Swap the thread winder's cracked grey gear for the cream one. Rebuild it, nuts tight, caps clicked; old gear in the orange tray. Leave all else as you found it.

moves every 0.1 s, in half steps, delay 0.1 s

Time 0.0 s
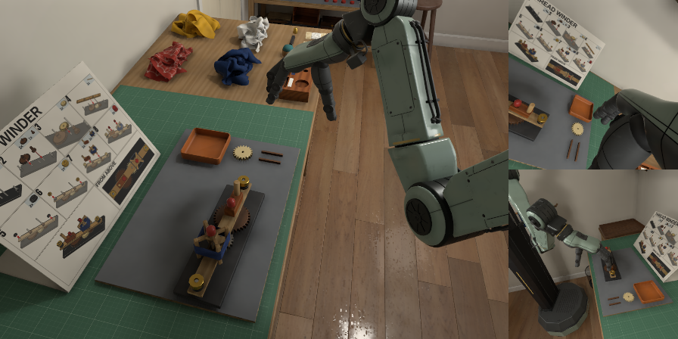C545 R524619419500600500412500547115t519487648i527625649m505626650r484626645e573614344

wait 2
Ri501500500m501500500r500488501
Ri502500500m502500500r500451492
Ri503500500m502500500r502430465
Rm502500500r503440438
Rr504472445
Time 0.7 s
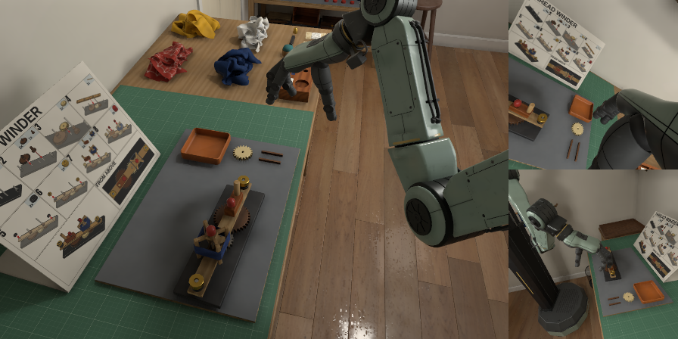C545 R524619419500600500412500547115t519487648i529625649m507626650r483576636e573614344

hold
Rr500500491
Ri500499500
R492504488500498500500t500504501i500494501m500496500
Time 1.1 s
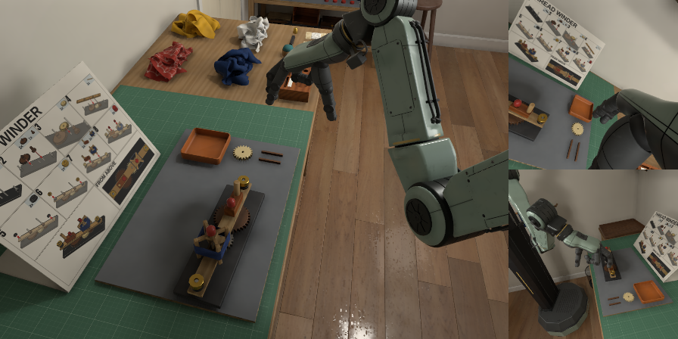C545 R524619419500600500412500547115t519487647i530625649m508626650r487548581e573614343

R479508471t500507501i500491501m500493500
R468512459500496500500t500510501i500489500m500490500
R466512456501494501500t500510500i500489500m500489500
R466514456501494501500t500510500i500490500m500489500
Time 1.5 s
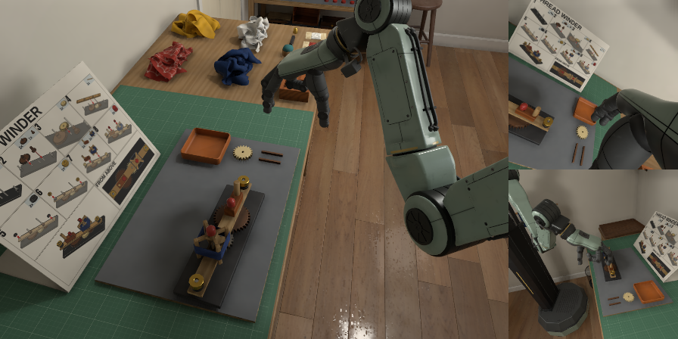C545 R520621413500600500411500546104t520494649i530615650m508619650r487548580e572616340

R466514456t500510500i500490500m500489500
R466514456499496501500t500511500i500490500m500489500
R466512456500494503500t500511500i500489500m500489500
R466514453500494503500t500511500i501489500m500489500
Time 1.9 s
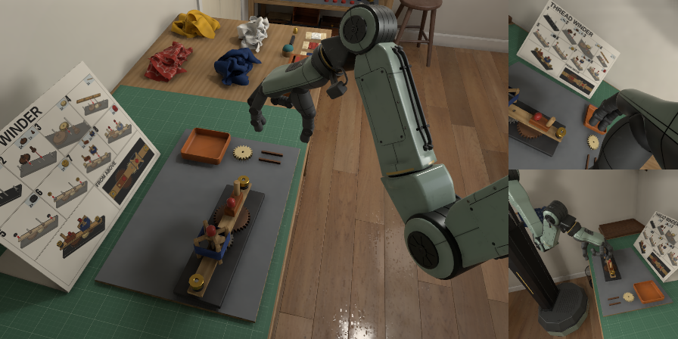C545 R512624403499600501410499543077t520507649i530602650m508605650r487548580e571618332

R466514453500494500500t500510500i500489500m500489500
R466512456500494500500t500510500i500489500m500489500
R466514456500496503500t500509500i500489500m500489500
R466514456500496503500t500509500i500494500m500489500
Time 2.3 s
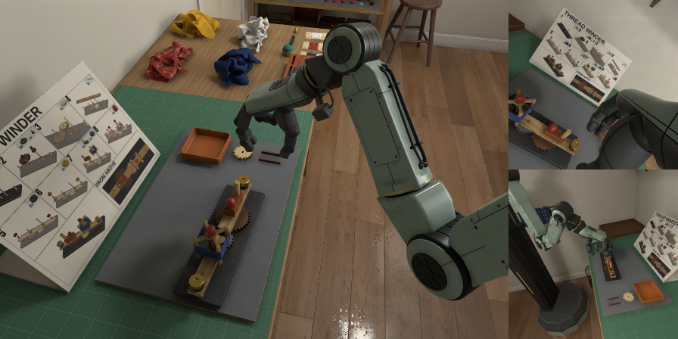C545 R504627393499600501408499538050t520520649i530588650m508590650r487548580e571620326

R466512456499494501500t500510500i500494500m500495500
R467514454500494500500t500509500i500496500m500495500
R466514456501496501500t500505499i500495499m500496499r500500499
R466512456500496503500t502520494i499488497m500487496r500500497
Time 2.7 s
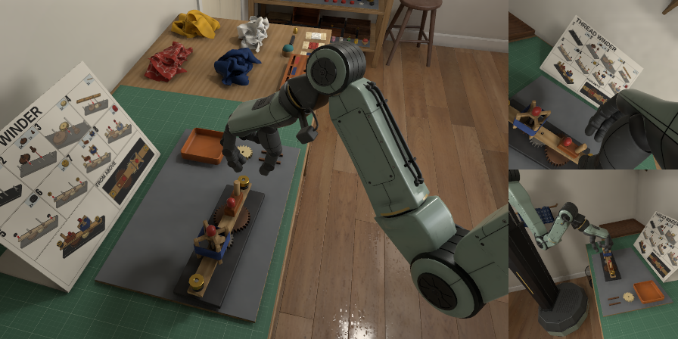C545 R497630383498600501406498535030t520531649i531579650m508581650r487548580e571621320

R467514454500494503500t500501500i501500500m500499500r500501500
R467514454500494503500t500510498i499496499m500497499r500500499
R466514456499494501500t499491503i500506502m500505502r500500502
R466514456500494500500i500504501r500500501
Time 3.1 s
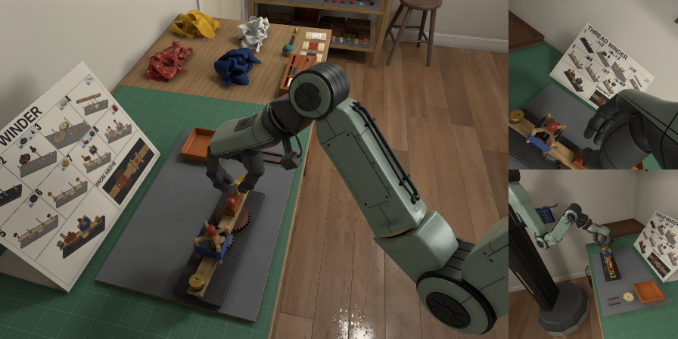C545 R489633373497600501405497531015t520540647i531574649m508575649r487549579e572622315

R466514456501496501500
R467512457500496503500
R467512457500494503500
R478510469
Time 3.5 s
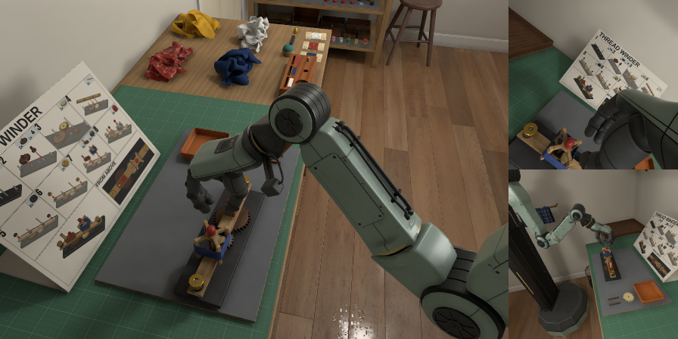C545 R481636363496600501404496528024t520535649i531578650m508577650r487548580e572623312

R491504487
hold
hold
R501516501
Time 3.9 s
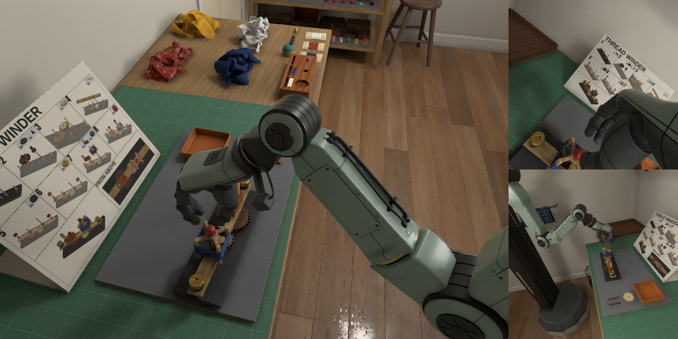C545 R478637359496600502404496526024t520534649i531578650m508577650r487548580e572623311

R500530500
R499536499
R500532500499500501500
R500526500
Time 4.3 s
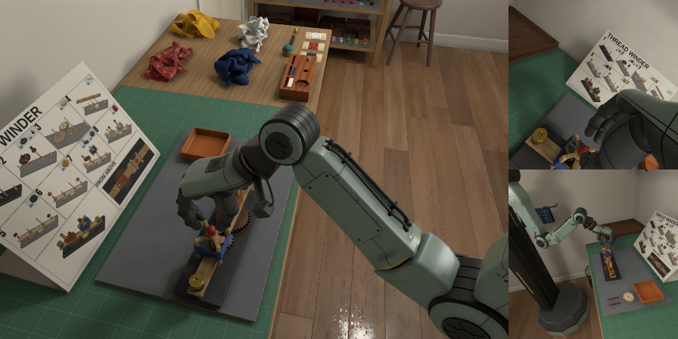C545 R478643359496600501404496526024t520534649i531578650m508577650r487548580e574623310

R500518500
hold
hold
R500500500
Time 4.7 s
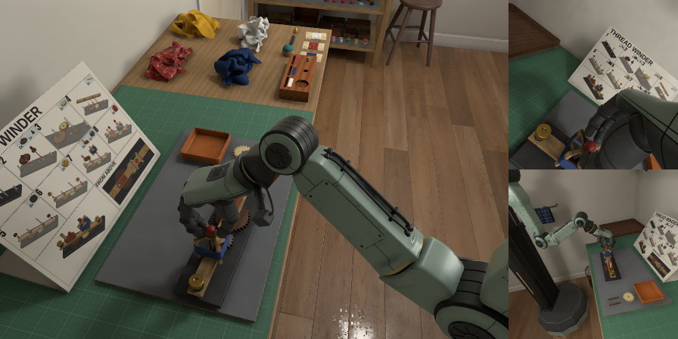C545 R478647359496600501404496526024t520534649i531578650m508577650r487548580e576623309

hold
Rt500503500i500498500m500499500
Rt500506500i500494500m500496500
Rt500506500
Rt500505500i500494500m500495500
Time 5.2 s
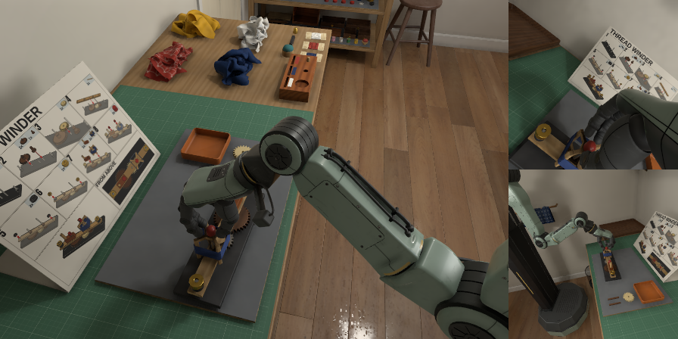C545 R478647359495600501404495526020t520537649i531576650m508576650r487548580e576623309

Rt500500499i500494500m500495500
Rt500500499i500494499m500495500
Ri500494500m500495500
Rt500501500i500499500m500500499
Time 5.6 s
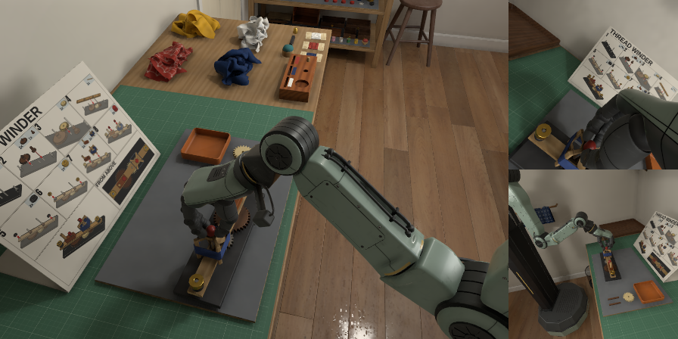C545 R478647359495600501404495526012t520538649i531568650m508570650r487548580e576623309

Rt501511497i499496498m500497498r500500498
Rt502520494i498493496m500493496r500500496
Rt502524491i498489495m499490495
R500498500t501516495i498493497m499493497r500500496
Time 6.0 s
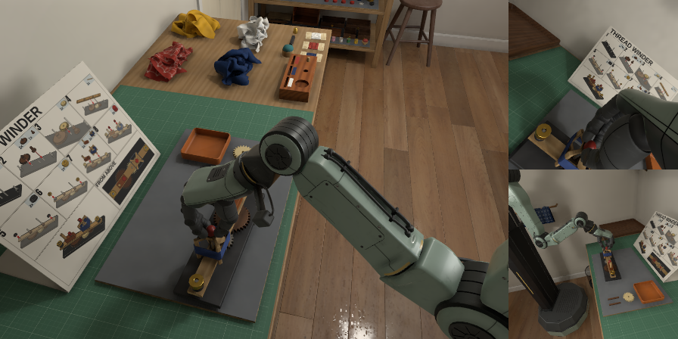C545 R478647359496600501404496526009t520540648i531567650m508569649r487549578e576623309

Rt501514496r500500497
R499496501t501516495i498492498m500492497r500500497
R499494501t501514496i499493498m500493497r500500497
R500492503r500501497
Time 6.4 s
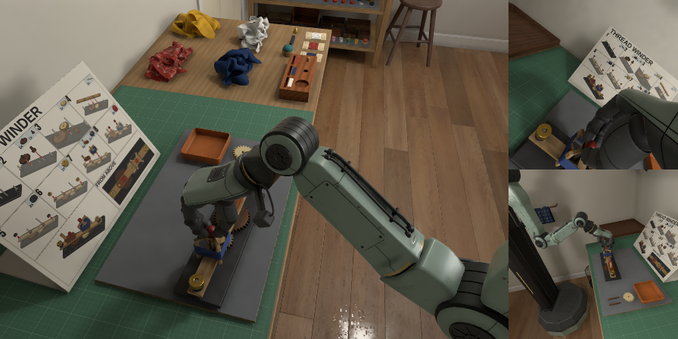C545 R478647358496600501404496526008t520541648i530566649m507569649r487549574e576623308

R500490500t501517494i498492497m500492496r500501497
R500486500t501520493i498491496m500491496r500501497
R500488500t501522492i498490496m500490495
R500488500r500501498
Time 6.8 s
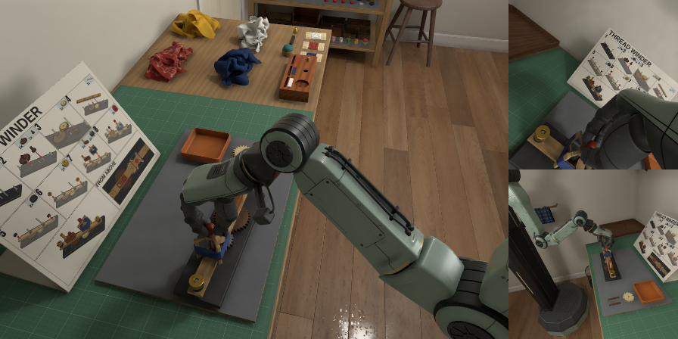C545 R478645359495600501404495526007t520541648i531566650m508569649r487550570e575623309

R500488500r499502499
Ri497491496
hold
hold
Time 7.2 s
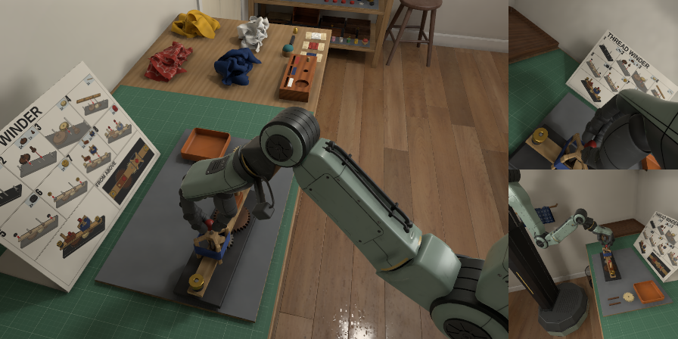C545 R478643359495600501404495526006t520542648i531565649m508569649r486551568e574623310

R512492495500504500500
R526488490500510500500
R543504483500514500500
R559524476501518499500
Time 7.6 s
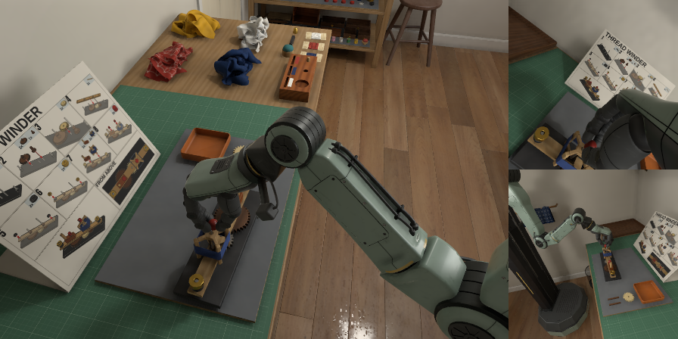C545 R481641358495600501405495530007t520542648i531565649m508569649r486552568e577623308

R565538474501522499500
R561546475500522500500
R552554480500520500500
R542560484499520499500
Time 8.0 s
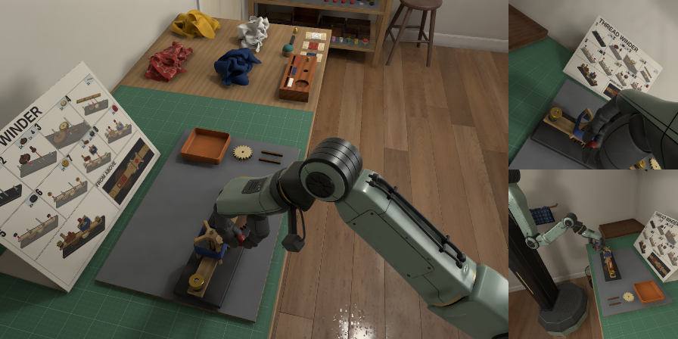C545 R494649352496600502410495544006t520542648i531565649m508569649r486552568e592624297

R529564487499518499500
R516546494500512500500
R504518499
R500502500
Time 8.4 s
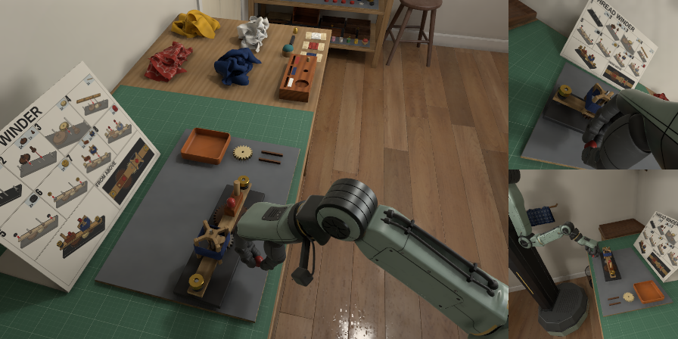C545 R501661350496600502417496555006t520542648i531565649m508569649r486552568e602622291

hold
hold
R506502519501494499500
R512506537501488499500
R517512555500482500500
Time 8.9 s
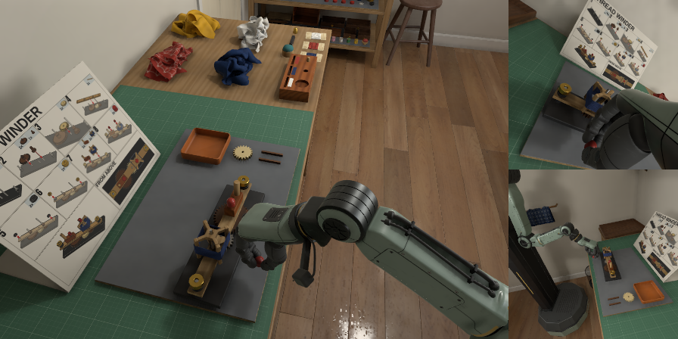C545 R502662351497600503416496554006t520542648i531565649m508569649r486552568e602622291

R522516566500478500500
R523518571500478500500
R522522566500478500500
R516526548501484499500i498492497m499488494r500500499
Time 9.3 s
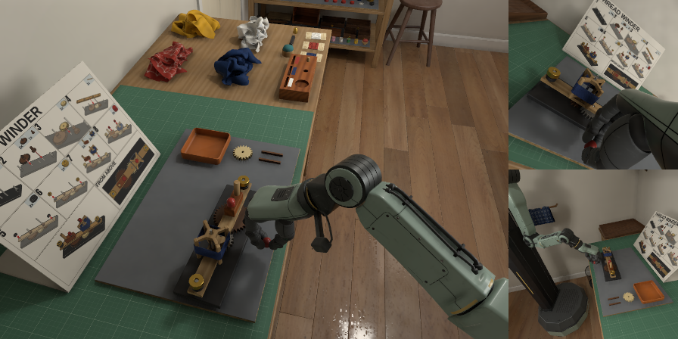C545 R506665365496600502409496540006t520542648i531565649m508569649r486552568e593623292

R509528525501490499500
R504524510
R501518501
R500510500
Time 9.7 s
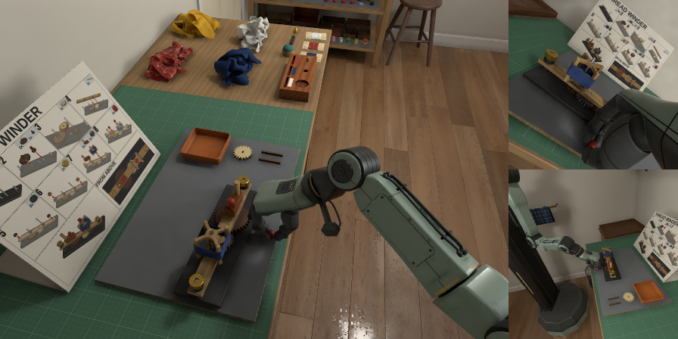C545 R508671372496600501405496532006t520542648i531565649m507569649r486552567e589624296

hold
R500500500
hold
Rt502517494i498493497m500490495
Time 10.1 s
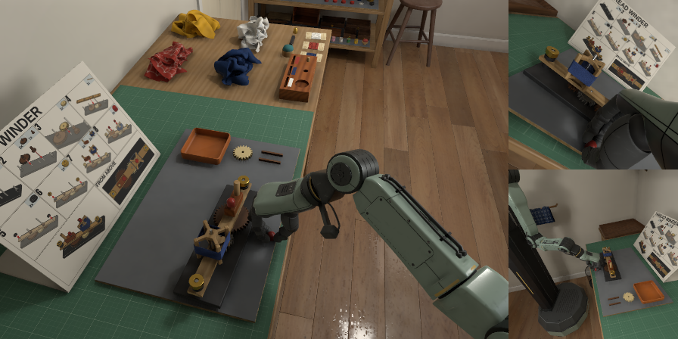C545 R508672372496600502405496532006t520542648i531565649m507569649r486552567e589624296

Rt501507498i499497499m500496498
R500498500t500499500i500501500m500501500
R500498500500498500500
R500498500
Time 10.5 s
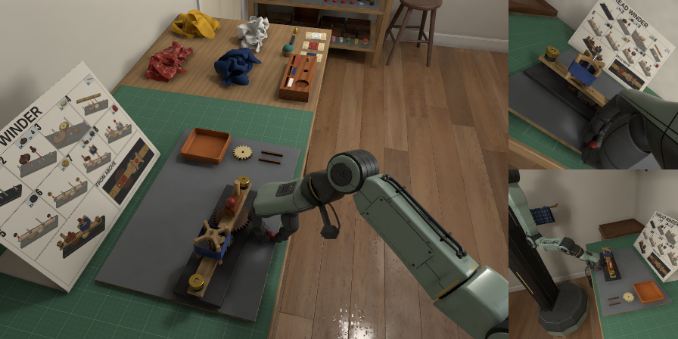C545 R509672372496600502405496532008t520541648i531566649m507570649r486552567e589624296

R500496500t500500499i500501500m500500499
R500496500t500498500i500502500m500502500
R500486500t500494500i500508500m500506500r500499502
R500470500t500493501i500511500m500507500r501498507
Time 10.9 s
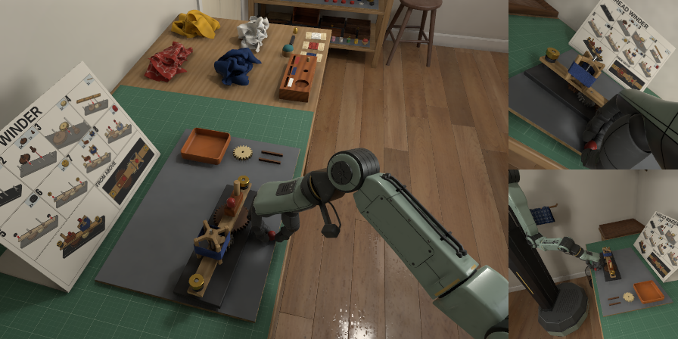C545 R508671372496600502405496531012t520539648i531568649m507572649r486552567e589624296

R496454501t500496500i500508500m501504500r501497508
R493442504t500500501r501498508
R485442508r500499506
R477448513
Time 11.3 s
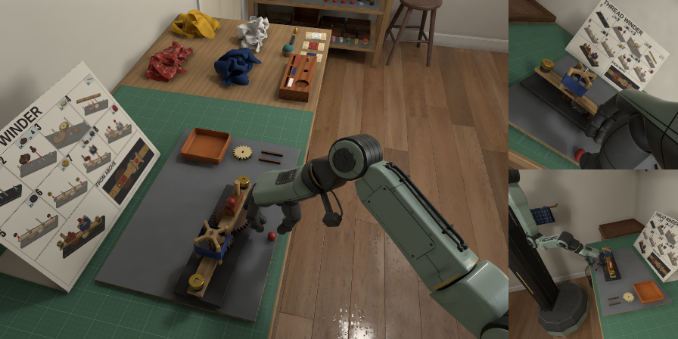C545 R508662372496600502405496531025t519534648i531578649m508578649r487549575e588624298

R465458518
R456466523r500500501
R447474528
R442482531
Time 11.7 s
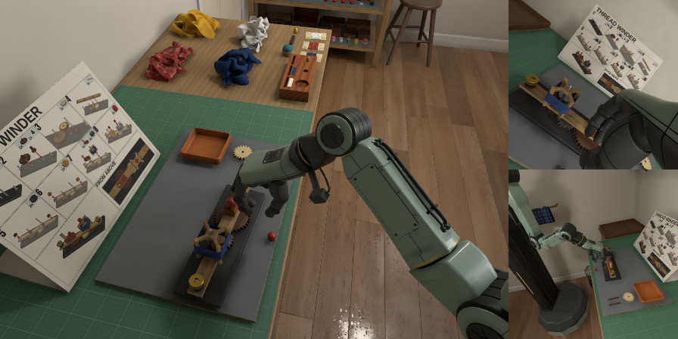C545 R500652376496600502405496531024t519535649i531578649m508578649r487548579e582624306

R442490531
R447494528
R465496518
hold
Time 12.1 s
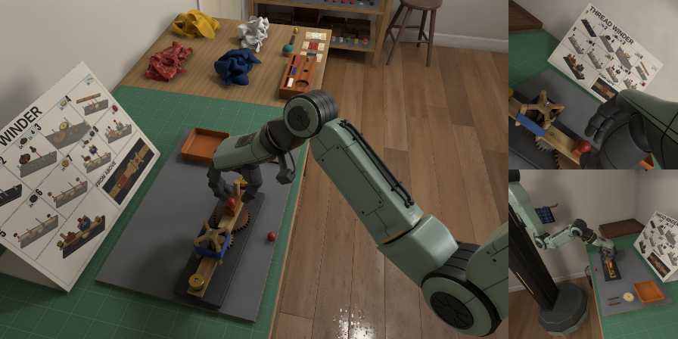C545 R488649383497600501405497531024t519535649i531578649m508578649r487548579e573622316

hold
hold
R501518501
R501536501
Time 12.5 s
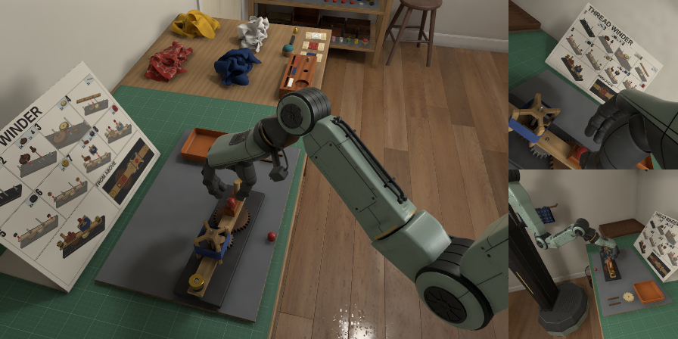C545 R486649384496600502405496531024t519535649i531578649m508578649r487548579e572622317

R501534501
R500524500
R501512499
hold
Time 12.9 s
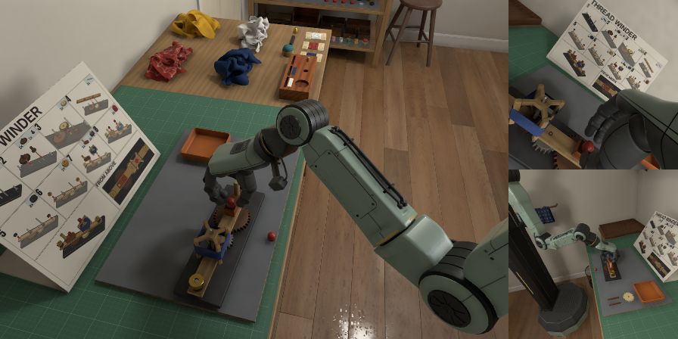C545 R486656384496600502405496531024t519535649i531578649m508578649r487548579e573622316

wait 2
Rt500503500m500499501
Rt500506500i500497501m500496501
Rm500495500
Rt500506499i500496500m500494499
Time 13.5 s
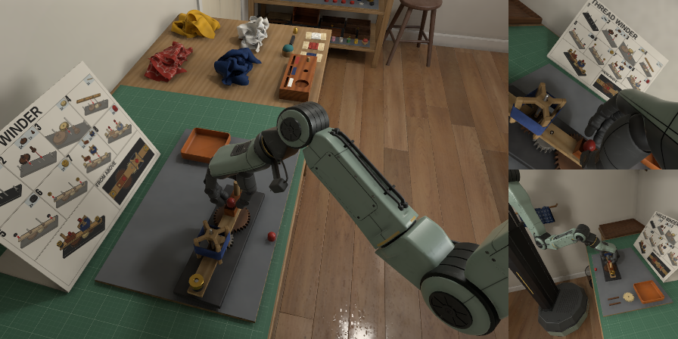C545 R487656384496600502405496531021t520537649i531577650m508576650r487548579e573622315

Rt500506500i500494500m500494500
Rt500501500i500494500m500495500
Ri500494500m499500500
Rt500500499m500501499
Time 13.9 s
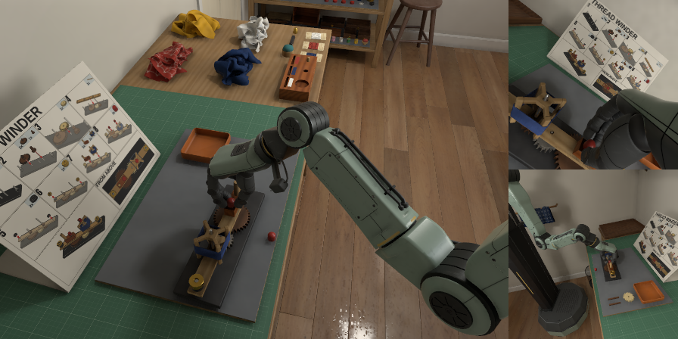C545 R487656384496600502405496531011t520541650i531571650m508571651r487548579e573622315

Rt501513496i499496498m500494497r500500499
Rt502520494i498493497m500490497r500500496
R500500500m499491497
Rt502519494i499492497m499491496r500500496
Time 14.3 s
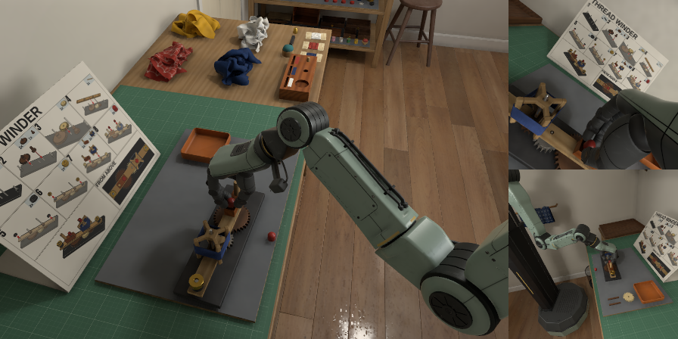C545 R487656384496600502405496531009t520542649i531569650m508570650r487548578e573622315

Rr500500497
R499498501r500500497
R499496501r500501497
R499494501t502521493i498492497m500491496r500501497
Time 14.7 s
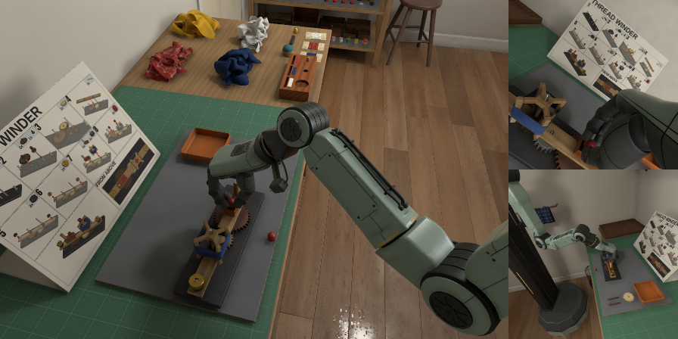C545 R487656384496600502405496531007t520542649i531568650m508569650r487548573e573622315

R499490501t502524492i497491497m499490496r500501497
R499486501t502526490i497490496m499488495r500501497
R500484500
R499486499i498489496r500501498
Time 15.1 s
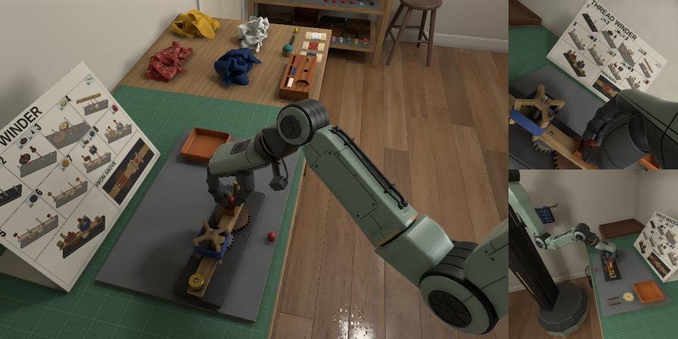C545 R487655384496600502405496531007t520543649i531569650m507569650r487550569e573622316

R499490499t502522492i498490496m500490495r500502499
R500494500t501517494i499491497m500491496
hold
hold
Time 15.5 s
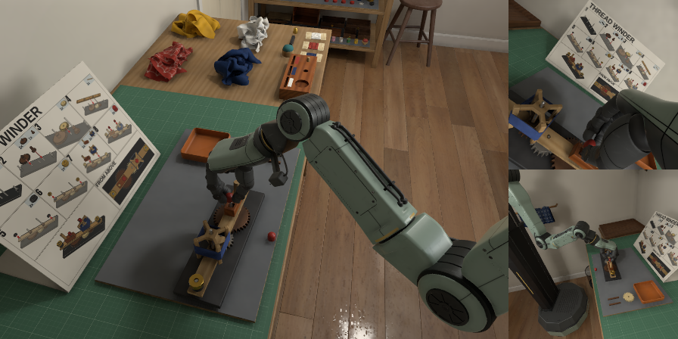C545 R486652384496600502405496531007t520543649i531569650m508569650r487552568e573622316

Ri498492497
R501498499500498500500
R506482500500488500500
R511466503500476500500
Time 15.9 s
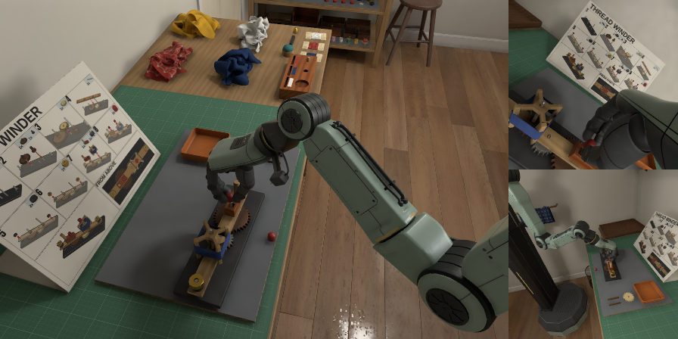C545 R487651384496600502404496529007t520543649i532569650m508569650r487552568e573622316

R524470506500470500500t501519494i498491497m500490495
R536486508499466501500t501521493i497490497m500489495
R553508509497456500500t501523491i497489496m499488494
R567528512499448499500t502525491
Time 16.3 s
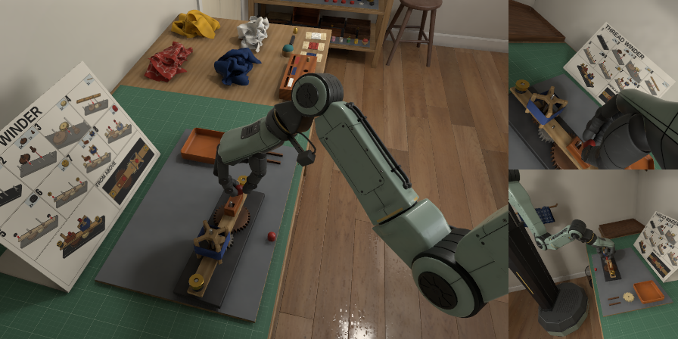C545 R493647385495600501400495505007t520543649i531569650m508569650r487552568e572621321

R571546514499442499500
R569558514499438499500
R555564513499440499500
R541568509499444499500
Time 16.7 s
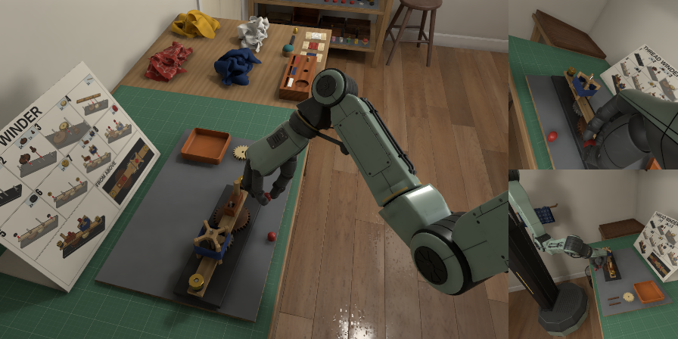C545 R508657388495600499408495461006t520544649i531569650m507569650r487552568e573620328

R524562506499454499500
R511552501501466499500
R504536499501482499500
R500522500t501523491i498488495m500488494
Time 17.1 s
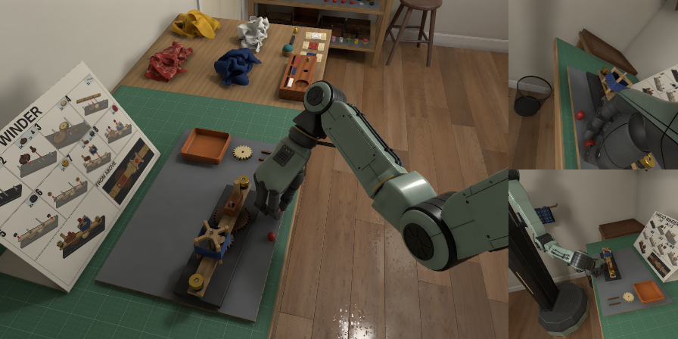C545 R513670389496600497425495434006t520544649i531570650m507569650r487552568e570617336

R500510500t500520493i498489496m500489495
Rt499517494i498491497m501490495
Rt500519493i497490496
Rt500522492i497488496m500488494
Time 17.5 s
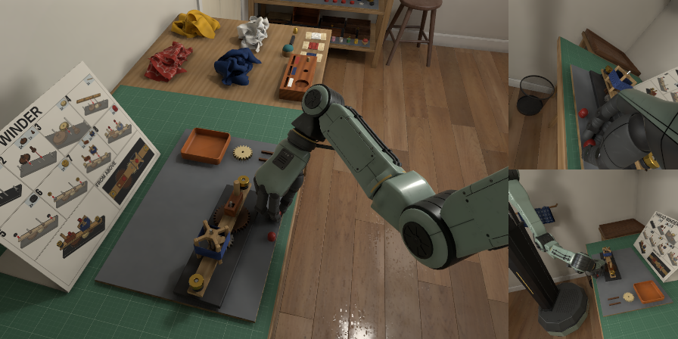C545 R513672389496600498425496434006t520544649i531570650m508569650r487552568e570617336

Rt500517494i498490497m499490495
R500504500t500506498i499497499m499496498
R500502500t500499500i500500499m500501500
Ri500501500
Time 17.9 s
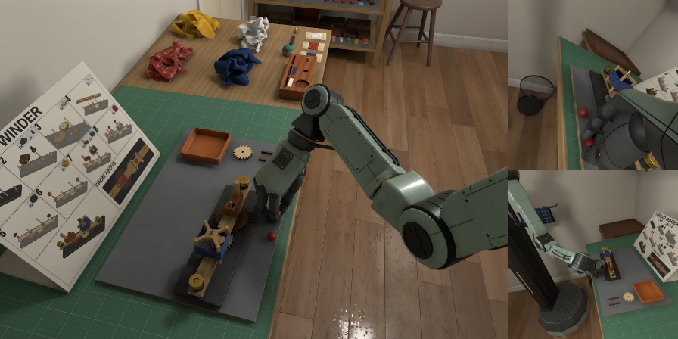C545 R513672389496600498425496434008t520544649i531571650m508570650r487552568e570617336

R500500500t500499500
Rt500498500i500501500m500500499
R500496500t500497500i500502500m500502500
R500482500t499492500i499506499m500507500r500498503
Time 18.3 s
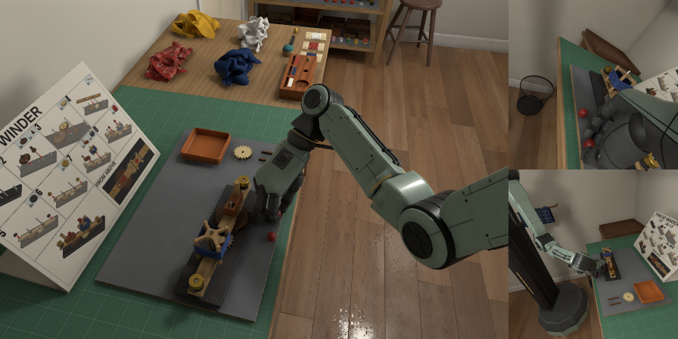C545 R513672389497600497425496434012t520541649i532572650m508571650r487552568e570617336

R499466499500506500500t499489500i499509500m500510500r500499506
R489458488500532500500t500489500i499510500m500511500r500499506
R478458479500558500500t500490500i500510500m500510500r500499507
R472462474501570499500t500490500i500510500m500510500r500498505
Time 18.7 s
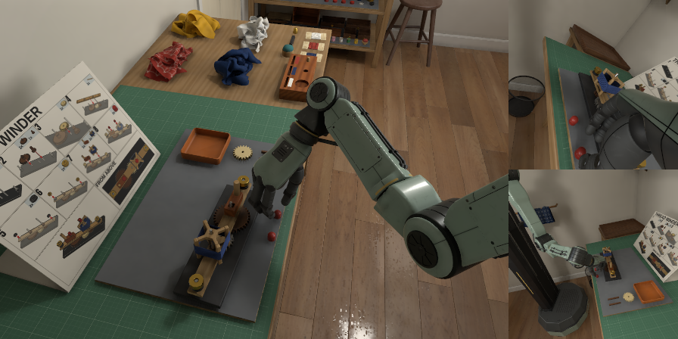C545 R511664387496600498415496447034t520530649i531583650m508583650r487551574e571618333

R468466470501572499500t500489500i500511500m500510500r500498505
R466470468500570500500t500489500i500511500m500511500
R466472471500566500500t500491500i500508500
R469474474500562500500t500495500
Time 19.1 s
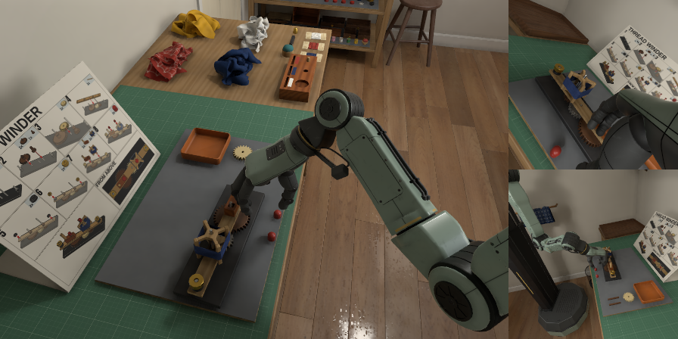C545 R504657381498600500400498499060t519517649i531596650m508596650r487548579e577622317

R472476474501558501500
R472478474501556501500
R472480474500554500500
R473480476500552500500
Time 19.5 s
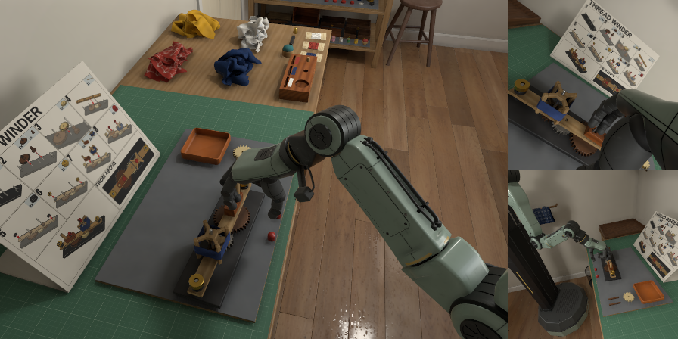C545 R498651375498600501410498543066t519514649i531599650m508598650r487548580e581624306

R471478477500552500500
R471478477500554500500
R471478477500554500500
R470478476500554500500
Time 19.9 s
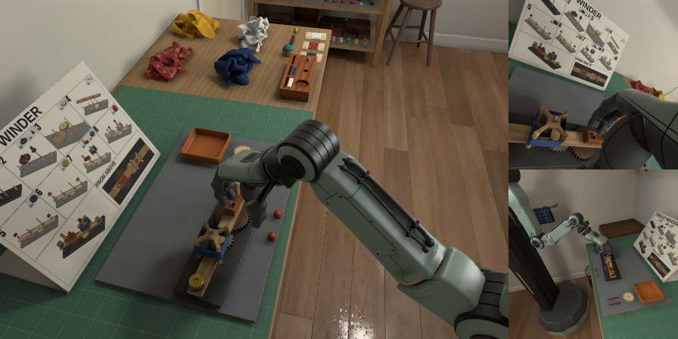C545 R492647370499600502435498576066t519514649i531599650m508598650r487548580e581624305

R469480474499556499500
R467480473497560500500
R465482470497566500500
R461488468499570499500
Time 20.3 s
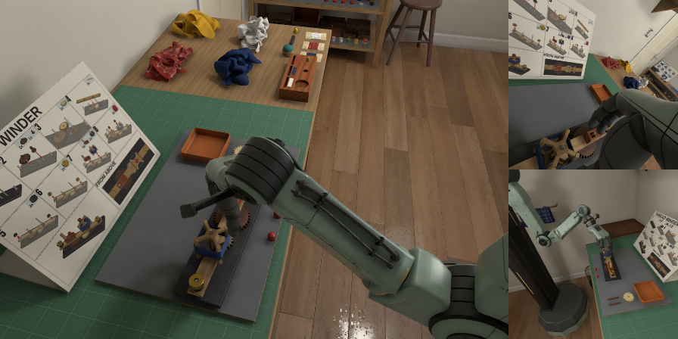C545 R485642364499600501475499597066t519514649i531599650m508598650r487548580e572623307

R465506473499566499500
R476526479496560498500
R489524491496540498500
R496508498499516499500
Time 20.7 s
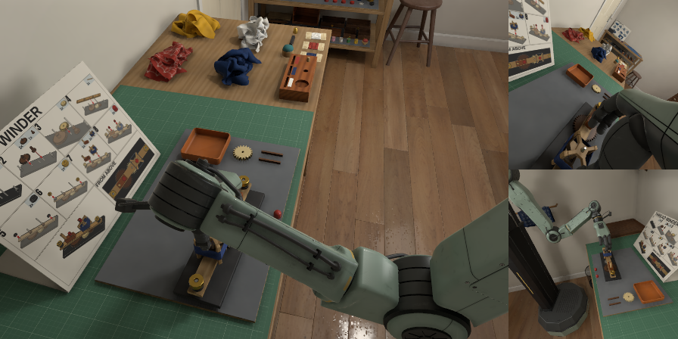C545 R478644359500600500523500597066t519514649i531599650m508598650r487548580e555619309

hold
hold
R500520500500502500500
R499542501500506500500
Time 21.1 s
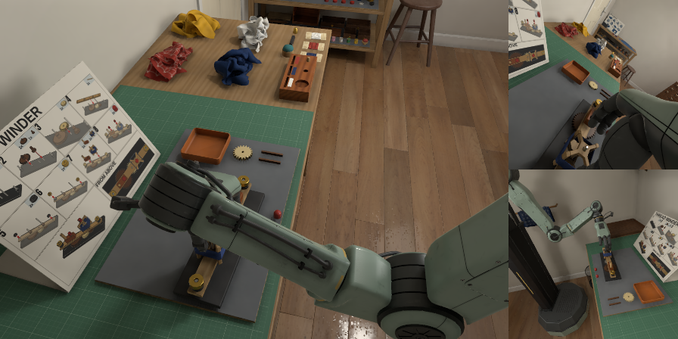C545 R478645359500600500527500596066t519514649i531599650m508598650r487548580e552618309

R500548503500506500500
R501544501
R500536500
R501526499
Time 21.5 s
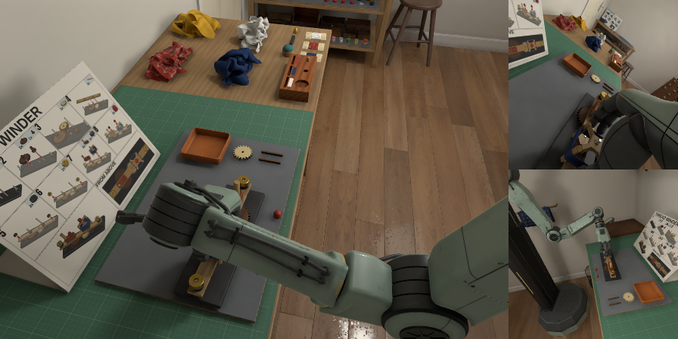C545 R478655359500600500530500595066t519514649i531599650m508598650r487548580e554619309

R500512500
R500504500
hold
hold
Rt500503500i500498500m500498500
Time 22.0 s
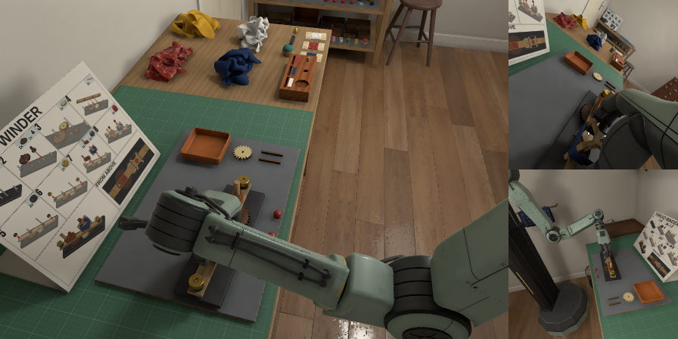C545 R478658359500600500530500595066t519514649i531599650m508598650r487548580e555619309

Rt500506500i500495500m500495500
Rt500506500m500495500
Rt500505500i500495500m500495500
Rt500504500i500495500m500495500
Rt500499500i500495500m500498500
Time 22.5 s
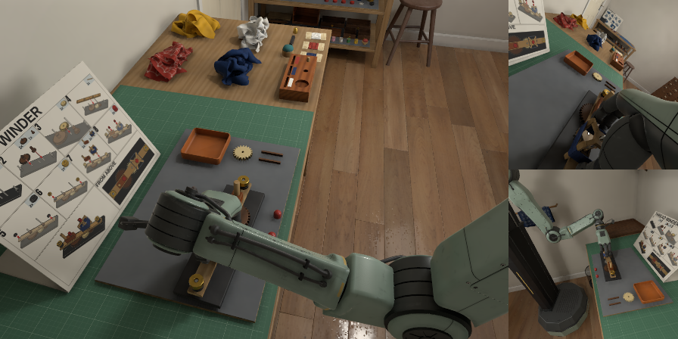C545 R478658359500600500530500595055t520519649i531594650m508593650r487548580e555619309

Rt500503499i500499499
Rt501510499i500497500m500497499r500501497
Rt501517498i499495499m500494498r500500496
Ri499493499m500493498
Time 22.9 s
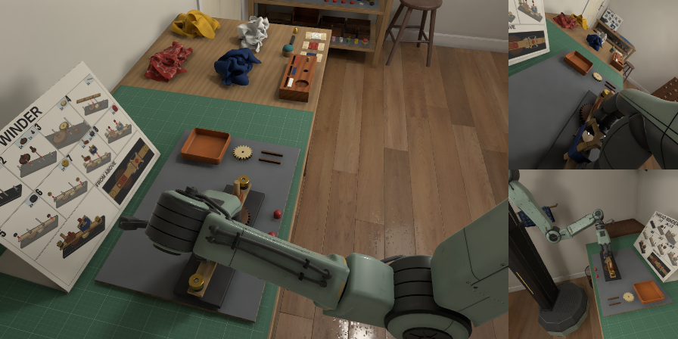C545 R478658359500600500530500595054t520519649i531592650m508592650r487548579e555619309

Rt501516498i499491499m500491498r500500497
Rr500500497
Rr500500497
R500498500r500501497
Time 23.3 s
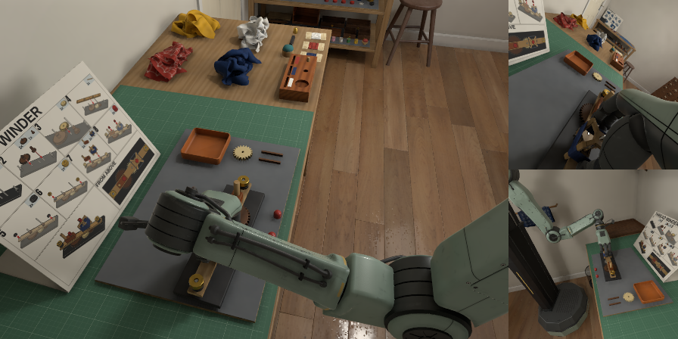C545 R478658359500600500530500595052t520521649i531591650m508591650r487549574e555619309

Rr500501497
R500496500
R500494500r500501497
R500490500
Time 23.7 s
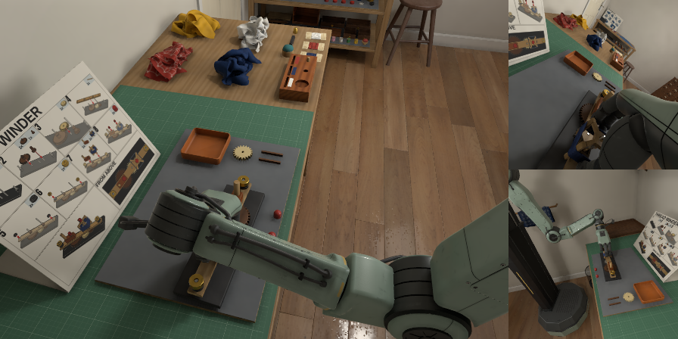C545 R478657359500600500530500595052t520521649i531591650m508591650r487549571e555619309

R500482500
R500468500500498500500r499502498
R500458500500494500500
R500452500500486500500
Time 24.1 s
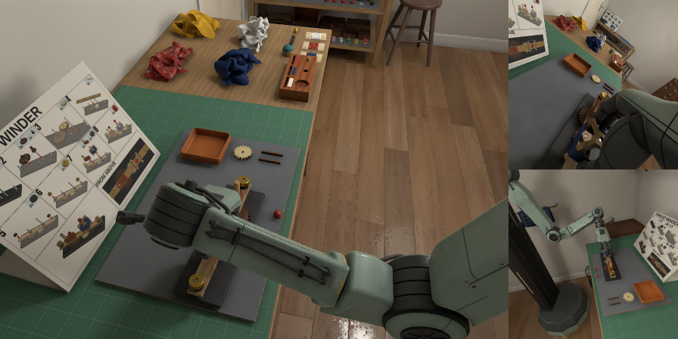C545 R478653359500600500529500596052t520521649i531591650m508591650r486551568e554619309

R500448500500480500500
R500446500500478500500
R500450500500478500500
R500470500499486499500
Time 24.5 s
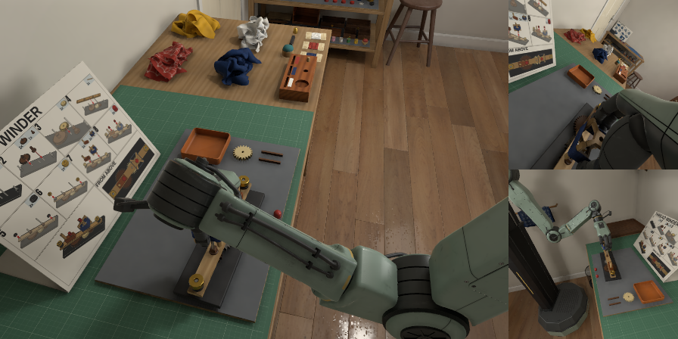C545 R478642359500600500516500599052t520521649i531591650m508591650r486552567e554619309

hold
R500500500500500500500
hold
R501498501500498500500
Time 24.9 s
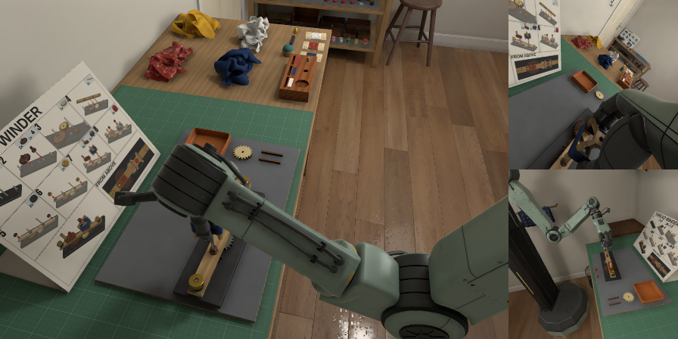C545 R478638359500600500510500600052t520521649i531591650m508591650r486552567e554619309

R509488513500490500500
R520480528500478500500
R535488551500466500500
R550500571500458500500
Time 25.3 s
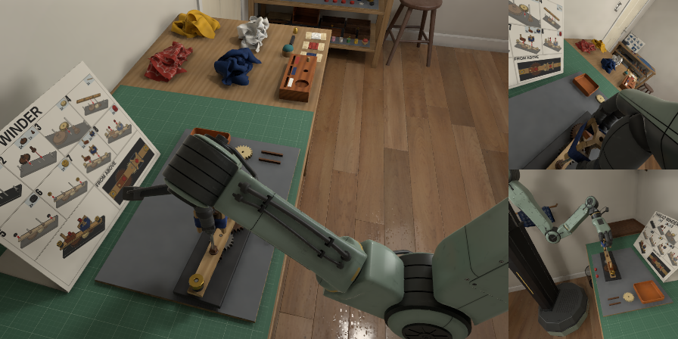C545 R480635362500600500501500600052t520521649i531591650m508591650r486552567e557619310

R555508577501454501500
R553512576501456501500
R551514572501458501500
R550514571501456501500
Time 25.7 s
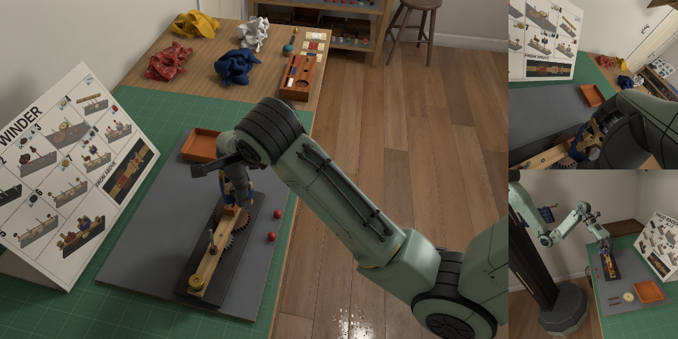C545 R491637378500600500468501595052t520521649i531591650m508591650r486552567e568622312

R550514573501456501500
R551514575501456501500
R551516572501458501500
R545522565501462499500
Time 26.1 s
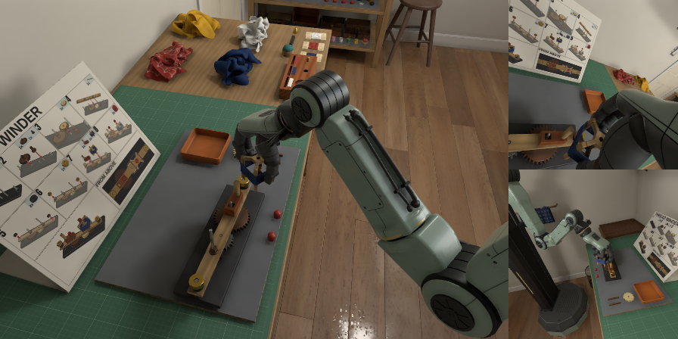C545 R502640394500600500437500578052t520521649i531591650m508591650r486552567e574622316

R538528554501464499500
R531538547501466501500
R528550540501466501500
R521562529500464500500
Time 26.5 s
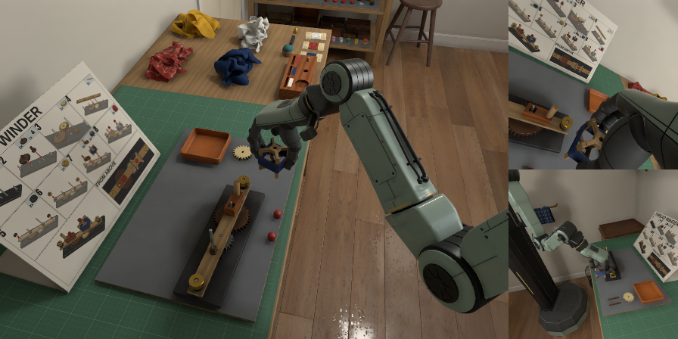C545 R511646407500600500418500557052t520521649i531591650m508591650r486552567e575621323

R515568519501464499500
R508568512501468499500
R503560506500474500500
R501542501501486501500
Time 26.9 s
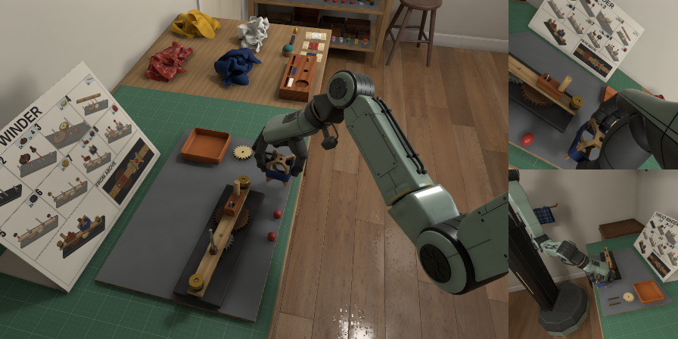C545 R515661412500600500405500532052t520521649i531591650m508591650r486552567e575620329

R501524499
R501510499
hold
hold
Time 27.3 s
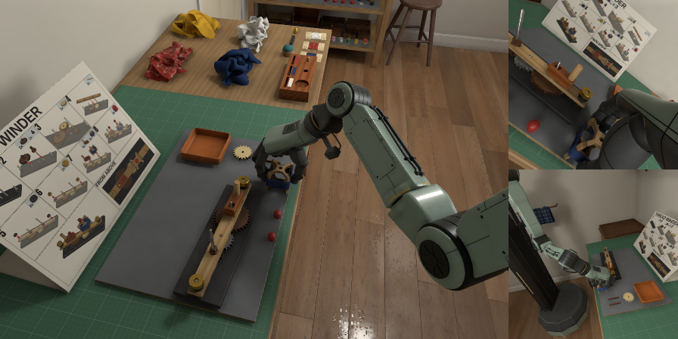C545 R515667413499600500403499526052t520521649i531591650m508591650r486552567e575620329

Rt500512498i500494499m500494499
Rt500504500i500498500m500498500
R499498499t500499500i500501500m500501500
hold
R500498500i500501500m500501500
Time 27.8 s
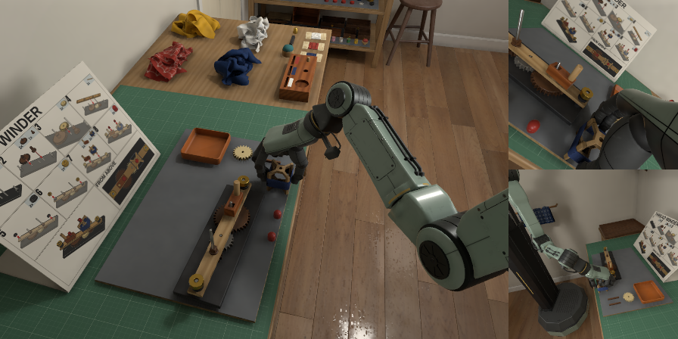C545 R515667412500600500404500526055t519519649i531592650m508592650r486552567e575620329

R501494501t500499500i500501500m500501500
R500480500t500497500i500503500m500503500
R500464500t500493500i500506500m500506500r500498504
R500452500t500495500r500499506
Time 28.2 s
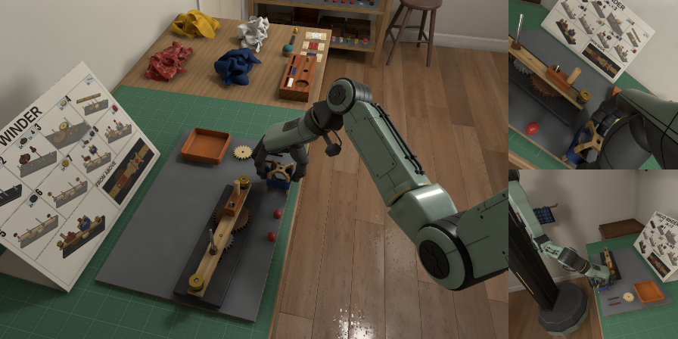C545 R515664412500600501403499526059t519517649i531595650m508595650r486552567e575620329

R497448497i500503500r501499506
R482458486t500500499r501499507
R466474471499502499500t500501500
R446490455499506499500r500498505
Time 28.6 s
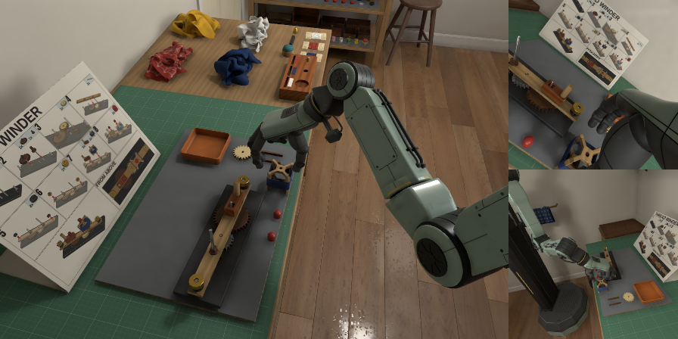C545 R512654410500600501404500527067t519513648i531599650m508599650r487550576e574619330

R431498441500506500500
R426502435500506500500r500499502
R427504437499506501500
R435504446500506503500
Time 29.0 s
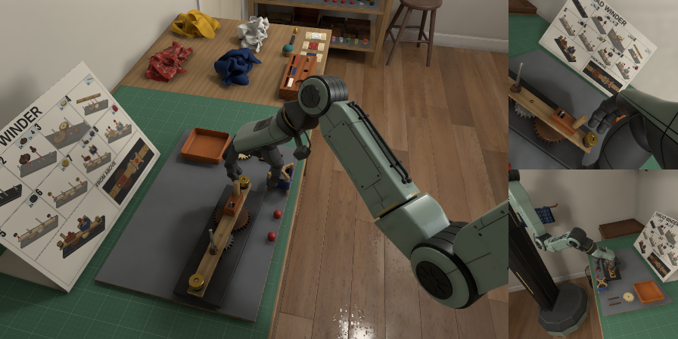C545 R497654397501600500405501531066t519514649i531599650m508599650r487548579e572621324

R448504458
R473502476
hold
R500500500
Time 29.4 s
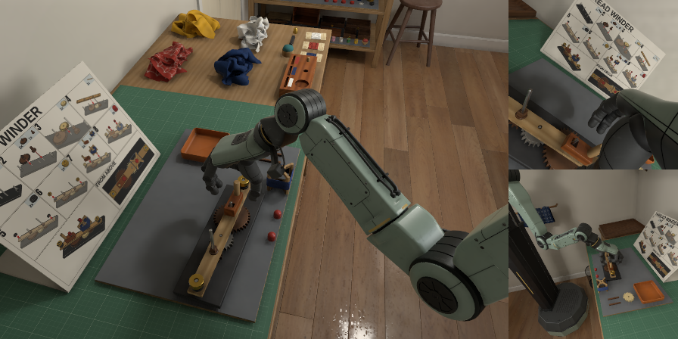C545 R488655390500600501406500533066t519514649i531599650m508599650r487548579e570621320

hold
Rt500501500i500498500m500498500
R500504500t500505500i500495500m500494500
R500508500t500508500i500492500m500491500
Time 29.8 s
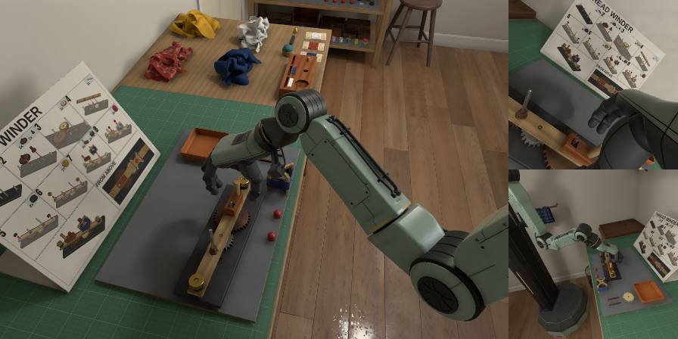C545 R488655390500600500406499533065t519514649i531598650m508598650r487548579e571621320

R501510501500498500500t500511500i500490500m500489500
R500510503t500511500i500493500m500494500
R499510501500498500500t500503500i500494500m500494500
R499510499500496500500t500503500i500496500
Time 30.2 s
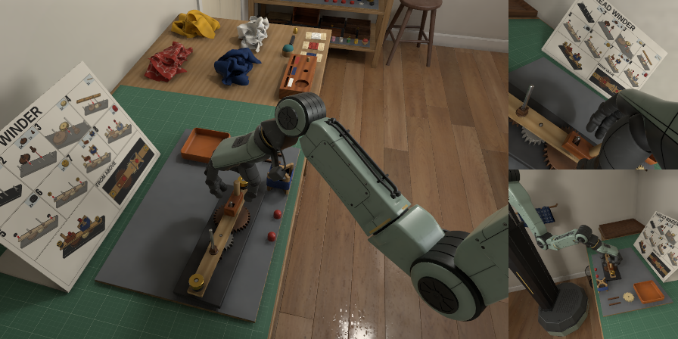C545 R488657390500600500405500532042t519526649i531587650m508587650r487548579e571621320

R500508500t500501499m500497499
R500508500t501508499i499495499m500496499r500500498
R500510500t500502500i500499500m500499500r500500501
R500510500r500500501
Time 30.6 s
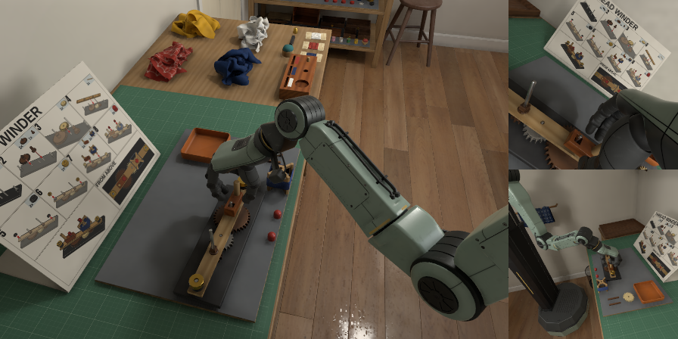C545 R488659390500600500405500531033t520530648i530582650m508582649r487548579e571621320

R500510500m500502500
R500510500i500501500m500501500
Rt500499500
hold
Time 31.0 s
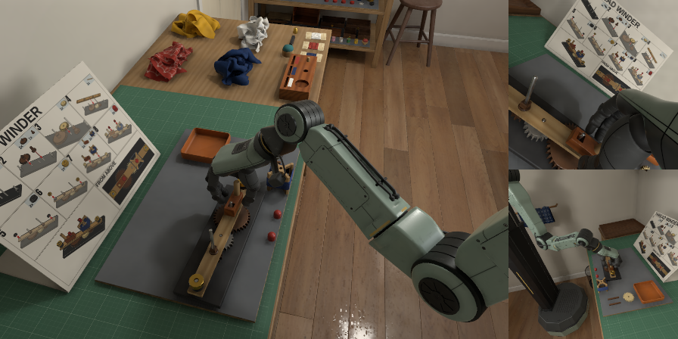C545 R488661390500600500405500531035t520529649i531583650m508584650r487548580e571621320

hold
Rt500504500i500496500m500497500
Rt500505500i500494500m500495500
Rt500505500m500495500
Rt500505500i500494500m500495500
Rt500504500i500494500m500495500
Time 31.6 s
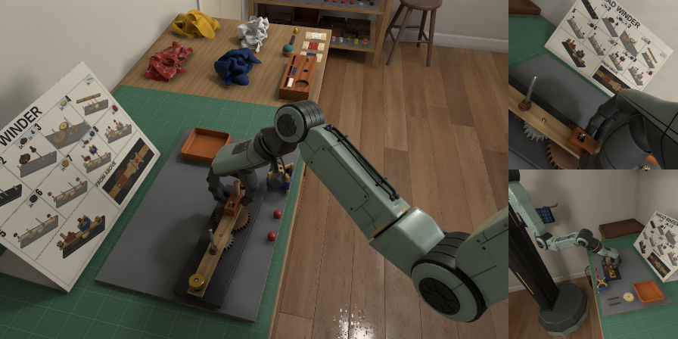C545 R488661390500600500405500531027t520533649i531579650m508579650r487548580e571621319

Rt500504500i500494500m500495500
Rt500499500i500499500m500498500
Rt500507498i499496499m500498499r500500499
Rt501515496i499493498m500495498r500500496
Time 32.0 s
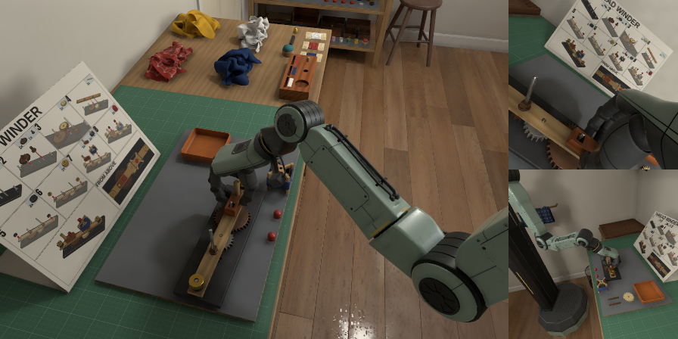C545 R488661390500600500405499531022t520534649i531575651m508575650r487548580e571621319

Rt502520494i499491497m499493497
Rt502518495i499491497r500500496
Rt502518495i498489497m499491497r500500497
Rr500500497
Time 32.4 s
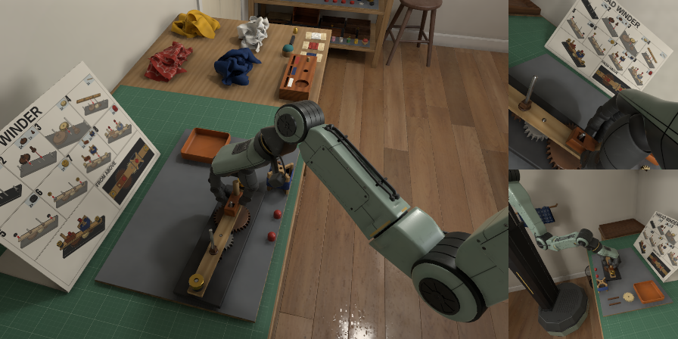C545 R488661390500600500405500531019t520537648i531574650m508575650r487548576e571621319

R500498500r500500497
Rr500501497
R500496500
R500492500r500501497
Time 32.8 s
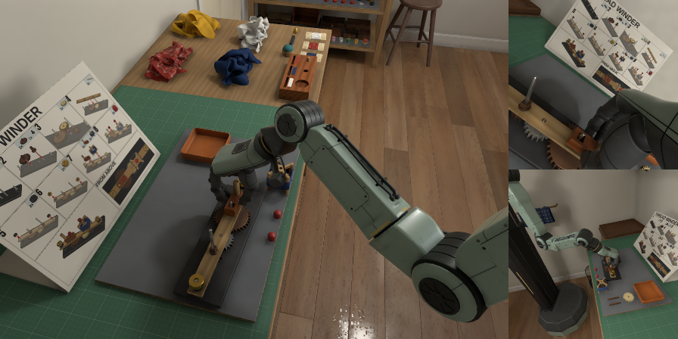C545 R488661390500600500405500531019t520536649i531574651m508574650r487549572e571621319

R500488500
R500482500
R500478500r500501498
R501470499
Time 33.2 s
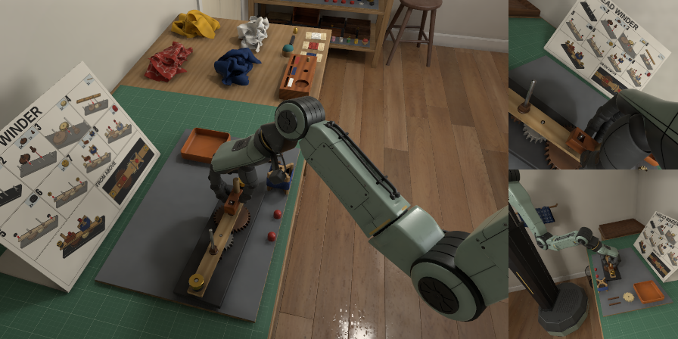C545 R488658390500600500405499531019t520536649i531574651m508574650r487550569e571621320

R500460500499500499500
R500466500r500501499
R500484500
hold
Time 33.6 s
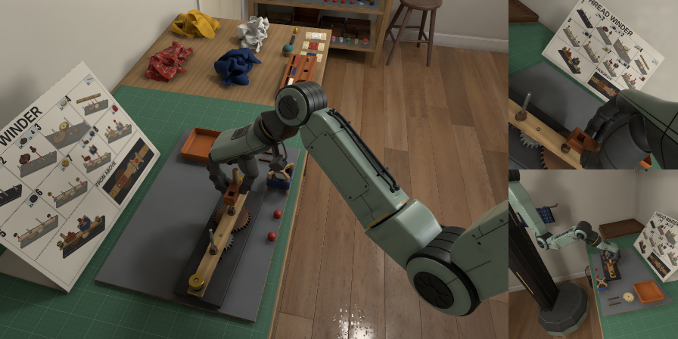C545 R488651390500600500405500531019t520536649i531574651m508574650r487551567e569621322

hold
R488492508
R476486519501500501500
R459498532501502501500
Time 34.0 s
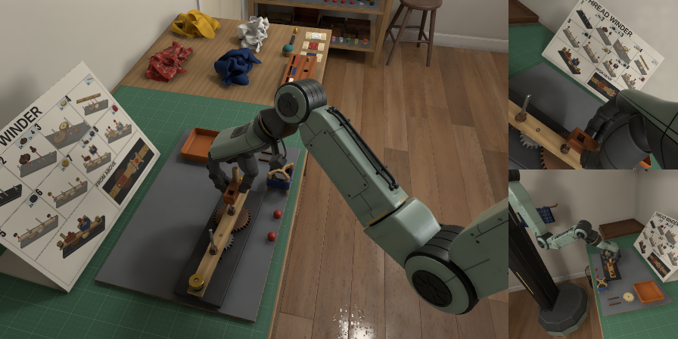C545 R487650390500600500405500531019t520536649i531574651m508574650r487551567e568620323

R442514544
R431526552501502501500
R428534554503502503500
R429538556503502503500
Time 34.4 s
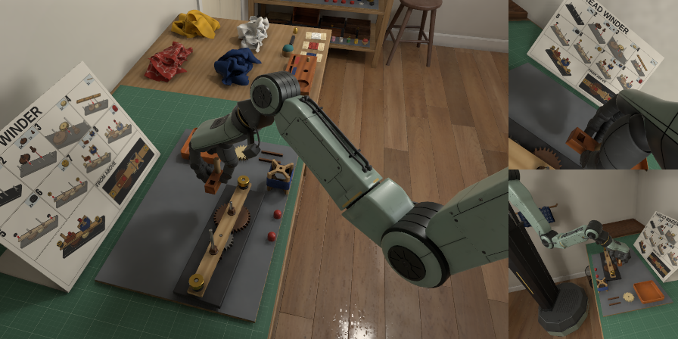C545 R475653400500600500405500532019t520536649i531574651m508574650r487551567e560616331

R431538554503502503500
R434538549504502504500
R442538544
R457538533
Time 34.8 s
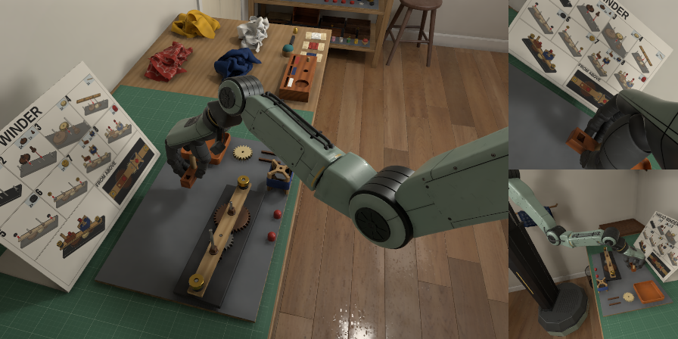C545 R460661411499600501406498533019t520536649i531574651m508574650r487551567e549608342

R475536520503502503500
R488530508
R497522503
R500512500
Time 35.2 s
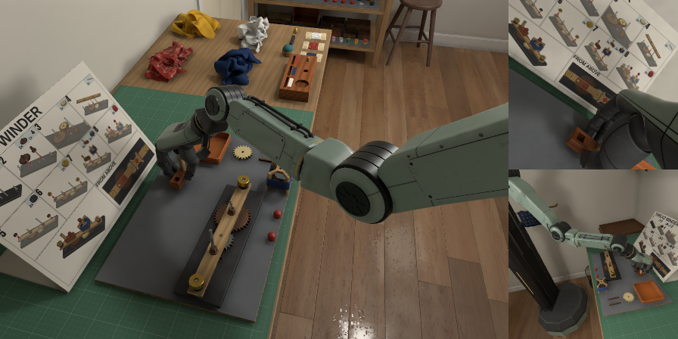C545 R453669417498600501406497534019t520536649i531574651m508574650r487551567e543602348

hold
hold
Rt501511497i499494498m500495498
Rt500502500i500499500m500499500
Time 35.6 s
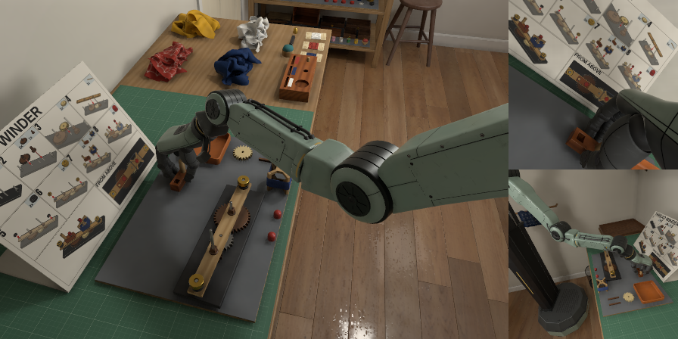C545 R453671417497600502406497534019t520536649i531574651m508574650r487551567e543603348

R500500500t500499500i500501500m500501500
R500498500
Rt500499500i500501500m500501500
R500494500i500501500m500501500
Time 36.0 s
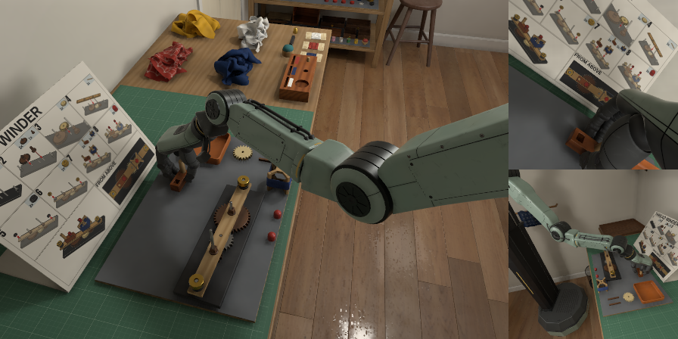C545 R453670417497600502406497534022t519534649i531575651m508576650r487551567e543603347

R500480500t500496500i500504500m500504500
R500462500t500493499i500509499m500507499r500498505
R500446500r500497507
R503438500500502500500t500498500i500504499m500504500r500498509
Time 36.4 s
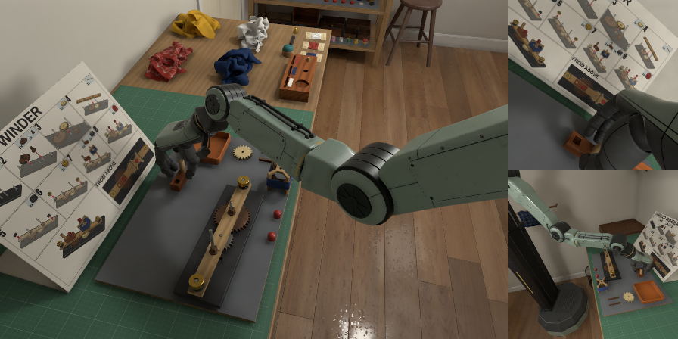C545 R453666417497600502406496534030t519531649i531580651m508580650r487551568e543603347

R510448496500514500500r500499507
R519464494499528499500r500500505
R528482489499544499500r500500503
R532492488499556499500
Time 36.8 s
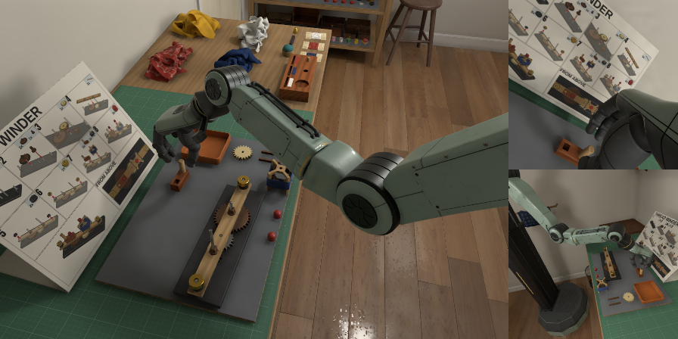C545 R455655416497600502410496544036t519528649i531584650m508584650r487548578e545606344

R536498486499560499500r500500501
R537498488499562499500
R540502488500564497500
R540502485500566497500
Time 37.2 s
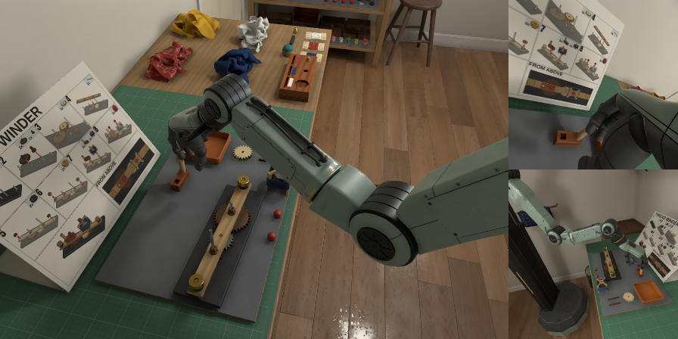C545 R463653413498600502439497579036t519529649i531584650m508584650r487548579e549612334

R540502485499568499500
R543504485499572499500
R546504485499574499500
R546504485497574497500
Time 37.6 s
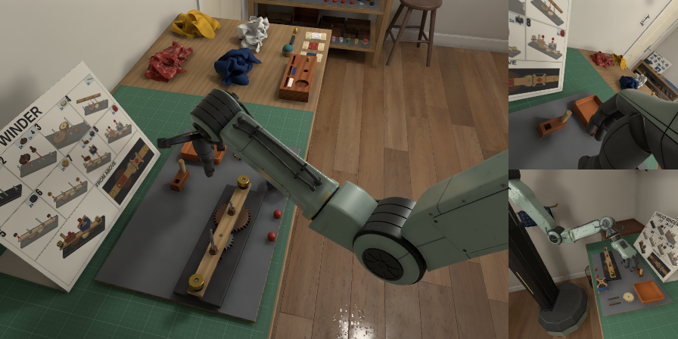C545 R473654410499600502487498599036t519529649i531584650m508584650r487548580e549613329

R546502485497576497500
R546502483499576499500
R548504484499576499500
R546504485497576497500
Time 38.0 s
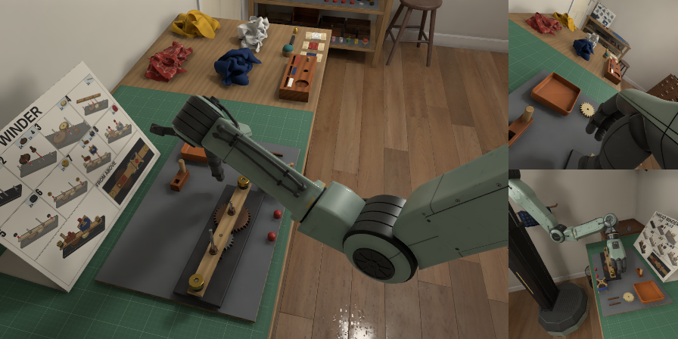C545 R484654407499600501544500590036t519529649i531584650m508584650r487548580e545612329

R543502485497572497500
R527500492499546499500
R510500496
hold
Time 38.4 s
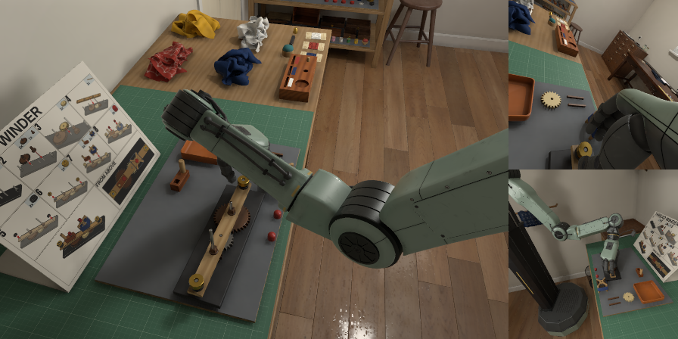C545 R492655404499600501581500559036t519529649i531584650m508584650r487548580e541608333

hold
R500518500499500499500t500502500m500498500
R500532500m500499500
R500530500t500506499i500498500m500497499r500500499
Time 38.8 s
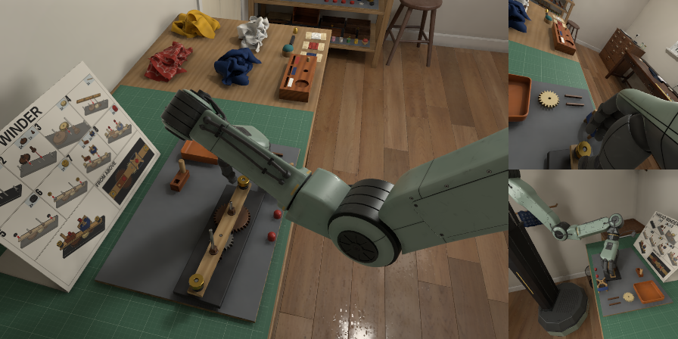C545 R493656404500600500581500558036t519529649i531584650m508583650r487548580e540608333

R500520500t500501500i500499500m500499500r500500501
R500510500t500501500r500500501
Rt501507498i500497499m500497499r500500499
Rt500499500i500499500m501500500r500500499
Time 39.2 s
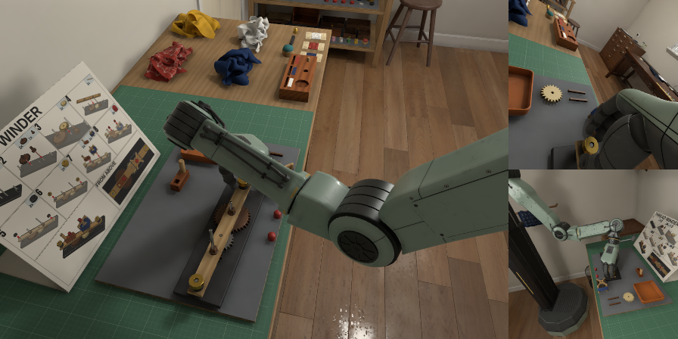C545 R492661404500600500581500558031t519532649i531582650m508581650r487548580e540608333

hold
Ri500501501m500500501r500500501
Ri500497500m500495500
Ri500496500
Ri500495500m500495500
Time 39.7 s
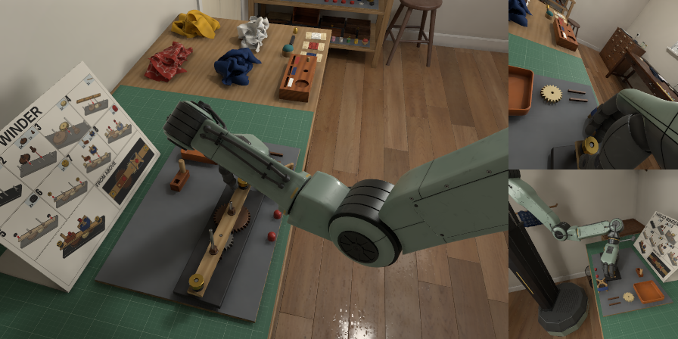C545 R492661404500600500581500558029t519531648i531580650m508578650r487548580e540608333

Ri500496500m500495500
Ri500495500m499500500
Ri500495500
Rt500501500i499500500m500498499
Rt501505499i499498499m500495499r500500499
Rt501512498i499496498m500493498r500500496
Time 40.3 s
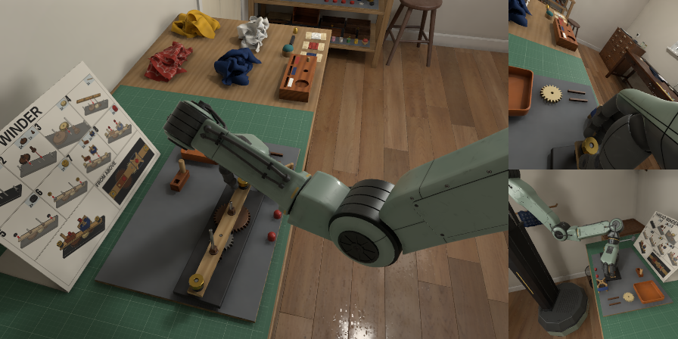C545 R493661404500600500581500558025t519531649i531575650m508576650r487548580e540608333

Rt501517496i499492498m500491497
Rt501515496i499492498r500500496
Rt500510497i499494498r500500497
R500500500500492500500r500500497
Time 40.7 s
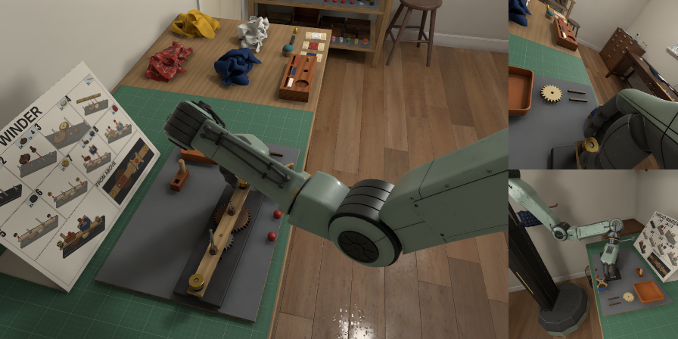C545 R493661404500600500581500558019t520536648i531574650m508574650r487549576e540608333

R501500499500484500500r500500497
R500498497500474500500r500501497
R499498499500464500500t500511497r500501497
R499500499500444500500t500513497i499493498m499492497r500501497
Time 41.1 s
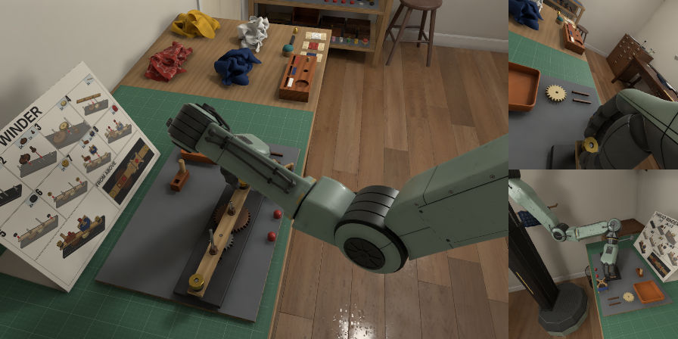C545 R493661404500600500574500567020t520535648i530574650m508573650r487549572e543610331

R499500499500426500500t500515496i499492498m499491497r500501497
R500498497501420501500i499491498
R501500499501422501500t500515496r500502499
R501500499501426501500m500491496
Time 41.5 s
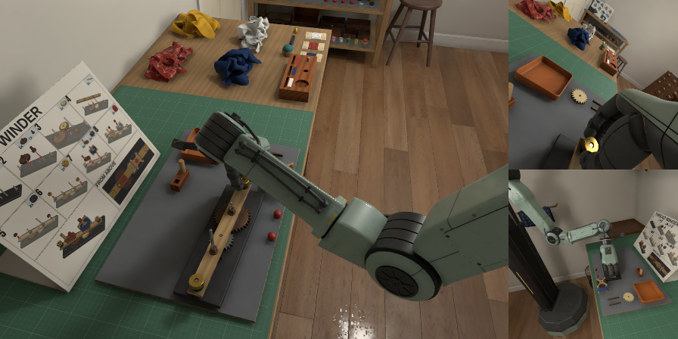C545 R493661404501600500532500595019t520536648i531574650m508573650r487550568e555617323

R500500497499428501500
R500500497499432501500
R501500499501438501500
R500500497501438501500
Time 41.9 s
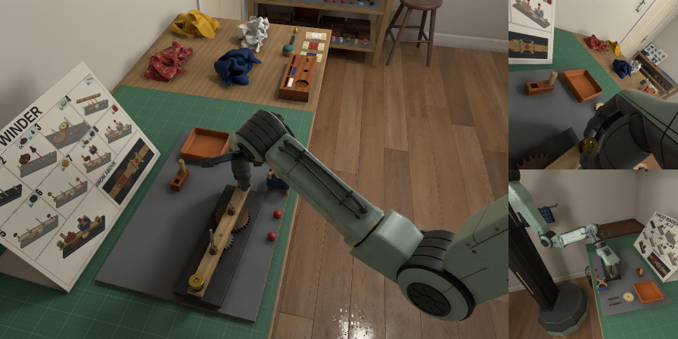C545 R493661404501600499478501597019t520536648i531574650m508573650r487552568e566621319

R500500497500438503500
R501500499499440501500
R501500499499440501500
R501500499499438501500
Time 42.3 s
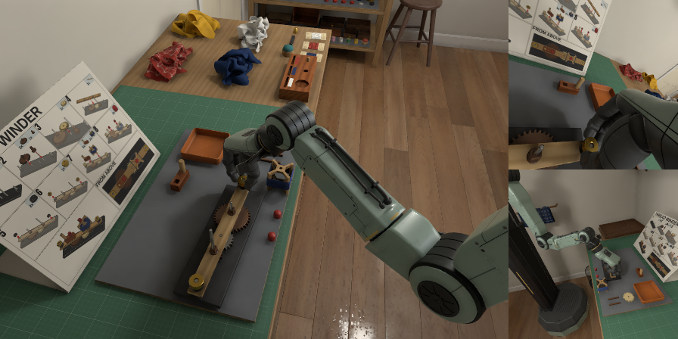C545 R493661404501600500436500577019t520536648i531574650m508573650r487552568e570621319

R501500499500438500500
R501500499500438500500
R500500500499436501500
R500500500497432500500
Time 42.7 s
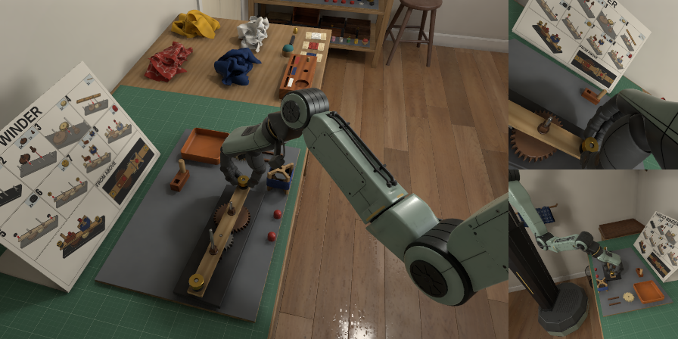C545 R493661404500600501408500539019t520536648i531573650m508573650r487552568e569620326

R500500500497428500500
R500500500499424501500
R500500500500420500500
R500500500499420499500
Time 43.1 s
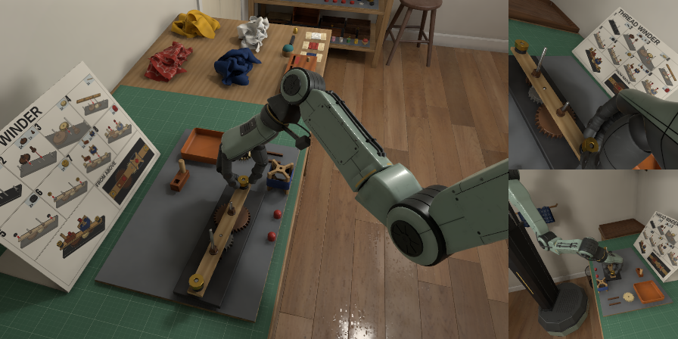C545 R493661404500600500401500484019t520535648i531573650m508573650r487552568e564614339

R500500500499420499500
R500500500499424499500
R500498500499450499500
hold
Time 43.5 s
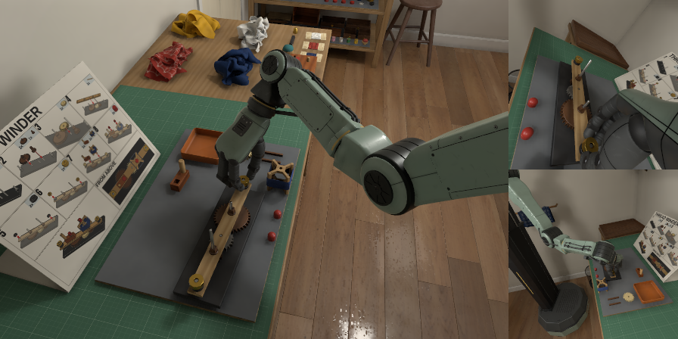C545 R493661404500600500429500430019t520535648i531573650m508573650r487552568e554604354

R500498500500498500500t501513497i499493498m500492497r500500499
Rt501510497i499495498m500494497
R500500500t501508498i499496499m500495498
R500500500500502500500t500503499i499498499m500498499
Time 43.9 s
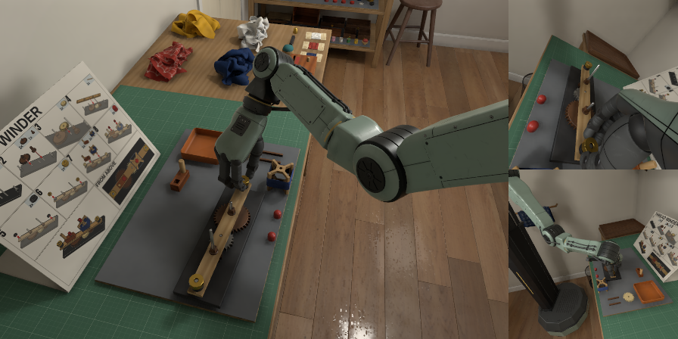C545 R493661404500600500434500424019t520535648i531573650m508573650r487552567e553602356

Rt500501500i500500501m499500500r500500501
R503500500500504500500t499500500i500501500m500501500
Rt500499500m500501500
R500500500500504500500i500501500m500501500
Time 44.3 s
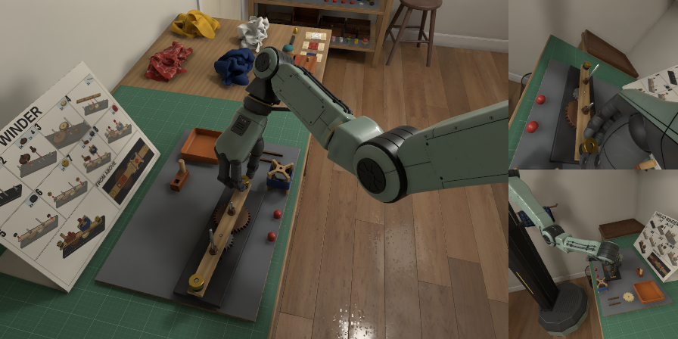C545 R493661404500600500433500426022t519534648i531574651m508575650r487552568e553602356

R500500500500510500500t501497500i500503500m500502500
R500500500501538499500t500498500m500503500
R501500499501570499500t500499500m500502500
R501500499500584500500t500501500i500503500m500503500r500498505
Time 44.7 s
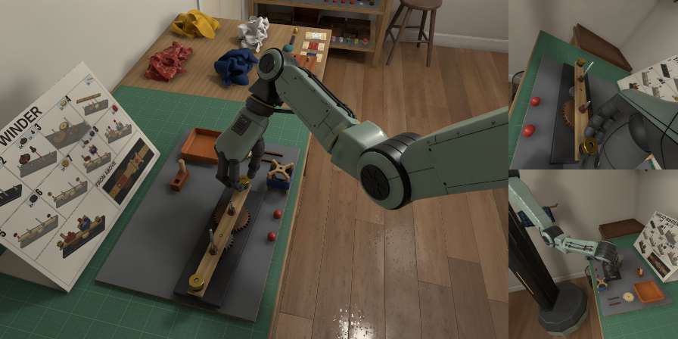C545 R493661404501600500423500436027t520531648i531577650m508577650r487552568e556605353

R501500499501584501500r500497508
R500500500501582501500r500497508
R499500499501578501500r500499506
R499500499501572501500r500500504
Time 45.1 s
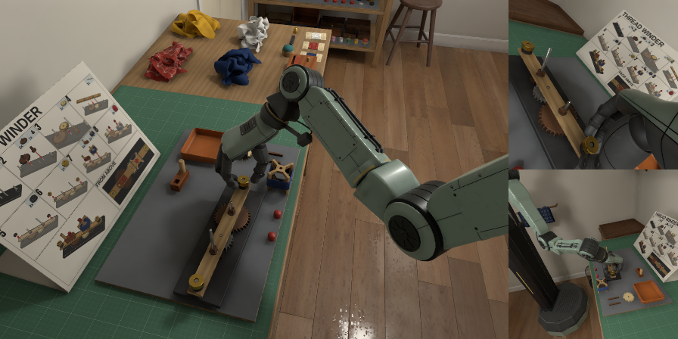C545 R493661404501600500400501495029t520532648i531580650m508580650r487549575e565615337

R499500499501568501500
R500500500503566500500
R500500500501564499500
R499500499500562500500
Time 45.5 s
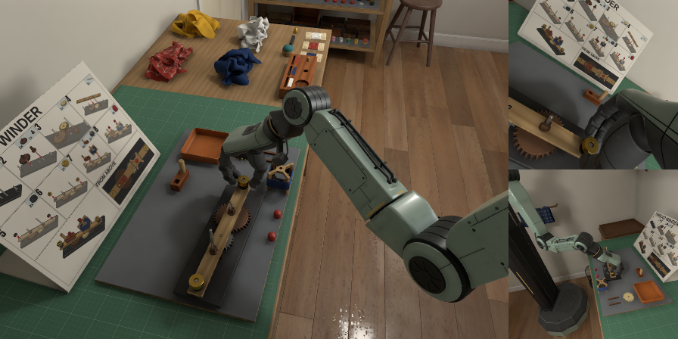C545 R493661404500600500412500547029t520532648i531580650m508580650r487549579e570620325

R499500499503560500500
R500502500501560499500
R499500501501560499500
R499500501501560499500
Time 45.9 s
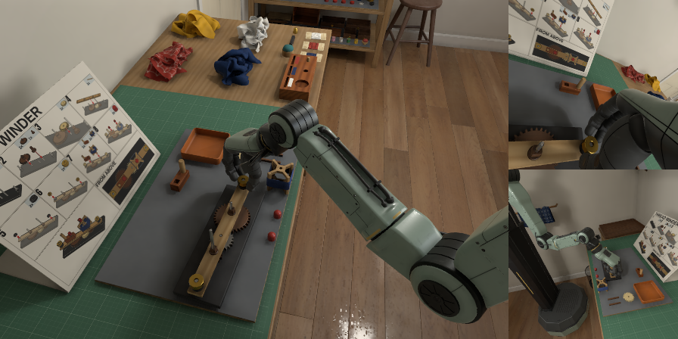C545 R493661403500600499443500582029t520532648i531580650m508580650r487549579e570621319

R499500499501560499500
R499500499501562499500
R500500500500566500500
R500500500499570499500
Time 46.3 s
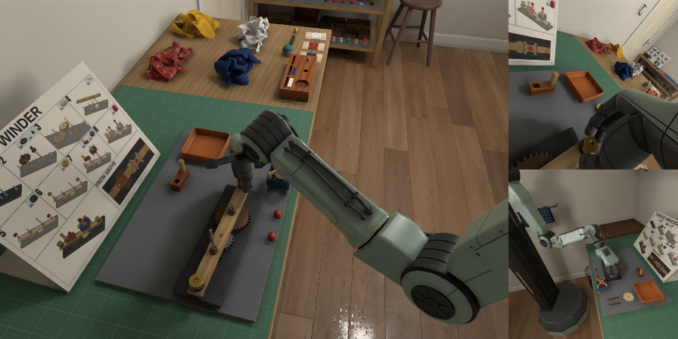C545 R493661404499600500487500599029t520532648i531580650m508580650r487549579e566621319

R497500500500574497500
R497500500500578497500
R497500500499582499500
R497498500499582499500
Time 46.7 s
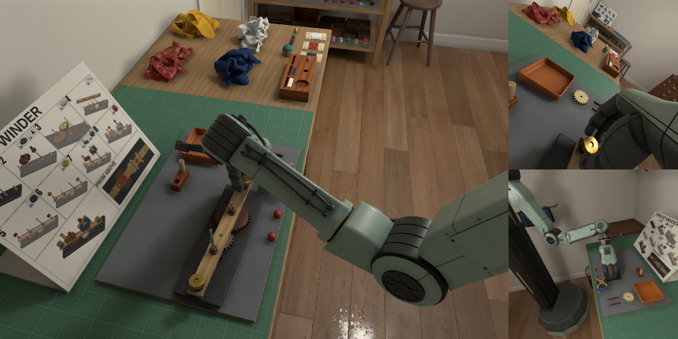C545 R493661404499600501542500591029t520532648i531580650m508580650r487549579e554616324

R500498500497574497500
R500498500497542497500
R500498500499514499500
R501498499
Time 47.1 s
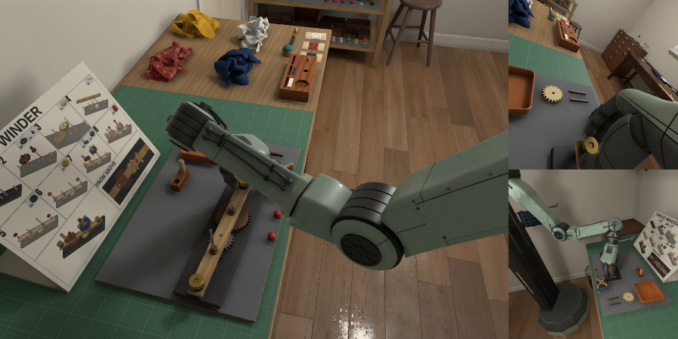C545 R493661404500600501581500559029t520532648i531580650m508580650r487549579e541609332

hold
Rt500501501i500497500m500497500
R499500501499498499500t500504501i500494500m500494500
R499500501499496499500t500505500i500494500
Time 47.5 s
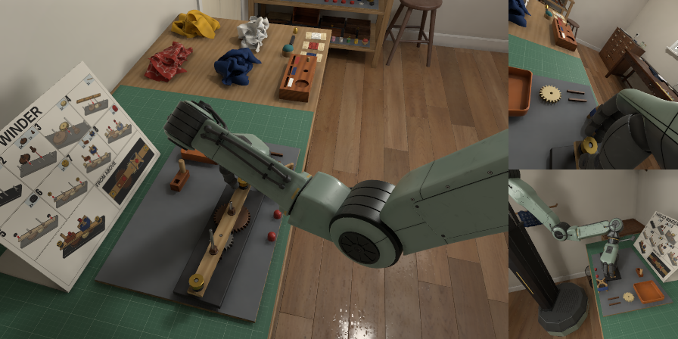C545 R493661403500600500582500558028t520532649i531579650m508579650r487549579e541608333

R500500500500496500500t500506500i500494500m500494500
R501500499500496500500t500501499m500499499
R500500500500494500500t500506499i499497499m500497499
R500502500500486500500t500511497i499496498m500496498r500500497
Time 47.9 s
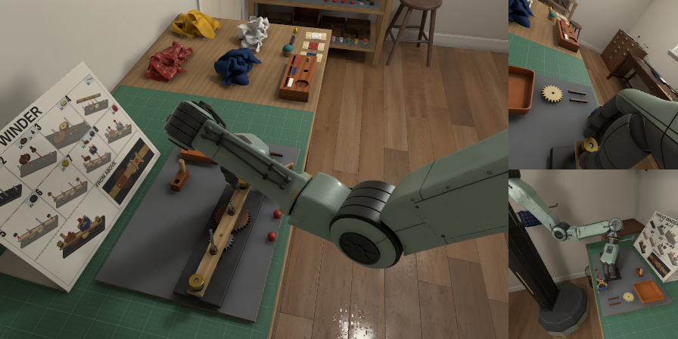C545 R493660404500600500580500560021t520534650i531574651m508574651r487549579e541608333

R499500499500458500500
R499500499500432500500t500511497i499495498r500500496
R501500499500420503500t500511497m500495498r500500497
R501500499500418503500t500512497i499493498r500500497
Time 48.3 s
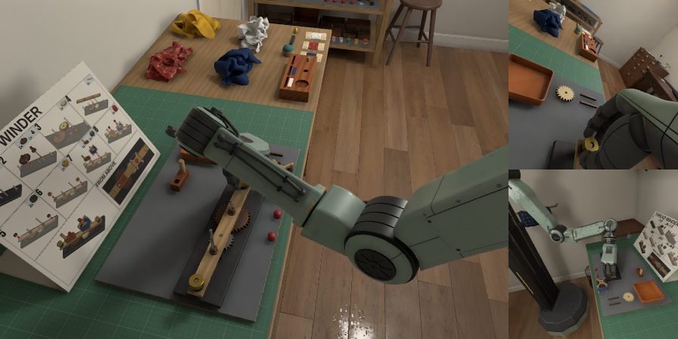C545 R492661404501600500558500582019t520536649i531574650m508574650r487549576e548613328

R500500500501422501500r500500497
R500500500501426501500r500501497
R500500500501430501500r500501497
R500500500501434501500
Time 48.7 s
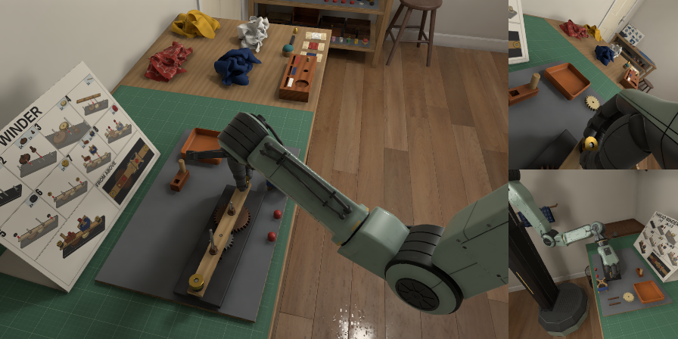C545 R493661404501600500501500600019t520536649i531574650m508574650r487549572e562619320

R500500500500436503500r500501497
R500500500500438503500
R500500500499440501500
R500498500499442501500r500501499
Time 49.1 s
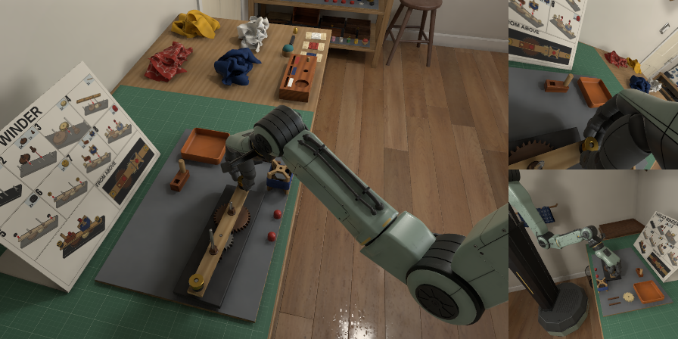C545 R493661404500600500453500588019t520536649i531574650m508574650r487551569e569621318

R500500500501442501500
R500500500501440501500
R500498500499438501500
R500500500497436500500
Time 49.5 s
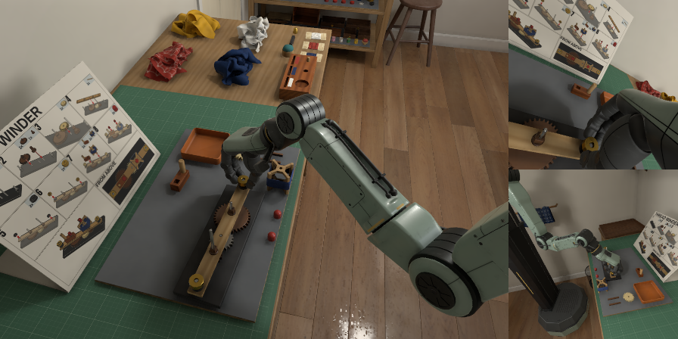C545 R493661404500600501419500558019t520536649i531574650m508574650r487551568e570621322

R500500500500436500500
R500500500500432500500
R500500500499426499500
R500500500499422499500
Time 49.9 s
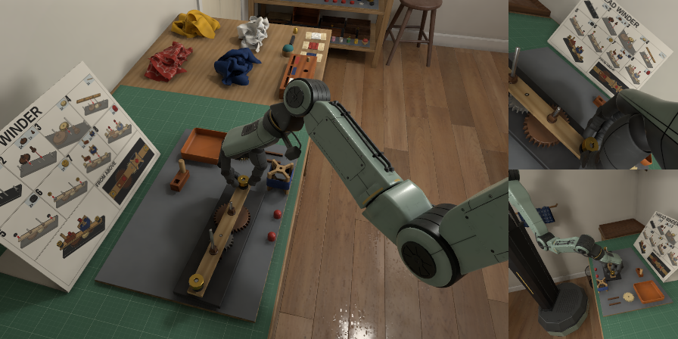C545 R493661404500600501401500511019t519536649i531573650m508574650r487552568e567618332

R500500500497418500500
R500500500497416500500
R500500500500416500500
R499498499500428500500
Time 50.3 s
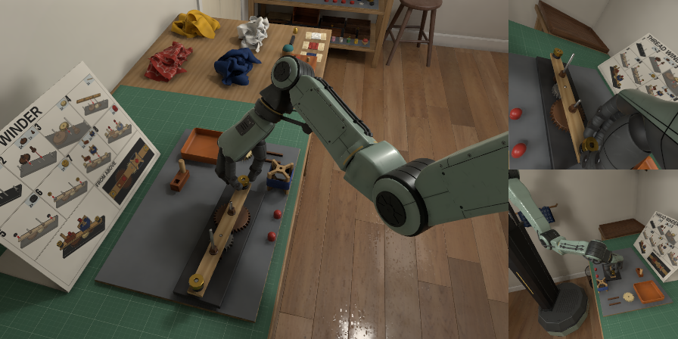C545 R493661404500600500413500450019t519536649i531573650m508574650r487552568e559609349

R499498499499462499500
hold
hold
hold
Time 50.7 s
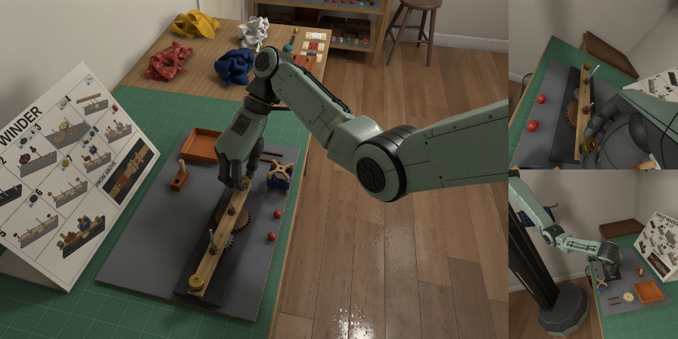C545 R493660404499600500434499424019t520536649i531573650m508574650r487552568e553602356

R500500500t500508498i499497499m500497499
R500500500500502500500t500501500i500499500m500499500
R500500500500504500500t500499500i500501500m500501500
R500500500501506499500
R500500500501506499500t500499500i500501500m500501500
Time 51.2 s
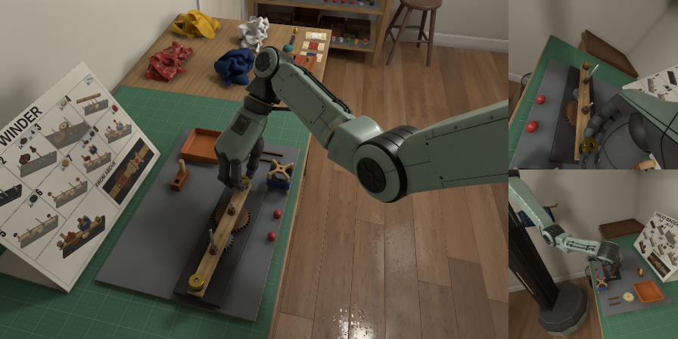C545 R493660404500600500433500426021t520534649i531574650m508575650r487552568e553602356

R500500500500512500500i500501500m500501500
R500500500500540500500t500496500i500504500m500504500
R501500499500570500500
R501500499500584500500
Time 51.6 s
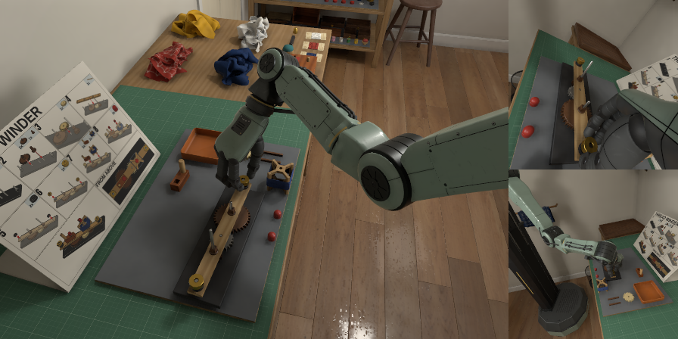C545 R492660404501600500422500437025t520533649i531576650m508577650r487552568e556605353

R501500499501586501500t500501500i500502500r500498505
R500500500501582501500r500497508
R500502500501576501500r500497508
R500502500501572501500i499500500r500499506
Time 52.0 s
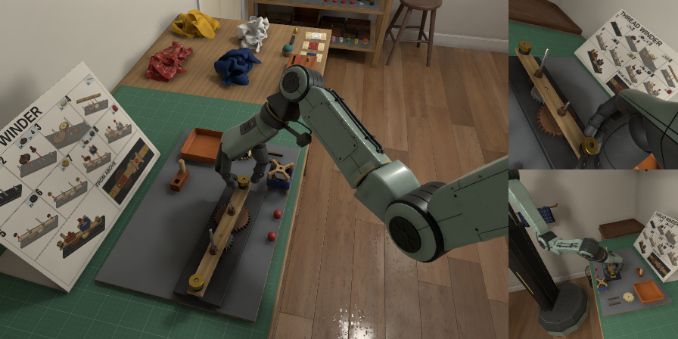C545 R493660404500600499400500496029t520531649i531580650m508579650r487549572e565616337

R500500497501568499500r500500504
R499498499501566499500t500501500
R500500500503564500500r500500502
R500502500503562500500
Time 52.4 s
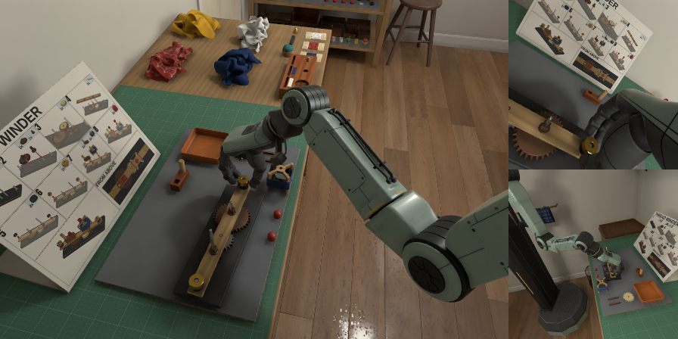C545 R493660404500600499412501548029t520532649i530580650m508579650r487548579e569620325

R500500500503560500500
R500500500501560499500
R497500500500560500500
R497500500500560500500
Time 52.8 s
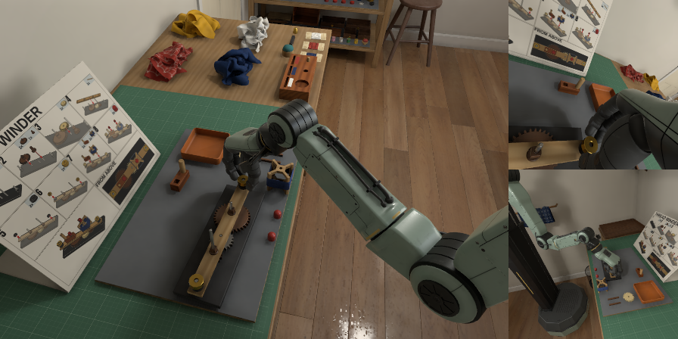C545 R493661404500600500444500583028t520532649i530580650m508579650r487548580e570621319

R500500500501560499500
R500500500501562499500
R500500500500566497500
R499500499500572497500
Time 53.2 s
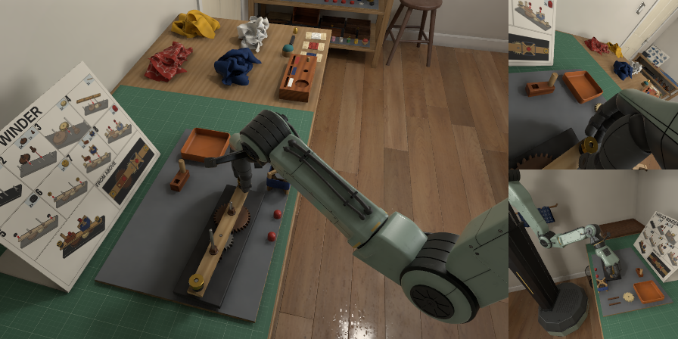C545 R493661404499600500488500599028t520532649i530580650m508579650r487548580e565620319

R497500500500576497500
R499500501499578499500
R500498500499580499500
R499498499499580499500
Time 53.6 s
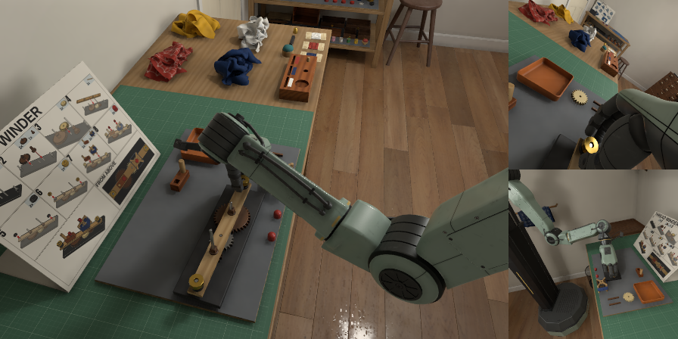C545 R493661404499600500545500590028t520532649i530580650m508579650r487548580e553616325

R500498500499570499500
R500498500497540497500
R500498500497512497500
hold
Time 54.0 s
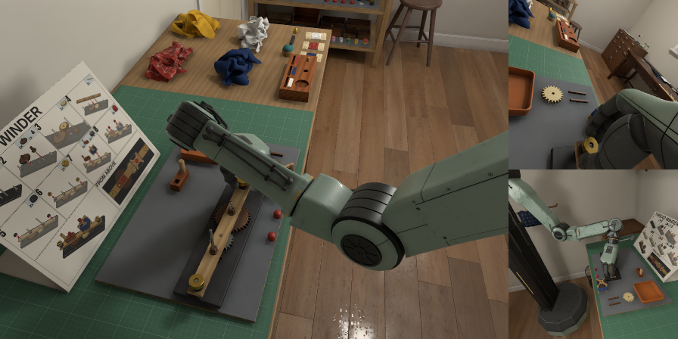C545 R493661404499600501581500559028t520532649i530580650m508579650r487548580e541609332

hold
R500502500t500504500i500497500m500497500
R499502501500498500500t500507500i500495500m500494500
R500500500500496500500i500494500
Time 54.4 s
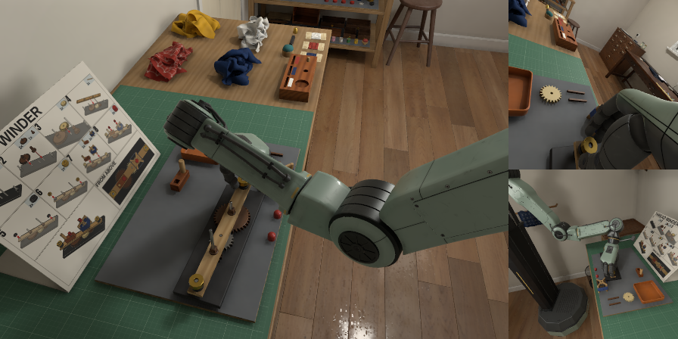C545 R493660404500600500581500558027t520533649i530579650m508579650r487548580e541608333

R501500499500496500500t500501499i500494500m500494500
R500500500500494500500t500506498i500498499m500498498
R500500500500488500500t500511497i500497499m500497498r500500498
R500500500500462500500t501516496i499496498m500496497r500500496
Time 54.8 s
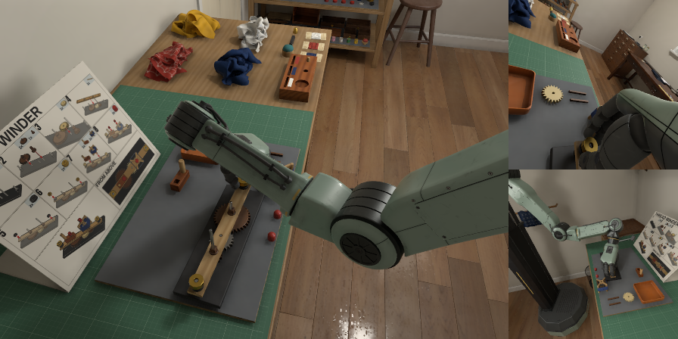C545 R493660404500600500579500561022t520534649i531575651m508574651r487548580e541609332

R500500500500432500500t501516496i499495498m500494498
R501500499500420500500r500500496
R503500500501418501500t500513497r500500497
R501500501501422501500r500500497
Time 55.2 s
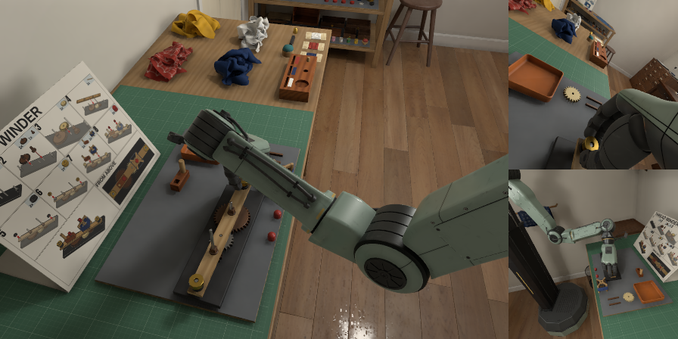C545 R492661403501600499546500589019t521537649i531575650m508575650r487548576e552615326

R501500501501426501500i499494499r500501497
R501500501501430501500
R501498501500434503500t498514496r500501497
R500500500500436503500
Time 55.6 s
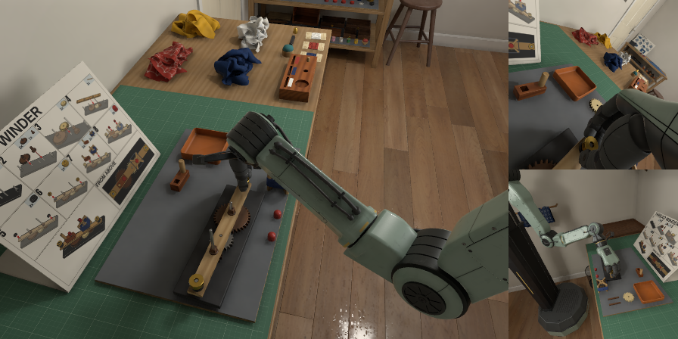C545 R493660403501600500490500599019t521537649i531575650m508574650r487549572e564620319

R499500501501436501500r500501497
R499500501501438501500
R500500503500440503500
R500500503499440501500i499495498r500502499
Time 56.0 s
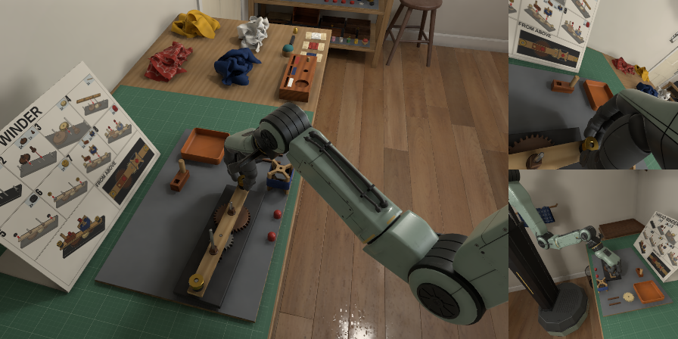C545 R493660403501600500444500583019t520537649i531575650m508575650r487550568e570621319

R499500501499440501500
R499500501499440501500
R500498500499438501500
R499500501500434500500
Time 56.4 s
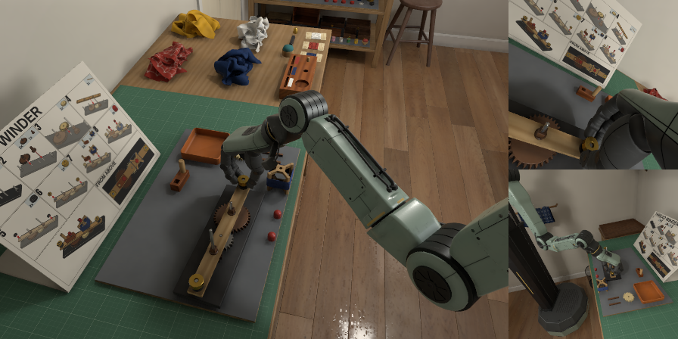C545 R493660404500600500413500549019t520537649i531575650m508575650r487552567e570620324

R499500501500430500500
R499498501499426501500
R499500501497422500500
R499500501497418500500
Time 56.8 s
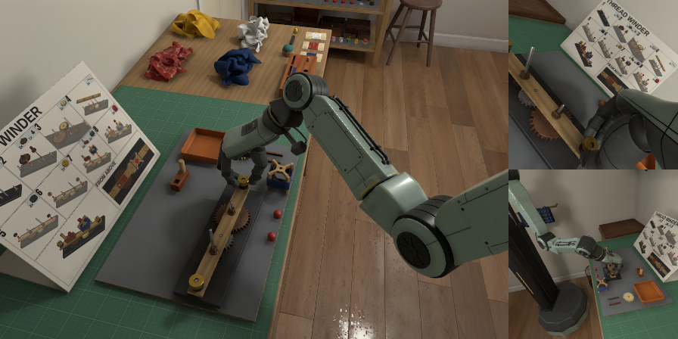C545 R493660404500600501400500498019t520537649i531575650m508575650r487552567e566616335

R497498500497416500500
R497498500499414499500
R499498499499424499500
R499498499497458500500
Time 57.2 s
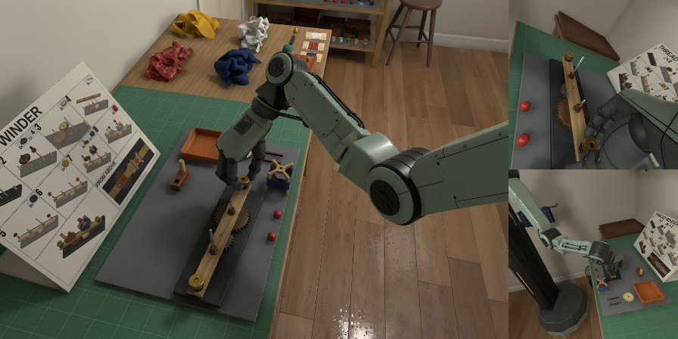C545 R493660404500600501422500438019t520537649i531575650m508575650r487552567e557606352

Rt498513497
hold
hold
Rt499509497i500497499m500496498
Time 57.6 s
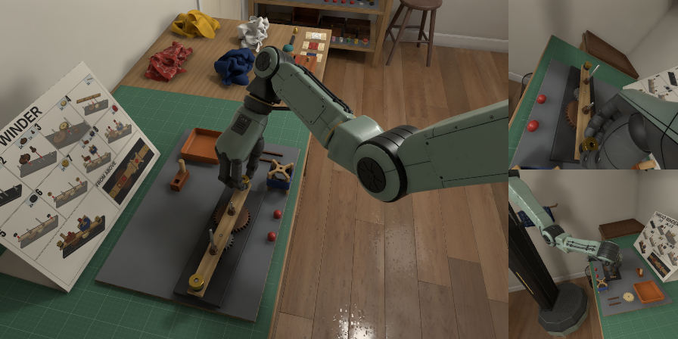C545 R493660404499600500434500425019t519536649i531575650m508575650r487552567e553602356

R499500499500502500500t500502500i500499500m500499500
R499500499500504500500t501500500i500501500m500501500
R499500499500504500500t500499500
R500500500500506500500i500502500m500501500
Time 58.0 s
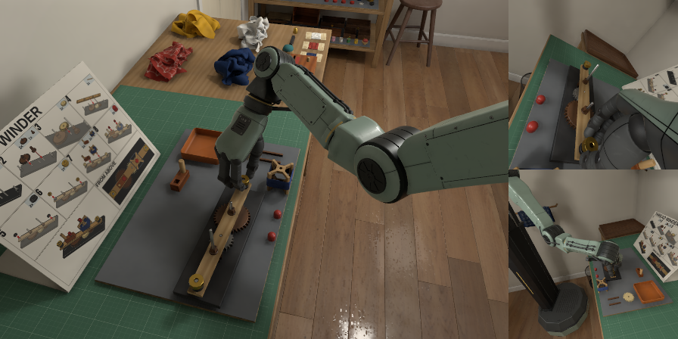C545 R493660404500600500433500426021t520535650i531575650m508575650r487552567e553602356

R500500500500512500500t500500499i500502500m500502500
R500500500500540500500t500497499i500504500m500504500
R501500499500570500500
R503500497500584500500t500497500i500501500
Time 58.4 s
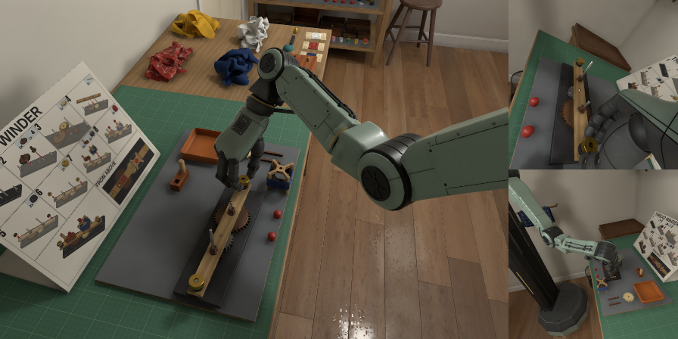C545 R492660404500600500422500437026t520533649i531578650m508578650r487552567e556605353

R500500497500586500500t500499500r500498504
R499500499500582500500t500501500r500497507
R500500500501576501500i500501500r500497508
R500500500503572500500t500502500r500499507
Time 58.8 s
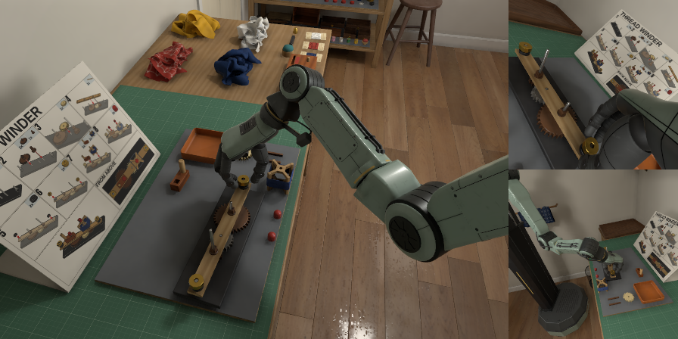C545 R493660403500600499400500496030t520531649i531579650m508580650r487550571e565616337

R500500500501568499500r500499505
R500500500501566501500
R499502499503564500500r500500502
R500500500501562499500
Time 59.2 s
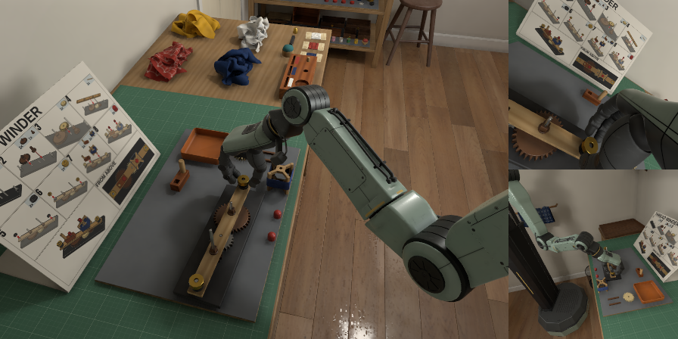C545 R493660404500600499412500548028t520533649i531580650m508580650r487548579e570620325

R500500500501562499500
R500500500501562499500
R499500501503560500500
R499500499501560499500
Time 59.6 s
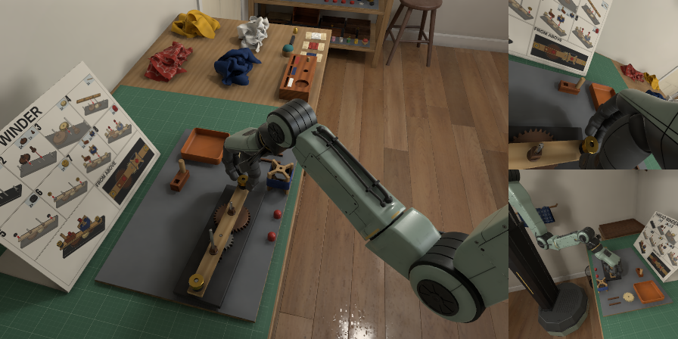C545 R493660404500600499444501583028t520533649i531580650m508580650r487549580e570621319

R499500499500562500500
R499498501501564499500
R500500500500568497500
R499500499499572499500
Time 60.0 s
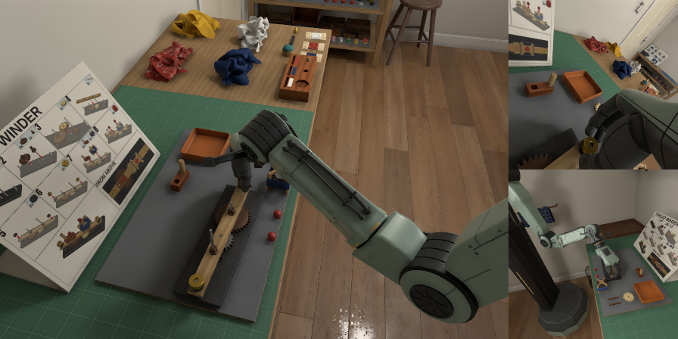C545 R493660404499600500489500599028t520533649i531580650m508580650r487549580e565620319

R497500500499574499500
R499500501500578497500
R500500500500580497500
R499500499499582499500
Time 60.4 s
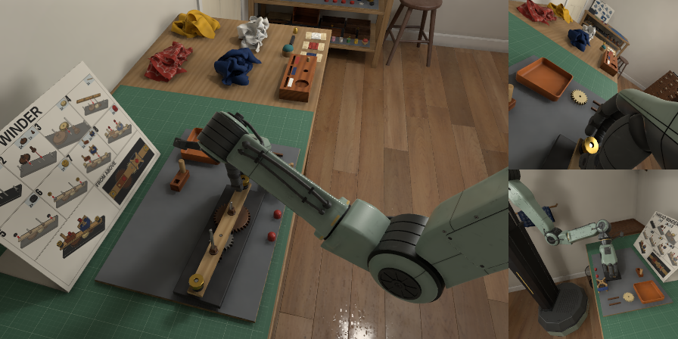C545 R493660404499600500546500589028t520533649i531580650m508580650r487549580e553616325

R500498500499570499500
R500496500497536497500
hold
hold
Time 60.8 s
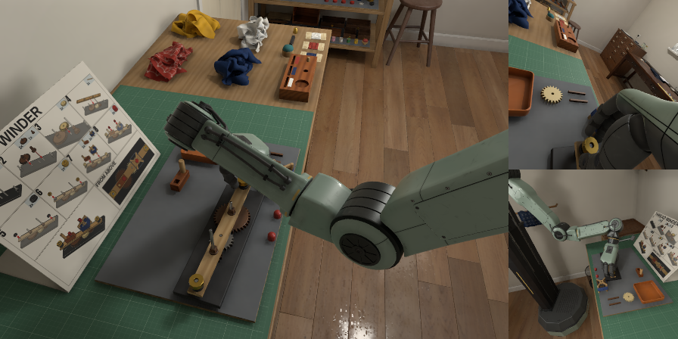C545 R493660404500600501581500558028t520533649i531580650m508580650r487549580e541608333

hold
R500502500t500503500i500498500m500496500
R499502501500498500500t500505500i500496500m500494500
R500500500500496500500t500505500i500496500m500494500
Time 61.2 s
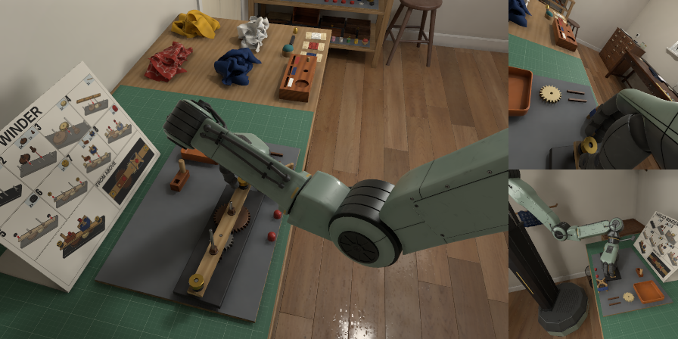C545 R493660403500600500581500558027t520533649i531579650m508579650r487549580e540608333

R501500499500496500500t500500499i500496500m500497499
R500500500500494500500t500499499i500496500m500500499
R500500500500488500500t500505499i500499500m500497499
R500500500500462500500t500511498i499498499m500495499r500500497
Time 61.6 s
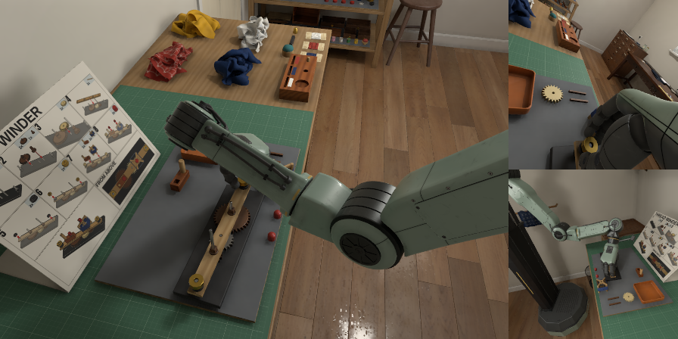C545 R493660404500600500579500561023t520533649i531575650m508575650r487549580e541609332

R500500500500432500500r500500496
R500500500501420501500t500510498i499498499m500495498
R500500500501418501500t500511498i499496499m500494498r500500497
R501500501501422501500t500512497m500494497r500500497
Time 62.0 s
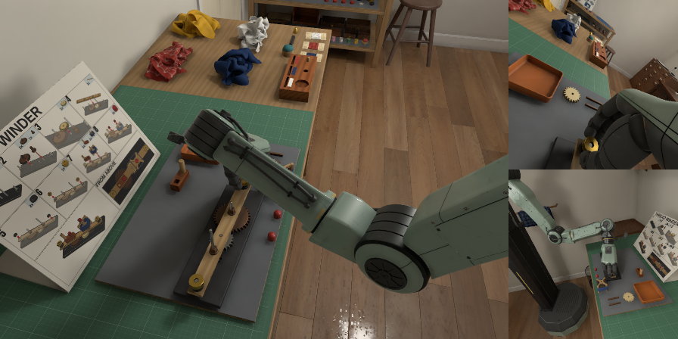C545 R493660403501600500546500589020t520536649i530576650m508574650r487549576e552615325

R500500500501426501500t499512497r500500497
R500500500500430503500r500500497
R500500500500434503500r500501497
R500500500501436501500
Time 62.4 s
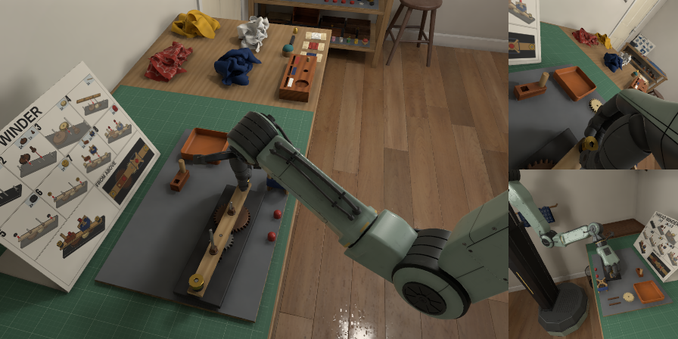C545 R493660403501600500489500599019t521537649i530576650m508574650r487549572e564620319

R499500501501438501500r500501497
R499500501500440500500
R500500500500440500500
R500500500499438501500t499511497m500494498r500502499
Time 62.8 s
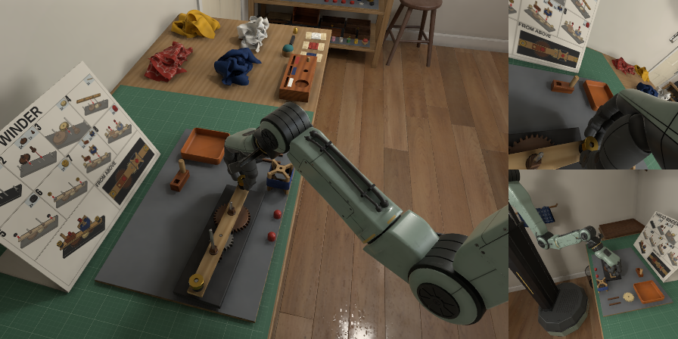C545 R493660404501600500444500583019t520537649i530575650m508574650r487550569e570621319

R500500500499438501500
R500500500499438501500
R500500500500436500500
R500500500500434500500
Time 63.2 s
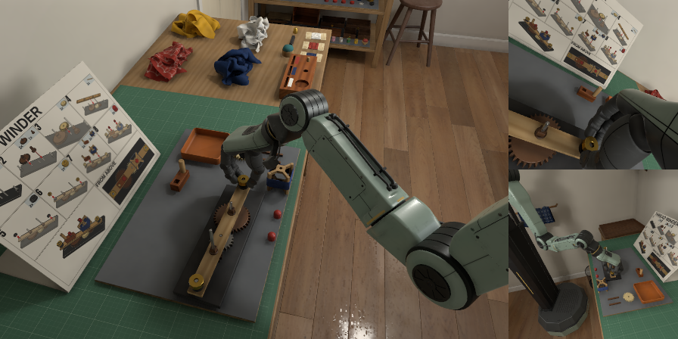C545 R493660404500600500412500547020t520536649i530575650m508575650r487552568e570620324

R499500499499430501500
R499500499499426501500
R500500500499422499500
R500500500499418499500
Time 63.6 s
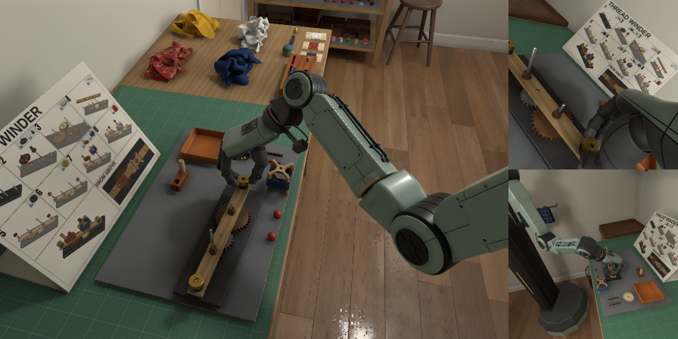C545 R493660404500600501400500495020t520536649i530575650m508574650r487552568e565616336

R499500499499414499500
R499500499499414499500
R499498499499432499500
R499498499500466500500
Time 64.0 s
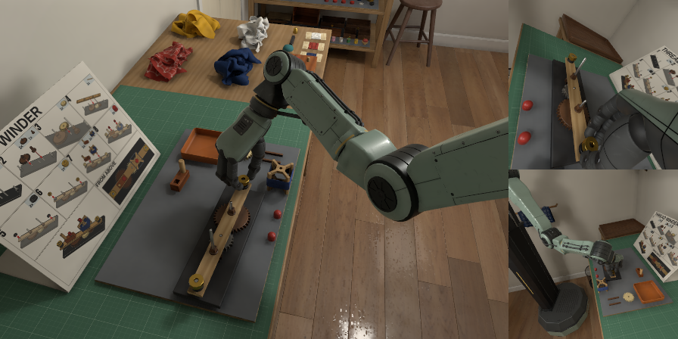C545 R493660404500600500424500435020t520536649i530575650m508574650r487552568e556605353

R499498499500492500500t498512497i500496499
hold
hold
R499500499t500507498i500498499m500497499
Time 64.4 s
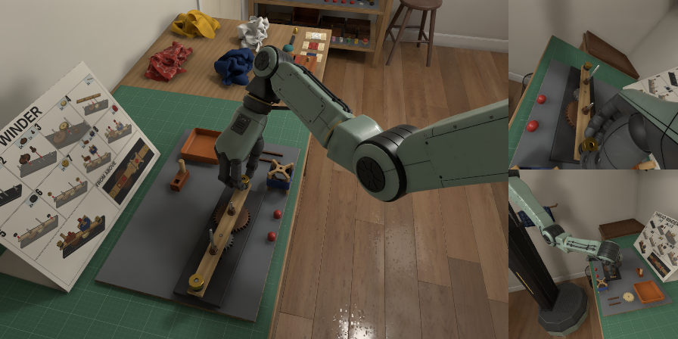C545 R493660404500600500435500424020t519536649i531575650m508574650r487552568e553602357

R499500499500504500500t501501500i499500500m500499500
R500500497500506500500t501500500i500501500m500501500
R501500499501506499500t501500500i500502500
R500502500501506499500t500500499i500502500m500501500
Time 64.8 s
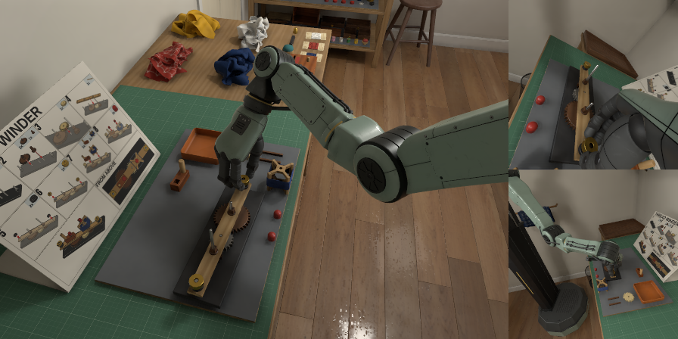C545 R493660404499600500433499426022t520534649i530575650m508575650r487552568e553602356

R500502500500512500500i500502500m500501499
R500500500500540500500t500497499i500503500m500503499
R500500500500570500500t501497500i500502500m500503500
R501500499500584500500
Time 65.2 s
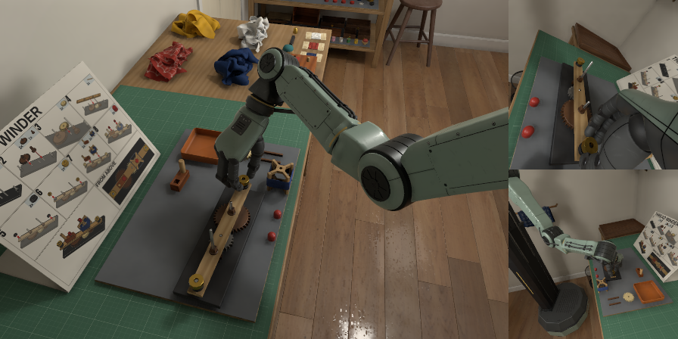C545 R492660404500600500422500437026t519533648i531578650m508577650r487552568e556605353

R501500499500586500500t500500501m500502500r500498504
R500500500501582501500t500501500r500499506
R500500500503578500500t499502500i500501500r500499506
R500500500503572500500r500499506
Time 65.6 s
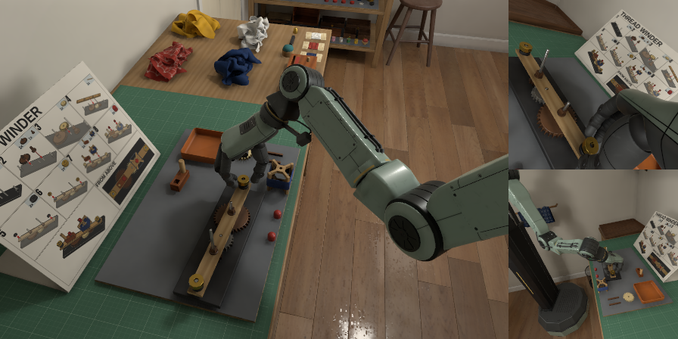C545 R493660404500600499400500496029t520531649i530579650m508580650r487550571e565616337

R499500499501568501500r500498505
R500500500501566501500r500498504
R500500500503564500500r500499503
R500500500501562499500
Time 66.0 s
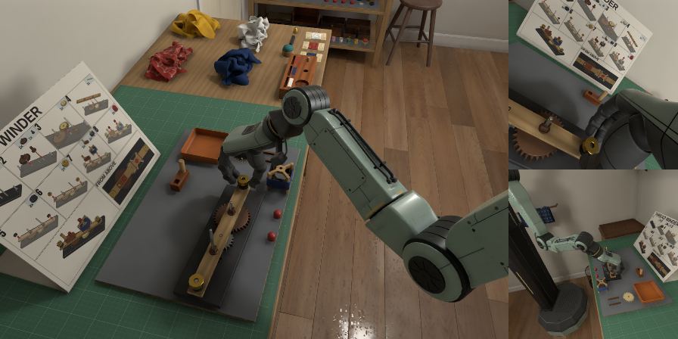C545 R493660403500600499412500548029t519532649i530580650m508580650r487548578e570620325

R500498500501562499500
R500500500503562500500
R499500501503562500500
R497498500501562499500
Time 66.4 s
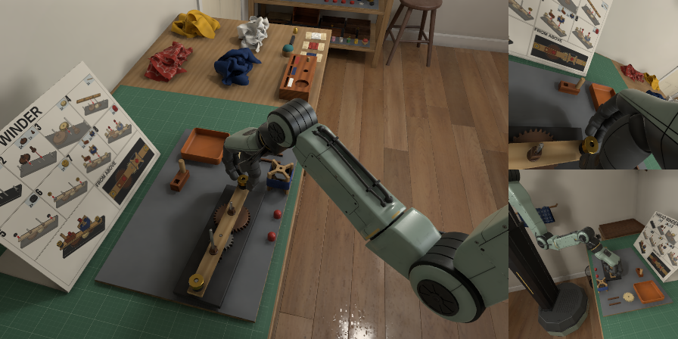C545 R493660403500600499444500583029t519532649i530580650m508580650r487548580e570621319

R497498500501562499500
R499500501501564499500
R500500500499568499500
R500500500499572499500
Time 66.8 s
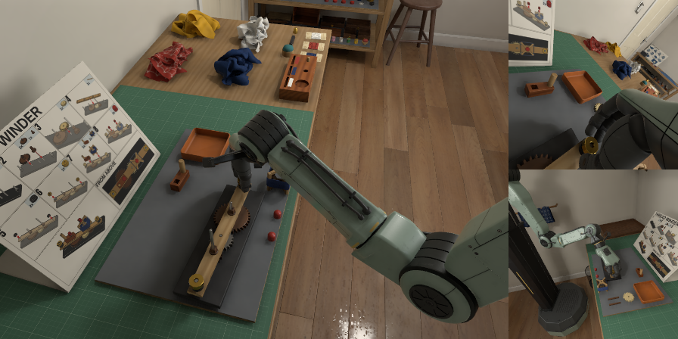C545 R493660404499600500490500599029t519532649i530580650m508580650r487548580e565620319

R499500501500574497500
R497498500500578497500
R499498499499582499500
R500498500499582499500
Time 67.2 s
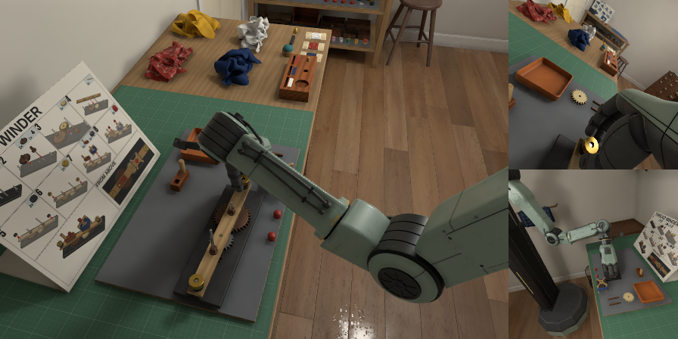C545 R493660404499600500546500589029t519532649i530580650m508580650r487548580e552616325

R500498500500568497500
R500498500500536497500
R500498500499510499500
hold
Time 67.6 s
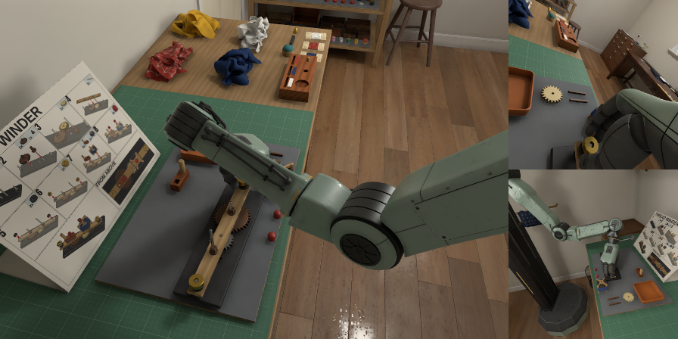C545 R493660404500600501581500558029t519532649i530580650m508580650r487548580e541608332

hold
Rt500503500i500499500m500498500
R499500501500498500500t500505500i500496500m500495500
R499500501500496500500t500505500
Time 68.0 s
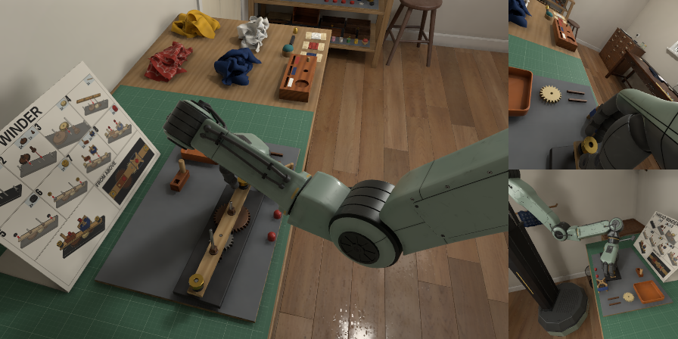C545 R493660403500600500581500558028t519533649i530580650m508580650r487548580e541608333

R500500500500496500500t501500500i500496500m500495500
R501500499500494500500t500499500i500496500m500501500
R500500500500488500500t500505499i500499500m500499499
R500500500500462500500t500510498m500498499r500500498
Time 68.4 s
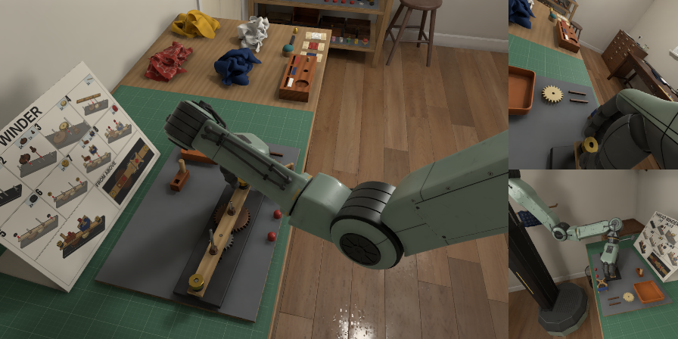C545 R493660404500600500579500561023t520534649i531576650m508576650r487548580e541609332

R500500500500432500500r500500496
R501500499500420500500i500498499m500496499
R503500500501418501500t500509498i499497499r500500496
R501500501501422501500t500510497i499496498m500495498r500500497
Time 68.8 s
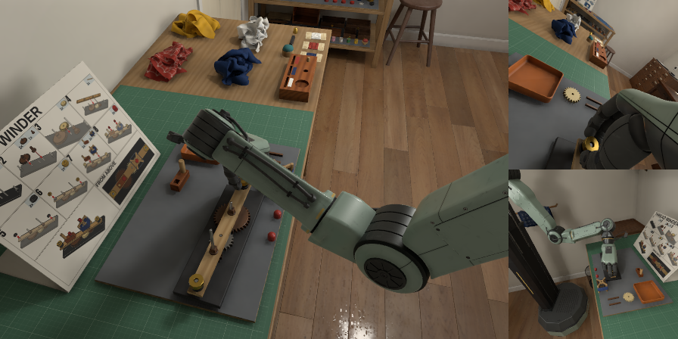C545 R492660403501600500546500589020t520537649i531576650m508576650r487548576e551615325

R501500501501426501500t499511497i499496499m499495498r500500497
R501500501501430501500r500500497
R501498501501434501500r500501497
R501498501500436503500r500501497
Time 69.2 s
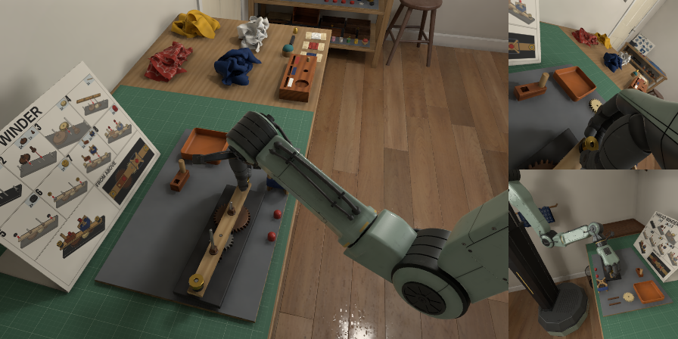C545 R492660403501600500490500599020t520537649i530576650m508575649r487548573e564620319

R500500503500436503500
R500500503501438501500r500501498
R500498503500438500500
R500498503499438501500
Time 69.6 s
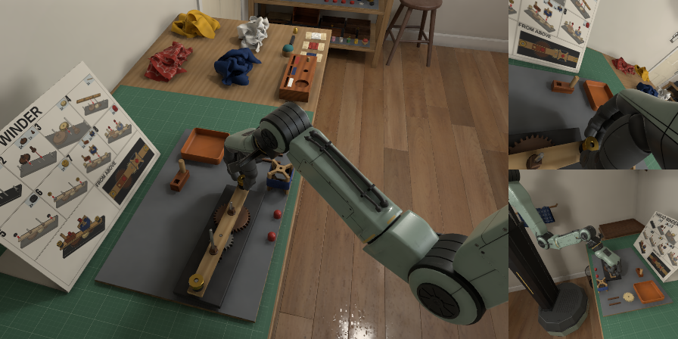C545 R493660403501600500444500583019t520537649i530575650m507575649r487549570e570621319

R500500503500438503500t498511497r499502499
R499500501500438503500
R499498501499436501500
R500498503500432500500
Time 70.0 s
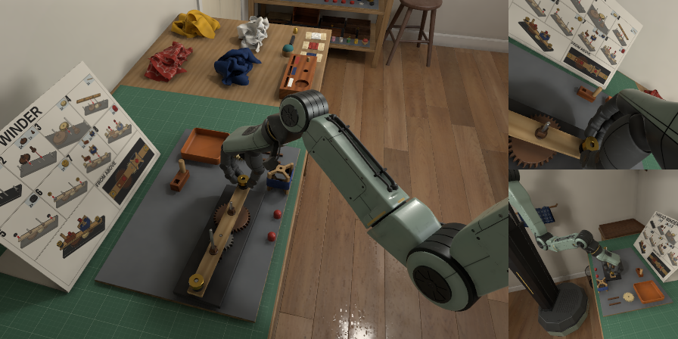C545 R493660403500600501412500548019t520537649i530575650m507575649r486552568e570620324

R499500501500428500500
R499500501497426500500
R499498501497422500500
R497498503497416500500
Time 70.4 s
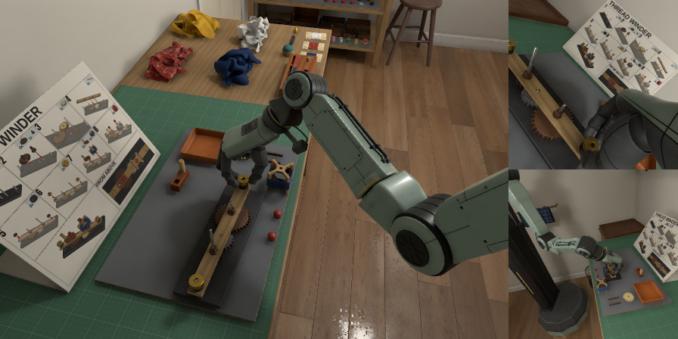C545 R493660403500600501400500495019t519537649i530575650m507575649r486552568e565616336

R497498503497414500500
R497498500499414501500
R497498500500430500500
R497498500499464499500
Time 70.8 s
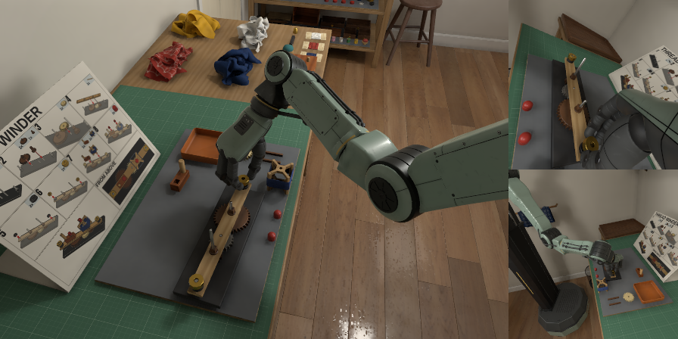C545 R493660404500600501423500436019t519537649i530575650m507575649r486552568e556605353

hold
Rt497510497m501496499r500500499
hold
Rt499506498i500498499m500497499
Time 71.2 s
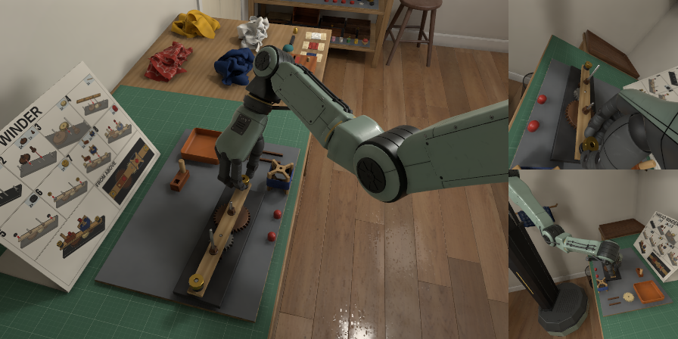C545 R493660404500600500434500425019t519537649i530575650m508575649r486552568e553602356

R497498500500502500500t501501500i500499500m499499500r500500501
R497498500500504500500t501500500i500501500m499500500r500500501
R499500499500504500500t501500500m500501500
R499500499500504500500t500500499i500502500
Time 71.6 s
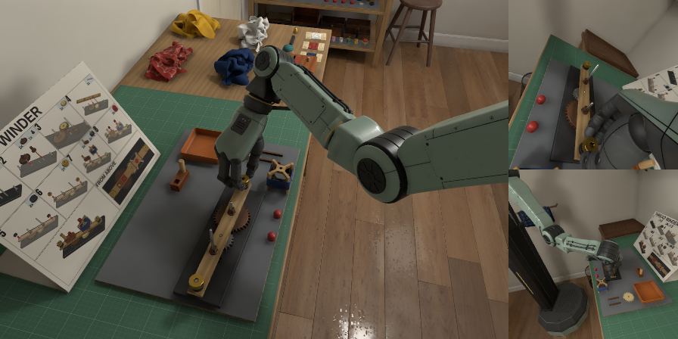C545 R493660404500600500433500426022t520535649i531576650m507576650r486552568e553602356

R500500500500506500500t500499500i500502500m500502500
R500500500500522500500t500499500i500503500m500502500
R500500500500554500500t500499500i500501500
R501500499500578500500
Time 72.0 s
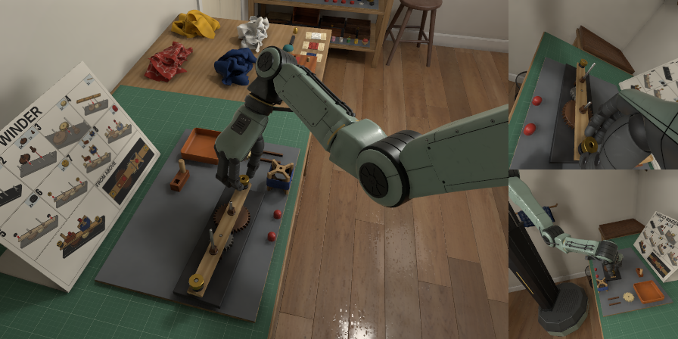C545 R492660404500600500427500432025t520533649i531578650m508578650r486552568e555604354

R501500499500584500500
R501500499500584500500m500501500r500499503
R499500499501580501500i500501500r501497507
R499500499501576501500r501497508
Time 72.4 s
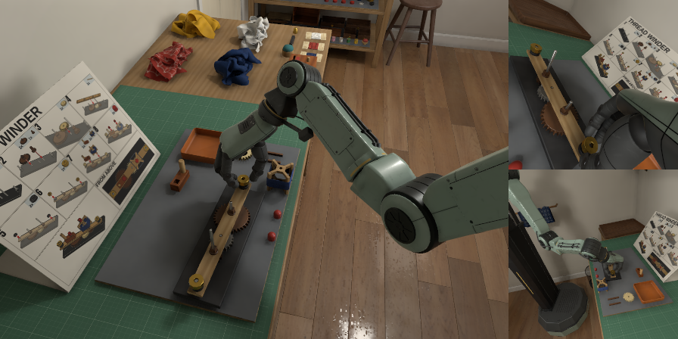C545 R493660404501600499401501487026t520533649i531578650m508578650r486552569e564614339

R500500500501570501500r500498507
R500500500503566500500r500500505
R500500500503564500500r500500503
R499500499501562499500
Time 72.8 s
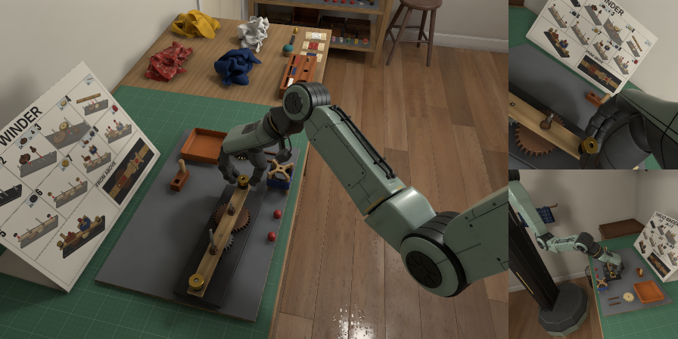C545 R493660404500600499409500541027t520533649i531579650m508579650r486548578e569620326

R499502499500562500500
R500500500503562500500
R500500500501562499500
R497498500501560499500
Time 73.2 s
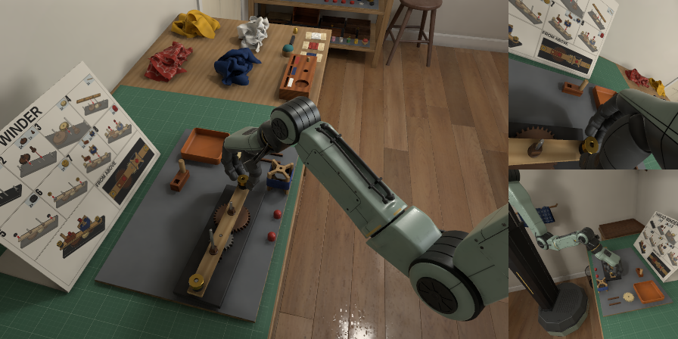C545 R493660404500600500439500579027t520533649i531579650m508579650r487549579e570621319

R497500500501562499500
R500500500501562499500
R500500500499564499500
R500502500499570499500
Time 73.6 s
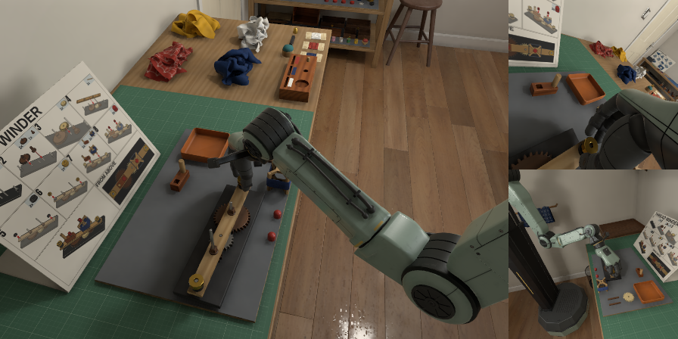C545 R493660404499600500482500598027t520533649i531579650m508579650r487549579e566621319

R499500501500574497500
R497500500500576497500
R497500500500580497500
R500498500499582499500
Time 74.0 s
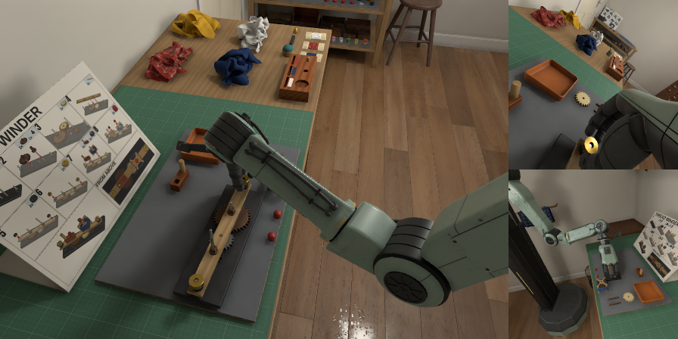C545 R493660404499600500537500593027t520533649i531579650m508579650r487549579e555617324

R500498500499580499500
R500498500497556497500
R500498500497522497500
R501498499499504499500
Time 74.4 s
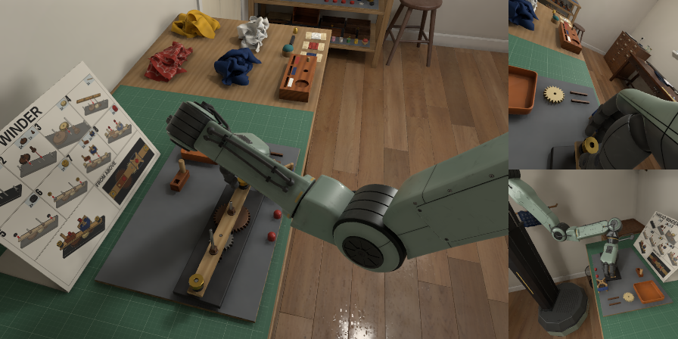C545 R492660404499600501580500560027t520533649i531579650m508579650r487549579e541609332

R501498499
Rt500501500
Rt500504500i500497500m501496500
R500502500500498500500t500505500i500496500m501495500
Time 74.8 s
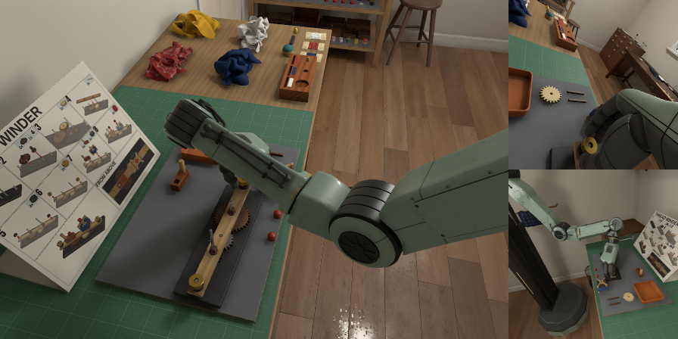C545 R493660404500600500581500558027t520533649i531579650m508579650r487549579e541608333

R500500500500496500500t500499500m500495500
R501500499500496500500t500499500i500496500m500499500
R501500499500496500500t500504499i500499500m500498499
R500500500500494500500t501510498i500499499m500497498r500500498
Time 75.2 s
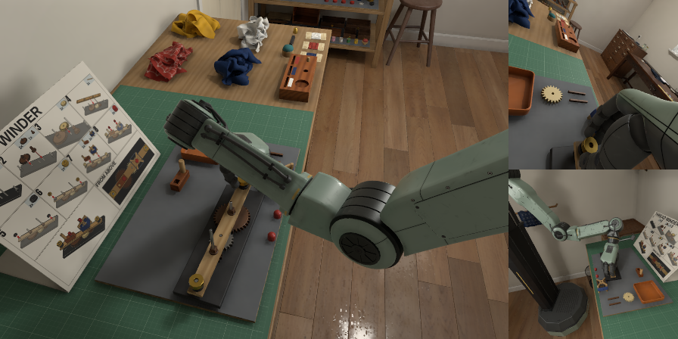C545 R493660404500600500580500560023t519533649i531576650m508575650r487549579e541609332

R499500501500470500500t501512497i499498499m500496498r500500496
R500500500500438500500t501510498
R501500499500422500500r500500497
R501500501501420501500t499509498i500496499m500496499r500500497
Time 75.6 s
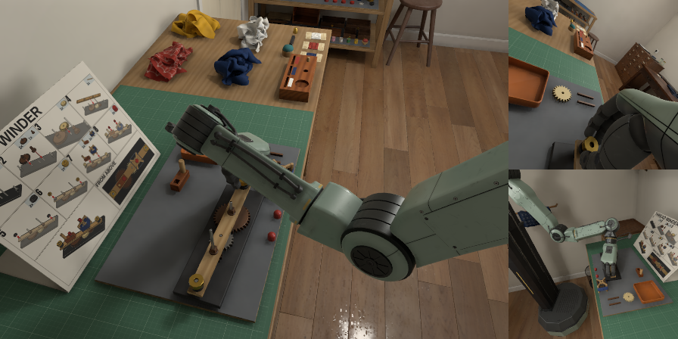C545 R492660403500600500562500578020t520536648i530576650m508575649r487549576e547613328

R501500501501422501500t499511497m499495498r500500497
R500500500501426501500r500501497
R500500500501428501500t498511497m500495498r500501497
R500500500500432503500r500501497
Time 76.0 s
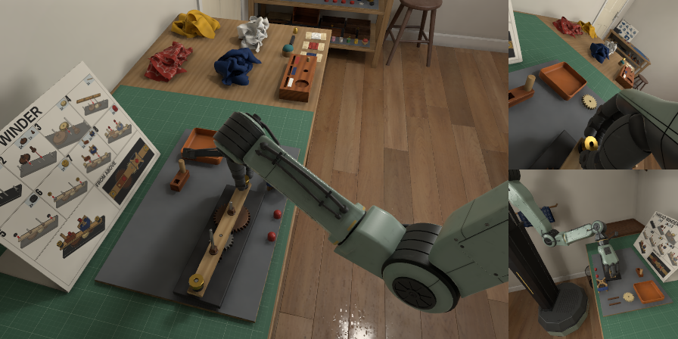C545 R493660403501600500507500600019t521537649i531576650m508574649r487549572e561619321

R501500501500436503500
R500500500500438500500i499496499r500501498
R499500501500438500500
R499500501500438503500
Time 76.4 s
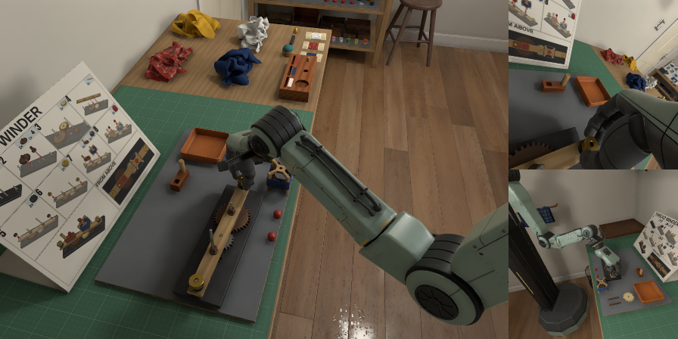C545 R493660403501600500457500590019t520537648i531576650m508575649r487550569e569621318

R500498500500440503500r500501499
R500500500499440501500
R499500501499438501500
R500500500499436501500
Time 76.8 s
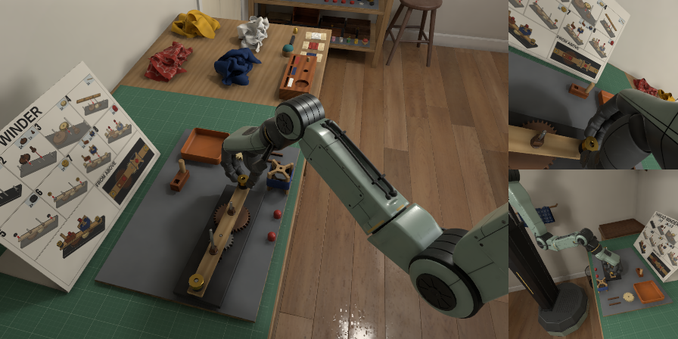C545 R493660404500600501421500561019t520537648i531575650m508575649r487551568e570621322

R500500500499434501500
R499500501499430499500
R499500499499426499500
R499500499499424499500
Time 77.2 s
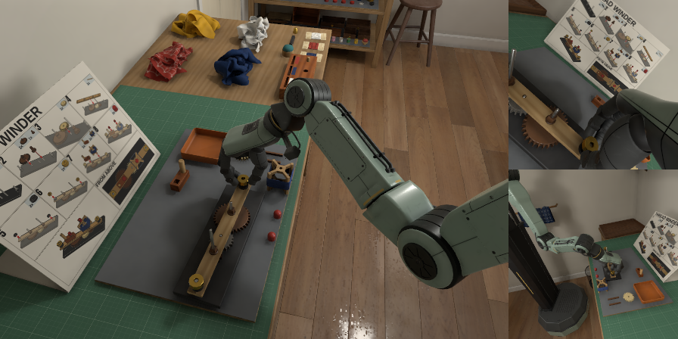C545 R493660404500600501401500514019t520537648i531575650m508575649r487551568e567618332

R500500500497420500500
R500500500497416500500
R499500499499414499500
R499498499499422499500
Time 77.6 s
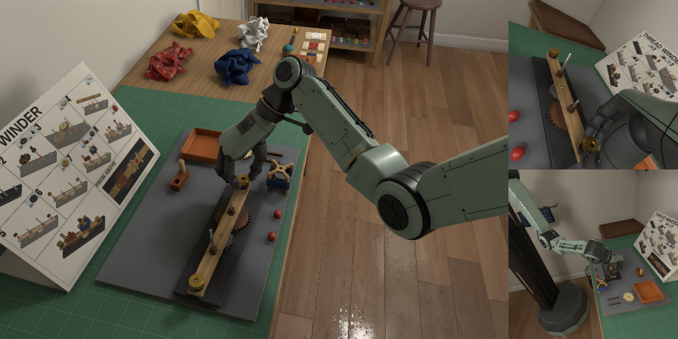C545 R493660404500600500411500454019t519537648i531575650m508575649r487551568e560609348

R499494499499454499500
R499492499
R500494497
hold
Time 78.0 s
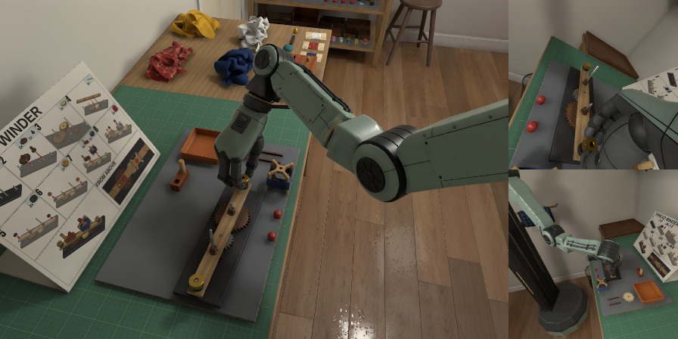C545 R493659404500600500435500424019t519537648i531575650m508575649r487551568e553602356

hold
R500498500
R500486500
R497476497
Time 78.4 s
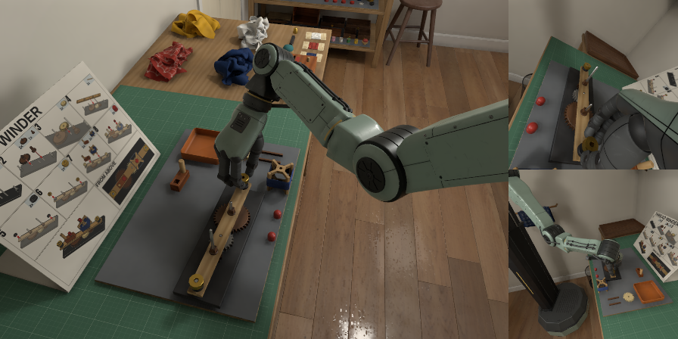C545 R493659404500600500434500425019t519537648i531575650m508575650r487551568e553602356

R483480496500504500500
R466492495500506500500
R442512495500510500500
R422530494500516500500
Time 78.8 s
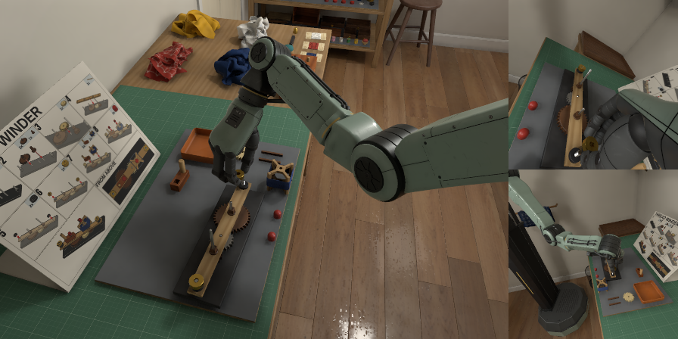C545 R489655403500600500432500426019t519537648i531575650m508575650r487551568e551601356

R414544491500518500500
R417548491501516501500
R438548494501514501500
R462544497501510501500
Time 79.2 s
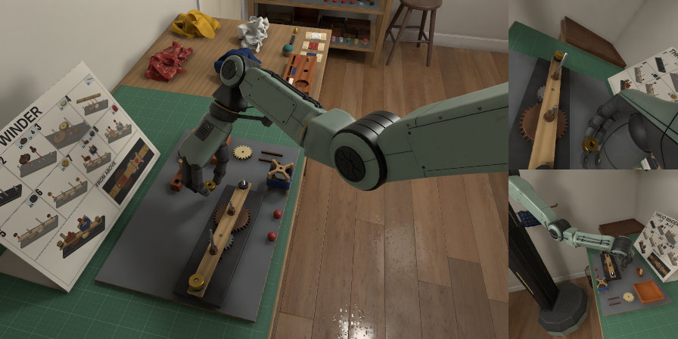C545 R471664401501600499424500435019t519537648i531575650m508575650r487551568e542595358

R482534498503506503500
R497522500
hold
R500502500
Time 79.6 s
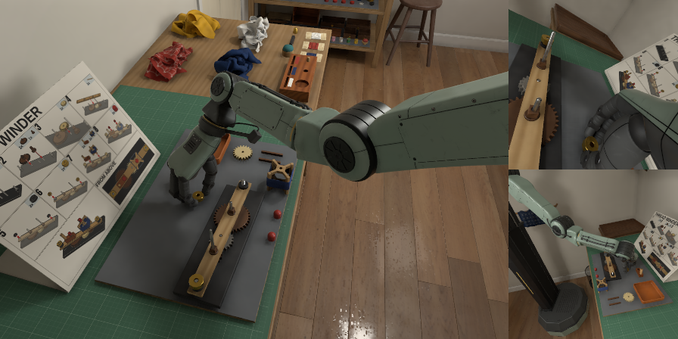C545 R466672401500600500421500439019t519537648i531575650m508575650r487551568e539592359

hold
hold
Rt500508498i499497499m500496499
R500500500t500503500i500499500m500499500
R500498500t500499500i500501500m500501500
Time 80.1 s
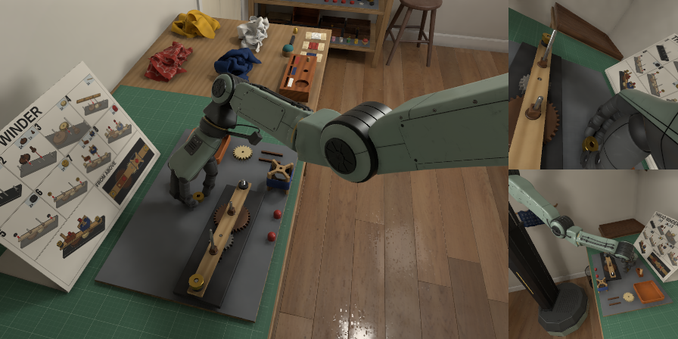C545 R466672401500600500421500439020t519537648i531575650m508575650r487551568e539593359

hold
R500498500t500499500i500501500m500501500
R500494500i500501500m500501500
R500478500500504500500t500497500i500503500m500503500
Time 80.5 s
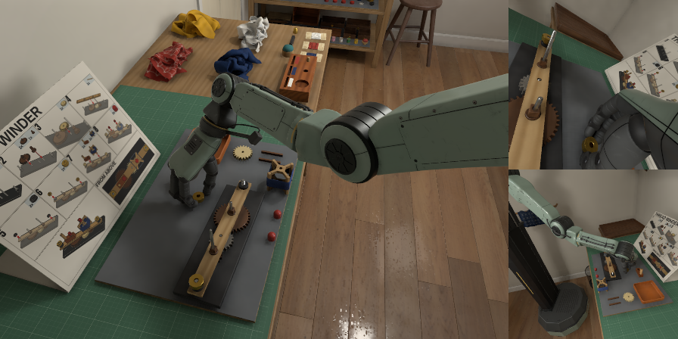C545 R466671401500600500421500439023t519534649i531577650m508577650r487551568e539593359

R500462500500510500500i500503500m500503500
R500458497499522499500m500503500r500499503
R502460496499534499500i500502500r500499506
R502462493500538500500t500499500r500499506
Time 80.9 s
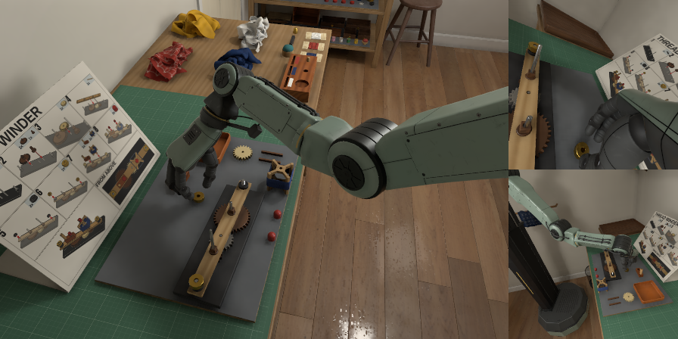C545 R466663401500600500414500449029t519532649i531580650m508580650r487551569e542598355

R502460490500540500500r500499507
R502456482500542500500r500499506
R501458475500544500500r500498505
R502464466500548500500
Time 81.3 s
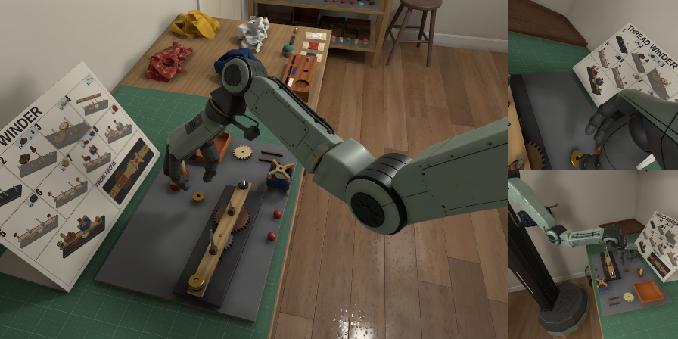C545 R466654398500600500402500479031t519531649i531581650m508581650r487549578e549607345

R504468456500552500500
R504478445500554500500
R505490439500556500500
R505498437500558500500
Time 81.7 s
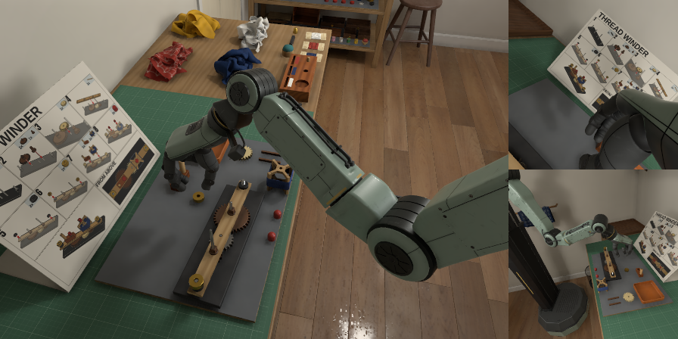C545 R467648387500600500402500520031t519531649i531581650m508581650r487548580e556615331

R505502437500558500500
R506506438500556500500
R505506439500554500500
R505506439499554499500
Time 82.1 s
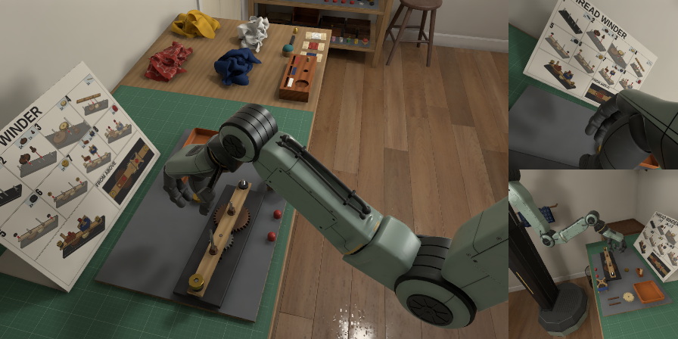C545 R468648373499600500420499560031t519531649i531581650m508581650r487548580e563620317

R505506439499556499500
R505506437500558500500
R505506437499558499500
R505508437499558499500
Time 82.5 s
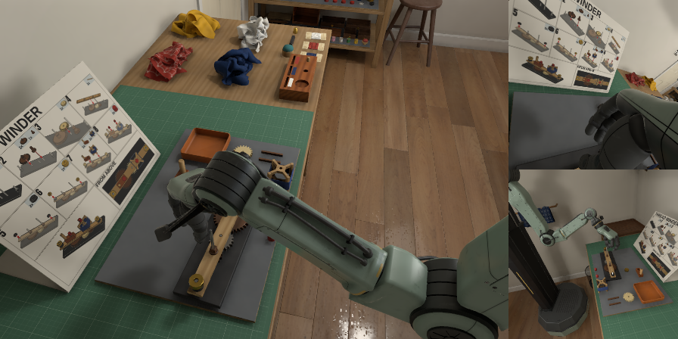C545 R470649360499600500454499589031t519531649i531581650m508581650r487548580e565622309

R505510434500562497500
R507514430499564496500
R505518437497560497500
R503526449497554497500
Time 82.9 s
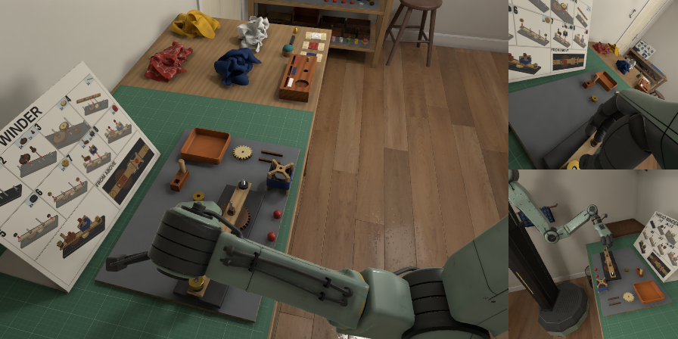C545 R471652345499600501500499600031t519531649i531581650m508581650r487548580e559620305

R502520469497534497500
R499508490499512499500
hold
hold
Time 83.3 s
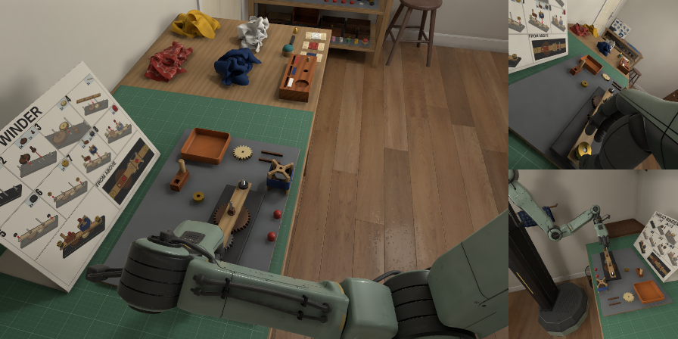C545 R471655339499600501521499598031t519531649i531581650m508581650r487548580e553619303

R500516500
R499530499499500499500
R500528500
R500520500
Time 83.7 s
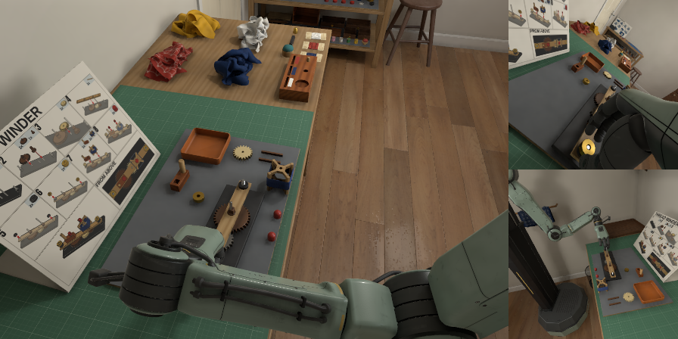C545 R471659339500600500521500598031t519531649i531581650m508581650r487548580e553619303

hold
hold
R500500500
hold
Rt501502500i500499500m500498500
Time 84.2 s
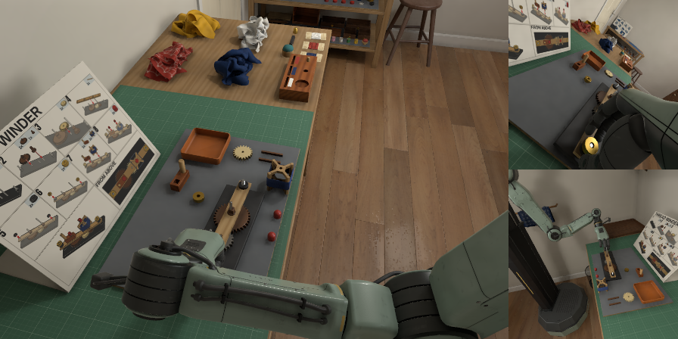C545 R471661339500600500521500598031t519531649i531581650m508581650r487548580e554619303

Rt501506500i500496500m500495500
Rm500495500
Rt500505500i500496500m500495500
Rt500499500i500496500m500498500
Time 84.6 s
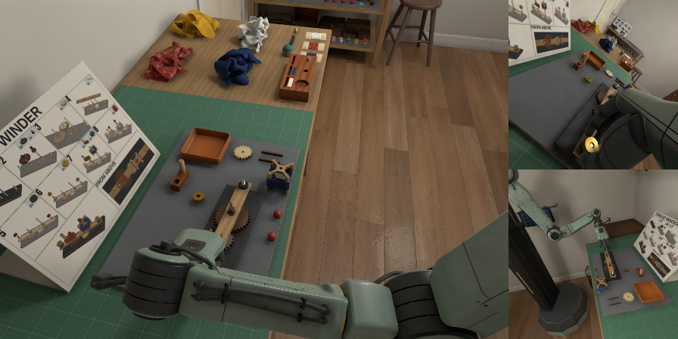C545 R471661339500600500521500598023t520535649i531577650m508577650r487548580e554619303

Ri500496500m500500499
Ri500495500m500500499
Rt500506499i500499500m500497499
Rt501513497i499497499m500494499r500501497
Rt501516496i499496498m499493498r500500496
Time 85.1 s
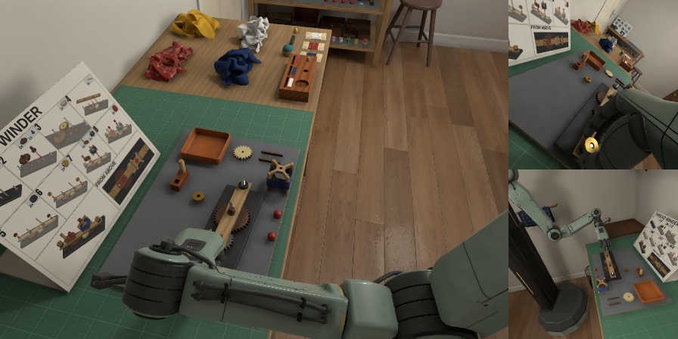C545 R471661340500600500521500598021t519534649i531574650m508576650r487548580e554619303

R500500500500498500500t501514496
R501500501500492500500i499495498m499493497r500500497
R503498500500484500500t501514496i499494498m500492497r500500497
R503498500500476500500t501515496r500500497
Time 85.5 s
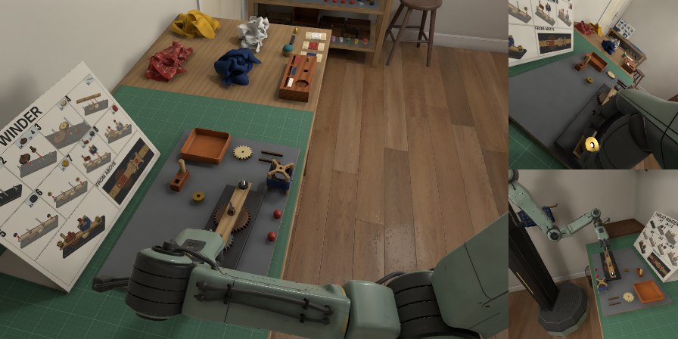C545 R471661339500600500516500599019t520536649i531574649m508575650r487548575e555619303

R501498501499464501500t501516495i499493498m500492497r500501497
R501500501499444501500t500517495i499492498m500492497r500501497
R500500500500426500500t500518495m500492497r500501497
R500498500501424501500t499518495r500501497
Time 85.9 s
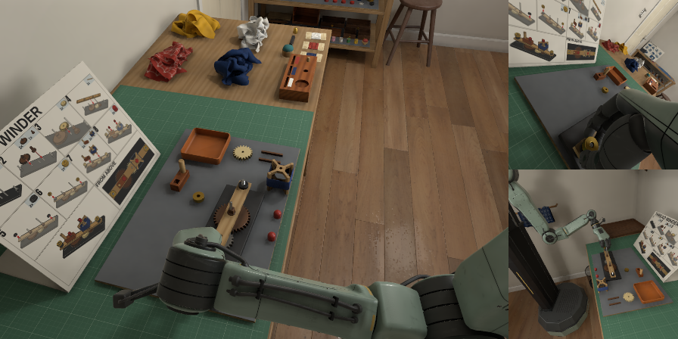C545 R472661339501600500481501598018t521537648i531574650m508574649r487549571e563621303

R500498500500428503500
R500500500499432501500r500501498
R500500500499436501500
R500498500500438503500
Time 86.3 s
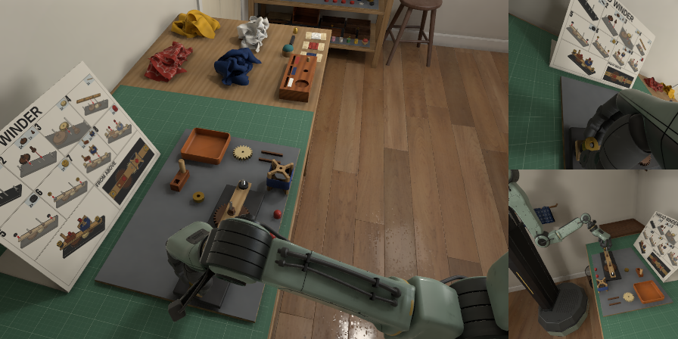C545 R472661339501600500433501574018t520537649i531574650m508574650r487550568e576623303

R500500500500440503500
R500500500499442501500
R499498501500442500500
R499500501500442500500
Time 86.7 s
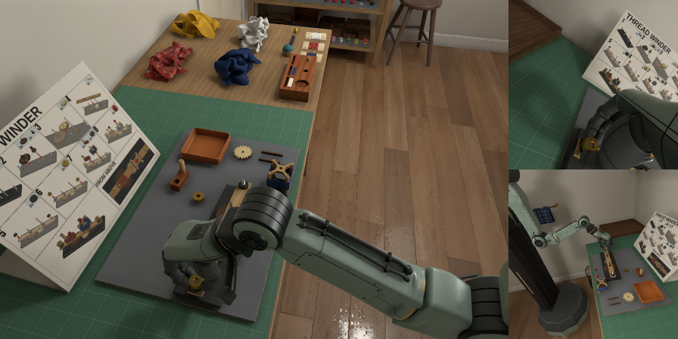C545 R472661339501600500407501536018t520537649i531574650m508574650r487551568e580624304

R500500500499442501500
R499498501499440501500
R499500501500438500500
R499500501500434500500
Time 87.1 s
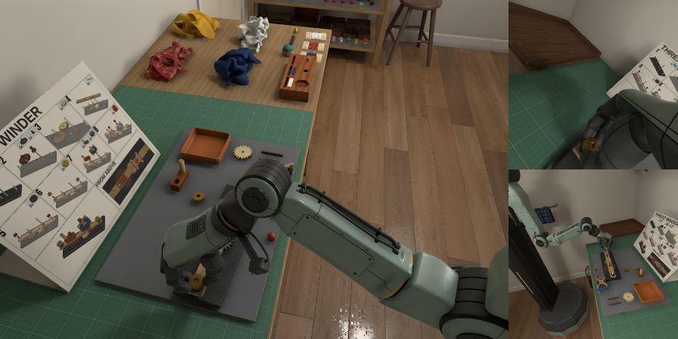C545 R472661339500600500401500490018t520536649i531573650m508574650r487551568e576623307

R499500501499430499500
R497500500499424499500
R497500500499420499500
R497500500499416499500
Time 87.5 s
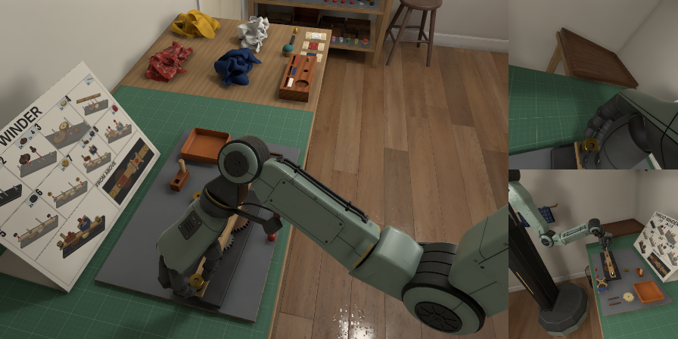C545 R472661339499600500421500438018t520536649i531573650m508574650r487551568e565621315

R499498499499418499500
R499498499499450499500
R499498499500484497500
R499498499501498499500
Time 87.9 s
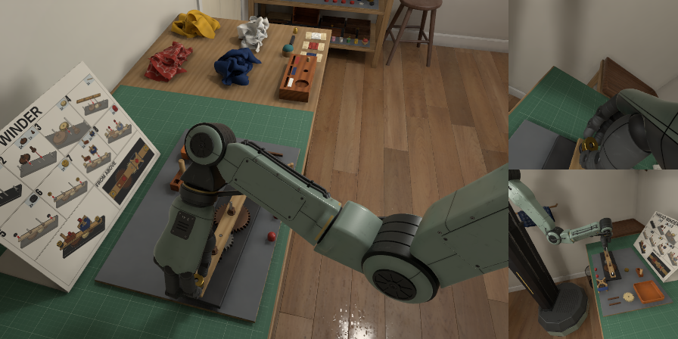C545 R472661340499600499457499409018t521536649i531573650m508574650r487551568e552616323

hold
Rt499514496i499495498m500494497r500501500
Rt499505499i500498499m500498499
R499500499501504499500t500499500i500501500m500501500r500499500
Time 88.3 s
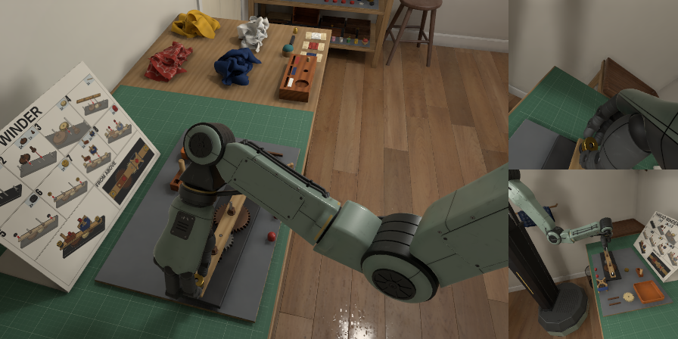C545 R472661340499600500458499409019t521536649i531574650m508574650r487551568e552616324

Rr500499500
R500500500500504497500i500501500m500501500
R500500500499506499500t500500499i500501500m500501500
R500500500500512500500t500498500i500503500m500503500
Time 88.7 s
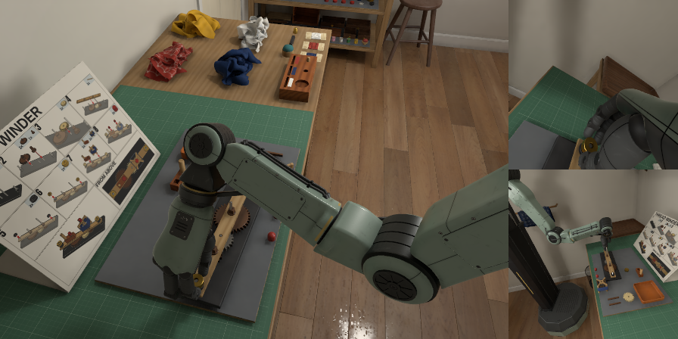C545 R471660339500600500455500411023t521534649i531575650m508576650r487550568e552616323

R501500499500540500500t500497500i500503500m500503500
R501500499500568500500t500497500
R501500499500580500500t500499500
R501500499501582501500t499501500i500501500m500501500r500499505
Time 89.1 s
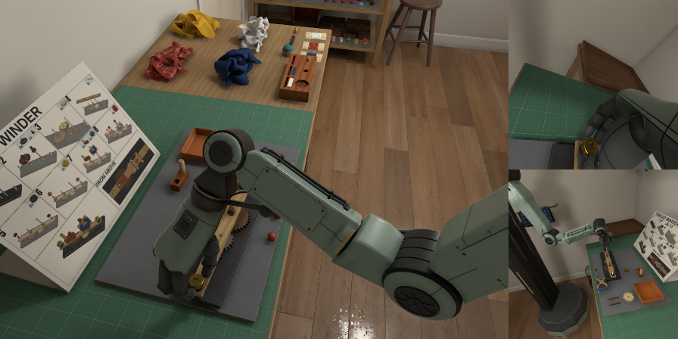C545 R471661339500600499426500433029t520531649i531578650m508578650r487550568e559619319

R500502500503578500500i499501500r500498507
R500500500500574500500i499501500m500501500r500498509
R500500500501568501500t500501500r500499507
R501500499501562501500i500501500
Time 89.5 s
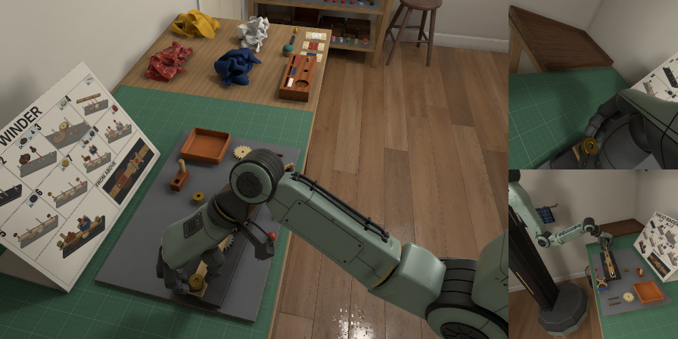C545 R471661340501600499401501485029t520532649i531579650m508579650r487548576e572623309

R501500499501562501500r500500502
R500500500503560500500r500500501
R500500500501558499500
R499500499500558500500
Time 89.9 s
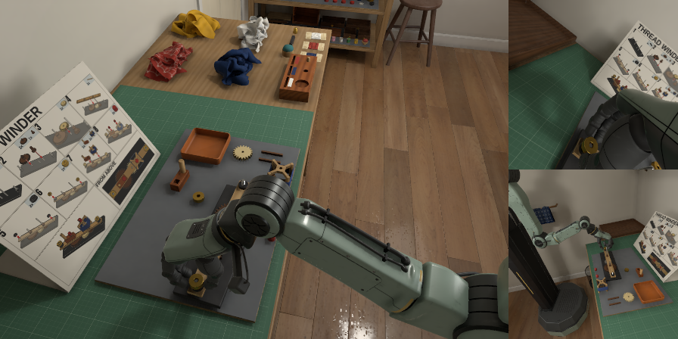C545 R472660340500600499405501532028t520532649i531580650m508580650r487548579e579624304

R499502499501558501500
R500500500503558500500
R501500499501560499500
R500500500501564499500
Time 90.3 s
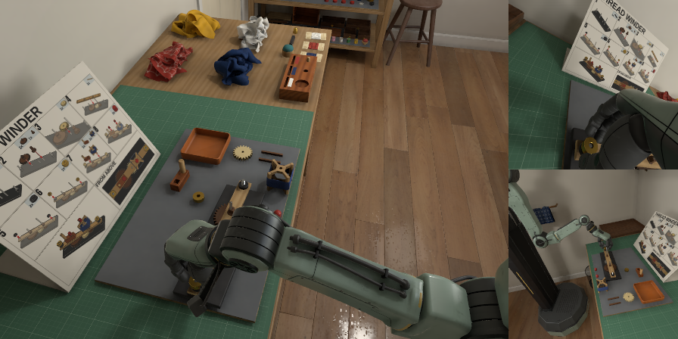C545 R472660340500600500429500570028t520532649i531580650m508580650r487548579e579624303

R499500499501568499500
R499500499499572499500
R500500500499576499500
R500500500500578497500
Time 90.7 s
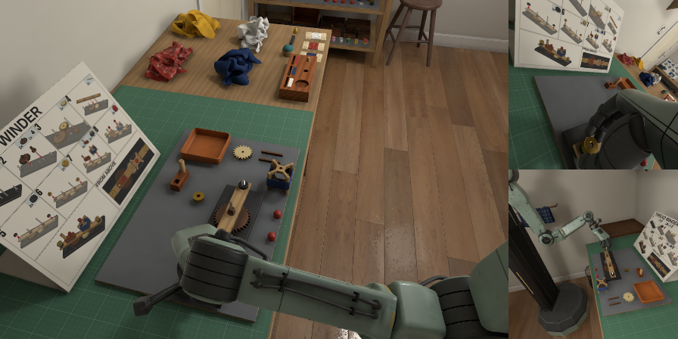C545 R472661339499600500476500597028t520532649i531580650m508580650r487548579e569623303

R499500499500576497500
R497498500500550497500
R500498500500518497500
hold
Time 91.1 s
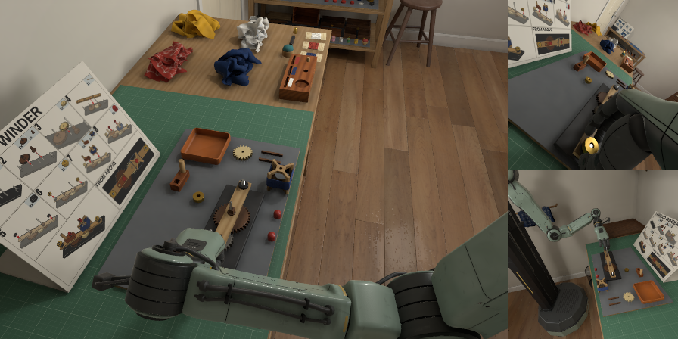C545 R471660339499600501520500598028t520532649i531580650m508580650r487548579e555619303

R501500499
hold
hold
hold
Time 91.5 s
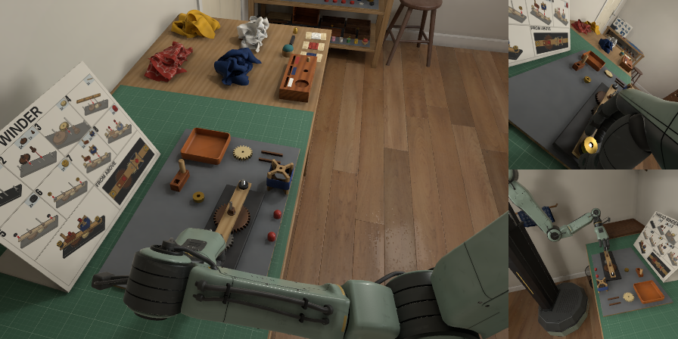C545 R472660339500600500520500598028t520532649i531580650m508580650r487548579e554619303

R500502500
hold
hold
Rt500502500i500499500m500499500
R500500500500498500500t500506500i500496500m500495500
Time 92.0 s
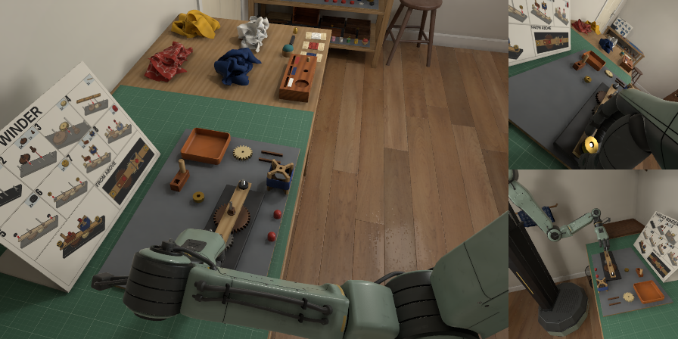C545 R472661339500600500520500598028t520532649i531580650m508580650r487548579e554619303

R500500500500496500500
R500500500500496500500t499502500i500496500m500495500
R500500500500494500500t499500499i500495500m500500499
R500500500500488500500t500505499i500499500m500498499
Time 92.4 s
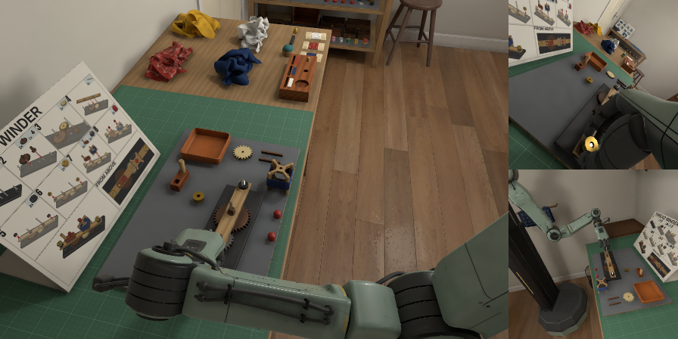C545 R471661339500600500518500598022t520535649i531576650m508576650r487548579e555619303

R500500500500462500500t500510497i499498499m500496498r500501498
R500500500499432501500t501513497i499497499m500495499r500500496
R501498501499422501500t500511498i499498499
R501498501500422500500t500511497i500497499m499494498r500500497
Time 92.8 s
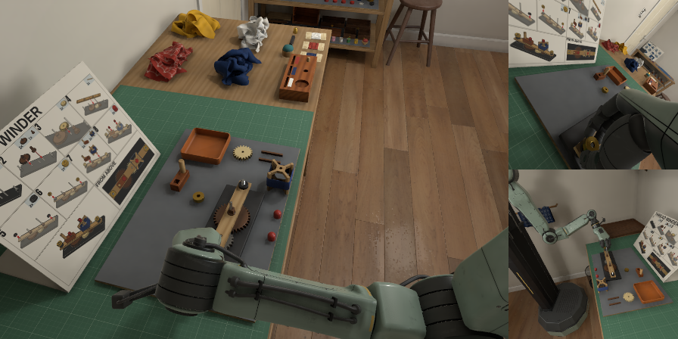C545 R471661339501600499481501598020t521537649i530575650m508576650r487548576e563621303

R500500500501426501500t499512497i500496499r500500497
R499500501500432503500r500500497
R500498503500436503500i499496499r500501497
R500498503500440503500r500501497
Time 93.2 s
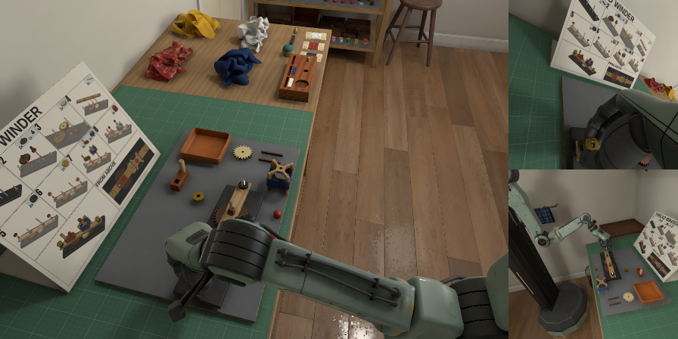C545 R472661339501600500432501573019t521537649i531575650m507575650r487548573e576623303

R499498501499442501500
R499498501499440501500t498512497r500501497
R499498501500440503500
R499498501500442503500
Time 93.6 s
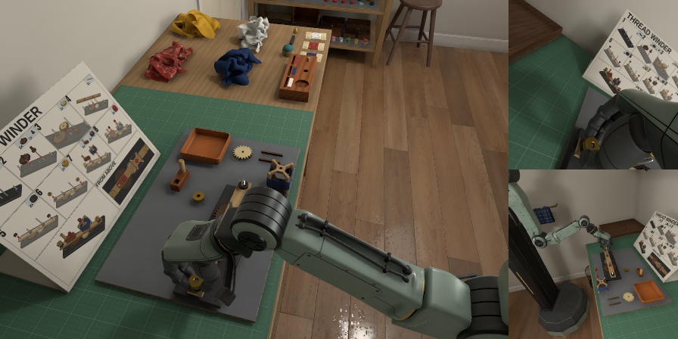C545 R472661339501600500407501536019t521537649i530575650m507575650r487550569e579624304

R497498503499440501500m501495498r500502499
R497498503499438501500
R497498503500436500500
R497498500500432500500
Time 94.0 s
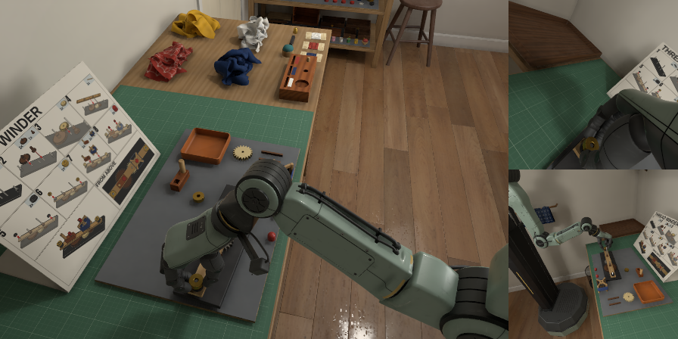C545 R472661339500600500401500490019t521537649i530575650m508575650r487552568e576623307

R497498500497426500500
R496498501497422500500
R496500501499418499500
R497498500499418499500t497513496
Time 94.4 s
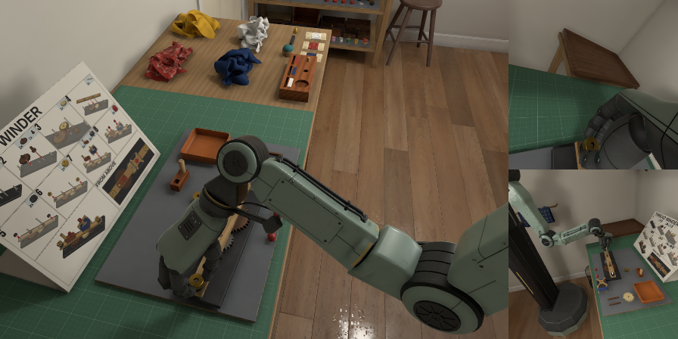C545 R472661339500600501422500437019t521536649i530574650m508575649r487552568e565621315

R497498500497424500500
R496498498497452500500
hold
hold
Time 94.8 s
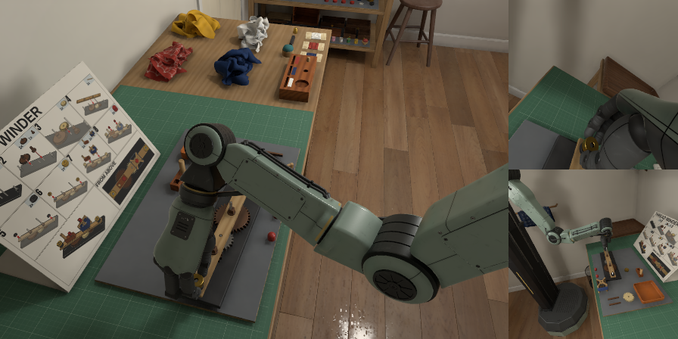C545 R472661340500600500457500410019t520536649i530574650m508575649r487552568e552616323

R499498499500500500500
hold
R499500499
hold
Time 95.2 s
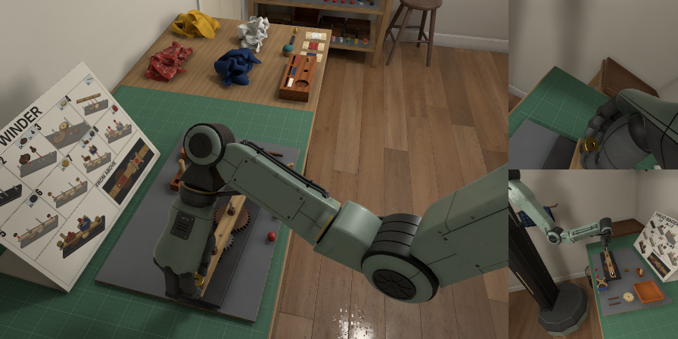C545 R472661340500600500457500410019t519536649i530574650m508575649r487552568e552616323

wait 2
Rt500511497i500498499m500497499
R496498498500502500500t500505499i500499500m500499500
R496498498500504500500t500499500i500501500m500501500
R497498497500504500500
R499498499500506500500t499500500i500501500m500501500
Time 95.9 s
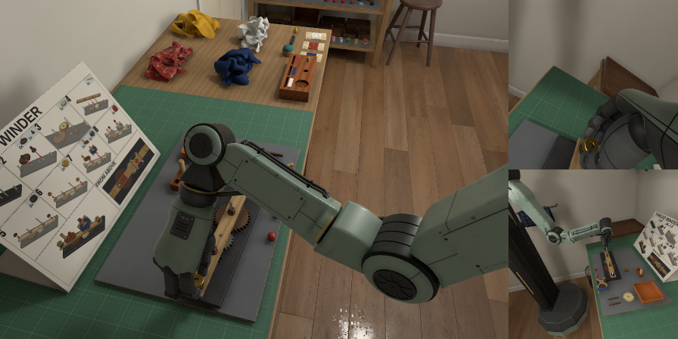C545 R472661339500600500456500410021t520535649i531575650m508575650r487552568e552616323

R500500500500512500500t499500500i500501500m500501500
R500500500500538500500t500499499i500503500m500503500
R500500500500568500500t500499499
R501500499500580500500t500499499
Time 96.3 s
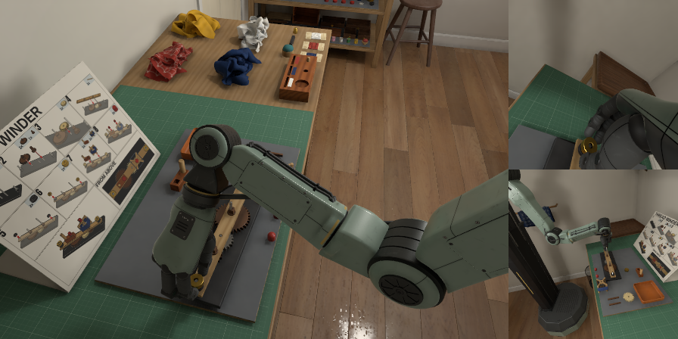C545 R471661339500600500443500418025t519533649i531576650m508577649r487552568e555618321

R501500499500582500500
R501500499500578500500r500498504
R500500500501572501500i500501500m500501500r500497507
R500500500501568501500t501501500r500497508
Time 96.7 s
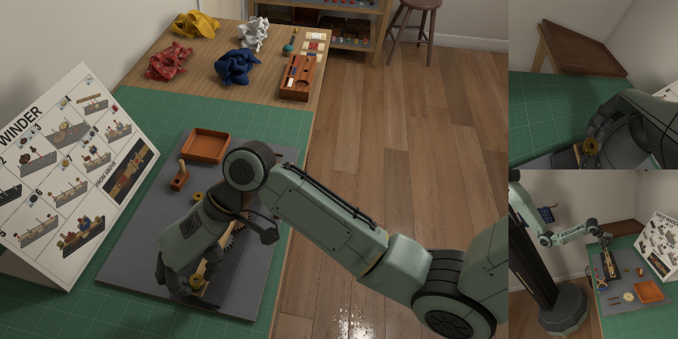C545 R471661339501600499406500465028t519532648i531578650m508579649r487551569e569622311

R501500499501564501500r500499507
R501500499501562501500
R499500499500560500500r500500503
R499500499501558499500
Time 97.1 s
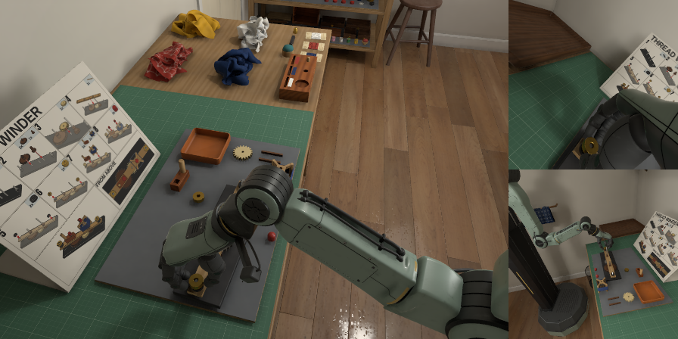C545 R472660339500600499401500515028t520532648i531579650m508580650r487549578e578624305

R500500500503558500500
R500500500501560501500
R500500500500560500500
R500500500501562499500
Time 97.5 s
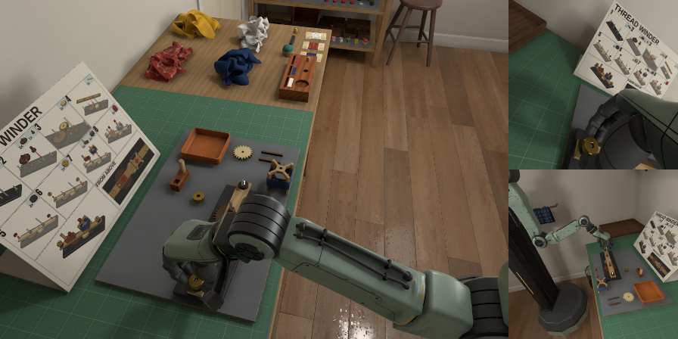C545 R471660339500600499418500558028t520533648i531579650m508580650r487549579e579624303

R499502499501564499500
R499500499500568497500
R500500500500572497500
R499500499501576499500
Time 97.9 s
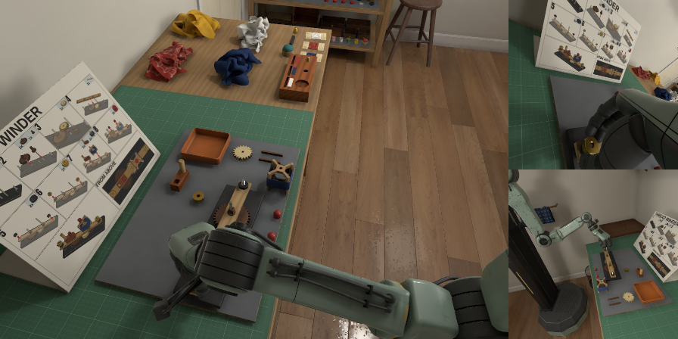C545 R472661339500600500456500590028t520533648i531579650m508580650r487549579e572623303

R499500499499580499500
R500500500499576499500
R500500500500546497500
hold
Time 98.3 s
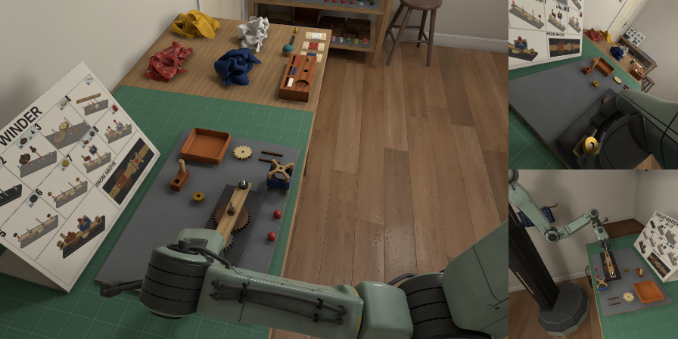C545 R471661339499600500514500599028t520533648i531579650m508580650r487549579e557620303

R500498500499502499500
R500500500499500499500
R500500500
Rt500501500m500499500
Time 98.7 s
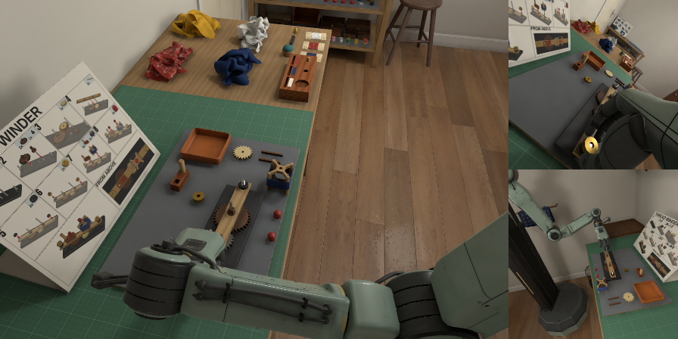C545 R471660339500600500521500598028t520533648i531579650m508580650r487549579e554619303

Rt500504500i500496500m500496500
R501502501500498500500
R501502501500496500500t500504500m500495500
R500500500500496500500t500498500i500496500m500501500
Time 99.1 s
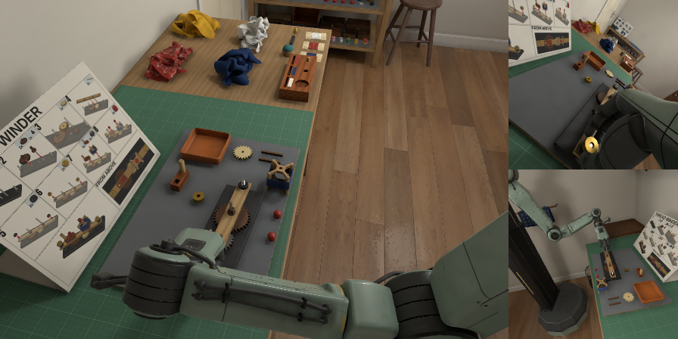C545 R471661339500600500520500598023t520535648i531576650m508577650r487549579e554619303

R500500500500494500500t500502500i500499500m500499500
R500500500500488500500t500507498i500498499m500497498r500500498
R501500499500462500500t500511498i499497499m499495499r500500496
R501500499500432500500t500508498i499498499m500497499
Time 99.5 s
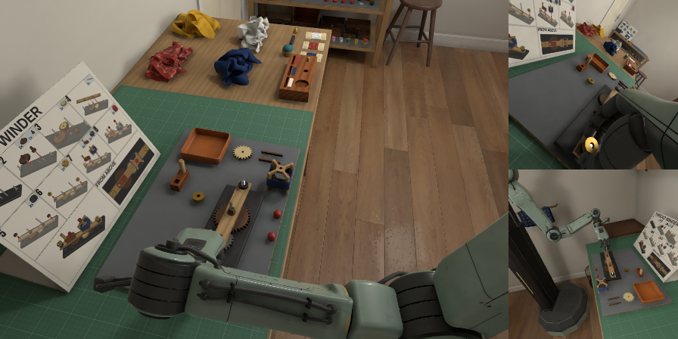C545 R471661339500600500514500599022t520535649i531575650m508576650r487549579e556620303

R503500500500422500500t500508498i499497499m500496499r500500496
R501500501499422501500t499509498i500496499m500495498r500500497
R500500500500426503500t499510497i500495499r500500497
R500500500500432503500t498510497r500501497
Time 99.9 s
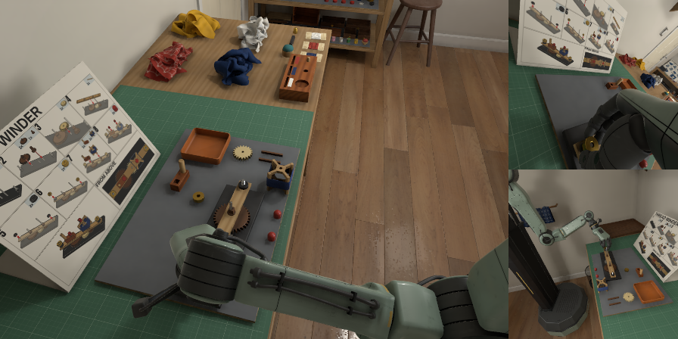C545 R471661339501600500460501591020t521536648i530575649m508576650r487549574e570623303

R501500501500436503500r500501497
R501500501500438503500r500501497
R499500501499440501500
R499500501500442500500r500501498
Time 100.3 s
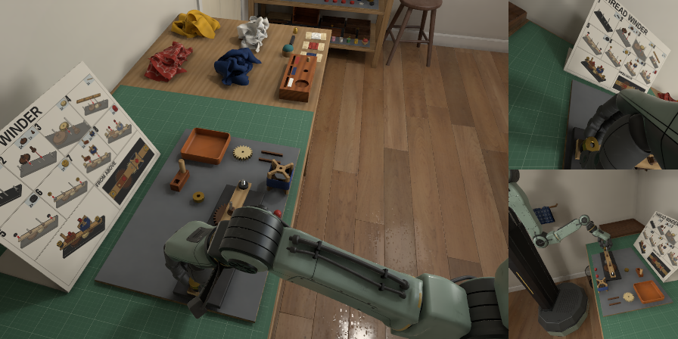C545 R472661339500600500420500560020t521536648i531574649m508576649r487550570e579624303

R499500501500442500500
R499500501499442501500
R499500501499440501500i499497499r500501499
R499498501499438501500
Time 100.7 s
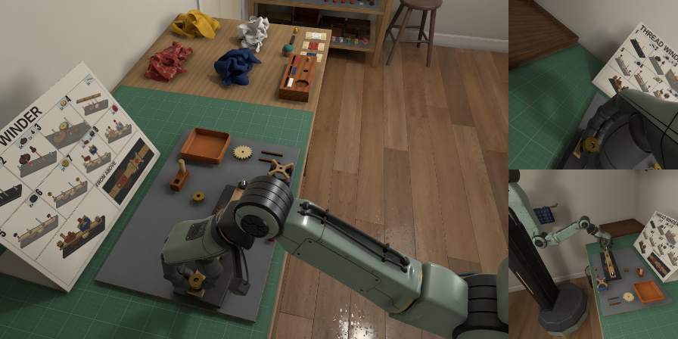C545 R472661339501600500402501519020t520536648i531574649m508575649r487551568e578624305

R499500501499436501500
R499500501500432500500
R499498501499426499500
R497500500499422499500
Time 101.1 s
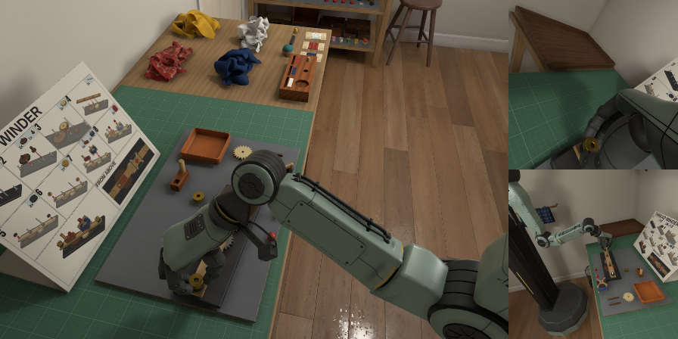C545 R472661339500600501405500470020t520536648i531574649m508575649r487551567e571623310

R497500500499420499500
R497498500499418499500
R497498500499424499500
R497498500499452499500
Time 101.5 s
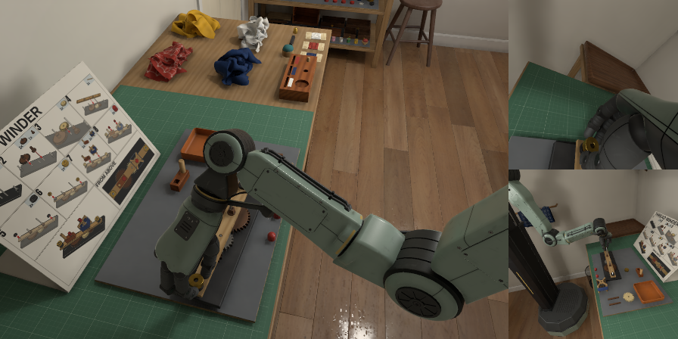C545 R472661339499600501439500420020t520536648i531574649m508575649r487551567e557618320

hold
R497498500499498499500
hold
Rt498508498i500498499m500498499
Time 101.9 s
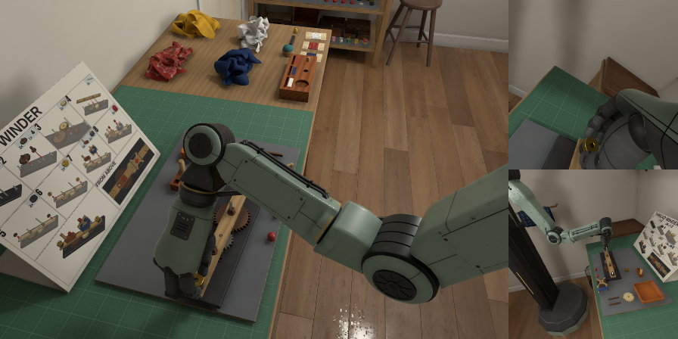C545 R472661340500600500458500409020t521536648i531574649m508575649r487551567e552616323

Rt499503500i500499500m500499500
R499498499500502500500t500499500i500501500m500501500
R499500499500504500500
R499500499500504500500i500501500m500501500
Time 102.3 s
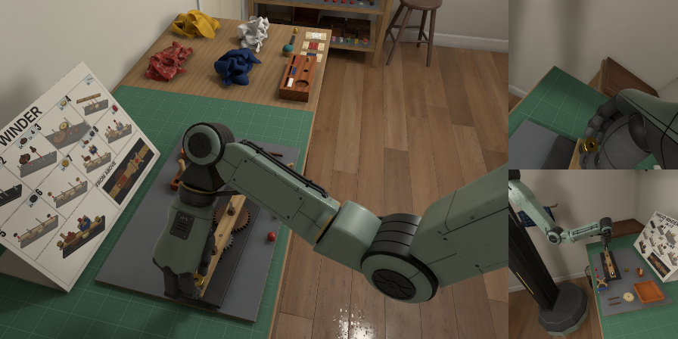C545 R472660339500600500457500410022t520534649i531575650m508575649r487551567e552616323

R500500500499506499500t500500499i500501500m500502500
R500500500499512499500i500501500
R500500500500538500500i500501500
R500500500501568501500
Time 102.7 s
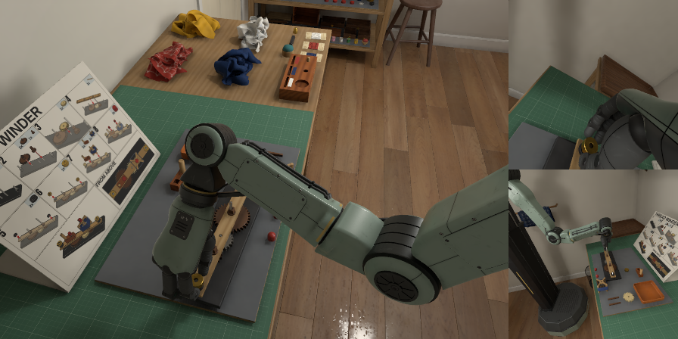C545 R471661339500600499452500412025t520533648i531576649m508577649r487551567e553616323

R503500497500580500500
R503498497500582500500
R500500500501578501500
R500500500501574501500
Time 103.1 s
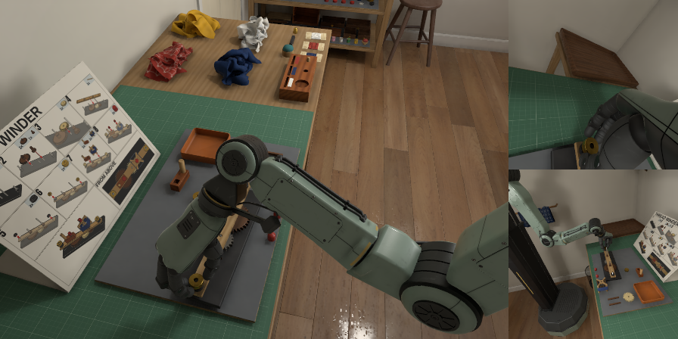C545 R472660339501600499412500452025t520533648i531576649m508577649r487551567e566621314

R500500500501568501500t500500501i500502500m500501500r500499502
R500500500501564501500r500498505
R500500500503560500500m500501500r500498506
R499500499503560500500m500501500r500499505
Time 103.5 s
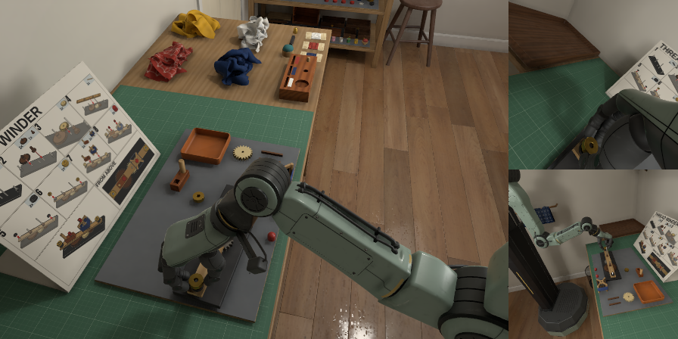C545 R472660339500600499400500504026t520533649i531578649m508578649r487550570e576623306

R499500499500560500500t499500500i500501500r500499505
R499500499500558500500r500499505
R501500499503558500500
R501500499503560500500
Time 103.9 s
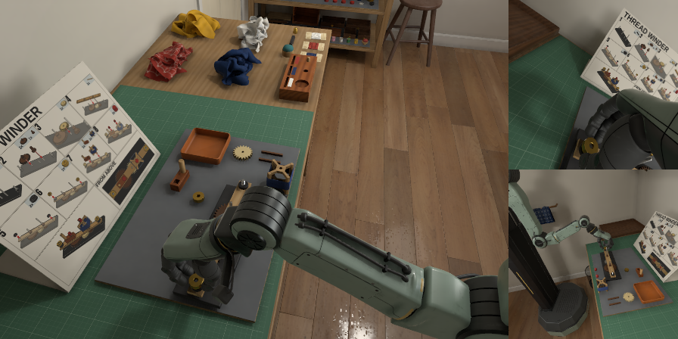C545 R471660339500600499412501548027t520533649i531579649m508579649r487548577e579624304

R500500500500562500500r500500501
R499500499500564500500r500500501
R499500499501568499500
R500502500500572497500r500500501
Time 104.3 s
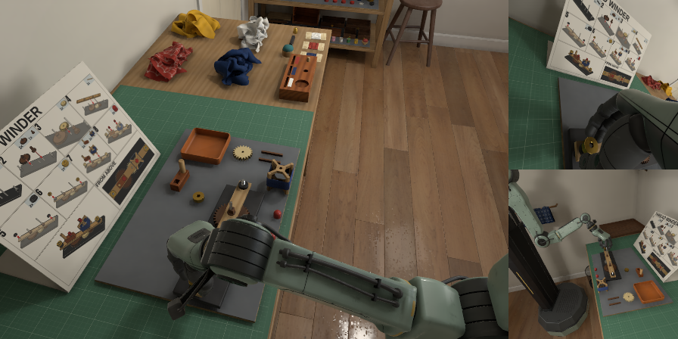C545 R471660339499600500445500583027t519533649i531579649m508579649r487548579e575623303

R499500501500576497500
R497500500500578497500
R499500499499576499500
R500500500499548499500
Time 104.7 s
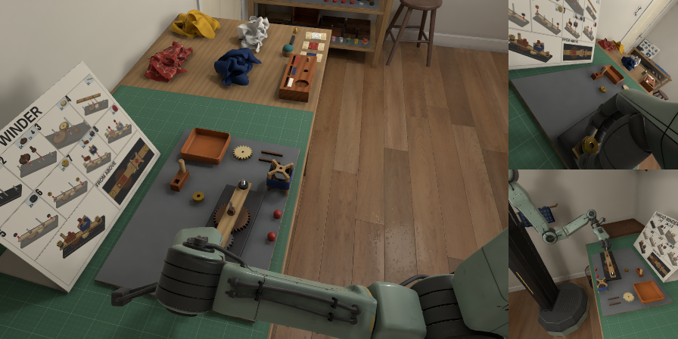C545 R471661339499600500499500600027t519533649i531579649m508579649r487548580e560621303

R500498500
hold
hold
hold
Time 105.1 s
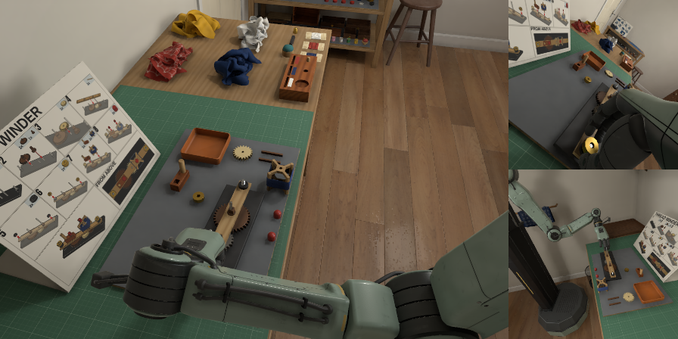C545 R471660339499600500521500598027t519533649i531579649m508579649r487548580e554619303

hold
Rt500504500i500498501m500498501
R501500499500498500500t500505500i500497501m500496501
R501500499500496500500t500505500i500496500m500496500
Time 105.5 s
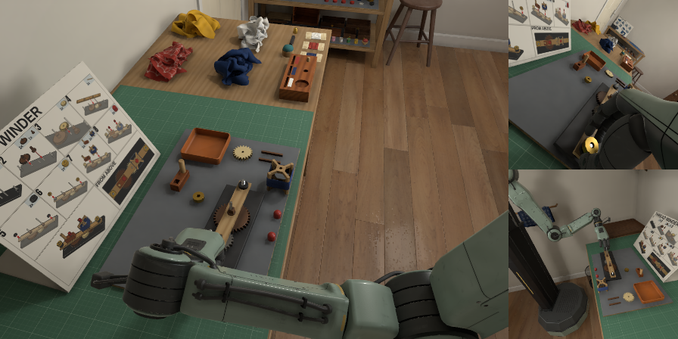C545 R471660339500600500520500598027t519533649i531579650m508579650r487548580e554619304

R500500500500496500500t500499500i500493500m500494500
R500500500500494500500t500501499i500498499m500499499
R500500500500488500500t500506499i499497499m500497499r500500499
R500502500500462500500t500512497i499496498m500496498r500500496
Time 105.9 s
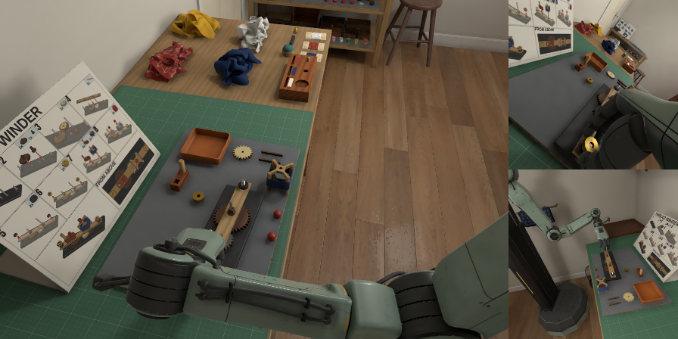C545 R471660339500600500517500599022t520534649i531575651m508575651r487548580e555619303

R500500500500432500500t500514497i499494499m500495498
R500500500500422500500r500500496
R501500501500422500500t501512497m500494498r500500497
R501500501500426503500i499495498r500500497
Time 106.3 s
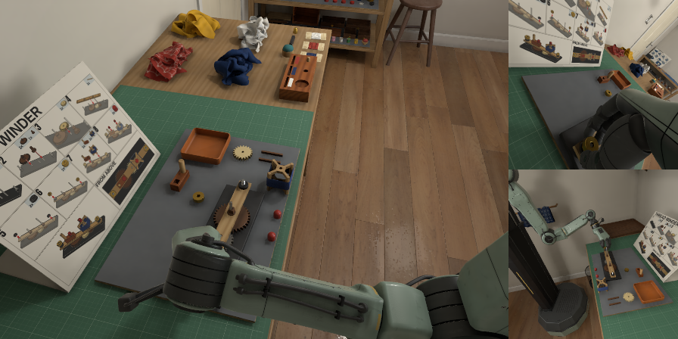C545 R471660339501600500474500597019t520537649i531575650m508575650r487548576e567622303

R500500500500432503500r500500497
R500500500500436503500r500501497
R500500500499438501500
R499500501499440501500r500501497
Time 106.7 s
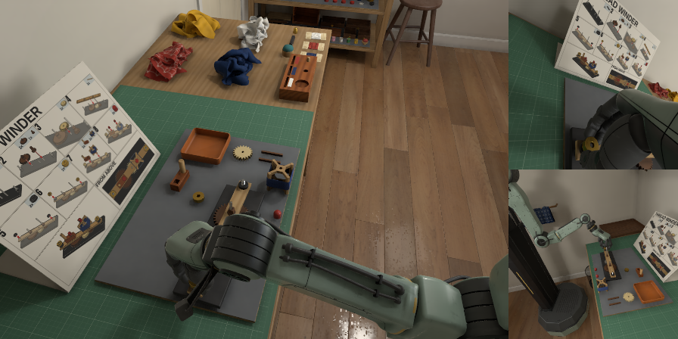C545 R472660339501600500428500569019t520537649i531575650m508575650r487549572e578624303

R499500501500442503500
R500500500501442501500
R500500500500442500500m500495498r500502498
R499500501500442500500
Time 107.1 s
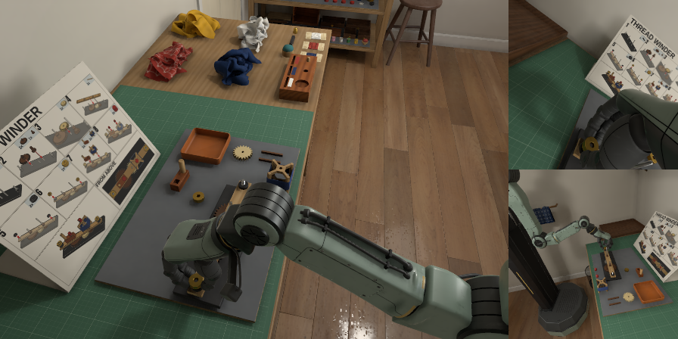C545 R472660339500600500405500530019t520536649i531575650m508575650r487550569e579624304

R497500500499440501500
R499500499497436500500
R499500501499430499500
R497500500500426500500
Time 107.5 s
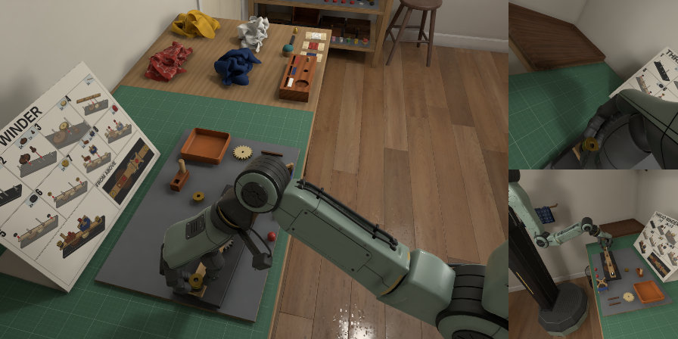C545 R472660339500600500401500483019t520536649i531574650m508575650r487552567e574623308

R499500499500422500500
R499500499499420499500
R497500500499418499500
R499500499499424499500
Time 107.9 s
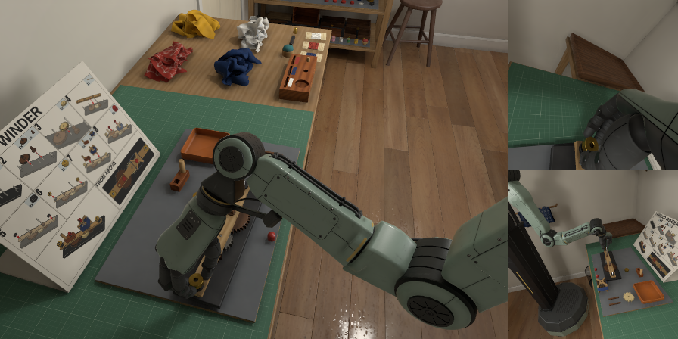C545 R472660339499600500428500431020t520536649i531574650m508574650r487552567e561620318

R499498499500454497500
R499498499500484497500
hold
Rt498513496
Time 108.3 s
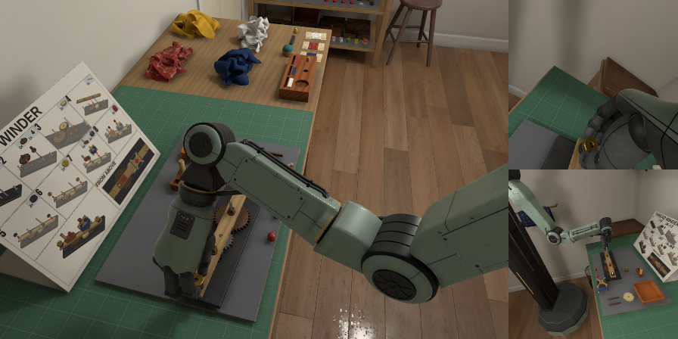C545 R472660340499600500458500409020t521536649i531575650m508574650r487552567e552616323

R499500499t499510497i499497499m500497498
Rt500503500i500499500m500499500
Rt501500500i500501500m500501500
R499500499500504497500t500499500
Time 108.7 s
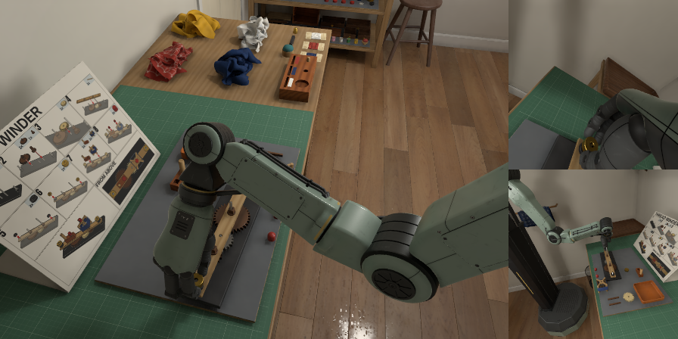C545 R472660340499600500458500409020t520535649i531575650m508575650r487552567e551616324

R499502499500506497500i500501500m500501500
R501502499500506500500t500500499i500501500m500501500
R501500499500512500500t500498500i500503500m500503500
R500500500500540500500t500498500m500503500
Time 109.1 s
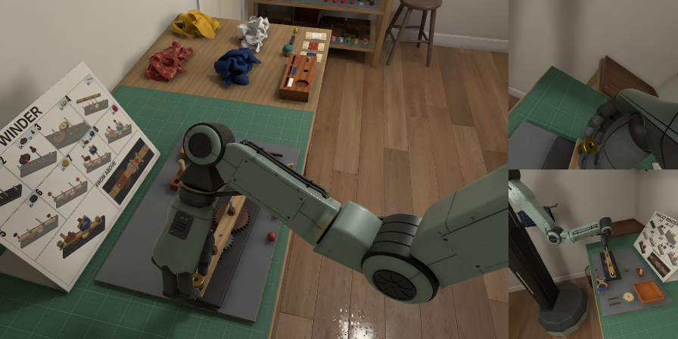C545 R471660339500600500455500411024t521533649i531576650m508576650r487552567e552616323

R500500500500568500500t500498500
R503500500500580500500t500499500m500502500r500499501
R503500500501582501500t499501500i500501500r500498506
R501500499501578501500
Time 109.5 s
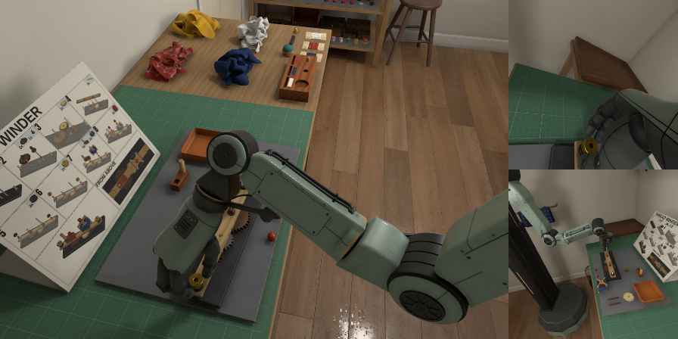C545 R471660339501600499421500439029t521531649i531579650m508579650r487551567e562620317

R499500499501572501500r500499507
R499500499501568501500r500499507
R501500499500564500500
R501500499501562499500
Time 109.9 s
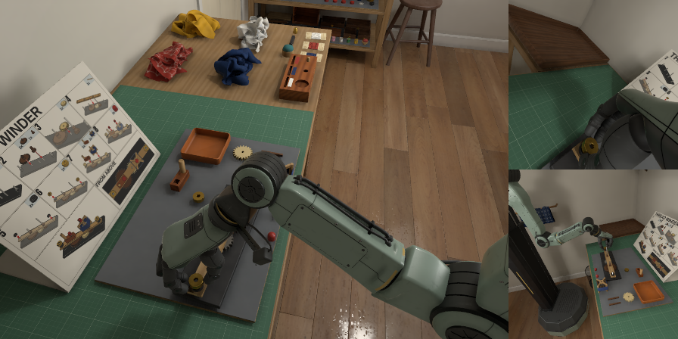C545 R471660339500600499400500491029t520532649i531579650m508580650r487549576e574623308

R500500500503560500500r500500501
R500500500501558501500r500500501
R500500500501558501500
R500502500501560499500
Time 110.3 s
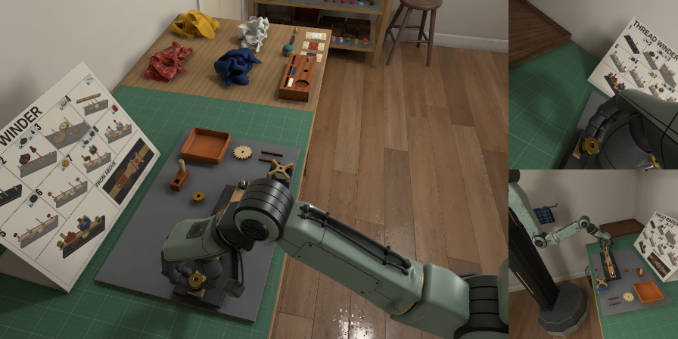C545 R472660339500600499407500537029t520532649i531579650m508580650r487549579e579624304

R499500499501560499500
R499500499501562499500
R500500500501566499500
R500500500501568499500
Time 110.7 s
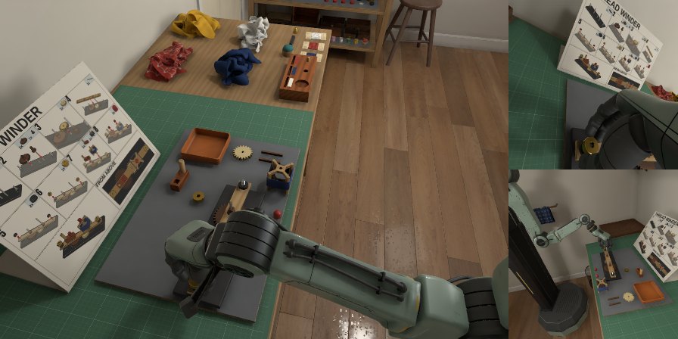C545 R472660339500600499434500575029t520532649i531579650m508580650r487549580e577624303

R499500499501572499500
R499500499499576499500
R500500500499578499500
R500500500500574497500
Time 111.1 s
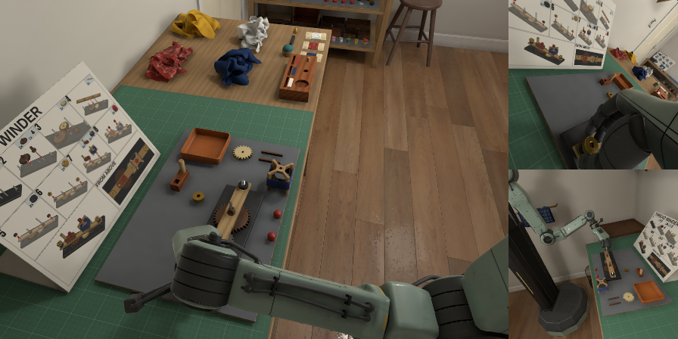C545 R471660339499600500485500599029t520532649i531579650m508580650r487549580e565622303

R500500500500546497500
R499498499500516497500
R500498500
hold
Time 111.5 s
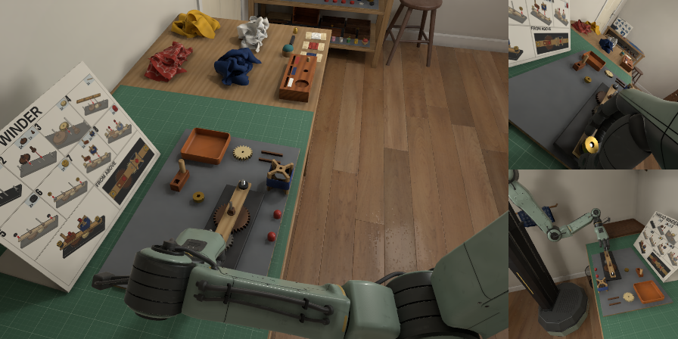C545 R471660339499600500521500598029t520532649i531579650m508580650r487549580e554619303

hold
hold
Rt500505500i500497500m500496500
R501500499500498500500t500506500i500495500m500495500
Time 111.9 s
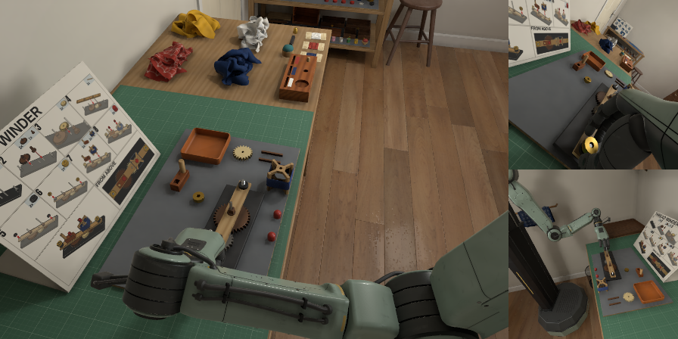C545 R471660339500600500520500598029t520532649i531579650m508580650r487549580e554619303

R501500499500496500500t500506500m500495500
R500500500500496500500t499500500i500495500m500495500
R500502500500494500500t500504498i499499499m500498499
R500502500500488500500t500509497i499497499m500497498r500500497
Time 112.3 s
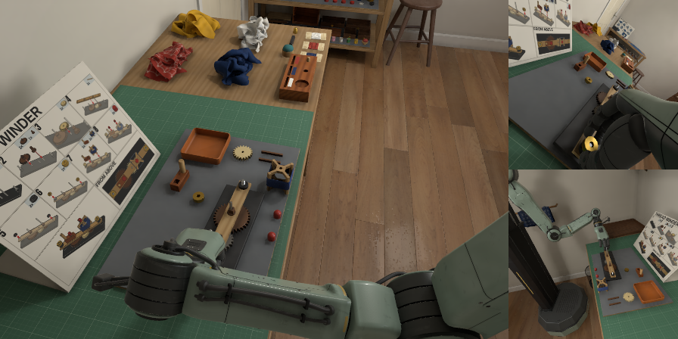C545 R472660339500600500518500598021t520535650i531576650m508576650r487549580e555619303

R500500500499462499500t501514496i499496498m500496497r500500496
R500500500500432500500
R500498500500422503500r500500497
R501498501499422501500r500500497
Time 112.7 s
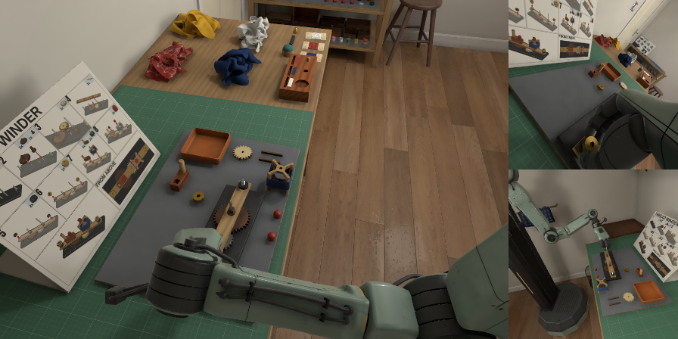C545 R471661339501600500489500599019t520537648i531575649m508575649r487549576e563621303

R500500500499426501500t500511497i499495499r500500497
R500498500500432503500r500500497
R500498500500436503500r500501497
R500500500500440503500
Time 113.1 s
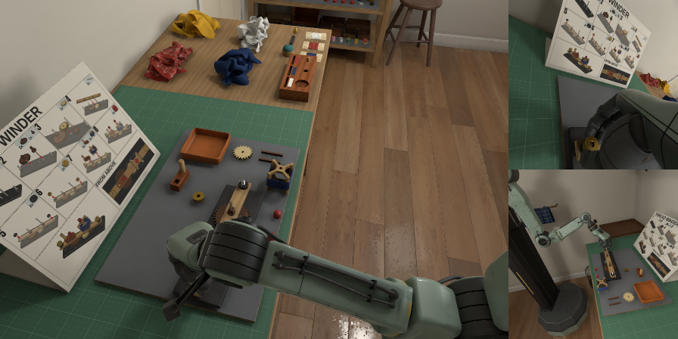C545 R472660339501600500436501577019t520537648i531575650m508575649r487549573e576623303

R499498501500442503500r500501497
R499498501500442500500
R499500499500442500500
R499500499500442500500r500502498
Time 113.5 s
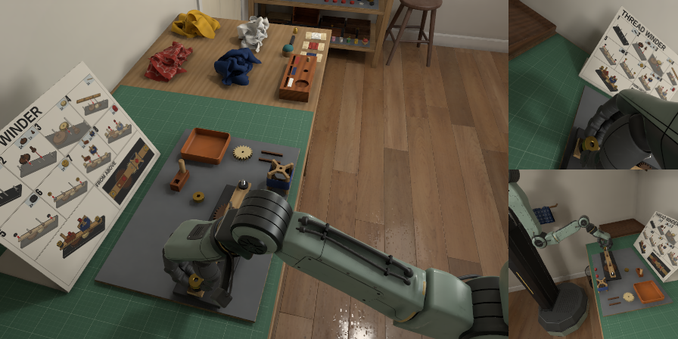C545 R472660339501600500409500541019t520537648i531575650m508575649r487550569e580624304

R500498500499440501500
R499498499499438501500
R497500500500436500500
R499500499499432499500
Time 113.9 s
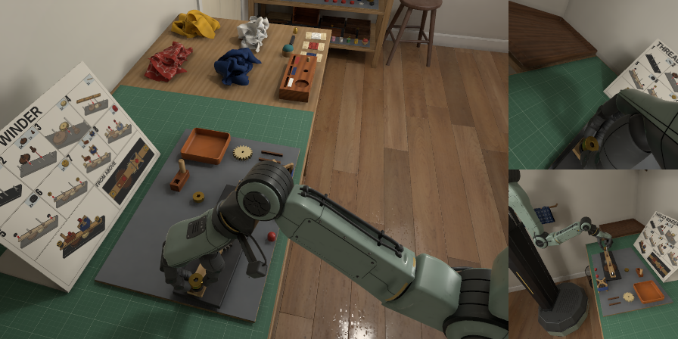C545 R472660339500600500400500495019t520537648i531575650m508575649r487552567e576623307

R499500499499428499500
R499500499499422499500
R499500499499420499500
R499500499499418499500
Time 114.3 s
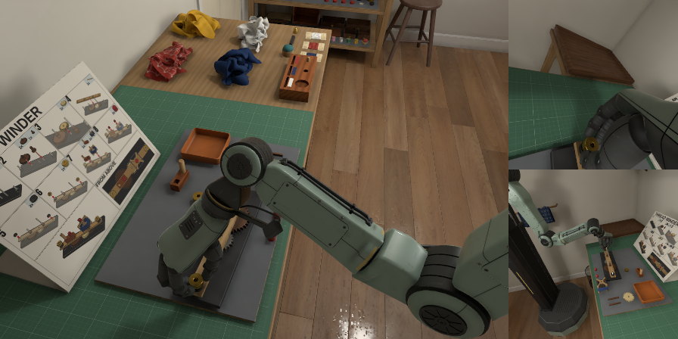C545 R472660339499600500418500443019t520536649i530575650m508575649r487552567e565621315

R499498499500424497500
R499498499500454497500
R500498497499484499500
hold
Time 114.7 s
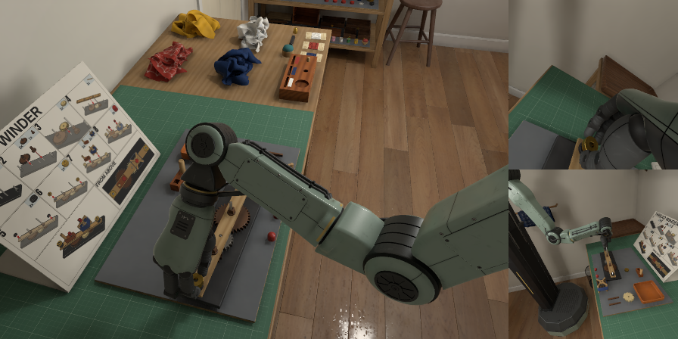C545 R471660340499600500456500410019t521536649i531575650m508575649r487552567e552616323

hold
R500500497500502497500t499509498i500497499m500497500
Rt500503500i500499500m500499500
R500500497501504499500t500499500i500501500m500501500
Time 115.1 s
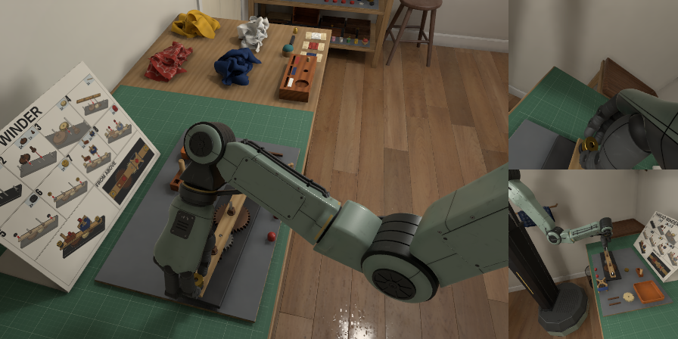C545 R472660340499600500457499410020t521536649i531575650m508575649r487552567e552616324

R500500497501506499500
R501500499500506497500i500501500m500501500
R500500500499510499500t500500499i500502500m500502500
R500502500500538500500t500499500i500503500m500503500
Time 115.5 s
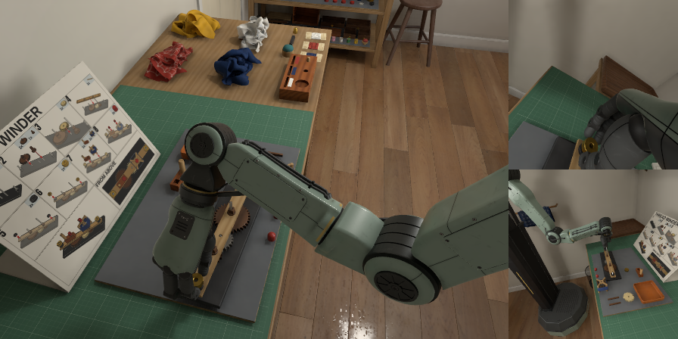C545 R472660339500600500454500411023t520533649i531576650m508576649r487552567e552616323

R501500499500568500500t500499500m500502500
R503500497500580500500i500501500
R501500499501582501500
R500500500501578501500i500501500r500498504
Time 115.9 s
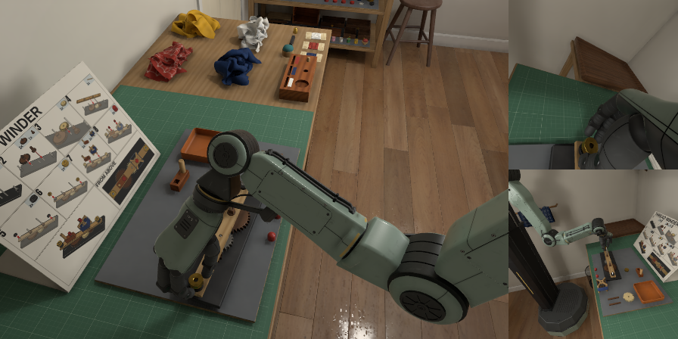C545 R471660339501600499421500439027t520532649i531578650m508578649r487552567e563620316

R500500500500574500500m500501500r500497507
R500502500500568500500t499500500r500497508
R501500499503564500500r500499507
R501500499503562500500r500500505
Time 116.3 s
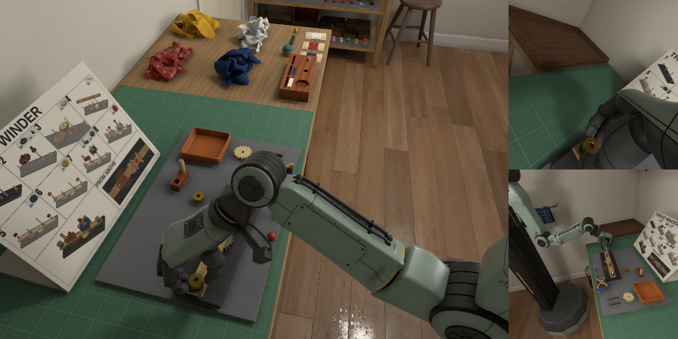C545 R471660339501600499400500491028t520532649i531579650m508579649r487549574e574623308

R500500500501560501500m500501501r500500504
R500500500501560501500
R499500499503558500500
R499502499501558499500
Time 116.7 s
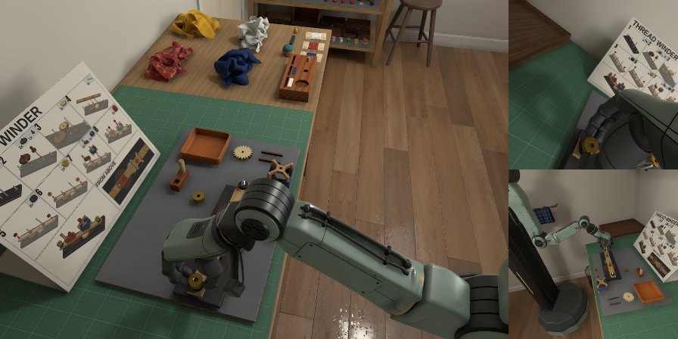C545 R472660339500600499407500538029t520532649i531579650m508580650r487548579e580624304

R500500500501560499500
R500500500501562499500
R500500500500566500500
R500500500500568500500
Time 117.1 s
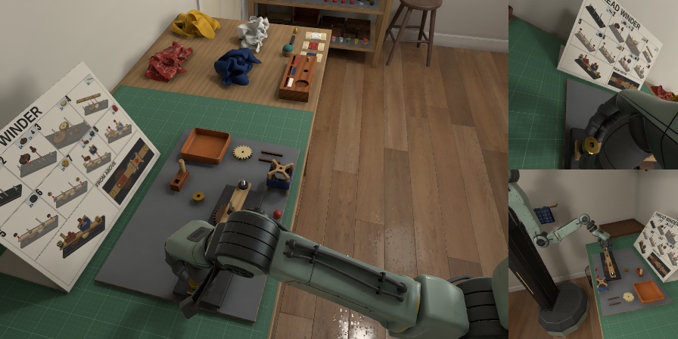C545 R472660339500600500434500575029t519532649i531579650m508580650r487548580e577624303

R499500499501572499500
R499500499500576497500
R499500499500578497500
R500500500500574497500
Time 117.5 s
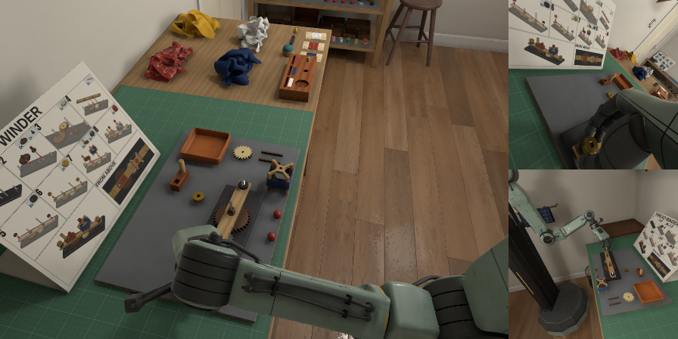C545 R472660339499600500484500599029t519532649i531579650m508580650r487548580e565622303

R500500500500548497500
hold
hold
hold
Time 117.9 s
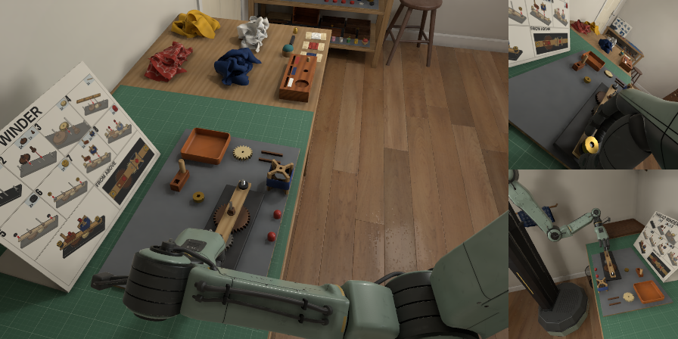C545 R471660339500600501521499598029t519532649i531579650m508580650r487548580e554619303

R500500500
hold
Rt500504500i500497500m500496500
R500500500500498500500t500506500i500496500m500494500
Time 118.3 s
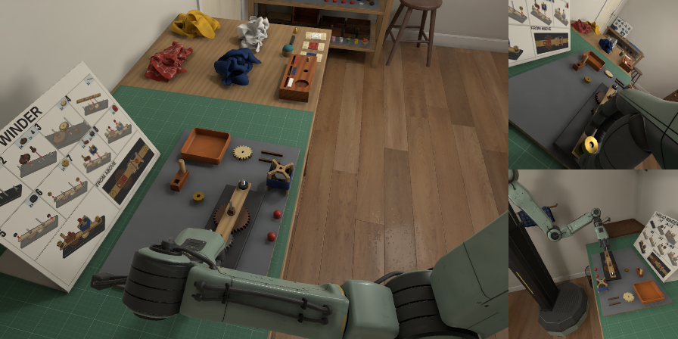C545 R471660339500600500520500598029t519532649i531579650m508580650r487548580e554619303

Ri500496500m500494500
R500500500500496500500t500500499i500496500m500497499
R500500500500494500500t500504499i500499500
R500500500499494501500t500509498i499498499m499496498r500500498
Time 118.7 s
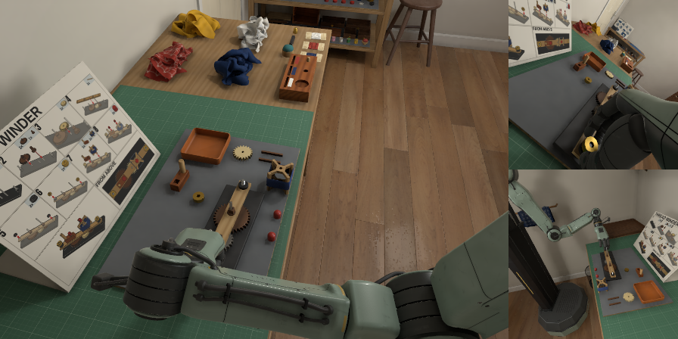C545 R471660339500600500519500598022t520535649i531576650m508576651r487548580e554619303

R500500500499476501500t501514497i499496499m499494498r500500496
R500500500500446500500
R503498500500426500500i499495499m500494498r500500496
R501498501500420500500r500500497
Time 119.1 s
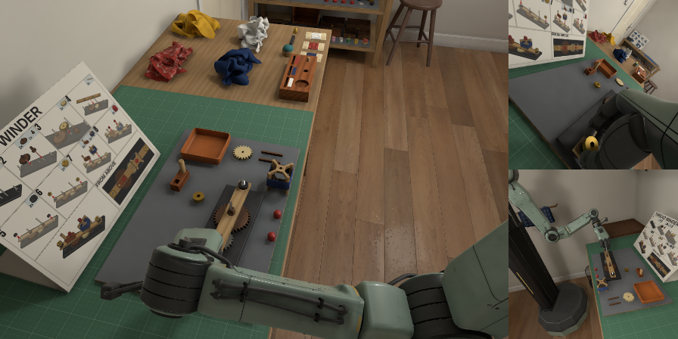C545 R471660339500600500496500600020t520537649i531575650m507575650r487548576e561621303

R500500500500424503500t499511497r500500497
R500500500500430503500t498511497r500501497
R500500500500434503500
R500500500500438503500r500501497
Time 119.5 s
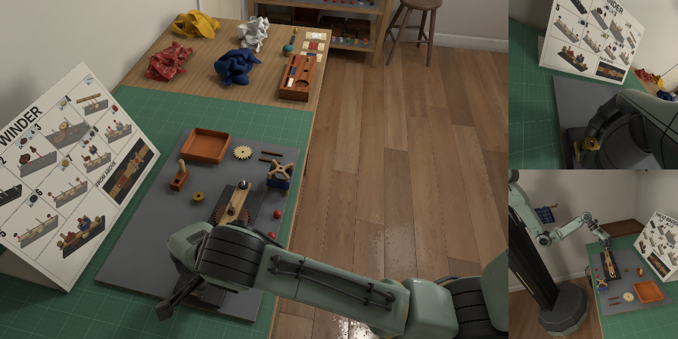C545 R472660339501600500442501581019t521537649i530576650m508575650r487549572e575623303

R500500500500442500500
R499498501500442500500r500501497
R499500501499442501500
R500500500499442501500
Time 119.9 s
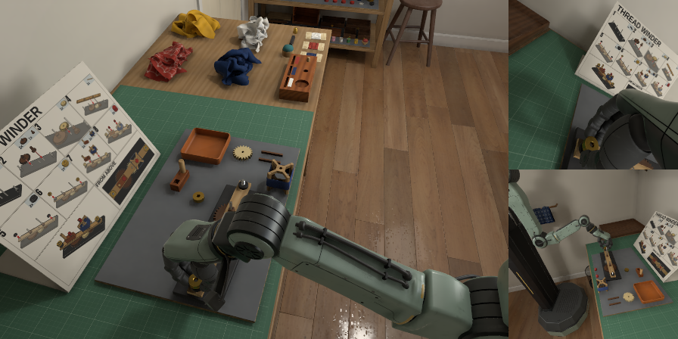C545 R472660339501600500411501546019t520537649i530575650m508575650r487550569e579624304

R500498500500442500500i500495498r499501499
R499500499500440500500
R499500499499436501500
R500500500499434501500
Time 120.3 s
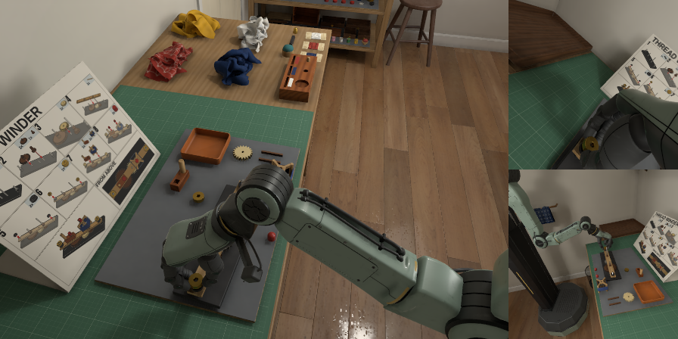C545 R472660339500600500400500502019t520536649i531574649m508575650r486551567e576623306

R500500500499430499500
R499500499499424499500
R499500499499420499500
R499500499499418499500
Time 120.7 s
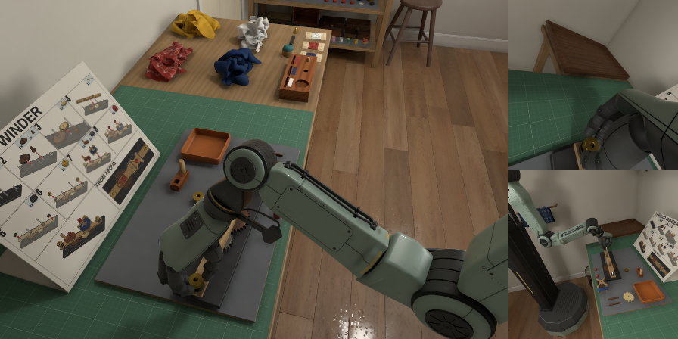C545 R472660339499600500414500449019t520536649i531574649m508575650r486551567e566621314

R499500499499418499500
R499498499500438497500
R499498499500470497500
hold
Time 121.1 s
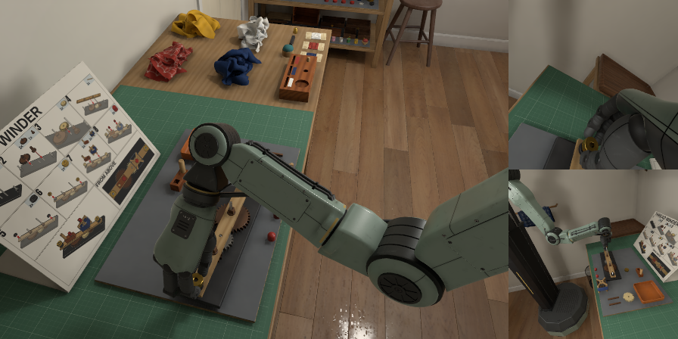C545 R472660340499600500455500411019t520536649i531574649m508574650r486551567e553616323

Rt498512497i499497499
hold
Rt499506499i500498500m500498499
R500500497500504500500t501500500i501500500m500499500
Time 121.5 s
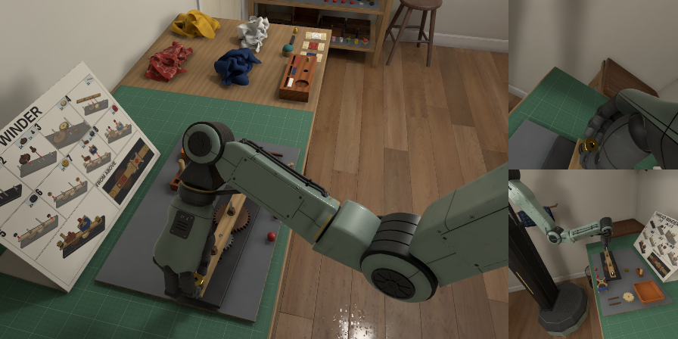C545 R472660340500600500458500409019t520536649i531574649m508574650r486551567e551616324

Rt500499500m500501500
R500500497500504497500i500501500
R500502500500506497500t500500499i499502500m500502500
R500502500500506500500m500502500
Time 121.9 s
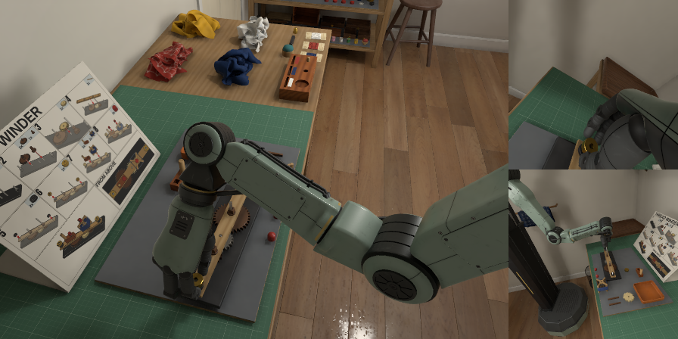C545 R471660339500600500456500410023t520533649i531575649m508575650r486551567e552616323

R501500499500524500500t500498500i500503500m500503500
R501500499501556499500t500498500i500501500
R501500499501576499500
R501500499501582501500i500501500m500502500r500499503
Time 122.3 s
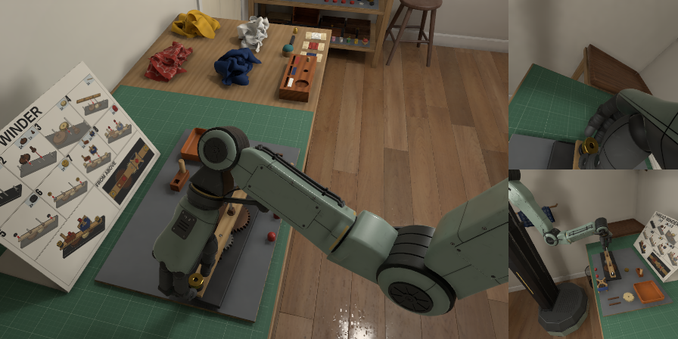C545 R471660339501600500431501427027t520531649i531577649m508578650r486551567e557618320

R500500500501580501500t500501500r501498507
R500500500501574501500i500502501r501497508
R500500500501570501500r500498508
R500500500501566501500i500501500
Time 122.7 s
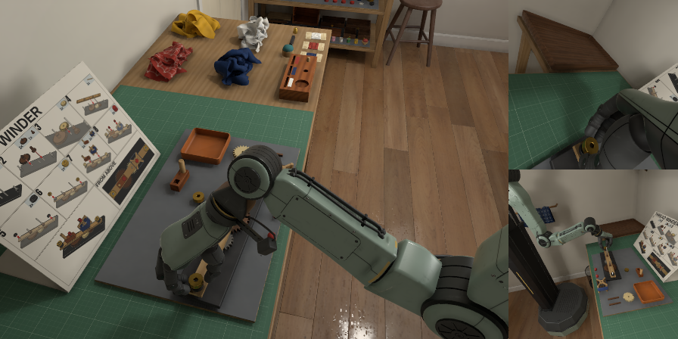C545 R472660339501600500402501479029t520532649i531579650m508580650r487548575e571622310

R501500499501562501500r500500503
R501500499501560501500r500500502
R500500500501560501500
R499500499501558499500
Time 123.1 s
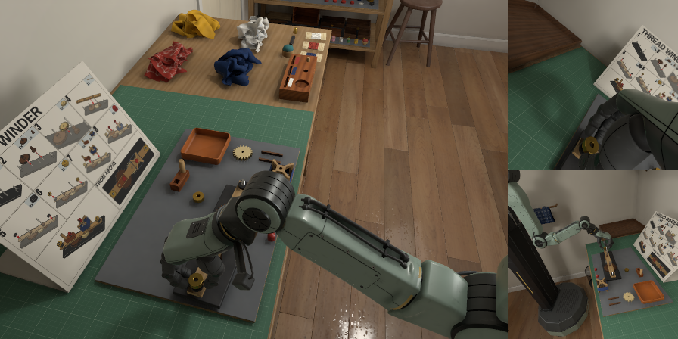C545 R472660339500600499404500527029t520532649i531579650m508580650r486548579e579624305

R499500499501558499500
R500500500501560501500
R500502500500560500500
R500502500501562499500
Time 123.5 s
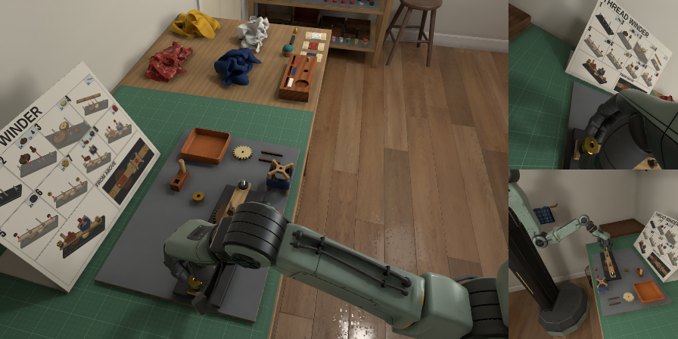C545 R472660339499600499426500567029t520532649i531579650m508580650r486548580e579624303

R499500499501566499500
R499500499500570497500
R499500499500574497500
R499500499500578497500
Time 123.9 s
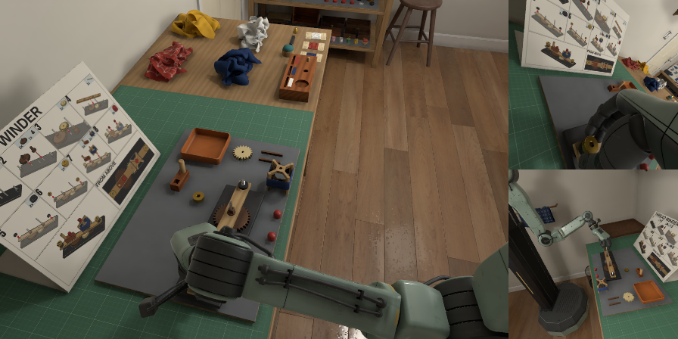C545 R472660339500600500469500595029t520532649i531579650m508580650r486548580e571623303

R500500500499580499500
R499498501500564497500
R499498499500530497500
hold
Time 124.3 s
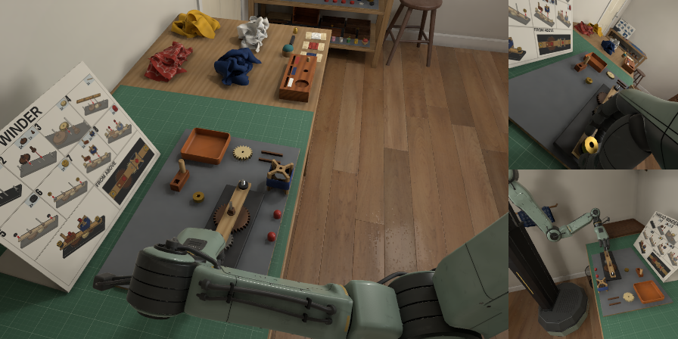C545 R471660339500600500520500598029t520532649i531579650m508580650r486548580e555619303

hold
R501500501
hold
hold
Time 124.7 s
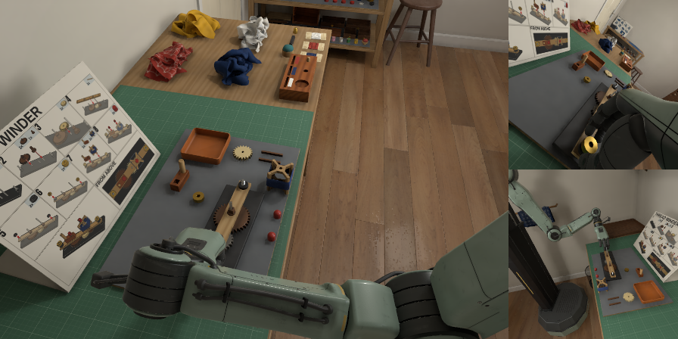C545 R472660339500600500521500598029t520532649i531579650m508580650r486548580e554619303

hold
R501500501
hold
hold
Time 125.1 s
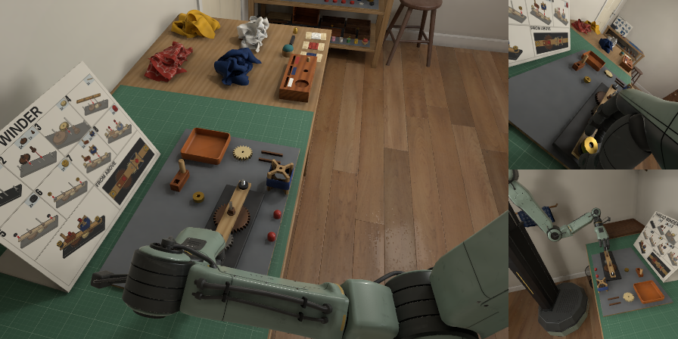C545 R472660340500600500521500598029t520532649i531579650m508580650r486548580e554619304

hold
R500500500500498500500t500504500i500497500m500496500
Rt500506500i500496500m500494500
R500500500500496500500i500496500
R499500501500496500500t499500499i500496500m500494499
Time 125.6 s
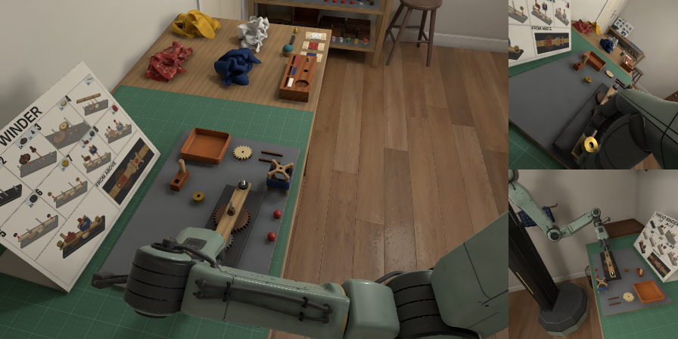C545 R472660339500600500519500598023t520534649i531576650m508576650r486548580e554619304

R499500501500496500500i500498500m500499499
R499500501500488500500t500507499m500498499
R500498500500460500500t501512498i499498499m500497499r500500497
R500498500500432500500t501510498i499499499m500498499r500500496
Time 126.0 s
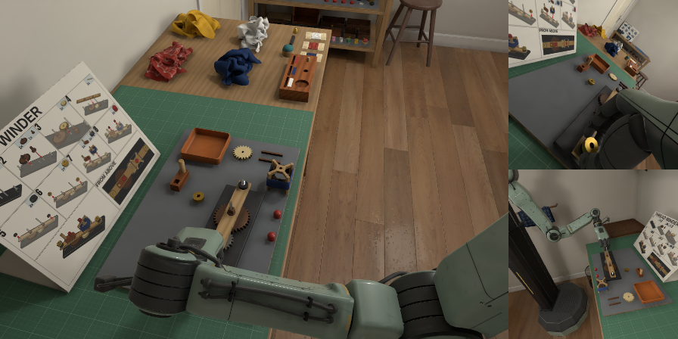C545 R471660340501600500510500600021t520534649i531575650m508574650r486548580e555619303

R501500501500422503500t500510497i499498499m500496498
R501500501500422503500t500511497i499497499m500495498r500500496
R500498503501426501500t500512497i499496499
R500498503501432501500t500513497i499495499m500494498r500501497
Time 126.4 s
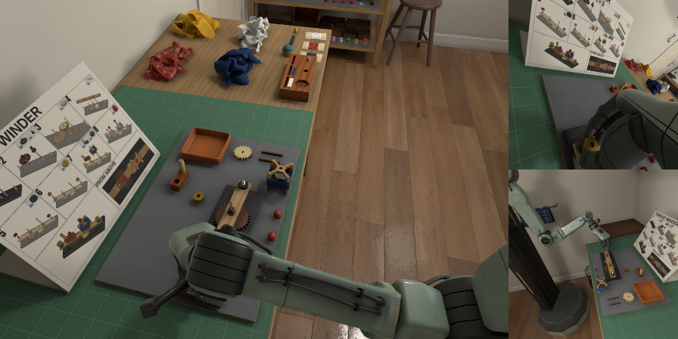C545 R472660339501600500453501588020t521536649i530576650m508574650r486548574e570623303

R500498500499436501500m500495498r500501497
R499498501499440501500t499513497r500501497
R500498503500442503500t499512497r500501497
R499500501500442503500
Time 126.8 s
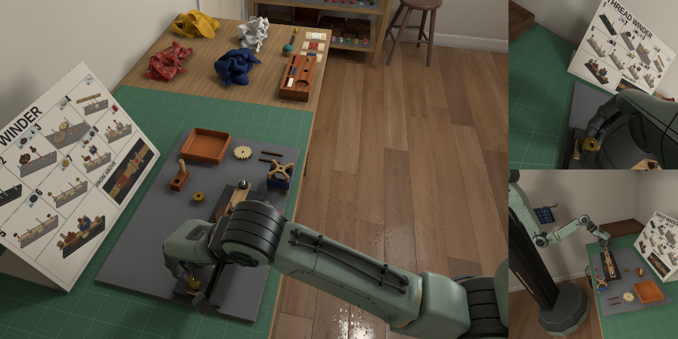C545 R472660339501600500417501556020t521536649i530575650m508574650r486549571e578624304

R499500501499442501500r500501498
R499498501499442501500
R499500501499440501500r500502498
R499500501500438500500
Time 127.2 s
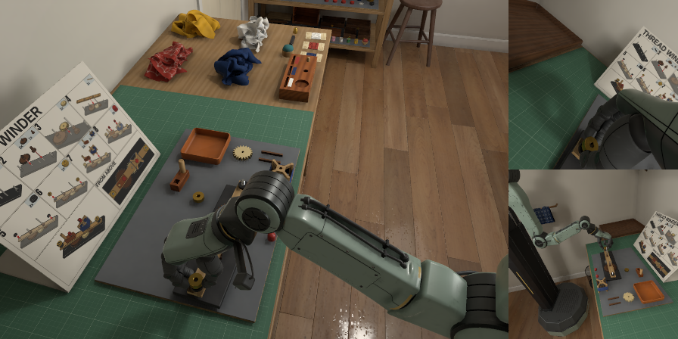C545 R472660339500600500401500514020t520536649i530575650m508574650r486550568e578624305

R499498501500436500500
R499498501499430499500
R499500501499426499500
R499500501497422500500
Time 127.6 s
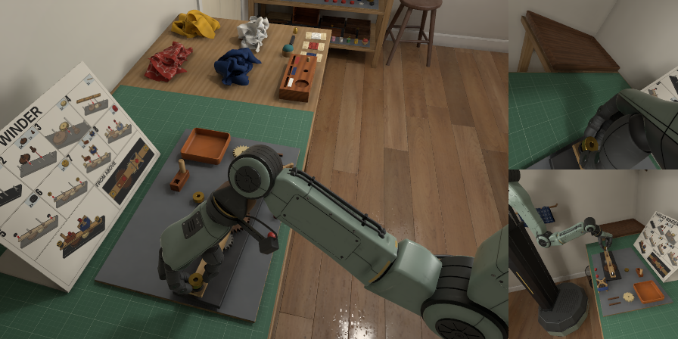C545 R472660340500600501407500463020t520536649i530575650m508574650r486552567e571623310

R500500500499420499500
R499498501499418499500
R499498501497424497500
R500494500499454499500
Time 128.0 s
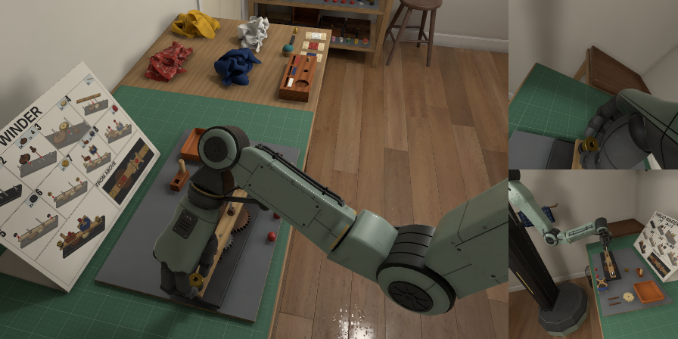C545 R472660340499600501446500416020t520536649i530575650m508574650r486552567e557618320

R500490500499484499500
hold
hold
hold
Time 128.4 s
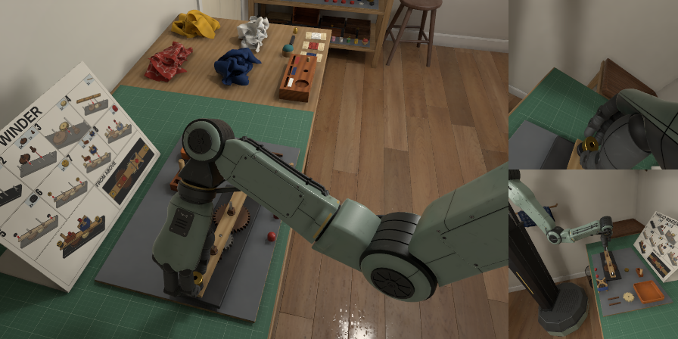C545 R472659340499600500458500409020t519536649i530575650m508575650r486552567e551615324

hold
hold
R501498499
hold
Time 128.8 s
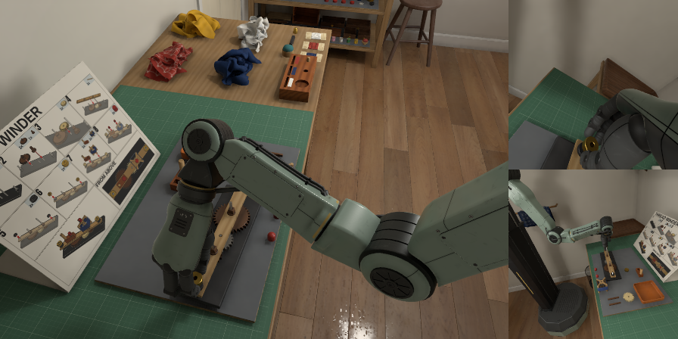C545 R471659340500600500458500409020t519536649i530575650m508575650r486552567e551615324

hold
hold
R501486499
R499474501
R487478509
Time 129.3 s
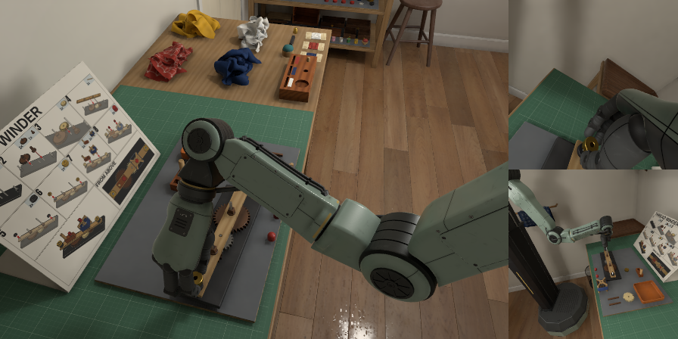C545 R472658339500600500458500409020t519536649i530575650m508575650r486552567e551615324

R475492520
R456512534500502500500
R441530548
R441538548500502500500
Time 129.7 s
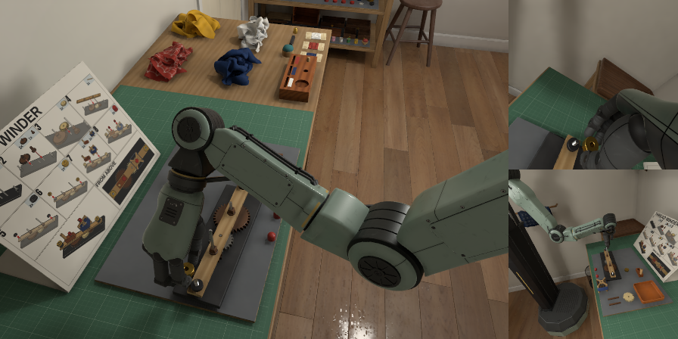C545 R466656344500600500457500410020t519536649i530575650m508575650r486552567e545612328

R445538544
R454540536
R465542526503502503500
R479538516
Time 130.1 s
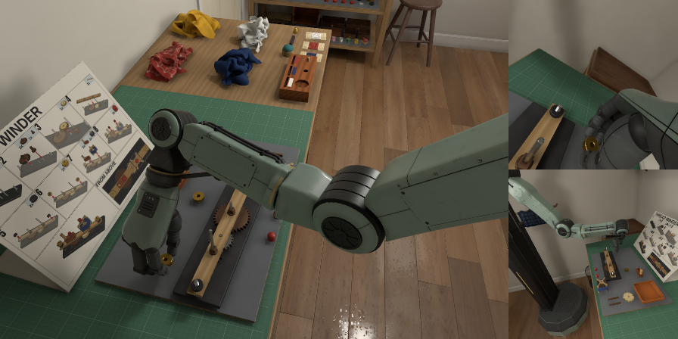C545 R454665354501600499456499410020t519536649i530575650m508575650r486552567e533603336

R493528507
R499518501501500501500
R500506500
hold
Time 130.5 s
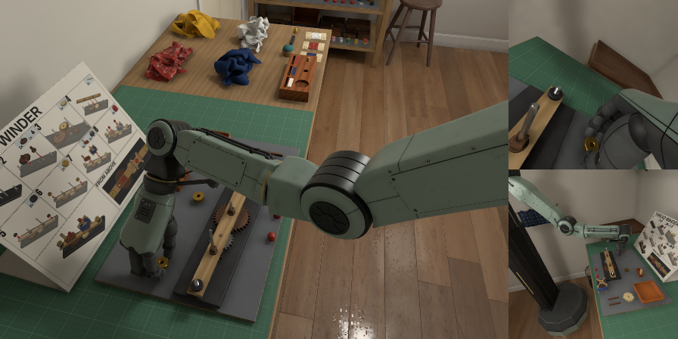C545 R451672356500600500456500410020t519536649i530575650m508575650r486552567e530599339

hold
Rt501509498i500496499m500495499
R500498500t500503499i500498499m500498499
Rt500499500i500501500m500500499
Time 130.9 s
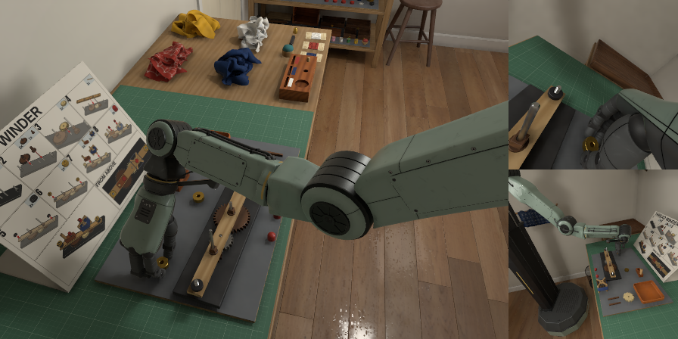C545 R451672356500600500456500410020t519536649i531575650m508575650r486552567e530600339

R500498500m500501500
R500496500i500501500m500501500
Rt500499500i500501500m500501500
R500490500t500498500i500503500m500503500
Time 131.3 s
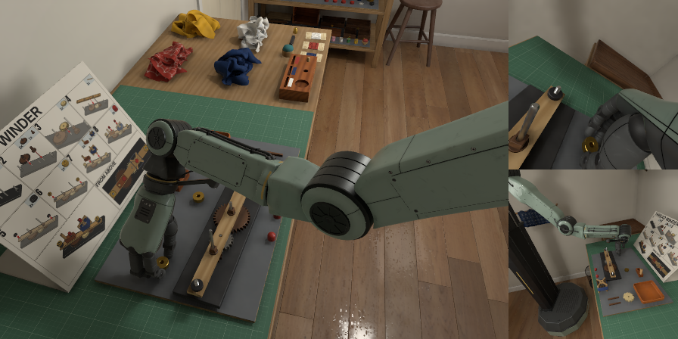C545 R451671356500600500456500410023t519535649i531577650m508576650r486552567e530600338

R500482500t500495500i500504500m500504500
R500478500t500496500m500504500r500499502
R501478499t500498500r500497507
R501484499r500497508
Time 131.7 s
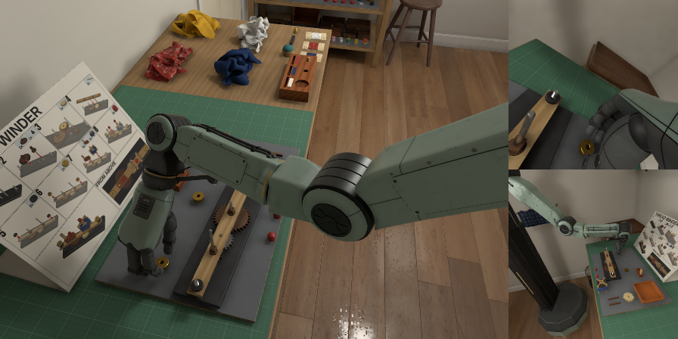C545 R451668356500600500456500410031t519531649i531580650m508580650r486552567e531600338

Rr500498508
Rr500499506
Rt501501500
Ri500501500
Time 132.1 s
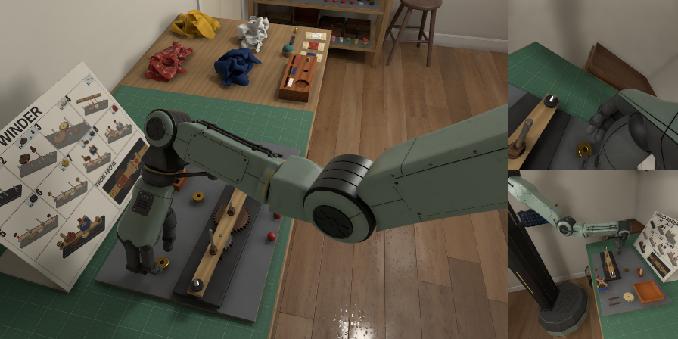C545 R451666356500600500456500410032t519530649i531581650m508581650r486548577e531601338

Rt500496501i499507502m500496497
Rt500482502i497521503m499481483
Rt500467501i494533501m499475464
Rt501463498i491534497m500478452r500500501
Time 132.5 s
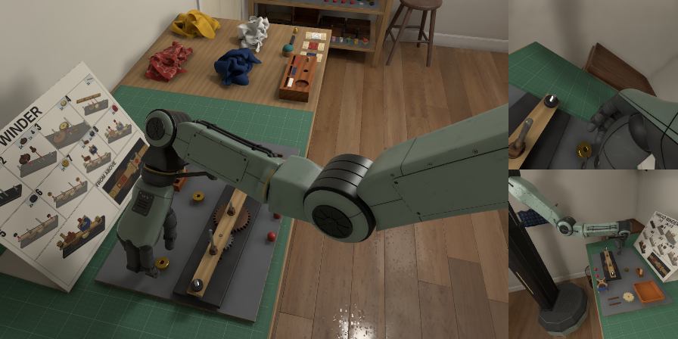C545 R451666356500600500456500410043t519520651i529596653m507568639r486548579e531600338

Rt500473496i493523495m501490460
Ri495510497m501497481
Ri498503499m501499493
Rm500500496
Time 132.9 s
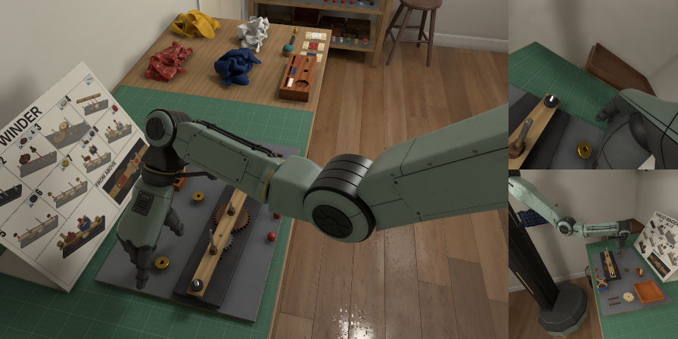C545 R451666356500600500456500410081t519488648i520622649m508552593r486548580e531600338

hold
hold
R500476500500516500500t500508502i499497501
R501454499500534500500t500512501i499494501
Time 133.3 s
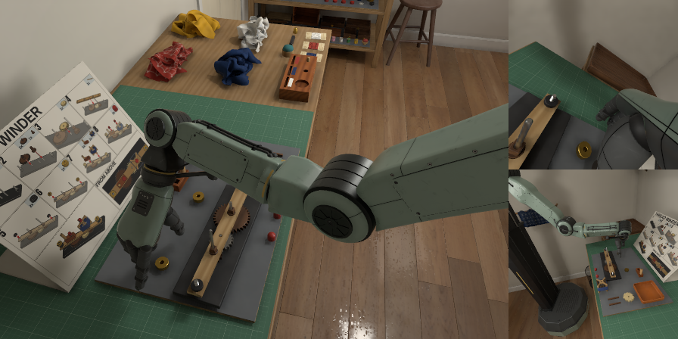C545 R451665356500600500454500411082t519487647i520624649m508552590r486548580e531600338

R504442496499540501500t500514501i499491501
R509440495499542501500t500512500i500490500
R510442493499544501500t500510500i500490500
R515444489499544501500t500509499i500490500
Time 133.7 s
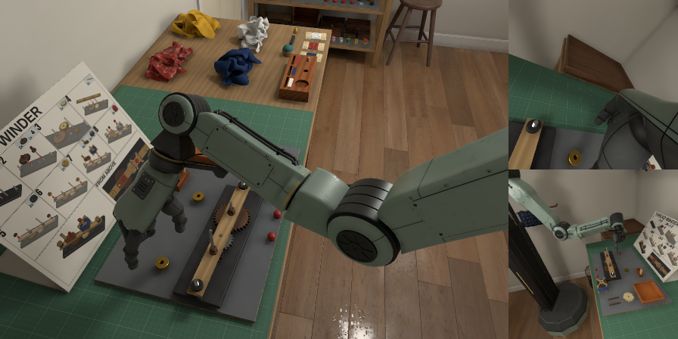C545 R452652355499600500429499430060t519503649i519612650m508552589r486548580e540608333

R522450483499542501500t500510494i500490497
R528458477499540501500t501511486i500489491
R535474474499540499500t502510483i501490486
R540488470499538499500i503491484
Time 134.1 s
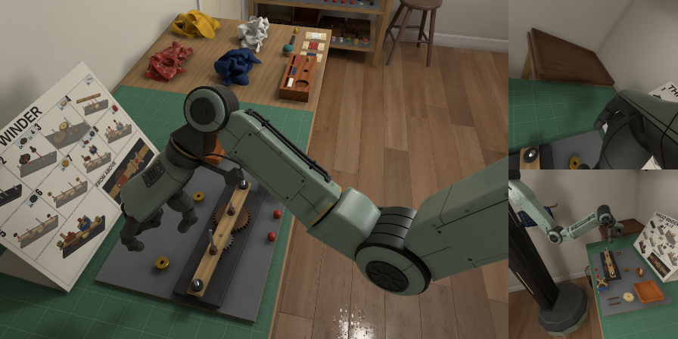C545 R458642351498600499410498456038t520518639i519597644m508552589r486548580e550614326

R541504468499538501500t502506493i503491489
R543516470500540503500t501508497i502491495
R538532474500540500500t500505498i500497499
R529544479500540500500t500502499i500496500
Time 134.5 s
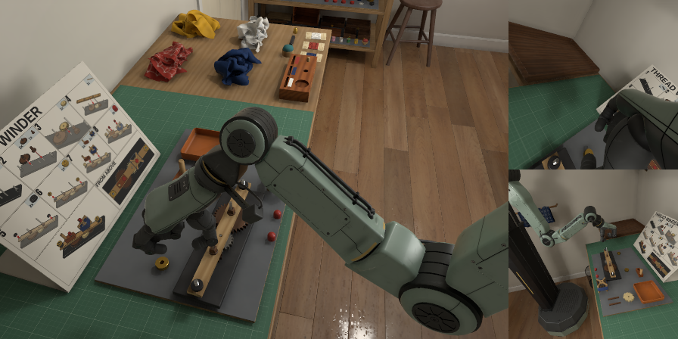C545 R467644344497600499401497485023t522526629i523585631m508552589r486548580e564621315

R521552484500542500500t500499500i500497500
R512556489501542501500t500501500
R507558493501540501500t500501500i500499500
R504552496501536501500t500503499i500497499m500500499r500500499
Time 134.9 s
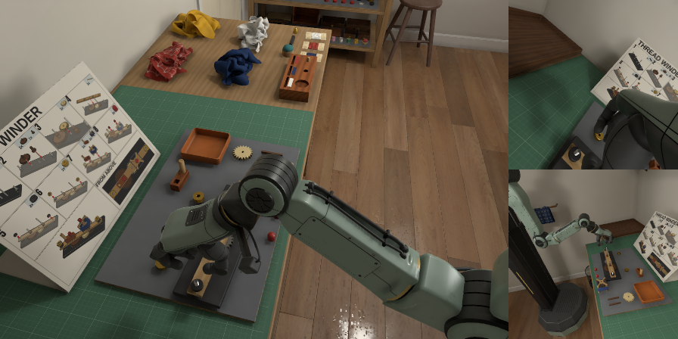C545 R471656341496600500402496518021t522528629i523582631m508552589r486548580e577623306

R501532499501522501500t500501500i500499500m501500500r500501500
hold
Rt500502500i500498500m500500499r500500499
Rt500502500i500501500m500500501r500499500
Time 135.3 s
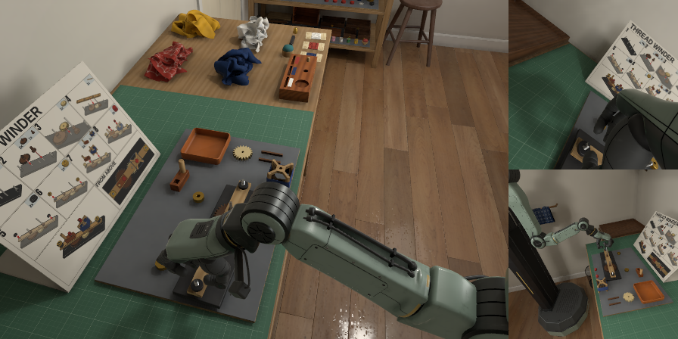C545 R471661341496600501405496531018t522529629i523581630m508552589r486549580e582624303

R500502500
R499516499r500500501
R499528499
R500528500
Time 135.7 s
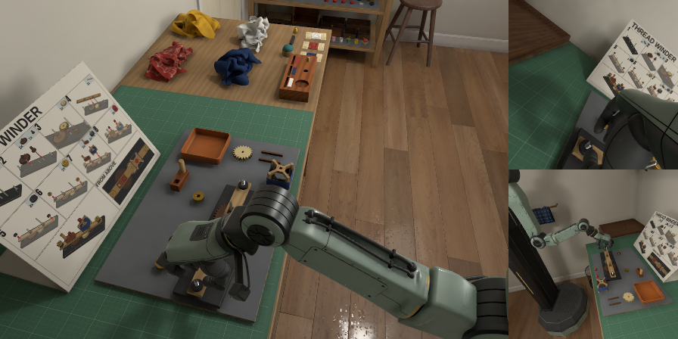C545 R471664341496600501405496531017t522531628i523582630m508552590r486548580e582624303

R501520499
R501510499
hold
hold
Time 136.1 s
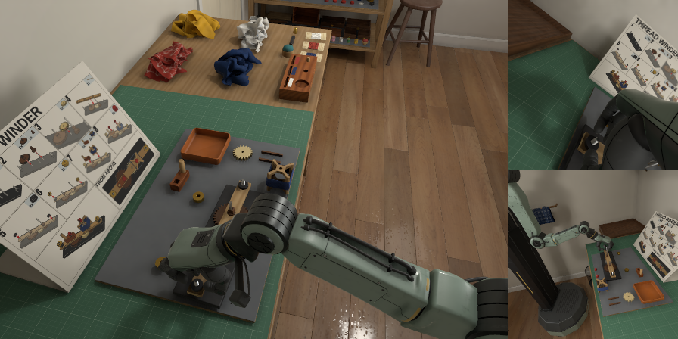C545 R471667340496600501405496531017t522531628i523582630m508552590r486548580e583624303

Rt500501500i500498500
Rt500505500i501495500
hold
Ri501495500
Ri500495500
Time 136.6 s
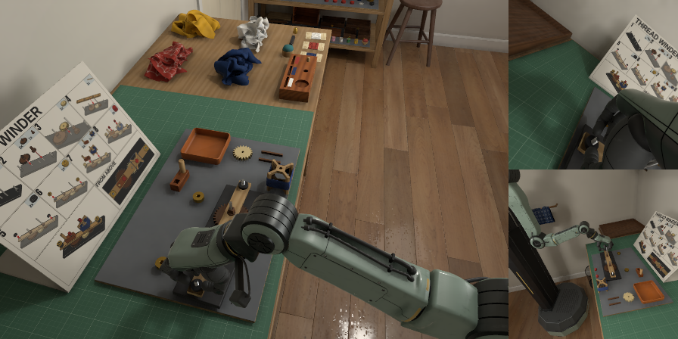C545 R471667341496600501405496531010t522535629i524577630m508552590r486548580e583624303

Rt500501500i500495500
Rt500496500i500498500
Rt500500499i500499499m500500499r500500499
Rt500503498i500498498m500500496r500500496
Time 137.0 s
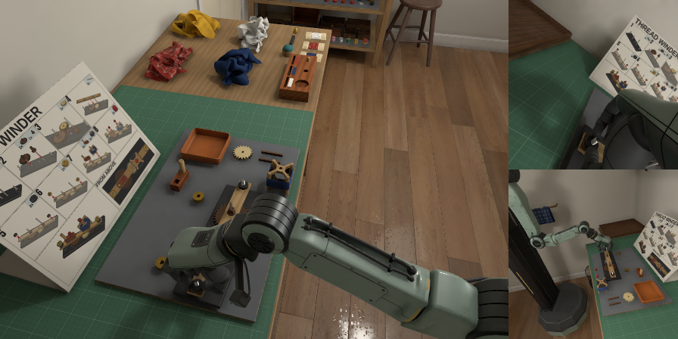C545 R471667341496600501405496531010t522534629i524573631m508552590r486548580e583624303

Rt500503499
Rt500503499i500497499m500500496r500500496
R500498500m500500496r500500497
R499496501t501503500i501495499m500500496r500500497
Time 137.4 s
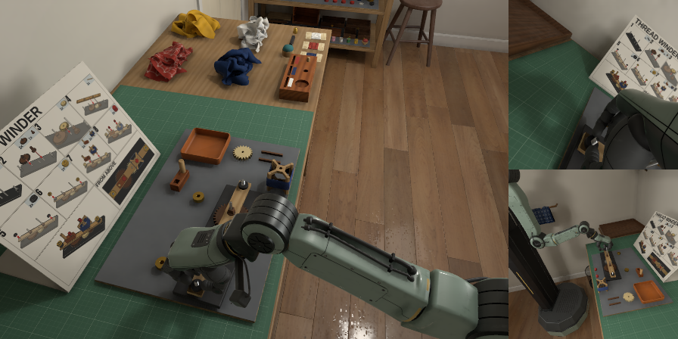C545 R471667340496600501405496531007t522537628i524573630m508552585r486548575e583624303

R499492501t500503499m500500496r500501497
R500484500i501495498m500500496r500501497
R500470500m500500496r500501497
R500462500r500501497
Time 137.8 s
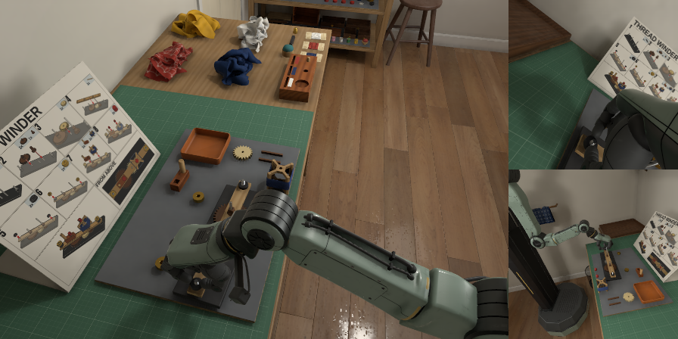C545 R471664341496600501405496531007t523536629i524573631m508552580r486549572e582624303

R500476500t500502499i500497499m500501499r500501498
R500492500m500501501r500501501
Rm500500503r500500502
Rr500499503
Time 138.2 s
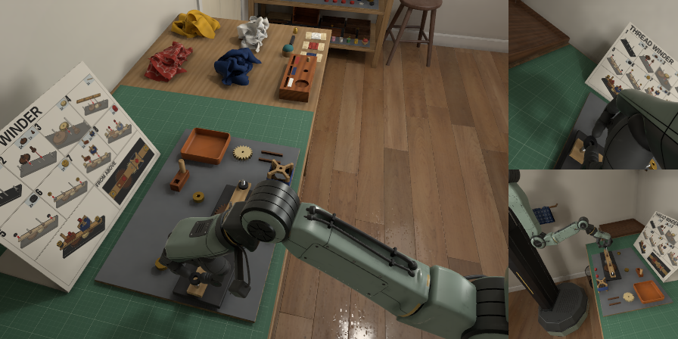C545 R471660341496600501405496531008t523536629i524573631m508553579r486551570e581624303

R501498501500504500500
R510492499500516500500
R520488498500528500500
R534500496500542500500
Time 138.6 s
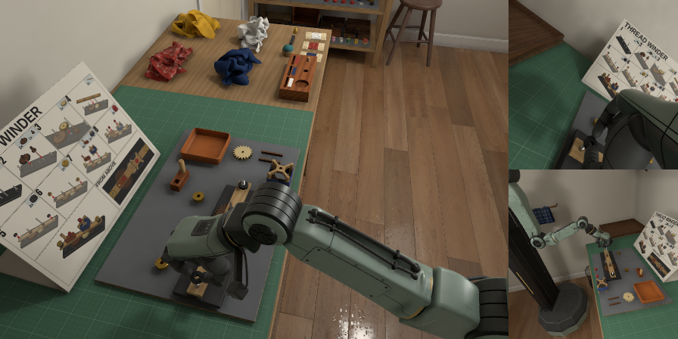C545 R473659341496600501408496539007t523536629i524573631m508552581r486549572e582624303

R546516494500554500500m500500501
R550526493501558499500t500503499i501496498m500501500r500501499
R548530494501558499500m500501499r500501498
R545534497501558499500t500504499i501495498m500501497r500501497
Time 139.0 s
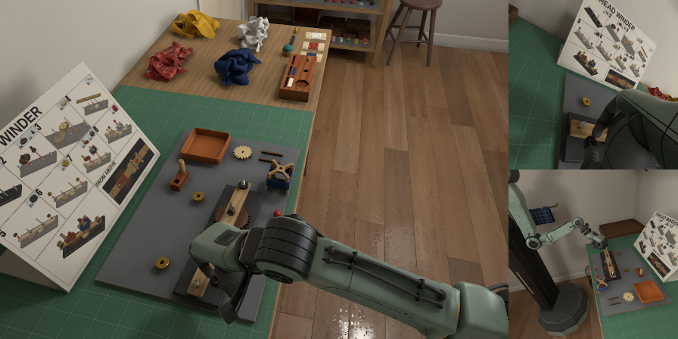C545 R483662339497600503431496572007t523536629i524573631m508553581r486550572e590624300

R545538497501560499500t500504498m500500497r500501497
R543540497500558500500m500500497
R530540497499548499500m500500497r500501498
R516536497500534497500
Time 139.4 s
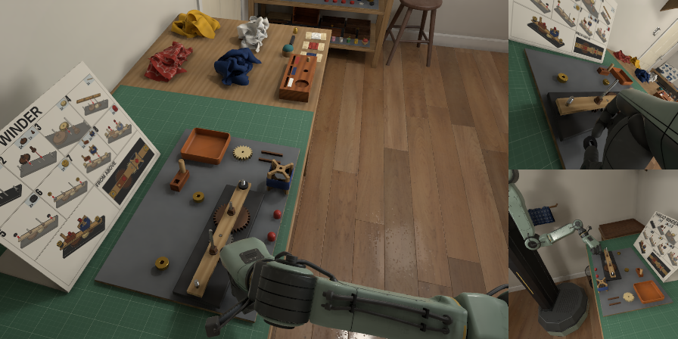C545 R492671339497600504469495595008t523536629i524572631m508553578r486551569e593624301

R506528497500516497500
R501518499
R500508500t500503498i501496498
Rt499502499i500497499m500500502r500499502
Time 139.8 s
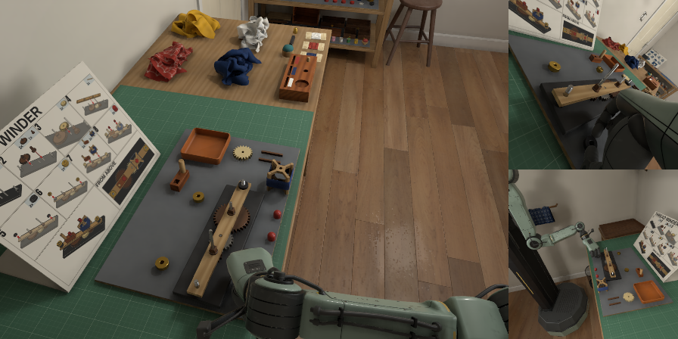C545 R494676339499600505480495598008t523536629i524573631m508554576r486552568e591624301

Rm500500504r500499503
Rm500499504r500499504
Rt500501499i500498499m500500502r500499501
R500500500t500501500i500499500m500500498r500500498
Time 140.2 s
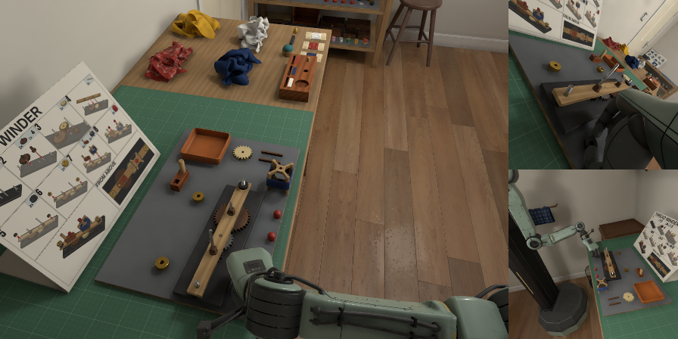C545 R494676339499600504479495598007t522536629i524573631m508553580r486551571e591624301

Rt500499500i500501500m500501497r500501497
R500498500
Rt500498500i500502500m500500499
R500498500t500497500i499505500m500499504r500499504
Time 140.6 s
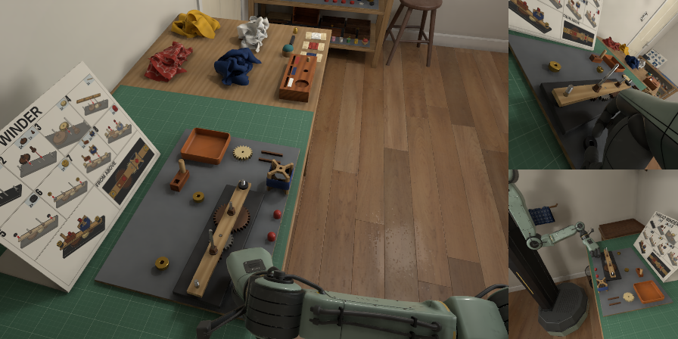C545 R494676339499600504479496598009t522536629i524573631m508554577r486551568e591624301

R500492500t500494501i499508500m500499508r500498507
R500476500t500496500i499507499m500499509r500497508
R500464506500496500500t500498500m499500507r500499506
R499458520500486500500m499500504r500499504
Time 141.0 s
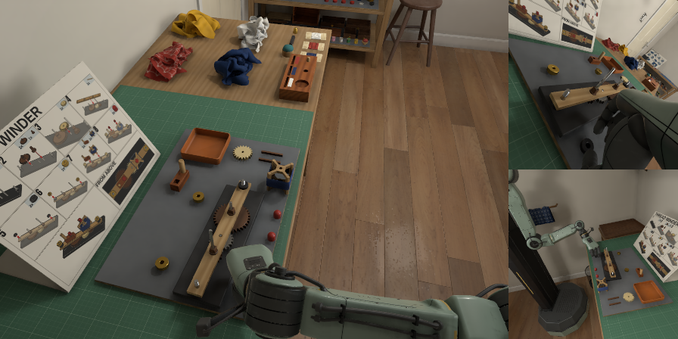C545 R494672339499600504479496598018t522530629i523581631m508552586r486549576e590624301

R501458537500478500500t500501500m500500503r500500503
R500464559500470500500
R499470576500466500500m500500501
R497476581500466500500
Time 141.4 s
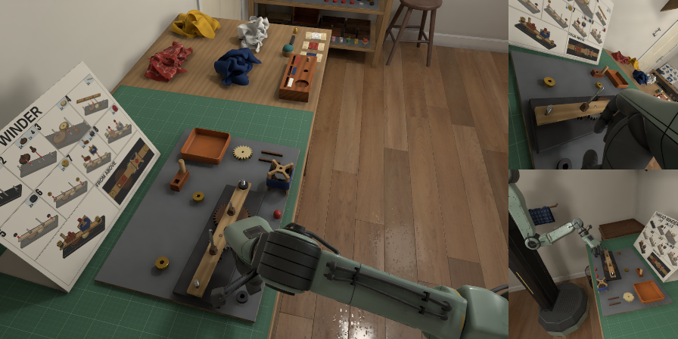C545 R494664349499600503460496592017t522531629i523582630m508552589r486548579e592624300

R497482581501466501500
R500486584501466501500
R500484586501466501500
R498484588501466501500
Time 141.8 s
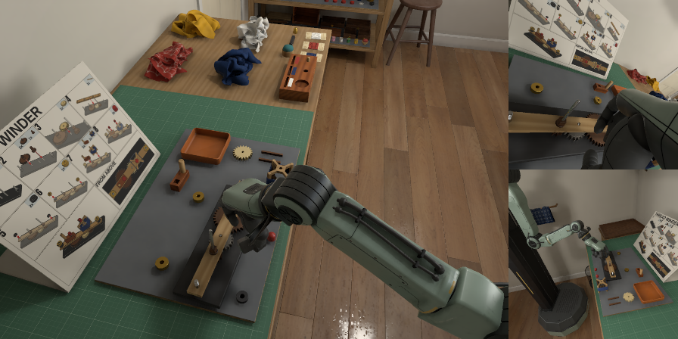C545 R493660367498600502437497578017t522531629i523582630m508552589r486548580e588624300

R498484591501464501500
R499484595503462500500
R499484595503462500500
R498492588501464501500
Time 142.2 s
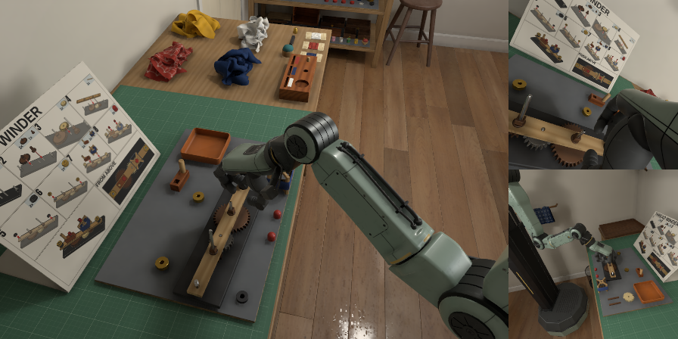C545 R493656388497600502418496557017t522531629i523582630m508552589r486548580e578623309

R499504576500468500500
R500518559500474500500
R501530537501478501500
R500530518503484500500
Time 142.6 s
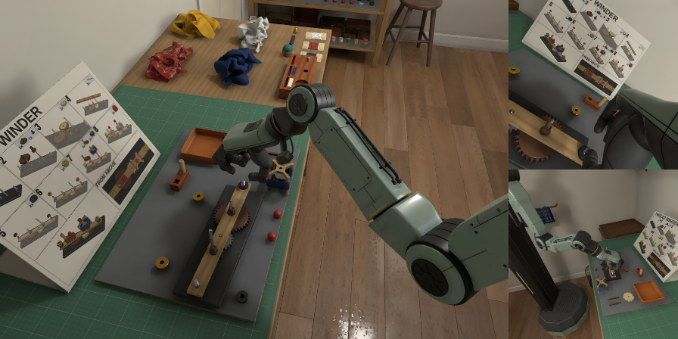C545 R492658403496600501407496536017t522531629i523582630m508552589r486548580e570620325

R500516506
hold
hold
hold
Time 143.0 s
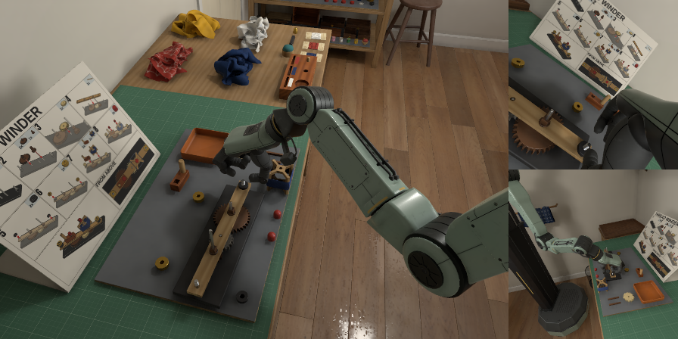C545 R492661405496600502405496531017t522531629i523582630m508552589r486548580e570619327

R500516500
R501530499
R501528499
R500520500
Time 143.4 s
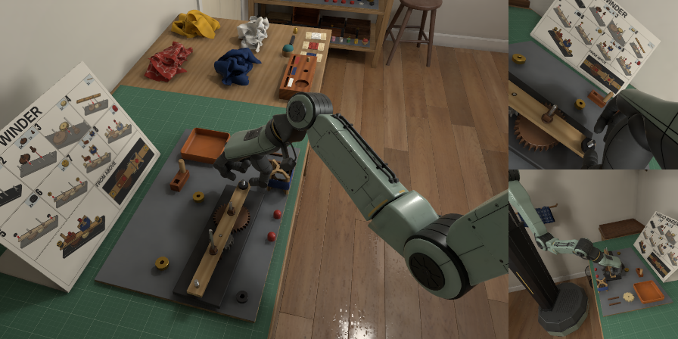C545 R492666405496600502405496531017t522531629i523582630m508552589r486548580e570620327

R500510500
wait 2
Rt500501500i500499500
Rt500505500i500495501
hold
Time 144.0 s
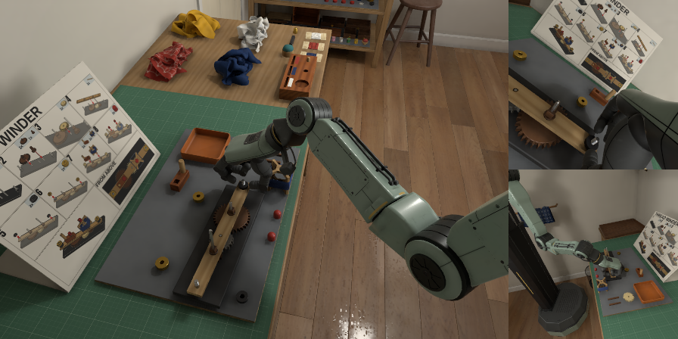C545 R492667405496600502405496531017t522531629i523582630m508552589r486548580e570620326

Ri501495500
Ri501494500
Rt500501500i501494500
Rt500496500i500495500
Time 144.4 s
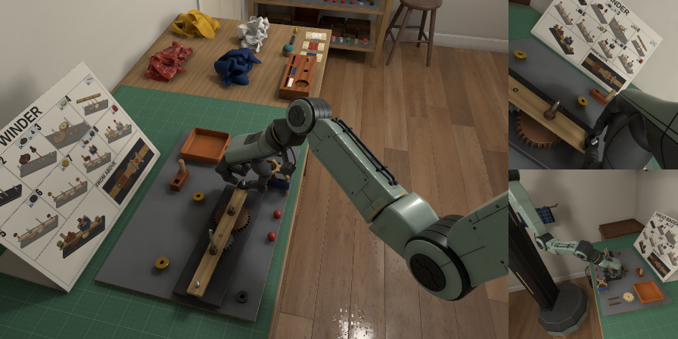C545 R492667405496600502405496531009t522536629i524576631m508552589r486548580e570620326

Rt500500499i500499499
Rt500503498i500498498m500500497r500500497
Rm500500496r500500496
Rt501504499i501496498
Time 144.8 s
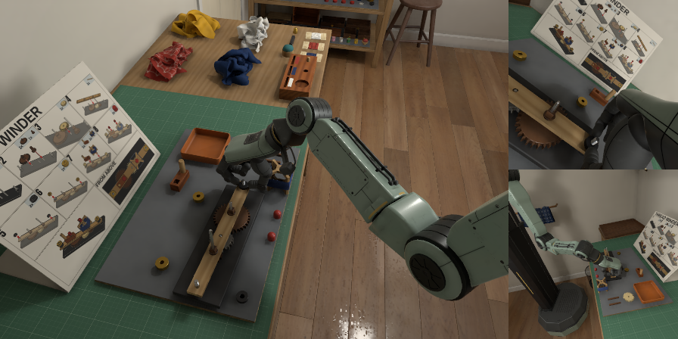C545 R492667405496600502405496531009t522535628i524573631m508552589r486548579e570620326

Rm500500496r500500497
Ri501495498m500500496r500500497
R500500500t500503499m500500496r500500497
R500496500m500500496r500501497
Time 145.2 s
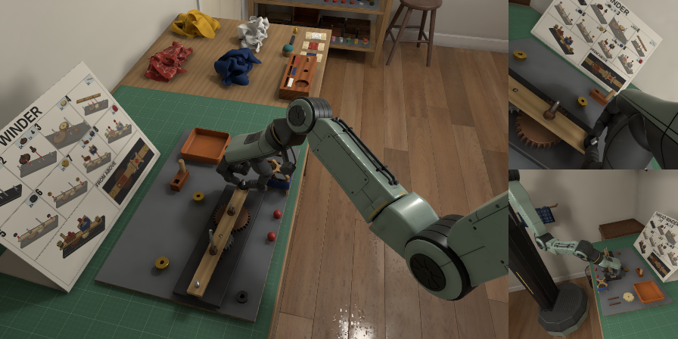C545 R492667405496600502405496531007t522536628i524573630m508552583r486548574e570620326

R500490500m500500496r500501497
R500484500
R500470500m500501497r500501497
R499462499
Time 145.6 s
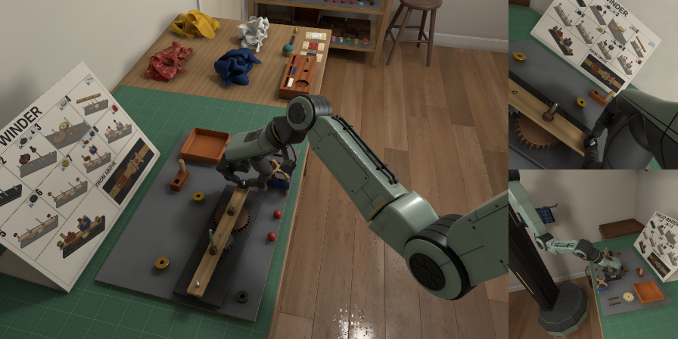C545 R492665405496600502405496531007t522536629i524573630m508552578r486549571e570620326

R500474500
R500492500m500501499r500502498
hold
hold
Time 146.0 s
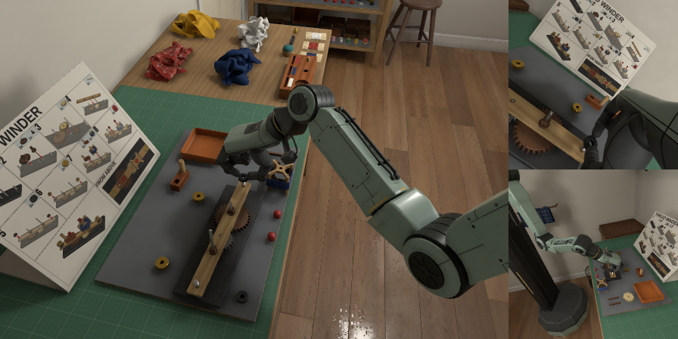C545 R492660405496600502405496531008t522536629i524573630m508554576r486551568e570619327

R497490508
R492486518
R485504535
R480528547
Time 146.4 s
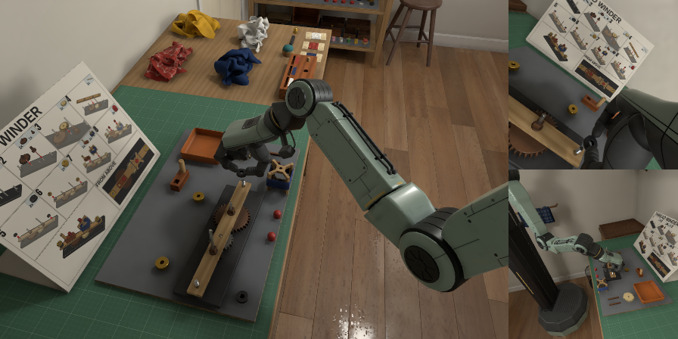C545 R491659408496600502405496531008t522536629i524573630m508554576r486552567e568619329

R477546550
R479558543500500500500
R487556528
R495548512
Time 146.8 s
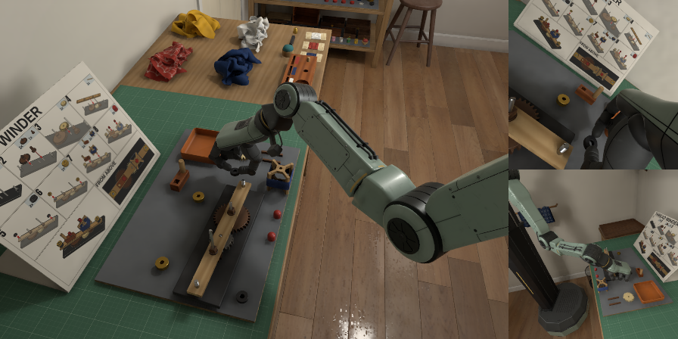C545 R487669418497600500405497531008t522536629i524573630m508554576r486552567e564615338

R499534501
R500520497
R501510499
R500504500
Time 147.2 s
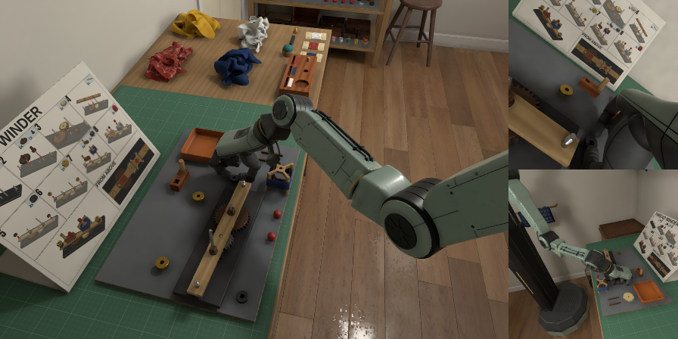C545 R486676418496600501405496531008t522536629i524573630m508554576r486552567e563614340

Ri500496499
Rt500501499i500498499m500499502r500499502
Ri500498499
Rt500501500i500499500m500500501r500500501
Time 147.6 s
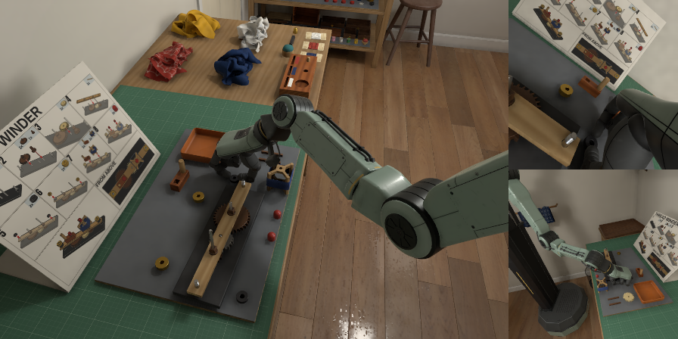C545 R486676419496600501405496531008t522537628i524573631m508554577r486552568e563614339

R500498500t500499500i500500499m500501499r500501499
Ri500501500m500501498r500501498
R500498500t500498500
Rt500497500i500505500m500499503r500499502
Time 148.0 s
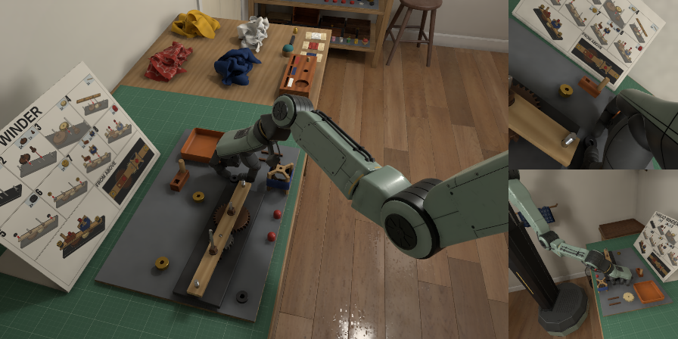C545 R486676419496600501405496531009t522536628i524573630m508554576r486552567e563614339

R500494500t500494501i499508500m500499507r500497507
R500482500t500496500m500500507r500497508
R497470500t500498500m500500507r500498508
R486458502m500499506r500499506
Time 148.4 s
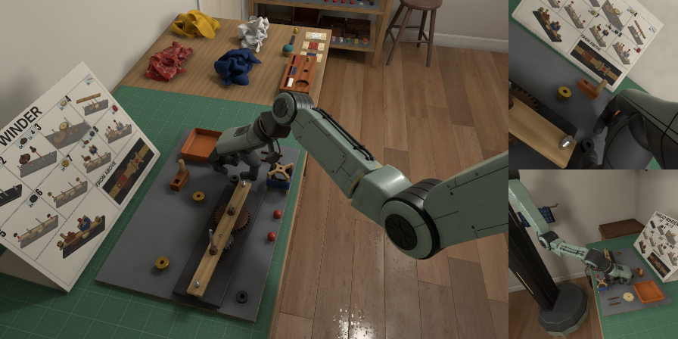C545 R486673419496600501405496531018t522530629i523581631m508554583r486549574e563614339

R476454506t500501500m500499505
R481470506m500499503r500500502
Rm500500502
hold
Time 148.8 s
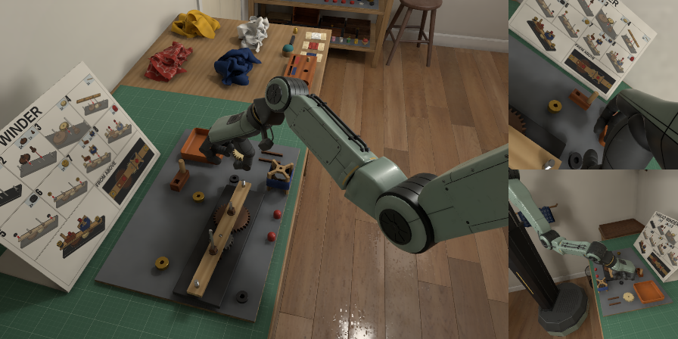C545 R483666419496600501405496531017t522531629i523582631m508552589r486548579e561613341

hold
hold
Rt500497505i500505507m500500505
Rt500486515i501518517m499506526
Rt502469519i503533518m498526548
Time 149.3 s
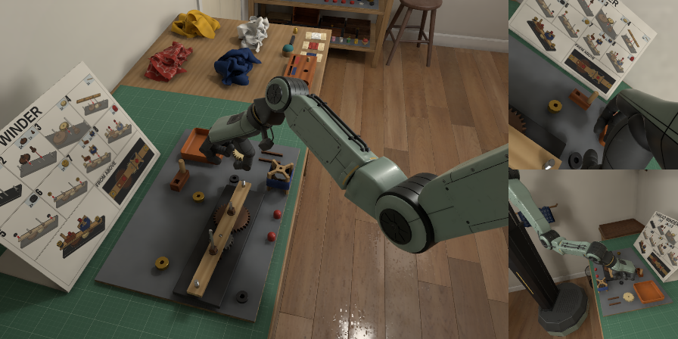C545 R483666419496600501405496531018t522531630i523583632m508552591r486549579e561613341

Rt501464514i504533511m499563552
Rt499472505i507523502m500557533
Rt496487499m503545510
Rt497494498i504504499m502520500
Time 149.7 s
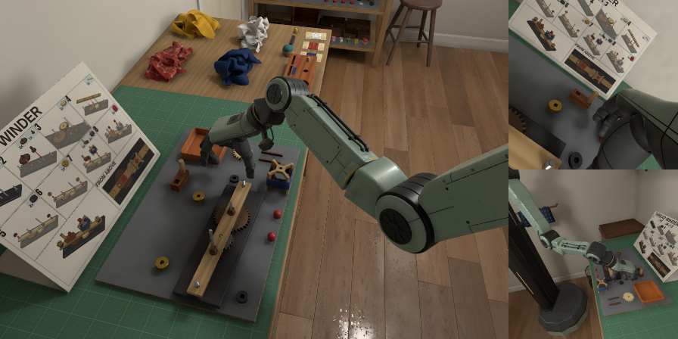C545 R483666419496600501405496531102t523493649i527621650m506605650r486549579e561613341

hold
hold
R500478494t499506501i500496501m500498500
R499454484t499510501i500492501m500494500
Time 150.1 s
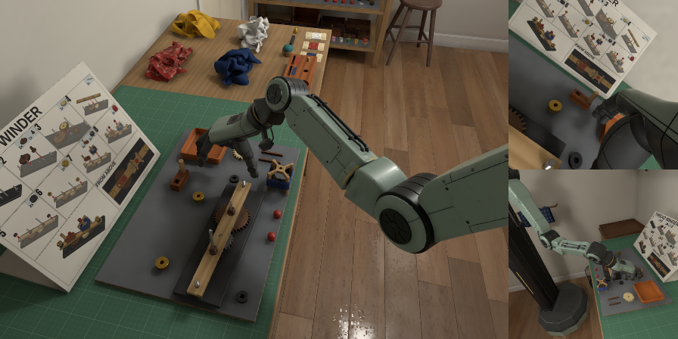C545 R483666419496600501405496531115t520487647i531625649m508625650r486549579e561613341

R500448470t499513501i500489501m500491500
R498456456t500511500i500489500m500490500
R496464439t500511500i500490500m500489500
R498474426t500511500i500490500m500489500
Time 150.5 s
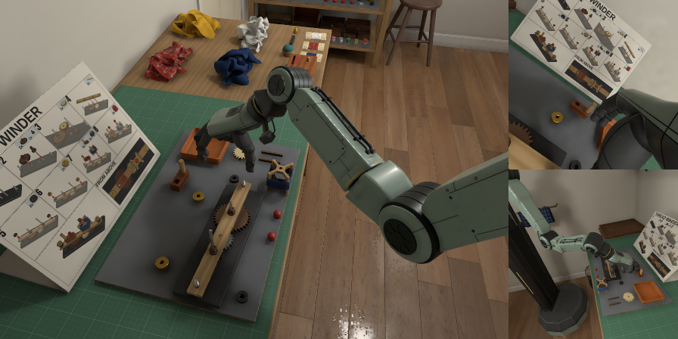C545 R483656413496600502405496531095t519501649i531613650m508616650r486549579e562615337

R499480421t500511500i500490500m500489500
R499486418t500511500i500489500m500489500
R497488416t500511500i500489500m500489500
R499490418t500510500i500489500m500489500
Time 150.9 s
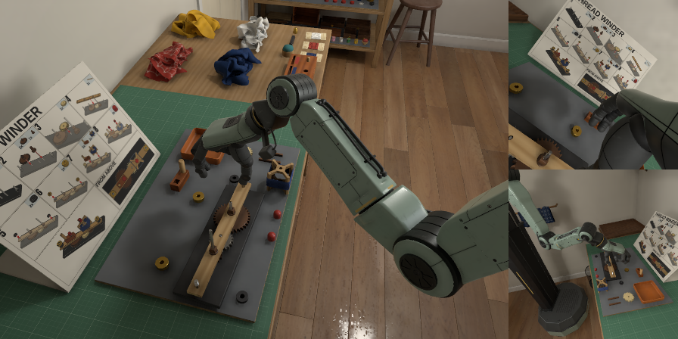C545 R482651396496600502405496531068t519514649i531600650m508602650r486549579e566619326

R498498423t500509500i500490500m500489500
R499510431t500501500i500495500m500495500
R497522443t500502500i500497500m500495500
R498534456t500499500m500499500
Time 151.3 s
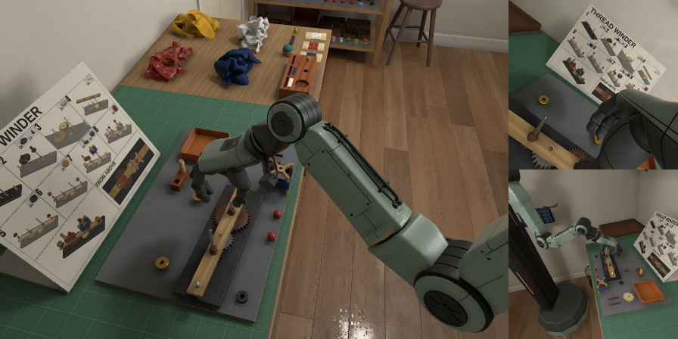C545 R482650379496600502405496531045t519524649i531588650m508589650r486549579e572622315

R499544472t500504499i500496499m500497499r500500499
R501550486t500501500i500499500m500499500r500500501
R500532494t500502500i500499500m500499500r501500500
Rt500505500i500498500m500497500r500500498
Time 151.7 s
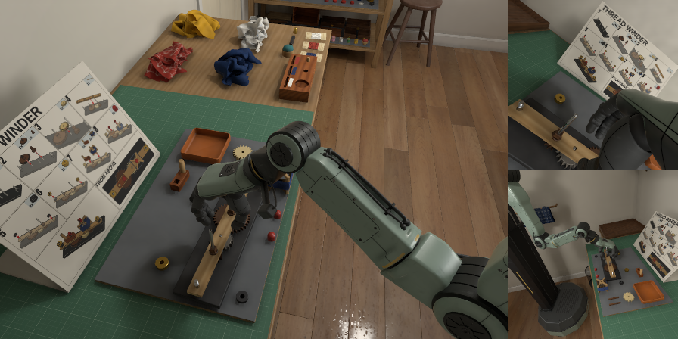C545 R482659372496600502405496531041t519526648i531585650m508587649r486549579e576623310

Rt500500501i500501500m501500500r500500501
Rt500499500r500500501
R500502500t500498500i500502500m500501500
R500514500
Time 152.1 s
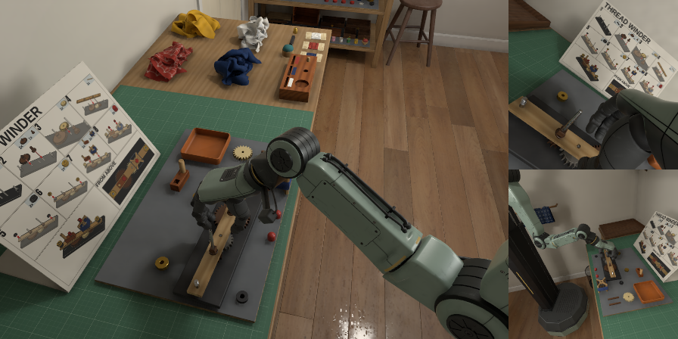C545 R482661371496600501405496531040t519527649i531586650m509586650r487548580e577623310

R500528500
R500528500
R500518500
R500510500
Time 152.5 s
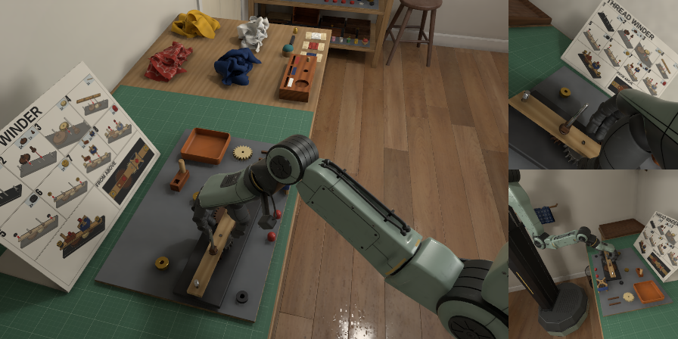C545 R482665371496600501405496531041t519526649i531586650m508586650r487549580e577623309

hold
hold
hold
Rt500504500i500497500m500497500
Rt500505500i500495500m500495500
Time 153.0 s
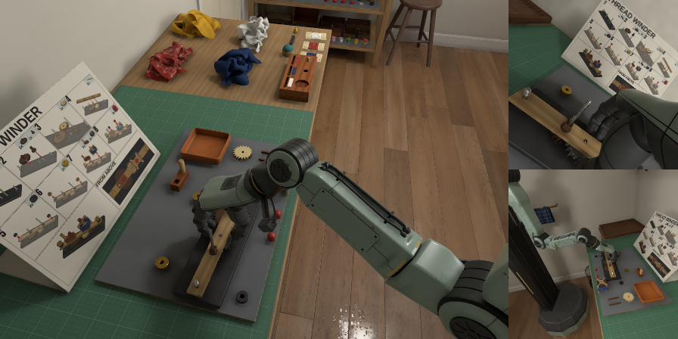C545 R482667371496600501405496531041t519526649i531586650m508586650r487549580e577623309

hold
Rt500504500i500495500m500495500
Rt500504500i500495500m500495500
Ri500495500m500495500
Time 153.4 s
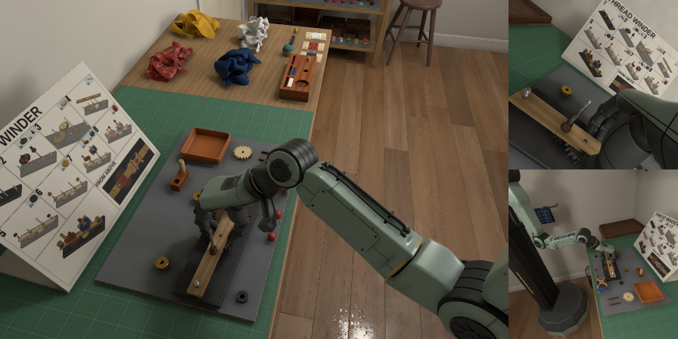C545 R482667371496600501405496531029t520532649i531580650m508580650r487549580e577623309

Rt500499500i500499500m500499500
Rt501510497i499496498m500496498r500500498
Rt502521494i499491497m500492496r500500496
Rt503528491i498488496m499488495
Rr500500496
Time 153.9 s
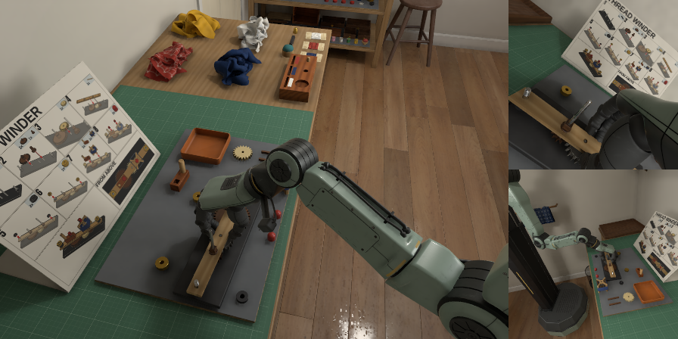C545 R482667372496600501405496531025t520534648i531578649m508578649r487549577e577623309

Ri498487496m499488495r500500497
R500498500r500500497
Rr500500497
R500496500
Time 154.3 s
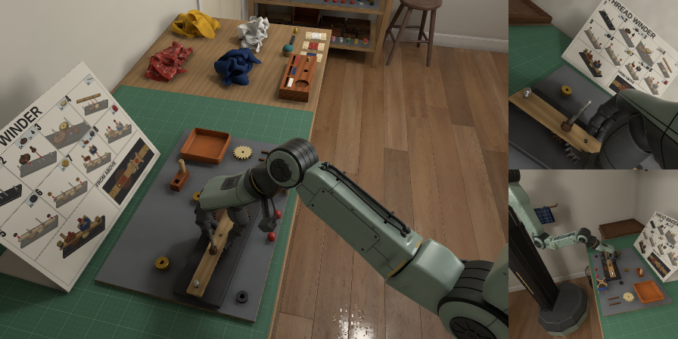C545 R482666371496600501405496531024t520534648i530578649m508578649r487549573e577623309

R500496500r500501497
R500492500
R500488500t502526492r500501497
R500482500
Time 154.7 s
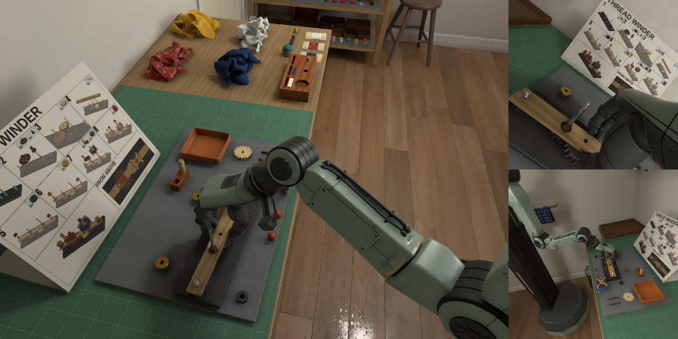C545 R482665371496600501405496531024t520534648i530578649m508578649r487550570e577623309

R500478500r499501498
R500470500
R500458500
R500450500
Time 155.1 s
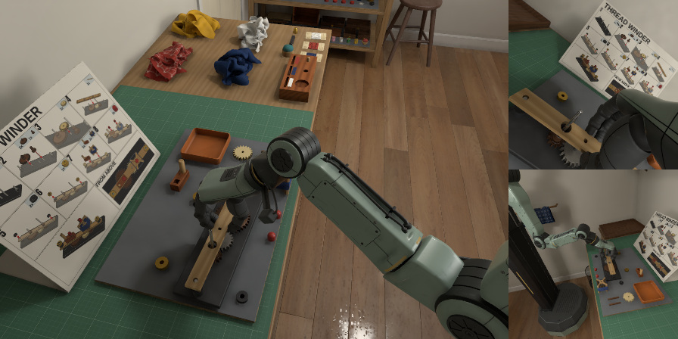C545 R482659371496600501405496531024t519535648i530578649m508578649r486551568e577623309

R500448500
R500450500
R499450501
R499460501
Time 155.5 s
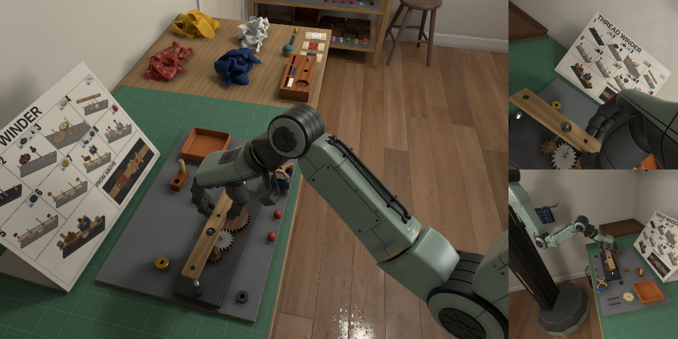C545 R482648371496600502405496531024t519535648i530578649m508578649r486551567e574623312

R500482500
hold
hold
R487494504
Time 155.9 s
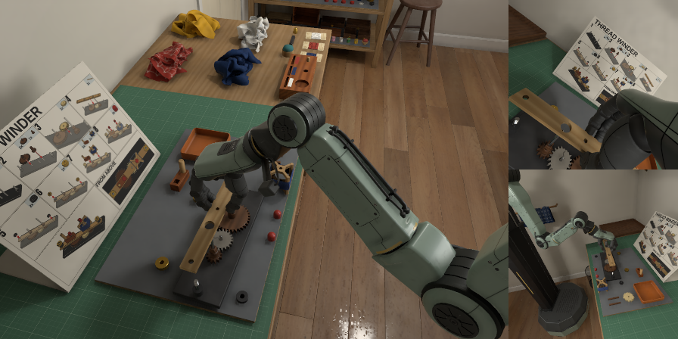C545 R482644371496600501405496531024t519535648i530578649m508578649r486551567e573623313

R473492508
R453508513
R437532516499498501500
R430548520
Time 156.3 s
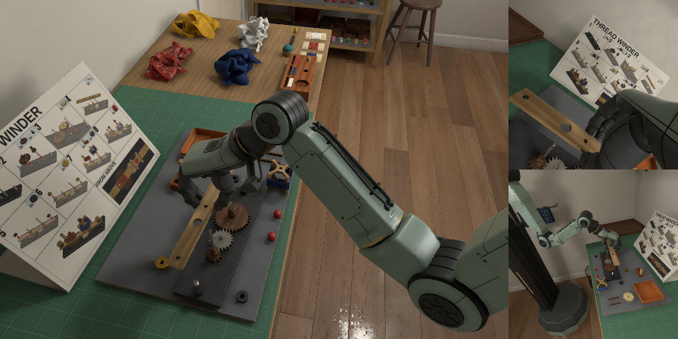C545 R474645374496600501405496531024t519535648i530578649m508578649r486551567e568621316

R432558520
R445564514
R461566511
R478564506501498501500
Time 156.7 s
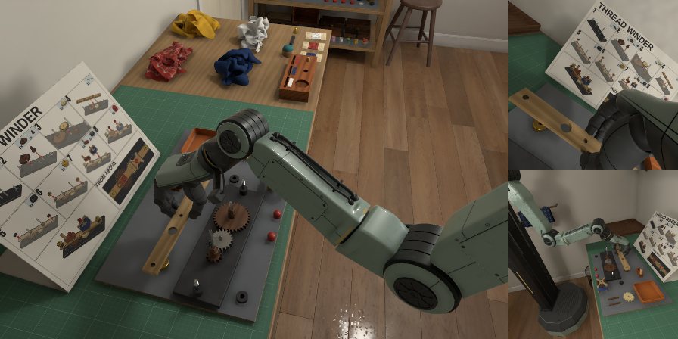C545 R461659378497600500405497530024t519535648i530578649m508578649r486551567e560619321

R490556501
R497540500
R500524500
R501510499
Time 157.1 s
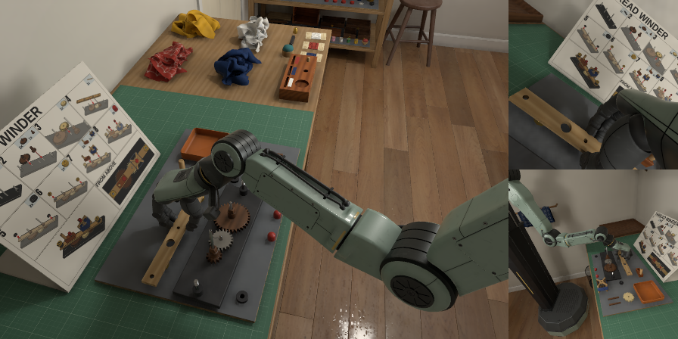C545 R458669378496600500404497529024t519535648i530578649m508578649r486551567e559618322

hold
R500502500
hold
Rt501520494i499490498m500491497r500501500
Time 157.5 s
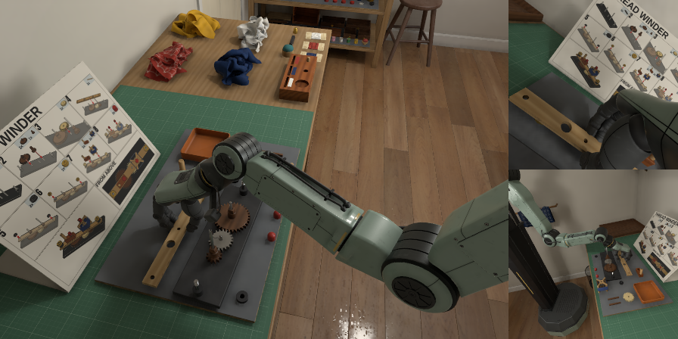C545 R458670378496600501405496530025t519534648i531578650m508578649r486551567e559619322

Rt500507498i500497499m500497499
R500500500t500499500i500501500m500501500r500499500
Rr500499500
R500498500t500499500i500501500
Rm500501500
R500496500t500498500i500503500m500503500
R500488500t500493500i500506500m500507500r500499503
R500480500i500506500r501499506
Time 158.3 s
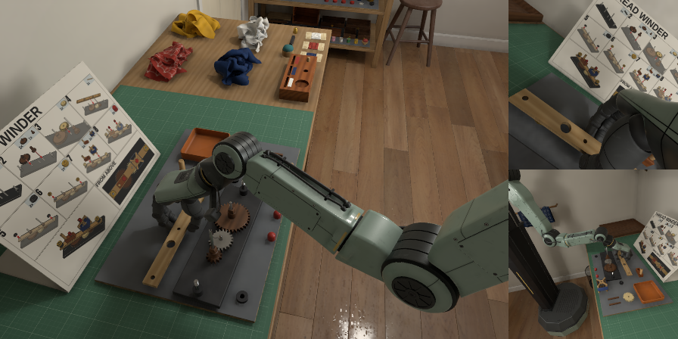C545 R458669378496600501405496530031t519531648i531581650m508581649r486550567e559619321

R500474500t500496500i500503500m500503500r501499506
R500472500r500499507
R500482500r500499506
Rr500500505
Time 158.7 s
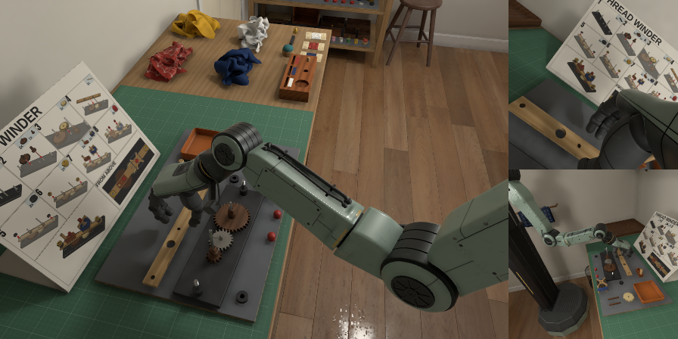C545 R458663378496600501405496530041t519526648i531586650m508586649r486549576e559618322

Rr500500503
hold
Ri500501500
Rt500496501i499506502m500496498
Rt500484503i496519503m499480485
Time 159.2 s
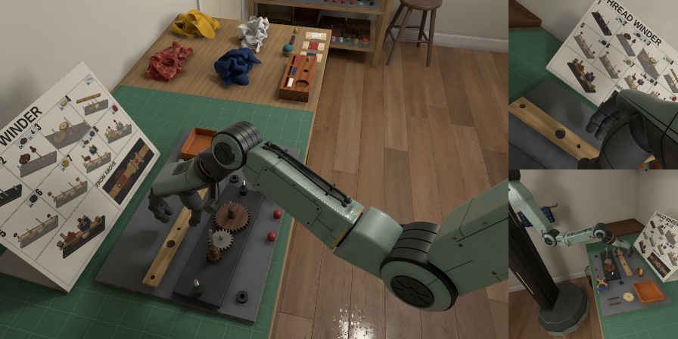C545 R458663378496600501405496530041t519526648i531586650m508586649r486548580e559618322

Rt500471501i493528501m499469464
Rt501468498i492530497m500473453
Rt501477497i493520496m501488463
Rm501498477
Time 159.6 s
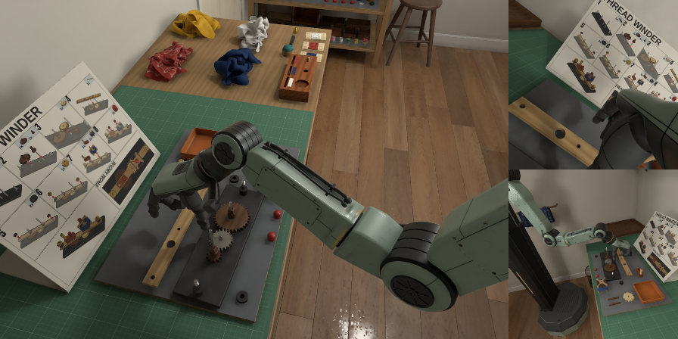C545 R458663378496600501405496530073t520494649i523619650m507553606r486548580e559618322

Rt500496499i498503499m500500490
Rm500500494
R500498500t499502500i499498500
R510488496t500505501i500495501m500500499
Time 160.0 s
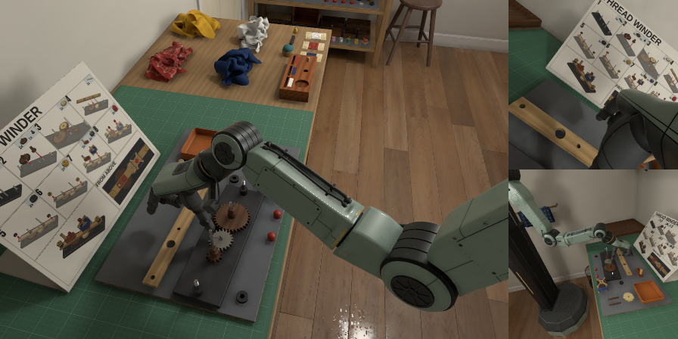C545 R458663378496600501405496530083t520487648i520625649m508553590r486548580e559618322

R522478491t500508501i500493501
R532484488t500510501i500494500
R538494485499502499500t500511500i500495499
R538502485t500511500
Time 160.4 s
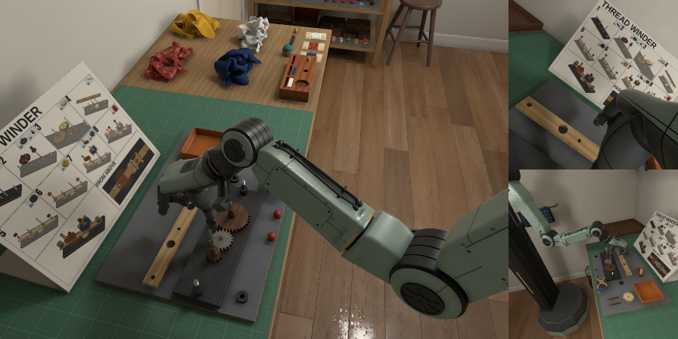C545 R464660376496600501405496530065t520498649i520610652m508553590r486548580e562620320

R538506485t500510500
R539510484500500497500t500509498i500497499
R538510485t500510491i500493499
R538512485t501511485i500490495
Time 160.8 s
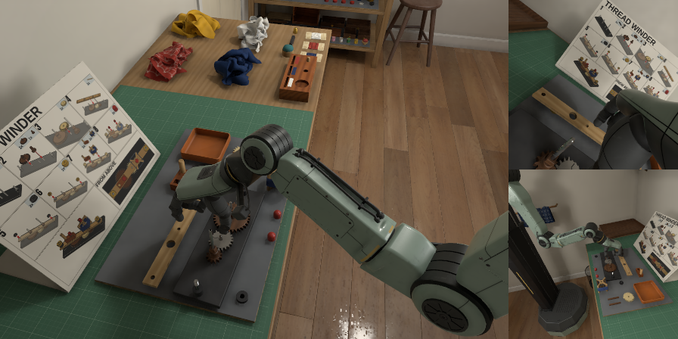C545 R472661372497600501405497530050t520511648i520607650m508553590r486548580e569622315

R535516485499500499500t500503494i500490490
R530522489t500501495
R525526491500502497500t500501497i500496492
R514518495t501504495i500499501
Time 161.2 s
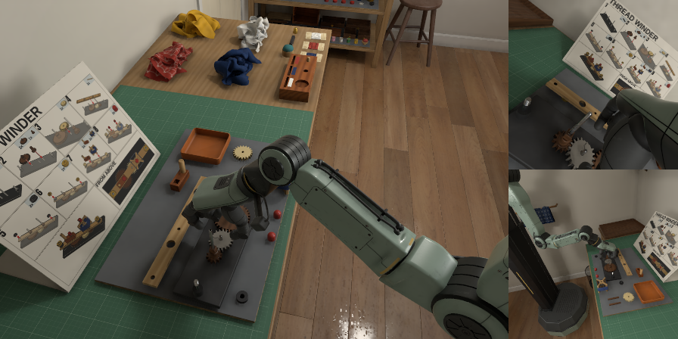C545 R480665370498600500405498531037t520518637i520595641m508553590r486548580e575623310

Rt501509496i501493502m500500498r500500498
Rt500500499i501499498m500499500r501500500
Rt500504500i501494496m500500499r500500499
R499502499t500509499i501489495m500500496r500500497
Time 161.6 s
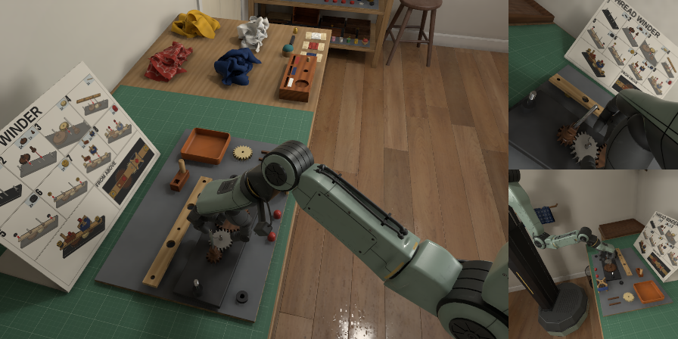C545 R481667369498600501405498531030t521523633i521591639m508552589r487548579e577623309

R500514497t501516497i502484496m500500496
R501528499t501510497i501490497m500500496r500500496
R500528500t500488501i499512499m500500504r500500503
R500520500t499484503m500500503
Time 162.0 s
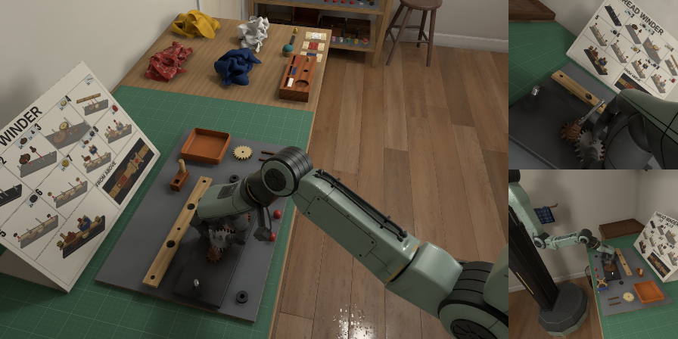C545 R481671369498600501405498531010t522536631i523576634m508552584r487548575e577623309

Rt498486502i498519502r500500504
R503514500t498489503i499508501m500500502
Rt498488503i499501500
R504514499t498488504
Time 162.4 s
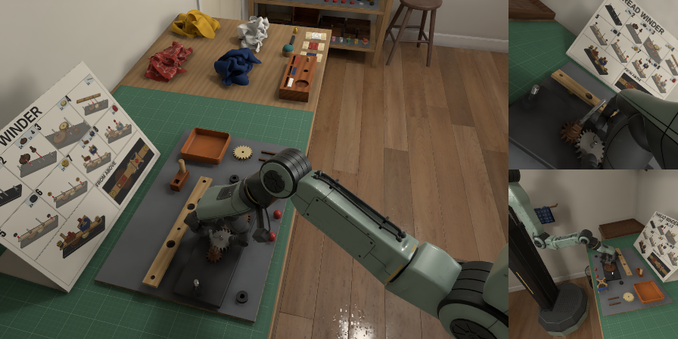C545 R480671369498600501405498531029t521526631i521595635m508552589r487548579e577623309

Rt498488504i500498500
R504504499t498489504
R504492499t499489503
R503482500t501496501
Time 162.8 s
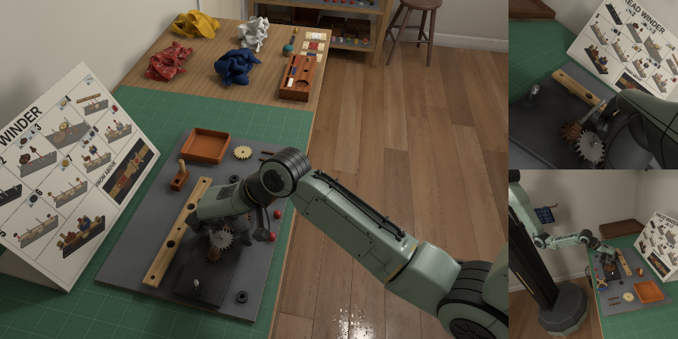C545 R481671369499600500405499531038t518516634i521593635m508552590r487548579e577623309

R501474499t502504499
R501480499t502506499
hold
hold
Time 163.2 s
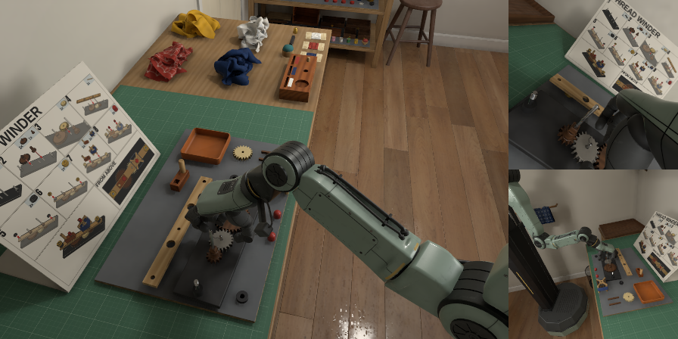C545 R481667369498600501405498531035t520518634i521593635m508552590r487548579e577623309

Rt500501500
hold
hold
R500516500500498500500
R499530501
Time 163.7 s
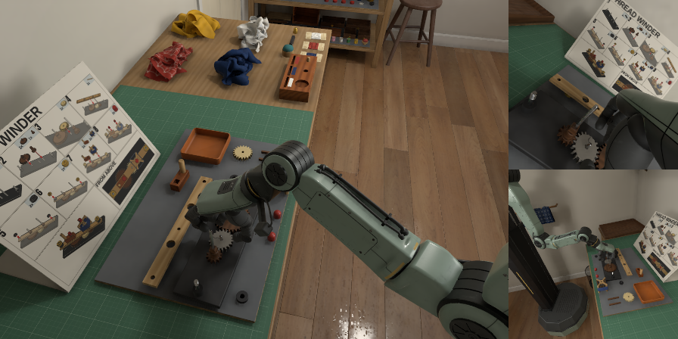C545 R481667369498600501405498531034t521520634i521593635m508552590r487548579e577623309

R500528500
R500520500
hold
R500502500
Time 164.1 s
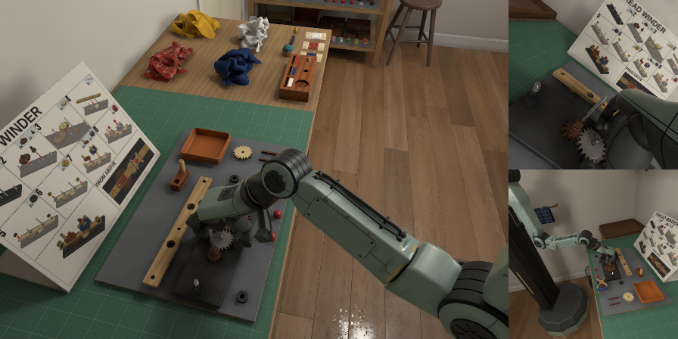C545 R481673369499600500405499530034t521520633i521593635m508552590r487548579e577623309

hold
hold
R500504500t501503495i501497495
Rt501505495i501495495
R500504500t501505496
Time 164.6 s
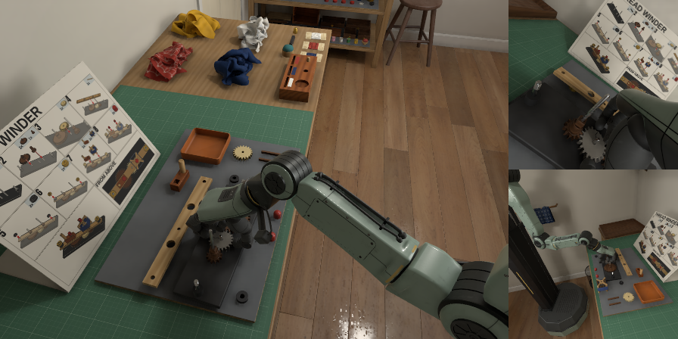C545 R481673369499600500405499530031t521521631i521590632m508552590r487548579e577623309

R500504500t500499502i501496500
Ri501495500
R499504501t500500502i500499500
Rt500504500i500498499m500500497r500500498
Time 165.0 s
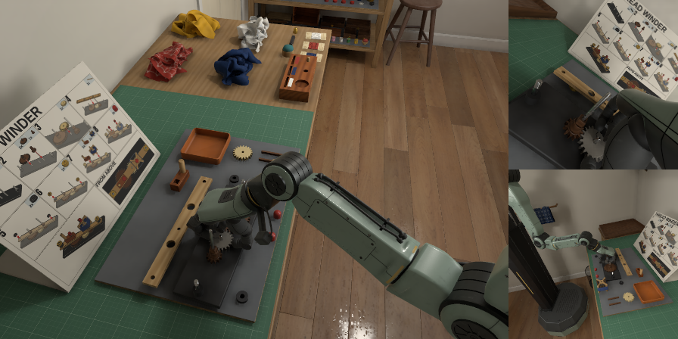C545 R481673369498600501405498530029t521522631i523586631m508552590r487548579e577623308

R500504500t500507498i500497498m500500496r500500496
R500496500t500507499
R500486500t501507497i501495499m500500496r500500496
R500470500m500500496r500500497
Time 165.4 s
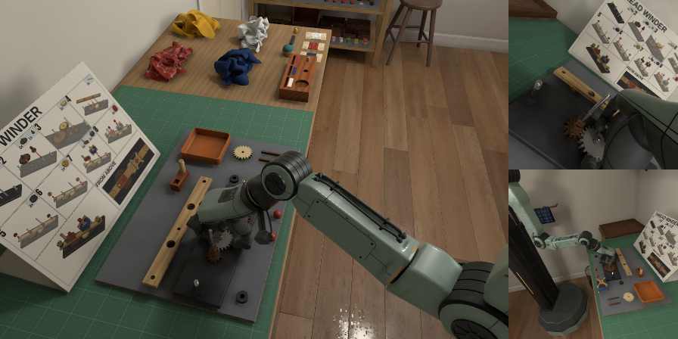C545 R481673369499600500405498530027t521524631i522586630m508552586r487548576e577623308

R499458501r500500497
R499470501m500500496r500501497
Rt500505498r500501497
Rm501500496r500501497
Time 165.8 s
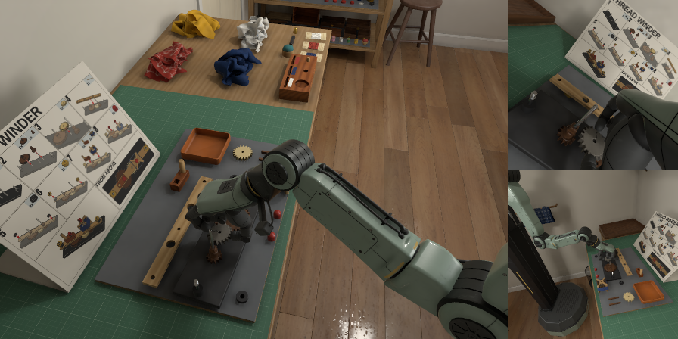C545 R481667369498600501405498530026t522524629i522587631m508552581r487549572e577623309

hold
R500496500m500501497r500501498
R500476500500504500500
R498456504501510501500
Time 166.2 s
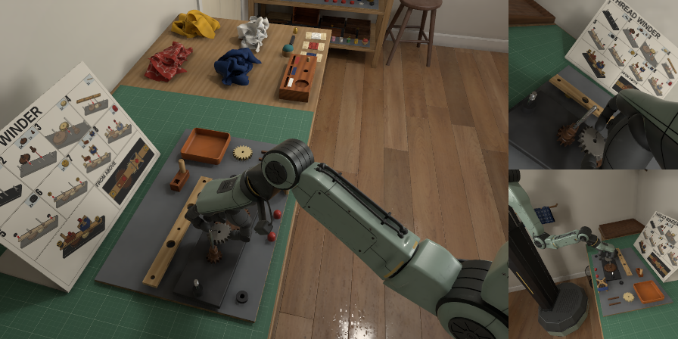C545 R481666369498600500405498531026t522525629i522587631m508553577r487550569e577623309

R496450514501512501500m500501499r500501499
R496450525500514500500
R494460538500514500500
R492474548500512500500
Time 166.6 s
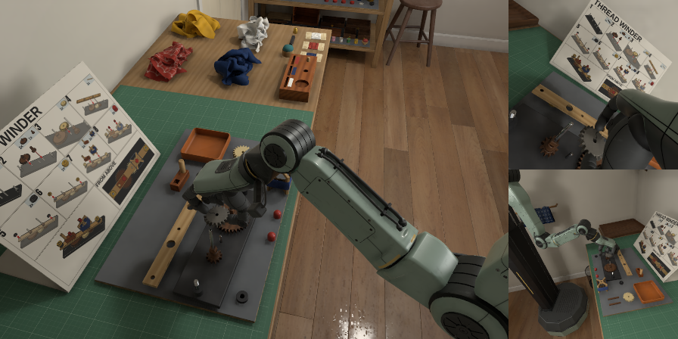C545 R480655373498600501408497540027t522525629i522587631m508554576r487551568e575623311

R488488556501514501500
R488500565501516501500
R487510576501518501500
R484516587501520501500
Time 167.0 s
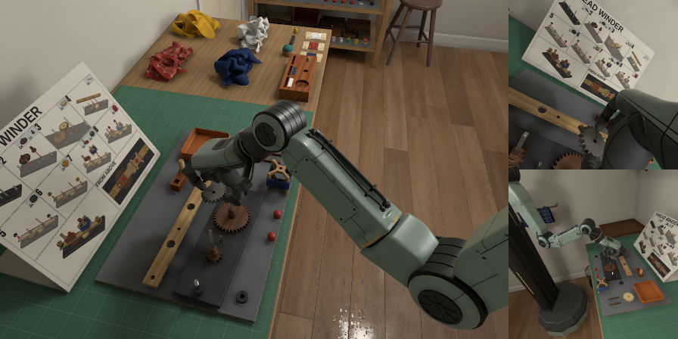C545 R478653387497600502414496550027t522525629i522587631m508554576r487551568e569621317

R484520595504522502500
R482520597504522502500
R482520594504522502500
R482518594504522502500
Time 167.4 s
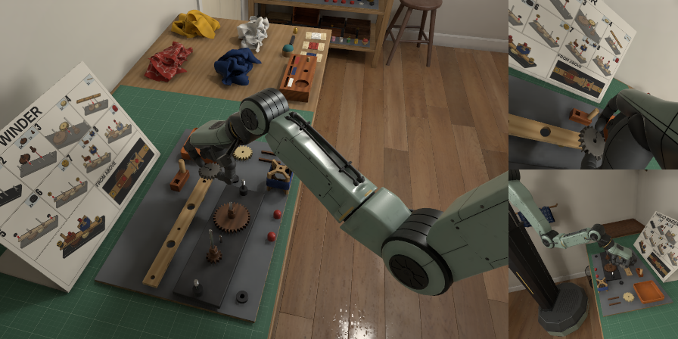C545 R474657408497600503423495564027t522525629i522587631m508554576r487551568e561618327

R484520595505524503500
R484520595505524503500
R482522591504522502500
R484522587506520500500
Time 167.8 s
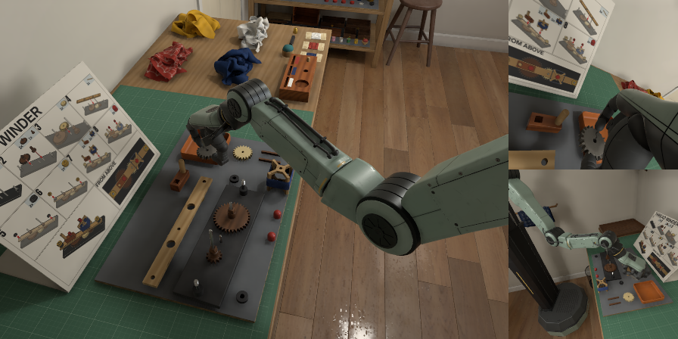C545 R470662429496600505436493576027t522525629i522587631m508554576r487551568e553611339

R486528574506520500500
R488534562504518502500
R492538539504512502500
R495540521504510502500
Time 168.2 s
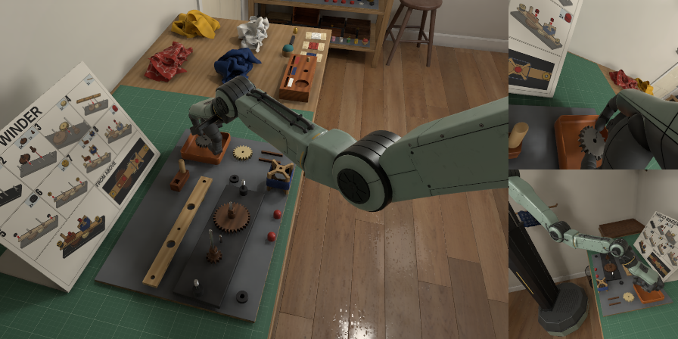C545 R467669445497600507447492584027t522525629i522587631m508554576r487551568e544601352

R498534507
R499524499
R500514497
hold
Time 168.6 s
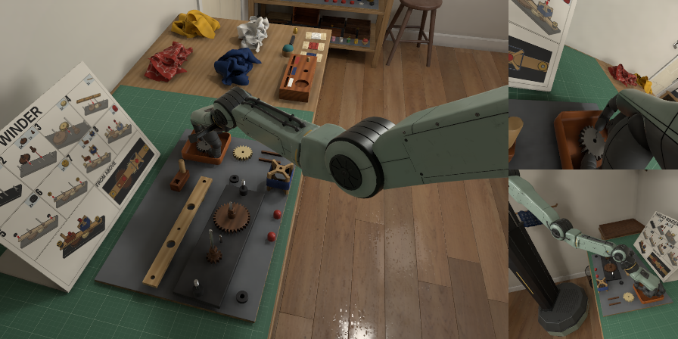C545 R467675447497600509450491586027t522525629i522587631m508554576r487551568e541597355

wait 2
R500502500t500503499i500496499
R500500500t500501500i500499500
R500498500t500499500i500501500
R500496500
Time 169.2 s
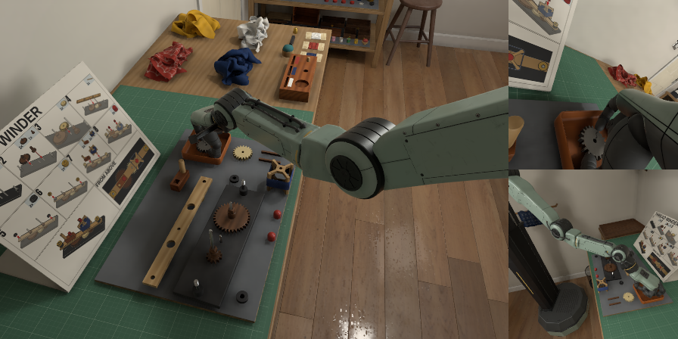C545 R467675447497600509450490586027t522525629i522587631m508554576r487551568e541597355

R500494500t500498500i500502500
R500492500t500498500
R499482499500502500500t499495505i499504504
R501472499500504500500t498497504i499504505m500499506r500498505
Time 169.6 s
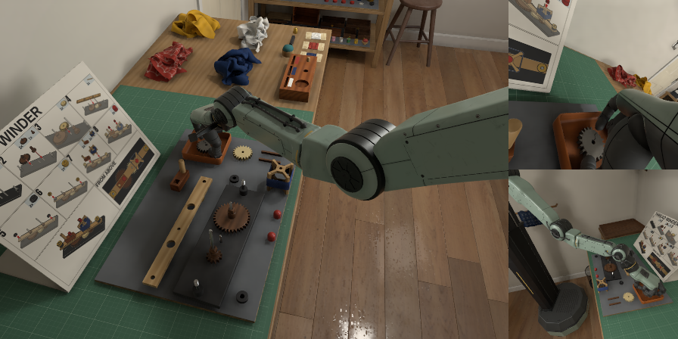C545 R467674447497600509450491586030t522522629i522589631m508554576r487551568e541598354

R513468496499510499500m500499507r500499506
R526472493496516498500m500500507r500499506
R542482489496522498500m500500507r500499507
R557496486496528498500m500499506
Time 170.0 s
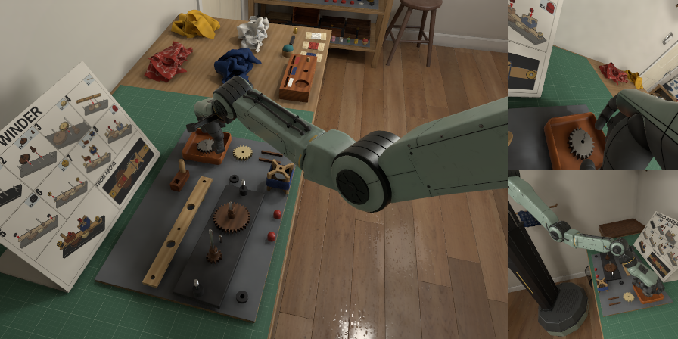C545 R471667446498600508458492591034t520520633i521593636m508553583r487550574e543601351

R570506483493532498500m500499505r500499504
R577514481492534500500
R569516484494532500500r500500501
R554514489496524498500
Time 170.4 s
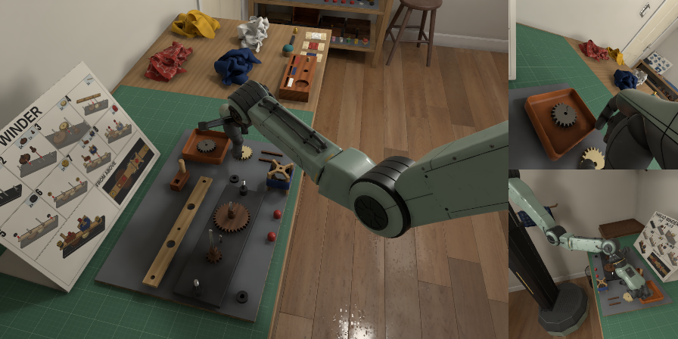C545 R486669442499600503482496598034t520520633i521593636m508552589r487548579e550608345

R530508495496514498500
hold
hold
hold
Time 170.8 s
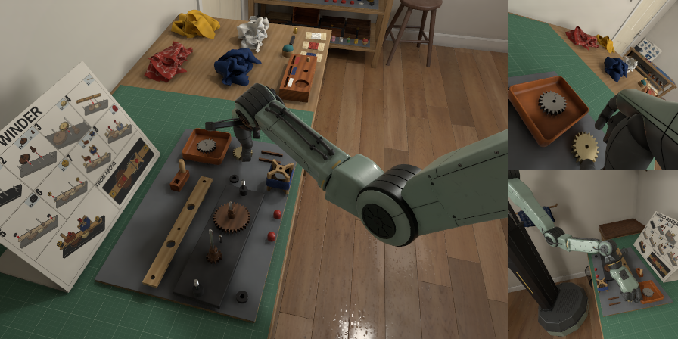C545 R492670441499600502491498600034t520520633i521593636m508552589r487549579e553610342

R500516500
R501530501
R501528501
R499518501
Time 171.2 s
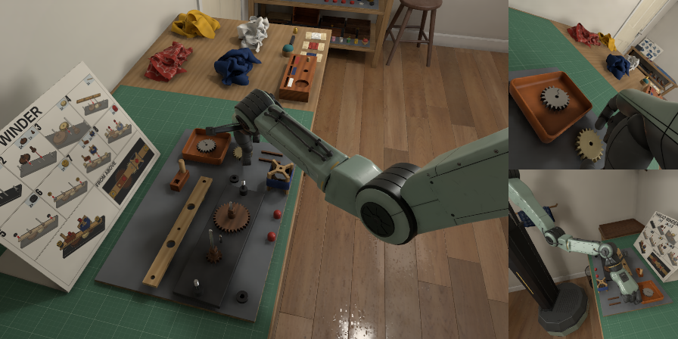C545 R492674441500600501490499600034t520520633i521593636m508552589r487549579e553609343

R500510500
hold
Rt501500501
Ri499500500
Rt501502497i500498497
R500504500t502505495i501495495
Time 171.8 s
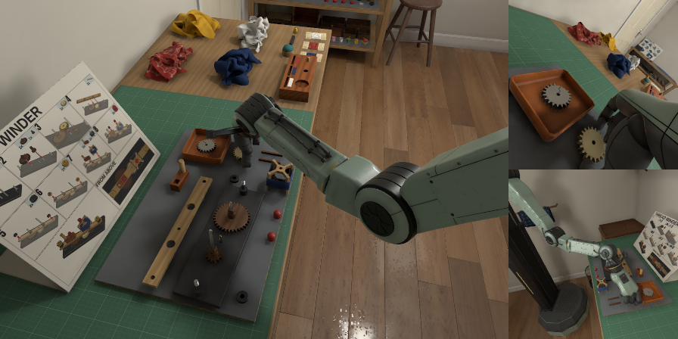C545 R492676441500600502490498600034t520520634i521593635m508552589r487549579e553609343

R500506500
Rt500499501i500500501
R500502500t499500502i500498501m500500499r500500499
Rt499503502i500495500m500500496r500500496
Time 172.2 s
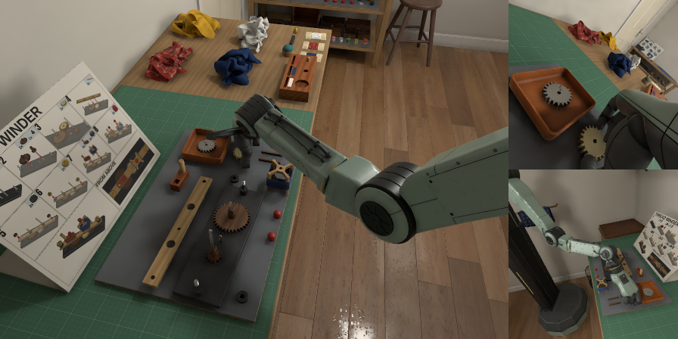C545 R492677441500600501490499600029t522523630i522591632m508552589r487549579e553609343

R500506500t500506500i501494499
Rm500500496r500500496
R500504500t500506499i501495498m500500496r500500497
R500496500m500500496r500500497
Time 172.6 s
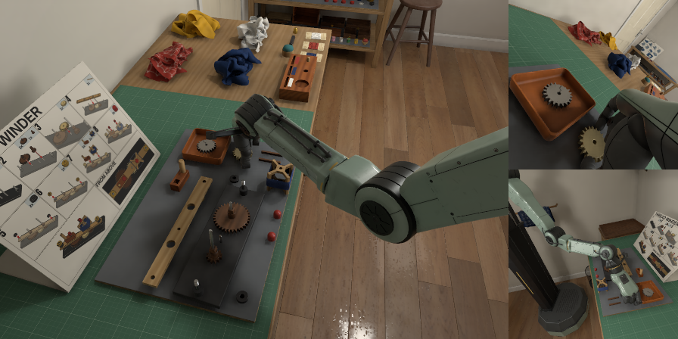C545 R492676441500600501490499600029t521522631i522589633m508552585r487549575e552609343

R499486499m500500496r500501497
R499466493500494500500m500500496r500501497
R498452486500486500500
R499450472500484500500m500500497r500501497
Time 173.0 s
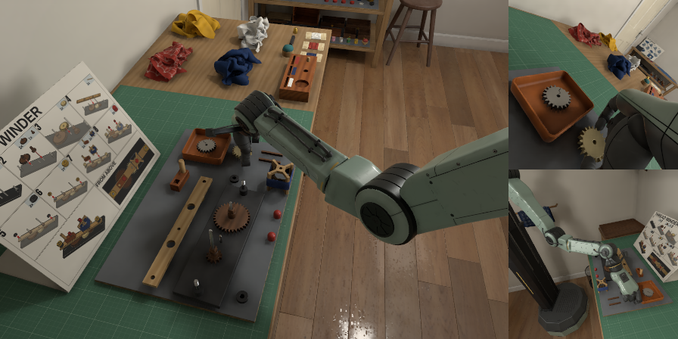C545 R492673440500600501489499599029t521523631i522589632m508553580r487550571e553610342

R494456457500482500500
R489466440500480500500t501506499m500501498r500501498
R488472424500478500500
R488478412499474499500
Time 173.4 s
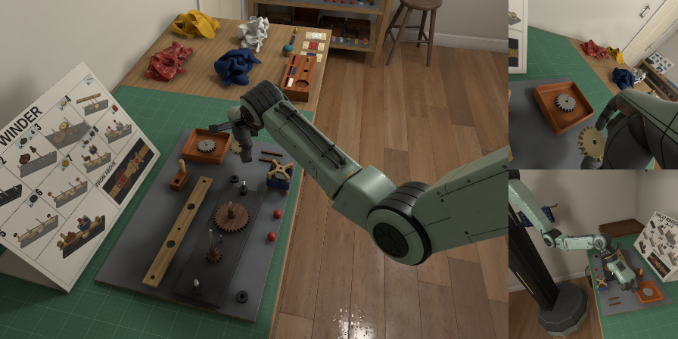C545 R490663431499600502475498597029t521523631i522589632m508553577r487551568e557614335

R487484404499472499500
R484486401497472500500
R484486401497472500500
R486486400497472500500
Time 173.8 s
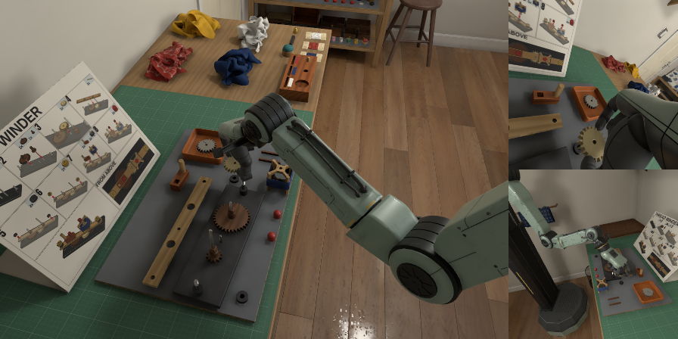C545 R487658410499600502456498590029t521523631i522589632m508554576r487551568e564619323

R486486400497472500500
R487486404497472500500
R486490410499474501500
R487500420499476501500
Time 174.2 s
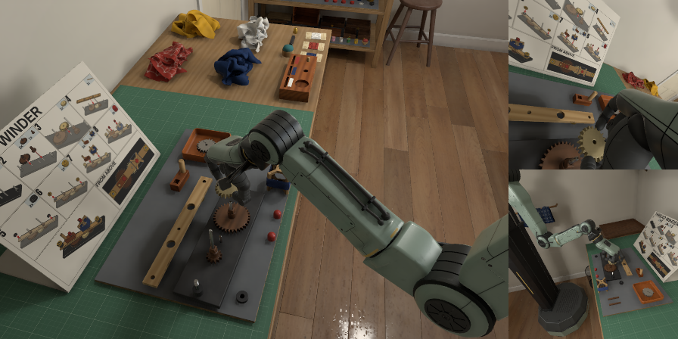C545 R484655388499600502438498578029t521523631i522589632m508554576r487551568e571622314

R490510431497478500500
R492522446497482500500
R492536459497484500500
R496546474499486501500
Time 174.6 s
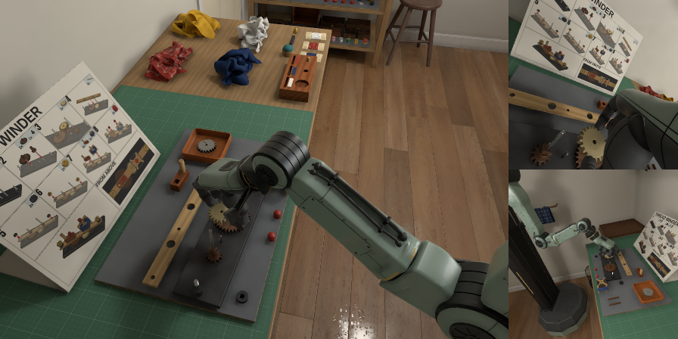C545 R482657373499600502426498567029t521523631i522589632m508554576r487551568e576623308

R498548486500486500500
R500530494
R501510499499498501500
R500500500
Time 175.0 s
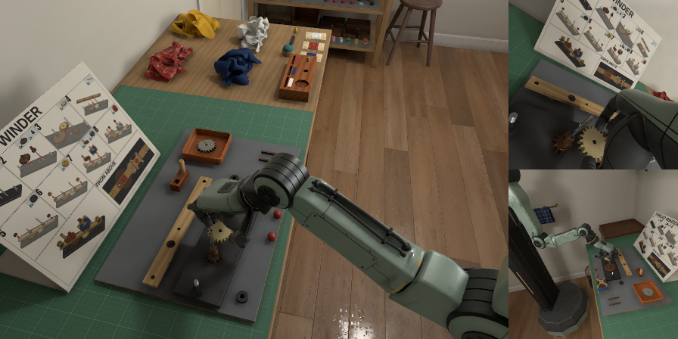C545 R481666369499600502420498560029t521523631i522589632m508554576r487551568e579624306

hold
hold
hold
R500506500
R499512501500502500500
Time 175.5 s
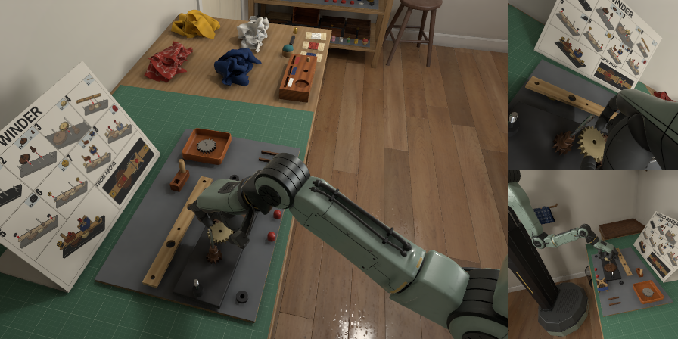C545 R481666369498600501420498560029t521523631i522589632m508554576r487551568e579624306

R499514501
R500512500
R500508500t501506498i500496499r500501499
hold
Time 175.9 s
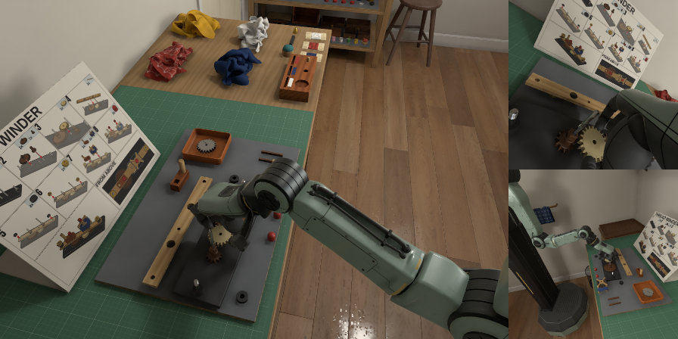C545 R481669369498600501420498560029t521523631i522589632m508554576r487551568e579624306

hold
hold
R500504500
R500512500
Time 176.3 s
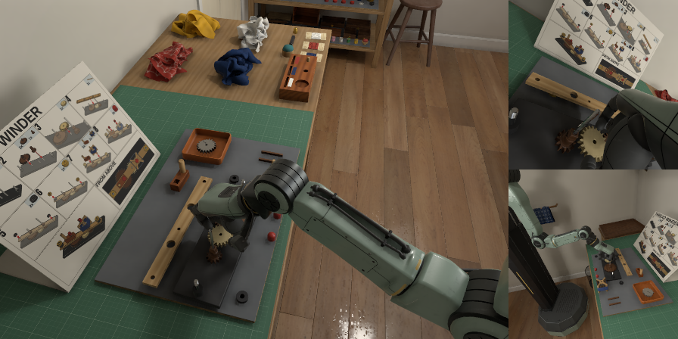C545 R481669369498600501420498560029t522523631i522589632m508554576r487552567e579624306

R500516500
R500514500
R500514500
R500514500
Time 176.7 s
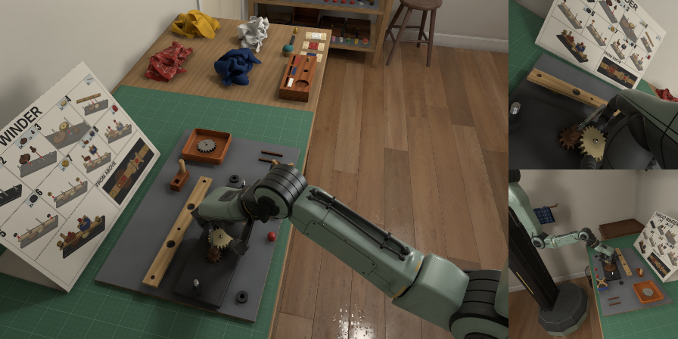C545 R481672369498600501420498560029t522523631i522589632m508554576r487552567e580624306

R500510500
hold
R500500500
hold
Rt500504500i500497500
R500498500t500501500i500499500
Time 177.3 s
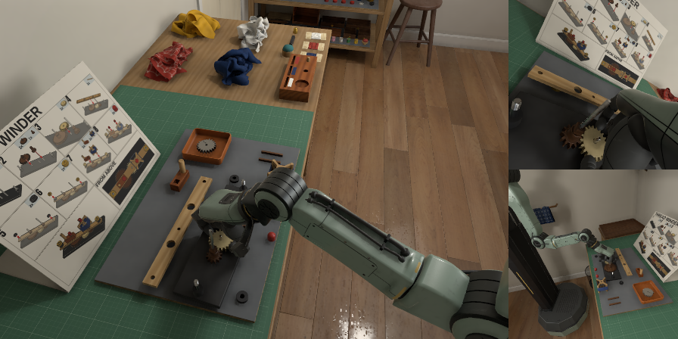C545 R481674369498600501420498560029t522523630i522590632m508554576r487552567e580624305

Rt500500501i500500501
R499496501t500499501i500500501
R499494501t498499502i500501502
Rt498500502i500501502
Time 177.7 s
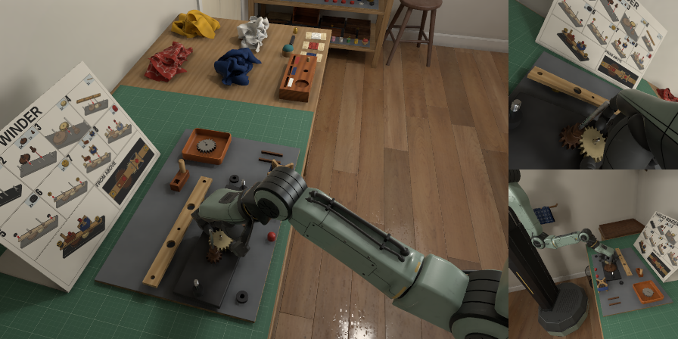C545 R481673369498600501420498560031t522522632i521591633m508554576r487552567e580624305

R500494500t498500502
R500486500
R500476500t501500501
R500464500t501499500m500499505r500498505
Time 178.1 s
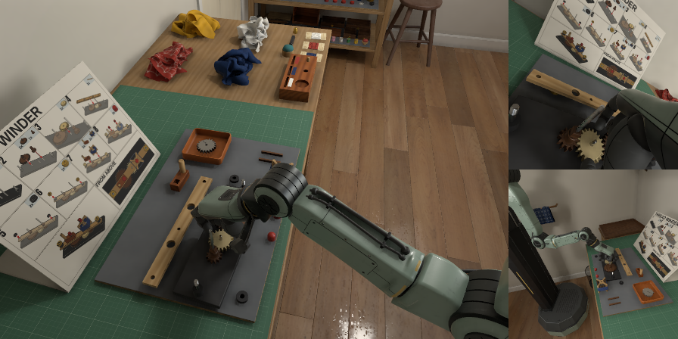C545 R481670369498600501420498560032t519521634i521592635m508554576r487552567e580624306

R500460500i499501500m500498508r500498506
R500474500m500498509r500499506
Rt500499500m500500507r500499507
Rm500501505r500499506
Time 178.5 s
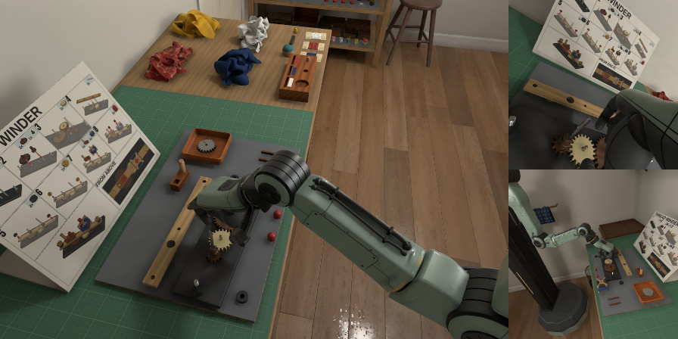C545 R481664369498600501420498560032t521521634i521592635m508551585r487550574e579624306

R500500500r500499505
hold
Rt501497503i500504505m500500505
Rt501488511i502515513m498506527
Rt500477514i505525514m498533552
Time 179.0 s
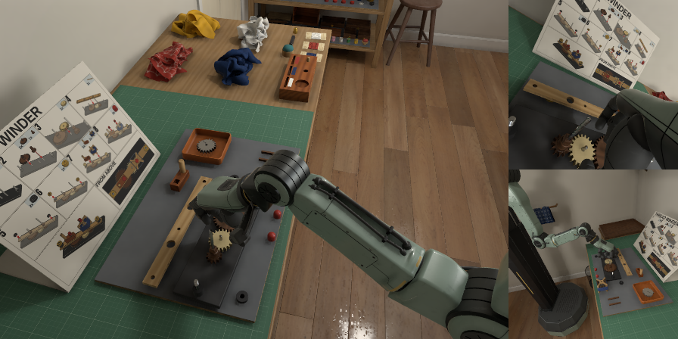C545 R481664369498600501420498560035t521519635i521594636m508552590r487549580e579624306

Rt498473510i509522509m501560552
Rt499481503i507514502m503564532
Rt499490499i505506499m501543509
Ri502503499m500519500
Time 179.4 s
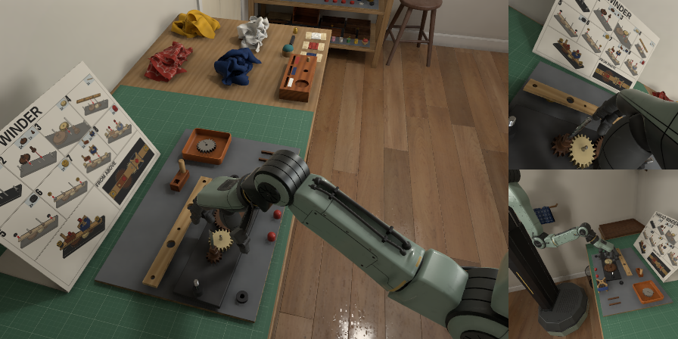C545 R481664369498600501420498560105t520491648i529622650m508606650r487549580e579624306

hold
Rt499503501i500501500m500501500
R496492501500496500500t500507501i500498500m500496500
R488480505500492500500t500511501i500494500m500492500
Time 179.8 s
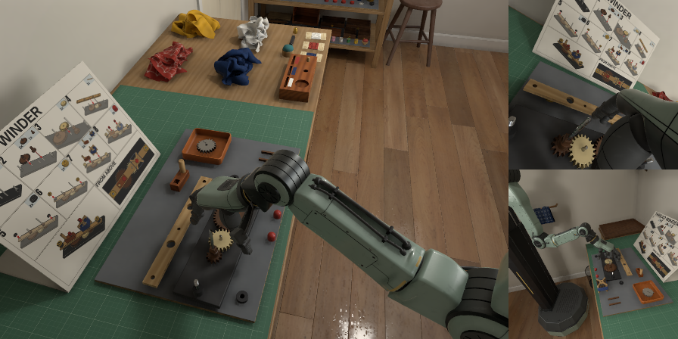C545 R481664369498600501420498560115t520488648i530622650m508625650r487549580e579624306

R478478509500488500500t500511501i500491500m500490500
R472486511500488500500t500508500i500490499m500489500
R468492512501488501500t500506500i500490500m500489500
R468494512501488501500i500490500m500489500
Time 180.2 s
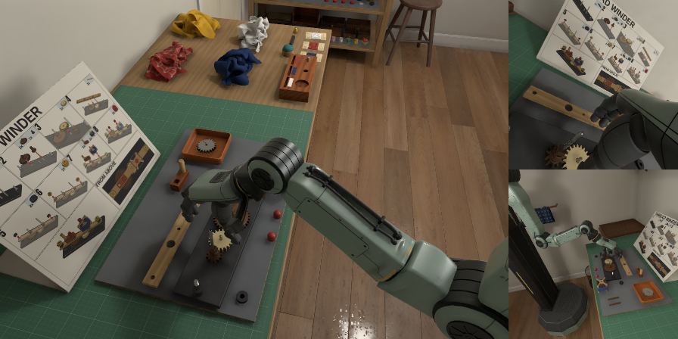C545 R477660371498600501416498554094t520500651i530612650m508614650r487549580e574623310

R467496514501488501500t500502498i500490500m500489500
R465500512500488500500t500505499i500489500m500489500
R467502514500488500500t500508500i500489500m500489500
R467502514500488503500t500510500i500489500m500489500
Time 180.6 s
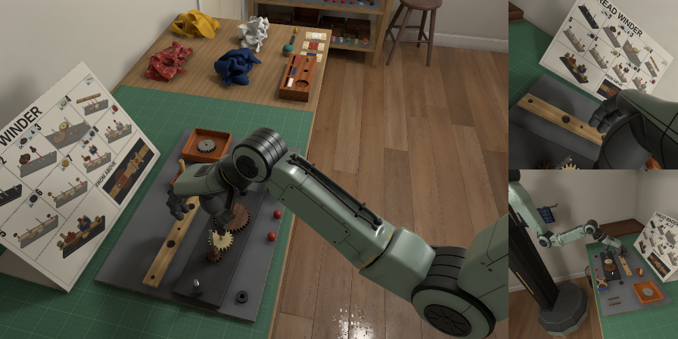C545 R469659374498600501411497545075t520505649i530599650m508600650r487549580e568622314

R468504512500488503500t500511500i500495500m500490500
R468506512501488501500t500511500i500495500m500495500
R472512511501488501500t500511500i500496500m500497500
R477520510500488503500t500501500i500497500m500498500
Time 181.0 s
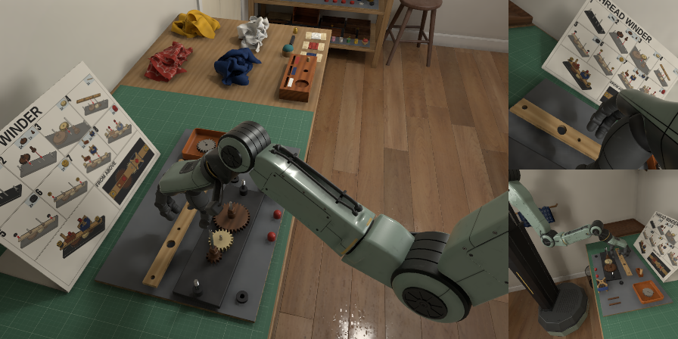C545 R462660377497600501407497537052t520518649i530590650m508588650r487549580e562620319

R484516506500492503500t500503499i500495499m500496499r500500498
R494506503t500501500i501500500m500499500r500499500
Rt500501500i501500500r500500501
Rt500504500i500499500m500499500r500500501
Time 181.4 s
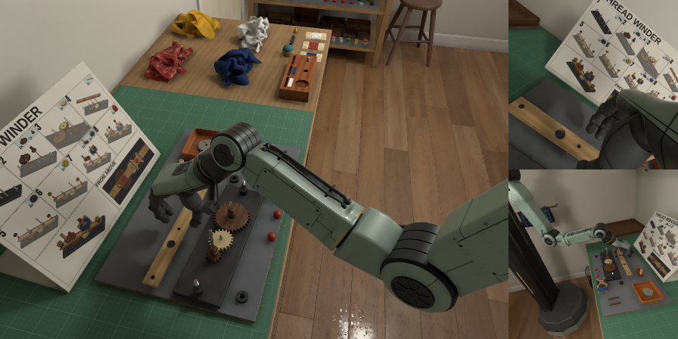C545 R458664378496600501405496531043t520523648i530584650m508585649r487549579e559618322

Rt500501500i500501500m500501500
R500510500500498500500t500502500i499500500m500501500
R500526500i500501500
R500530500500498500500
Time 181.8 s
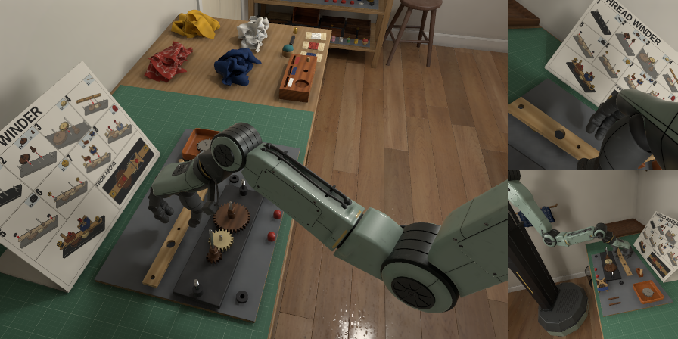C545 R458664378496600501405496530042t520525648i531586650m508586650r487549580e559618322

R500524500
R500512500
hold
R500500500
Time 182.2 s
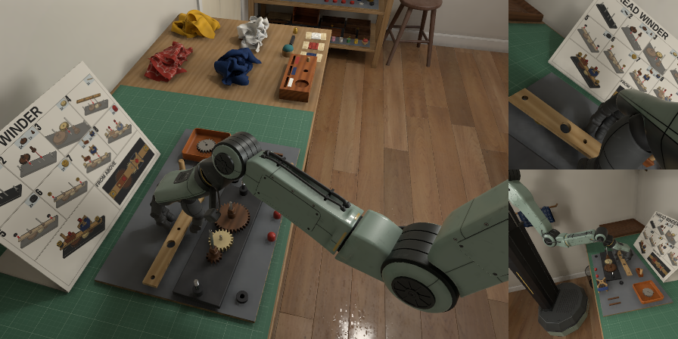C545 R458670378496600501405496529041t520525648i531586650m508586650r487549580e559619321

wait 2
Rt499503500i500497500m500496500
Rt499505500i500495500m500495500
Rm500495500
Rt500504500i500495500m500495500
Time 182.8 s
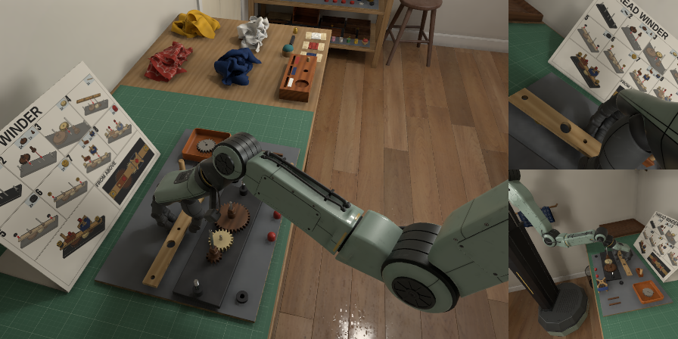C545 R458670378496600501405496529034t519529648i531582650m508582650r487549580e559619321

Rt500504500i500495500m500495500
Ri500495500m500495500
Rt500499500i500495500m501500500
Rt501506499i499498499m500497499
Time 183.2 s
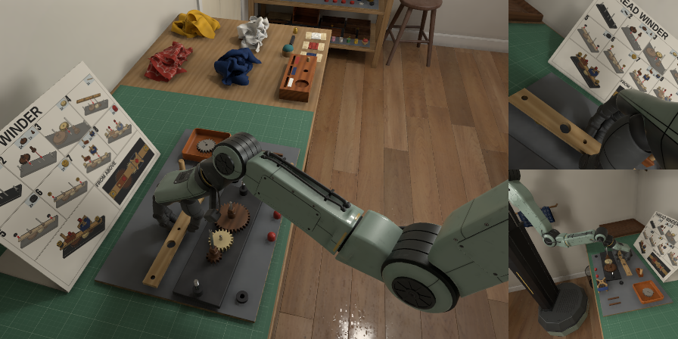C545 R458670378496600501405496529028t519531649i531578650m508578650r487549580e559619321

Rt502518496i499494498m500493497r500500497
Rt503528491i498490496m499488495r500500496
Rt503527491i498488496m499488495
Rt502527491i498486495m499486494r500500497
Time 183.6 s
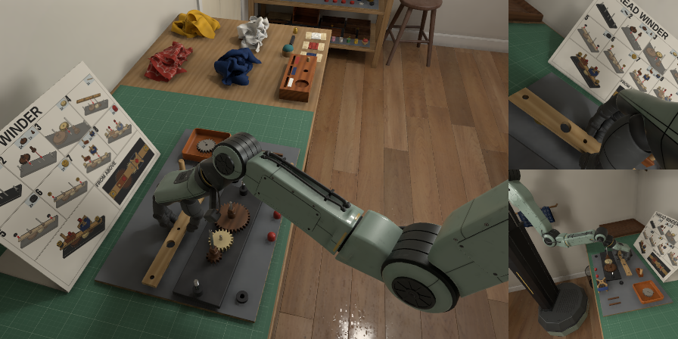C545 R458670378496600501405496529024t520534648i530577650m508577650r487549576e559619321

Ri499485496r500500497
Rr500500497
R500496500m499486495r500500497
R500494500r500501497
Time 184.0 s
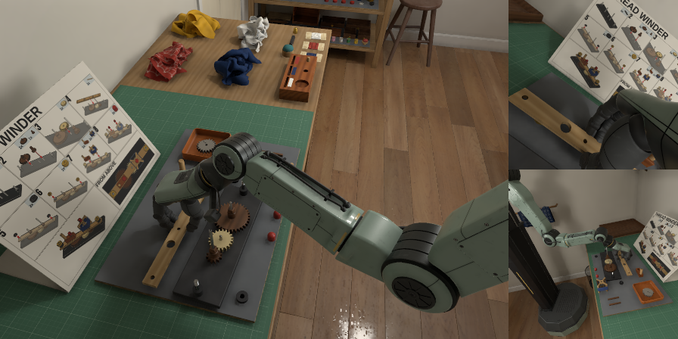C545 R458670378496600501405496529024t519534648i531577650m508577649r487549573e559619321

R500490500
R500484500r500501497
R501472499
R506458497
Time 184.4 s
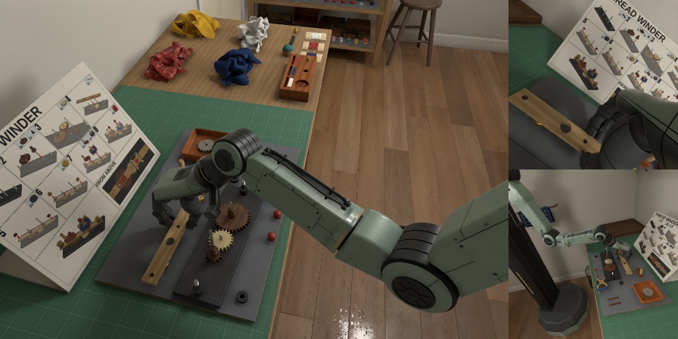C545 R458667378496600501405496529024t519534648i531577650m508577650r487550569e559619321

R517444495r500502499
R530438492500502500500
R545440487
R559444485
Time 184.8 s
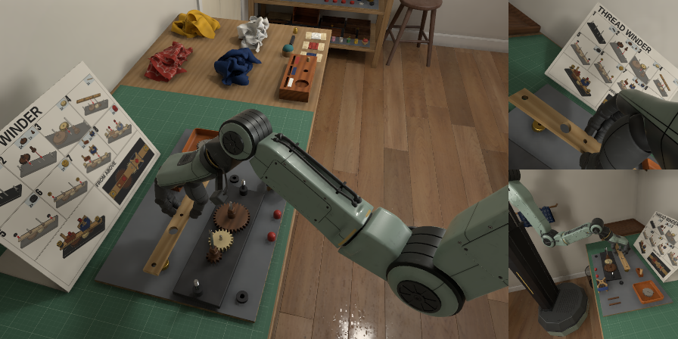C545 R463654377495600502405495530024t519534648i531577650m508577650r487552568e561619320

R566450484
R569460481499502499500
R559476485
R543494488
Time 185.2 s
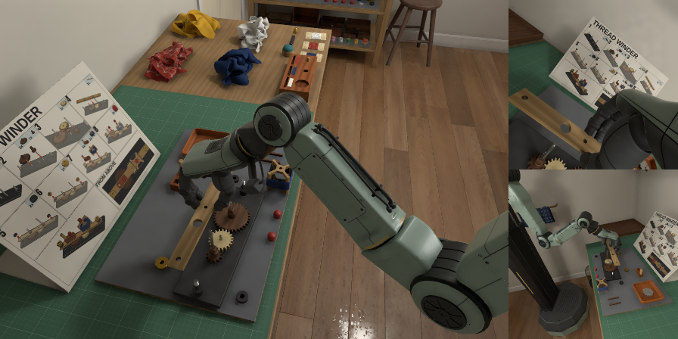C545 R478644373495600502405494531024t519534648i531577650m508577650r487552568e569622316

R523504493
R507504499
hold
hold
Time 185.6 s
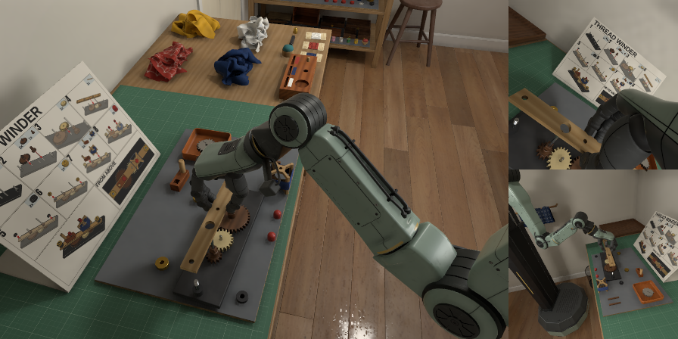C545 R482644372495600501405495531024t519534648i531577650m508577650r487552568e573623313

R501502499
R501510499
R500522500
R500536500
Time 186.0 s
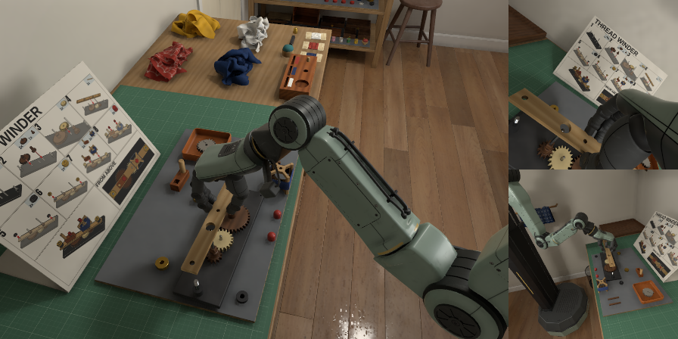C545 R482646372496600501405495531024t519534648i531577650m508577650r487552568e573623313

R500548500
R500550500
R500544500500500500500
R501534499
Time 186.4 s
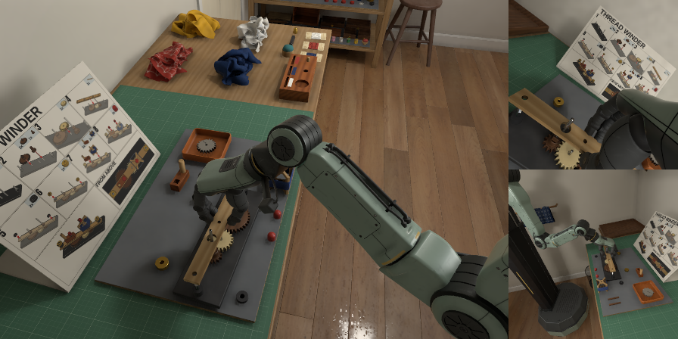C545 R482656372496600501405496531024t519534648i531577650m508577650r487552568e575623311

R501522499
R500512500
R500502500
hold
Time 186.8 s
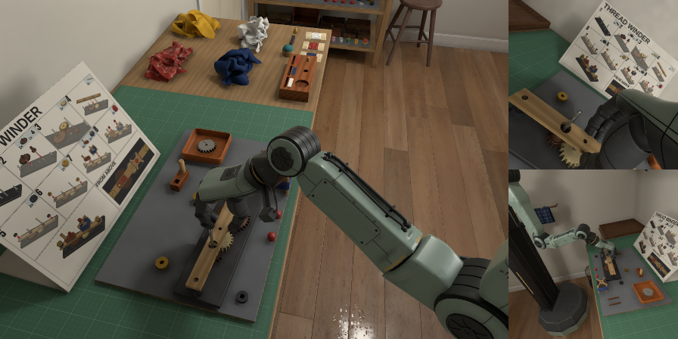C545 R482660372496600501405496531024t519534648i531577650m508577650r487552568e576623310

hold
R500506500
R500512500
R500514500
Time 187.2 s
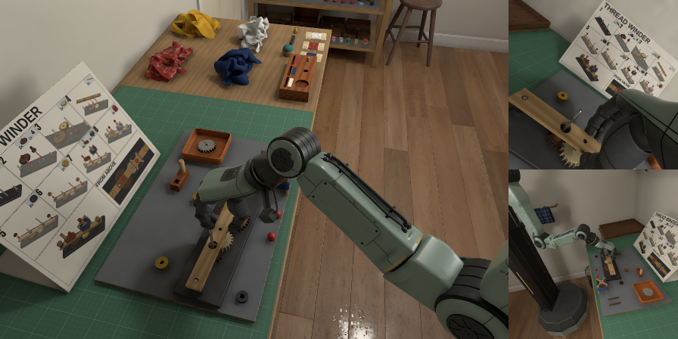C545 R482661372496600501405496531024t519534648i531577650m508577650r487552568e577623310

R500514500
R500508500
hold
R500500500
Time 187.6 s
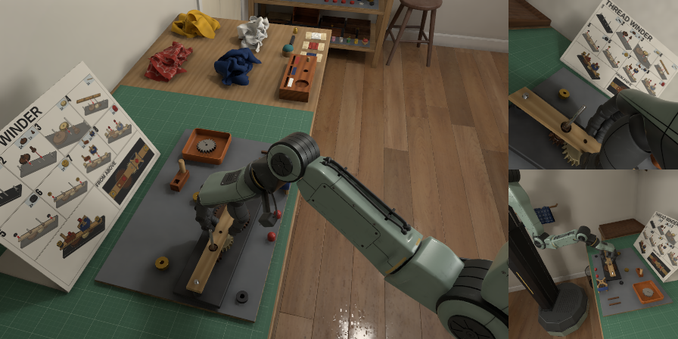C545 R482664372496600501405496531024t519534648i531577650m508577650r487552568e577623309

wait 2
R499500501
hold
R499500499
hold
R503500497
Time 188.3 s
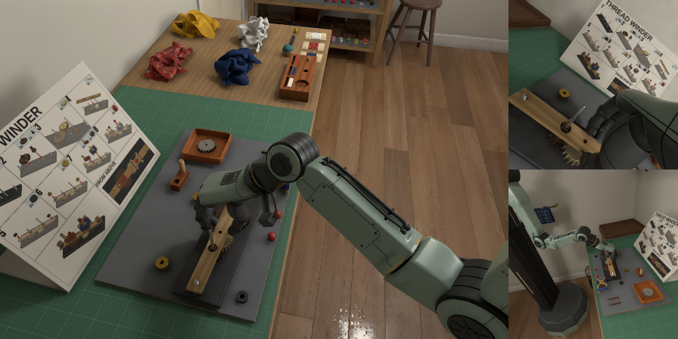C545 R482664372496600501405496531024t519534648i531577650m508577650r487552568e577623309

hold
R503500500
R503502503
hold
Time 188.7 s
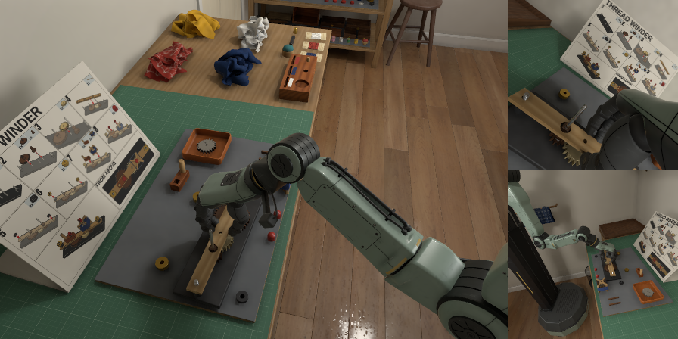C545 R482664371496600501405496531024t519534648i531577650m508577650r487552568e577623309

R500500503i497485495r499500499
R499500501
hold
R500500500
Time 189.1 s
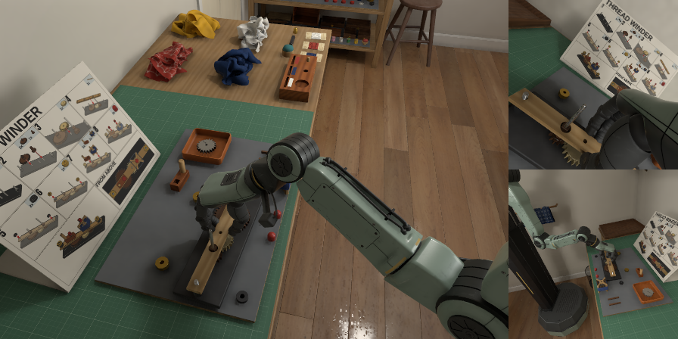C545 R482664372496600501405496531024t519534648i530577650m508577650r486552567e577623309

hold
R501500499
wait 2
R500504500
R500510500
R500514500
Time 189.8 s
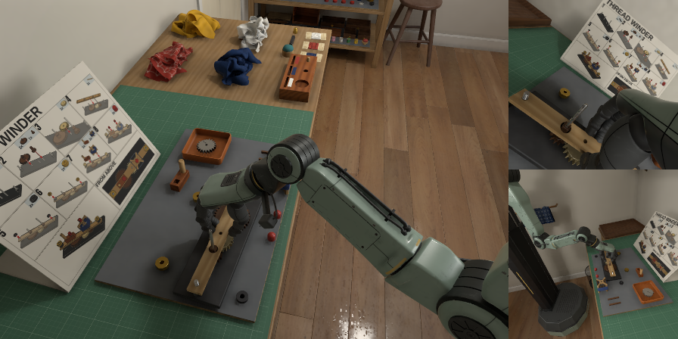C545 R482665372496600501405496531024t519534648i530577650m508577650r486552567e577623309

R500512500
R500506500
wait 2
Rt501513497i499493498m500493497
R500500500t501500500i500499500m500499500
Rt500499500i500501500m500501500
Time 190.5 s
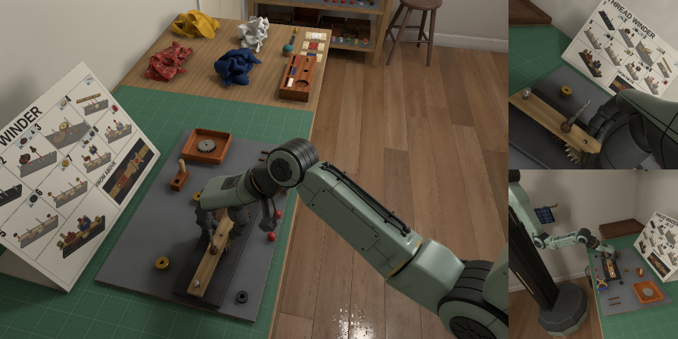C545 R482667372496600501405496531024t519534648i530577650m508577650r486552567e577623309

R500498500
Rt500500499i500501500m500501500
R500496500i500501500m500501500
R500488500t500496500i500505500m500505500r500500501
R500480500t500493500i500508499m500508499r500498506
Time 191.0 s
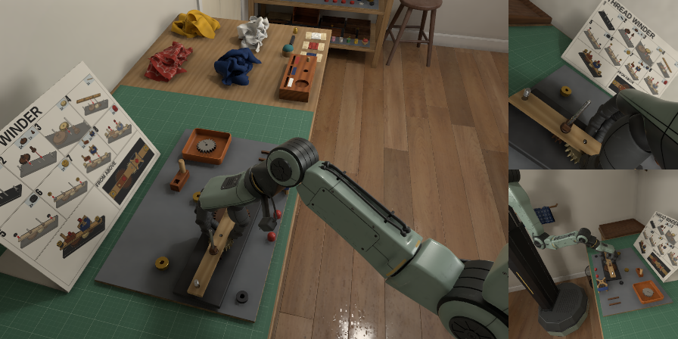C545 R482666372496600501405496531029t519531648i530579650m508579650r486552567e577623309

R500474500i500506500
R500472500t500498500m500503500r501499506
R500482500r501499506
R500494500r501499506
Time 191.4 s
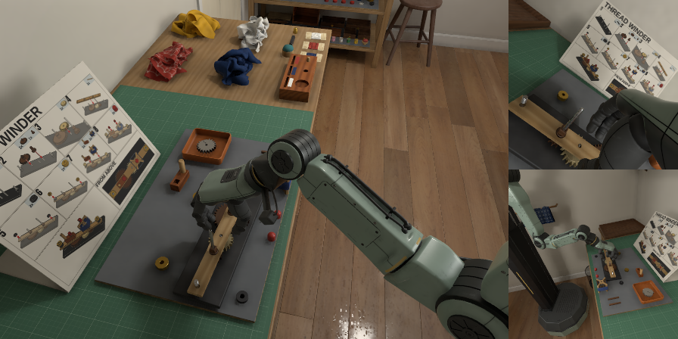C545 R482661372496600501405496531043t519525648i530586650m508587650r486550573e577623309

hold
hold
Rr500500501
Rt500496501i500506501m500495497
Rt500484503i497519503m499480484
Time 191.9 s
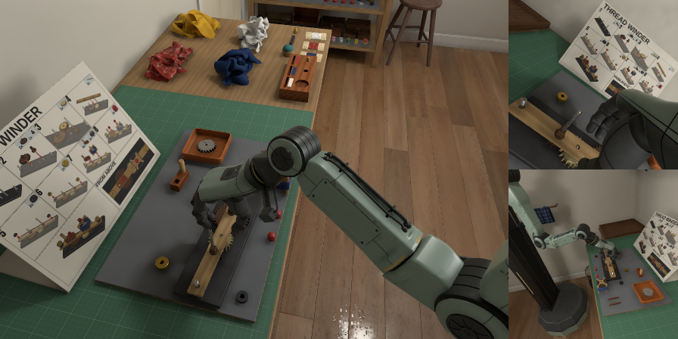C545 R482660372496600501405496531042t519526648i530586650m508586650r487549579e577623310

Rt500471502i493529501m499469463
Rt501468498i492530497m500473453
Rt501477496i493519495m501488464
Ri496509497m501498478
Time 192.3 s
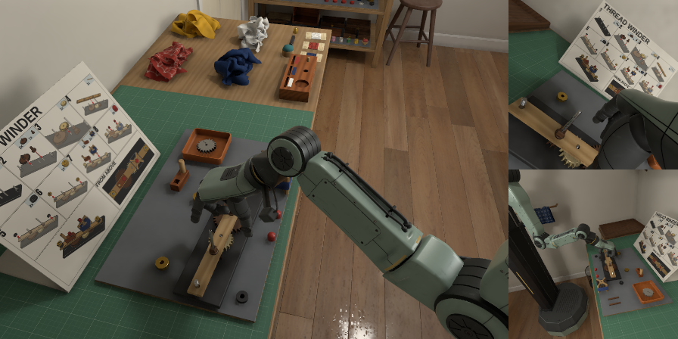C545 R482660372496600501405496531073t519495649i523620651m507553605r487549579e577623310

Rm500500490
Rm500500494
hold
R501496504t499508502i499497501
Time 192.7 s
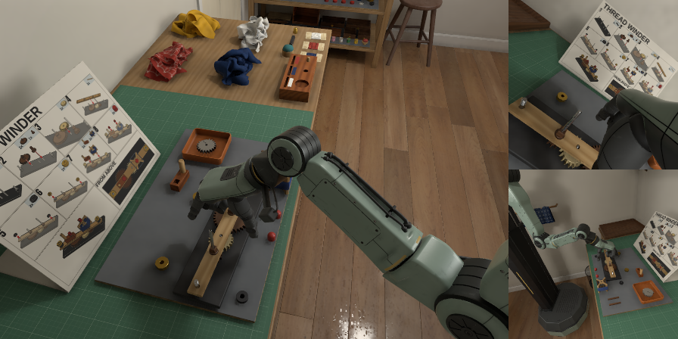C545 R482660372496600501405496531083t520487647i520625649m508553590r487549579e577623310

R502484517t499512501i499494501
R501476531t500514501i500491501
R503482545t500512500i500490500
R507490556t500511500i500490500
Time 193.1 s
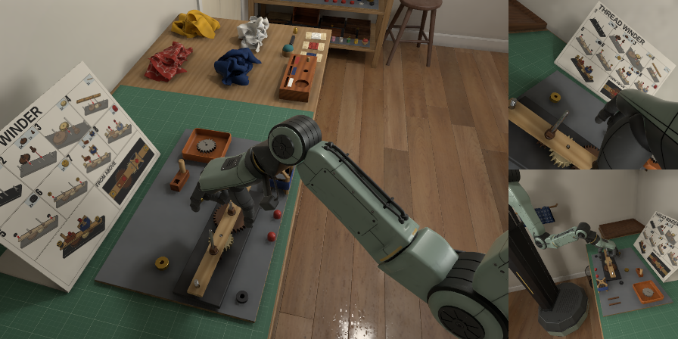C545 R482657376496600501405496531065t519500649i520616650m508553590r487549579e575623312

R507496558t500509499i500490500
R504498558t500510493i500490499
R505500557t501511485i500489493
R505502557t502510482i501490487
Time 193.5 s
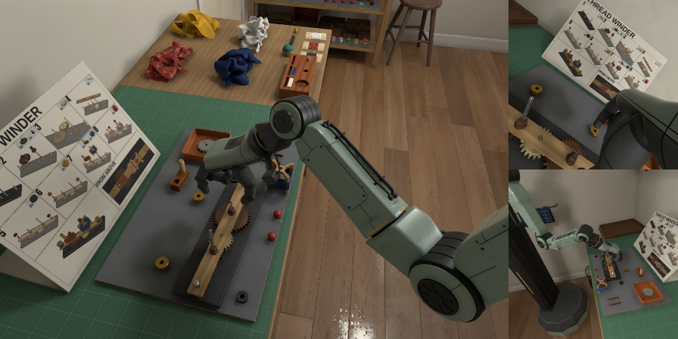C545 R484656389496600501405496531044t520514645i520602649m508553590r487549579e570621319

R505502557t502506488i502491483
R505502557t501506494i502491488
R507504558t501506498i502491494
R505508557i501496498
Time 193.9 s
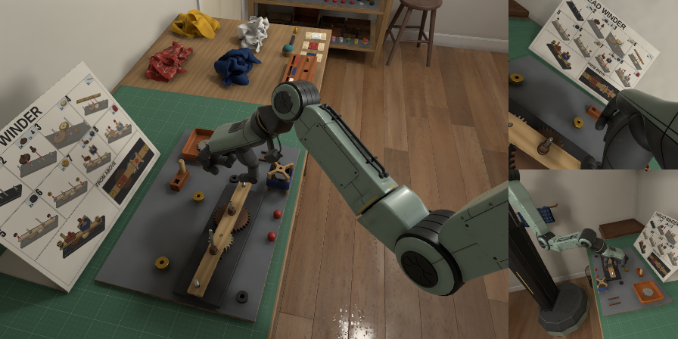C545 R485657402496600501405496531028t522524629i522589631m508553590r487549579e567619328

R504514555t500502499i500497499
R506524551t500499500i500496500
R505534541t500501500
R502542533t500504500
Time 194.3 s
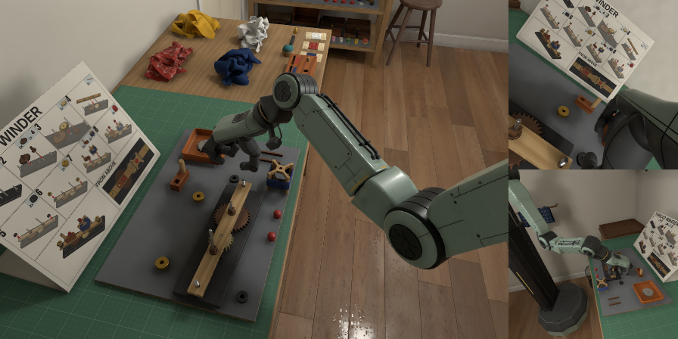C545 R486661414496600500405496531022t522527629i523583630m508553590r487549579e564615336

R502546520t500501500
R502542509t501505499i501495498m500500498r500500498
R501524501t500501500i500500499m500499500r499500500
R500506500i500498499
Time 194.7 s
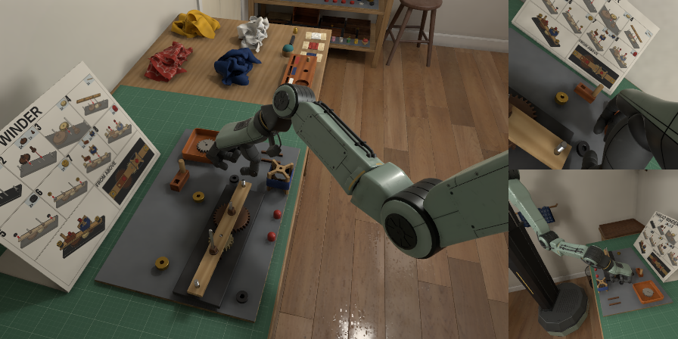C545 R486670418496600500405496531016t522531628i523579630m508553588r487549579e563614339

Rt500500501i500502501m500500501r500500501
hold
R500506500i500502501
R500520500
R500528500
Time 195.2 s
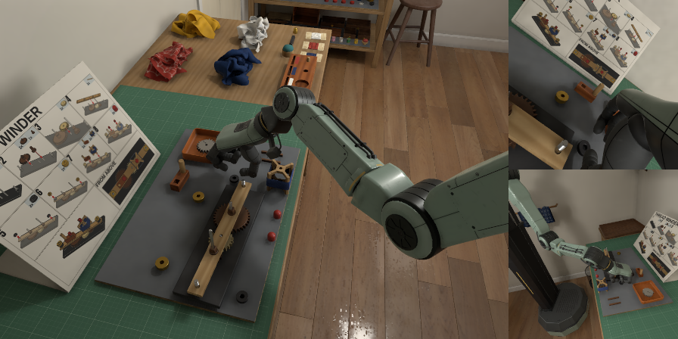C545 R486671418496600501405496531016t522531629i523581630m508552589r487549579e563614339

R499524499
R500516500
R501508499
hold
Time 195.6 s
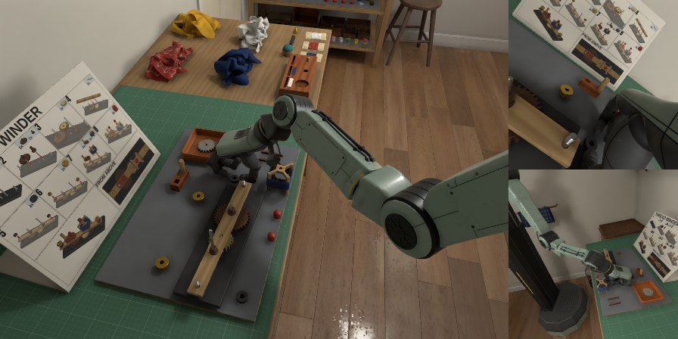C545 R486676418496600501405496531017t522531629i523582631m508552589r487549579e563614339

R500500500
hold
Rt500503500i500497500
Rt500505500i500495500
hold
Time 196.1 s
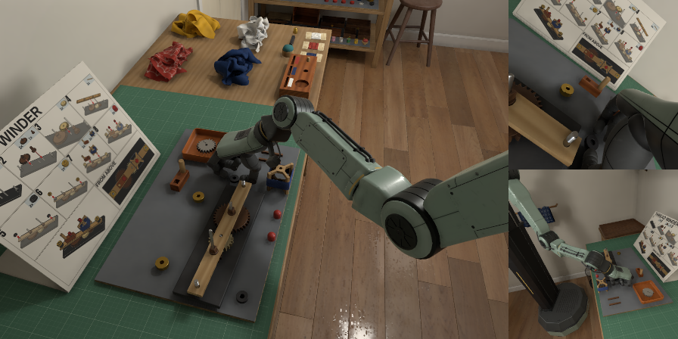C545 R486677418496600501405496531015t523533629i523580631m508552589r487549579e563614339

Ri501495500
Ri501495500
Rt500501500i501495500
Rt500498499i500499499
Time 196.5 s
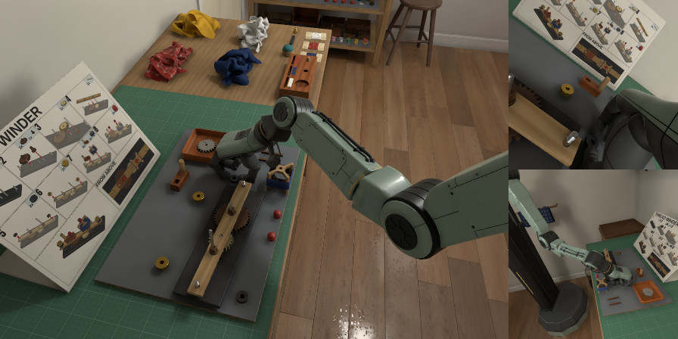C545 R486676418496600501405496531008t522536629i524575631m508552589r487549579e563614339

Rt500501498i500498498m500500498r500500499
Rt500502498m500500496r500500496
Rt500503499i500497499
Rm500500496r500500496
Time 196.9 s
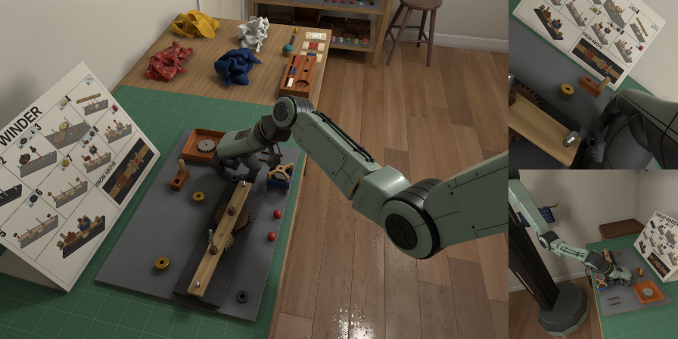C545 R486676418496600501405496531008t522536628i524573630m508552586r487549577e563614339

R500498500t500502500i500496500m500500496r500500497
R500496500m500500496r500500497
R500490500t500504499i501496499m500500496r500501497
R501480499i501495498m500500496r500501497
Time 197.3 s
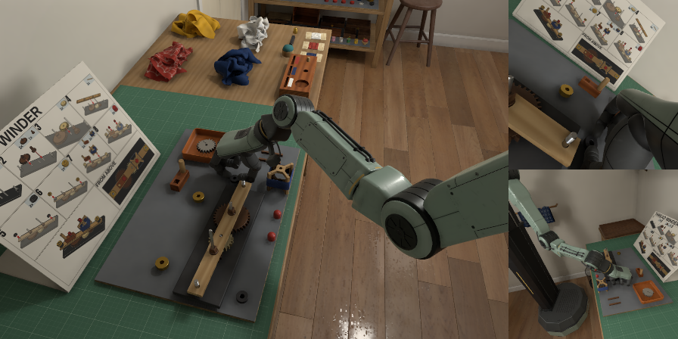C545 R486676418496600501405496531007t522536629i524572631m508553582r487549573e563614339

R502468496
R503456489t501505498m500501497r500501497
R511448474
R518446460
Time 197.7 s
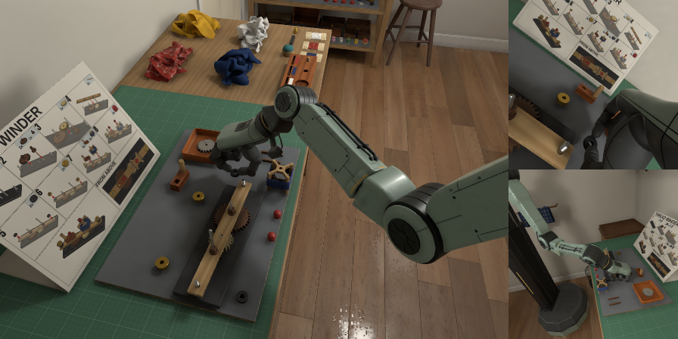C545 R487668416496600501405496531007t522536629i524572631m508553577r487550569e564615338

R521454452t500505498m500501499r500501499
R521468454
R515490465
R508504479
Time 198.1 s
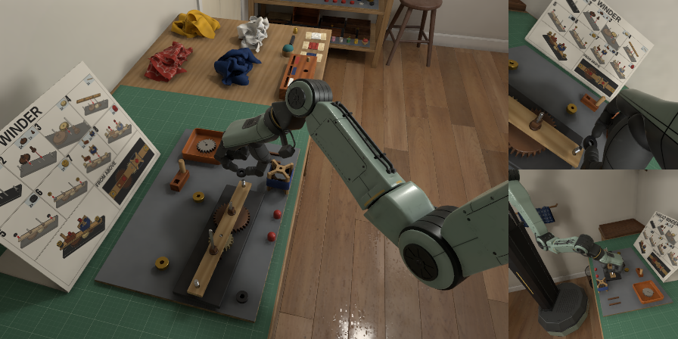C545 R492659407496600502405495531008t522536629i524572631m508554576r487551568e568619330

R505506490
hold
hold
R499506501
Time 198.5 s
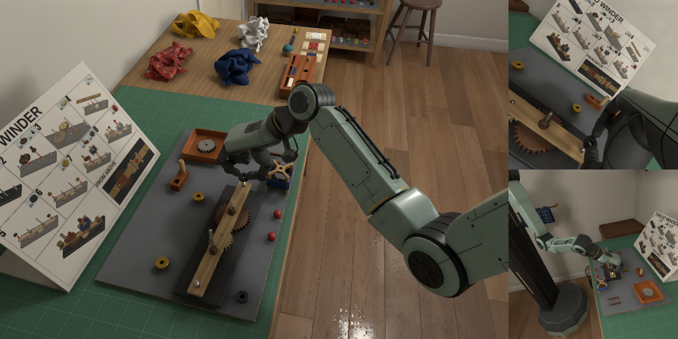C545 R493660405496600501405496531008t522536629i524572631m508554576r487552568e570619327

R499514501
R499518501
R500518500
R500516500
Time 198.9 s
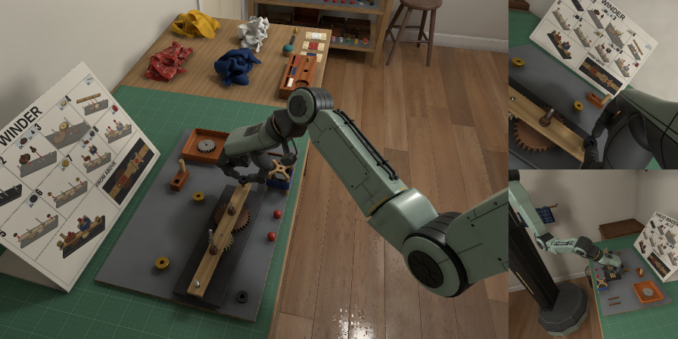C545 R492663405496600501405496531008t522536629i524572631m508554576r487552568e570619327

R500516500
R500516500
R500516500
hold
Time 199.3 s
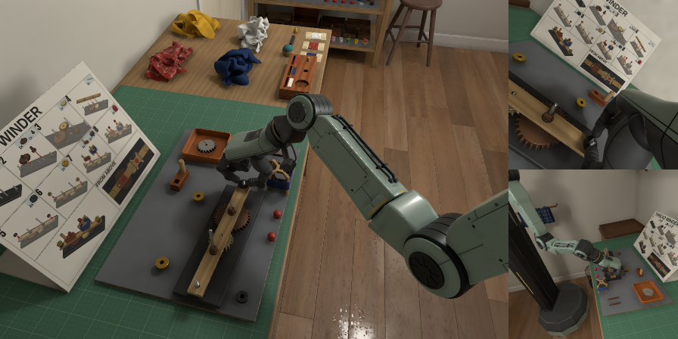C545 R492666405496600501405496531008t522536629i524572631m508554576r487552568e570620327

R501502499
hold
hold
R500500500t501504499i501496498
R500498500t500501499i500499499
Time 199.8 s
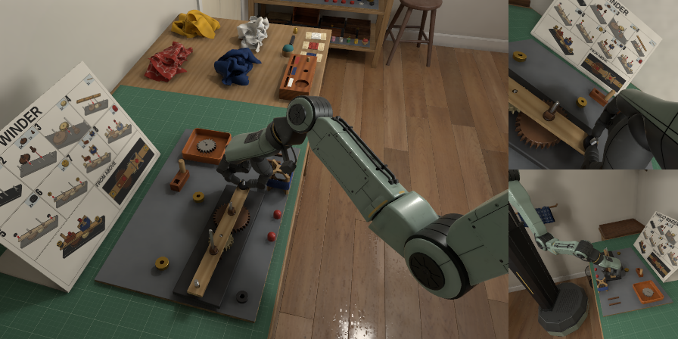C545 R492667405496600501405496531008t522537629i524572631m508554576r487552568e570620327

Rt500499500i500501500
R500498500
R500496500t500498500i500501500
R500494500t500496500i499505500m500499505r500498504
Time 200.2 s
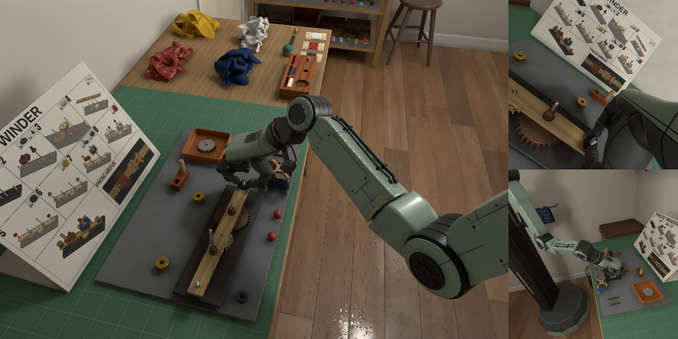C545 R493667405496600501405496531009t522536629i524573631m508554576r487552568e570620327

R500480500500502500500t500493501i499508500m500500507r500497507
R500466497500504500500t500496500m500500507r500497508
R501456489500510500500t500499500m500500507r500499507
R500454479500518500500m500499506r500500505
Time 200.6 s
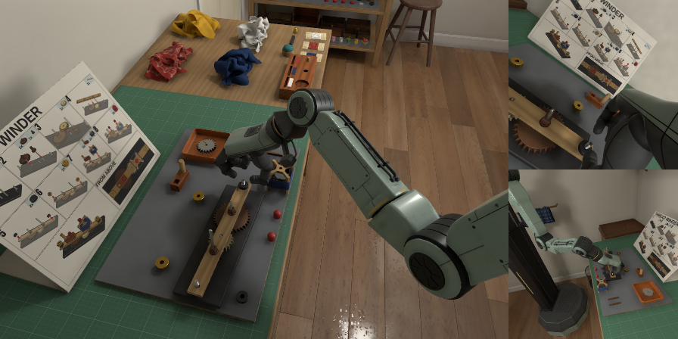C545 R493661404496600501406496534019t522530629i523581631m508554583r487548576e570620327

R499466463500522500500m500499505
R500480449500524500500
R501496432500528500500
R501508421501534499500
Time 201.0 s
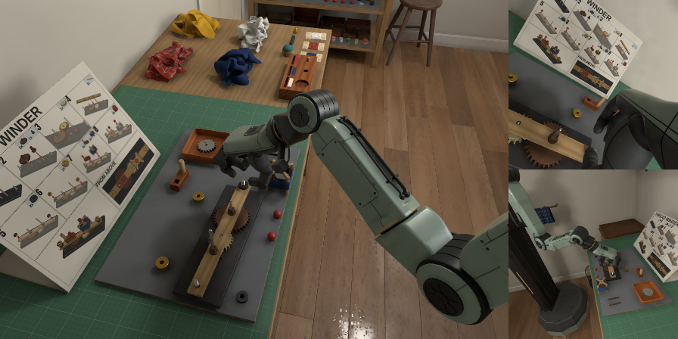C545 R493654395496600502414495550017t522531629i523581631m508553589r487548579e573622319

R501516411499536499500
R501520408499536499500
R502522409500536500500
R501522411500538500500
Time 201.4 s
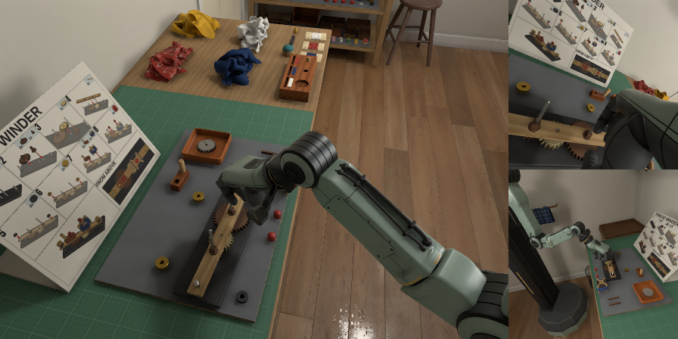C545 R493658375497600503431496572017t522531629i523581631m508553589r487548579e582624304

R500522414500536500500
R502520418499534501500
R501520421497534500500
R500522419499534499500
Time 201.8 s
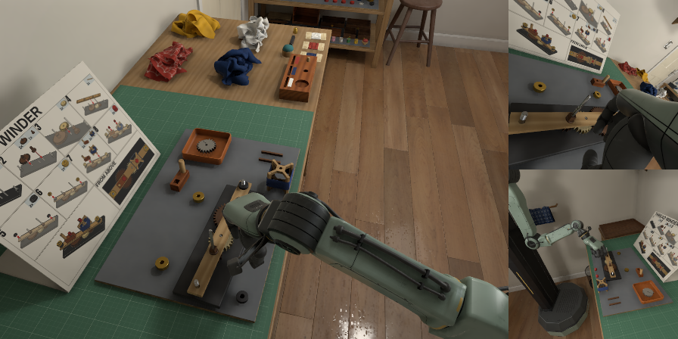C545 R494663356498600505454495588017t522531629i523581631m508553589r487548579e591624299

R500526422499532499500
R501532435497528500500
R501532453497524500500
R500522476497514500500
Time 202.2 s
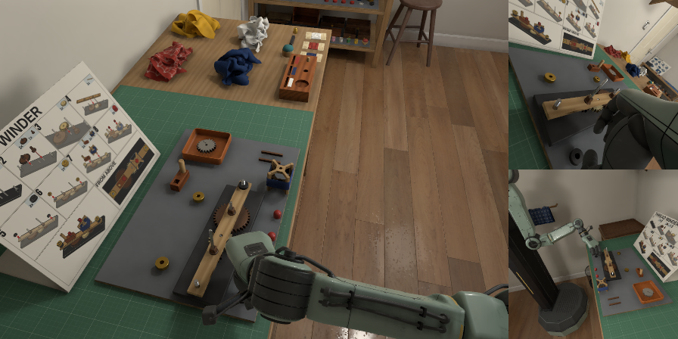C545 R494669341498600505476494597017t522531629i523581631m508553589r487548579e592624301

hold
hold
R500500500499500499500
R500500500
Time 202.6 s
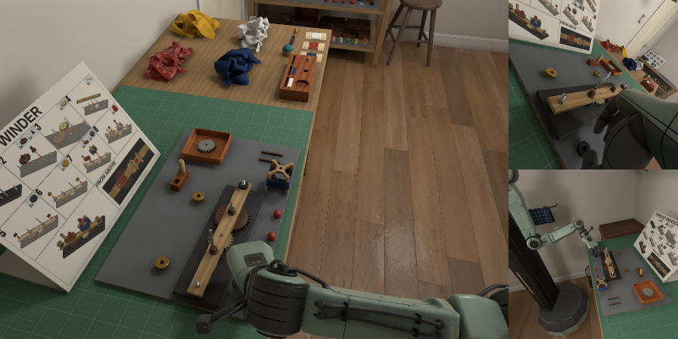C545 R494670339499600505480495598017t522531629i523581631m508553589r487548579e591624301

R500502500
R500516500
R500530500
R500528500
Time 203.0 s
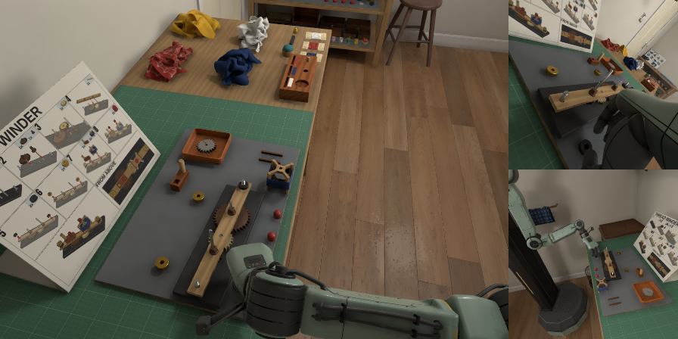C545 R494673339499600505480495598017t522531629i523581631m508553589r487548579e590624301

R499518499
R500508497
R500502500
hold
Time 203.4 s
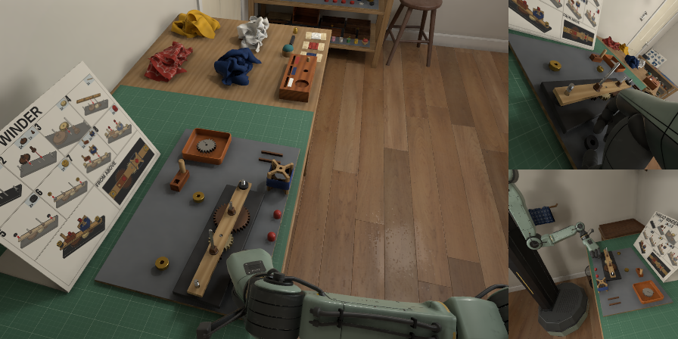C545 R494676339499600505480495598017t522531629i523581631m508553589r487548579e591624301

R500500500
Rt500502500i500498500
Rt500505500i501494500
hold
Ri501494500
Rt500502500i500494500
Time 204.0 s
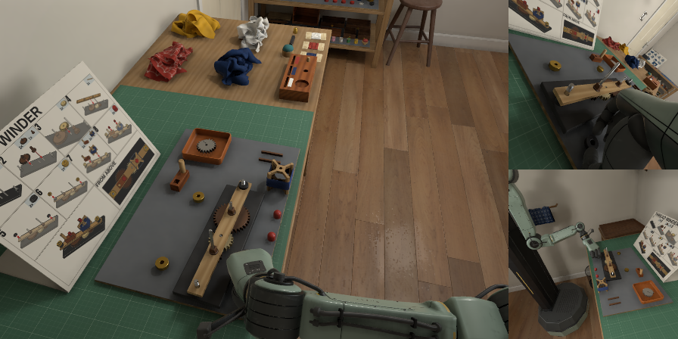C545 R494676339499600504480495598011t522535629i524577631m508553589r487548579e591624301

Ri500494500
Rt500498499i500499499
Rt500501498i500498497m500500498r500500498
Rm500500496r500500496
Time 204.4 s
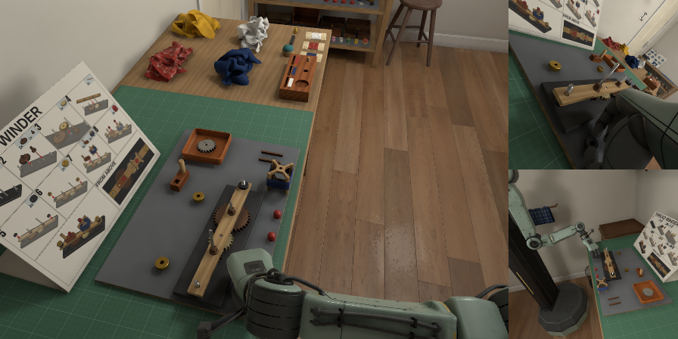C545 R494676339499600504480495598009t522535629i524572632m508553589r487548579e591624301

Rt500504499i500497499
Rm500500496r500500496
R500498500i500496499m500500496r500500497
R500496500i501496499m500500496r500500497
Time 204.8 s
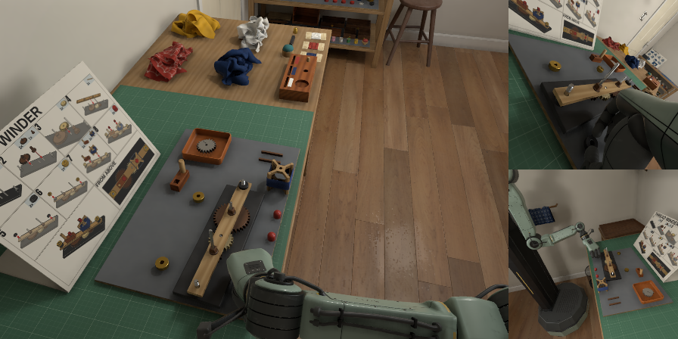C545 R494676339499600504480495598008t522536628i524573630m508553585r487548575e591624301

R500490500500498500500t500504498i501494498m500500496r500501497
R500480500500494500500
R493464501500474500500m500500496r500501497
R486452502500452500500
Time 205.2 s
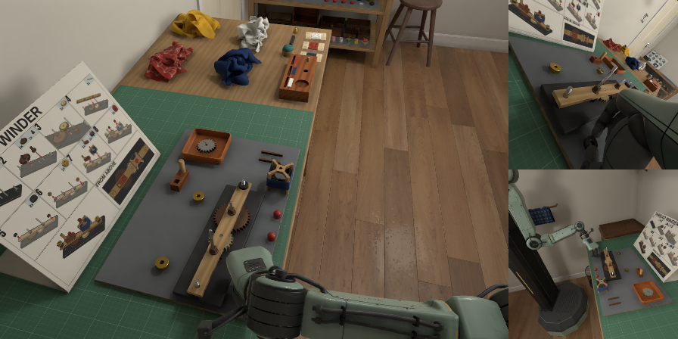C545 R494674338499600504477495597007t522536629i524572631m508553580r487549571e591624301

R474454504500444500500t500504499m500501497r500501497
R461460505500442500500
R453470505500442500500
R447480504499442501500m500500499r500501499
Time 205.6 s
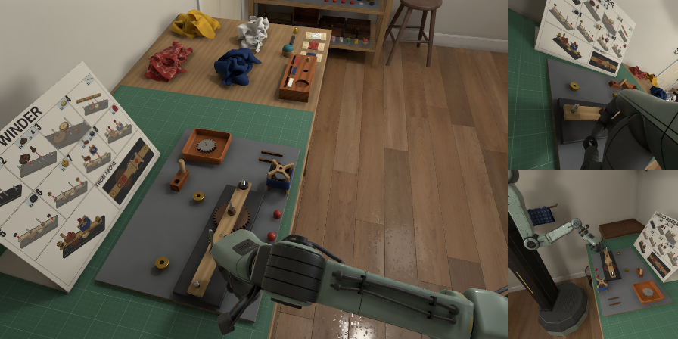C545 R488664339498600504441496580008t522536629i524572631m508554576r487550568e594624300

R443484505500442503500
R444488507500442503500
R446490506499444501500
R466494504499464501500
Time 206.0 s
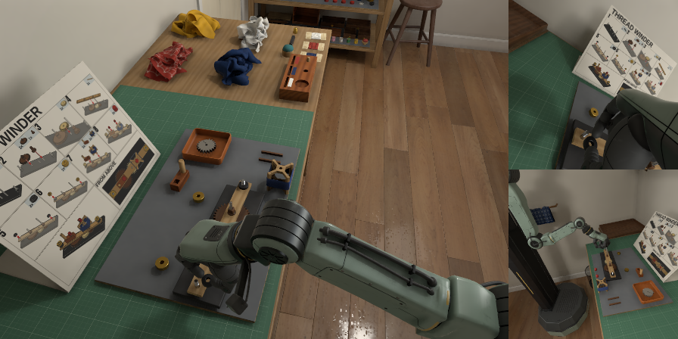C545 R476660340497600502411496546008t522536629i524572631m508554576r487551567e586624302

R486498502
hold
hold
R500508500
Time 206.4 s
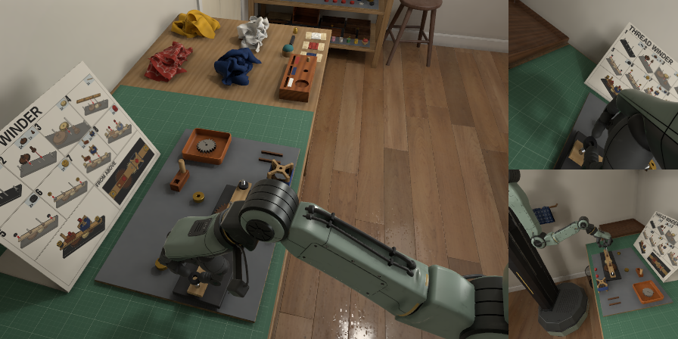C545 R471659341496600501405496531008t522536629i524572631m508554576r487551567e581624303

R499516501500500500500
R500518500
R501516499
R501514499
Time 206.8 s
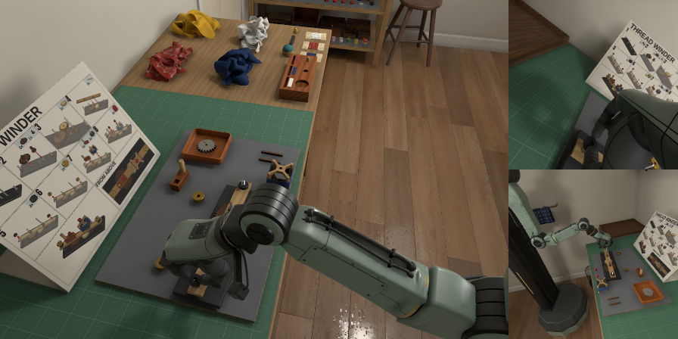C545 R471662341496600501405496531008t522536629i524572631m508554576r487551567e582624303

R500516500
R500518500
R500516500
R500510500
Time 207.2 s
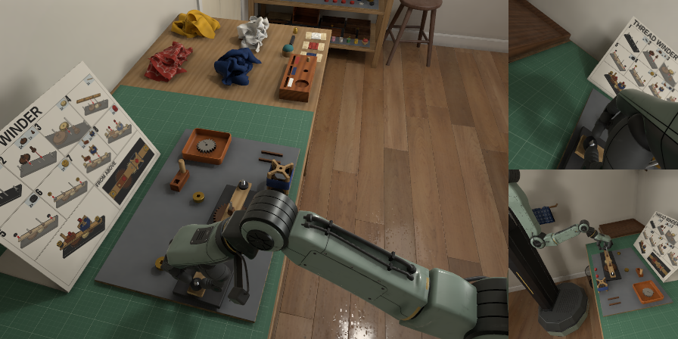C545 R471666341496600501405496532008t522536629i524572631m508554576r487551567e582624303

hold
hold
R500500500t500503499i500497499
Rt500501500i500499500
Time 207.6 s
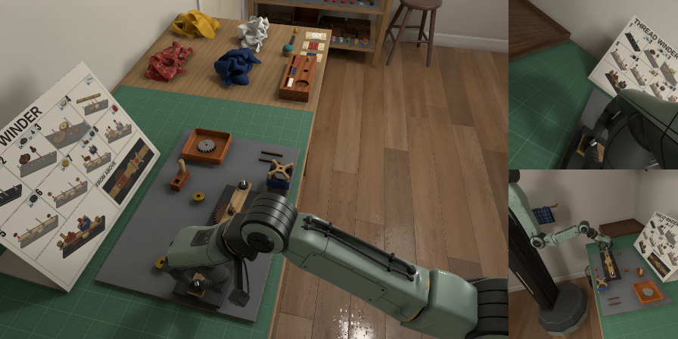C545 R471667341496600501405496532008t522536629i524572631m508554576r487551567e582624303

R500498500t500499500i500501500
hold
R500498500t500498500i500502500
R500494500t500496500i499506500m500499506r500498505
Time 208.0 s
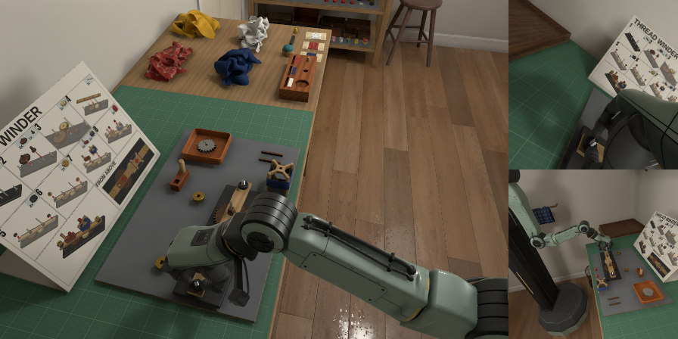C545 R471666341496600501405496532009t522535629i524572631m508554576r487551567e582624303

R500484500t500493500i499509499m500498509r500497507
R500470500t500496499m500499510r500497508
R500454500t500499500m500500507r500499507
R500448500t500502500i500501500m500501505r500500505
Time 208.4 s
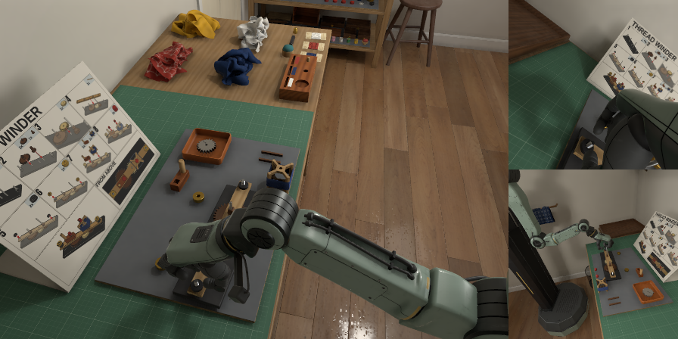C545 R471663341496600501405495532018t522529629i523581630m508552584r487548574e582624303

R500466500
Rr500500502
Rm500500501
hold
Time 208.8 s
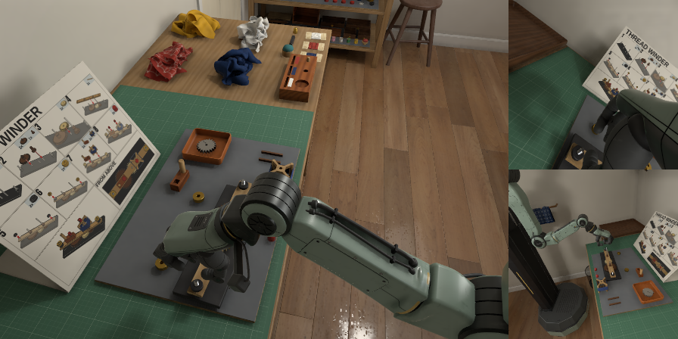C545 R471656341496600501405496532017t522531629i523582630m508553589r487548579e580624304

hold
Rt501497505i500504507m500500505
Rt501486515i501518517m499506526
Rt500471520i503533519m498526549
Rt499464513i504533511m497563552
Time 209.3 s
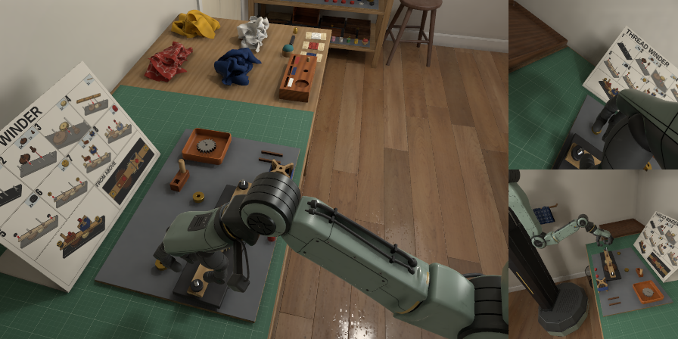C545 R471656341496600501405496532033t523523640i523595644m508554607r487548580e580624304

Rt498470503i507523501m500559531
Rt497484498m503542508
Rm503520500
hold
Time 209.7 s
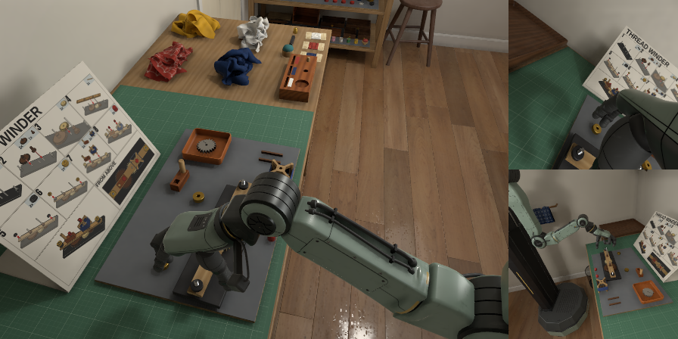C545 R471656341496600501405496532114t520488648i530624649m507618649r487548580e580624304

Rt500499500
R499498501500498500500t500506501i500496501m500497500
R485494511500480500500t500510501i500493501m500493500
R472488520500458497500t500512501i500490500m500490500
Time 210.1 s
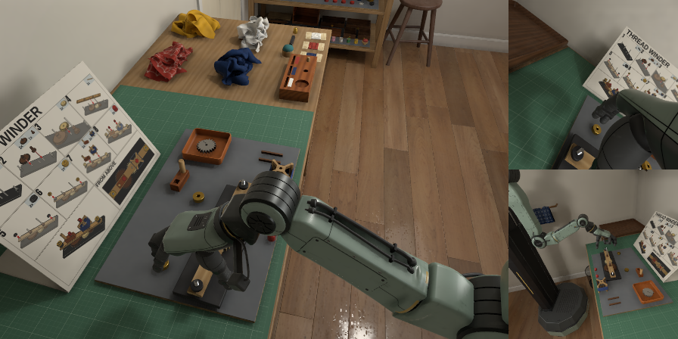C545 R471655341496600501404496529113t519491648i530622650m508623650r487548580e580624304

R465484526500450497500t500511500i500490500m500489500
R464482529499448499500t500511500i500490500m500489500
R466484528499446499500t500511500i500490500m500489500
R465488526499446499500t500511500i500490500m500489500
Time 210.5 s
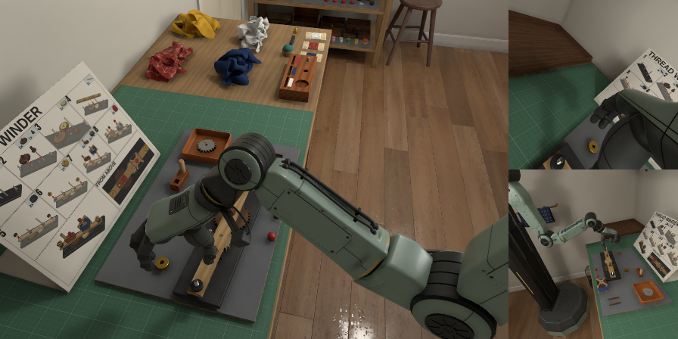C545 R463652347497600500401497490085t519505649i530609650m508610650r487548580e567622312

R463496528499448499500t500511500i500490500m500489500
R463504528500448500500t500510500i500489500m500489500
R469516525500448500500t500510500i500489500m500489500
R475528520501448499500t500509500i500489500m500489500
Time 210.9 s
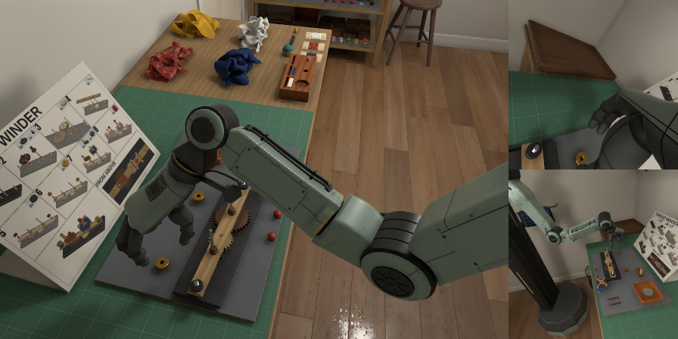C545 R455652352498600499413498451058t519518649i530595650m508596650r487548580e551615324

R482536513501448499500t500509500i500489500m500489500
R487542509501450499500t500508500i500495500m500495500
R493544507501450499500t500502500i500495500m500495500
R497542503501452501500t500503500m500497500
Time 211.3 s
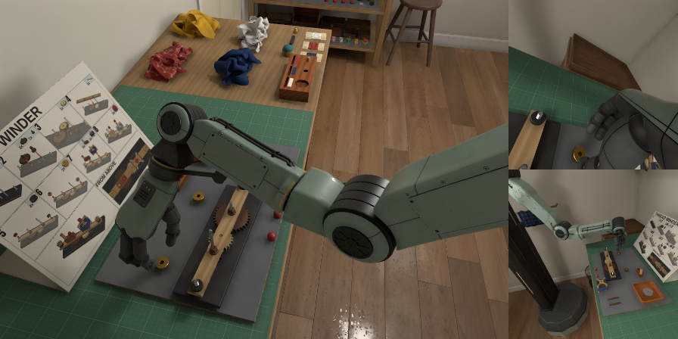C545 R452661355500600499439500420037t519529649i530584650m508585650r487548580e538607334

R500526500501468501500m500498500
R500508500t501500500
Rt500501500i500499500
Rt500501500m500499500
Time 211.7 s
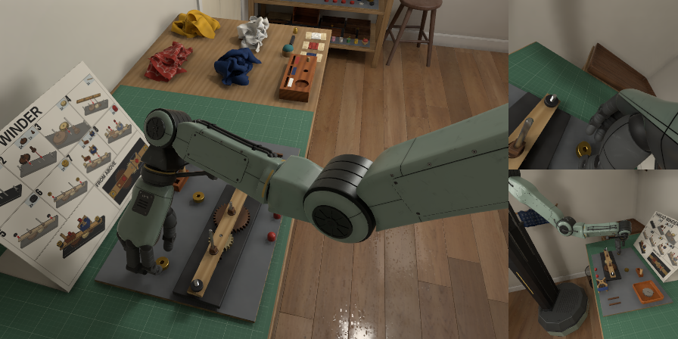C545 R451666356500600500456500410033t520530649i530582650m508582650r487548580e531601338

hold
R499514499
R499528499
R500528500
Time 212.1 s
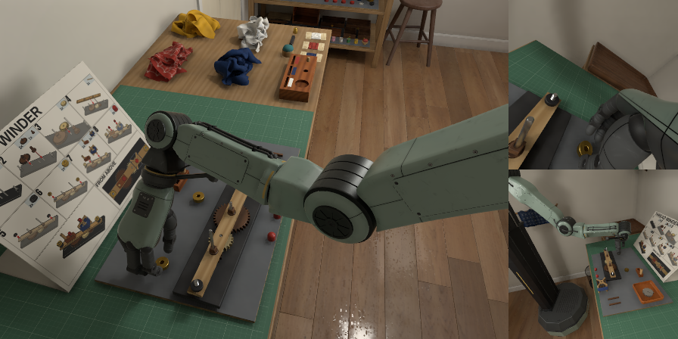C545 R451668355500600500456500410031t520531649i530581650m508581650r487548580e531601338

R500520500500500500500
R500510500
hold
R500500500
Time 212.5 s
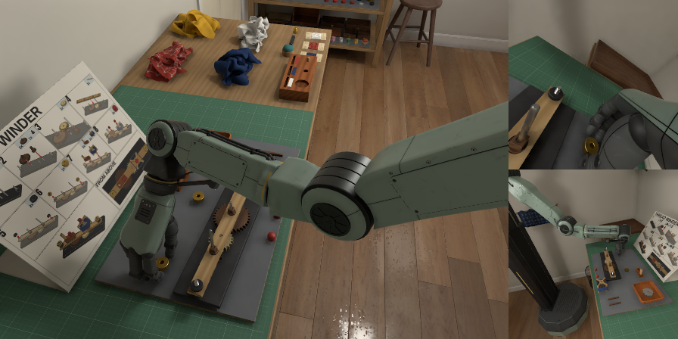C545 R451672355500600500456500410031t520531649i530581650m508581650r487548580e530600338

hold
Rt500501500i501498500m500499500
Rt500505500i501495500m500496500
Ri500494500m500495500
Rt500505500i500494500m500495500
Rt500505500i500494500m500495500
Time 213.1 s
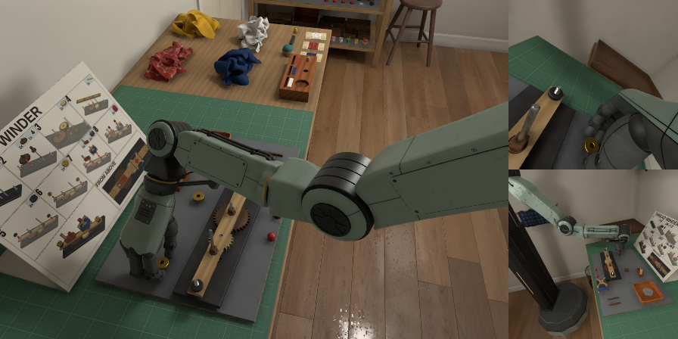C545 R451672355500600500456500410024t520534649i531577650m508578650r487548580e531600338

Rt500501500i500498500m500499500
Rt500505498i499497499m500499499r500500499
Rt501510497i499496498m500497498r500500497
Rt501513497i499494498m500495498r500500496
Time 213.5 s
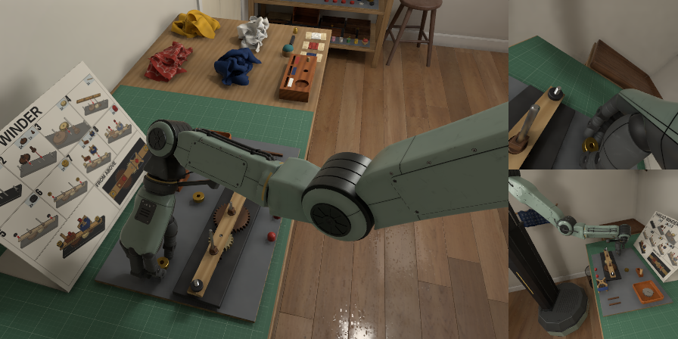C545 R451672355500600500456500410021t519535649i531574651m508576650r487548579e531600338

hold
Rr500500496
R500498500i499493498
R500496500r500500497
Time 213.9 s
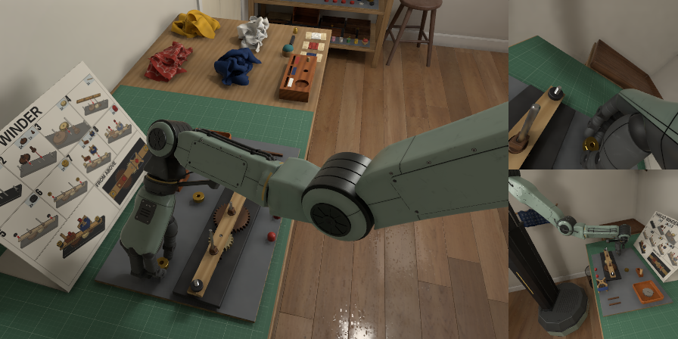C545 R451672355500600500456500410019t519537649i531574650m508576650r487548575e531600338

R500490500m500494498r500501497
R500482500
R510470491500496500500t502511497r500501497
R524460481500494500500
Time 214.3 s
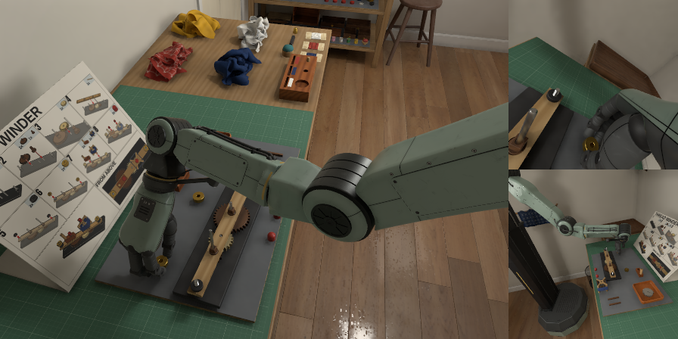C545 R451669356500600500456500410019t519537649i531574650m508576650r487549571e531600338

R540456470500492500500m499495498r500501498
R552456459499490499500
R558460454499488499500r500502499
R559462452499488499500
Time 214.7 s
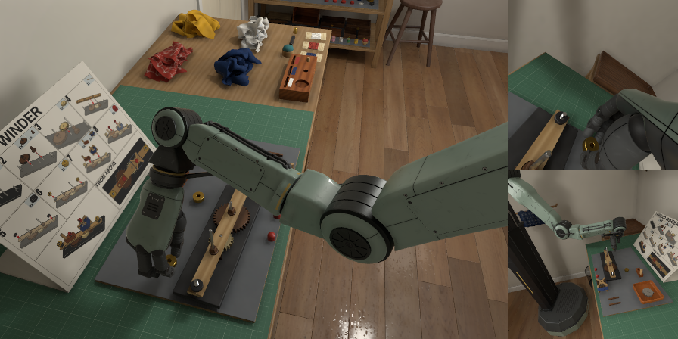C545 R459660349499600500461500408019t520537649i531574650m508575650r487550569e538607332

R553476458499490499500
R539494468499492499500
R522504483
R507504493
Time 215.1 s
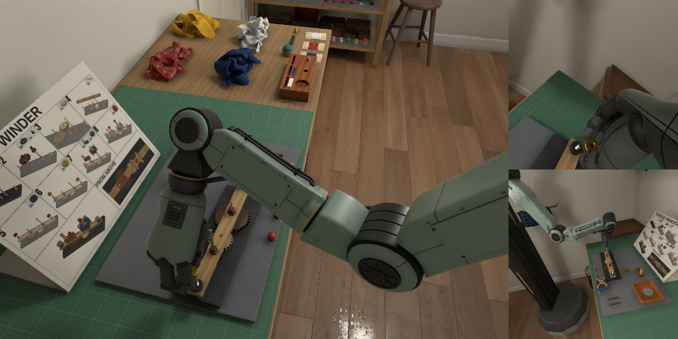C545 R470655340499600501468500405019t520537649i531574650m508575649r487552568e547613326

hold
R500500500
hold
R503502500
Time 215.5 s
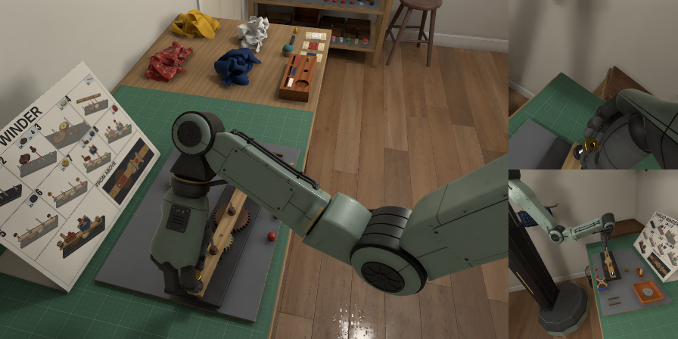C545 R471655339500600500469500405019t520537649i531574650m508575649r487552568e548614325

R503508500
R501514501
R501514501
R500514500
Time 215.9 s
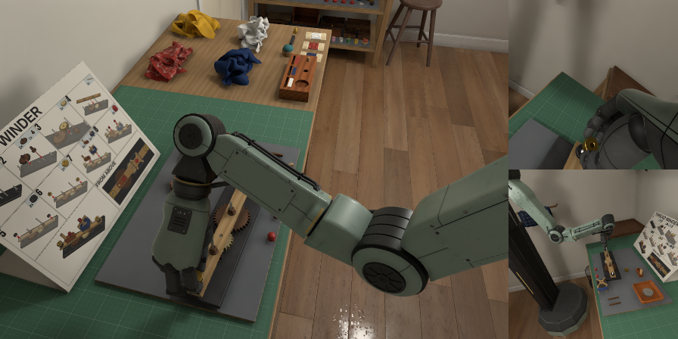C545 R472657339500600500469500405019t520537649i531574650m508575649r487552568e548614325

R500516500
R500512500
hold
hold
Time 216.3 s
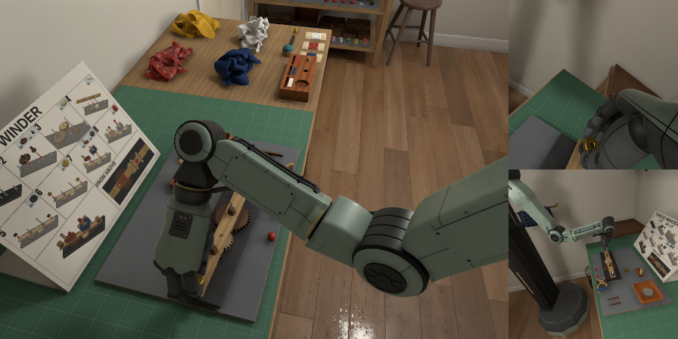C545 R472660340500600500469500405019t520537649i531574650m508575649r487552568e548614325

R500502497501534499500
R500502497501568499500
R500500497500580500500
R499502499499582501500
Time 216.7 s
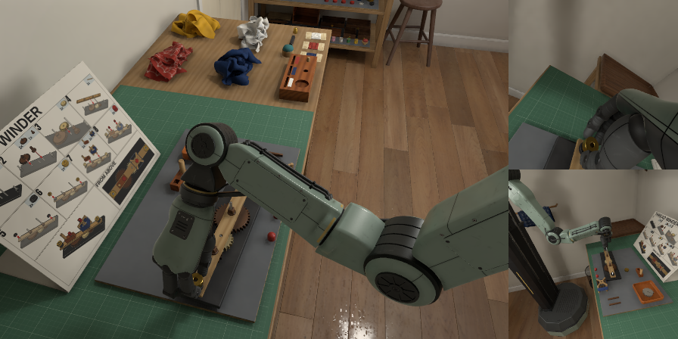C545 R472660339501600501446501416019t519536649i531573650m508575649r487552568e555617322

R500502500500580503500
R500502500501578501500
R500502500501574501500
R500500500501570501500
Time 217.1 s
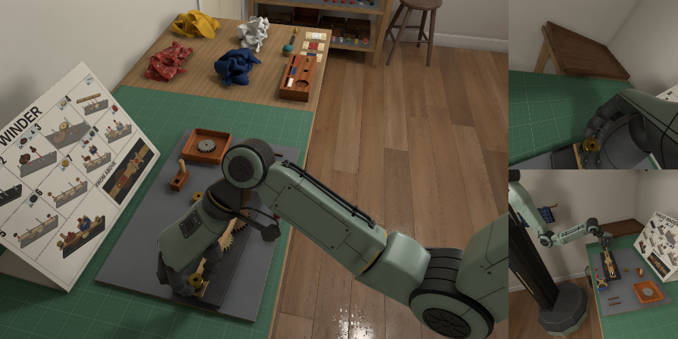C545 R472660339501600500407501463019t519536649i531573650m508575649r487552568e569622312

R500502500501566501500
R500502500501562501500
R500500500501560501500
R500502500500560500500
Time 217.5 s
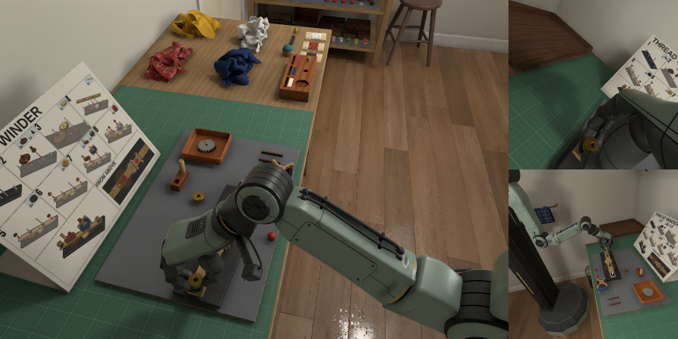C545 R472660339500600500401500513019t519536649i531573650m508575649r487552568e578624305

R500502500501560499500
R500502500501560499500
R500502500500560500500
R500502500500562500500
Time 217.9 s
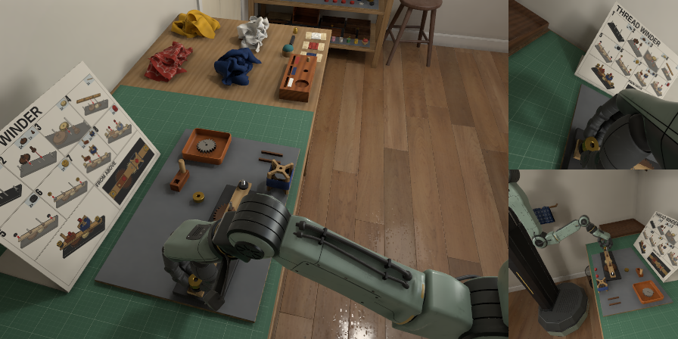C545 R471660339500600500417500556019t519536649i531573650m508575649r487552568e579624303

R500502500501564499500
R500502500501566499500
R500502500500570500500
R501502501499576499500
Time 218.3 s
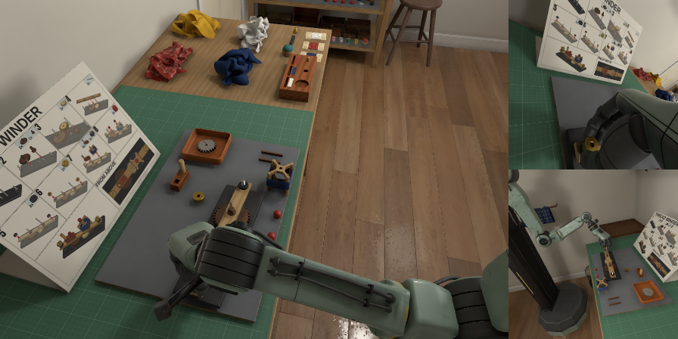C545 R471660339500600500454500589019t520537649i531574650m508575649r487552568e572623303

R501502501500578497500
R500502500500580497500t502512497i498493498m500497499r500500499
R500500500499570499500
R503500500499538499500
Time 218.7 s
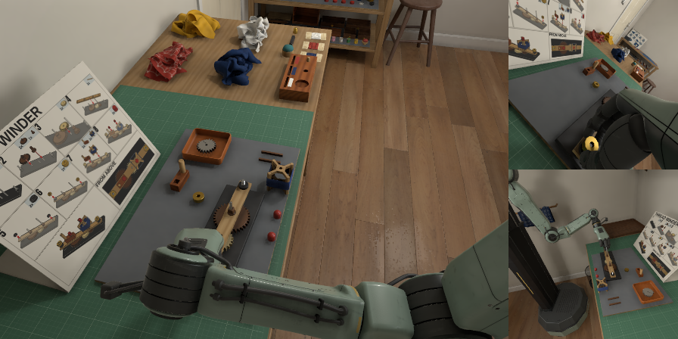C545 R471660339499600500513500599019t520536649i531574650m508575649r487552568e556620303

R503500500
hold
hold
R500498500500500500500
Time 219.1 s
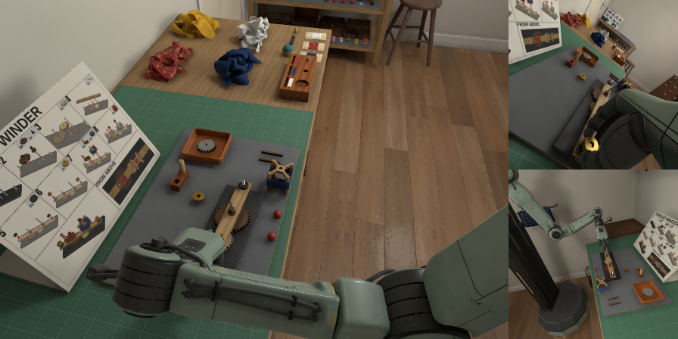C545 R471660339500600500530500595019t521536649i531574650m508575649r487552567e551618304

hold
hold
hold
R500498500500500500500
hold
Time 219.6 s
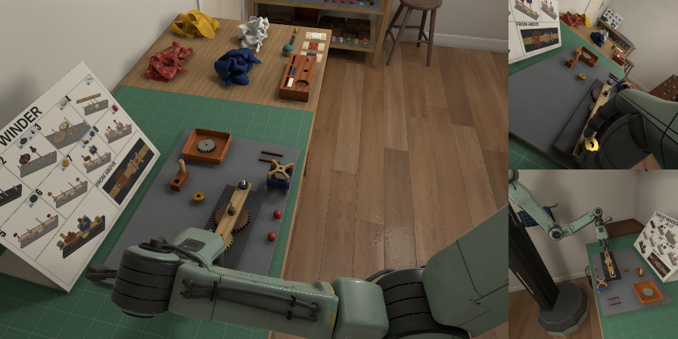C545 R471660339500600500531500595019t520536649i531574650m508575649r487552567e551618304

hold
hold
R503500500500496500500t501510497i498493498
R503502500500494500500t500504499i499497499m500499500
R503502500500494500500t500499500i500501500m500501500
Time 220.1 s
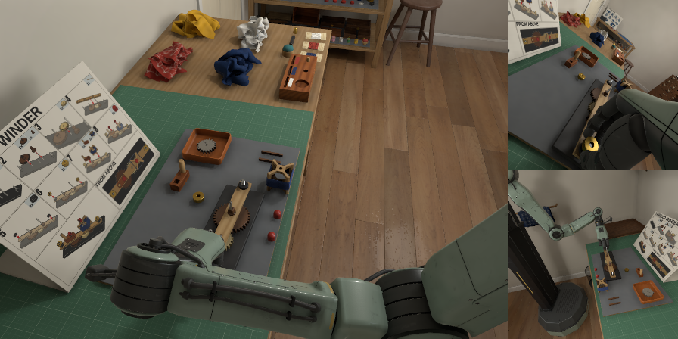C545 R471660339500600500530500595019t520536649i531574650m508575649r487552567e551618304

R503502500500494500500
R500502500500494500500i500501500m500501500
R500500500499488501500t499500500i500501500m500502500
R500500500499462501500t500498500i500502500m500503500
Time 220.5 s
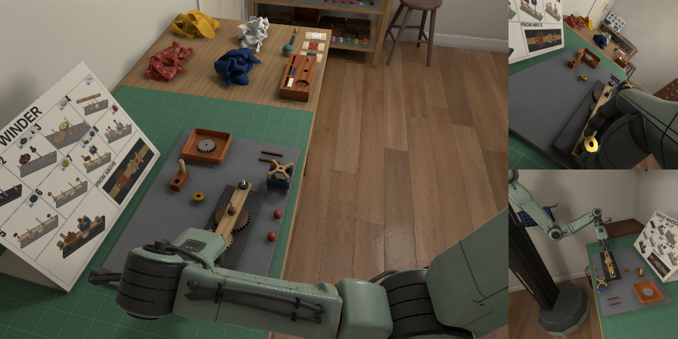C545 R472660339500600500527499596023t521534649i531576650m508576649r487552567e552618304

R499498501500434500500t500497500i500503500
R500498500500422500500
R501498499500420503500t500499500i500503500r500499504
R500498500500424503500t499501500i500501500r500498506
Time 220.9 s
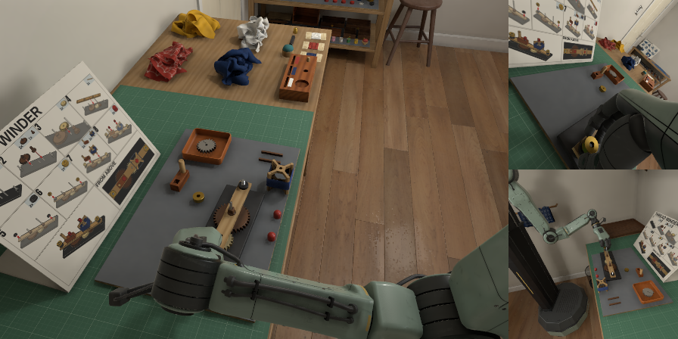C545 R472660339501600500484501599028t520532649i531579650m508578649r487552567e564622303

R500498500500428503500m500501501r500499507
R499500501500432503500r500499507
R500500500500436503500r500499506
R500498500500438503500
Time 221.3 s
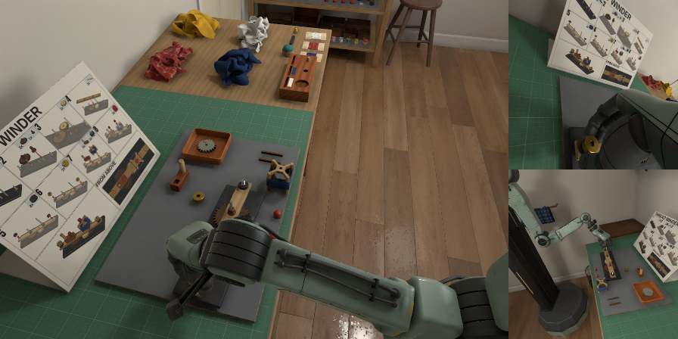C545 R472660339501600500434501575028t520532649i531580650m508579650r487550575e576624303

R499498501500440503500r500499502
R499498501500442500500r500500501
R500498500500442500500r500500501
R500498500499440501500
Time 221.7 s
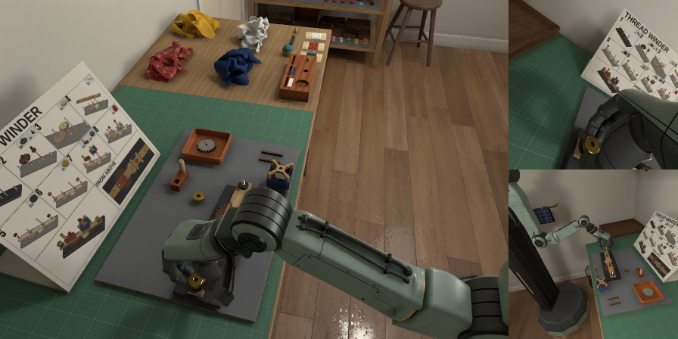C545 R472660339501600500407501538028t520533649i531580650m508580650r487548579e579624304

R501500501499440501500
R500498503499436501500
R499500501499434501500
R499500501500430500500
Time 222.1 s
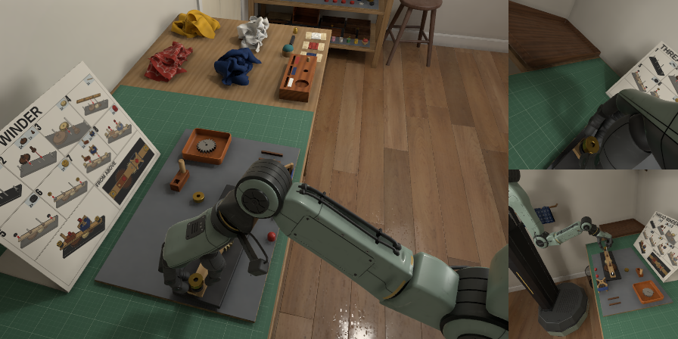C545 R472660339500600500400500491028t520533649i531580650m508580650r487549580e575623307

R499498501499424499500
R499498501499422499500
R499498501499422499500
R500498500499422499500
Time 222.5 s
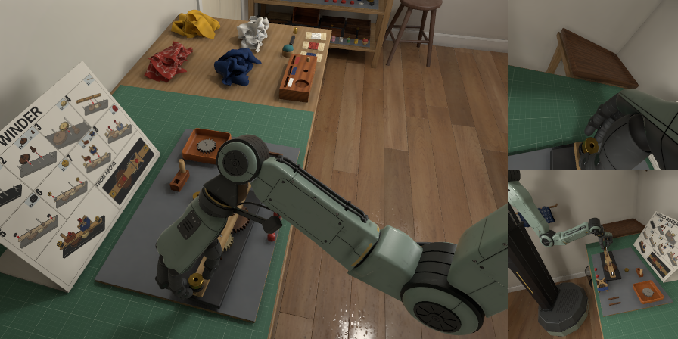C545 R472660339500600501422500438028t520533649i531580650m508580650r487549580e563620316

R500498500499420499500
R500498500499438499500
R499498501500472497500
R500500500
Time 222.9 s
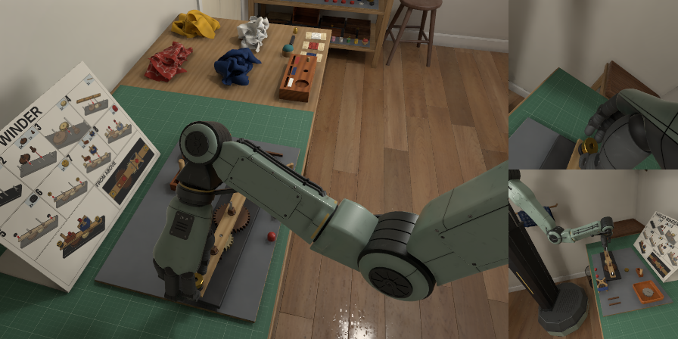C545 R472660339499600500466500406028t519533649i531580650m508580650r487549580e549615324

hold
hold
Rt500505500i500495500m500496500
R500500500500502500500t500506500i500493500m500494500
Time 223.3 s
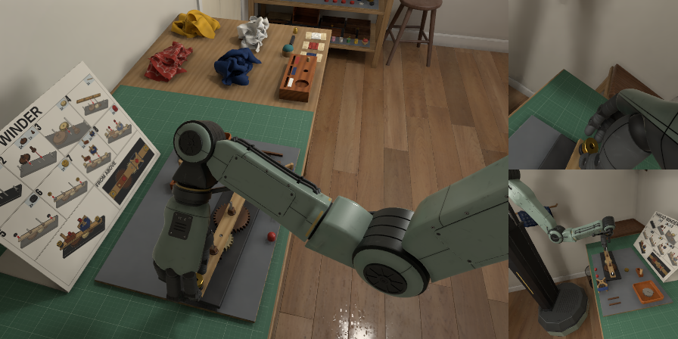C545 R472660339500600500469500405028t519533649i531580650m508580650r487549580e548614325

R500500500500504500500t500503500i500493500m500494500
R501500499500504500500t500500499i500493499m500494499
R501500499500506500500t500505499i499497499m500498499
R500500500500512500500t501510498i499497499m500497498r500500498
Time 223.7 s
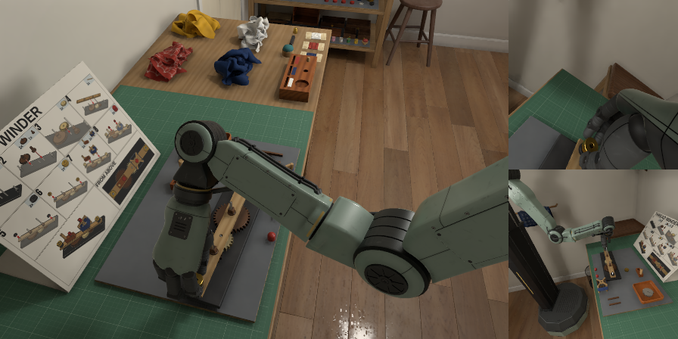C545 R472660339500600500467500406021t519534649i531573651m508575651r487549580e549614325

R501500501500538500500t502515496i499496498m500496497r500500496
R501500501500566500500t502515496i499495498m500494497
R501500499500578500500i499494498r500500496
R501500499501578501500r500500497
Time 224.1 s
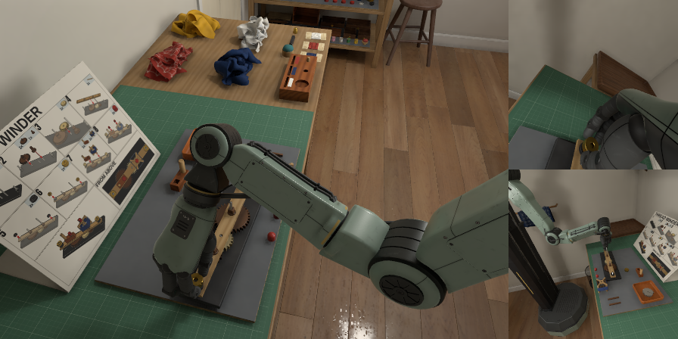C545 R472660339501600500441500419019t519536649i531573650m508575650r487549576e556618321

R500500500501576501500r500500497
R500500500501576501500r500501497
R500500500501572501500
R501500499501568501500r500501497
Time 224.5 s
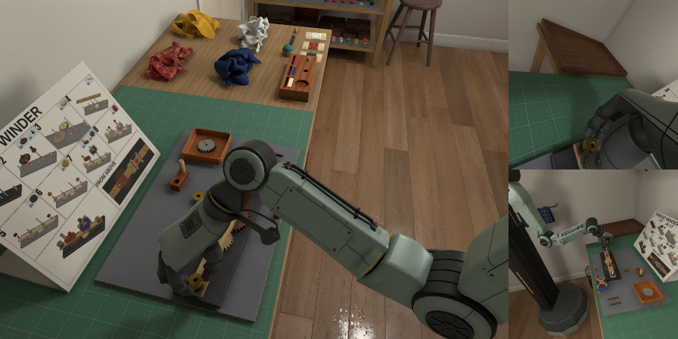C545 R472660339501600500406501466019t519537649i531573650m508575650r487549572e570622311

R501500499501566501500
R500500500501562501500i498493498r500501497
R500500500500558500500
R501500501501558499500
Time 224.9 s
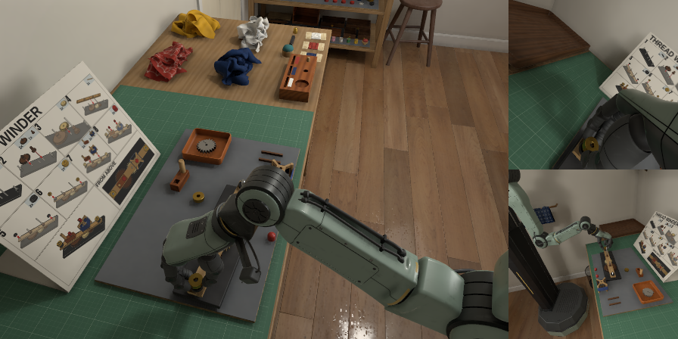C545 R472660339500600499401500516019t519537649i531573650m508575650r487550569e578624305

R501500501503558500500t503512497r499501499
R503500500503560500500
R503500500500562500500
R500500500500562500500
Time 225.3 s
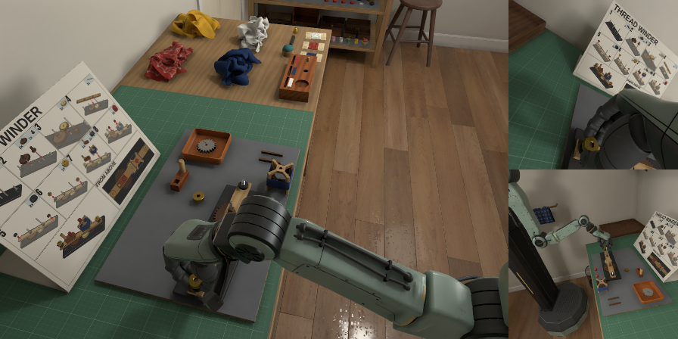C545 R472660339500600500419500558019t520537649i531574650m508575650r486551567e580624303

R500500500500564497500
R501500501500568497500
R501500501500572500500
R503500500500576500500t499512497m500494498
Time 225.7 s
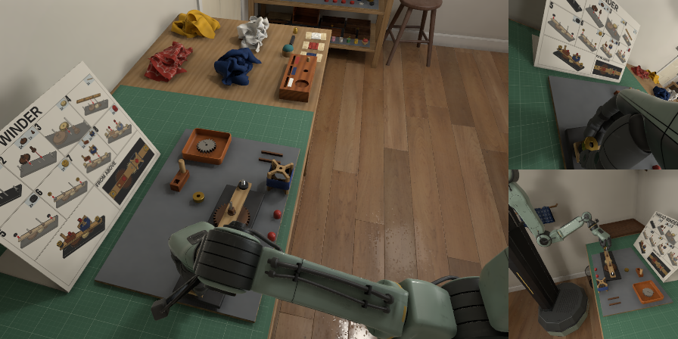C545 R472660339500600500457500590019t521537649i531574650m508574650r486552567e572623303

R503500500500578497500
R500500500500580497500
R500500500499564499500
R503498500499530499500
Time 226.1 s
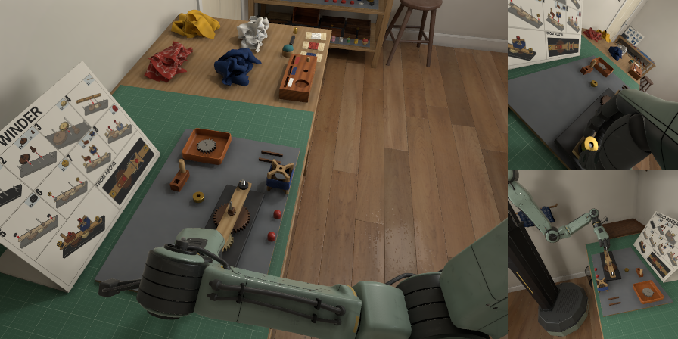C545 R472660339499600500516500599019t521536649i531574650m508574650r486552567e556619303

hold
hold
R501498499500500500500
hold
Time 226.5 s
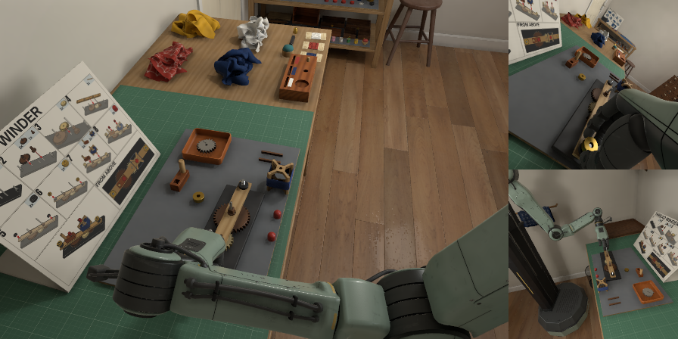C545 R472660339500600500530500595019t520536649i531574650m508574650r486552567e551618304

hold
hold
R503500500500498500500t500512497i499493498m500495498
R503500500500496500500t500505499i500497499m500498499
R503500500499494499500t500499500i500501500m500501500
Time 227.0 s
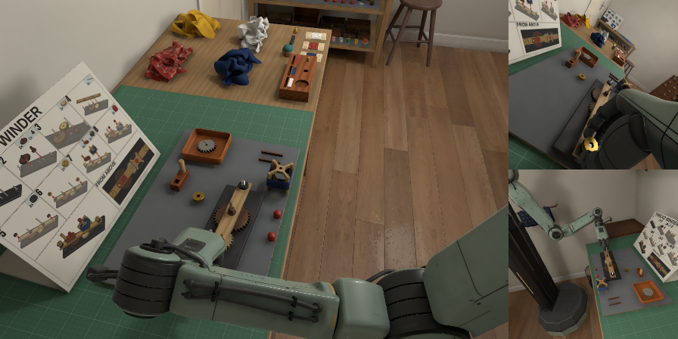C545 R472660339500600500530500595019t520536649i531574650m508574650r486552567e551618304

R503500500499494499500
R501500499500494500500i499501500m500501500
R500500500500488500500t499500500m500501500
R500500500500462500500t500499500i500502500m500503500
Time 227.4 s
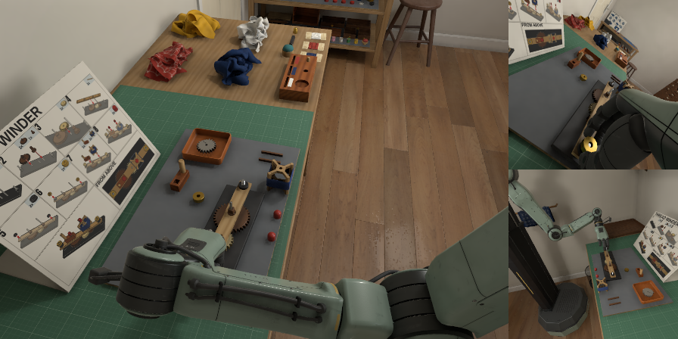C545 R472660339501600500526500597023t521534649i531576651m508575650r486552567e552618304

R500500500499434501500t500496500i500504500m500504500
R501500499499422501500t500496499i500504499
R500498500500420503500t500498500m500502500r500499501
R500498500500424503500t499501500r500498506
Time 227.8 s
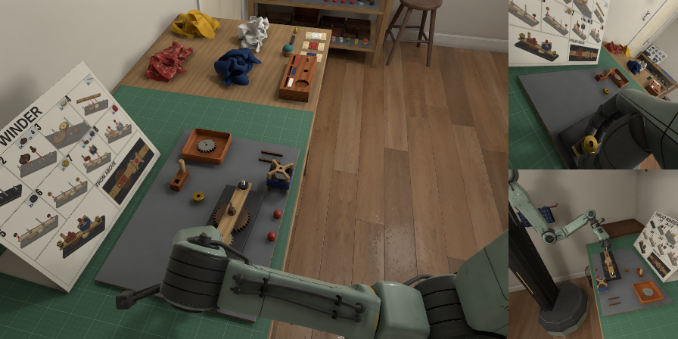C545 R472660339501600499477501597030t520530649i531580650m508579650r486552567e564622303

R500500500500428503500
R499500501500432503500r501499507
R500498500500436503500t500501500r501499506
R500498500500438503500r501499506
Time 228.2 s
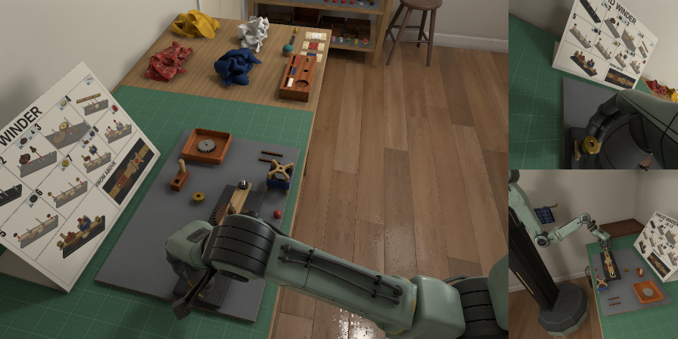C545 R472660339501600500430501571029t520532649i531580650m508580650r486549575e576624303

R500498500500440503500
R500500500500442503500r500500502
R499500501499440501500
R499498501500440500500
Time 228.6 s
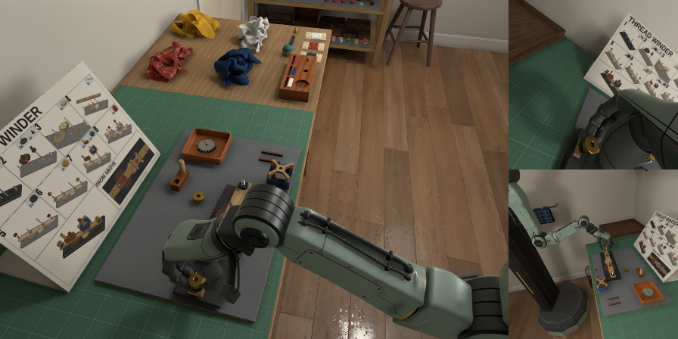C545 R472660339501600500405500532029t520532649i531580650m508580650r487549580e580624304

R499498501500440500500
R500500500499438501500
R501500501499434501500
R500500503499430499500
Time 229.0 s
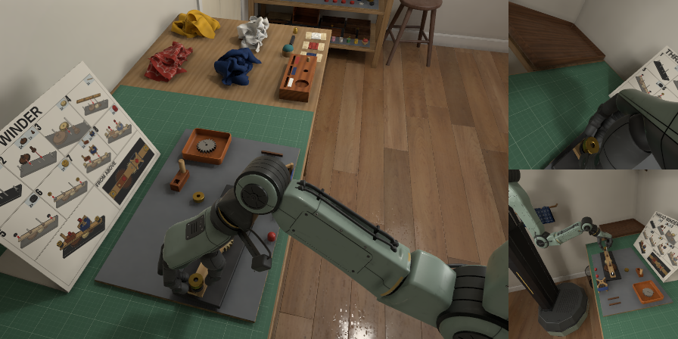C545 R472660339500600501401500484029t520532649i531580650m508580650r487549580e575623307

R499500501499424499500
R499498501499422499500
R499498501499422499500
R500498500499420499500
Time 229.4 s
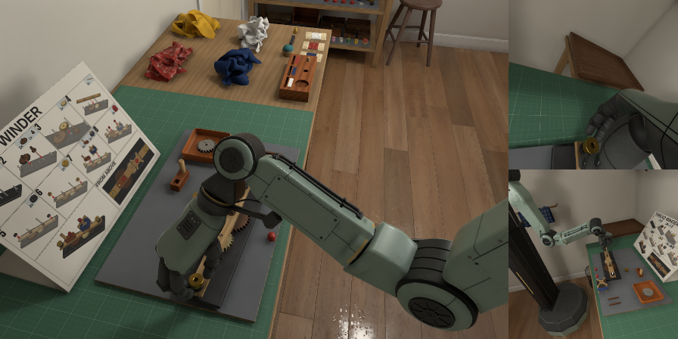C545 R472660339500600501427500432029t520532649i531580650m508580650r487549580e563620316

R500498500499420499500
R499498501499440499500
R499498501499472499500
hold
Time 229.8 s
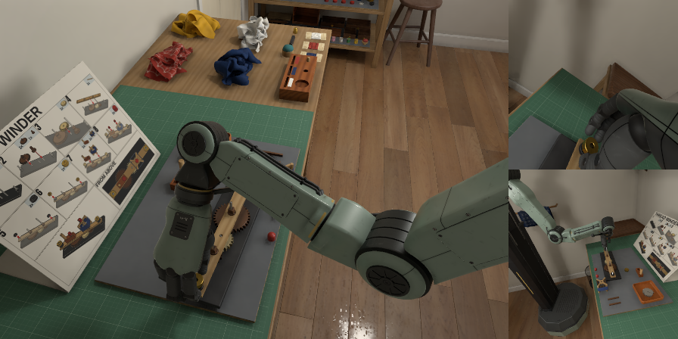C545 R472660339499600500468500405029t520532649i531580650m508580650r487549580e550615324

hold
hold
Rt500505500i500498501m500496500
R499502499500504500500t500506500i500496501m500495500
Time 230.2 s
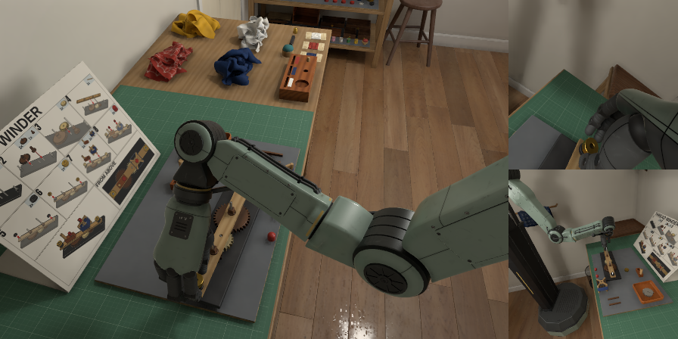C545 R472660339500600500469500405029t520532649i531580650m508580650r487549580e548614325

Rt500506500i500495500m500495500
R501500499500504500500t500501499i500493499m500495500
R500500500500506500500i500493500m500499500
R500500500500512500500
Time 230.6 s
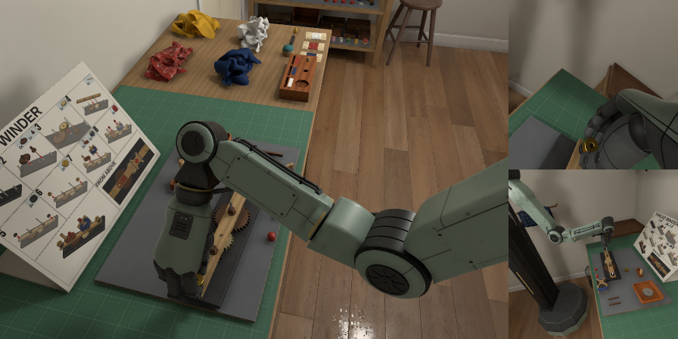C545 R472660339500600500466500406021t519534649i531574650m508575651r487549580e549615325

R500500500500538500500t500506499i499500500m500497499
R501500501500566500500t501511498i499499498m500495498r500500498
R503500500500578500500t501513498i499498498m500495498r500500496
R501500499500578500500t502512497i499495498m499494497
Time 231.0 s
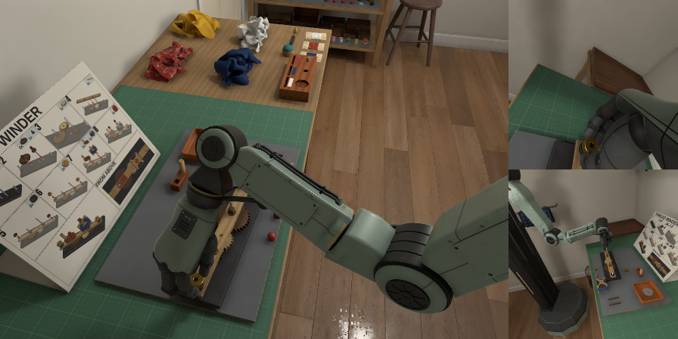C545 R472660339500600500435500424020t519536649i531574650m508575650r487549579e556618321

R501500499500576500500t502512497m499493497r500500496
R500500500501576501500i499494498m499492497r500500497
R500500500501572501500r500500497
R501500499501568501500r500500497
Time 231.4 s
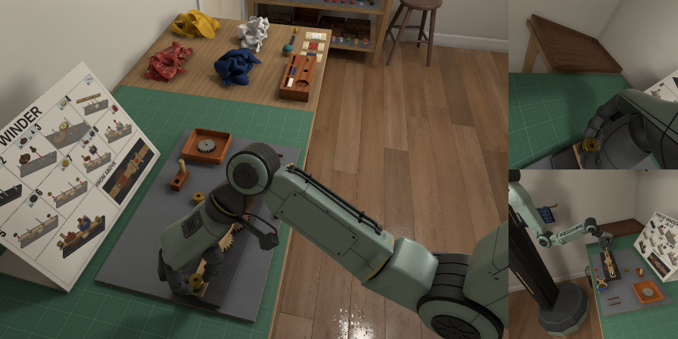C545 R472660339501600499404500473019t519536649i531574650m508575650r487549574e570622311

R501500499503564500500r500501497
R500500500503562500500
R500500500501560501500r500501497
R501500499501558501500
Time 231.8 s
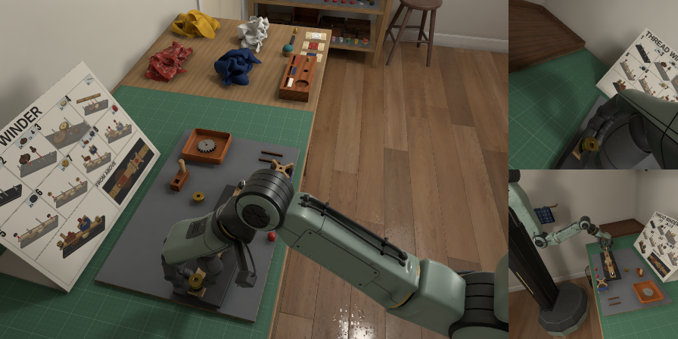C545 R472660339500600500402500522019t520536649i531574650m508575650r487550571e578624305

R501500499500558500500
R500500500500558500500r499502499
R500500500501558499500
R501500499501560499500
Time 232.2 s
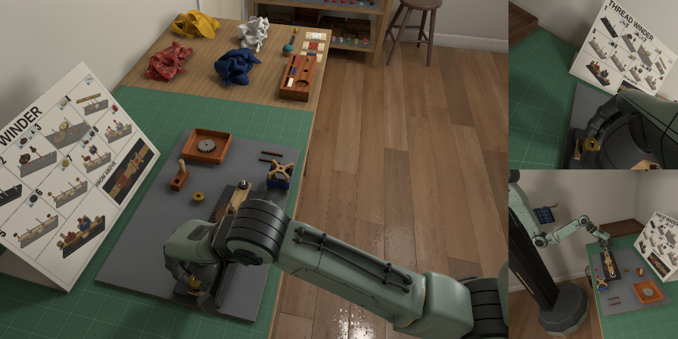C545 R472660339500600500422500563019t520537649i531574650m508575650r486551568e580624303

R500500500501564499500
R500500500499568499500
R500500500499572499500
R501500501501576499500
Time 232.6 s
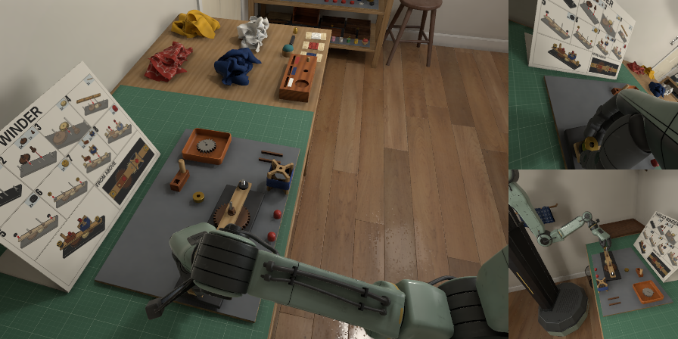C545 R472660339500600499463500593019t520536649i531574650m508574650r486552568e572623303

R501500499501578499500t499512497i499493498m500494498r500500499
R501500499499578499500
R500500500499566499500
R501498501500534497500
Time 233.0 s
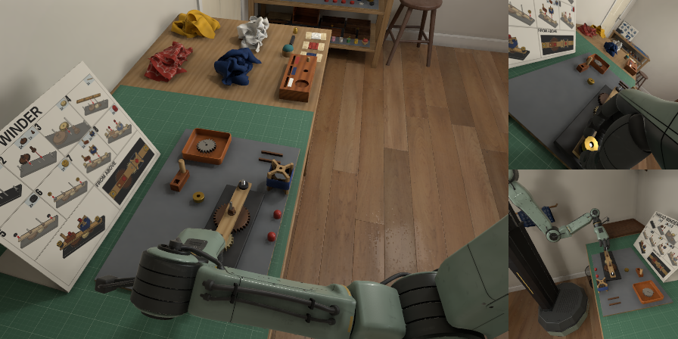C545 R472660339499600500521500598019t520536649i531574650m508574650r486552567e556620303

R503498500
R503500500500500500500
hold
hold
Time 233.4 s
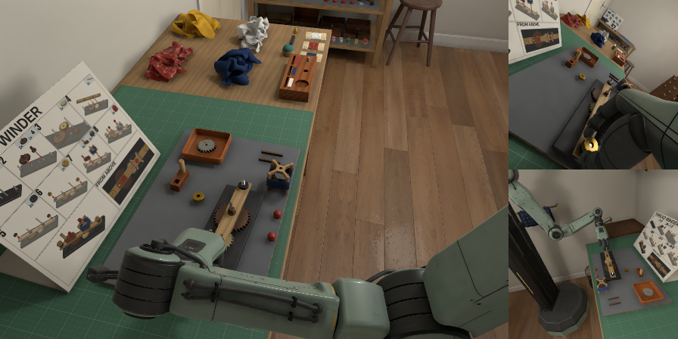C545 R472660339500600500530500595019t519536649i531574650m508574650r486552567e551618304

R500500500500500500500
hold
hold
hold
hold
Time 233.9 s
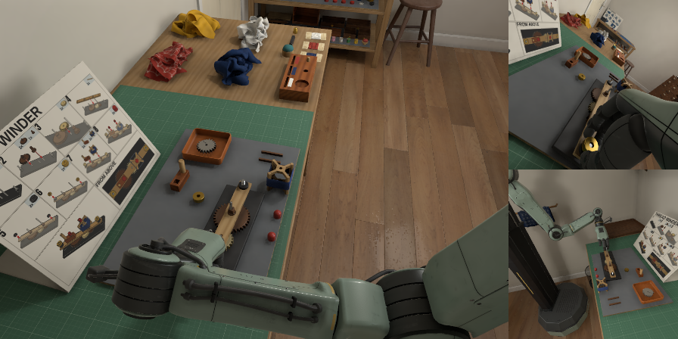C545 R471660339500600500530500595019t519536649i531574650m508574650r486552567e551618304

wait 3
Rt500510498i499495499m500495498
R503500500500496500500t500504499i499498499m500498499
Rt500499500i500501500m500501500
R503500500499496499500
R501500499499494499500i500501500m500501500
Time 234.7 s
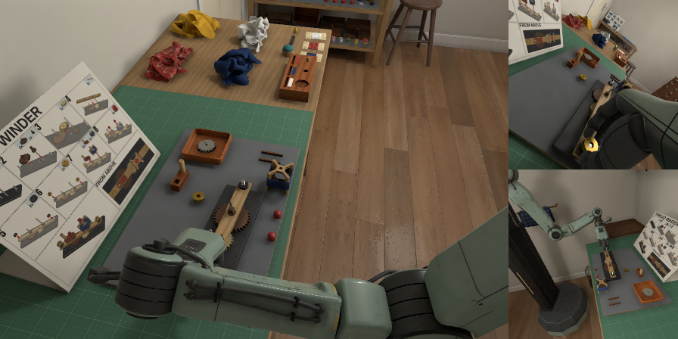C545 R472660339500600500528500596021t519535649i531574650m508575650r486552567e552618304

R500500500500488500500t500499500i500501500m500501500
R500500500500462500500t500498500i500502500m500503500
R500498500500434500500t500496500i500504500m500504500
R503498500500424503500t500497500i500503500
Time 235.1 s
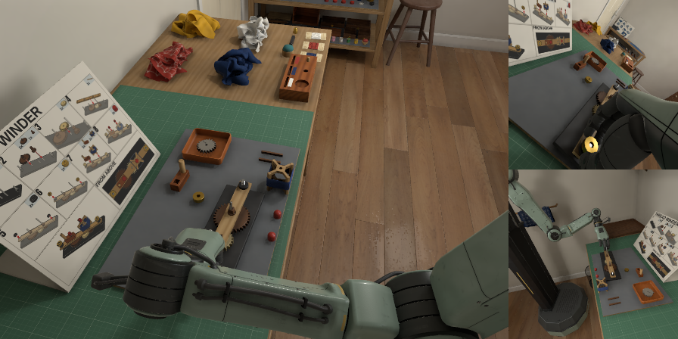C545 R472660339501600500513500599024t519533649i531576650m508577650r486552567e556620303

R503500500500422503500t500499500m500502500r500499504
R500500500501424501500t500501500r501497507
R497500500500428503500i499500500r501497508
R499500501499434501500r500498508
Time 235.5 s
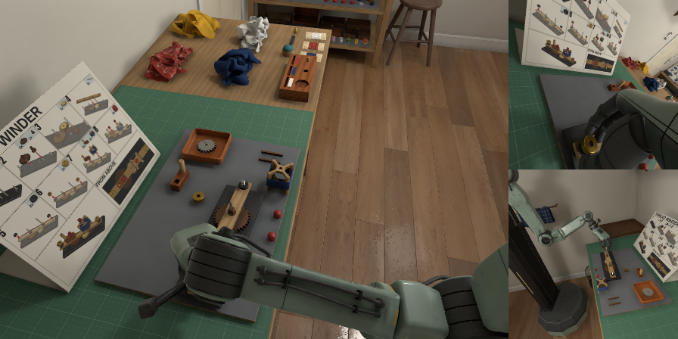C545 R472660339501600500456500590030t519531649i531579650m508580650r486550571e572623303

R501498501499438501500
R500498500500438503500t500501500r500500504
R500500500500440503500
R500500500499442501500
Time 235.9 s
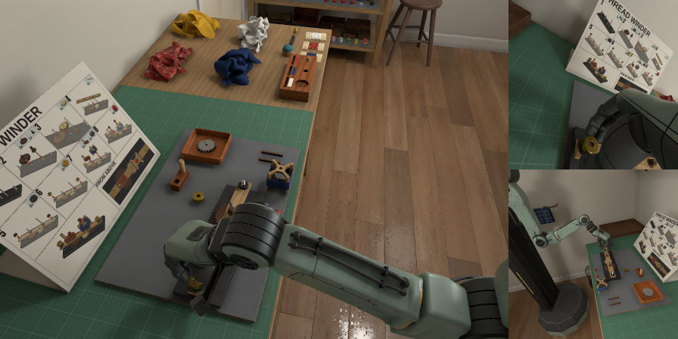C545 R472660339501600500418501558029t519532649i530579650m508580650r486548579e579624303

R500500500499442501500
R499500501499442501500
R500500503500442500500
R501500501500438500500
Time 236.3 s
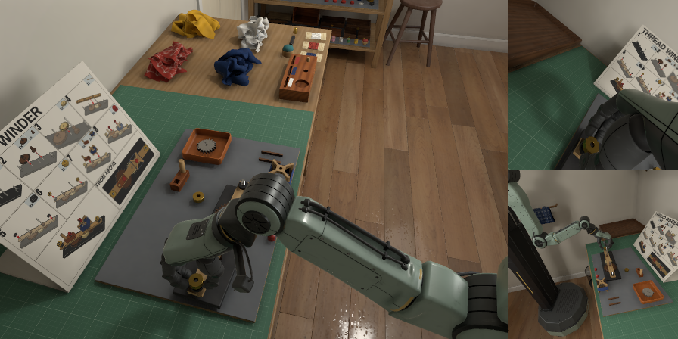C545 R472660339500600500401500516028t519533649i530579650m508580650r487548580e578624305

R500500500499434501500
R499500501497430500500
R499500501499426499500
R499500501499424499500
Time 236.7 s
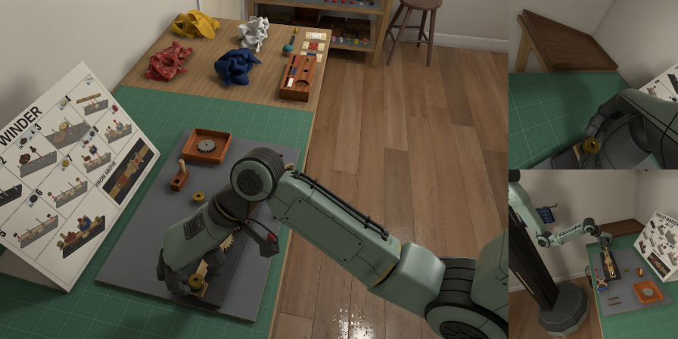C545 R472660339500600500406500465028t519533649i530579650m508580650r487548580e570622311

R500498500499422499500
R501498501499420499500
R501500501500420497500
R500498500500436497500
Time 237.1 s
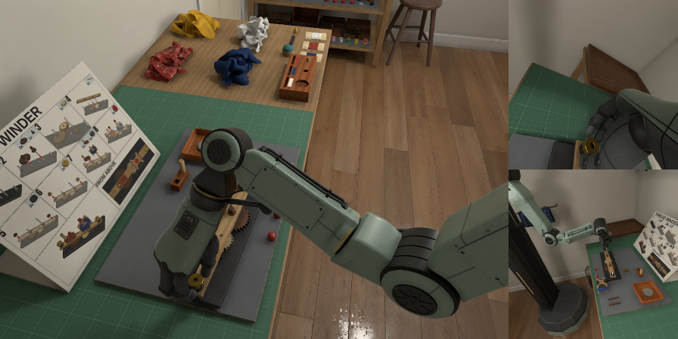C545 R472660339499600500443500418028t519533649i530579650m508580650r487548580e556618321

R499498499499468499500
hold
hold
hold
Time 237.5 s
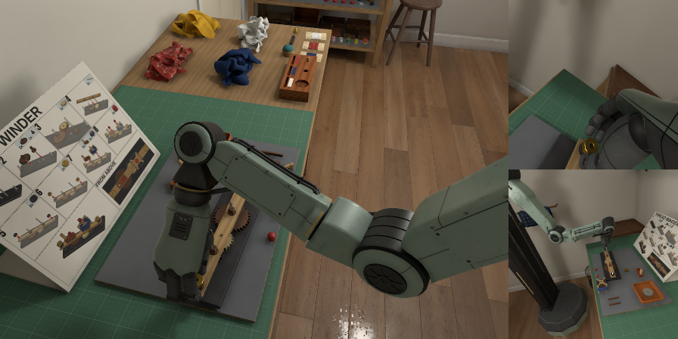C545 R472660339499600500469500405028t519532649i530579650m508580650r487548580e549614325

Rt500505500i500497500m500496500
R500500500501504499500t500507500i500495500m500494500
R500500500t500501499i500495500
R500500500500504500500t500500499i500495500m500494499
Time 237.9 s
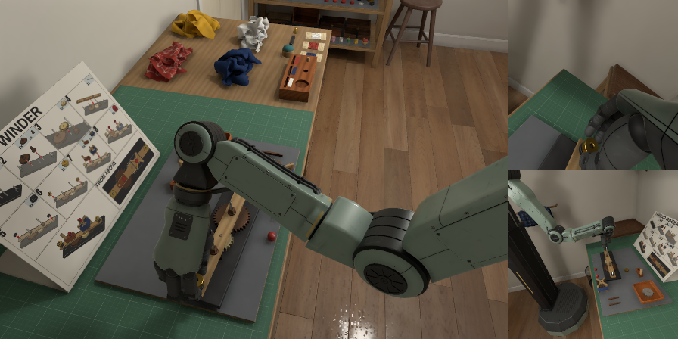C545 R472660339500600500468500405023t519534650i530577650m508577650r487548580e549614325

R500500500500506500500i500495500m500499499
R500500500500512500500t500504499i500499499m500498499
R500500500500538500500t501509498i500499499m500497498r500500498
R501500501500566500500t501511498i499498499m500495498r500500496
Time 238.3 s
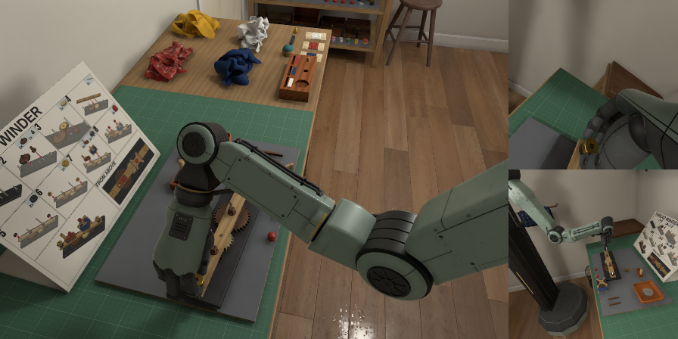C545 R472660339500600500463500407022t519533649i531573650m508575650r487548580e550615324

R503500500500576500500t502511498
R501500499501578501500t502511498i499495499m500494498r500500496
R501500499501578501500t502511497r500500497
R501500499501576501500t502512497i499494498m500493498r500500497
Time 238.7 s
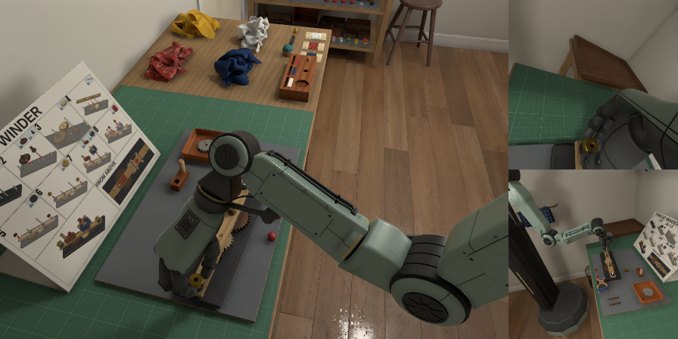C545 R472660339501600500420501440020t519536649i531574650m508575650r487548575e563620316

R501500499501572501500r500501497
R501500499501568501500r500501497
R501500499501564501500r500501497
R500500500501562501500
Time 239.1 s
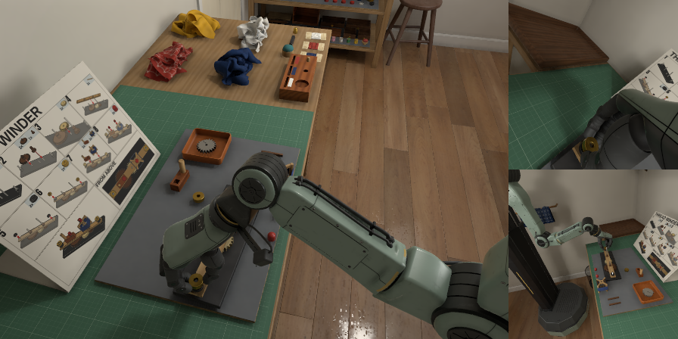C545 R472660339501600500400501492020t519536649i531574650m508575650r487549571e575623307

R500500500500560500500r500501497
R501500499500558500500
R501500499501558499500
R501500499501560499500r500501499
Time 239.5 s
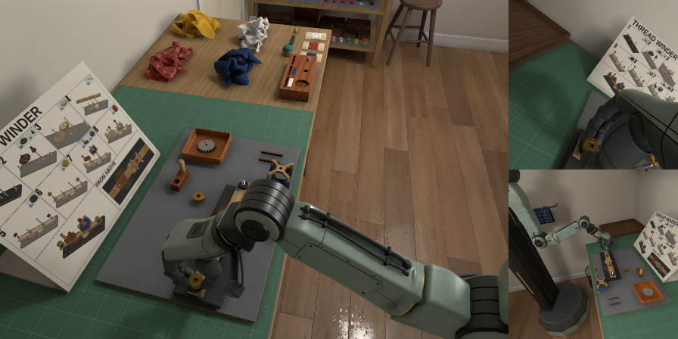C545 R472660339500600499407500538020t519536649i531574650m508575650r487550568e580624304

R501500499501560499500
R501500499501560499500
R500500500501564499500
R500500500501568499500
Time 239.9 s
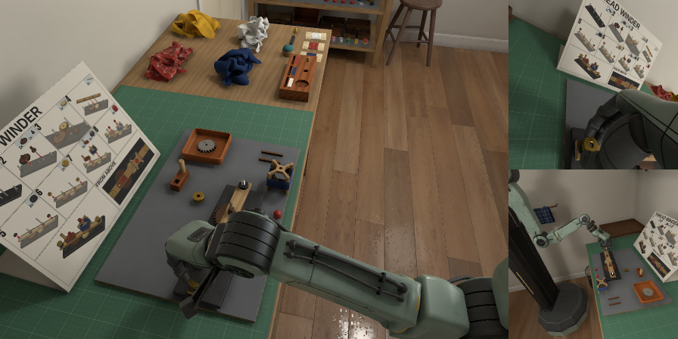C545 R472660339500600500434500575020t520536649i531575650m508575650r487551567e577624303

R501500499500572500500
R500500500499576499500
R500500500500578497500
R500500500500578497500
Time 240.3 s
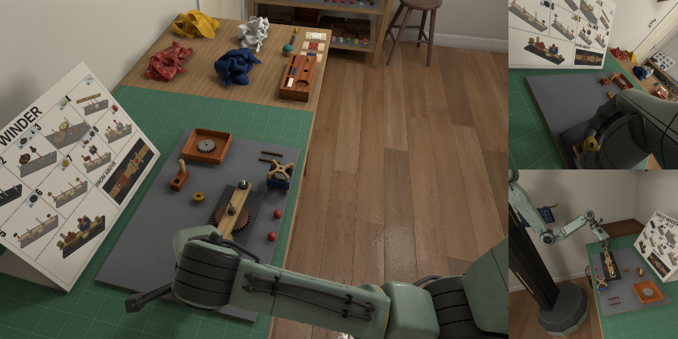C545 R472660339499600500485500599020t520536649i531574650m508574650r487551567e565622303

R500500500499566499500
R500500500500534497500
hold
R501500499500500500500
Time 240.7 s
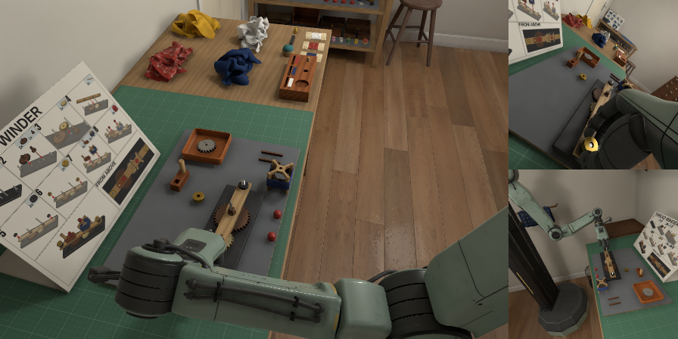C545 R472660339500600500530500595019t520536649i531574650m508574650r487551567e551618304

hold
hold
Rt500507499i499496499m500496499
R503500500500498500500t500501500i500499500m500499500
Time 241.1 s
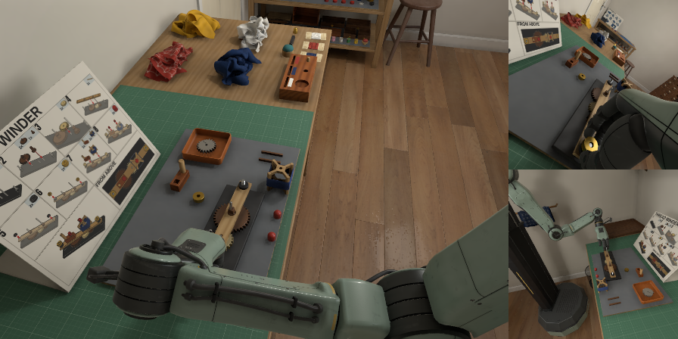C545 R472660339500600500530500595020t520536649i531574650m508574650r487551567e551618304

R501500501500496500500t500499500i500501500m500501500
R500500500500494500500
R501500499500494500500t500500499i500501500m500501500
R500500500500488500500t500499500i500501500m500502500
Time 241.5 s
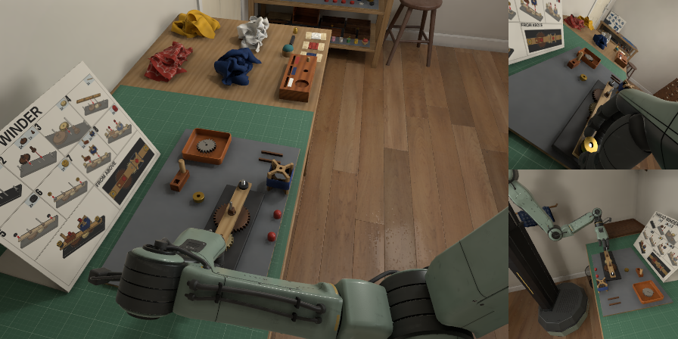C545 R472660339500600500527500596023t521534649i531576650m508576651r487551567e552618304

R500500500500462500500t500497500i500503500m500503500
R500500500499436501500i500504500
R503500500499424501500t500499500i500503500m500503500r500499503
R501498501500420500500t499501500r500498507
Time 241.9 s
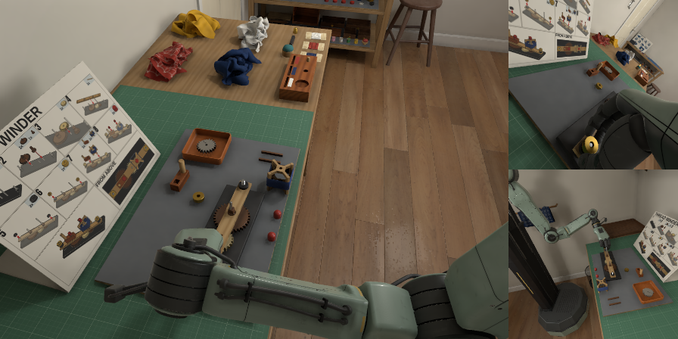C545 R472661339501600500492500600029t520531649i531579650m508578651r487551567e560621303

R500500500501424501500r500497508
R500500500500428503500m500500499r500498508
R500500500500434503500r500499506
R500498500500438503500
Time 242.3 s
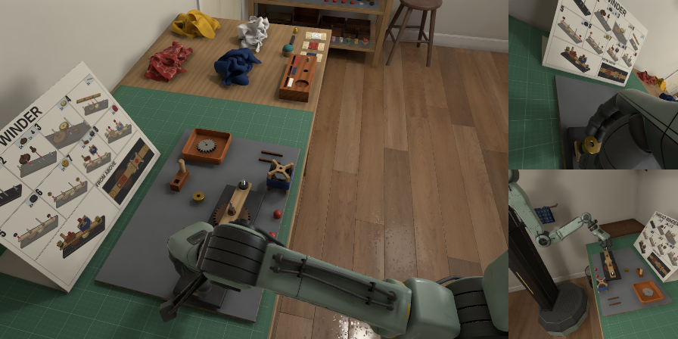C545 R472661339501600500439501579028t520533649i531580650m508580650r487548577e574623303

R500500500499438501500
R500500500499440501500
R501500501499442501500
R501500501499442501500
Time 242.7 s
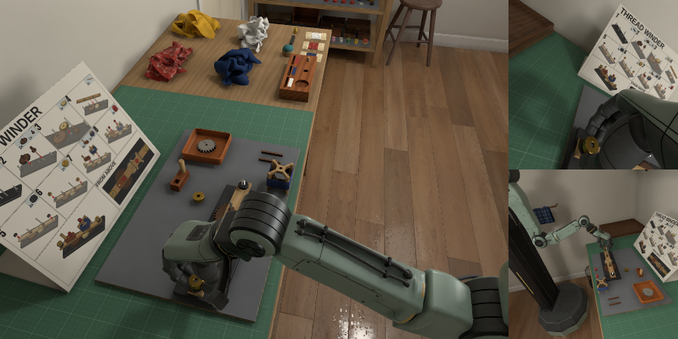C545 R472661339501600500410501543028t520533649i531580650m508580650r487548579e580624303

R499500501500442503500
R499500501500442500500
R500498500500440500500
R499498501499436501500
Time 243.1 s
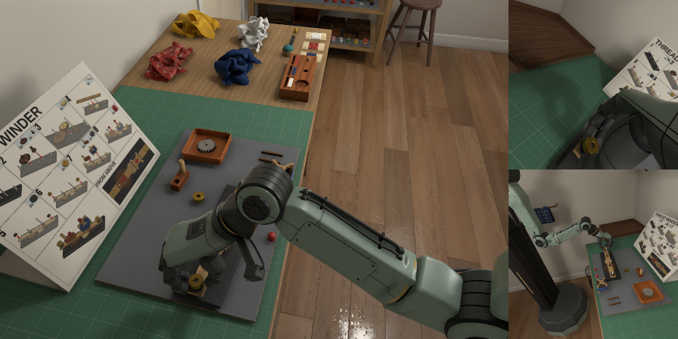C545 R472660339500600501400500499028t520533649i531580650m508580650r487548579e577623306

R500500503499432499500
R501500501499428499500
R500500500499424499500
R500500500499420499500
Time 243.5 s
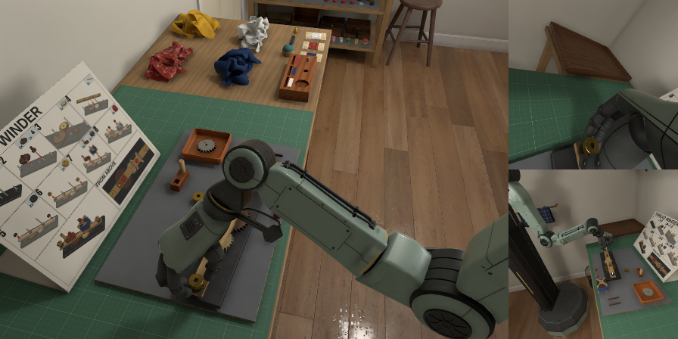C545 R472661339500600501415500447028t520533649i531580650m508580650r487548579e568622313

R499500501499420499500
R499500501499422499500
R500498500500434497500
R500498500500464497500
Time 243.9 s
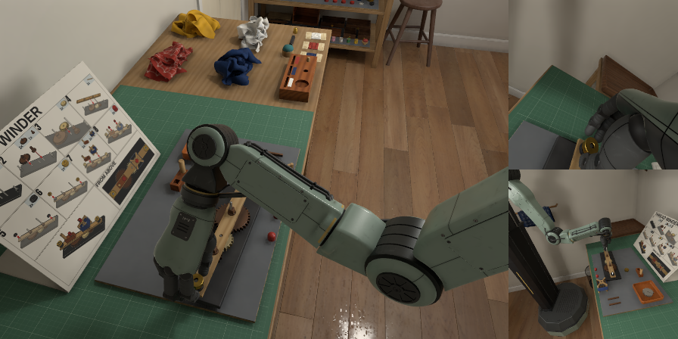C545 R472661339499600500460500408028t520533649i531580650m508580650r487548579e553616323

hold
hold
hold
R500500500499502499500t500503500i500496500m500498500
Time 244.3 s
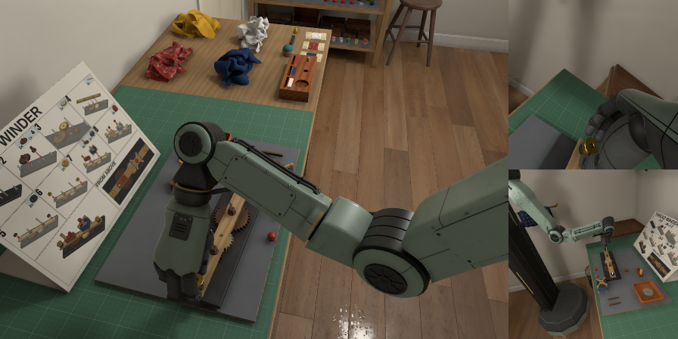C545 R472660339500600500469500405028t520533649i531580650m508580650r487548579e548614325

Rt500506500i500494500m500495500
R500500500500504500500t500502500i500494500
R501500499500506500500t500500499i500494499m500495500
R501500499500506500500t500502499i500499499m499500500
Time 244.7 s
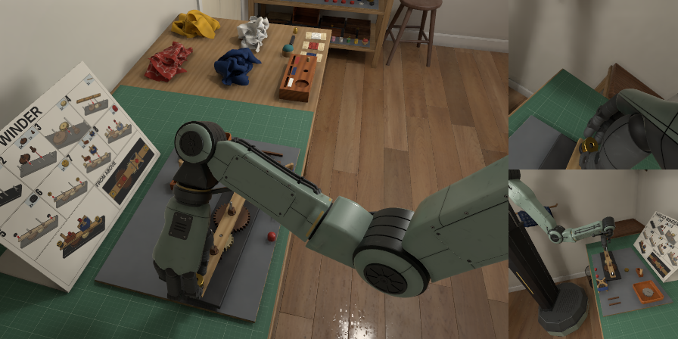C545 R472660339500600500467500406022t520534649i531575650m508576650r487548579e549614325

R500500500500510500500t501508498i499498499m500499499
R500500500500538500500t501513497i499498499m500497498r500500497
R500500500501566501500t502515497i499495499m500495498r500500496
R500500500501578501500
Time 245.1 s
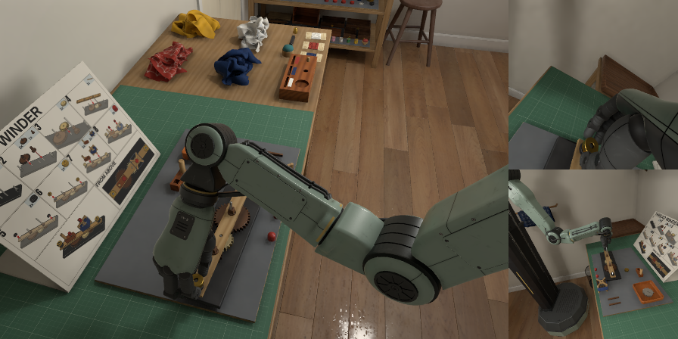C545 R472661339501600500447500415020t519535648i531574650m508575649r487548578e552616323

R500500500500578500500r500500496
R500500500500578500500t501512497
R500500500501576501500m500494498r500500497
R500500500501572501500r500501497
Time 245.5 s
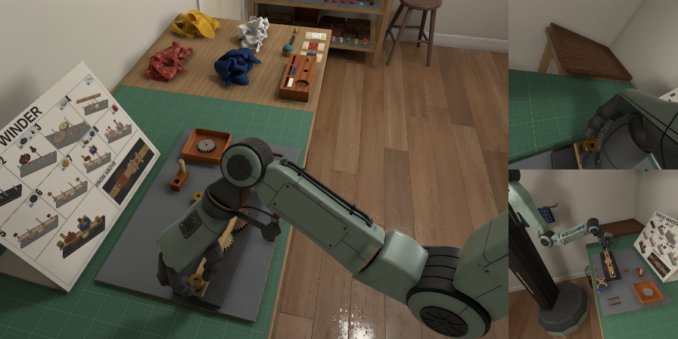C545 R472660339501600499408501460020t519536649i531574650m508576650r487548573e567621314

R500500500501568501500
R500500500503564500500i499494498r500501497
R500500500503562500500
R500500500501560501500t502512497r500501498
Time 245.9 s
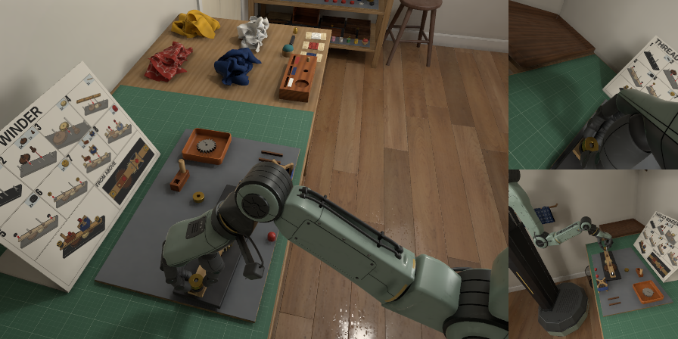C545 R472660339501600500401501511020t519536649i531574650m508576650r487549570e577623306

R500500500501558501500
R500500500500558500500
R500500500500558500500r500502499
R500500500501558499500
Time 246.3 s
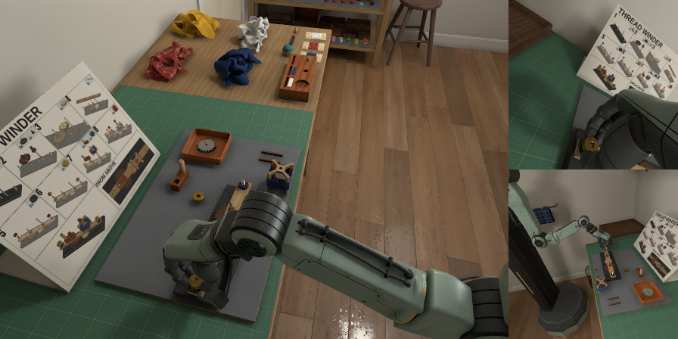C545 R472660339500600499416500554020t520536649i531574650m508576650r487550568e580624303

R501500501501560499500
R501500501500564500500
R500500500500568500500
R500500500500572497500
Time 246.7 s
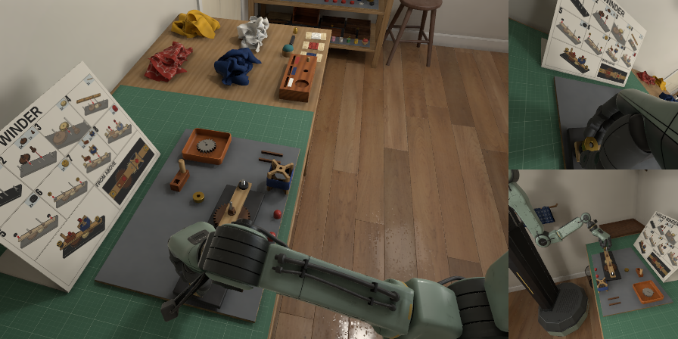C545 R472660339499600500450500587020t520536649i531574650m508575650r487552567e575623303

R501500501500576497500
R501500501499578499500
R500500500499578499500
R500500500501566499500
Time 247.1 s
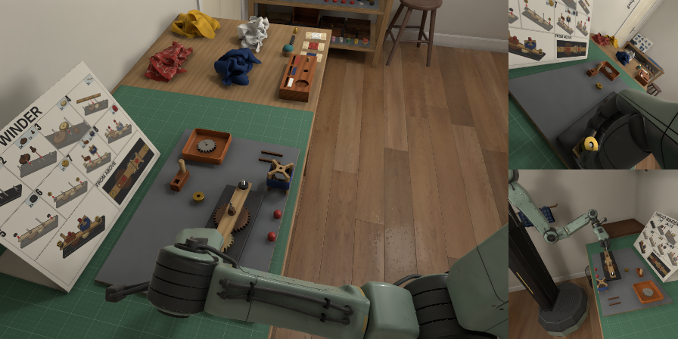C545 R472661339499600500507500600020t521536649i531574650m508575650r487552567e561621303

R501500501501534499500
hold
R503500500499500499500
hold
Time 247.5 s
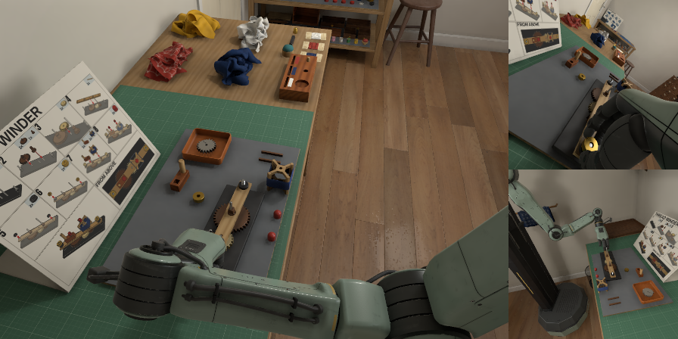C545 R472661339500600501530499595020t521536649i531574650m508575650r487552567e551618304

R500500500500500500500
Rt499512497
hold
hold
R500500500500500500500
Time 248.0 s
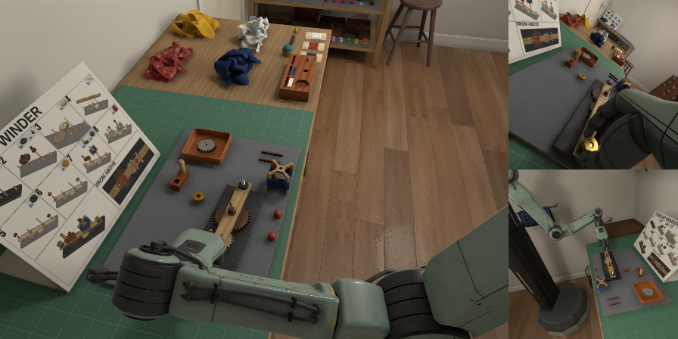C545 R472661339500600501530499595020t520536649i531574650m508575650r487552567e551618304

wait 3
R503500500500498500500t500510498i499495499m500496498
R503500500499496499500t500504499i500498499m500498499
R503500500499496499500t500499500i500501500m500501500
R503500500500496500500
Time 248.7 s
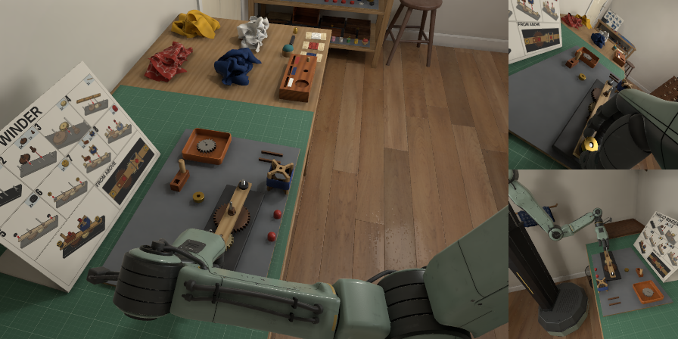C545 R472661339500600500529500596020t520536649i532574650m508575649r487552567e551618304

R501500501500494500500i500501500m500501500
R500500500500488500500t500499500i500501500m500501500
R500500500499462501500t500498500i500503500m500503500
R500500500499434501500t500497500
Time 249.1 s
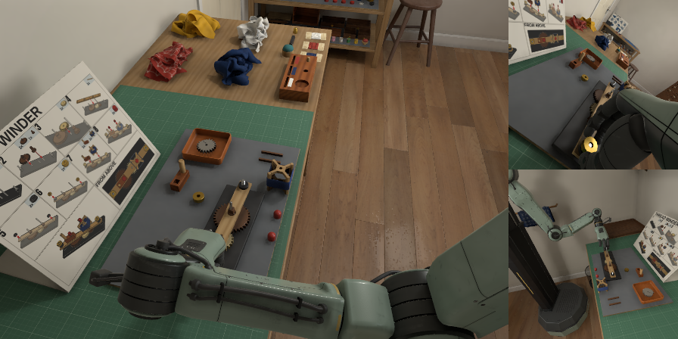C545 R472661339501600500523500597023t520534649i532576650m508576650r487552567e553619303

R503500500500424500500t500498500i500503500r500499502
R501498499501422501500t499500500i499502500m500501500r500498506
R500500500500424503500i499501500r500499506
R499500501500428503500r500499507
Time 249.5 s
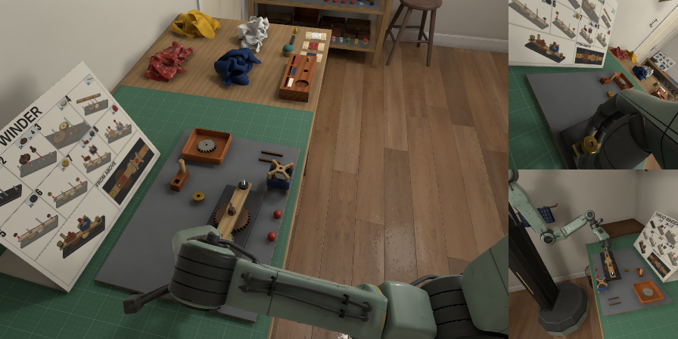C545 R472661339501600500469500595029t520531649i531579650m508579650r487551570e568622303

R499500501500434503500r500499506
R500498500500438503500r500498505
R500498500499438501500r500499503
R500500500499440501500
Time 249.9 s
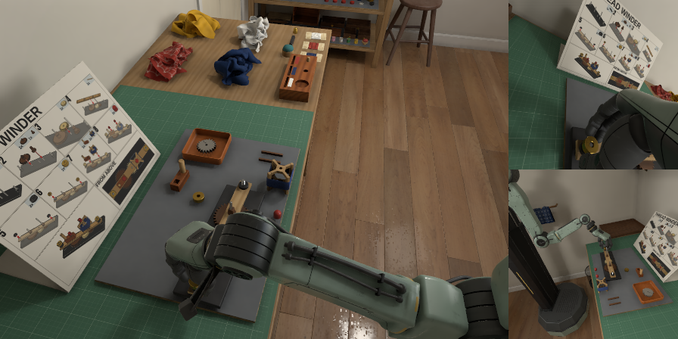C545 R472661339501600500426500567028t519532649i531580650m508579650r487549578e578624303

R501500501500442503500
R501500501499442501500
R500500500500442500500
R499500501500442500500
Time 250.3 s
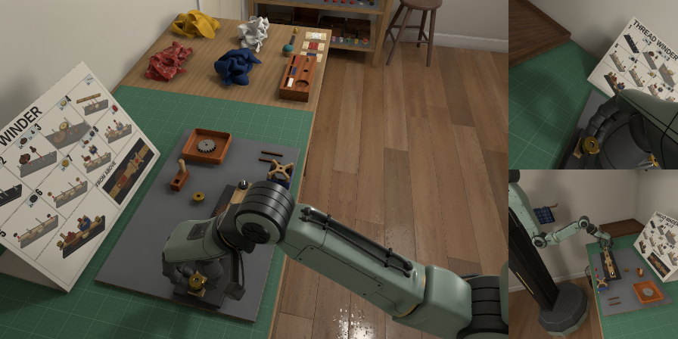C545 R472661339500600500404500527028t519532649i531580650m508579650r487549579e579624304

R499500501499440501500
R499500501499436501500
R501498501499432499500
R501498501499428499500
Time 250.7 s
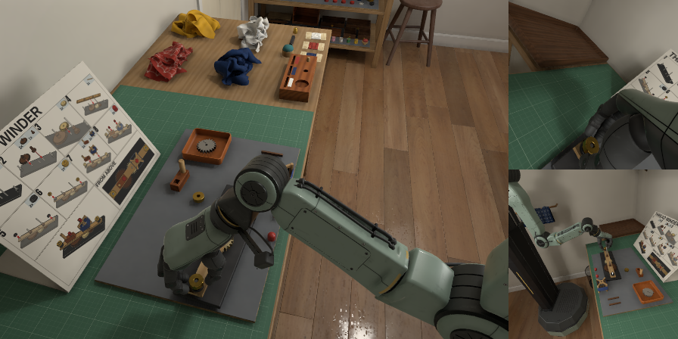C545 R472661339500600501402500480028t519532649i531580650m508579650r487549579e573623308

R499500501499424499500
R499500501499420499500
R499500501499420499500
R500500500499422499500
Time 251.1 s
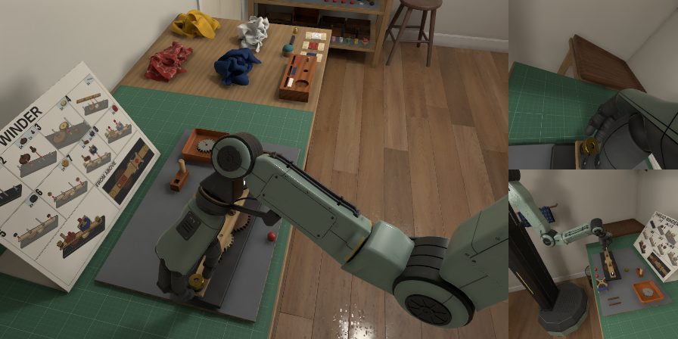C545 R472661339499600501430500429028t519532649i531580650m508579650r487549579e560619318

R500498500500434497500
R500498500500464497500
hold
hold
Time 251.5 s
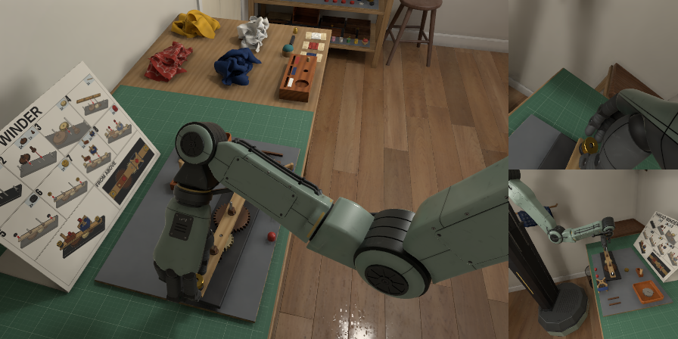C545 R472661339499600500469500405028t519532649i531580650m508579650r487549579e549614325

hold
R500500500500502500500t500504499i500497500m500498500
Rt500507499i500495500m500495500
R500500500500504500500t500506500i500495500
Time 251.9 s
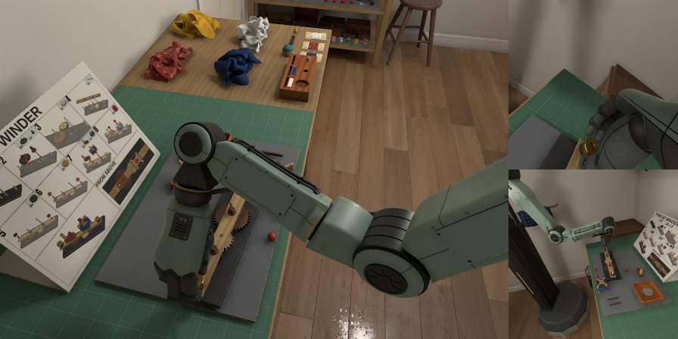C545 R472661339500600500469500405027t519533649i531579650m508579650r487549579e549614325

R500500500500506500500t501500500i500495500m500495500
R501500499500506500500t500499500i500495500m500501500
R500500500500510500500t501506498i500498499m500498499
R500500500500538500500t501512497i499498499m500496498r500500497
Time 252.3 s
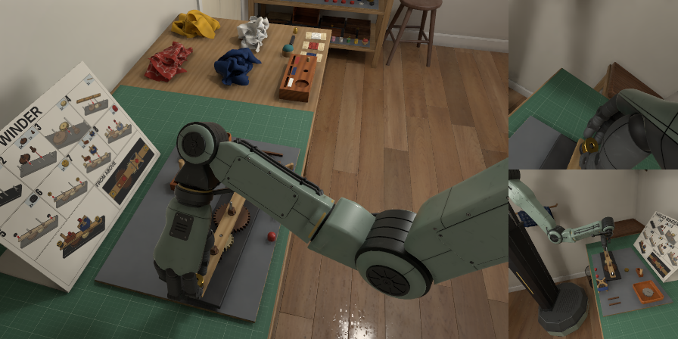C545 R472661339500600500465500406022t519533649i531574650m508576650r487549579e550615324

R500500500500566500500t501513497m500495498
R501500499500576500500t501511498r500500496
R500500500500580500500i499496499r500500497
R500500500501578501500t502511497i499495498m499494498r500500497
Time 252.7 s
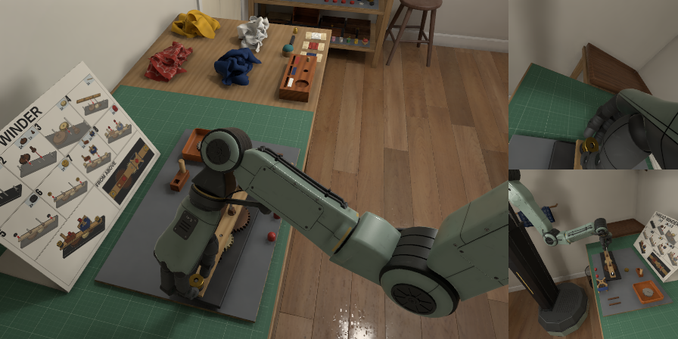C545 R472661339501600500430500429020t518536649i531574650m508576650r487549576e560619318

R500500500501576501500t503512497r500500497
R500500500501572501500r500501497
R500500500501568501500r500501497
R500500500501564501500t502511497r500501497
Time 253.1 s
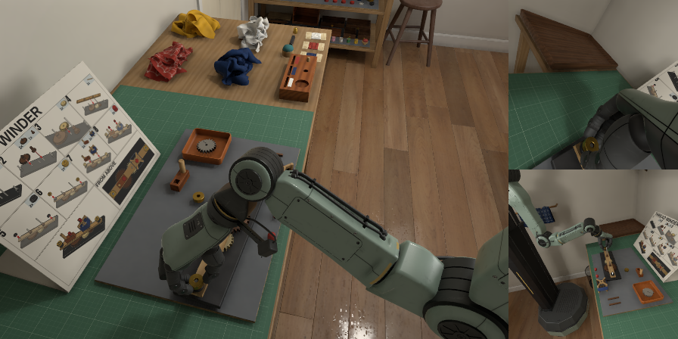C545 R472661339501600499402500480020t519536649i531575650m507575650r487549572e573623309

R500500500503560500500
R500500500503558500500r500501498
R500500500500558500500
R500500500500558500500t501511497r499501498
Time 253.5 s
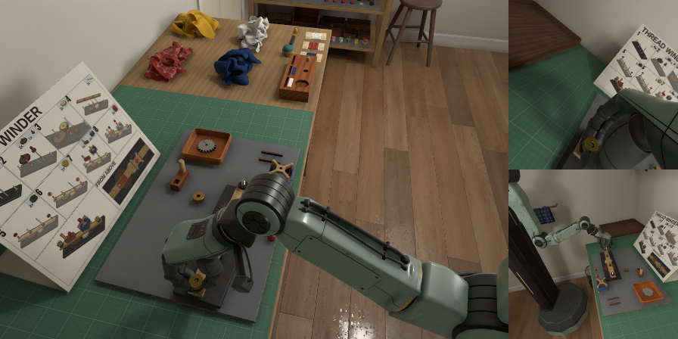C545 R472661339500600500404500527020t520537649i531575650m507575650r487550569e579624304

R500500500500560500500
R500500500500560500500
R501500501501560499500
R501500501501562499500
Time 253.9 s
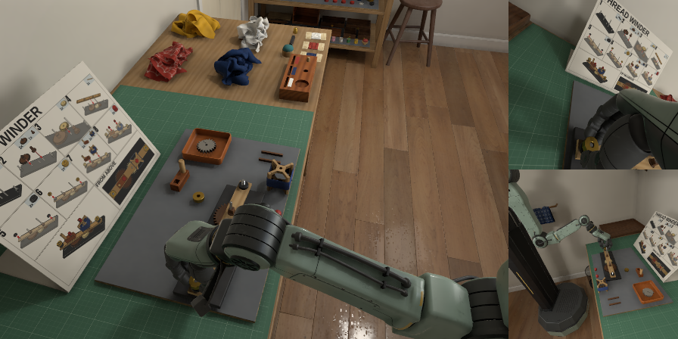C545 R472661339500600499426500567019t519537648i531575650m507575650r486551567e579624303

R500500500501568499500
R501500501500572500500
R501500501500576500500
R501500501499578499500
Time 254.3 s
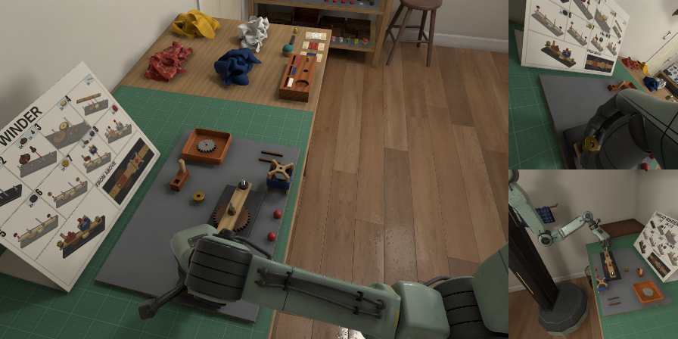C545 R472661339499600500469500595019t519537648i531575650m507575649r486551567e569623303

R500500500499578499500
R500498500500566497500
R500498500500534497500
hold
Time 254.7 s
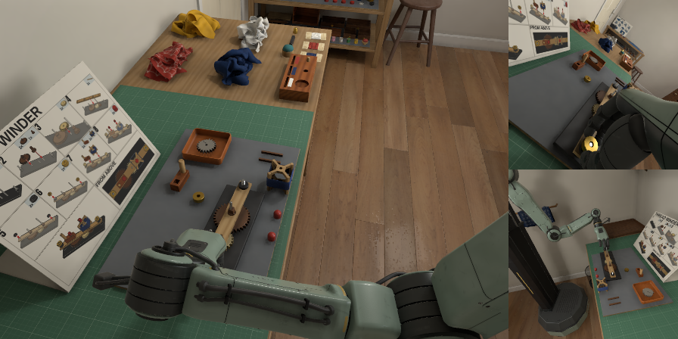C545 R472661339499600500526500597019t519536648i531575650m507574649r486551567e553619303

hold
hold
Rt500507498i499496499m500498499
R501500501500498500500t500501500i500499500m500499500
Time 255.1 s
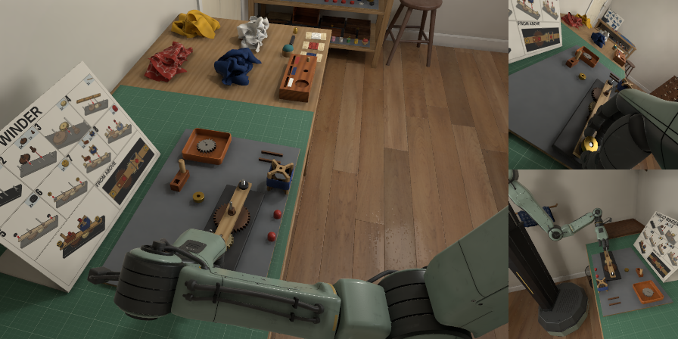C545 R472661339500600500530500596019t519536648i531575650m507574649r486551567e551618304

R501500501500496500500t500499500i500501500m500501500
R501498501500496500500
R500500500500494500500t500500499i500501500m500502500
R500500500500488500500t500500499i500502500
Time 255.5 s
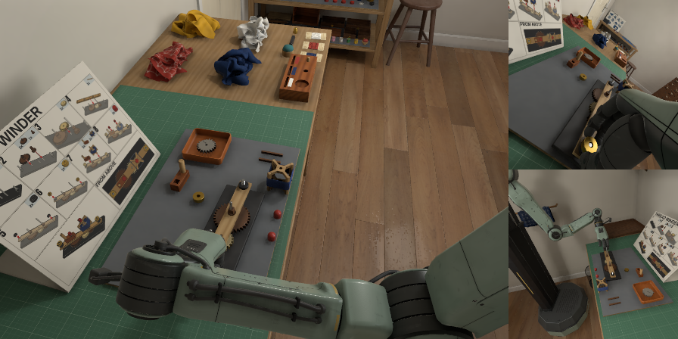C545 R472661339500600500528500596023t519534649i531576650m507575649r486551567e552618304

R500500500500462500500t500498500i500503500m500503500
R500500500499434501500i500502500
R503500500499422501500
R503498500500422500500m500501500r500498505
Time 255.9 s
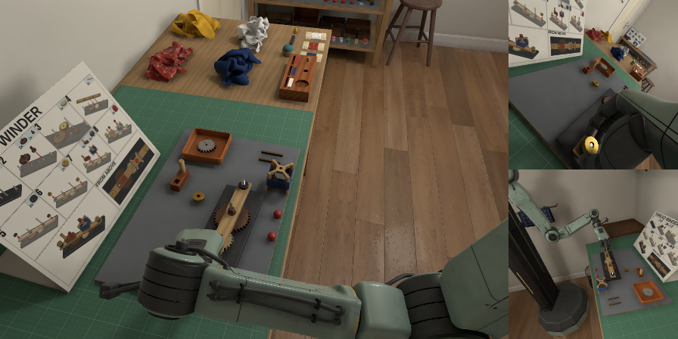C545 R472661339501600500499500600027t519532648i531579650m507578649r486551567e560621303

R500500500501426501500m500501500r501499506
R499500499500428503500t500501500i500501500m501501500r501499506
R500500500500432503500m501501500r500499507
R500500500500436503500r500499506
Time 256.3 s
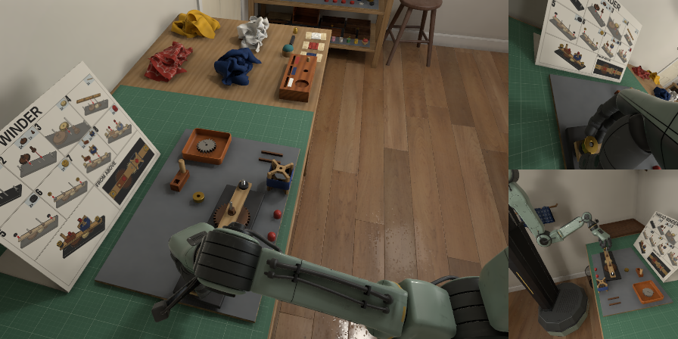C545 R472661339501600500444501583028t519532649i531579650m508579649r487550573e574623303

R500500500499438501500r500499505
R500498500499440501500
R500500500499442501500
R500500500499442501500
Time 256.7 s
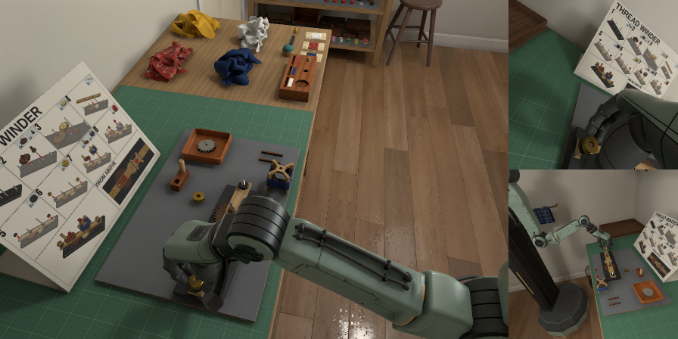C545 R472661339501600500412501548028t519533649i531580650m508579649r487548579e580624303

R499500501499442501500
R501500501499442501500
R501500501499440501500
R499498501500436500500
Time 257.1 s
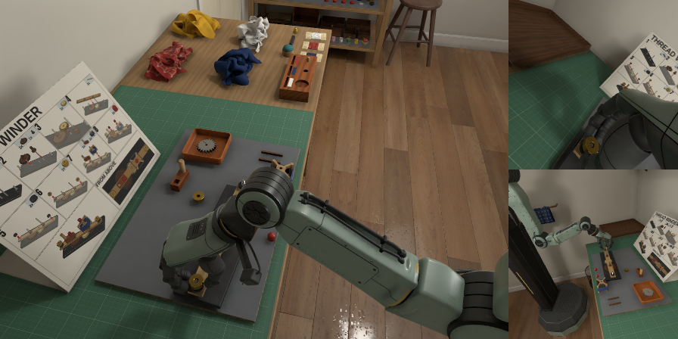C545 R472661339500600500400500504028t519533649i531580650m508579649r487548580e577624306

R499498501500432500500
R500500500499428499500
R500500500499424499500
R499500501499420499500
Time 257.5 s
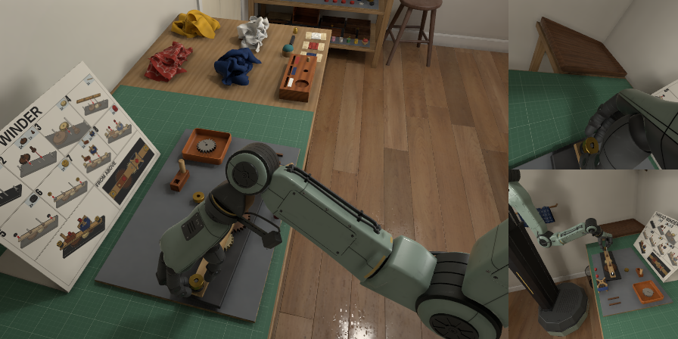C545 R472661339500600501411500454028t519533649i531580650m508579649r487548580e568622313

R499500501499420499500
R500498500499422499500
R500498500499434499500
R500498500500464497500
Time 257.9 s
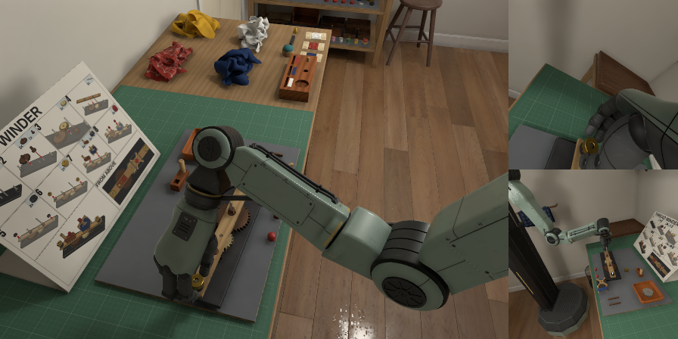C545 R472661339499600500454500411028t519533649i531580650m508579649r487548580e553616323

hold
hold
hold
R500502500499502499500t500503500i500497500m500498500
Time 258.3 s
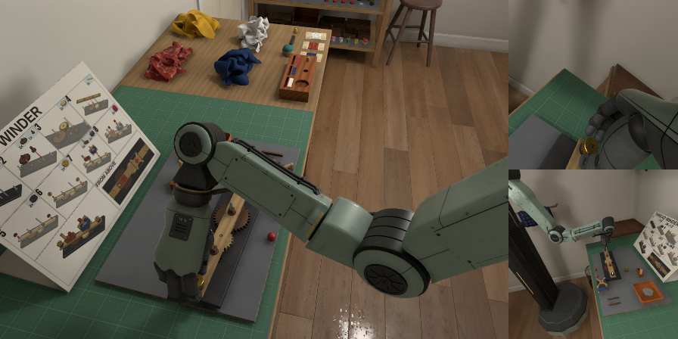C545 R472661339500600500469500405028t519533649i531580650m508579649r487548580e549614325

Rt500505500i500495500m500496500
R500500500500504500500t500505500i500495500m500496500
R500500500500506500500t500499500i500495500m500496500
R501500499500506500500i500495500m499500500
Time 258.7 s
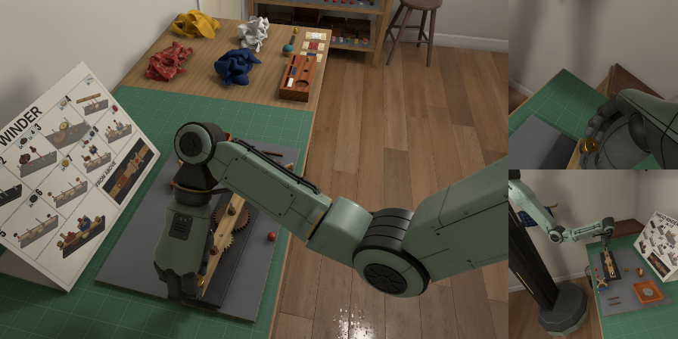C545 R472661339500600500467500405022t520535649i531576650m508576650r487548580e549614325

R500500500500510500500t500503499i500499500
R500500500500536500500t501511498i499498499m500498499r500500499
R501500501500564500500t502516496i499496498m500494498r500500496
R503500500501576501500i499495498
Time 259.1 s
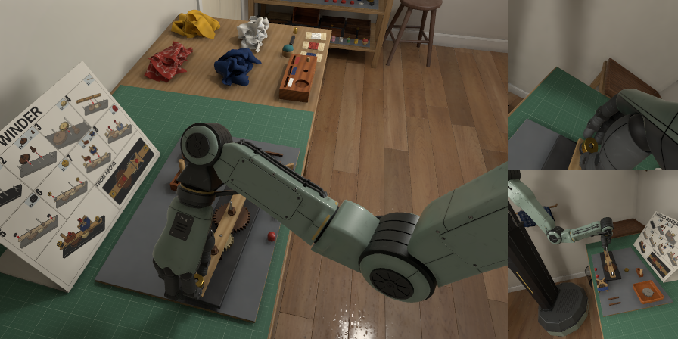C545 R472661339501600500454500411021t519535649i531574650m508576650r487548579e552616323

R501500499501578501500t502514496i499493498m500494498r500500496
R500500497500578500500t502515496i498492497m500492497r500500497
R499500499500578500500t503516496r500500497
R500498500501574501500r500501497
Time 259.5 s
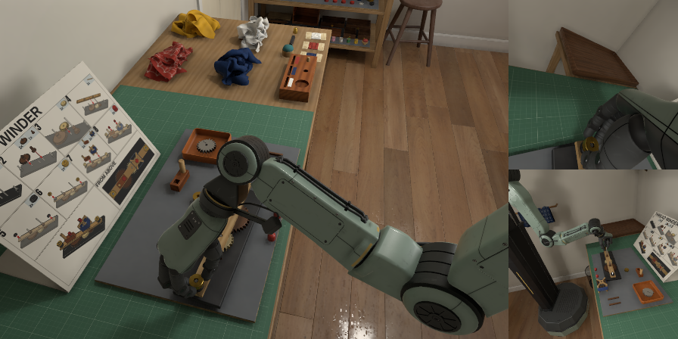C545 R472661339501600500412501452019t518537648i531574650m508576650r487548574e566621314

R500498500501570501500r500501497
R500500500501566501500
R500500500501562501500r500501497
R500498500503560500500
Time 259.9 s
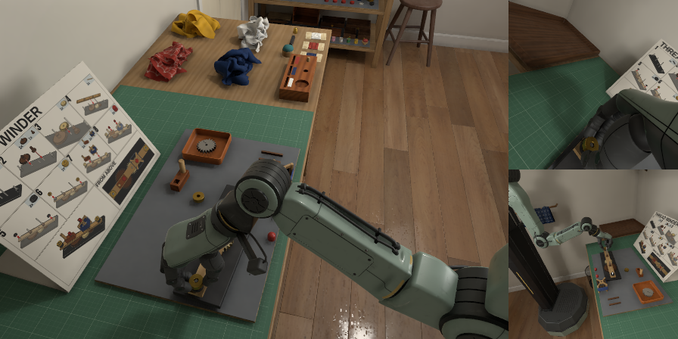C545 R472661339501600499400501505019t519537649i531574650m508575650r487549571e577623306

R500498500503558500500
R501500501501560501500r500501498
R501498501501546501500
R501498501500522500500
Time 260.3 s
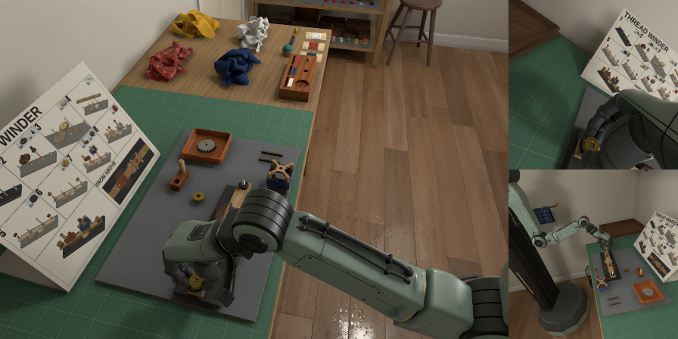C545 R472661339500600500413500549019t517537648i531574650m508576650r487550568e580624303

Rt506516496m499491496r500501500
hold
hold
R501500501501526499500t507516496
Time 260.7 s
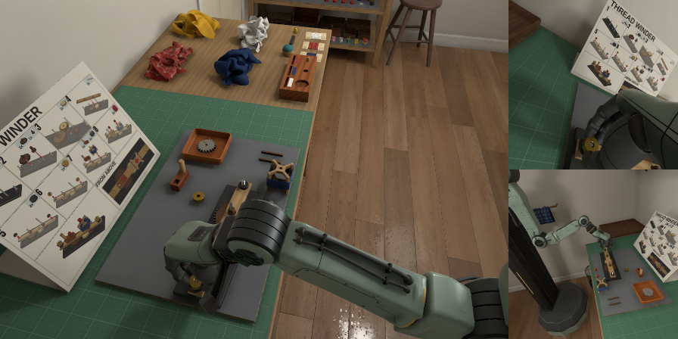C545 R472661339500600500418500557019t517537649i531574650m508576649r487552567e580624303

R501500501501550499500
R500498503500540500500
R500498500500516500500t508514496m500494498
Rt508513496i499492498m500496499
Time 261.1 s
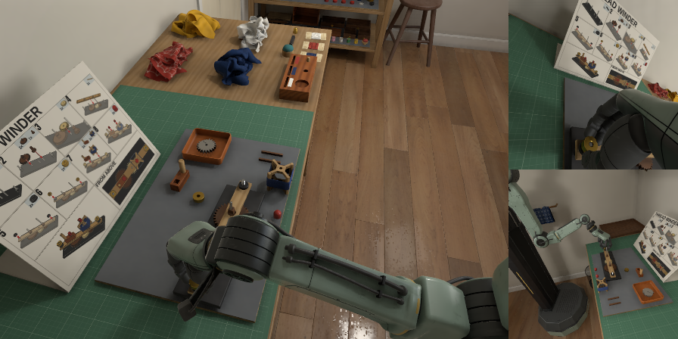C545 R472661339500600500434500575019t517537649i531575650m508574649r487552567e578624303

R500500500t506515496i499491498m500495499
Rt503513496i499492498m500495498
Rt501505499i499497499m500498499
R500498500t499500500i499500500m500500499
Rt500499500i499501500m500501500
R500498500i500501500m500501500
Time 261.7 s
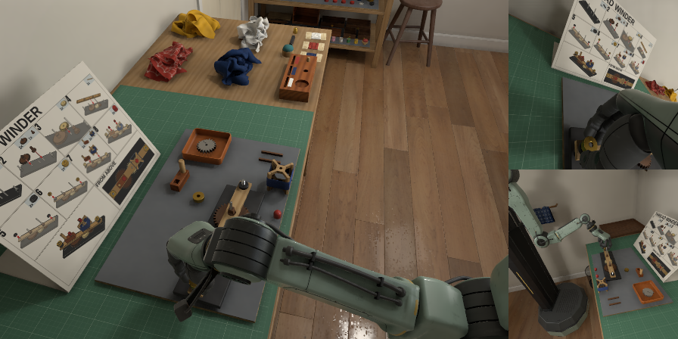C545 R472661339500600500435500576021t520536649i531576650m508575649r487552567e577624303

R500496500t500499500i500501500m500501500
R500494500t500498500i500502500m500502500
R500482500500498500500t500496500i500504500m500504500
R500466500500494500500r500500501
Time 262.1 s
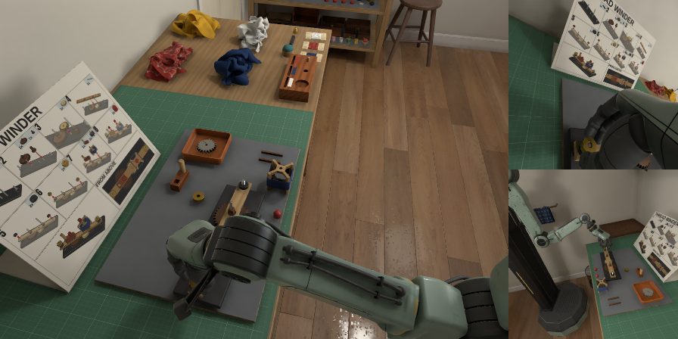C545 R472659339500600500435500576025t520534649i531578650m508577649r487552567e577624303

R498446504500482500500r500498505
R500432508499468499500r500497508
R498434518499464499500m500501501r500497508
R497446530500466500500r500499506
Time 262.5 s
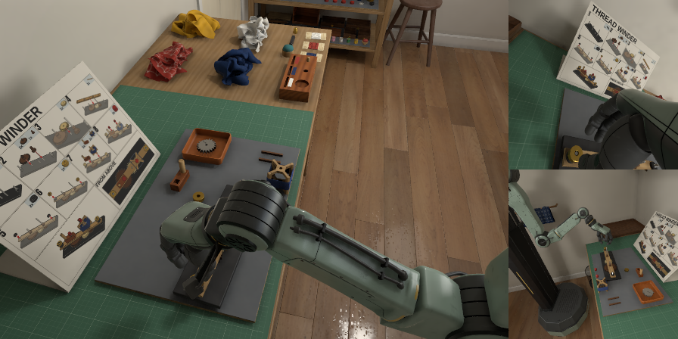C545 R472647341500600500422500563030t520531649i531581650m508580649r487549574e575623304

R497466538500470500500r500500504
R496482547500472500500r500500503
R494496559500468500500
R494510568500464500500
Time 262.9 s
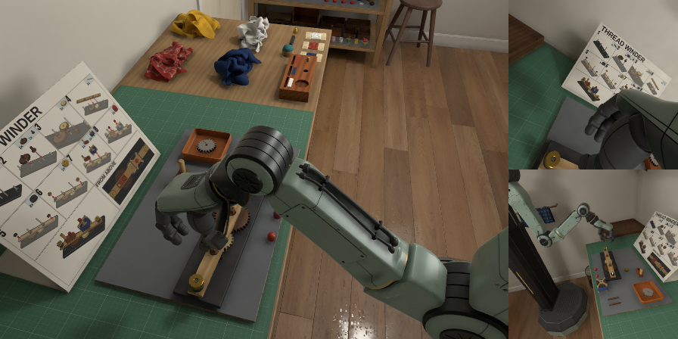C545 R471640350500600501409500542031t520531649i531581650m508581650r487548579e570623308

R491522580499456501500
R491530589499450501500
R492532593500450500500
R492532590500452500500
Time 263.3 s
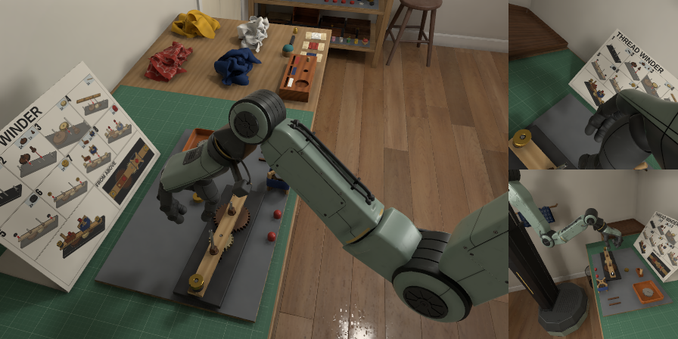C545 R469645368500600500400500508031t520531649i531581650m508581650r487548580e563620319

R493530582501454501500
R493528573501458501500
R494526568501462499500
R495526561501464499500
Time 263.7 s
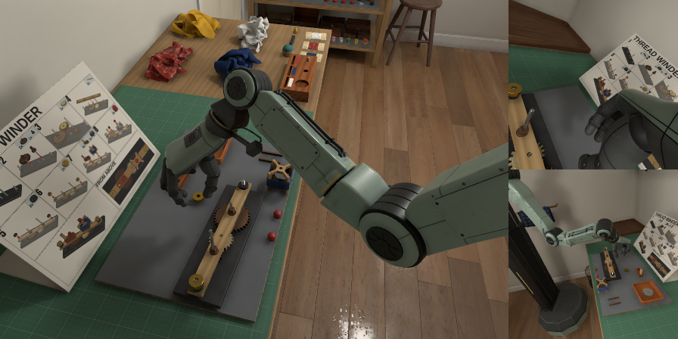C545 R467652386500600499404500474031t520531649i531581650m508581650r487548580e553613336

R494528551501468501500
R495530545501470501500
R498534537500472500500
R497538524500476500500
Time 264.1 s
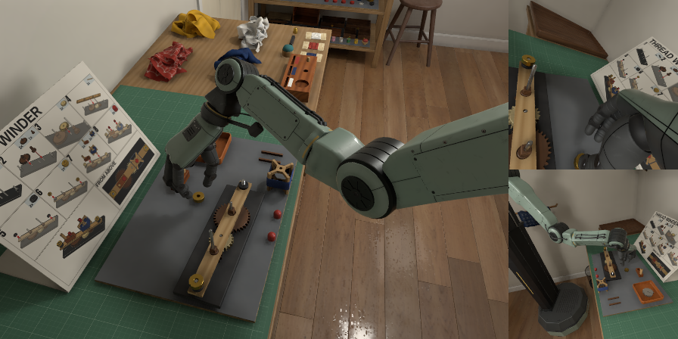C545 R466659398500600500413500450031t520531649i531581650m508581650r487548580e545603350

R499540517501478501500
R501524510503486500500
R500506503
hold
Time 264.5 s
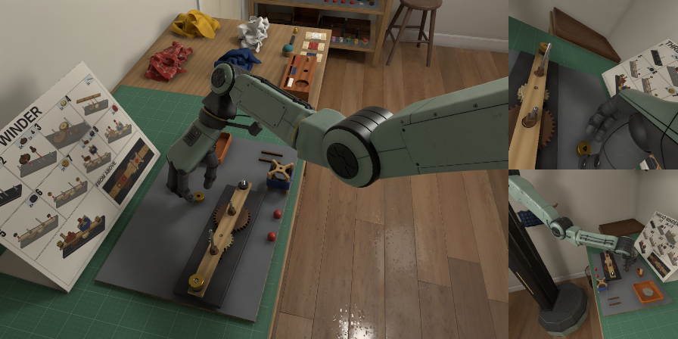C545 R466666401500600500421500439031t520531649i531581650m508581650r487548580e540594358

R501500499500500500500
hold
R500502500
R499514499
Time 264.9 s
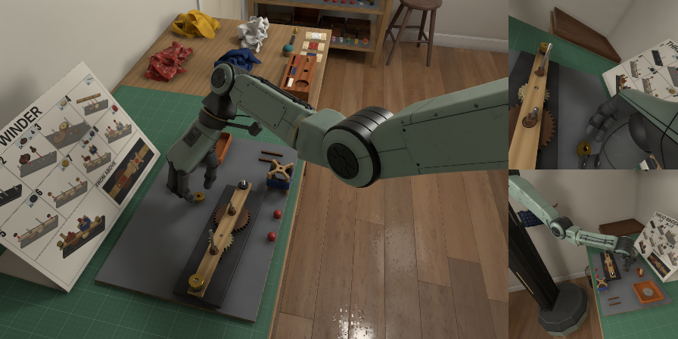C545 R466666401500600500421500439031t520531649i531581650m508581650r487548580e540594358

R500526497
R501526499
R500520500
R499510501
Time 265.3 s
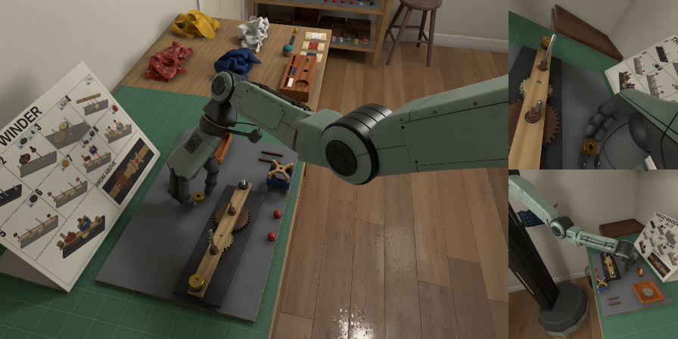C545 R466671400501600500421500439031t520531649i531581650m508581650r487548580e539593358

hold
R500500500
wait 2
Rt499502500i499497500m500498500
Rt500506500i499494500m500494500
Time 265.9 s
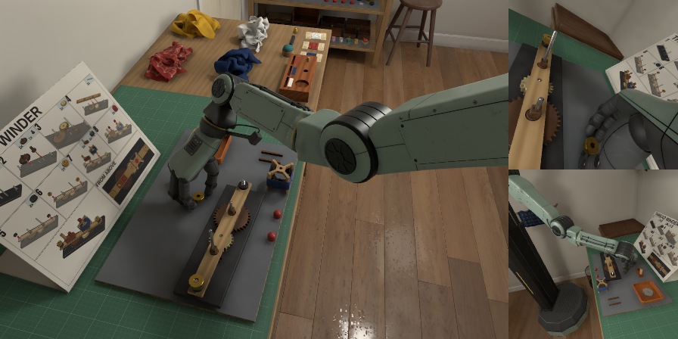C545 R466672400500600500421500439031t520531649i531581650m508581650r487548580e539593359

Ri500494500
Rt500505500i500494500m500494500
Rt500500499i500494500m500499500
Ri500496499m500500499
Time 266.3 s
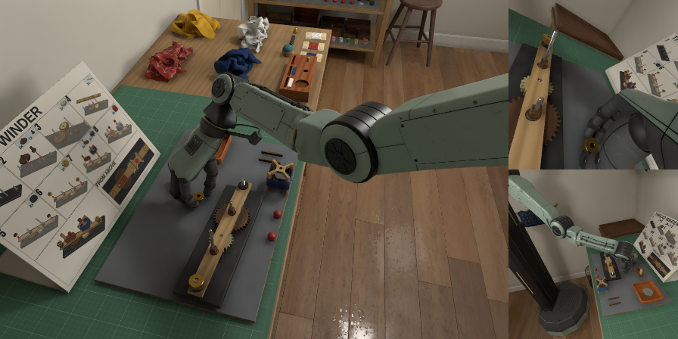C545 R466672400500600500421500439021t520535649i531574651m508576651r487548580e539593359

R500500500t500506499m500497499r500500499
Rt501512498i499497498m500495498r500500497
Rt501510498i499498499m500496499r500500496
Rt501509498i499497499m500496498
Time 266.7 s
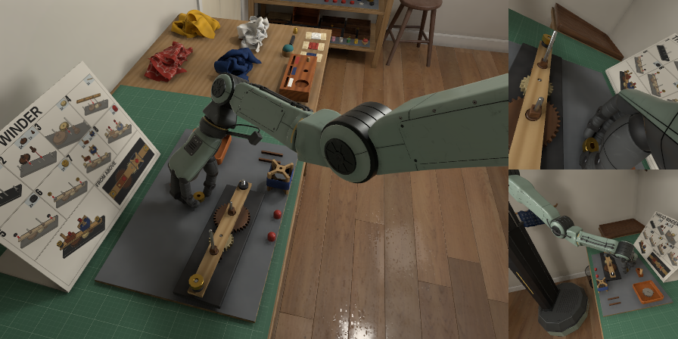C545 R466672400500600500421500439020t520535649i531573650m508575650r487548578e539593359

Rt500509498i499496499m500495498r500500497
R500498500r500500497
R500494500r500500497
R500488500r500501497
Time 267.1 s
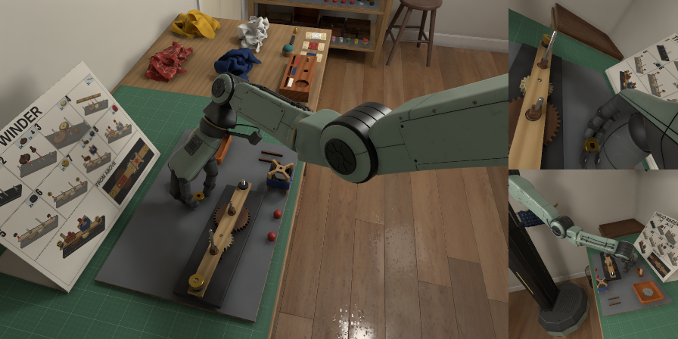C545 R466672400500600500421500439020t520536649i531574650m508575650r487548574e539593359

R503480500500498500500r500501497
R518468502500492500500
R538458503500486500500t500510498i500495499r500501497
R562454506500478500500m500494498
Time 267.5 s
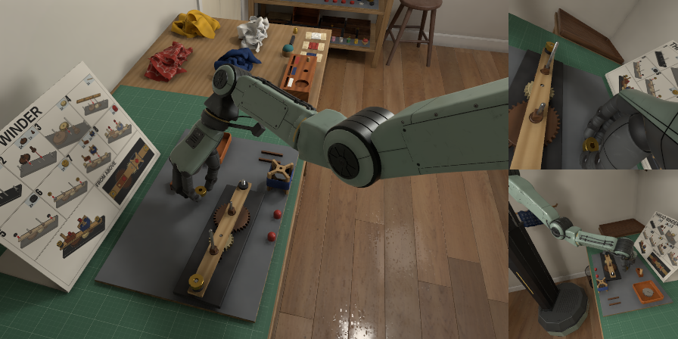C545 R469666401500600500424500436020t520536649i531573650m508575650r487549570e541594358

R577452508500474500500t501512497i499494498r500501498
R584458510499474499500r500502499
R579466510497476497500
R562486506497480497500
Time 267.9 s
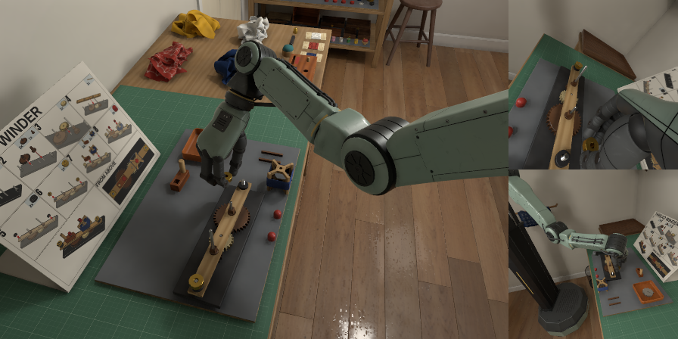C545 R485656403499600501437500423019t520536649i531573650m508575650r487551568e548599357

R541502504499486499500
R521504503499492499500
hold
hold
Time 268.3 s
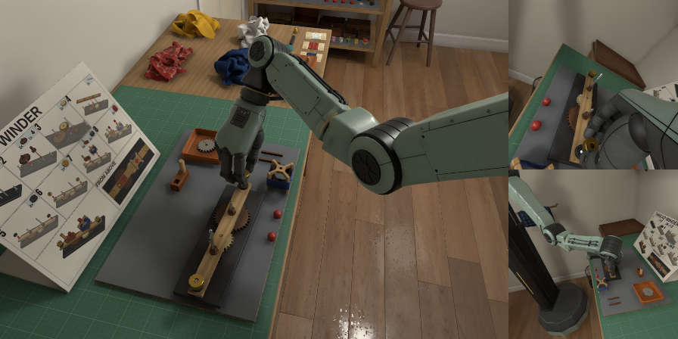C545 R493655404500600500444500417019t520536649i531573650m508575650r487552568e551600358

R499500499
hold
hold
R500506500
R499512499
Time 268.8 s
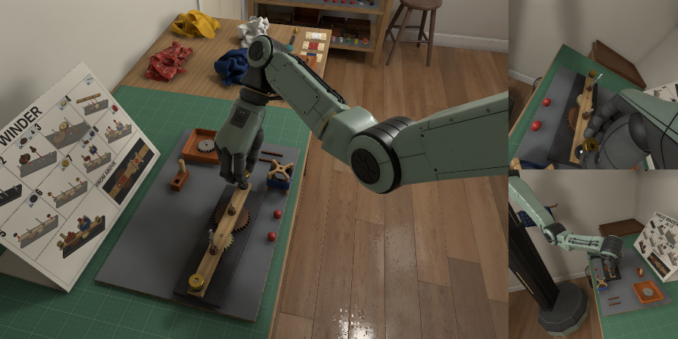C545 R493655404500600500444500417019t520536649i531573650m508575650r487552568e551599359

R499514499
R500514500
R501514499
R500512500
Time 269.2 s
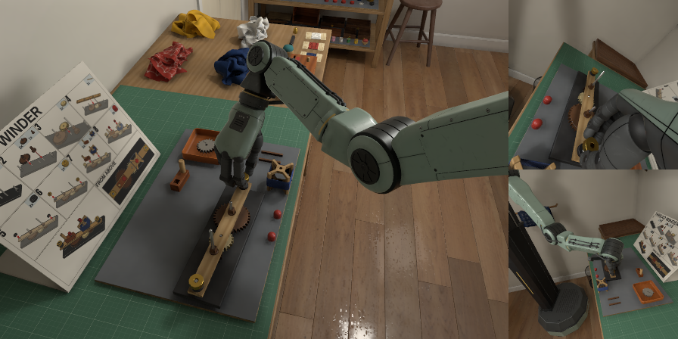C545 R493659403500600500444500417019t520536649i531573650m508575650r487552568e551599359

R500508500m499493497
hold
hold
hold
R500502500500506500500
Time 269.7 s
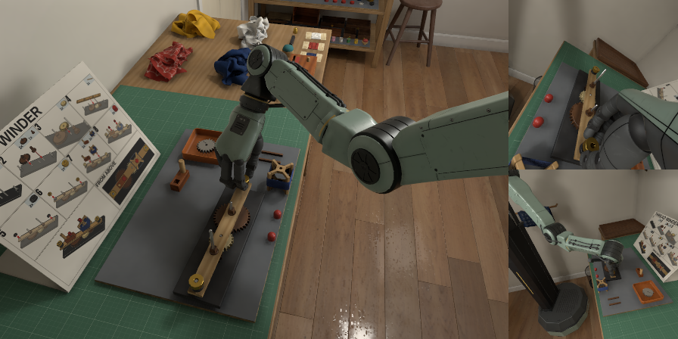C545 R493660403500600500444500417019t520536649i531573650m507575650r487552568e551599359

R500502500500536500500
R500502500500570500500
R500502497500584500500
R500502497500586500500
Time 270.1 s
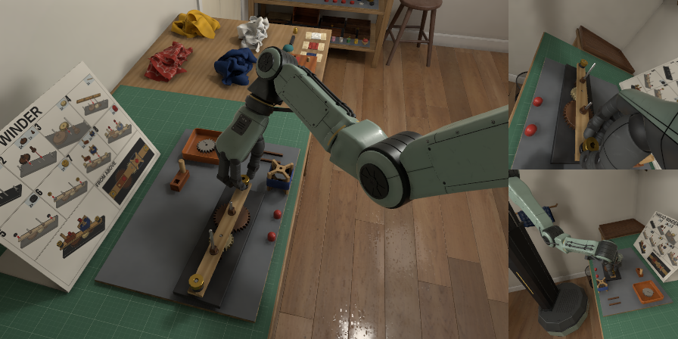C545 R493660403501600500424500435019t520536649i531573650m507575650r487552568e556605353

R499502499501584501500
R499502499501582501500
R500502500501578501500
R500502500501574501500
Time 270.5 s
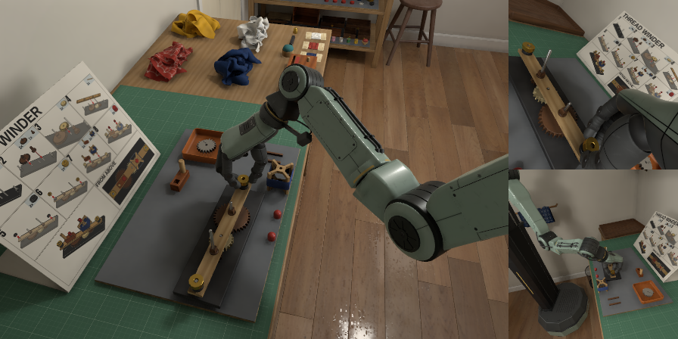C545 R493660403501600500400501494019t520536649i531573650m507575650r487552568e565616337

R500502500501570501500
R500502500500566500500
R500502500501564499500
R500502500503564500500
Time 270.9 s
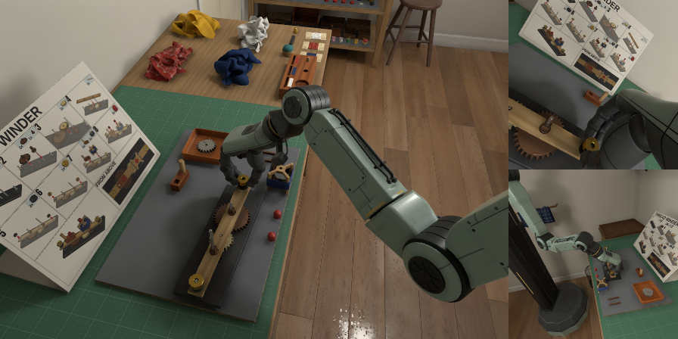C545 R493660403500600499411501546019t520536649i531573650m507575650r487552568e569620325

R500502500501562501500
R500502500500560500500
R499502501501560499500
R500502500501560499500
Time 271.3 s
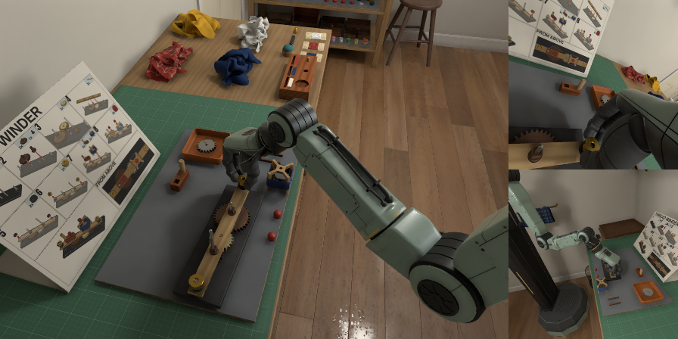C545 R492660403500600499443500582019t520536649i531573650m507575650r487552568e570621319

R500502500501562499500
R499502501500564500500
R500502500499566499500
R500502500499570499500
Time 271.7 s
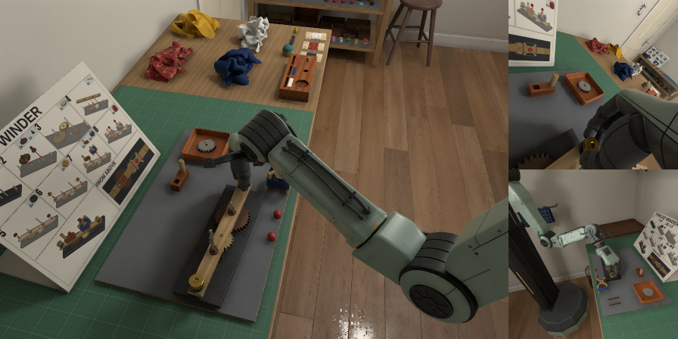C545 R492660404499600500487500599019t520536649i531573650m507574650r487552568e565620319

R499502501500574497500
R501502501500578497500
R501502501500582500500
R500502503500582500500
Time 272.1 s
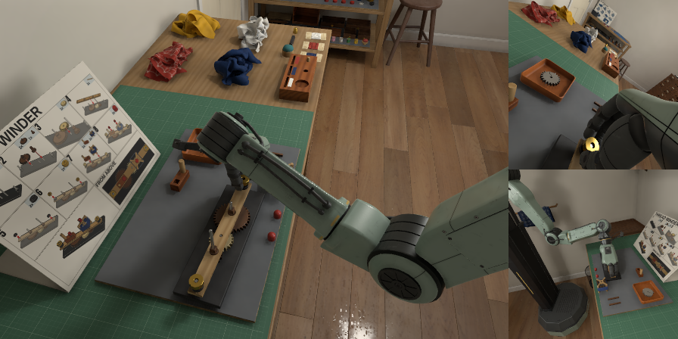C545 R492660404500600500543500590019t520536649i531573650m507574649r487552568e553616325

R501502501499582499500
R501500501499566499500
R501500501499532499500
hold
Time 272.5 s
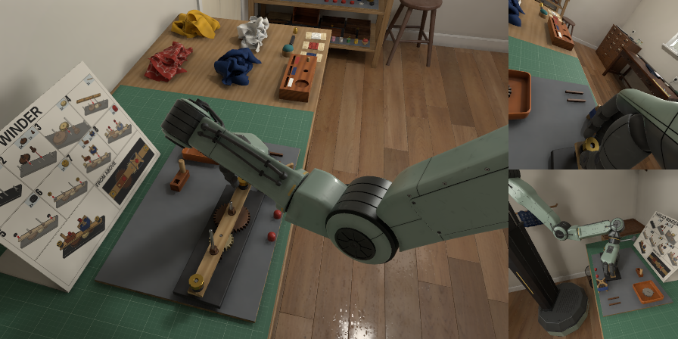C545 R492660404500600501586500551019t520536649i531573650m507574649r487552568e538606335

Rt500512497i499496499
hold
R500502500t500507498i500498499m500497499
R501502499499498501500t500501500i500499500m500499500
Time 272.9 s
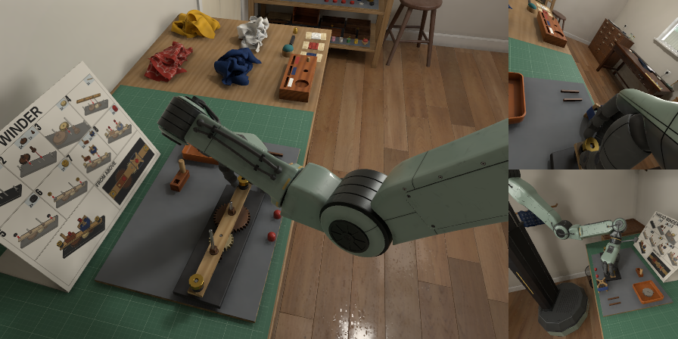C545 R492660404500600501588499548019t520536649i531573650m507574649r487552568e537605335

R502502496499496501500t500499500i500501500m500501500
R500502497500494500500
R499502499500494500500t500499500i500501500m500502500
R500500500500494500500i500501500m500502500
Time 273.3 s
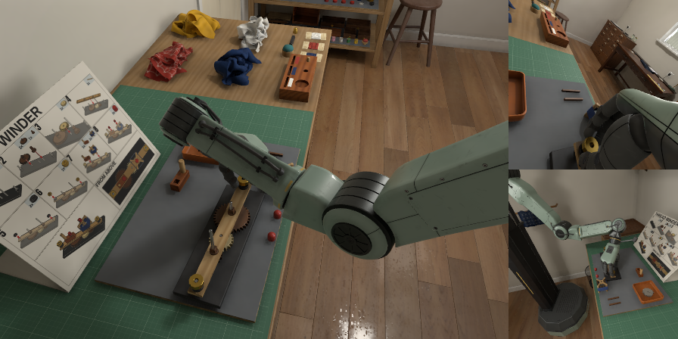C545 R493660404500600500587500550022t520534649i531575650m507575649r487552568e538606335

R500500500500480500500t500497500i500503500m500504500
R500500500500450500500m500502500
R500498500500426500500t500498500
R501498499500418500500t500501500i500502500m500501500r500498504
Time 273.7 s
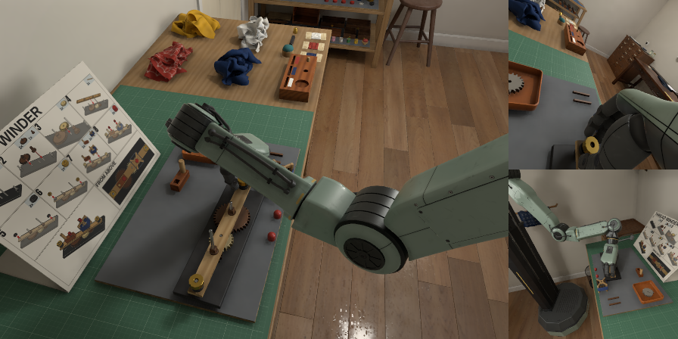C545 R493661404501600500570500572028t520531649i531578650m507578650r487552568e543610331

R501498499501418501500r500499506
R500500500501422501500m501501500r500499506
R500500500500424503500r500499506
R500500500500428503500r500498505
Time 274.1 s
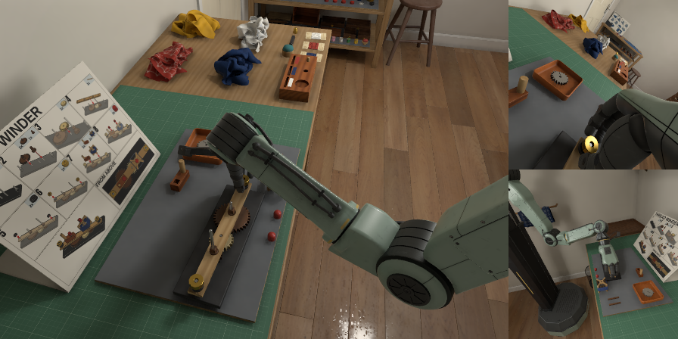C545 R493660403501600499516500599028t520532649i531579650m508579650r487551574e557618322

R500498500501432501500r500498505
R500498500501434501500
R500500503500438503500
R500500503500440503500
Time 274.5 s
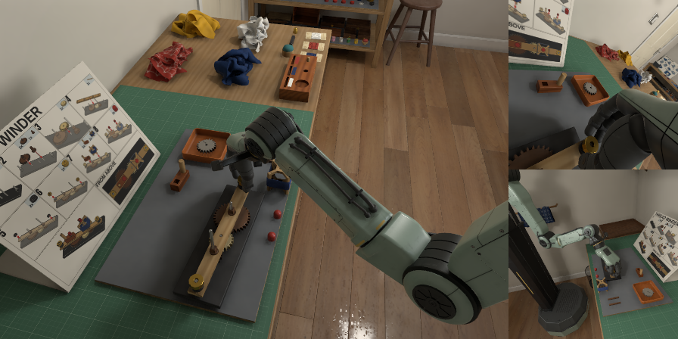C545 R493660403501600500464501593028t520532649i531579650m508579650r487548580e567621319

R499498501500440503500
R500498500500442503500
R500498500499442501500
R499498501499438501500
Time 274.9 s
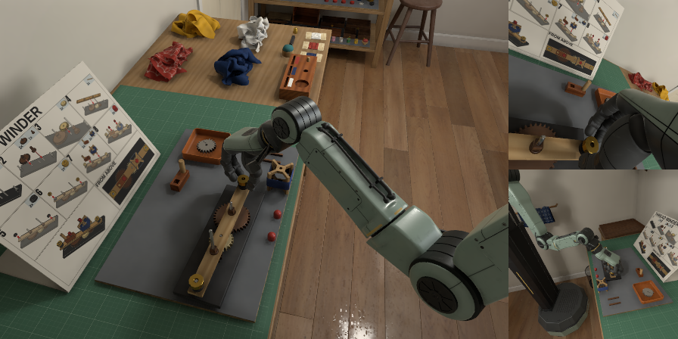C545 R493660403501600500426500568028t520532649i531579650m508579650r487548580e570621320

R500500503499436501500
R501500501499434501500
R500498500499432501500
R499498501500428500500
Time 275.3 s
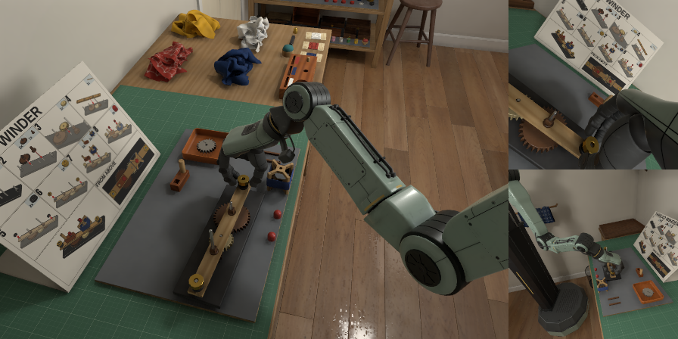C545 R493660403500600500403500523028t520532649i531579650m508579650r487548580e569619328

R500498503499424499500
R499498501497422500500
R500498500497420500500
R501498501497418500500
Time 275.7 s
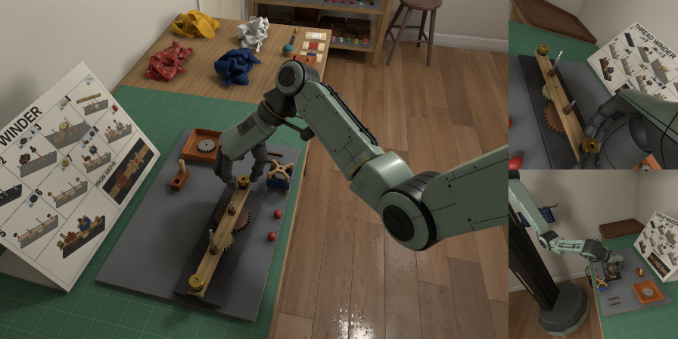C545 R493660403500600501406500465028t520532649i531579650m508579650r487548580e562613342

R500498500499416499500
R500498500499422499500
R500496500499452499500
hold
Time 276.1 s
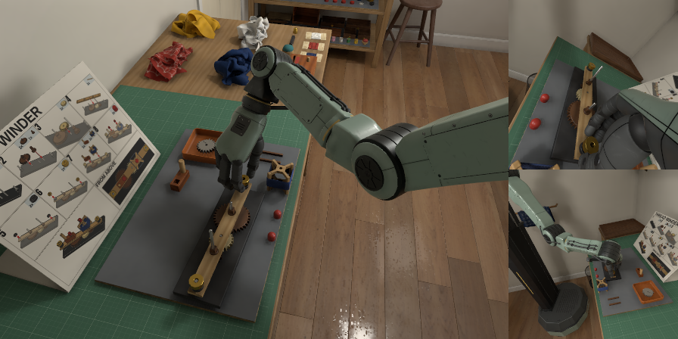C545 R493660404500600501441500419028t520532649i531579650m508579650r487548580e552601357

R501498499499498499500
R500498500
hold
hold
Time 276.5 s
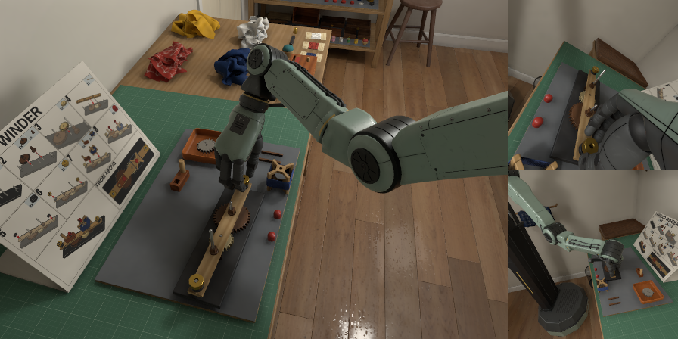C545 R493660403500600500444500417028t520532649i531579650m508579650r487548580e550599359

hold
R500500500500502500500t499505500i500496500m500497500
Rt499507500i500494500m500495500
R501500501500504500500
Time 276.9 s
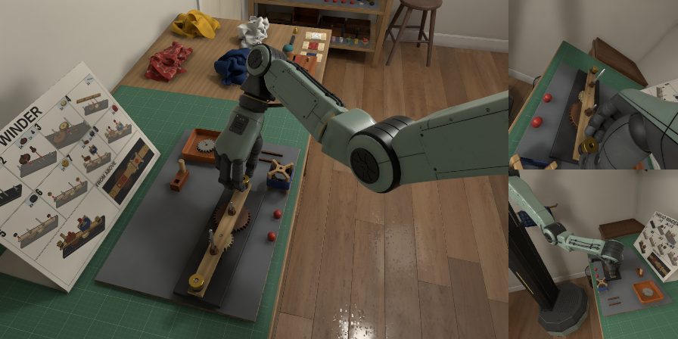C545 R493660404500600500443500418025t520534649i531577650m508578650r487548580e550599359

R500500500500504500500t500501499i500494500m500495500
R499500499500504500500t500505498i499497499m500499499
R500500500500512500500t501510497i499496498m500497498r500500498
R501500501500540500500t502516496i499496498m499496498r500500496
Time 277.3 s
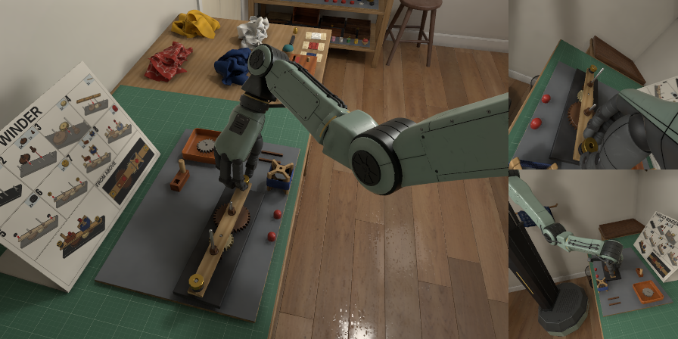C545 R493660404500600500440500420021t519535649i531574650m508575650r487548580e551600358

R500500500500568500500i499495498
R499500499501582501500t502513497i499494498r500500496
R499500499501584501500m500495498r500500497
R499500499500582500500t501513497r500500497
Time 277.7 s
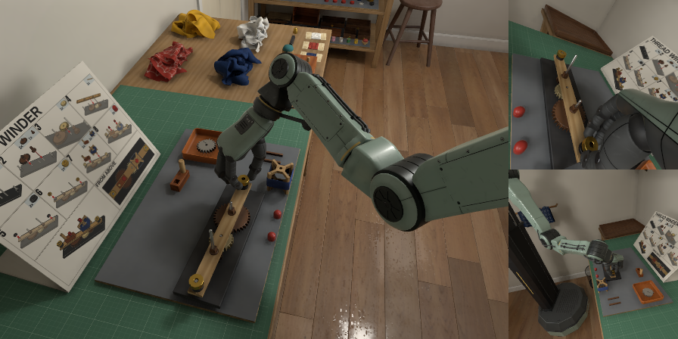C545 R493660404500600500408500461019t519537649i531574650m508575649r487548575e559609348

R499500499500578500500r500501497
R500500500501574501500
R500500500503572500500r500501497
R499500499503568500500
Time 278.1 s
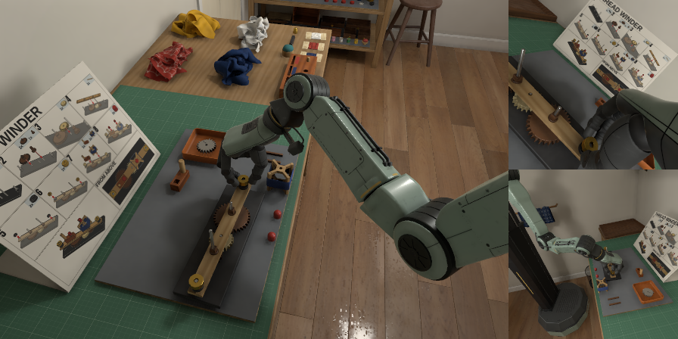C545 R493660404500600499402500520019t519537649i531575650m508575649r487549571e567617333

R497500500503564500500r500501497
R499500501500562500500
R499500501500560500500
R499500501501560499500r500502499
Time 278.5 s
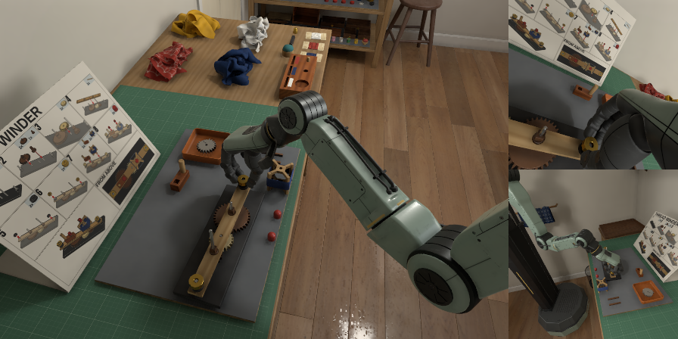C545 R493660404500600499423500564019t519537649i531574650m508575649r487550568e570621322

R499500501501560499500
R499500501501560499500
R499500501501560499500
R499500501501562499500
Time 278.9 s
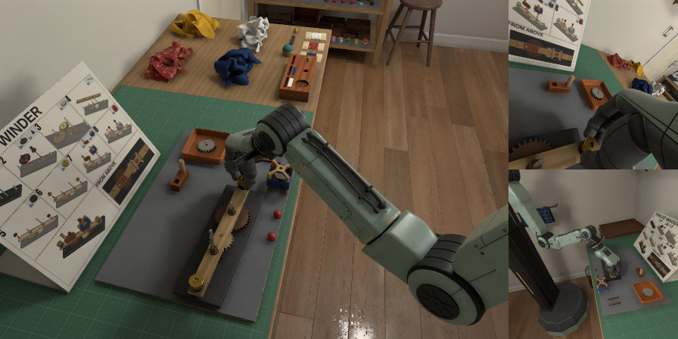C545 R493660403500600500460500592019t519537649i531574650m508575649r487552567e569621318

R501500501500564500500
R501500501499566499500
R500500503500570497500
R500500503500574497500
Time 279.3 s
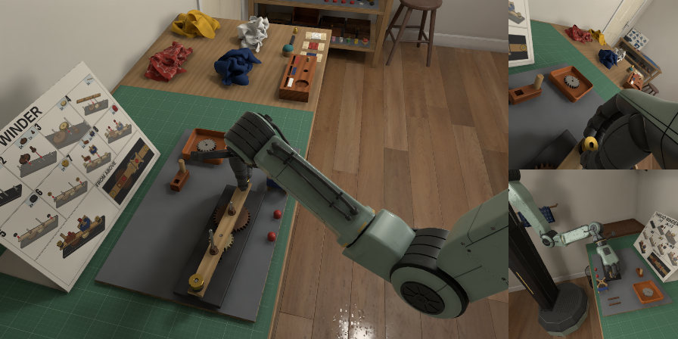C545 R493660403499600500510500600019t519537649i531574650m508575649r487552567e563620320

R501500501499578499500
R501500501499582499500
R501500501497584497500
R501500501497582497500
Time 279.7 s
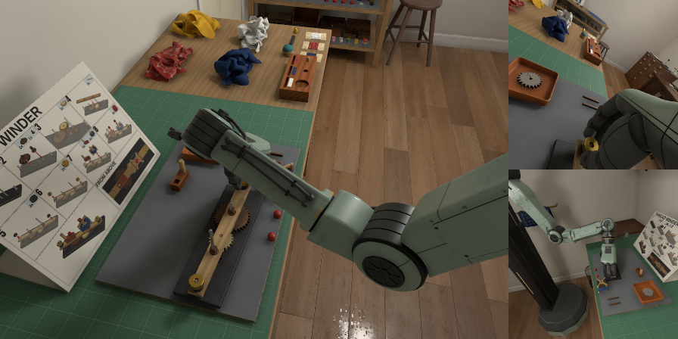C545 R492660404499600501565500576019t519536649i531574650m508575649r487552567e549614327

R501500501497562497500
R503500500497528497500t503513496
hold
hold
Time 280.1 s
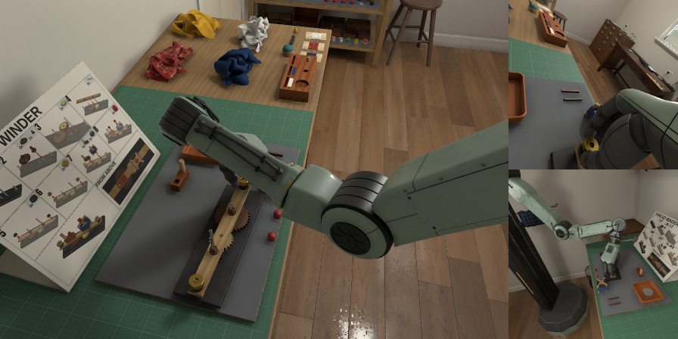C545 R492660404500600501588500548019t519536649i531574650m508575649r487552567e538606335

R503500500
Rt502508498i499497499m500497499
Rt500501500i500499500m500499500
R503500500499498499500t500499500i500501500m500501500
R503500500500496500500
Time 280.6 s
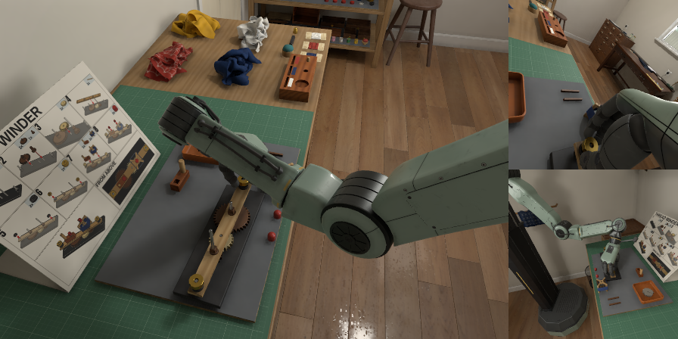C545 R493660404500600500588500548021t519535649i531574650m508575649r487552567e538606335

R501500499499494501500i500501500m500502500
R500500500497494500500t500500499i500502500m500502500
R500500500500482500500t500498500i500503500m500503500
R500500500500454500500t500498500m500502500
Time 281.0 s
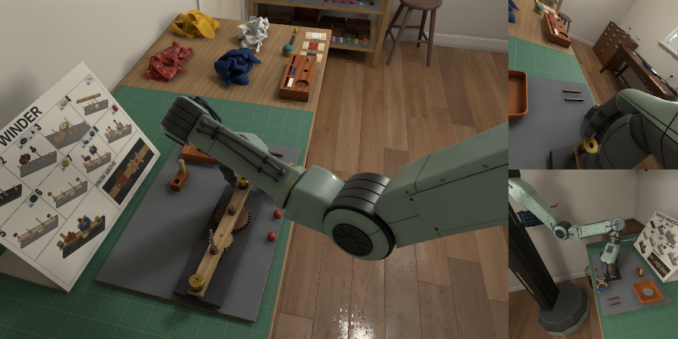C545 R493660404500600500585500553024t519533649i531576650m508577649r487552567e539606335

R501500499500430500500m500501500
R501500499500418500500i500501500r500498505
R501500499501418501500i500501500m500501500r500499506
R500500500501420501500t500501500r500499506
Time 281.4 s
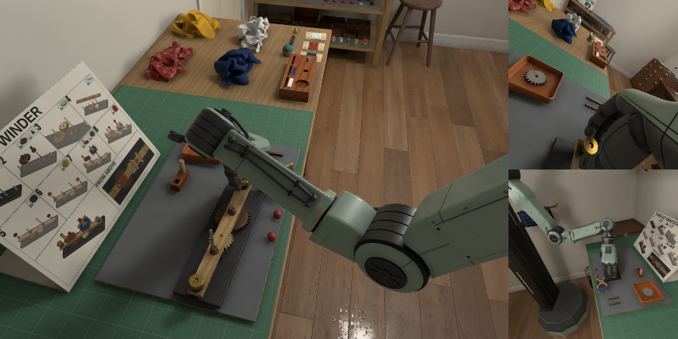C545 R493660404501600499545500589028t519532649i531578650m508579649r487551570e550614327

R500502500501422501500i500501500r500499506
R500502500501428501500r500498505
R501500499501432501500r500498505
R500500500500436503500
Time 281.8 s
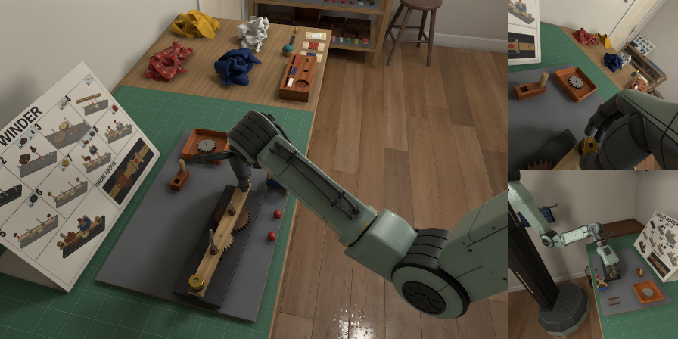C545 R493660404501600500489500599028t519533649i531579650m508580649r487549577e563620320

R500500500499438501500
R500500500499440501500
R500500500500440503500
R500500500500440503500
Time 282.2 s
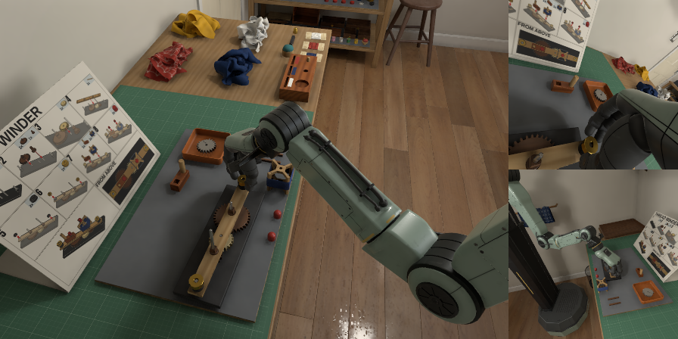C545 R493660404501600500444501583028t519533649i531579650m508580649r487548580e569621319

R500500500499440501500
R499500501499440501500
R499500501499438501500
R500500500499436501500
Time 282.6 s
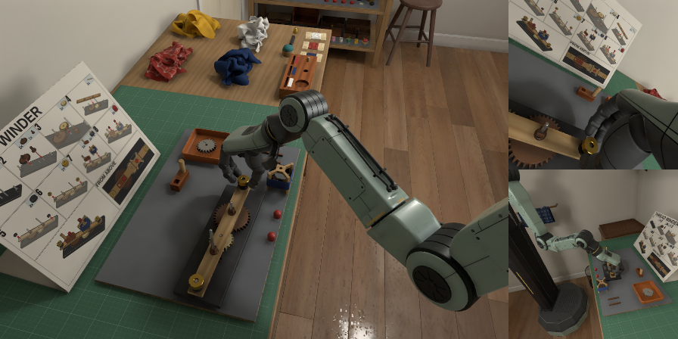C545 R493660403500600500413500549028t519533649i531579650m508580649r487548580e570620323

R501498501499432501500
R501500501497428500500
R499500501499424499500
R499500501499422499500
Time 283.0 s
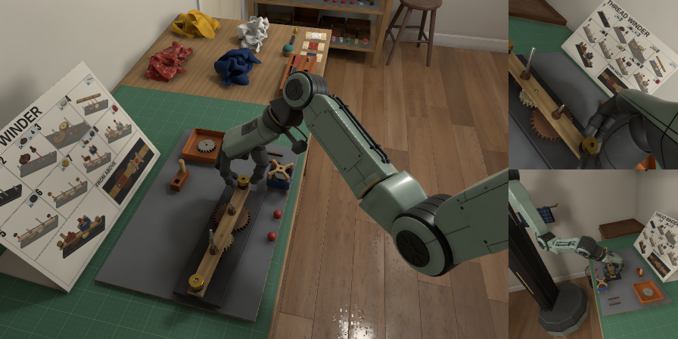C545 R493660404500600501400500497028t519533649i531579650m508580649r487548580e566617334

R500498500497420500500
R500498500497416500500
R500498500499416499500
R499498499499420499500
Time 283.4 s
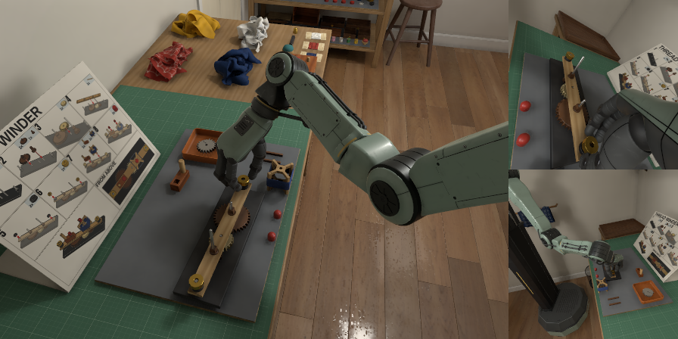C545 R493660404499600501421500438028t519533649i531579650m508580649r487548580e558608350

R499498499497450497500
R499496499497482497500
R501498499
hold
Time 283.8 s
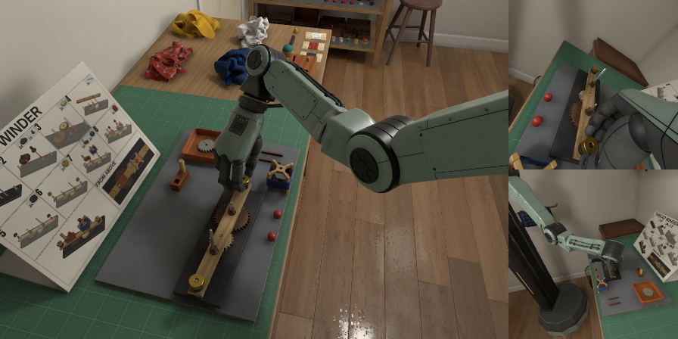C545 R492660404500600500444500417028t519533649i531579650m508580649r487548580e550599359

hold
hold
R500500500500502500500t500502500
Rt500505500i499497500m500497500
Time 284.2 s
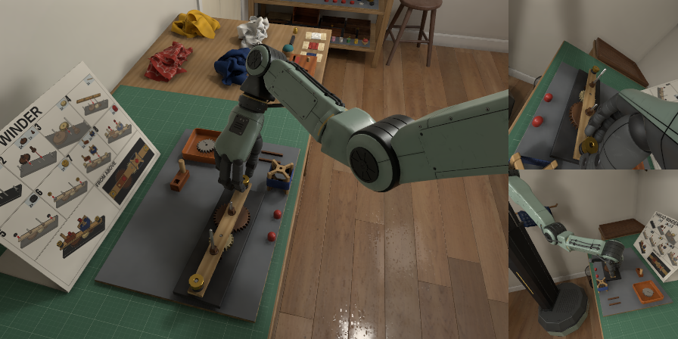C545 R493660404500600500444500417028t519533649i531579650m508580649r487548580e550599359

R501500499500504500500t500506500i499496500m500496500
R500500500500504500500t500500499i500496500m500496500
R499500499500506500500t501500499i500496500m500496500
R499500499500512500500t501504499i500499500m500499500
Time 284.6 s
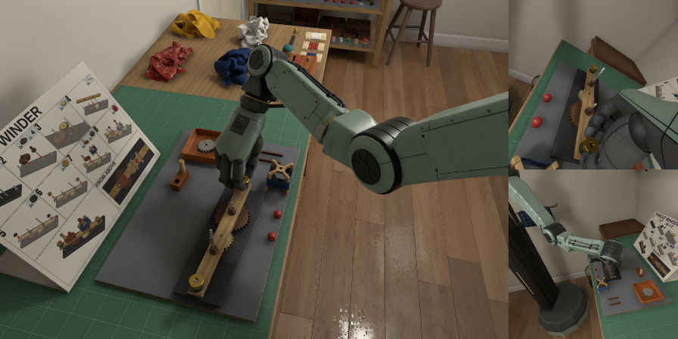C545 R493660404500600500442500419023t519534649i531576650m508576650r487548580e551599358

R500500500500540500500t501510498i499499499m500499499r500500498
R500500500500568500500t502515497i499498499m500498499r500500496
R501500499501580501500t502513497i499496498m500497498
R500500497501584501500t503513497i499495499r500500496
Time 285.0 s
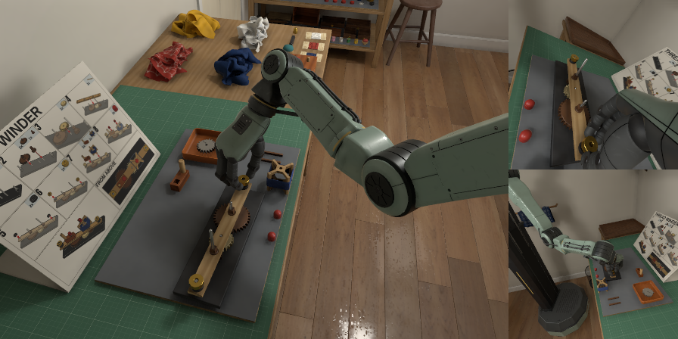C545 R493660404501600500416501446020t518537648i530576650m508575649r487548577e556606352

R499500496500584500500m500496498r500500497
R499500496501580501500m500496499r500500497
R499500499501576501500r500501497
R499500499501572501500t504512497r500501497
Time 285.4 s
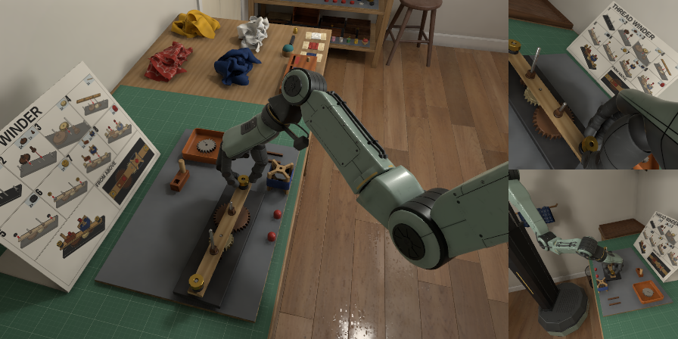C545 R493660404501600500400501506020t517537648i530576650m508575649r487548573e565616336

R497500497501568501500
R499500499503564500500r500501497
R497500500501562499500
R497500500500562500500
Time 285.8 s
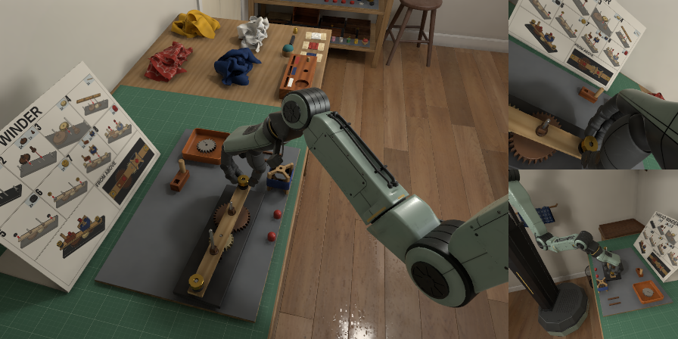C545 R493660404500600500416500554020t518537648i530576650m508575649r487550569e570620324

R497500500503562500500i499494498r500502499
R497500500501560499500
R497500500501560499500
R497500500501562499500
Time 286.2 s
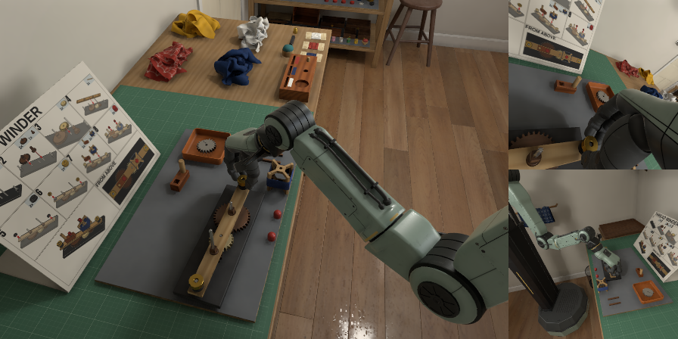C545 R493660403500600499450501586020t518537648i530576650m508575649r487552568e570621319

R497498500501562499500
R499500501501564499500
R499500501501568499500
R497500503501572499500
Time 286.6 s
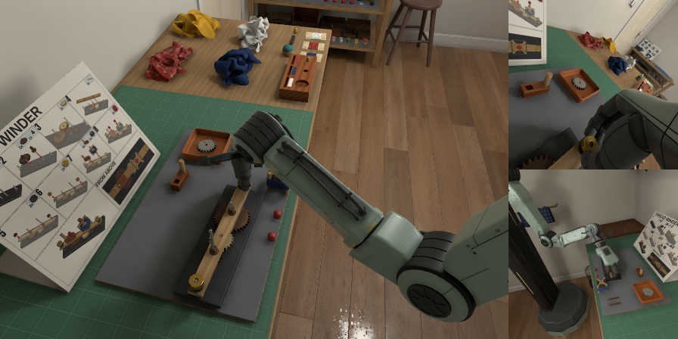C545 R493660403500600500496500600020t518537649i530576650m508575649r487552568e565620319

R497500503499574499500
R499500501499578499500
R500500503500582497500
R500498503500582497500
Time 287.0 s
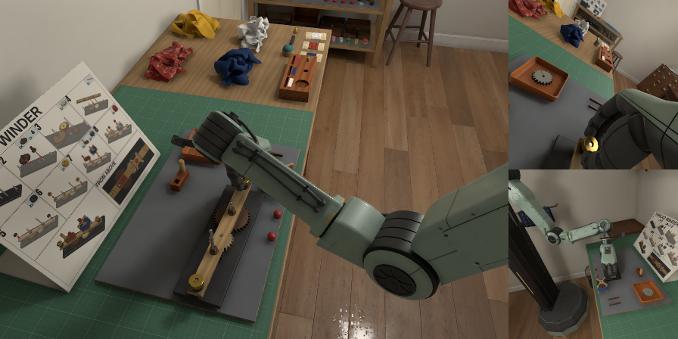C545 R493661403499600500552501585020t518537649i530576650m508575649r487552568e553616325

R500500503499580499500
R500498503499562499500
R501498501499530499500
hold
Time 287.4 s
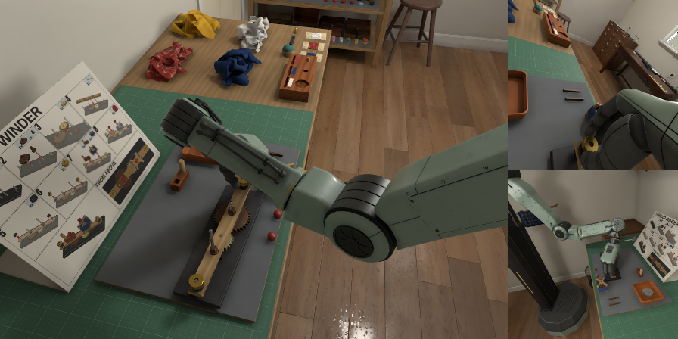C545 R492660403500600500587500549020t518537649i530576650m508575649r487552568e539607334

Rt505512497
hold
hold
hold
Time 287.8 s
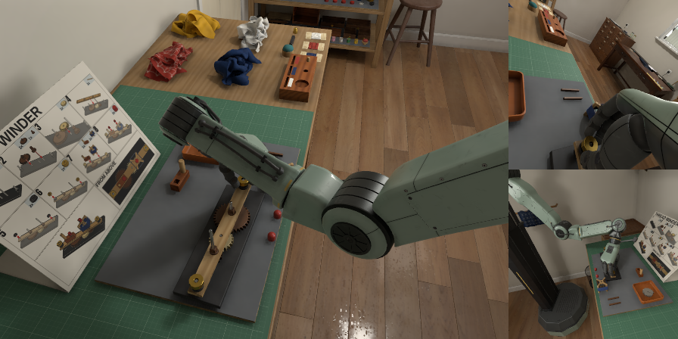C545 R493660403500600500588500548020t519537649i530576650m508575649r487552568e538606335

Rt502507498i500497499m500499499
R503500503500498500500t500501500i500499500m500499500
R503500503500496500500t500499500i500501500m500501500
R501498501500496497500
R500500500500494497500t500500499i500502500m500502500
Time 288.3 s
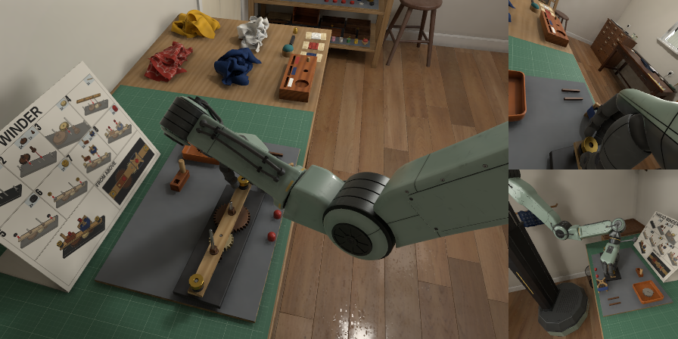C545 R493660404500600500587500549023t519534649i530576650m508575649r487552568e538606335

R500500500500488500500i500502500m500502500
R500500500500462500500t500499500i500502500m500502500
R500500500500434500500i500501500
R501500499500420500500m500501500
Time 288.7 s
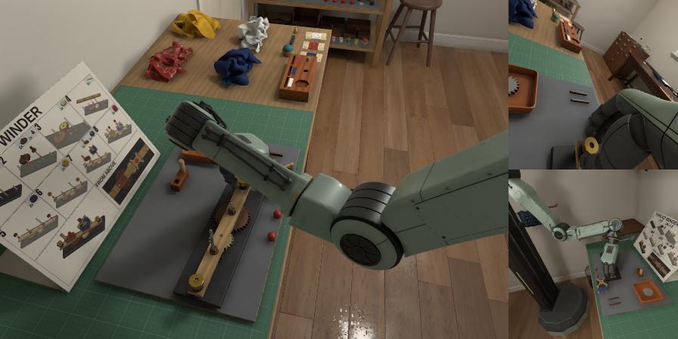C545 R492660404501600500574500567026t519533649i530579650m508577649r487552568e541609332

R501500499501418501500t501499500m500501500r500499503
R501500501501420501500t501500500r500497507
R501500501501422501500i500501500m500501501r500497508
R500500500501426501500r500498507
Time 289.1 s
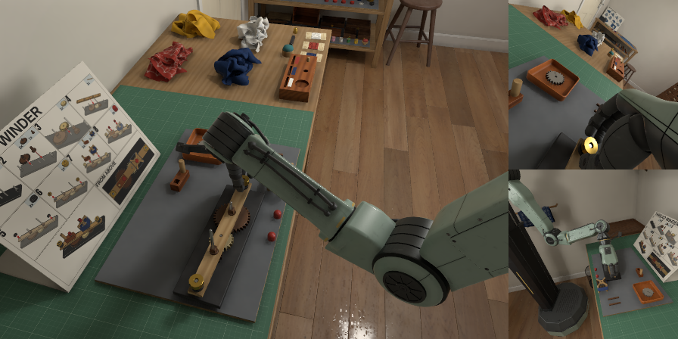C545 R493660404501600500521500598027t519532649i531579650m508578649r487550573e556617323

R500500497500430500500r500499505
R501500499499432501500
R500500500500436503500r500500502
R499500501500440503500m500501500
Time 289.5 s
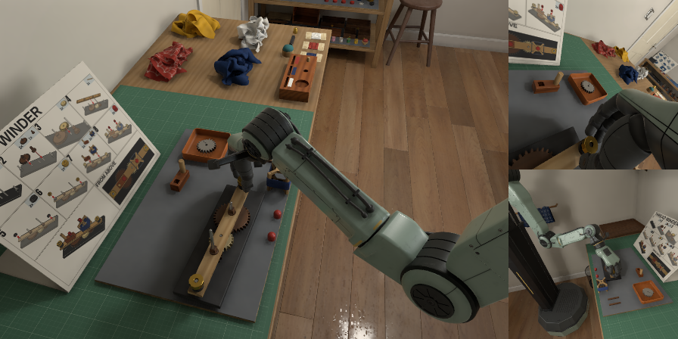C545 R493660404501600500468501595028t519533649i531580650m508579650r487548579e566621319

R500500500500440503500
R501498501500440503500
R501498501500440500500
R499500501500440500500
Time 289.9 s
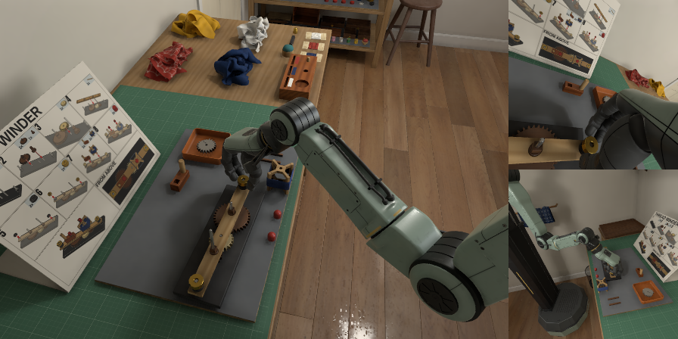C545 R493660403501600500429500571028t519533649i531580650m508580650r487548579e570621320

R499500501499438501500
R500500500499436501500
R501500501499432501500
R500500500497430500500
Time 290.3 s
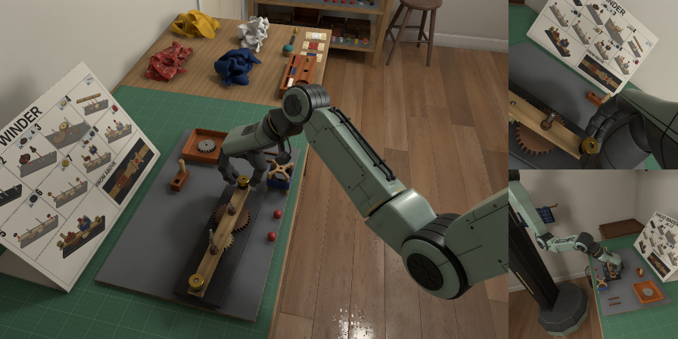C545 R493661403501600501404500529028t519533649i531580650m508580650r487548580e569619327

R499498501497426500500
R500500500497422500500
R501500501497420500500
R500498500497418500500
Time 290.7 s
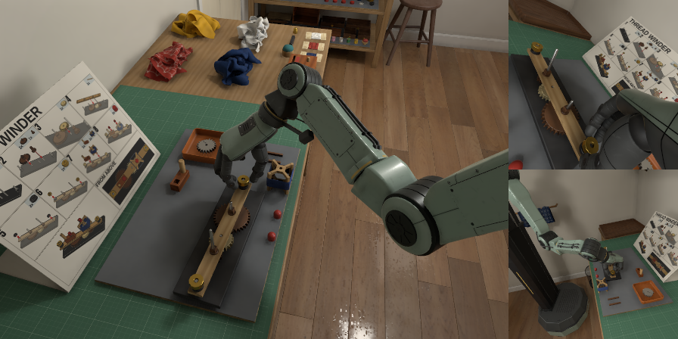C545 R493661404500600501404500471028t519533649i531580650m508580650r487548580e563614340

R500498500499416499500
R500498500499416499500
R499496499499438499500
R499496499499474499500
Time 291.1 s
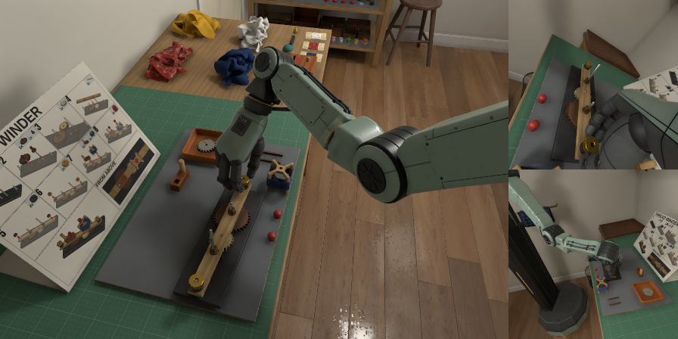C545 R493661404500600501439500421028t519533649i531580650m508580650r487548580e553602356

R501498499499494499500
hold
R500500500
Rt500502500m500498500
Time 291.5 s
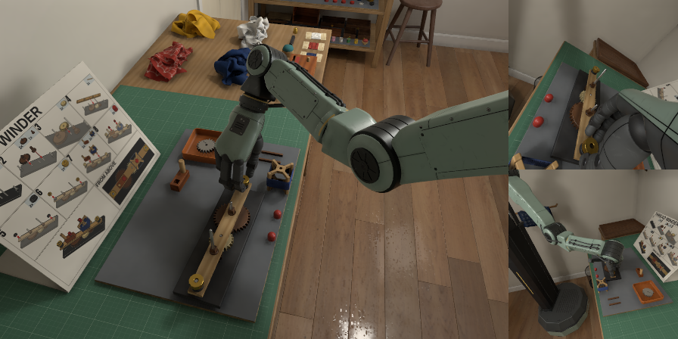C545 R493660404500600500444500417028t519533649i531580650m508580650r487548580e550599359

R500500500500502500500t500505500i500496500m500494500
Rt500505500
R501500499500504500500t500500499m500494500
R500500500500504500500t500499499i500496500m500499499
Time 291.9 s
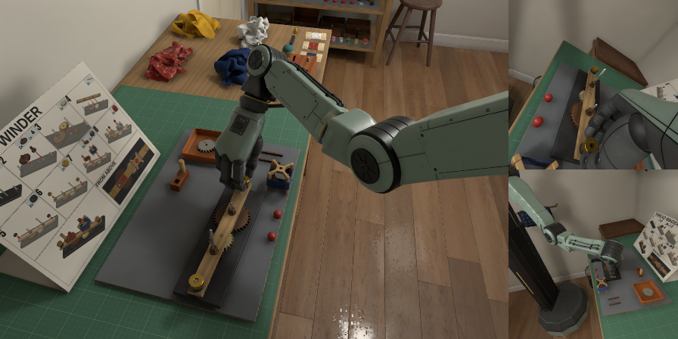C545 R493660404500600500443500418022t519535649i531576650m508576651r487548580e551599359

R500500500500506500500i500496500
R500500500500510500500i500496500
R500500500500536500500t501503500i500500499m500497499
R500500500500566500500t501507499i499499499m500495499r500500497
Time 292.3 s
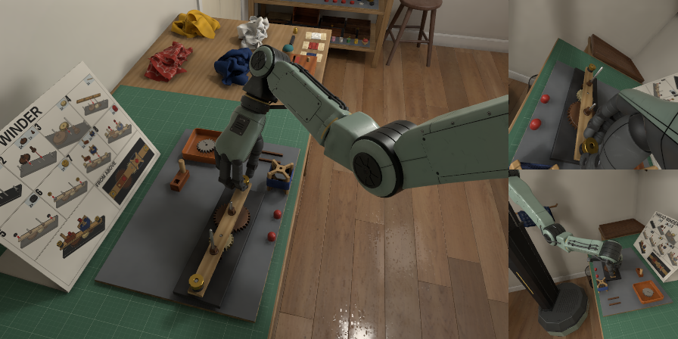C545 R493660404500600500436500423022t519533648i531574650m508576650r487548580e552600358

R500500500501580501500t501509499i499497499m500494499r500500496
R501500499501584501500t501510498i499496499m499494498
R501500499500584500500i499495499m499494498r500500497
R500502500500582500500r500500497
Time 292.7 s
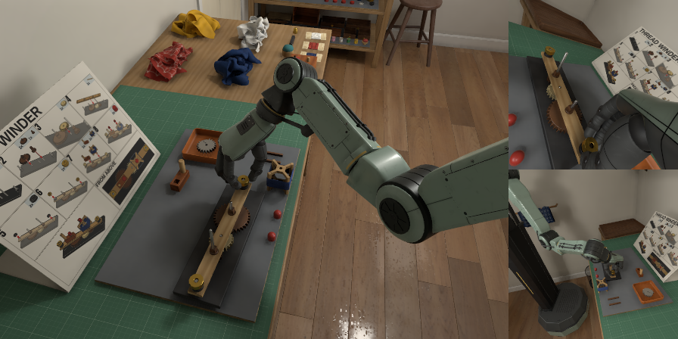C545 R493660404500600500403500474020t519536648i530574650m508575650r487548576e561611344

R500502500501576501500r500500497
R501500499503572500500r500501497
R501502499501568499500r500501497
R500502500501566499500
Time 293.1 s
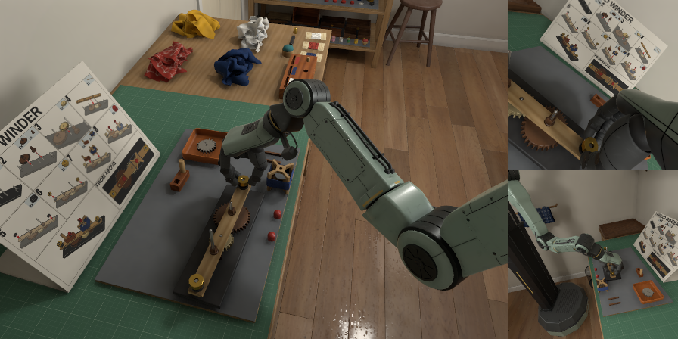C545 R493660403500600499405501531020t519536648i530574650m508575650r487549572e568618330

R500500500503562500500r500501497
R501500499503560500500
R501502499500560500500
R500502500500560500500r500502499
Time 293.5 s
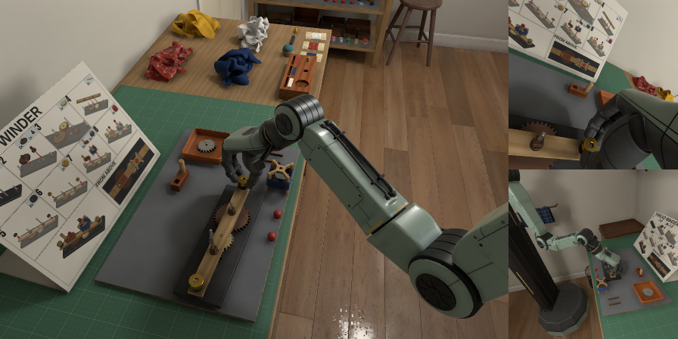C545 R493660403500600500430500572020t520536648i530574650m508574650r487550569e570621321

R501500499501560499500
R501500499501560499500
R500502500500562497500
R500500500500566497500
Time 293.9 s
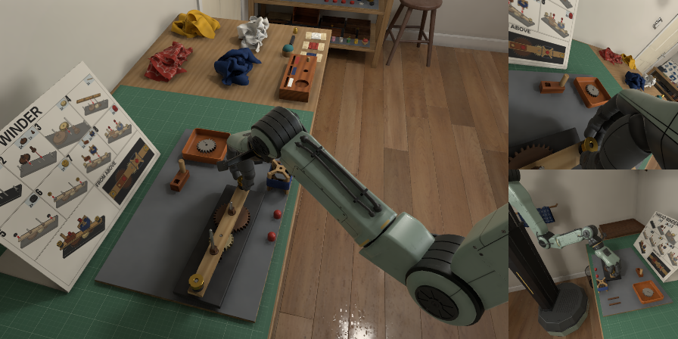C545 R493660404500600500470500596020t520536648i530574650m508574650r487552568e568621318

R501500499500566500500t499509497
R501502499500568500500
R500502500499572499500
R500500500499578499500
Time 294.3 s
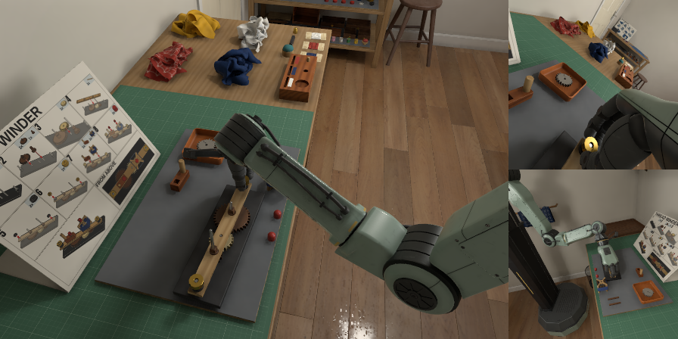C545 R493661404499600500523500597020t520536648i530574650m508574650r487552568e560619321

R501500499499582499500
R500500500499582499500
R500500500499580499500
R501500499499562499500
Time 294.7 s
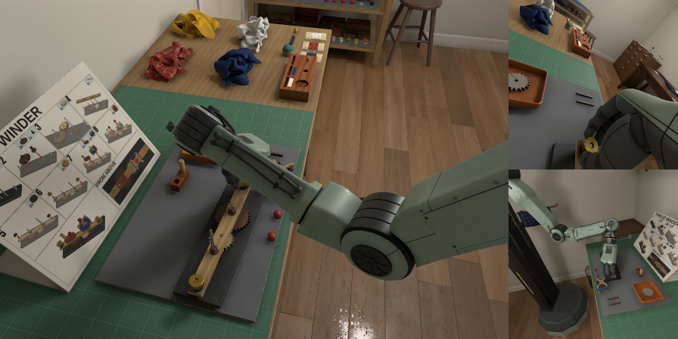C545 R493661404500600501576500565020t519535648i530574650m508574650r487552568e545611330

R501500499499530499500
R501498499
hold
hold
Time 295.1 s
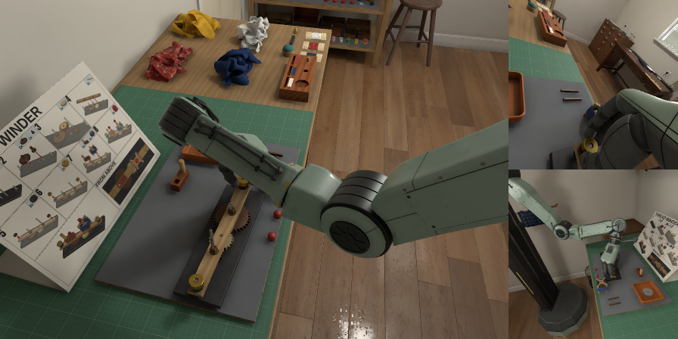C545 R493660404501600500588499548020t519535648i530574650m508574650r487552568e538606335

hold
R500500500500500500500
hold
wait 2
R500500500500500500500
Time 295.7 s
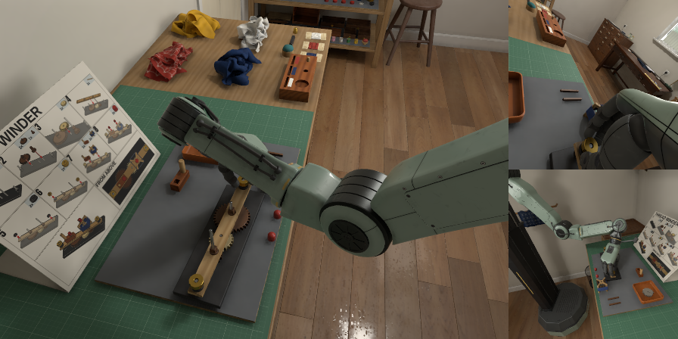C545 R493661404501600500588499547020t519535648i530574650m508574650r487552568e537605335

hold
hold
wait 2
R501500499499496501500t499505499i500498499m500498499
R501500499500494503500t500501500i500499500m500499500
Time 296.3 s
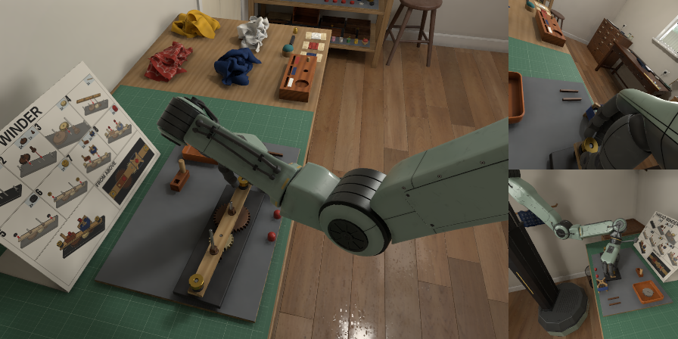C545 R493661404501600500588499547020t519535648i530574650m508574650r487552568e537605336

R501500499500494503500t500499500i500501500m500501500
R501500499499494501500
R500500500500494500500t500499500i500501500m500502500
R499500501500488500500i500501500
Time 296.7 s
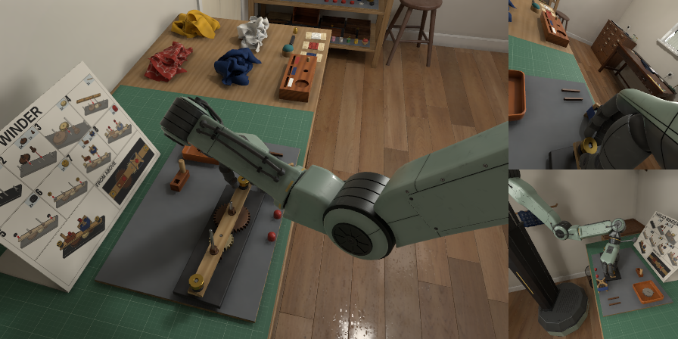C545 R493661404500600500586500550023t519533648i531575650m508574650r487552568e538606335

R499500501500462500500t500498500i500502500m500502500
R500500500500434500500
R501500499501420501500t500499500i500503500m500503500r500498503
R501498499501416501500t500501500m500503500r500499506
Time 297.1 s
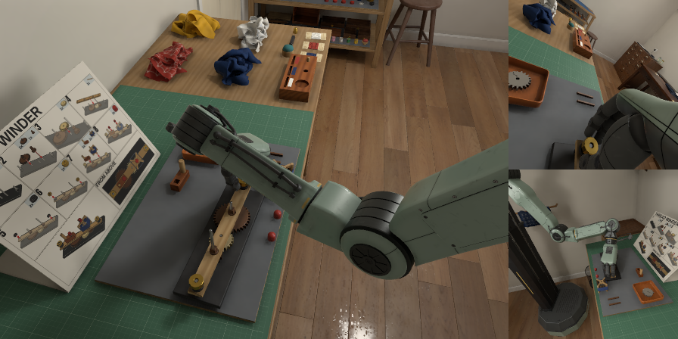C545 R493661404501600499563500577027t519531648i531577650m508577650r487552568e545611330

R501498499501418501500i500502500r500499506
R500500500501422501500r500499507
R499500501501426501500r500498505
R500500500501430501500r500498505
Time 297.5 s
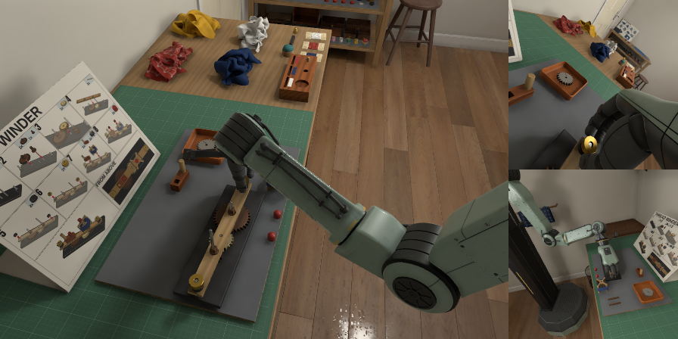C545 R493661403501600499507501600028t519532648i531579650m508579650r487550576e560619321

R500498500500434503500
R500498500500436503500
R501498501501440501500
R501500501501440501500
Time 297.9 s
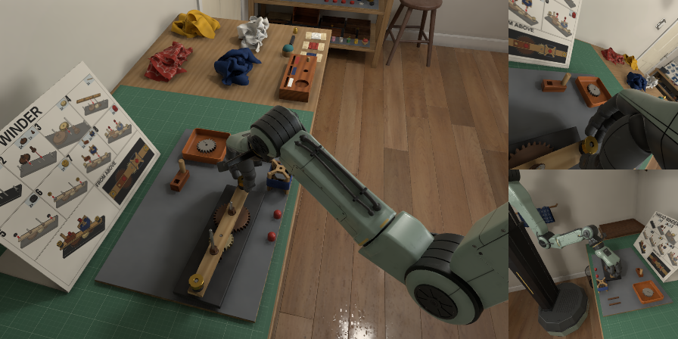C545 R493661403501600500458501591028t519532648i531579650m508579650r487548580e568621319

R499498501500440503500
R499498501500440503500
R500498503499440501500
R501500501499438501500
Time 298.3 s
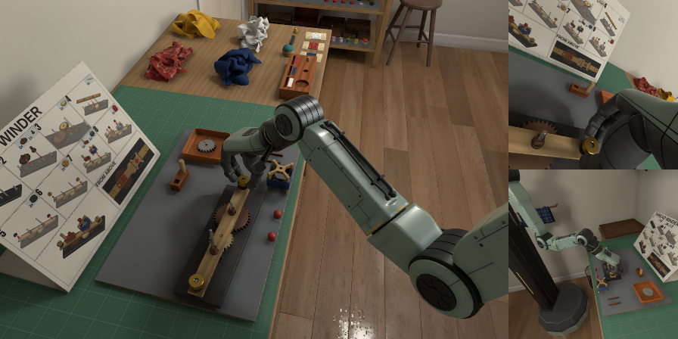C545 R493661403501600500421500562028t519532648i531579650m508579650r487548580e570621321

R501500501499436501500
R501500501499432501500
R500498500499428501500
R499498501500426500500
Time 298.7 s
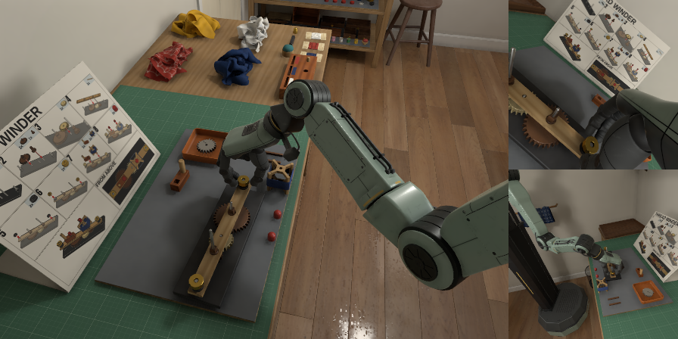C545 R493661403500600500401500515028t519532648i531579650m508579650r487548580e568619330

R499500501499422499500
R501500501497420500500
R501498501497418500500
R499498501499416499500
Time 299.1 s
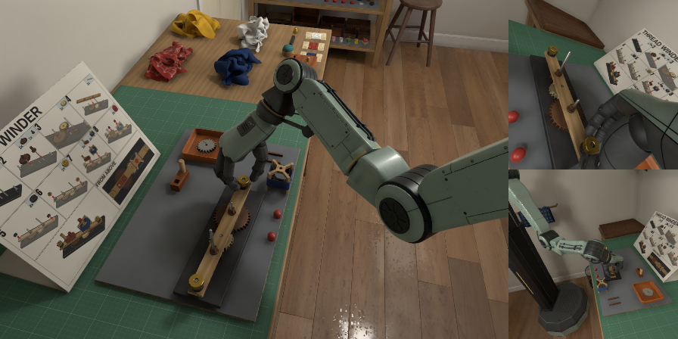C545 R493661404500600501410500456028t519532648i531579650m508579650r487548580e561611344

R497498500499418499500
R499496499499440499500
R500496500499474499500
R501498499499494499500
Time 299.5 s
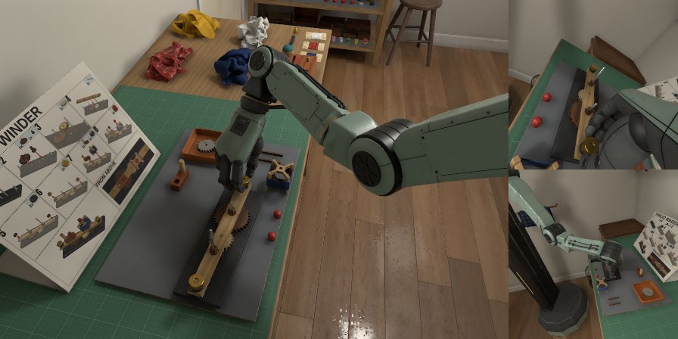C545 R493661404500600500443500418028t519532648i531579650m508579650r487548580e551600358

hold
hold
R499500501500502500500t500502500i500497500m500497500
Rt500504500i500495500m500495500
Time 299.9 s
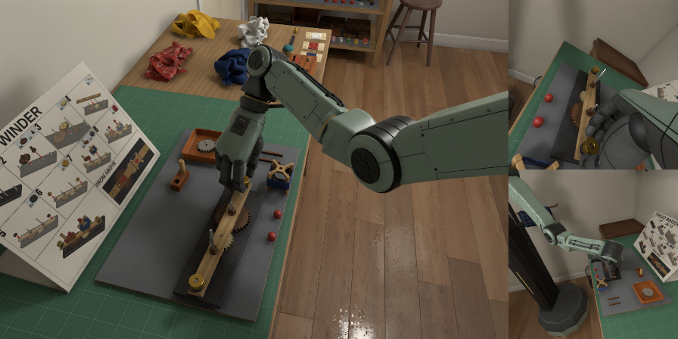C545 R493660403500600500444500417028t519532648i531579650m508579650r487548580e551599359

R501500499500504500500t500504500i500495500m500495500
Rt500499500i500495500m500495500
R501500499500504500500i500495500m500500499
R500500500500512500500t501502500i500499500m500498499
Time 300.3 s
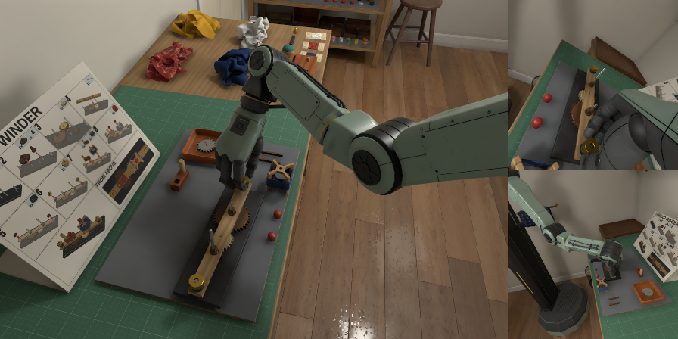C545 R493660403500600500442500419022t519533649i531574650m508575651r487548580e551600358

R500500500500540500500t501508499i500499499m500497499r500500499
R500502500500570500500t501511498i499496498m500494498r500500496
R500500500500582500500t501509498m500495498
R501500499501584501500t501509498m500494498r500500496
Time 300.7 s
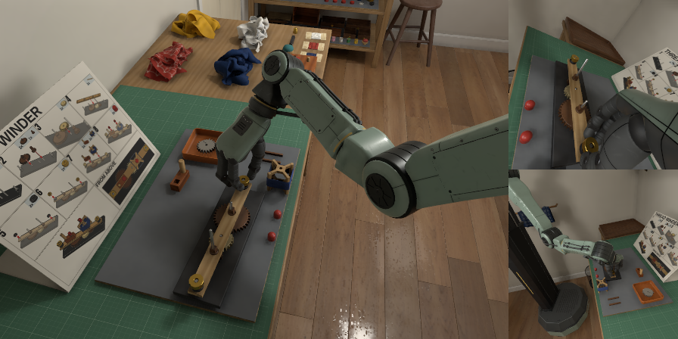C545 R493661403501600500416500446020t519535649i531574650m508575650r487548577e557606352

R500502500501582501500t502510497i499495498r500500497
R500500500500580500500i499494498m500493497r500500497
R501500499501576499500r500500497
R501500499503572500500r500501497
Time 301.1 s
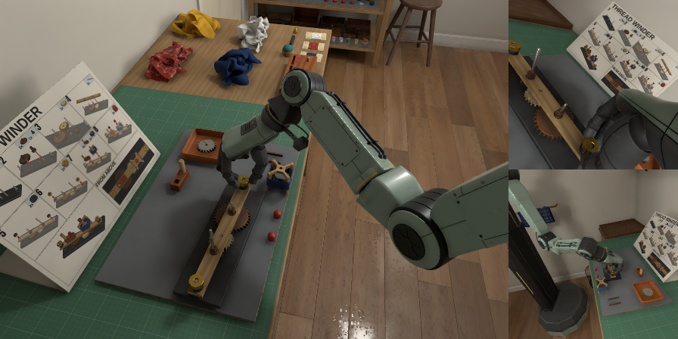C545 R493661403501600499400501506020t519536648i531573650m508575650r487548573e565616336

R501500499503568500500r500501497
R503500500501564501500
R503500500501562501500r500501497
R501500499501562499500
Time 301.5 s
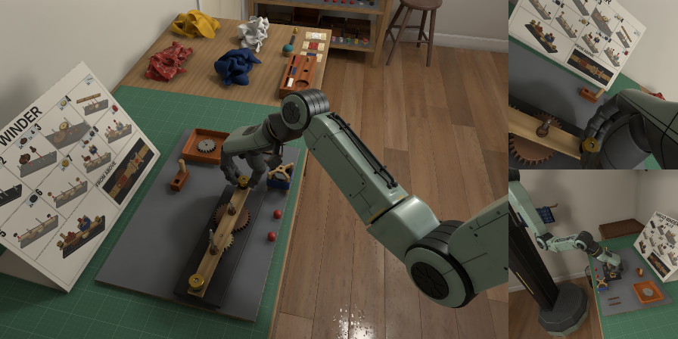C545 R493661403500600499416500554020t519536648i531574650m508575650r487549570e570620324

R501500499501562499500
R501500499501560499500r499502499
R501500499501560499500
R501500499501562499500
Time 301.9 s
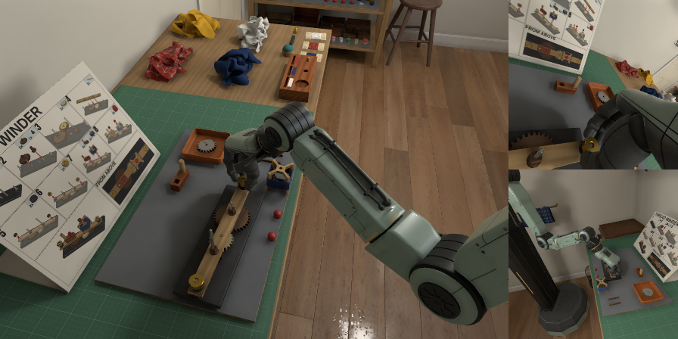C545 R493661403500600500450500586020t520536648i531574650m508575650r486551567e570621319

R501500499500562497500
R501500499499564499500
R503500500499566499500
R501500499500570497500
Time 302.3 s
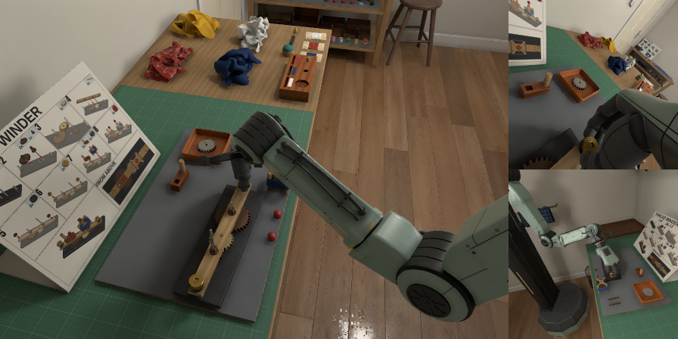C545 R493661403499600500497500600020t520536648i531574650m508575650r486552567e565620319

R501500499500574497500
R500500500499578499500
R500500500499580499500t499510498m500495498
R501500499499580499500
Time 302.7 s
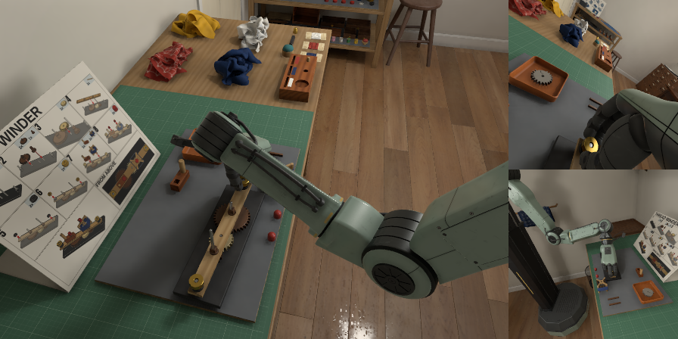C545 R493661404499600500553500585020t520535648i531574650m508574649r486552567e552616325

R501500499499580499500
R501498499499560499500
R501498499499528499500
hold
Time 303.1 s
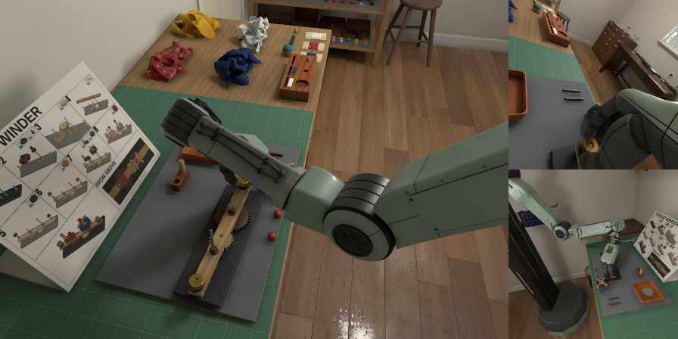C545 R493661404500600500587500549020t519535649i531573650m508574649r486552567e539607334

hold
R501500499500498500500
hold
R501498499500500500500
hold
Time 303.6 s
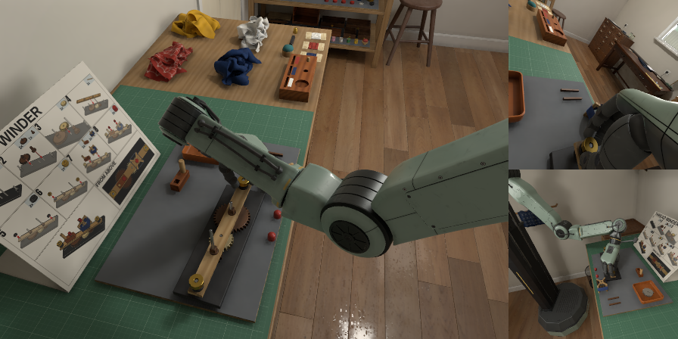C545 R493661404500600500588500547020t519535649i531573650m508574649r486552567e538606335

hold
hold
R501500499500496500500t500507498i499497499m500497499
Rt500501500i500499500m500499500
R501500499500494500500t500499500i500501500m500501500
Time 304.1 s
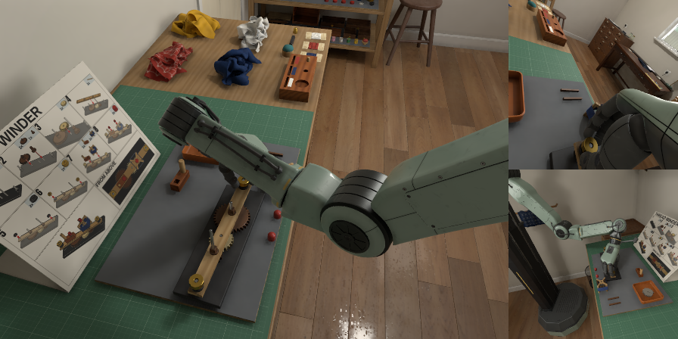C545 R493661404501600500588500548020t519534649i531574650m508574649r486552567e538606335

hold
R500500500501494501500t500499500i500501500m500502500
R499500501501486501500i500501500
R499500501500458500500t500498500i500503500m500503500
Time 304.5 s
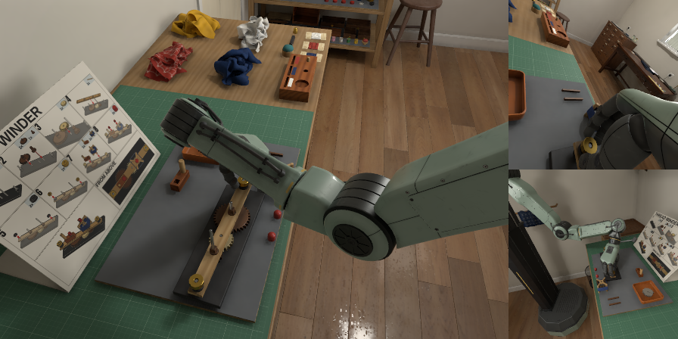C545 R493661403500600500586500552024t519532649i532575650m508575649r486552567e539607335

R500498500500430500500i500502500
R501500499500418500500t500499500i500502500m500503500r500499502
R501500499501416501500t500501500i499502500r500498506
R500500500500420503500
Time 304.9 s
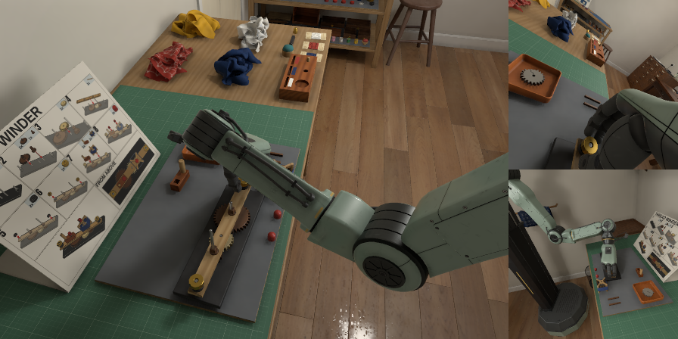C545 R493661403501600499548500588028t519531649i532578650m508578649r486551568e549614327

R500500500501422501500m500501500r501499506
R500498500501426501500t500501500r501499506
R500498500501430501500r501499506
R500498500500434503500r500499504
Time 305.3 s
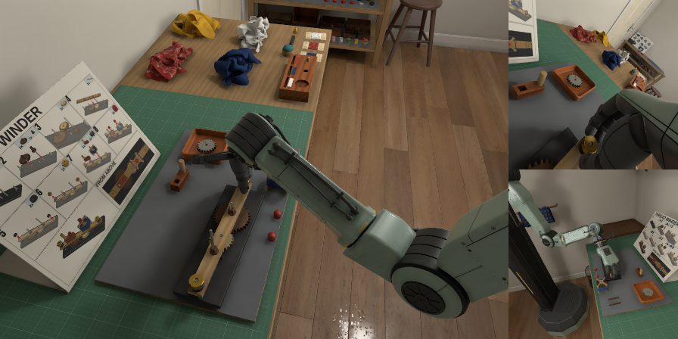C545 R493661403501600500492501600028t520532649i531579650m508580650r487549577e563620320

R500500500500438503500
R500500503501440501500
R500498503501440501500
R500498500500440503500
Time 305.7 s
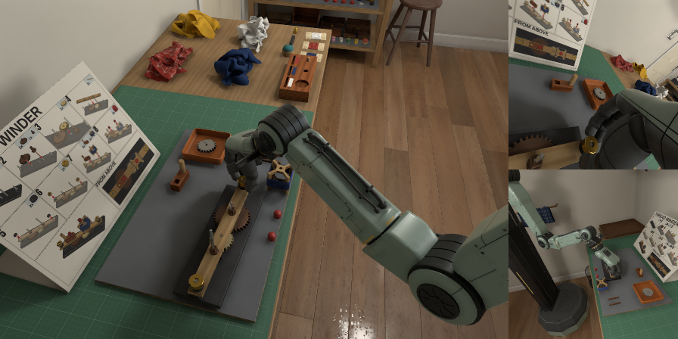C545 R493661403501600500447501585028t520532649i531579650m508580650r487548579e569621318

R500498500500440503500
R500498503499440501500
R500500503499440501500
R500500500499438501500
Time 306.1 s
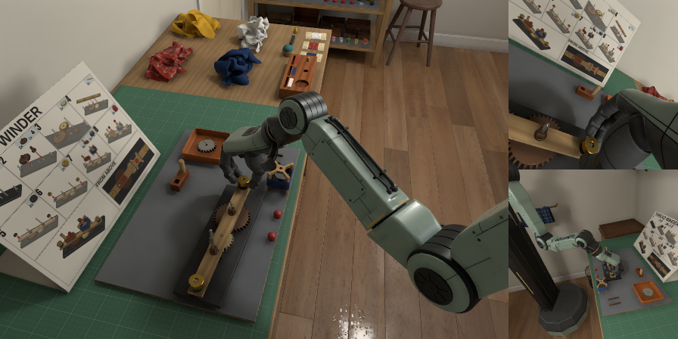C545 R493661403501600500414500551028t520532649i531579650m508580650r487548579e570621322

R500498500499434501500
R501498501500430500500
R500500503500426500500
R499500501497422500500
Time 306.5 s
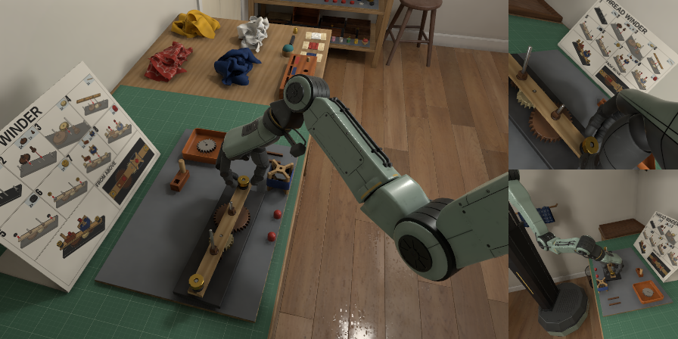C545 R493661403500600501400500501028t520532649i531579650m508580650r487548579e567617332

R500498500497420500500
R500498500499418499500
R499498501499416499500
R499498501499416499500
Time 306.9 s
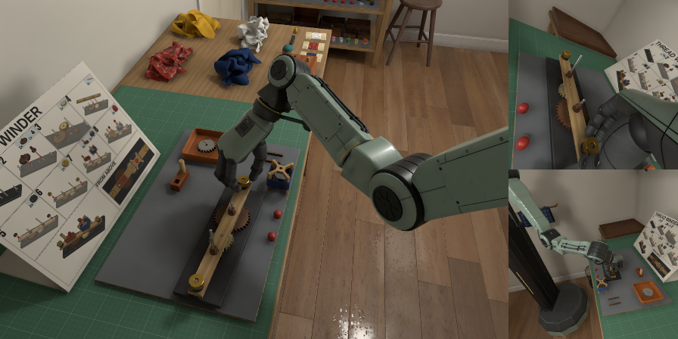C545 R493661403500600501418500442028t520532649i531579650m508580650r487548579e559609348

R500496500499440499500
R500496500499474499500
R501498499499494499500
R501498499
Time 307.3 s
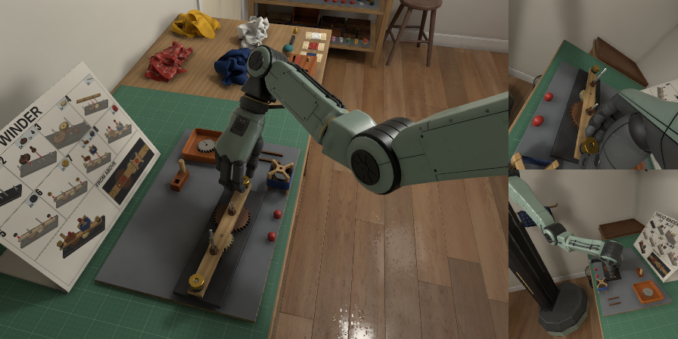C545 R493661404500600500444500417028t520532649i531579650m508580650r487548579e551600358

Rt500501500
Rt500505500i500496500m500497500
R500500500500502500500t500506500i500495500m500496500
R500500500500504500500t500502500i500495500m500496500
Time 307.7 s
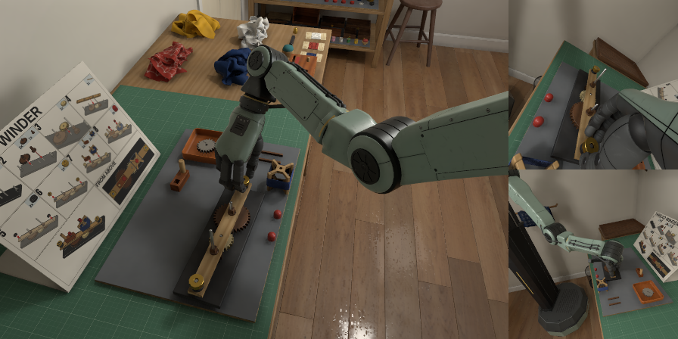C545 R493661404500600500444500417024t520534649i531577650m508578650r487548579e551599359

R500500500500504500500t500499499i500495500m500495500
R500500500500504500500t500505498i500499499m500499499
R500500500500506500500t501513497i499497498m500497498r500500498
R500500500500528500500t501519495i499494498m500494497r500500496
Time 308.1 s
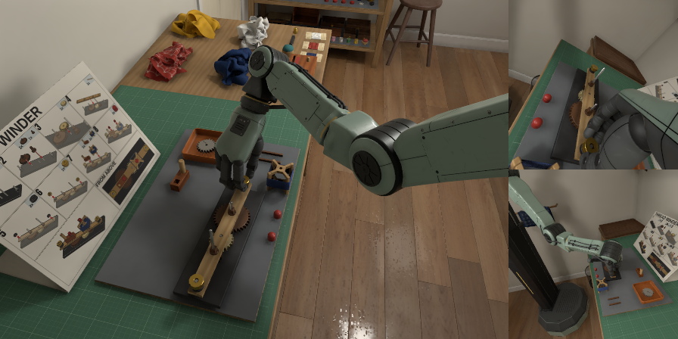C545 R493661403500600500441500419022t520535648i531574650m508576650r487548579e551600358

R500500500500562500500t502518495i499493498
R500500497500580500500i499492498m499493498r500500496
R500500497501586501500r500500497
R499500499501584501500r500500497
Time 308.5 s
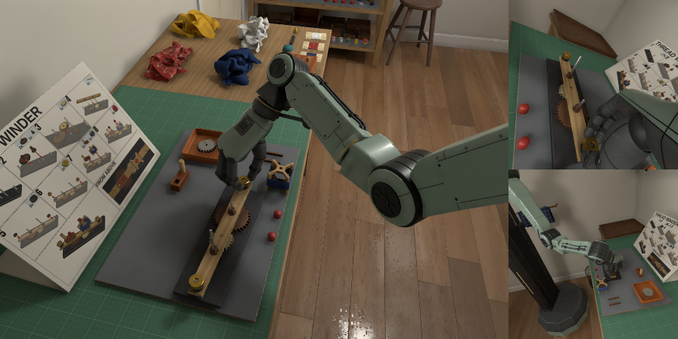C545 R493661404501600500410500456019t519538648i531575650m508576649r487549574e558608349

R500500500500582500500t503516496r500501497
R500500500500578500500
R500500500503572500500r500501497
R500500500503570500500
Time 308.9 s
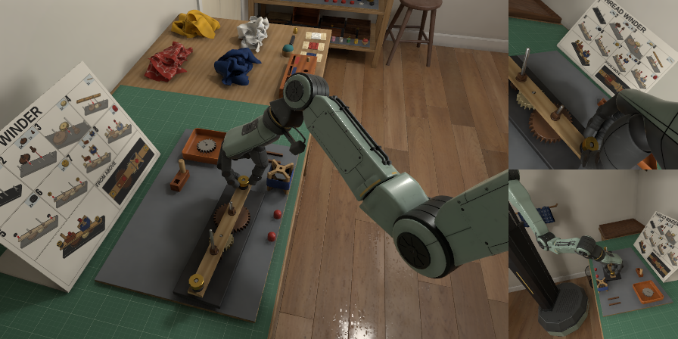C545 R493661403500600499401501516018t519538648i531575650m507576649r487549571e567617333

R500500500503566500500m500493497r500501497
R500500500503562500500
R500500500500562500500
R500500500500560500500r500501499
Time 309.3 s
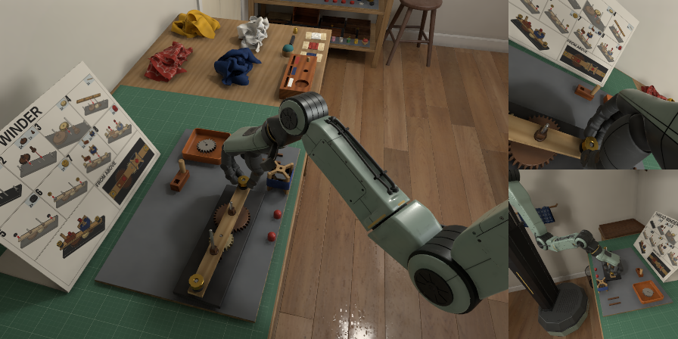C545 R493661403500600500422500562018t519538649i531575650m508576649r487550568e570621322

R500500500501558499500
R501500501501560499500
R501500501500562500500
R501500501500562500500
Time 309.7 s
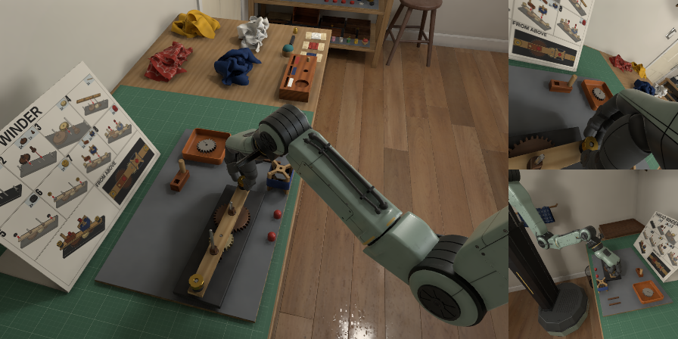C545 R493661403500600500458500591018t519538649i531575650m508575649r487551567e570621318

R501500501501562499500
R501500501500566497500
R501500501499566499500
R501500501500542500500
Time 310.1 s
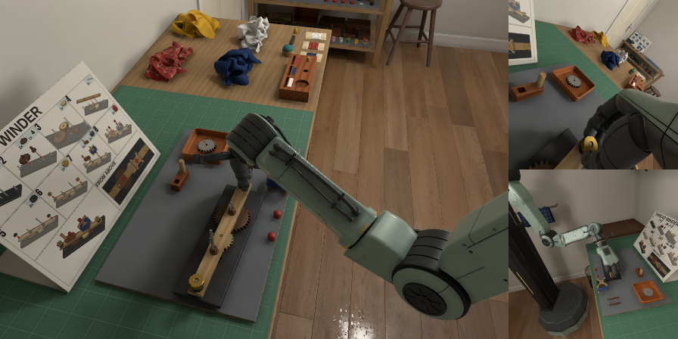C545 R493661403500600500506500600018t517538648i532575650m508575649r487551567e563620320

Rt506516495i497491497m500495498
R501500501499502499500
Rt508516495
R503500500500504500500
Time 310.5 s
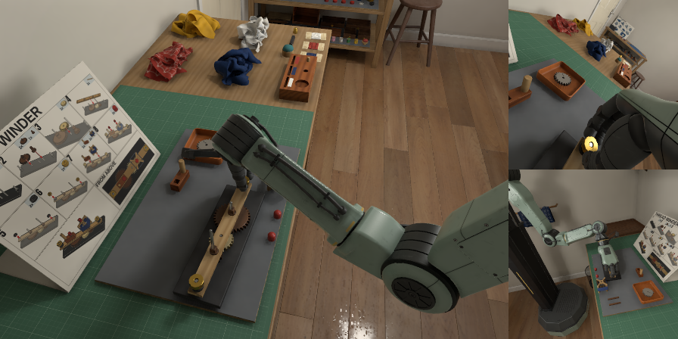C545 R493661403500600500518500598018t516537648i531574650m508575649r487551567e559619321

R501500501500526500500
R501500501499550499500
R501500501499540499500
hold
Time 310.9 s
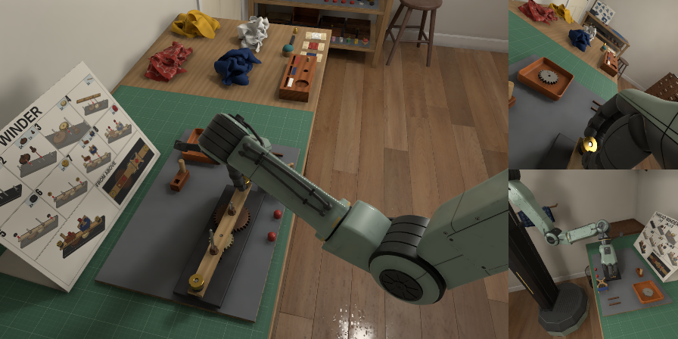C545 R493661403500600500541500591018t517537648i531575650m508573648r487551567e555617324

Rt509517496m500498500
hold
Rt508514497i499492498
Rt503505499i499497499m500499499
R499498501t500500499i500501500m500500499
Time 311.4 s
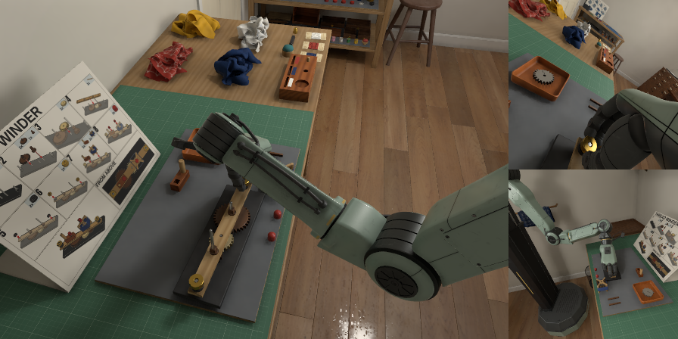C545 R493661403500600500543500590018t516537649i531575650m508573649r487551567e553616324

Rt500499500m500501500
R499498501i500501500m500501500
R499496501t501500500i500501500m500502500
R500496500t501498500i500503500m500503500
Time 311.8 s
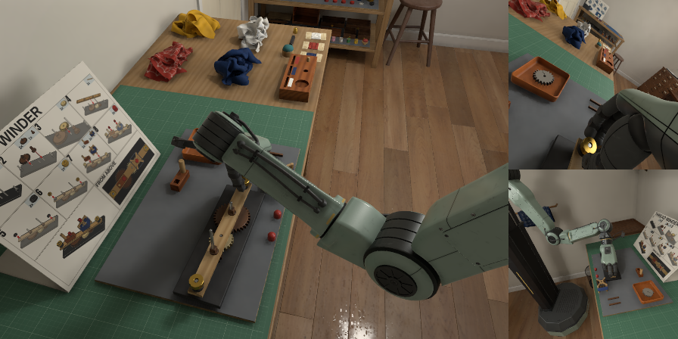C545 R493660404500600500543500590022t515534649i531577650m508574648r487551567e553616325

R500484500t502494500i500506500m500507501r500499503
R503472500500494500500t503490500i500509500m500510501r500498507
R510472505500470500500t503489500i500511500m500513501r500498509
R521482508500444500500t502490500i500511500m500513501r500498508
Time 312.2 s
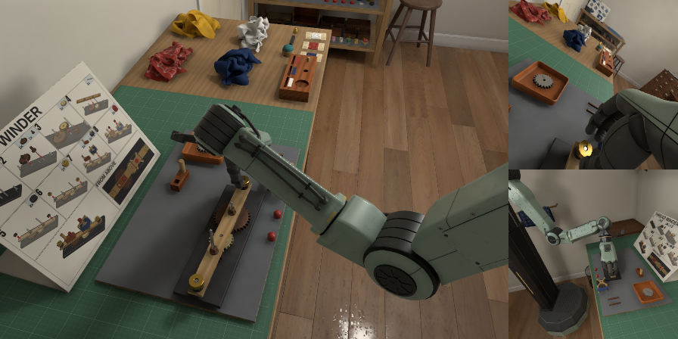C545 R493656404500600500538500592038t518527649i531584650m508583649r487550572e553616325

R528490510499434501500t501490500i500511500m500512500r500499505
R531494510499434501500t500491500i500509500m500509500r500500503
R529498511501436501500t500494500
R526500511501440501500i500502500r500500501
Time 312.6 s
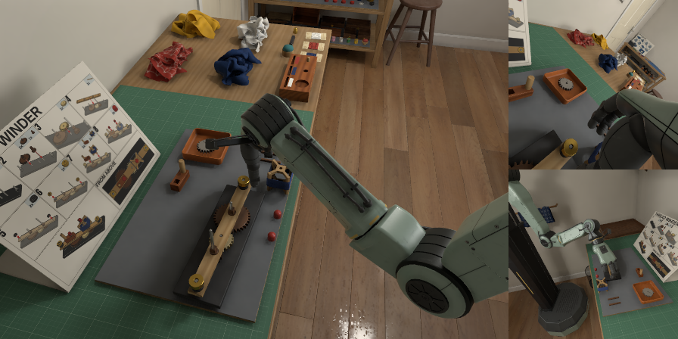C545 R499654406500600499489501599064t519515649i531598650m508598650r487549579e565620320

R525500510500444500500
R528500510500444500500
R528502510501442501500
R526502511500442503500
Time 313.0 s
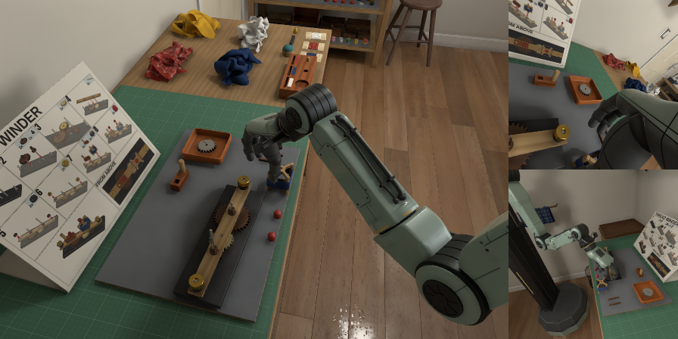C545 R505654408501600500447500585066t519513649i531599650m508599650r487548579e572622319

R526502511499444501500
R526502511500444500500
R526502511500442500500
R529502511499438499500
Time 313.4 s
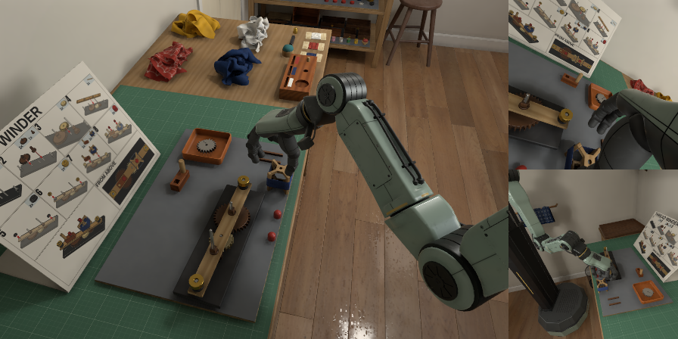C545 R511654411500600501416500553066t519513649i531599650m508599650r487548579e575621323

R525500510499448499500
R511500506499474501500
hold
R500500497499500499500
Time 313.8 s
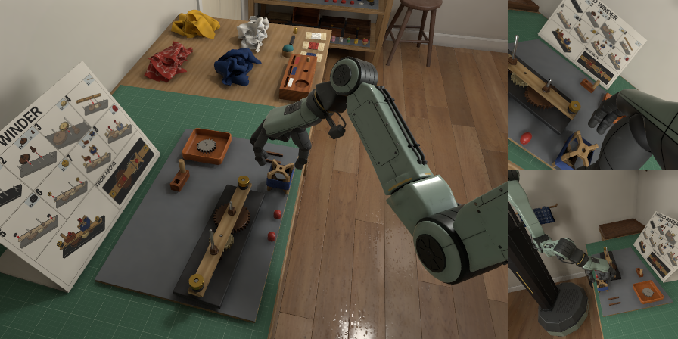C545 R515654413499600500403499526066t519513649i531599650m508599650r487548579e574619331

hold
hold
R500520500
R501540499
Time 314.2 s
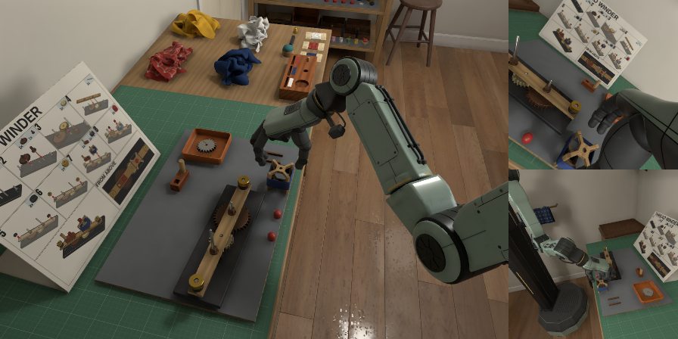C545 R515655412500600500403500526066t519513649i531599650m508599650r487548579e574619331

R502548496
R501546499
R500536500
R500524500
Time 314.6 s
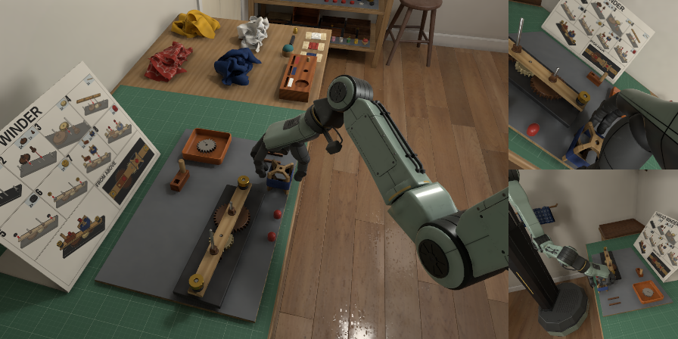C545 R515665412500600499403500526066t519513649i531599650m508599650r487548579e575620330

R500512500
R500504500
hold
hold
Rt500504500i500497500m500497500
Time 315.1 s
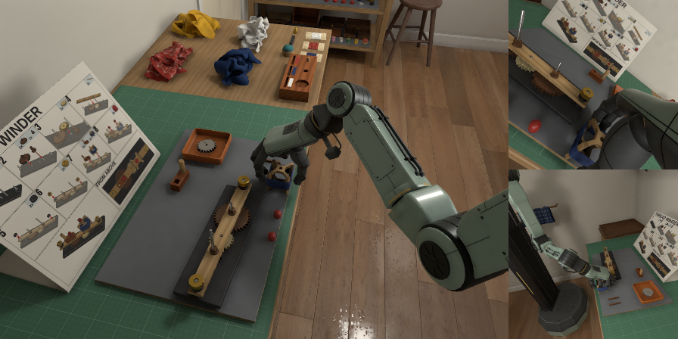C545 R515667412500600500403500526066t519513649i531599650m508599650r487548579e575620329

Rt500506500i500495500m500495500
Ri500495500
Rt500504500i500495500m500495500
Rt500504500i500495500m500495500
Rt500499500i500495500m500495500
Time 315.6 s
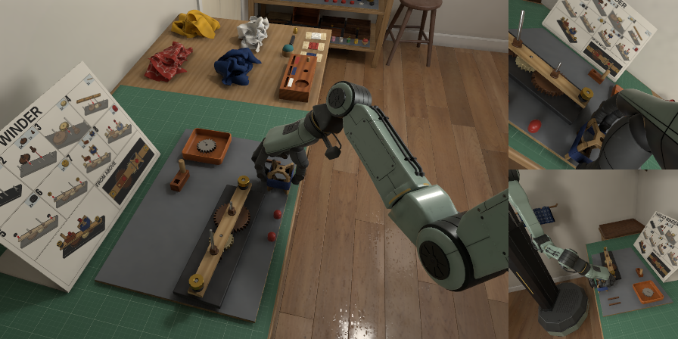C545 R515667412500600500403500526056t519519649i531593650m508593650r487548579e575620329

Rt500502500i500499500m500499500
Rt501509499i500497499m500498499r500500498
Rt501516498i499495499m500496499r500500496
Rt501516498i499494499m500494498
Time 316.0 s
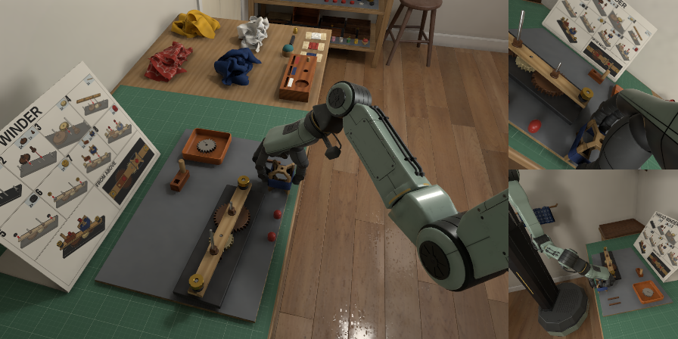C545 R515667412500600500403500526054t519518649i531591650m508591650r487548579e575620329

Rt501516498i499491499m500492498r500500496
Rr500500497
R500498500r500500497
Rr500501497
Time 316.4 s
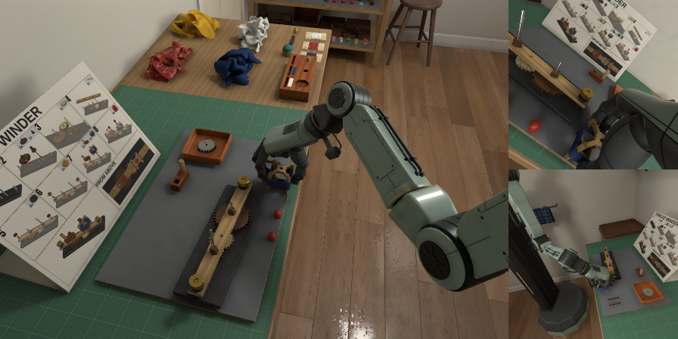C545 R515667412500600500403500526052t519520649i531591650m508591650r487548574e575620329

R500498500
R500496500r500501497
R500490500
R500484500r500501497
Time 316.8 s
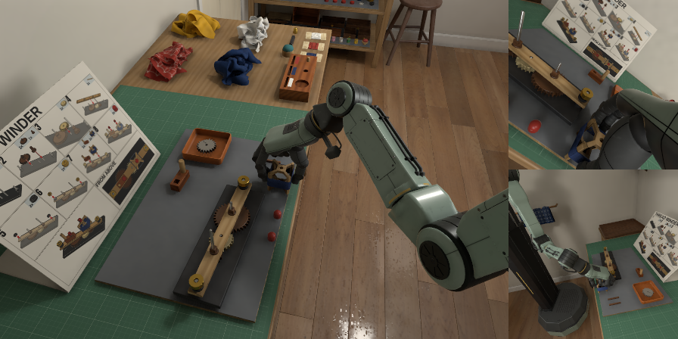C545 R515667412500600500403500526052t519520649i531591650m508591650r487550571e575620329

R497472497
R493456493500502500500
R487448482r500501499
R479448468
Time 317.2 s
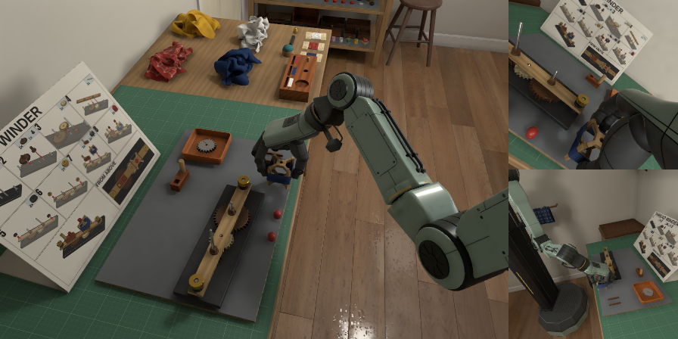C545 R514660411500600500404500527052t519520649i531591650m508591650r487550568e575620329

R470454454
R458460441
R451464431499502499500
R446468422
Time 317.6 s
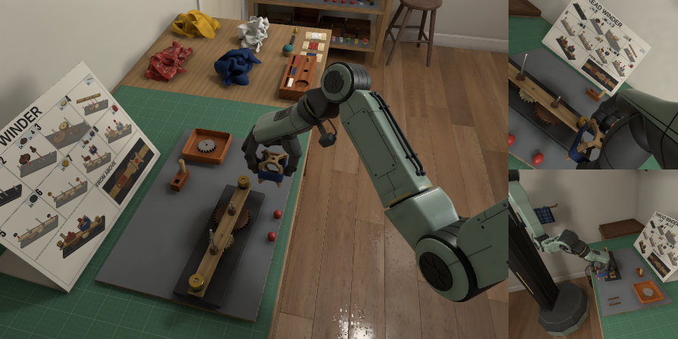C545 R508650402500600500404500527052t519520649i531591650m508591650r487551567e574621325

R445472418
R445472421
R445472421499502501500
R443470419
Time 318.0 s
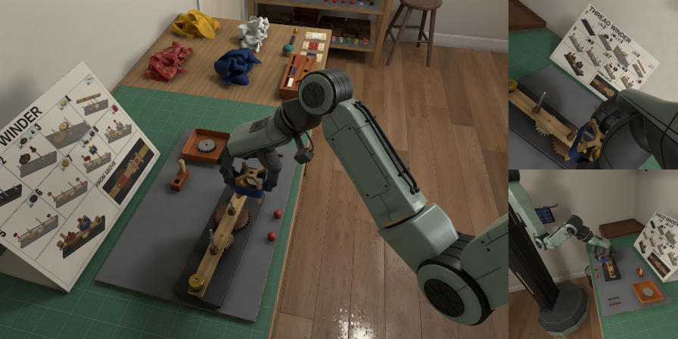C545 R496643384501600500404501528052t519520649i531591650m508591650r487551567e573622318

R445474421
R446478422
R454488434
R467502452499502501500
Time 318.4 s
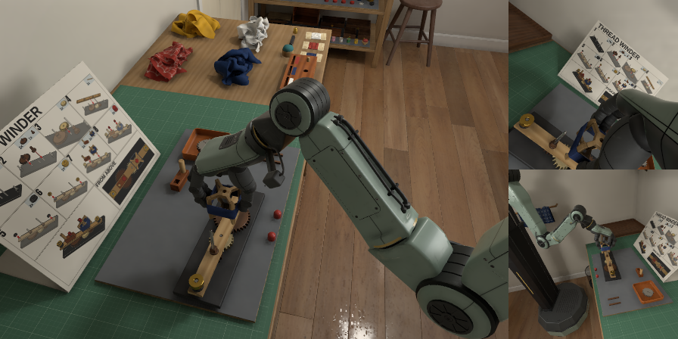C545 R483637366501600500404501529052t519520649i531591650m508591650r487551567e571622314

R482508474
R493506490
hold
hold
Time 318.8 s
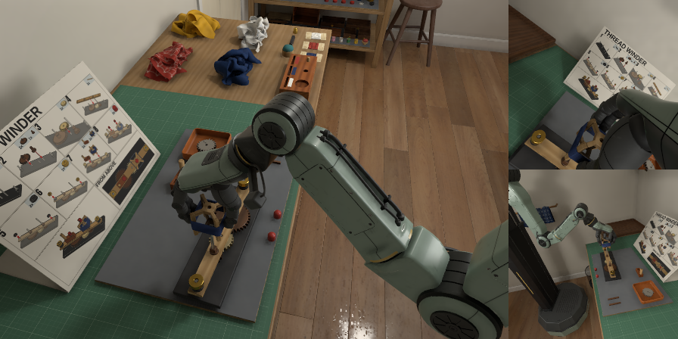C545 R478638359500600500405500530052t519520649i531591650m508591650r487551567e570622312

hold
R497508500500498500500
R496520498
R497538500
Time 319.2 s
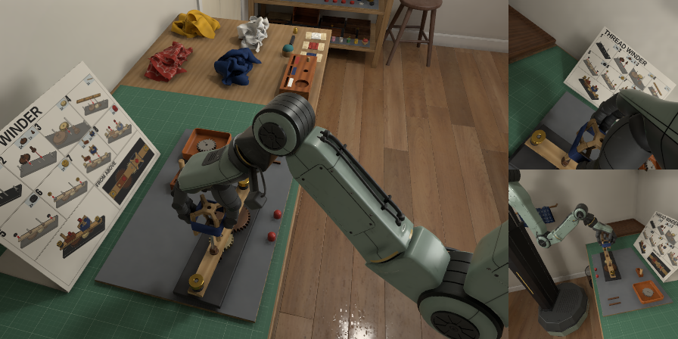C545 R478639359500600500405500530052t519520649i531591650m508591650r487551567e571622312

R500550500
R501550499
R501546499
R500534500
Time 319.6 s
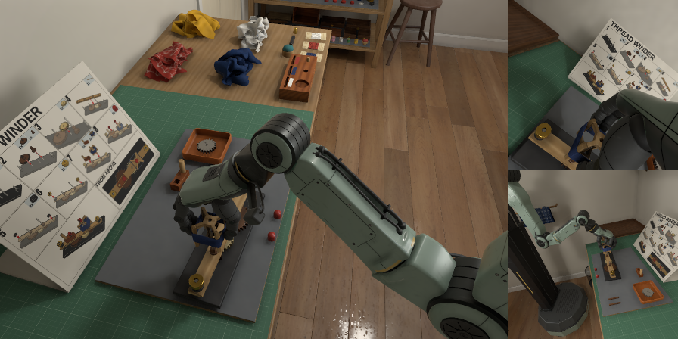C545 R478649359501600499404501529052t519520649i531591650m508591650r487551567e574623310

R500522500
R500510500
R500502500
hold
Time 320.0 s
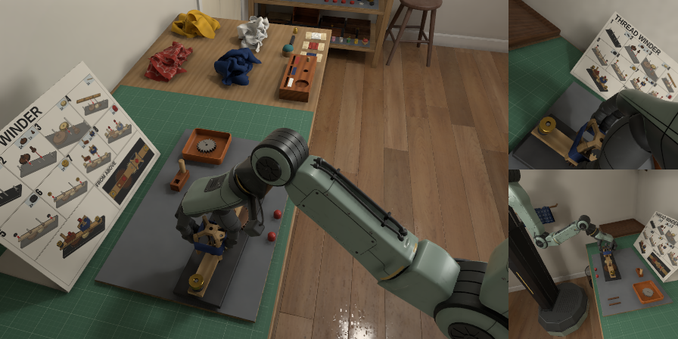C545 R478654359500600499404501529052t519520649i531591650m508591650r487551567e575623309

hold
R500506500
R500514500
hold
hold
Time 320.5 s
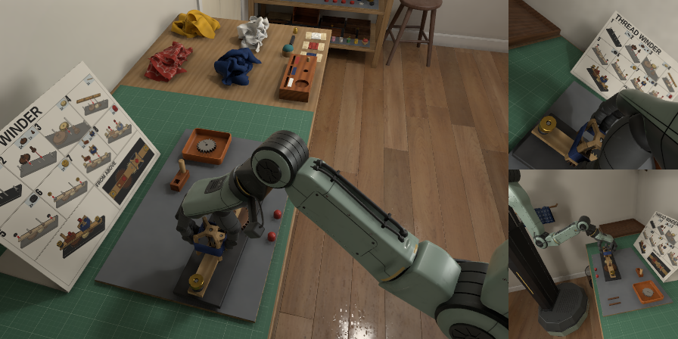C545 R478656359500600500404500529052t519520649i531591650m508591650r487551567e576623308

hold
hold
R500504500
R500508500
R500510500
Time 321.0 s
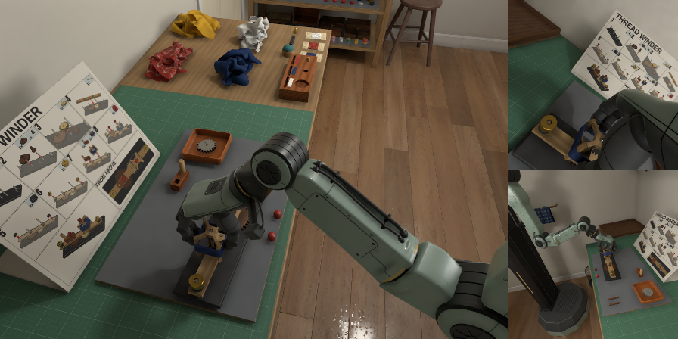C545 R478656359500600500404500529052t519520649i531591650m508591650r487551567e576623308

R500508500
hold
R500502500
hold
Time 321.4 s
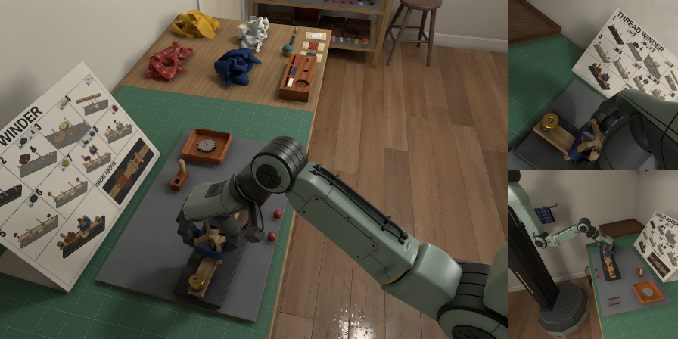C545 R478658359500600500404500529052t519520649i531591650m508591650r487551567e576623308

hold
R500500500t500508499i500496499m500496499
R500498500t500499500i500499500m500499500
Ri500501500m500501500
R500498500
R500496500t501500500i500501500m500501500
R500494500t500499500i500502500m500501500
R500482500t500495500i500506500m500505500r500500501
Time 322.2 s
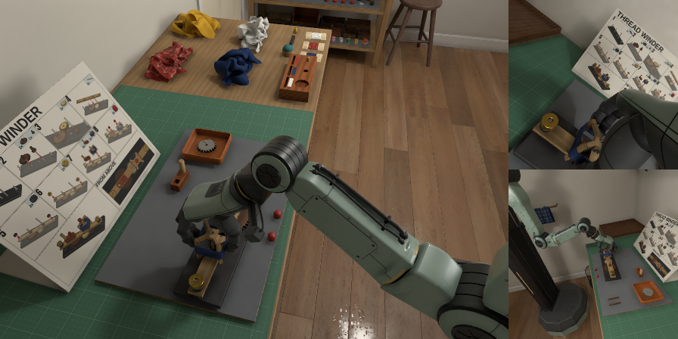C545 R478657359500600500404500529055t519518649i531592650m508592650r487551567e576623308

R500466500t500494500i500506500m500506500r500498506
R500452500t500496500
R500450503t500499500r500499506
R495462515r500499507
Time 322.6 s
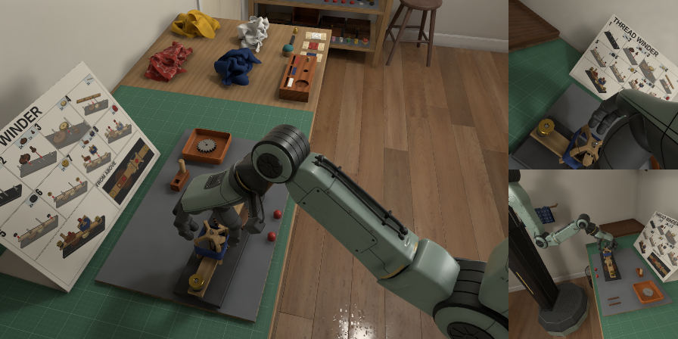C545 R478650359500600500404500529066t519513649i531598650m508598650r487550572e575623309

R486478532
R476494554r500499504
R466506573500502500500
R464512583r500500501
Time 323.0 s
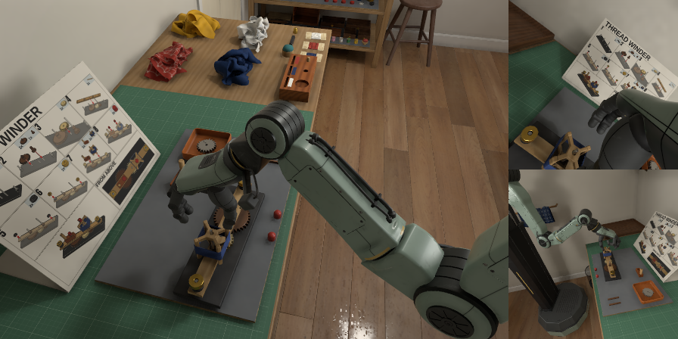C545 R475645366500600500404500529066t519513649i531599650m508598650r487548579e568622315

R464514586501502501500
R463516587
R463518587503504500500
R464518586
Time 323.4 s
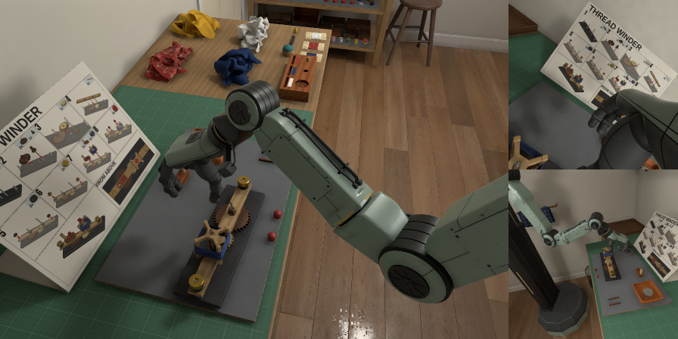C545 R467648385500600499405500531066t519513649i531599650m508599650r487548580e558617326

R464516586501502501500
R463516587501502501500
R464516586
R469514573501502501500
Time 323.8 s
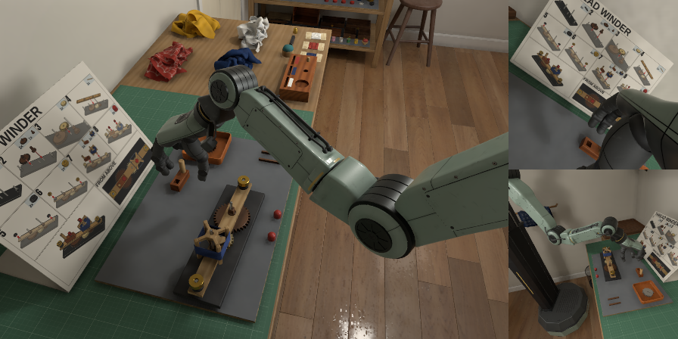C545 R458652404501600499405501532066t519513649i531599650m508599650r487548580e548609340

R476512557
R486506529504502502500
hold
hold
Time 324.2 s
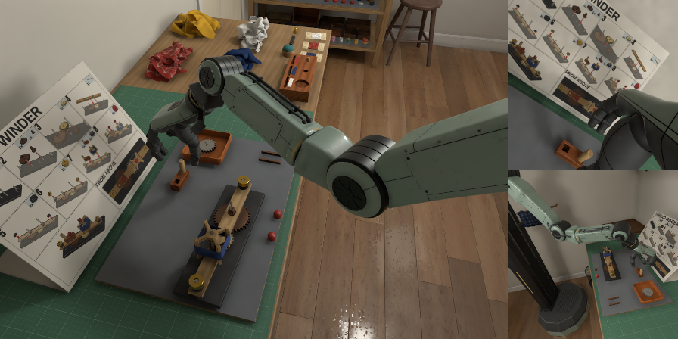C545 R453655417501600499406501533066t519513649i531599650m508599650r487548580e541601349

hold
hold
hold
R499502501
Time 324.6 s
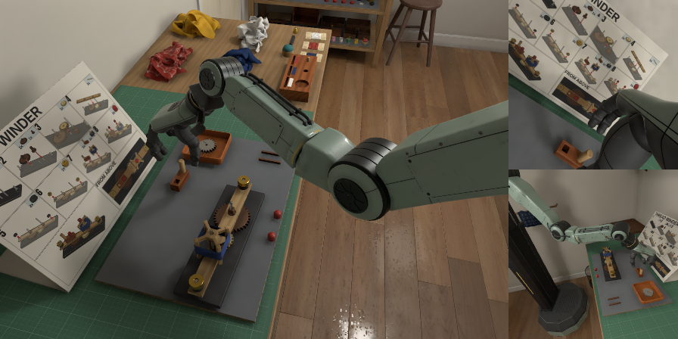C545 R453655417500600500406500534066t519513649i531599650m508599650r487548580e542602348

hold
hold
hold
R500510500t500504500i500496500m500497500
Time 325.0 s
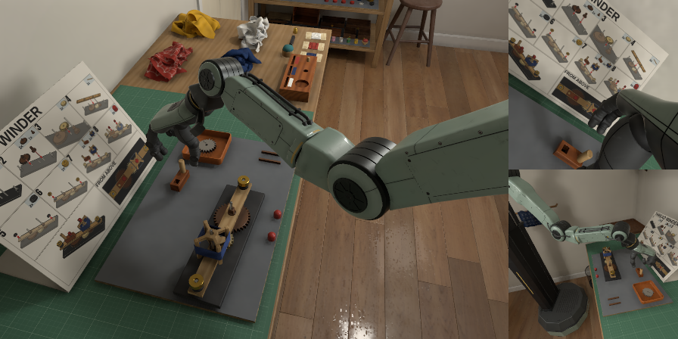C545 R453655417500600500406500534066t519513649i531599650m508599650r487548580e542601348

R500520500t500507500i500493500m500493500
R500524500500498500500t500510500i500490500m500490500
R500522500t500511500i500489500m500489500
R500522500500498500500t500509500i500495500m500495500
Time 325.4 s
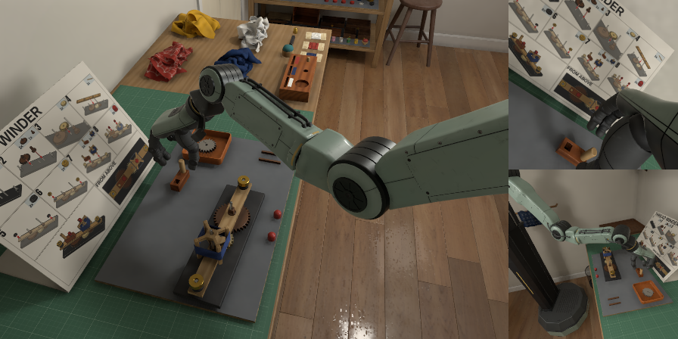C545 R453659417501600500406500533050t519521649i531590650m508590650r487548580e542601349

R500524500t500503500i500495500m500495500
R500524500t500499500i500499500m501500500
R500524500t500503499i500497499m500497499r500500499
R500524500t500501500i500499500m500499500r500500501
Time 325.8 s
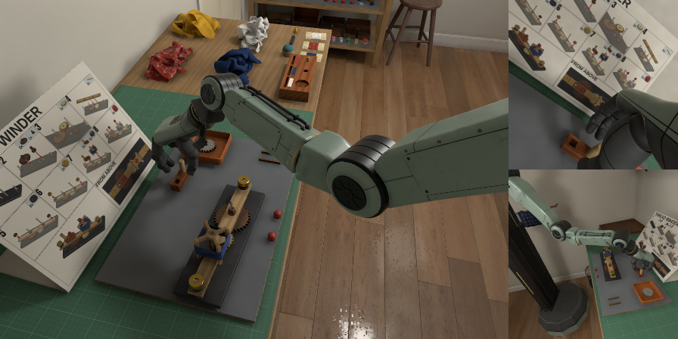C545 R453664417501600500405500532040t519526649i531584650m508585650r487548580e541601349

R500524500t500503500i500499500r499500500
R500522500t500508499i499496500m500497500r500500498
R500520500t500501500i499500500m500499500r501500500
R501512499i500501500m500501500r500500501
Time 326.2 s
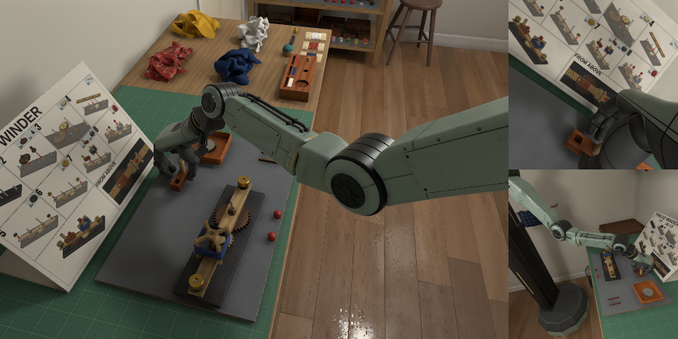C545 R453670417501600500405501532031t520532648i530581650m508583650r486548579e541600349

hold
R500500500m500501500
Rt500499500
R500500500t500502500i500499500m500499500
Rt500505500i500496500m500495500
hold
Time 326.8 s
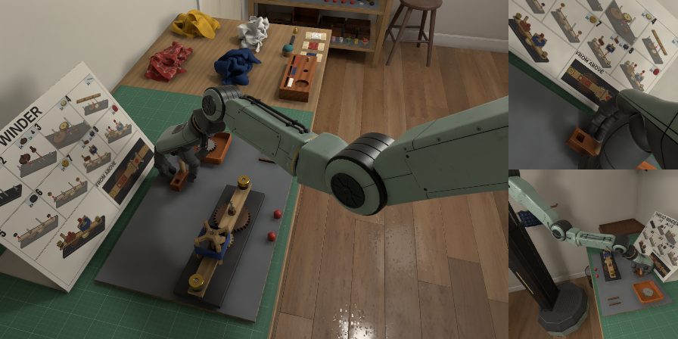C545 R453671417500600500405500532035t519529649i531583650m508584650r486548580e541600349

Rt500504500i500496500m500495500
Rt500504500i500496500m500495500
Rt500504500i500496500m500495500
Rt500504500i500496500m500495500
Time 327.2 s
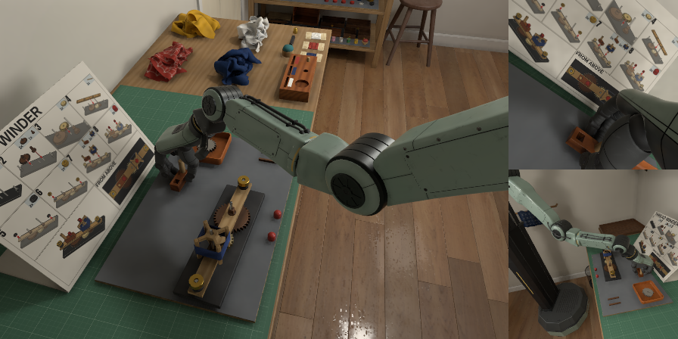C545 R453671417500600500405500532024t520535649i531578650m508578650r486548580e541600349

Rt500499500i500495500m500501500
Rt500506498i500498499m500497498r500500499
Rt501513496i499496498m500494497r500500496
Rt502520494i499494498m499492497
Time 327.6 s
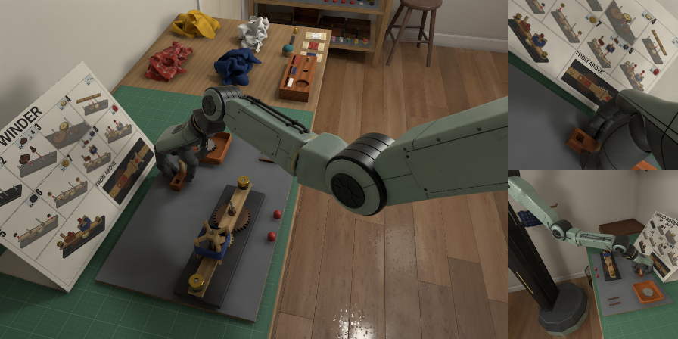C545 R453671417500600500405500532022t519535649i531575650m508576650r486548580e541600349

Rt502518495i499493498r500500496
Rm499492497r500500497
Rt501516495i499492497r500500497
R500498500r500501497
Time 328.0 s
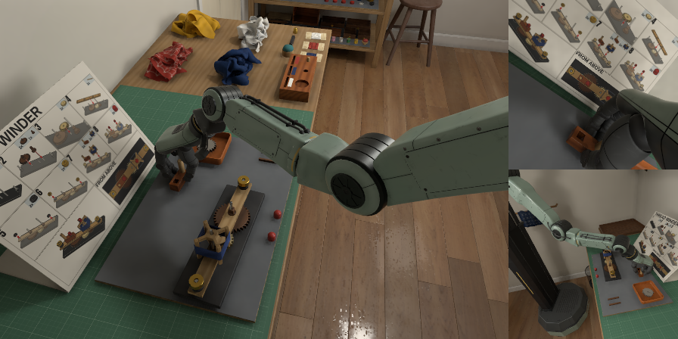C545 R453671417500600500405500532019t520538648i531576650m508576649r486549575e541600349

R500496500r500501497
R500494500
R500488500i499492498r500501497
R501482499
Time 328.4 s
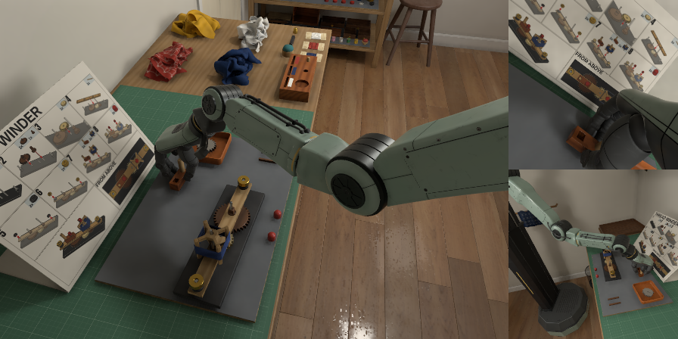C545 R453670417500600500405500532019t520538648i531576649m508576649r486550571e541600349

R510474491
R524466481r500501498
R540464470
R553464460
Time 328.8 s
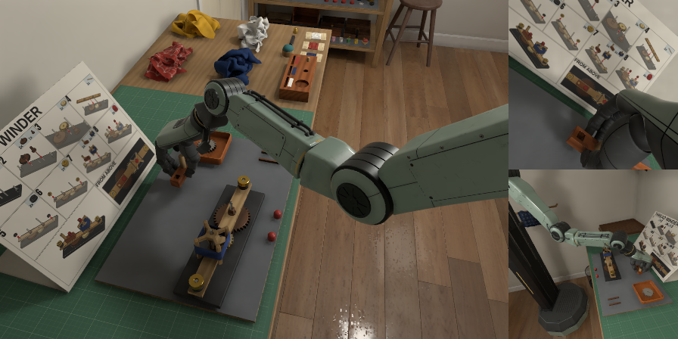C545 R455664415500600501405500532019t520538648i531576650m508576649r486551569e544604346

R561466454497498500500
R565466450
R568468447
R569468446
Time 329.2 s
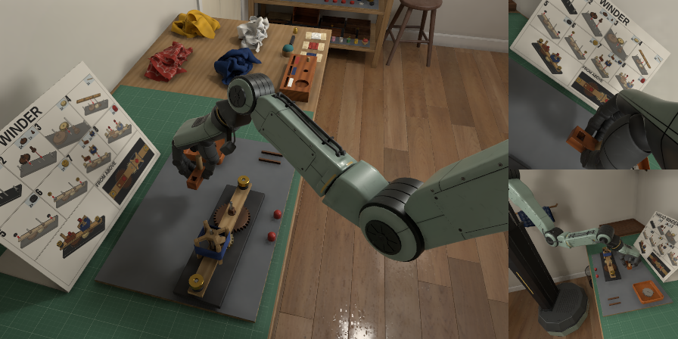C545 R468656405499600500405499532019t520538648i531576650m508576649r486551568e555613336

R568472450
R563478454499498499500
R549490462
R533504473
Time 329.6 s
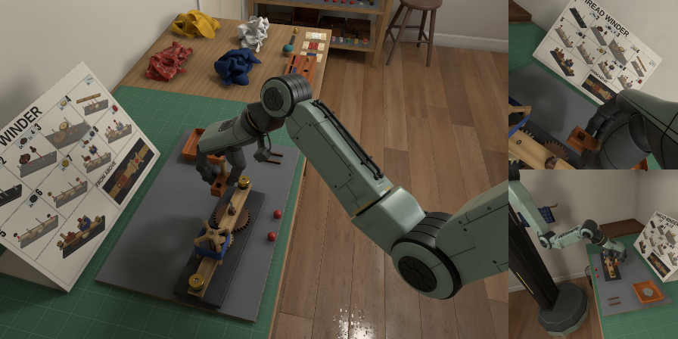C545 R483650394499600501405499531019t520538648i531576650m508576649r486551568e566619325

R518508487
hold
hold
hold
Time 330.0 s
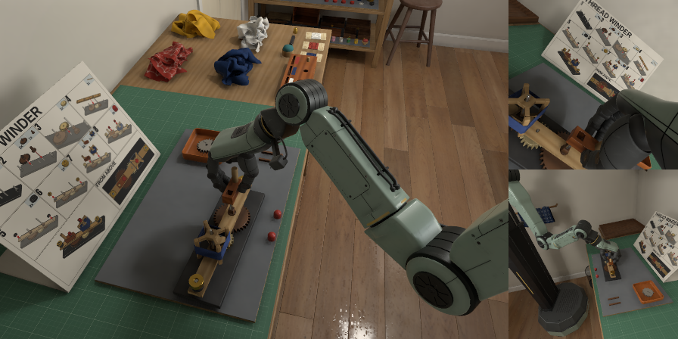C545 R488651390500600500405500531019t520538648i531576650m508576649r486551568e569621322

hold
hold
hold
R501500499
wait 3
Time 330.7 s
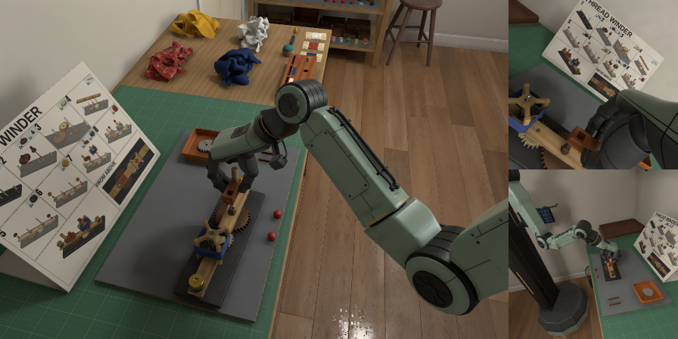C545 R488651390500600500405500531019t520538648i531576650m508576649r486551568e569621322

R503508500501498504500
R504518499503496506500
R503528497
R501534499
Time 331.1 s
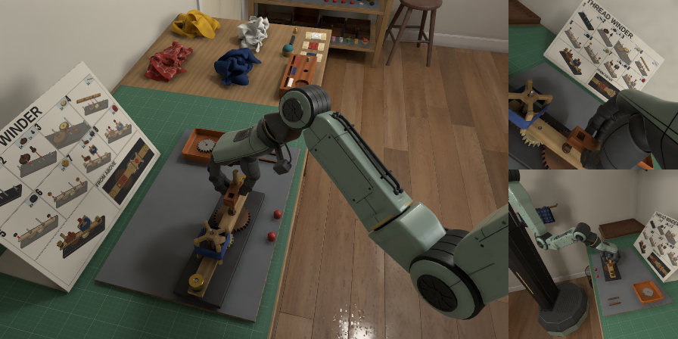C545 R488653390497600501404497529019t520538648i531576650m508576649r486551568e571621320

R500530500499500501500
R500520500
R500510500
hold
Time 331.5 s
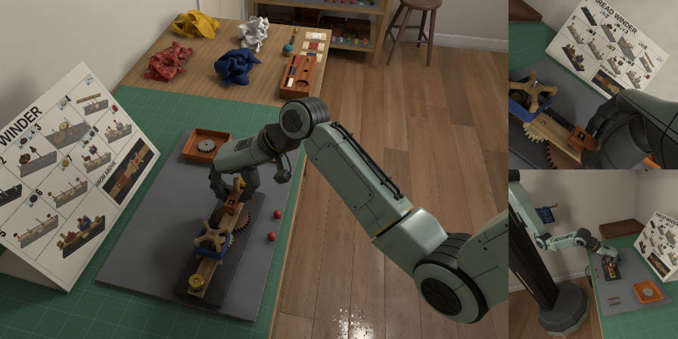C545 R488659390497600500404497529019t520538648i531576649m508576650r486551568e572622319

hold
R500502500
R499500501
R499500499501496499500
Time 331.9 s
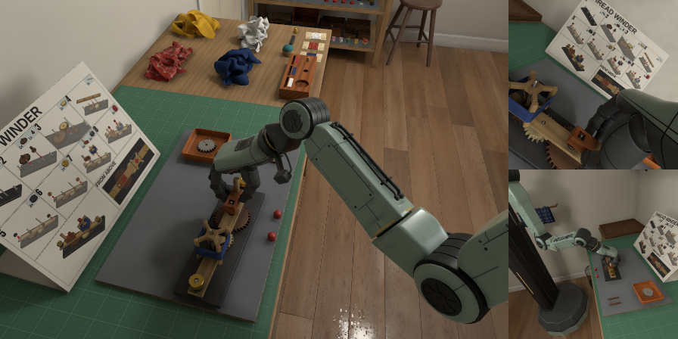C545 R488659390497600500404497529019t520538648i531576649m508576650r486551568e572622319

hold
R500500497500498500500
R503502497500500500500
R504502499500504500500
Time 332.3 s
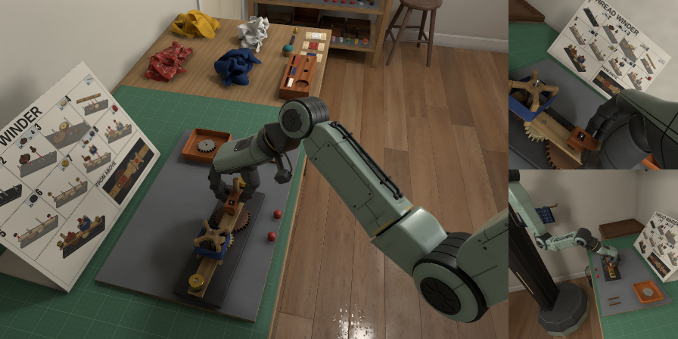C545 R488659390497600501404497527019t520538648i531576650m508576649r486551568e572621319

R504502502500506500500
R501502501500506500500t501515496i498491498
hold
R499500501500498500500
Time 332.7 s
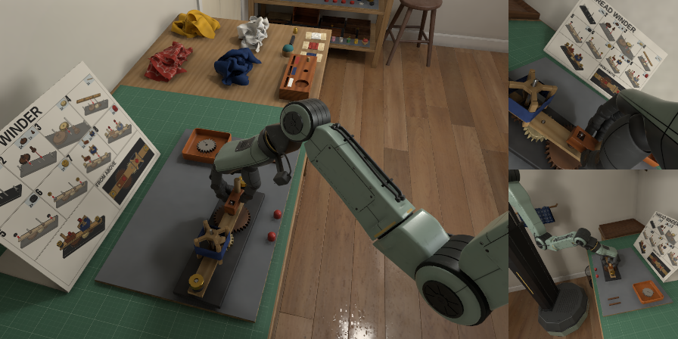C545 R489659390497600501405497531019t520538648i530576650m508576649r486551568e572622318

R497500500500496500500
R499502499
R500504497500498500500
hold
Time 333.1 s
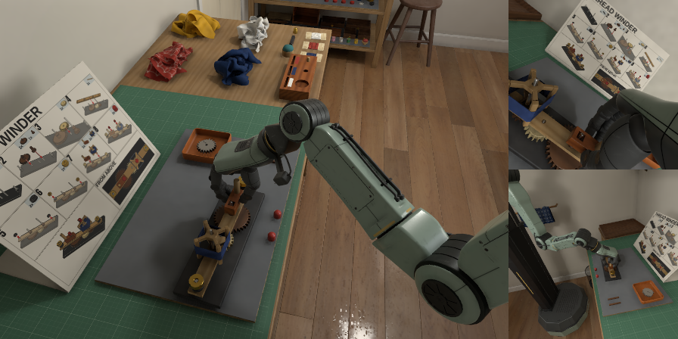C545 R488659390497600501404497529019t519538648i530576650m508575649r486551568e572622319

hold
R501506501
R500512500
hold
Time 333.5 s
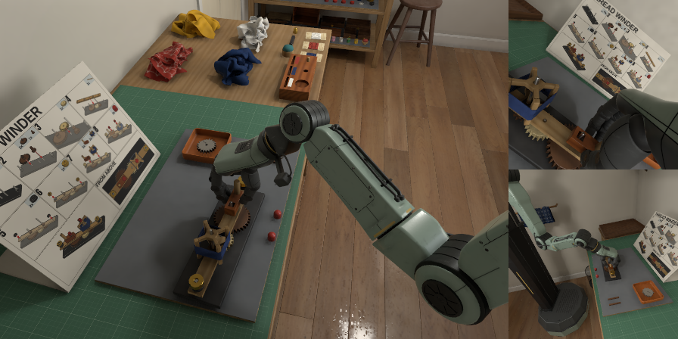C545 R488661390497600501404497529019t520538648i530576650m508575649r486551568e572622319

R500502500
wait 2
Rt500508498i500496499m500496499
R500498500t499500500i500499500m500499500
Rt500499500i500501500m500501500
R500496500
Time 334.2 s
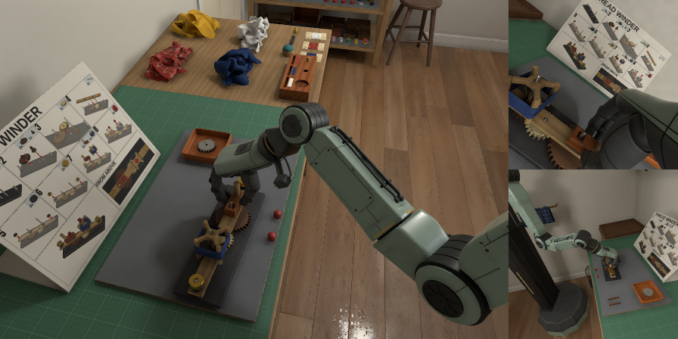C545 R488661390497600501404497529020t519537649i530576650m508576650r486551568e572622319

Rt500500499i500501500m500501500
R500494500t500499500i500501500m500501500
R501480499t500495500i500505500m500505500r500500501
R501462499t500493500i500506500m500507500r500498506
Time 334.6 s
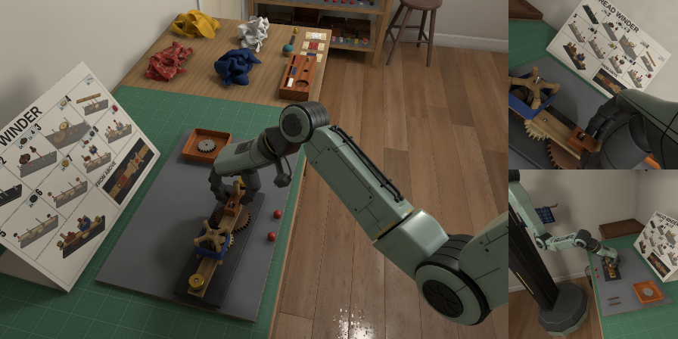C545 R488660390497600501404497529023t519535648i530578650m508577650r486551568e572622319

R504446496m500505500r500499506
R509438492t500497500r500499507
R519448485500502500500r500499506
R528464477r500499505
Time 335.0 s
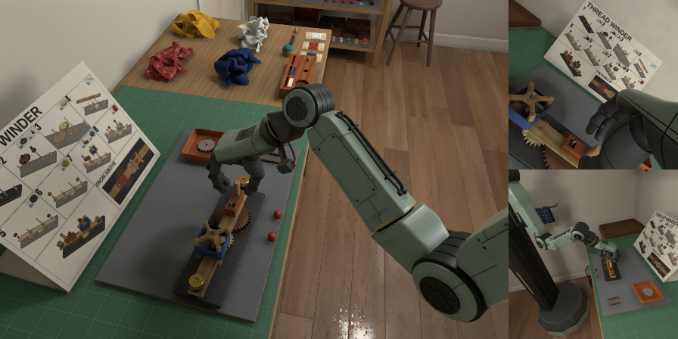C545 R490649389496600501404496529036t519529648i530584650m508583650r486550574e571621320

R537486467
R545506460r500500502
R550528457i501500500
R550542457500502500500
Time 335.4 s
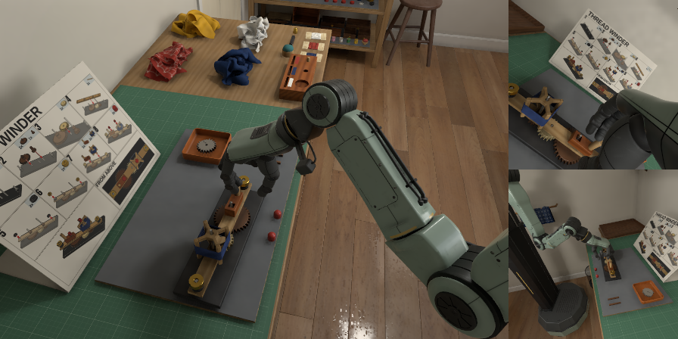C545 R498645382496600502405496530036t519528648i530584650m508583650r486549579e577623313

R543552464
R531560472
R519566483
R510560491
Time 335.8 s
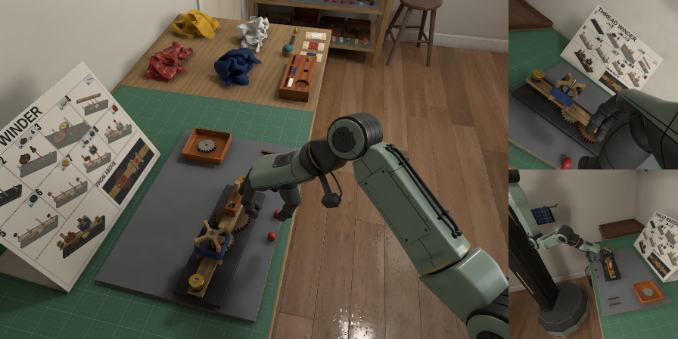C545 R507656374496600502405496531036t519528648i531584650m508583650r486549580e586624300

R504536496500502500500
hold
R500500500500500500500
hold
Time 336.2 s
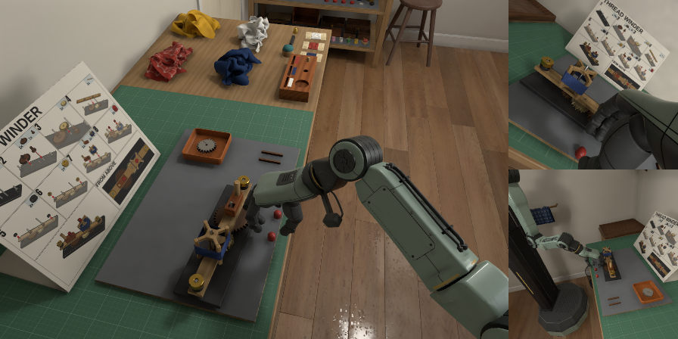C545 R508665373496600502405496531036t519528648i531584650m508583650r486549580e588624297

R500502500t500501500i500497500m500498500
R500508500t500505500i500494500m500495500
R501516499
R501520499t500504500m500496500
R500520500t500501500i499498500m500499500
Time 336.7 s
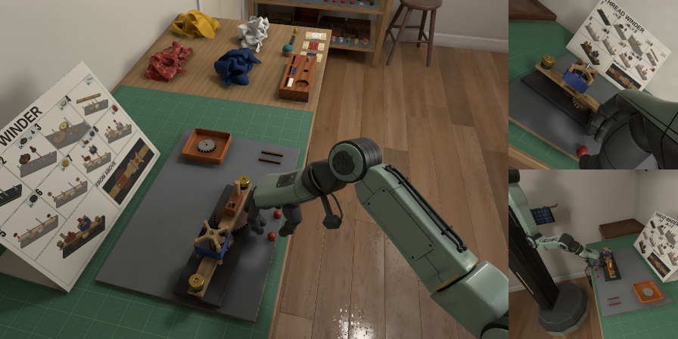C545 R508667373496600501405496531028t519532648i531579650m508579650r486549580e589624297

R500520500t501506499i499496499m500496499r500500498
R500520500t500501500i500500499m501500500r501500500
Ri500501500
Rr500500501
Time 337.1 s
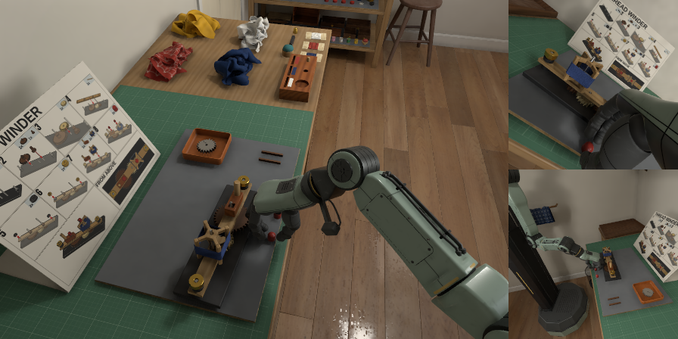C545 R508671373496600501405496531021t520536648i530575650m508576649r486549579e589624296

R500500500m500501500
hold
Rt500501500i500498500m499498500
Rt500505500i500494500m500495500
Rm500495500
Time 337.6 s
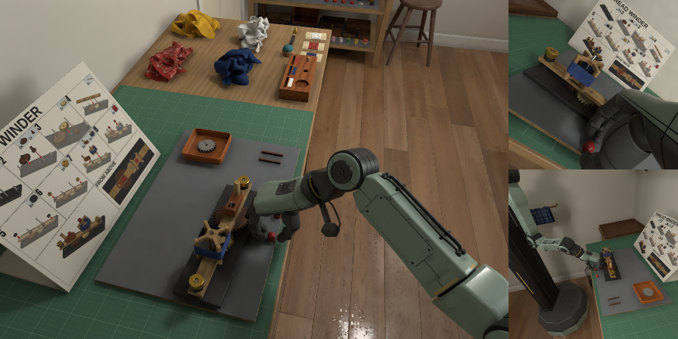C545 R508672373496600501405496531023t520535648i530577650m508577650r486549580e589624296

Rt500504500i500494500m500495500
Rt500504500i500494500m500495500
Ri500494500m500495500
Rt500499500i500493499m500498500
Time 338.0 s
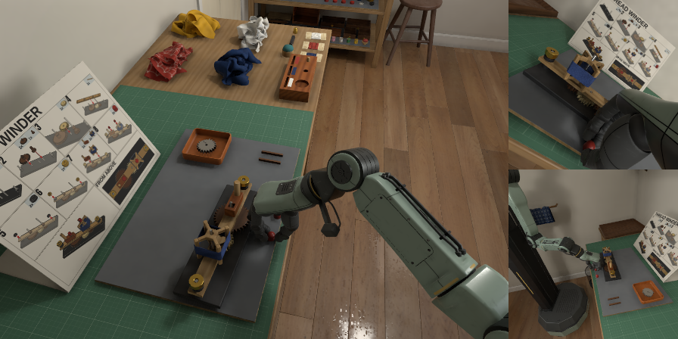C545 R508672373496600501405496531012t520540649i531569651m508571650r486549580e589624296

Rt500504499i500498499m500498499r500500499
Rt501510497i499497498m499497498r500500497
Rt501511497r500500496
hold
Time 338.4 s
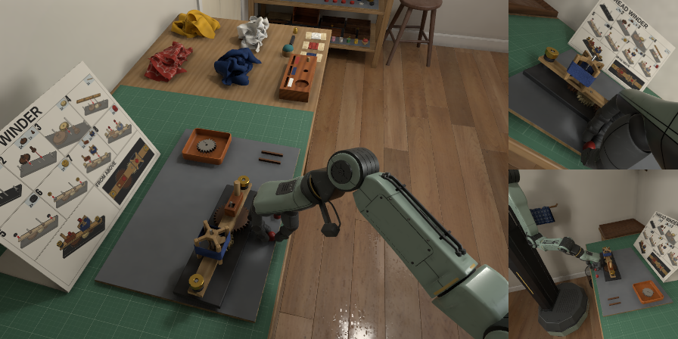C545 R508672373496600501405496531009t520540648i531567650m508570650r486549578e589624296

Ri499496499m500495498r500500497
Ri499495499r500500497
R500498500r500500497
R500494500t501509498r500501497
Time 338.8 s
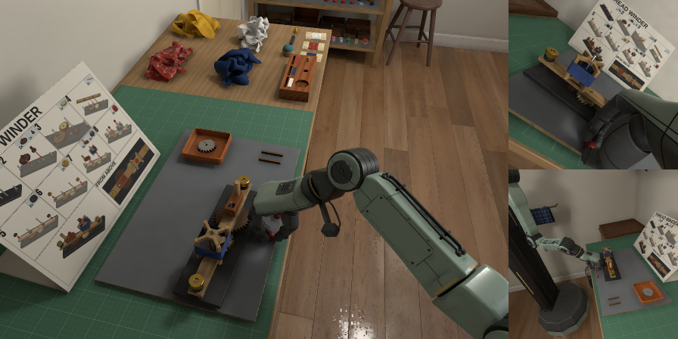C545 R508672373496600501405496531008t520541648i531567650m508570650r486549574e589624296

R500488500r500501497
R500480500r500501497
R497462500t501510497i499495498r500501497
R492446497r500501497
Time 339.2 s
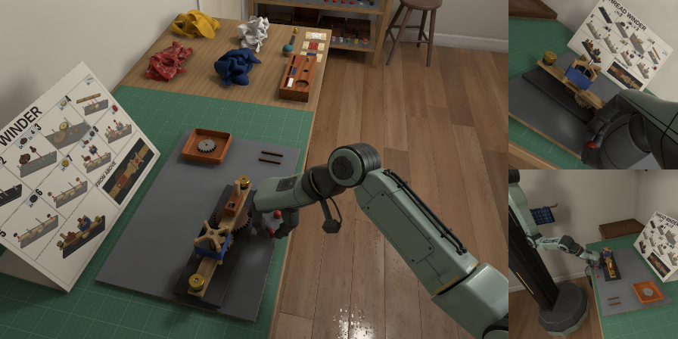C545 R508668373496600502405496531008t520541649i531567650m508570650r486550570e589624296

R482438492
R474436489t501510497r500501499
R464440484t501512497i499494498m500494498
R453448478
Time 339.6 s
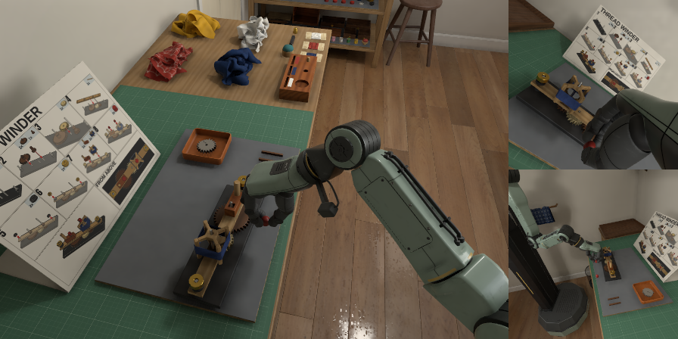C545 R504654371496600502405496531008t520541648i531567650m508570650r486551567e587624299

R438454473500498500500
R428458468m500493497
R424464466
R427472466499498501500
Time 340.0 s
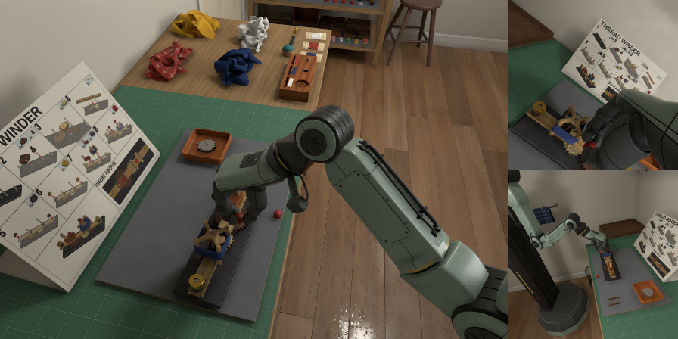C545 R490644364496600502405496531008t520542649i531567650m508570650r486552567e581624305

R442488474
R463502482
R482506492
R495502497
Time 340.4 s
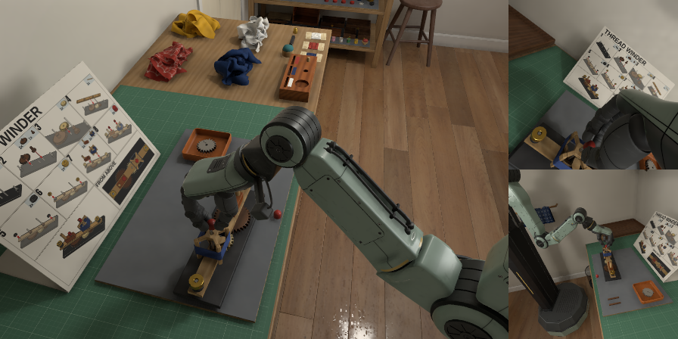C545 R478642359497600502405496530008t520542649i531567650m508570650r486552567e575623309

hold
hold
R501504499
R500510497
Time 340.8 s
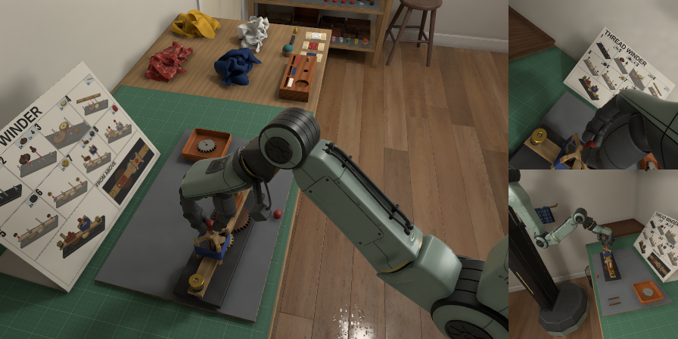C545 R478642359496600501405496530008t520542649i531567650m508570650r486552567e574623309

R500514497
R500512500
R500506500
hold
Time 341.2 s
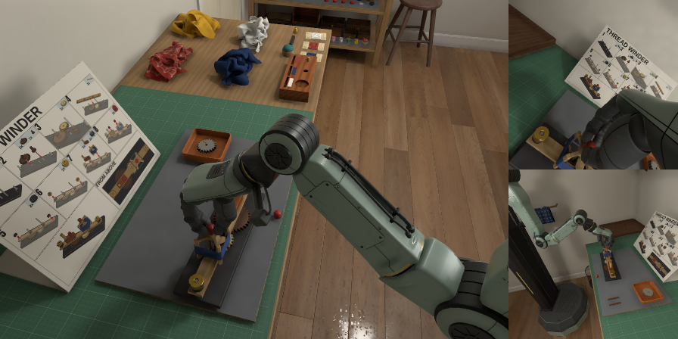C545 R478645358496600501405496530008t520541649i531567650m508570650r486552567e575623308

R500500500
hold
Rt502514495i498493497m499492496
R500506500t503520493i497490496m499490495
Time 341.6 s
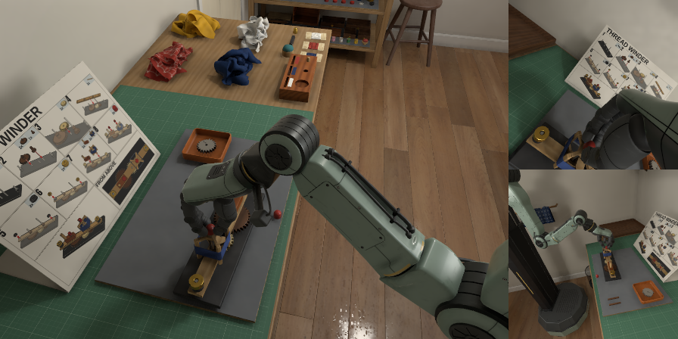C545 R478645358496600501405496530008t520541649i531567650m508570650r486552567e576623308

R500510500m499489495
R500512500
R500510500
R500514500t502520493
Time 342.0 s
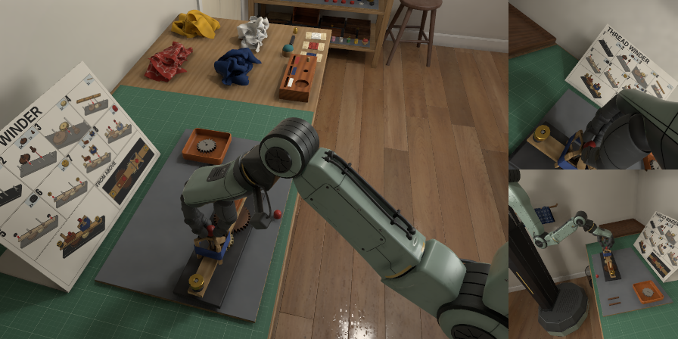C545 R478646358496600502405495530007t520542648i530567650m508569649r486552567e576623308

R500516500
hold
hold
R500508500
R500504500
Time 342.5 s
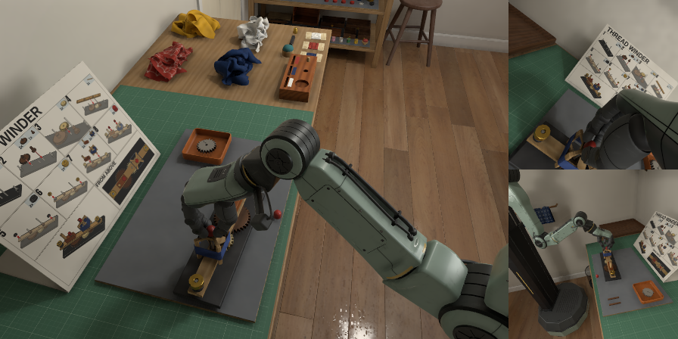C545 R478647358495600502405495530007t520542648i530567650m508569649r486552567e576623308

R500502500
R500500500
hold
R500500500
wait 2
R500498500t501510497i499495499m500495498
Rt500501500i500499500m500499500
R500498500t500499500i500501500m500501500
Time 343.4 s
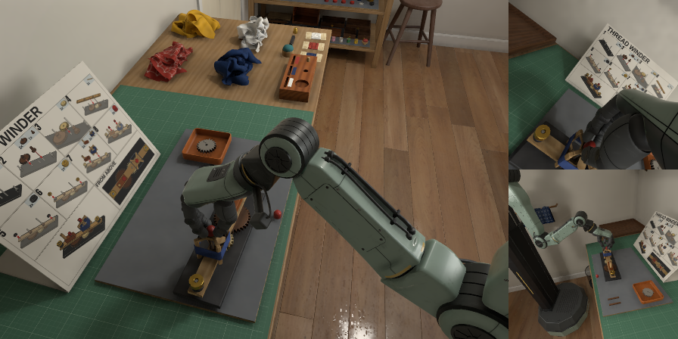C545 R478646358496600501405496530008t520542648i531567650m508570650r486552567e576623308

R500496500
Rt500500499i500501499m500501499
R500494500t500499499m500501499
R500480500t500496500i500505500m500505500r500500501
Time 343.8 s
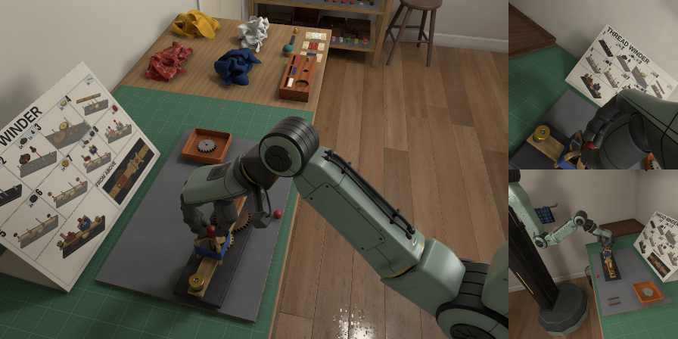C545 R478646358496600501405496530012t520540648i531569650m508571650r486552567e576623308

R501466501500498500500t500493500i500509500m500507500r500498505
R510466508500488500500t500495500m500505500r500497508
R522476518500478500500t500498500m500502500r500497508
R538498533500468500500r500499506
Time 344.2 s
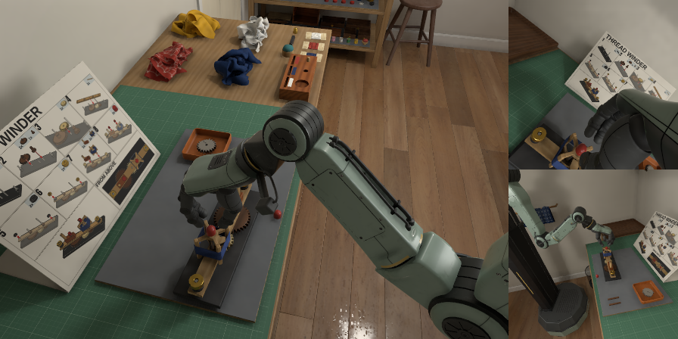C545 R480639360495600501403495524025t520534648i531577650m508578649r486549574e574623310

R553520547499460499500r500500504
R561538556499454499500
R565548557499448499500r500500502
R566552559499446499500
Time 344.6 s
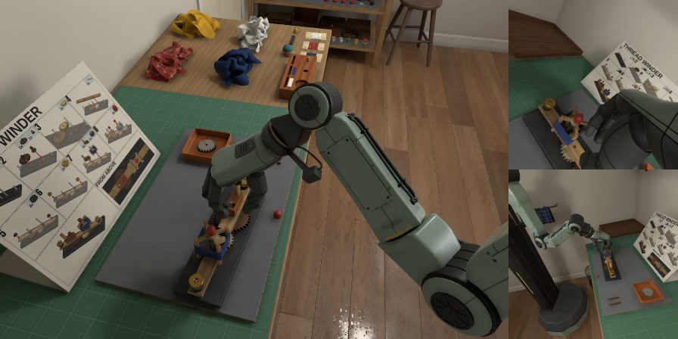C545 R492645370495600500400495491025t520534648i531578650m508578650r486548579e574622315

R566552559500446500500
R563554559501446499500
R559556554500448497500
R549552542500454497500
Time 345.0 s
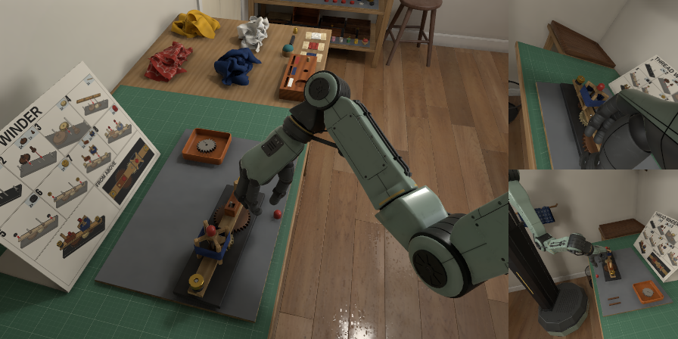C545 R506657383495600498413495451025t520534648i531578650m508578650r486548580e572620327

R534546529501464499500
R516528515501480499500
R504508504
hold
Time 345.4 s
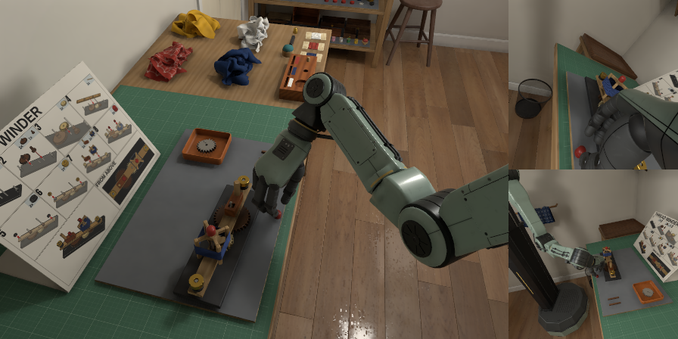C545 R513665388496600496426494433025t520534648i531578650m508578650r486548580e570616337

hold
R499518499
R500534497
R500532497
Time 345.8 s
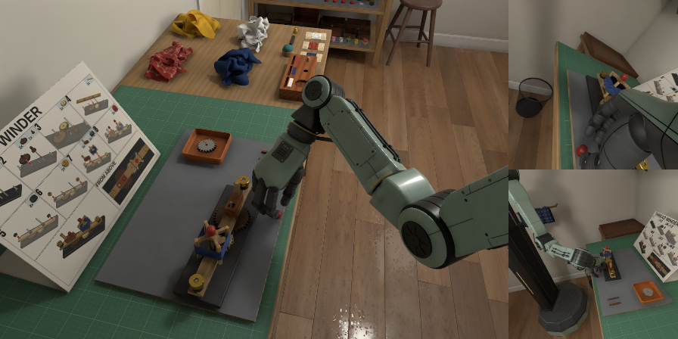C545 R512668388496600497426495433025t520534648i531578650m508578650r486548580e569616337

R499522499501500499500
hold
R500502500
hold
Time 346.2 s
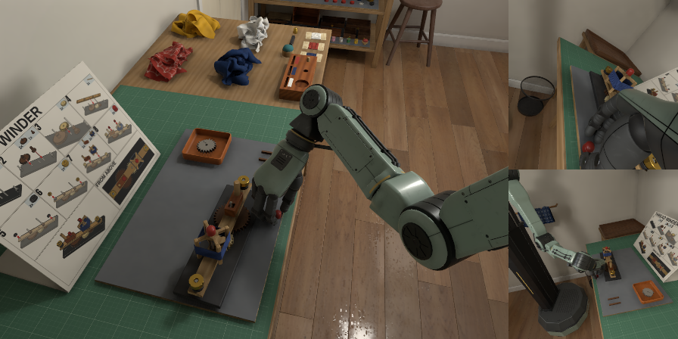C545 R512672388497600497426496433025t520534648i531578650m508578650r486548580e569617336

hold
Rt500503500i500498500m500497500
Rt500504500i500496500m500496500
Rm500496500
Rt499503500i500496500m500496500
Rt499503500i500496500m500496500
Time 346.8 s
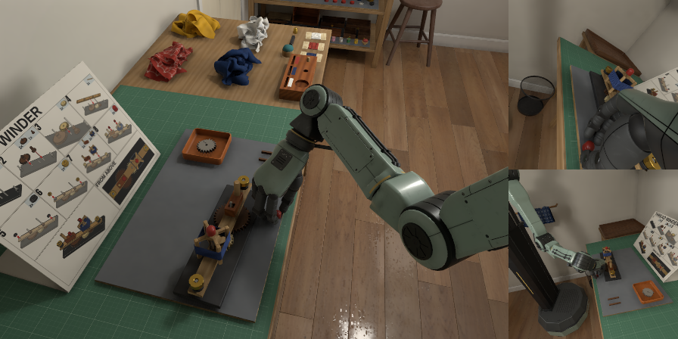C545 R512672388497600497426496433017t520538648i531574650m508574650r486548580e570617336

Rt500503500i500496500m500496500
Rt500503500i500496500m500495500
Rt500499500i500495500m500495500
Rt500502499i500499499m500499499
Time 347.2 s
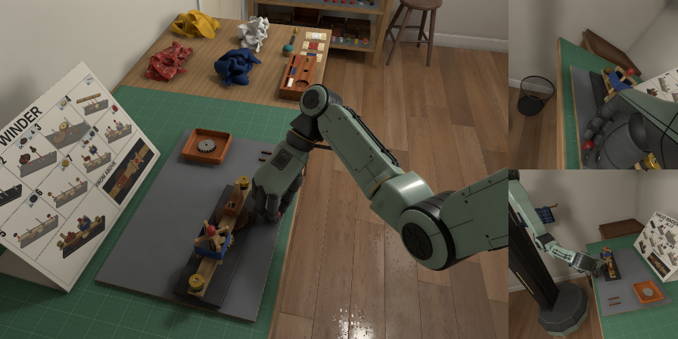C545 R512672388497600497426496433011t519540649i531570650m508569650r486548580e570617336

Rt501508498i499498499m500499498r500500497
Rt501514496i499498498m500498497r500500496
Ri499496498m500496498
Ri499494498m500495498r500500496
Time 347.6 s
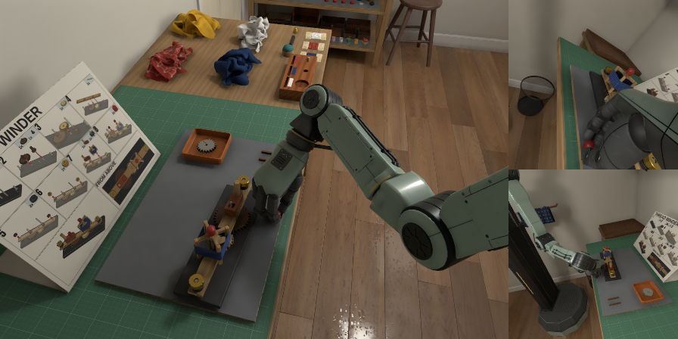C545 R512672388497600497426496433009t520542648i531570650m508570649r486548577e570617336

Rm500494498
Rr500500497
R500498500r500501497
R500492500
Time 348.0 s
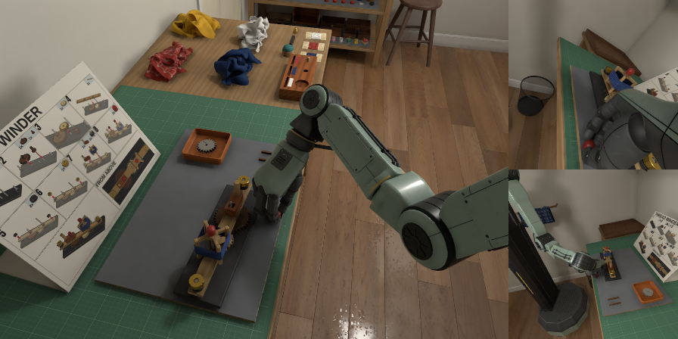C545 R512672388497600497426496433009t520542648i531570649m508569649r486548573e570617336

R500484500r500501497
R499472499500510500500
R496456498500526500500r500501497
R490442498500540500500
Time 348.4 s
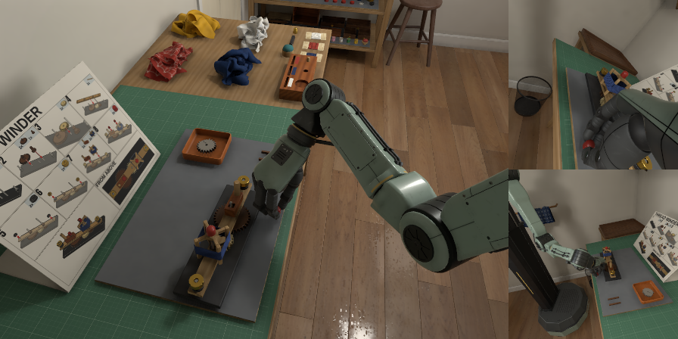C545 R512667388497600498422496438009t520542648i531570649m508569649r486550570e570617335

R482436498499548501500
R471440494499548501500r500502499
R458448492500548500500
R444458491500550500500
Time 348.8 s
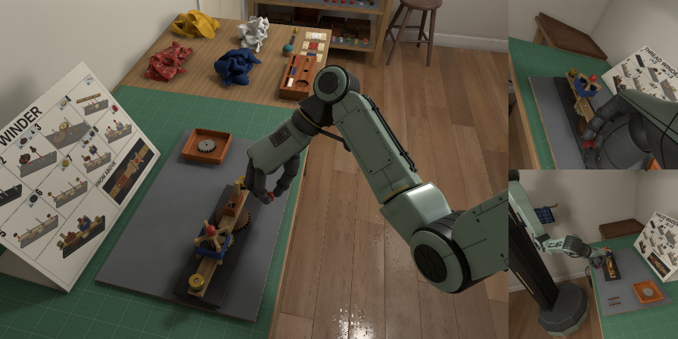C545 R507653387496600499405496469009t520542648i531570649m508569649r486551567e573620329

R431466489500554500500
R430478488500552500500
R435494488501546501500
R449512492501540501500
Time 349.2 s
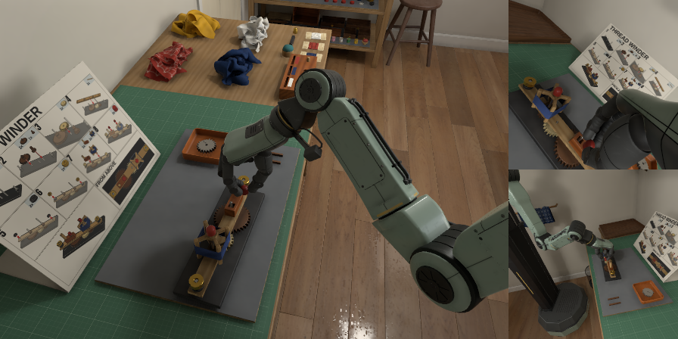C545 R492647385497600500400497509009t520542648i531570649m508569649r486552567e571621323

R469530496501536501500
R485530498503526503500
R496516498
hold
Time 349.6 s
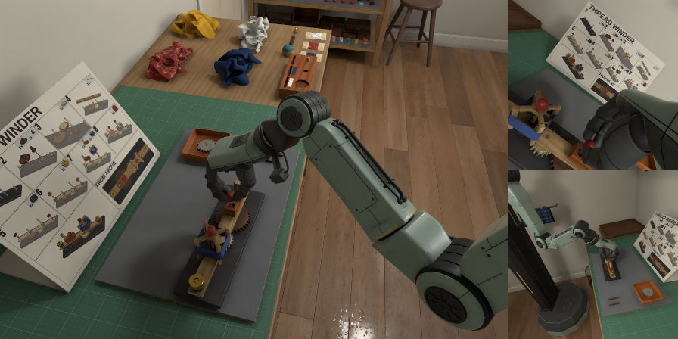C545 R486651384496600501405496531009t520542648i531570649m508569649r486552567e572622317

hold
R500502500
hold
R500504500
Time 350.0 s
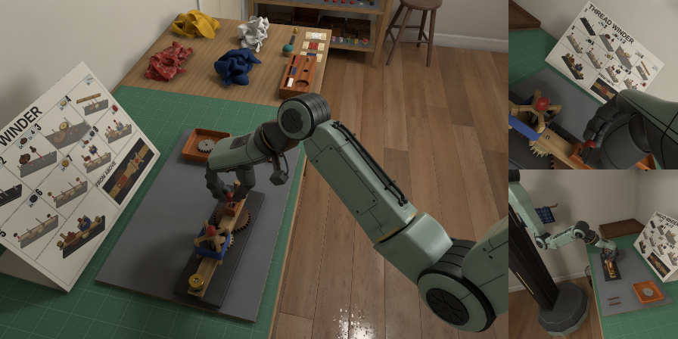C545 R486652384496600502405495531009t520542648i531570649m508569649r486552567e573622316

hold
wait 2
R501502499
R503506497
R504512499
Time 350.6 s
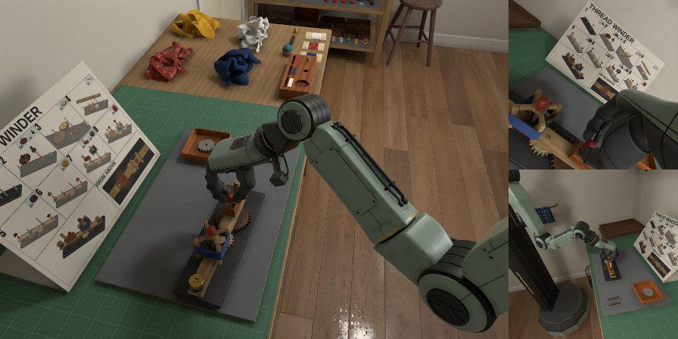C545 R486652384496600502405495531009t520542648i531570649m508569649r486552567e573622316

R503514500
hold
hold
hold
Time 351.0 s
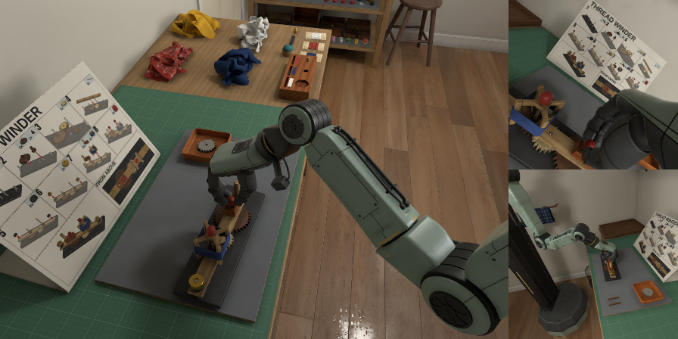C545 R487655384496600502405495531009t520542648i531570649m508569649r486552567e574622315

hold
hold
R500498500
R500498500499500499500
hold
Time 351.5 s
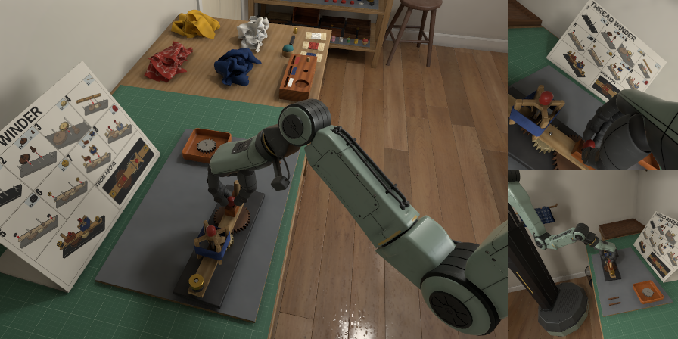C545 R487655384496600502405495531009t520542648i531570650m508569649r486552567e574622315

hold
hold
R501504499t501516495i498492497m499492497
R501510499t502518494i498490497m499491496
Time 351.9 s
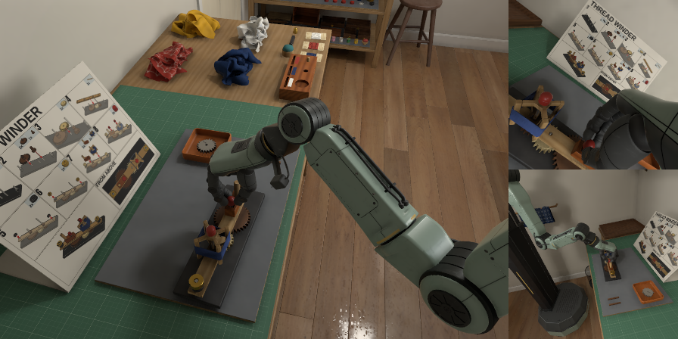C545 R487654384496600501405496531009t520542648i531570650m508569649r486552567e573622316

R500512500
R500512500t502518494m500491496
R501512499
R500514500
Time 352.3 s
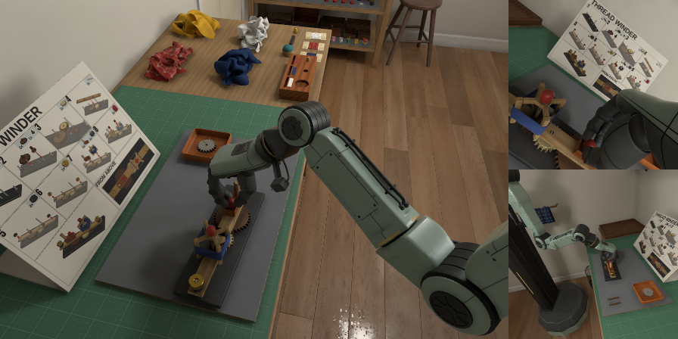C545 R487656384496600501405496531007t520543648i531570650m508569649r486552567e573622316

R500514500
hold
R501506499
R501502499
R501500499
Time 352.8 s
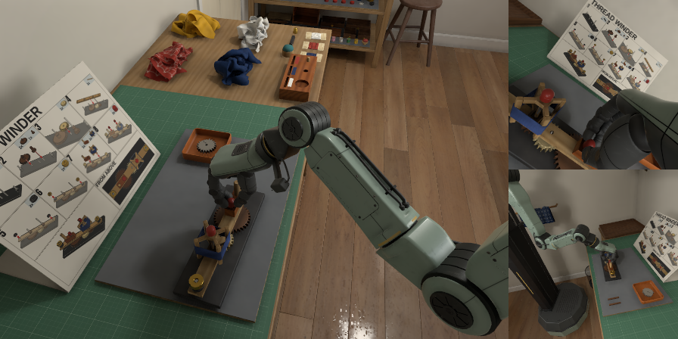C545 R487656384496600501405496531007t520543648i531570650m508569649r486552567e574622315

R501498499
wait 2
R501498499t501509497i499495498m500495498
R501496499t500499500i500499500m500499500
Ri500501500m500501500
R499496499
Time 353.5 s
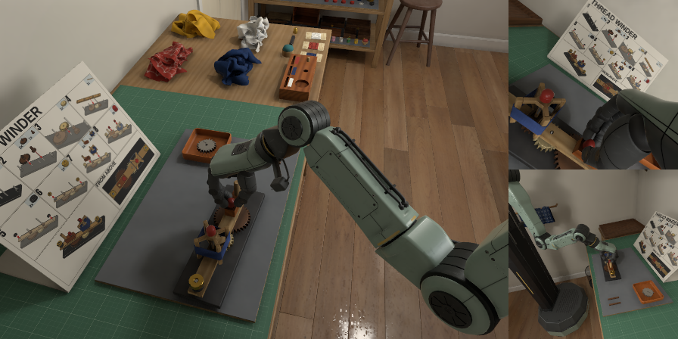C545 R487656384496600501405496531009t520542648i531571650m508570650r486552567e573622316

R499494499t500499500i500501500
R500492500m500501500
R500482500t500495500i500505500m500505499r500500501
R500466500t500491500i499509499m500511499r500498505
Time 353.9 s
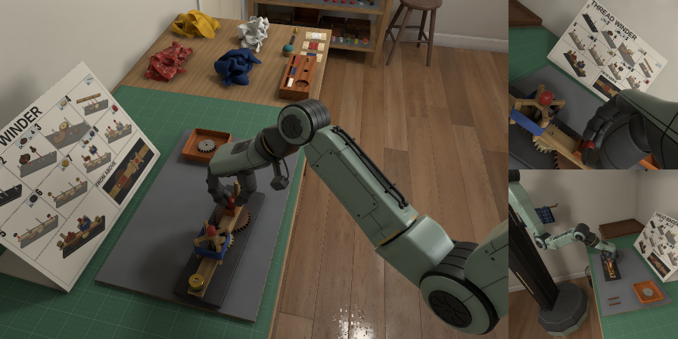C545 R487655384496600501405496531012t520541648i531572650m508571650r486552567e573622316

R500442500t500488501i499511500m500512500r500499506
R501426499t500488501i500511500m500511501r500499506
R503420497t500488500i500511500m500510500r500499506
R507424493t500488500i500511500m500510500r500498505
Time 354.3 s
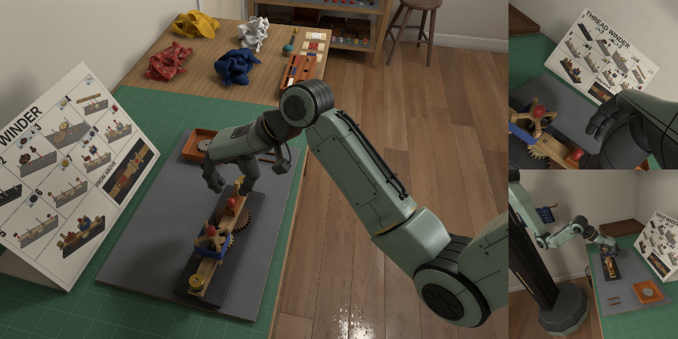C545 R487643384496600501405496531036t520529649i531584650m508584650r486551573e571621318

R519434485499500499500t500491500i500509500m500509500r500498505
R530444476499500496500
R544458463497500494500
R555470453
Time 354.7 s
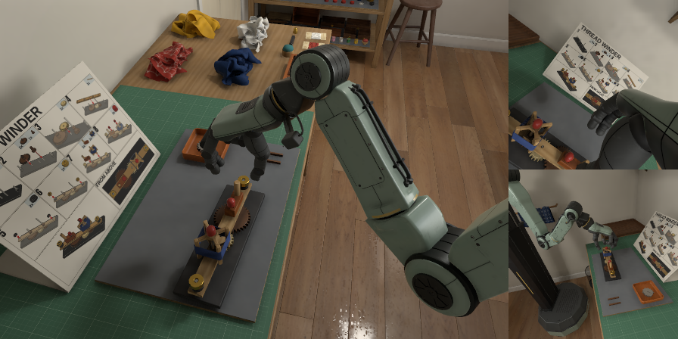C545 R491628380497600502405497531059t519517649i531595650m508595650r486548579e569621321

R556476452499500496500
R550482457497500494500
R528490475
R509498492
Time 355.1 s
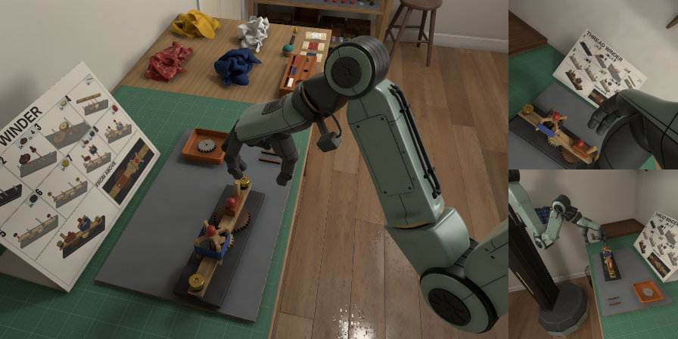C545 R503622370499600501405499531060t519517649i531596650m508596650r486548580e574622316

hold
hold
hold
hold
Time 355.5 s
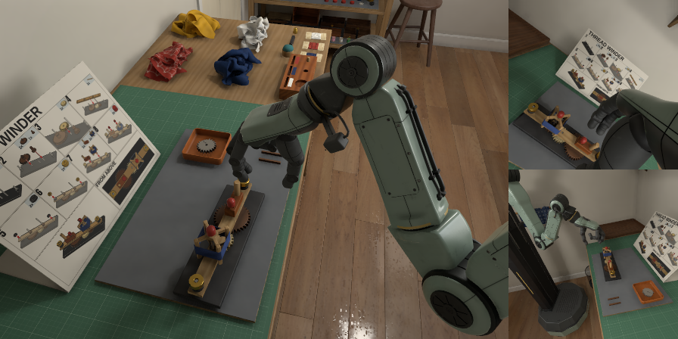C545 R504622369500600500405500531060t519517649i531596650m508596650r486548580e574622315

hold
hold
hold
hold
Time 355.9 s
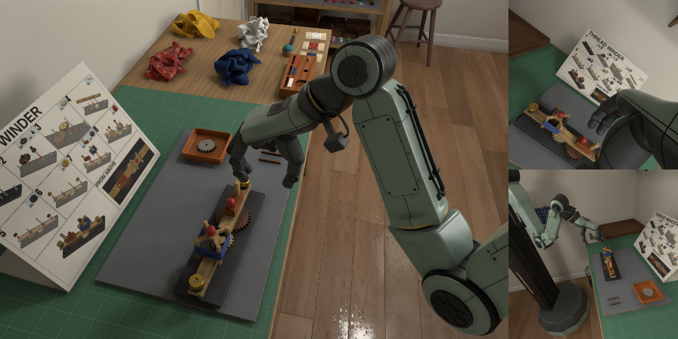C545 R504622369500600500405500531060t519517649i531596650m508596650r486548580e574622316

hold
hold
hold
hold
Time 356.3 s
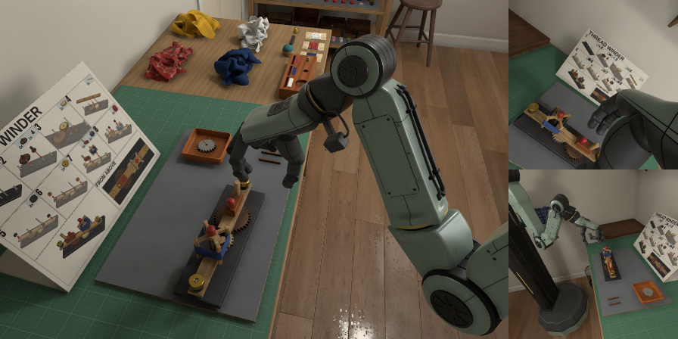C545 R504622369500600500405500531060t519517649i531596650m508596650r486548580e574622316

done
